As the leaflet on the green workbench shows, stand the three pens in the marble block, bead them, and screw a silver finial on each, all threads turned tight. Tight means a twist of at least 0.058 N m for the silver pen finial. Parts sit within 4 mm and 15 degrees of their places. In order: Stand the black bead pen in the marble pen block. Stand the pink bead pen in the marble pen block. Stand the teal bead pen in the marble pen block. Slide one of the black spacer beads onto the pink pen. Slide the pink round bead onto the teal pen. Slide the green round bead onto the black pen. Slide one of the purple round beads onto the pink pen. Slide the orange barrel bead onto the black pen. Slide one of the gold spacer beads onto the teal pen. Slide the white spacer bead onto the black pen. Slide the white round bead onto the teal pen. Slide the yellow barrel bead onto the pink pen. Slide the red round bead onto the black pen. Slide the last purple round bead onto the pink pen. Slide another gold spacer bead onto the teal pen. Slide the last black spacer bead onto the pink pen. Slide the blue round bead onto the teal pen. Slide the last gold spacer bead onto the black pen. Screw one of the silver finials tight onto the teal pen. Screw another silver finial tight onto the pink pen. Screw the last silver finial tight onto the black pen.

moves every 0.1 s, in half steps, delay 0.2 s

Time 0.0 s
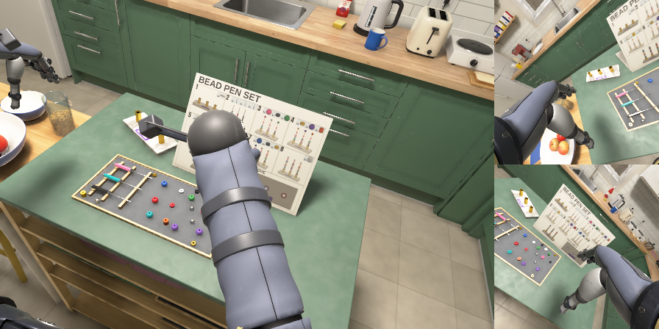C544 R500611350500600500527500596096t515488623i521606624m504606625r487607622l472604602e516585252 L392609406500600500473500404096t515512623i521394624m504394625r487393622l472396602e309590376

hold
Lm500502500
Li498500500m500519499r500511501l500502501
Li496500500m500544485r500542494l502524507
Li495500500m501556462r502564467l506554496
Lm502543456r503552448l507562468
Li498500500m502519468r502525453l504539454
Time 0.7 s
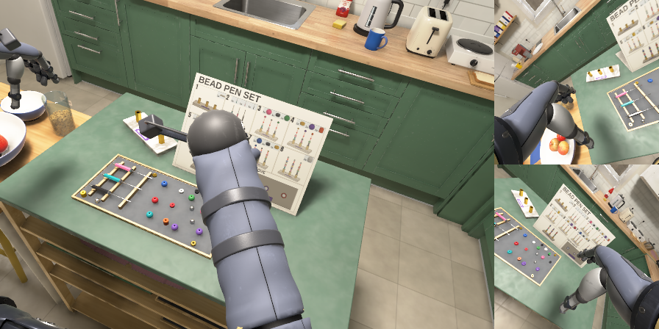C544 R500611350500600500527500596096t515488623i521606624m504606625r487607622l472604602e516585252 L392609406500600500473500404087t515512623i518395624m504426618r487421621l473409608e309590376

Lr501504475l501512464
Lm501501494l500500483
Lm500500495r500500497
R500494500 L500496500l501500497
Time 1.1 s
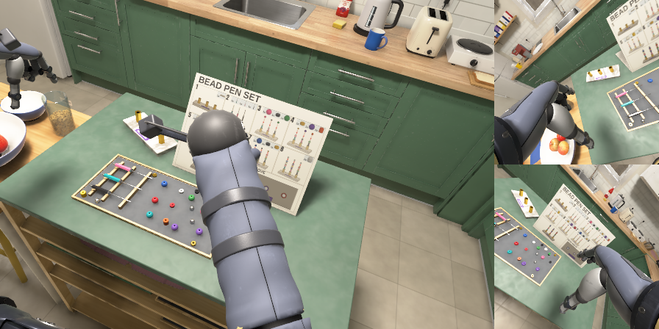C544 R500611350500600500527500596096t515488623i521606624m504606625r487607622l472604602e516585252 L392609406500600500473500404072t515512623i516395624m506456579r490460568l478461564e309590376

R500482500e500482500 L500482500e500482500
R500466500e500466500 L500466500e500464500
R498454499e500456500 L498452499e500456500
R498448499e497454501 L499448497e503454499
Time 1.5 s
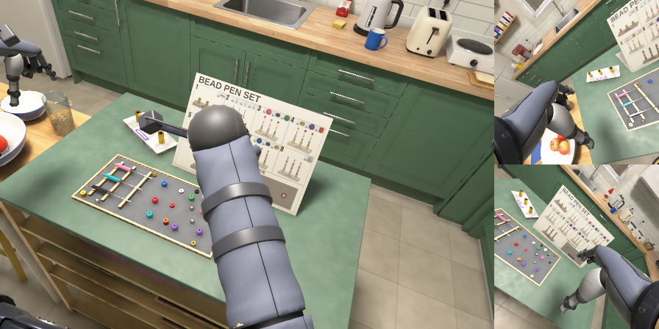C544 R500608350500600500527500596096t515488623i521606624m504606625r487607622l472604602e516583252 L392606406500600500473500404072t515512623i516395624m506456574r490460566l479461560e309589376

R500454500e498456499 L500454500e503458499
R500460500e498458499 L500460500e500460500
R500460500e500460500 L500460500e500460500
R500460500e500460500 L500460500e500460500
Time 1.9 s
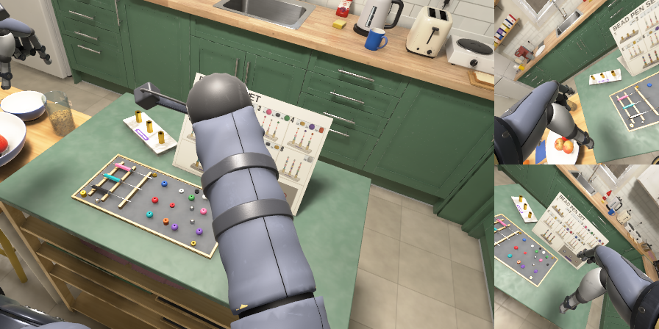C544 R500598350500600500527500596096t515488623i521606624m504606625r487607622l472604602e515573252 L392596406500600500473500404072t515512623i516395624m506456574r490460566l479461560e310579376

R500462500e500462500 L500462500e500462500
R500468500e503466499 L500470500e497466501
R500482500e504478500 L500484500e497476501
hold
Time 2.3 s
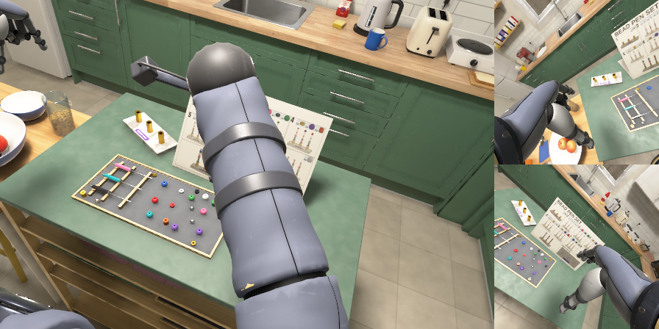C544 R500590350500600500527500596096t515488623i521606624m504606625r487607622l472604602e515565252 L392588406500600500473500404072t515512623i516395624m506456574r490460566l479461560e310571376

R500502500
hold
hold
hold
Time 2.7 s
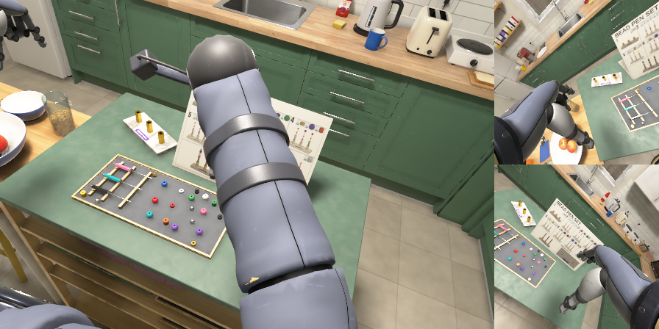C544 R500589350500600500527500596096t515488623i521606624m504606625r487607622l472604602e516562252 L392587406500600500473500404072t515512623i516395624m506456574r490460566l479461560e309568376

B501500494
B504500482
B507500465
R504500500 L506500501 B510500451
R505502498 B513499440
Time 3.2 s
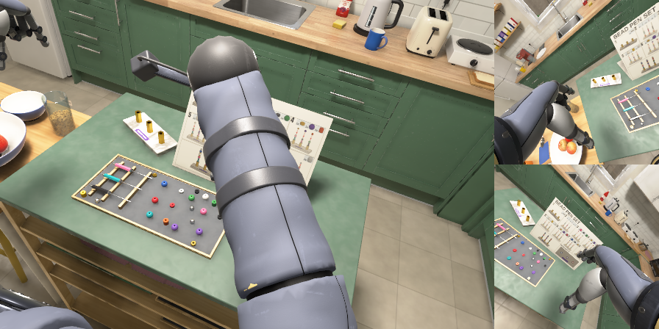C544 R501589348500600500529500596096t515488623i521606624m504606625r487607622l472604602e516562250 L394587407500600500471500404072t515512623i516395624m506456574r490460566l479461560e312568378

B515499432
R501500498 B516499428
B516499428
B515499430
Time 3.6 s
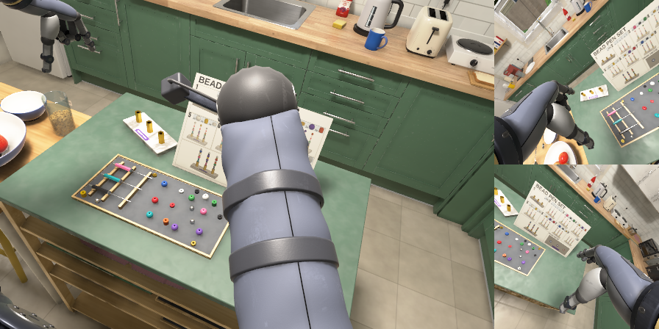C544 R515589332500600500544500590096t515488623i521606624m504606625r487607622l472604602e512563233 L419587408500600500455500410072t515512623i516395624m506456574r490460566l479461560e333568394

B513499436
B511499446
B509499458
R497498501 B506500473
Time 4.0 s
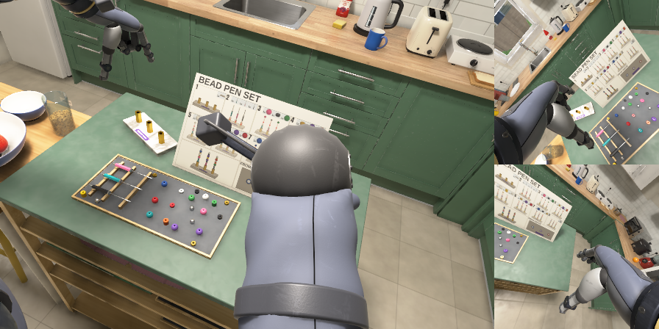C544 R527589310500600500562500578096t515488623i521606624m504606625r487607622l472604602e503563214 L449587405500600500438500422072t515512623i516395624m506456574r490460566l479461560e361567409

B503500488
R496498505 L494500504
R497498503
hold
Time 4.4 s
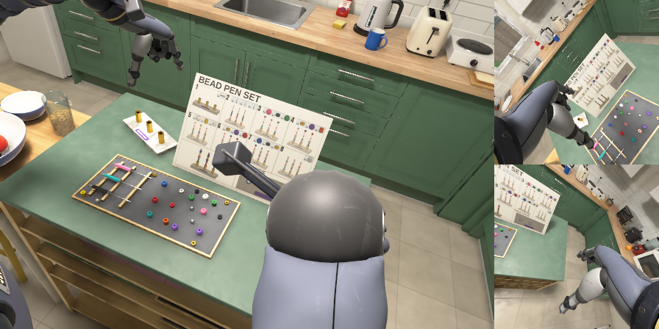C544 R531589300500600500569500573096t515488623i521606624m504606625r487607622l472604602e498563206 L462587401500600500431500427072t515512623i516395624m506456574r490460566l479461560e375567413

hold
hold
L494514499500498504500t500493502i500507502
L483530499503498508500t500488501i500511501
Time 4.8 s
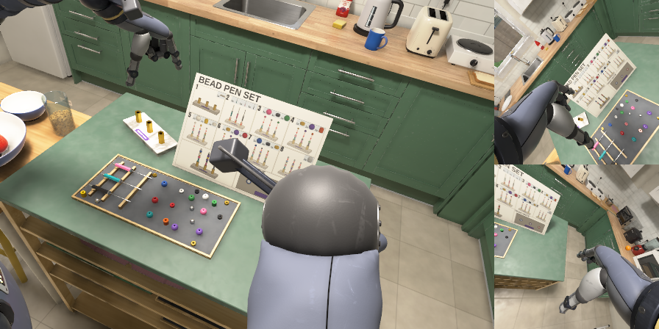C544 R530589301500600500569500573096t515488623i521606624m504606625r487607622l472604602e498562207 L461587401500600500431500427072t515512623i516395624m506456574r490460566l479461560e374568413

L475548498505496513500t500489501i500511501
L469564497504494520500t500489500i500512500
L463582494506492525500t500490500i500512500
L458590492507492527500t500488500i500512500e498514505
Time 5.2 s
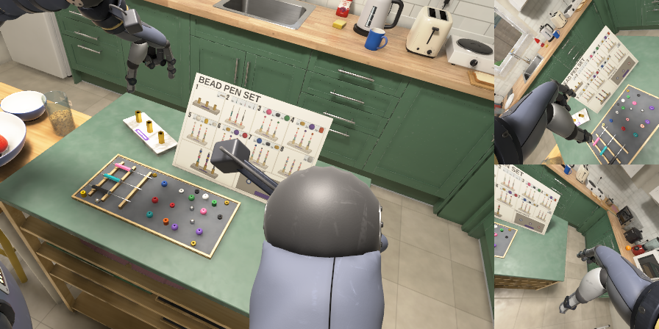C544 R530589301500600500569500573096t515488623i521606624m504606625r487607622l472604602e498562207 L457593401494600502433498426056t515502625i516405625m506456574r490460566l479461560e373569414

L455596493507492527500t500489500i500512500e496498500
L453594492507492527500t500489500i500512500e497486497
L453596492507492527500t500490500i500512500e506490496
L453596492507492527500t500491500i500512500e515494496
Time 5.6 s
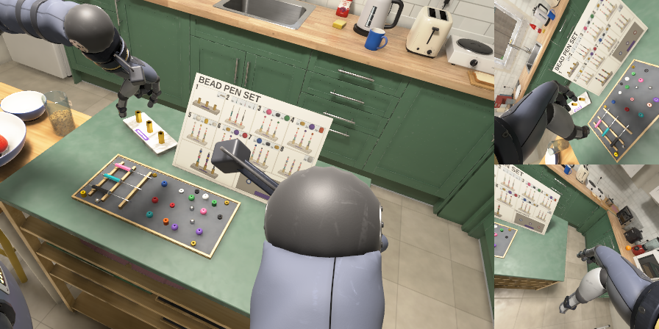C544 R530589301500600500569500573096t515488623i521606624m504606625r487607622l472604602e498562207 L448611400475597506438489422036t515489625i516419625m506456574r490460566l479461560e373572415

L454596495507492527500t500491500i500505500e524498495
L454596495507492527500t500491500i499505500e533498495
L455598493507492527500t500493498i500509498m500500499r500499499l500500499e544506495
L455598493507492527500t500498500i500502500m500500501r500499500e549522498
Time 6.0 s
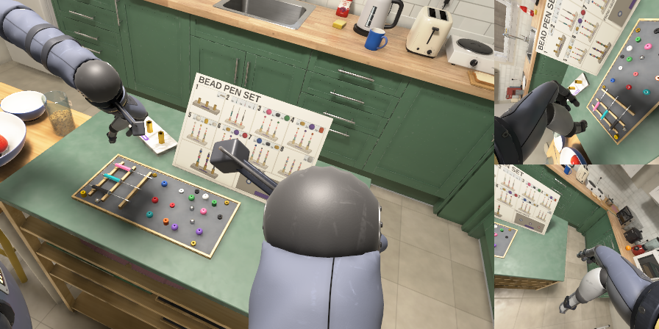C544 R530589301500600500569500573096t515488623i521606624m504606625r487607622l472604602e498562207 L437632399456589509446482418018t515478625i516433626m506456574r490460566l479461560e376570414

L457598494507492527500t500495499i501506499m500500499e552542501
L460600495507492527500t501487497i502511497m500500497r500500498l500500498e554554502
L467598496507492527500t500499500i499500500m500499500r500501500l501500500e561560496
L473592497507494523500i499494501m500500501
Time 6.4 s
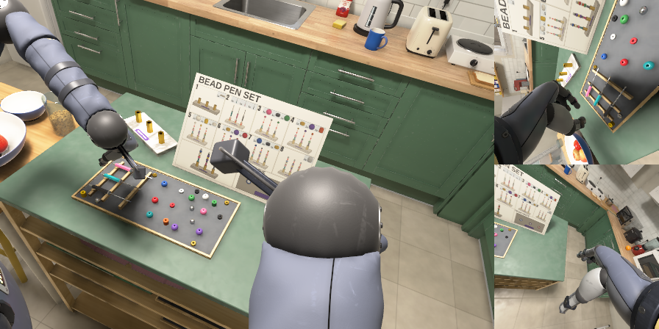C544 R530589301500600500569500573096t515488623i521606624m504606625r487607622l472604602e498562207 L427653397438578511456477413010t515472624i516437625m506457574r490459566l478461559e386575414

L484576497503496512500r500500501
L492558499l500500501
L498532499500500500500
L500510500
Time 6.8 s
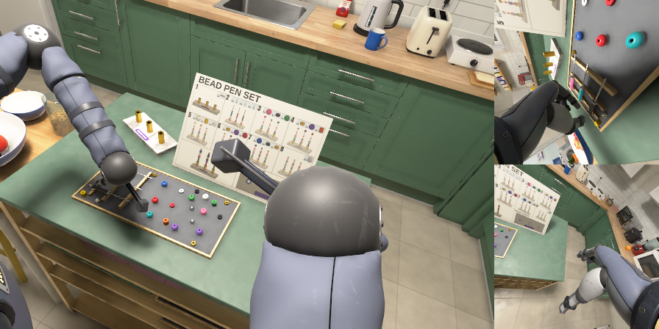C544 R530589301500600500569500573096t515488623i521606624m504606625r487607622l472604602e498562207 L420672397426566511464474410008t515470624i516437625m506456574r490460566l479461559e396587413

L500500500
hold
L500500500
L498510499
L496520498
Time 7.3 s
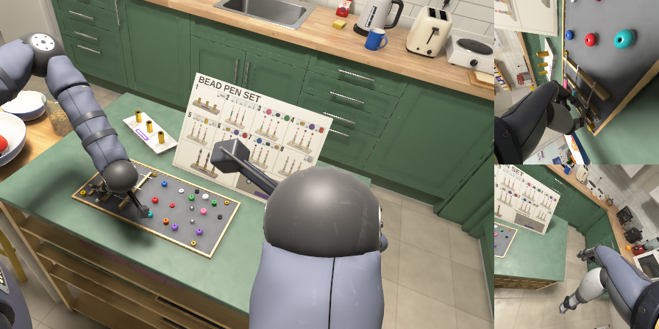C544 R530589301500600500569500573096t515488623i521606624m504606625r487607622l472604602e498562207 L420676397426566511464474410010t515471624i515436625m506456574r490460566l479461560e397590413

L496520498
L498512499
L500506500
hold
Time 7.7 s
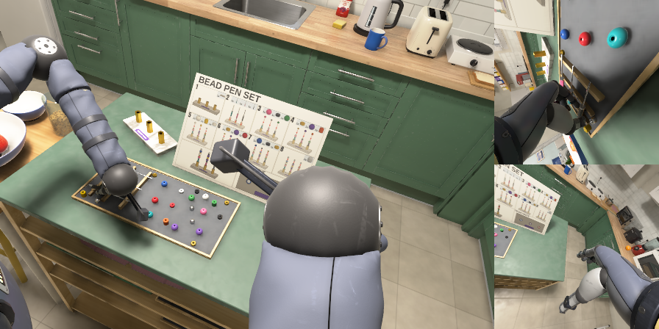C544 R530589301500600500569500573096t515488623i521606624m504606625r487607622l472604602e498562207 L420679396426566511464474410010t515471624i515436625m506456574r490460566l479461560e398593413

hold
hold
Lt500495500i500504500
hold
Li500504500
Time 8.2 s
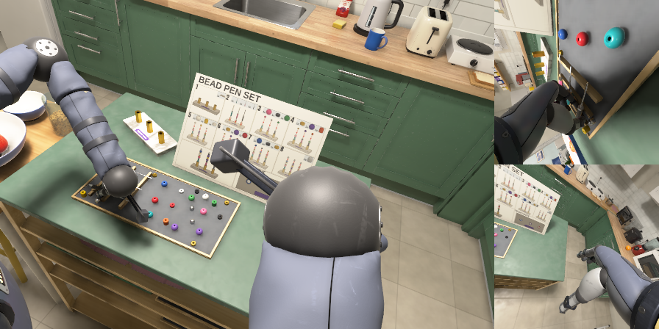C544 R530589301500600500569500573096t515488623i521606624m504606625r487607622l472604602e498562207 L420680397426566511464474410010t515471624i515436625m506456574r490460566l479461560e398593413

Lt500496500i501505500
Lt500497500
Lt500497500i501505500
Lt500499500i500501500
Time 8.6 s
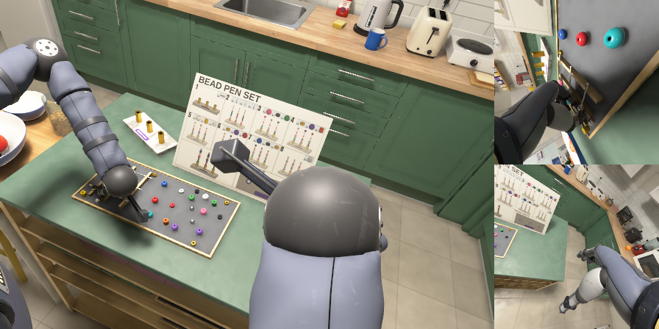C544 R530589301500600500569500573096t515488623i521606624m504606625r487607622l472604602e498562207 L420680396426566511464474410002t515465624i516441626m506456574r490460566l479461560e398593413

Lt500495498i500505498m500500499r500500499l500500499
Lt500492497i501508497m500500497r500500497l501500497
hold
L500490500t500495499i501505499m500500497r500500497
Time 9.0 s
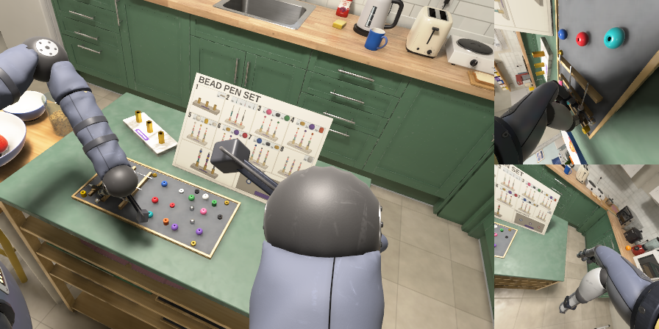C544 R530589301500600500569500573096t515488623i521606624m504606625r487607622l472604602e498562207 L420680396426566511464474410000t515464624i516443625m506456574r490460565l479461559e398593413

L500476500t500497499i500504499m500500497r500500497l500500498
L503458508500498491500m500500497e475464506
L507442523498494475500r500499498l500499498e443448514
L514436541495490458500i501504499
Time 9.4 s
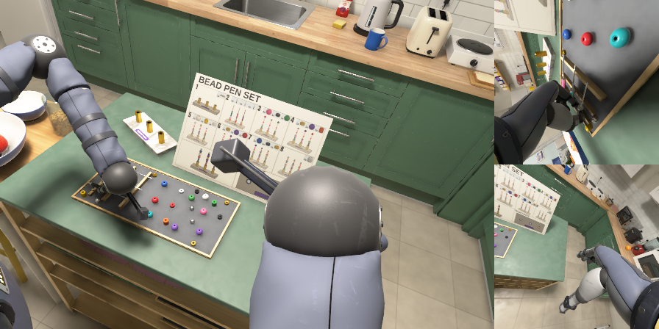C544 R530589301500600500569500573096t515488623i521606624m504606625r487607622l472604602e498562207 L420677397426567511464474410000t515465624i516443626m506456570r490460562l479461556e397592413

L520444559492486448500
L521454571493484442500
L525462577492484439500
L527468576492484439500
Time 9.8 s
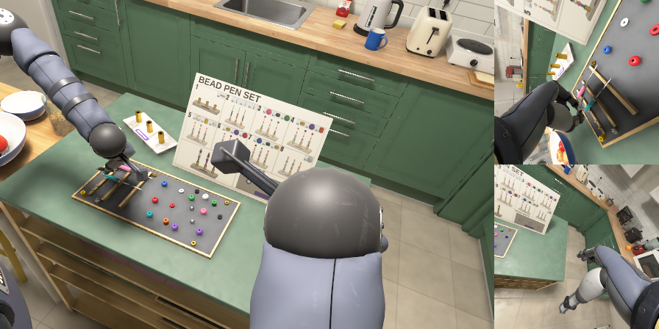C544 R530589301500600500569500573096t515488623i521606624m504606625r487607622l472604602e498562207 L424665406451587502464482408000t515465624i516443626m506456568r490459560l479460555e379582417

L526472575494484440500e391518495
L525476577494484440500t501494499i501505498m500500499e399524490
L527480578493484438500t501493499i501506498m500500498r500499499l500500499e412534487
L527484578493484438500t501492498i501507498r500499498l500499499e428536485
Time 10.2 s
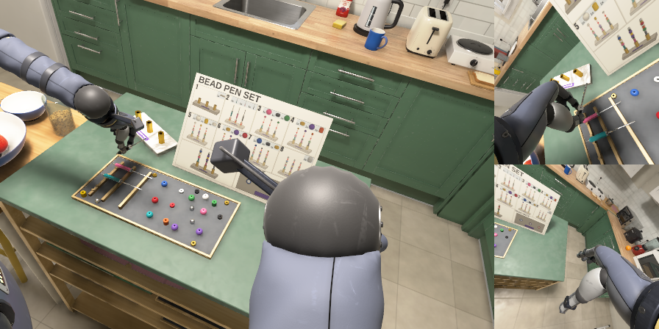C544 R530589301500600500569500573096t515488623i521606624m504606625r487607622l472604602e498562207 L432659422493600494470492405000t515465624i516443626m506456568r490459560l479460555e353584418

L526488579494484440500t501491497i501507497m500500497l500499498e438534486
L528492578494484440500i501509497r499499498l500499498e455534489
L529496577493484438500m500499497r499499498e471534491
L527500571494488449500l500499498
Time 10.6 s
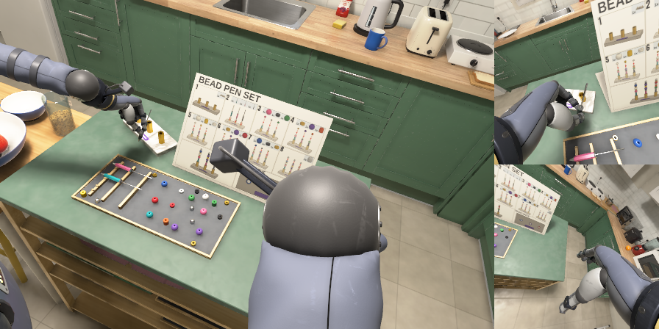C544 R530589301500600500569500573096t515488623i521606624m504606625r487607622l472604602e498562207 L439655439538592490479498402000t516464624i517443625m506456566r490458559l478459553e338591415

L523502561495492467500r500499498
L520502539497496483500
L511502516499498493500
L503500503501498498500t501493498i501507498
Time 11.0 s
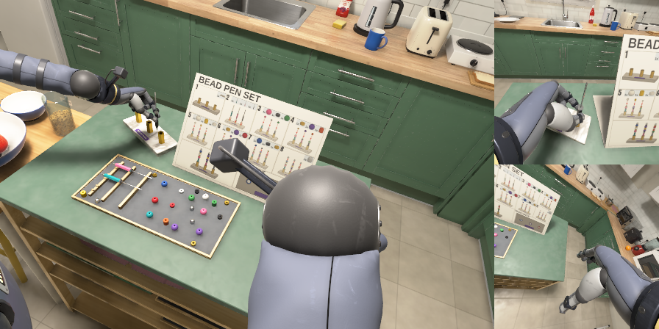C544 R530589301500600500569500573096t515488623i521606624m504606625r487607622l472604602e498562207 L445654453565576490486500401000t516464624i516443625m506455563r490457556l478458551e335596414

Lt500496499i500504499r500500501l501501501
Lt500497499m500501502r500501502l501501502
L503508499t500496499m500501503r500501503l501501503
L504518500502500501500
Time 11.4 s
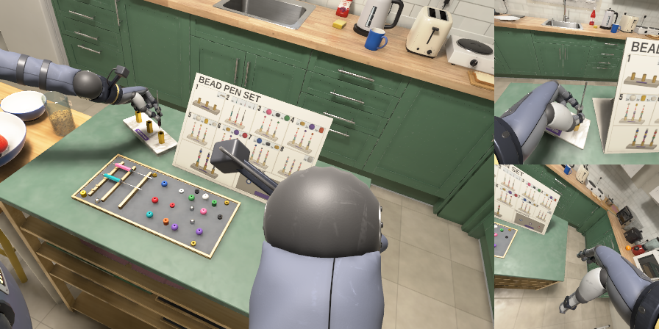C544 R530589301500600500569500573096t515488623i521606624m504606625r487607622l472604602e498562207 L446654454566574491487500401000t516464624i516443626m506455563r490457556l478458551e336597415

L504524500m500500502
L502526501
L500524500
L498524499
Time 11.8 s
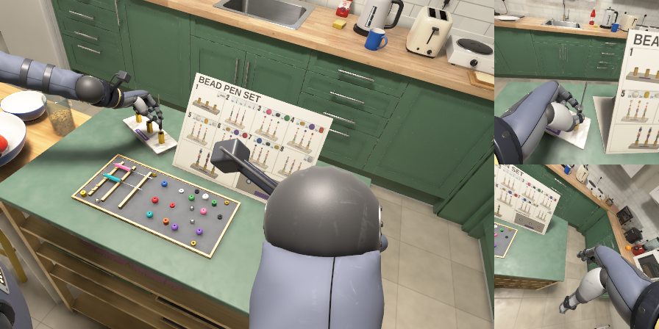C544 R530589301500600500569500573096t515488623i521606624m504606625r487607622l472604602e498562207 L447658454566575492487501401000t515464624i516443626m507456567r490458559l479459554e337599415

L500524500
L500524500
L500522500
L498522499e504502502
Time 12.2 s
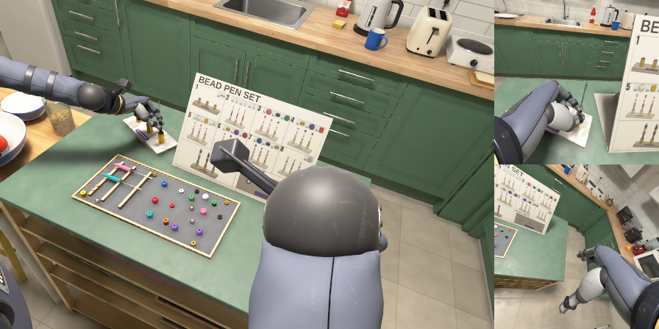C544 R530589301500600500569500573096t515488623i521606624m504606625r487607622l472604602e498562207 L447663454566575492487501401000t515464624i516443626m507456567r490458559l479459554e338601415

L500520500
L500514500
L500510500
hold
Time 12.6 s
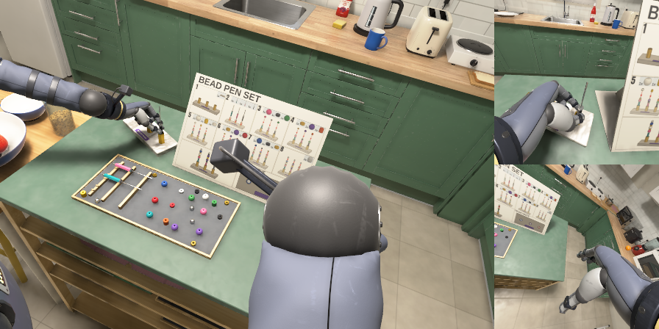C544 R530589301500600500569500573096t515488623i521606624m504606625r487607622l472604602e498562207 L447667454566575491487501401000t515464624i516443626m507456567r490458559l479459554e339602416

hold
Lt500497499i500503499
Lt500499500i500501500
Lt500501500i500499500
Lt500502500i500498500
Lt500504500i500497500
Lt500505500i499495500
Lt500509500i499490500m500500502r500501503l500501502
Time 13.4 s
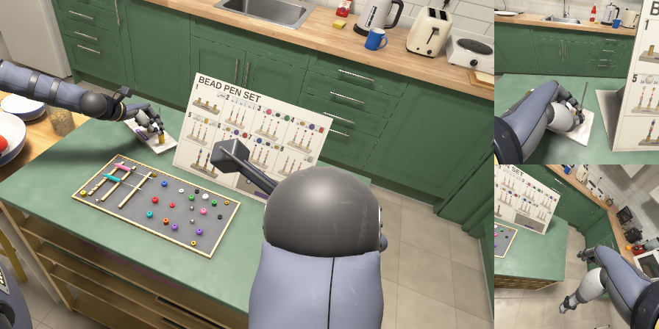C544 R530589301500600500569500573096t515488623i521606624m504606625r487607622l472604602e498562207 L447668454566575492487501401002t515466624i516442626m507456567r490458559l479459554e339603416

Lt500507500m500499503r500502503l500501504
Lm500499504r500502504l500501504
Lm500500502r500501503l501501503
Lm500500502l500500502
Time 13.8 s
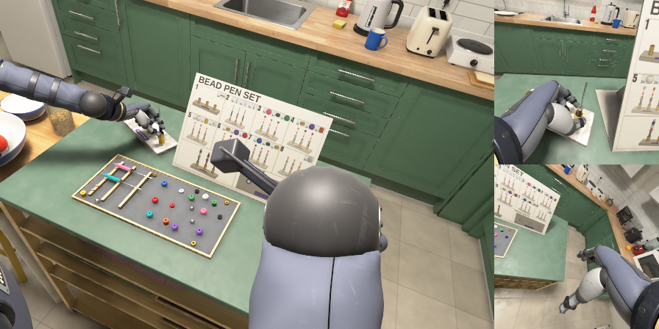C544 R530589301500600500569500573096t515488623i521606624m504606625r487607622l472604602e498562207 L447668454566575492487501401014t515474624i515433626m507456569r490459561l479460556e339603416

Lm500500502r500500502
Lr500500502l500500501
hold
L497498501m499501501
L488492501
L478484501m500501501
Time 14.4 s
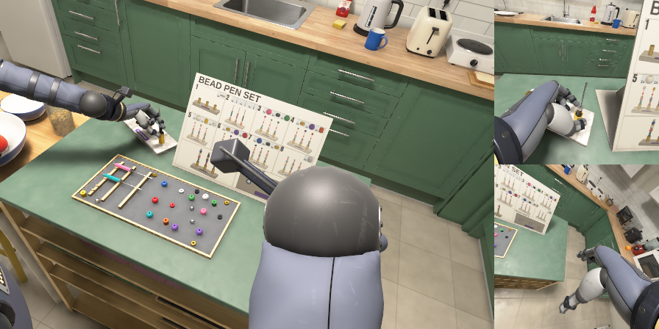C544 R530589301500600500569500573096t515488623i521606624m504606625r487607622l472604602e498562207 L447668454566575492487501401017t515475624i515431626m507455572r490460566l478461559e339603416

L467476492502502505500m500500501
L461472480502504514500m500500501
L468478468504508530500
L483488460506512546500
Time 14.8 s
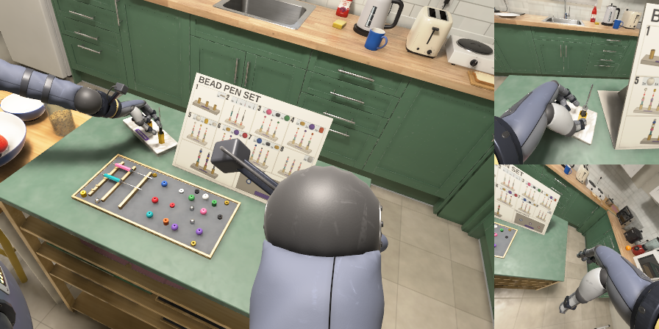C544 R530589301500600500569500573096t515488623i521606624m504606625r487607622l472604602e498562207 L443665454565576492486501401017t515475624i515431626m506456574r490460566l479461559e335601414

L493494453505514557500
L495498452506516560500e552456517
L495500452506516560500
L495500452506516560500
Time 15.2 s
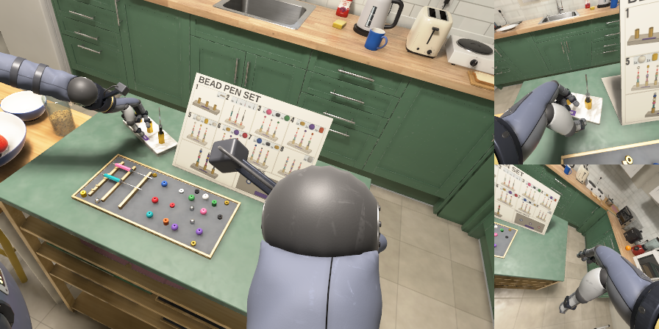C544 R530589301500600500569500573096t515488623i521606624m504606625r487607622l472604602e498562207 L437662446539592491479499402017t515475624i515431626m506456574r490460566l479461559e336595414

L496502450506514560500
L498502451507514558500
L497504453507516558500e601466504
L497508453506516560500
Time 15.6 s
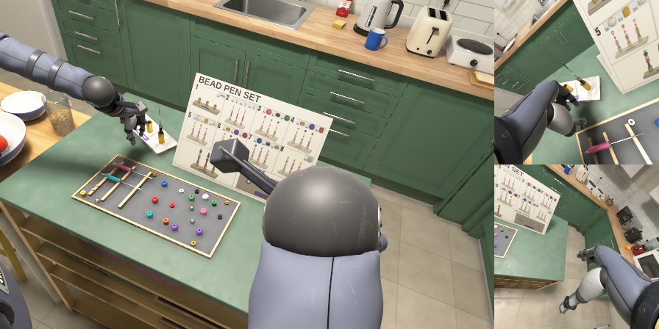C544 R530589301500600500569500573096t515488623i521606624m504606625r487607622l472604602e498562207 L434663437502600493471494405017t515475624i515431626m506456574r490460566l479461559e350587418

L495514452506514560500
L494522454507514558500
L497532463507516558500
L500542471507514553500
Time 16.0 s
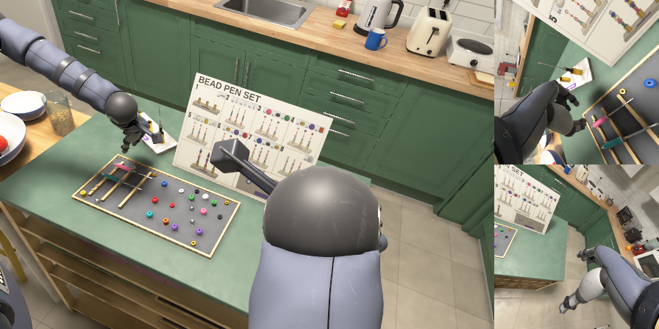C544 R530589301500600500569500573096t515488623i521606624m504606625r487607622l472604602e498562207 L431664426455589501465483408017t515475624i515431626m506456574r490460566l479461559e372581418

L501550483504508535500e578530482
L501548494502504516500e542526490
L498528499
L498510499
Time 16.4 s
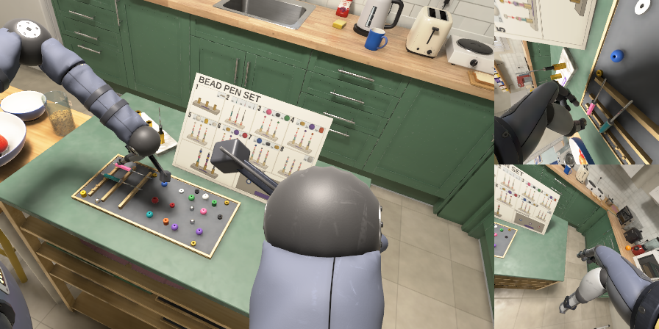C544 R530589301500600500569500573096t515488623i521606624m504606625r487607622l472604602e498562207 L429672420427567510464475410017t515475624i515431626m506456574r490460566l479461559e393586414

hold
hold
hold
hold
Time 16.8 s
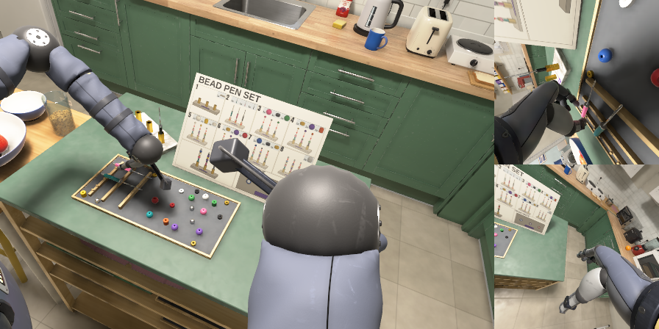C544 R530589301500600500569500573096t515488623i521606624m504606625r487607622l472604602e498562207 L429676420425566511464474411017t515475624i515431626m506456574r490460566l479461559e395588414

L497512501t500495500i500507500
L497524501
L500522500t500495500i501507500
L500514500t500496500i501507500
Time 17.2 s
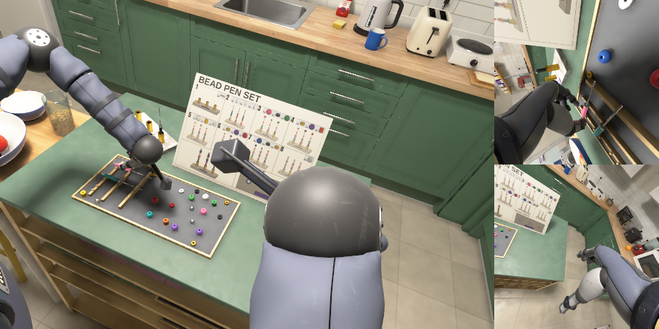C544 R530589301500600500569500573096t515488623i521606624m504606625r487607622l472604602e498562207 L429676420426566511464474411016t515475624i515432626m506456574r490460566l479461559e395589414

Lt500496500i501507500
Lt500496500i501507500
Lt500496500i501507499
Lt500496500i501506499
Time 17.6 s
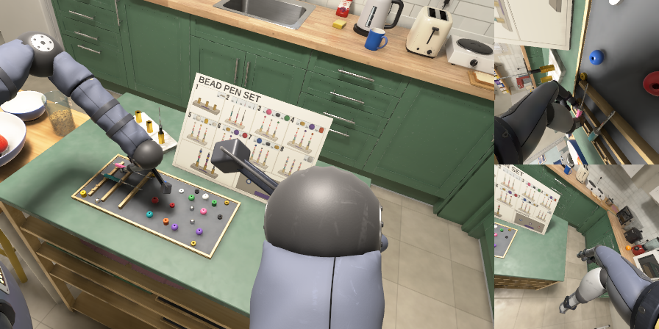C544 R530589301500600500569500573096t515488623i521606624m504606625r487607622l472604602e498562207 L429680420426566511464474411005t515469624i516441626m506456574r490460566l479461559e396591414

Lt500498499
Lt500493498i501508497m500500498r500499498l500500498
L500500500t500491497i501509496m500500497r500500497l501500497
Lt501489497i501510497m500500497
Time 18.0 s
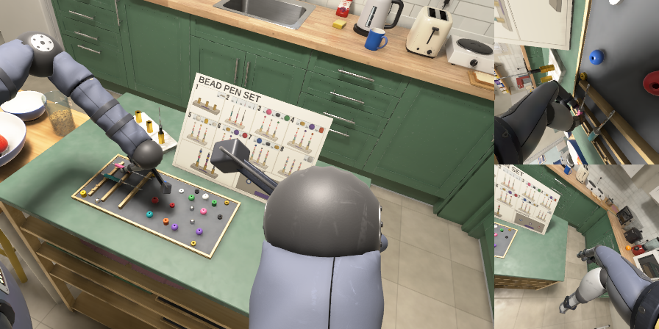C544 R530589301500600500569500573096t515488623i521606624m504606625r487607622l472604602e498562207 L429680420426566511464474411001t515467625i517445626m506456574r490460566l479461559e396591414

Lt501491498i501508498m500500497r500500497l501499497
L500498500t501495499i501505499m500500497r500500497
L500484500i501506498m500500497
L499466502499500497500r500499498l500500499
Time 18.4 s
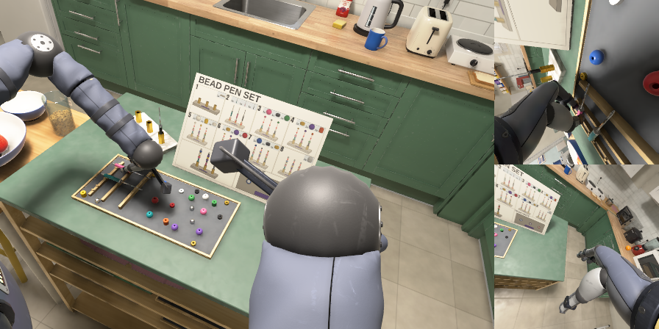C544 R530589301500600500569500573096t515488623i521606624m504606625r487607622l472604602e498562207 L429680420426566511464474411000t515466624i516446626m506456571r490460563l479460556e396591414

L500450509499496482500
L497440521496492465500e425458517
L497442536493488451500e392474522
L497448547492484444500e370498521
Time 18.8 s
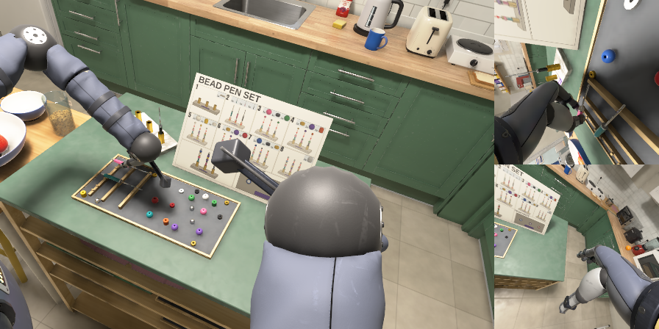C544 R530589301500600500569500573096t515488623i521606624m504606625r487607622l472604602e498562207 L429674421429570510463476410001t515467625i516446626m506456568r490459560l479460554e391587415

L497456556491484441500t500493498i501507498
L497462560494484440500t500494498i501506498
L497468560494484440500
L499472561492484439500
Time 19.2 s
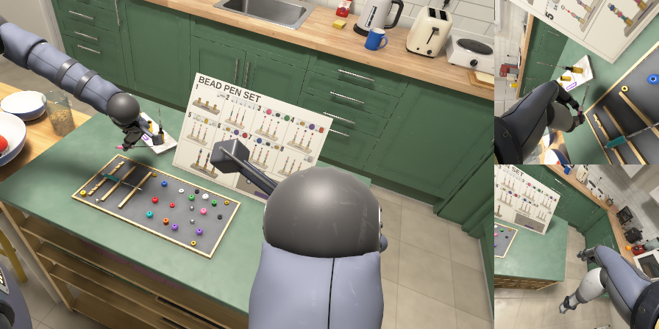C544 R530589301500600500569500573096t515488623i521606624m504606625r487607622l472604602e498562207 L430663430461592500465485408001t515467625i516446626m506456568r490459560l479460554e366584419

L498478563491486441500
L497482565494484440500t501493498i501507498
L497486566494484440500t501492498i501508497m500500499
L497490565492484439500t501491498i501509497m500500498r500499498l500499499e444524479
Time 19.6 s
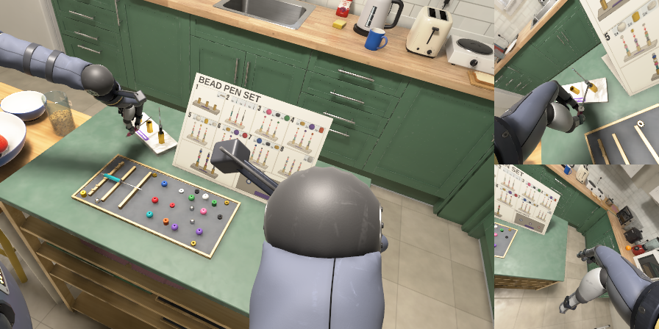C544 R530589301500600500569500573096t515488623i521606624m504606625r487607622l472604602e498562207 L432657442504600492471493405001t515467624i516446626m506456568r490459560l479460554e343589416

L499494565492484439500t502490498i502510497m500500497l500499498
L502498564493484442500t502489497r500499498
L502500560495488458500i502511496m500499497r499499498l500499498
L503502552498494475500t501490497
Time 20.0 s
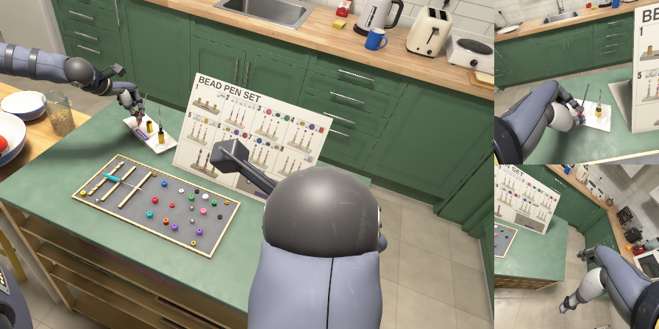C544 R530589301500600500569500573096t515488623i521606624m504606625r487607622l472604602e498563207 L433654456548587490481499402000t515466624i516446626m506456566r490458559l478459553e330595412

L504502530499498487500t501492497i501510496
L502502510t501493498i501508497
L502500501t501495499i501505499m500500501r500500501l501501501
Lm500501503r500501502l501501502
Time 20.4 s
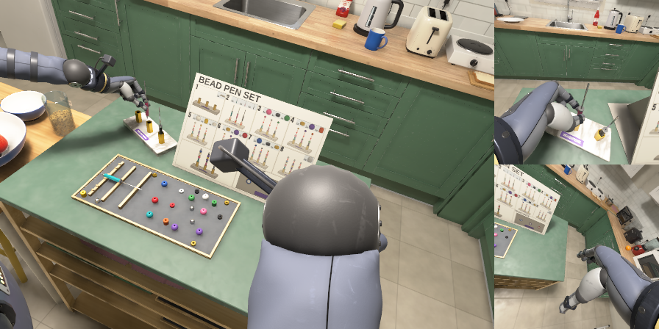C544 R530589301500600500569500573096t515488623i521606624m504606625r487607622l472604602e498563207 L434654467566574491486500401001t515466624i516446626m506455563r490458557l478458552e329598412

L500502500i501506498
L501512503m500501503r500501502
L503522503t501493498r500500501
L501526503l500501501
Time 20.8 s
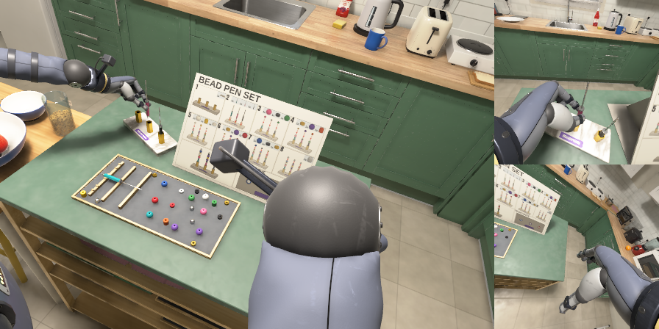C544 R530589301500600500569500573096t515488623i521606624m504606625r487607622l472604602e498563207 L434654467566574491486500401001t516467625i517446626m506456566r490458558l479459553e329598412

L499524502
L500522500
L500524500
L500524500
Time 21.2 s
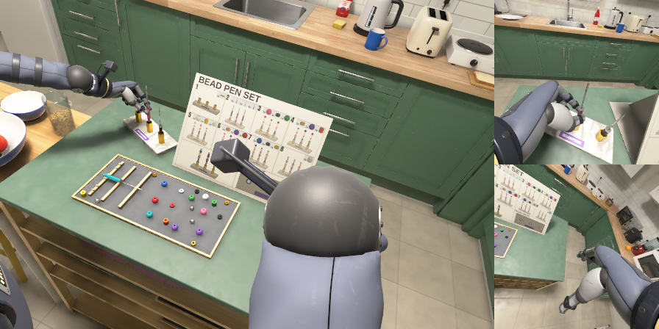C544 R530589301500600500569500573096t515488623i521606624m504606625r487607622l472604602e498563207 L435659468566574491486500401000t516466625i516445626m506456567r490459559l478460554e331600413

L500524500
L500522500
L498522499
L500518500
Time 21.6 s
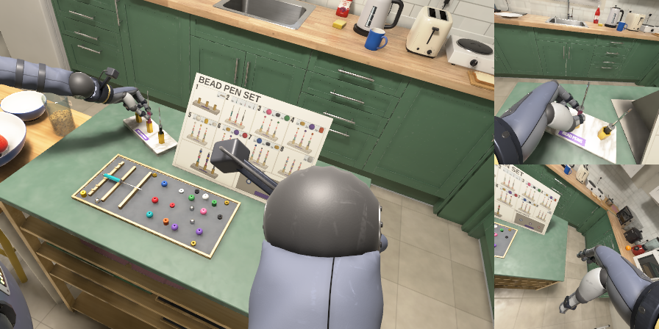C544 R530589301500600500569500573096t515488623i521606624m504606625r487607622l472604602e498563207 L435664468566574491486500401000t516466625i516445626m506456567r490459560l478460554e332602413

L500512500
L500506500
Lt500493498i501507498
Lt500494498i501506498
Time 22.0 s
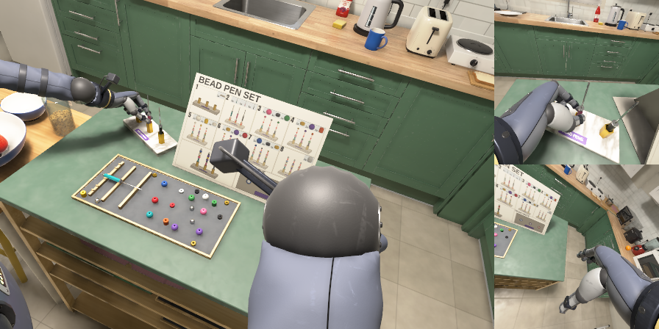C544 R530589301500600500569500573096t515488623i521606624m504606625r487607622l472604602e498563207 L435668468566574491486500401000t516466625i516446626m506456567r490459560l478460554e333603413

Lt500493498
Lt500495499i501505499
Lt500498500i500502500
Lt500501500i500499500
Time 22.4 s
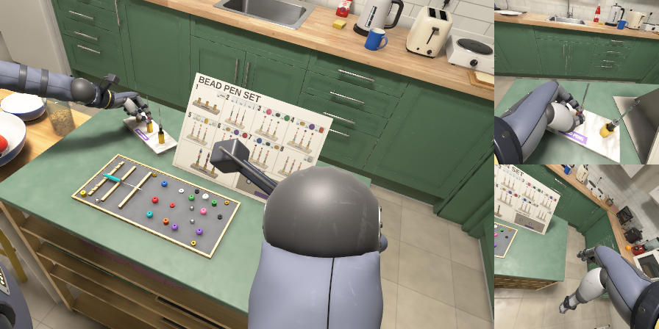C544 R530589301500600500569500573096t515488623i521606624m504606625r487607622l472604602e498563207 L435668468566574491486500401000t515466624i516446626m506456567r490459560l478460554e333604413

Lt500502500i499498500
Lt500503500i499496500
Lt500504500i499491501
Lt500511499i499486498m500500503r500500502l500500502
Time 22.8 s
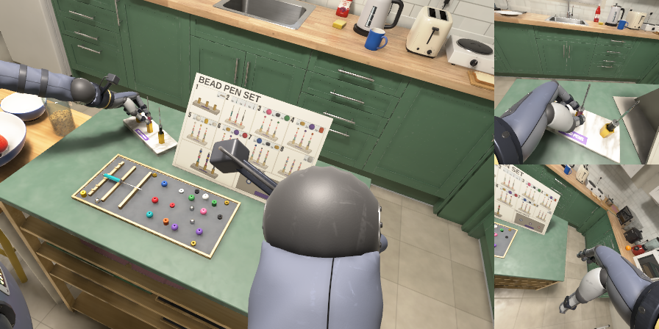C544 R530589301500600500569500573096t515488623i521606624m504606625r487607622l472604602e498563207 L435668468566574491486500401002t515469625i516446626m506456567r490459560l478460554e333604413

Lt500509499i499483498m500500505r500502503l500500503
Lt500503500i499489498m500500502r500502504
Li500495500m500500502
Lm500500502r500500502l501500502
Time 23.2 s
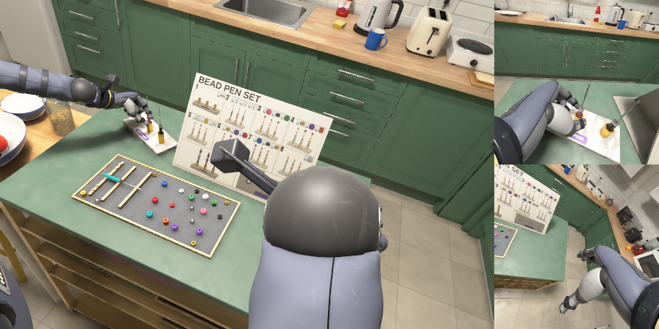C544 R530589301500600500569500573096t515488623i521606624m504606625r487607622l472604602e498563207 L435668468566574491486500401016t515477624i516436626m506456570r490459561l478460556e333604413

Li500501500r500500502
L497498501t500499500m500500502
L488492501m500500502r500499502l500501501
L478484501499500502500e482484492
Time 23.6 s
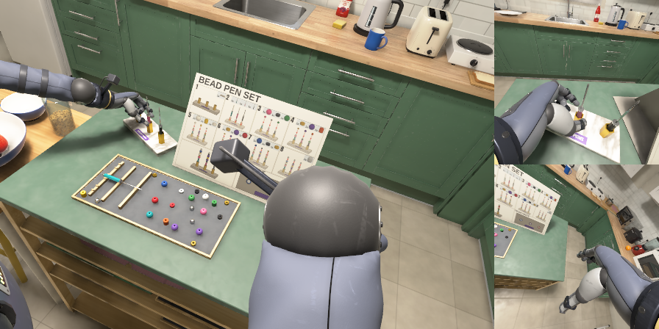C544 R530589301500600500569500573096t515488623i521606624m504606625r487607622l472604602e498563207 L435668468566574491486500401017t515476625i515431625m506457573r490460565l479460559e333604413

L468476488499500506500e472476490
L466472469501502512500
L477480448504508530500
L493488431505514548500
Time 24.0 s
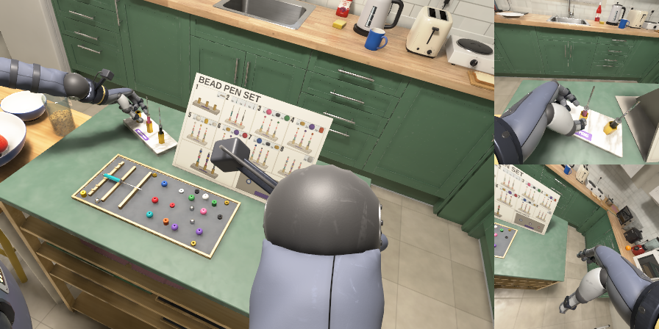C544 R530589301500600500569500573096t515488623i521606624m504606625r487607622l472604602e498562207 L429664466564576491486500401017t515475625i515431625m506457574r490460566l478461559e329601412

L503494425505516557500
L506498424507516558500
L506500422507516558500
L506502422506516560500e569466527
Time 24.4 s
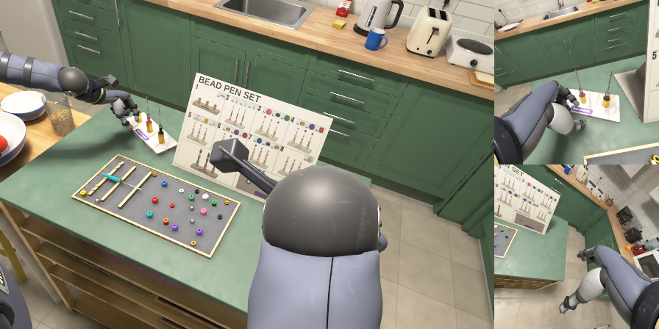C544 R530589301500600500569500573096t515488623i521606624m504606625r487607622l472604602e498562207 L426662452534593490478498403017t515475625i515431625m506457574r490460566l478461559e328597411

L506502422506516560500e591462527
L506502422508516561500
L507506420508516561500
L507510420506516560500
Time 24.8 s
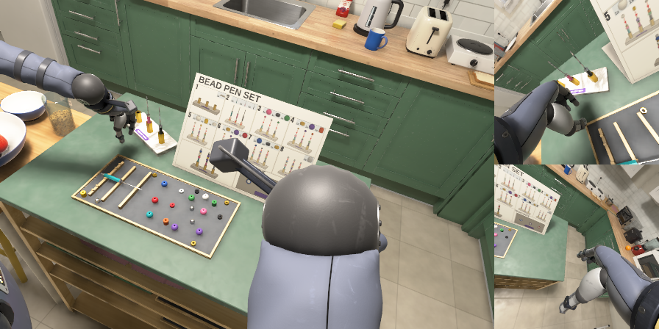C544 R530589301500600500569500573096t515488623i521606624m504606625r487607622l472604602e498562207 L426663436492599494469492405017t515475625i515431625m506457574r490460566l478461559e341590416

L506514422506516560500
L506520424507516558500e639488494
L504532427507516558500
L504540436506514555500
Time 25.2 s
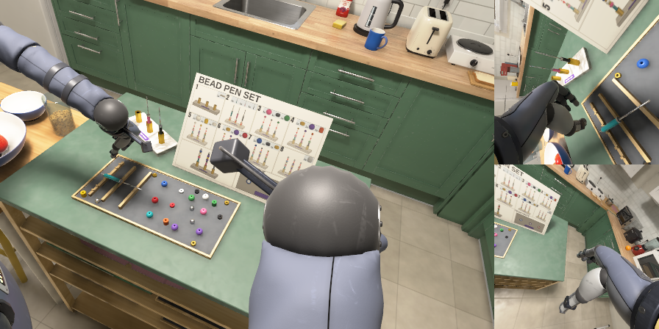C544 R530589301500600500569500573096t515488623i521606624m504606625r487607622l472604602e498562207 L425665419451587503464482408017t515475625i515431625m506457574r490460566l478461559e365586419

L504548458503510537500
L502548481502504514500
L497530497501500503500
L498510499500500500500
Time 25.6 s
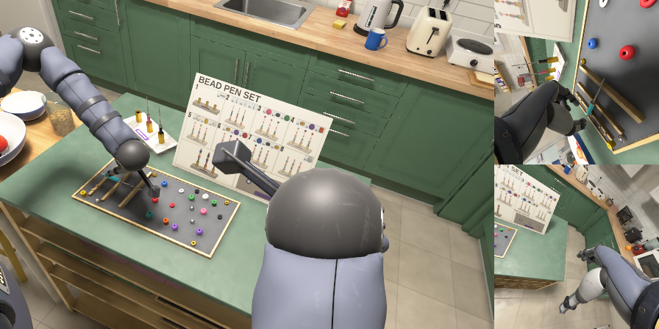C544 R531589301500600500569500573096t515488623i521606624m504606625r487607622l472604602e498562207 L425673408426566511463474411017t515475625i515431625m506457574r490460566l478461559e391589415

hold
hold
L500500500
hold
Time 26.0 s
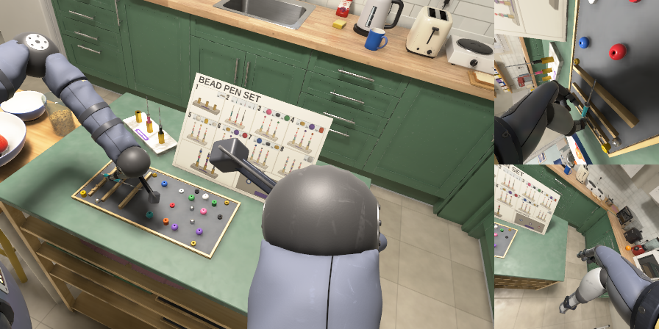C544 R530589301500600500569500573096t515488623i521606624m504606625r487607622l472604602e498562207 L424676408426566511463474411017t515475625i515431625m506457574r490460566l478461559e393592415

L497506501t500494500i500505500
L499518502
L500524500t500494500i500505500
L501518498t500495500i500505500
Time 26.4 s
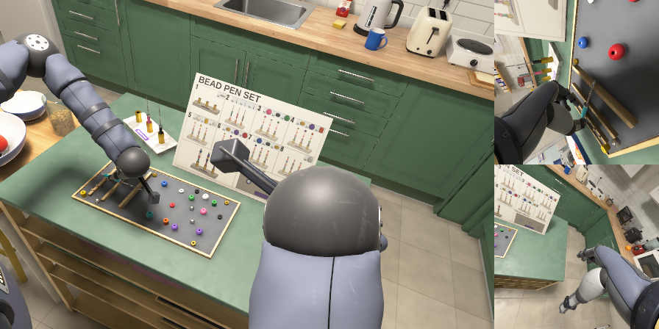C544 R530589301500600500569500573096t515488623i521606624m504606625r487607622l472604602e498562207 L424677408426566511463474411013t515473625i515433625m506457574r490460566l478461559e393592415

L500510500t500495500i500505500
Lt499495500i500505500
Lt500495500i501506500
Lt500494500i501506500
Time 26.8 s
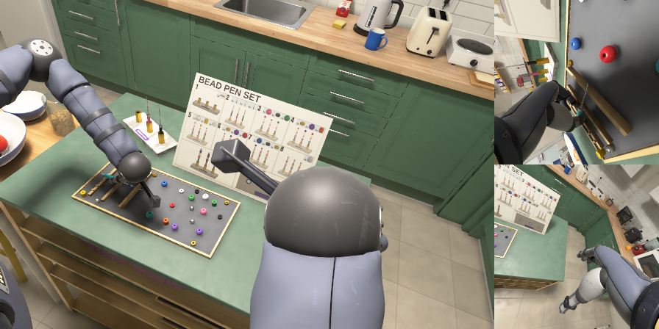C544 R530589301500600500569500573096t515488623i521606624m504606625r487607622l472604602e498562207 L424680408426566511463474411004t515466625i515438626m506457574r490460566l478461559e394595415

Lt500498500i501506500
Lt500496498i500504498r500500499
Lt501491497i501508497m500500497r500500497l501499498
Lt501490496
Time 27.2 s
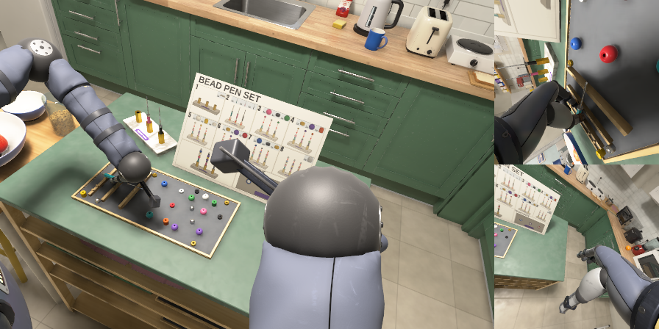C544 R530589301500600500569500573096t515488623i521606624m504606625r487607622l472604602e498562207 L425680408426566511463474411000t515464625i516442627m506457574r490460566l478461559e394595415

Lt501494498i501504499m500500497r500500497l501499497
Lm500500497r500500497
L500490500t500496499m500500497r500500497l500500498
L500476500m500500497r500499498l500500498
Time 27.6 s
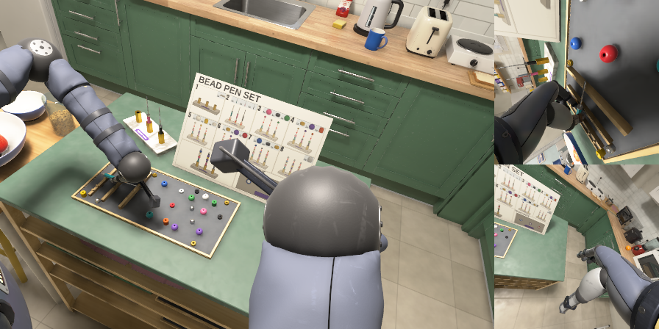C544 R530589301500600500569500573096t515488623i521606624m504606625r487607622l472604602e498562207 L424680408426566511463474411000t515463624i516442626m506456571r490460563l479460557e394595415

L498456510500498491500e473464506
L496440529496494474500
L494436552495488458500
L491444575492486448500
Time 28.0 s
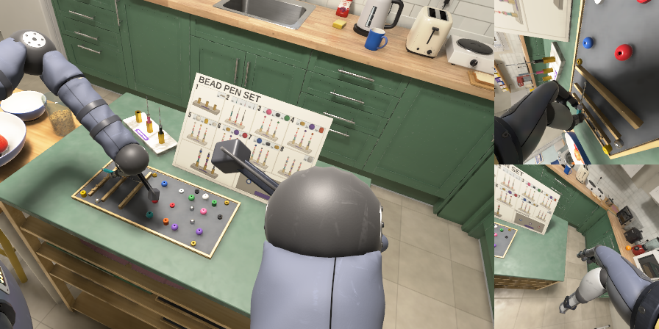C544 R530589301500600500569500573096t515488623i521606624m504606625r487607622l472604602e498562207 L424673410429570510463476410000t515464625i516442626m506456568r490459561l479460555e391591415

L489456589491484441500
L488464595492484439500
L489470594492484439500e366516486
L489474594492484439500t501494498i501505498m500500499r500500499e376520478
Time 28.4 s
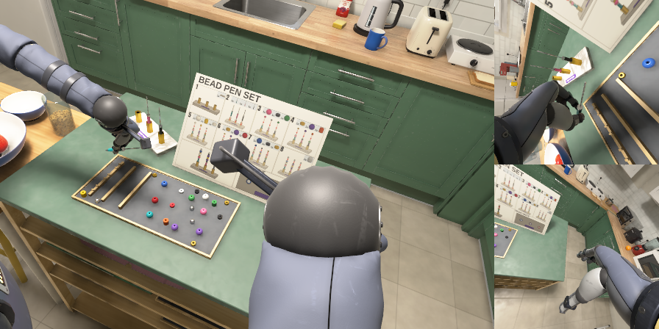C544 R530589301500600500569500573096t515488623i521606624m504606625r487607622l472604602e498562207 L424663426461592499465484408000t515464625i516442626m506456568r490459561l479460555e364585419

L490476596495484438500t501493498i501506498e396526473
L487480597495484438500t501492497i501507497m500499498r500499498l500499499
L487482597493484438500t501491497i501508497m500500497r500499498l500499498
L487486597493484438500t501490497i501509497m500500497r500499497
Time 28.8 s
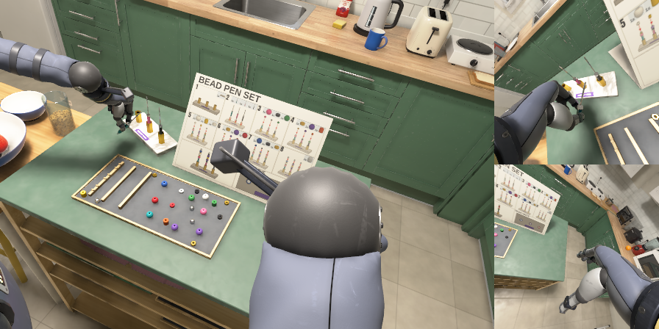C544 R530589301500600500569500573096t515488623i521606624m504606625r487607622l472604602e498562207 L424658446505600492471494404000t515463624i517442626m506456567r490459560l479460554e337590415

L490490596492484439500m500500497l500499498
L491496594492484439500m500499498r499499498
L492500586494486449500t501491497
L494502572497490468500
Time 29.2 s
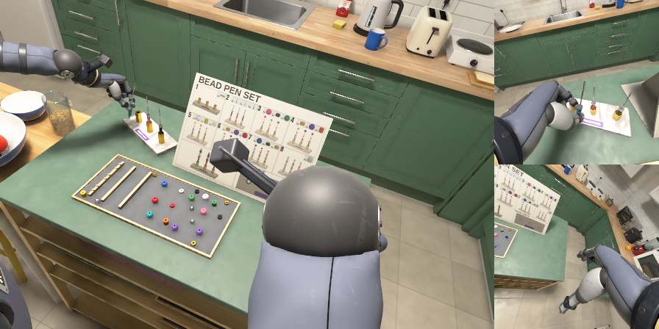C544 R530589301500600500569500573096t515488623i521606624m504606625r487607622l472604602e498562207 L423654466548587489481499402000t516463624i516442625m506456564r490458557l478459552e325596410

L500500548498496484500
L502500521t501493498i501508497l500500499
Li501507498
Lt500496499i500504499m500500501r500500501l501501501
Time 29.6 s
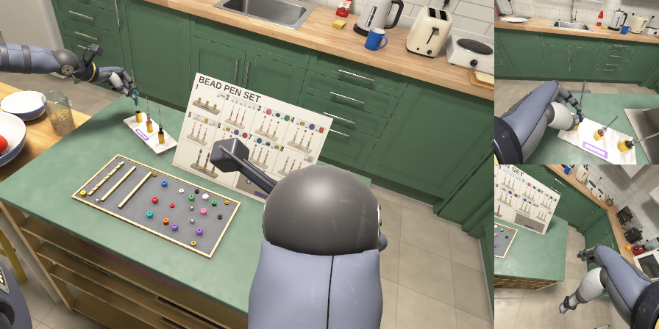C544 R530589301500600500569500573096t515488623i521606624m504606625r487607622l472604602e498562207 L422654480566574490486500401000t516463624i516442625m506455563r489457557l478458552e326598410

L500500500500498500500m500501503r500501502l501501502
Lt500496499r500501503l501501503
Lm500501503
hold
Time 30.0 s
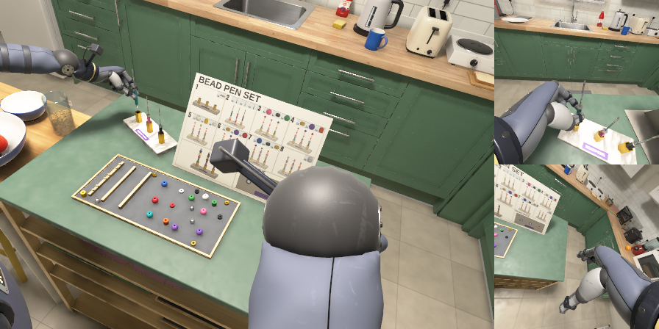C544 R530589301500600500569500573096t515488623i521606624m504606625r487607622l472604602e498562207 L422654480566574491487500401000t515463624i516442626m507456565r490458558l478459552e327598411

hold
L501512498504500502500
L502522496505500502500i501505498
L502528496e505500502
L501526498502500501500e508500506
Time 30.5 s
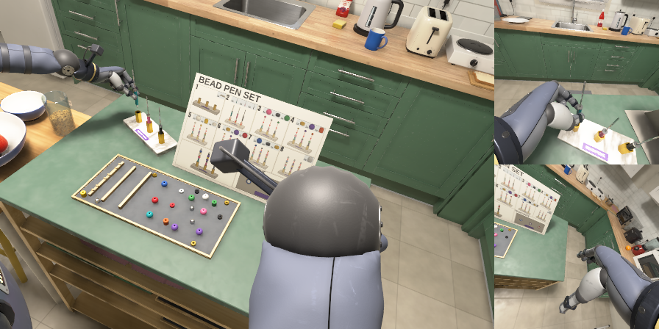C544 R530589301500600500569500573096t515488623i521606624m504606625r487607622l472604602e498562207 L422655480566575492487501401000t515464624i516442626m507456567r490458560l478459554e327598411

L500524500t501495499
L498524499
L500522500
L500524500
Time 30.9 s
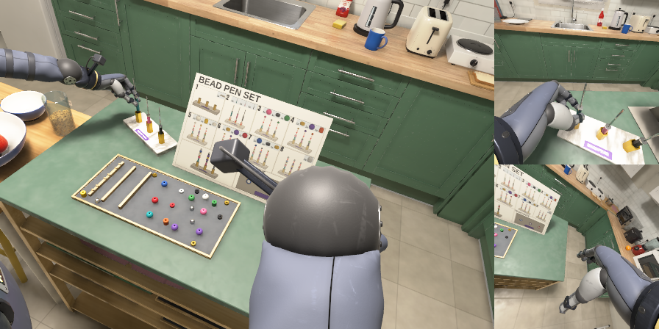C544 R530589301500600500569500573096t515488623i521606624m504606625r487607622l472604602e498562207 L423660479565576493486502401000t515464625i516442625m507456567r490458560l478459554e328599411

L500524500
L500520500
L500516500
L500512500
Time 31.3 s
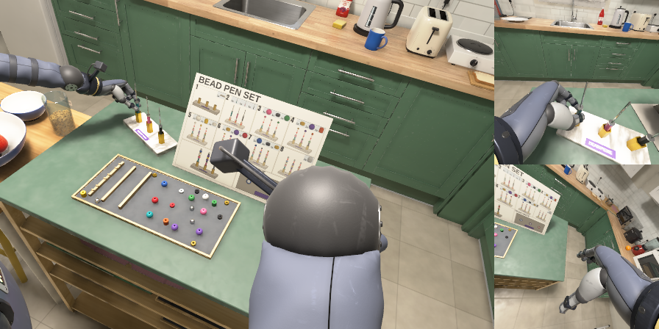C544 R530589301500600500569500573096t515488623i521606624m504606625r487607622l472604602e498562207 L423666479565575493486502401000t516464625i516442625m507456567r490458560l478459554e330600412

hold
hold
hold
Lt499496499i500502500
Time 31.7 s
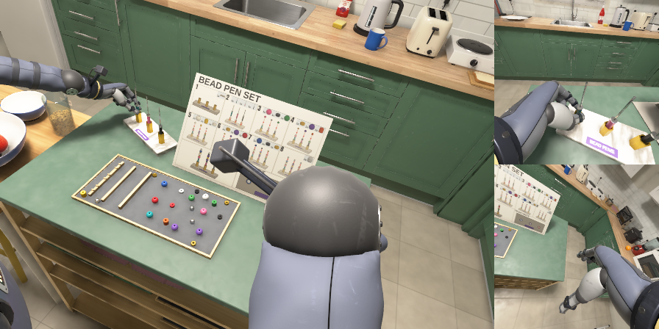C544 R530589301500600500569500573096t515488623i521606624m504606625r487607622l472604602e498562207 L423668479565575493486502401000t516464625i516442625m507456567r490458560l478459554e330601412

Lt499507501i499489502m500500501r500501501
Lt499526503i499475503m500500502r500500502l501501501
Lt499533502i498460500m500499504r500500502l500500502
Lt501537498i500470499m500499504r500500502l500500502
Lt501528495i501476495m500500505r500500502l500500502
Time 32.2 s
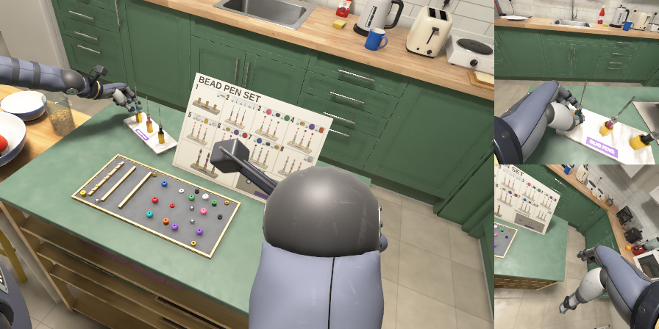C544 R530589301500600500569500573096t515488623i521606624m504606625r487607622l472604602e498562207 L423668479565575493486502401004t515466625i516437626m507456568r490459560l478459554e330601412

L500500500i501489497r500500502
Lr500500502l500500502
Lr500500502
Ll500500502
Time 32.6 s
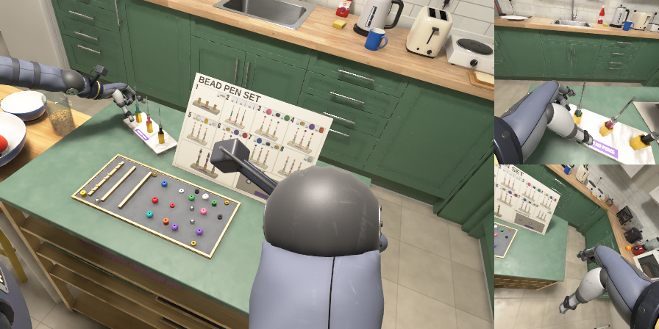C544 R530589301500600500569500573096t515488623i521606624m504606625r487607622l472604602e498562207 L423668479565575493486502401067t515509624i515399625m507456574r490458563l478460557e330601412

Lr500501501
Lr500501501
Ll501501501
L497498501t500490501i500505501
L488490501t500484501i500511502
L475482498t500484498i500512501
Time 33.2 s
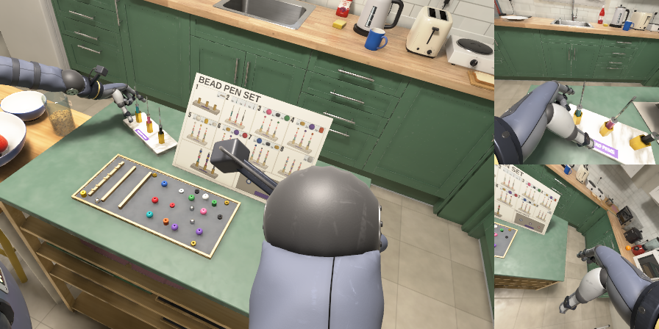C544 R530589301500600500569500573096t515488623i521606624m504606625r487607622l472604602e498562207 L423668479565575493486502401072t515512623i515395624m507456574r490459565l478460559e330601412

L464476482499502502500t500488492i500513495
L461472461501504503500t500487484i500511490
L470482430504510506500t500490486i500513483
L485492406506514511500t501488490i501511487
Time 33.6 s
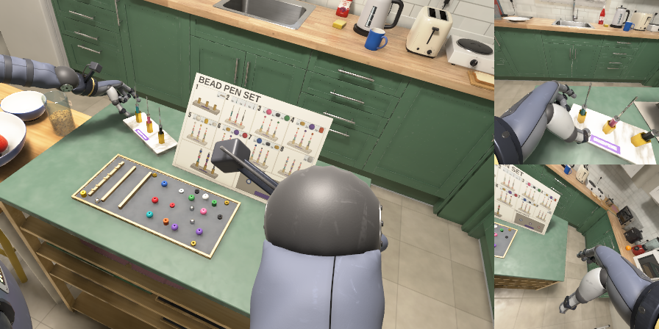C544 R530589301500600500569500573096t515488623i521606624m504606625r487607622l472604602e498562207 L418665478565576493486502401046t516494622i515409625m507456574r490460566l479461560e326600410

L495498395505516513500t501489496i501510492
L502500393505516513500t501492498i502510498
L514502395505516513500t500497499i501505499
L530502398506516511500i501505500
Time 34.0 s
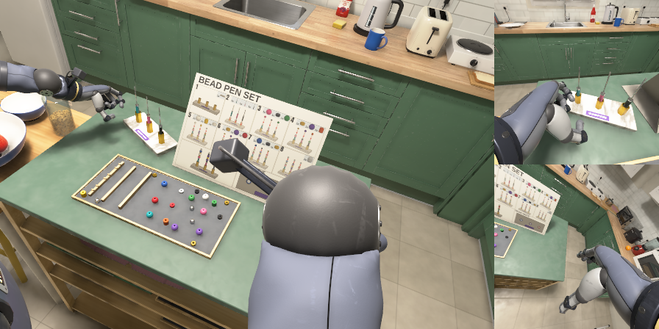C544 R530589301500600500569500573096t515488623i521606624m504606625r487607622l472604602e498562207 L413662460559580490478505403024t517480607i516425608m507456574r490460566l479461560e314600402

L549504406506516511500
L566506416505516513500
Re499500502 L581508427505516513500t501497500i500501500e568494550
L590508435505516513500t500499500i500502499l500500499e587490556
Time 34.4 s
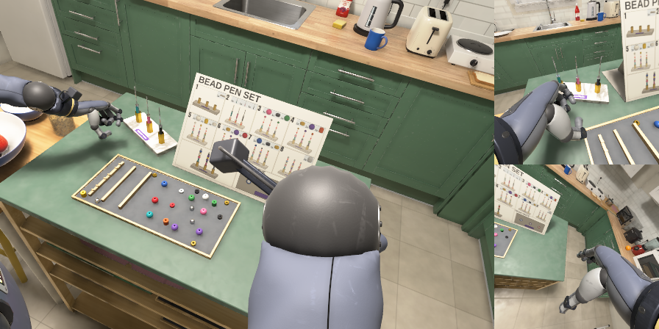C544 R530589301500600500569500573096t515488623i521606624m504606625r487607622l472604602e498562207 L417663441551585489468507406018t517476606i517431608m507456574r490460566l479461560e312600401

L593506443507516514500t500496499i500505498m500500497r500500498l500500498e600490556
L593508443505516513500t500501500i500501500m499500500r500500501l501500500e609496551
L593506443506514511500t500498500i500502500m500500499r500500499l501500500e615496542
L593506443506514511500i499497501m500500502r500500501l500500501e619494533
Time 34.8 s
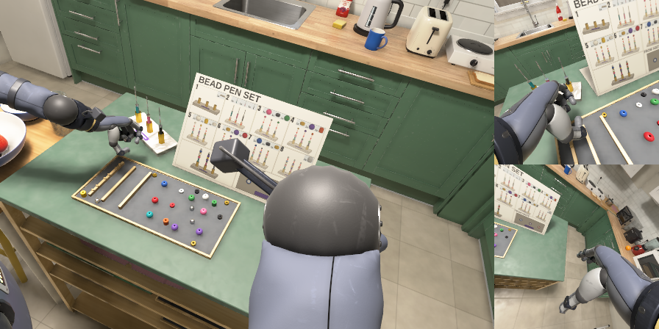C544 R530589301500600500569500573096t515488623i521606624m504606625r487607622l472604602e498562207 L437665424539591487455507411014t517475606i517434607m507456574r490460565l479461559e329599412

L593506443508516512500t500499500e620490525
L593506443507516514500r500500501e625492514
L594506441505514513500e627490504
L594506441506514511500e623494494
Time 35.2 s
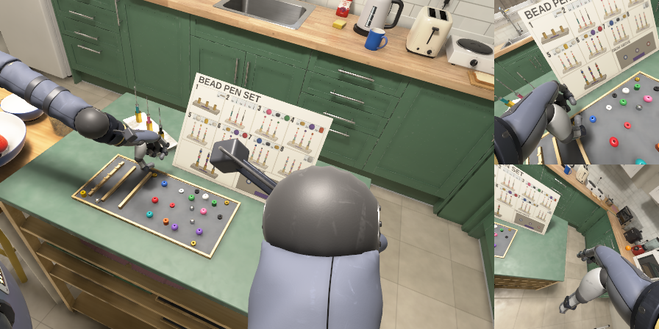C544 R530589301500600500569500573096t515488623i521606624m504606625r487607622l472604602e498562207 L456667412529595487445506417013t517473606i517434607m506456574r490460565l479461559e354598419

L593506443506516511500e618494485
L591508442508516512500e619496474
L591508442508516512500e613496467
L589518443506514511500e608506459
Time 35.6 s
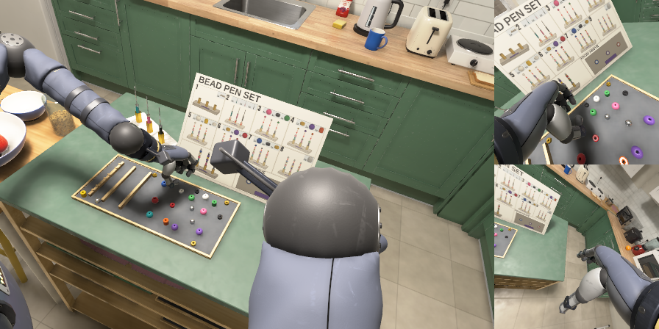C544 R530589301500600500569500573096t515488623i521606624m504606625r487607622l472604602e498562207 L476668399519598489435504424014t517473606i517433608m506456574r490460566l478461559e381596418

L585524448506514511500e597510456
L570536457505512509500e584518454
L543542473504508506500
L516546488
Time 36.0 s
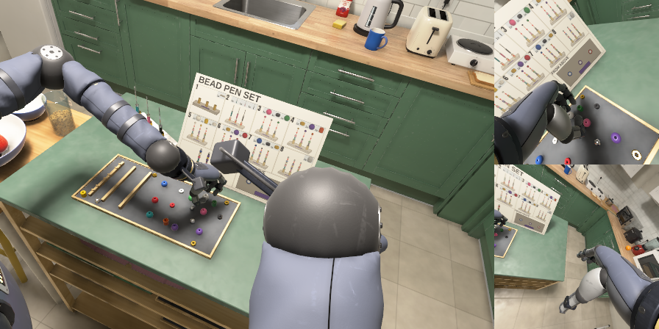C544 R530589301500600500569500573096t515488623i521606624m504606625r487607622l472604602e498562207 L495672387508599492427501432014t517473606i517433608m506456574r490460566l478461559e405597410

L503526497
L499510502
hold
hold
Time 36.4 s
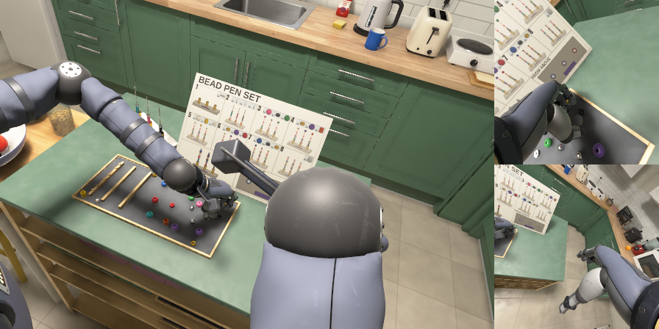C544 R530589301500600500569500573096t515488623i521606624m504606625r487607622l472604602e498562207 L501680383505600493424499434014t517473606i517433608m506456574r490460566l478461559e412601405

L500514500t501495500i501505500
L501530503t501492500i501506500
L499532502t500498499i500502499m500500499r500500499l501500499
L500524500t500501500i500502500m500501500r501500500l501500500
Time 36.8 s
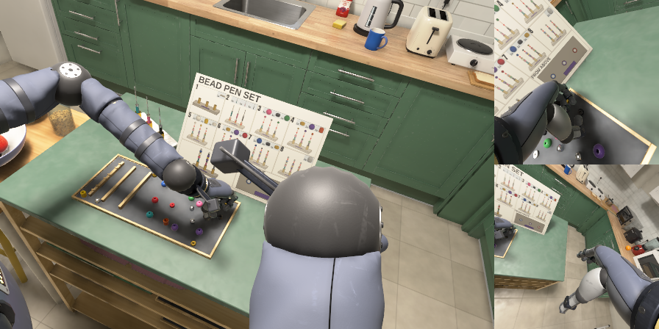C544 R530589301500600500569500573096t515488623i521606624m504606625r487607622l472604602e498562207 L501681384505600494425500434013t517473606i517433608m506456574r490460566l478461559e412602405

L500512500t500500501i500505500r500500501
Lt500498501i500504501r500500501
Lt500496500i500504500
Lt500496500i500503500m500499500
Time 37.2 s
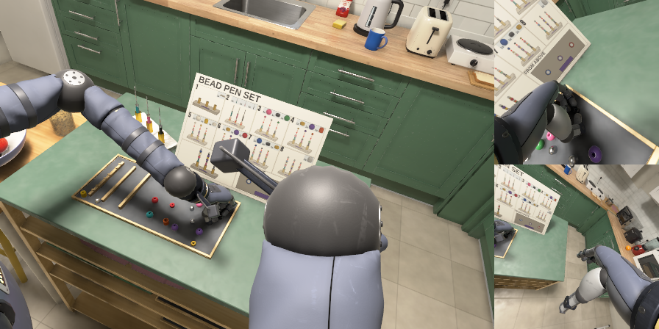C544 R530589301500600500569500573096t515488623i521606624m504606625r487607622l472604602e498562207 L501686384506600494425500434007t517470606i518438607m506457574r490460566l479461559e413606404

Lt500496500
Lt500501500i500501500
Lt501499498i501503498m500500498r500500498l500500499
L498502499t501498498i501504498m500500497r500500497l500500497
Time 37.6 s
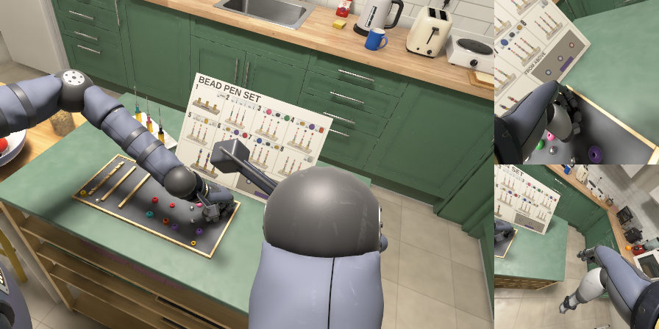C544 R530589301500600500569500573096t515488623i521606624m504606625r487607622l472604602e498562207 L501686384506600494425500434003t517466607i518441608m507457574r490460566l479461559e413606404

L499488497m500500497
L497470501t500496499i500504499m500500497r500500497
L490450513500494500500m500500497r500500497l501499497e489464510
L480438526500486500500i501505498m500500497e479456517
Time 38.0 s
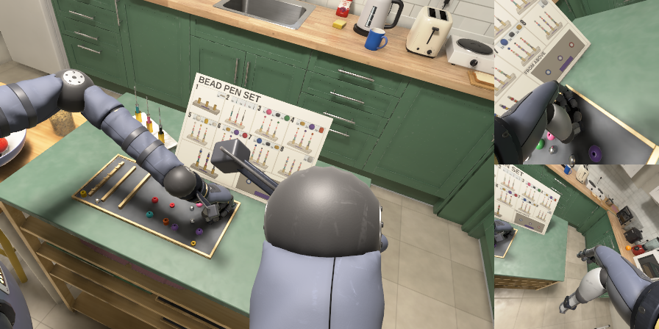C544 R530589301500600500569500573096t515488623i521606624m504606625r487607622l472604602e498562207 L501685384505600493425500434002t518466606i519442607m507456571r490460564l479461557e413605405

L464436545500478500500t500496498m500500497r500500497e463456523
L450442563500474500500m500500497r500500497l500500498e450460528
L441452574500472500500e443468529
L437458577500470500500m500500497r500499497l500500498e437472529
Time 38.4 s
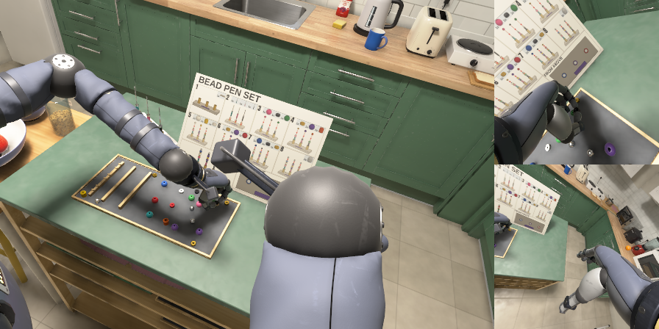C544 R530589301500600500569500573096t515488623i521606624m504606625r487607622l472604602e498562207 L497673389506600494431500428002t518466606i519442608m507456568r490460561l479460554e408597408

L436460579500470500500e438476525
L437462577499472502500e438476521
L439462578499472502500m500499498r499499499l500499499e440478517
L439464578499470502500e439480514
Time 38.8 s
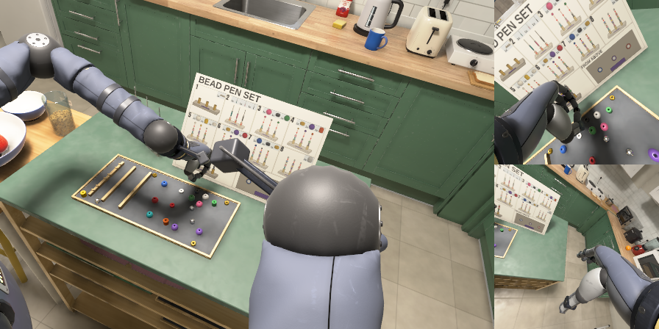C544 R530589301500600500569500573096t515488623i521606624m504606625r487607622l472604602e498562207 L484664406508600496448500414002t518466606i519442608m507456564r490459557l479460552e394591414

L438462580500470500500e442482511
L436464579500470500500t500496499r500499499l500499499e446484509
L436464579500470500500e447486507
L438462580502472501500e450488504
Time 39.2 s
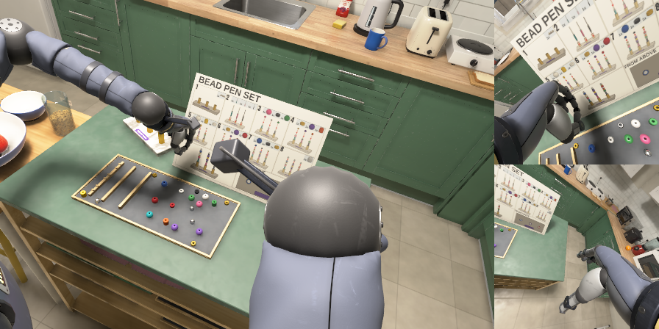C544 R530589301500600500569500573096t515488623i521606624m504606625r487607622l472604602e498562207 L471656423509600497468500405002t518466606i519442608m507455563r490458557l478459551e381587417

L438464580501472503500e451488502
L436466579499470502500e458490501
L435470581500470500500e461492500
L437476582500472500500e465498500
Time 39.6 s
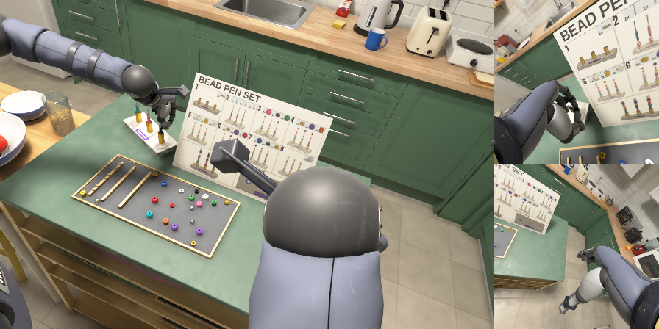C544 R530589301500600500569500573096t515488623i521606624m504606625r487607622l472604602e498562207 L457648440509600499489500401002t518466606i519442608m507455563r490458556l478458551e370584418

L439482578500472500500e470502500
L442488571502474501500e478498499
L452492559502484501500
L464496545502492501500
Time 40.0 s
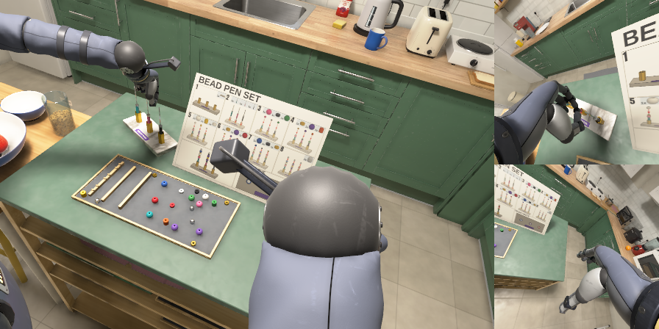C544 R530589301500600500569500573096t515488623i521606624m504606625r487607622l472604602e498562207 L443642457509600500511499401002t518466606i519442608m507455563r490458556l478458551e362583418

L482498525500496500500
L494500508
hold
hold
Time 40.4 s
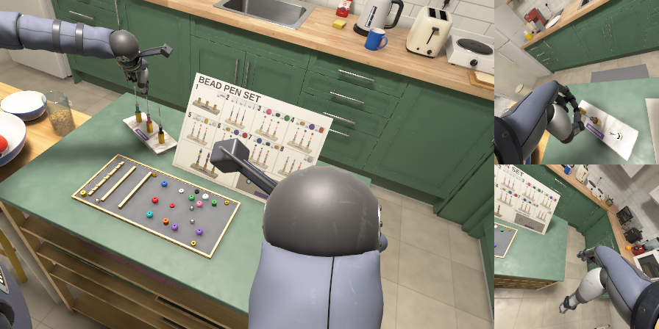C544 R530589301500600500569500573096t515488623i521606624m504606625r487607622l472604602e498562207 L436641467509600501519500402002t518466606i519442608m507455563r490458556l478458551e359584418

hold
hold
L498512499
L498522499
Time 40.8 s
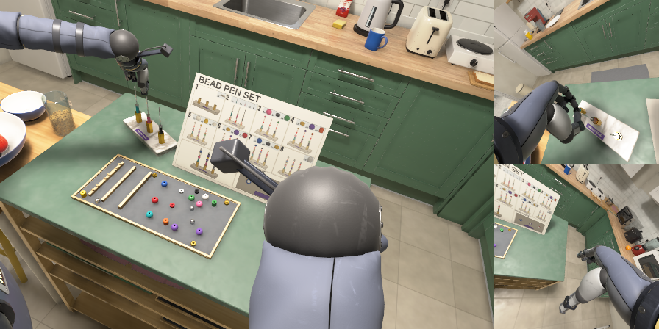C544 R530589301500600500569500573096t515488623i521606624m504606625r487607622l472604602e498562207 L436641467509600501519500402002t518466606i519442608m507455563r490458556l478458551e359584418

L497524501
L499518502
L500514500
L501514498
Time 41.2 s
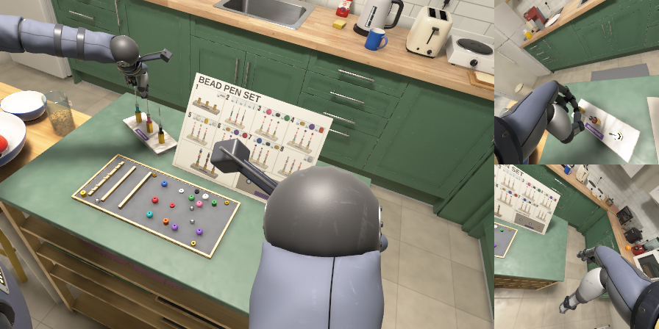C544 R530589301500600500569500573096t515488623i521606624m504606625r487607622l472604602e498562207 L435646467509600501519500402002t518466606i519442608m507455563r490458556l478458551e358585419

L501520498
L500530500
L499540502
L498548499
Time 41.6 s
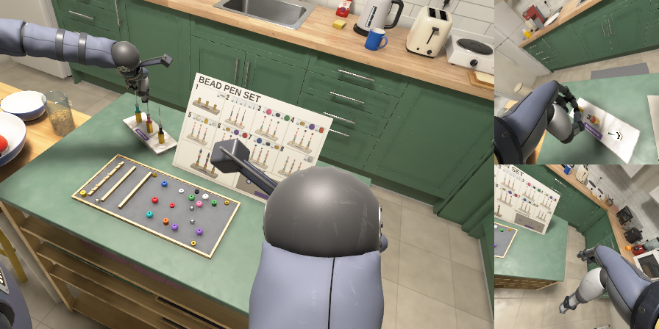C544 R530589301500600500569500573096t515488623i521606624m504606625r487607622l472604602e498562207 L435649467509600501519500402002t518466606i519442608m507455563r490458556l478458551e359587419

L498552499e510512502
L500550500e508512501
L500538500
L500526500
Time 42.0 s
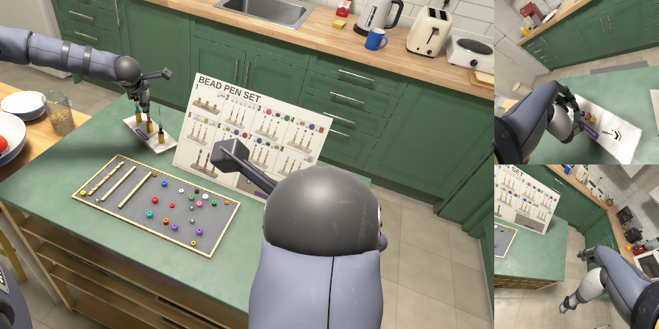C544 R530589301500600500569500573096t515488623i521606624m504606625r487607622l472604602e498562207 L435660467509600501519500402002t518466606i519442608m507455563r490458556l478458551e360590419

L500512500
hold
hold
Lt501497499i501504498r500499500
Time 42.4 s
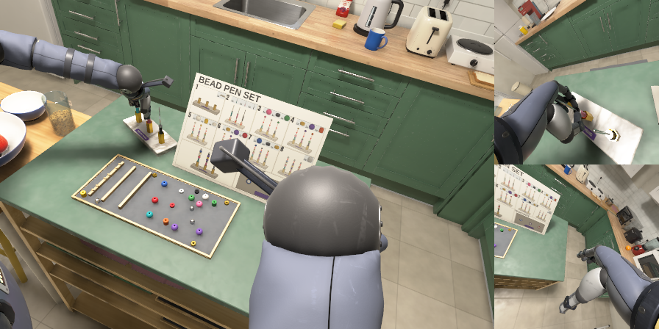C544 R530589301500600500569500573096t515488623i521606624m504606625r487607622l472604602e498562207 L435665467509600501519500402002t518466606i519442608m507455563r490458556l478458551e361593420

L500494500t500499500i500501500r500499500
L500482500t500501500i500499500r500501500
L498466499t500502500i500498500r500501500
L498446499t500504500i500496500
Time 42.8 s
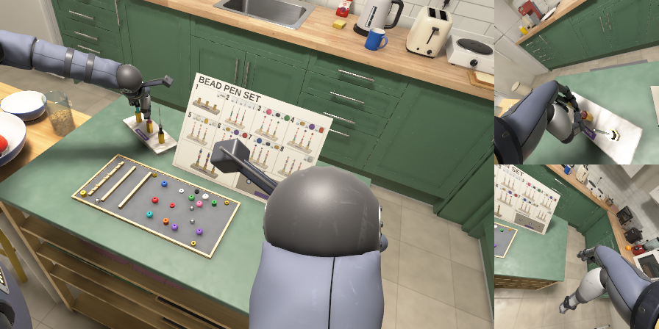C544 R530589301500600500569500573096t515488623i521606624m504606625r487607622l472604602e498562207 L435664467509600501519500402003t518467607i519442608m507455563r490457556l478458551e361592420

L500426500t500505500i500496500
L504408495t499508500i498490500m500501505r500500503l501502502e492462494
L512406483m500501506r500501503l501502505e499458493
L532436453m500500506r500501507l500501504e518466495
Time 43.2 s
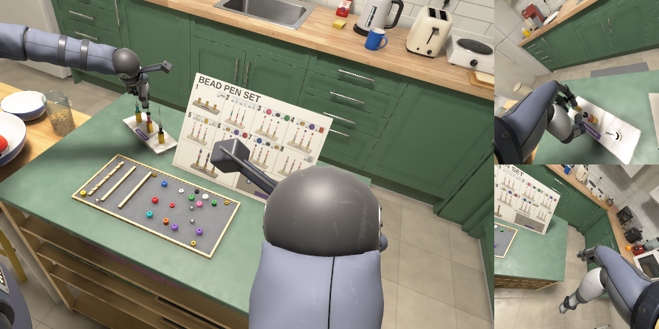C544 R530589301500600500569500573096t515488623i521606624m504606625r487607622l472604602e498562207 L435651467509600502520500402010t518471607i519438608m507455563r490458556l478458551e359589419

L551474424m500500506l499499504e534480498
L561506411499502502500m500500506l500501504e548492500
L561524411r500500502l501501504e557498499
L561534413r500500502e563502497
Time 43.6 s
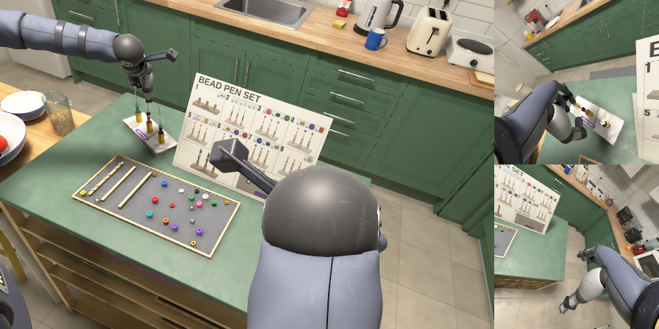C544 R530589301500600500569500573096t515488623i521606624m504606625r487607622l472604602e498562207 L443640455509600502519500402018t517476606i517430608m507456571r490459563l478460556e362582418

L559536412r500500502
L559540412500502500500l500500501
L558540414
L558542414e577514484
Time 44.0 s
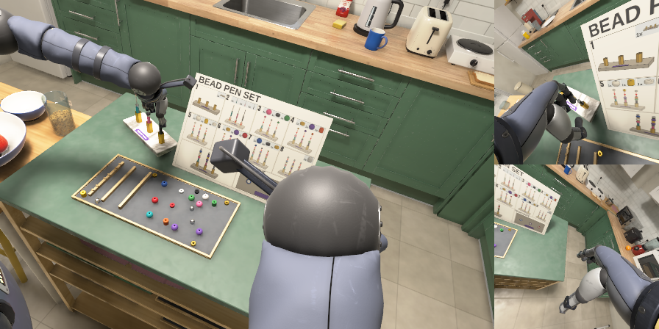C544 R530589301500600500569500573096t515488623i521606624m504606625r487607622l472604602e498562207 L456647436508600502519500402018t517476606i517430608m507456574r490459565l479461559e375582418

L558542414e580514479
L558542414e579518474
L557542416500502500500
L557544416
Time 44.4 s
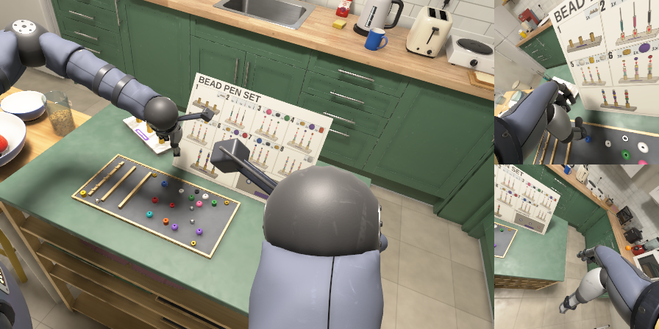C544 R530589301500600500569500573096t515488623i521606624m504606625r487607622l472604602e498562207 L469656418508600502518500402018t517476606i517430608m507456574r490459565l479461560e392586414

L556548418
L550556426e572536457
L541560437
L527558459
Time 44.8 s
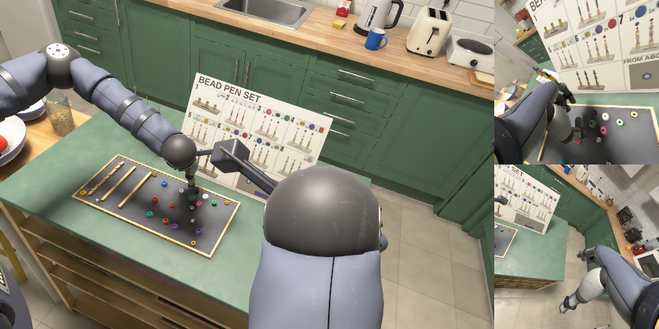C544 R530589301500600500569500573096t515488623i521606624m504606625r487607622l472604602e498562207 L479664402508600502517500401018t517476606i517430608m507456574r490459565l479461560e409593407

L513552482
L502532495
hold
hold
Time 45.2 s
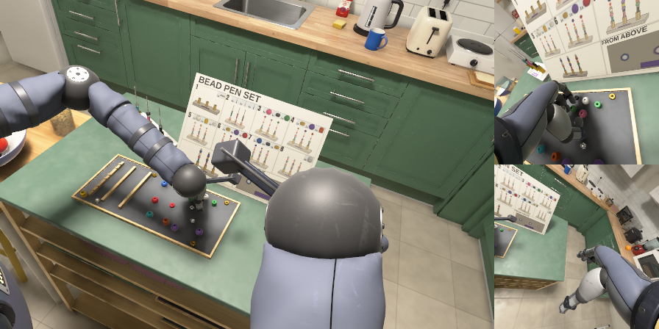C544 R530589301500600500569500573096t515488623i521606624m504606625r487607622l472604602e498562207 L486678393508600502517500401018t517476606i517430608m507456574r490459565l479461560e419601400

hold
hold
hold
L499516502t501492500i501509500
L499532502t500494500i500502499
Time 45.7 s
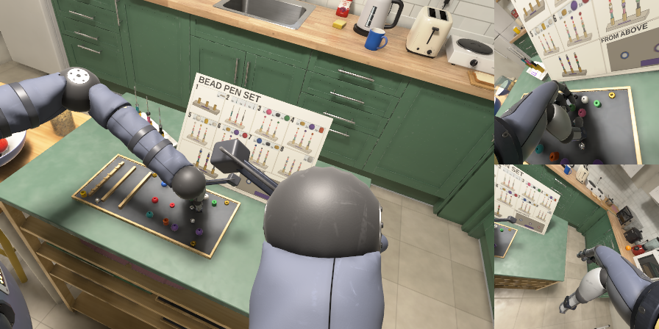C544 R530589301500600500569500573096t515488623i521606624m504606625r487607622l472604602e498562207 L486678392509600502517500401018t517476606i517430608m507456574r490459565l479461560e419602400

L500534500t500496499i500503498m500500498r500500499l500500499
L502524501t500497500i501505500m499500500r500501501l501500500
L500512500t500494500i500504501
Lt500499500i500504501l500500501
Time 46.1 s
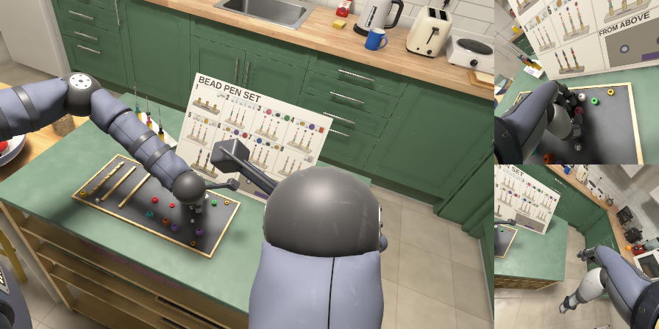C544 R530589301500600500569500573096t515488623i521606624m504606625r487607622l472604602e498562207 L486683393508600502517500401011t517471606i517434607m507456574r490459565l479461559e419605400

Lt500502500i500501500m500500501
Lt501502499i501503498m501500500r500499499l500500499
Lt501498498i501505497m500500497r500500497l501500497
Lt501495498i501506498
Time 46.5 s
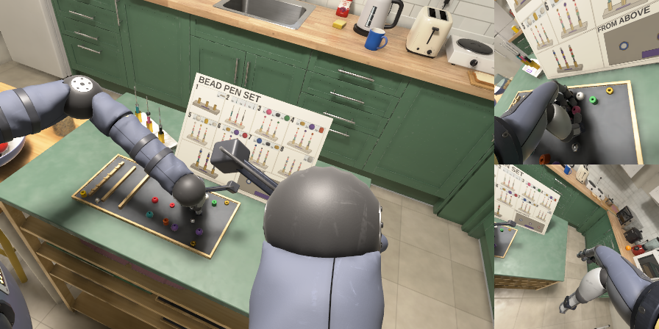C544 R530589301500600500569500573096t515488623i521606624m504606625r487607622l472604602e498562207 L486685393509600502517500401007t517469606i518438608m506456574r490460566l479461560e419606399

L500500500m500500497r500500497l501500497
L500498500m500500497r500500497l501500497
L500484500t500495498i501505498m500500497r500500497e499484502
L499468502500502500500m500500497r500500497l500500498e492472507
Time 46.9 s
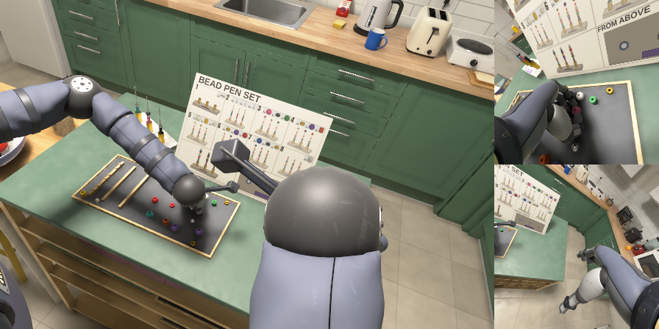C544 R530589301500600500569500573096t515488623i521606624m504606625r487607622l472604602e498562207 L486685393508600502517500401006t518469606i518440607m506456571r490460563l479461557e419606399

L492450514500504500500m500500497r500500497l500500498e481464518
L481438529500506500500e465458528
L463436549500508500500t500498498i500504498m500500497r499499498l500499498e444452541
L451440566500512500500t500499499i500503499m500499498l500499499e423452549
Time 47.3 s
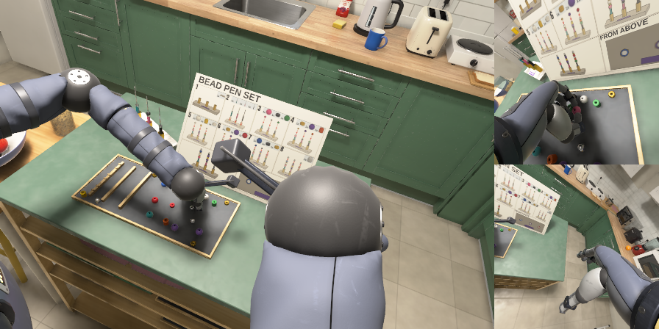C544 R530589301500600500569500573096t515488623i521606624m504606625r487607622l472604602e498562207 L485679394509600502515500401005t518468606i519440608m506456567r491460560l479461554e418601401

L444448576500514500500m500499500r499498500l500499500e416456546
L443454579499514502500m500500502l500500501
L442456581499512502500t500498499i501504498
L442458581500512500500
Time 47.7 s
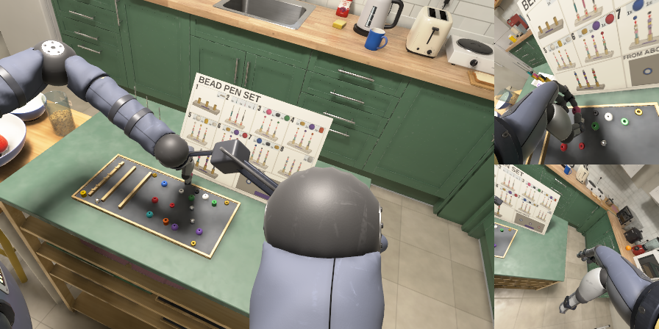C544 R530589301500600500569500573096t515488623i521606624m504606625r487607622l472604602e498562207 L476666407509600501507500400006t518468606i518439608m506456565r490459558l479460552e403591410

L441460583500512500500t500497498i501505498m500500499r500499499l500499499e406478524
L441458583500514500500m500499498e405476517
L440458581500514500500r500499498e407482511
L440460581500512500500t500496498m500499498l500499499e410488506
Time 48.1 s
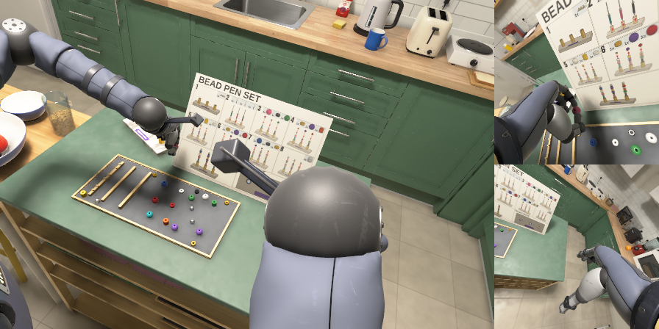C544 R530589301500600500569500573096t515488623i521606624m504606625r487607622l472604602e498562207 L463657424508600500498500400005t518468607i518440608m506456566r490458559l478460553e383586417

L441462583500512500500i501506497m500500498e414492501
L441462583500512500500r500499499e420496497
L439466582500512500500l501500499e425502495
L438470584503514499500e435504493
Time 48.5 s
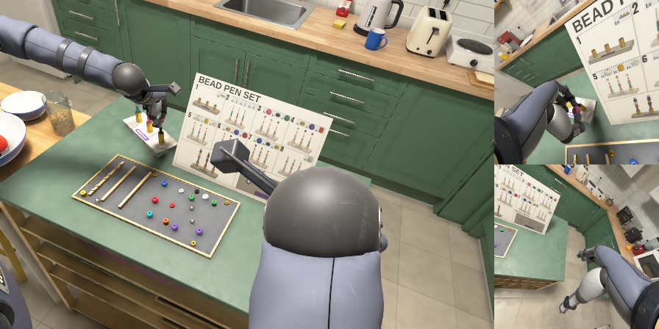C544 R530589301500600500569500573096t515488623i521606624m504606625r487607622l472604602e498562207 L451648442508600499488500401006t517468607i518440608m506455564r490457557l478458552e364583418

L437478586501514498500
L437484586500512500500
L441490583500512500500t500497498i500505498
L445496578502512501500
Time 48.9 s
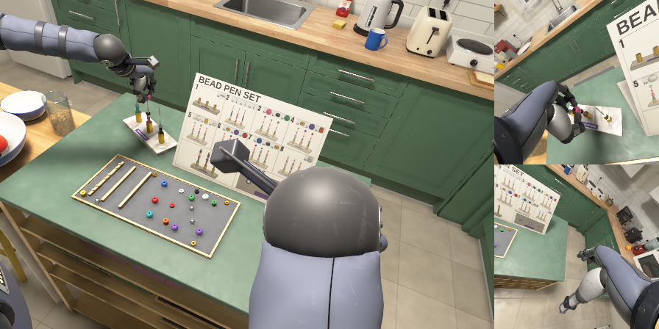C544 R530589301500600500569500573096t515488623i521606624m504606625r487607622l472604602e498562207 L437642460509600498478500402006t517468607i518440608m506455563r490457556l478458551e349584417

L454498565e482506496
L464498547500504500500e490500498
L480498524
hold
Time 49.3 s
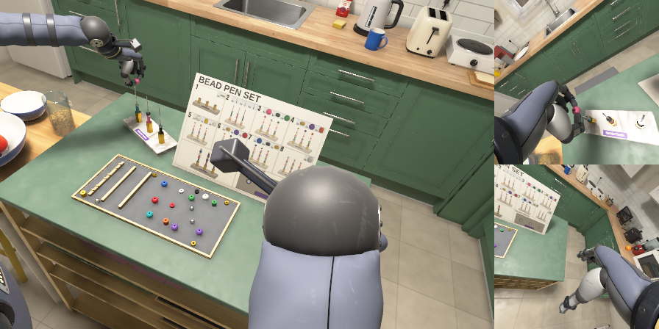C544 R530589301500600500569500573096t515488623i521606624m504606625r487607622l472604602e498562207 L427640475508600498471500404006t517468607i518440608m506455563r490457556l478458551e343587416

hold
hold
L500500500
L500502500
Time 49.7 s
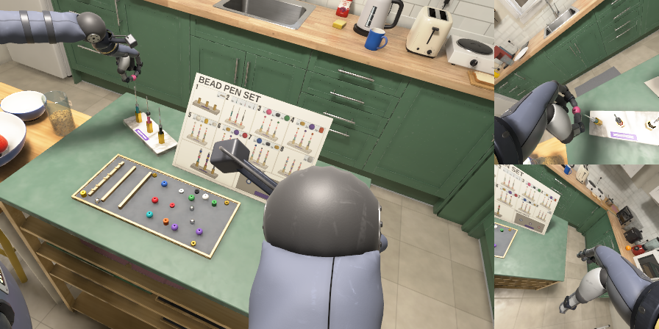C544 R530589301500600500569500573096t515488623i521606624m504606625r487607622l472604602e498562207 L423640480508600497470500405006t517468607i518440608m506455563r490457556l478458551e342586416

L500512500
L500524500
L500524500
L500518500
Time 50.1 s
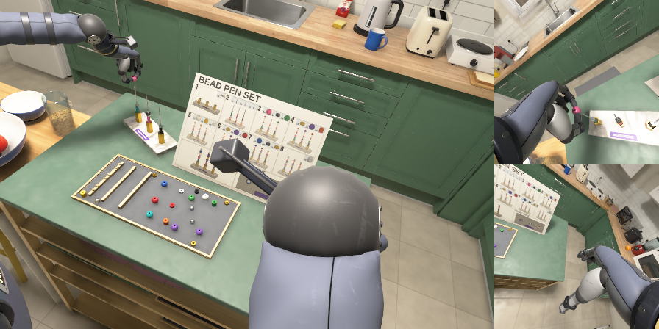C544 R530589301500600500569500573096t515488623i521606624m504606625r487607622l472604602e498562207 L423642480508600497470500405006t517468607i518440608m506455563r490457556l478458551e342587416

L500514500
L500514500
L500520500
L500530500
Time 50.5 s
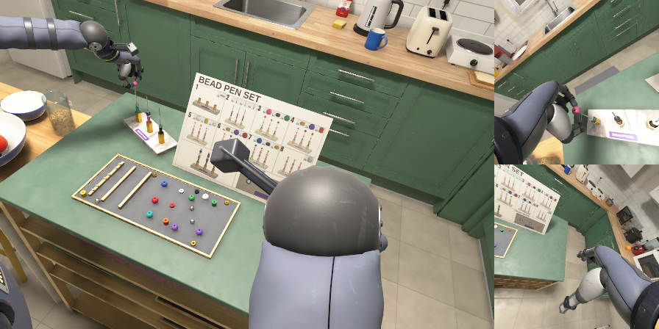C544 R530589301500600500569500573096t515488623i521606624m504606625r487607622l472604602e498562207 L423646480508600497470500405006t517468607i518440608m506455563r490457556l478458551e342588416

L498540499
L498548499
L498552499
L500550500e509512504
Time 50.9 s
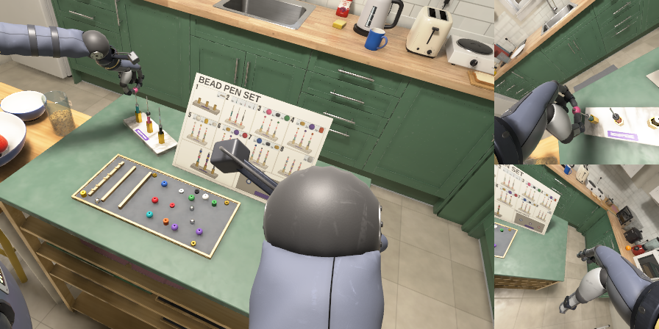C544 R530589301500600500569500573096t515488623i521606624m504606625r487607622l472604602e498562207 L423653480508600497470500405006t517468607i518440608m506455563r490457556l478458551e343590417

L501538498e509508504
L501524498e507506503
L498514499e504506502
hold
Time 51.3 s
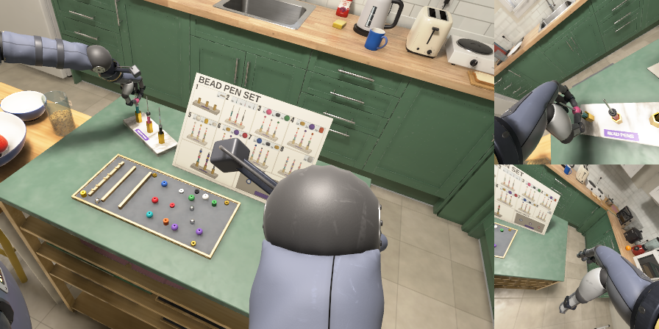C544 R530589301500600500569500573096t515488623i521606624m504606625r487607622l472604602e498562207 L423663479508600497470500405006t517468607i518440608m506455563r490457556l478458551e344593417

hold
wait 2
L500498500t500499499i500502499
L500494500t500501500i500499500
L500482500t500502500i500498500
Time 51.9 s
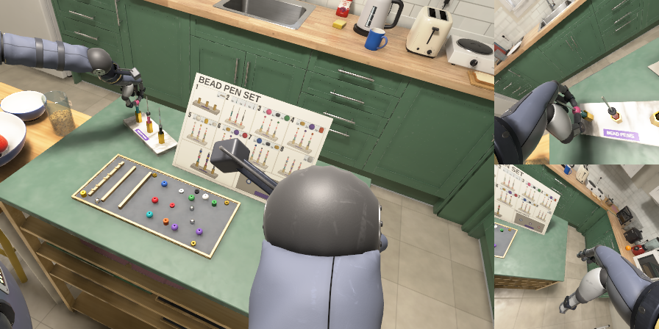C544 R530589301500600500569500573096t515488623i521606624m504606625r487607622l472604602e498562207 L423664480508600497470500405006t517468607i518440608m506455563r490457556l478458551e344594417

L500468500t500504501i500497500
L500448500t500504501i500496500
L501430498t500507500i499492500m500501503r500502502l500501502
L505412494t500505499m500501507r500501503l500501503e495470496
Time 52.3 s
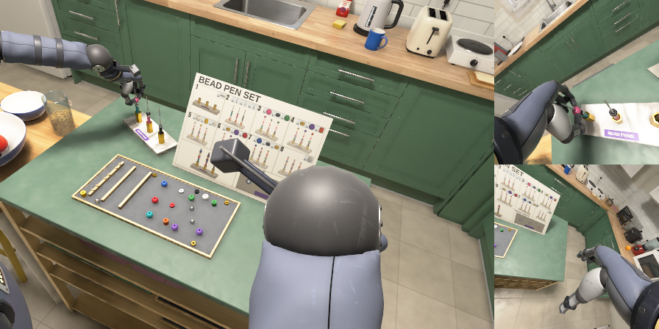C544 R530589301500600500569500573096t515488623i521606624m504606625r487607622l472604602e498562207 L423660480508600497470500405009t517470607i518437608m506455563r490457556l478458551e344593417

L512408483m500502507r500502507l501502506e496464494
L531436455500506500500m500500506l500501504
L550474426500512500500m500500505r500500504l500500503
L561498413500516500500r500500502l500500502
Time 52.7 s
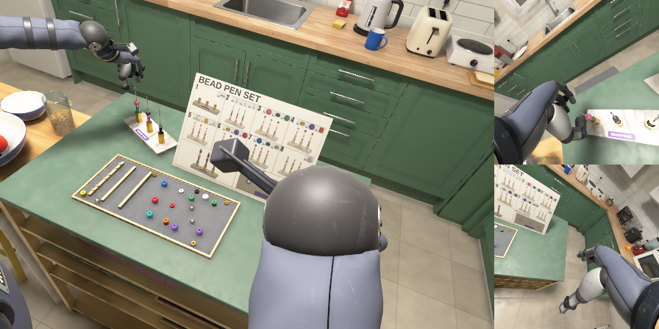C544 R530589301500600500569500573096t515488623i521606624m504606625r487607622l472604602e498562207 L424643478508600498470500405018t517476606i517430608m506457569r490458560l478459554e342587416

L563510412500516500500r500500502e520492505
L563518412499516502500e526490505
L561522413499516502500l500500501e534494507
L560530415498516499500r500501501e536500507
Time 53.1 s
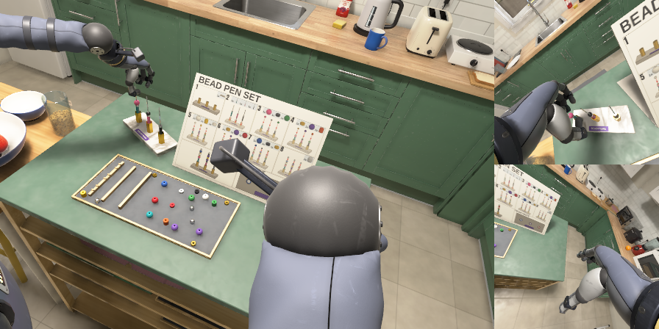C544 R530589301500600500569500573096t515488623i521606624m504606625r487607622l472604602e498562207 L436640461508600497460501408018t517477606i517430608m506457574r490459564l478460558e344585416

L559536417498516499500e542502508
L557540416500516500500m500500501e547504508
L557542416500514500500l501501501e556510507
L558540419498514499500e558512506
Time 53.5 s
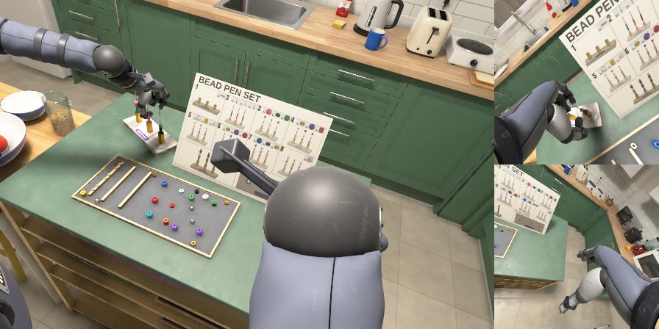C544 R530589301500600500569500573096t515488623i521606624m504606625r487607622l472604602e498562207 L449646443507600496450500414018t517477606i517430608m506457574r490460566l478460559e353584418

L558540419498516499500e562510504
L556540418500516500500e563512502
L556542418500516500500e566516499
L556546418500516500500e570520496
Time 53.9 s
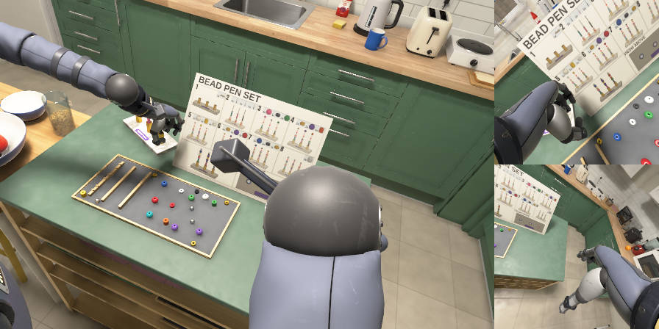C544 R530589301500600500569500573096t515488623i521606624m504606625r487607622l472604602e498562207 L461655425507600495440500420018t517477606i517430608m506457575r490460566l479461559e365586419

L555550422500516500500e571524492
L549554430501514498500e566528490
L540558441501512498500
L525558463500508500500
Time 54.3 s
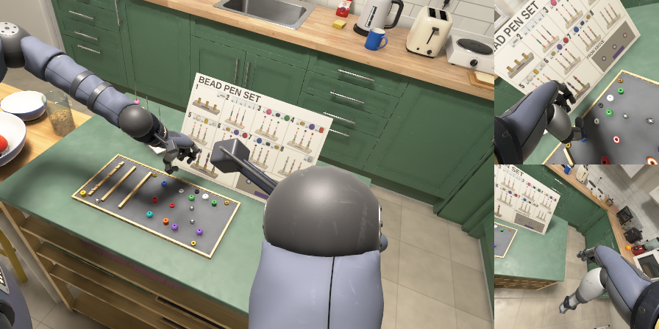C544 R530589301500600500569500573096t515488623i521606624m504606625r487607622l472604602e498562207 L473665407506600494431500427018t517477606i517430608m506457575r490460566l479461560e381591418

L512550483
L502530495498502499500
hold
hold
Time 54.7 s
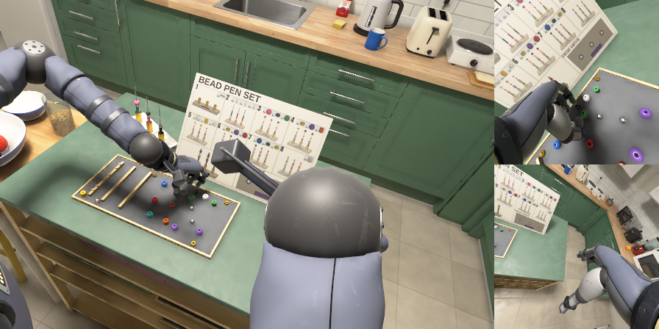C544 R530589301500600500569500573096t515488623i521606624m504606625r487607622l472604602e498562207 L479676399505600494427500432018t517477606i517430608m506457575r490460566l479461560e390598416

L500500500
L500502500t500496500i500505499
L500516500t500488500i501512500
L500530500t500498500i501503499m500500499
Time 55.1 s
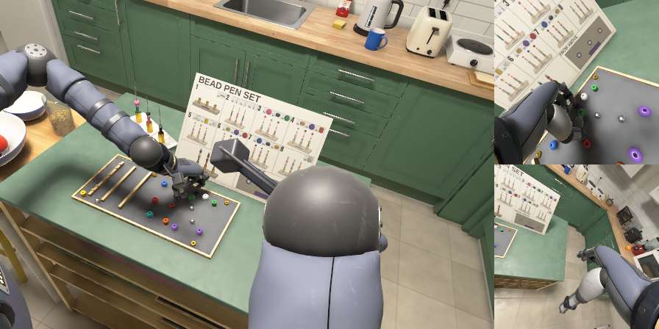C544 R530589301500600500569500573096t515488623i521606624m504606625r487607622l472604602e498562207 L480678398506600493426500432018t517477606i517430608m506457575r490460566l479461560e390599416

L500532500t500501500i500502500m500499500
L500524500t500496500i500504500
L500512500t500502499i501504499m500500499
Lt500499500i500503500m500501500
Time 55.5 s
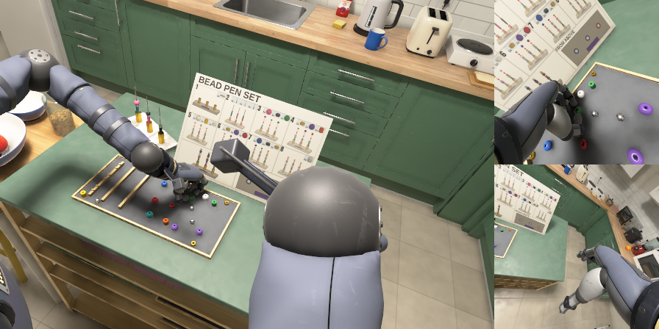C544 R530589301500600500569500573096t515488623i521606624m504606625r487607622l472604602e498562207 L480683398506600493426500432011t517472606i518436607m506457574r490460566l479461560e391603416

Lt501500500
Lt500497499i500502499m500500499r500500499l500500499
Lt501495498i501505498m500500497r500500497l500500497
Ll501500497
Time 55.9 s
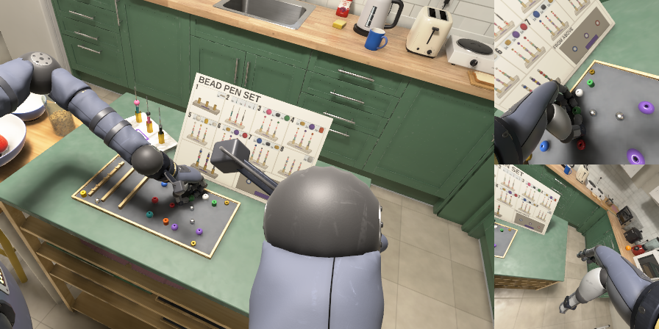C544 R530589301500600500569500573096t515488623i521606624m504606625r487607622l472604602e498562207 L480685398506600493426500432008t517471606i518439608m506457574r490460566l479461560e391604416

Lt500496499i501505499m500500497r500500497
L500498500t500496499i501505498m500500497r500500497l501499497
L500484500i501506498m500500497e500486500
L499468502500498500500t500496498i501506497m500500497r500500497e497472503
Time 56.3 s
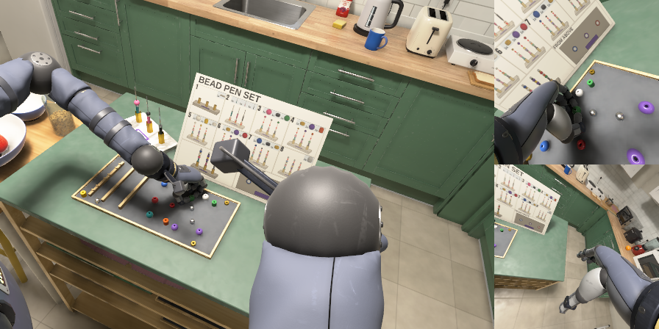C544 R530589301500600500569500573096t515488623i521606624m504606625r487607622l472604602e498562207 L480685398506600493426500432005t518468606i518440608m506457571r490460563l479461557e391604416

L493450510500490500500m500500497r500500497l500500498
L485440519500480500500
L478426540500470500500m500500497r500499498l500500498
L466428557500462500500e469456506
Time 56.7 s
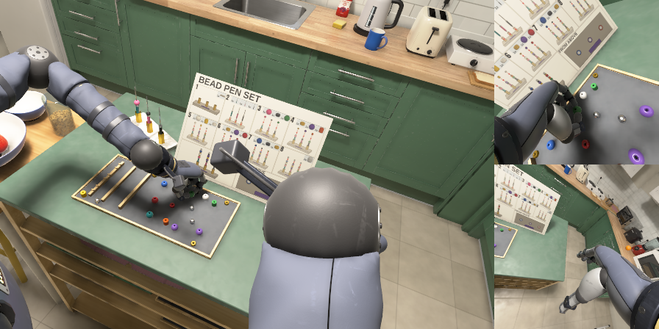C544 R530589301500600500569500573096t515488623i521606624m504606625r487607622l472604602e498563207 L479679399506600493429500430004t518468606i518440608m506457567r490460560l479460554e390599416

L462430566500456500500
L459436572501456503500m500499498r499499499l500499499
L457440573499456502500
L456442574500456500500
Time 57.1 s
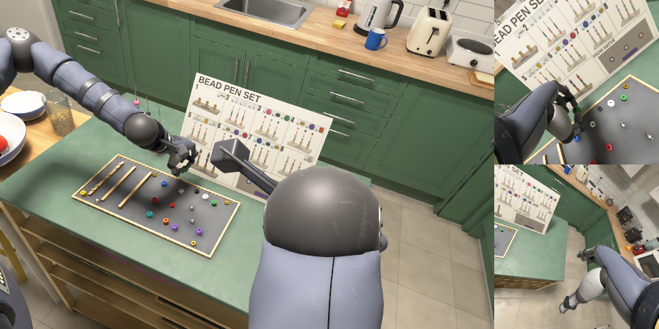C544 R530589301500600500569500573096t515488623i521606624m504606625r487607622l472604602e498562207 L473663410508600496450500414004t518468606i518440608m506457564r490459558l479460552e383591417

L455444576500456500500m500499500r500499499l500499499e471470500
L456446579499456502500
L455452581501456503500
L453460582502456501500
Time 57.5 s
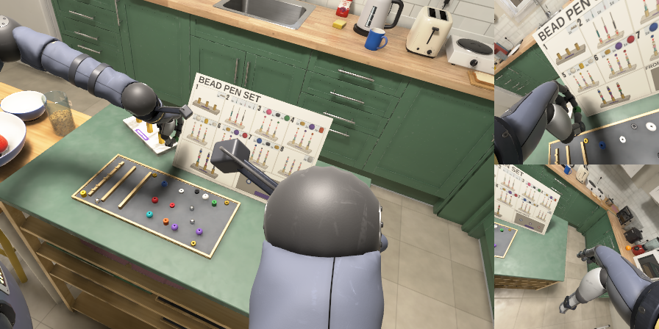C544 R530589301500600500569500573096t515488623i521606624m504606625r487607622l472604602e498562207 L463651426509600498480500402005t518468606i518440608m506456563r490459557l478459551e376586418

L453470580502458501500
L455480576500462500500e489492500
L463490564500474500500
L472494549502488501500
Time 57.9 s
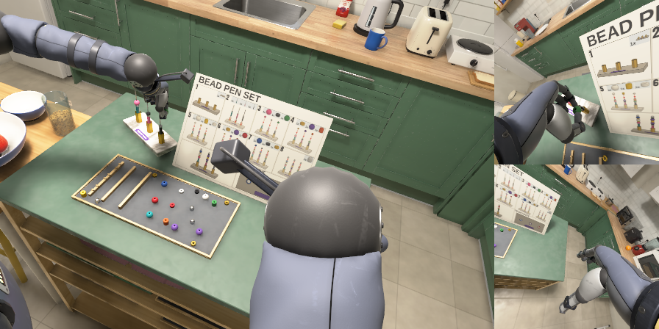C544 R530589301500600500569500573096t515488623i521606624m504606625r487607622l472604602e498562207 L454642444509600501513500401005t518468606i518440608m506455563r490458556l478458551e372583418

L486498527502496501500
L496498509500498500500
hold
hold
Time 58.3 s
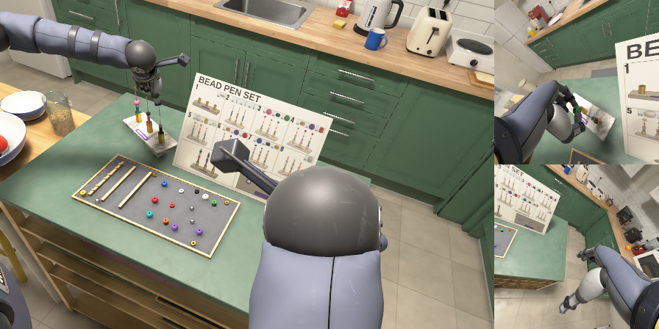C544 R530589301500600500569500573096t515488623i521606624m504606625r487607622l472604602e498562207 L447640454509600502525500403005t518468606i518440608m506455563r490458556l478458551e369583418

hold
L500512500
L499524502
L499524502
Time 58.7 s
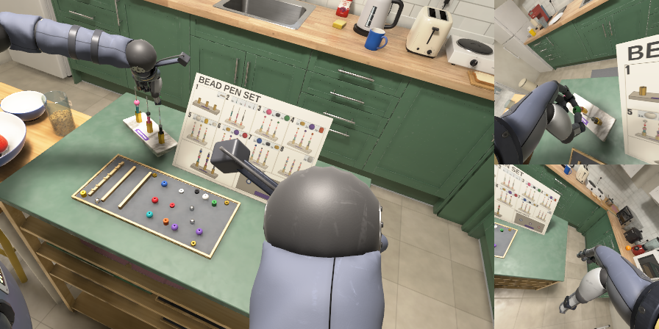C544 R530589301500600500569500573096t515488623i521606624m504606625r487607622l472604602e498562207 L447640454509600502525500403005t518468606i518440608m506455563r490458556l478458551e369583418

L500518500
L498514499
L498514499
L498520499
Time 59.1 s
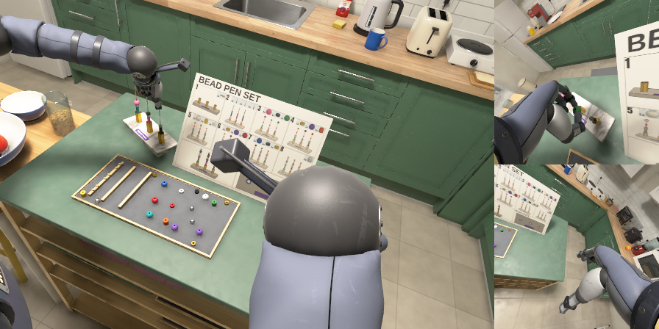C544 R530589301500600500569500573096t515488623i521606624m504606625r487607622l472604602e498562207 L447645455509600502525500403005t518468606i518440608m506455563r490458556l478458551e370585419

L500530500
L500542500
L500548500e508516501
L499552497e506512501
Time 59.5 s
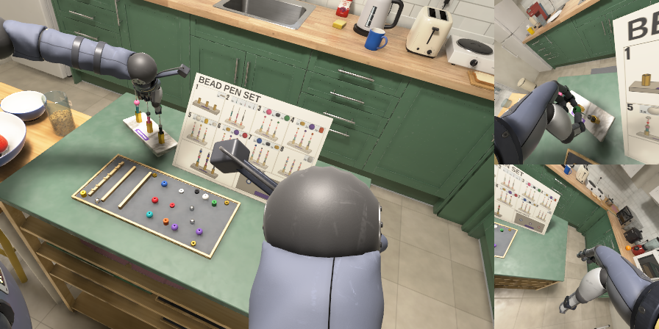C544 R530589301500600500569500573096t515488623i521606624m504606625r487607622l472604602e498562207 L447649454509600502525500403005t518468606i518440608m506455563r490458556l478458551e370587419

L500548500
L500538500
L500526500
L500512500
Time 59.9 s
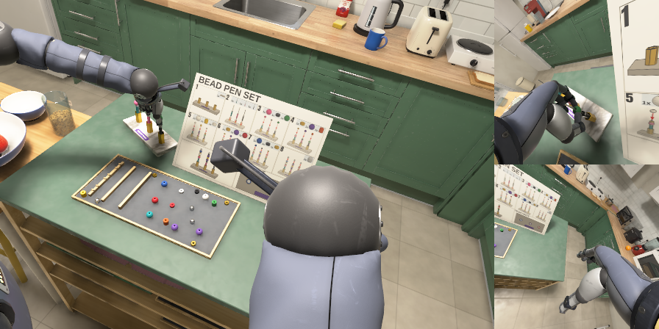C544 R530589301500600500569500573096t515488623i521606624m504606625r487607622l472604602e498562207 L447660454509600502525500403005t518468606i518440608m506455563r490458556l478458551e371591419

hold
hold
Lt500498499i501505497r500499500
L500494500t500499500i500502499
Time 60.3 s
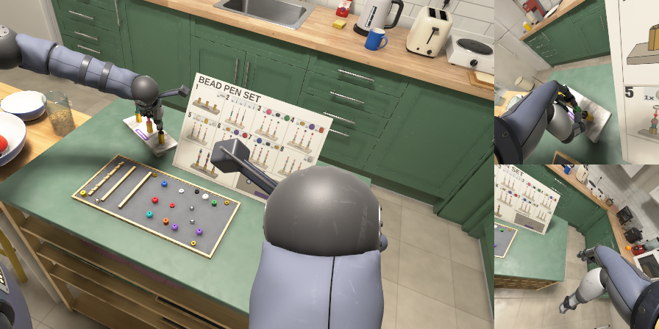C544 R530589301500600500569500573096t515488623i521606624m504606625r487607622l472604602e498562207 L447664454509600502525500403005t518468606i518440608m506455563r490458556l478458551e372592419

L500482500t500501500i500499500r500501500
L500466500t500502500i500498500r500501500
L498444499t500504501i500496500
L499424497t500505501i500496500
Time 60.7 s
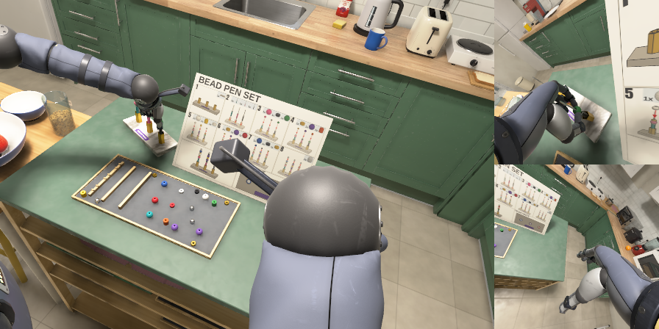C544 R530589301500600500569500573096t515488623i521606624m504606625r487607622l472604602e498562207 L447662454509600502525500403006t518468607i518440608m506455563r490458556l478458551e372592419

L506410487500502500500t499508501i499492500m500501505r500500503l501502502e496456494
L514410473500506500500t499505500m500500506r500501504l501502505
L528444442499518502500t499502499i499495499m500500506r500501508
L541484413499530502500t499500499m500500506l500501503
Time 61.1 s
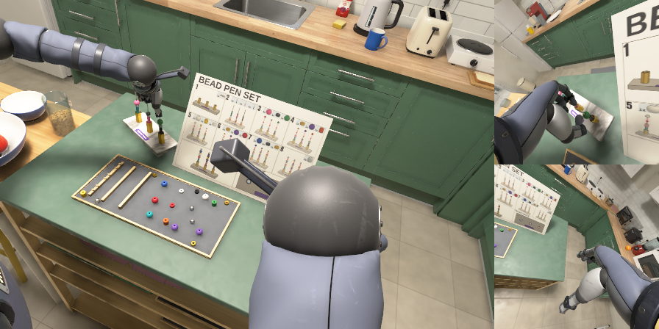C544 R530589301500600500569500573096t515488623i521606624m504606625r487607622l472604602e498562207 L448647453509600502525500403014t518474608i518434608m506455564r490459557l478459551e370585419

L549512401500538500500m500501505l500501504e519496497
L549526401500540500500m500501504r500500502l500500504e525500498
L548534403500540500500e529504498
L548538403498538499500r500500501
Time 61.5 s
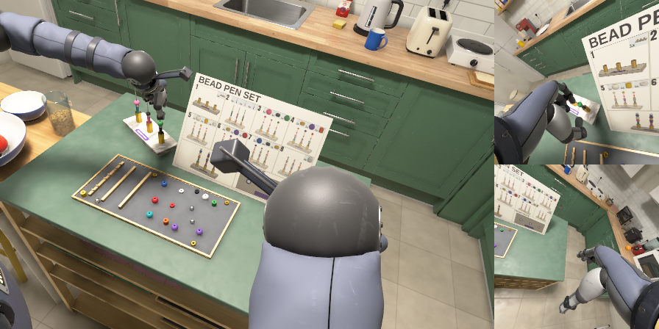C544 R530589301500600500569500573096t515488623i521606624m504606625r487607622l472604602e498562207 L455641437509600501505500400019t517476607i517429608m506456572r490460564l479461556e372582418

L547540405498538499500
L547540405500540500500
L547540405500540500500e550516492
L547540405498538499500e551514490
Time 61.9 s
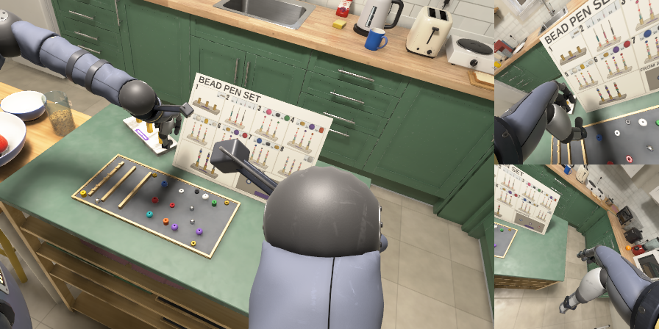C544 R530589301500600500569500573096t515488623i521606624m504606625r487607622l472604602e498562207 L466649416508600498477500403019t517476607i517429607m506457574r490460566l479461559e380584417

L546540407498538499500e555514485
L544542406500540500500
L546544407500540500500
L545548408498538499500
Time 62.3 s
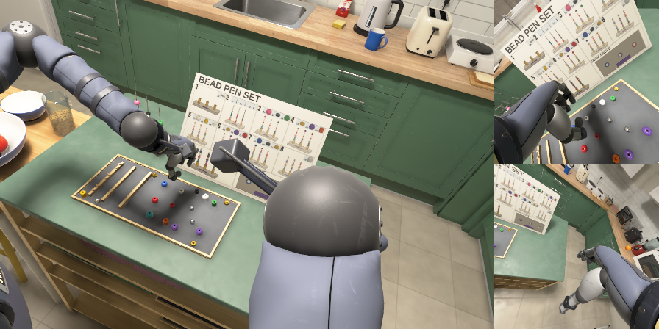C544 R530589301500600500569500573096t515488623i521606624m504606625r487607622l472604602e498562207 L476657396507600496450500414019t517476607i517429607m506457574r490460566l479461559e391587415

L541554418499536497500e554532476
L534558430501534498500
L520558454500522500500
L509554480498510499500
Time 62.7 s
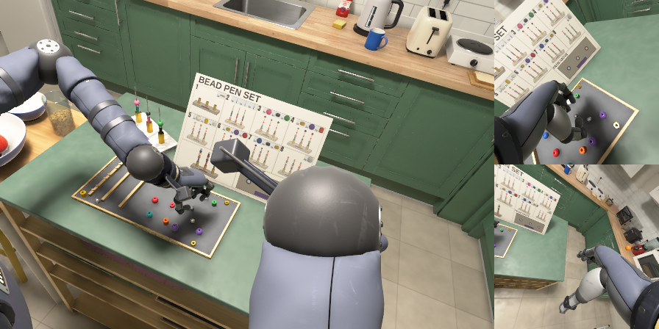C544 R530589301500600500569500573096t515488623i521606624m504606625r487607622l472604602e498562207 L485668376506600494427500431019t517476607i517429607m506457574r490460566l479461559e404594410

L502532495
L500510500
hold
hold
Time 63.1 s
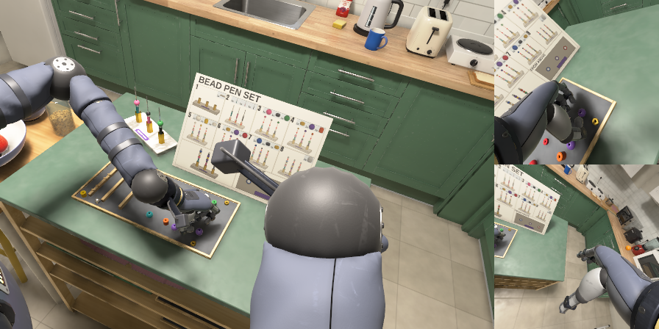C544 R530589301500600500569500573096t515488623i521606624m504606625r487607622l472604602e498562207 L488678370505600493420500440019t517476607i517429607m506457574r490460566l479461559e408601408

L500516500t500496500i500504500
L502532501t501488500i501512501
L500532500t500498499i500502499e507518494
L500524500t501500500i500502500e506506496
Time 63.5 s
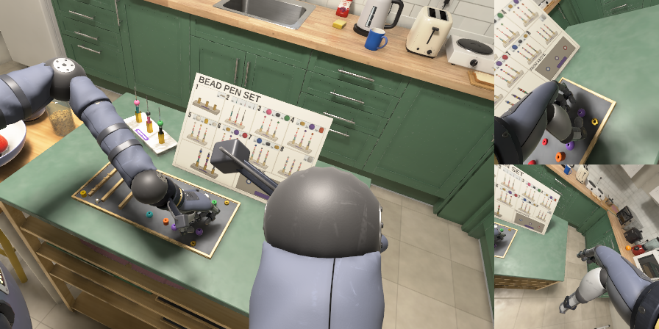C544 R530589301500600500569500573096t515488623i521606624m504606625r487607622l472604602e498562207 L488680370505600493420500440018t517476607i517430607m506457574r490460566l479461559e408602408

L500512500t500496500i500504500e503506497
Lt500502500i501504500e500502500
Lt500499500i500503500
Lt500501499i500501499
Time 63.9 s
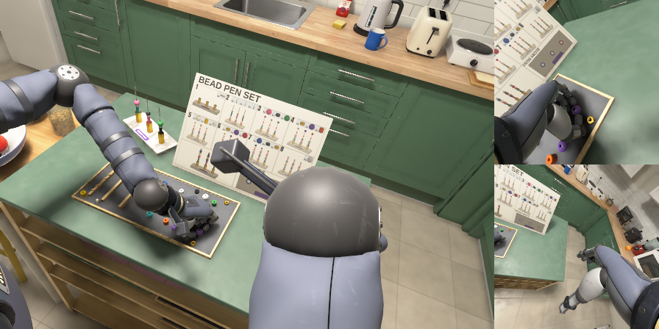C544 R530589301500600500569500573096t515488623i521606624m504606625r487607622l472604602e498562207 L488685370505600493420500440010t517471607i518436608m506457574r490460566l479461559e409605407

Lt500497499i500503499m500500499r500500499l500500499
Lt501495498i501505498m500500497r500500497l500500497
Lt500497500i500500501m500500501r500500501l500501500
L500496500t500499500i500501500m500500501r500500501
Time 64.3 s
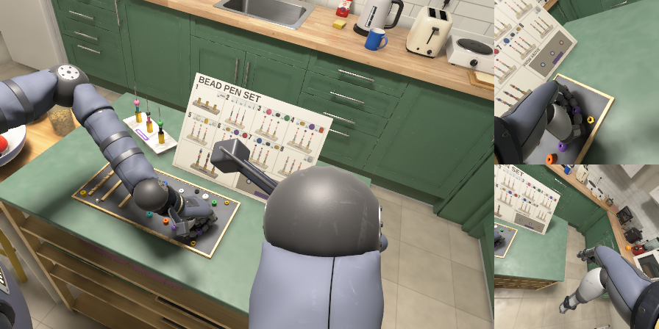C544 R530589301500600500569500573096t515488623i521606624m504606625r487607622l472604602e498562207 L488685370505600493420500440008t517470606i518439608m506457574r490460566l479461559e409604407

L499484502t500497499i500503498m500500499r500500499l501500499
L498466504i501505497m500500497r500500497
L491448516500492500500t501495498i501506497m500500497
L482440531500484500500m500500497r500500497l501499498
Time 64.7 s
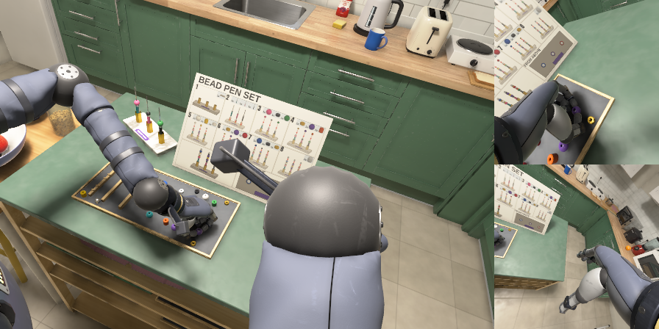C544 R530589301500600500569500573096t515488623i521606624m504606625r487607622l472604602e498562207 L488684370505600493420500440005t517468606i518439608m506457573r490460565l478461559e409604407

L468440556500478500500m500500497r500500497l501499498e460454521
L458444575500472500500m500500497l500500498
L452452588500470500500t500496498m500500497r500500497l500500498
L449460589499470502500
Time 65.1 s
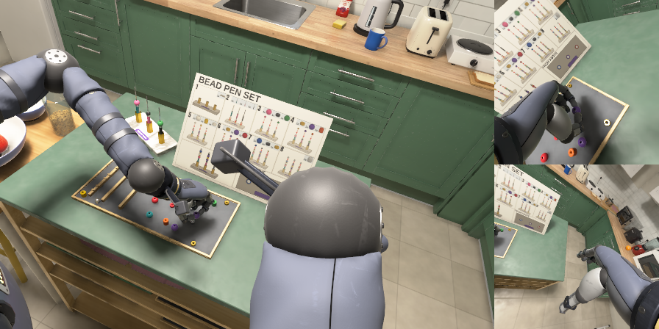C544 R530589301500600500569500573096t515488623i521606624m504606625r487607622l472604602e498562207 L485672377506600493427500432005t518468606i518440607m507457569r490460561l479460555e403596411

L450462592499468502500m500500497r500499497l500499498e434474521
L450464592502468501500e439472514
L448464591502470501500
L449464589500470500500m500499498r499499499l500499499
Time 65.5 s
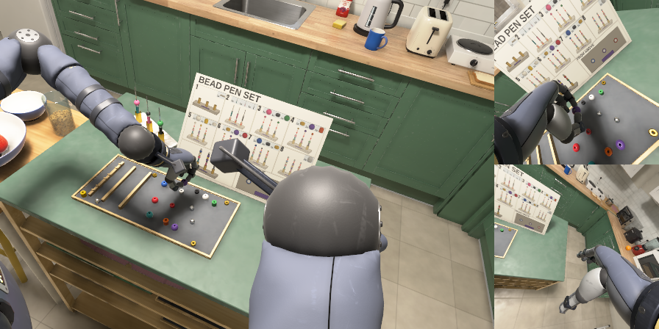C544 R530589301500600500569500573096t515488623i521606624m504606625r487607622l472604602e498562207 L474662396508600495444500417004t518468606i518440607m507457566r491460559l479460553e389590416

L450464592500468500500
L450464592499468502500e450484504
L450464592499470502500m500499499r500499499l500500499e453480501
L450464592502470501500e456486500
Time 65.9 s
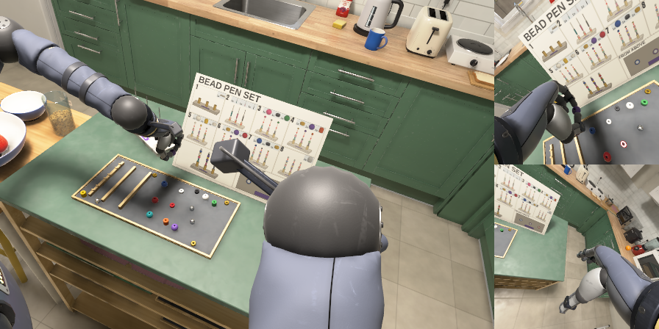C544 R530589301500600500569500573096t515488623i521606624m504606625r487607622l472604602e498562207 L463655416509600497465500406005t518468606i518440607m507456563r490458557l478459552e375587418

L448466591502468501500e461492500
L448466591500468500500e463492499
L449470594500470500500e472494499
L449476594502470501500e477498498
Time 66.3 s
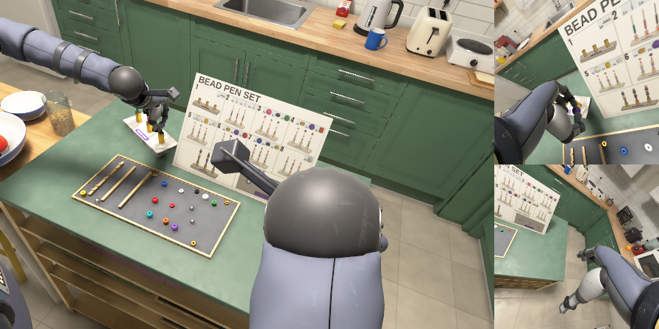C544 R530589301500600500569500573096t515488623i521606624m504606625r487607622l472604602e498562207 L453647435509600499488500401005t518468606i518440607m507455562r490458556l478459551e365584419

L451482590502470501500e483500499
L454486584500472500500e489500500
L462492571500482500500
L472496553502490501500
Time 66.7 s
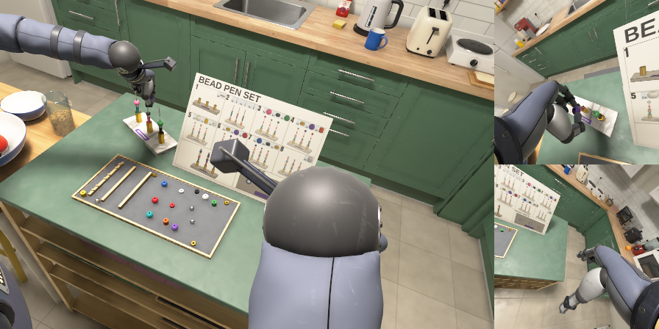C544 R530589301500600500569500573096t515488623i521606624m504606625r487607622l472604602e498562207 L442642455509600501510500401005t518468606i518440607m507455562r490458556l478459551e360583418

L482498529
hold
hold
hold
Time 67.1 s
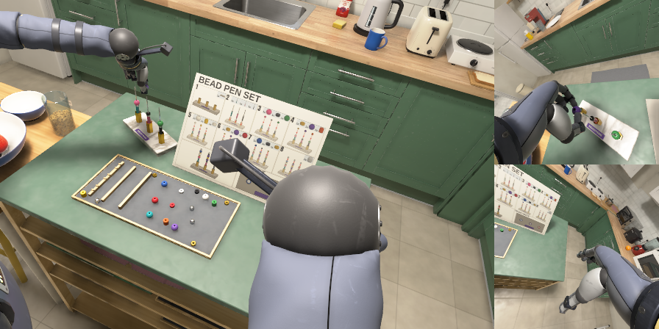C544 R530589301500600500569500573096t515488623i521606624m504606625r487607622l472604602e498562207 L435640467509600501520500402005t518468606i518440607m507455562r490458556l478459551e358584418

hold
hold
L503500499
hold
hold
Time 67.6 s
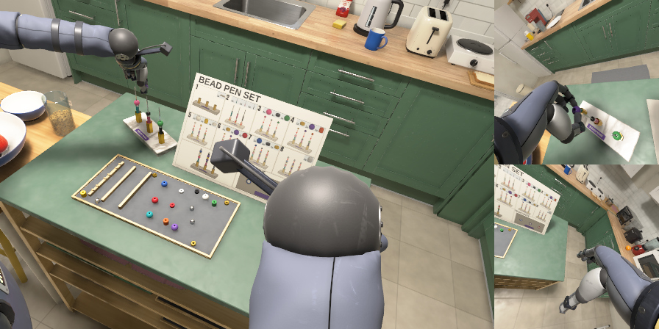C544 R530589301500600500569500573096t515488623i521606624m504606625r487607622l472604602e498562207 L435640467508600502520500402005t518468606i518440607m507455562r490458556l478459551e358584418

hold
L500514500
L499526502
L500526500
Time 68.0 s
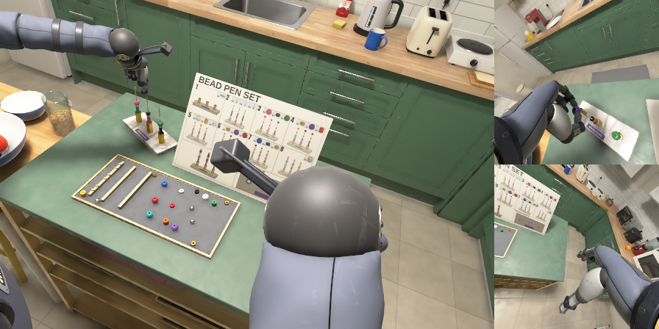C544 R530589301500600500569500573096t515488623i521606624m504606625r487607622l472604602e498562207 L436640467508600502519500402005t518468606i518440607m507455562r490458556l478459551e358584418

L500516500
L498514499
L498514499
L500518500
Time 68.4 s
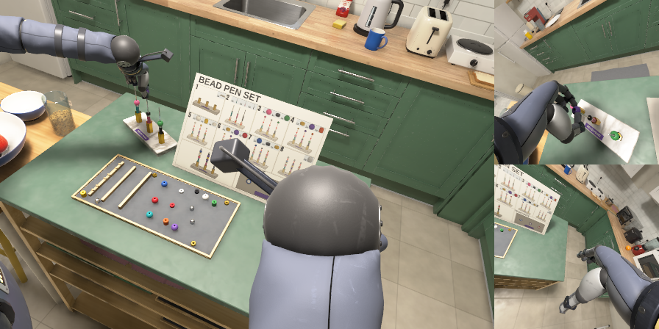C544 R530589301500600500569500573096t515488623i521606624m504606625r487607622l472604602e498562207 L436645467508600502519500402005t518468606i518440607m507455562r490458556l478459551e359586419

L500526500
L500536500
L498542499e504512502
L498544499e508508501
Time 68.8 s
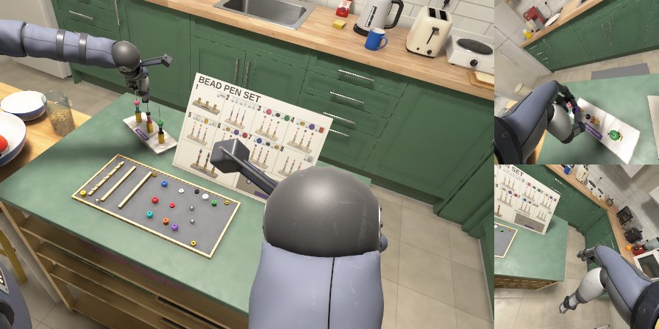C544 R530589301500600500569500573096t515488623i521606624m504606625r487607622l472604602e498562207 L435649467508600502519500402005t518468606i518440607m507455562r490458556l478459551e359588419

L500544500
L500534500
L500522500
L500510500
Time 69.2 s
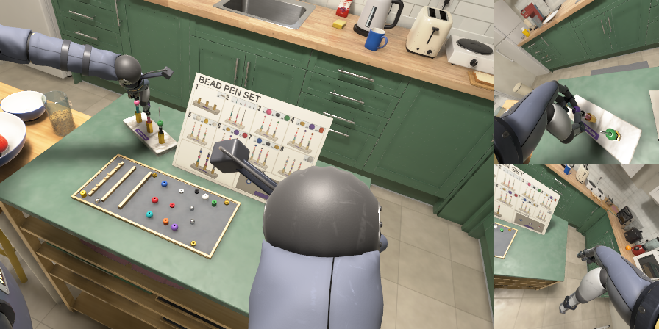C544 R530589301500600500569500573096t515488623i521606624m504606625r487607622l472604602e498562207 L435659467508600502519500402005t518468606i518440607m507455562r490458556l478459551e360590419

hold
hold
hold
Lt499498499i500503499
L500496500t499500500i500501500
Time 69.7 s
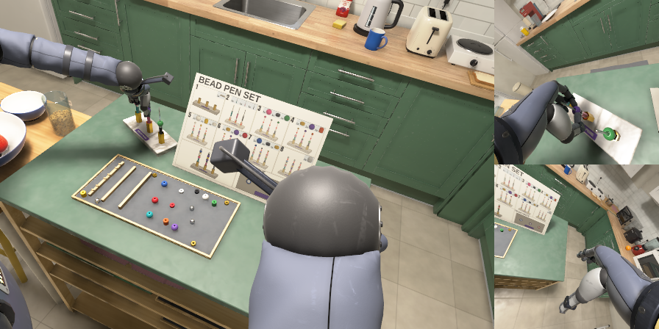C544 R530589301500600500569500573096t515488623i521606624m504606625r487607622l472604602e498562207 L435662467508600502519500402005t518468606i518440607m507455562r490458556l478459551e361592420

L500482500t500502500i500499500
L498466499t501504501i500497499
L498442499t501504500i500496499
L502424496t500506500i499493500m500501503r500501502l500501501
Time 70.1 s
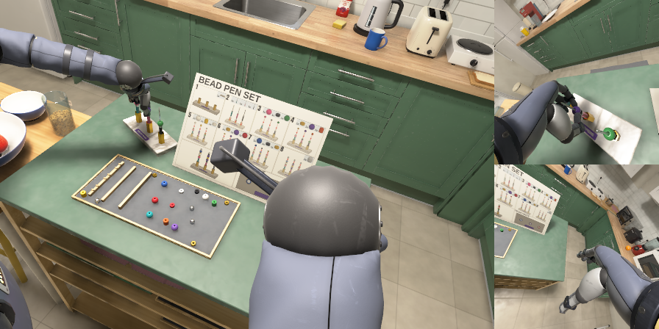C544 R530589301500600500569500573096t515488623i521606624m504606625r487607622l472604602e498562207 L436660467509600502519500402006t517468607i518439608m507455562r490458556l478459551e361591419

L506416481t499504500m500501506r500503503l501503503e492464494
L513422460500502500500t499502500r500502506l501502505e496462494
L523454429500506500500m500500506r500501504e500474496
L532492405499510502500m500500506r500500503e510488498
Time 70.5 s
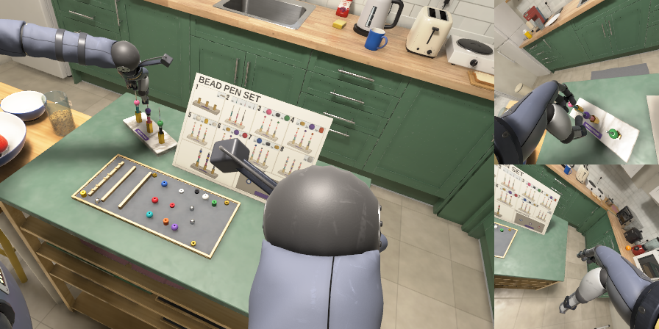C544 R530589301500600500569500573096t515488623i521606624m504606625r487607622l472604602e498562207 L436646465509600502519500402015t518475607i517433608m507456565r490459558l478460552e359586419

L536516395499512502500r500500502l500499503e520496500
L536528395497512501500m500501503r500500502l500500504e525504502
L535534397498512499500r500500502l500500503e534504502
L532538398500512500500r500500502e541504501
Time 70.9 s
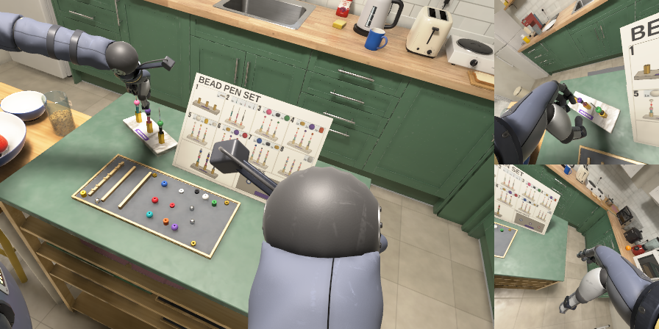C544 R530589301500600500569500573096t515488623i521606624m504606625r487607622l472604602e498562207 L442641447509600502513501401016t517475607i517432608m507456573r490460562l479461556e360582418

L532538398500512500500r500500502e548504500
L534540399497512501500m500500501
L534540399497512501500
L534540399500512500500
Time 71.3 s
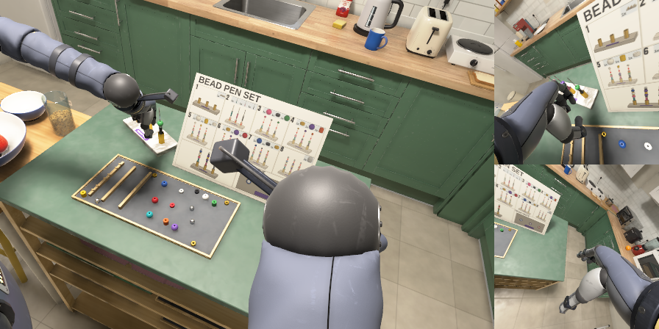C544 R530589301500600500569500573096t515488623i521606624m504606625r487607622l472604602e498562207 L449649425509600501504501400015t517475607i517432608m507457574r490460565l478461559e369583418

L534538399500512500500e578516487
L532540398500512500500e580516483
L531542400498512499500e583524476
L532546403498510499500e582530473
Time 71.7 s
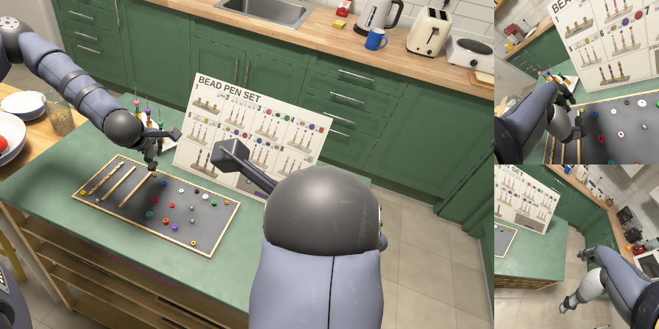C544 R530589301500600500569500573096t515488623i521606624m504606625r487607622l472604602e498562207 L456657403509600500496500400015t517475607i517432608m507457575r490460566l478461559e384587417

L530552413500510500500
L525560426500510500500
L515560452500508500500
L506552476
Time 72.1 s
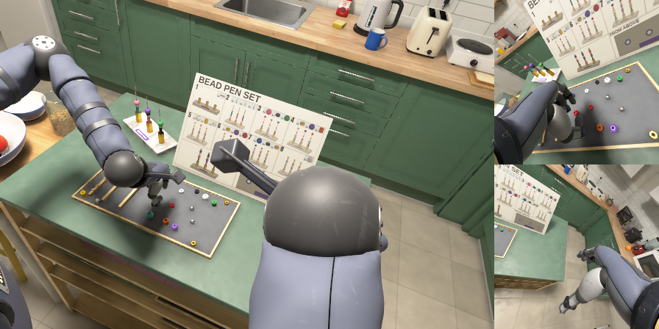C544 R530589301500600500569500573096t515488623i521606624m504606625r487607622l472604602e498562207 L463667383509600499488500401015t517475607i517432608m507457575r490460566l478461559e402593411

L501532492
hold
hold
hold
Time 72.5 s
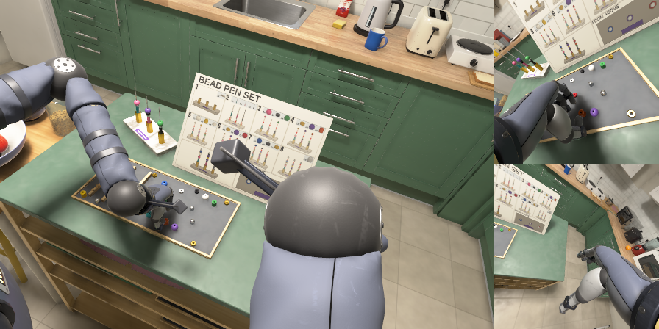C544 R530589301500600500569500573096t515488623i521606624m504606625r487607622l472604602e498562207 L465678376509600499484500401015t517475607i517432608m507457575r490460566l478461559e409601408

hold
hold
L499498502
hold
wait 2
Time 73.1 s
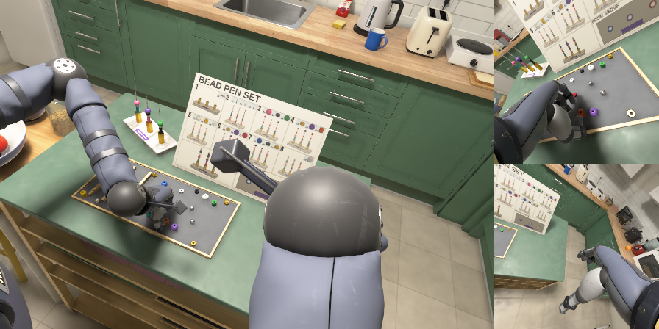C544 R530589301500600500569500573096t515488623i521606624m504606625r487607622l472604602e498562207 L465678376509600499484500401015t517475607i517432608m507457575r490460566l478461559e408601408

L499516502t500491500i501508500e503506497
L499532502t500495500i500501500e506510496
L498532499t500497499i500503499m500500498r500499499l501500499e507516494
L499524497t501497500i501505500m499500500r500500501l501500500
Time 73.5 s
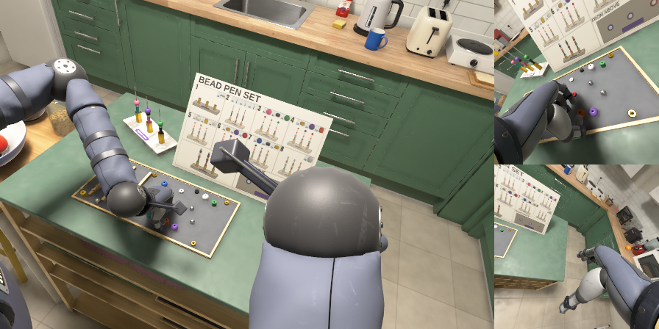C544 R530589301500600500569500573096t515488623i521606624m504606625r487607622l472604602e498562207 L465680376509600499484500401010t517471607i517435608m507457575r490460566l478461559e409601408

Lt501494500i501505500r500500501
L500504500t500499500i500504500m500500501l500500501
Lt500499500i500504500
Lt500503499i500502499
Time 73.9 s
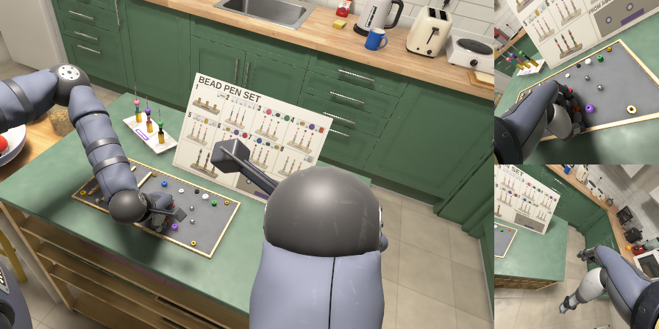C544 R530589301500600500569500573096t515488623i521606624m504606625r487607622l472604602e498562207 L465684376509600499484500401003t518466607i518439608m506457574r490460566l479461559e410604407

Lt501499498i501504498m500500498r500500497l500500498
Lt501497498m500500497
Lt500495498i500504499m500500497r500500497l501500497
L500496500m500500497r500500497l501499497
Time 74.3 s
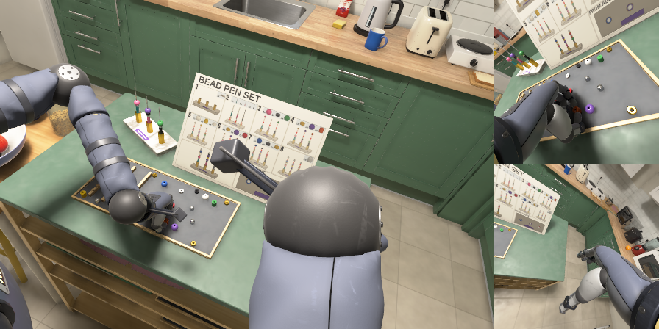C544 R530589301500600500569500573096t515488623i521606624m504606625r487607622l472604602e498562207 L465684376509600499484500401003t518468606i518441607m506457573r490460565l479461559e409604407

L500484500t500496499i501504499m500500497r500500497
L499468502t500496499i501505498m500500497r500500497l500500498
L496450514500496500500t500495499m500500497r500500497l500500498
Re500500500 L491438529500494500500t500495498m500500497l500500498e473458516
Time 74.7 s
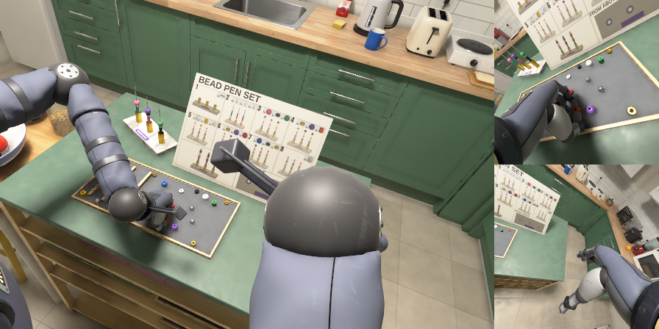C544 R530589301500600500569500573096t515488623i521606624m504606625r487607622l472604602e498562207 L465682376509600499484500401002t518466606i518442608m506457569r490460561l479460555e409603407

L487434553500490500500m500500497r500499497l500499498e457450522
L483436573500486500500
L481440586500486500500m500499497l500499498
L479446591499486502500r499499499
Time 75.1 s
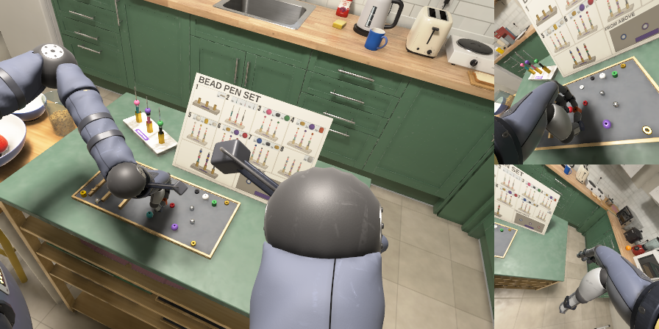C544 R530589301500600500569500573096t515488623i521606624m504606625r487607622l472604602e498562207 L464671382509600500489501401002t518466606i518442608m507457566r491460559l479460553e403595410

L479450591499486502500e437468518
L479450591500486500500e439470514
L478450593500484500500m500499499r500499499e442476511
L478452593500484500500e446480509
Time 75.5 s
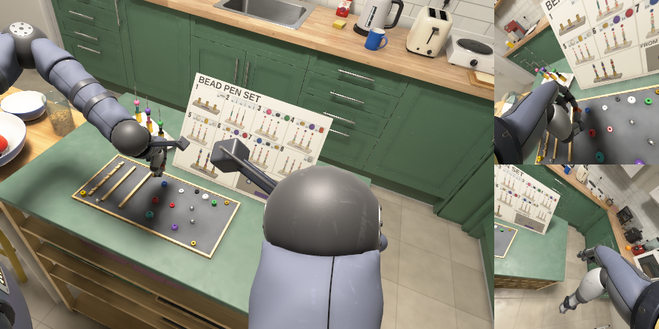C544 R530589301500600500569500573096t515488623i521606624m504606625r487607622l472604602e498562207 L459658404508600500501500400002t518466606i518442608m507456563r490459557l478459551e389588416

L480454594501486498500e452480505
L479456596502486501500
L478460598502486501500
L478468598500486500500
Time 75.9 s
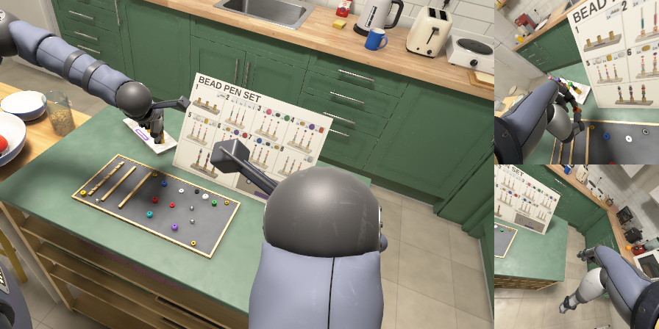C544 R530589301500600500569500573096t515488623i521606624m504606625r487607622l472604602e498562207 L454647424509600501512500401003t518466606i518442608m507455562r490458556l478459551e377583417

L477476595500486500500
L478484589503486499500e487496501
L483490573503490499500
L488494556
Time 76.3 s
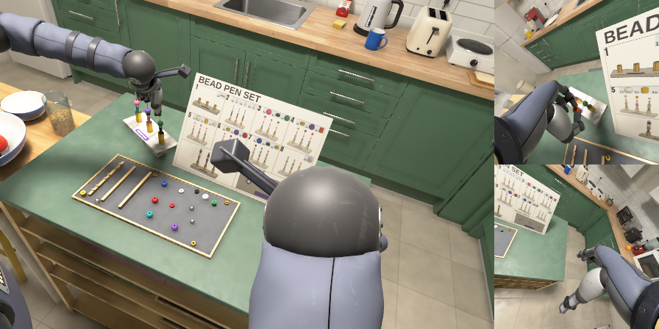C544 R530589301500600500569500573096t515488623i521606624m504606625r487607622l472604602e498562207 L450641445508600501522499402003t518466606i518442608m507455562r490458556l478459551e371582418

L493500530
L496500509
hold
hold
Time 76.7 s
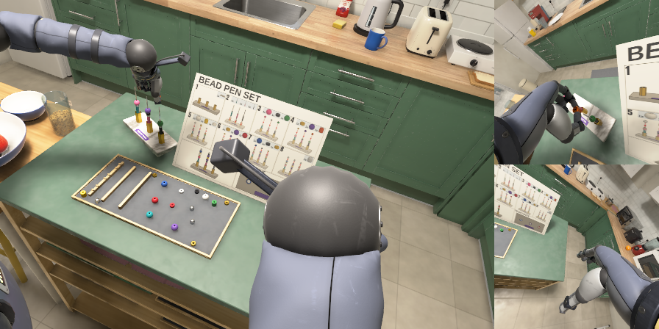C544 R530589301500600500569500573096t515488623i521606624m504606625r487607622l472604602e498562207 L447640455508600502525500403003t518466606i518442608m507455562r490458556l478459551e370582418

L500500500
hold
L500506500
L501518498
L501524498
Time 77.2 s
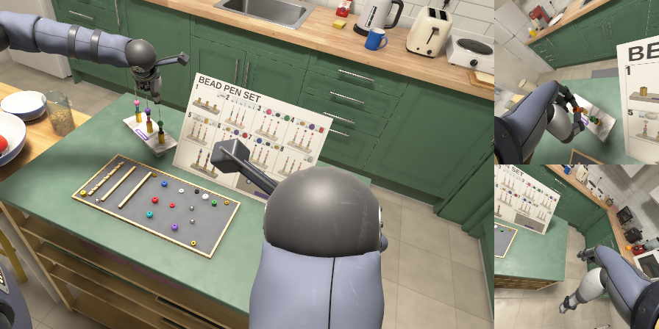C544 R530589301500600500569500573096t515488623i521606624m504606625r487607622l472604602e498562207 L447640455509600503525500403003t518466606i518442608m507455562r490458556l478459551e369582418

L500522500
L498516499
L498514499
L500518500
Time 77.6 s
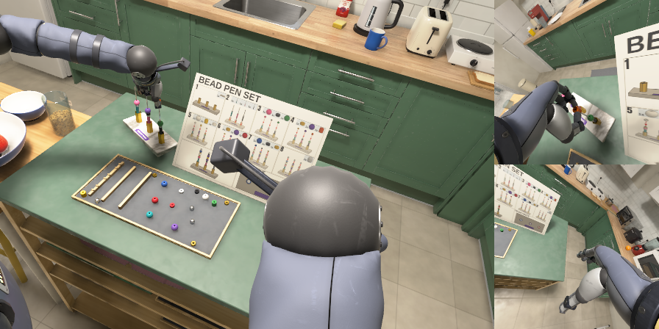C544 R530589301500600500569500573096t515488623i521606624m504606625r487607622l472604602e498562207 L448644454509600503525500403003t518466606i518442608m507455562r490458556l478459551e370584419

L500526500
L498538499
L498550499e504516502
L498550499e508514501
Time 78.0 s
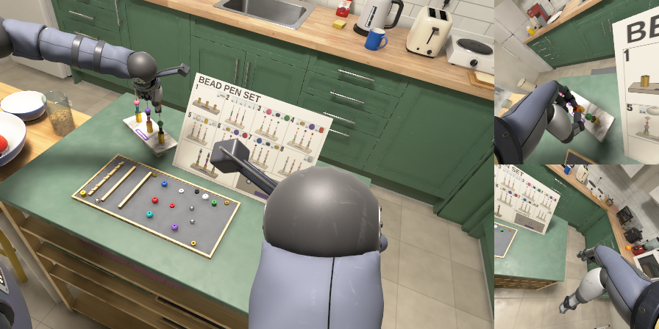C544 R530589301500600500569500573096t515488623i521606624m504606625r487607622l472604602e498562207 L447648454508600503525500403003t518466606i518442608m507455562r490458556l478459551e370586419

L500536500
L500520500
L500508500
hold
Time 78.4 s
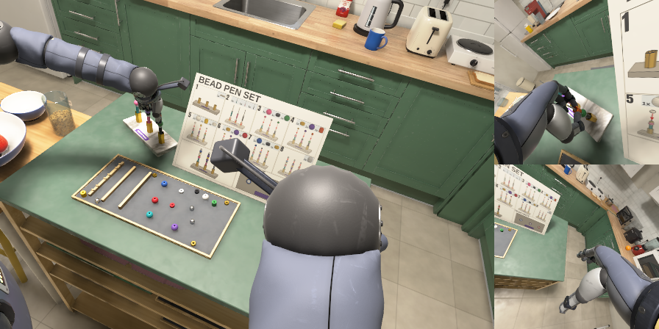C544 R530589301500600500569500573096t515488623i521606624m504606625r487607622l472604602e498562207 L447658454508600502525500403003t518466606i518442608m507455562r490458556l478459551e371590419

Lt501496499i501506497r500499499
hold
Lt500498499i500503498
L500498500t499500500i500499500r500501500
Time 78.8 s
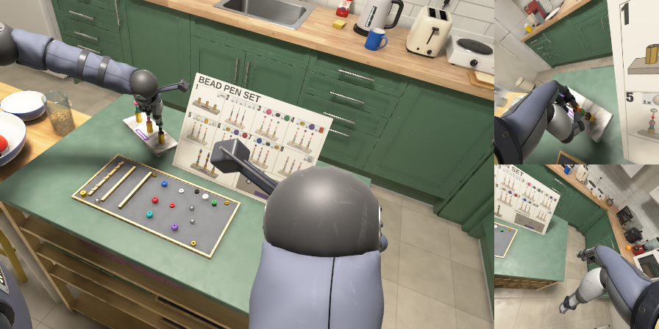C544 R530589301500600500569500573096t515488623i521606624m504606625r487607622l472604602e498562207 L447659454509600503525500403003t518466606i518442608m507455562r490458556l478459551e371590419

L500490500t500501500i500498500
L500476500t500503501i500497500
L500456500t500504501i500496500
L500434500t499507500i499493500m500501503r500501502l500501501
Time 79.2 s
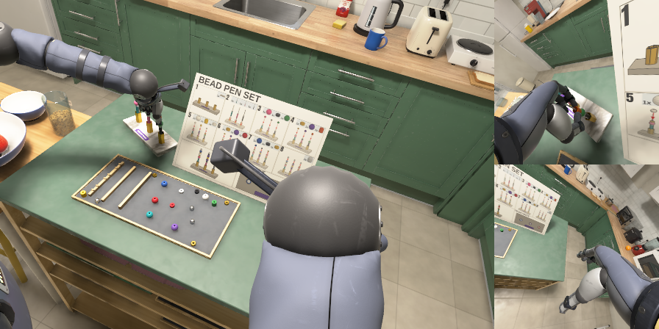C544 R530589301500600500569500573096t515488623i521606624m504606625r487607622l472604602e498562207 L447658454509600503525500403004t518467607i518440608m507455562r490458556l478459551e371590419

L504424486500504500500t499504499m500501506r500501503l501503503
L514428464500514500500r500501507l500502505e492464494
L525450439499532502500m500500506e492470494
L534482419499550502500m500500506l500500503e488484497
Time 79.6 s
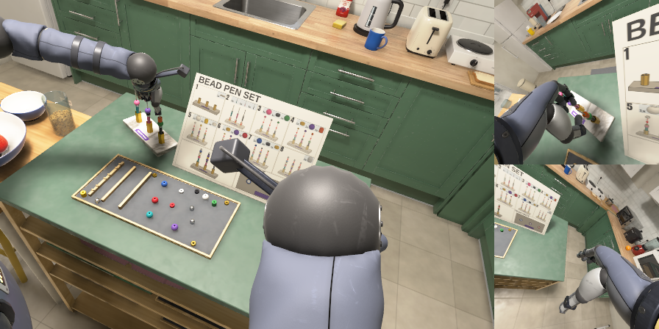C544 R530589301500600500569500573096t515488623i521606624m504606625r487607622l472604602e498562207 L448646453509600503524500403013t517473607i518434608m507456565r490459558l478460552e369585419

L538510410500560500500r500500502
L539522408498562499500m500500503r500500502l501500502
L539528408498562499500r500500502
L538532410498562499500r500500502l500500502e501510503
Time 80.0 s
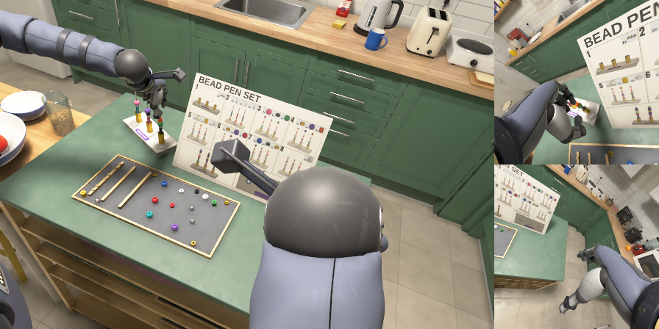C544 R530589301500600500569500573096t515488623i521606624m504606625r487607622l472604602e498562207 L454641437509600500491501400014t517473606i517433608m507456573r490460563l478461557e367581418

L536536409500564500500m500500501e508510501
L538536410500564500500l500500501e514514502
L538538410498562499500e519516502
L537536412498562499500
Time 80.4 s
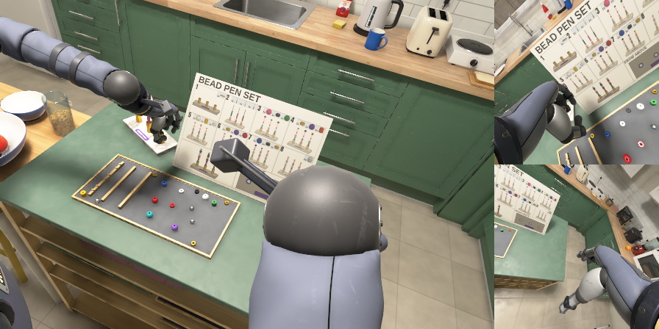C544 R530589301500600500569500573096t515488623i521606624m504606625r487607622l472604602e498562207 L462647418507600496447500415014t517473606i517433608m507456574r490460566l478461559e368584419

L537536412498564499500
L538536410498564499500
L538538410499562497500e545516496
L540538411499562497500e554510491
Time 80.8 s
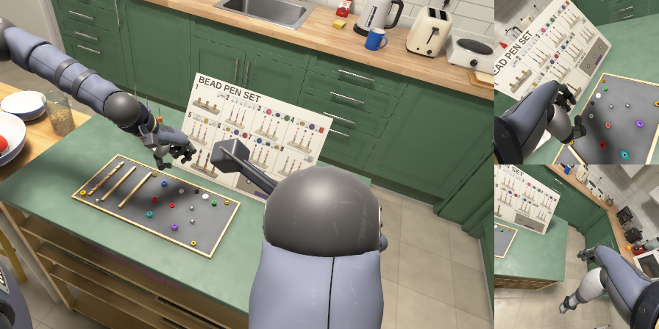C544 R530589301500600500569500573096t515488623i521606624m504606625r487607622l472604602e498562207 L469654401504600493418500443014t517473606i517433608m507456574r490460566l479461559e374588419

L539540412500562500500
L537542413500562500500
L535546417498562499500
L532554424498560499500
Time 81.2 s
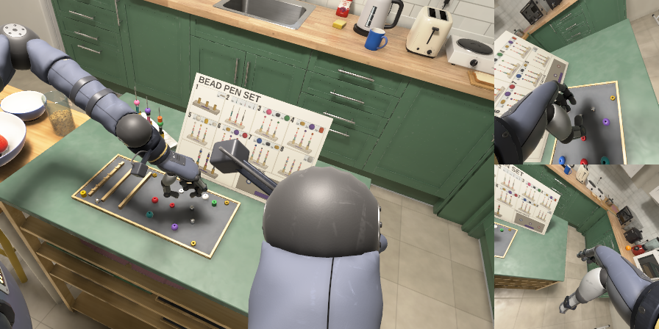C544 R530589301500600500569500573096t515488623i521606624m504606625r487607622l472604602e498562207 L478663379500600492400500492014t517473606i517433608m507456574r490460566l479461559e386590417

L525558443498548499500
L514558469500526500500e537536486
L505544489e517522492
L501520498501502498500e505508498
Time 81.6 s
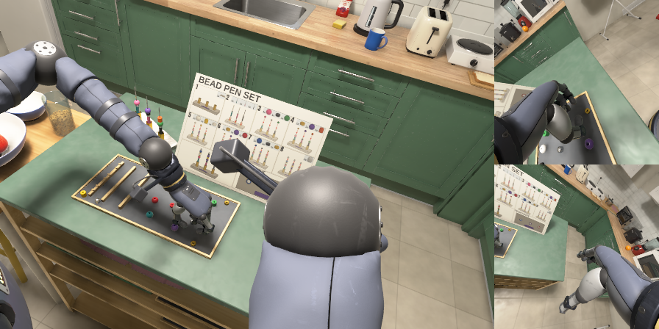C544 R530589301500600500569500573096t515488623i521606624m504606625r487607622l472604602e498562207 L485674363497600492406500534014t517473606i517433608m507456574r490460566l479461559e399597413

hold
hold
hold
L500516500t501492500i501509500
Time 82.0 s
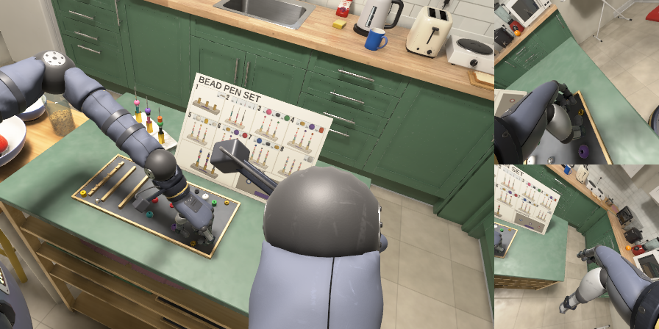C544 R530589301500600500569500573096t515488623i521606624m504606625r487607622l472604602e498562207 L486680361497600492408500538014t517473606i517433608m507456574r490460566l479461559e402600411

L500532500t500498500i500502499
L498534499t501496499i501504498m500500497r500500498l500499498
L499524502t500499500i501505500m499500500r499500500l500500501
L499512502i500504501r500500501l500500501
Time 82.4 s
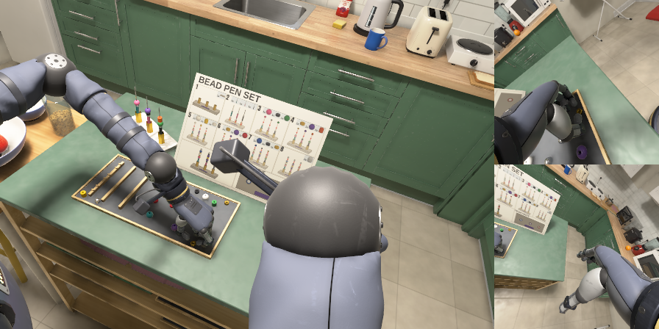C544 R530589301500600500569500573096t515488623i521606624m504606625r487607622l472604602e498562207 L486683361497600492408500538007t517469606i518438608m507456574r490460566l479461559e402602411

Lt500498501i500504501m500500502
L498504499499500502500t500497500i500503500
hold
Lt500499499i500502499m500500499r500500499l501500499
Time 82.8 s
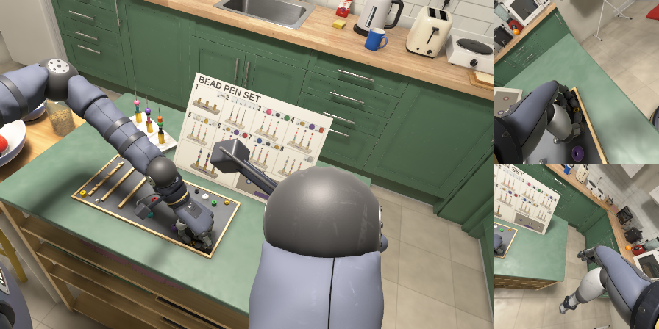C544 R530589301500600500569500573096t515488623i521606624m504606625r487607622l472604602e498562207 L486686361497600492408500538005t517468606i518440608m506456574r490460566l478461560e402604411

Lt501498498i501504498m500500497r500500497l501500497
hold
L497500501t500496498i501505498m500500497r500500497l501500497
L497486501m500500497r500500497l501500497
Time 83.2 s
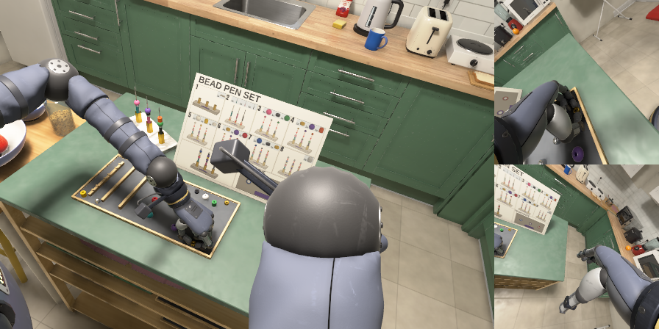C544 R530589301500600500569500573096t515488623i521606624m504606625r487607622l472604602e498562207 L486686361497600492408500538003t518467606i518441607m506456573r490460565l479461559e403604411

L497468503500498500500m500500497
L491450516500492500500m500500497r500500497l500500498
L481440533500482500500t500498500i500503499m500500497r500500497l500500498e461454518
L470440557500472500500t500499500m500500497r499499498l500499499e441454524
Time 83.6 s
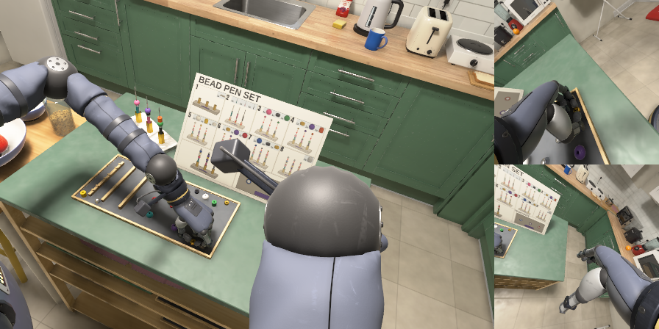C544 R530589301500600500569500573096t515488623i521606624m504606625r487607622l472604602e498562207 L486683362497600492407500538002t518466605i519442607m506456569r491460562l480461555e402602411

L459448576500466500500m500500499l500499500e425462526
L452460588500462500500e417474524
L450466592500462500500t500498499r500499500e415476519
L451468594500462500500t500497499i501504498l500499500
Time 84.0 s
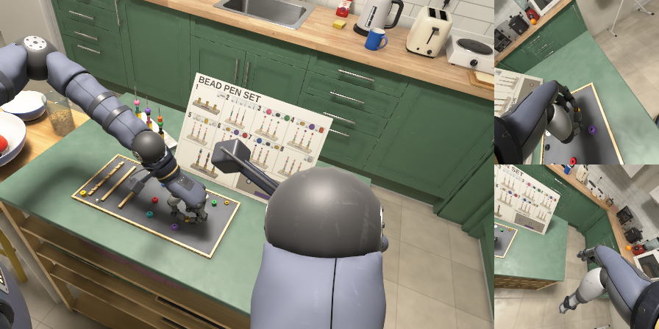C544 R530589301500600500569500573096t515488623i521606624m504606625r487607622l472604602e498562207 L481672371498600492403500523002t518466606i518442608m507456566r490460559l479460553e390593416

L449470594499462502500m500499499r500499499l500499499
L450470592499462502500
L450472592500462500500r500499498
L450472592502462501500t500498499i500503499e431486498
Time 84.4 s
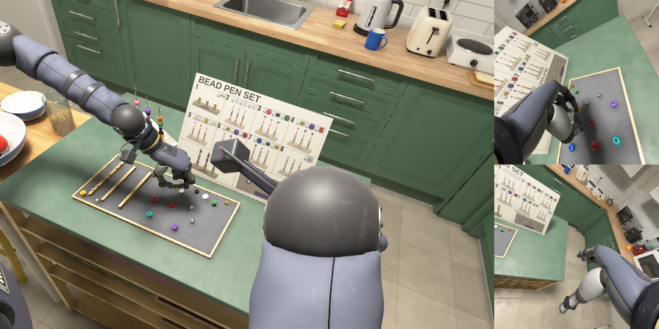C544 R530589301500600500569500573096t515488623i521606624m504606625r487607622l472604602e498562207 L469664393501600491400500491002t518466606i518442608m506456566r490459559l478459554e372590419

L449470594501462503500i500502499m500501501r500500501e439484495
L452470593499462502500l500501501e446492493
L452472593500462500500e447492492
L449472594502464501500i501503498m500500501
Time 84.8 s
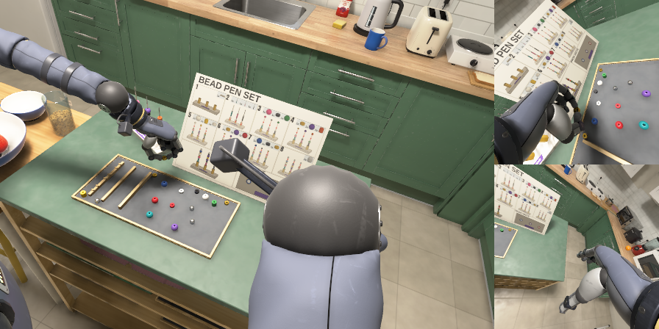C544 R530589301500600500569500573096t515488623i521606624m504606625r487607622l472604602e498562207 L458658413503600492407500463003t518466606i518442608m506455566r490458558l478459553e357588419

L449470594502462501500i501502499r500500501l501500501
L450470592500462500500i501503499m500500501
L452470593500462500500i500503499
L451472594499462502500m500500501e481492494
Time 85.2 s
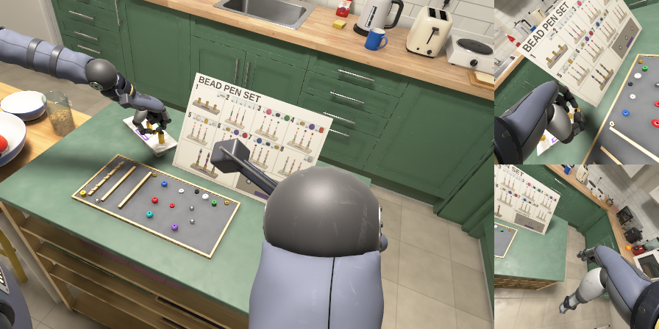C544 R530589301500600500569500573096t515488623i521606624m504606625r487607622l472604602e498562207 L448652433506600493421500439002t518466606i519442608m507456567r490458559l478460554e346587417

L451474594501462503500e489488495
L451476594502462501500e491492496
L450480592502462501500t500497499
L451484590500464500500i501504498m500500499
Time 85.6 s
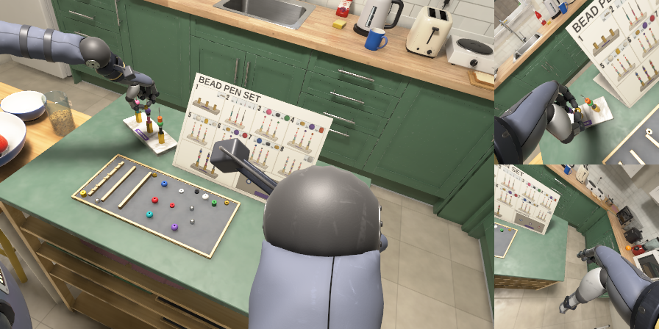C544 R530589301500600500569500573096t515488623i521606624m504606625r487607622l472604602e498562207 L439646451507600494439499421002t518466606i518442608m507456568r490458560l479460554e342586416

L455488585500468500500i501503498r500500499
L462494571502478501500i501504498l500500499
L473498551502488501500t500496498m500500499
L486500527r500500499
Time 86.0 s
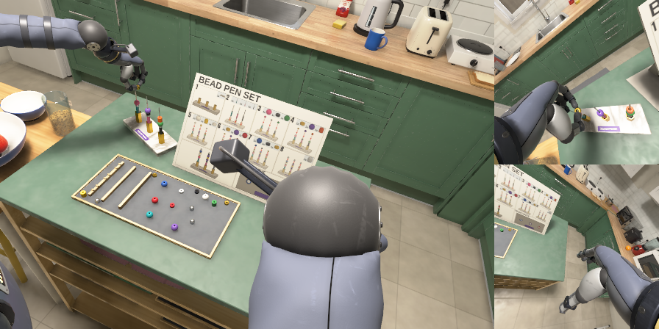C544 R530589301500600500569500573096t515488623i521606624m504606625r487607622l472604602e498562207 L427642473509600496465499406002t518466607i519442608m507456567r490458560l479460554e342586416

Lt500498499i500502499
Lm500500501
Lr500500501l500500501
hold
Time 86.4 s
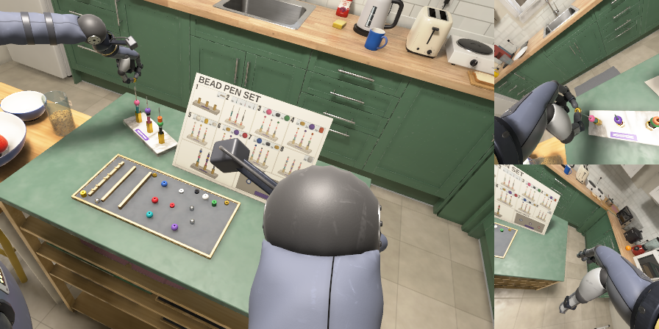C544 R530589301500600500569500573096t515488623i521606624m504606625r487607622l472604602e498562207 L423642480508600497470500405002t518466607i519442608m507456566r490458559l479460554e342587416

hold
L499510502e504498502
L497520501e502498501
L497522501
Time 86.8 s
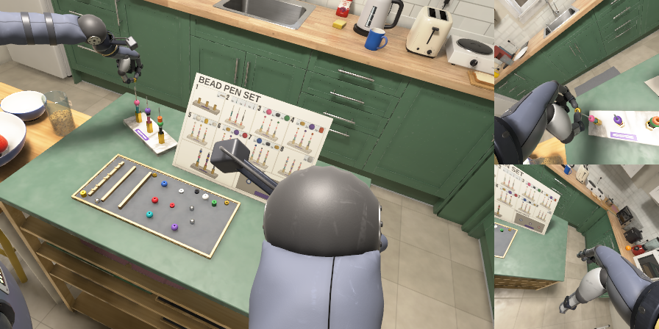C544 R530589301500600500569500573096t515488623i521606624m504606625r487607622l472604602e498562207 L423642480508600497470500405002t518466607i518442608m507456567r490458560l478460554e342587416

L498516499
L500514500
L500516500
L500522500
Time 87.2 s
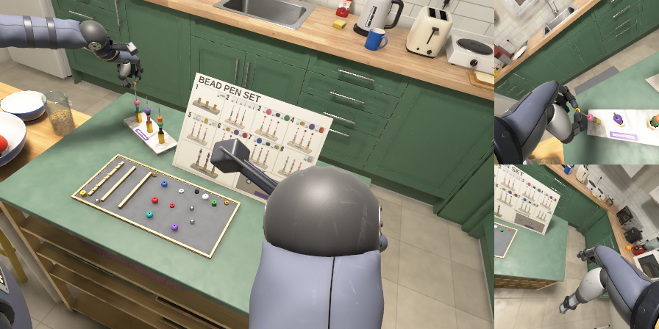C544 R530589301500600500569500573096t515488623i521606624m504606625r487607622l472604602e498562207 L423646480508600497470500405002t518466607i518442608m507456567r490458560l478460554e342587416

L498532499
L498548499
L497564501
L499548502
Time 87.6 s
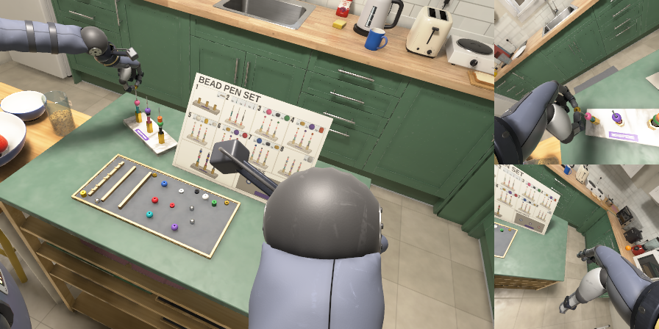C544 R530589300500600500569500573096t515488623i521606624m504606625r487607622l472604602e498562207 L423651480508600497469500405002t518466606i518442608m507456567r490458560l478460554e343588416

L498532499
L498516499t500498500i501504498
hold
hold
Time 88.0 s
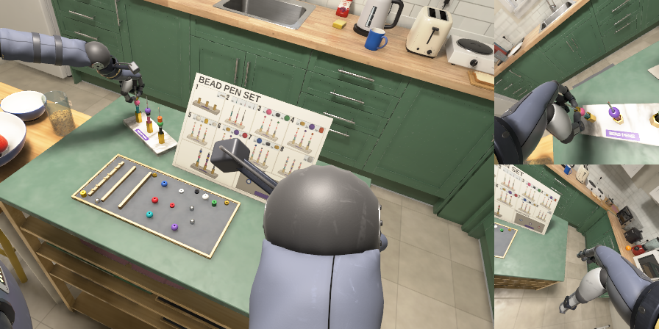C544 R530589301500600500569500573096t515488623i521606624m504606625r487607622l472604602e498562207 L423660480508600497470500405002t518466606i518442608m507456567r490458560l478460554e344592417

hold
hold
L500500500t500499500i500502499
L500496500i500501500
L500484500t500501500i500499500
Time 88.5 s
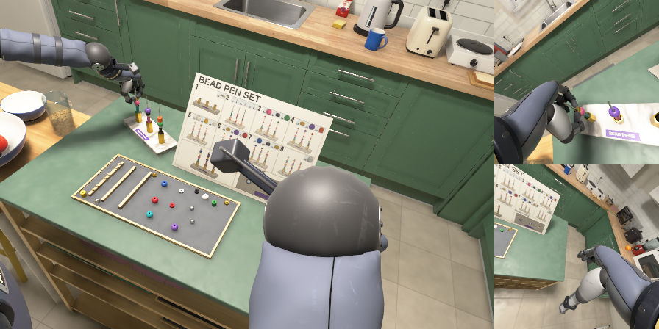C544 R530589301500600500569500573096t515488623i521606624m504606625r487607622l472604602e498562207 L423660480508600497470500405002t518466606i519442608m507456567r490458560l478460554e344592417

L500468500t500502500i500498500
L500446500t500504501i500496499e495476496
L503428497t500507500i499491500m500500502r500500502l500500502
L513420482500502500500t500505500i499493500m500500504
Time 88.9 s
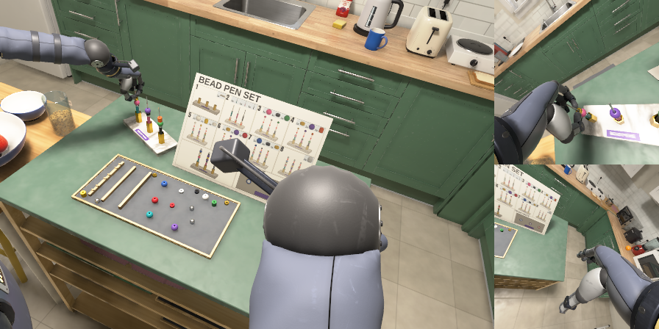C544 R530589301500600500569500573096t515488623i521606624m504606625r487607622l472604602e498562207 L423657480508600497470500405003t518467606i519441608m507456567r490458560l478460554e343591417

L523426462500506500500m500500505
L540456439499514502500m500500504r500500502l500500502
L553486421500522500500m500500503
L560508411500524500500r500500502e508494501
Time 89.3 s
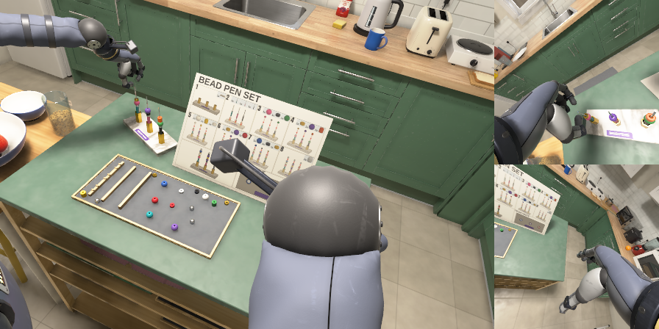C544 R530589301500600500569500573096t515488623i521606624m504606625r487607622l472604602e498562207 L425641476509600497468500405013t517473606i518433608m507456571r490458562l478460556e342586416

L560518411500526500500r500500502l500500501e516492503
L559526412498526499500e522496505
L556534413498526499500r500501501e525502507
L556540413498526499500r500501501
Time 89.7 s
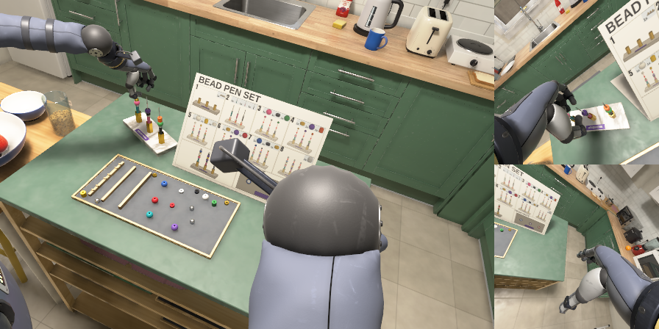C544 R530589301500600500569500573096t515488623i521606624m504606625r487607622l472604602e498562207 L437641458508600497452501412013t518473606i518433608m507456574r490458564l478460558e344584416

L553546416500526500500l501501501
L554548419500526500500r500501501
L554548419500526500500e547506508
L555548417498524499500
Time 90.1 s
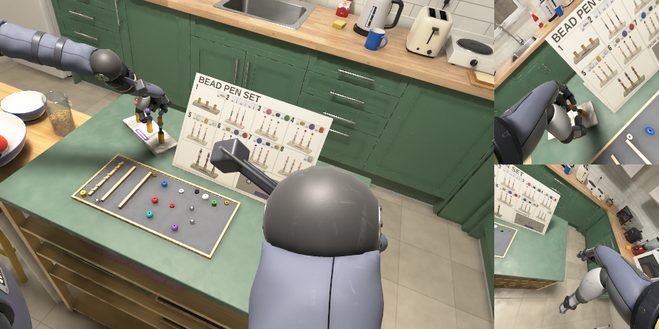C544 R530589301500600500569500573096t515488623i521606624m504606625r487607622l472604602e498562207 L449649439507600495436500423013t518473606i518433608m507456574r490459565l478460559e350585418

L554548419498524499500
L551552420500526500500
L549556424500526500500
L546560431500524500500e556528501
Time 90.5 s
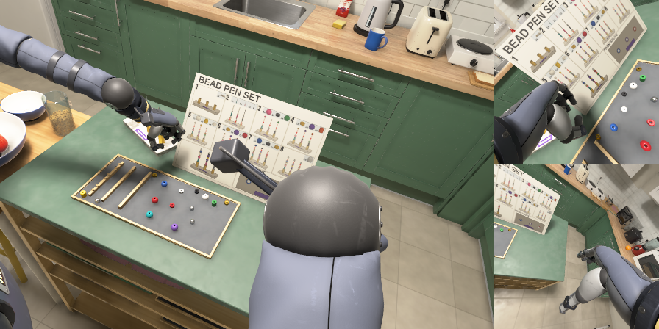C544 R530589301500600500569500573096t515488623i521606624m504606625r487607622l472604602e498562207 L461660422505600493423500436013t518473606i518433608m507456574r490460566l479461559e362588419

L539564443501522498500e551530499
L523562462501514498500e538530497
L510552483e518532499
L502530496
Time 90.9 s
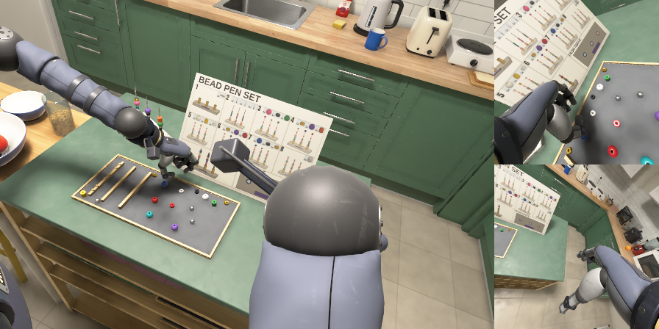C544 R530589301500600500569500573096t515488623i521606624m504606625r487607622l472604602e498562207 L470673407504600493413500451013t518473606i518433608m507456574r490460566l479461559e374594419

L498510499498500499500
hold
hold
L500516500t500496500i500505500
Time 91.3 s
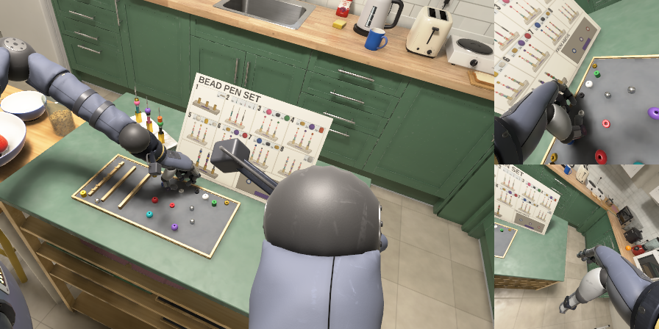C544 R530589301500600500569500573096t515488623i521606624m504606625r487607622l472604602e498562207 L472680405504600492412500453013t518473606i518433608m507456574r490460566l479461559e377599419

L498532499t500490500
L498534499t500495500i501505500
L498522499i501505500
L500510500t500501500i501505500
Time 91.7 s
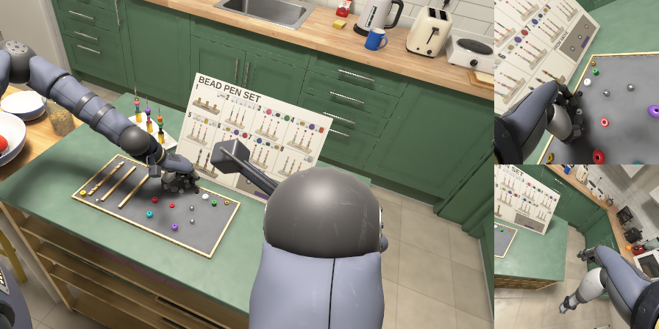C544 R530589301500600500569500573096t515488623i521606624m504606625r487607622l472604602e498562207 L472683404504600492411500453008t518470606i518437608m507456574r490460566l479461559e377601419

L498504499
Lt500498500
Lt500500499i500502499
Lt500497498i500504498m500500498r500500497l500500498
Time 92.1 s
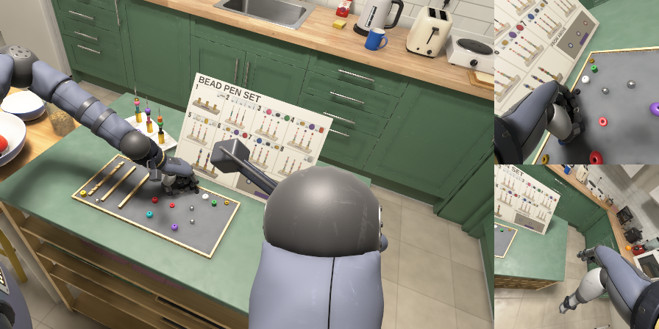C544 R530589301500600500569500573096t515488623i521606624m504606625r487607622l472604602e498562207 L472686404505600492412500453004t518467606i519441608m507456574r490460566l479461559e378603419

Lm500500497l501500497
Lt501496498i501505498m500500497r500500497
L498500499t501496499m500500497r500500497l501499497
L498488499m500500497r500500497
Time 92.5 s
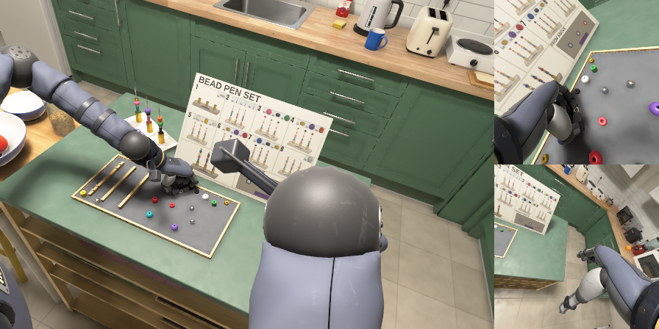C544 R530589301500600500569500573096t515488623i521606624m504606625r487607622l472604602e498562207 L472686404505600492412500453002t517466605i518442607m507456572r490460564l479461558e378603419

L499468502t500497499m500500497r500500497l500500498
Re500498500 L495444511500496500500m500500497r500500497l500500498e488460501
L489430524500490500500e477450503
L479422543500484500500m500500497r500499497l500499498e469452501
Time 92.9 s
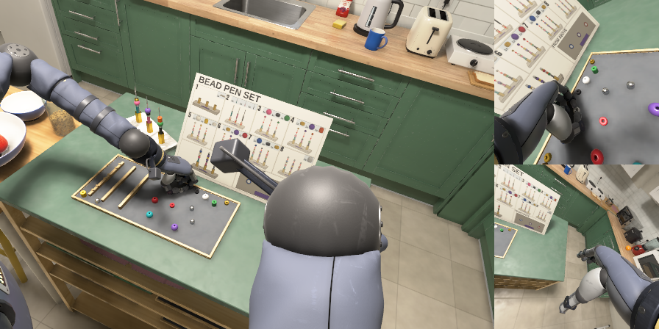C544 R530589301500600500569500573096t515488623i521606624m504606625r487607622l472604602e498562207 L471683405504600492412500453002t518466606i519442608m507456568r491460561l479460555e377601419

L472418558500480500500
L467420569500478500500m500500497l500499498
L466424572499478502500m500499498r499499499
L464428576499478502500
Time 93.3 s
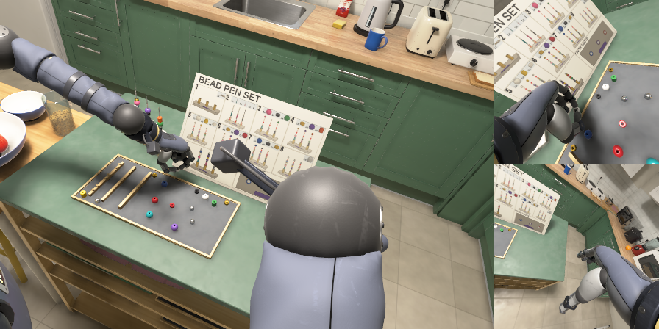C544 R530589301500600500569500573096t515488623i521606624m504606625r487607622l472604602e498562207 L467667413505600493417500444002t518466606i519442608m507456565r491459558l479459552e370591420

L463432578500478500500e459470493
L461440581502478501500r500499499l500499500
L460446585502478501500
L459460587500478500500
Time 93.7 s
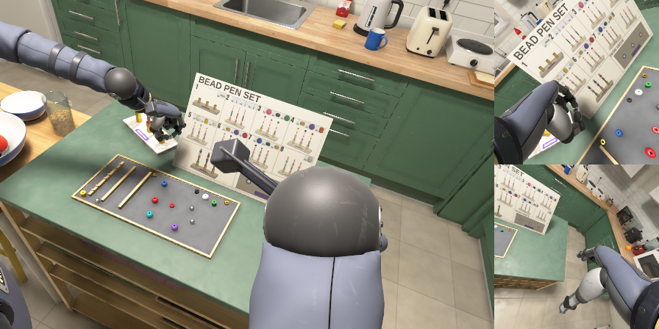C544 R530589301500600500569500573096t515488623i521606624m504606625r487607622l472604602e498562207 L460652429506600493428500431002t518466606i519442608m507455563r490459557l478459551e360585419

L460474585500480500500
L466484570500486500500e484496497
L474492554500492500500
L487496529
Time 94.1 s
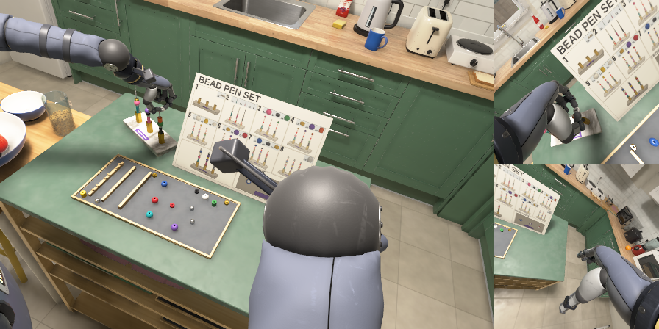C544 R530589301500600500569500573096t515488623i521606624m504606625r487607622l472604602e498562207 L451642447507600495439500421002t518466606i519442608m507455563r490458556l478458551e353583418

L496500509
hold
hold
hold
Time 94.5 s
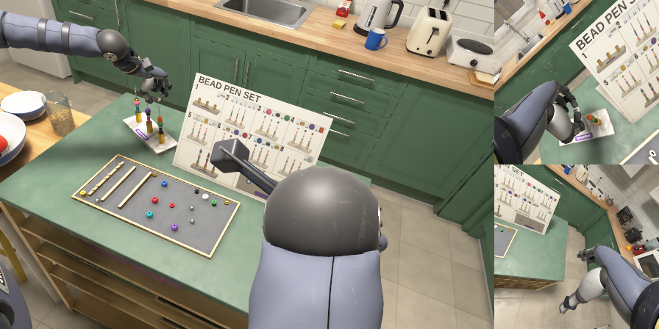C544 R530589301500600500569500573096t515488623i521606624m504606625r487607622l472604602e498562207 L448641455508600495442500418002t518466606i519442608m507455563r490458556l478458551e352583417

hold
L501502498
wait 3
L500512500
L497522501
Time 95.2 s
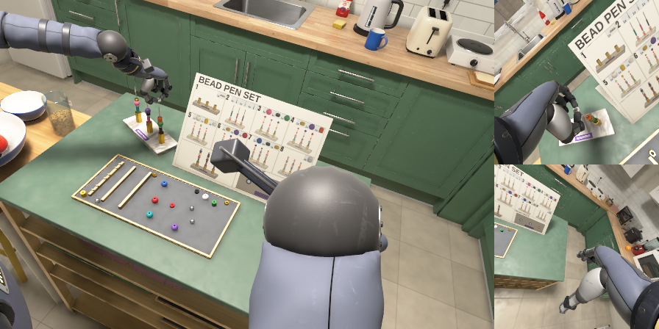C544 R530589301500600500569500573096t515488623i521606624m504606625r487607622l472604602e498562207 L448642455507600495442500418002t518466606i519442608m507455563r490458556l478458551e352583417

L497524501
L500518500
L500514500
L500514500
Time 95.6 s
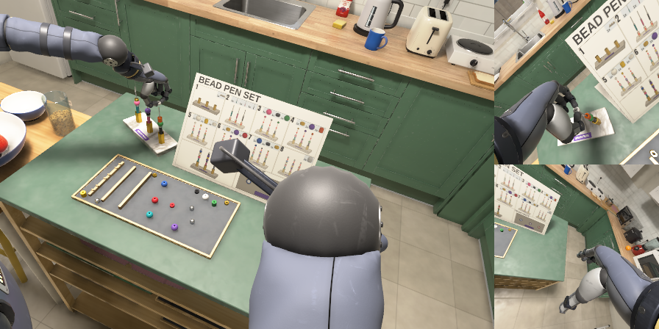C544 R530589301500600500569500573096t515488623i521606624m504606625r487607622l472604602e498562207 L448645455507600495442500418002t518466606i519442608m507455563r490458556l478458551e352585418

L500518500
L500522500
L498530499
L498536499
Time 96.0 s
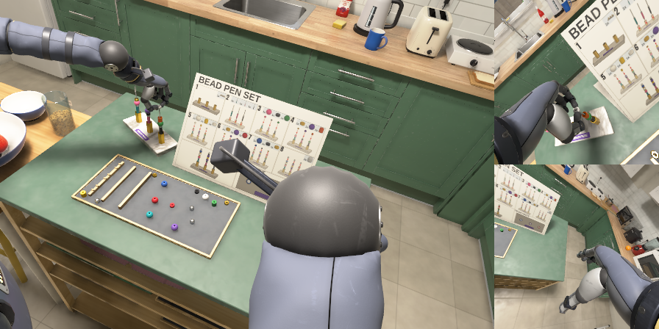C544 R530589301500600500569500573096t515488623i521606624m504606625r487607622l472604602e498562207 L448649455507600495442500418002t518466606i519442608m507455563r490458556l478458551e352586418

L498530499
L500520500
hold
L500504500
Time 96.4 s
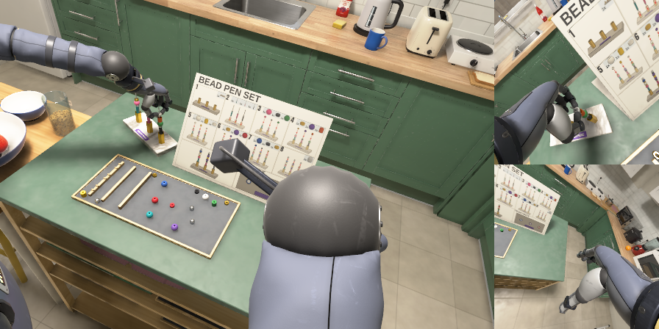C544 R530589301500600500569500573096t515488623i521606624m504606625r487607622l472604602e498562207 L448655455507600495442500419002t518466606i519442608m507455563r490458556l478458551e353589418

L500500500e504492500
hold
hold
hold
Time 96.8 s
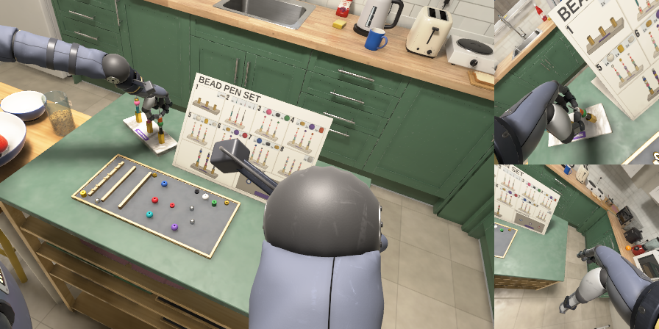C544 R530589301500600500569500573096t515488623i521606624m504606625r487607622l472604602e498562207 L448657455507600495442500418002t518466606i519442608m507455563r490458556l478458551e353589418

Lt499497499r500499500
L500496500t499499500i500502499
L500484500t500501500i500499500r500501500
L500468500t501502500i500498500r500501500
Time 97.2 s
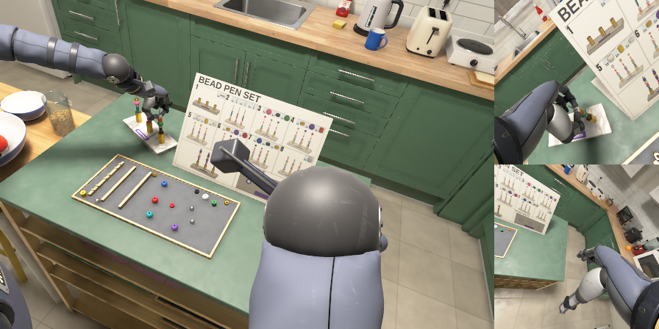C544 R530589301500600500569500573096t515488623i521606624m504606625r487607622l472604602e498562207 L448656455507600495442500418002t518466606i519442608m507455563r490458556l478458551e353588418

L500446500t501503500i500497500
L502432495500502500500t500505502i499496500
L521434472500508500500t499509501i499490500m500501504r500501502l500501501
L541452448499516502500t499507501m500500506r500501506l501502505e521476498
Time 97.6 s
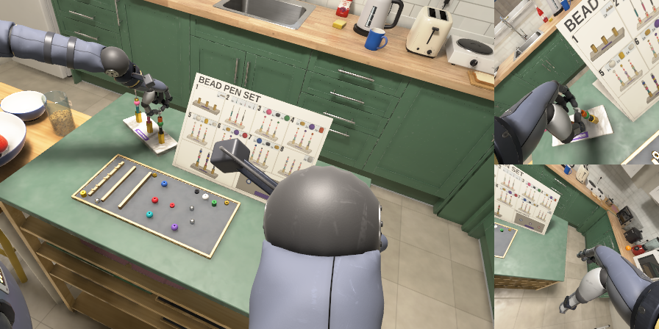C544 R530589301500600500569500573096t515488623i521606624m504606625r487607622l472604602e498562207 L448650455508600495442500418005t518468606i519440608m507455563r490458556l478458551e352586418

L556484429499526502500i499494500m500500506l500501503e535480500
L564512421500534500500t499501499m500500506l501502505
L565532419500536500500m500501505r500500502l500501504
L562542420500536500500r500500502
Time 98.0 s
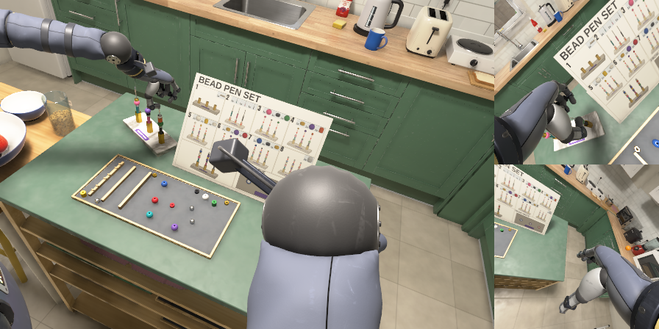C544 R530589301500600500569500573096t515488623i521606624m504606625r487607622l472604602e498562207 L455640445506600494433500426018t517476607i517431608m507456569r490459561l479460555e356581418

L558548423500536500500r500500502e553516504
L559552426501536498500m499500501r500500502l500500501e554518502
L559554426499536497500r500500502e559522500
L558556425498536499500m500500501e563524497
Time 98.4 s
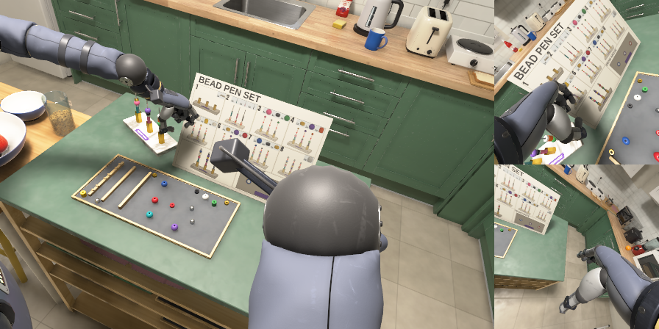C544 R530589301500600500569500573096t515488623i521606624m504606625r487607622l472604602e498562207 L468648428504600493416499446018t517476606i517430608m507457573r490459564l478461558e366584419

L557558427500536500500l501500501
L555560430500536500500
L549564439501534498500
L541566448499530497500
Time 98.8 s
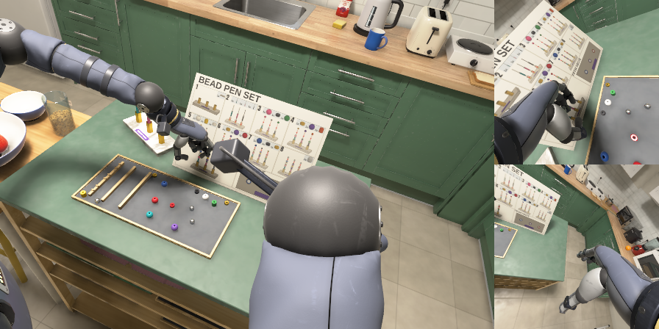C544 R530589301500600500569500573096t515488623i521606624m504606625r487607622l472604602e498562207 L481661412502600492404499471018t517476606i517430608m506457574r490459566l478461559e380589418

L524562467498520499500
L511552485e523524493
L502530496501502498500e508512497
hold
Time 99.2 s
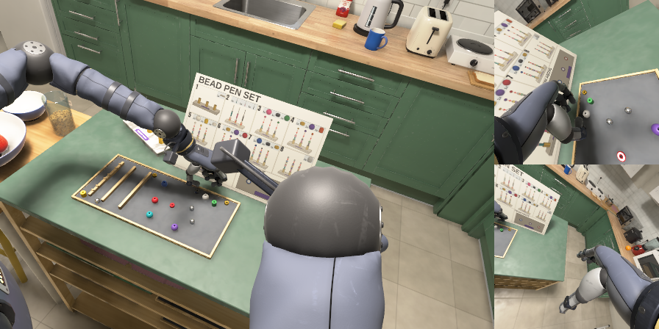C544 R530589301500600500569500573096t515488623i521606624m504606625r487607622l472604602e498562207 L490674401500600491400499492018t517476606i517430608m506457574r490459566l479461560e391599416

L498500499
L500500500
L500504500t501496500i501505500
L500516500t501489500i501511500
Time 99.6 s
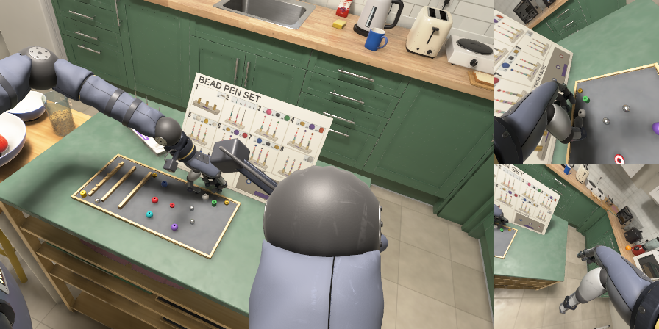C544 R530589301500600500569500573096t515488623i521606624m504606625r487607622l472604602e498562207 L490678400501600491400500493018t517476606i517430608m506457574r490459566l479461560e392601415

L499530502t500498500i500503499m500500499l500500499
L499532502t501500500i500503500m499500500l500500499
L500524500t500496500i500503500l500501500
L500512500t500501499i501504499l500500499
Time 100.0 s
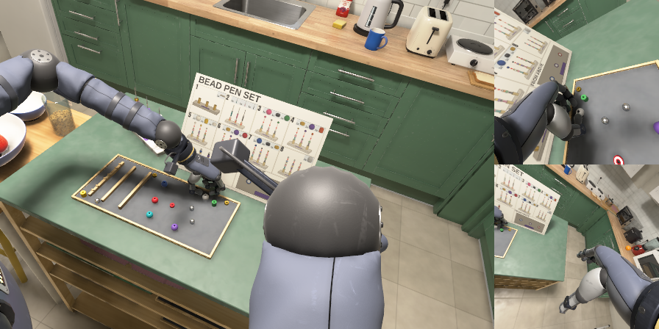C544 R530589301500600500569500573096t515488623i521606624m504606625r487607622l472604602e498562207 L490682400501600491400500493007t517469606i518438608m507457574r490459566l479461560e392603415

Lt500499500i501503500l500500501
Lt500500499i500502499
Lt500496499i500504498m501500498r500500499l500500499
Lt500495498i500505497m501500497r500500497l501500497
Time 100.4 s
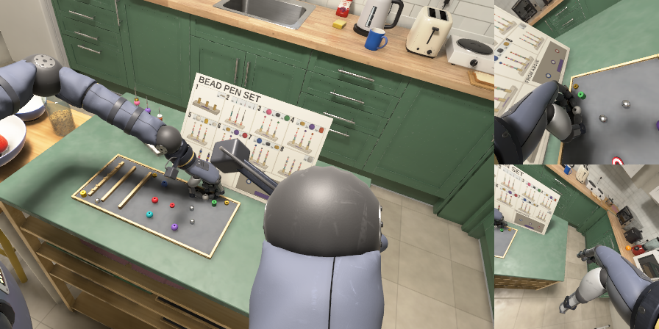C544 R530589301500600500569500573096t515488623i521606624m504606625r487607622l472604602e498562207 L490685400501600491400500493008t517471606i518439608m506457574r490459566l479461559e393605415

Li501505498
Lt500496499i501505498m500500497r500500497l501499497
L500498500m500500497r500500497
L500484500i501506498m500500497l500500498
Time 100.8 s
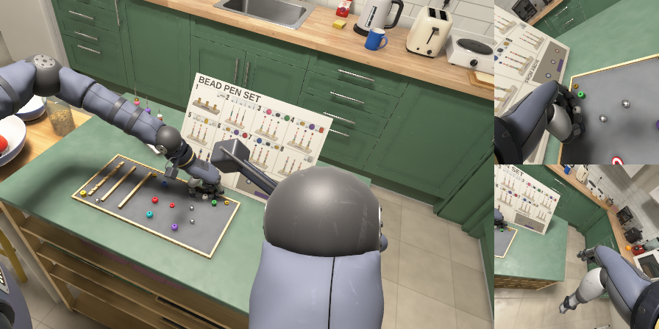C544 R530589301500600500569500573096t515488623i521606624m504606625r487607622l472604602e498562207 L490685400501600491400500493005t517469606i518440607m507457572r490459564l479461558e393605415

L497468501500498500500m500500497r500500497l500500498
L489450510500492500500e483464508
L478438521500486500500t500496498m500500497r500500497l500499498
L461436539500476500500
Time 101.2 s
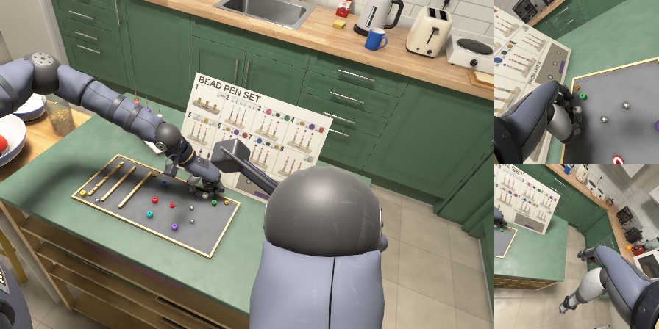C544 R530589301500600500569500573096t515488623i521606624m504606625r487607622l472604602e498562207 L490682400501600491400500492005t518468607i518440608m507457568r490460560l479460555e392603415

L445440554499470502500m500500497r499499498l500499498
L436446565499468502500e429464512
L432452568500468500500e426468509
L431458570500466500500m500499499r500499499l500499499e428474505
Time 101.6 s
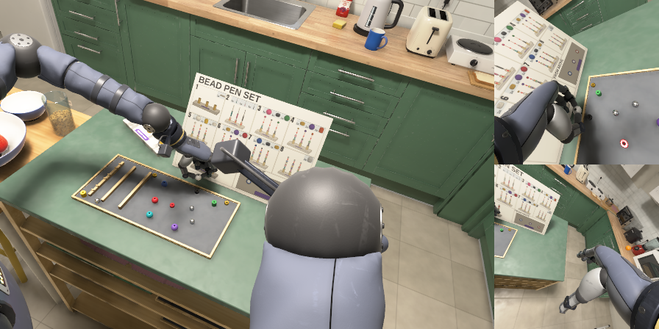C544 R530589301500600500569500573096t515488623i521606624m504606625r487607622l472604602e498562207 L482669408502600492403500476005t518468607i518440608m507457565r490459558l479459552e382594418

L430460569499466502500
L430458569499468502500
L431458570500468500500i501506497m500499499r500499499
L431458570500466500500
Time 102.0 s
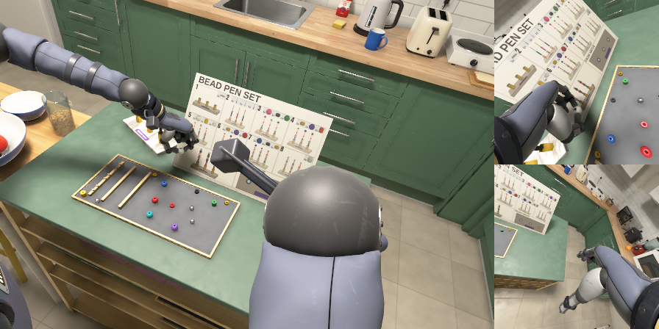C544 R530589301500600500569500573096t515488623i521606624m504606625r487607622l472604602e498562207 L467659423504600492412500453005t518468607i518440608m507456563r490458557l478458551e366589419

L430460569501466503500e445486491
L431460570501468503500e452484490
L433462571499468502500e457488489
L435468576500466500500
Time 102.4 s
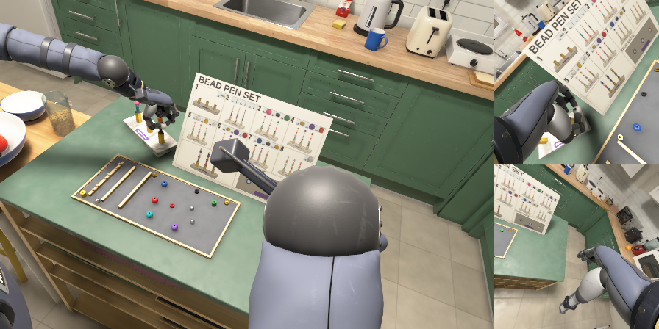C544 R530589301500600500569500573096t515488623i521606624m504606625r487607622l472604602e498562207 L452650438506600493426500433006t518468607i518440608m507455562r490457556l478458551e352587418

L436474579500466500500
L438478584500466500500
L444484587500468500500
L449492585501470503500e500498500
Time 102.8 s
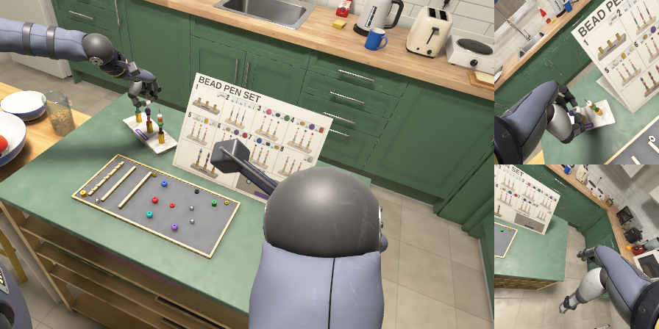C544 R530589301500600500569500573096t515488623i521606624m504606625r487607622l472604602e498562207 L438643455508600495445500417006t518468607i518440608m507455562r490457556l478458551e343586416

L455496581501472503500e506494501
L465496568502480501500e508496501
L474498550502488501500
L486500527
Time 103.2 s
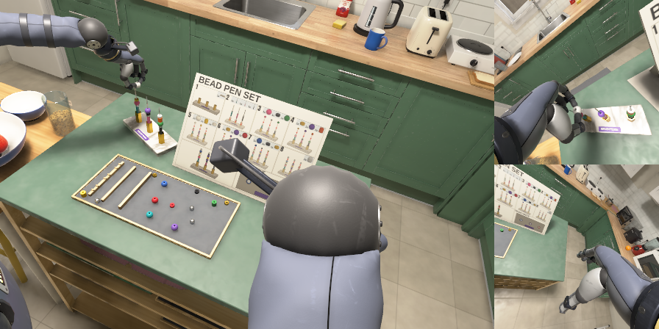C544 R530589301500600500569500573096t515488623i521606624m504606625r487607622l472604602e498562207 L427641473508600496465499406006t518468607i518440608m507455562r490457556l478458551e342586416

hold
L500500500
hold
L500502500
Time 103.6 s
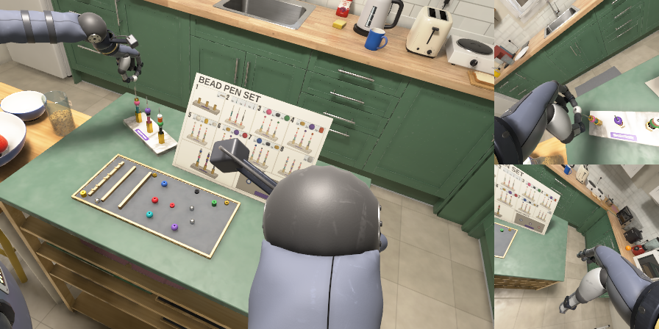C544 R530589301500600500569500573096t515488623i521606624m504606625r487607622l472604602e498562207 L423640480508600497470500405006t518468607i518440608m507455562r490457556l478458551e343586416

L498512499
L498522499
L498522499
L499518502
L500514500
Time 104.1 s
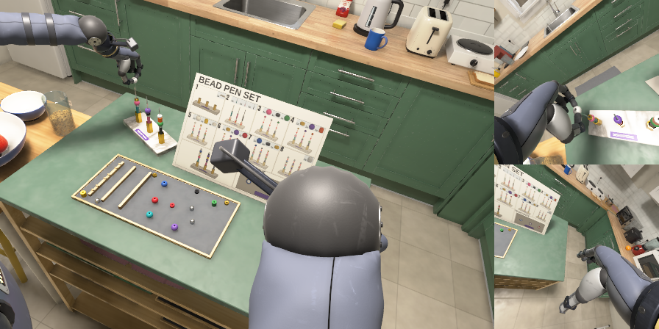C544 R530589301500600500569500573096t515488623i521606624m504606625r487607622l472604602e498562207 L423643480508600497470500405006t518468607i518440608m507455562r490457556l478458551e343587416

L500514500
L498520499
L498528499
L498538499
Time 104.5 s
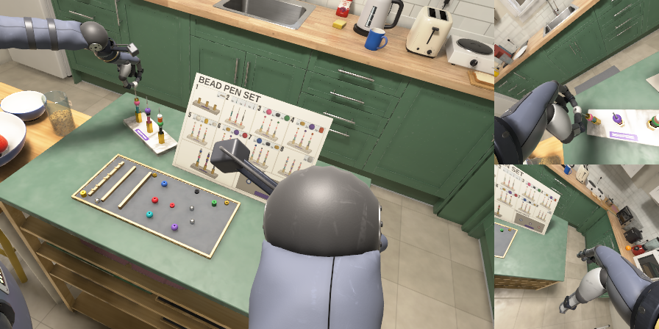C544 R530589301500600500569500573096t515488623i521606624m504606625r487607622l472604602e498562207 L423646480508600498470500405006t518468607i518440608m507455562r490457556l478458551e343588416

L498544499
L500536500
L500524500
L500512500
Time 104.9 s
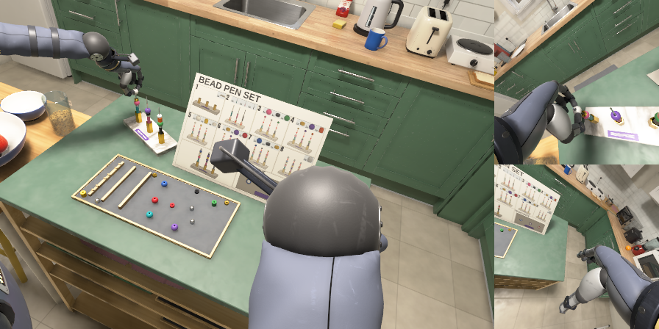C544 R530589301500600500569500573096t515488623i521606624m504606625r487607622l472604602e498562207 L423654480508600497470500405006t518468607i518440608m507455562r490457556l478458551e343591417

Lt498497498
hold
hold
L500498500t500498499i501503499
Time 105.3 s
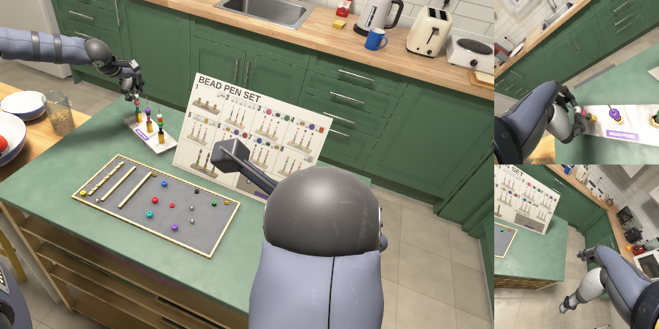C544 R530589301500600500569500573096t515488623i521606624m504606625r487607622l472604602e498562207 L423657480508600498470500405006t518468607i518440608m507455562r490457556l478458551e343592417

L500494500t501500500i500501500
L500484500t501502500i500499500e499486497
L500468500t500503500i499497499
L501446498t500505501i499496499
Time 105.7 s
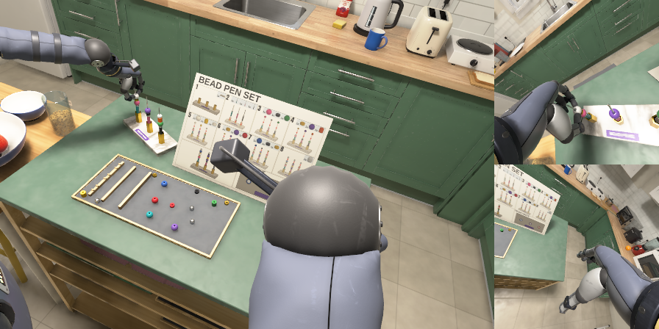C544 R530589301500600500569500573096t515488623i521606624m504606625r487607622l472604602e498562207 L423657480508600498470500405006t517468607i518439609m507455562r490457556l478458551e343592417

L498432495498502499500t500506501i499492499m500501503r500501502l500501501
L493432473500512500500t500504500i499494500m500501506r500503503l501503503
L488444444500524500500r500502506l500501504
L483472420500542500500m500500506r500501504l500501503
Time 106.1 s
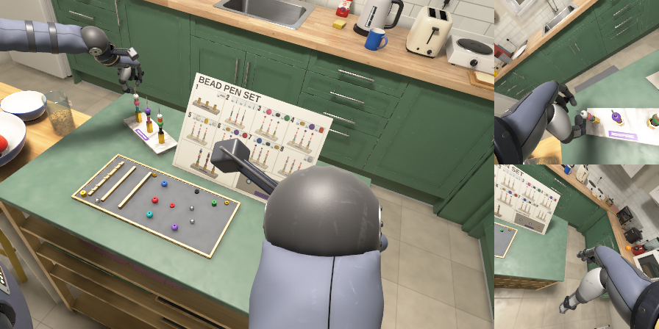C544 R530589301500600500569500573096t515488623i521606624m504606625r487607622l472604602e498562207 L423647479508600497470500405013t517473607i517435608m507455563r490458556l478458551e342588416

L482500409498556499500m500500506r500500503l500499504
L481520404498562499500m500500505r500500502l501501504e432518470
L481530404500562500500r500500502l501501504
L481534404500562500500m500500502r500500502
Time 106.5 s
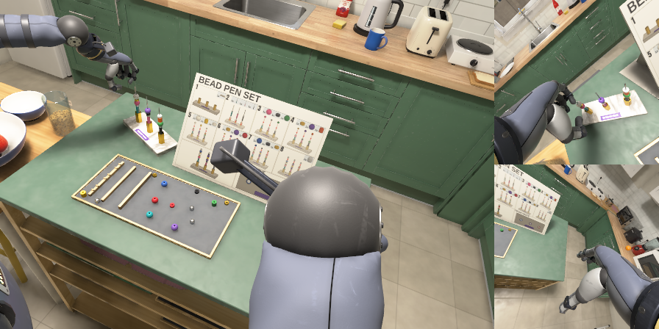C544 R530589301500600500569500573096t515488623i521606624m504606625r487607622l472604602e498562207 L420640464507600496444500417016t517475607i517431608m507456571r490460561l478460555e329589411

L481540406497562501500r500500502
L483540407498562499500r500500502
L483540407498564499500r500500502
L483540407498564499500
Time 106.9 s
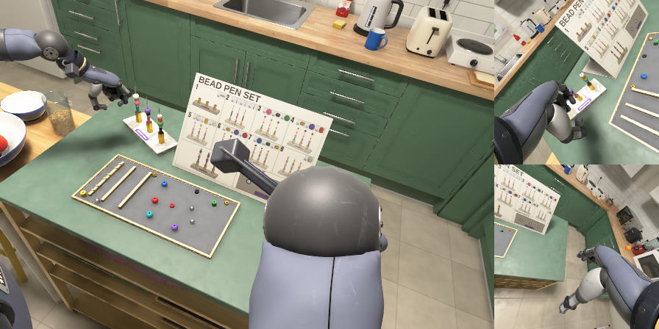C544 R530589301500600500569500573096t515488623i521606624m504606625r487607622l472604602e498562207 L416647444504600493413500450017t517475607i517431608m507456574r490460564l479461559e318594405

L483540407497562501500
L483542407497562501500
L483542407498562499500
L482544409498562499500
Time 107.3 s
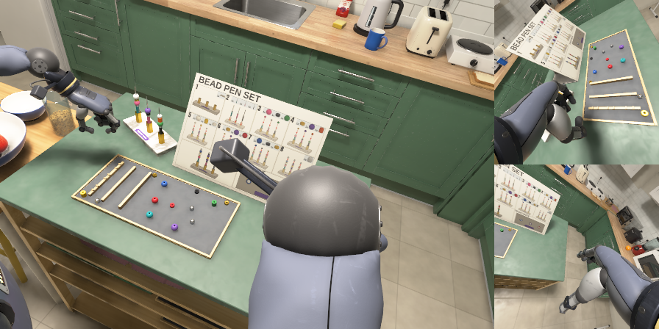C544 R530589301500600500569500573096t515488623i521606624m504606625r487607622l472604602e498562207 L412655424500600492400500494017t517475607i517431608m507456574r490460566l479461559e313598402

L483548411500562500500
L486554419499560502500
L487560431497554501500e531500525
L491558457498536499500e527500523
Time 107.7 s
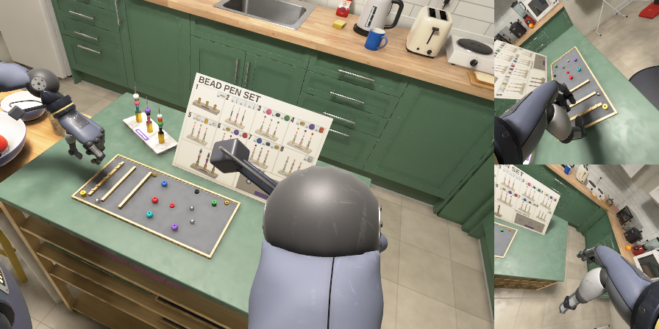C544 R530589301500600500569500573096t515488623i521606624m504606625r487607622l472604602e498562207 L408664404497600493408500539017t517475607i517431608m507456574r490460566l479461559e313599402

L496550480500516500500e519502515
L498530495e512504508
Le504502502
L500502500
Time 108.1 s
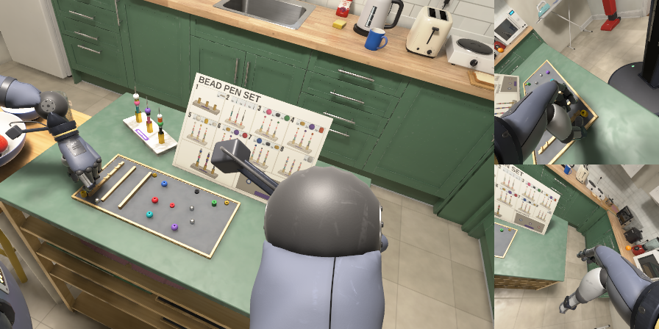C544 R530589301500600500569500573096t515488623i521606624m504606625r487607622l472604602e498562207 L406676394494600493422500563016t517475607i517431608m507456574r490460566l479461559e319599406

L500500500
L500502500t500496500i500504500
L500516500t500488500i501512500
L500532500t500497499i501502499m500500499r500500499
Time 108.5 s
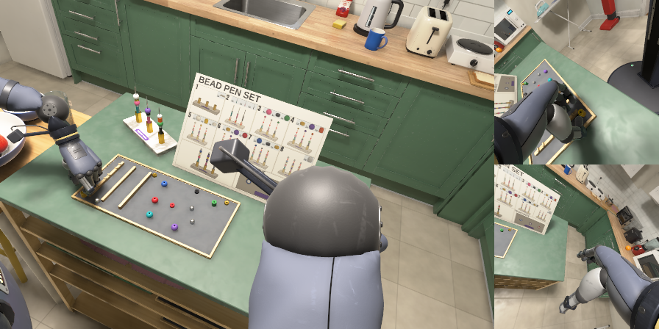C544 R530589301500600500569500573096t515488623i521606624m504606625r487607622l472604602e498562207 L406678394494600493422500563016t517475607i517431608m507456574r490460566l479461559e320599406

L500532500i500502499m499500500r500499500
L500522500t500496500i500504500
L500512500t500502500i500504500
Lt500499500i500502500
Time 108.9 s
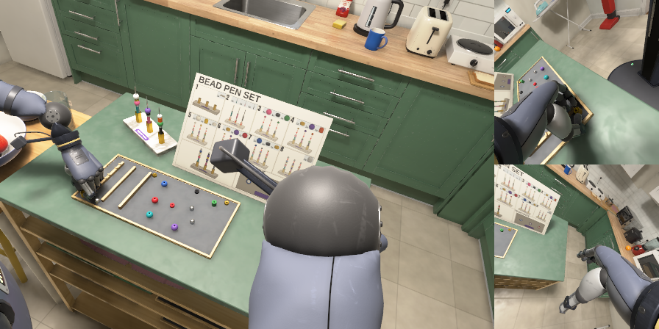C544 R530589301500600500569500573096t515488623i521606624m504606625r487607622l472604602e498562207 L406684394494600493422500563009t517470606i518436607m506456574r490460566l479461559e321600408

Lt500497500
Lt500496500
Lt500496500r500501500
Lt500501499i500501499
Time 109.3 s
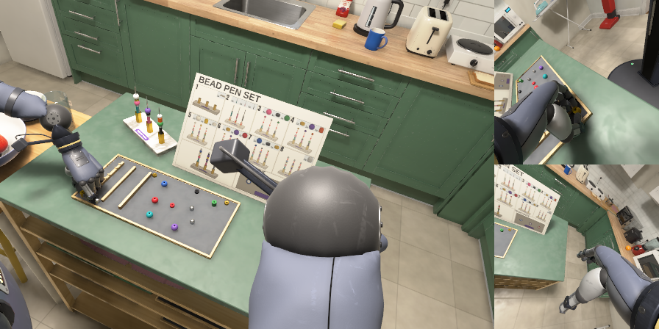C544 R530589301500600500569500573096t515488623i521606624m504606625r487607622l472604602e498562207 L406685394494600493422500563004t517467607i518439608m506456574r490459566l479461559e322601408

Lt501499498i501504498m501500498r500500499l500500499
L500496500t501497498i501506498m501500497r500500497l500500497
L500484500i501505498l501500497
L501468503500498500500t500496499m500500497r500500497
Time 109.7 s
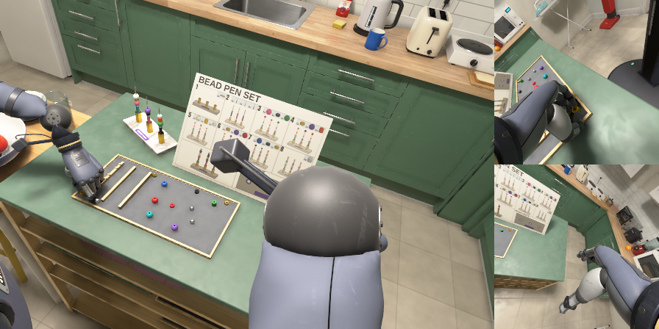C544 R530589301500600500569500573096t515488623i521606624m504606625r487607622l472604602e498562207 L406684394494600493422500563003t518466606i518440607m506456573r490460565l479461559e322601408

L504452511500488500500t500495498m500500497r500500497l501499497
L509438524500474500500m500500497
L518434548500460500500m500500497r500500497
L526436569500448500500m500500497r500500497l500500498
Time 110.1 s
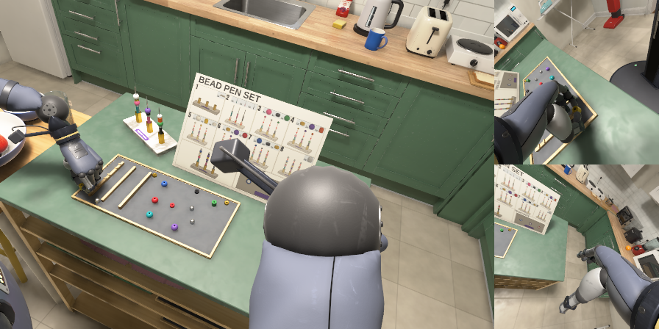C544 R530589301500600500569500573096t515488623i521606624m504606625r487607622l472604602e498562207 L406678395495600493420500560002t518466606i519441607m507456570r490460562l479461556e319600406

L532440580498442499500
L534446585500442500500m500500497r499499497l500500498
Re500500500 L534450585500442500500e512482508
L534450585500442500500
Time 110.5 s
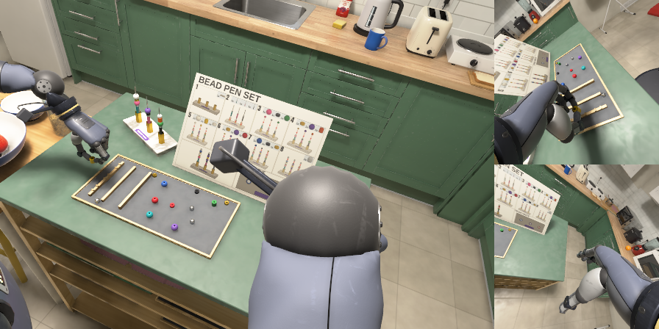C544 R530589301500600500569500573096t515488623i521606624m504606625r487607622l472604602e498562207 L411664408498600491404500528002t517465606i518441607m507456566r491460559l479460553e315598403

L535450588500442500500i501505498m500499498r500499499l500499499
L536452586502442501500
L535452588502442501500
L535456588500442500500r500498499l500499500
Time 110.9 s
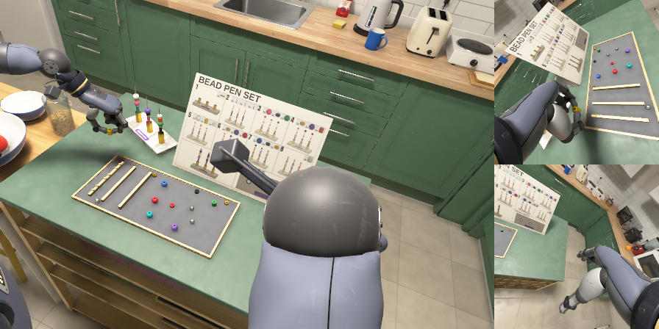C544 R530589301500600500569500573096t515488623i521606624m504606625r487607622l472604602e498562207 L420652429502600491402500480002t517465606i519441607m507456563r490459557l479460551e319595406

L537462589500442500500
L538468591502442501500e559466524
L537476589502446501500e566464523
L535484584502452501500
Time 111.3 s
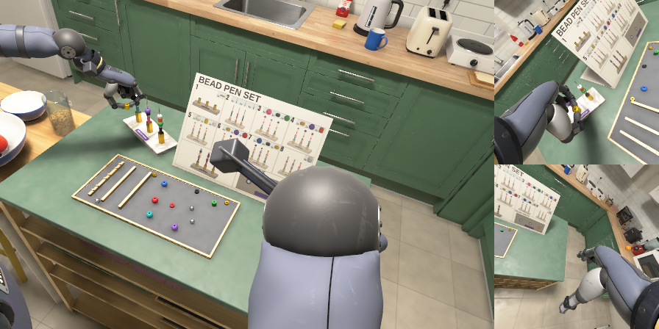C544 R530589301500600500569500573096t515488623i521606624m504606625r487607622l472604602e498562207 L428643448505600492419499441002t517465606i519441607m507455563r490457556l478458551e328590411

L528492570502466501500
L521498551502482501500
L509502528502492501500
hold
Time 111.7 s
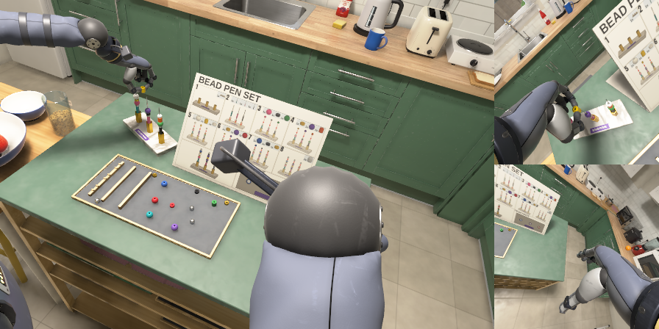C544 R530589301500600500569500573096t515488623i521606624m504606625r487607622l472604602e498562207 L435640465507600494441500420002t517465606i519441607m507455563r490457556l478458551e341584415

hold
hold
L498514499
L498526499
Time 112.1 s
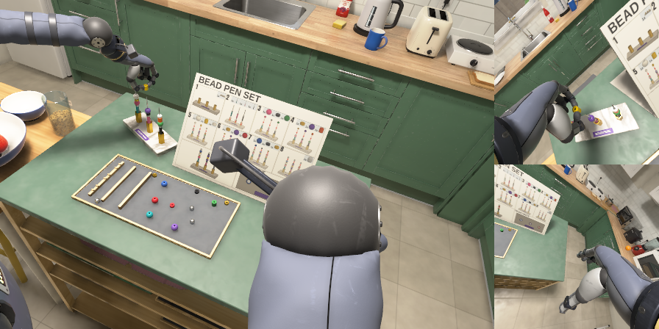C544 R530589301500600500569500573096t515488623i521606624m504606625r487607622l472604602e498562207 L435640467507600495442500418002t517465606i519441607m507455563r490457556l478458551e344584416

L498526499
L500518500
L500514500
L501514498
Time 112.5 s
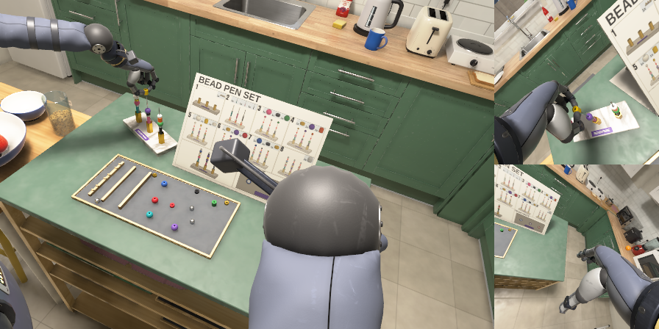C544 R530589301500600500569500573096t515488623i521606624m504606625r487607622l472604602e498562207 L435644467507600495442500418002t517465606i519441607m507455563r490457556l478458551e344585416

L500520500
L500528500
L500538500
L500546500
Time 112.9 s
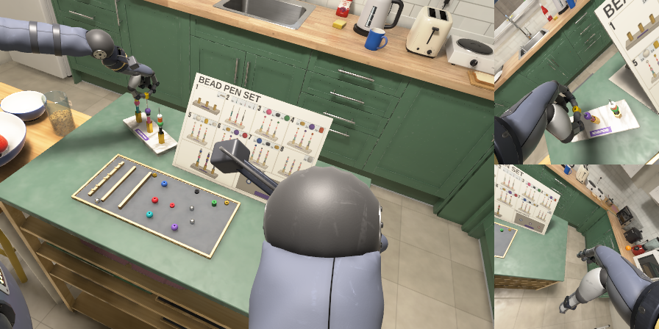C544 R530589301500600500569500573096t515488623i521606624m504606625r487607622l472604602e498562207 L435648467507600495442500418002t517465606i519441607m507455563r490457556l478458551e345587416

L499538502e507506503
L500524500
L500510500
hold
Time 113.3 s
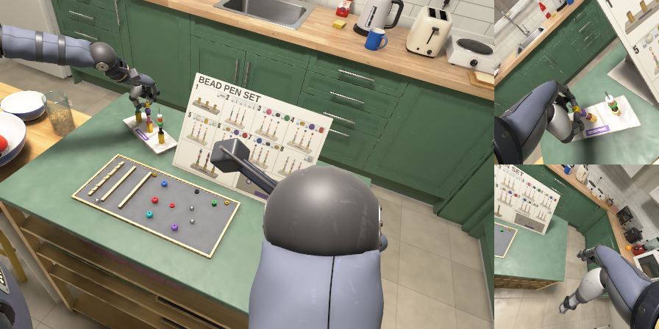C544 R530589301500600500569500573096t515488623i521606624m504606625r487607622l472604602e498562207 L435656467507600495442500418002t517465606i519441607m507455563r490457556l478458551e346589417

hold
hold
L500498500t501498499i500502499
L500494500t500501500i500501500
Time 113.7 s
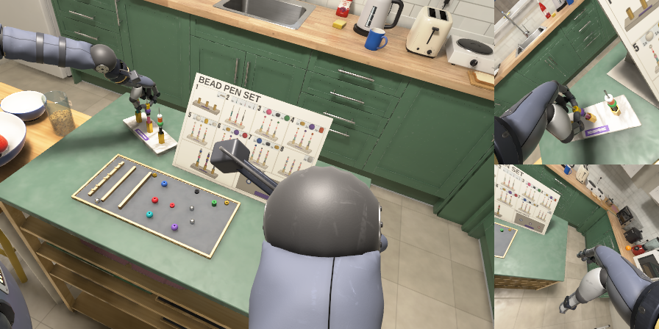C544 R530589301500600500569500573096t515488623i521606624m504606625r487607622l472604602e498562207 L435657467507600495442500418002t517465606i519441607m507455563r490457556l478458551e346589417

L500484500t500502500i500498500
L500470500t500503500i500497500
L501450498t500504500i500496500
L502434495t499507501i499492500m500501503r500501502l500501501
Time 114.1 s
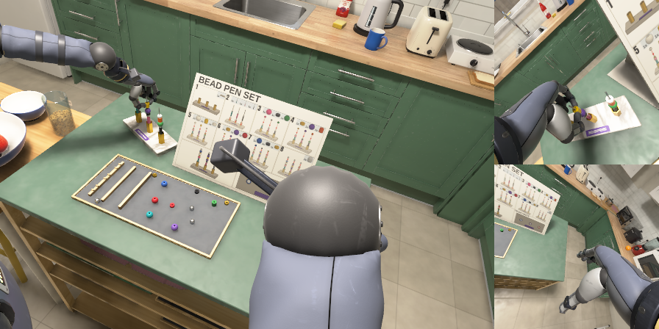C544 R530589301500600500569500573096t515488623i521606624m504606625r487607622l472604602e498562207 L435655467507600495442500418005t518467606i519440608m507455563r490457556l478458551e346589417

L507432475t499508502i498492500m500501506r500503503l500500503
L514440449500502500500t500505501m500500507r500501505l500501503e488476492
L519470423500504500500t500502499m500500506r500501503l501502506e492480494
L524502408499504502500i500499500m500500506r500499505e495486496
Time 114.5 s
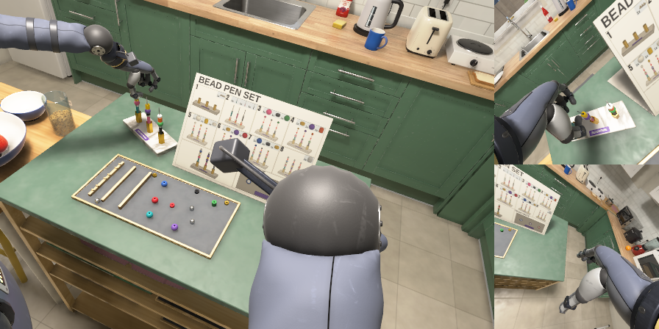C544 R530589301500600500569500573096t515488623i521606624m504606625r487607622l472604602e498562207 L436642463507600495442500418016t517475607i517432607m507456567r490459558l478459553e344586416

L525524404499506502500r500501505l500500503
L525534404r500501505l500500502
L525540406498504499500
L524544408498506499500
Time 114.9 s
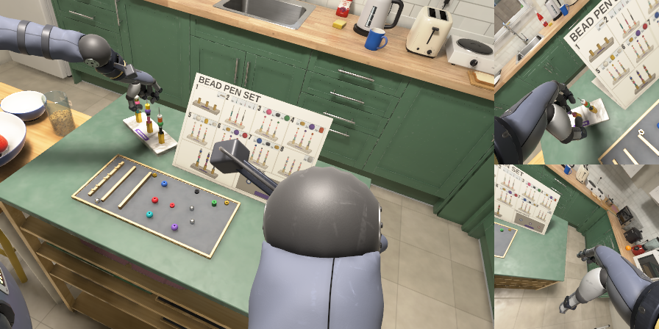C544 R530589301500600500569500573096t515488623i521606624m504606625r487607622l472604602e498562207 L441643444506600495439500421018t517476606i517430607m507456573r490459564l478460558e343583415

L526546408498506499500
L526548408500506500500e537504510
L523548409500506500500e549502509
L523548409500504500500
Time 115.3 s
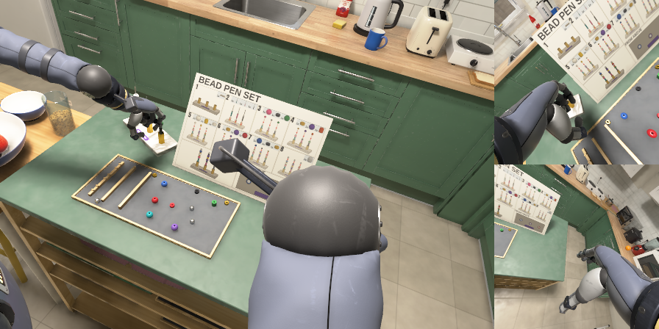C544 R530589301500600500569500573096t515488623i521606624m504606625r487607622l472604602e498562207 L447652424507600494436500423018t517476606i517430607m507456574r490460566l478461559e348585417

L522552411500504500500
L522554416500506500500
L520560426
L517562437498504499500
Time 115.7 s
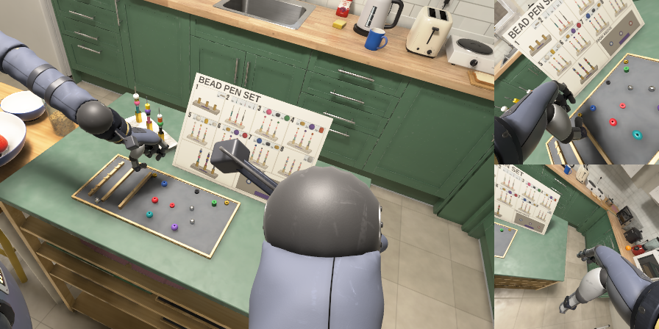C544 R530589301500600500569500573096t515488623i521606624m504606625r487607622l472604602e498562207 L451663405507600495434501425018t517476606i517430607m507456574r490460566l478461559e359587419

L511558461e544530500
L504550482500502500500e527526499
L500530496
L498510499
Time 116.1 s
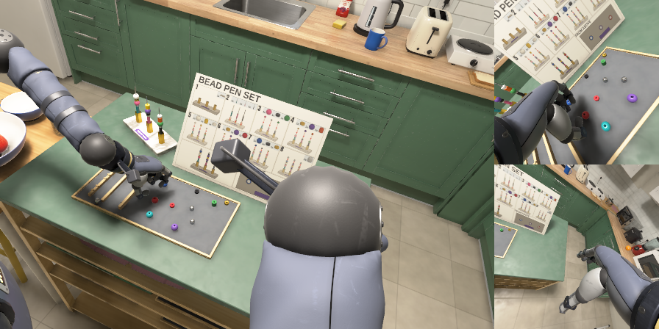C544 R530589301500600500569500573096t515488623i521606624m504606625r487607622l472604602e498562207 L455676394507600494432500427018t517476606i517430607m507456574r490460566l478461559e371595420

hold
hold
L500516500t500496500i500504500
L500532500t500489500i501511500
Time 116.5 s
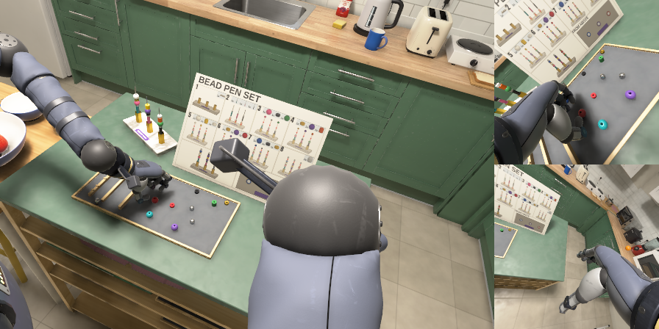C544 R530589301500600500569500573096t515488623i521606624m504606625r487607622l472604602e498562207 L454678393507600494432500427018t517476606i517430607m507456574r490460566l478461559e372597420

L500534500t500498500i500502500r500500499
L500524500i500502500r499500500
L500512500t501496500i501504500
Lt500502500i500504499
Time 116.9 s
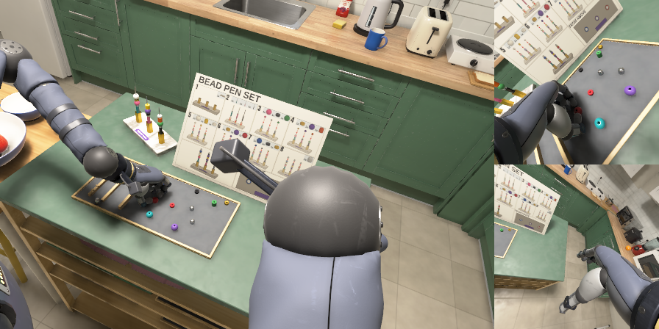C544 R530589301500600500569500573096t515488623i521606624m504606625r487607622l472604602e498562207 L455684393507600494432500427009t517470606i518436608m507456574r490460566l478461559e373601420

Lt500499500i500503500l501500501
Lr501500500
Lt500497499i500503499m500500499r501500499l501500499
Lt501495498i501505498m500500497r500500497l500500497
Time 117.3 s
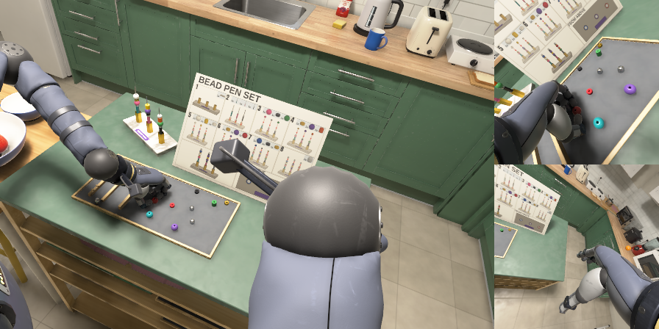C544 R530589301500600500569500573096t515488623i521606624m504606625r487607622l472604602e498562207 L455685393507600494432500427008t517471606i518439608m507456574r489460566l479461559e374602419

Lt500496500i500502500m499500501r500499500l500501500
L498498499t500499500i500501500m499500501r500500501l500500501
L498486499t500497499i501504498m500500499r500499499l500500499
L499470502t501496498i501505497m500500497r500500497l501500497e497478501
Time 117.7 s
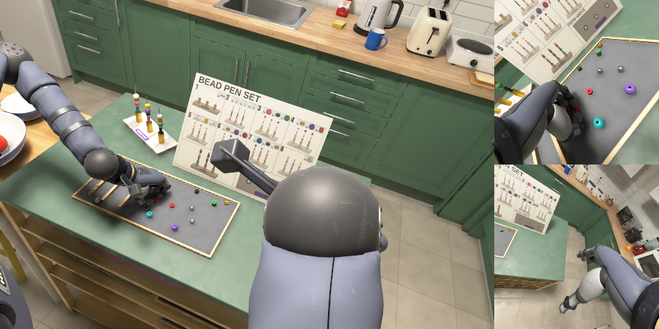C544 R530589301500600500569500573096t515488623i521606624m504606625r487607622l472604602e498562207 L455685393507600494432500427005t517468606i518440608m506457573r490460565l479461558e374602419

L500452511500498500500t501495498i501506497m500500497l501499497e488462501
L497438521500496500500m500500497r500500497l501499497
L495430541500494500500m500500497r500500497
L493428560499492502500m500500497l500500498
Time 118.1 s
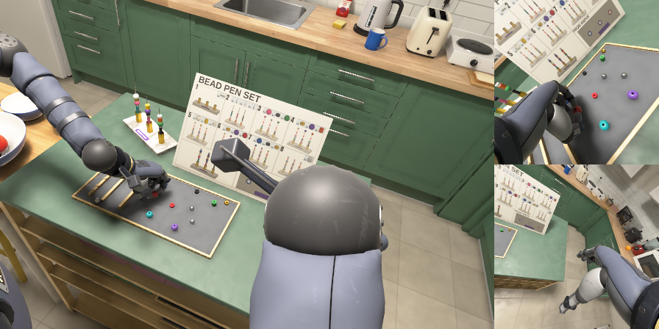C544 R530589301500600500569500573096t515488623i521606624m504606625r487607622l472604602e498562207 L454677395507600494432500426005t518468606i518440608m506456570r490460563l479461556e372597420

L492430573499490502500t499496498m500500497r500500497l500500498
L492434577500492500500e455462493
L493436580500492500500m500500497r500499497l500499498e458466492
L492438582500490500500e459474493
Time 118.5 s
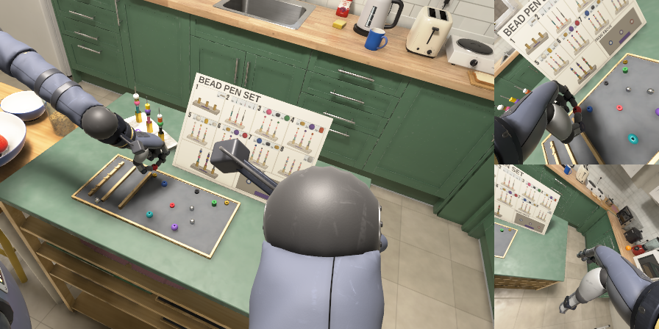C544 R530589301500600500569500573096t515488623i521606624m504606625r487607622l472604602e498562207 L453662408507600494437500422005t518468606i518440608m506456567r490460559l479460553e363589419

L491440584500490500500e470480493
L488446585500490500500m500499498r499499499l500499499e475482493
L489454589500492500500e481484494
L490460592502492501500
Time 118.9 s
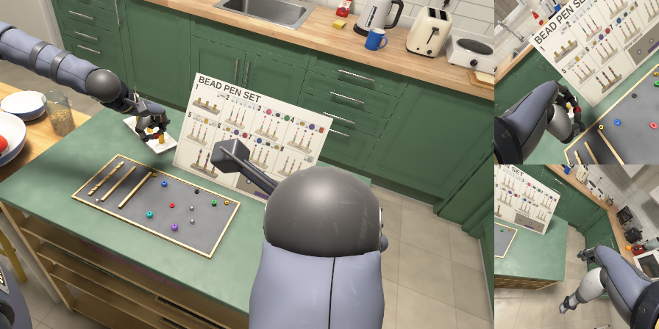C544 R530589301500600500569500573096t515488623i521606624m504606625r487607622l472604602e498562207 L451649426507600495442500418005t518468606i518440608m506456564r490459557l479459552e355583418

L490470592502490501500r500499499
L490480585500492500500
L492490571501494498500
L494494552
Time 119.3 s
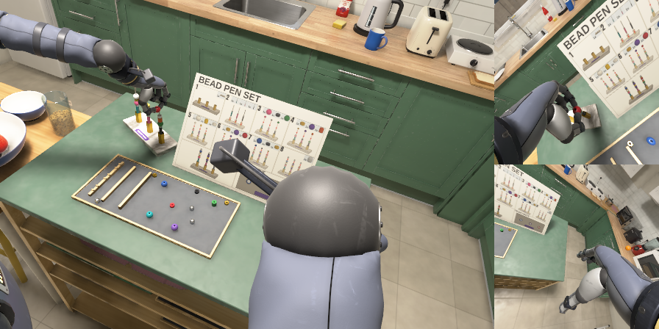C544 R530589301500600500569500573096t515488623i521606624m504606625r487607622l472604602e498562207 L449641445507600495448499415005t518468606i518440608m506455563r490458556l478458551e352581417

L496498529
hold
hold
hold
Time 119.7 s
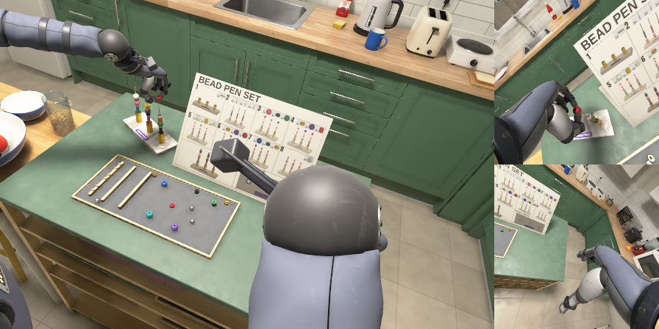C544 R530589301500600500569500573096t515488623i521606624m504606625r487607622l472604602e498562207 L448640455508600495449500414005t518468606i518440608m506455563r490457556l478458551e353582417

L500512500
L500524500
L500524500
L500518500
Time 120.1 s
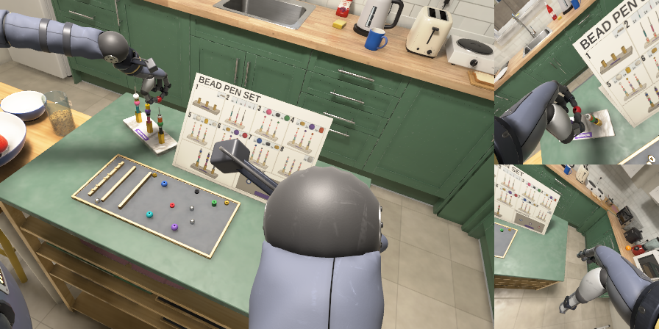C544 R530589301500600500569500573096t515488623i521606624m504606625r487607622l472604602e498562207 L448642455508600496449500414005t518468606i518440608m506455563r490457556l478458551e353582417

L500514500
L498514499
L498522499e502502501
L498532499
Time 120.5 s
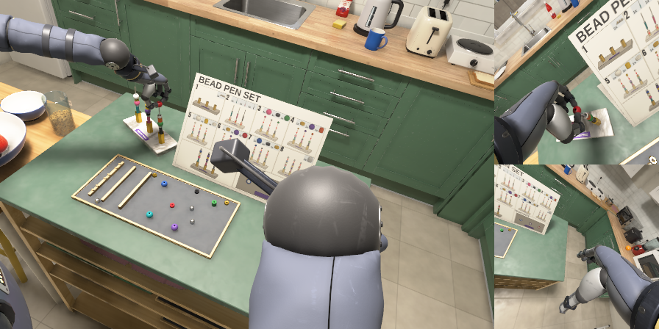C544 R530589301500600500569500573096t515488623i521606624m504606625r487607622l472604602e498562207 L448646455508600496449500414005t518468606i518440608m506455563r490457556l478458551e353584418

L500532500
L498528499
L500514500
hold
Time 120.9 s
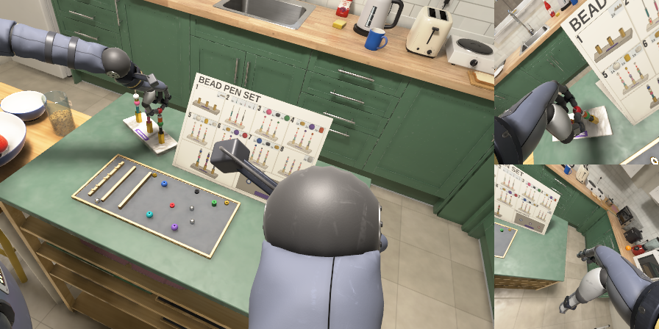C544 R530589301500600500569500573096t515488623i521606624m504606625r487607622l472604602e498562207 L448652455508600496449500414005t518468606i518440608m506455563r490457556l478458551e354585418

hold
hold
Lt500498499i501503499
L500496500t500499500i500501500
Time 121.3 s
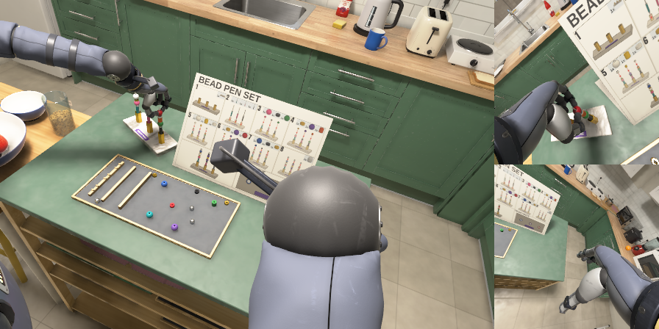C544 R530589301500600500569500573096t515488623i521606624m504606625r487607622l472604602e498562207 L448653455508600496449500414005t518468606i518440608m506455563r490457556l478458551e354586418

L500482500t500502500i500498500
L498468499t500503500i499497499
L500448496t500505500i500496500
L504436486499502502500t499507501i499492500m500501503r500501502l500501501e496472494
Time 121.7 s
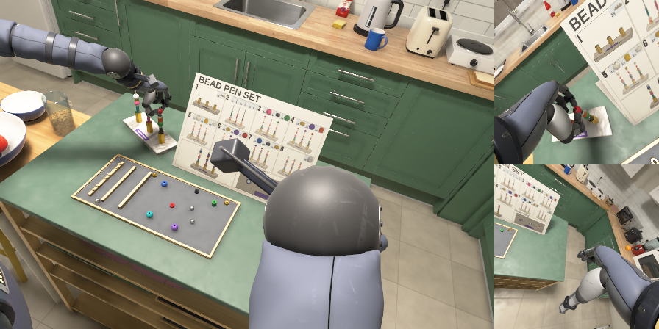C544 R530589301500600500569500573096t515488623i521606624m504606625r487607622l472604602e498562207 L448651455508600496449500414007t518469606i518438608m506455563r490457556l478458551e354586418

L514448454499512502500m500501506r500503503l501503503e496472494
L525474419500524500500t499503500r500502506l501502505e497486497
L531500402500530500500t500501499m500500506r500501504l500501503e503494499
L530520399500532500500m500500506r500500503l500500502e508500501
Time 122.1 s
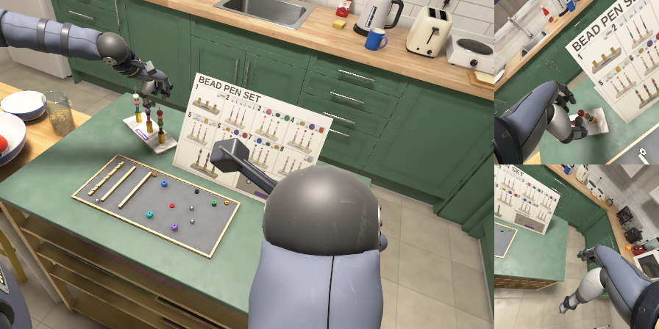C544 R530589301500600500569500573096t515488623i521606624m504606625r487607622l472604602e498562207 L449640448507600495444500417017t517476607i517431608m506456567r490460558l478460553e353581417

L530530399500534500500r500500502l500500502e516504503
L529536401498534499500m500500503r500500502e520508505
L528542403497534501500r500500502e526510505
L530542404498534499500r500500502l501500502e532512506
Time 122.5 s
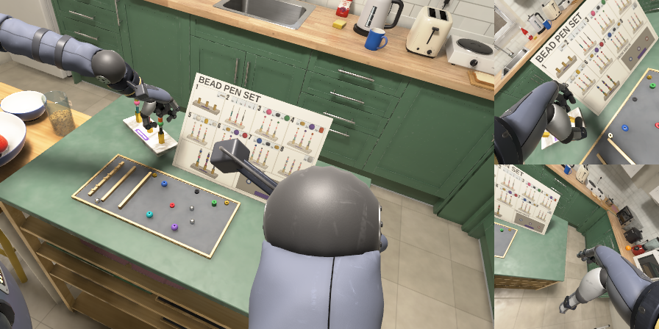C544 R530589301500600500569500573096t515488623i521606624m504606625r487607622l472604602e498562207 L456644426506600494426501433018t517476606i517430608m506457573r490460563l478461556e354581417

L530544404500534500500r500500502e541514505
L528542403500534500500r500500502e544514504
L528544403500534500500l500500501e551518503
L527544405498534499500l500500501e554522502
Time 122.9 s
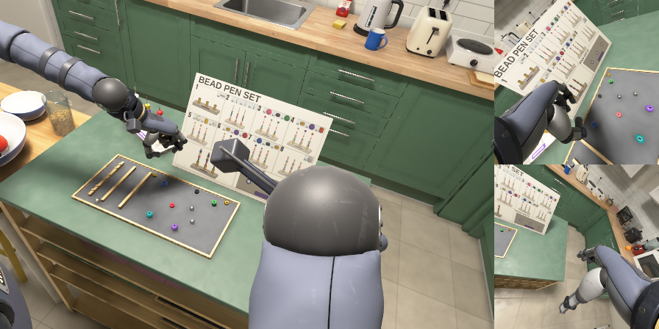C544 R530589301500600500569500573096t515488623i521606624m504606625r487607622l472604602e498562207 L462653405504600493411500453018t517476606i517430608m506457574r490460565l479461558e362583418

L528546407498534499500e560520498
L527550409500534500500
L524556417500532500500
L520558430498530499500
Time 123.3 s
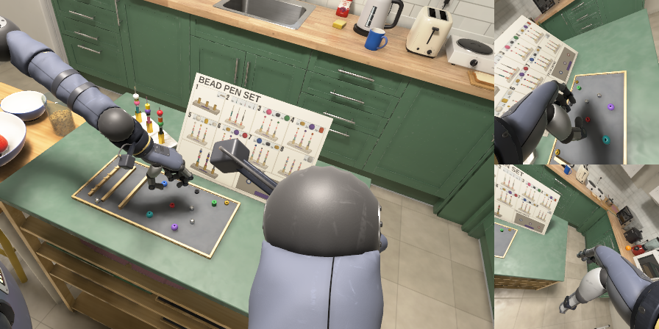C544 R530589301500600500569500573096t515488623i521606624m504606625r487607622l472604602e498562207 L468663385502600492403500477018t517476606i517430608m506457574r490460566l479461559e374587419

L512558457498518499500
L505552480501508498500
L501532494
hold
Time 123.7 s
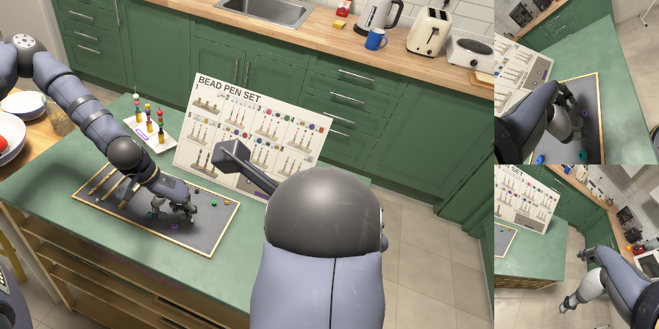C544 R530589301500600500569500573096t515488623i521606624m504606625r487607622l472604602e498562207 L472676372500600491400499495018t517476606i517430608m506457574r490460566l479461559e385595417

hold
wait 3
L499498502
hold
L499500502
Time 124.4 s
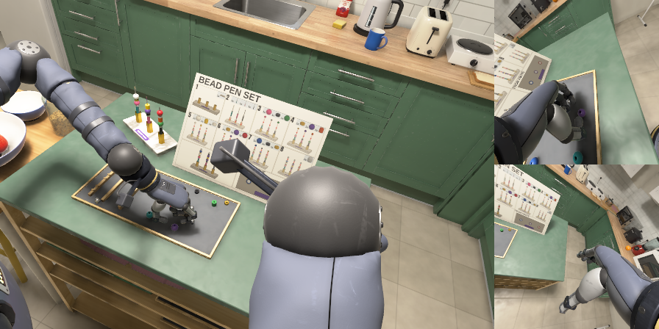C544 R530589301500600500569500573096t515488623i521606624m504606625r487607622l472604602e498562207 L472678372501600492400500495018t517476606i517430608m506457574r490460566l479461559e386599417

hold
hold
L500516500t500496501i500505500
L501532498t500489500i501511500
L501532498t500498500i500502499e508520497
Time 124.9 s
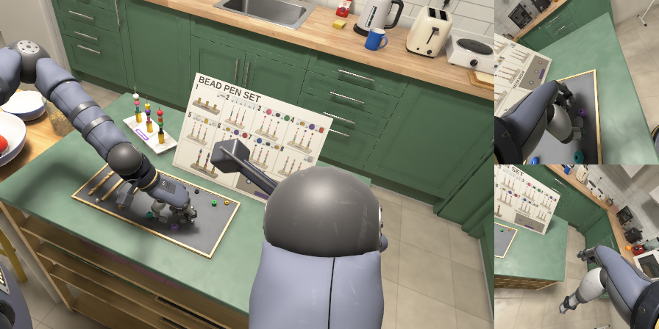C544 R530589301500600500569500573096t515488623i521606624m504606625r487607622l472604602e498562207 L472678372501600492400500495018t517476606i517430608m506457574r490460566l479461559e385598417

L500522500t501500500i500503500e505512498
L500512500t501496500i501504500
L498506499t500502499i501504499
Lt500499500i500503500
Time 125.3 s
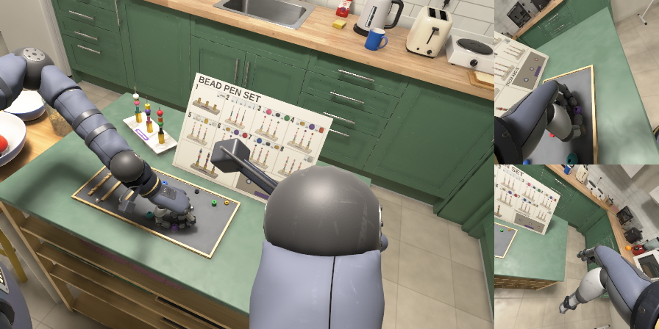C544 R530589301500600500569500573096t515488623i521606624m504606625r487607622l472604602e498562207 L472685372500600492400500495011t517472607i518436608m506457574r490460566l479461559e387602417

Lt500500499i500501499
Lt500496499i500503499m500500499r500500499l500500499
Lt501495498i501505498m500500497r500500497l501500497
hold
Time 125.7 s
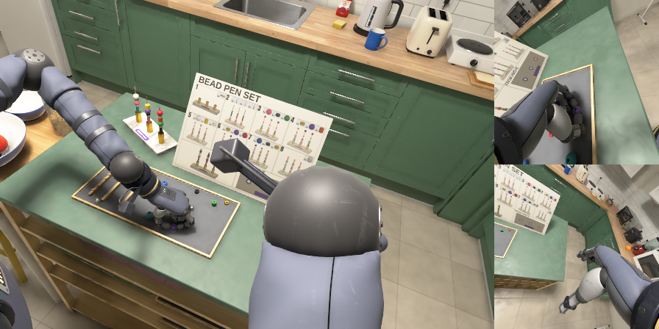C544 R530589301500600500569500573096t515488623i521606624m504606625r487607622l472604602e498562207 L472685372501600492400500495007t518470606i518439608m506457574r490460566l479461559e386603417

L500498500t501496499i501505498m500500497r500500497
L500484500t500495498m500500497r500500497l501500497
L498464504i501505498m500500497
L492446518500492500500m500500497r500500497
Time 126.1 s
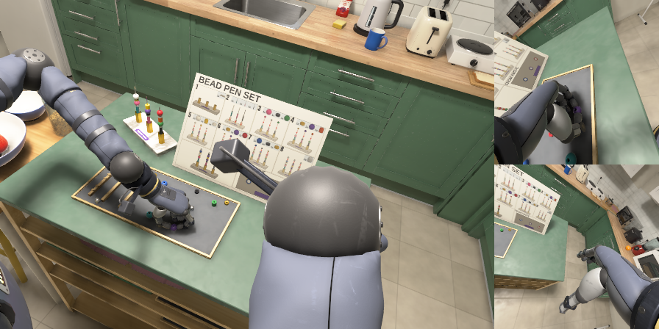C544 R530589301500600500569500573096t515488623i521606624m504606625r487607622l472604602e498562207 L472684372500600492400500495005t518468606i518440608m506457571r490460563l479461557e386603417

L486436537499484502500m500500497r500500497l500500498e466452507
L477434562497478501500e448450508
L468440582500474500500i501506497m500500497r500499497l500499498e431456508
L463450593500472500500e428466505
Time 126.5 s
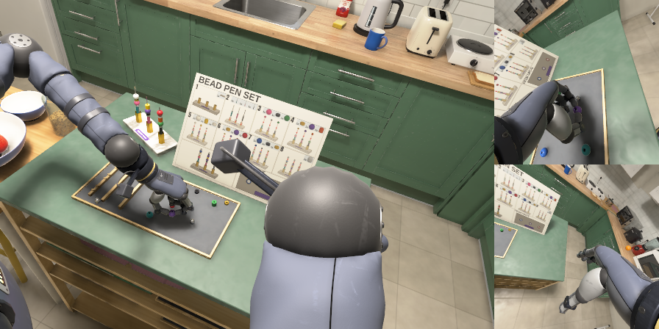C544 R530589301500600500569500573096t515488623i521606624m504606625r487607622l472604602e498562207 L470672378501600491401500488005t518468606i519440608m506456567r490460559l479461553e382596418

L461456597500472500500e425472501
L462458599500472500500m500499498r499499499l500499499e431478498
L462460599499472502500e436482496
L462458599499472502500e442484494
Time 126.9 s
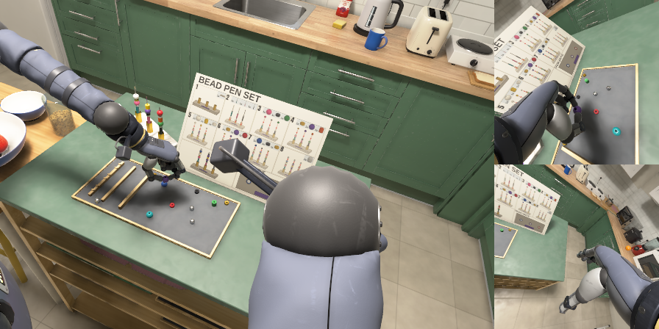C544 R530589301500600500569500573096t515488623i521606624m504606625r487607622l472604602e498562207 L462662398503600492405500467005t518468606i519440608m506456564r491459557l479460552e367588419

L460460598502472501500r500498499l500499499e449490492
L462460599502472501500e453490492
L462460599500470500500e460490491
L462462599500470500500
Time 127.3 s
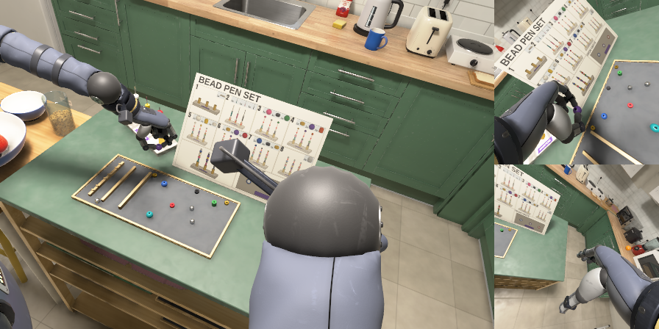C544 R530589301500600500569500573096t515488623i521606624m504606625r487607622l472604602e498562207 L455654417504600492413500451005t518468606i519440608m506455563r490459556l479459551e354585418

L462462599502472501500
L461464601502472501500
L461472601500472500500e486496496
L460480598500472500500e495494498
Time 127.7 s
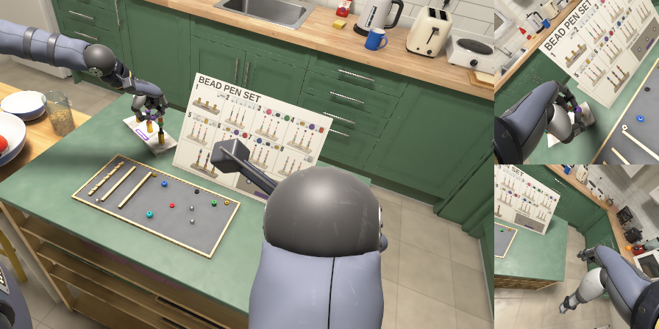C544 R530589301500600500569500573096t515488623i521606624m504606625r487607622l472604602e498562207 L446645441506600494427500431005t518468606i519440608m506455563r490457556l478458550e346584416

L463484593502474501500e500498500
L470490577502482501500e504502502
L478496558500490500500e505504502
L488500532e504502502
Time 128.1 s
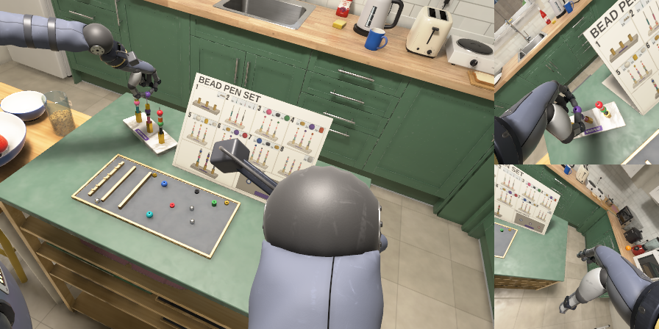C544 R530589301500600500569500573096t515488623i521606624m504606625r487607622l472604602e498562207 L438640461507600495442500418005t518468606i519440608m506455563r490457556l478458550e344583416

hold
L500500500
L501500498502500501500
hold
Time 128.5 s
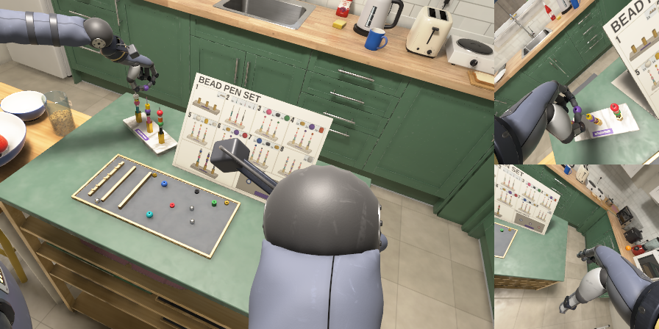C544 R530589301500600500569500573096t515488623i521606624m504606625r487607622l472604602e498562207 L435640467508600495445500417005t518468606i519440608m506455563r490457556l478458550e345583416

hold
L499510502
L497522501
L497524501
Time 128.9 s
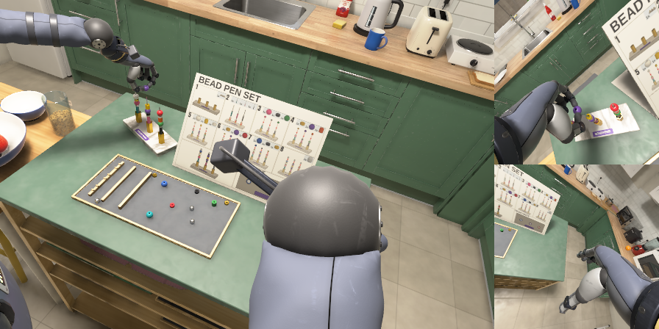C544 R530589301500600500569500573096t515488623i521606624m504606625r487607622l472604602e498562207 L435641467507600495445500417005t518468606i519440608m506455563r490457556l478458550e345583416

L498518499
L500514500
L500514500
L500522500
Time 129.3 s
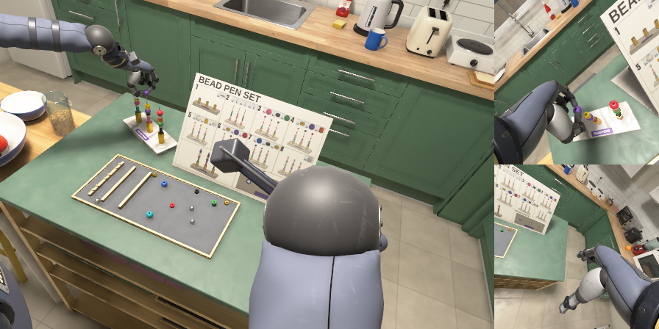C544 R530589301500600500569500573096t515488623i521606624m504606625r487607622l472604602e498562207 L435645467507600495445500417005t518468606i519440608m506455563r490457556l478458550e345585416

L500532500
L500532500
L500526500
L500514500
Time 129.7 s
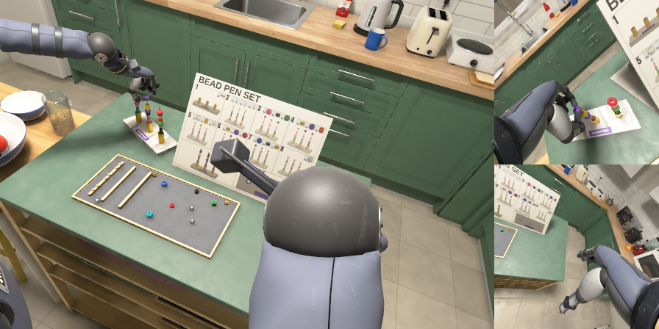C544 R530589301500600500569500573096t515488623i521606624m504606625r487607622l472604602e498562207 L435650467507600495444500417005t518468606i519440608m506455563r490457556l478458550e345587417

hold
hold
Lt499497499i500505498
L500494500t500499499i500502499
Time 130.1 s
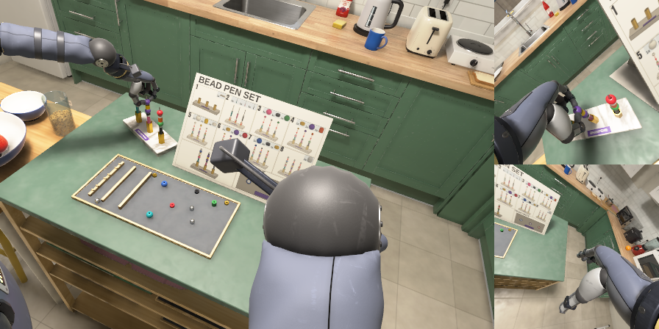C544 R530589301500600500569500573096t515488623i521606624m504606625r487607622l472604602e498562207 L435653468507600495445500417005t518468606i519440608m506455563r490457556l478458550e346588417

L500482500t500501500i500499500
L501468498t500502500i500498500e497484497
L501448494t500504501i500496500e495478496
L507434485500504500500t500505500i500496500e496474494
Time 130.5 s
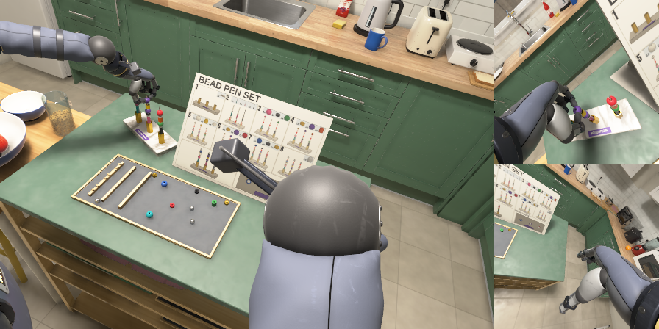C544 R530589301500600500569500573096t515488623i521606624m504606625r487607622l472604602e498562207 L435651468507600495445500417006t518468606i518439608m506455563r490457556l478458550e346588417

L522448455500516500500t499505500i499493500m500501505r500500503l500501503
L541474424500530500500m500502507r500501504
L556500413499538502500m500502508r500502507l501502506
L566518416499542502500m500500506r500501504l500501503
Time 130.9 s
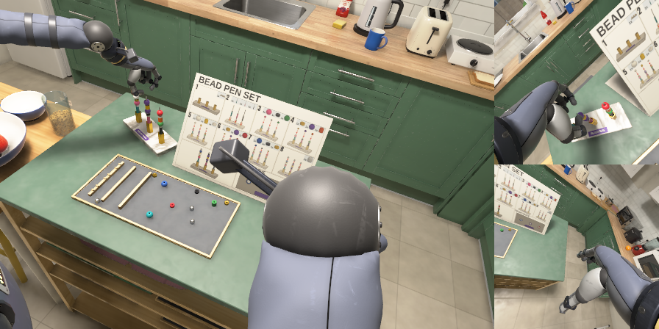C544 R530589301500600500569500573096t515488623i521606624m504606625r487607622l472604602e498562207 L438640461507600495438500422014t517474607i518433608m506456565r490457557l478459552e344583416

L573528421498542499500m500499504r500499504e542502510
L575532424498544499500m500499503r500500502l500500502e552504510
L577536429500544500500r500500502e561510510
L579538432500542500500e568516509
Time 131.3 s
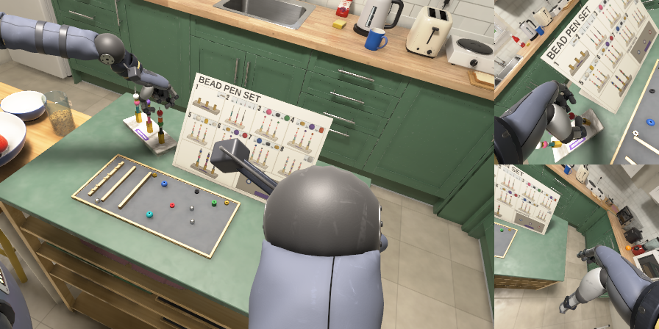C544 R530589301500600500569500573096t515488623i521606624m504606625r487607622l472604602e498562207 L453644443505600493417500444016t517475607i517431608m506457573r490458563l478460556e350583417

L579538432499542497500r500501501l500500502e569522507
L578538434499542497500r500501501e571524503
L578540434498544499500
L580538433500544500500r500500501
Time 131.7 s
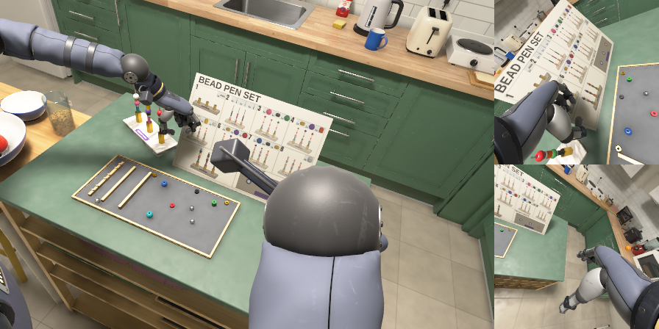C544 R530589301500600500569500573096t515488623i521606624m504606625r487607622l472604602e498562207 L469652428502600492404500473016t517475607i517431608m506457574r490459565l478460558e365586419

L579538432501542498500r500500501l501501501
L579538432501542498500
L576542433500542500500e590548475
L575546435500542500500e592548465
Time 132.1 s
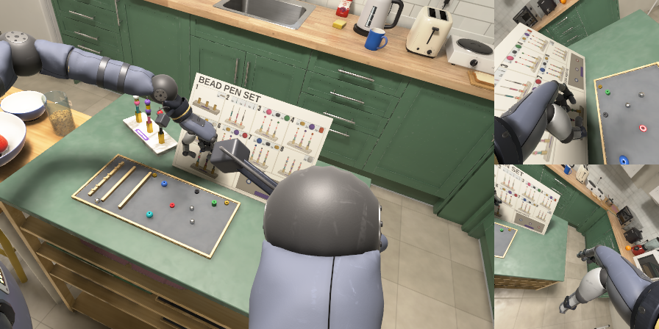C544 R530589301500600500569500573096t515488623i521606624m504606625r487607622l472604602e498562207 L486660413499600491400499505016t517475607i517431608m506457574r490460566l479461560e383594418

L569552443501542498500e587556458
L557558451499538497500e579558454
L536560468501524498500
L517550486501510498500
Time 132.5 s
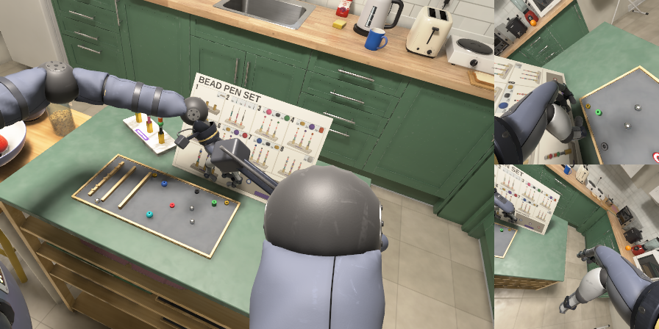C544 R530589301500600500569500573096t515488623i521606624m504606625r487607622l472604602e498562207 L502671400496600492407499536016t517475607i517431608m506457574r490460566l479461560e402605411

L503530497
hold
hold
hold
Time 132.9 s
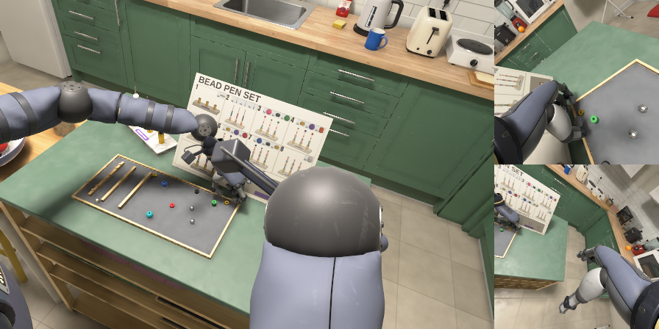C544 R530589301500600500569500573096t515488623i521606624m504606625r487607622l472604602e498562207 L505680397496600492410500543016t517475607i517431608m506457574r490460566l479461560e410614405

L500516500t500496500i500504500
L499532502t500498499i500503499r500500499l500500499
L497534501t500497500i500504500r499500500
L499522502t500499499i500502499
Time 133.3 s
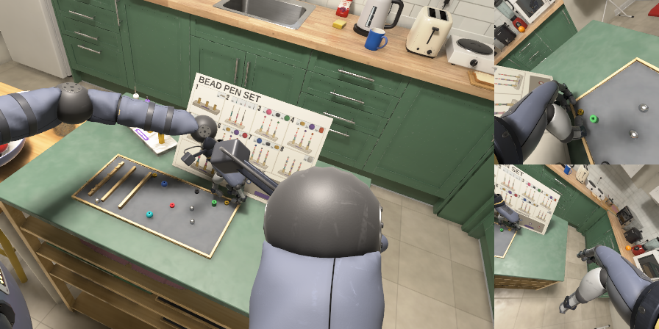C544 R530589301500600500569500573096t515488623i521606624m504606625r487607622l472604602e498562207 L505682397496600492410500543014t517473607i517433608m506457574r490460566l479461560e410615405

L500512500t501497499i501504498m500500498r500500498l500499498
L500504500t500501500i500501500m499500500r501500500l500500501
Lt500499500i500503500m500500499r500500499l501500500
Lt500501501i500499501m500500501r500500501l500500501
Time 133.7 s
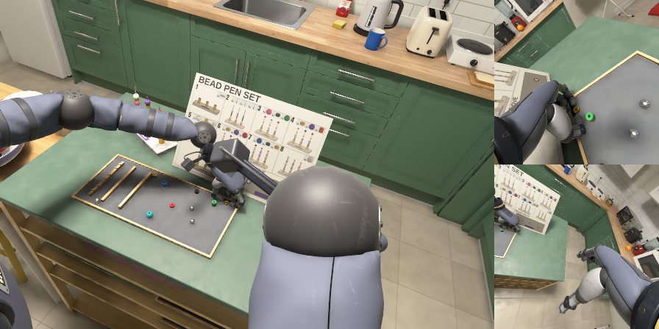C544 R530589301500600500569500573096t515488623i521606624m504606625r487607622l472604602e498562207 L505686397497600492410500543009t517471606i518436607m506457573r490460565l479461558e411618403

Lt500497501i500503501
Lt500496500i500504500r500500501
Lt500495500
Li501505500
Lt500498500i500504500
Lt500498500i500501500
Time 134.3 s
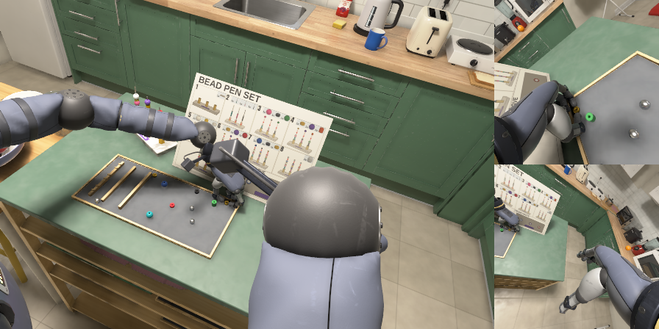C544 R530589301500600500569500573096t515488623i521606624m504606625r487607622l472604602e498562207 L505686397497600492410501543005t517468606i518439608m506457574r490460566l478461559e411618404

Lt500502499i500501499
Lt501499498i501503498m500500498r500500498l501500498
Lt501498498i501504498m500500497r500500497
Lt501496499i501504499m500500497l501499497
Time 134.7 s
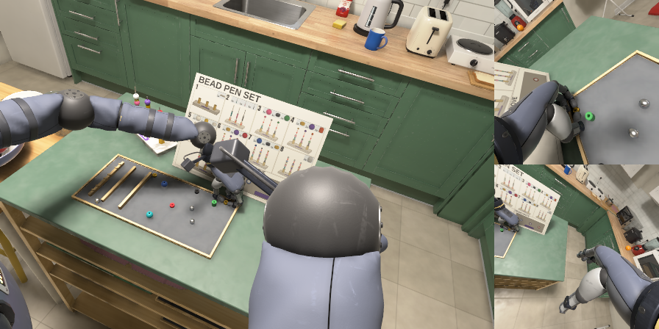C544 R530589301500600500569500573096t515488623i521606624m504606625r487607622l472604602e498562207 L505686397496600492410500543003t517467606i518441607m506457574r490460566l478461559e411618403

L503500499i500504499m500500497r500500497
Lm500500497r500500497l501500498
Lt500498499i500503499m500500497l500500498
Lt500497499m500500497r500500497l500500498
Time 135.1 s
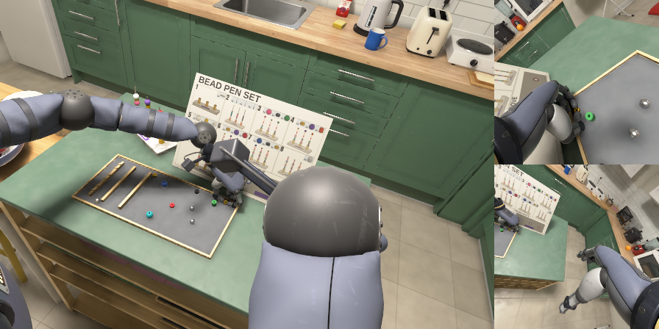C544 R530589301500600500569500573096t515488623i521606624m504606625r487607622l472604602e498562207 L505686397496600492410500543002t518466606i518442607m506457570r490460562l479460556e411618403

Lm500500497l500500498
L500500500m500499498r500499498l500499498
L500486500i501504498m500499498r500499498
L497470501500498500500t500496498m500499498l500499498
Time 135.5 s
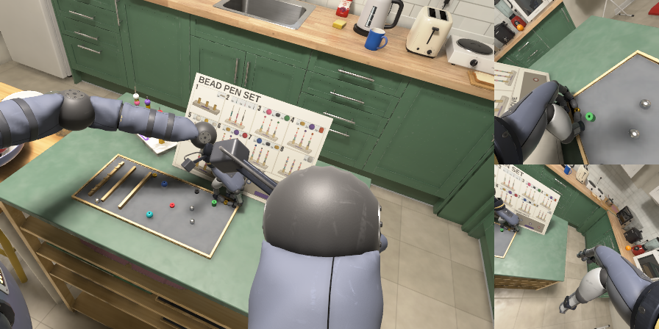C544 R530589301500600500569500573096t515488623i521606624m504606625r487607622l472604602e498562207 L505686397496600492410500543002t518466606i518442608m506457566r490460559l479460554e411618403

L489450510500490500500t500495498i501505498m500499498r500499498e480458524
L475440522500482500500e460446535
L453436541500470500500
L437444553500460500500m500500499r499499499l500499499
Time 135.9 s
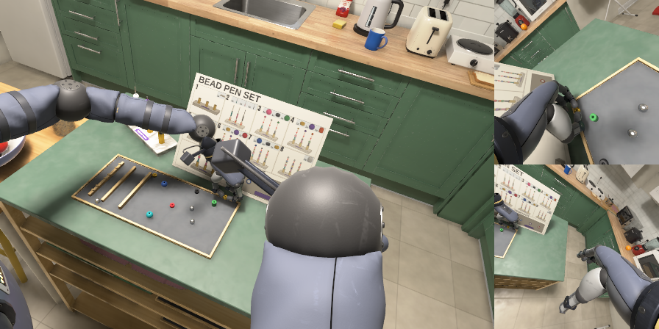C544 R530589301500600500569500573096t515488623i521606624m504606625r487607622l472604602e498562207 L504678399497600492408500539003t518466606i519442608m506455564r490459557l478459552e409614406

L428450562500456500500
L425456565499458502500
L425460565499458502500e418448522
L425462565498456499500e421444515
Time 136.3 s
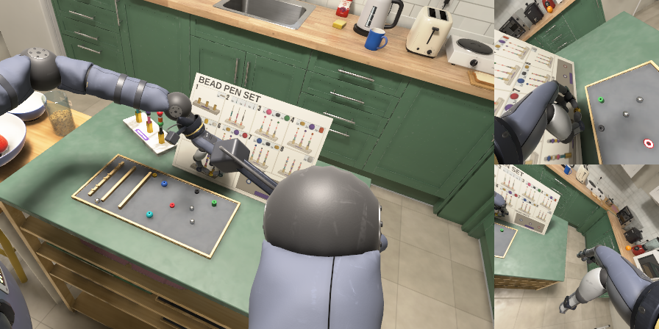C544 R530589301500600500569500573096t515488623i521606624m504606625r487607622l472604602e498562207 L491667410499600492401500511003t518466606i519442608m506455563r490458556l478458551e392601415

L424464567500456500500
L424464567499458502500
L424464567499458502500
L424464567499456502500
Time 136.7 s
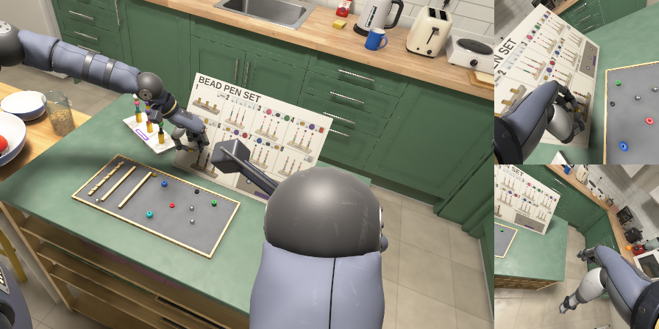C544 R530589301500600500569500573096t515488623i521606624m504606625r487607622l472604602e498562207 L474659425502600492402500479003t518466606i519442608m506455563r490458556l478458551e375590419

L423464564499456502500t500497499r500499500e433476494
L425462565500458500500t500496498i501505497e436478491
L426464568500458500500e443482490
L425466570499456502500
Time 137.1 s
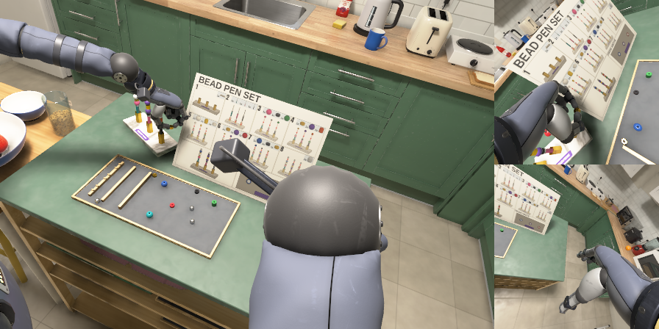C544 R530589301500600500569500573096t515488623i521606624m504606625r487607622l472604602e498562207 L458651439505600492414500449003t518466606i519442608m506455563r490457556l478458551e359585419

L426472572501456503500
L429476576502458501500
L432480579500458500500e473496492
L435484581500458500500t500496499
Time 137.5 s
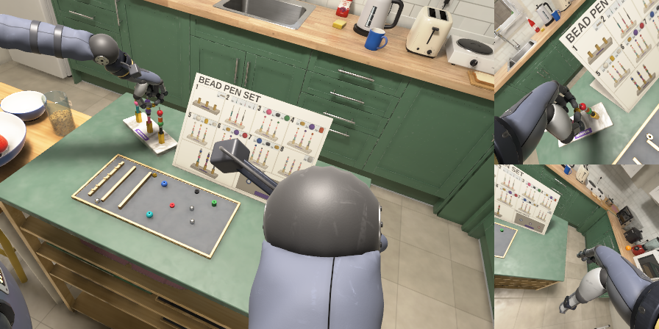C544 R530589301500600500569500573096t515488623i521606624m504606625r487607622l472604602e498562207 L442644454507600494435500424003t518466606i519442608m506455563r490457556l478458551e347582416

L442492581501458503500t500497499i501504498m500500501l501501501
L448496577501462503500m500500502r500501501l501501502
L460498565500474500500t499498499i500503498m500501503r500501502
L470500548500488500500m500501503r500501502l500501502
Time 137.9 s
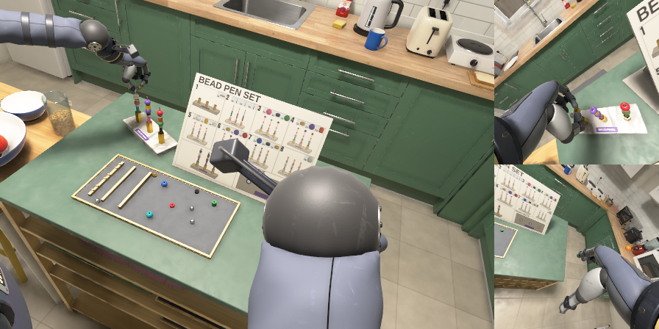C544 R530589301500600500569500573096t515488623i521606624m504606625r487607622l472604602e498562207 L429641472508600496461500408003t518466606i519442608m506455563r490457556l478458551e343582415

L484500526t500498499e505498502
L494500508502498501500r500500501e501492498
hold
hold
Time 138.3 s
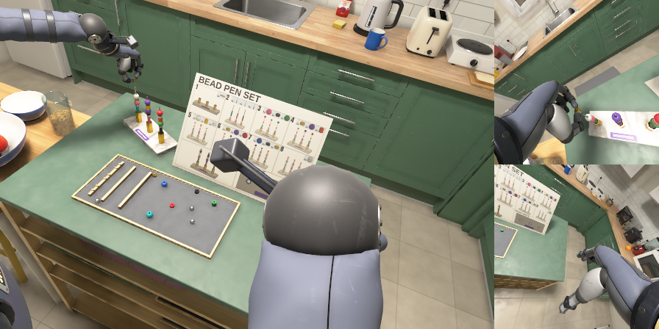C544 R530589301500600500569500573096t515488623i521606624m504606625r487607622l472604602e498562207 L423641480508600497470499405002t517466607i518442608m506456566r490458558l478459553e343583416

Lm500500502r500500501l501500501
hold
L500506500
L500516500
L498522499
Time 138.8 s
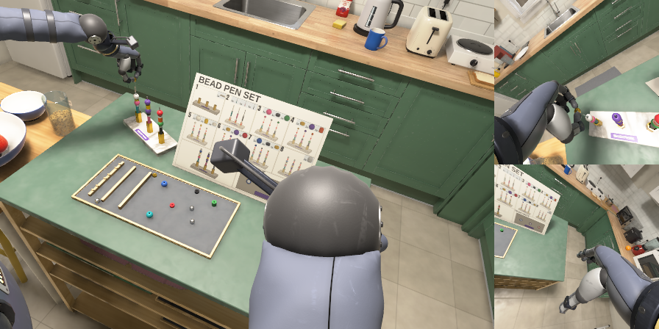C544 R530589301500600500569500573096t515488623i521606624m504606625r487607622l472604602e498562207 L423641480508600497470500405002t517466607i518442608m506456568r490458560l479460554e344583415

L498520499
L500516500
L500512500
L500518500
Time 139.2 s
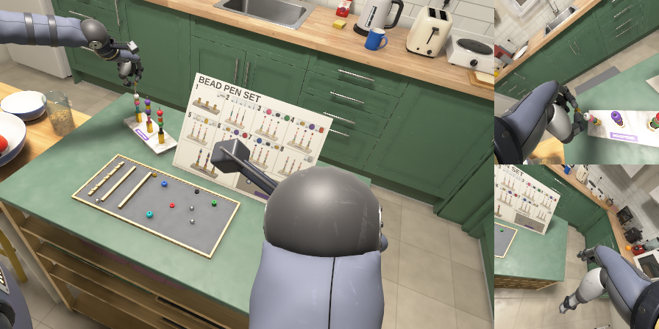C544 R530589301500600500569500573096t515488623i521606624m504606625r487607622l472604602e498562207 L423645480508600498470500405002t517466607i518442608m506456568r490458560l479460554e344584416

L498528499
L496532498
L498530499
L499522497
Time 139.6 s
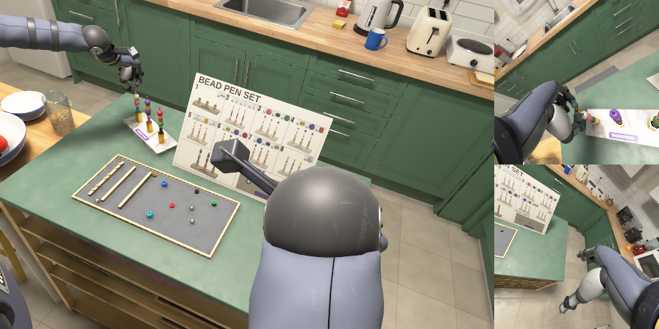C544 R530589301500600500569500573096t515488623i521606624m504606625r487607622l472604602e498562207 L423648480508600497470500405002t517466607i518442608m506456568r490458560l479460554e344585416

hold
hold
hold
hold
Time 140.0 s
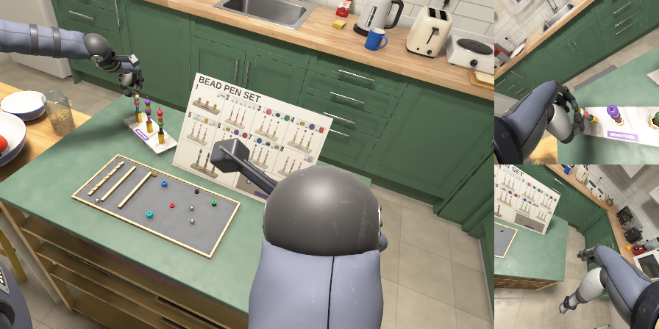C544 R530589301500600500569500573096t515488623i521606624m504606625r487607622l472604602e498562207 L423654480508600497470500405002t518466606i518442608m506456568r490458560l479460554e344587416

L499500502t500499500i500501500
L499496502t500500501i500501500
L500484500t500502500i500498500
L502468501t500503500i500497500
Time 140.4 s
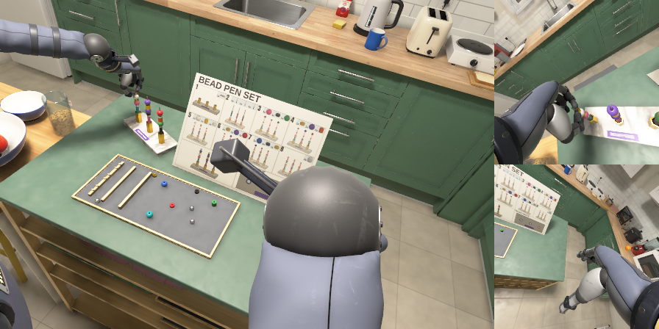C544 R530589301500600500569500573096t515488623i521606624m504606625r487607622l472604602e498562207 L423654480508600497470500405002t518466606i518442608m506456568r490458560l479460554e344587416

L503448499t500507501i499491500m500500502r500501502l500500501e497482497
L506436492500502500500t500505500i499492500r500502503l500500502e496474494
L527446464500516500500t500504500m500500504r500502503e498476495
L549468439500530500500t500501499m500500504r500501503l500500502
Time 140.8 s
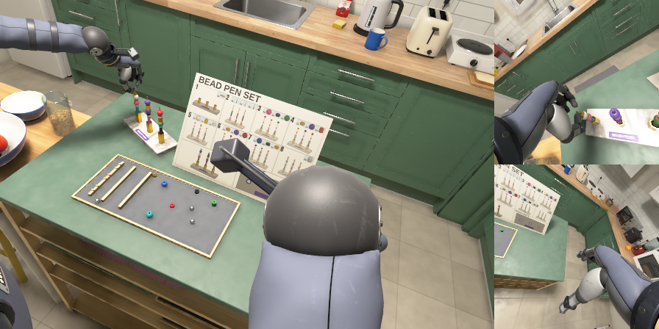C544 R530589301500600500569500573096t515488623i521606624m504606625r487607622l472604602e498562207 L423647480508600497470500405007t518470607i518439608m506456568r490458560l479460554e343585416

L563494423500540500500
L566514420500544500500m500500502r500500502l500500502
L566528420498546499500r500500502
L566532422498548499500e525504507
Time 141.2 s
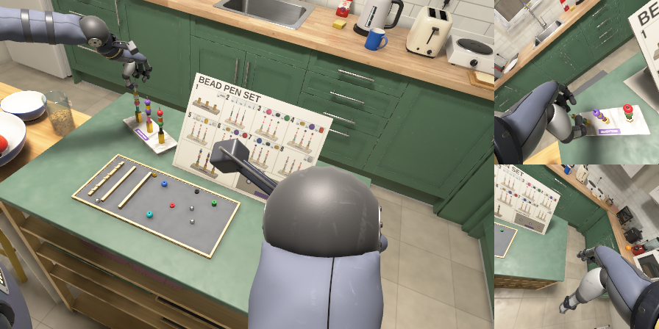C544 R530589301500600500569500573096t515488623i521606624m504606625r487607622l472604602e498562207 L432640469508600496453500412013t518473607i517433608m506456573r490460564l478460557e343582415

L564536421500548500500l500501501e533502508
L564538421500546500500
L562540420498546499500
L563540423498548499500l501500501
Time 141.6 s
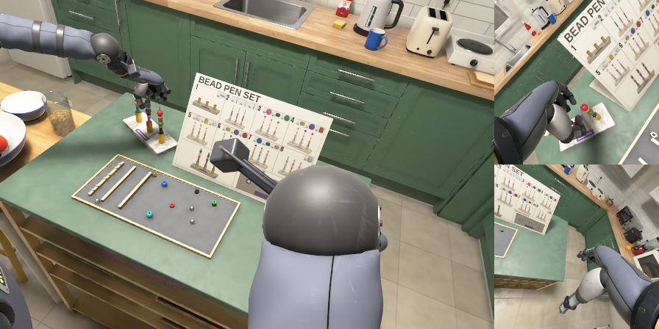C544 R530589301500600500569500573096t515488623i521606624m504606625r487607622l472604602e498562207 L446647452505600494425500434013t518473606i517433608m506456574r490460566l478460558e349583417

L563540423500548500500e553518508
L563540423501546498500e558516506
L563540423499546497500
L563540423498546499500
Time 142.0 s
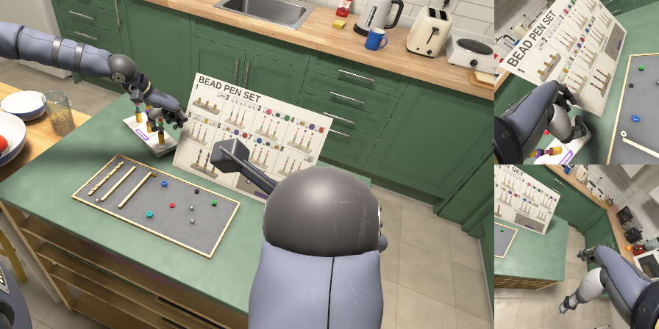C544 R530589301500600500569500573096t515488623i521606624m504606625r487607622l472604602e498562207 L460655435502600492407499464013t518473606i517433608m506456574r490460566l479461560e359587419

L560544424500546500500
L559548428500546500500
L554554434498544499500e569550492
L545558443498540499500
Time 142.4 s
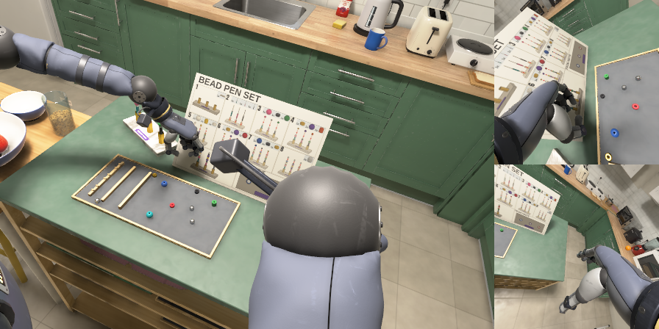C544 R530589301500600500569500573096t515488623i521606624m504606625r487607622l472604602e498562207 L473664418500600491400499497013t518473606i517433608m506456574r490460566l479461560e373594419

L527556464501526498500
L511550485501512498500
L502530496
hold
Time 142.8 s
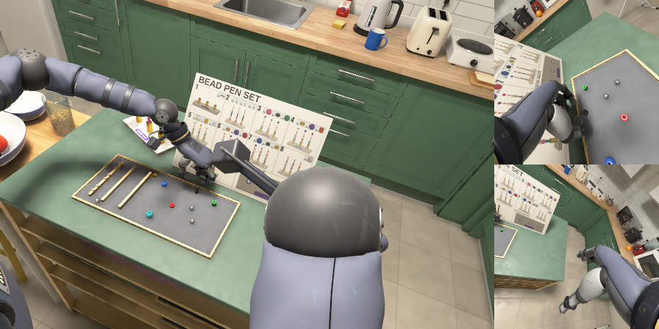C544 R530589301500600500569500573096t515488623i521606624m504606625r487607622l472604602e498562207 L482676406497600491403499525013t518473606i517433608m506456574r490460566l479461560e385604417

hold
hold
L501516503t500496500i500504500
L501532503t500495500i501505500
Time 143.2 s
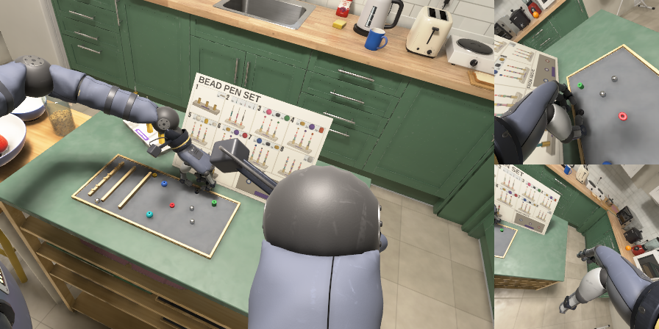C544 R530589301500600500569500573096t515488623i521606624m504606625r487607622l472604602e498562207 L483680405497600491404500526013t518473606i517433608m506456574r490460566l479461560e386607417

L500532500
L500524500i501505500
L500512500i500505500
Lt500499500i500505500
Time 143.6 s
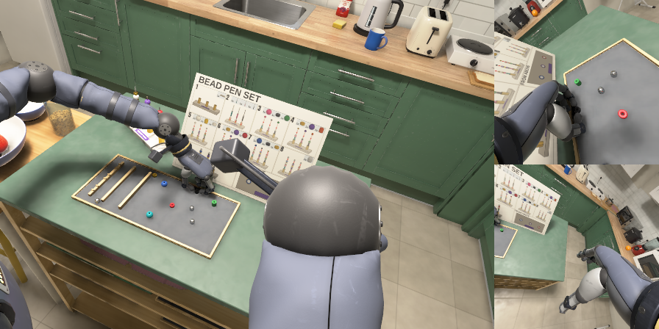C544 R530589301500600500569500573096t515488623i521606624m504606625r487607622l472604602e498562207 L483685406498600491404500526007t518469607i518438608m506456574r490460566l479461560e387610416

Lt500497500
Lt500496500
Lt500499499i500502499
Lt501498498i501504498m500500498r500499498l500500498
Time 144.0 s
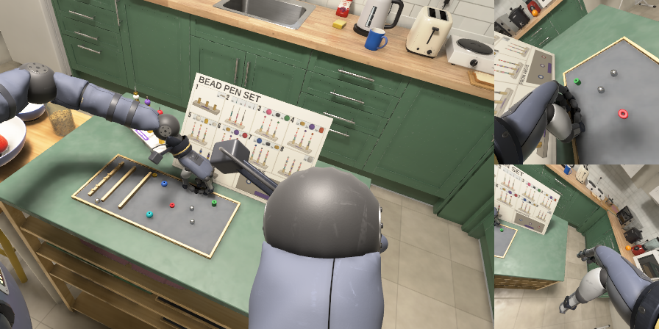C544 R530589301500600500569500573096t515488623i521606624m504606625r487607622l472604602e498562207 L483686406498600491403500526004t518467607i518442608m506456574r490460566l479461560e387611416

Lt500497498i501505497m500500497r500500497
L498502499t500496498i501505498m500500497l501500497
L498488499m500500497r500500497e499484502
L497470501500498500500m500500497r500500497l501500498
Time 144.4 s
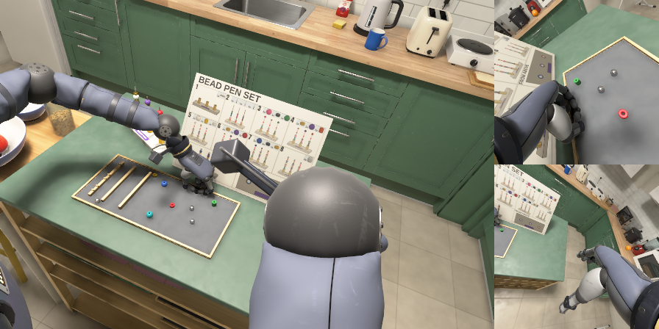C544 R530589301500600500569500573096t515488623i521606624m504606625r487607622l472604602e498562207 L483686406498600491403500526002t518466606i519442607m507456572r490460564l479460558e387611416

L493448510500488500500m500500497r500500497l500500498
L482438520500478500500m500500497r500500497l500500498
L469432541500466500500
L457434557500456500500m500500497r500499497l500499498e445432510
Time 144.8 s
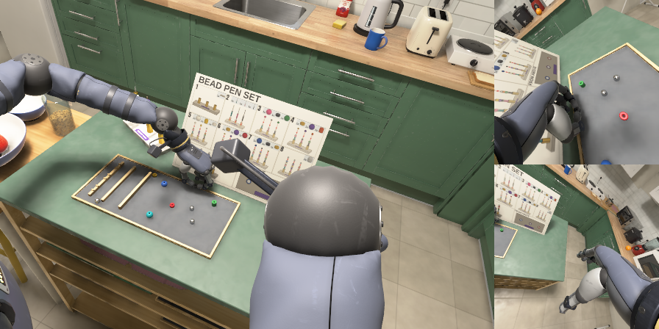C544 R530589301500600500569500573096t515488623i521606624m504606625r487607622l472604602e498562207 L482679407498600491402500521002t518466606i519442608m507456568r490460561l479460555e385606417

L448438567500450500500e440432506
L447442570500450500500m500500497r500499498l500499498e440442502
L444448571499450502500e442452498
L443448573499448502500m500499498r500499499l500499498
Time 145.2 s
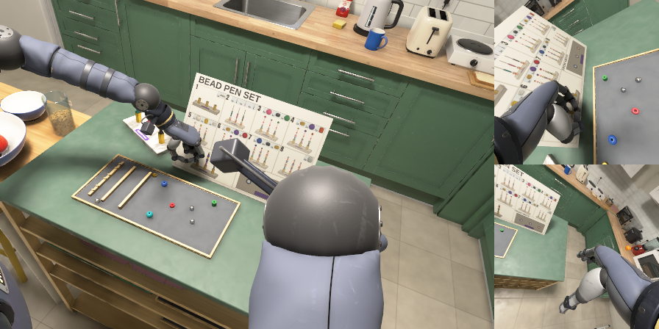C544 R530589301500600500569500573096t515488623i521606624m504606625r487607622l472604602e498562207 L472665419501600491401500488002t518466606i519442608m507456565r490460558l479459553e374593419

L443450573499448502500
L445450574500450500500
L445452574500450500500r499499499
L442456575499450502500e460478491
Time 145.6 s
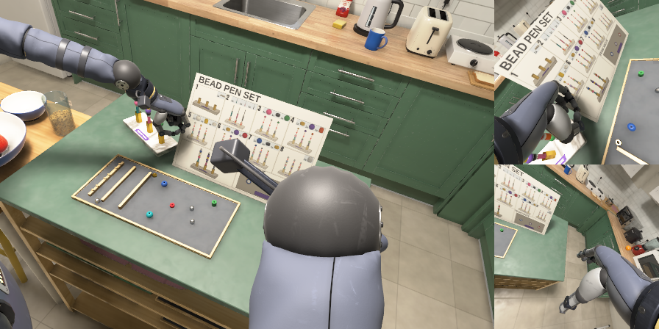C544 R530589301500600500569500573096t515488623i521606624m504606625r487607622l472604602e498562207 L460654435504600492412500452002t518466606i519442608m507455563r490459557l478458551e361584419

L442460577501450503500e469478491
L442466577502450501500e473486492
L442476575500452500500e480494495
L447482570500458500500e486494496
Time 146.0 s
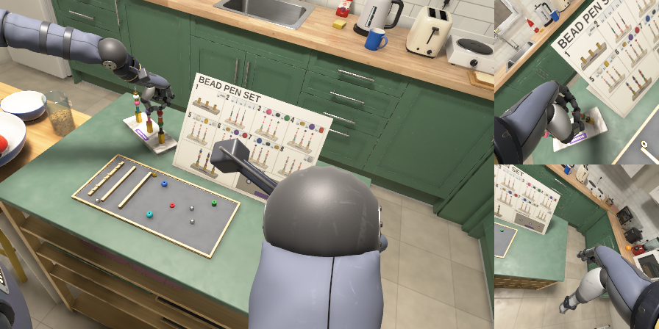C544 R530589301500600500569500573096t515488623i521606624m504606625r487607622l472604602e498562207 L448645452507600494436500423002t518466606i519442608m507455563r490458556l478458551e353580417

L456490559501472503500e489508500
L467496544501484503500e490518502
L480500524e488516501
Le496506500
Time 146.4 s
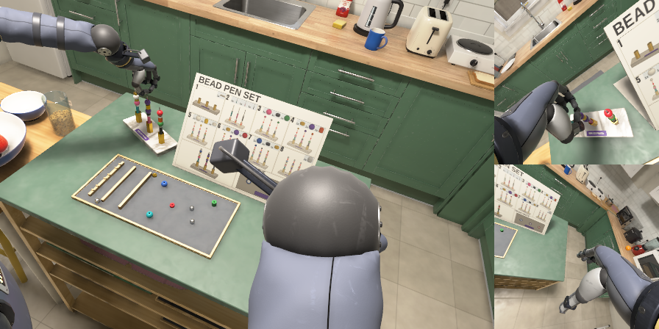C544 R530589301500600500569500573096t515488623i521606624m504606625r487607622l472604602e498562207 L438641466508600496458500409002t518466606i519442608m507455563r490458556l478458551e349580416

hold
hold
hold
hold
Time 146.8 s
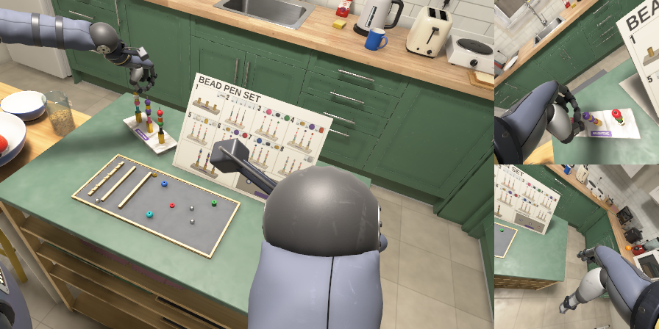C544 R530589301500600500569500573096t515488623i521606624m504606625r487607622l472604602e498562207 L436642468508600496460500408002t518466606i519442608m507455563r490458556l478458551e348582416

L499512502
L499524502
L498524499
L498518499
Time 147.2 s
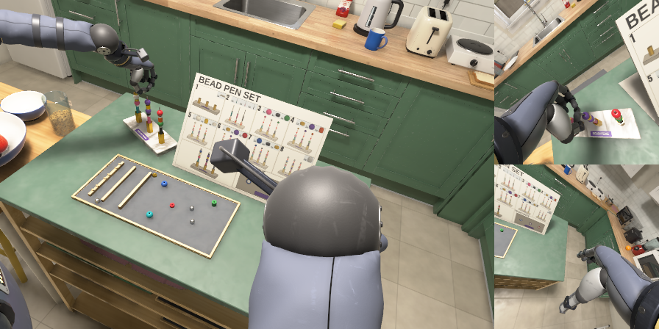C544 R530589301500600500569500573096t515488623i521606624m504606625r487607622l472604602e498562207 L436642468507600496460500408002t518466606i519442608m507455563r490458556l478458551e348582416

L500516500t501498499i501505497r500499499
L500514500
L498512499
L495512498
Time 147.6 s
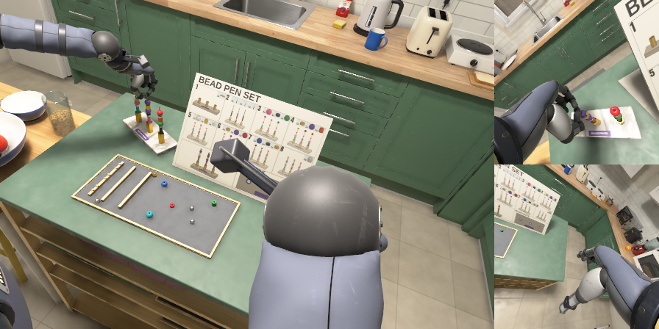C544 R530589301500600500569500573096t515488623i521606624m504606625r487607622l472604602e498562207 L436647468507600496460500408002t518466606i519442608m507455563r490458556l478458551e348584417

L495512496
L497510497
L500506500
hold
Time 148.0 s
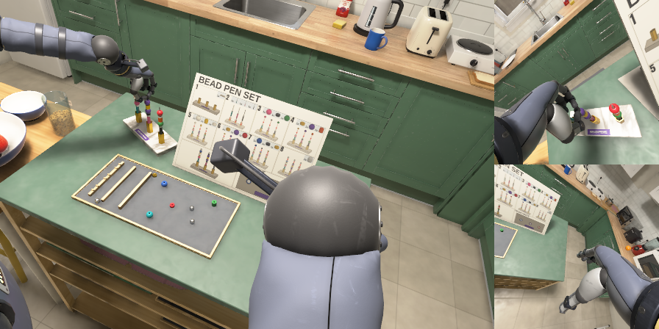C544 R530589301500600500569500573096t515488623i521606624m504606625r487607622l472604602e498562207 L435650467508600496460500408002t518466606i519442608m507455563r490457556l478458551e348585417

hold
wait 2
Lt500499500i501503499
L500496500t500500499i500501500
L500484500t500502500i500498500
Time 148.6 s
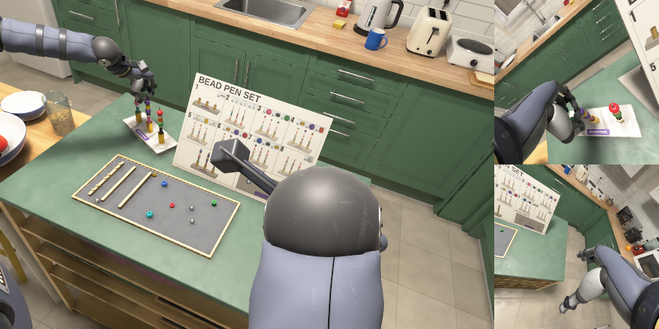C544 R530589301500600500569500573096t515488623i521606624m504606625r487607622l472604602e498562207 L435650467507600496460500408002t518466606i519442608m507455563r490457556l478458551e348585417

L499468497t500503501i499497500
L504452486t500504501i499496499e492480494
L511446470500504500500t499507500i499491500m500501503r500501502l500501501e494474493
L524466441500516500500t499507500i499491500m500501507r500503503l501503503e494482495
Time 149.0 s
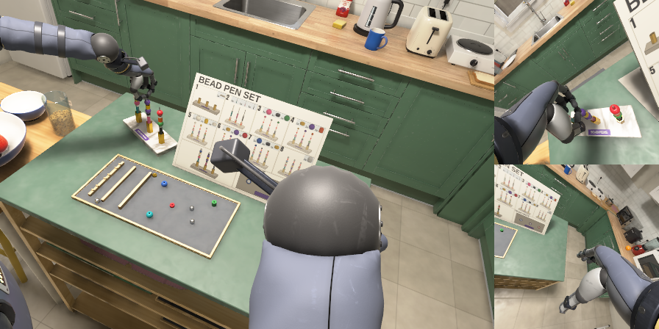C544 R530589301500600500569500573096t515488623i521606624m504606625r487607622l472604602e498562207 L435647467507600496460500408005t518468606i519441608m507455563r490457556l478458551e347584417

L536494415500528500500i499493500m500501509r500502506l501502505e495494498
L540520406500534500500r500501504e502502501
L537538407498534499500t499501500m500500505r500500503l500500503e505508502
L535550411498534499500r500500502l500500503
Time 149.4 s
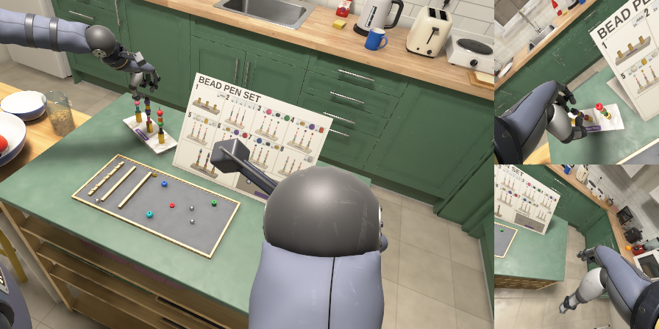C544 R530589301500600500569500573096t515488623i521606624m504606625r487607622l472604602e498562207 L440640456507600496450500413017t518476607i517431608m507457569r490460559l479461553e346581416

L535554413500534500500r500500502
L534558414500534500500r500500502
L533560416498534499500r500500502l500500502
L532562418498534499500r500500502e533514508
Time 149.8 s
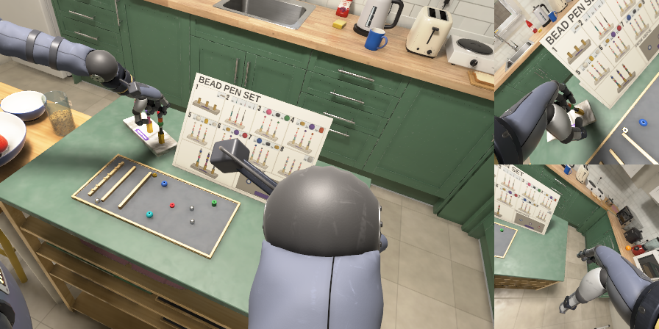C544 R530589301500600500569500573096t515488623i521606624m504606625r487607622l472604602e498562207 L448650436506600494430500429018t517476607i517430607m507457574r490460563l478461557e348583417

L531566420500534500500r500500502
L529570430500532500500
L523570443498528499500l501500500
L514564464498518499500
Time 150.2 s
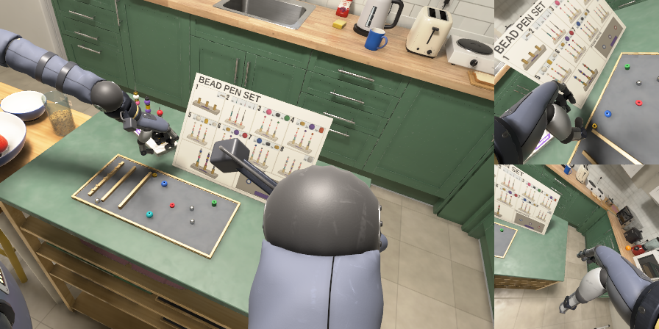C544 R530589301500600500569500573096t515488623i521606624m504606625r487607622l472604602e498562207 L455663418504600493414500449018t517477607i517430607m507457574r490460565l478461559e356587419

L506554483
L501530494501502498500
L500510500
hold
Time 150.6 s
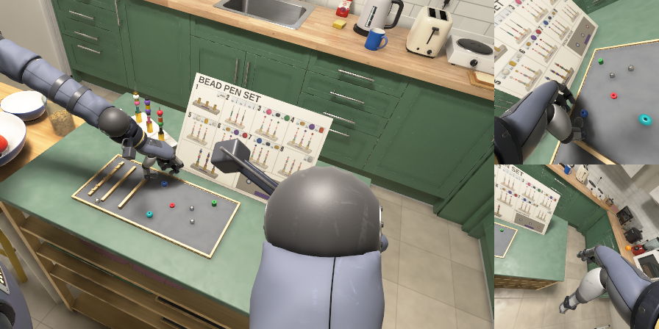C544 R530589301500600500569500573096t515488623i521606624m504606625r487607622l472604602e498562207 L458677409503600492408499462018t517477607i517430607m507457574r490460566l479461559e362594420

hold
L500516500t501496500i501504501e506500501
L500532500t501488500i501511501e508512501
L500532500t500497499i500502499
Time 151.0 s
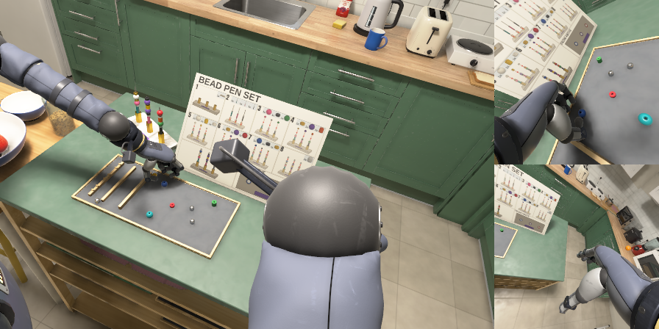C544 R530589301500600500569500573096t515488623i521606624m504606625r487607622l472604602e498562207 L458678409503600492408500462018t517477607i517430607m507457574r490460566l479461559e363595420

L500522500i500503499
L500512500t500496500i500504500
Lt500502500i500504500
Lt501500500i500502500
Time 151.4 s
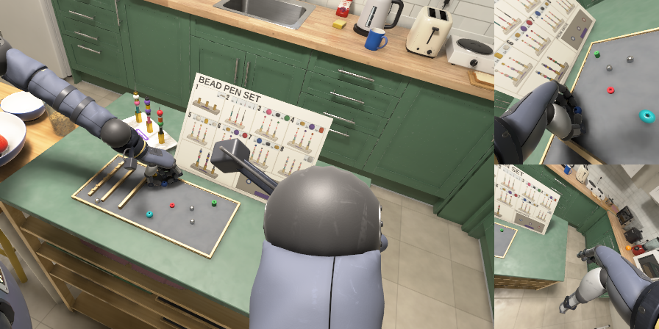C544 R530589301500600500569500573096t515488623i521606624m504606625r487607622l472604602e498562207 L458684409503600492408500462010t517471606i518435607m507457574r490460566l479461559e364598420

Lt500501499i500501499
Lt501497499i501503499m500500499r500500499l500500499
Lt500495499i501505498m500500497r500500497l500500497
Lt500497500i500500501m500500501r500500501l500500501
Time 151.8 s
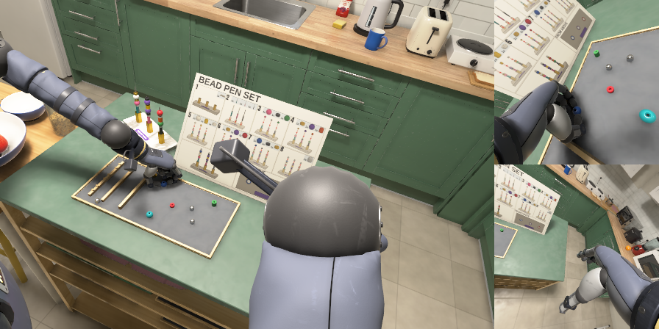C544 R530589301500600500569500573096t515488623i521606624m504606625r487607622l472604602e498562207 L458685409503600492408500462008t517471606i518439608m507457574r490460566l479461559e364599420

L500496500t500499500i500501500m500500501r500500501l500500501
L500484500t500497498i500503498m500500499r500500499l500500499
L499468502t501496498i501505497m500500497r500500497l501500497
L495450511500494500500t500495498i501506497m500500497
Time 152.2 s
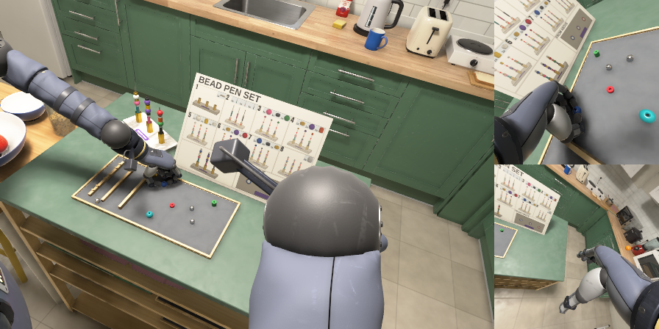C544 R530589301500600500569500573096t515488623i521606624m504606625r487607622l472604602e498562207 L458685409503600492408500462005t517469606i518440608m507457573r490460566l479461559e364599420

L488436523500486500500m500500497r500500497l501499497
L476430544500478500500t500496498m500500497r500500497e463460494
L469428560500472500500m500500497l500500498
L464432571499470502500m500500497r500500497l500500498
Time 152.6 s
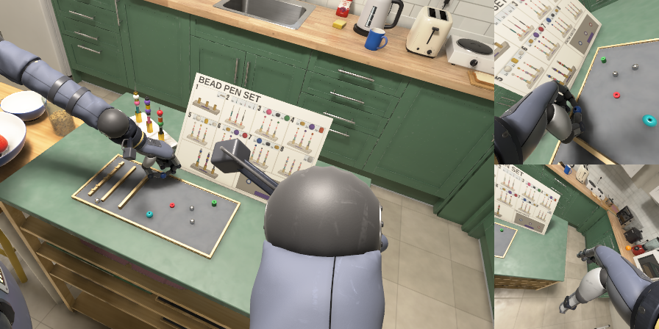C544 R530589301500600500569500573096t515488623i521606624m504606625r487607622l472604602e498562207 L457675412504600492410500457005t518468606i518440608m507457570r490460562l479461556e360594420

L463436578499470502500
L461442581500468500500m500500497r500499497l500499498
L460444581500468500500e461482489
L459444582500470500500e472480490
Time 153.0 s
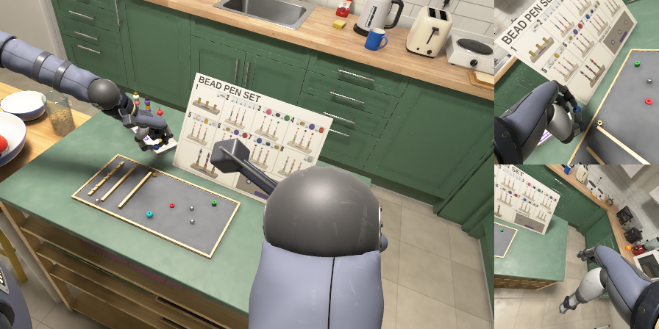C544 R530589301500600500569500573096t515488623i521606624m504606625r487607622l472604602e498562207 L450660427505600493421500439005t518468606i518440608m507457566r490460559l479460553e351587418

L459446582500470500500m500499498r500499499l500499499
L458454584500470500500
L456460588501470503500
L455468592501468503500r499499499
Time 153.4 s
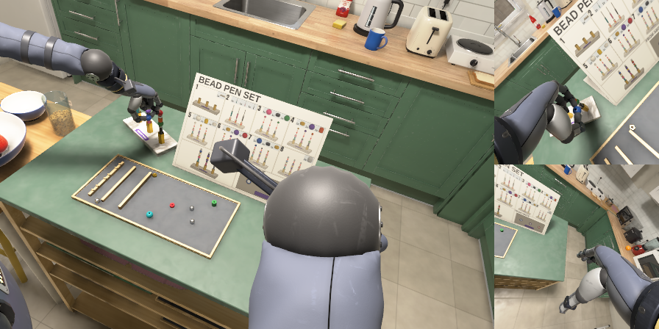C544 R530589301500600500569500573096t515488623i521606624m504606625r487607622l472604602e498562207 L441648444507600494437500422005t518468606i518440608m507456564r490459557l479459552e343584416

L455476592500468500500e501490498
L456488588500470500500
L461492581502474501500
L465498568502482501500
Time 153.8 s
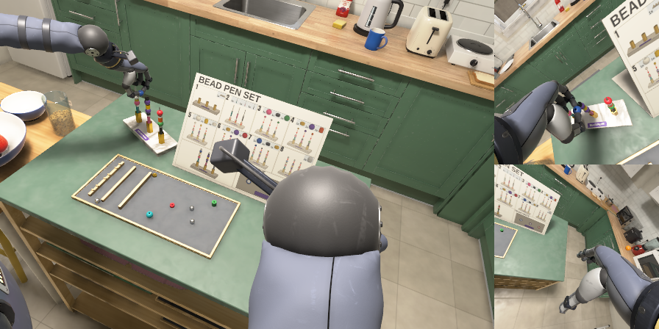C544 R530589301500600500569500573096t515488623i521606624m504606625r487607622l472604602e498562207 L431641464508600495457499410005t518468606i518440608m507456563r490458556l478458551e341583415

L475500552
L485500528500496500500
hold
L500498500502500501500
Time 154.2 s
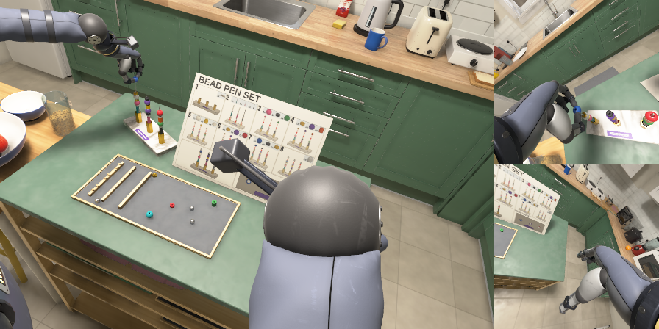C544 R530589301500600500569500573096t515488623i521606624m504606625r487607622l472604602e498562207 L424640479508600497469499405005t518468606i518440608m507456563r490458556l478458551e343583415

hold
L500502500
L498512499
L496522498
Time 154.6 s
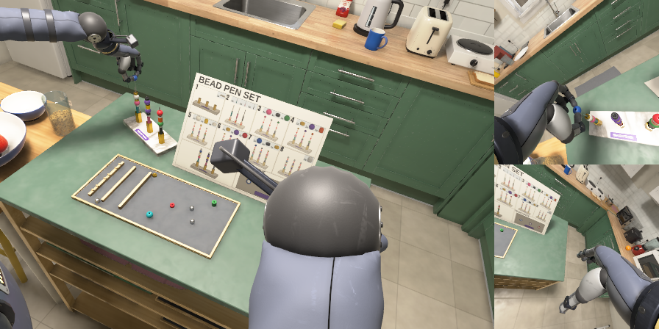C544 R530589301500600500569500573096t515488623i521606624m504606625r487607622l472604602e498562207 L424640480508600497470500405005t518468606i518440608m507456563r490458556l478458551e343584416

L498524499
L500518500
L500514500
L500514500
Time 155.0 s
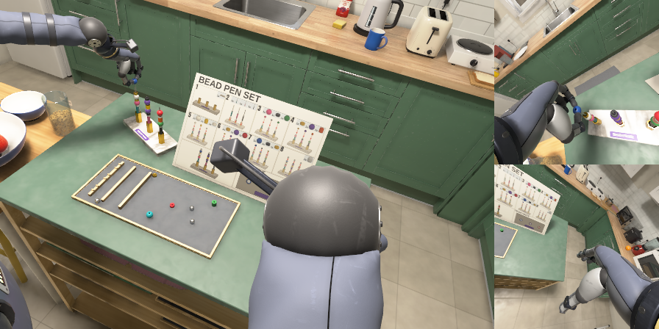C544 R530589301500600500569500573096t515488623i521606624m504606625r487607622l472604602e498562207 L423644480508600497470500405005t518468606i518440608m507456563r490458556l478458551e343585416

L498518499
L498522499
L498522499e502500501
L498518499
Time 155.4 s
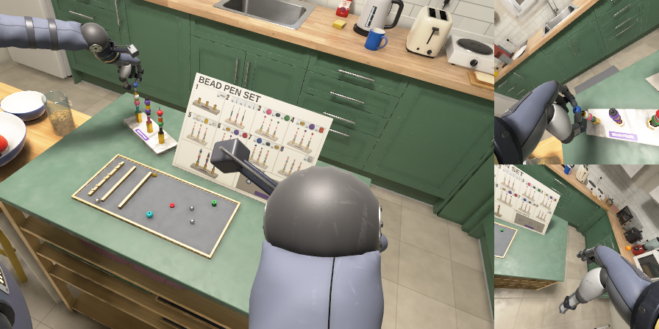C544 R530589301500600500569500573096t515488623i521606624m504606625r487607622l472604602e498562207 L423647480508600497470500405005t518468606i518440608m507456563r490458556l478458551e343586416

L500508500
hold
hold
L500500500
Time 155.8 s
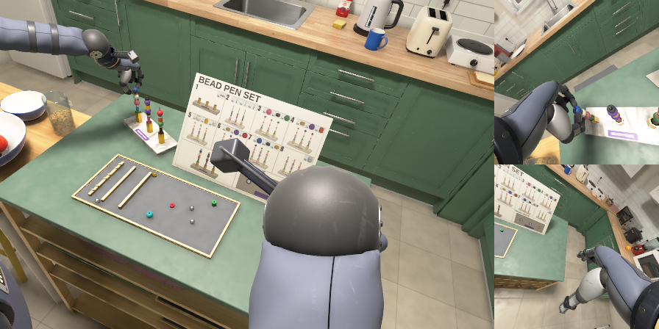C544 R530589301500600500569500573096t515488623i521606624m504606625r487607622l472604602e498562207 L423651480508600497470500405005t518468606i518440608m507456563r490458556l478458551e343586416

Lt499497498i501505498r500499500
L500498500t500499499i500502499
L500494500t500501500i500499500r500501500
L500484500t501503501i500498500r500501500
L500472500t500504500i500496500
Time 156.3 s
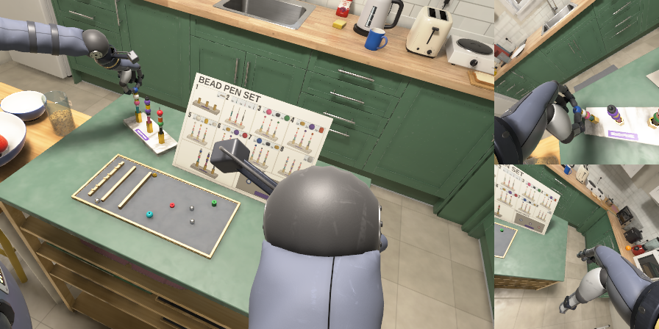C544 R530589301500600500569500573096t515488623i521606624m504606625r487607622l472604602e498562207 L423651480508600497470500405005t518468606i518440608m507456563r490457556l478458551e344586416

L502454495t500505501i500496500
L506446483500498500500t499505500i499494500m500501505r500500503l500501501
L519458452500484500500t499503500m500501506r500501504l501502505
L532482422500470500500m500500506r500501507l500501504e516472498
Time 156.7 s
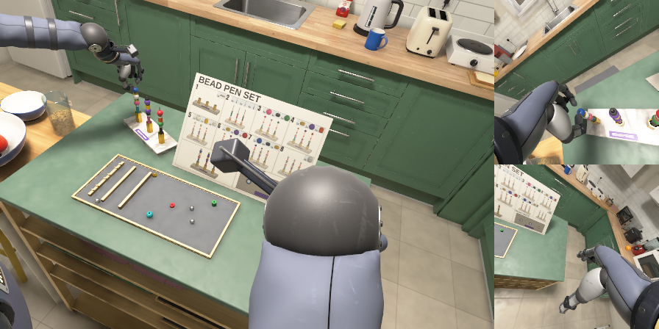C544 R530589301500600500569500573096t515488623i521606624m504606625r487607622l472604602e498562207 L423645479508600497470500405011t518472607i518436608m507456563r490458556l478458551e343585416

L540506411500464500500m499500506r500501506l500501503
L541526409500460500500m499500505l500500502
L537542412499460502500m500500504r500500502
L536548415499460502500m500500502r500500502l501500502
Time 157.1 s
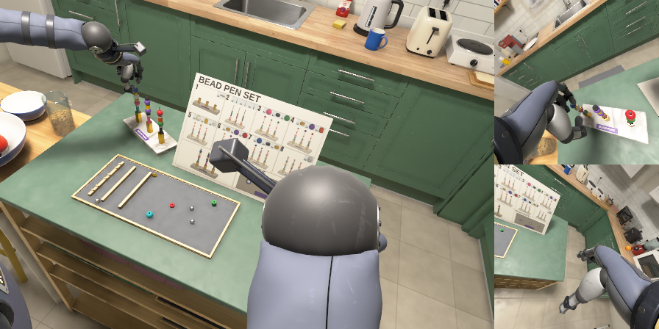C544 R530589301500600500569500573096t515488623i521606624m504606625r487607622l472604602e498562207 L429640466509600499488500401016t517475607i517432608m507456570r490460563l478460555e345580415

L536552415497460501500e579498509
L538554416498458499500l500500502e592502506
L537554418500458500500e595512503
L534556419499460502500e592520500
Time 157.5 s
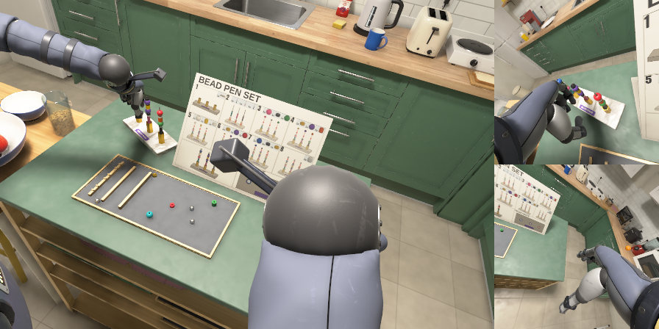C544 R530589301500600500569500573096t515488623i521606624m504606625r487607622l472604602e498562207 L437650447509600502518500402016t517475607i517432608m506457574r490460566l479460558e359580417

L533558421499460502500e595526494
L531562426500460500500l501501501e594538490
L528564433500462500500e583542487
L522566446498466499500
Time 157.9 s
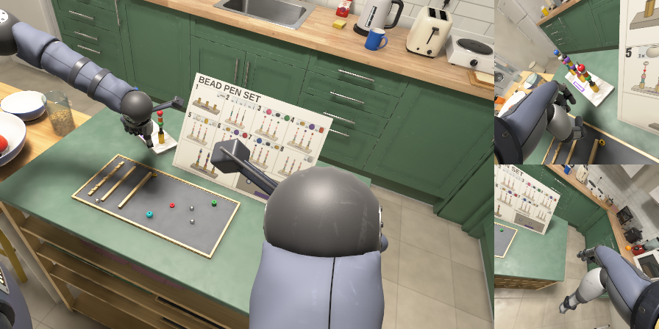C544 R530589301500600500569500573096t515488623i521606624m504606625r487607622l472604602e498562207 L444662430507600504546500411016t517475607i517432608m506457574r490460566l478460559e379584417

L515560467498478499500
L506550487
L499528497500498500500
L498510499
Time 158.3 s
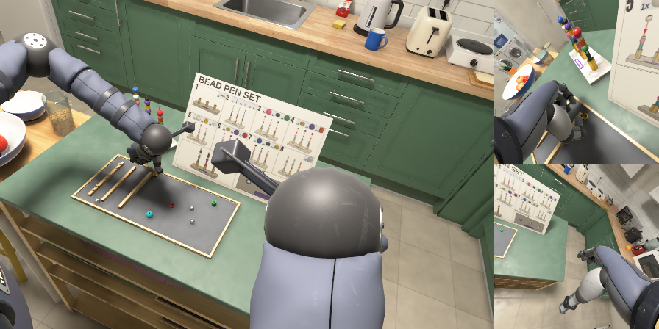C544 R530589301500600500569500573096t515488623i521606624m504606625r487607622l472604602e498562207 L449676418506600506566500425016t517475607i517432608m506457574r490460566l479461560e393593415

hold
hold
L502516501t500496500i500503500
L502530501t500497499i500503499r500500499l500500499
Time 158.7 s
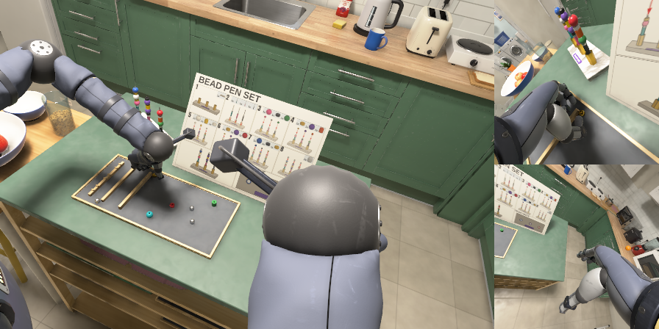C544 R530589301500600500569500573096t515488623i521606624m504606625r487607622l472604602e498562207 L449680418506600506567500425016t517475607i517432608m506457574r490460566l479461560e395596414

L500532500t500497500i500503500r500499500l500499500
L500522500t500499499i500502499r500500499
L500512500t500499500i500501500r500500501
Li500502499r500501500
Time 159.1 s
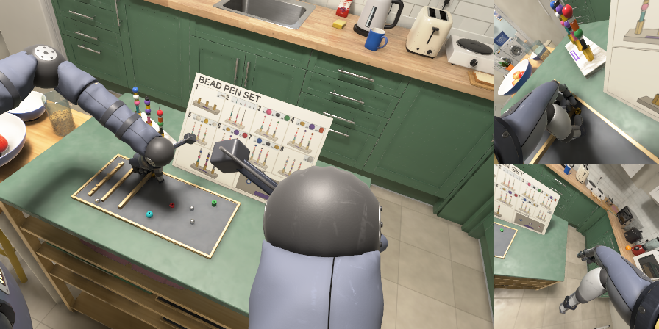C544 R530589301500600500569500573096t515488623i521606624m504606625r487607622l472604602e498562207 L449684418506600506567500425012t517472606i517434608m506457574r490460566l479461559e396599414

L500500500t501497499i501504499m500500498r500500498l500500498
Lt500500501i500500501m500500501r499500500l500501500
Lt500497501i500503501m500500501r500500501
Lt500497501i500504501r500500501
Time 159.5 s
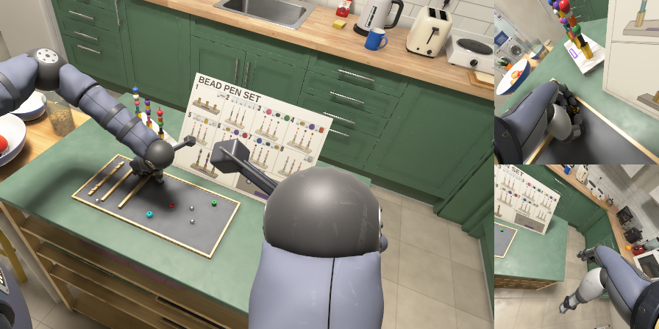C544 R530589301500600500569500573096t515488623i521606624m504606625r487607622l472604602e498562207 L449686418506600506567500425009t517470606i518436607m506457573r490460566l479460559e396600414

Lt500496500
Li501505500
Lt500497500
Lt500502499i500501499
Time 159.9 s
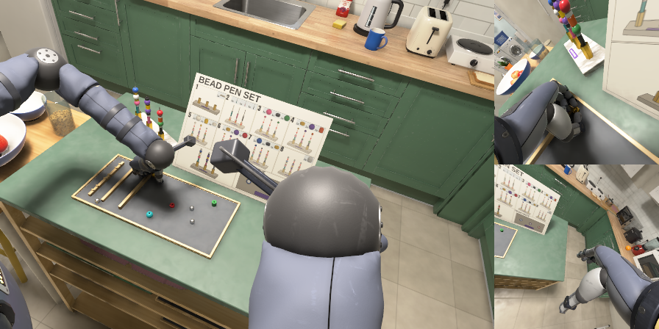C544 R530589301500600500569500573096t515488623i521606624m504606625r487607622l472604602e498562207 L449686418506600506567500425004t518467607i518440608m506457574r490460566l479461560e396600414

Lt500500498i500503498m500500499r500500499l500500499
Lt501497497i501504497m500500497r500500497l501500497
hold
L498500499t501496499i501504499m500500497r500500497l501499497
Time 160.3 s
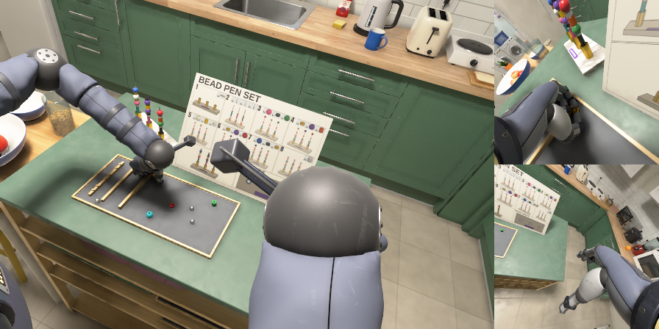C544 R530589301500600500569500573096t515488623i521606624m504606625r487607622l472604602e498562207 L449686418506600506567500425004t517468606i518441608m506457574r490460566l478461560e396600414

Lm500500497r500500497l501499497
Lm500500497
Lt500496499i500505498m500500497r500500497l500500498
Lm500500497r500499497l500500498
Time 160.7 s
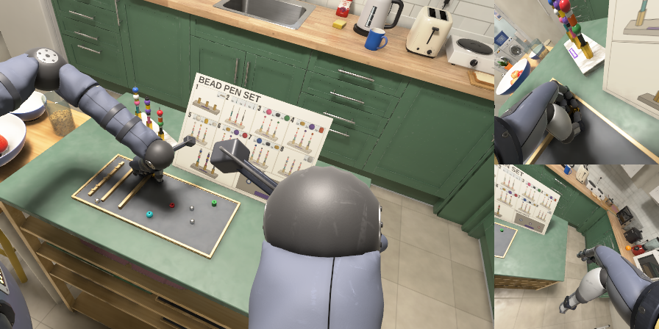C544 R530589301500600500569500573096t515488623i521606624m504606625r487607622l472604602e498562207 L449686418506600506566500425002t518466606i519442608m506457570r490460561l479460555e396600414

hold
L500498500m500500497r500499498l500499498
L500486500e498486499
L499468502500502500500e495476502
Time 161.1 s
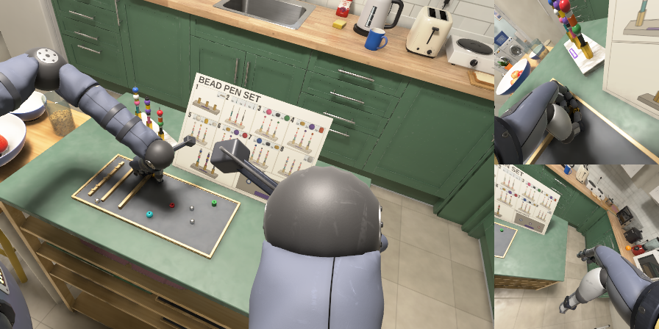C544 R530589301500600500569500573096t515488623i521606624m504606625r487607622l472604602e498562207 L449686418506600506566500425002t518466606i518442608m506457566r490459558l479460553e396600414

L499446506500512500500m500499498r500499499l500499499e482458505
L499428513500522500500
L499414528500534500500
L497404540500542500500m500499499r499499499
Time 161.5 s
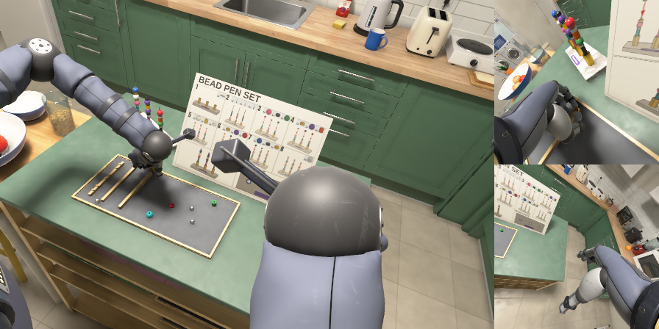C544 R530589301500600500569500573096t515488623i521606624m504606625r487607622l472604602e498562207 L449677419507600505562500422002t518466606i518442608m506456564r490459557l478459552e394595414

L497404551500546500500
L498408558500548500500e426448504
L498416567500548500500e425458501
L497426575500548500500e428472500
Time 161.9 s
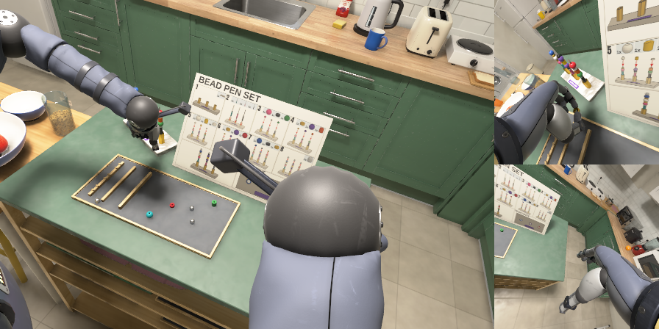C544 R530589301500600500569500573096t515488623i521606624m504606625r487607622l472604602e498562207 L449657428508600503535500406003t518466606i518442608m506455562r490458556l478458551e382583417

L497444584500546500500e434490501
L496462588500542500500e447498501
L496480577501528498500
L498490558501514498500
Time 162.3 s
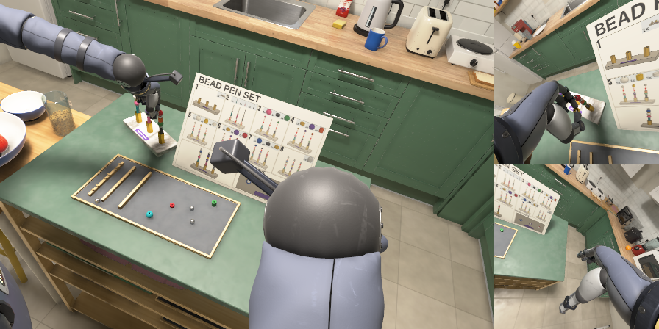C544 R530589301500600500569500573096t515488623i521606624m504606625r487607622l472604602e498562207 L448643444508600500501500400003t518466606i518442608m506455562r490458556l478458551e367577417

L500498530500506500500
L500500511
hold
hold
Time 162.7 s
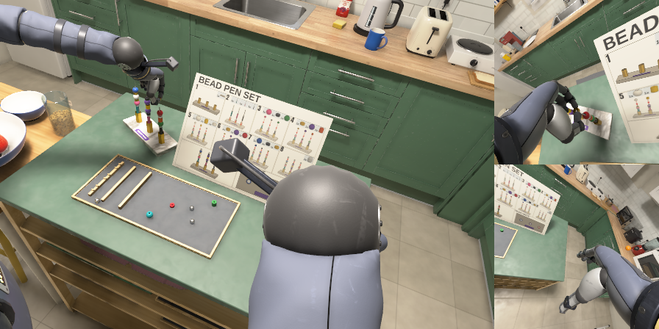C544 R530589301500600500569500573096t515488623i521606624m504606625r487607622l472604602e498562207 L448641455508600498490499400003t518466606i518442608m506455562r490458556l478458551e362578417

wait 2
L501500498
hold
L503500499
hold
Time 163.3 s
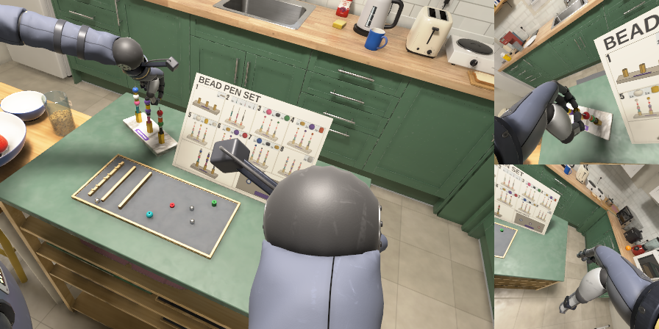C544 R530589301500600500569500573096t515488623i521606624m504606625r487607622l472604602e498562207 L448641455508600499491500400003t518466606i518442608m506455562r490458556l478458551e362578417

hold
hold
L498512499
L500524500
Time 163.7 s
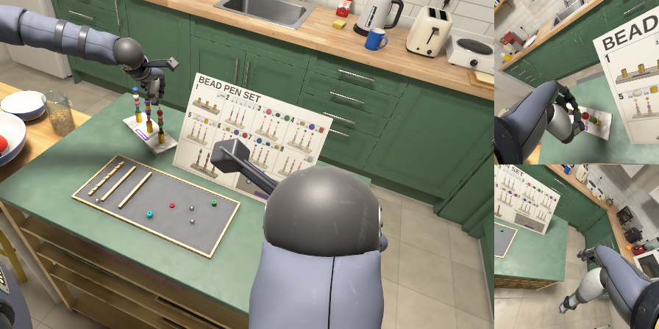C544 R530589301500600500569500573096t515488623i521606624m504606625r487607622l472604602e498562207 L448641455508600499491500400003t518466606i518442608m506455562r490458556l478458551e363578417

L499526502
L500520500
L500514500
L498512499
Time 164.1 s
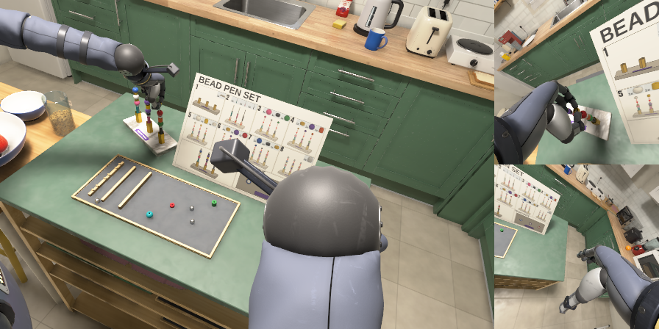C544 R530589301500600500569500573096t515488623i521606624m504606625r487607622l472604602e498562207 L448646455508600499491499400003t518466606i518442608m506455562r490458556l478458551e363579418

L496512498
L496514498
L497512501
L497510501
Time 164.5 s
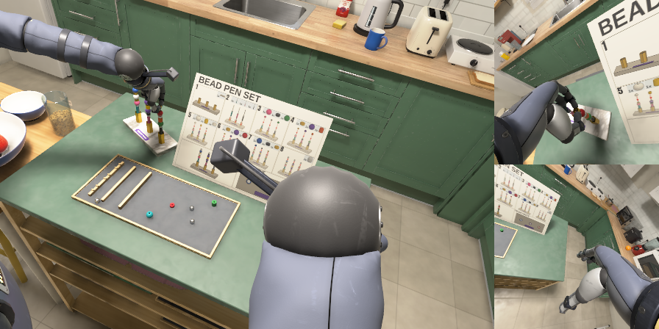C544 R530589301500600500569500573096t515488623i521606624m504606625r487607622l472604602e498562207 L448648455508600499491500400003t518466606i518442608m506455562r490458556l478458551e363581418

hold
hold
hold
hold
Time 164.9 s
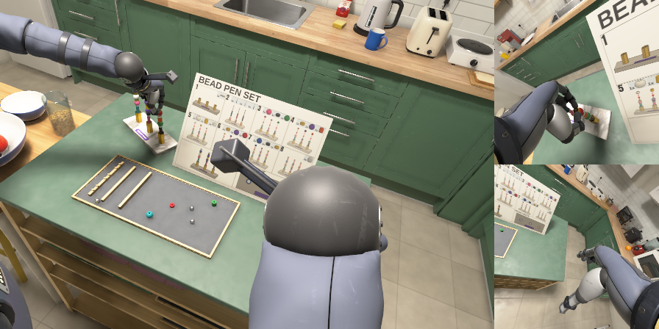C544 R530589301500600500569500573096t515488623i521606624m504606625r487607622l472604602e498562207 L447650455508600499491500400003t518466606i518442608m506455562r490458556l478458551e363582418

Lt500497499i501504498
L500496500t500499499i500501499
L500484500t500501500i500499500
L501470498t500503501i500498500
L505454489t500504500i500497500e501474494
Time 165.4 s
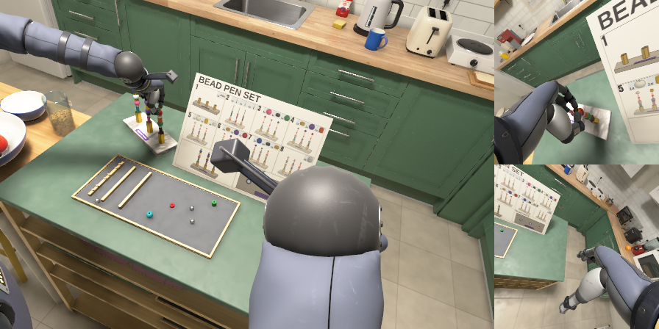C544 R530589301500600500569500573096t515488623i521606624m504606625r487607622l472604602e498562207 L447650455508600499491500400003t518466606i518442608m506455562r490458556l478458551e363582418

L514448473500502500500t500508501i499491500m500501503r500501502l500501501
L529464445502506501500t500505501m500502507r500501504l501503503
L540490419501508503500t499503500m500502508l501502505
L547514409500510504500m500501507r500501506l500501503e548488495
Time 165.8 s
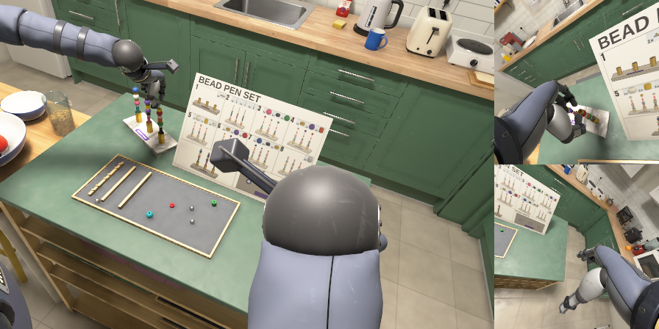C544 R530589301500600500569500573096t515488623i521606624m504606625r487607622l472604602e498562207 L450640451509600499490500401011t518472607i518436608m506456564r490458557l478459552e363577417

L549530410500510504500m500500505l500500502e557494495
L546540411500510504500r500501505l500500502e559502496
L544544412498510504500m500499502r500500502e562508495
L543546414499510502500r500500502l501500502e565512492
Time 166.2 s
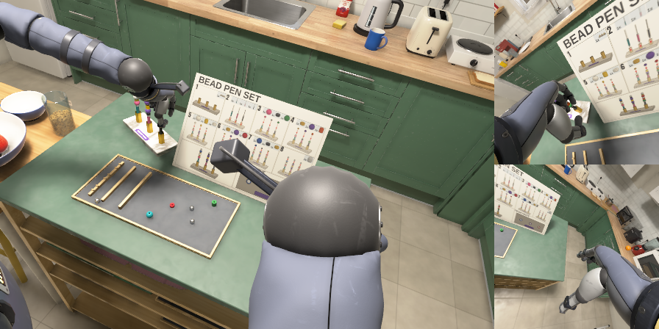C544 R530589301500600500569500573096t515488623i521606624m504606625r487607622l472604602e498562207 L459644432506600499483500402014t517474607i517433608m506457573r490460563l478461556e372575416

L544550417501512503500l501500502e568518489
L544552417501512503500e573520484
L544552417501510503500l500500502e575518479
L541554418501510503500l500500501
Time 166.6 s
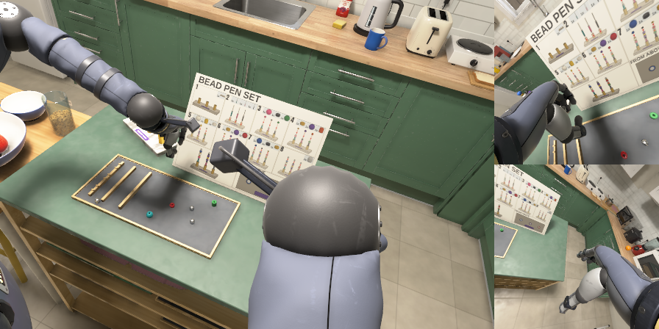C544 R530589301500600500569500573096t515488623i521606624m504606625r487607622l472604602e498562207 L469654413503600499474500403014t517474607i517432608m506456574r490460566l479461558e386578414

L540556419500510504500
L536560429499510502500
L530564443499510502500
L518562464
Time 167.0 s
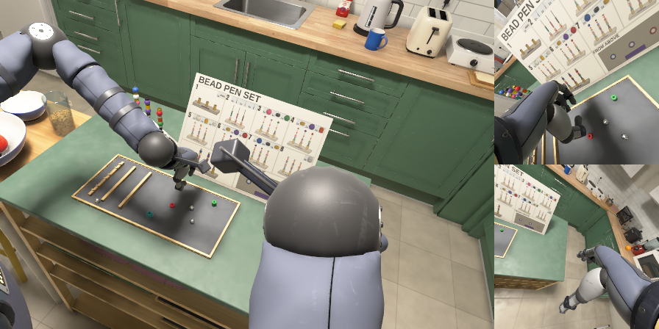C544 R530589301500600500569500573096t515488623i521606624m504606625r487607622l472604602e498562207 L478666396501600500467500405014t517474607i517432608m506456574r490460566l479461560e403583409

L507550484
L502530496
hold
hold
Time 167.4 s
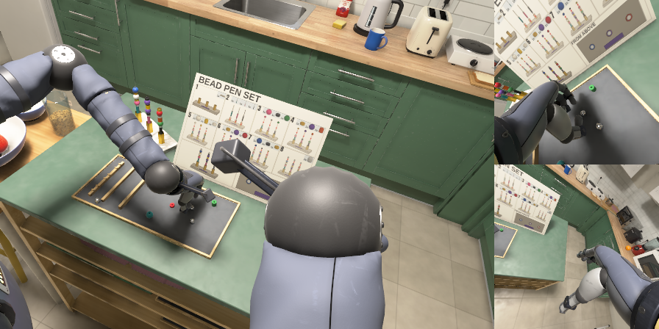C544 R530589301500600500569500573096t515488623i521606624m504606625r487607622l472604602e498562207 L481678389500600499464499407014t517474607i517432608m506456574r490460566l479461560e411592405

hold
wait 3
L497498501
hold
hold
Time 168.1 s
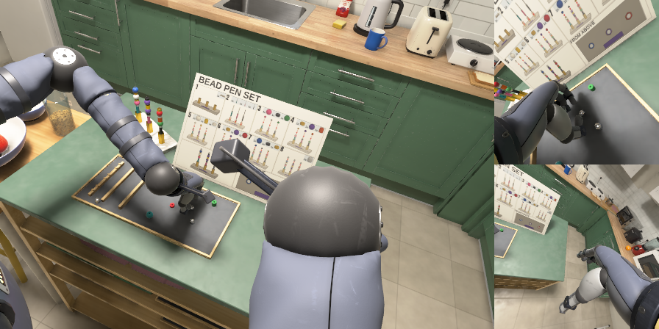C544 R530589301500600500569500573096t515488623i521606624m504606625r487607622l472604602e498562207 L481679389500600499464499407014t517474607i517432608m506456574r490460566l479461560e411593405

hold
L500518500502502501500t500495500i500505500e496528505
L500532500e498548505
L500534500i501505500e497542503
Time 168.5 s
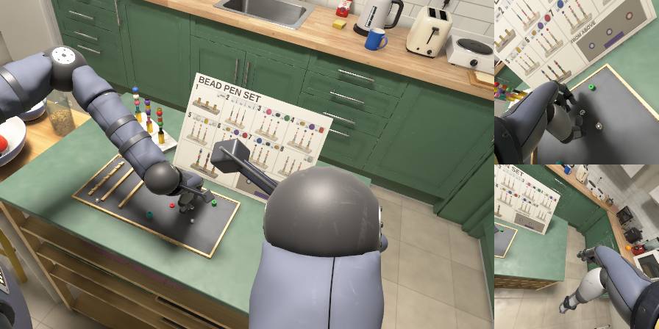C544 R530589301500600500569500573096t515488623i521606624m504606625r487607622l472604602e498562207 L481678389500600499464499407014t517474607i517432608m506456574r490460566l479461560e411593406

L502524501i501506500e503522497
hold
Lt500499500i500505500
L498500499t500497500i500504500
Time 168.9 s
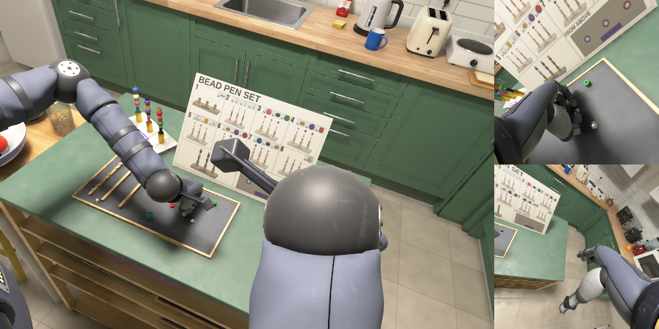C544 R530589301500600500569500573096t515488623i521606624m504606625r487607622l472604602e498562207 L481685389500600500463500407006t517469607i518439608m506456574r490460566l479461560e411601406

hold
L499500502t500500499i500501499
Lt501499498i501503497r500500499l500500499
Lt501496497i501505496m500500497r500500497l501500497
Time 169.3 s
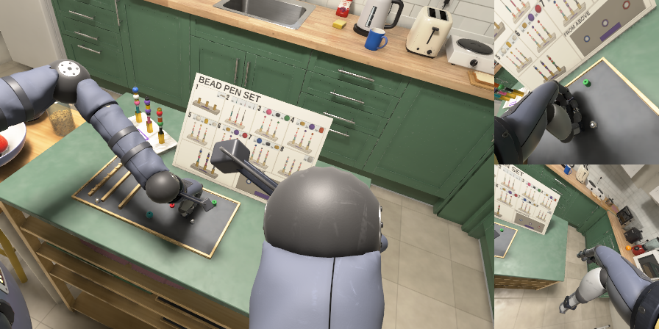C544 R530589301500600500569500573096t515488623i521606624m504606625r487607622l472604602e498562207 L481685389500600500463500407003t517467607i518443609m506456574r490460566l479461560e411601406

L500498500t501495498i501506497
L500484500m500500497r500500497l501499497
L499468502500498500500m500500497r500500497l501499497
L490450513500488500500m500500497
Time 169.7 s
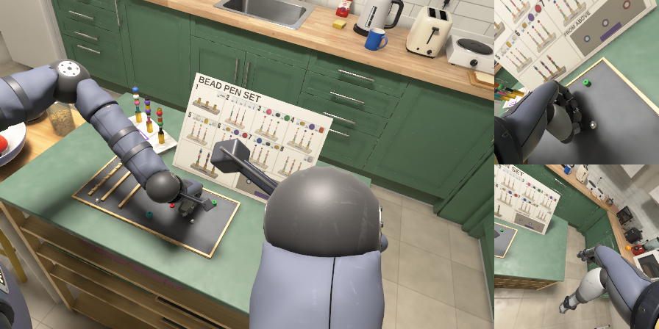C544 R530589301500600500569500573096t515488623i521606624m504606625r487607622l472604602e498562207 L481685389500600500463500407002t518466606i519443608m506456571r490460563l479461557e411601406

L481440529500476500500m500500497r500500497l500500498
L466438551500464500500m500500497r500499497l500500498e471462516
L456444568500454500500
L449450580500450500500m500500497r500499497l500499498
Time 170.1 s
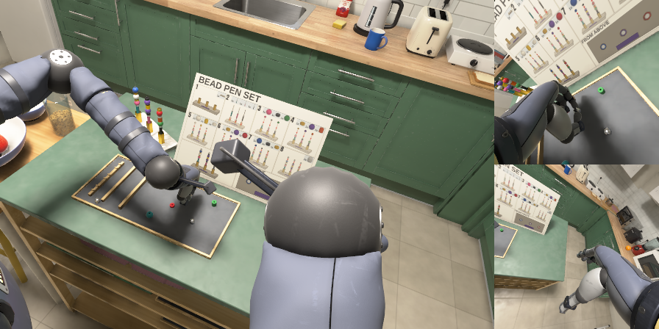C544 R530589301500600500569500573096t515488623i521606624m504606625r487607622l472604602e498562207 L478674394500600500475500403002t518466606i518443608m506456568r490460560l479460554e408596408

L445458583500450500500e460472517
L445462585499450502500e461466513
L446462586499448502500m500499498r500499499l500499499
L445464585500448500500
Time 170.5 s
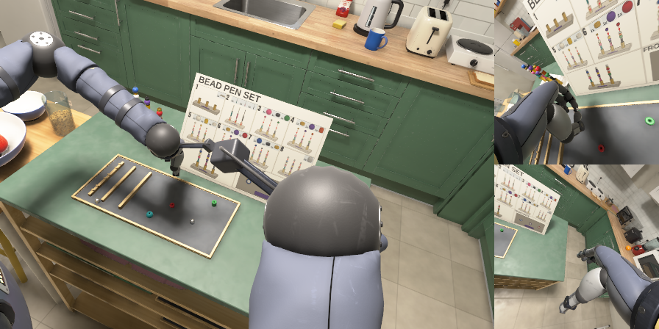C544 R530589301500600500569500573096t515488623i521606624m504606625r487607622l472604602e498562207 L467664411500600500512500401002t518466606i518443608m507456565r490459557l478459552e399590412

L445464585500450500500
L445464585500450500500r499499499e470488508
L445464585499450502500
L446464586501450503500
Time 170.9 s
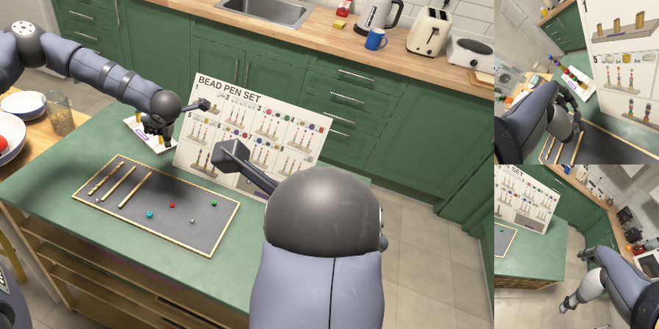C544 R530589301500600500569500573096t515488623i521606624m504606625r487607622l472604602e498562207 L455656429501600500548499412002t518466606i518443608m507455563r490458556l478458551e391587415

L446464586502450501500
L445466585502450501500
L444468587500450500500e500494500
L443470588500450500500
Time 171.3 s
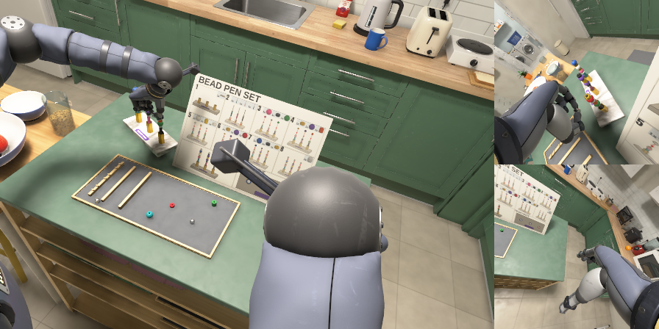C544 R530589301500600500569500573096t515488623i521606624m504606625r487607622l472604602e498562207 L444648447500600500577500436002t518466606i518443608m507455563r489458556l478458551e386585416

L444474587502450501500
L447484579502454501500
L454488574502460501500
L461494563500470500500
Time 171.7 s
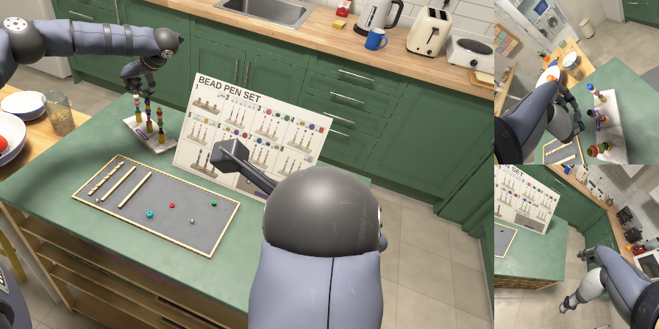C544 R530589301500600500569500573096t515488623i521606624m504606625r487607622l472604602e498562207 L431642466500600500595500469002t518466606i518443608m507455563r489458556l478458551e387586416

L468496552502482501500
L480498530
L492500512
hold
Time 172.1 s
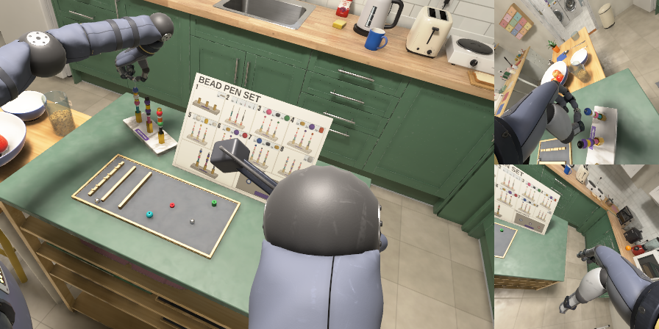C544 R530589301500600500569500573096t515488623i521606624m504606625r487607622l472604602e498562207 L423641478500600499599500487002t518466606i518443608m507455563r489458556l478458551e397591413

hold
L500512500
L499524502
L499524502
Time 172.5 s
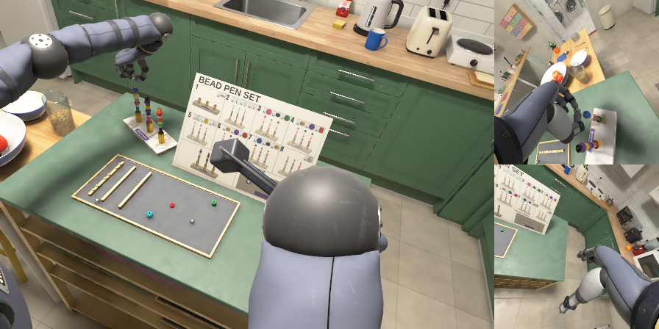C544 R530589301500600500569500573096t515488623i521606624m504606625r487607622l472604602e498562207 L423641479500600500599500487002t518466606i518443608m507455563r489458556l478458551e398591413

L500518500
L501514498
L500512500
L500510500
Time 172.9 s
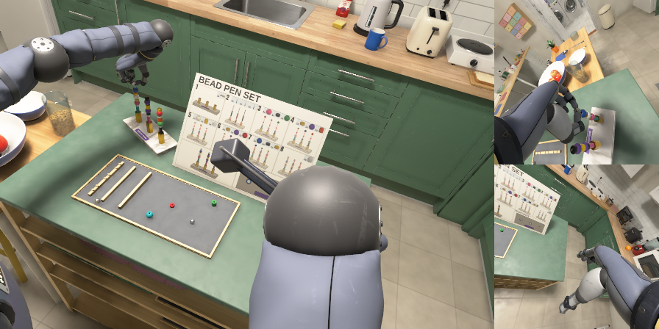C544 R530589301500600500569500573096t515488623i521606624m504606625r487607622l472604602e498562207 L423646479500600500599500487002t518466606i518443608m507455563r489458556l478458551e398594413

L498508499
hold
L499504497
hold
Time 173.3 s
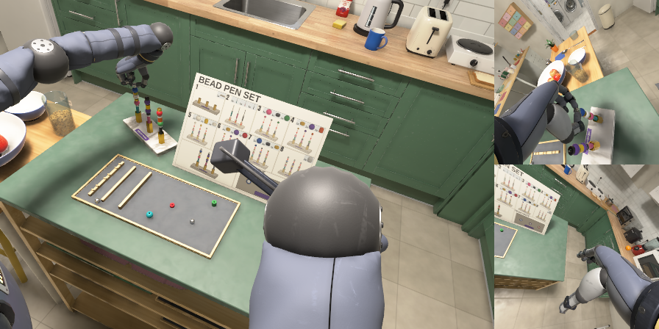C544 R530589301500600500569500573096t515488623i521606624m504606625r487607622l472604602e498562207 L423647479500600501599500487002t518466606i519443608m507455563r489458556l478458551e398594413

hold
hold
L499504502498516499500
L499504502498536499500e444474519
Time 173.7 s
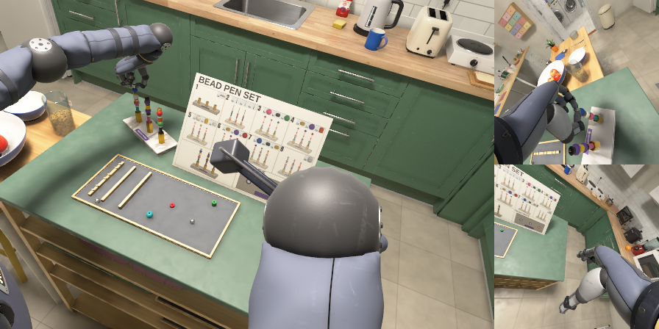C544 R530589301500600500569500573096t515488623i521606624m504606625r487607622l472604602e498562207 L423647479500600501599500487002t518466606i519443607m507455563r489458556l478458551e397594414

L497504501500560500500
L497504501500578500500
L499504502498592499500
L499504502498600499500e393478509
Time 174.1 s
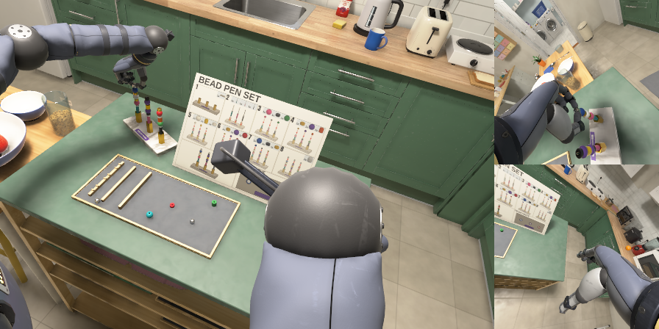C544 R530589301500600500569500573096t515488623i521606624m504606625r487607622l472604602e498562207 L423647479500600500590501456002t518466606i519443607m507455563r489458556l478458551e386590417

L499504502500602500500
L499504502500604500500
L501504503499604497500t499496497r500499500e403502492
L501504503499604497500
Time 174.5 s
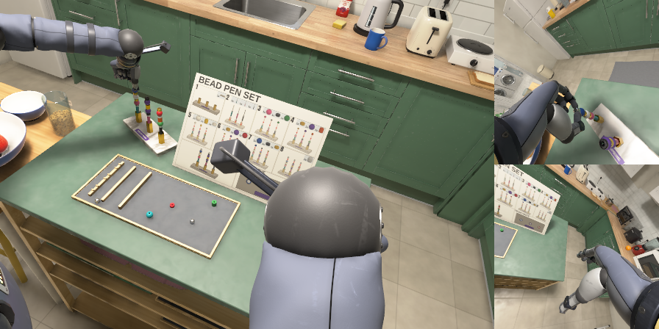C544 R530589301500600500569500573096t515488623i521606624m504606625r487607622l472604602e498562207 L423647480499600500538500408002t518466606i519443608m507455563r489458556l478458551e364585419

L502504501500600500500
L500504500500594500500
L502502501501586498500
L501502503501580498500
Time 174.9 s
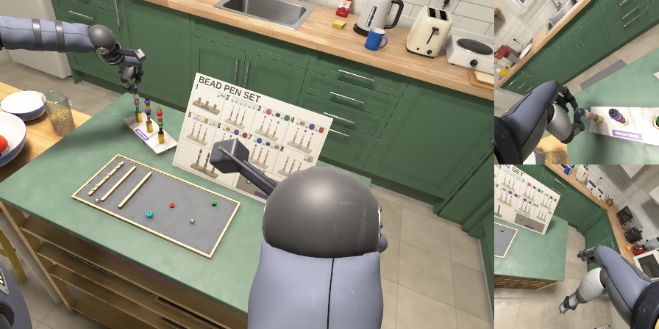C544 R530589301500600500569500573096t515488623i521606624m504606625r487607622l472604602e498562207 L423647480499600500466500406002t518466606i518443608m507455563r490457556l478458551e347587417

L499502502501576498500
L499502502499572497500e505516502
L499502502498574499500
L502502501500578500500
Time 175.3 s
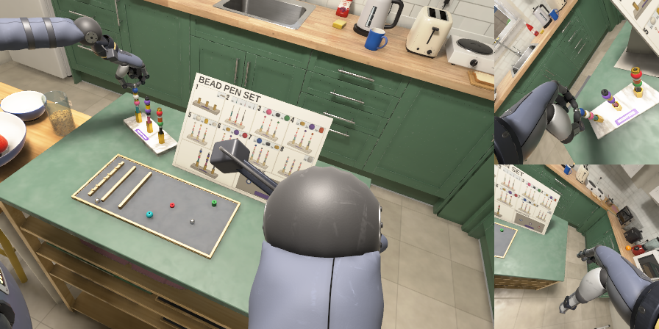C544 R530589301500600500569500573096t515488623i521606624m504606625r487607622l472604602e498562207 L423648480500600500420500440002t518466606i518443608m507455563r490457556l478458551e342592416

L503502499500582500500
L503502499500582500500
L503502499500576500500
L500502500500560500500
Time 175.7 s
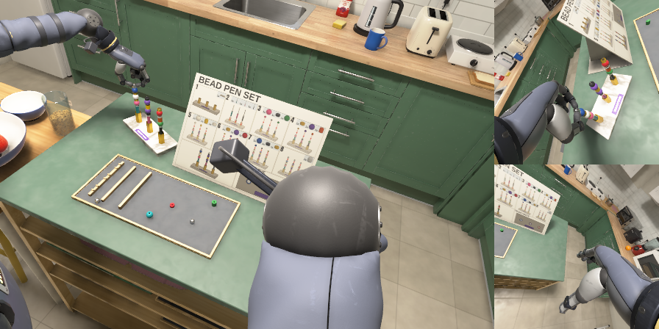C544 R530589301500600500569500573096t515488623i521606624m504606625r487607622l472604602e498562207 L424647480500600500400500494002t518466606i518443608m507455563r490457556l478458551e350596419

L500502500502542501500
L498502499502522501500
L498502499
hold
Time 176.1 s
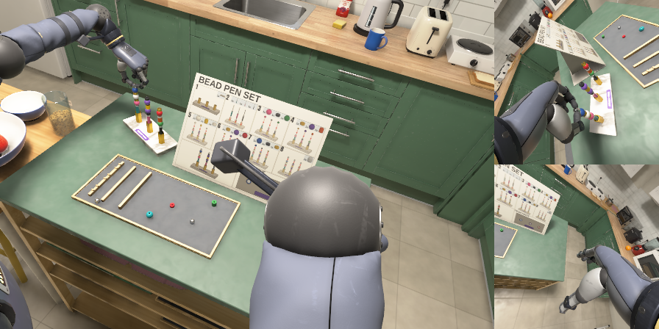C544 R530589301500600500569500573096t515488623i521606624m504606625r487607622l472604602e498562207 L424647480501600500405501532002t517466606i518443608m507455563r490457556l478458551e369599420

hold
L499502502499496502500t500498499i501504499
L500502500499490502500t500499500i500501500
L499500502499478502500t500501500i500499500
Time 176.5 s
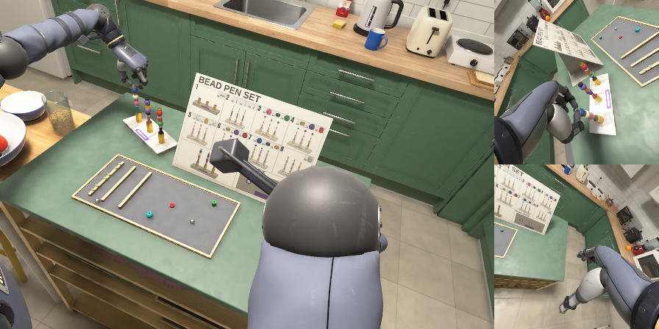C544 R530589301500600500569500573096t515488623i521606624m504606625r487607622l472604602e498562207 L424648480501600500406501533002t517466606i518443608m507455563r490457556l478458551e371599420

Re502500501 L498500504502464501500t500503500i499497500e428488500
L497500503502440501500t500504500i499496500
L497500501500422500500t500505500i499494500m500500501r500501501l500500501
L498496499501416498500t500503500m500501505r500502503l500502504
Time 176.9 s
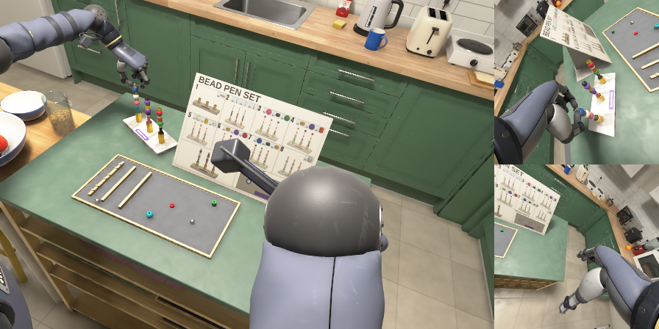C544 R530589301500600500569500573096t515488623i521606624m504606625r487607622l472604602e498562207 L424647480499600500402499519004t517467606i518441608m507455563r490457556l478458551e362598420

L500496500501418498500t500501500m500502507r501503505l500501503e436472482
L501498498501422498500m500502508r500501506l501502505
L500500500501426498500m500500506l501500503
L500498500501428498500m500499504r500500504l500500503
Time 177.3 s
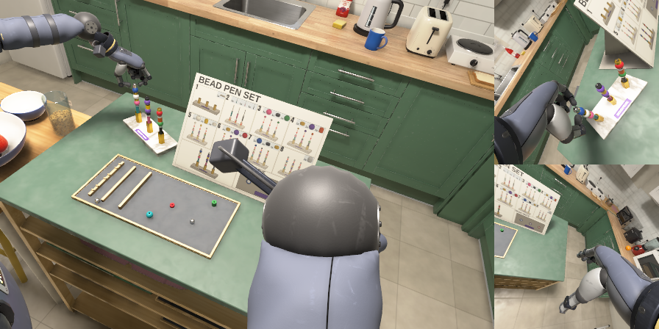C544 R530589301500600500569500573096t515488623i521606624m504606625r487607622l472604602e498562207 L423648480499600500411499454010t517471606i517435608m507457569r490460560l478460554e345594417

L498500499500426500500r500500502l500500502
L498500499500418500500r500500502
L498500499500410500500r500500502
L500498500500404500500m500500501l501500501
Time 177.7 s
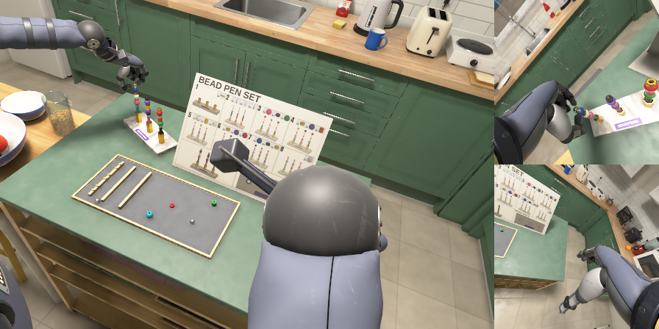C544 R530589301500600500569500573096t515488623i521606624m504606625r487607622l472604602e498562207 L423647480500600500441500419010t517471606i517435608m507456573r490460564l478460557e342589416

L500500500500400500500
L498500499499398502500
L499500497499396502500l500501501
L500502496499396502500
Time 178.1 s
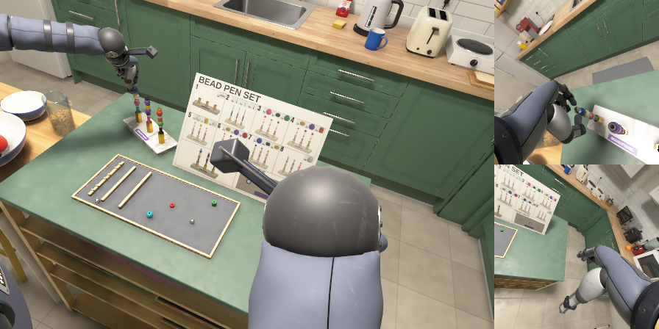C544 R530589301500600500569500573096t515488623i521606624m504606625r487607622l472604602e498562207 L422647480501600500515500401010t517471606i517435608m507456574r490460566l479460559e352586418

L502502496497398501500e611508497
L502502495497402501500
L502500495499408502500e613522483
L502502495497424501500
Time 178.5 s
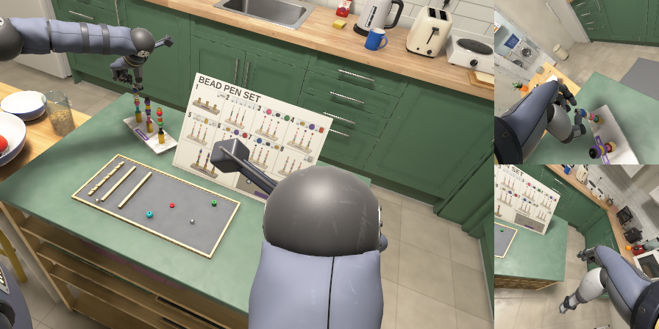C544 R530589301500600500569500573096t515488623i521606624m504606625r487607622l472604602e498562207 L422647480501600501579500438010t517471606i517435608m507456574r490460566l479461560e373587419

L501500498497444501500
L499502497499466502500
hold
hold
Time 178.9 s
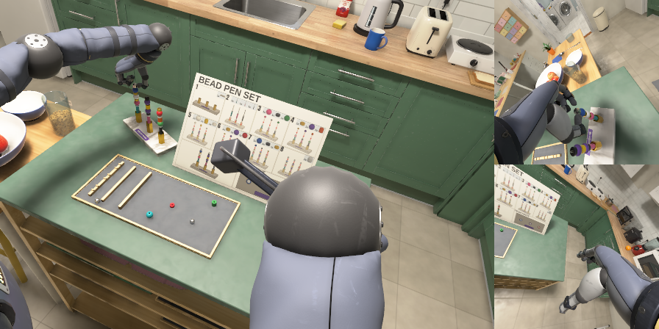C544 R530589301500600500569500573096t515488623i521606624m504606625r487607622l472604602e498562207 L423647479500600500599500484010t517471606i517435608m507456574r490460566l479461560e394593414

Li500501500
Lt500495500i501505500
hold
Li501505500
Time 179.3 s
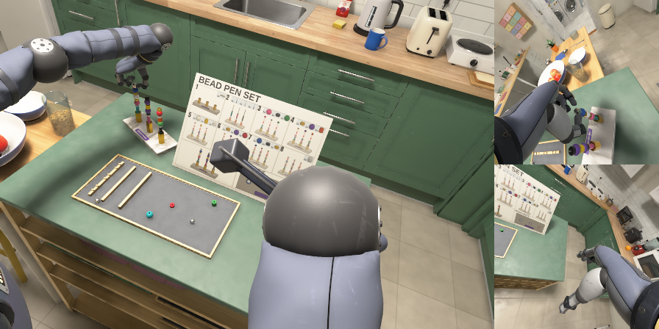C544 R530589301500600500569500573096t515488623i521606624m504606625r487607622l472604602e498562207 L423648479500600500599500487010t517471606i518436608m507456574r490460566l479461560e397594413

Li500505500
Lt500499500i500505500
Lt500502500i500501499
Lt501498498i501503497m500500498r500500498l500499498
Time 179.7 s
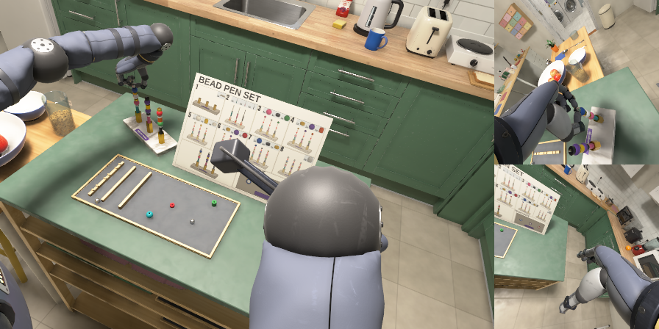C544 R530589301500600500569500573096t515488623i521606624m504606625r487607622l472604602e498562207 L423647479499600500599501487003t517467606i518441608m507456574r490460566l479461560e397594413

Lt501494497i501505496m500500497r500500497l501500497
Lt501493497i501506497l501499497
L500498500501504498500t500493497i501507497m500500497r500500497l501499497
L500498500501516498500m500500497r500500497
L497498501500528500500t500493497i501507497m500500497l500500498
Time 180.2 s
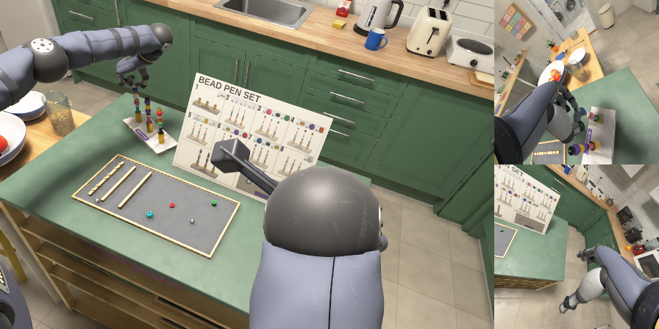C544 R530589301500600500569500573096t515488623i521606624m504606625r487607622l472604602e498562207 L423648479500600500599500487001t518466605i519443607m507456572r490460564l479461557e397594413

L497500501500548500500i501508497m500500497r500500497l500500498e433468518
L497500501500570500500m500500497l500500498
L497500501498586499500
L499500502498596499500m500500497r500499497l500499498
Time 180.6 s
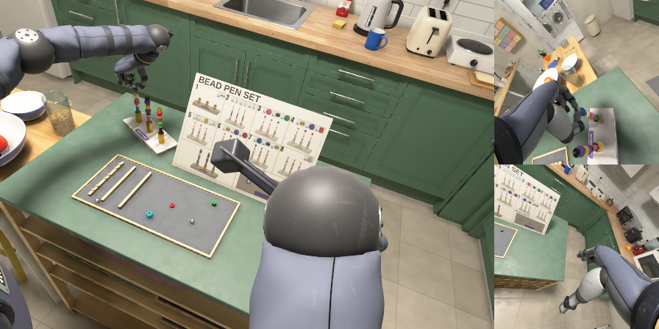C544 R530589301500600500569500573096t515488623i521606624m504606625r487607622l472604602e498562207 L423647479500600500594500466001t518466606i518443608m507456568r490460561l479460554e387590416

L501500503501600498500e395482504
L501500503501600498500
L502500501500602500500m500499498r499499499l500499499
L502500501500602500500
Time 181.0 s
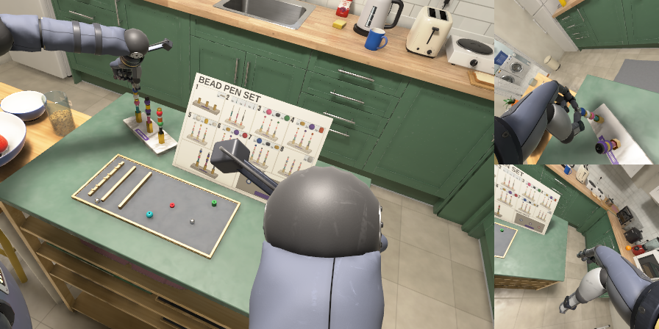C544 R530589301500600500569500573096t515488623i521606624m504606625r487607622l472604602e498562207 L422647480500600500551500414001t518466606i518443608m507456565r490459558l478459552e365585419

L501502503499598497500e424514488
L501500503499592497500r500499499
L502500501501588498500
L501500503501580498500
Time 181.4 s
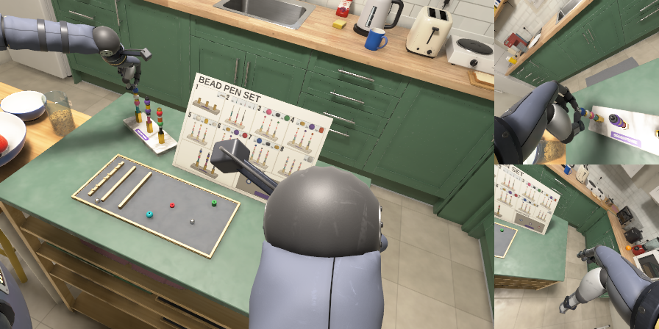C544 R530589301500600500569500573096t515488623i521606624m504606625r487607622l472604602e498562207 L423647480499600500479500402002t518466606i518443608m507455563r490458557l478458551e347587417

L501500503498574499500
L501500503498572499500
L502500501500574500500
L503500499500576500500e532518508
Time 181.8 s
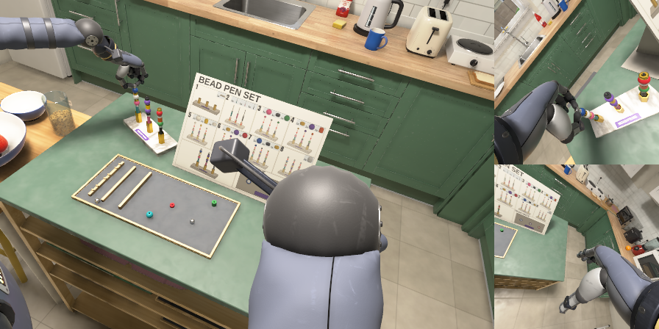C544 R530589301500600500569500573096t515488623i521606624m504606625r487607622l472604602e498562207 L423647480499600500427500431002t518466606i518443608m507455563r490457556l478458551e342591416

L503500499501580498500
L503500499501580498500
L501500498500580500500
L501500498500568500500
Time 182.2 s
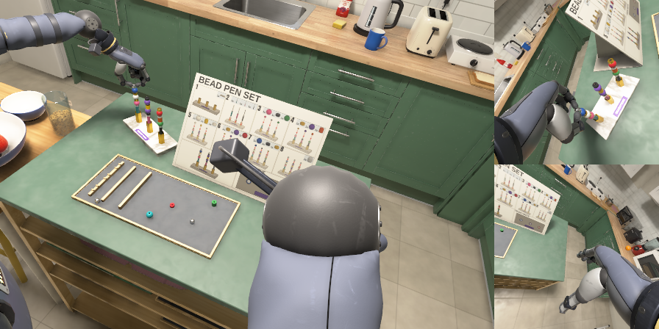C544 R530589301500600500569500573096t515488623i521606624m504606625r487607622l472604602e498562207 L423647480500600500402500480002t518466606i518443608m507455563r490457556l478458551e348595418

L501500498500550500500
L501500498502528501500
L499500497501512503500
hold
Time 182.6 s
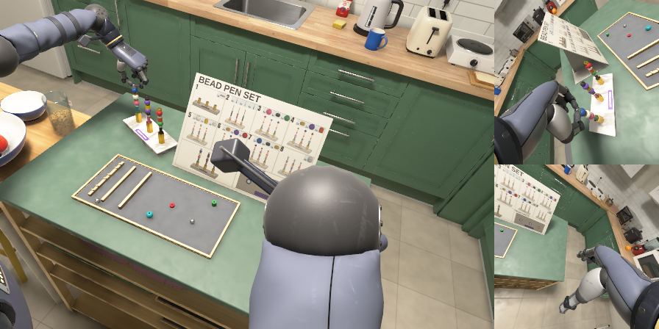C544 R530589301500600500569500573096t515488623i521606624m504606625r487607622l472604602e498562207 L424647480501600500404501529002t518466606i518443608m507455563r490457556l478458551e368599420

hold
hold
L500500500500498500500
L500500500500496500500t500497499i501504498
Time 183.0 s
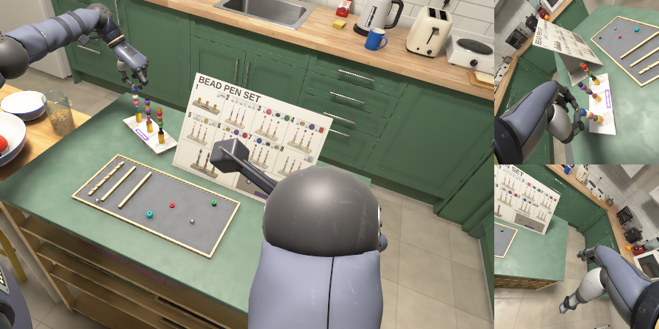C544 R530589301500600500569500573096t515488623i521606624m504606625r487607622l472604602e498562207 L424647480500600500406500534002t518466606i518443608m507455563r490457556l478458551e372599420

L499500502500492500500t500501500i500499500
L499500502500478500500t500502500i500498500
L499500502500462500500t500503501i499497500e426490500
L495500502500440500500t500504501i499496500
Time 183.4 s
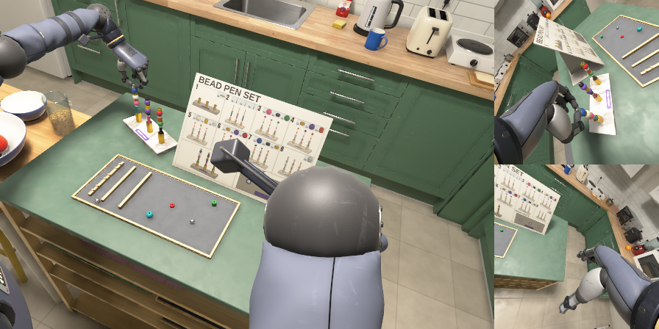C544 R530589301500600500569500573096t515488623i521606624m504606625r487607622l472604602e498562207 L424647480500600500405500531002t518466606i518443609m507455563r490457556l478458551e370599420

L496500500501422498500t500506501i499493499m500501503r500501502l500501502
L498498499501416498500t500502499m500501507r500501504l501502503e413474483
L501498498501418498500i500497499m500502507r500503505l501502506
L500498500501424498500m500501507r500501506l500500504
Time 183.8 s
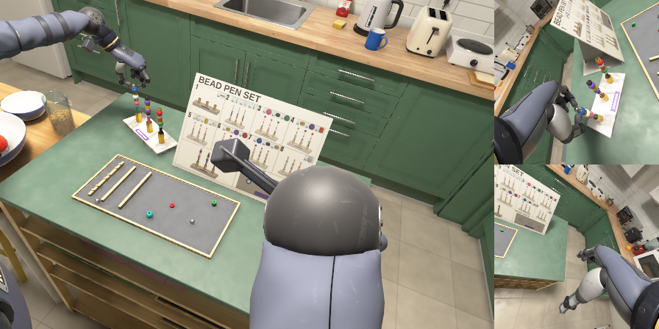C544 R530589301500600500569500573096t515488623i521606624m504606625r487607622l472604602e498562207 L423648480499600500401499490009t517471607i518438608m507455563r490458556l478458551e351596419

L500498500500428500500m499500505r500500504l500501503
L498500499500428500500r500499503l500500502
L498500499500424500500r500500502
L498500499500418500500r500500502l500500502
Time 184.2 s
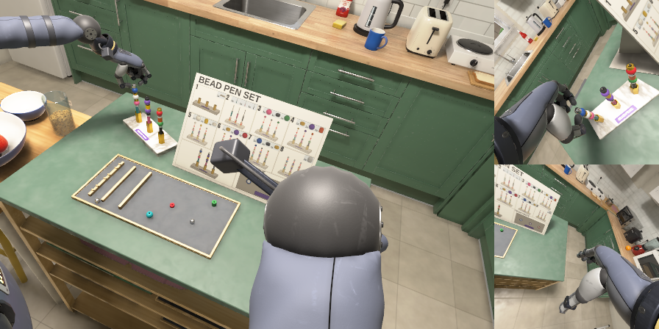C544 R530589301500600500569500573096t515488623i521606624m504606625r487607622l472604602e498562207 L423647480499600500422500438010t518471606i518435608m507457572r490460563l478460557e342590416

L500500500500410500500e535494509
L500500500500404500500r500500501
L498500499500400500500l501500501
L498500499499398502500m500500501e585488510
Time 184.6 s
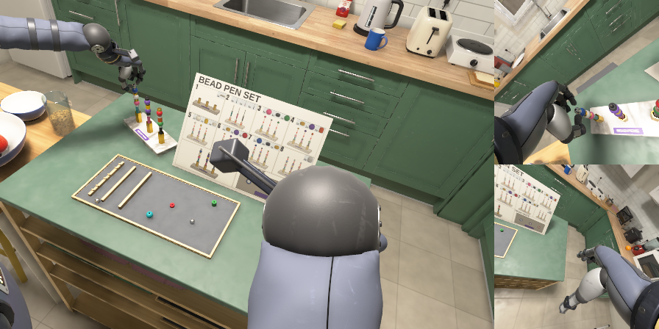C544 R530589301500600500569500573096t515488623i521606624m504606625r487607622l472604602e498562207 L423647480500600500470500405010t518471606i518435608m506457574r490459565l478461559e345587417

L501500498499396502500
L502500496499396502500
L500502496499398502500e611508497
L500502496497404501500
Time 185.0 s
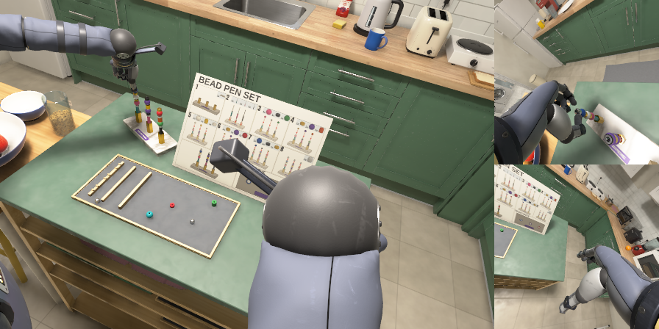C544 R530589301500600500569500573096t515488623i521606624m504606625r487607622l472604602e498562207 L422647480501600500543500410010t518471606i518435608m506457574r490460566l479461560e362586419

L502500496497408501500e614520481
L502502495497422501500
L504500495499444502500
L499500497499468502500
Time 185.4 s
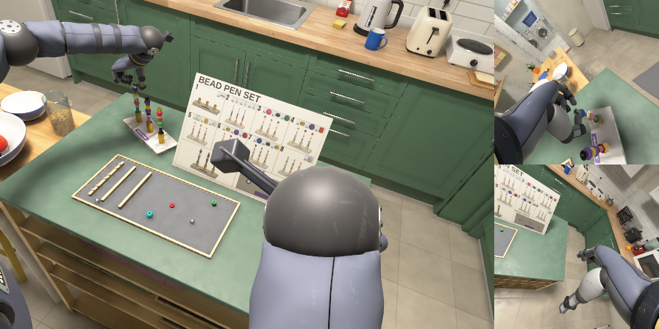C544 R530589301500600500569500573096t515488623i521606624m504606625r487607622l472604602e498562207 L422647479501600500592500460010t518471606i518435608m506457574r490460566l479461560e384589417

L499500497500486500500
hold
hold
hold
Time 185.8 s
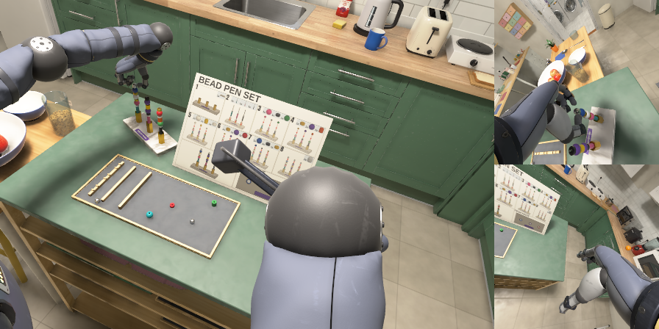C544 R530589301500600500569500573096t515488623i521606624m504606625r487607622l472604602e498562207 L423647479500600500599500487010t518471606i518435608m506457574r490460566l479461560e397594413

Lt500495500i500505500
hold
hold
Li501505500
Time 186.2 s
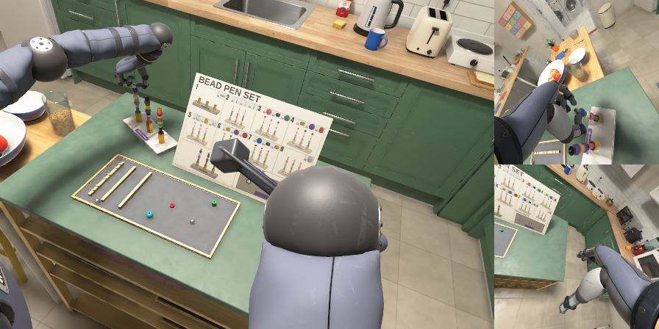C544 R530589301500600500569500573096t515488623i521606624m504606625r487607622l472604602e498562207 L423647479500600500599500487009t518470606i518435608m506457574r490460566l479461560e397594413

Li501505500
Lt500499500i501505500
Lt500501499i500501499
Lt500497498i500503498m500500498r500500498l500500498
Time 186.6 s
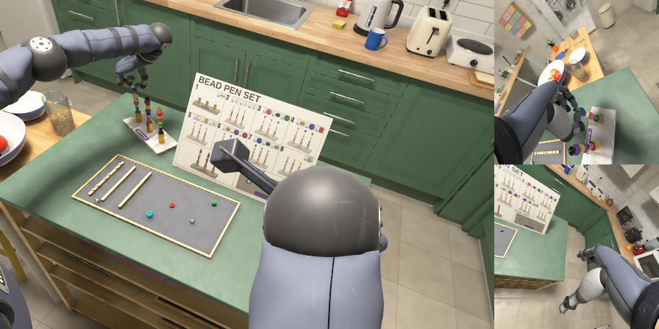C544 R530589301500600500569500573096t515488623i521606624m504606625r487607622l472604602e498562207 L423647479500600500599500487002t518466606i519441608m506457574r490460566l479461560e397594413

Lt501494496i501505496m500500497r500500497
Lt501493497l501500497
L500500500500502500500t501493498i501507497m500500497r500500497
L500498500500506500500m500500497r500500497l501500498
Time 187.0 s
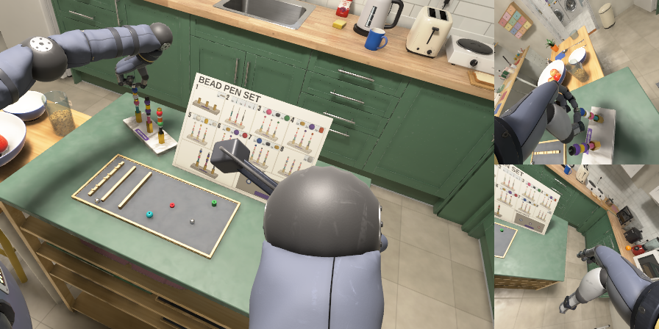C544 R530589301500600500569500573096t515488623i521606624m504606625r487607622l472604602e498562207 L423647479500600500599500487002t518466605i519442607m506457573r490460564l479460558e397594413

L499498502500516500500m500500497l500500498
L497500501500528500500t500493497m500500497r500500497l500500498
L497500501500548500500i501508496m500500497l500500498
L499500502500570500500e413466518
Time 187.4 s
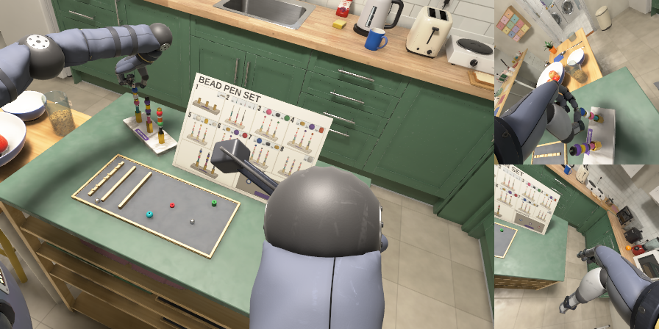C544 R530589301500600500569500573096t515488623i521606624m504606625r487607622l472604602e498562207 L423647479500600500598500482001t518465606i518443608m506457569r490460561l479460556e394592414

L499500502501586498500m500500497r500499497l500499498
L499500502499594497500
L499500502498600499500e395484504
L501500503500602500500m500499498r499499499l500499498
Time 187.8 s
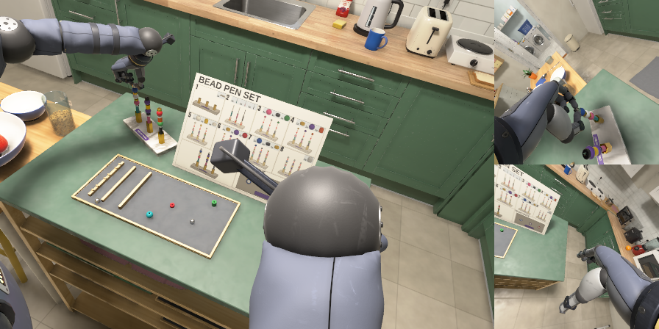C544 R530589301500600500569500573096t515488623i521606624m504606625r487607622l472604602e498562207 L422647479500600500579501438001t518465606i518443608m506457566r490460559l479460553e377586418

L502500501500602500500
L502500501499602497500e412510491
L501500503499598497500m500499499r500498499
L501500503501592498500
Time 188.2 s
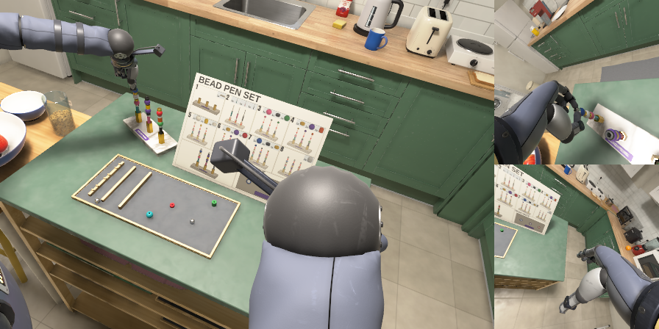C544 R530589301500600500569500573096t515488623i521606624m504606625r487607622l472604602e498562207 L423647480499600500516500401001t518466606i518443608m506456563r490458557l478459551e355585418

L502500501501586498500
L502500501501580498500
L501500503499576497500
L501500503498572499500
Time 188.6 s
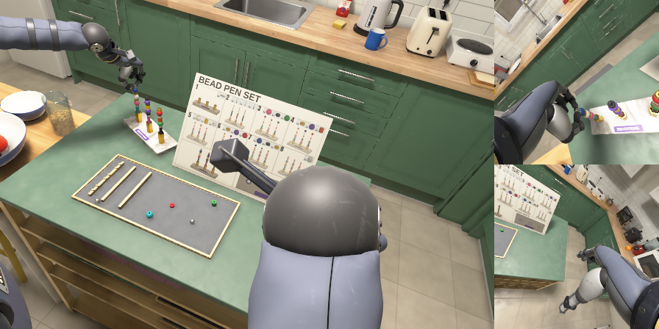C544 R530589301500600500569500573096t515488623i521606624m504606625r487607622l472604602e498562207 L423647480499600500449500414002t518465606i518443608m506455562r490457556l478459551e343589416

L502500501500572500500e519516506
L503500499500576500500
L502500501500580500500
L503500499500580500500
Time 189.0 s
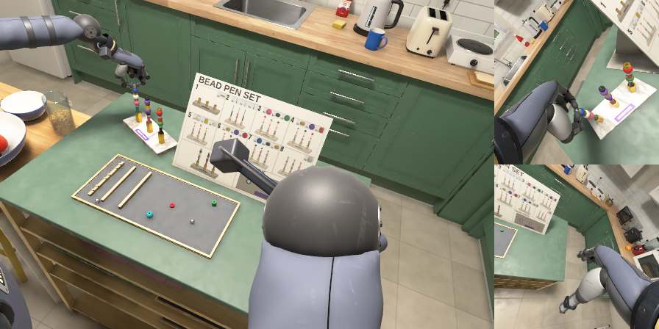C544 R530589301500600500569500573096t515488623i521606624m504606625r487607622l472604602e498562207 L423647480500600500412500453002t518465606i518443608m506455562r490457556l478459551e343593417

L501500498500580500500
L501500498500568500500
L501500498500550500500
L501500498500528500500
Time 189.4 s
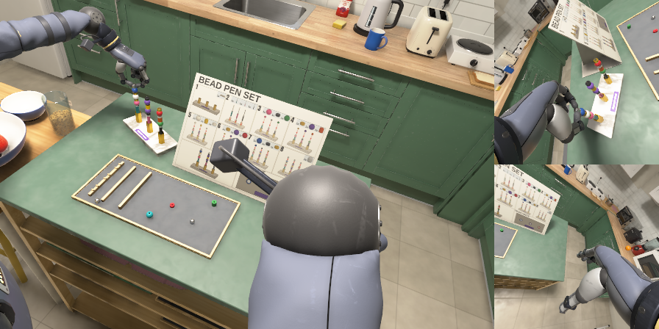C544 R530589301500600500569500573096t515488623i521606624m504606625r487607622l472604602e498562207 L424647480500600500400500509002t518465606i518443608m506455562r490457556l478459551e358598420

L499500497500512500500
hold
hold
hold
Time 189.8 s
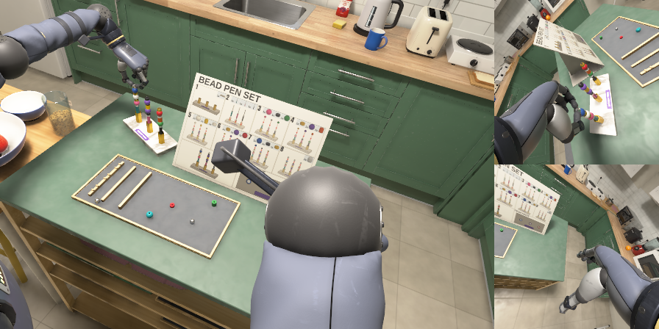C544 R530589301500600500569500573096t515488623i521606624m504606625r487607622l472604602e498562207 L424647479501600500406501534002t518465606i518443608m506455562r490457556l478459551e371599420

L499500502502496501500t500494497i501506496
L499500502500490500500t500498499i500503499
L499500502499478502500t500501500i500499500
Re502500501 L499500502500464500500t500502500i500498500e430488499
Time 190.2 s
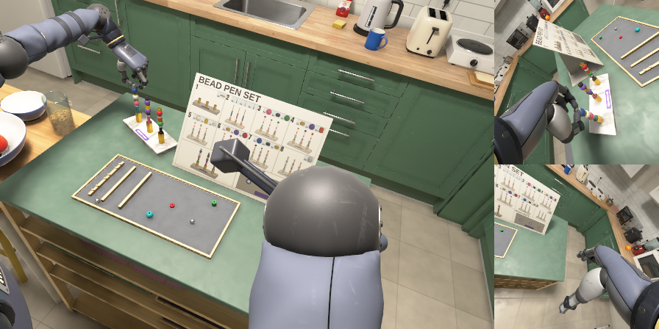C544 R530589301500600500569500573096t515488623i521606624m504606625r487607622l472604602e498562207 L424647480500600500406500533002t518466606i518443608m506455562r490457556l478459551e370599420

L497500501500440500500t500503500i499497500
L497500501500420500500t500505500i499496500
L498498499501416498500t500506501i499494499m500501505r500500503l501502502
L498498499501420498500t500502500m500501506r500502506l500502505e438474486
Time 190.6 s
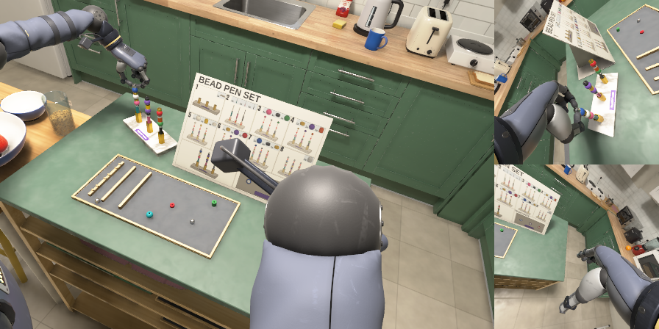C544 R530589301500600500569500573096t515488623i521606624m504606625r487607622l472604602e498562207 L424648480499600500400499506005t517468606i518441608m506455562r490457556l478459551e357597420

L500500500501424498500m500500506r500502504l500501504
L500500500501426498500m500500506r500502505l500501506
L501500498500426500500m500500505r500501504
L498498499500424500500m500501505r500501505l501500504
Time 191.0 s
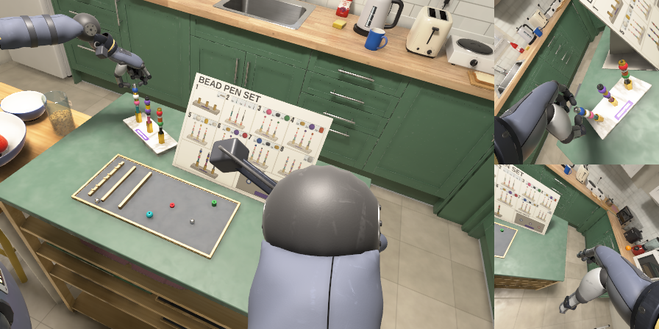C544 R530589301500600500569500573096t515488623i521606624m504606625r487607622l472604602e498562207 L423648480500600500414500449011t517472606i517435607m506456568r490458561l478461555e343592417

L498498499500418500500m500500502r500500502l501500502
L498500499500412500500i500501500m500500502r500500502
L500500500500404500500
L500500500499400502500
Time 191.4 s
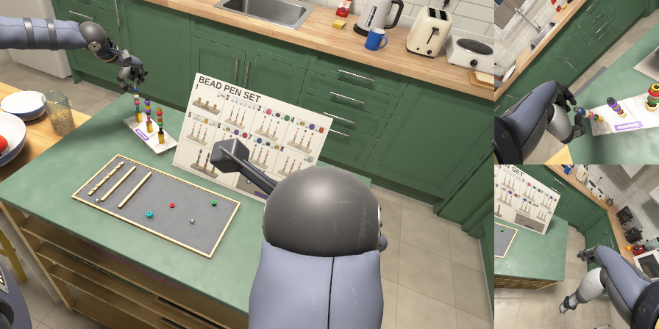C544 R530589301500600500569500573096t515488623i521606624m504606625r487607622l472604602e498562207 L423648480500600500455500411011t517471606i517434607m506457573r490460565l479461559e343588416

L498500499499398502500
L499502497499398502500e598492506
L499500497499396502500
L502500496499398502500
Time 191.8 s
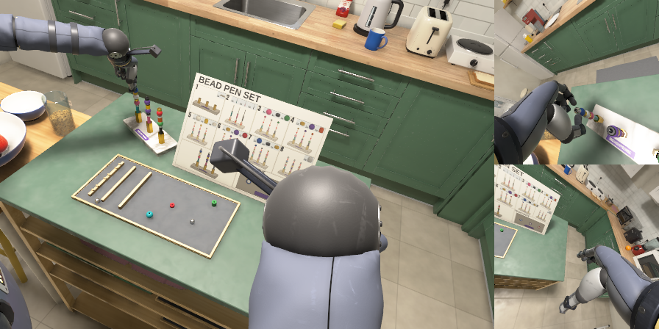C544 R530589301500600500569500573096t515488623i521606624m504606625r487607622l472604602e498562207 L422647480501600500525500403011t517471606i517435608m506456574r490460566l479461560e357586419

L502502495497402501500e610514488
L502502495497408501500
L502498496499424502500
L502502496499444502500
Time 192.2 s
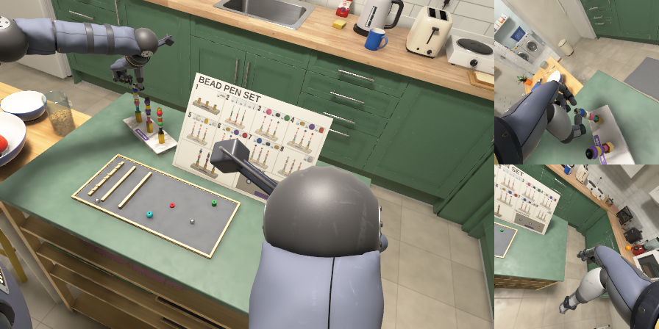C544 R530589301500600500569500573096t515488623i521606624m504606625r487607622l472604602e498562207 L422648479500600500584500445011t517471606i517435608m506456574r490460566l479461560e379587418

L499502497500466500500
L499500497500486500500
hold
hold
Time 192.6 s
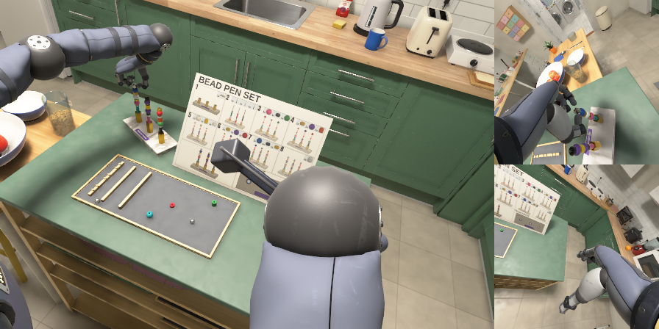C544 R530589301500600500569500573096t515488623i521606624m504606625r487607622l472604602e498562207 L423648479500600500599500486011t517471606i517435608m506456574r490460566l479461560e396593414

hold
Lt500495500i501505500
hold
hold
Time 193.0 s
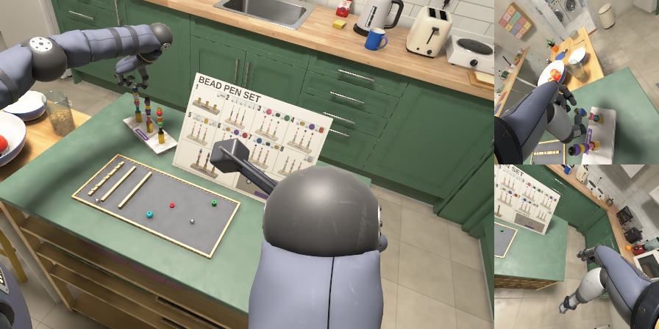C544 R530589301500600500569500573096t515488623i521606624m504606625r487607622l472604602e498562207 L423647479500600500599500487010t517471606i517435608m506456574r490460566l479461560e397594413

Li500505500
Lt500499500i500505500
Lt500499500i500505500
Lt500500499i500501499
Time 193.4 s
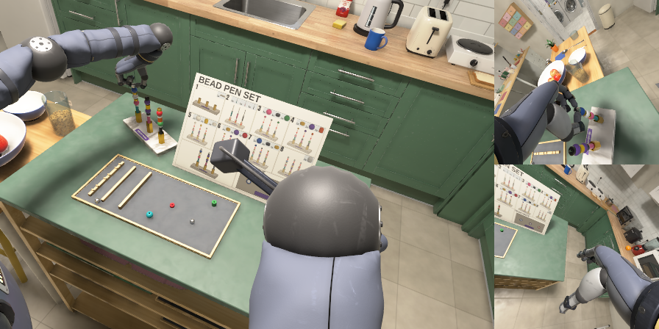C544 R530589301500600500569500573096t515488623i521606624m504606625r487607622l472604602e498562207 L423647479500600500599500487003t517466606i518441608m506456574r490460566l479461560e397594413

Lt501497497i501503497m500500497r500500497l500499498
Lt501494496i501505496l501500497
Lm500500497r500500497
L500500500500502500500t500493498i501507497m500500497r500500497l501500497
L500500500500504500500m500500497r500500497
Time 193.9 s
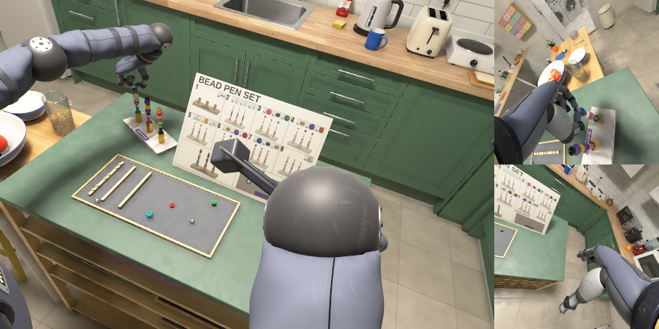C544 R530589301500600500569500573096t515488623i521606624m504606625r487607622l472604602e498562207 L423647479500600500599500487002t518466605i519442607m506456572r490459564l479461558e397594413

L500500500500514500500m500500497l500500498
L499500502500528500500i501508496m500500497r500500497l500500498
L497500501498548499500
L497500501498570499500m500500497r500499497l500499498e409464518
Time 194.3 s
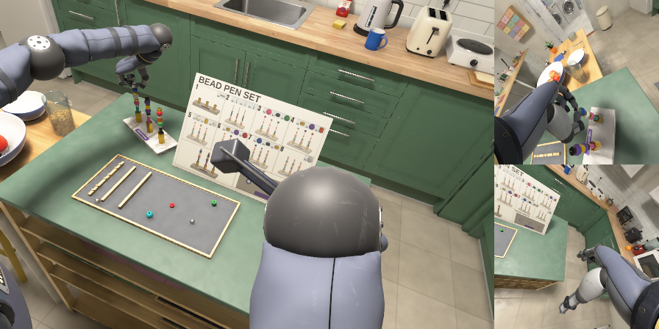C544 R530589301500600500569500573096t515488623i521606624m504606625r487607622l472604602e498562207 L423647479499600500598501482001t518465606i518442608m506456569r490460561l479461555e394593414

L497500501501586498500
L499500502501596498500m500500497r500499498l500499498
L501500503498600499500e396480502
L501500503498602499500
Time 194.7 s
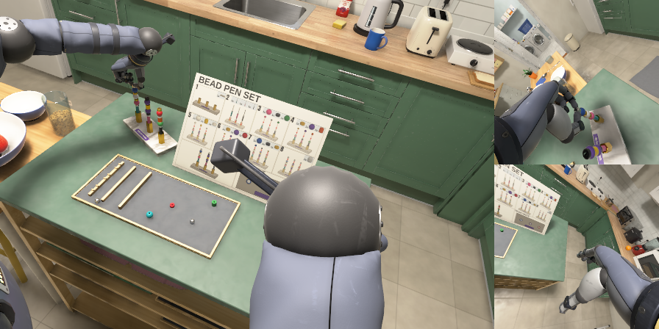C544 R530589301500600500569500573096t515488623i521606624m504606625r487607622l472604602e498562207 L422647479500600500579500439001t518465606i518443608m506456565r490459558l479460553e377586418

L502500501501602498500m500499499r499499499l500499499
L502500501501602498500
L501500503501598498500e426512489
L501500503499592497500
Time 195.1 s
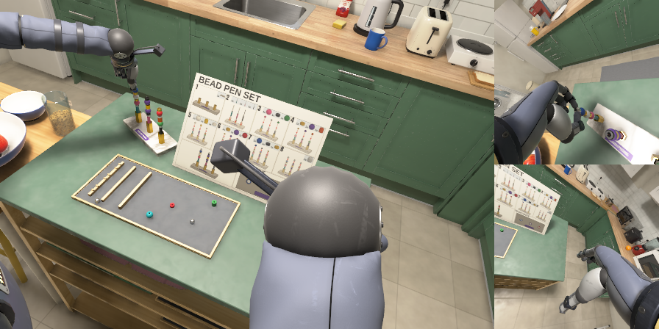C544 R530589301500600500569500573096t515488623i521606624m504606625r487607622l472604602e498562207 L423647480499600500516500401001t518465606i518443608m506456563r490459557l478459551e355585418

L502500501498586499500
L502500501500580500500
L501500503501576498500
L501500503499572497500
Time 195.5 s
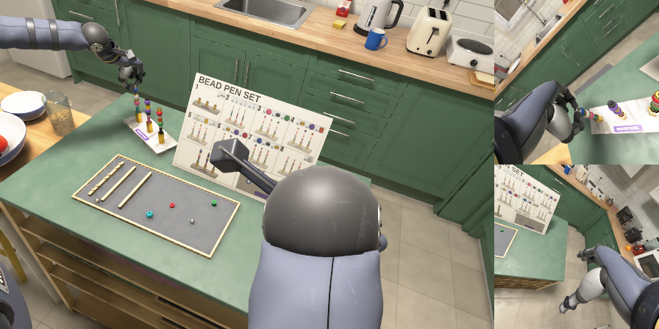C544 R530589301500600500569500573096t515488623i521606624m504606625r487607622l472604602e498562207 L423647480499600500449499414002t518465606i518443608m506455563r490458556l478459551e343588416

L502500501501572498500
L503500499500576500500
L503500499500580500500e552520512
L503500499500582500500
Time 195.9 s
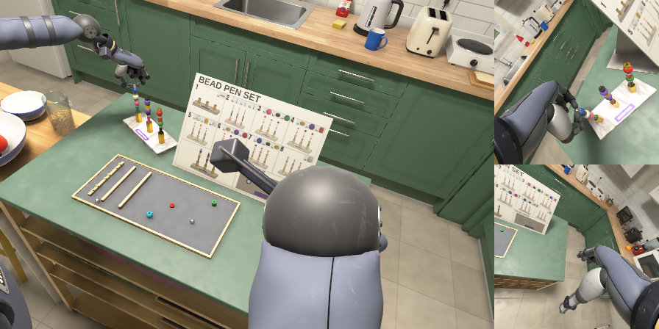C544 R530589301500600500569500573096t515488623i521606624m504606625r487607622l472604602e498562207 L423647480500600500412500453002t518465606i518443608m506455563r490458556l478459551e343593417

L503500499500580500500
L501500498500566500500
L501500498500550500500
L499500497500530500500
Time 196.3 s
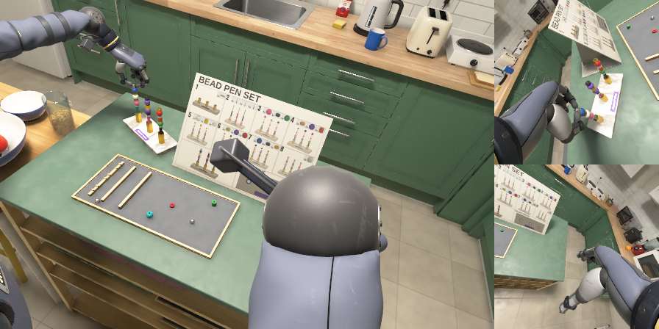C544 R530589301500600500569500573096t515488623i521606624m504606625r487607622l472604602e498562207 L424647480500600500400500510002t518465606i518443608m506455563r490458556l478459551e358597420

hold
hold
hold
hold
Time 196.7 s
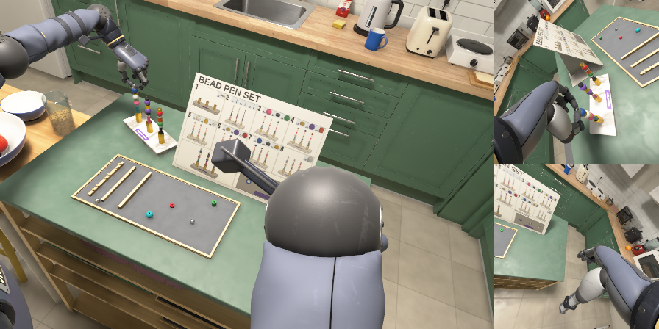C544 R530589301500600500569500573096t515488623i521606624m504606625r487607622l472604602e498562207 L424648479501600500406501534002t518465606i518443608m506455563r490458556l478459551e371599420

hold
L500500500502496501500t500497499i501504498
L500500500502492501500t500499500i500501500
L497500501500480500500t500502500i500498500
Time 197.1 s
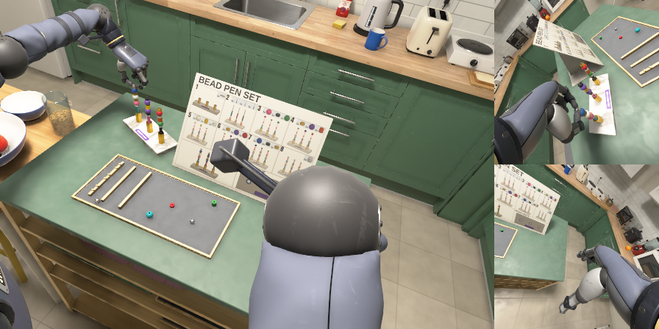C544 R530589301500600500569500573096t515488623i521606624m504606625r487607622l472604602e498562207 L424648479500600500406500533002t518465606i518443608m506455563r490458556l478459551e371599420

Re500500500 L499502502500464500500t500503501i499497500e433490498
L498502504500440500500t500504501i499496500
L497500501500422500500t500505501i499494500m500501503r500501502l500501501
L496498498501416498500t500502499m500500506r501503503l501503503
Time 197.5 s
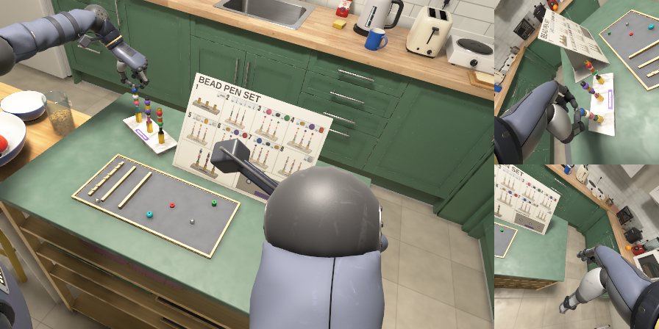C544 R530589301500600500569500573096t515488623i521606624m504606625r487607622l472604602e498562207 L424648480499600500402499518004t518467606i518441608m506455563r490458556l478459551e362598420

L499496497501418498500t500501499m500500506r500501506l501502505e438472486
L500498500501422498500m500500506
L502500501501426498500m500501505r500500504
L500500500498428499500m500501504r500500502l500499503
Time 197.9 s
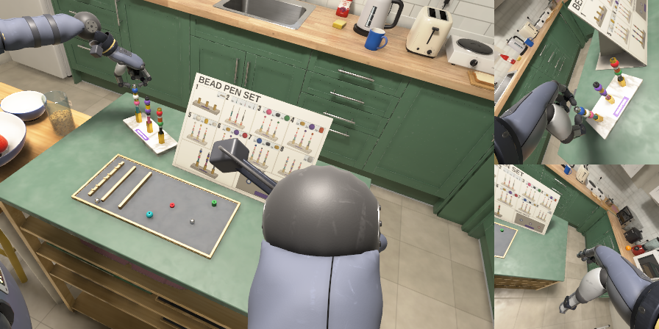C544 R530589301500600500569500573096t515488623i521606624m504606625r487607622l472604602e498562207 L423648480499600500408499461011t518471606i517435608m506456568r490460559l479461554e344593417

L498500499498426499500m500500502r500500502
L498500499500418500500m500500502r500500502l500500503
L498498499500410500500r500500502
L500498500500404500500r500500502
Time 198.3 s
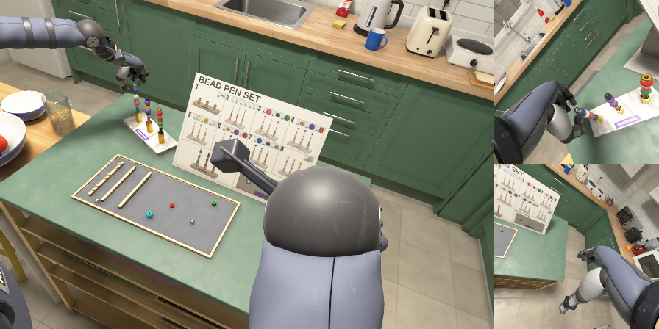C544 R530589301500600500569500573096t515488623i521606624m504606625r487607622l472604602e498562207 L423648480500600499441499419010t518471606i517435608m506457573r490460564l479460558e342589416

L500500500501400503500
L500500500501398503500
L499500497499398502500e600492507
L500502496497396501500
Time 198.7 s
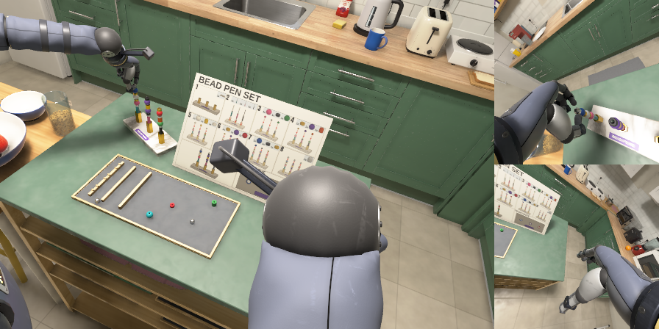C544 R530589301500600500569500573096t515488623i521606624m504606625r487607622l472604602e498562207 L422648480500600500506500400010t518471606i517435608m506457574r490460566l478461559e352586418

L502498496499398502500
L502502496499402502500e610514488
L502502496497408501500
L502500496498424499500
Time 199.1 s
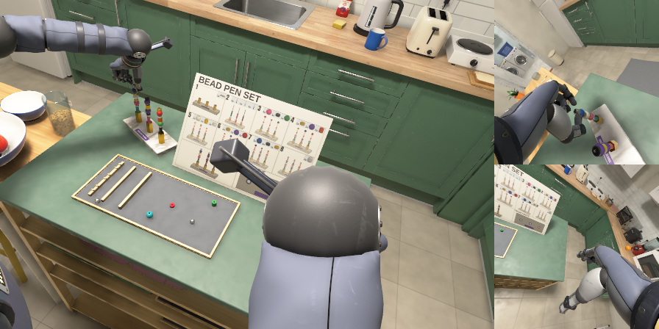C544 R530589301500600500569500573096t515488623i521606624m504606625r487607622l472604602e498562207 L422647480500600501573500431010t518471606i517435608m506457574r490460566l478461559e373586419

L501502494500444500500
L499500497499466502500
L501500498499486502500
L500500500
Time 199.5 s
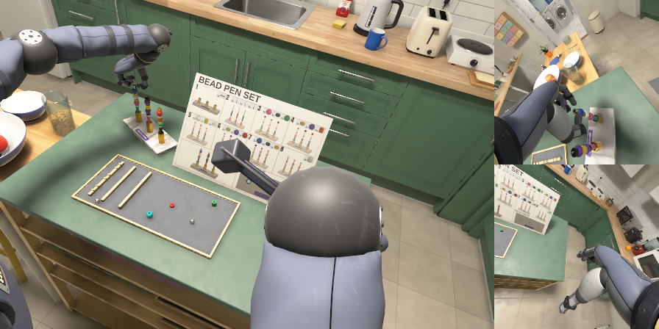C544 R530589301500600500569500573096t515488623i521606624m504606625r487607622l472604602e498562207 L423648479500600500598500481010t518471606i517435608m506457574r490460566l478461559e393592415

L500500500500500500500
hold
L500500500t500499500i500501500
Lt500495500i501505500
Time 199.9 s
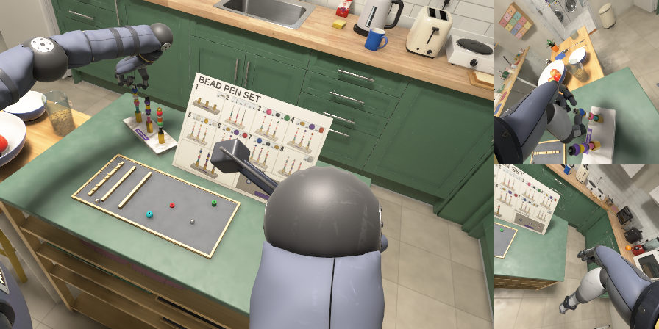C544 R530589301500600500569500573096t515488623i521606624m504606625r487607622l472604602e498562207 L423648479500600500599500487010t518471606i517435608m506457574r490460566l478461559e397594413

L499500497
Li501506500
L499500497i501506500
L499500497500502500500t500499500i501505500
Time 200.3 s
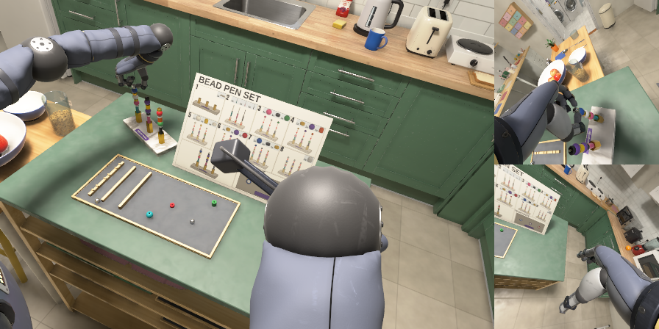C544 R530589301500600500569500573096t515488623i521606624m504606625r487607622l472604602e498562207 L423648478500600500599500487004t518467606i518439608m506457574r490460566l478461559e397594413

L500500500500506500500t500502500i500501499
L499500502500516500500t500499498i500503497m500500499r500500499l501500499
L500500504500528500500t500495497i500505496m500500497r500500497l501500497
L498500504500548500500t501493496i501506496
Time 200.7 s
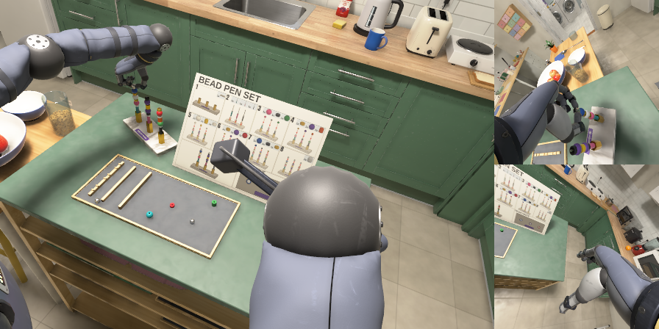C544 R530589301500600500569500573096t515488623i521606624m504606625r487607622l472604602e498562207 L423648478500600500599500484003t518468607i519442608m506457574r490460566l478461559e395593414

L498498504500570500500t500493497i501507497m500500497r500500497e414462516
L497498501499586497500t500494498m500500497r500500497l500500498
L497498501499594497500m500500497l500500498
L499500502501600498500t500493497m500500497r500500497l500499498
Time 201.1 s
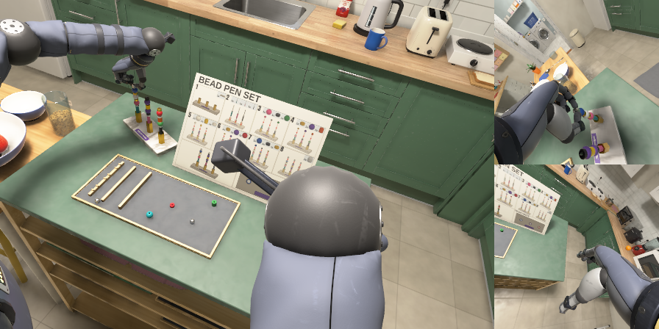C544 R530589301500600500569500573096t515488623i521606624m504606625r487607622l472604602e498562207 L423648479499600500584501445001t518466606i518443608m506457571r490460563l479461557e382588417

L501500503500602500500m500500497r500500497l501499498e398494498
L502500501500602500500t500492496i502508496m500500497l500499498
L502500501501602498500m500500497r500499497l500499498e412510491
L502500501499600497500
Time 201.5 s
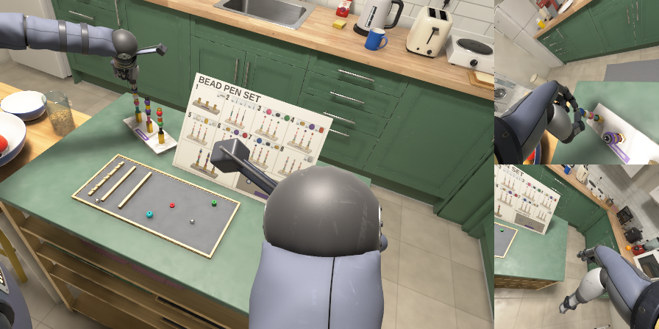C544 R530589301500600500569500573096t515488623i521606624m504606625r487607622l472604602e498562207 L422648480499600500525500403001t518466606i518443608m507456567r490460559l479460554e360584419

L501500503499594497500m500499498l500499498
L501500503501586498500e461518494
L501500503501580498500m500499498r499499499
L502500501498574499500
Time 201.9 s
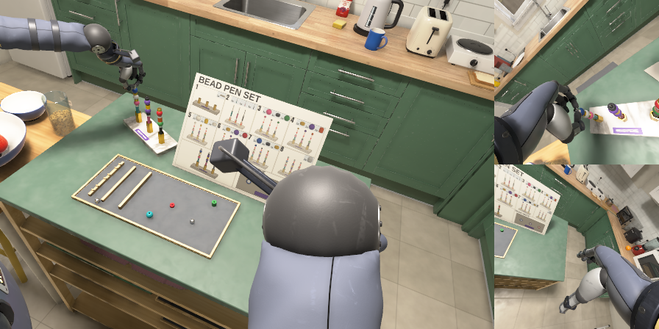C544 R530589301500600500569500573096t515488623i521606624m504606625r487607622l472604602e498562207 L423648480500600500455500411002t518466606i520443608m507456564r490459557l478459552e344587417

L502500501498572499500
L502500501499572497500r500498499
L502500501501576498500
L502500501500580500500
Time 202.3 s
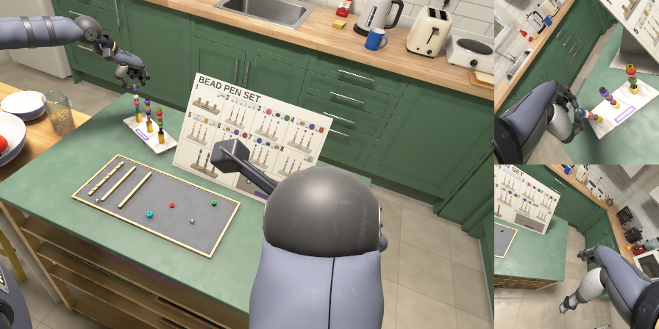C544 R530589301500600500569500573096t515488623i521606624m504606625r487607622l472604602e498562207 L423648480500600500415500447002t518466606i520443608m507455563r490458556l478458551e342591416

L503500499500580500500e576516516
L503500499500578500500
L501498498502568501500
L501500498500552500500
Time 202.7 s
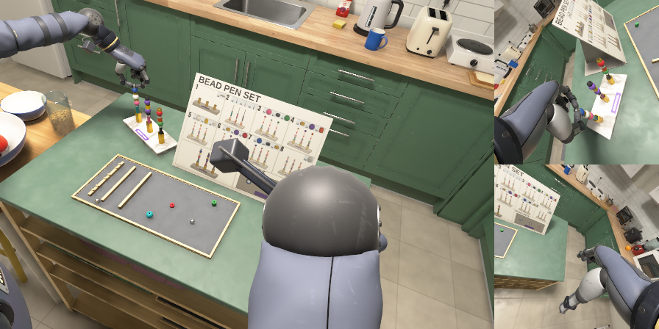C544 R530589301500600500569500573096t515488623i521606624m504606625r487607622l472604602e498562207 L424648480500600500400500502002t519466606i520443608m507455563r490457556l478458551e352596419

L499500497500530500500
hold
hold
hold
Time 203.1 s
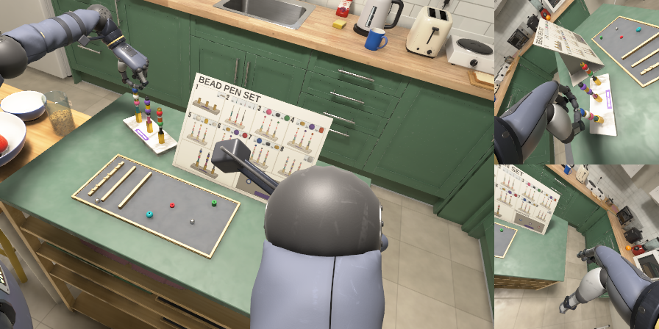C544 R530589301500600500569500573096t515488623i521606624m504606625r487607622l472604602e498562207 L424648480501600500406501533002t518466606i520443608m507455563r490457556l478458551e370599420

hold
hold
L500500500499496502500t500496498i500504498
L500500500500492500500t501500500i500501500
L499500502500478500500t500502500i500499500
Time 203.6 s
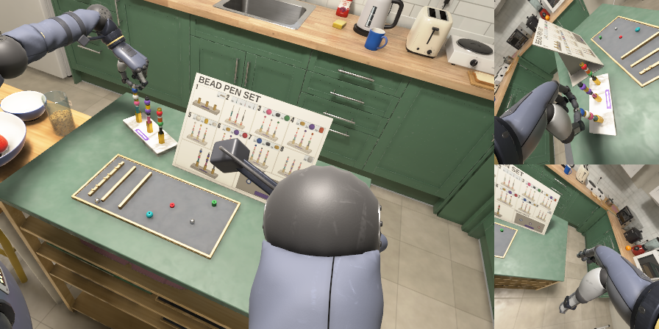C544 R530589301500600500569500573096t515488623i521606624m504606625r487607622l472604602e498562207 L424648479500600500406500533002t518466606i520443608m507455563r490457556l478458551e371598420

L497500503500462500500t500504501i500497500
L497500503502440501500t500505501i500496500e404484494
L497500501500422500500t499506501i499492500m500501503r500501502l500501501
L498500499500416500500t499502499i499495499m500501507r500504503l501503503
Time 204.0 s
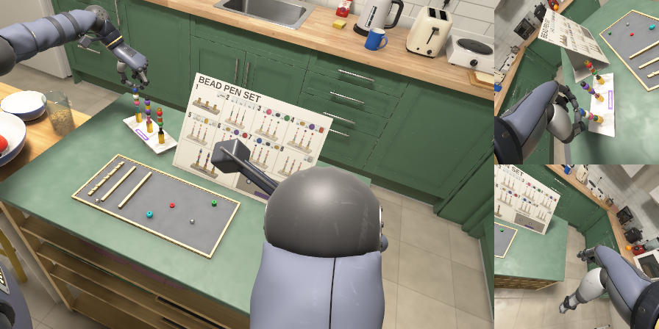C544 R530589301500600500569500573096t515488623i521606624m504606625r487607622l472604602e498562207 L424648480500600500402500518004t519468606i519442608m507455563r490457556l478458551e362598420

L498498499501418498500t499500499m500502507r500501505l501502505
L501498498501424498500m500501507r500501504e461472489
L501500498501428498500i499500500m500500505r500500507l500500502
L500500500501428498500r500501505l500499503
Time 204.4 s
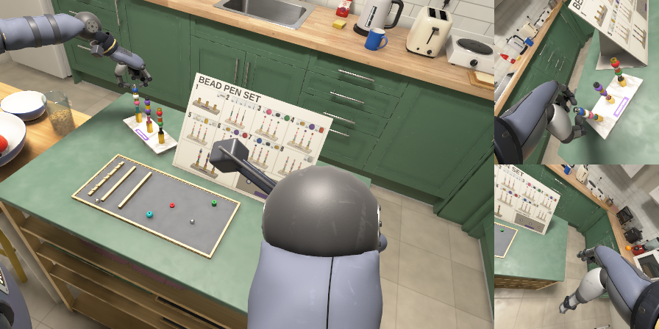C544 R530589301500600500569500573096t515488623i521606624m504606625r487607622l472604602e498562207 L423648480499600500408499460011t518472606i518435608m507457569r490460559l479461554e345594417

L497500501498426499500m500499502
L498498499498418499500r500500502l500500503
L498498499500410500500r500500501
L500500500501404503500
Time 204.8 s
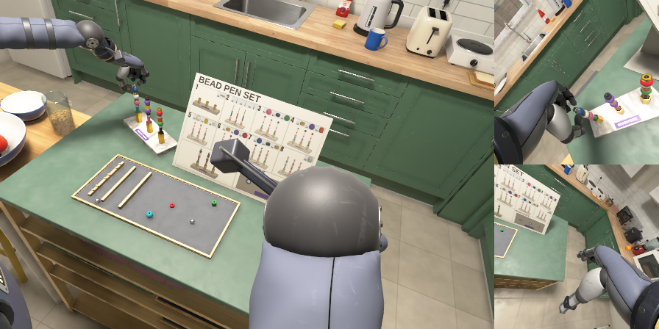C544 R530589301500600500569500573096t515488623i521606624m504606625r487607622l472604602e498562207 L423648480500600500441500419011t518471606i518435608m507457573r490460565l478460557e342589416

L500500500499400502500
L501500498499398502500
L499500497499396502500e596494506
L499500497499396502500
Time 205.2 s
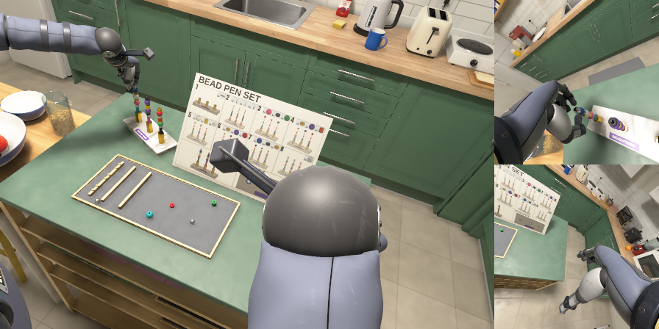C544 R530589301500600500569500573096t515488623i521606624m504606625r487607622l472604602e498562207 L423648480501600500506500400011t518471606i517435608m507456574r490460566l478461559e352586418

L500500496499398502500
L502502495497402501500e610520490
L502502496497408501500
L502502495499424502500
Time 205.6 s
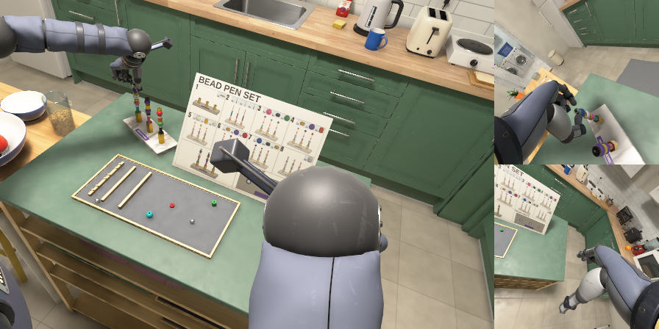C544 R530589301500600500569500573096t515488623i521606624m504606625r487607622l472604602e498562207 L422647480501600501573500431011t518471606i517435608m507456574r490460566l478461559e373587419

L502502495499444502500
L499500497500466500500
L498500499500486500500
L498500499
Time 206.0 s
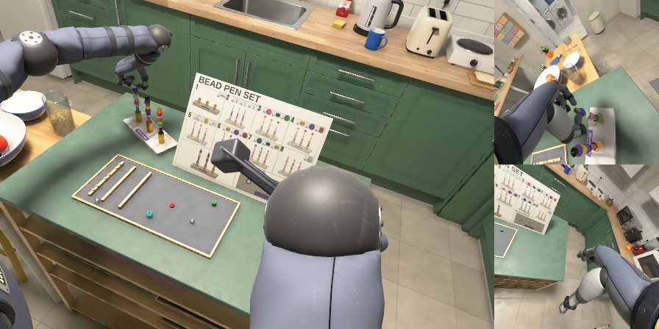C544 R530589301500600500569500573096t515488623i521606624m504606625r487607622l472604602e498562207 L423648479500600500598500481011t518471606i517435608m507456574r490460566l478461559e393593415

hold
Lt500499500i500501500
Lt500495500i501505500
hold
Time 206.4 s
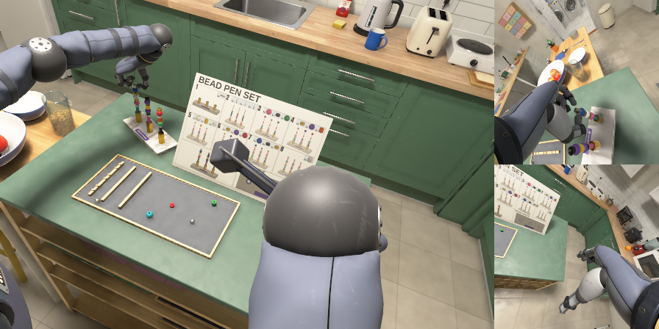C544 R530589301500600500569500573096t515488623i521606624m504606625r487607622l472604602e498562207 L423648479500600500599500487011t518471606i517435608m507456574r490460566l478461559e396594414

Li501505500
Lt500498500i500505500
Li500505500
Lt500502500i500501500
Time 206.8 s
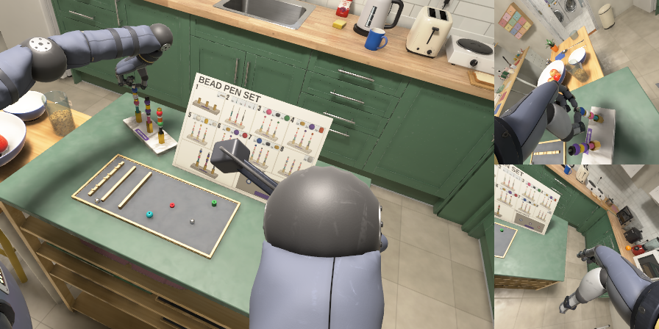C544 R530589301500600500569500573096t515488623i521606624m504606625r487607622l472604602e498562207 L423648479500600500599500487004t518467606i519440608m507456574r490460566l478461559e396594414

Lt500499498i500502498m500500499r500500499
Lt501495497i501504497m500500497r500500497l501500498
Lt501493496i501506496
Lt501494497m500500497r500500497l501499497
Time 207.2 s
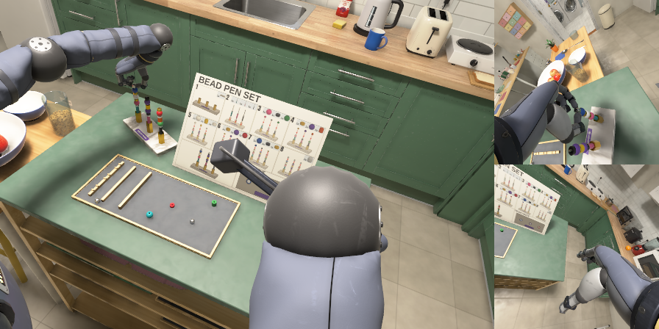C544 R530589301500600500569500573096t515488623i521606624m504606625r487607622l472604602e498562207 L423648479500600500599500487003t518468606i518442607m507456573r490460566l478461559e396594414

Lt500493498i501507497m500500497r500500497
L500500500500504500500m500500497r500500497l501500498
L500500500500516500500m500500497r500500497l500500498e478482510
L499500502500528500500t500493497i501508496m500500497r500500497l500500498
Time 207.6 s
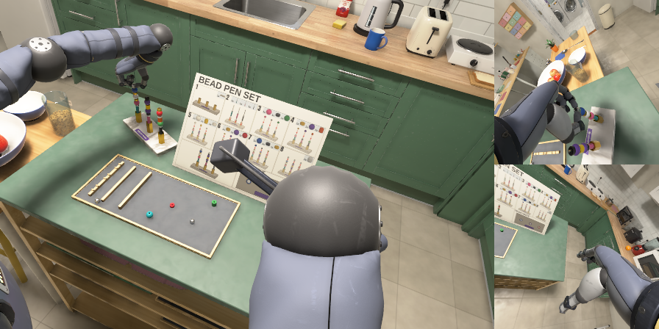C544 R530589301500600500569500573096t515488623i521606624m504606625r487607622l472604602e498562207 L423648479500600500599500487001t518466606i518443607m507456569r490460562l479460556e396594414

L497500501498548499500
L497500501498570499500m500500497r500499497l500499498
L499500502501586498500e399466516
L499500502501596498500
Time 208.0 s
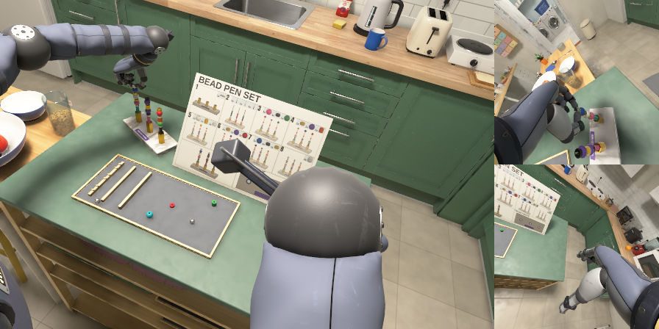C544 R530589301500600500569500573096t515488623i521606624m504606625r487607622l472604602e498562207 L423648479499600500594501466001t518466606i518443608m507456566r490460559l479460554e388589416

L500500500498600499500m500499498r500499499l500499498
L502500501498602499500e400494499
L501500503501602498500
L501500503501602498500r499499499
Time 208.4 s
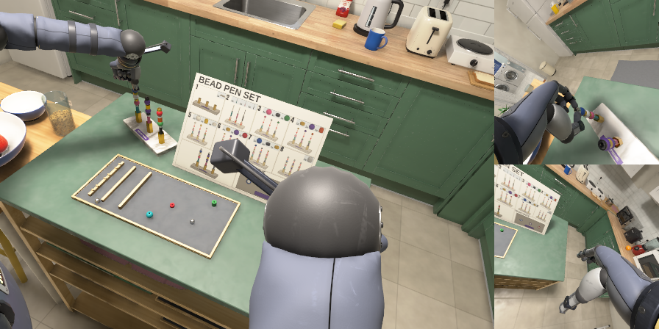C544 R530589301500600500569500573096t515488623i521606624m504606625r487607622l472604602e498562207 L422648479499600500543500410001t518466606i518443608m507456563r490459557l478458551e366584419

L502500501499598497500e426512489
L502500501499592497500
L504500502501586498500
L503500503501580498500
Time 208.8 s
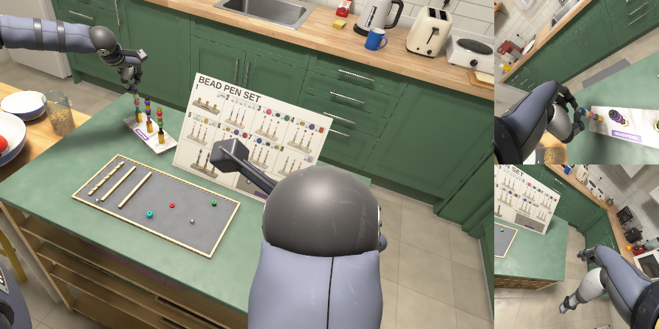C544 R530589301500600500569500573096t515488623i521606624m504606625r487607622l472604602e498562207 L423648480499600500479500402002t518466606i518443608m507455563r490458556l478458551e347586417

L501500503500576500500
L499500502500572500500
L500500500500572500500
L503500499500576500500
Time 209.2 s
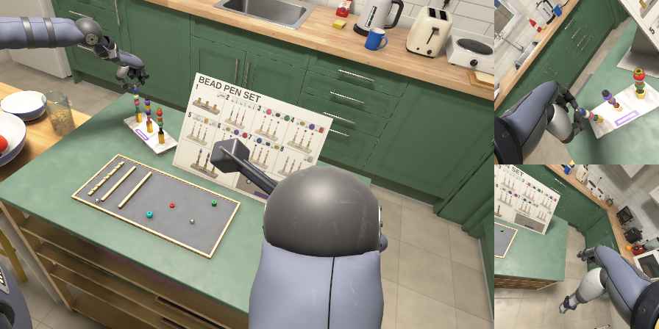C544 R530589301500600500569500573096t515488623i521606624m504606625r487607622l472604602e498562207 L423648480499600500423500437002t518466606i518443608m507455563r490458556l478458551e342590416

L503500499500580500500e554518516
L503500499500582500500
L503500499500580500500
L502500496500566500500
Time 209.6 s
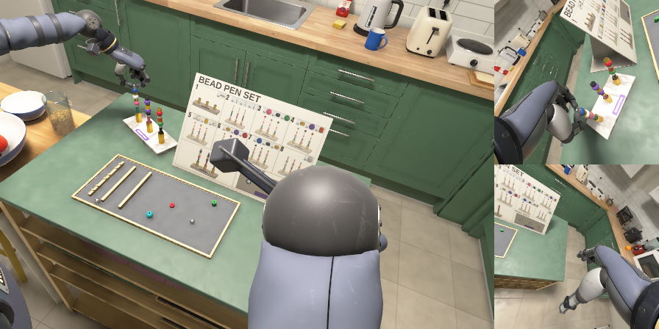C544 R530589301500600500569500573096t515488623i521606624m504606625r487607622l472604602e498562207 L423648480499600500401499487002t518466606i518443608m507455563r490458556l478458551e348595418

L501500498500550500500
L499500497500530500500
hold
hold
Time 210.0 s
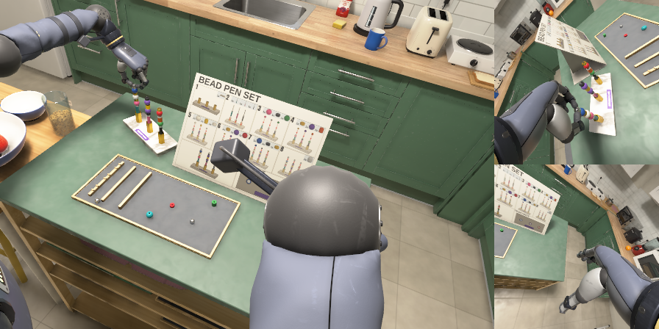C544 R530589301500600500569500573096t515488623i521606624m504606625r487607622l472604602e498562207 L424648480500600500405500531002t518466606i518443608m507455563r490458556l478458551e367598420

hold
hold
Lt500494497r500499500
L500500500500498500500t500497498i501504498
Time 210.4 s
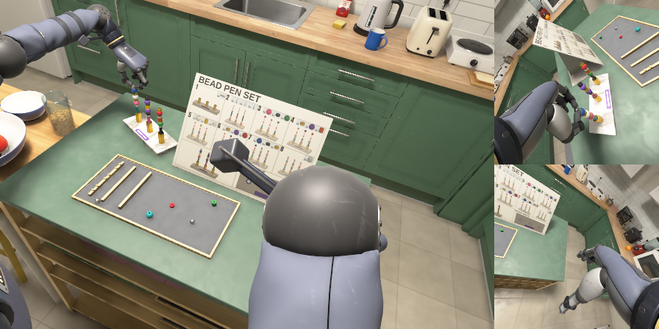C544 R530589301500600500569500573096t515488623i521606624m504606625r487607622l472604602e498562207 L424648479500600500406500533002t518466606i518443608m507455563r490458556l478458551e370598420

L500500500500492500500t500501500i500499500r500501500
L499500502500478500500t500502500i500498500r500501500
L497498501500462500500t500503500i500497500
L497498501500442500500t500504500i499496500e408484494
L497500501500424500500t500505501i499494500m500501503r500501502l500501502
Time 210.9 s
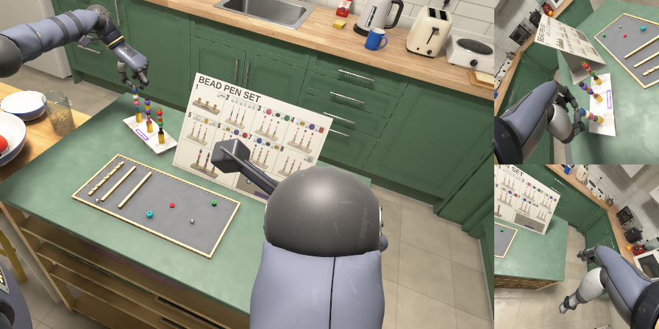C544 R530589301500600500569500573096t515488623i521606624m504606625r487607622l472604602e498562207 L424648480500600500403500526003t518467606i518442608m507455563r490458556l478458551e366598420

L497500501500418500500t500502500m500501506r500501503l500501503
L498498499501422498500m499500507r500501508l501502506
L500498500501428498500m499500506l501501503e458470486
L500500500501432498500m500500506
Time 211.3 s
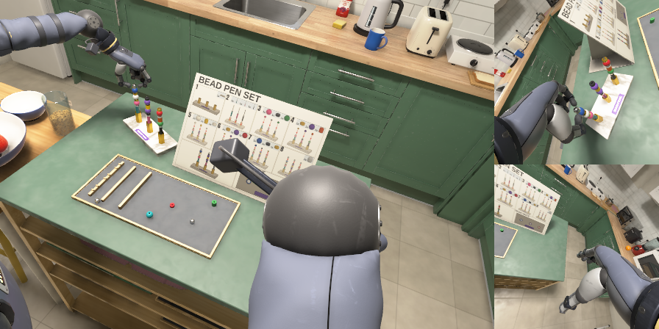C544 R530589301500600500569500573096t515488623i521606624m504606625r487607622l472604602e498562207 L423648480499600500403499476011t518472607i518436608m507456565r490459558l478459552e348595418

L500498500500434500500m500500502r500500502l500500502
L498500499500434500500m500500502r500500502l500500503
L498500499500428500500m500500502
L498500499500426500500m500500502
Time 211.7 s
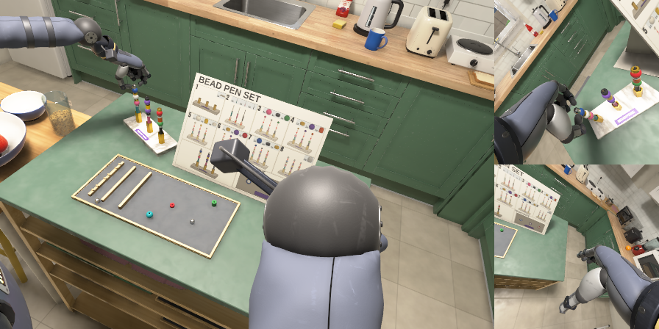C544 R530589301500600500569500573096t515488623i521606624m504606625r487607622l472604602e498562207 L423648480500600500427500431010t518471606i517435608m506456573r490460564l479460556e342589416

L500498500500438500500e531480505
L499498502500454500500l500501501
L500500500500474500500
L500500500
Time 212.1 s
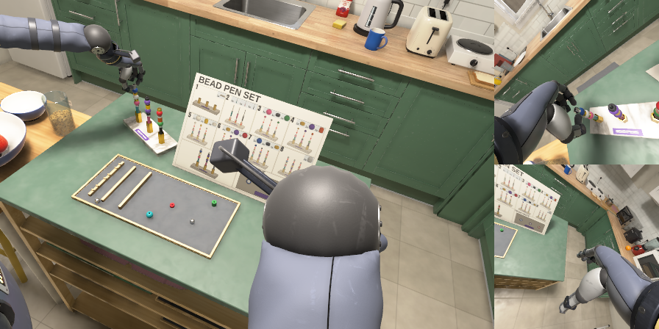C544 R530589301500600500569500573096t515488623i521606624m504606625r487607622l472604602e498562207 L423648480500600500469500405010t518471606i517435608m506456574r490460566l478460558e345585416

hold
Ll501500500
Lt500496501i501504500
Li501505500
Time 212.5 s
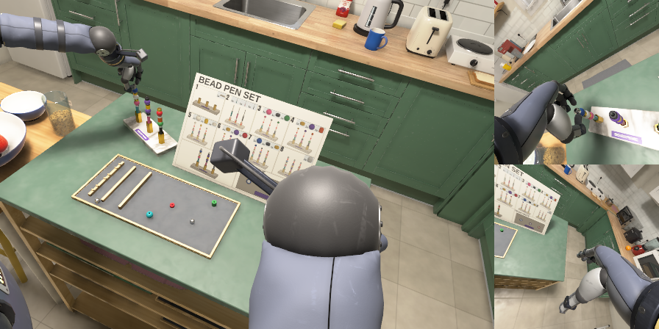C544 R530589301500600500569500573096t515488623i521606624m504606625r487607622l472604602e498562207 L423648480500600500480500402011t518471606i517435608m506456574r490460566l478461559e347584417

Lt500496500i501505500
Li500505500
Lt499498500i500505500
Li500505500
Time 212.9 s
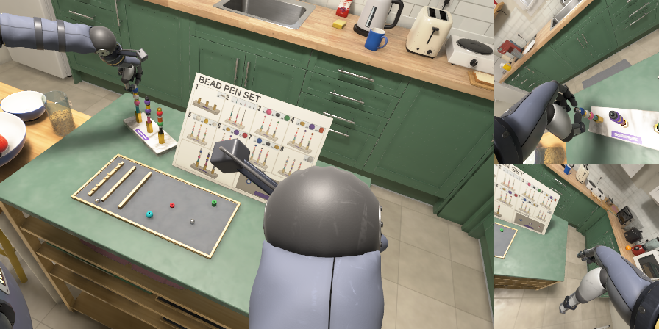C544 R530589301500600500569500573096t515488623i521606624m504606625r487607622l472604602e498562207 L423648480500600500480500402005t518468607i518439608m506456574r490460566l479461559e348584417

Lt500500499i500503498
Lt501493496i502507495m500500497r500500498l500500498
Lt502487492i503512492r500500497
Lt502486492i503512492m500500497l501500497
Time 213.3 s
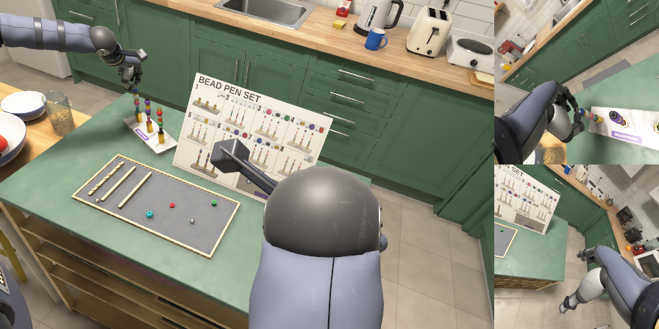C544 R530589301500600500569500573096t515488623i521606624m504606625r487607622l472604602e498562207 L423648480500600500480500402003t517467607i518442609m506456574r490460566l479461559e348584417

Lt502485492i502514492m500500497r500500497
L500500500500502500500t501485492m500500497r500500497l501499498
L500500500500508500500i503515492m500500497l500500498
L500500500500520500500i503515491m500500497r500500497l500500498
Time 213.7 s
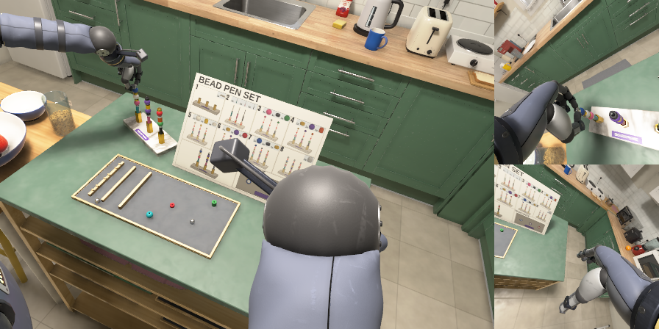C544 R530589301500600500569500573096t515488623i521606624m504606625r487607622l472604602e498562207 L423648480500600500480500402001t519466606i518443608m506456571r490460563l479461556e348584417

L500502500500532500500m500500497l500500498
L500502500500544500500
L500502500500552500500m500500497r500499498l500499498
L501502498498554499500
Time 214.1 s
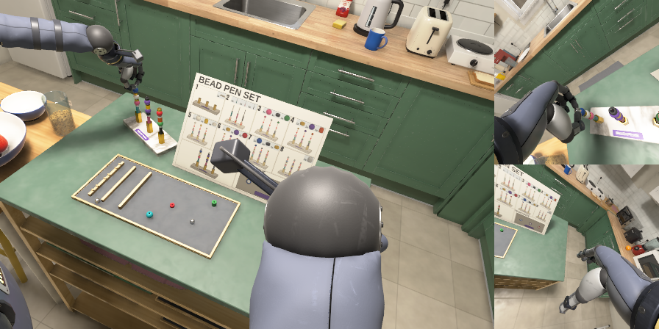C544 R530589301500600500569500573096t515488623i521606624m504606625r487607622l472604602e498562207 L423648480500600500470500405001t519466606i519443608m506456567r490460560l479461554e345585416

L500502500498550499500e490506498
L500502500500548500500m500499498r500499498l500499499
L500502500500546500500
L501502498500546500500
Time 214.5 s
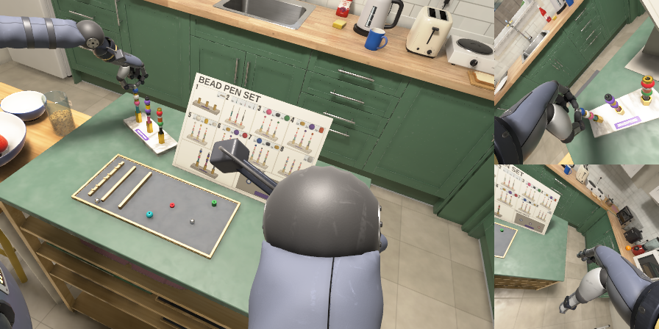C544 R530589301500600500569500573096t515488623i521606624m504606625r487607622l472604602e498562207 L423648480500600500434500425001t519466606i519443608m506456564r490459558l479460552e342588416

L501502498500548500500r499498499
L501502498500550500500
L500502500500552500500
L501502498501556503500
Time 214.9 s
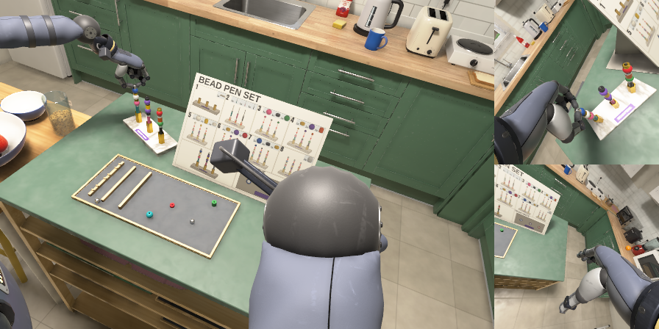C544 R530589301500600500569500573096t515488623i521606624m504606625r487607622l472604602e498562207 L423648480500600500412500452002t519466606i519443608m506455562r490458556l478459551e343591417

L501502498501560503500
L501502498500562500500
L500502500500562500500
L501502498499556502500
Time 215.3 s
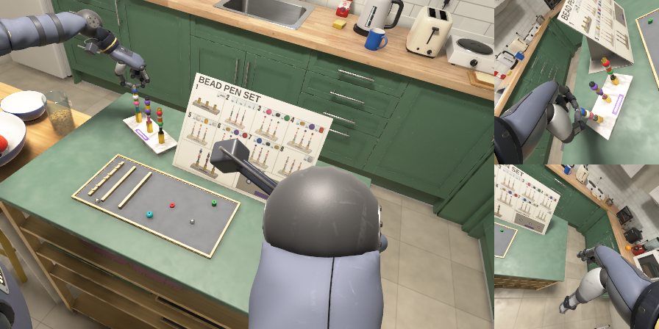C544 R530589301500600500569500573096t515488623i521606624m504606625r487607622l472604602e498562207 L424648480500600500400500490002t519466606i519443608m506455562r490457556l478459551e351596419

L501502498499544502500
L501502498501526503500
hold
hold
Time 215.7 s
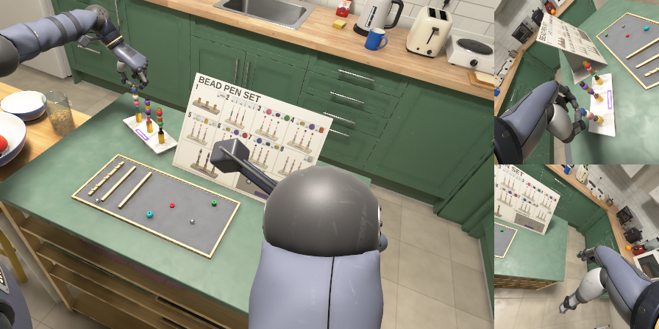C544 R530589301500600500569500573096t515488623i521606624m504606625r487607622l472604602e498562207 L424648480501600500404501529001t520466606i519443608m506455562r490457556l478459551e368598420

L496502500500500500500
hold
hold
Lt499489494i502511493
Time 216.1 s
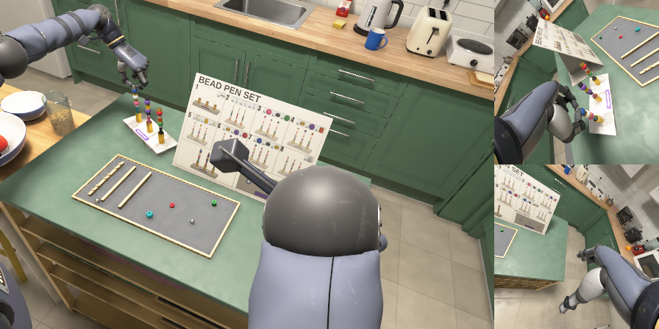C544 R530589301500600500569500573096t515488623i521606624m504606625r487607622l472604602e498562207 L424648479501600500406501534001t520466606i519443608m506455562r490457556l478459551e371599420

Lt500496498i501504498
Lt500501500i499499500
Lt500503500i497498500
L500500500t501504502i499496500
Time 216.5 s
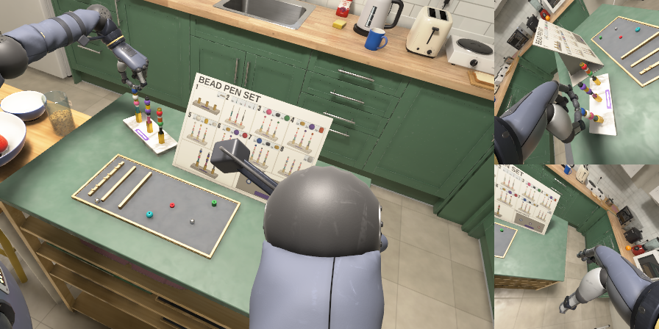C544 R530589301500600500569500573096t515488623i521606624m504606625r487607622l472604602e498562207 L424648479501600500406501534001t519466606i523443608m506455562r490457556l478459551e371599420

Lt501505502i499496500
Lt499507500i498491499m500501505r500502504l500501502
Lt498504499m500501506r500501503l501502505
Lm500499507r500502507l500501504
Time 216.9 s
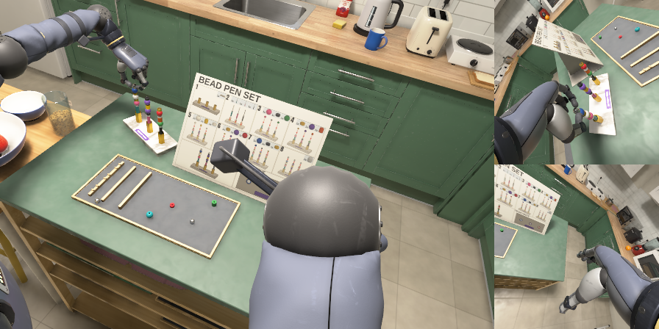C544 R530589301500600500569500573096t515488623i521606624m504606625r487607622l472604602e498562207 L424648479500600500406500534007t520470608i519440608m506455562r490457556l478459551e371599420

Lm500500506r500500504
L500498500t499500500m500500505r500500504l500500502
L500486500m500501504r500500502
L502470496r500500502
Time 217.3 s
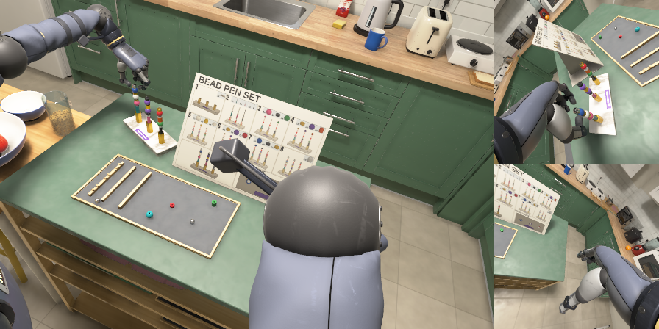C544 R530589301500600500569500573096t515488623i521606624m504606625r487607622l472604602e498562207 L424648479500600500406500533015t518474607i518432607m506455570r490459562l478460555e371599420

L511460481500496500500r500500502l501500502e463472503
L523460462500490500500m500500501r500500502e431470498
L532478444500482500500e418478496
L537496431500476500500r500501501l500500501
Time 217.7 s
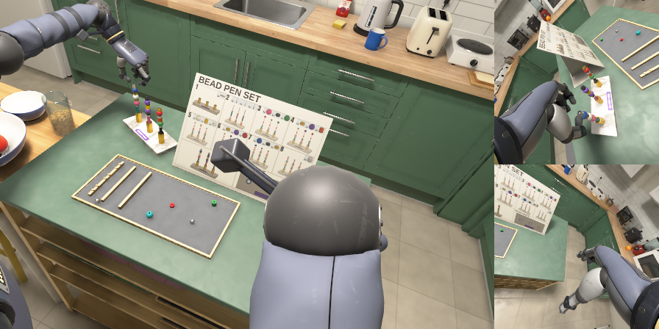C544 R530589301500600500569500573096t515488623i521606624m504606625r487607622l472604602e498562207 L425643478500600500405500533015t517474607i518432607m506456574r490459564l478460557e367595420

L543508423500472500500
L549516415498470499500l500501501
L552522407498468499500
L553526405498466499500e475486493
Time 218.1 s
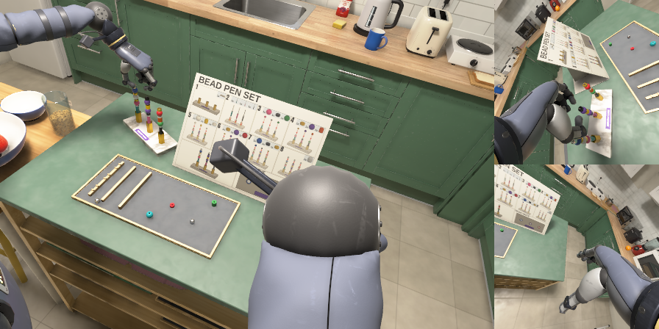C544 R530589301500600500569500573096t515488623i521606624m504606625r487607622l472604602e498562207 L433641464499600501401499516015t517474607i518432607m506456574r490460566l478460559e351592419

L555528406501464498500e489480495
L555530406501466498500e507478499
L553532405498466499500e523476502
L552530409498464499500
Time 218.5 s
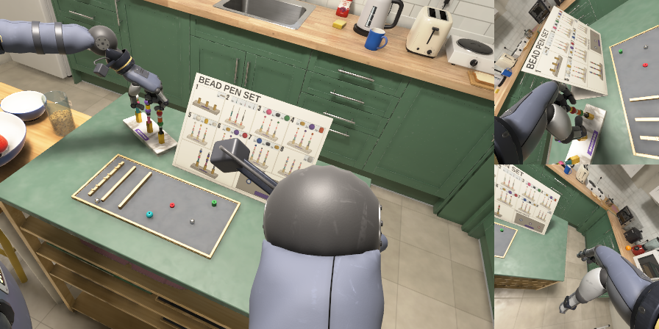C544 R530589301500600500569500573096t515488623i521606624m504606625r487607622l472604602e498562207 L444646445499600501400500491015t517474607i518432607m506456574r490460566l478461560e346589417

L553530410498464499500
L553530410500464500500
L553530410500464500500
L553530410500464500500
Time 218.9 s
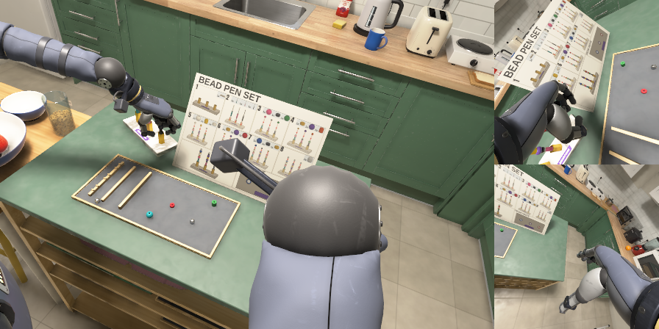C544 R530589301500600500569500573096t515488623i521606624m504606625r487607622l472604602e498562207 L454652427500600500405500470015t517474607i518432607m506456574r490460566l478461560e354585418

L553530410500464500500e605508496
L553532410500464500500e615510488
L554532408501466498500e619518479
L552536409501466498500e619524470
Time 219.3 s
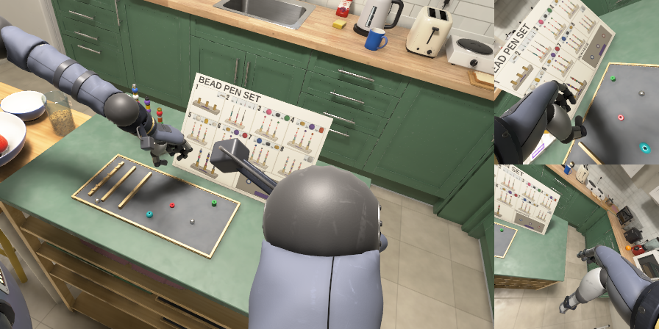C544 R530589301500600500569500573096t515488623i521606624m504606625r487607622l472604602e498562207 L466659406499600500417500444015t517474607i518432607m506456574r490460566l478461560e374586419

L548542416500466500500
L542548425498466499500
L533554440498474499500
L519554467500486500500
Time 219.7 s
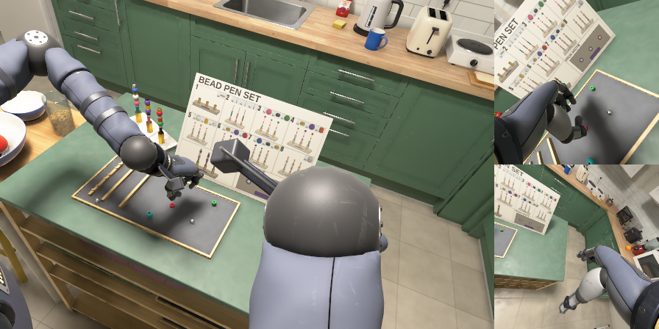C544 R530589301500600500569500573096t515488623i521606624m504606625r487607622l472604602e498562207 L478667386500600501434500425015t517474607i518432607m506456574r490460566l478461560e399591412

L508542488e524522485
L499522497500498500500
hold
hold
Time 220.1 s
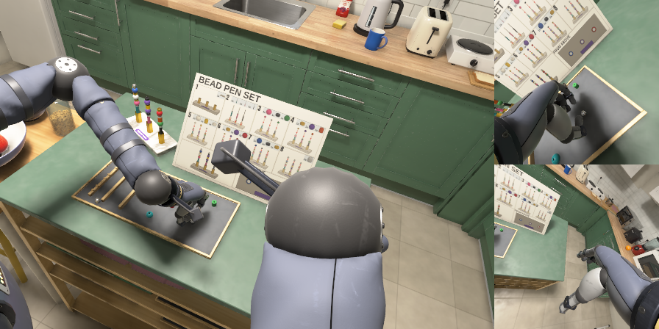C544 R530589301500600500569500573096t515488623i521606624m504606625r487607622l472604602e498562207 L483678378500600500444500417015t517474607i518432607m506456574r490460566l478461560e411600406

hold
L502516501t500495500i500504501
L501532503
L499532502i500505500
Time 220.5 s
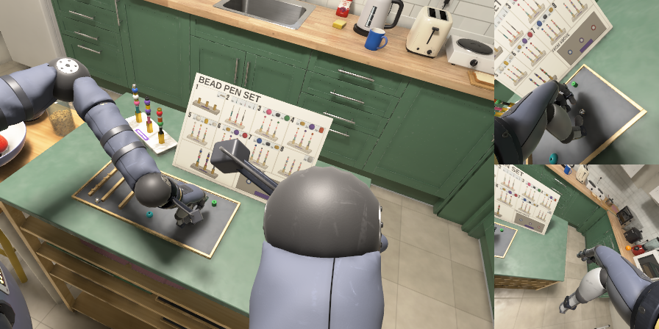C544 R530589301500600500569500573096t515488623i521606624m504606625r487607622l472604602e498562207 L483679378500600500445500417015t517474607i518432607m506456574r490460566l478461560e411600406

L500522500t500498500i500505500
L500512500i501506500
Lt500499500i501505500
Lt500497500i501505500
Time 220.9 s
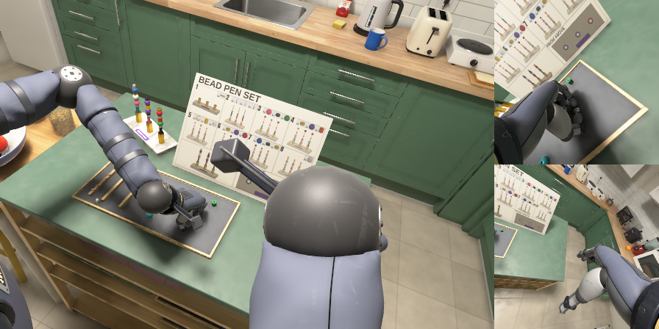C544 R530589301500600500569500573096t515488623i521606624m504606625r487607622l472604602e498562207 L483685378500600500445500417007t517469607i518438608m506456574r490460566l478461560e412604405

Lt500497500
Li500501500
Lt500499498i500502498m500500499r500500499
Lt501497497i501505497m500500497r500500497l501499498
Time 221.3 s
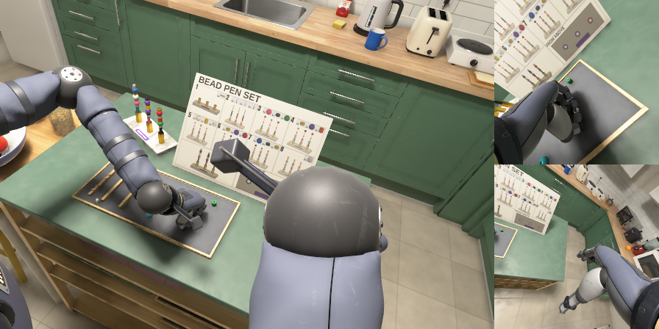C544 R530589301500600500569500573096t515488623i521606624m504606625r487607622l472604602e498562207 L483685378500600500445500417003t517467607i519442609m506456574r490460566l478461560e412604405

L500498500t501496497i501506496
L500484500t501495498i501506497m500500497r500500497l501499497
L497466501500498500500m500500497r500500497
L491446516500486500500m500500497l501500498e492464507
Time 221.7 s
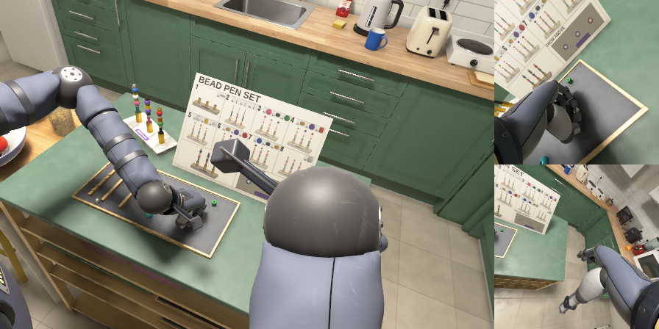C544 R530589301500600500569500573096t515488623i521606624m504606625r487607622l472604602e498562207 L483685378500600500445500417002t518466606i519443608m506456572r490460564l479460558e412604405

L481436533500472500500m500500497r500500497l500500498
L469434559500458500500
L459442578499448502500t500496498m500500497r500499497l500500498
L452450588499444502500e457474522
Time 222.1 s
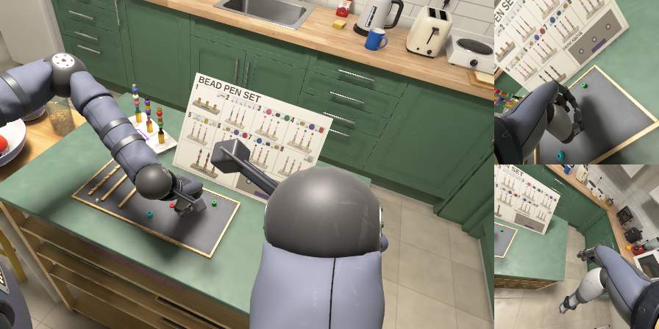C544 R530589301500600500569500573096t515488623i521606624m504606625r487607622l472604602e498562207 L480673383500600500457500410002t518466606i519443608m507456568r490460561l479460555e410598407

L450456592500444500500m500500497r500499497l500499498e461474518
L450458592502444501500
L450458592502444501500m500499498r500499498l500499498
L451460594500444500500
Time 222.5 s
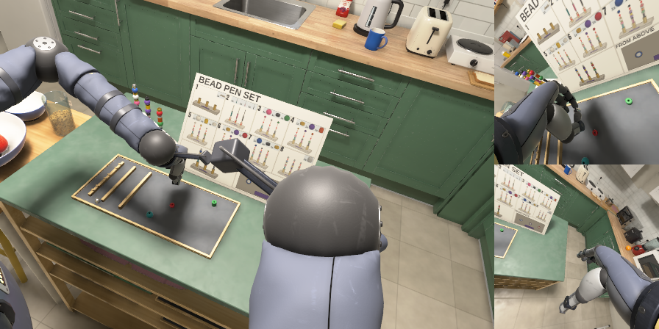C544 R530589301500600500569500573096t515488623i521606624m504606625r487607622l472604602e498562207 L470662402501600500497500400002t518466606i518443608m507456565r490459558l478460553e401592412

L451460594499444502500e466486511
L449460594499444502500i501507497m500500499r500499499l500499499e470484508
L450460592502446501500e479474504
L450460592502446501500e485466500
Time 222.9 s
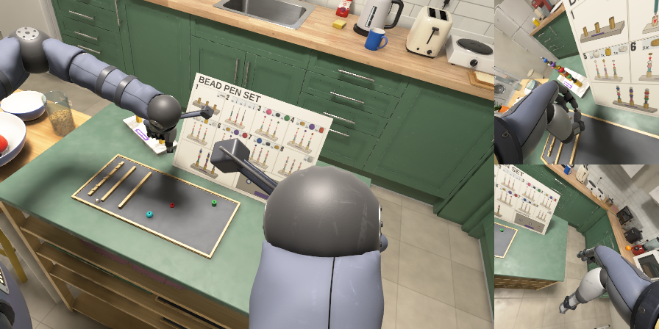C544 R530589301500600500569500573096t515488623i521606624m504606625r487607622l472604602e498562207 L459653422500600500538499407002t518466606i518443608m507455564r490458556l478459551e392590415

L450462592500444500500e494458495
L449466595500444500500e500472496
L450470596502446501500
L451478594502448501500
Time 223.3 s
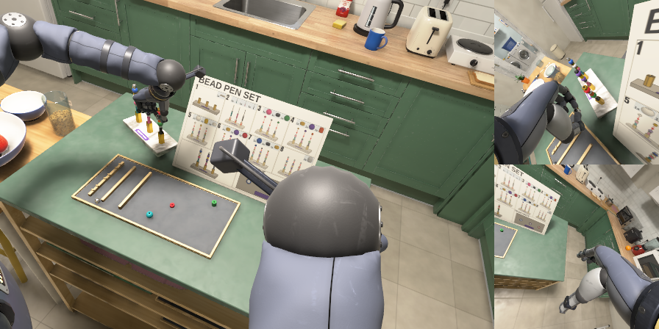C544 R530589301500600500569500573096t515488623i521606624m504606625r487607622l472604602e498562207 L448645442500600500572499431002t518466606i518443608m507455563r490458556l478458551e388583415

L453488586500452500500
L461492572500466500500
L469496554502480501500
L482498529
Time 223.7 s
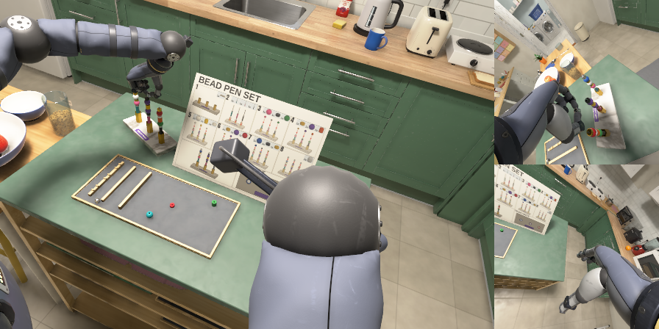C544 R530589301500600500569500573096t515488623i521606624m504606625r487607622l472604602e498562207 L438641461501600499592499462002t518466606i518443609m507455563r490458556l478458551e390584415

hold
hold
hold
hold
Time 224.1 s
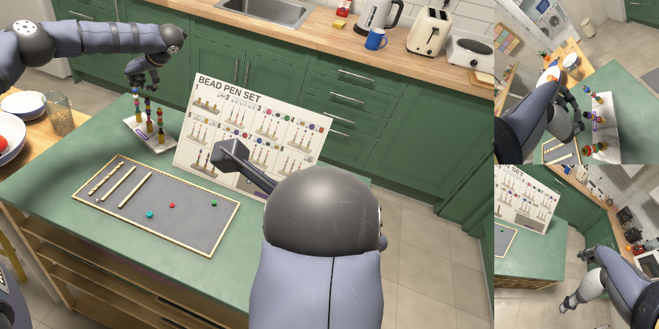C544 R530589301500600500569500573096t515488623i521606624m504606625r487607622l472604602e498562207 L435641467500600500594500467002t518466606i518443609m507455563r490458556l478458551e392586414

hold
L500512500
L500524500
L500524500
L502518501
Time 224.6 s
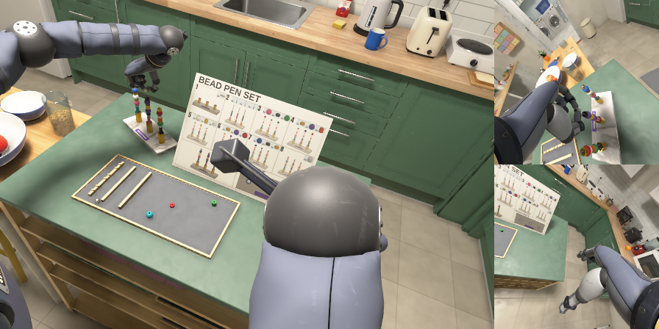C544 R530589301500600500569500573096t515488623i521606624m504606625r487607622l472604602e498562207 L435642467500600500594500467002t518466606i518443609m507455563r490458556l478458551e392586414

L500514500
L500512500
L498510499t499496498i502507495r499499500
L499508497
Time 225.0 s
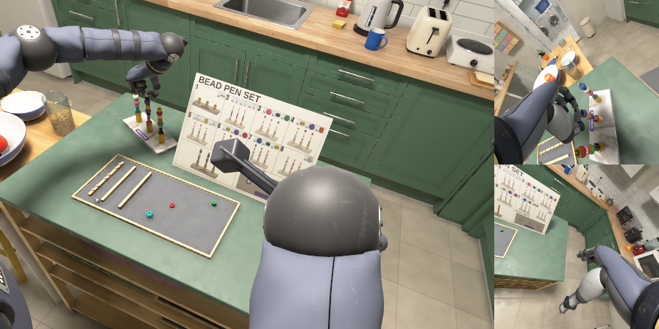C544 R530589301500600500569500573096t515488623i521606624m504606625r487607622l472604602e498562207 L435646467500600500594500467002t518466606i518443609m507455563r490458556l478458551e392589415

L499506497
L499506497e498494499
hold
hold
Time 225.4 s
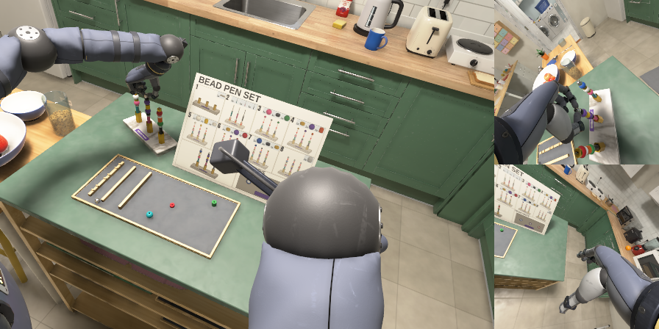C544 R530589301500600500569500573096t515488623i521606624m504606625r487607622l472604602e498562207 L435647466500600501594500467002t517466606i519443608m507455563r490457556l478458551e392589415

hold
L499506502498516499500
L499506502500538500500
L498504504500566500500
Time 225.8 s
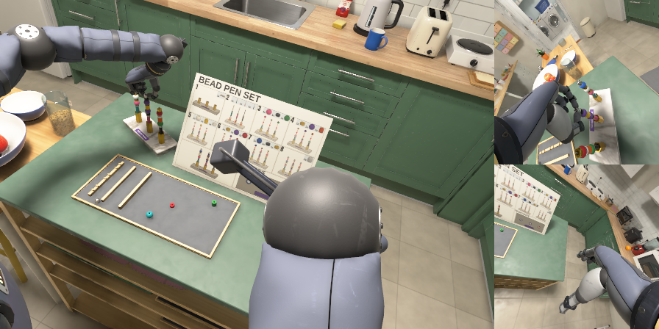C544 R530589301500600500569500573096t515488623i521606624m504606625r487607622l472604602e498562207 L435647466500600501594500465002t517466606i520443608m507455563r490457556l478458551e392588415

L498504504499590502500e415478514
L497506503500600500500
L497506501500602500500e400486508
L499506502498604499500
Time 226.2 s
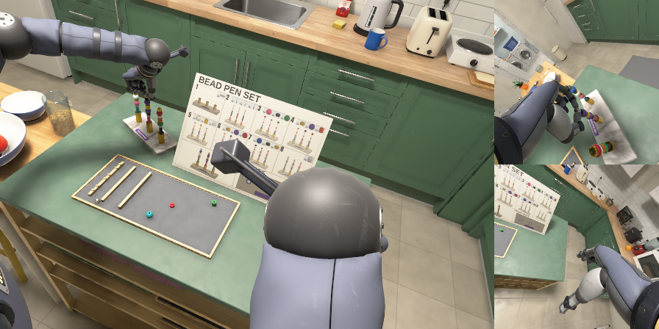C544 R530589301500600500569500573096t515488623i521606624m504606625r487607622l472604602e498562207 L435647467500600500564500423002t517466606i520443608m507455563r490457556l478458551e380585417

L502506501498604499500
L502506501500604500500e410512495
L502504501500604500500
L499504502500596500500
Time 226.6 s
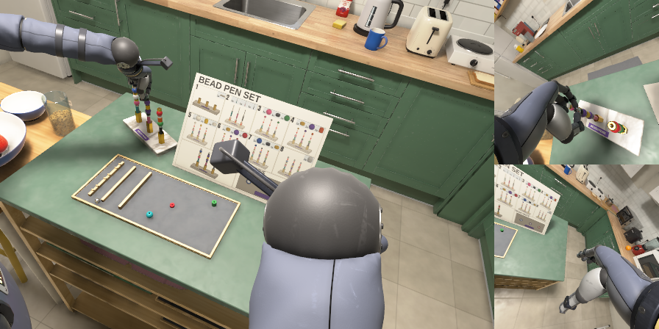C544 R530589301500600500569500573096t515488623i521606624m504606625r487607622l472604602e498562207 L435647467500600500494500400002t517466606i520443608m507455563r490457556l478458551e359584418

L499504502501586498500
L499504502501580498500e473518497
L502504501499576497500
L502504501499572497500
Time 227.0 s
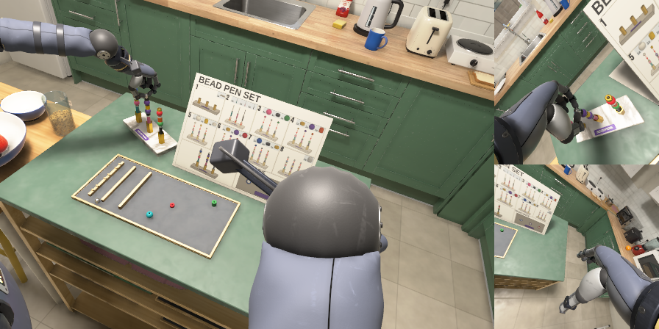C544 R530589301500600500569500573096t515488623i521606624m504606625r487607622l472604602e498562207 L435647467499600500438500422002t517466606i520443608m507455563r490457556l478458551e347587417

L499504502500572500500
L499504502500576500500
L503504499500584500500
L501504498500592500500i500507497e571522512
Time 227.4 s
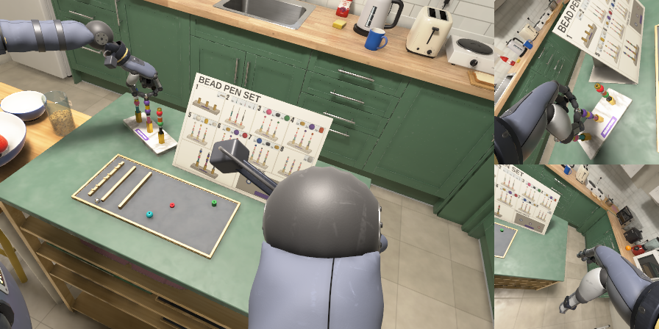C544 R530589301500600500569500573096t515488623i521606624m504606625r487607622l472604602e498562207 L436647467499600500404499472002t517466606i520443608m507455563r490457556l478458551e346592418

L501504498498596499500
L503504499498578499500
L501504498498554499500
L499504497500530500500
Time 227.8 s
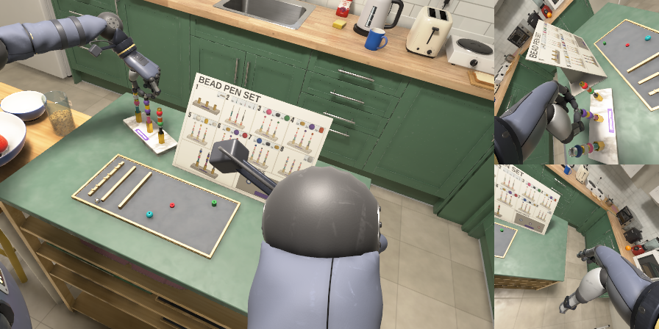C544 R530589301500600500569500573096t515488623i521606624m504606625r487607622l472604602e498562207 L436647467500600500407500536002t517466606i518443608m507455563r490457556l478458551e361597420

hold
L498504499499502502500
hold
hold
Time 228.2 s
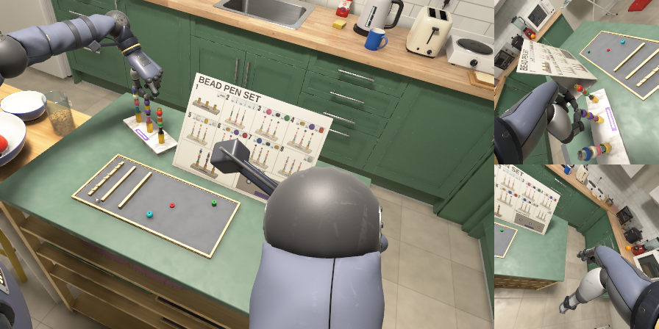C544 R530589301500600500569500573096t515488623i521606624m504606625r487607622l472604602e498562207 L436647467501600500415501552002t517466606i518443608m507455563r490457556l478458551e371598420

L499504502499496502500t500497499i501505497
L499504502499492502500t500499499i500502499
L497502503500478500500t500501500i500499500
L497502503500462500500t500502500i500498500e439488499
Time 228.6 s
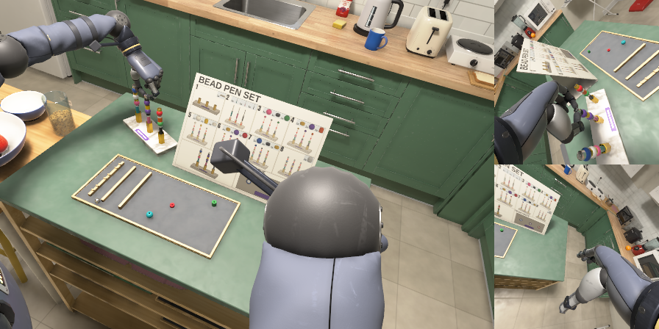C544 R530589301500600500569500573096t515488623i521606624m504606625r487607622l472604602e498562207 L436647467500600500414500551002t517466606i518443608m507455563r490457556l478458551e371598420

L497500503500436500500t500504502i500497500
L499500502500414500500t500505502i499496500
L497498501500410500500t500505500i499494500m500501505r500501502l500501501
L498498499501414498500t500501499m500501506r500502506l501502505
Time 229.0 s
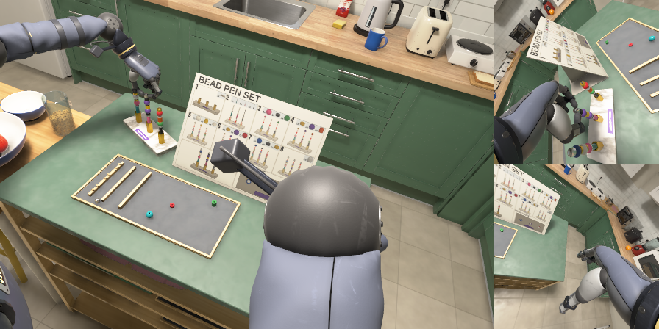C544 R530589301500600500569500573096t515488623i521606624m504606625r487607622l472604602e498562207 L436648467499600500401499517006t517469607i518440608m507455563r490457556l478458551e360596420

L500498500501422498500m500500506r500502504l501502504e459466488
L500498500501426498500m500500506r500501507l501502506
L500498500500428500500m500500505r500501505
L500500500500428500500m500500504l501500504
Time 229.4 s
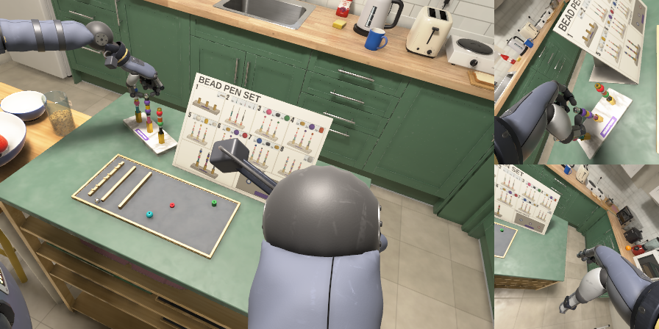C544 R530589301500600500569500573096t515488623i521606624m504606625r487607622l472604602e498562207 L435647468500600500409500458011t517471607i517435608m507456569r490459560l478460555e346591417

L500500500500422500500e514492502
L498500499500414500500r500500501
L498500499500406500500
L500498500500400500500
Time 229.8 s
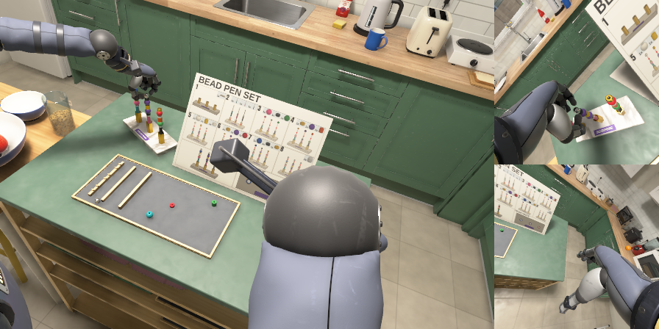C544 R530589301500600500569500573096t515488623i521606624m504606625r487607622l472604602e498562207 L435648467500600500446500416011t517471607i517435608m507456574r490460565l479461559e347586417

L499500497499398502500e584486507
L499500497499398502500
L499500497499398502500
L499502497499396502500e604504494
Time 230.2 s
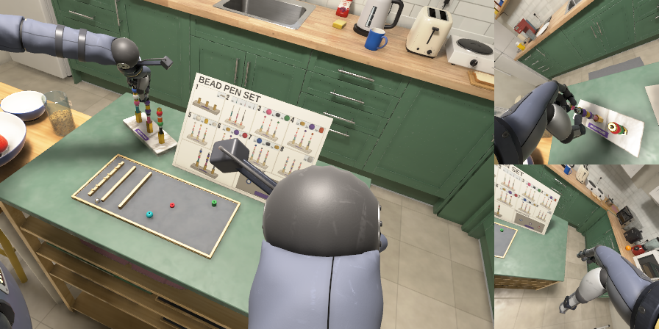C544 R530589301500600500569500573096t515488623i521606624m504606625r487607622l472604602e498562207 L435647467501600500515500401011t517471607i517435608m507456574r490460566l479461559e359584418

L500502496499396502500e607502486
L500502496497402501500
L502500496497424501500
L500502496497448501500
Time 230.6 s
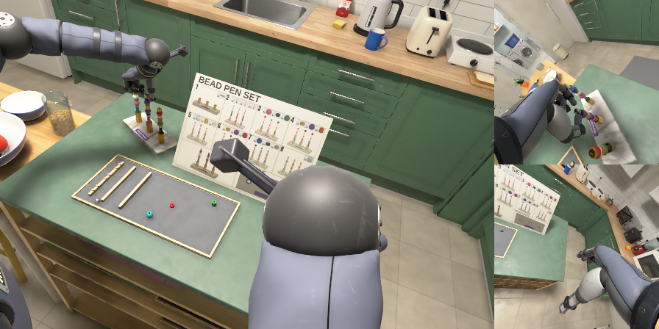C544 R530589301500600500569500573096t515488623i521606624m504606625r487607622l472604602e498562207 L435647467501600501579500438011t517471607i517435608m507456574r490460566l479461559e380584417

L499500497499474502500
hold
hold
L501502498
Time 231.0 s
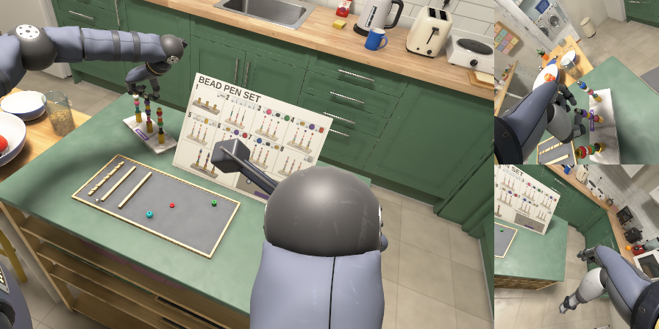C544 R530589301500600500569500573096t515488623i521606624m504606625r487607622l472604602e498562207 L435647466500600500594500467011t517471607i517435608m507456574r490460566l479461559e392588415

Lt501496500i501504500
Lt501495500i501505500
Li500505500
Li500505500
Li501505500
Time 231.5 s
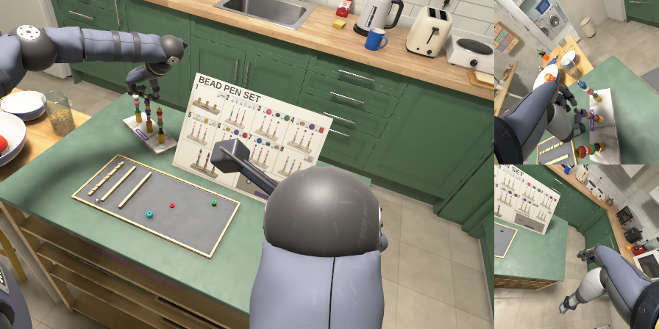C544 R530589301500600500569500573096t515488623i521606624m504606625r487607622l472604602e498562207 L435648466500600500594501467006t518468607i518438608m507456574r490460566l479461559e392589415

Lt499501500i500503500
Lt500500498i501502498
Lt500496497i500504497m500500497r500500497l500500498
Lt501493496i501506496
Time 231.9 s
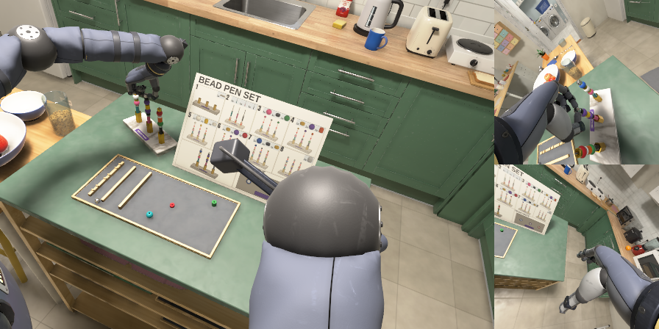C544 R530589301500600500569500573096t515488623i521606624m504606625r487607622l472604602e498562207 L435647466500600500594500466003t518467607i519442609m507456574r490460566l479461559e392588415

L500498500500502500500m500500497l501500497
L499498502500508500500t501493497i502507497m500500497r500500497
L499498502500520500500m500500497l501499498
L498500499500536500500m500500497r500500497l500500498e464482508
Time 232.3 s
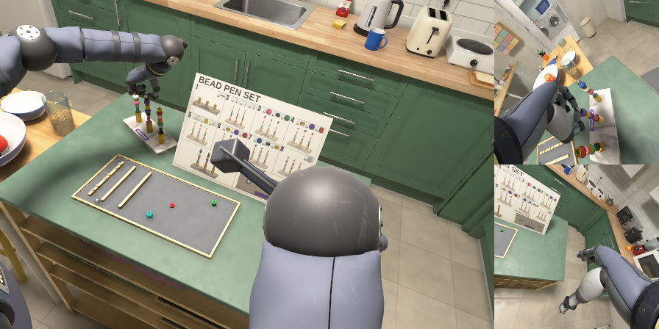C544 R530589301500600500569500573096t515488623i521606624m504606625r487607622l472604602e498562207 L435647466500600500594501466002t518466605i518443607m507456571r490460563l479461557e392588415

L497500501501562498500i500508496m500500497r500500497l500500498
L499500502499588497500
L498500504498600499500m500500497r500499497l500499498e403480511
L499500502500600500500
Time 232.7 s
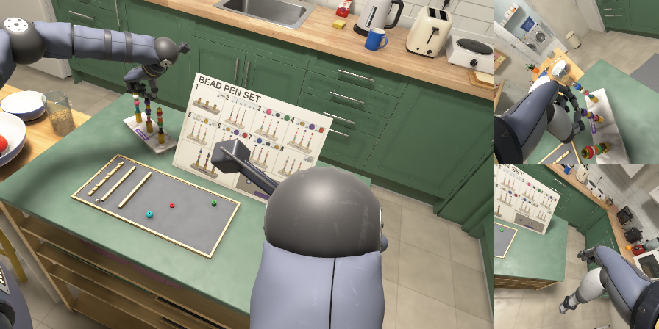C544 R530589301500600500569500573096t515488623i521606624m504606625r487607622l472604602e498562207 L435647467500600500581500441001t518466606i519443608m507456567r490460560l479460555e384585417

L501500503500600500500e407494502
L502500501500602500500m500499498r500499498l500499498
L502500501501602498500
L501500503499600497500e426514493
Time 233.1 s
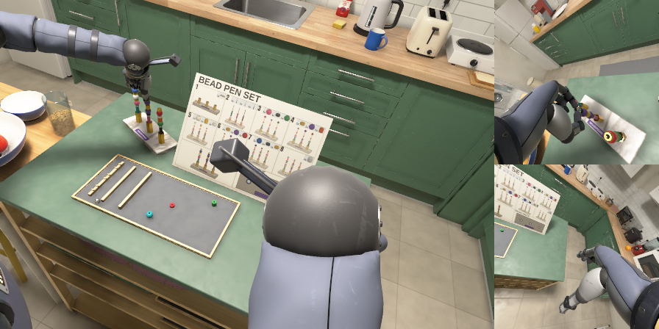C544 R530589301500600500569500573096t515488623i521606624m504606625r487607622l472604602e498562207 L435647467499600500520500402001t518466606i518443608m507456564r490459558l478459553e364583418

L501500503499594497500r500498499
L501500503499588497500
L503500503501580498500
L503500503501572498500
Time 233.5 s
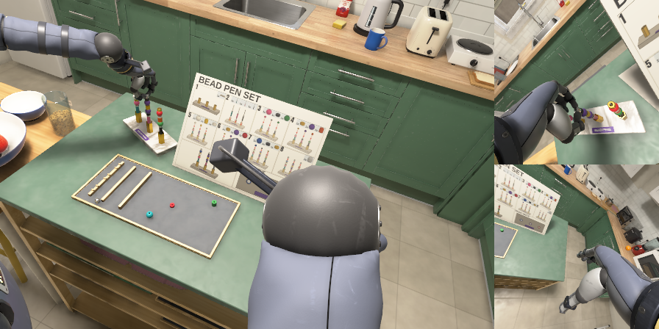C544 R530589301500600500569500573096t515488623i521606624m504606625r487607622l472604602e498562207 L435647467499600500449500414002t518466606i518443608m507455563r490458556l478458551e348585417

L502500501498570499500
L500500500498572499500
L503500499500578500500
L503500499500584500500e549522509
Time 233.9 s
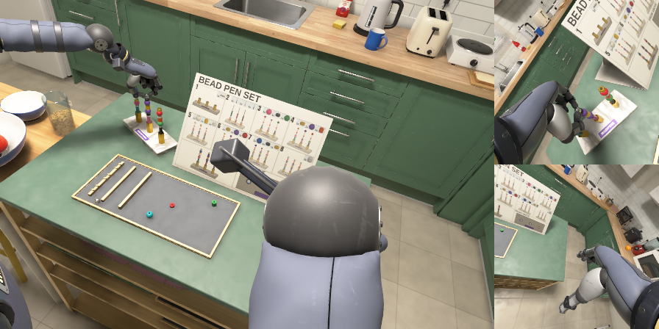C544 R530589301500600500569500573096t515488623i521606624m504606625r487607622l472604602e498562207 L436647467499600500411499454002t518466606i518443608m507455563r490457556l478458551e346590417

L503500499500592500500
L503500499501594498500
L502500496501576498500
L500500496500550500500
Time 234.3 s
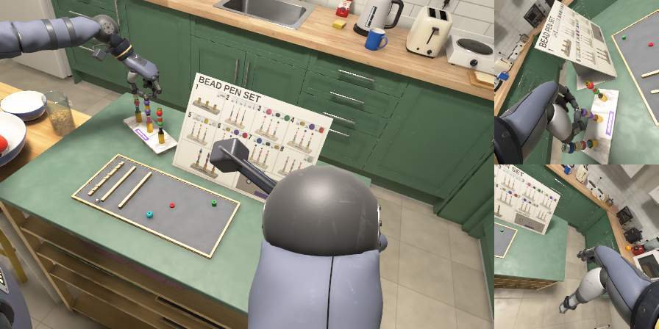C544 R530589301500600500569500573096t515488623i521606624m504606625r487607622l472604602e498562207 L436647467499600500401499514002t518466606i518443608m507455563r490457556l478458551e356596419

L499500497499526502500
hold
hold
L500500500502500501500
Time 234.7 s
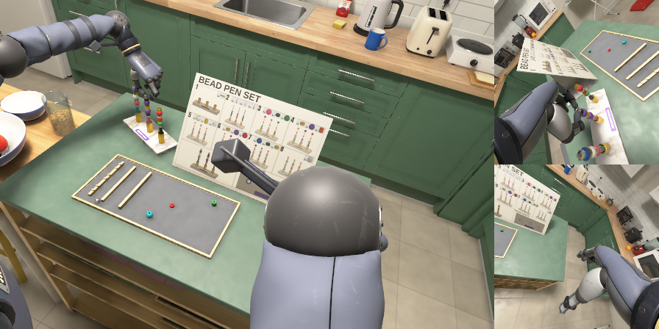C544 R530589301500600500569500573096t515488623i521606624m504606625r487607622l472604602e498562207 L436647467500600500415501552002t518466606i518443608m507455563r490457556l478458551e371598420

hold
hold
L498500499500496500500t500495498i501506496
L497500501500490500500t500498500i500502499
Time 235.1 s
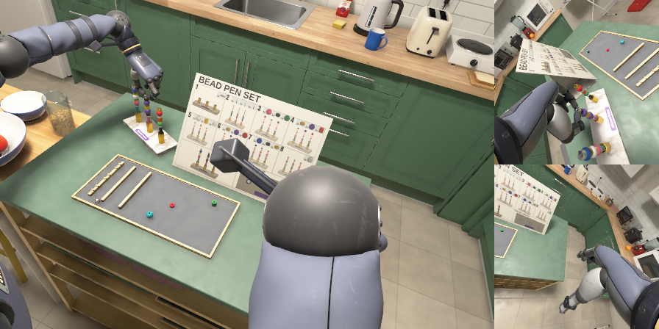C544 R530589301500600500569500573096t515488623i521606624m504606625r487607622l472604602e498562207 L436647467500600500415500553002t518466606i518443608m507455563r490457556l478458551e372598420

L499500502500478500500t500501500i500499500e469492501
L499500502500464500500t500503500i500498500
L497502501500438500500t500504500i499497500
L497500501500414500500t500505500i499496499
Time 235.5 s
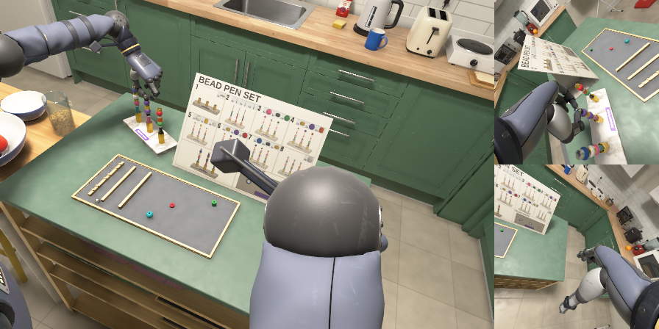C544 R530589301500600500569500573096t515488623i521606624m504606625r487607622l472604602e498562207 L436647467500600500411500545002t518466606i518442608m507455563r490457556l478458551e368597420

L497498501501408498500i499494500m500501505r500502504l500501504e415474488
L498498499501414498500t500501501m500501506l500501503
L500498500501422498500m500500506r500502507l501502506
L502498501501426498500m500500506l500500503
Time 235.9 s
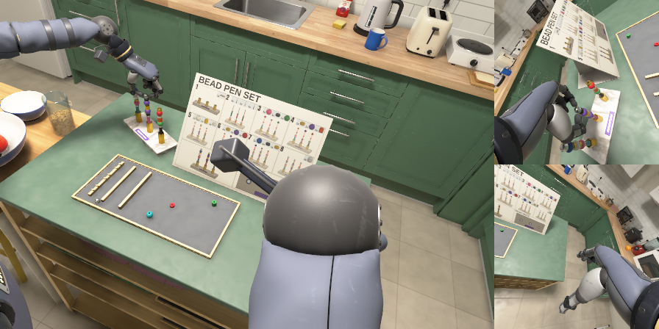C544 R530589301500600500569500573096t515488623i521606624m504606625r487607622l472604602e498562207 L436648467499600500400499492010t518471606i518437608m507455564r490457556l478459551e351594419

L500500500500428500500t499500500m499500505r500500503l500500503e494470495
L498500499498428499500m499501504r500500502l500500502
L498500499500422500500r500500502e513490501
L498500499500414500500m500500501
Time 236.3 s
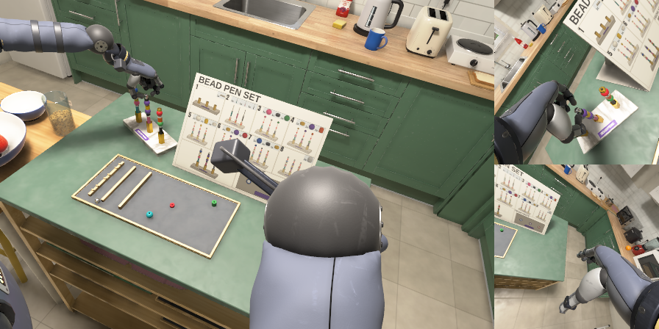C544 R530589301500600500569500573096t515488623i521606624m504606625r487607622l472604602e498562207 L436648467500600500420500440011t518471607i517435608m507456572r490459563l478460557e345588417

L500500500500406500500r500500502l501500501
L500500500500400500500e571482508
L498500499499398502500r500501501
L498498499499398502500l500501501
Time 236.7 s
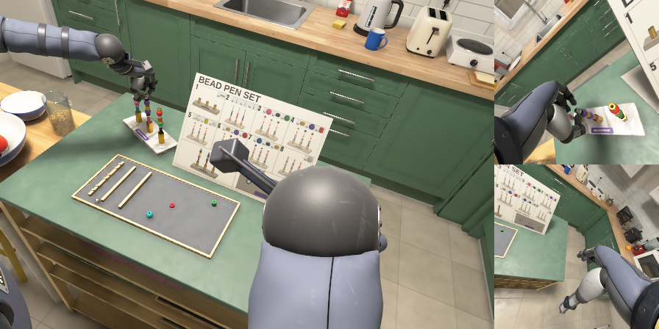C544 R530589301500600500569500573096t515488623i521606624m504606625r487607622l472604602e498562207 L435648467501600500469500405011t517471607i517434608m506457574r490459565l478460558e351586418

L499500497499398502500e601494499
L500502496499398502500
L500500496499398502500e606506488
L501502494497402501500
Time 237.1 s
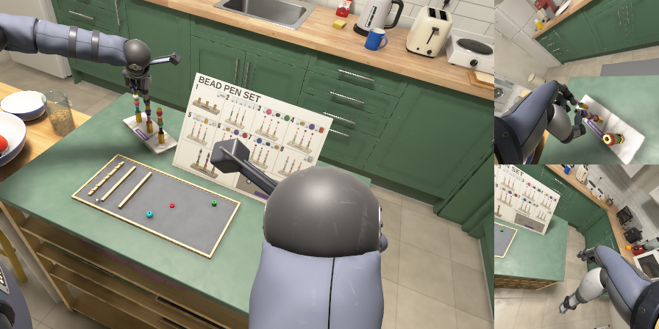C544 R530589301500600500569500573096t515488623i521606624m504606625r487607622l472604602e498562207 L435648467501600500542500409011t517471607i517434608m506457574r490460566l479461560e369584418

L502500496497422501500
L502502496497448501500
L499500497499474502500
hold
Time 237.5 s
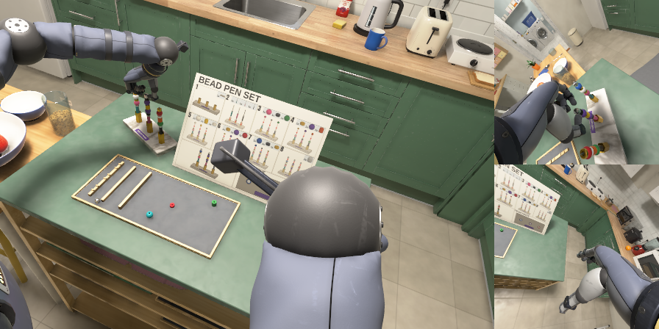C544 R530589301500600500569500573096t515488623i521606624m504606625r487607622l472604602e498562207 L435647466501600500590500456011t517471607i517434608m506457574r490460566l479461560e388587416

hold
hold
Lt501496500i501505500
Lt501495500i501506500
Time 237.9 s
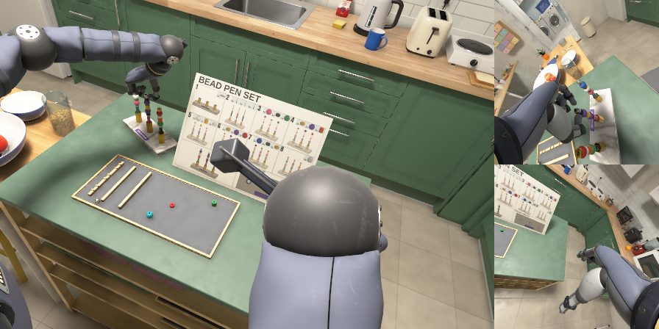C544 R530589301500600500569500573096t515488623i521606624m504606625r487607622l472604602e498562207 L435647466500600500594500467011t517471607i517434608m506457574r490460566l479461560e392588415

Lt500496500
L500500500t500498500i501506500
Li501506500
Li500503500
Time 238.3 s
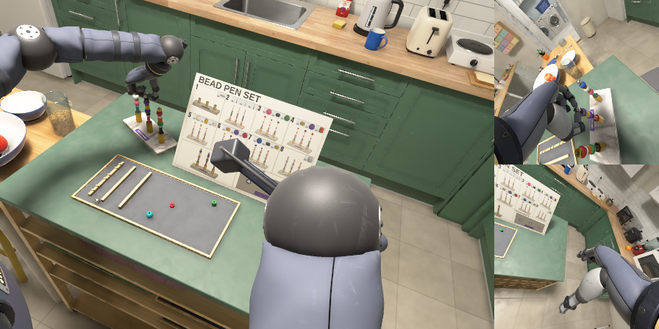C544 R530589301500600500569500573096t515488623i521606624m504606625r487607622l472604602e498562207 L435648466500600500594500467004t518467607i518440608m506456574r490460566l479461560e392588415

Lt500500499i500502498l500500499
Lt500496497i500504496m500500497r500500497l501500498
Lt501493496i501506495l501500497
L500500500500502500500m500500497r500500497
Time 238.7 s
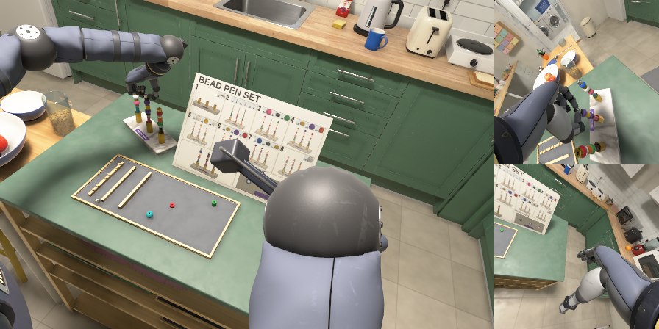C544 R530589301500600500569500573096t515488623i521606624m504606625r487607622l472604602e498562207 L435647466500600500594500467003t518468607i519443608m506456574r490460566l479461559e392588415

L500500500500508500500t501493497i502508497m500500497r500500497l501500497
L499498502500520500500i501508497m500500497r500500497
L499500502500536500500m500500497r500500497l500500498
L497500503500564500500m500500497r500500497l500500498e440472512
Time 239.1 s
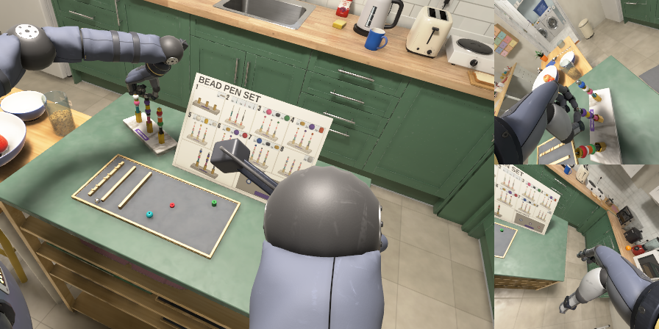C544 R530589301500600500569500573096t515488623i521606624m504606625r487607622l472604602e498562207 L435648466500600500593500462001t518466606i519443608m506456570r491460562l479461556e391588415

L497500503500588500500
L497500501498598499500m500500497r500499498l500499498
L499500502499600497500e402490509
L501500503501602498500m500500497r499499498
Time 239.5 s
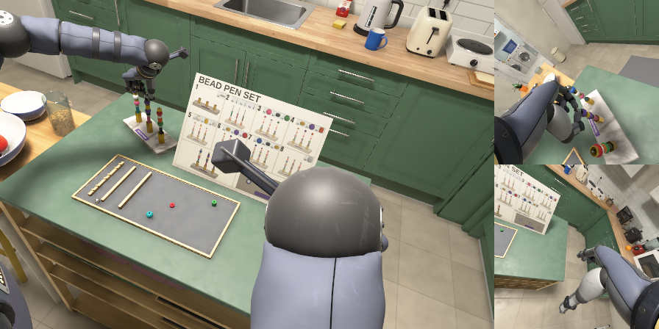C544 R530589301500600500569500573096t515488623i521606624m504606625r487607622l472604602e498562207 L435648467499600500562501421001t518466606i518443608m506456566r491460559l479461553e379583417

L501500503501602498500
L502500501498600499500m500499498r499499499l500499499e415512495
L501500503498600499500
L503500503501594498500
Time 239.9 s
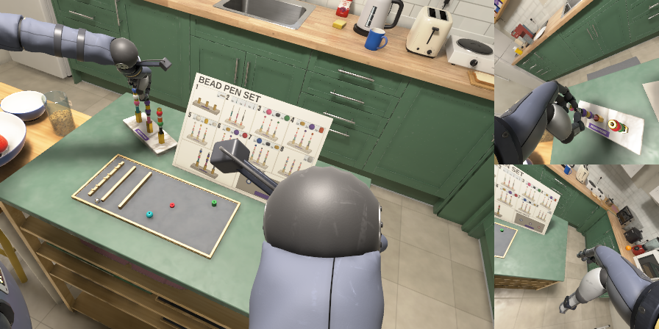C544 R530589301500600500569500573096t515488623i521606624m504606625r487607622l472604602e498562207 L435648467500600500491500400001t518466606i518443608m506456563r490459557l479460552e359583418

L501500503501584498500r500498499l500499499e460518495
L502500501499576497500
L502500501499572497500
L502500501501572498500
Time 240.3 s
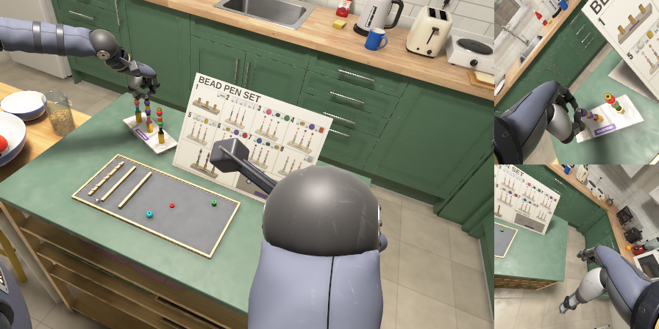C544 R530589301500600500569500573096t515488623i521606624m504606625r487607622l472604602e498562207 L435648467499600500431499427002t518466606i518443608m506455562r490458556l478459551e347587417

L502500501500572500500
L502500501500576500500
L502500501500582500500e550522511
L501500498500590500500
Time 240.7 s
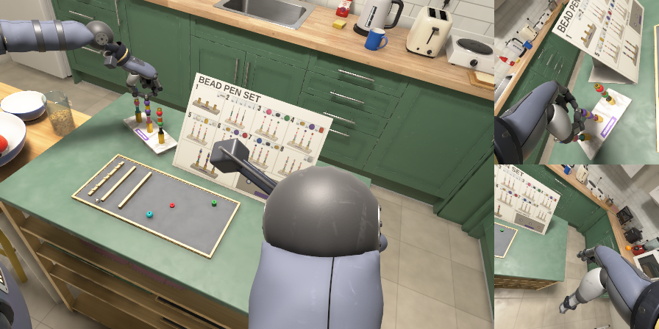C544 R530589301500600500569500573096t515488623i521606624m504606625r487607622l472604602e498562207 L436648467500600500404500472002t518466606i518443608m506455562r490457556l478458551e346592418

L503500497500596500500
L503500497501580498500
L502500496500554500500
L499500497500528500500
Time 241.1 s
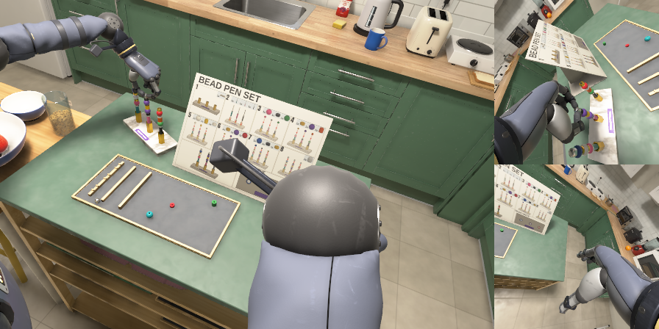C544 R530589301500600500569500573096t515488623i521606624m504606625r487607622l472604602e498562207 L436648467500600500407500536002t518466606i518443608m506455562r490457556l478458551e361597420

hold
hold
hold
hold
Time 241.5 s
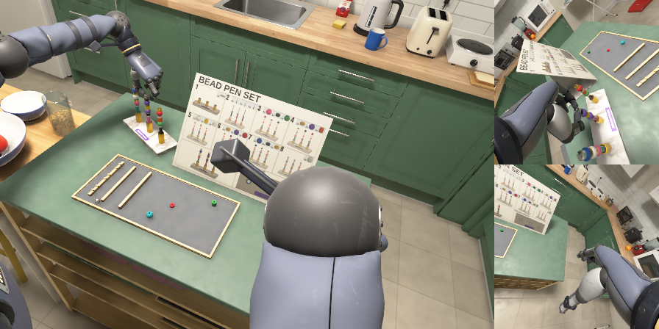C544 R530589301500600500569500573096t515488623i521606624m504606625r487607622l472604602e498562207 L436648467501600500415501552002t518466606i518443608m506455562r490457556l478458551e371598420

L500500500501496503500t500495498i501506497
L499500502501492503500t500499499i500502499
L497500501500480500500t500501500i500499500
L497500501500462500500t500503500i500498500e441490500
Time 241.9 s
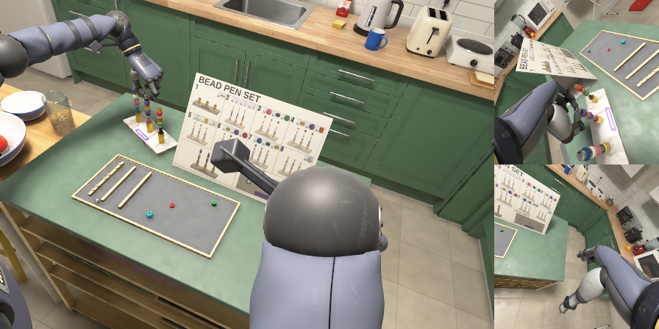C544 R530589301500600500569500573096t515488623i521606624m504606625r487607622l472604602e498562207 L436648467500600500414500551002t518466606i518443608m506455562r490457556l478458551e371598420

L497500503500436500500t500504501i499497499
L497500501500414500500t500505501i499495500m500500501
L498500499501410498500t500504500i499493499m500501505r500501502l500501501e417476489
L500498500501414498500t500501500i500495500m500502507r500502506l501502505
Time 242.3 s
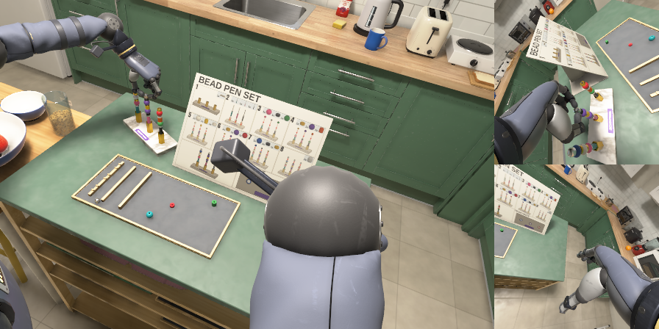C544 R530589301500600500569500573096t515488623i521606624m504606625r487607622l472604602e498562207 L436648467499600500401499517006t518469606i518440608m506455562r490457556l478458551e360596420

L500498500501422498500i500498500m500502508r500501505l500502504
L500498500501426498500m500500506r500501503l501502504
L500500500501428498500m500499505r500502503l501502503e492468494
L498500499500428500500r500502504l501501503
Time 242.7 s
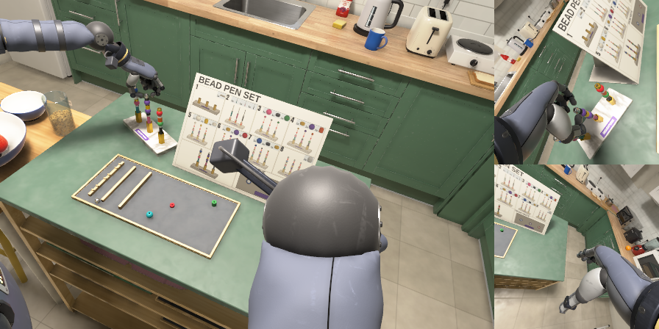C544 R530589301500600500569500573096t515488623i521606624m504606625r487607622l472604602e498562207 L436648467499600500409500457010t518471607i518435608m506457570r490459561l478460555e346591417

L498500499500422500500r500501503e514490502
L500500500500414500500r500500502
L500500500500406500500r500499501l500499501
L500500500500400500500r500499501e569480507
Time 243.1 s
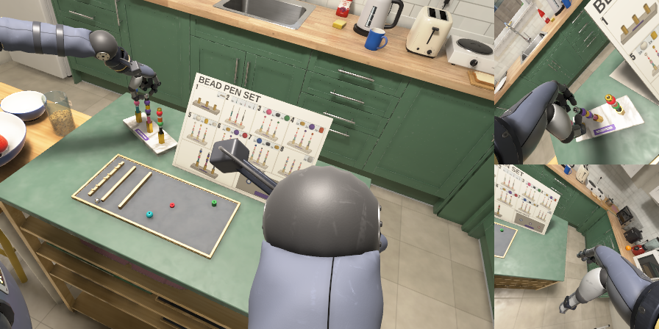C544 R530589301500600500569500573096t515488623i521606624m504606625r487607622l472604602e498562207 L435648467500600500446500416010t518471607i518435608m506456574r490461565l479462558e347586417

L498500499499398502500l500499501
L498498499499398502500r500500501
L499500497499398502500
L500502496499396502500e602504493
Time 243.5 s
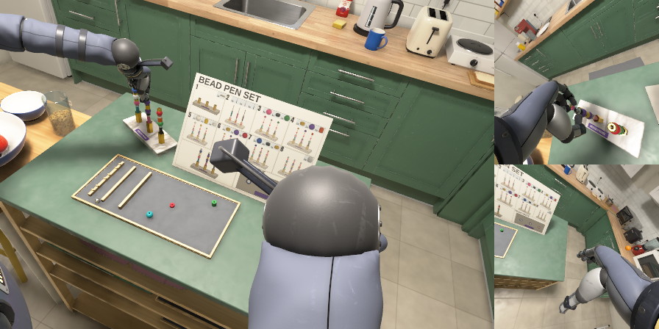C544 R530589301500600500569500573096t515488623i521606624m504606625r487607622l472604602e498562207 L435648467501600500515500401010t518471607i518435608m506456574r490460566l479461559e359584418

L500502496497396501500e609504487
L500502496497402501500
L502500495497424501500
L500502496497448501500
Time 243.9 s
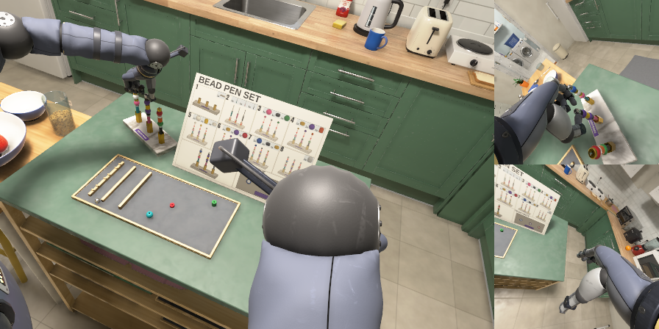C544 R530589301500600500569500573096t515488623i521606624m504606625r487607622l472604602e498562207 L435648467501600501579500438010t518471607i518435608m506456574r490460566l479461559e380584417

L499500497499474502500
hold
L500500500500500500500
hold
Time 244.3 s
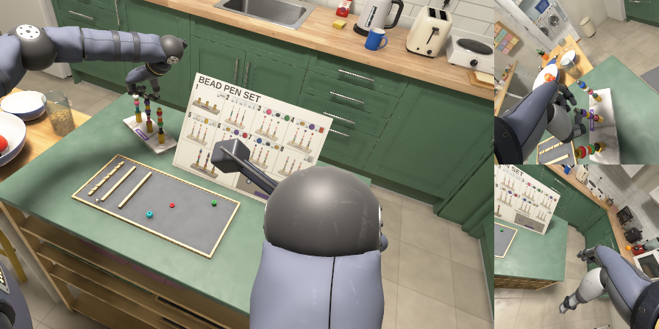C544 R530589301500600500569500573096t515488623i521606624m504606625r487607622l472604602e498562207 L435648466500600500594500467010t518471607i518435608m506456574r490460566l479461559e392588415

Lt500496500i501505500
Lt500495500
Li501506500
Li500506500
Li500506500
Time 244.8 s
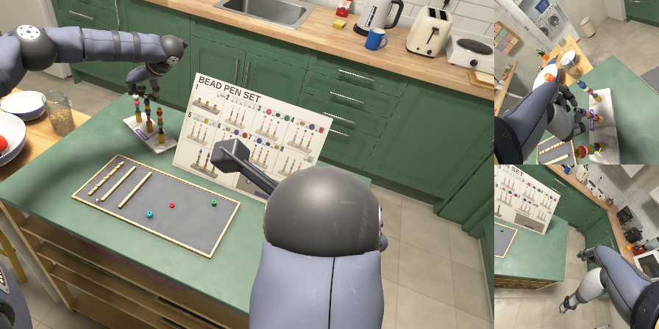C544 R530589301500600500569500573096t515488623i521606624m504606625r487607622l472604602e498562207 L435648466500600500594500467005t518467607i519439608m506456574r490460566l479461559e392588415

Lt500502499i500502499
Lt500498498i501503497m500500499r500500498l500500499
Lt500494496i501505495m500500497r500500497l501500497
hold
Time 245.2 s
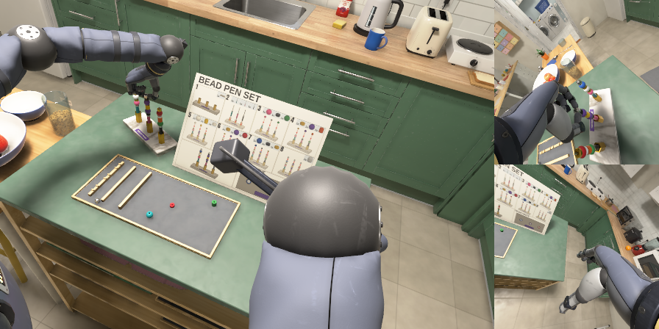C544 R530589301500600500569500573096t515488623i521606624m504606625r487607622l472604602e498562207 L435648466500600500594500466004t518468607i518443609m506456574r490460566l479461559e392588415

L498500499500502500500t501492497i501507497m500500497r500500497
L498500499500508500500m500500497r500500497l501500498
L500498500500520500500m500500497l500500498
L500498500500536500500m500500497r500500497l500500498e466480507
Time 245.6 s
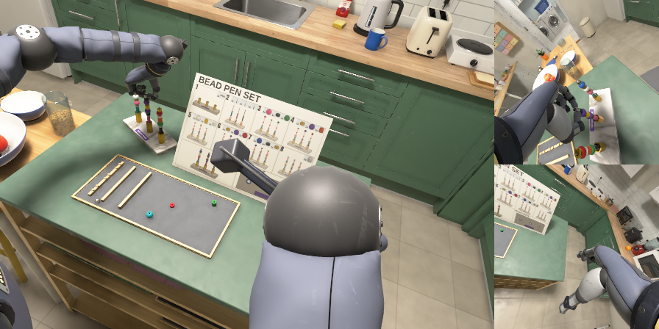C544 R530589301500600500569500573096t515488623i521606624m504606625r487607622l472604602e498562207 L435648466500600500594500465002t518466606i518443607m506456571r490460563l479461556e392588415

L499500502500564500500m500500497r500500497l500500498
L498500504500588500500
L497500501500598500500m500500497r500499497l500499498e403480511
L499500502499600497500
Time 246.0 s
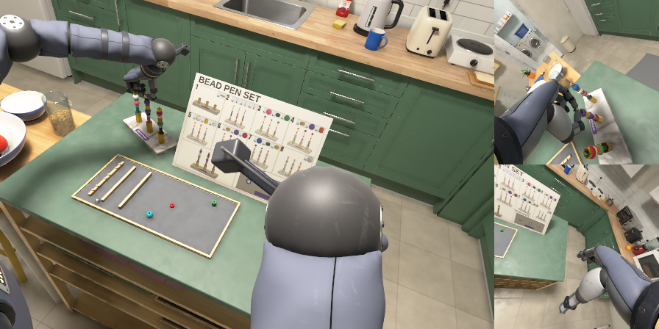C544 R530589301500600500569500573096t515488623i521606624m504606625r487607622l472604602e498562207 L435648467499600500575500434001t518466606i518443608m506456567r490460559l479461554e384585417

L501500503499602497500e403494502
L501500503501602498500m500499498r499499499l500499499
L502500501500600500500
L501500503500600500500e426516493
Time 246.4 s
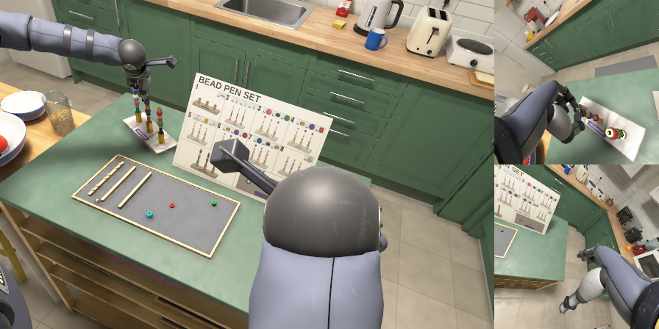C544 R530589301500600500569500573096t515488623i521606624m504606625r487607622l472604602e498562207 L435648467500600500510500400001t518466606i518443608m506456564r490459557l479460552e364582418

L501500503499594497500r500498499l500499499
L501500503499584497500
L501498503499576497500
L502498501499572497500
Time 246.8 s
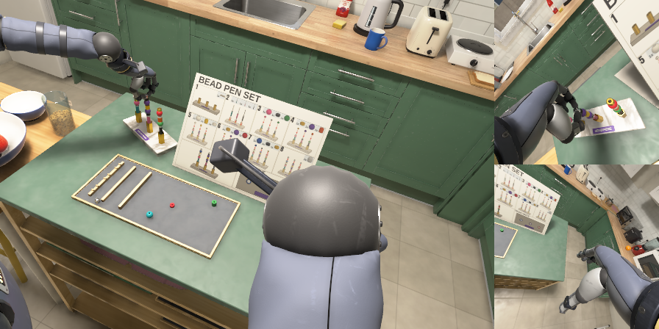C544 R530589301500600500569500573096t515488623i521606624m504606625r487607622l472604602e498562207 L435648467499600500442500418002t518466606i518443608m506455563r490458556l478458551e348585417

L502498501501572498500
L502500501500572500500
L502500501500576500500e533524510
L503500499500582500500
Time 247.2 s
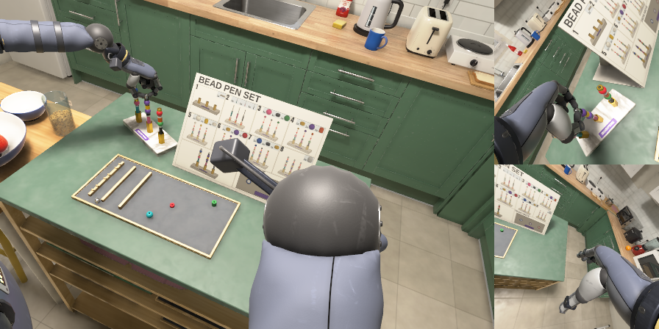C544 R530589301500600500569500573096t515488623i521606624m504606625r487607622l472604602e498562207 L436648467500600500409500460002t518466606i518443608m506455563r490457556l478458551e345590417

L501500498500590500500
L501500498500594500500
L502500496501578498500
L502500496500554500500
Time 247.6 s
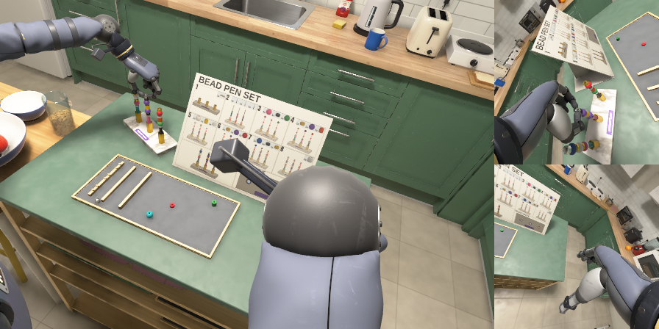C544 R530589301500600500569500573096t515488623i521606624m504606625r487607622l472604602e498562207 L436648467500600500402500520002t518466606i518443608m506455563r490457556l478458551e355596419

L501498498500530500500
hold
hold
hold
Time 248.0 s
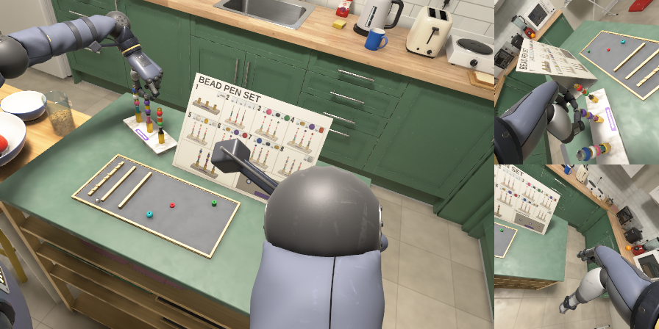C544 R530589301500600500569500573096t515488623i521606624m504606625r487607622l472604602e498562207 L436648467501600500415501553002t518466606i518443608m506455563r490457556l478458551e371598420

hold
Re500502500 L500500500499496502500t500496498i501505498e496490500
L498500499499490502500t500499500i500501500
L497500501502478501500t500501500i500499500
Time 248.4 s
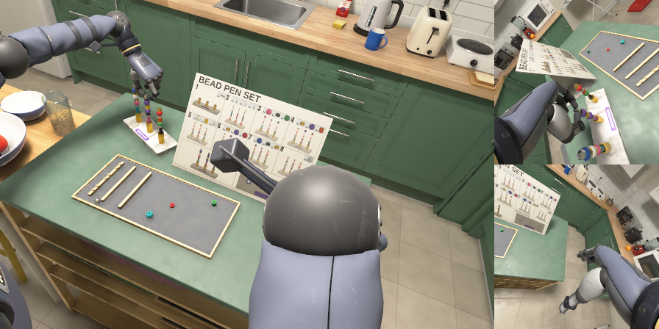C544 R530589301500600500569500573096t515488623i521606624m504606625r487607622l472604602e498562207 L436648467501600500415501552002t518466606i518443608m506455563r490457556l478458551e372598420

L497500501500464500500t500503501i500497500
L497500503500438500500t500504500i500496499
L497500503500414500500t500506501i499493500m500500502r500501501l500501501
L497498501501410498500t500503500i499495500m500501506r500501502e415474488
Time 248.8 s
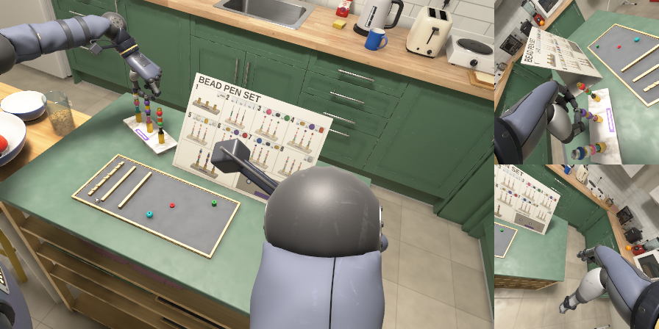C544 R530589301500600500569500573096t515488623i521606624m504606625r487607622l472604602e498562207 L436648467499600500406500533005t518468607i518441608m506455563r490457556l478458551e365597420

L500498500501414498500m500502507r500502506l501502505
L501498498501422498500m500501507r500501504l501501504
L501500498501426498500m500500506r500503504l501501506
L500500500500428500500t499499499r500502503
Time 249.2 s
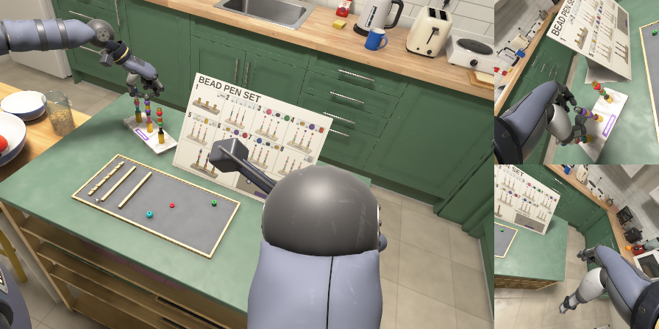C544 R530589301500600500569500573096t515488623i521606624m504606625r487607622l472604602e498562207 L435648468499600500403499477011t518472607i517435608m506456568r490458558l478459552e348592418

L497500501500428500500r500501503l500501504
L497500501500422500500r500500502l500500502
L498500499500414500500r500500502l500500501
L500498500500406500500r500499502
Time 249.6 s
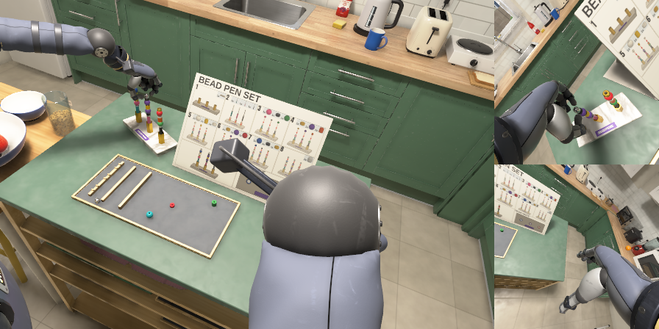C544 R530589301500600500569500573096t515488623i521606624m504606625r487607622l472604602e498562207 L435648467500600500433500426010t517471606i517435608m506456574r490461564l478461559e346587417

L500500500499400502500
L499500497499398502500
L499500497499398502500e593490502
L499500497499396502500
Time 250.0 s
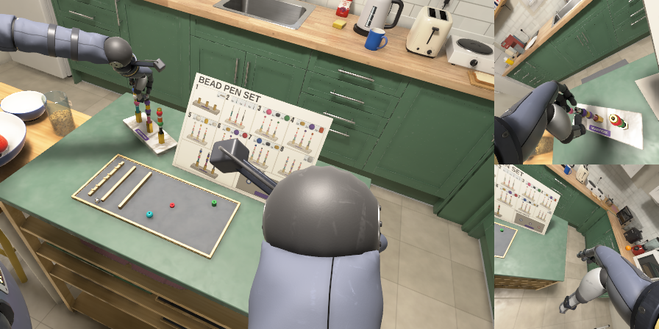C544 R530589301500600500569500573096t515488623i521606624m504606625r487607622l472604602e498562207 L435648467501600500496500400010t517471606i517435608m506456574r490460566l478461559e355584418

L499500497499396502500
L500502496499398502500e604506487
L502502496497402501500
L502500495497424501500
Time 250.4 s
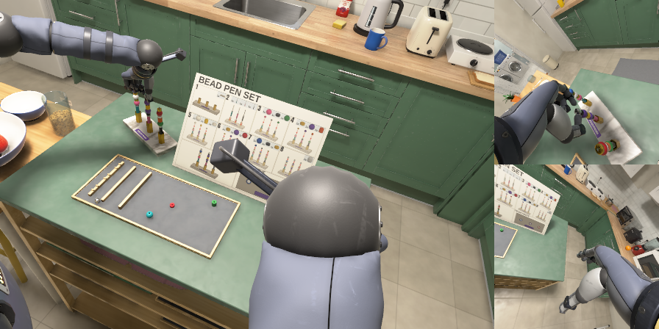C544 R530589301500600500569500573096t515488623i521606624m504606625r487607622l472604602e498563207 L435648467501600501566500425010t517471606i517435608m506456574r490460566l478461559e374584418

L501502494497448501500
L499500497499474502500
hold
L500500500500500500500
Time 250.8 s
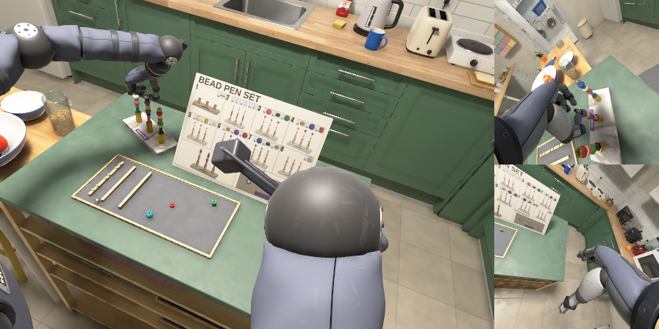C544 R530589301500600500569500573096t515488623i521606624m504606625r487607622l472604602e498562207 L435648466500600500594500466010t517471606i517435608m506456574r490460566l478461559e391587415

hold
hold
hold
Lt501496500i501505499
hold
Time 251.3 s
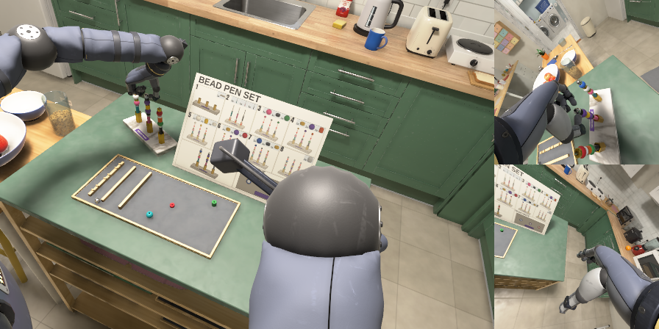C544 R530589301500600500569500573096t515488623i521606624m504606625r487607622l472604602e498562207 L435648466500600500594500467010t517471606i517435608m506456574r490460566l478461559e392588415

Lt500496500i500505500
Lt500497500i500505500
hold
Lt500499500
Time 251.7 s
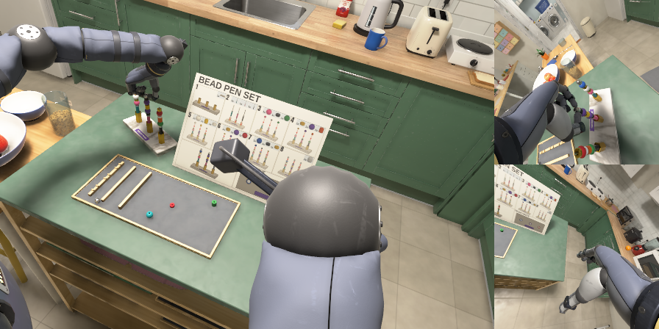C544 R530589301500600500569500573096t515488623i521606624m504606625r487607622l472604602e498562207 L435648466500600500594500467005t518468606i518440608m507456574r490460566l478461559e392588415

Lt500500499i500502499
Lt500497497i501505497m500500497r500500497l501500498
Lt501494497i502507496
L500500500500504500500t501494497i501506496m500500497r500500497l501500497
L500500500500508500500t501493498i501508497m500500497r500500497
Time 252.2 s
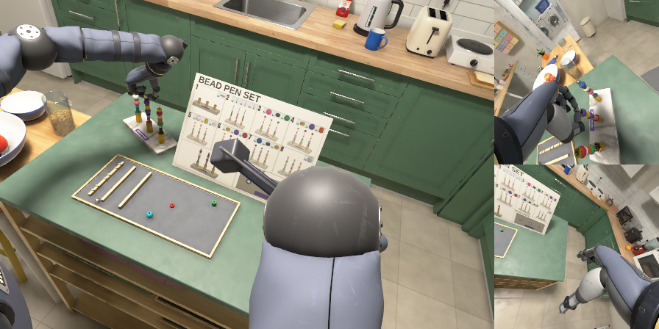C544 R530589301500600500569500573096t515488623i521606624m504606625r487607622l472604602e498562207 L435648466500600500594500467002t517467606i518442608m507456573r490460565l479461559e392588415

L498498499500520500500m500500497r500500497l501500498
L497498501500536500500t500493497m500500497r500500497l500500498e464480508
L498500504500562500500m500500497r500500497l500500498
L498500504500586500500
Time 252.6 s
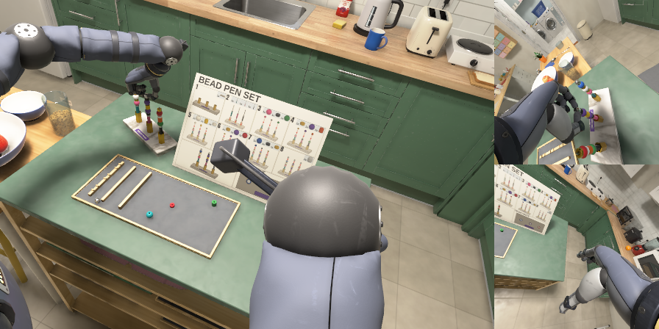C544 R530589301500600500569500573096t515488623i521606624m504606625r487607622l472604602e498562207 L435648466500600500591500460001t518466606i518443608m507456569r490460561l479461556e390587415

L499500502501600498500m500500497r500499497l500499498e403476511
L499500502499602497500
L499500502498602499500
L501500503500602500500m500499498r499499499l500499498
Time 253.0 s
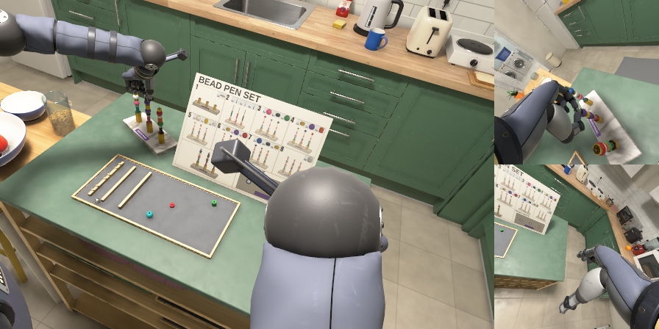C544 R530589301500600500569500573096t515488623i521606624m504606625r487607622l472604602e498562207 L435648467500600500554500416001t518466606i518443608m507456566r490460559l479460554e374582418

L504500502501600498500e415510495
L502500501499600497500
L502500501499592497500r500498499
L501500503501584498500
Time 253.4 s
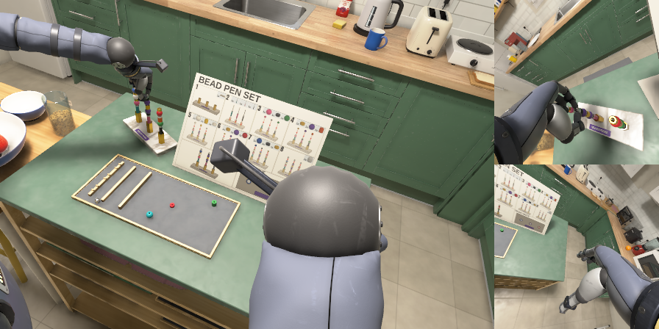C544 R530589301500600500569500573096t515488623i521606624m504606625r487607622l472604602e498563207 L435648467499600500482500402002t518466606i518443608m507455563r490459557l478459551e355583418

L501500503501578498500e477518498
L501500503498572499500
L502500501498570499500
L502500501501572498500
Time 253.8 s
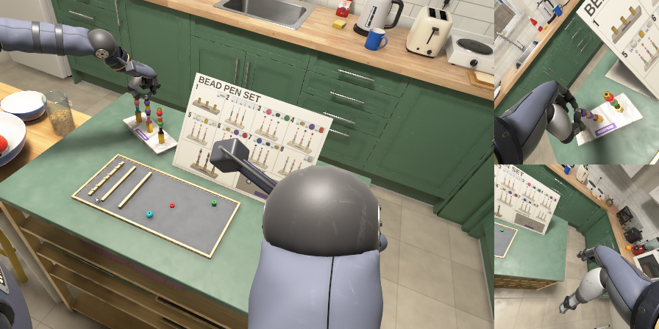C544 R530589301500600500569500573096t515488623i521606624m504606625r487607622l472604602e498562207 L435648467499600500426500432002t518466606i518443608m507455563r490457556l478459551e346587417

L502500501501576498500
L500500500500582500500
L501500498500590500500e573518513
L503500497500594500500
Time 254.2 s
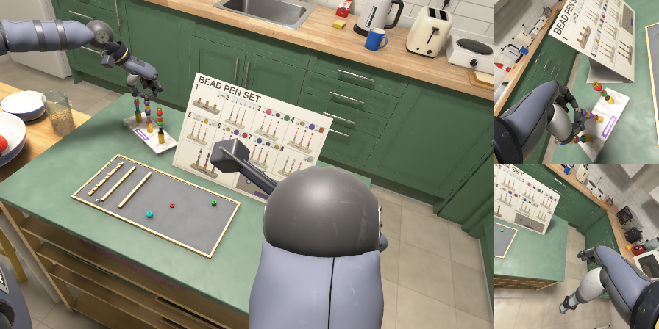C544 R530589301500600500569500573096t515488623i521606624m504606625r487607622l472604602e498562207 L436648467500600500402500479002t518466606i518443608m507455563r490457556l478459551e348593418

L503500497500578500500
L502500496500556500500
L499500497500530500500
hold
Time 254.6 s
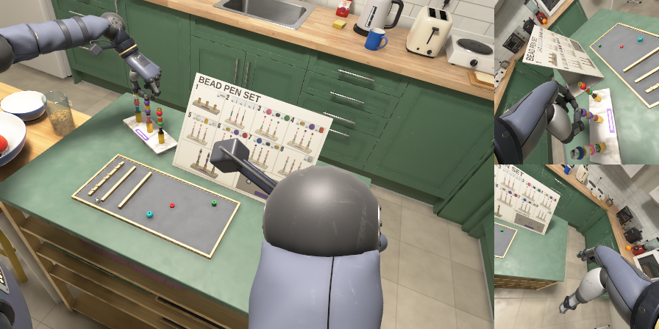C544 R530589301500600500569500573096t515488623i521606624m504606625r487607622l472604602e498562207 L436648467500600500409500541002t518466606i518443608m507455563r490457556l478459551e366597420

hold
hold
hold
L500500500502496501500t501495498i501505497
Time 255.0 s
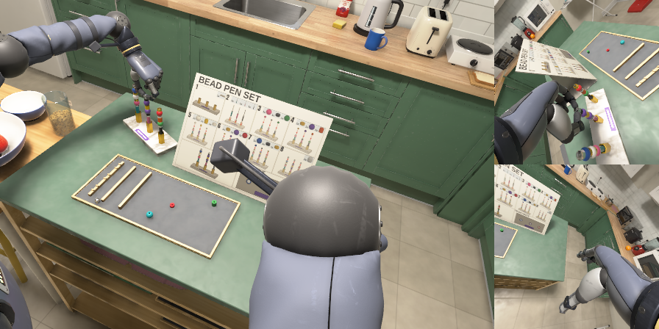C544 R530589301500600500569500573096t515488623i521606624m504606625r487607622l472604602e498562207 L436648467501600500415501553002t518466606i518443608m507455563r490457556l478459551e372598420

L499500502502492501500t500499499i500501499
L497500501500478500500t500501500i500499500
L499500502500462500500t500503501i500498500
L498500504500436500500t500504500i500497500e417484496
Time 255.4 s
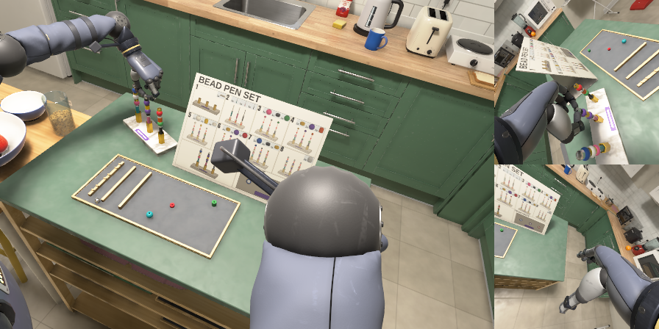C544 R530589301500600500569500573096t515488623i521606624m504606625r487607622l472604602e498562207 L436648467500600500413500550002t518466606i518443608m507455563r490457556l478459551e370598420

L497500501500414500500t500506500i499493500m500500501r500500501l500500501
L496498498500410500500m500501505r500502504l500501503
L498498499501416498500t500501500m500502507r500501503
L500500500501422498500i500499499m500502508r500502506l501502506e463470490
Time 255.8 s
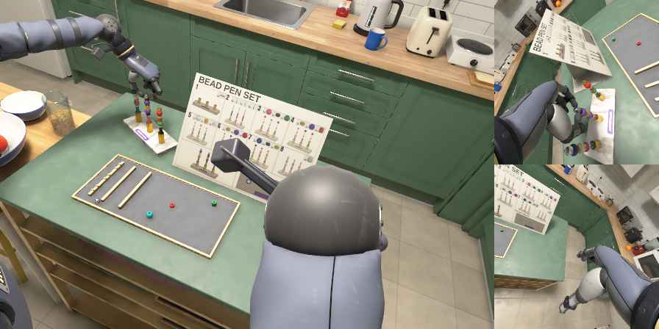C544 R530589301500600500569500573096t515488623i521606624m504606625r487607622l472604602e498562207 L436648467499600500400499508008t518470606i518439608m507455563r490457556l478459551e355595419

L500500500499426497500m500500506r500501505l500500504
L500498500501428498500m500499504r500500504l500500503
L498500499500428500500r500500502l500500502
L498500499500424500500r500500502
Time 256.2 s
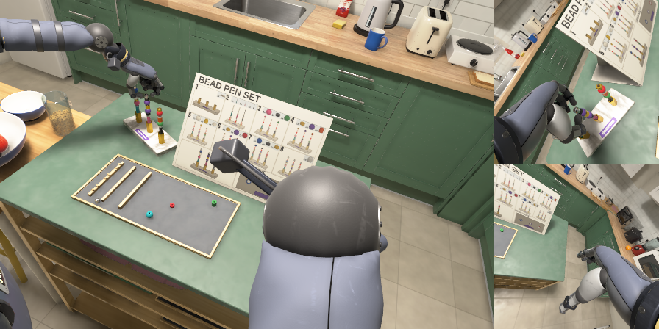C544 R530589301500600500569500573096t515488623i521606624m504606625r487607622l472604602e498562207 L435648467500600500413500452010t518471606i518435608m507457572r490460562l478461557e346589417

L500500500500416500500
L500500500500406500500m499500501r500500502l501500501
L500500500499400502500
L498500499499398502500m500500501
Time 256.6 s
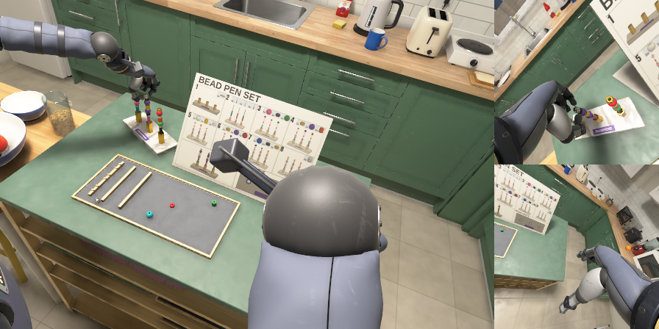C544 R530589301500600500569500573096t515488623i521606624m504606625r487607622l472604602e498562207 L435648467500600500452500412010t518471606i518435607m507456573r490460565l478461558e348585417

L499500497499396502500
L499500497499396502500e599498498
L499500497499396502500
L500502496499398502500e604508487
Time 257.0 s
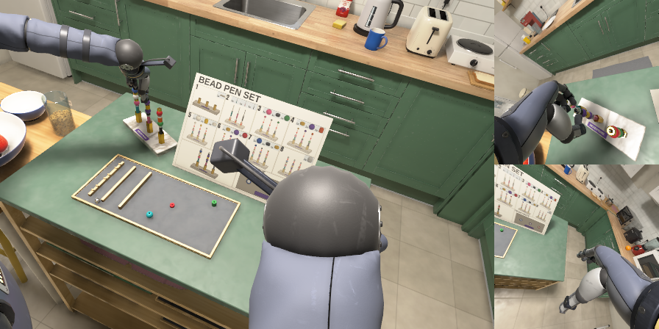C544 R530589301500600500569500573096t515488623i521606624m504606625r487607622l472604602e498562207 L435648467501600500524500403010t518471606i518435607m506457574r490459566l479460559e364583419

L501502494497402501500
L502500495497422501500
L500502496497448501500
L499500497500474500500
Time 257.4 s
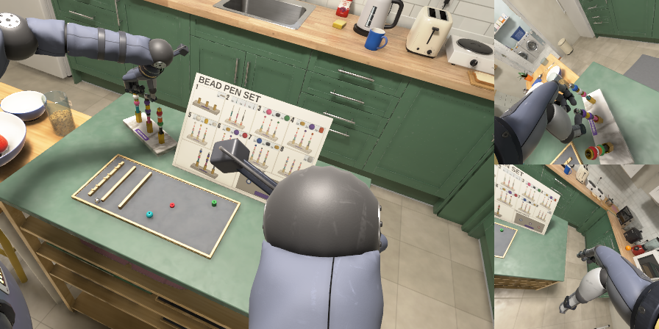C544 R530589301500600500569500573096t515488623i521606624m504606625r487607622l472604602e498563207 L435648467501600501583500445010t518471606i518435607m507457574r490459566l479460559e385585416

L498500499
hold
hold
hold
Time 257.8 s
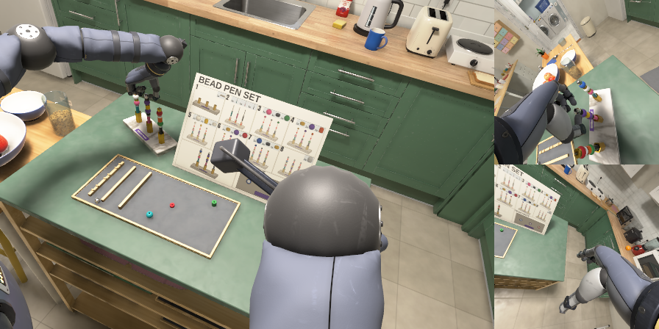C544 R530589301500600500569500573096t515488623i521606624m504606625r487607622l472604602e498563207 L435648466500600500594500467010t518471606i518435607m507457574r490459566l479460559e392588415

hold
Lt500495500i501505500
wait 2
Li500505500
Lt500499500i500505500
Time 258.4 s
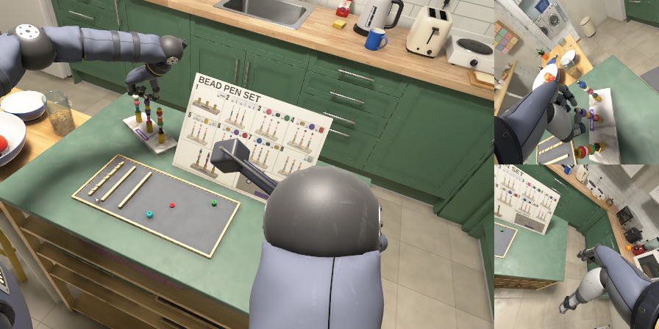C544 R530589301500600500569500573096t515488623i521606624m504606625r487607622l472604602e498563207 L435648466500600500594500467006t518468606i518438608m507456574r490459566l479460559e392588415

Li500502500
Lt500500499i500501499m500500499r500500499
Lt501496497i501503497m500500497r500500497l500500498
Lt501494496i501506496
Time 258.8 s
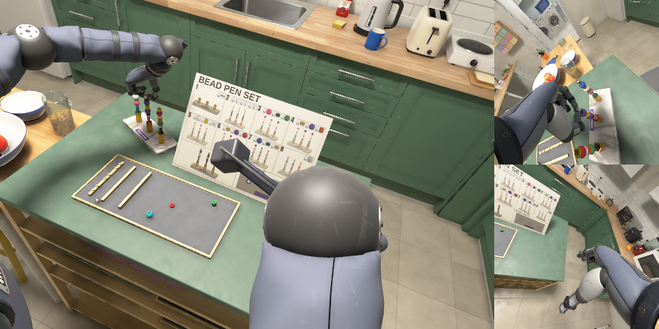C544 R530589301500600500569500573096t515488623i521606624m504606625r487607622l472604602e498563207 L435648466500600500594500467003t518467607i518442608m507456574r490459566l479460559e392588415

Lm500500497r500500497l501500497
L500500500500502500500t500493498i501507498m500500497r500500497
L500500500500504500500m500500497l501500498
L500498500500514500500i501507497m500500497r500500497l500500498
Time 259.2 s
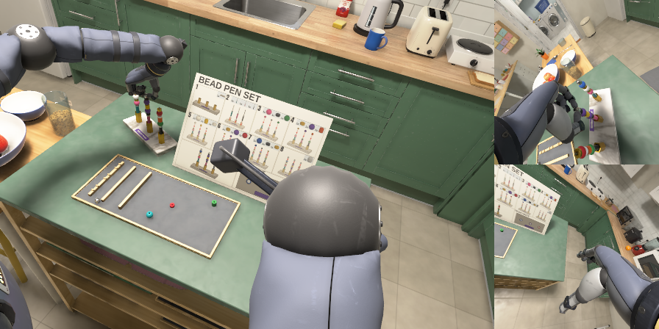C544 R530589301500600500569500573096t515488623i521606624m504606625r487607622l472604602e498563207 L435648466500600500594500467001t518466605i519442607m507456571r490459563l479460557e392588415

L500500500500526500500t500493497m500500497l500500498e478484505
L498500504500548500500
L498500504500576500500m500500497r500499497l500499498
L498500504500596500500e407476513
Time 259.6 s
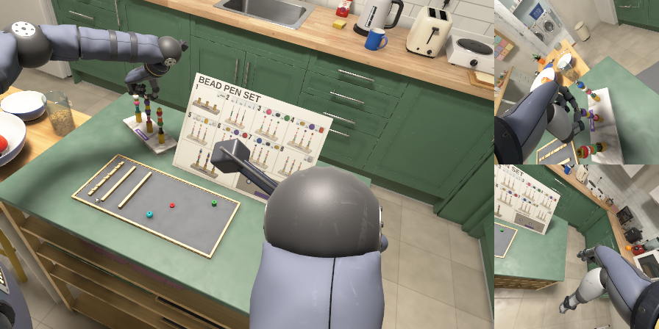C544 R530589301500600500569500573096t515488623i521606624m504606625r487607622l472604602e498562207 L435648466500600500590500457001t518466606i518443608m507456568r490460560l479460554e389586415

L499500502500602500500m500500497l500499498
L499500502500602500500
L501500503499600497500m500499498r499499499l500499499e403500501
L501500503499600497500
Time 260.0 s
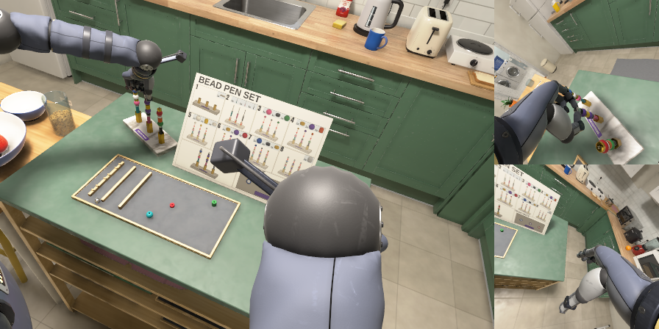C544 R530589301500600500569500573096t515488623i521606624m504606625r487607622l472604602e498562207 L435648467499600500546500411001t518466606i518443608m507456565r490459557l479459552e372582418

L502500501500602500500
L502500501501598498500r500499499e435514493
L501500503499588497500
L501500503499580497500
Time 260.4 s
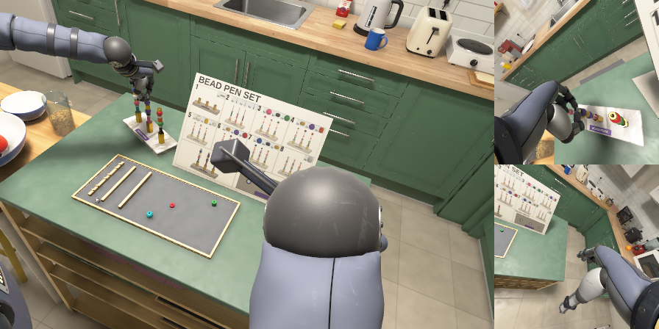C544 R530589301500600500569500573096t515488623i521606624m504606625r487607622l472604602e498563207 L435648467499600500473500404002t518466606i518443608m507455563r490458557l478458551e353584418

L501500503501574498500
L501500503501572498500
L502500501500572500500
L502500501500574500500
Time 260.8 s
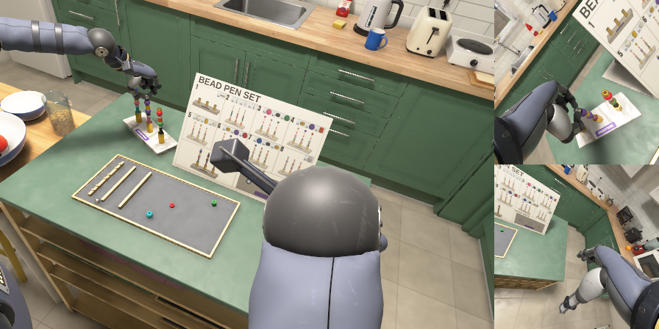C544 R530589301500600500569500573096t515488623i521606624m504606625r487607622l472604602e498563207 L435648467500600500422500437002t518466606i518443608m507455563r490457556l478458551e345588417

L503500499500578500500
L501500498500586500500e560522514
L502500496500594500500
L503500497500588500500
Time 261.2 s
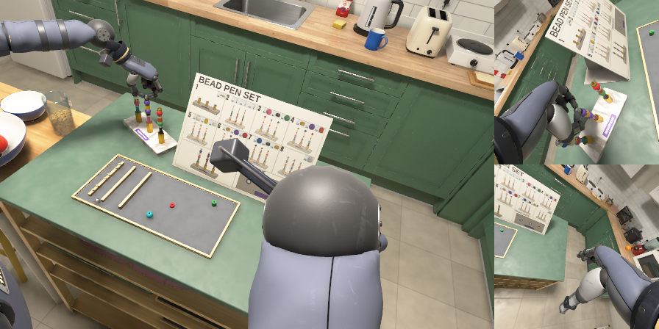C544 R530589301500600500569500573096t515488623i521606624m504606625r487607622l472604602e498563207 L436648467500600500401500487002t518466606i518443608m507455563r490457556l478458551e350594418

L503500497500568500500
L501498498500542500500
L498498499500518500500
hold
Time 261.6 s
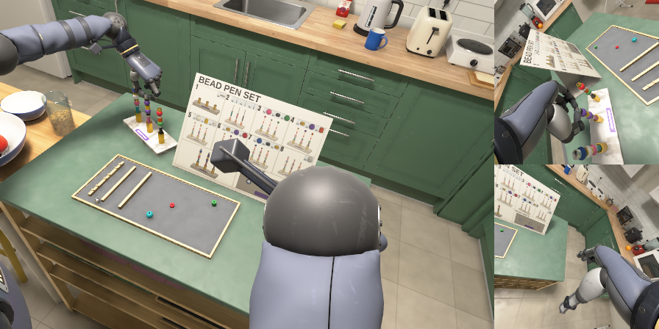C544 R530589301500600500569500573096t515488623i521606624m504606625r487607622l472604602e499562207 L436648467500600500411500546002t518465606i518443608m507455563r490457556l478458551e368598420

hold
hold
L500500500502496501500t500494497
L500500500502492501500t500498499i501503499
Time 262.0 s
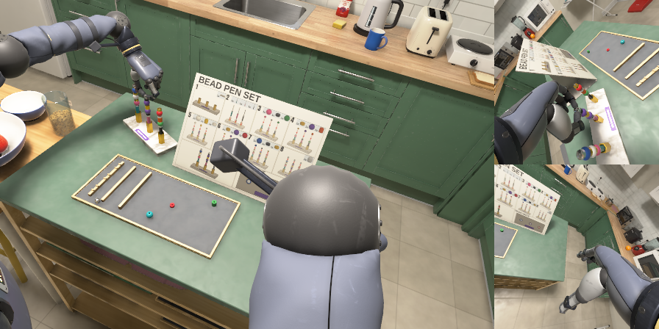C544 R530589301500600500569500573096t515488623i521606624m504606625r487607622l472604602e499562207 L436648467501600500415501552002t518465606i518443608m507455563r490457556l478458551e372598420

L498500499500478500500t500501500i500499500
L498500499500464500500t500502500i500498500e445488500
L497500501500440500500t500503500i499497500
L497498501500420500500t500504500i499496500
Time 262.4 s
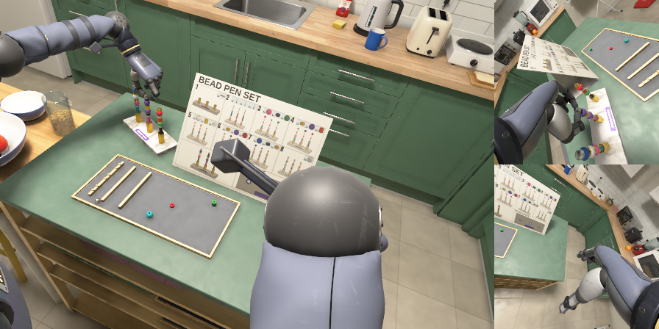C544 R530589301500600500569500573096t515488623i521606624m504606625r487607622l472604602e499562207 L436648467500600500411500546002t518466606i519442608m507455563r490457556l478458551e368598420

L497498501500416500500t500505501i499494500m500501504r500500503l500501501
L497498501501420498500t500502500m500502507r500501504l501503503
L500500500501426498500m500502508r500502507l501502505e459468488
L500500500501430498500m500500506l500501503
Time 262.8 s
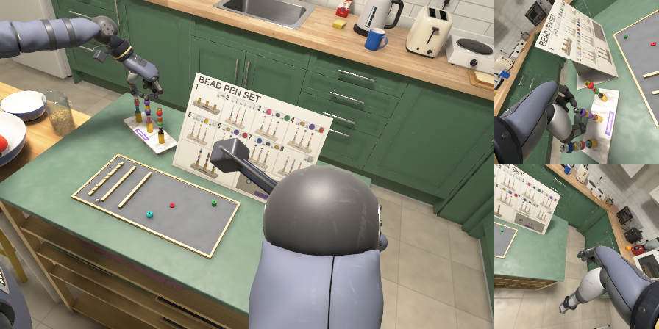C544 R530589301500600500569500573096t515488623i521606624m504606625r487607622l472604602e498562207 L436648467499600500400499495009t518471606i518438608m507456563r490457557l478458551e352594419

L500498500500434500500m500499505r500500503l500500502
L500498500498436499500r500500502l500500502
L498500499498432499500r500500502
L497500501500430500500
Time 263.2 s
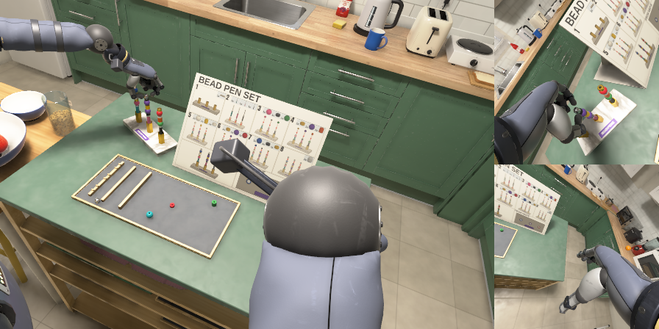C544 R530589301500600500569500573096t515488623i521606624m504606625r487607622l472604602e498563207 L436648467500600500416500446010t518471606i517435608m507457572r490459563l478461556e345588417

L499500502500440500500r500500502l500500502
L500500500500454500500
L500500500500474500500
hold
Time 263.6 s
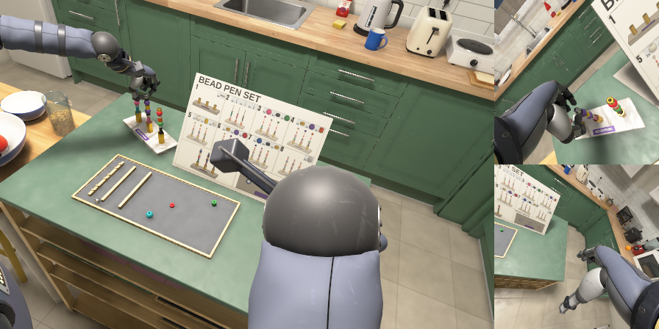C544 R530589301500600500569500573096t515488623i521606624m504606625r487607622l472604602e498563207 L435648467500600500450500414011t518471606i517435608m507456574r490459565l478461558e348584417

hold
hold
hold
hold
hold
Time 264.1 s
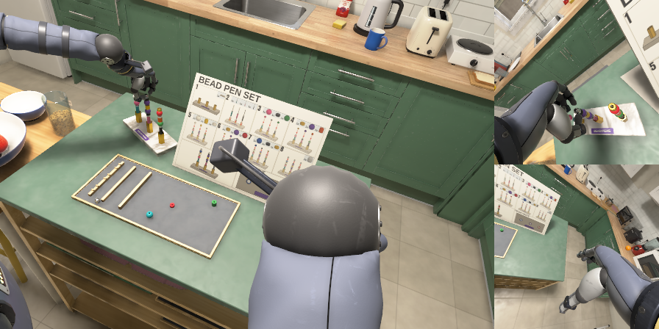C544 R530589301500600500569500573096t515488623i521606624m504606625r487607622l472604602e498563207 L435648467501600500460500408011t518471606i517435608m507456574r490459566l478461559e350584417

L501500498
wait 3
Lt500495500i501505500
hold
Li501505500
Li500505500
Li500505500
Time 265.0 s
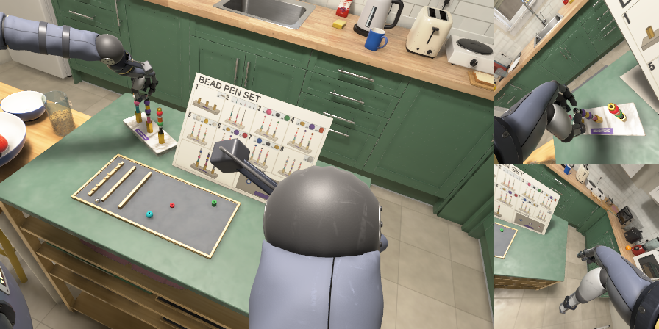C544 R530589301500600500569500573096t515488623i521606624m504606625r487607622l472604602e498563207 L435648467500600500460500409006t518468606i518438608m507456574r490459566l478461559e350584417

Lt500501500i500503500
Lt500497498i501504497m499500499r500500499
Lt501491495i502509494m500500497r500500497l501500498
Lt502486492i503512492
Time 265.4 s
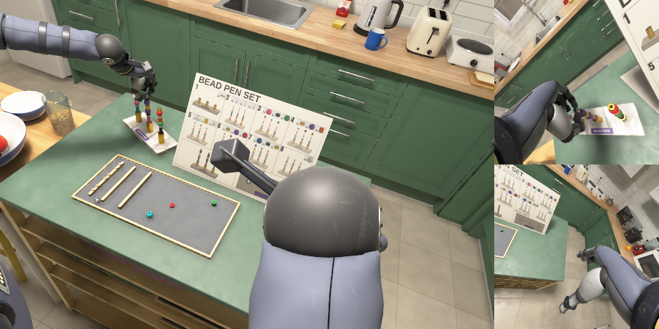C544 R530589301500600500569500573096t515488623i521606624m504606625r487607622l472604602e498563207 L435648467501600500460500409003t518467607i518442608m507456574r490459566l478461559e350583417

Lm500500497r500500497l501499497
Lt501485492i503514492m500500497r500500497
L500500500500504500500t500489495i502511495m500500497l501499498e500494500
L500500500500514500500t500494497i501507497m500500497r500500497l500500498
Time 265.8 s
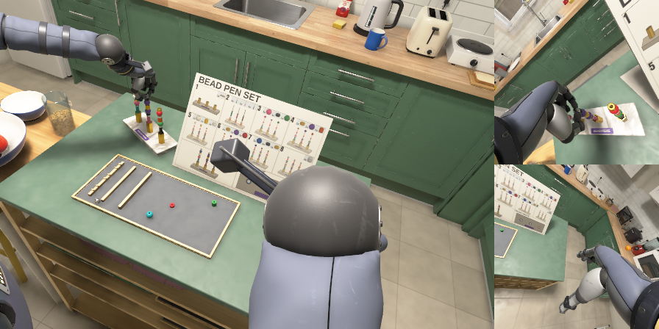C544 R530589301500600500569500573096t515488623i521606624m504606625r487607622l472604602e498563207 L435648467500600500460500409001t518466606i518443607m507456571r490459564l479461557e350584417

L498502499500526500500m500500497l500500498
L498502499500538500500m500500497r500500497l500500498
L499502502500548500500t500492496m500500497l500499498
L499502502500550500500t500491495i502509495m500500497r500499497l500499498
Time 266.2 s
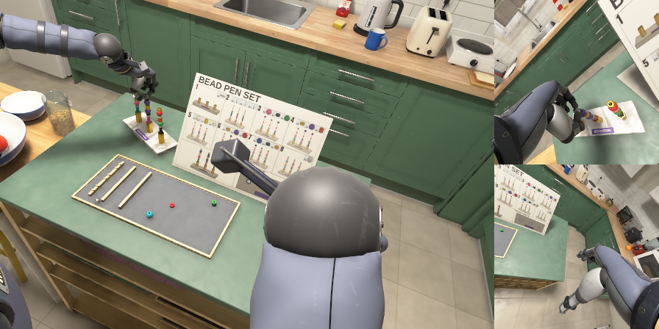C544 R530589301500600500569500573096t515488623i521606624m504606625r487607622l472604602e498562207 L435648467500600500451500413001t518466606i518443608m507456567r490459560l479460554e349583417

L500502500500548500500t500489494i502510494m500499498l500499498
L500502500500546500500t500488493i502512493
L502502501500546500500t501486492i503513492m500499499r499499499
L500502500500546500500t501485491i503514491e507510503
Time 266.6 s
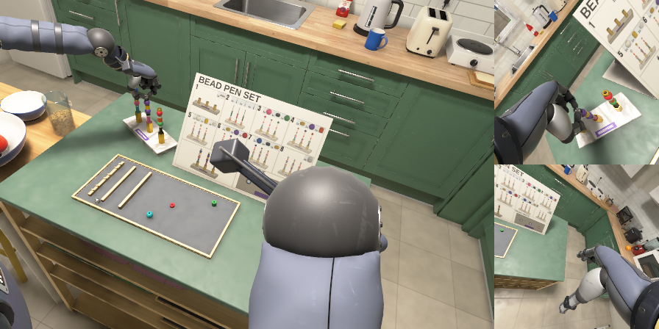C544 R530589301500600500569500573096t515488623i521606624m504606625r487607622l472604602e498562207 L435648467500600500424500435002t519466606i519443608m507456563r490459557l478459552e345587417

L501500498500548500500t501487493i501513493r499499499
L500500500500550500500t501485492i503514491r500499499
L502502501500552500500t500489494i502511494
L500502500500556500500t499494496i501507496
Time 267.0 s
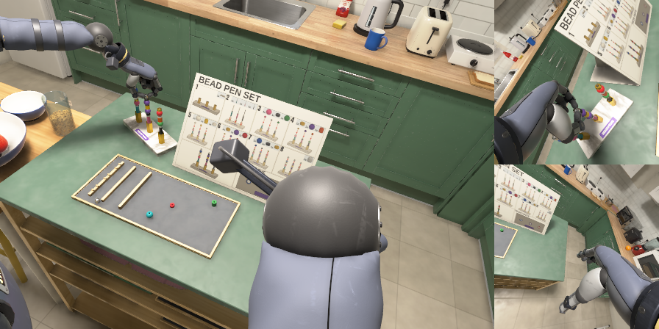C544 R530589301500600500569500573096t515488623i521606624m504606625r487607622l472604602e498563207 L436648467500600500408500460002t519466606i518443608m507455563r490458556l478459551e347590417

L501502498502560501500t500492496i502508495
L501502498502562501500t500490495i502510494
L501502498500566500500t500492496i502508495
L501502498500562500500t499490495i502510494
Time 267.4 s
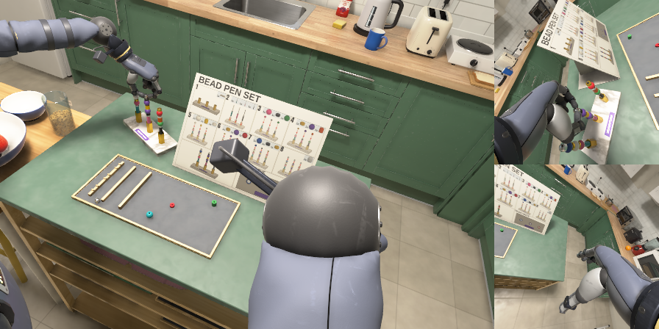C544 R530589301500600500569500573096t515488623i521606624m504606625r487607622l472604602e498562207 L436648467500600500400500505002t519466606i518443608m507455563r490457556l478459551e353594419

L501502498500552500500t499489494i502511493
L501502498499534502500t499487493i502513492
L501500498501516503500t500486492i503514491
Lt500485492i503515491
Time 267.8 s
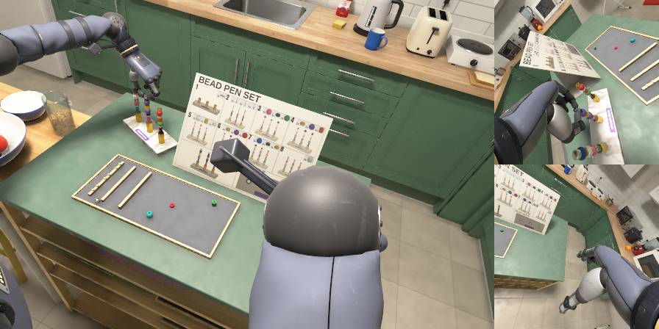C544 R530589301500600500569500573096t515488623i521606624m504606625r487607622l472604602e498562207 L436648467501600500411501546002t519466606i518443608m507455563r490457556l478459551e368598420

hold
L499500502500500500500i502514491
Lt501489494i501511493e500492500
Lt501494497i501507496l500499500
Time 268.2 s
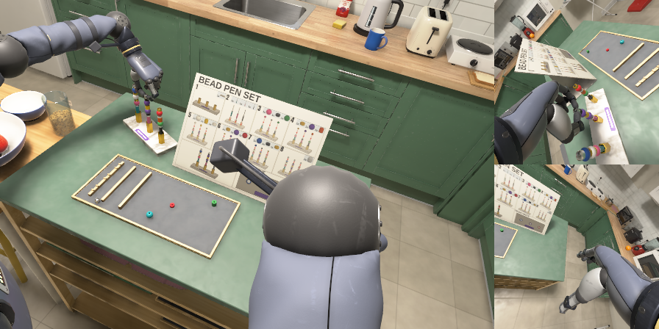C544 R530589301500600500569500573096t515488623i521606624m504606625r487607622l472604602e498562207 L436648466500600500415500553002t517466606i519443608m507455563r490457556l478459551e371598420

hold
hold
L500502500
hold
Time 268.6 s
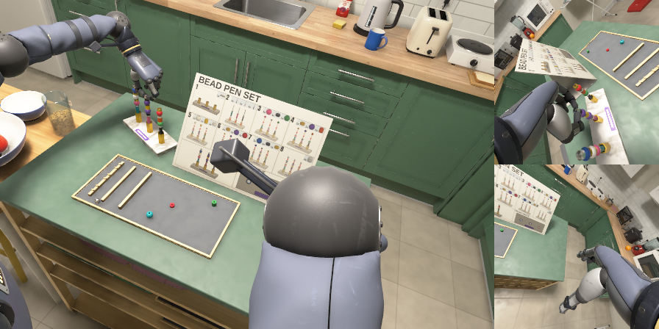C544 R530589301500600500569500573096t515488623i521606624m504606625r487607622l472604602e498562207 L436648467500600500415500553002t518466606i518443608m507455563r490457556l478458551e372597420

L500502500500498500500t500496498i501504498
L500502500500494500500t500499500i500501500
L500500500500486500500t500501500i500499500
L499500502500474500500t500503501i500497500
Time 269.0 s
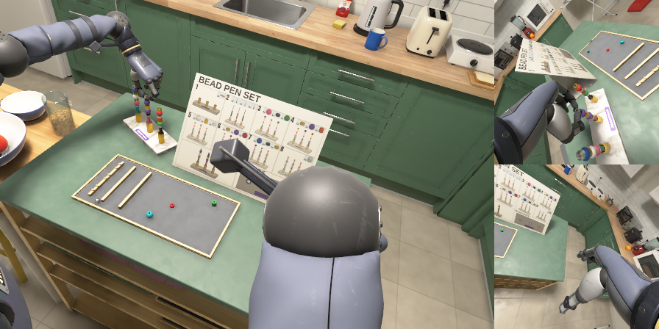C544 R530589301500600500569500573096t515488623i521606624m504606625r487607622l472604602e498562207 L436648467500600500415500552002t518466606i518443608m507455563r490457556l478458551e371598420

L499500502500454500500t500504500i500496500e435486499
L497500501500430500500t500506501i499493500m500501502r500501502l500501501
L497498501500416500500m500501506r500502504l500501502
L497498501500414500500t500501500m500500507l501502505
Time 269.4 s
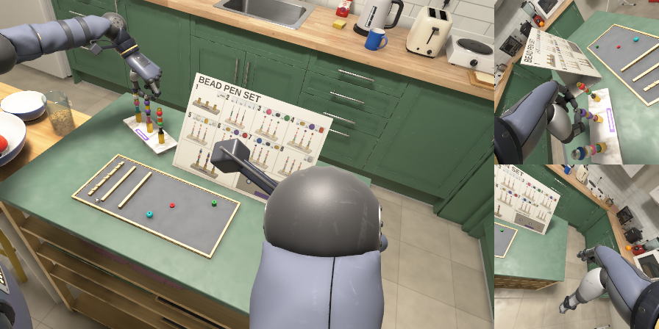C544 R530589301500600500569500573096t515488623i521606624m504606625r487607622l472604602e498563207 L436648467500600500408500539005t518468607i518441608m507455563r490457556l478458551e363596420

L500498500501420498500m500500506r500501506l501501503e450468489
L500498500501428498500m500500506l501502505
L500498500501436498500r500500504
L498500499500448500500r500501503l500501504
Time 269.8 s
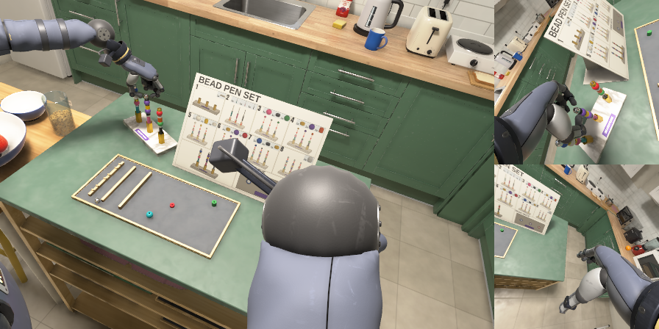C544 R530589301500600500569500573096t515488623i521606624m504606625r487607622l472604602e498562207 L436648467499600500403499474012t518472607i517435608m507456569r490459560l478460555e348591418

L500500500500464500500r500500502l500500502
L500500500500482500500m500500501r500500502
L500500500
hold
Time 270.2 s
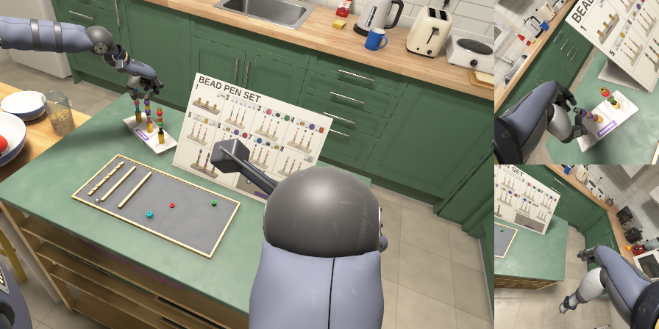C544 R530589301500600500569500573096t515488623i521606624m504606625r487607622l472604602e498562207 L435648467500600500420500440011t518472607i517435608m507456573r490460565l478461559e346586417

hold
L499498502t500495500i501506500
L501498503
Li501506499
Li501506499
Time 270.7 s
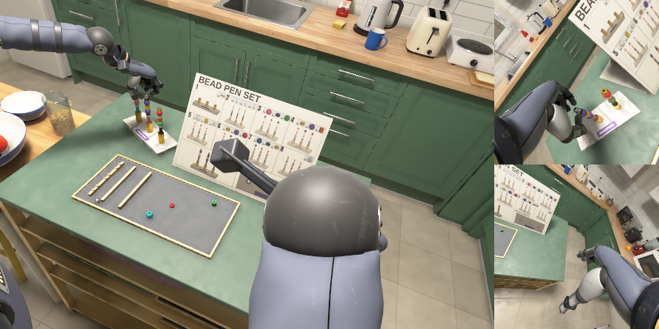C544 R530589301500600500569500573096t515488623i521606624m504606625r487607622l472604602e498562207 L435648468500600500421500438010t518471607i518435608m507456574r490460566l478461559e346586417

L500500500500502500500i501505500
L500500500500508500500t500503499i500501500
L500500500500520500500t500496497i500504497m500500499r500500499l501500499
L500502500500534500500t501489494i502509494m500500497r500500497l501500497
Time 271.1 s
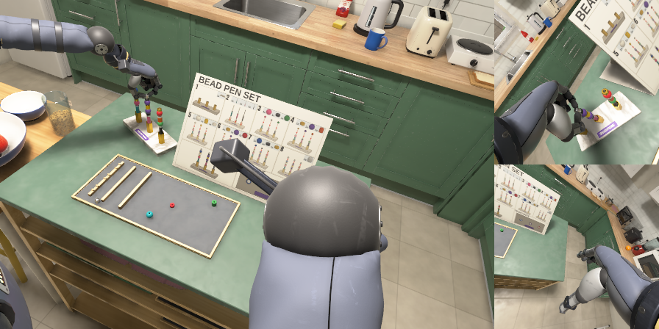C544 R530589301500600500569500573096t515488623i521606624m504606625r487607622l472604602e498562207 L436648468500600500421500439003t518467607i519443608m507456574r490460566l478461559e346586417

L500502500500548500500t502485493i503512492e505514502
L500500500500560500500t501487493m500500497r500500497
L501500498500568500500t501485493i503515492m500500497r500500497l501500498
L503500499500568500500m500500497l501499498
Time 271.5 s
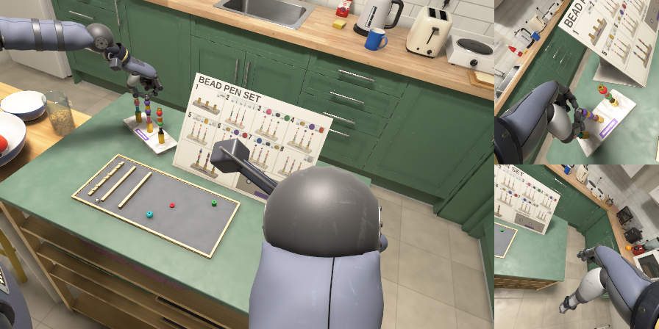C544 R530589301500600500569500573096t515488623i521606624m504606625r487607622l472604602e498563207 L436648468500600500409500459001t519466606i519443607m507456572r490460564l479461557e346589417

L503502499500558500500t499490495i503511494m500500497r500500497l500499498
L501502498500544500500t498488493i503512492m500500497r500500497l500500498
L499502497500526500500t498487493i502514491m500500497l500500498
Lt499485491i499515490m500500497r500499497l500499498
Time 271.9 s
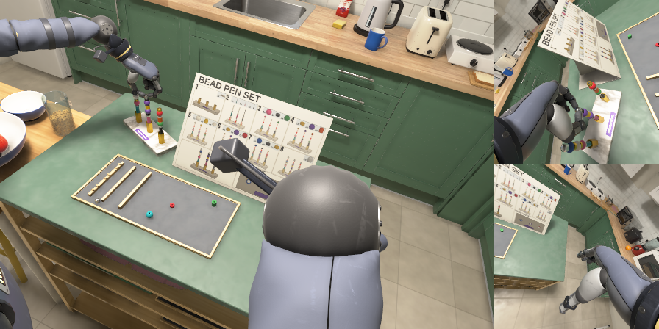C544 R530589301500600500569500573096t515488623i521606624m504606625r487607622l472604602e498563207 L436647468500600500400500504001t520466607i520443609m507456568r490460561l479460555e354594419

Lm500500497l500499498
hold
L499502502500502500500m500499498r500499499l500499499
L499502502500516500500
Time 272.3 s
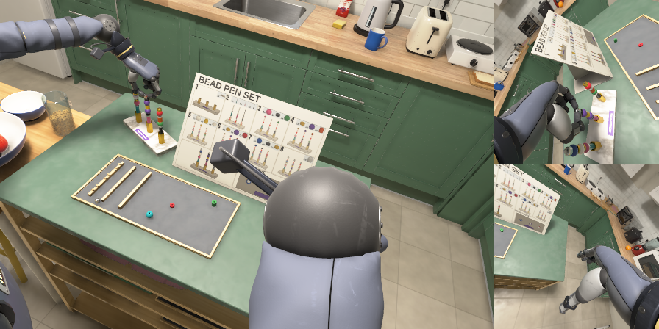C544 R530589301500600500569500573096t515488623i521606624m504606625r487607622l472604602e498563207 L436647467501600500401501515001t518466607i519444608m507456565r490459557l479459552e356595419

L500502500499532502500
L500502500499540502500r499499499e554502502
L500502500502540501500
L500504500502538501500
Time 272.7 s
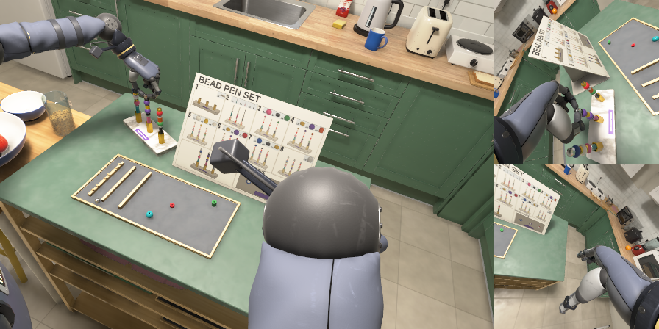C544 R530589301500600500569500573096t515488623i521606624m504606625r487607622l472604602e498563207 L436647467500600500404500527002t519466607i519443608m507455563r490458557l478458551e360596420

L498504499500536500500
L498502499500522500500
hold
L498504499499502502500
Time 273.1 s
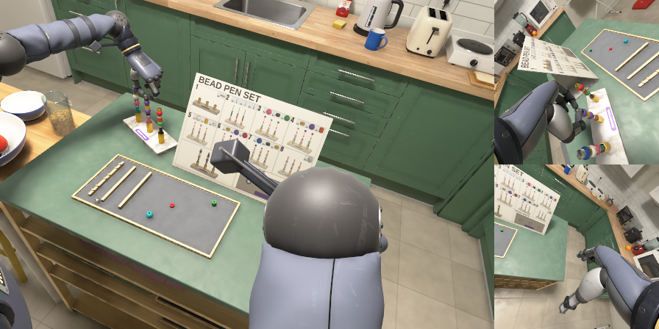C544 R530589301500600500569500573096t515488623i521606624m504606625r487607622l472604602e498562207 L436647467501600500415500552002t521466607i519443608m507455563r490458556l478458551e372597420

hold
hold
Lt498486493r500499500
Lt499493497i502507496
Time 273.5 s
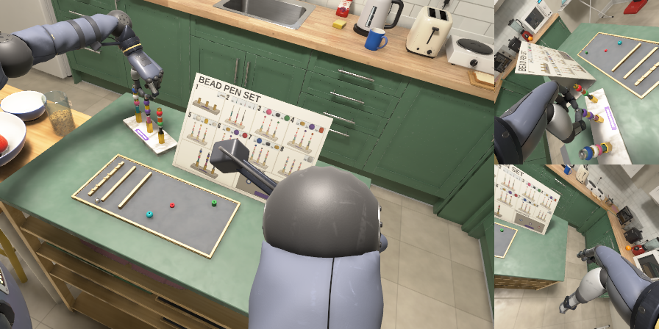C544 R530589301500600500569500573096t515488623i521606624m504606625r487607622l472604602e498562207 L436647467500600500417501555002t521466607i519443608m507455563r490458556l478458551e374597419

Lt500501500i500500501r500501500
Lt500502500i499498500r500501500
Lt500503501i499497500
L499502502t500504500i499496500
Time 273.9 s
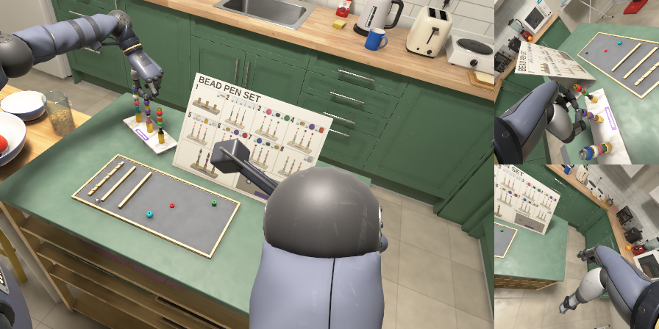C544 R530589301500600500569500573096t515488623i521606624m504606625r487607622l472604602e498562207 L436647467500600500417500555003t521467607i519443608m507455563r490457556l478458551e375597419

Lt499508500i499490500m500501503r500501502l500501502
Lt498504499m500501506r500501504l501503503
Lt497502499l501502505
Lm500500506r500501506l500501503
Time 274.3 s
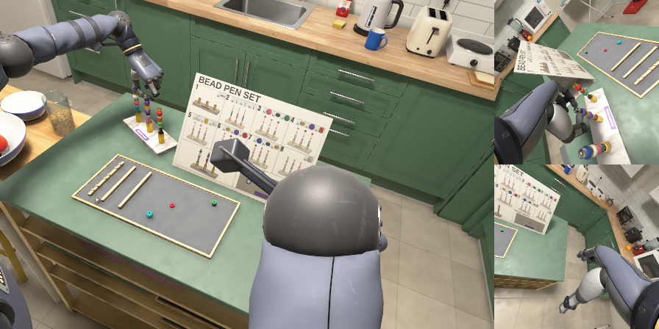C544 R530589301500600500569500573096t515488623i521606624m504606625r487607622l472604602e498562207 L436648467500600500417500555010t521472607i518438608m507455563r490458557l478458551e375597419

Li500500499m499500506l500500502
L500492500t499500500r500500504l500500502
L500476500r500500502
L496464485m500500501r500500502
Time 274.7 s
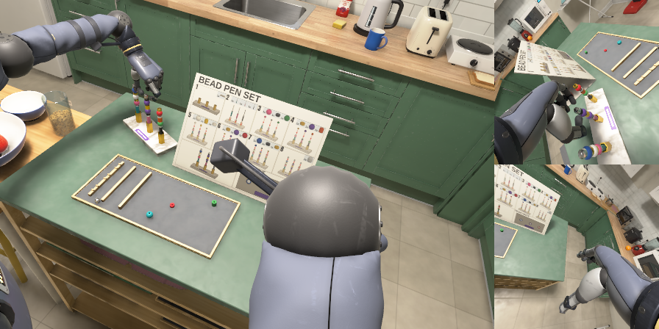C544 R530589301500600500569500573096t515488623i521606624m504606625r487607622l472604602e498562207 L436648467500600500417500555015t518474606i517432608m507456571r490460563l478461556e375597419

L490458463500498500500l500500502
L482470442500496500500e402476498
L478492422500494500500m500500501e395486495
L475512408500492500500l501500501e392496487
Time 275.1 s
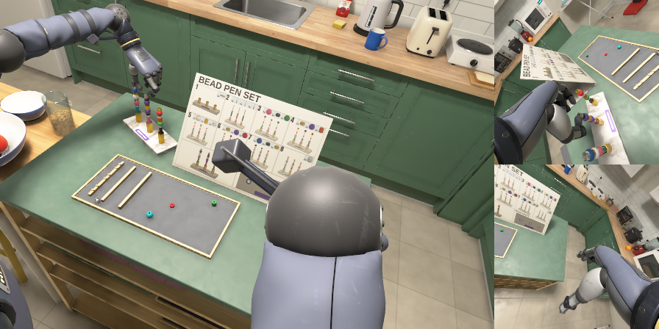C544 R530589301500600500569500573096t515488623i521606624m504606625r487607622l472604602e498562207 L436641464500600500417500555015t517474606i517432607m506456574r490460565l478461558e368594420

L476526402498492499500e399506481
L477536400498492499500e413508479
L477542400498492499500
L474544401498492499500
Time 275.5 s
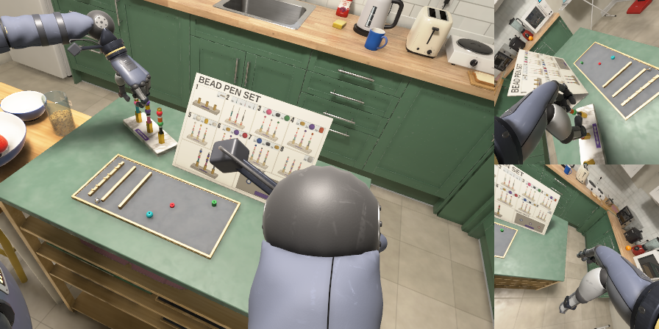C544 R530589301500600500569500573096t515488623i521606624m504606625r487607622l472604602e498562207 L431642445500600501414499551014t517474606i517432607m506456574r490460566l479461559e346592417

L474546401498492499500
L476548402500492500500
L476548402500492500500
L475548403498492499500
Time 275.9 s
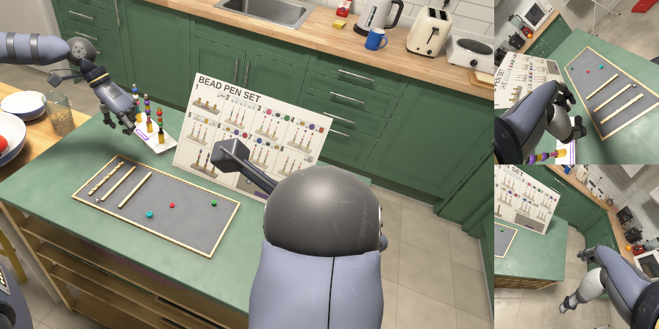C544 R530589301500600500569500573096t515488623i521606624m504606625r487607622l472604602e498563207 L425652424500600500411500545014t517474606i517432607m506456574r490460566l479461559e331596413

L476550406498492499500e467508481
L478556411500492500500
L480560421500492500500
L485562436498494499500
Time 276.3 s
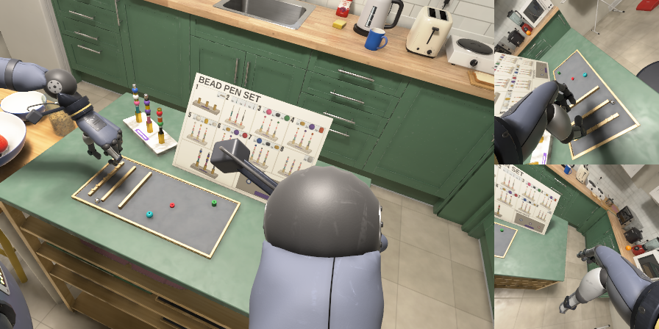C544 R530589301500600500569500573096t515488623i521606624m504606625r487607622l472604602e498563207 L420663403500600500408500539014t517474606i517432607m506456574r490460566l479461559e322598408

L490558463498496499500
L496548485
L500526496
hold
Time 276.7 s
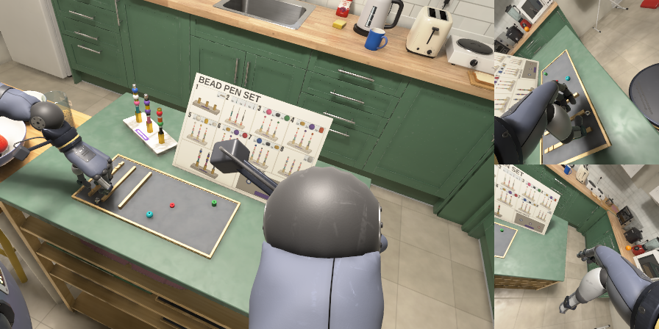C544 R530589301500600500569500573096t515488623i521606624m504606625r487607622l472604602e498562207 L417674390500600500406500535014t517474606i517432607m506456574r490460566l479461559e320601407

hold
hold
hold
L499500502
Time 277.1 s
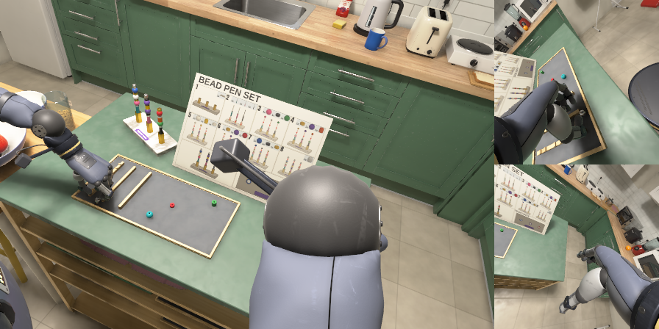C544 R530589301500600500569500573096t515488623i521606624m504606625r487607622l472604602e498562207 L417679389500600500406500535014t517474606i517432607m506456574r490460566l479461559e321602407

L498500504
hold
hold
L503516499t500498500i500502500
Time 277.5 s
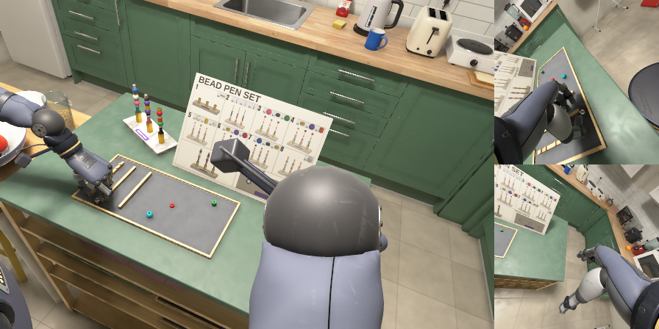C544 R530589301500600500569500573096t515488623i521606624m504606625r487607622l472604602e498562207 L417679390500600500406500535014t517474606i517432607m506456574r490460566l479461559e321602407

L503530499t500495500i500505500
L501532498
L500524500i500505500
L498514499i500505500
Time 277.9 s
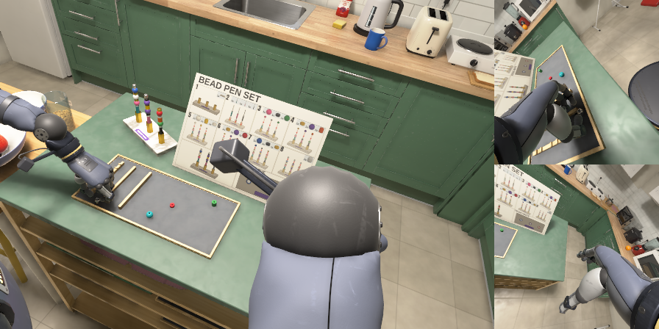C544 R530589301500600500569500573096t515488623i521606624m504606625r487607622l472604602e498562207 L417683390500600500406500535010t517471606i517435608m506456574r490460566l479461559e323603408

Lt500499500
Lt500498500i501505500
Lt500497500i501505500
Lt500496500
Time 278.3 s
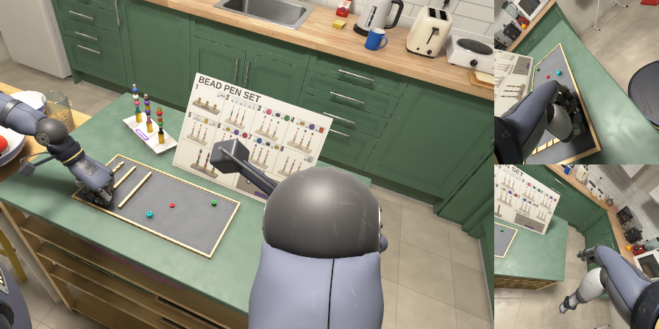C544 R530589301500600500569500573096t515488623i521606624m504606625r487607622l472604602e498562207 L417685389500600500406500535005t517468606i518440608m506456574r490460566l479461559e324604409

Lt500499500i500501500
Lt500499499i500502498m500500499
Lt500498498i500503497m500500497r500500497l500500497
Lt500499499i500502499
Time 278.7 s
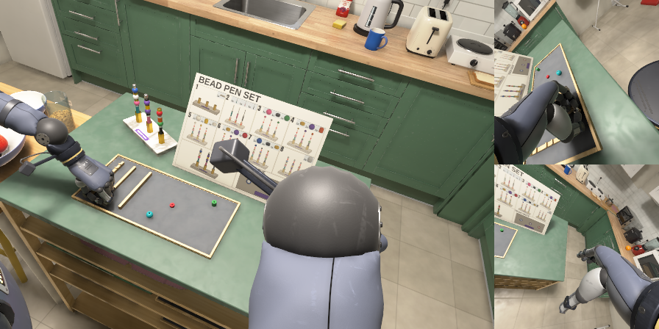C544 R530589301500600500569500573096t515488623i521606624m504606625r487607622l472604602e498562207 L417685389500600500406500535003t518467606i519442608m506456574r490460566l479461559e323604409

Lt500498499i500503499m500500497r500500497
Lm500500497r500499497l500499498
Lm500500497
L500498500
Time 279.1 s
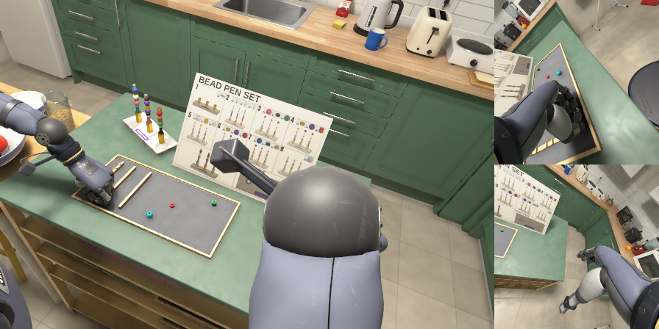C544 R530589301500600500569500573096t515488623i521606624m504606625r487607622l472604602e498562207 L417685389500600500406500535002t518466606i518443608m506456571r490460563l479461557e324604409

L500494500
L502488501
L500478500
L501468503500492500500
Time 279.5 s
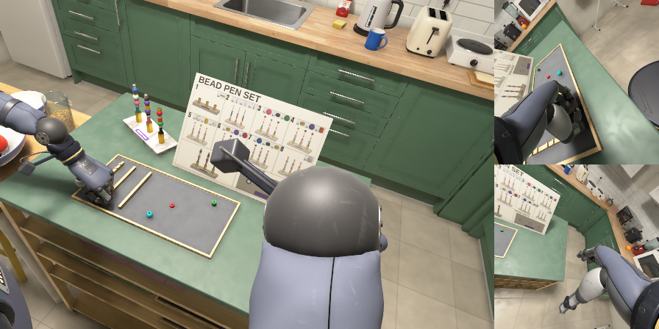C544 R530589301500600500569500573096t515488623i521606624m504606625r487607622l472604602e498562207 L417684389500600500406500535002t518466606i518443608m506456569r490459561l478460555e323603409

L505458509500476500500
L508454517500458500500
L510458522500446500500
L514462528500442500500m500500499r500499499
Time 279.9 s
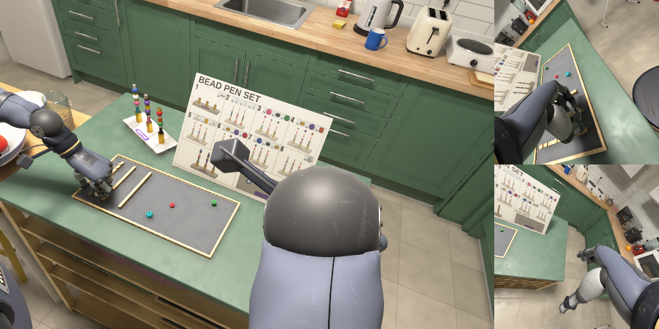C544 R530589301500600500569500573096t515488623i521606624m504606625r487607622l472604602e498562207 L418677391500600500403500523002t518466606i518443608m506456569r490459561l478460555e321602407

L516466533500440500500t500498499l500500499
L518468534500438500500i501504498m500500498r500499498l500500498e518492513
L518470534500438500500t500497498i501505498m500499498r500499498l500499498
L517470536500440500500t500496498m500500497r500499497l500499498
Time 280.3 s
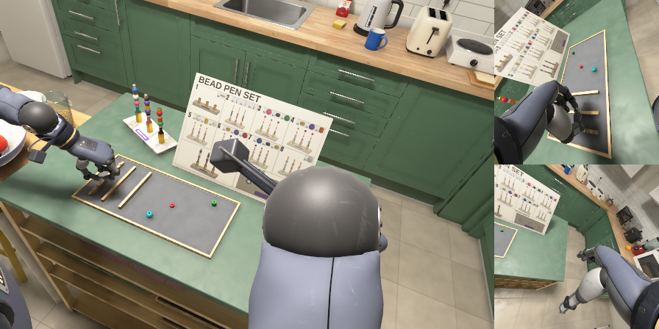C544 R530589301500600500569500573096t515488623i521606624m504606625r487607622l472604602e498562207 L421669397500600500402500480002t518466606i518443608m506456568r490458560l478460555e319601406

L517472536499440502500t500495498m500500497l500499498
L519472537500438500500m500499497r499499498
L519474537500438500500i501505497
L519476537500440500500e561490530
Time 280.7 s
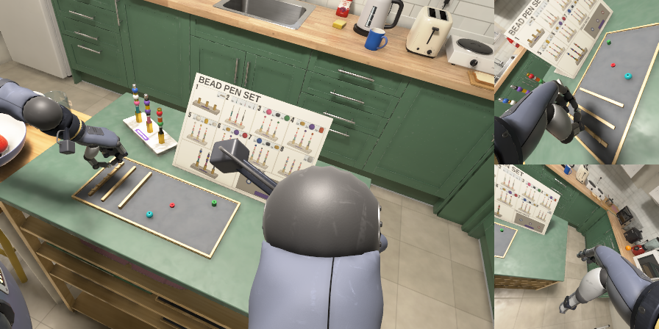C544 R530589301500600500569500573096t515488623i521606624m504606625r487607622l472604602e498562207 L424662405500600500420500440002t517466606i519443608m506456564r490457557l478459552e326600410

L519476537499440502500e566484525
L518476539501438503500e570484525
L518476539501438503500
L520474538500440500500
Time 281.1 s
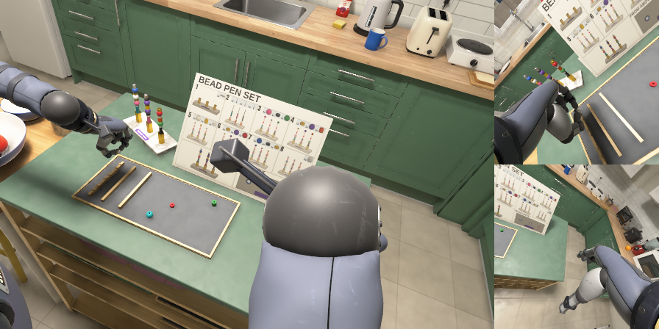C544 R530589301500600500569500573096t515488623i521606624m504606625r487607622l472604602e498562207 L428657413500600499455500411002t517466606i519443608m506455563r489457557l478458552e338598415

L519476537500440500500t501496498i501504498r500500499l500500499
L518476539502440501500i501505498
L518476539501440503500e565488507
L520476538499440502500i500504498l501500500e569474502
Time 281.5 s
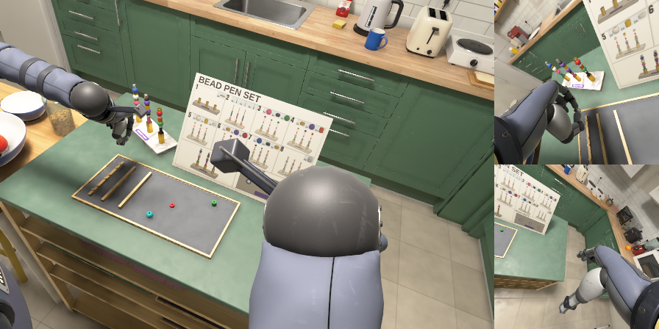C544 R530589301500600500569500573096t515488623i521606624m504606625r487607622l472604602e498562207 L432652422500600500499500400002t517466606i519443608m506455563r489457556l478458551e352596419

L520478539500440500500t501498499i500502499m500501501r500500501l501500501e564458498
L520480539500440500500t500498499m500501503r500501502l501501502e562444493
L519480541500440500500r500501503l501501502e569442487
L521480542500440500500t500497498i500504498e569446483
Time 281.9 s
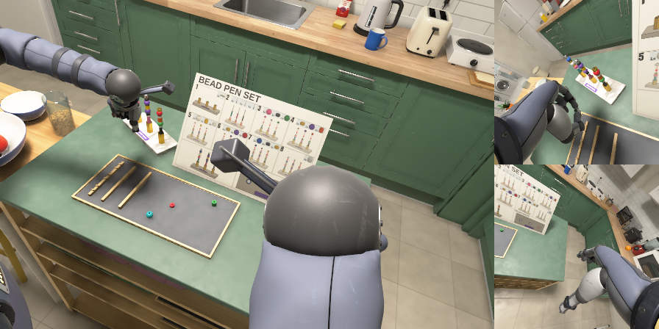C544 R530589301500600500569500573096t515488623i521606624m504606625r487607622l472604602e498562207 L436647430500600500543500410002t518466606i518443608m506455563r490457556l478458551e366591420

L521484542500440500500r500499500e569450478
L521486542502440501500t501496498i501505498m500500499r500499499l500499499e569470478
L520486544502440501500m500499498r500499498e567496482
L520492544500440500500t500495497i501505497e571504479
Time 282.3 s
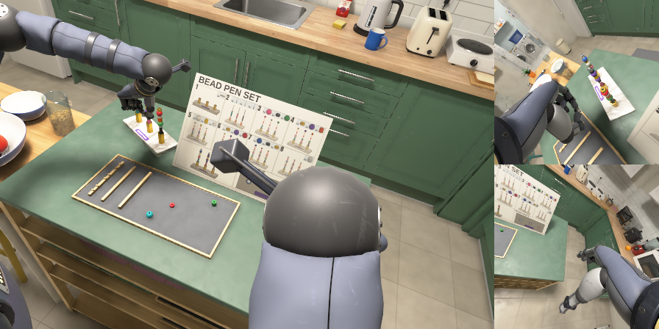C544 R530589301500600500569500573096t515488623i521606624m504606625r487607622l472604602e498562207 L441643439500600500578500437002t518466606i518443608m506456566r490458558l479459553e381579416

L519494546500440500500m500499498r500500498l500500499e577512475
L521492547502450501500
L522496545500468500500
L516498533501484498500
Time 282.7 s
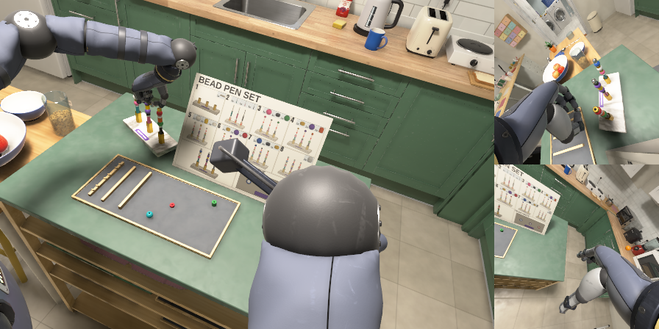C544 R530589301500600500569500573096t515488623i521606624m504606625r487607622l472604602e498562207 L445641449500600500597500477002t517466606i518443608m506455563r490457556l478459551e396579411

hold
Lt501496498i501505498
L497498503t501498499i501503499m500501501
Lt501499499m500501502r500500502l501500502
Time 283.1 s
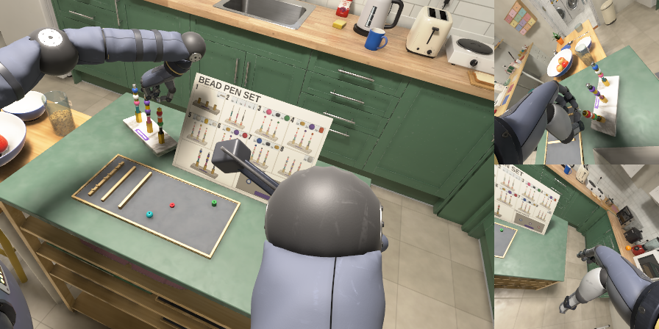C544 R530589301500600500569500573096t515488623i521606624m504606625r487607622l472604602e498562207 L448641454500600500599500488002t517466606i518443608m506455563r490457556l478459551e407585407

Lm500501503r500501503l501501502
L500506500m500501503l501501503
L500518500r500501502
L500524500
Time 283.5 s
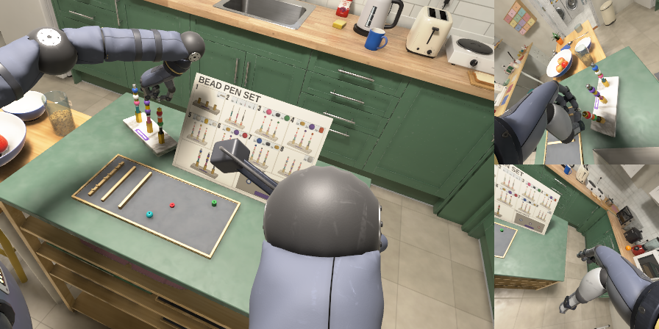C544 R530589301500600500569500573096t515488623i521606624m504606625r487607622l472604602e498562207 L448641454500600500599500488002t518466606i519443608m506456565r490458558l478459553e406585407

L500522500
L500516500
L500514500
L500512500
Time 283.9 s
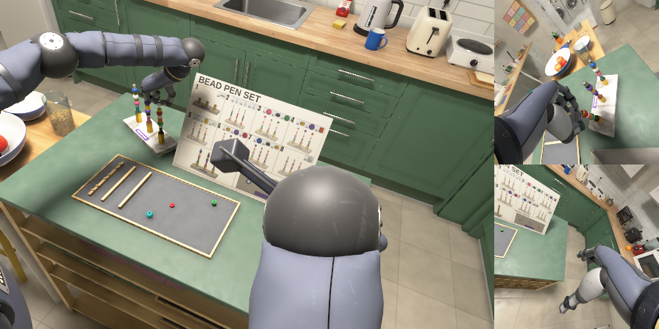C544 R530589301500600500569500573096t515488623i521606624m504606625r487607622l472604602e498562207 L448645454500600500599500488001t518466606i519443608m506456567r490459560l479460554e407587408

L498510499
Li500503499m500500501
L498506499t500498499
Lt499497499i500504499m500499499r500500499l500500499
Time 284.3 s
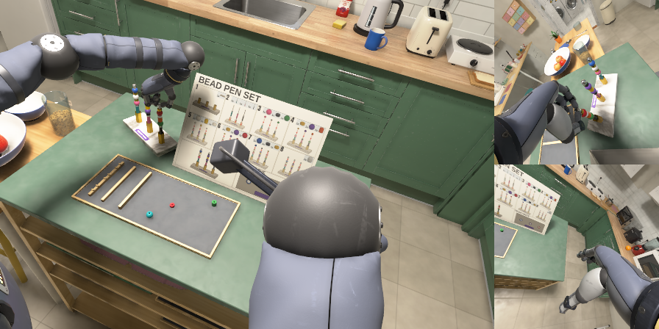C544 R530589301500600500569500573096t515488623i521606624m504606625r487607622l472604602e498562207 L447647454500600500599500488002t518466606i519443608m506456567r490459560l479460554e406588408

Lt500496498m500499498r500499498l500499498
Li501505498m500500497
Lt500495498m500499497r500499498l500499498
Lr500499498
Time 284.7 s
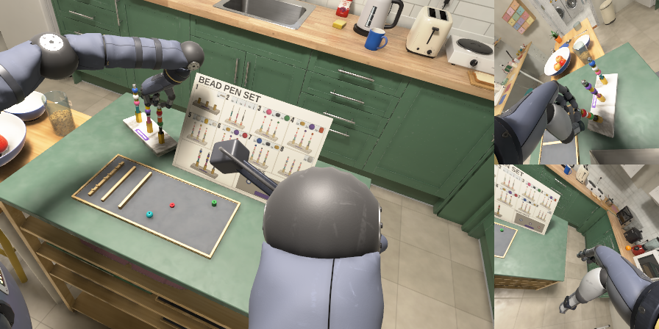C544 R530589301500600500569500573096t515488623i521606624m504606625r487607622l472604602e498563207 L447647454500600500599500488002t518466606i518443608m506456566r490458558l478459553e406588408

hold
hold
hold
hold
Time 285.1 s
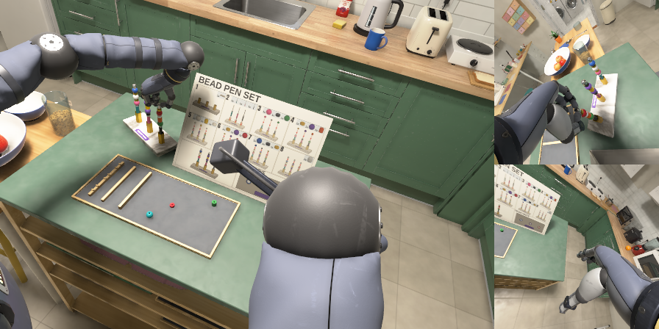C544 R530589301500600500569500573096t515488623i521606624m504606625r487607622l472604602e498563207 L447647454500600500599500488002t518466606i519443608m506455563r490457556l478459551e406588408

L500506500499516502500
L500506500499538502500
L499506502500566500500e447462520
L497506501500588500500
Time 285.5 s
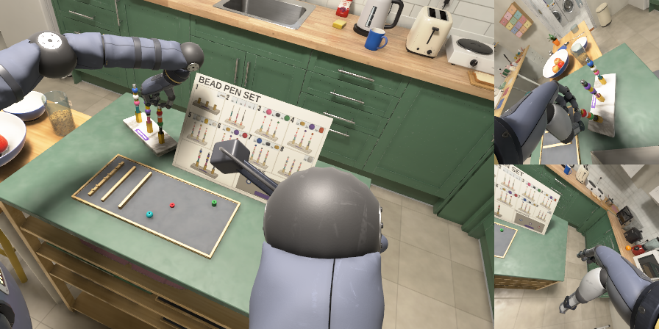C544 R530589301500600500569500573096t515488623i521606624m504606625r487607622l472604602e498562207 L447647454500600500598500480002t518466606i519443607m506455563r490457556l478459551e405587409

L497506501498598499500
L499506502498602499500e416468522
L499506502500602500500
L500506500500602500500
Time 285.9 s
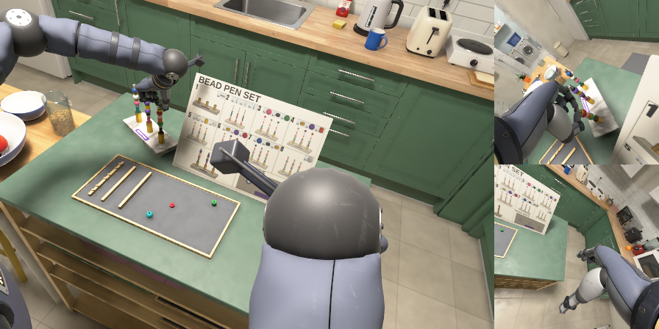C544 R530589301500600500569500573096t515488623i521606624m504606625r487607622l472604602e498563207 L447647454500600500567500426002t518466606i519443607m506455563r490457556l478459551e391580413

L500506500500602500500e407498513
L500506500500602500500
L500506500498602499500e414512506
L500506500498602499500
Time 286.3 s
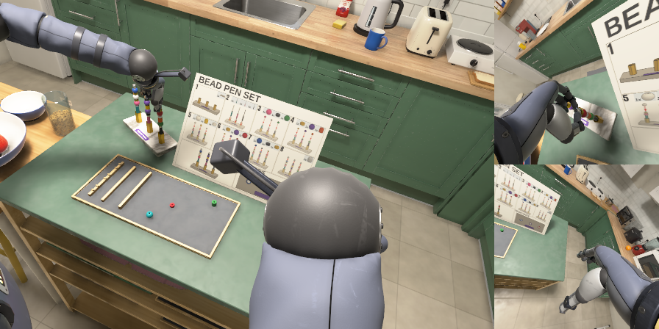C544 R530589301500600500569500573096t515488623i521606624m504606625r487607622l472604602e498562207 L448647455500600500499500400002t518466606i519443607m506455563r490457556l478459551e372576416

L500506500500594500500
L500506500500584500500
L500506500501576498500e471524502
L499506502501572498500
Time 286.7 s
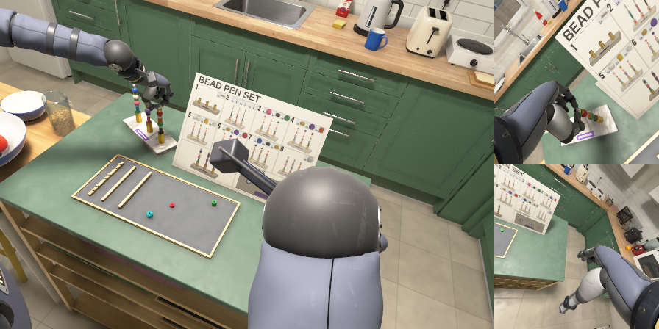C544 R530589301500600500569500573096t515488623i521606624m504606625r487607622l472604602e498563207 L448647455499600500434500425002t518466606i519443607m506455563r490457556l478459551e357579417

L499506502500570500500
L500506500500568500500
L500506500498572499500
L500506500498580499500
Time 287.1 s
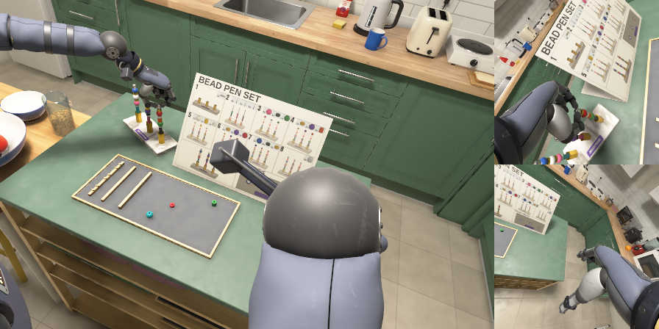C544 R530589301500600500569500573096t515488623i521606624m504606625r487607622l472604602e498562207 L448647455500600500405500467002t518466606i519443607m506455563r490457556l478459551e352585418

L500506500500588500500t501495497e557534510
L501506498500596500500
L502506496500598500500
L502506496500594500500
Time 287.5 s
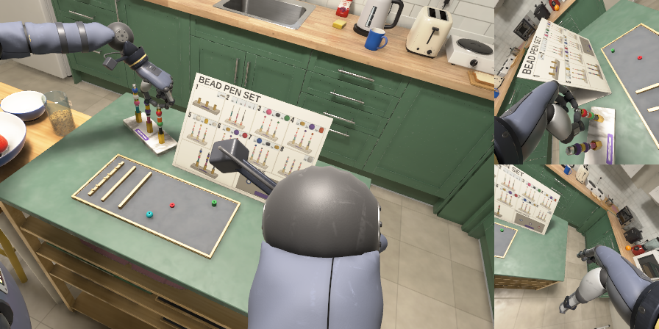C544 R530589301500600500569500573096t515488623i521606624m504606625r487607622l472604602e498562207 L448647455500600501403500526002t518466606i519443607m506455563r490457556l478459551e359593420

L501506498499578502500
L501506498499558502500
L499506497499534502500
L498506499499514502500
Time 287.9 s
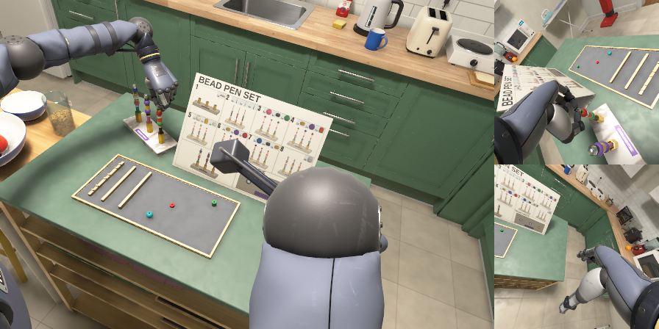C544 R530589301500600500569500573096t515488623i521606624m504606625r487607622l472604602e499562207 L449647454501600500436500577002t518466606i519443607m506455563r490457556l478459551e381597418

hold
hold
hold
L502500501500500500500
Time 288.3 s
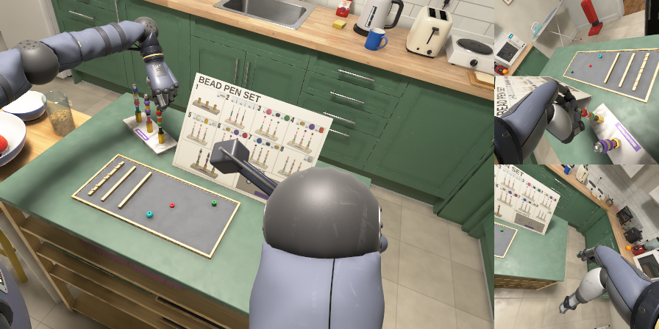C544 R530589301500600500569500573096t515488623i521606624m504606625r487607622l472604602e499562207 L448647454500600500444500583002t518466606i519443607m506455563r490457556l478459551e390598416

hold
hold
hold
L498502499
L498504499500498500500t500498499i500502500
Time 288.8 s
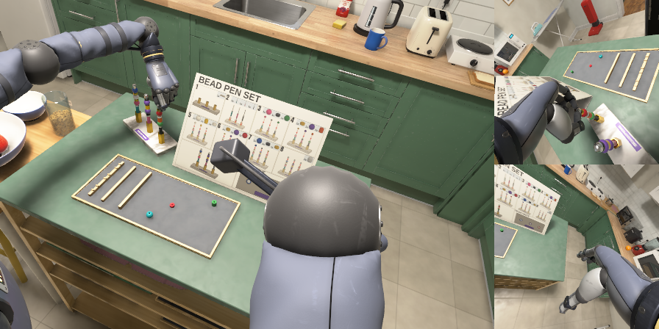C544 R530589301500600500569500573096t515488623i521606624m504606625r487607622l472604602e499562207 L449647454500600500444500583002t518466606i519443608m506455563r490457556l478459551e390598416

L500506500500492500500t500501500i500499500
L499504502499478502500t500502500i500498500
L499502502499462502500t500504501i500497500
L498500504500438500500t500504501i499496500
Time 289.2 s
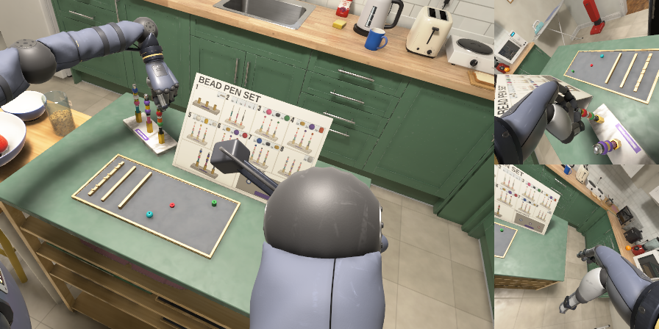C544 R530589301500600500569500573096t515488623i521606624m504606625r487607622l472604602e499562207 L449647454500600500441500581003t518466606i519442607m506455563r490457556l478459551e388598417

L498498504501418498500t500505500i499494500m500501503r500501502l500501501e382488513
L497496501501406498500t500502500m500501506r500503504l501503503
L498498499501404498500r500502506l501502505
L500498500501410498500m500500506
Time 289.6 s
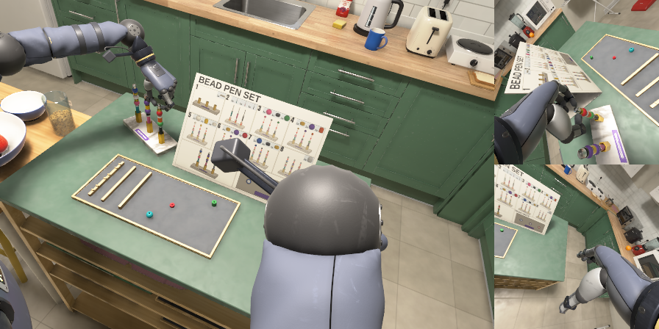C544 R530589301500600500569500573096t515488623i521606624m504606625r487607622l472604602e499562207 L449648455499600500410499543011t518472606i518437608m506455565r490458557l478459552e370597420

L500498500501418498500m500500505r500500503e449466492
L500498500501424498500m500501505r500500502l500500502
L500498500499430497500r500500502
L497500501498432499500r500500502l500500502
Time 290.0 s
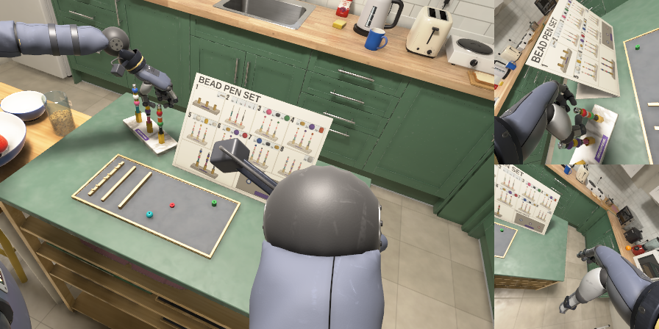C544 R530589301500600500569500573096t515488623i521606624m504606625r487607622l472604602e499562207 L448648455499600500402499480011t518472607i518435608m506456572r490459563l479461556e354591419

L497500501500430500500r500500502e506470496
L500500500500424500500l500500502
L500498500500418500500
L500498500500410500500e552478501
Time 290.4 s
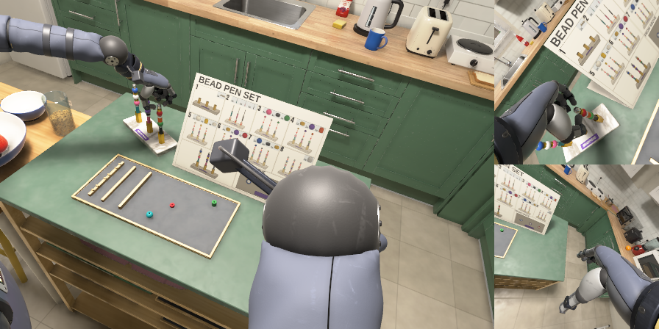C544 R530589301500600500569500573096t515488623i521606624m504606625r487607622l472604602e499562207 L448648455500600500424500435011t518472607i518435608m506457574r490459565l478461559e352585418

L498500499499402502500
L498500499501400503500l501500500
L499500497501400503500e592490495
L499502497499400502500
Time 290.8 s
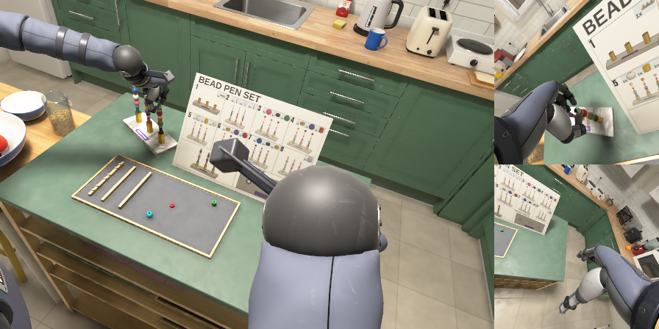C544 R530589301500600500569500573096t515488623i521606624m504606625r487607622l472604602e499562207 L447647455501600500482500402011t518472607i518435608m506457574r490459566l478461560e362581418

L499502497499398502500
L500502496499398502500e593514483
L501502494497400501500
L502500495497400501500
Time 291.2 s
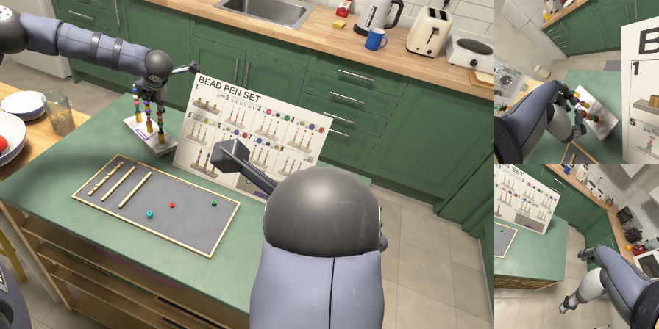C544 R530589301500600500569500573096t515488623i521606624m504606625r487607622l472604602e499562207 L447647455501600501553500415011t518472607i518435608m506457574r490459566l479461560e380581417

L502500496497402501500
L502502496499424502500
L500502496499448502500
L499500497500472500500
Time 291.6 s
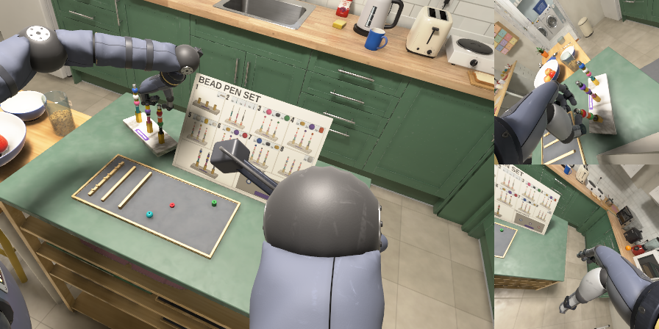C544 R530589301500600500569500573096t515488623i521606624m504606625r487607622l472604602e499562207 L447647454500600500596500471011t518472607i518435608m506457574r490459566l479461560e399587412

hold
hold
hold
Lt499496500i500503500
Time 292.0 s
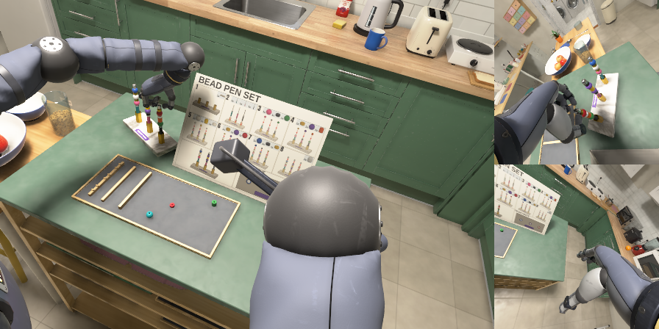C544 R530589301500600500569500573096t515488623i521606624m504606625r487607622l472604602e499562207 L447647454500600500599500488011t518472607i518435608m506457574r490459566l479461560e405591409

Lt499495500i500505500
hold
Lt500497500i500505500
Li501505500
Li501505500
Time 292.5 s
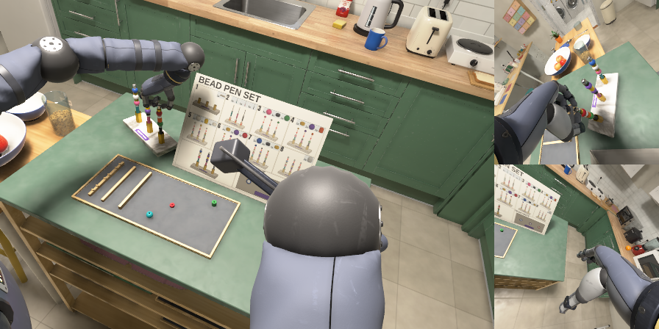C544 R530589301500600500569500573096t515488623i521606624m504606625r487607622l472604602e499562207 L447647454500600500599500488005t517467607i518439608m506457574r490459566l479461560e405590409

Lt500502499i500501499
Lt501498498i501503498m500500498r500500499l500500499
Lt501494496i501505496m500500497r500500497l500500497
Lt501493497i501506497m500500497l501500497
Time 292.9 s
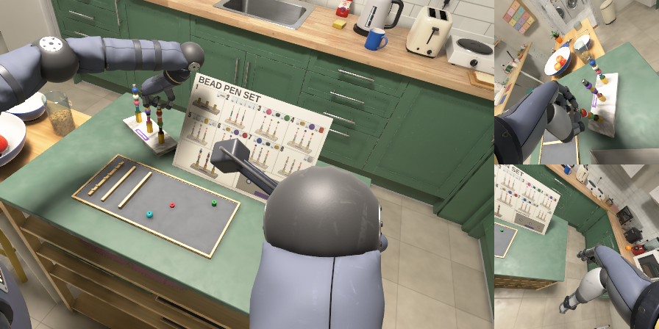C544 R530589301500600500569500573096t515488623i521606624m504606625r487607622l472604602e499562207 L447647454500600500599500488002t517467607i519442609m506457574r490459566l479461560e405590409

Lt501492497i501507497m500500497r500500497
L500500500500504500500m500500497r500500497l501499497
L500500500500508500500m500500497e497488501
L497500501500518500500i501508496m500500497r500500497
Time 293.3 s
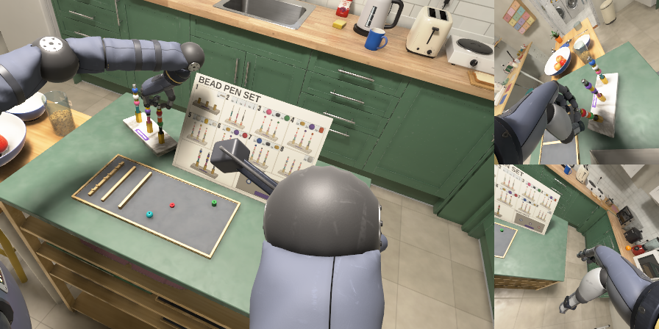C544 R530589301500600500569500573096t515488623i521606624m504606625r487607622l472604602e499562207 L447647454500600500599500488001t518466606i519443607m506457571r490459563l479461557e405590409

L497500501500532500500m500500497r500500497l500500498
L499500502500560500500
L499500502500584500500m500500497r500499497l500500498
L497500501500596500500
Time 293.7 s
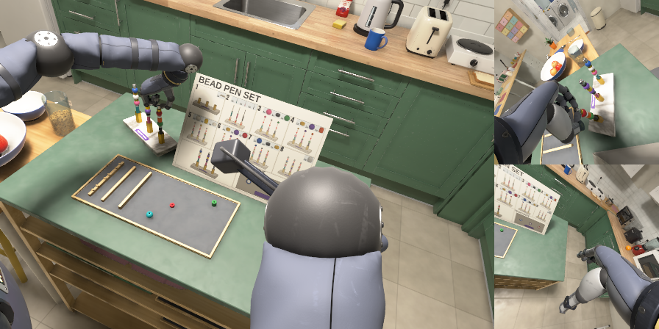C544 R530589301500600500569500573096t515488623i521606624m504606625r487607622l472604602e499562207 L447647454500600500597500474001t518466606i518443608m506457567r490459559l479460554e402587411

L499500502498598499500e414470521
L499500502498598499500m500499498r499499499l500499499
L501500503501598498500
L501500503501598498500e410494510
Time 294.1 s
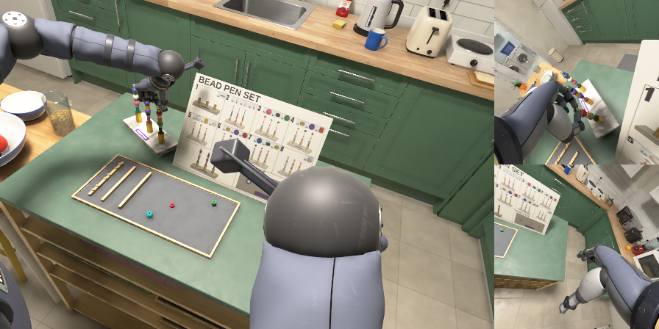C544 R530589301500600500569500573096t515488623i521606624m504606625r487607622l472604602e499562207 L447647454500600500559500420001t518466606i518443608m506457564r491459557l479460552e386581416

L501500503500598500500
L501500503498600499500
L502500501498598499500e421514500
L502500501499592497500
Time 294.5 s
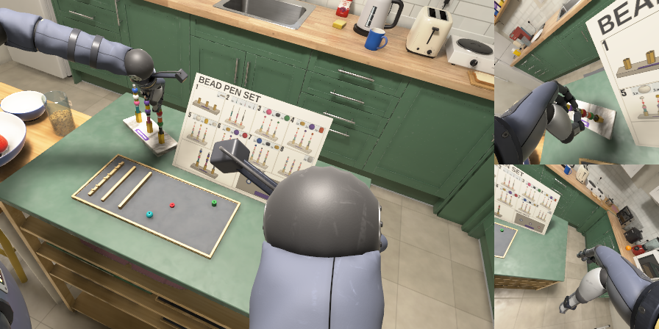C544 R530589301500600500569500573096t515488623i521606624m504606625r487607622l472604602e499562207 L447647455499600500490500400002t518466606i518443608m506456563r490458556l479459551e367580418

L502500501499586497500
L501500503499580497500
L501500503501572498500
L501500503501568498500
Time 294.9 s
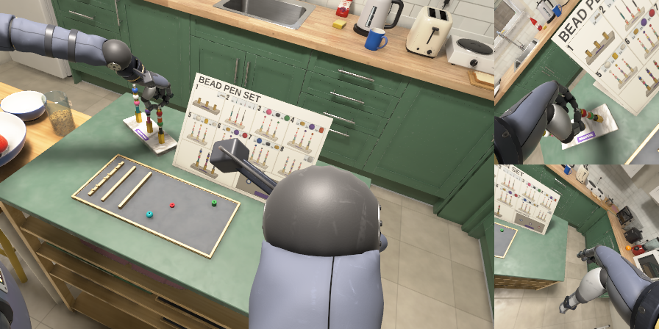C544 R530589301500600500569500573096t515488623i521606624m504606625r487607622l472604602e499562207 L448647455499600500429499430002t518466606i518443608m506456563r490458556l479459551e354584418

L502498501500568500500
L502498501500572500500e524524506
L503500499500578500500
L501500498500588500500
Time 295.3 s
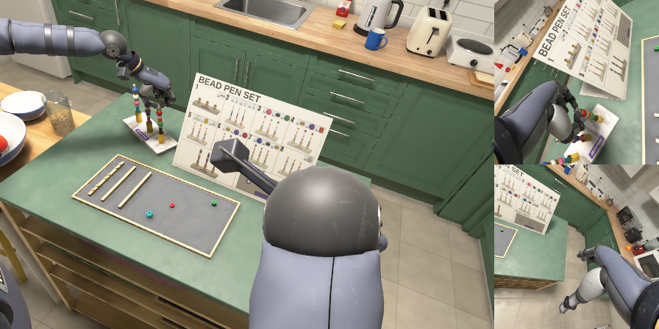C544 R530589301500600500569500573096t515488623i521606624m504606625r487607622l472604602e499562207 L448647455500600500403500474002t518466606i518443608m506456563r490458556l479459551e352590419

L501500498500594500500
L503500499500596500500
L502500496500594500500e623506489
L500500496500578500500
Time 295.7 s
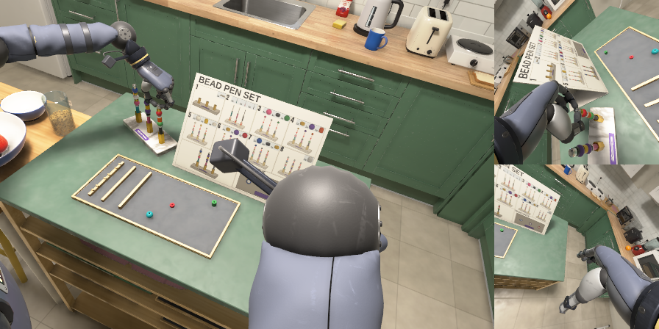C544 R530589301500600500569500573096t515488623i521606624m504606625r487607622l472604602e499562207 L448647455500600500407500536002t518466606i518443608m506456563r490458556l479459551e364596420

L501500498501556503500
L498500499501530503500
L498500499501512503500
hold
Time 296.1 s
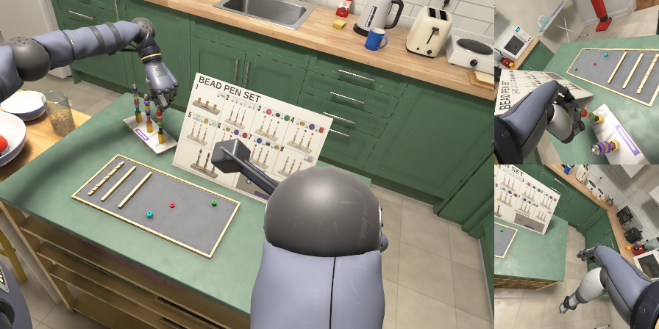C544 R530589301500600500569500573096t515488623i521606624m504606625r487607622l472604602e499562207 L449647454501600499440501580002t518466606i518443608m506456563r490458556l479459551e387597417

hold
hold
hold
L500500500500496500500t500495498i501505498l500499500
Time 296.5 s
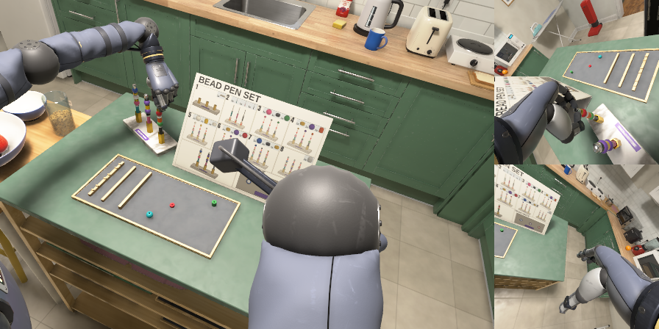C544 R530589301500600500569500573096t515488623i521606624m504606625r487607622l472604602e499562207 L448647454500600500445500583002t518466606i518443608m506456563r490458556l479459551e390598416

L500500500500490500500t500499500i500501500l500499500
L499500502500478500500t500501500i500499500l500501500
L499500502500464500500t500503501i499497500l500501500
L498500504500438500500t500504500i499496500
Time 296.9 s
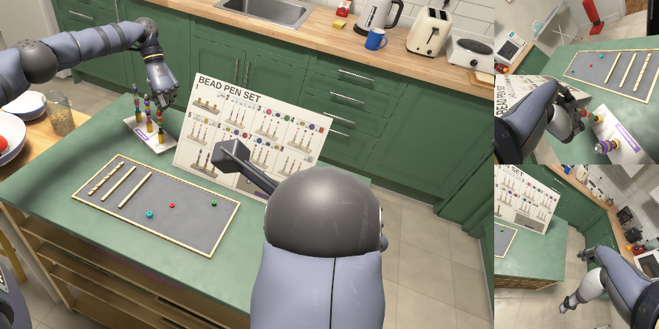C544 R530589301500600500569500573096t515488623i521606624m504606625r487607622l472604602e499562207 L449647454500600500442500582002t518466607i518443608m506456563r490458556l478458551e388597417

L497500503500416500500t500506501i499493500m500500502r500501501l501500501e382488515
L497498503501406498500t500503499m500501506r500503503
L497498501501404498500t500501499m500501508r500501506l501501505
L498500499501410498500m500501507l500501504e426470493
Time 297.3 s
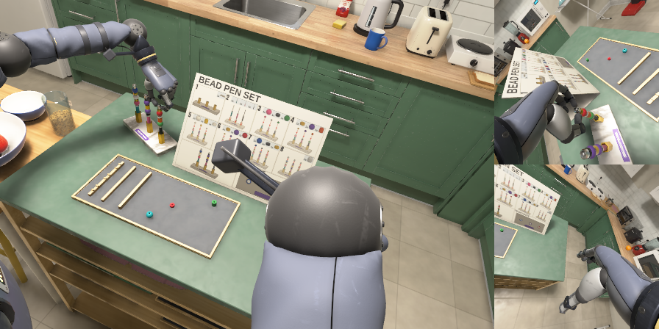C544 R530589301500600500569500573096t515488623i521606624m504606625r487607622l472604602e499562207 L449648455499600500414499550009t518471607i518438608m506456563r490458556l478459551e370596420

L500498500501418498500m500500505r500500504
L500500500501426498500m500500504r500500502l500500502
L500500500500430500500r500500502
L498500499498432499500r500500502l500500502e498462495
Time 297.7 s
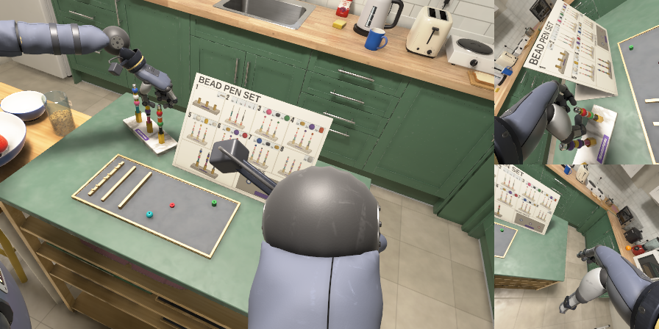C544 R530589301500600500569500573096t515488623i521606624m504606625r487607622l472604602e499562207 L448648455499600500401499487011t518472606i517435608m506457572r490460562l478460556e354590419

L498498499500430500500r500500502
L498500499500424500500r500500502l500500502
L500500500500418500500l501500501
L499500502500410500500
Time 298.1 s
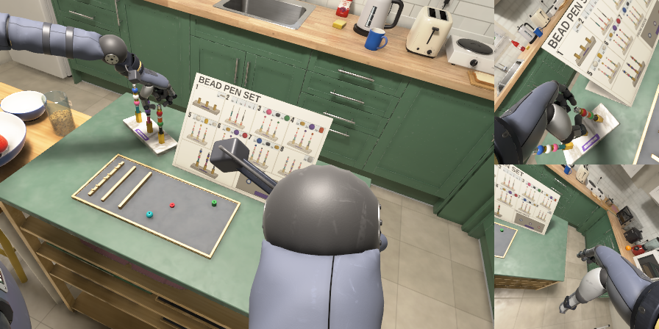C544 R530589301500600500569500573096t515488623i521606624m504606625r487607622l472604602e499562207 L448647455500600500420500440011t518472606i517435608m506457574r490460565l478460558e353583418

L500500500499404502500l501501501e572480500
L498500499499400502500
L499498497501398503500e593488493
L499500497499398502500
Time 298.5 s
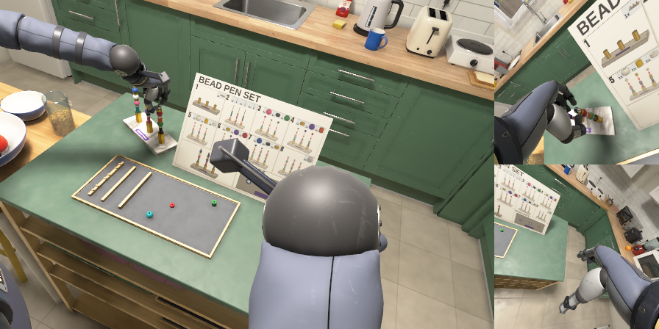C544 R530589301500600500569500573096t515488623i521606624m504606625r487607622l472604602e499562207 L447648455501600499472499404011t518472606i517435608m506457574r490460566l479461559e362579418

L499502497499400502500
L500502496499400502500e595514483
L500502496499400502500
L500502496497398501500
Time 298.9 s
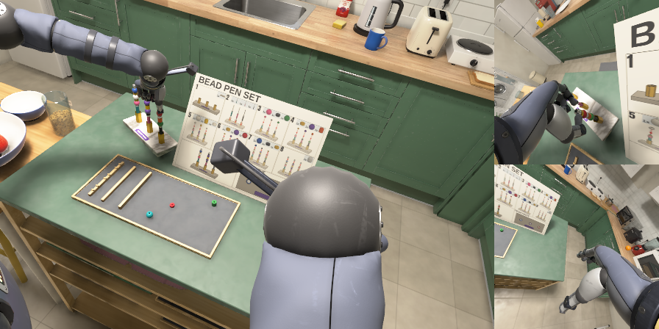C544 R530589301500600500569500573096t515488623i521606624m504606625r487607622l472604602e499562207 L447647455501600500544500410011t518472606i517435608m506457574r490460566l479461560e381579416

L501502494497402501500
L502500495499422502500
L502500496499448502500
L498500499500474500500
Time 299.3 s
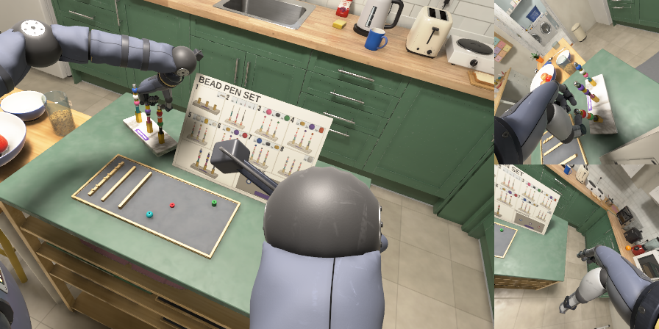C544 R530589301500600500569500573096t515488623i521606624m504606625r487607622l472604602e499562207 L447647454501600500593500464011t518472606i517435608m506457574r490460566l479461560e399585412

L498500499500492500500
hold
hold
hold
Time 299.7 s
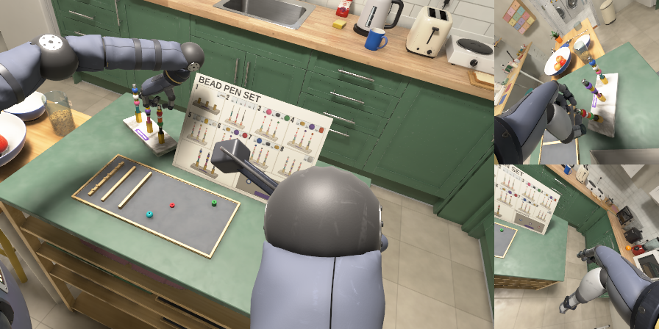C544 R530589301500600500569500573096t515488623i521606624m504606625r487607622l472604602e499562207 L447647454500600500599500488011t518472606i517435608m506457574r490460566l479461560e405589409

hold
Lt500495500i501505500
hold
Li501505500
Li501506500
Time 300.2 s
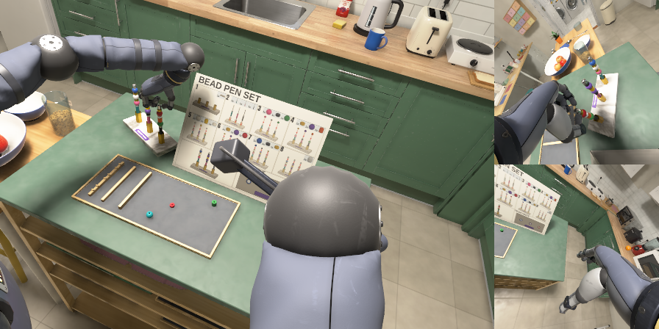C544 R530589301500600500569500573096t515488623i521606624m504606625r487607622l472604602e499562207 L447647454500600500599500488008t518470606i518437608m506457574r490460566l479461560e405589409

Li500505500
L500500500t499498500i500506500
Lt500500499i500502498l500500499
Lt500496498i501504497m500500498r500500497l500500498
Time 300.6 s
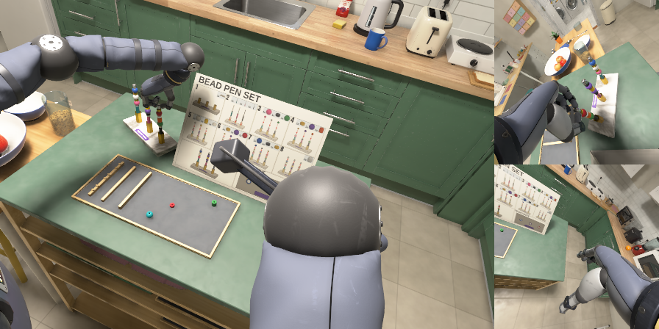C544 R530589301500600500569500573096t515488623i521606624m504606625r487607622l472604602e499562207 L447647454500600500599500487003t518467607i518442609m506457574r490460566l479461560e405589409

Lt501493496i501506495m500500497l501500497
Lm500500497r500500497
Lt501492497i502508497m500500497r500500497l501499497
L500500500500504500500m500500497r500500497
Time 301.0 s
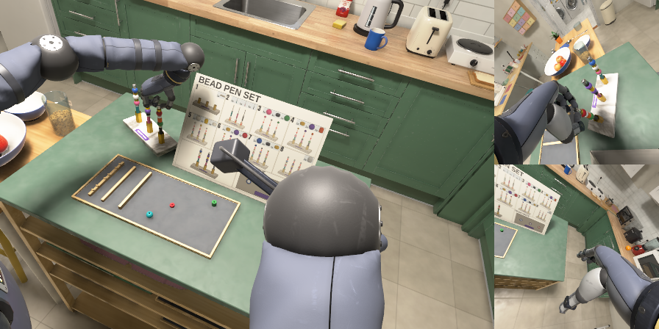C544 R530589301500600500569500573096t515488623i521606624m504606625r487607622l472604602e499562207 L447647454500600500599500488001t518466606i518443608m507457572r490460564l479461558e405589409

L500500500500512500500m500500497l500500498e488486501
L500500500500526500500m500500497r500500497l500500498
L499500502500546500500
L498502504498572499500t501492496i500508495m500500497r500499497l500499498
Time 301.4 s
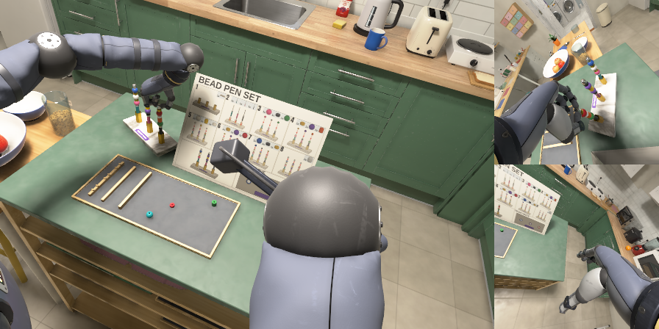C544 R530589301500600500569500573096t515488623i521606624m504606625r487607622l472604602e499562207 L447647454500600500598500481001t518466606i520444608m507457568r490460561l479461555e405588409

L498502504499592497500e422464527
L499500502501598498500m500500497r500499498l500499498
L499500502500600500500e415472519
L501500503500600500500
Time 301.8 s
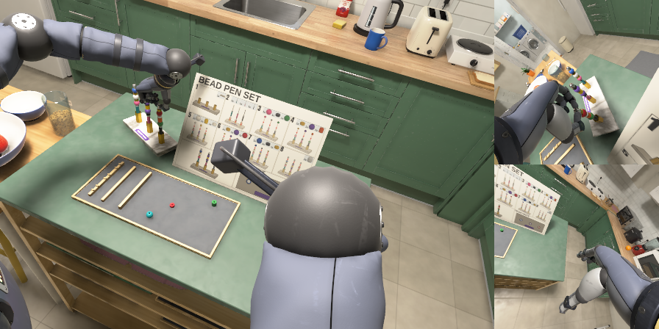C544 R530589301500600500569500573096t515488623i521606624m504606625r487607622l472604602e499562207 L447647454500600500573500432001t518466606i518443608m507457565r490459558l479460553e393582414

L501500503500598500500t501493496m500499499r500499499l500499499
L501500503498598499500e411498508
L501500503499598497500
L502500501499600497500m500499499r499498499
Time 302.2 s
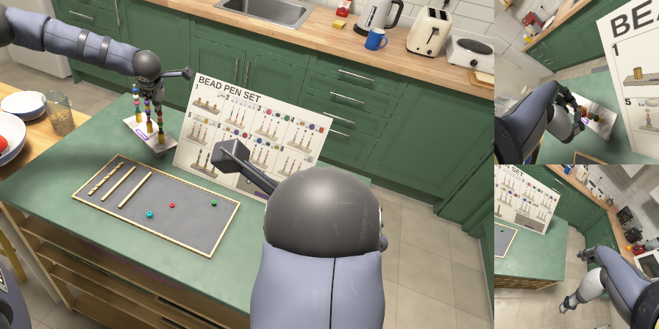C544 R530589301500600500569500573096t515488623i521606624m504606625r487607622l472604602e499562207 L447647455499600500508500400001t518466606i518443608m507456563r490459556l478459551e374578417

L502500501501596498500e430514499
L501500503501590498500
L501500503498582499500
L501500503498574499500
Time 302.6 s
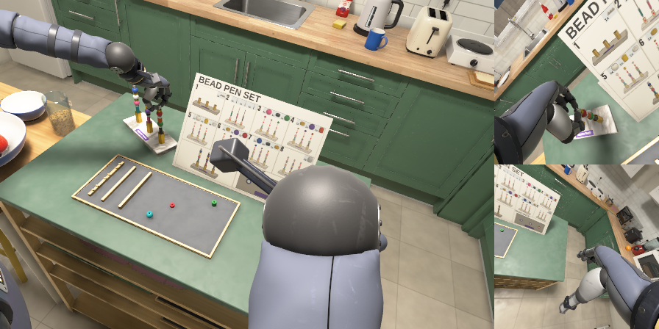C544 R530589301500600500569500573096t515488623i521606624m504606625r487607622l472604602e499562207 L448647455499600500440500420002t518466606i518443608m507455562r490457556l478458551e357580418

L502500501499568497500
L502500501501566498500
L502500501500570500500
L500500500500576500500
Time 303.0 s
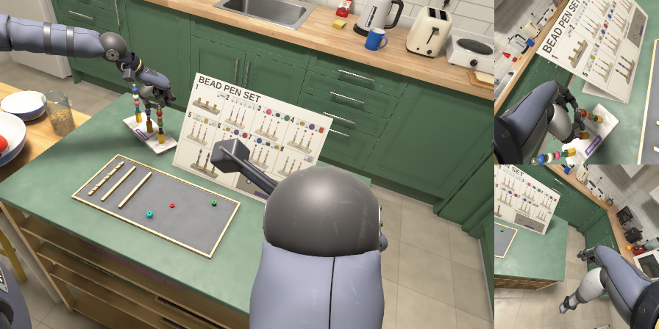C544 R530589301500600500569500573096t515488623i521606624m504606625r487607622l472604602e499562207 L448647455500600500407500463002t518466606i518443608m507455562r490457556l478458551e352585418

L501500498500582500500e545528507
L503500499500590500500
L503500499500596500500
L502500496500596500500
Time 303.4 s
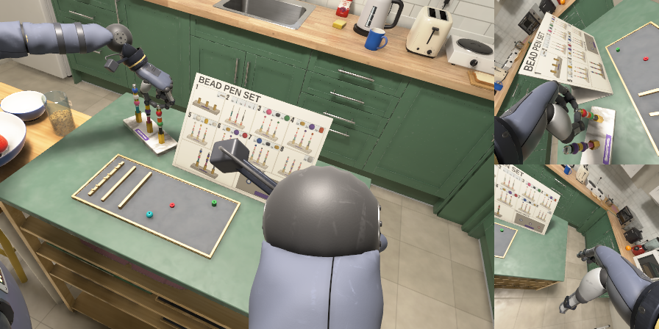C544 R530589301500600500569500573096t515488623i521606624m504606625r487607622l472604602e499562207 L448648455500600500402500519002t518466606i518443608m507455562r490457556l478458551e357592419

L502500496500588500500
L502500496500568500500
L499500497502544501500
L498500499501520503500
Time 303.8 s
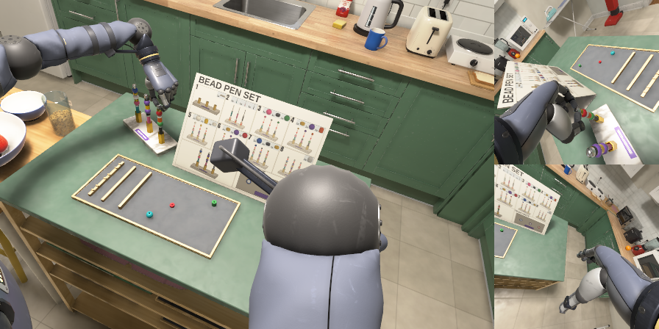C544 R530589301500600500569500573096t515488623i521606624m504606625r487607622l472604602e498562207 L449647454501600499434501575002t518466606i518443608m507455562r490457556l478458551e380597419

hold
hold
hold
hold
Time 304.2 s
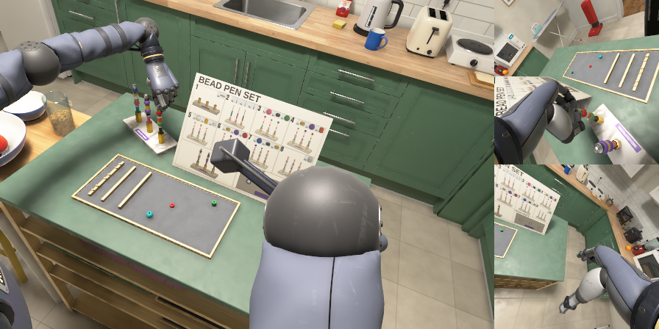C544 R530589301500600500569500573096t515488623i521606624m504606625r487607622l472604602e498562207 L449647454500600499445501583002t518466606i518443608m507455562r490457556l478458551e391598416

L500500500502496501500t500496498i501504498
L500500500502492501500t501500500i500501500e476492505
L497500501500478500500t500502500i500498500e456492511
L497502501500462500500t500504501i500497500
L497502503500438500500t500505501i500496500
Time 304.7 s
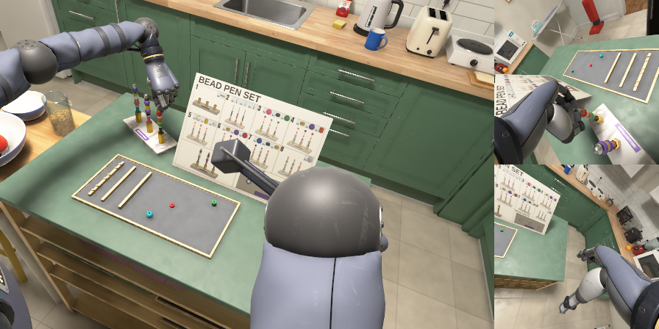C544 R530589301500600500569500573096t515488623i521606624m504606625r487607622l472604602e499562207 L449647454500600500442500582002t518466606i518443608m507455562r490457556l478458551e388597417

L498498504501418498500t499506501i499493500m500501503r500501502l500501501e383484511
L498496504501408498500t499502499m500501506r501504503l501503503
L497498501499404497500t499499499r500501505l501502505
L500496500501410498500i500499499m500500506r500501504
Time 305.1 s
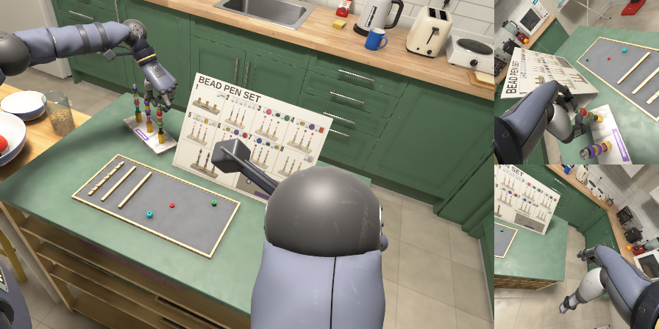C544 R530589301500600500569500573096t515488623i521606624m504606625r487607622l472604602e499562207 L449648455499600501414499551010t519472607i518438609m507455563r490457556l478458551e370596420

L498498499501418498500m500500506r500500507l500500503e449464492
L500498500501424498500m500500505r500501505l500499503
L500500500501428498500
L500502500500432500500m500500502r500500502l500500502e501462494
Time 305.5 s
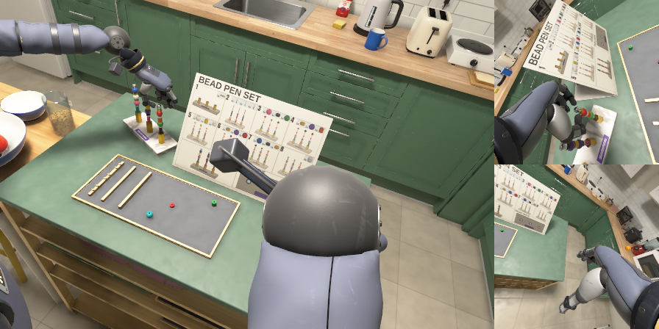C544 R530589301500600500569500573096t515488623i521606624m504606625r487607622l472604602e498562207 L448648455499600500401499487010t518471607i518435608m507456571r490459562l478461556e354590419

L497500501498430499500
L498500499500424500500e520486500
L498500499500418500500l501500501
L499498502500410500500
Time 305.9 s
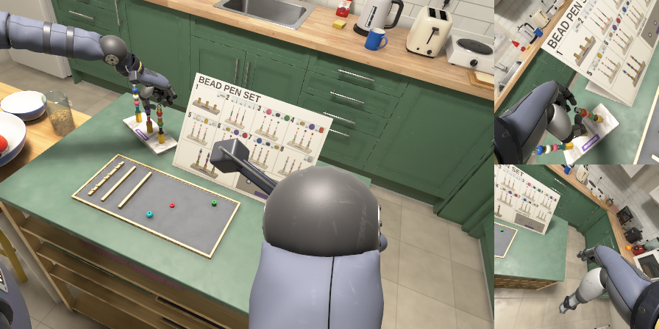C544 R530589301500600500569500573096t515488623i521606624m504606625r487607622l472604602e499562207 L448648455500600500420500440010t518471606i518435607m507456574r490460566l478460558e353582418

L500498500500402500500
L501500498499400502500e584484498
L499500497499400502500
L499500497499400502500
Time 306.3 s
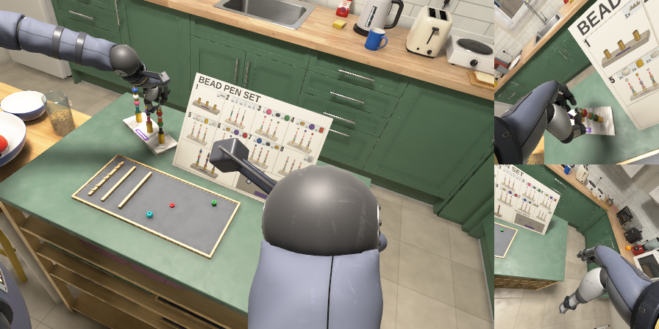C544 R530589301500600500569500573096t515488623i521606624m504606625r487607622l472604602e499562207 L447648455501600500464500407010t518471606i518435607m507456574r490460566l479461559e362580418

L499502497499398502500e596506486
L499502497499398502500
L500500496499400502500e598514478
L501502494497400503500
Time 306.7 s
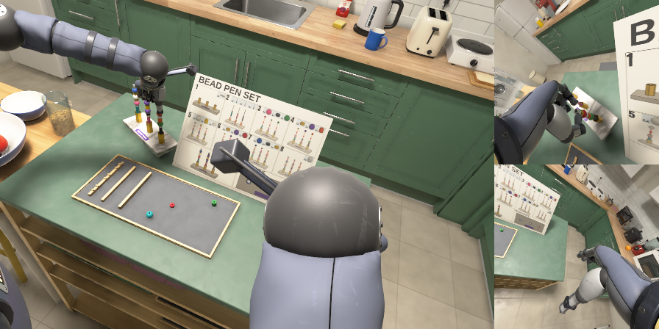C544 R530589301500600500569500573096t515488623i521606624m504606625r487607622l472604602e499562207 L447648455501600500545500411010t518471606i518435607m507456574r490460566l479460559e381580416

L502500495497404501500
L500502496499424502500
L499500497500448500500
L501500498500472500500
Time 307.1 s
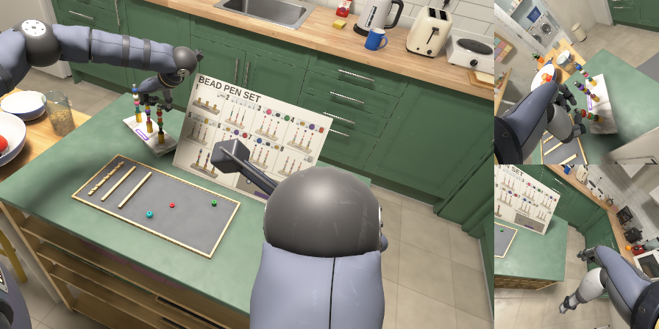C544 R530589301500600500569500573096t515488623i521606624m504606625r487607622l472604602e499562207 L447648454500600500593500464010t518471606i518435607m507456574r490460566l479460559e399585411

L500500500
hold
hold
hold
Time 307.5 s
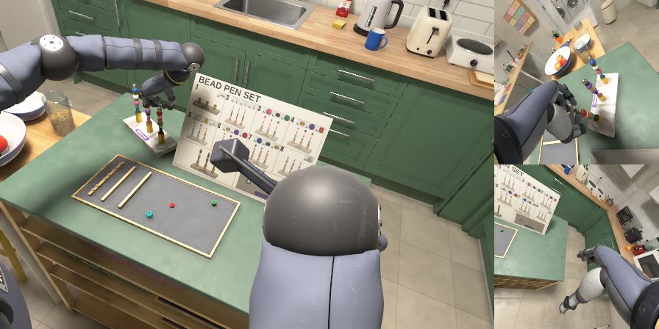C544 R530589301500600500569500573096t515488623i521606624m504606625r487607622l472604602e499562207 L447648454500600500599500488010t518471606i518435607m507456574r490460566l479460559e406589409

hold
L498500499
hold
hold
hold
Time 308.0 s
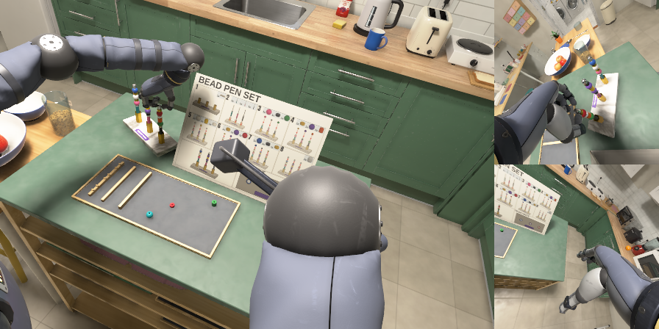C544 R530589301500600500569500573096t515488623i521606624m504606625r487607622l472604602e499562207 L447648453500600500599500488010t518471606i518435607m507456574r490460566l479460559e405589409

Lt500495500i500505500
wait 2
Li501505500
Li501505500
Lt500501500i500501500
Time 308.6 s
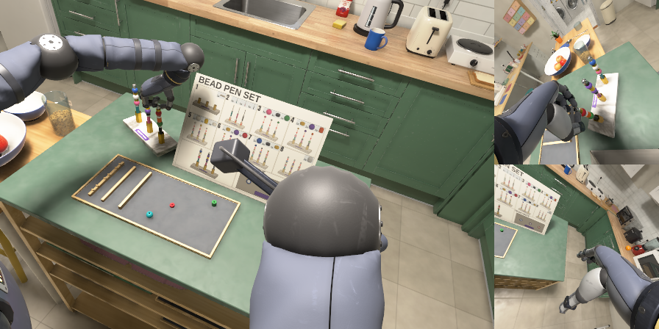C544 R530589301500600500569500573096t515488623i521606624m504606625r487607622l472604602e499562207 L447648454500600500599500488004t518466607i518439608m507456574r490460566l479460559e405589409

Lt500500498i500501498m500500499r500500499
Lt501496497i501503497m500500497r500500497l500500498
Lt501494496i501506496
Li501505498m500500497r500500497l501500497
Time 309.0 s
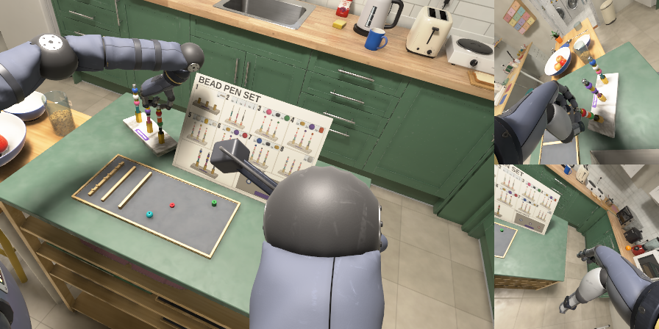C544 R530589301500600500569500573096t515488623i521606624m504606625r487607622l472604602e499562207 L447648453500600500599500488003t518467607i518441608m507456574r490460566l479460559e405589409

L498500499500502500500t501493498i501506498m500500497r500500497
L498500499500504500500m500500497r500500497l501499498
L499498502500512500500i501507498m500500497r500500497l500500498
L499500502500526500500t500493497i501507497m500500497r500500497l500500498e482480507
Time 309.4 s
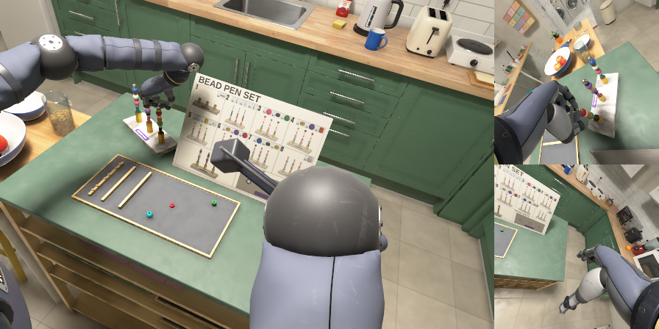C544 R530589301500600500569500573096t515488623i521606624m504606625r487607622l472604602e499562207 L447648453500600500599500487001t518466605i519442607m507456570r490460563l479460556e405589409

L499500502500546500500m500500497l500500498
L499500502500572500500m500500497r500499497l500499498
L498500504500592500500
L499500502498598499500m500499497l500499498e416464522
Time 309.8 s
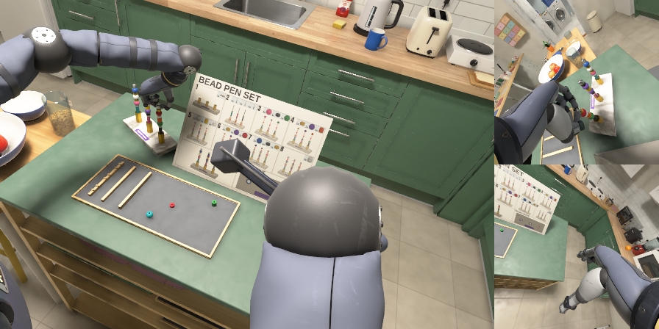C544 R530589301500600500569500573096t515488623i521606624m504606625r487607622l472604602e499562207 L447648454500600500595501468001t518465606i519442608m507456567r490460559l479460554e401585411

L499500502498598499500
L499500502501600498500r499499499
L501500503501600498500e407490513
L501500503498598499500
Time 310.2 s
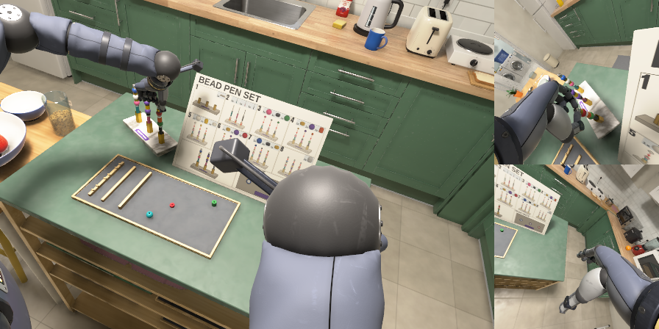C544 R530589301500600500569500573096t515488623i521606624m504606625r487607622l472604602e499562207 L447648454499600500552500414002t518465606i519443608m507455563r490459557l478459552e384579415

L502500501498598499500r500498499
L502500501499600497500e416514502
L501500503501596498500
L501500503501590498500
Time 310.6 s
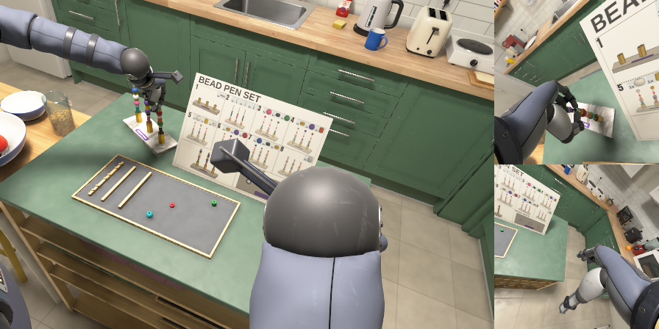C544 R530589301500600500569500573096t515488623i521606624m504606625r487607622l472604602e499562207 L447648454499600500480499402002t518465606i519442608m507455563r490458556l478459551e365579418

L501500503499582497500
L501500503498574499500
L501500503498568499500e492522503
L502500501498566499500
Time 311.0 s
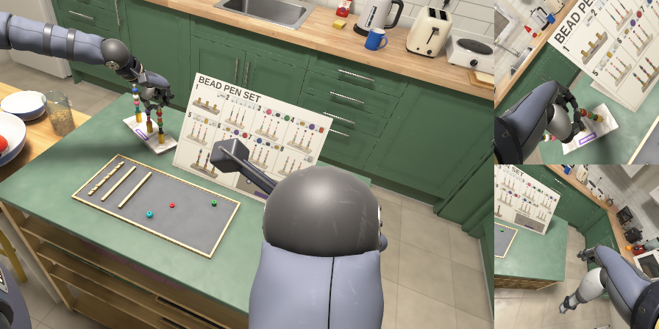C544 R530589301500600500569500573096t515488623i521606624m504606625r487607622l472604602e499562207 L448648454499600500423500436002t518465606i519442608m507455563r490457556l478459551e353583418

L502500501501568498500
L503500499501574498500
L501500498500582500500
L501500498500592500500e571526508
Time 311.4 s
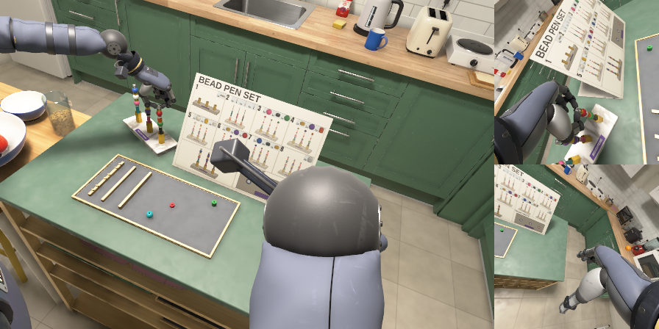C544 R530589301500600500569500573096t515488623i521606624m504606625r487607622l472604602e499562207 L448648455500600500402500481002t518465606i519442608m507455563r490457556l478459551e353589419

L503500499500596500500
L503500497500596500500
L502500496500588500500
L500500496500568500500
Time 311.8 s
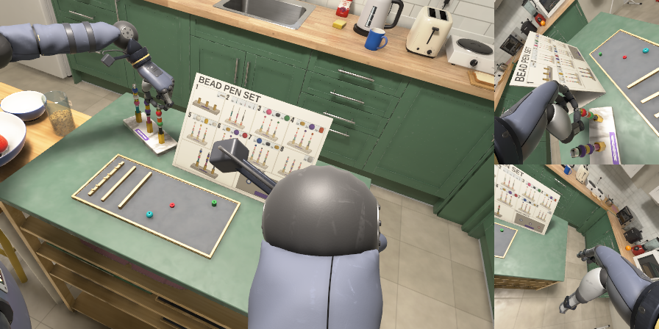C544 R530589301500600500569500573096t515488623i521606624m504606625r487607622l472604602e499562207 L448648455500600500410500544002t518465606i519442608m507455563r490457556l478459551e367595420

L499500497502544501500
hold
L497500501501506503500
Lt502493497i501507496
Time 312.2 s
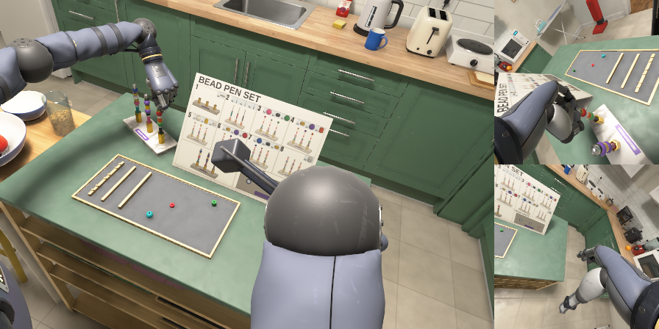C544 R530589301500600500569500573096t515488623i521606624m504606625r487607622l472604602e499562207 L449648454501600499443501582002t517465606i519443608m507455563r490457556l478459551e388598417

hold
hold
hold
L500500500502496501500t501494497i501506497
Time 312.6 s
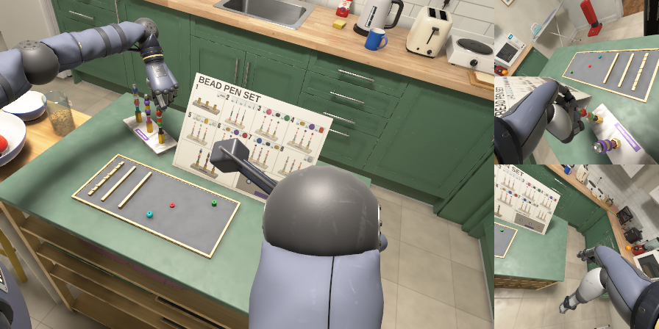C544 R530589301500600500569500573096t515488623i521606624m504606625r487607622l472604602e499562207 L448648454500600499445501584002t518465606i518443608m507455563r490457556l478459551e390598416

L500500500500490500500t500498499i500502499
L498500499500478500500t500501500i500499500
L497500501500462500500t500503500i500498500e432492516
L498500504500438500500t500504501i499496500
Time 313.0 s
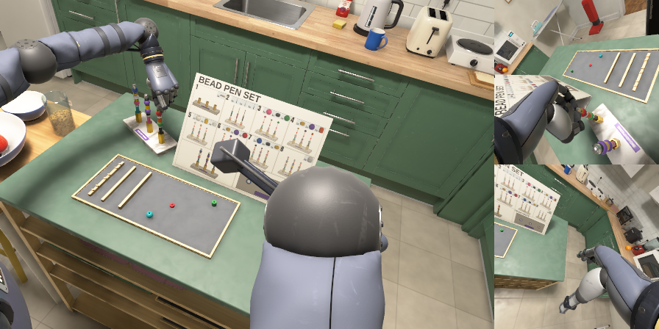C544 R530589301500600500569500573096t515488623i521606624m504606625r487607622l472604602e499562207 L449648454500600500442500582002t518466606i518443608m507455563r490457556l478459551e388598417

L498500504500418500500t500505501i499496500e386486510
L497498501501406498500t500503500i499495500m500501505r500502503l500500503
L497496501501404498500m500502507r500503504l500501503e404474499
L500498500501410498500m500501509r500502506l501502506
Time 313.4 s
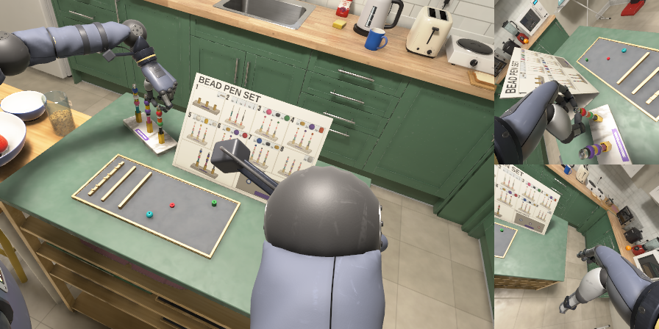C544 R530589301500600500569500573096t515488623i521606624m504606625r487607622l472604602e499562207 L448648455499600500414499551008t518470607i518439608m507455563r490457556l478459551e370596420

L500498500501418498500r500501503e449462491
L500500500501424498500m499499504r500500502l500500503
L500498500501430498500r500500502l500500502
L498498499501432498500m500500502l500500502e499460493
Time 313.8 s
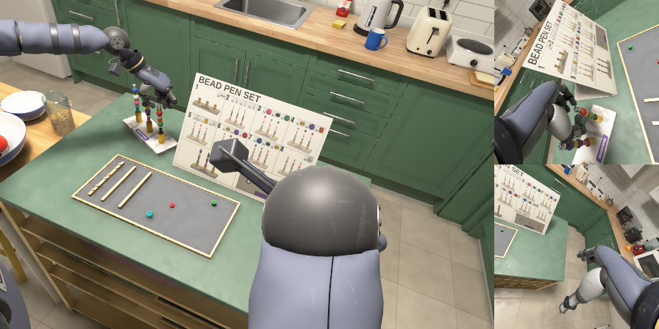C544 R530589301500600500569500573096t515488623i521606624m504606625r487607622l472604602e499562207 L448648455499600500401499487010t518471606i518435608m507457572r490460562l479461556e354589419

L497500501498430499500m500500501r500500502
L500500500498424499500r500500502e520486500
L500500500499418502500r500500502
L498500499500410500500r500500502
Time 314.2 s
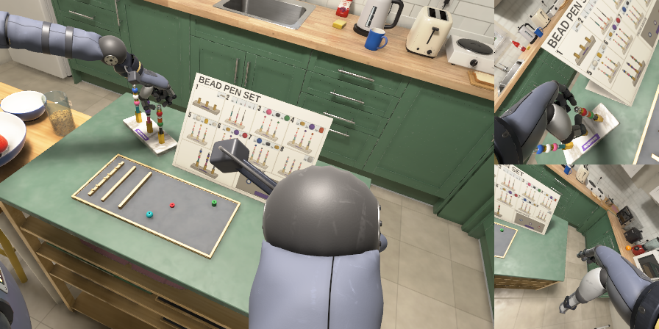C544 R530589301500600500569500573096t515488623i521606624m504606625r487607622l472604602e499562207 L447648455500600500420500440010t518471606i517435608m506457574r490460564l478461559e353581417

L498500499502404501500
L498500499501400503500e584486498
L500500500499398502500
L499500497499398502500
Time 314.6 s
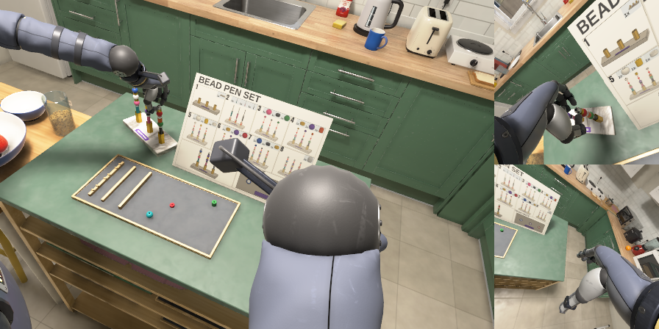C544 R530589301500600500569500573096t515488623i521606624m504606625r487607622l472604602e499562207 L447648455501600500472500404010t518471606i517435608m506457574r490460566l479461559e362580418

L500502496499400502500e595506488
L500500496499400502500
L500502496497400501500e591514477
L500502496497400501500
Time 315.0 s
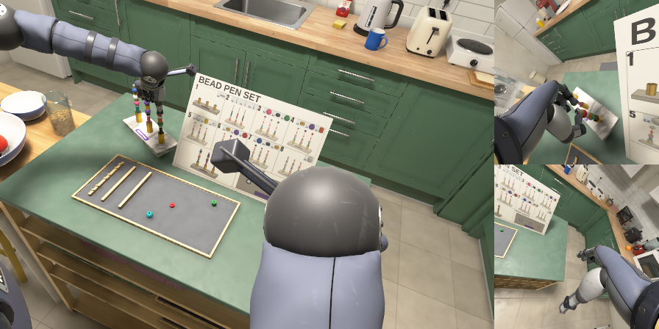C544 R530589301500600500569500573096t515488623i521606624m504606625r487607622l472604602e499562207 L447648455501600501544500410010t518471606i517435608m506457574r490460566l479461559e381579416

L502500496499402502500
L502502496499422502500
L500502496499448502500
L499500497500474500500
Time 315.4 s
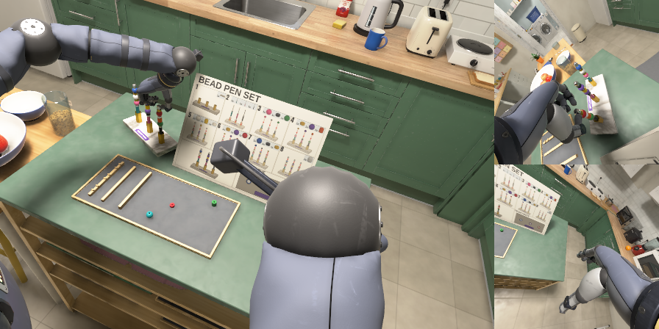C544 R530589301500600500569500573096t515488623i521606624m504606625r487607622l472604602e499562207 L447648454500600500593500464010t518471606i517435608m506457574r490460566l479461559e399585411

hold
hold
L500500500500500500500
hold
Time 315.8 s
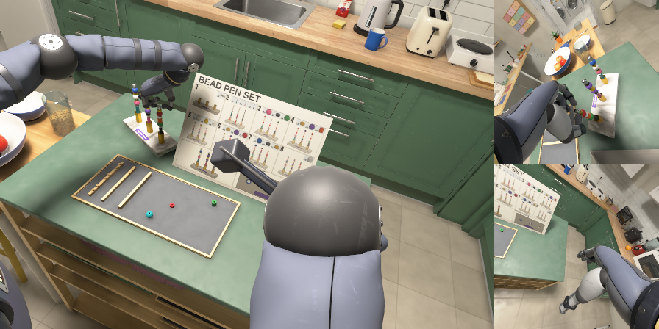C544 R530589301500600500569500573096t515488623i521606624m504606625r487607622l472604602e499562207 L447648453500600500599500488010t518471606i517435608m506457574r490460566l479461559e405589409

Lt499497500i500503500
Lt500495500i501505500
L501500498
Lt500497500i501505500
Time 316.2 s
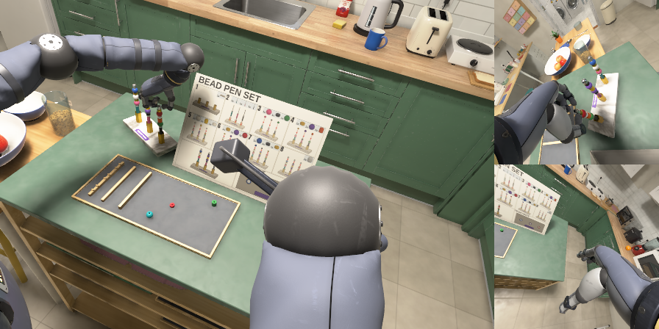C544 R530589301500600500569500573096t515488623i521606624m504606625r487607622l472604602e499562207 L447648453500600500599500488010t518471606i518435608m506457574r490460566l479461559e405589409

Li500505500
L500500500500504500500t500499500i500505500
L500500500500508500500t500501499i500501499
L497500501500518500500t501497497i501503497m500500498r500500498l500500499e484484506
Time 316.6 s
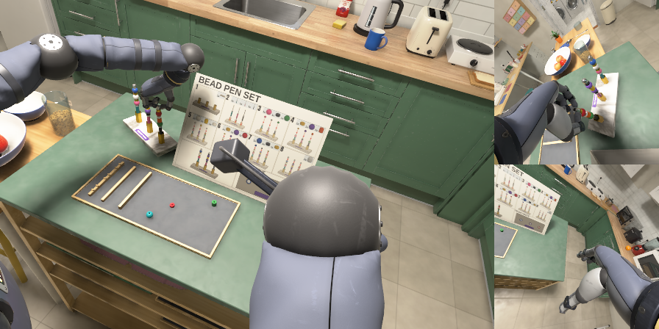C544 R530589301500600500569500573096t515488623i521606624m504606625r487607622l472604602e499562207 L447648453500600500599500488003t518467607i518441608m506457574r490460566l479461559e405589409

L497500503500532500500t501494496i501505496m500500497r500500497l501500497
L498498504500560500500i501506497m500500497
L498498504498584499500t500493497i501507497m500500497r500500497e431460522
L497498503498596499500m500500497r500500497l500500498
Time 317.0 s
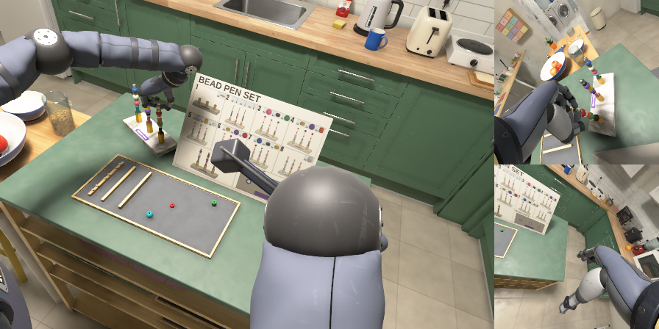C544 R530589301500600500569500573096t515488623i521606624m504606625r487607622l472604602e499562207 L447648453500600500597500474002t518466605i519442607m506456572r490460565l479461558e402586410

L497498501500600500500t500493497i501508497m500500497l500500498
L499500502501600498500m500500497r500500497l500500498e411476517
L501500503501598498500m500500497r500500497l501499498
L501500503500598500500
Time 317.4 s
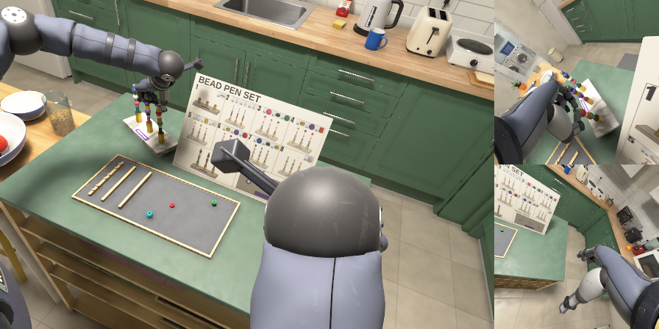C544 R530589301500600500569500573096t515488623i521606624m504606625r487607622l472604602e499562207 L447648454499600500559500419002t518466606i518443608m506456569r490460561l479460555e386579415

L501500503498600499500m500500497r500499498l500499498e409504508
L501500503499600497500
L502500501499598497500
L502500501501592498500m500499498r499499498l500499499e441516500
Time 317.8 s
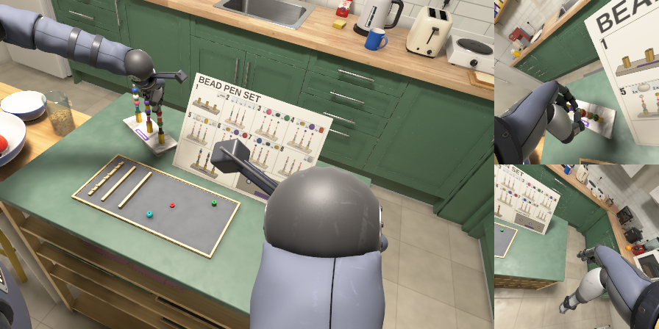C544 R530589301500600500569500573096t515488623i521606624m504606625r487607622l472604602e499562207 L447648455499600500489500401002t518466606i518443608m506456565r490460558l479459553e367577417

L501500503501584498500
L501500503498574499500
L501500503498568499500r500498499
L501500503499568497500
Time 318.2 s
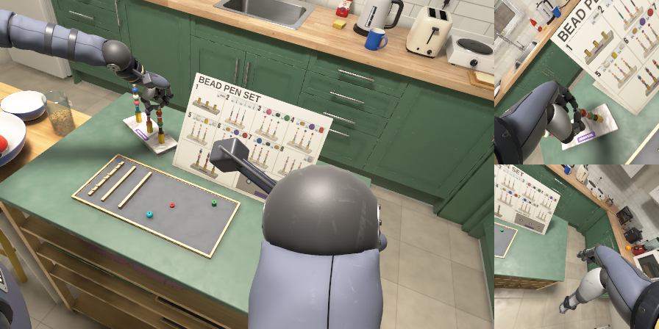C544 R530589301500600500569500573096t515488623i521606624m504606625r487607622l472604602e499562207 L448648454499600501428500430002t518466606i518443608m506455563r490459557l478458551e354581417

L500500500501568498500
L500500500500570500500
L502500501500576500500
L503500499500586500500e556528507
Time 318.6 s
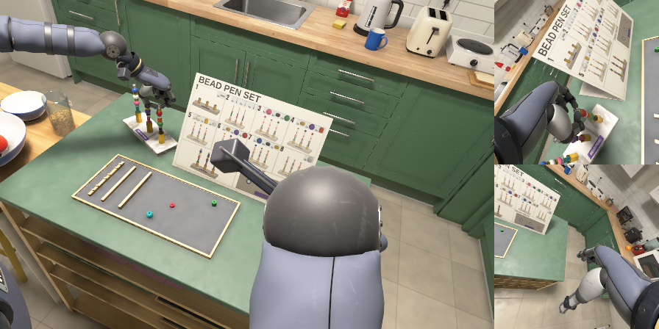C544 R530589301500600500569500573096t515488623i521606624m504606625r487607622l472604602e499562207 L448648455500600500404500473002t518466606i518443608m506455562r490457556l478458551e352587418

L501500498500594500500
L501500498500598500500
L501500498500596500500
L502500496500580500500
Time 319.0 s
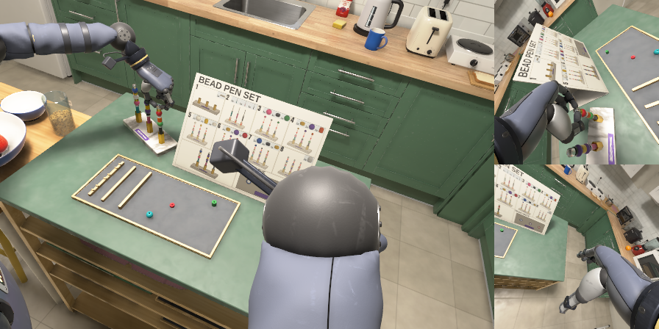C544 R530589301500600500569500573096t515488623i521606624m504606625r487607622l472604602e498562207 L448648454500600500406500534002t518466606i518443608m506455562r490457556l478458551e363594420

L502500496500558500500
L499500497501534503500
hold
hold
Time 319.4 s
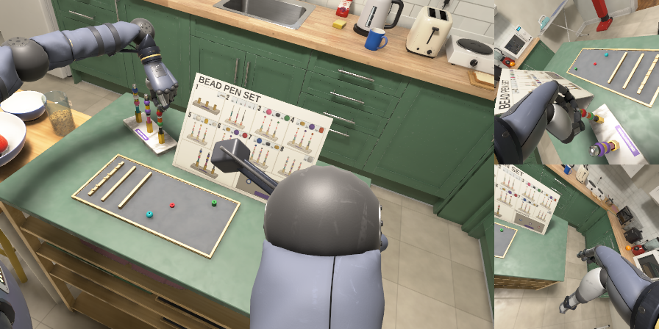C544 R530589301500600500569500573096t515488623i521606624m504606625r487607622l472604602e498562207 L449648454502600499440502580002t519466606i518443608m506455562r490457556l478458551e386598417

hold
hold
L500500500500496500500t499495498i501505497
L500500500500492500500t500499499i500501499
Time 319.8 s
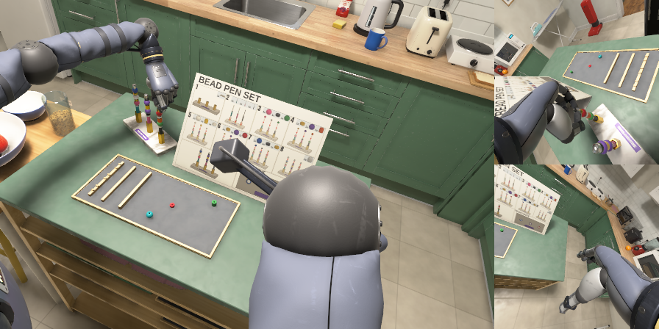C544 R530589301500600500569500573096t515488623i521606624m504606625r487607622l472604602e498562207 L448648454500600500445500583002t519466606i518443608m506455562r490457556l478458551e390598416

Re501500498 L499500502500480500500t500501500i500499500e460490511
L499500502502464501500t500503500i499497500
L499500502502440501500t500505501i499496500
L499500502500418500500t500506500i499493500m500500501r500501501l500500501
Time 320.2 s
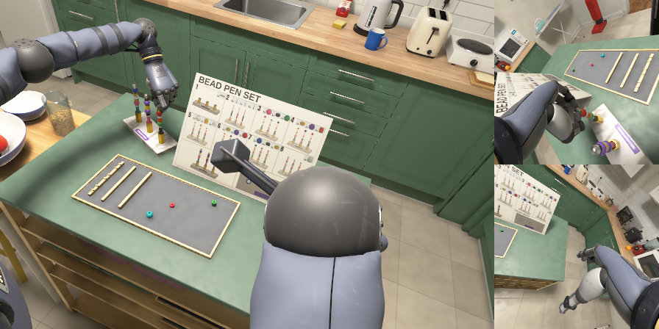C544 R530589301500600500569500573096t515488623i521606624m504606625r487607622l472604602e499562207 L449648454500600500439500579003t519466606i518442608m506455562r490457556l478458551e385597417

L497498503499410497500t499504500m500501506r500502504l501502503e390484506
L497498501499410497500t499500500m500500507r500501503l501503504
L499498502501414498500m500500506r500501506l500501503
L500498500501422498500i500500499m500500506l501502503e450466493
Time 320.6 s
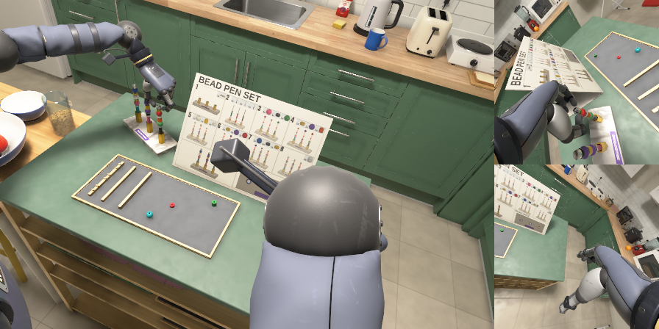C544 R530589301500600500569500573096t515488623i521606624m504606625r487607622l472604602e499562207 L448648455499600500407499536012t518473606i517436608m506456564r490458557l478459552e364595420

L500498500501430498500m500501505r500500502l500500504
L500498500500434500500r500500502
L498500499500436500500r500500502l500499503e499460493
L499498502500436500500
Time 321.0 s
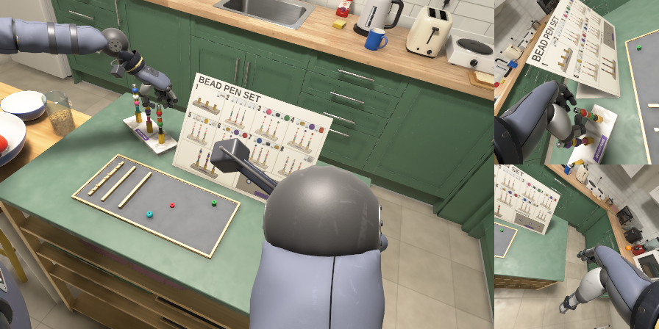C544 R530589301500600500569500573096t515488623i521606624m504606625r487607622l472604602e499562207 L448648455500600500402500479011t518471607i517435608m506456572r490459563l479461557e353588419

L497498501500434500500r500500502
L500498500500434500500e517490501
L500500500500442500500r500501501
L500500500500454500500r500501501
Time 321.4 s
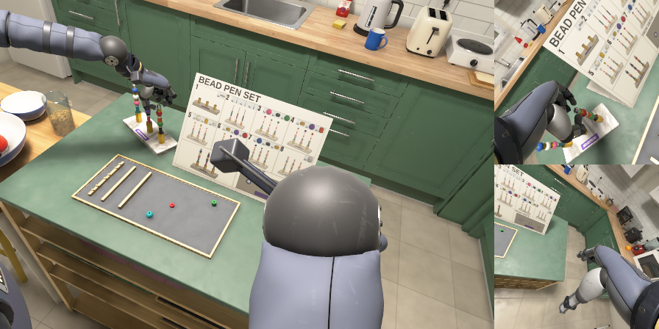C544 R530589301500600500569500573096t515488623i521606624m504606625r487607622l472604602e499562207 L448648455500600500423500437010t518471607i517435607m506457574r490459565l479461560e353580417

L500500500500474500500
L500500500
hold
hold
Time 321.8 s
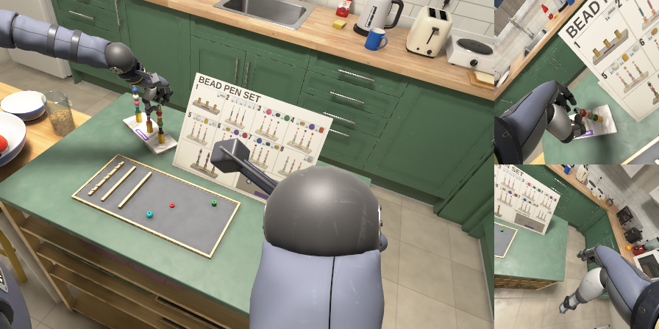C544 R530589301500600500569500573096t515488623i521606624m504606625r487607622l472604602e499562207 L448648455500600500448500415010t518471607i517435607m506457574r490460566l479461560e357580418

Lt500496499i500504500
Li501505500
L500500500t500496500
Li501505500
Lt500498500i500505500
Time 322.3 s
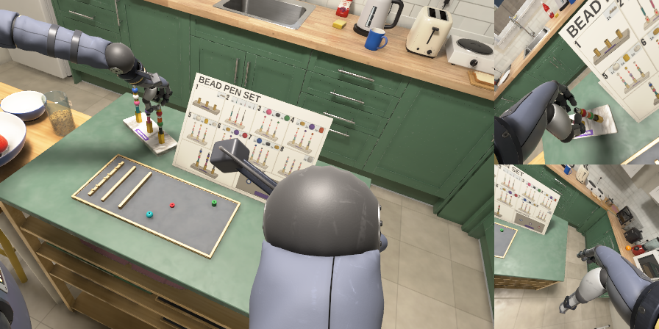C544 R530589301500600500569500573096t515488623i521606624m504606625r487607622l472604602e499562207 L447648455500600500448500415006t518468606i518437608m506457574r490460566l479461560e357580418

Li500505500
Lt500500499i500502499
Lt501494496i502506496m500500498r500500498l500500498
Lt501488493i502511493m500500497r500500497
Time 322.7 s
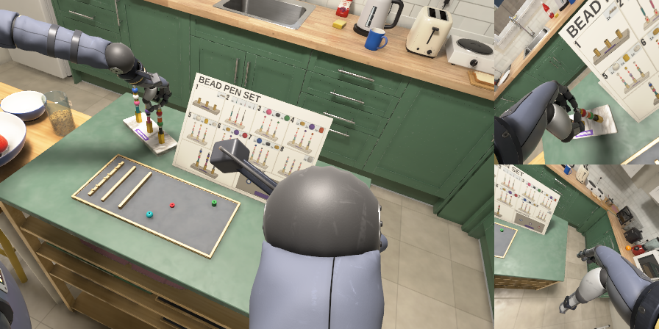C544 R530589301500600500569500573096t515488623i521606624m504606625r487607622l472604602e499562207 L447648455500600500448500415002t517467607i518442608m506457574r490460566l479461560e357580418

Lt502486492i503512492m500500497l501500497
Lt502486493i503514492m500500497r500500497
Lt501485493m500500497r500500497l501499498
Lm500500497l500500498
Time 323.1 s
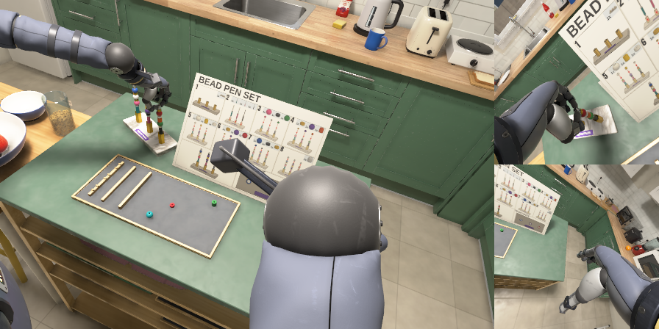C544 R530589301500600500569500573096t515488623i521606624m504606625r487607622l472604602e499562207 L447648455500600500448500415001t518466605i518443607m506457571r490460564l479460558e357580418

L500500500500504500500m500500497r500500497l500500498
L499500502500508500500
L499500502500520500500i503515491m500500497r500499497l500499498
L500502500500534500500
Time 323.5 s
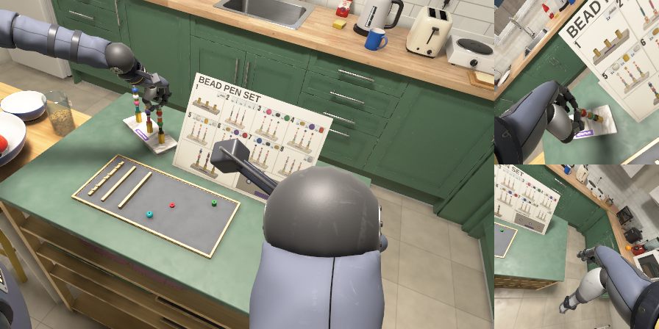C544 R530589301500600500569500573096t515488623i521606624m504606625r487607622l472604602e499562207 L448648455500600500447500415001t518465606i518442608m507457568r490460561l479460555e357580418

L500502500500552500500
L500502500500566500500i503515490m500499498r499499498l500499498
L502502501500572500500
L502502501500572500500
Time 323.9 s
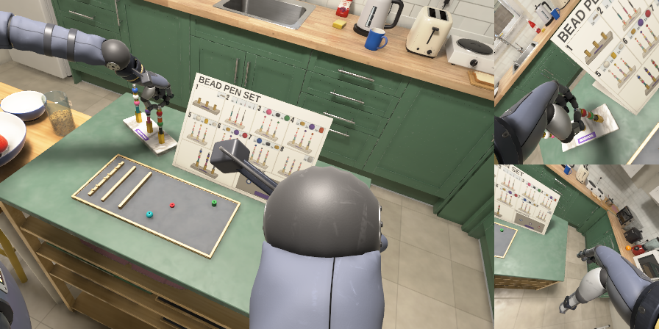C544 R530589301500600500569500573096t515488623i521606624m504606625r487607622l472604602e499562207 L448648455500600500428500431001t518465606i519443608m507457565r490459558l479459553e354582418

L502502501500574500500m500499499r500498499e506548507
L501502498500576500500
L501502498500576500500
L501502498500576500500
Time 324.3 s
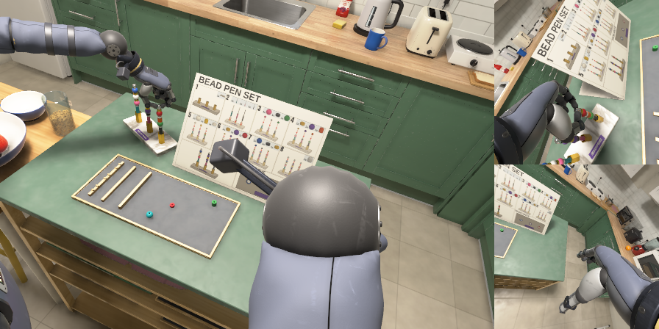C544 R530589301500600500569500573096t515488623i521606624m504606625r487607622l472604602e499562207 L448648455499600500403500477001t519465606i518443608m507455563r490458556l478458551e353589419

L501502498500576500500
Re499500502 L501502498500576500500e576512501
L501502498500564500500
L501502498500548500500
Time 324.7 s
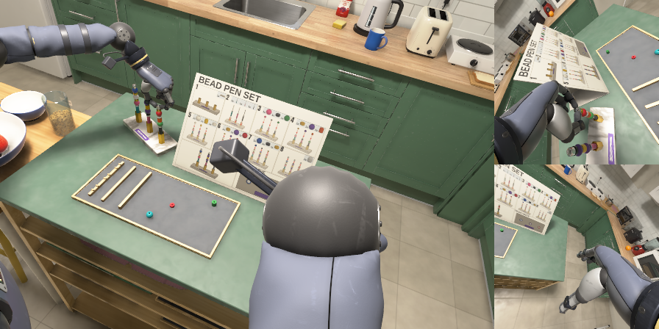C544 R530589301500600500569500573096t515488623i521606624m504606625r487607622l472604602e499562207 L448648455500600500405500531002t519465606i518443608m506455563r490457556l478458551e362596420

L501502498500528500500
hold
L498502499
hold
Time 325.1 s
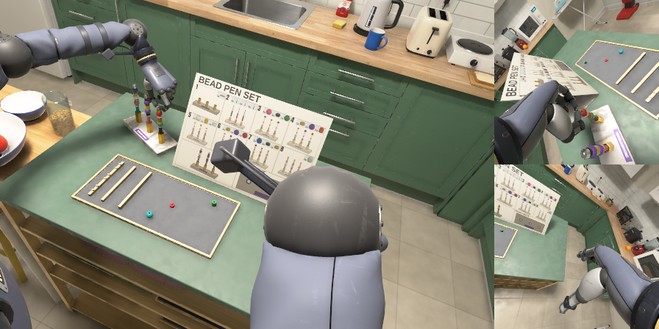C544 R530589301500600500569500573096t515488623i521606624m504606625r487607622l472604602e499562207 L449648454501600499422501563002t519465606i518443608m506455563r490457556l478458551e374598419

Lt499489494i503512492
Lt500496498i501505497
Lt500501500i500499500
Lt500502500i500498500
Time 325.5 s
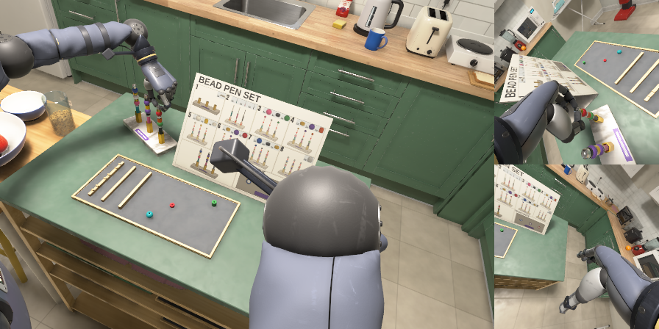C544 R530589301500600500569500573096t515488623i521606624m504606625r487607622l472604602e499562207 L448648454501600500423501563002t519465606i518443608m506455563r490457556l478458551e375598419

Lt500504500i499496500
L500500500t500504500i499496500
Lt499510501i499488500m500501505r500501502l500501503
Lt497512501i498485500m500501506r500502506
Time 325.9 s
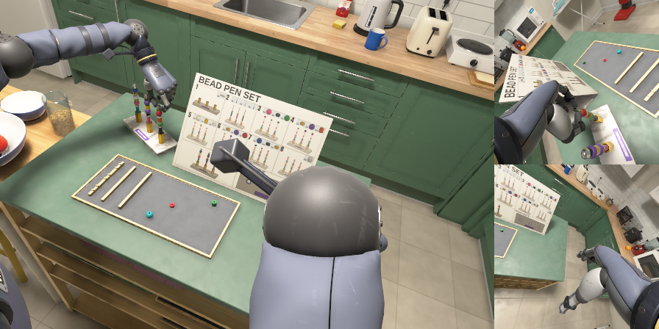C544 R530589301500600500569500573096t515488623i521606624m504606625r487607622l472604602e499562207 L448648454500600500423501563005t519468606i518441608m506455563r490457556l478458551e375598419

Li499488499m500500506r500501504l501503504
Lm500500506r500501503l501501504
Lm500500505r500502504l500500503
Lt500501499m500501504l500500503
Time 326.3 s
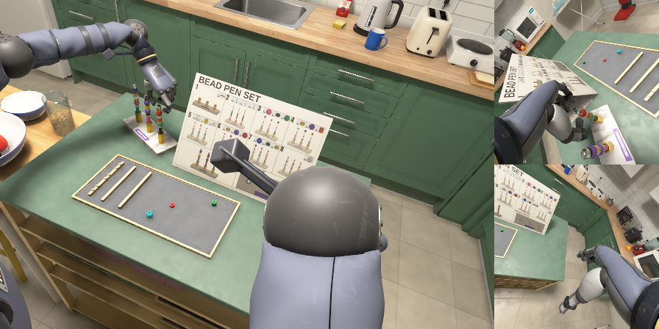C544 R530589301500600500569500573096t515488623i521606624m504606625r487607622l472604602e499562207 L448648454500600500423500563024t517480607i516426608m506456568r490459560l478460554e375598419

L500498500r500501503
L500488500m500500501r500500502
L500474500l501500501
L498456499500492500500r500499501
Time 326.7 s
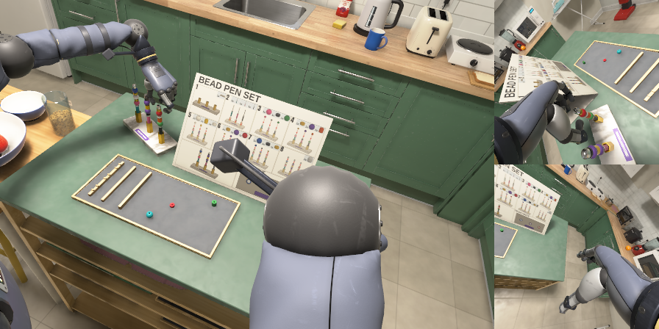C544 R530589301500600500569500573096t515488623i521606624m504606625r487607622l472604602e499562207 L448648454500600500423500563026t516481607i517424607m506456573r490461564l478461558e375598419

L495442496500482500500r500499501
L486440483502466501500e429462501
L473448466502452501500
L462462452500444500500
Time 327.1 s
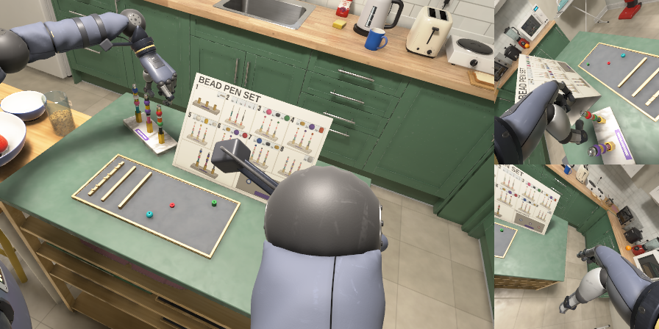C544 R530589301500600500569500573096t515488623i521606624m504606625r487607622l472604602e499562207 L448639454500600500419500558026t516482606i517424607m506456574r490460566l479461559e372594420

L460474447498446499500
L469484451496454498500
L478488462498466499500
L488494477498480499500
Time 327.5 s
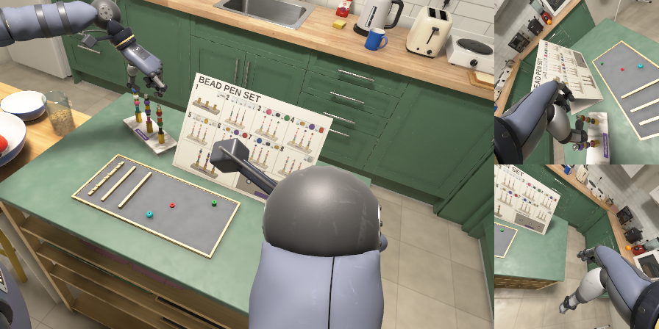C544 R530589301500600500569500573096t515488623i521606624m504606625r487607622l472604602e499562207 L441631445500600501403499524026t516482606i517424607m506456574r490460566l479461559e349588418

hold
hold
hold
hold
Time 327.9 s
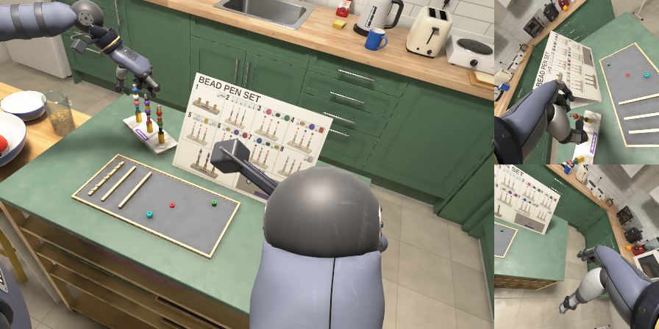C544 R530589301500600500569500573096t515488623i521606624m504606625r487607622l472604602e499562207 L438629440501600500400501507026t516482606i517424607m506456574r490460566l479461559e341588416

hold
hold
hold
hold
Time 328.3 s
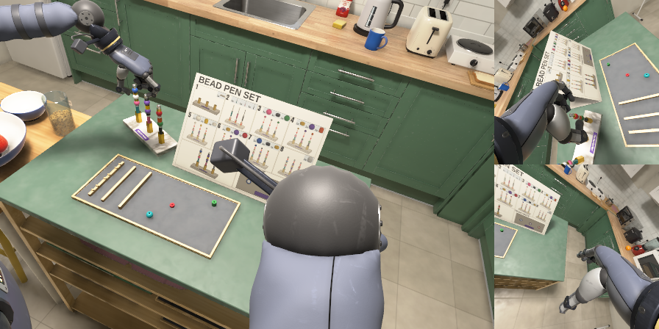C544 R530589301500600500569500573096t515488623i521606624m504606625r487607622l472604602e499562207 L438629440500600500400500508026t516482606i517424607m506456574r490460566l479461559e341588416

hold
hold
hold
hold
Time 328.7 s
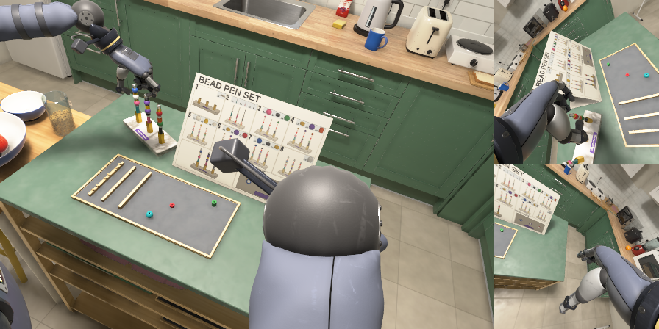C544 R530589301500600500569500573096t515488623i521606624m504606625r487607622l472604602e499562207 L438629440500600500400500508026t516482606i517424607m506456574r490460566l479461559e341588416

hold
hold
hold
hold
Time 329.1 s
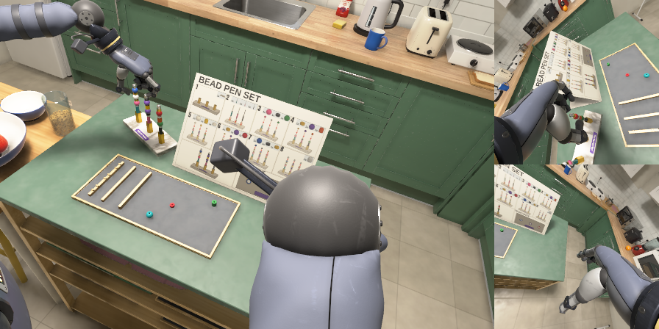C544 R530589301500600500569500573096t515488623i521606624m504606625r487607622l472604602e499562207 L438629440500600500400500508026t516482606i517424607m506456574r490460566l479461559e341588416

done
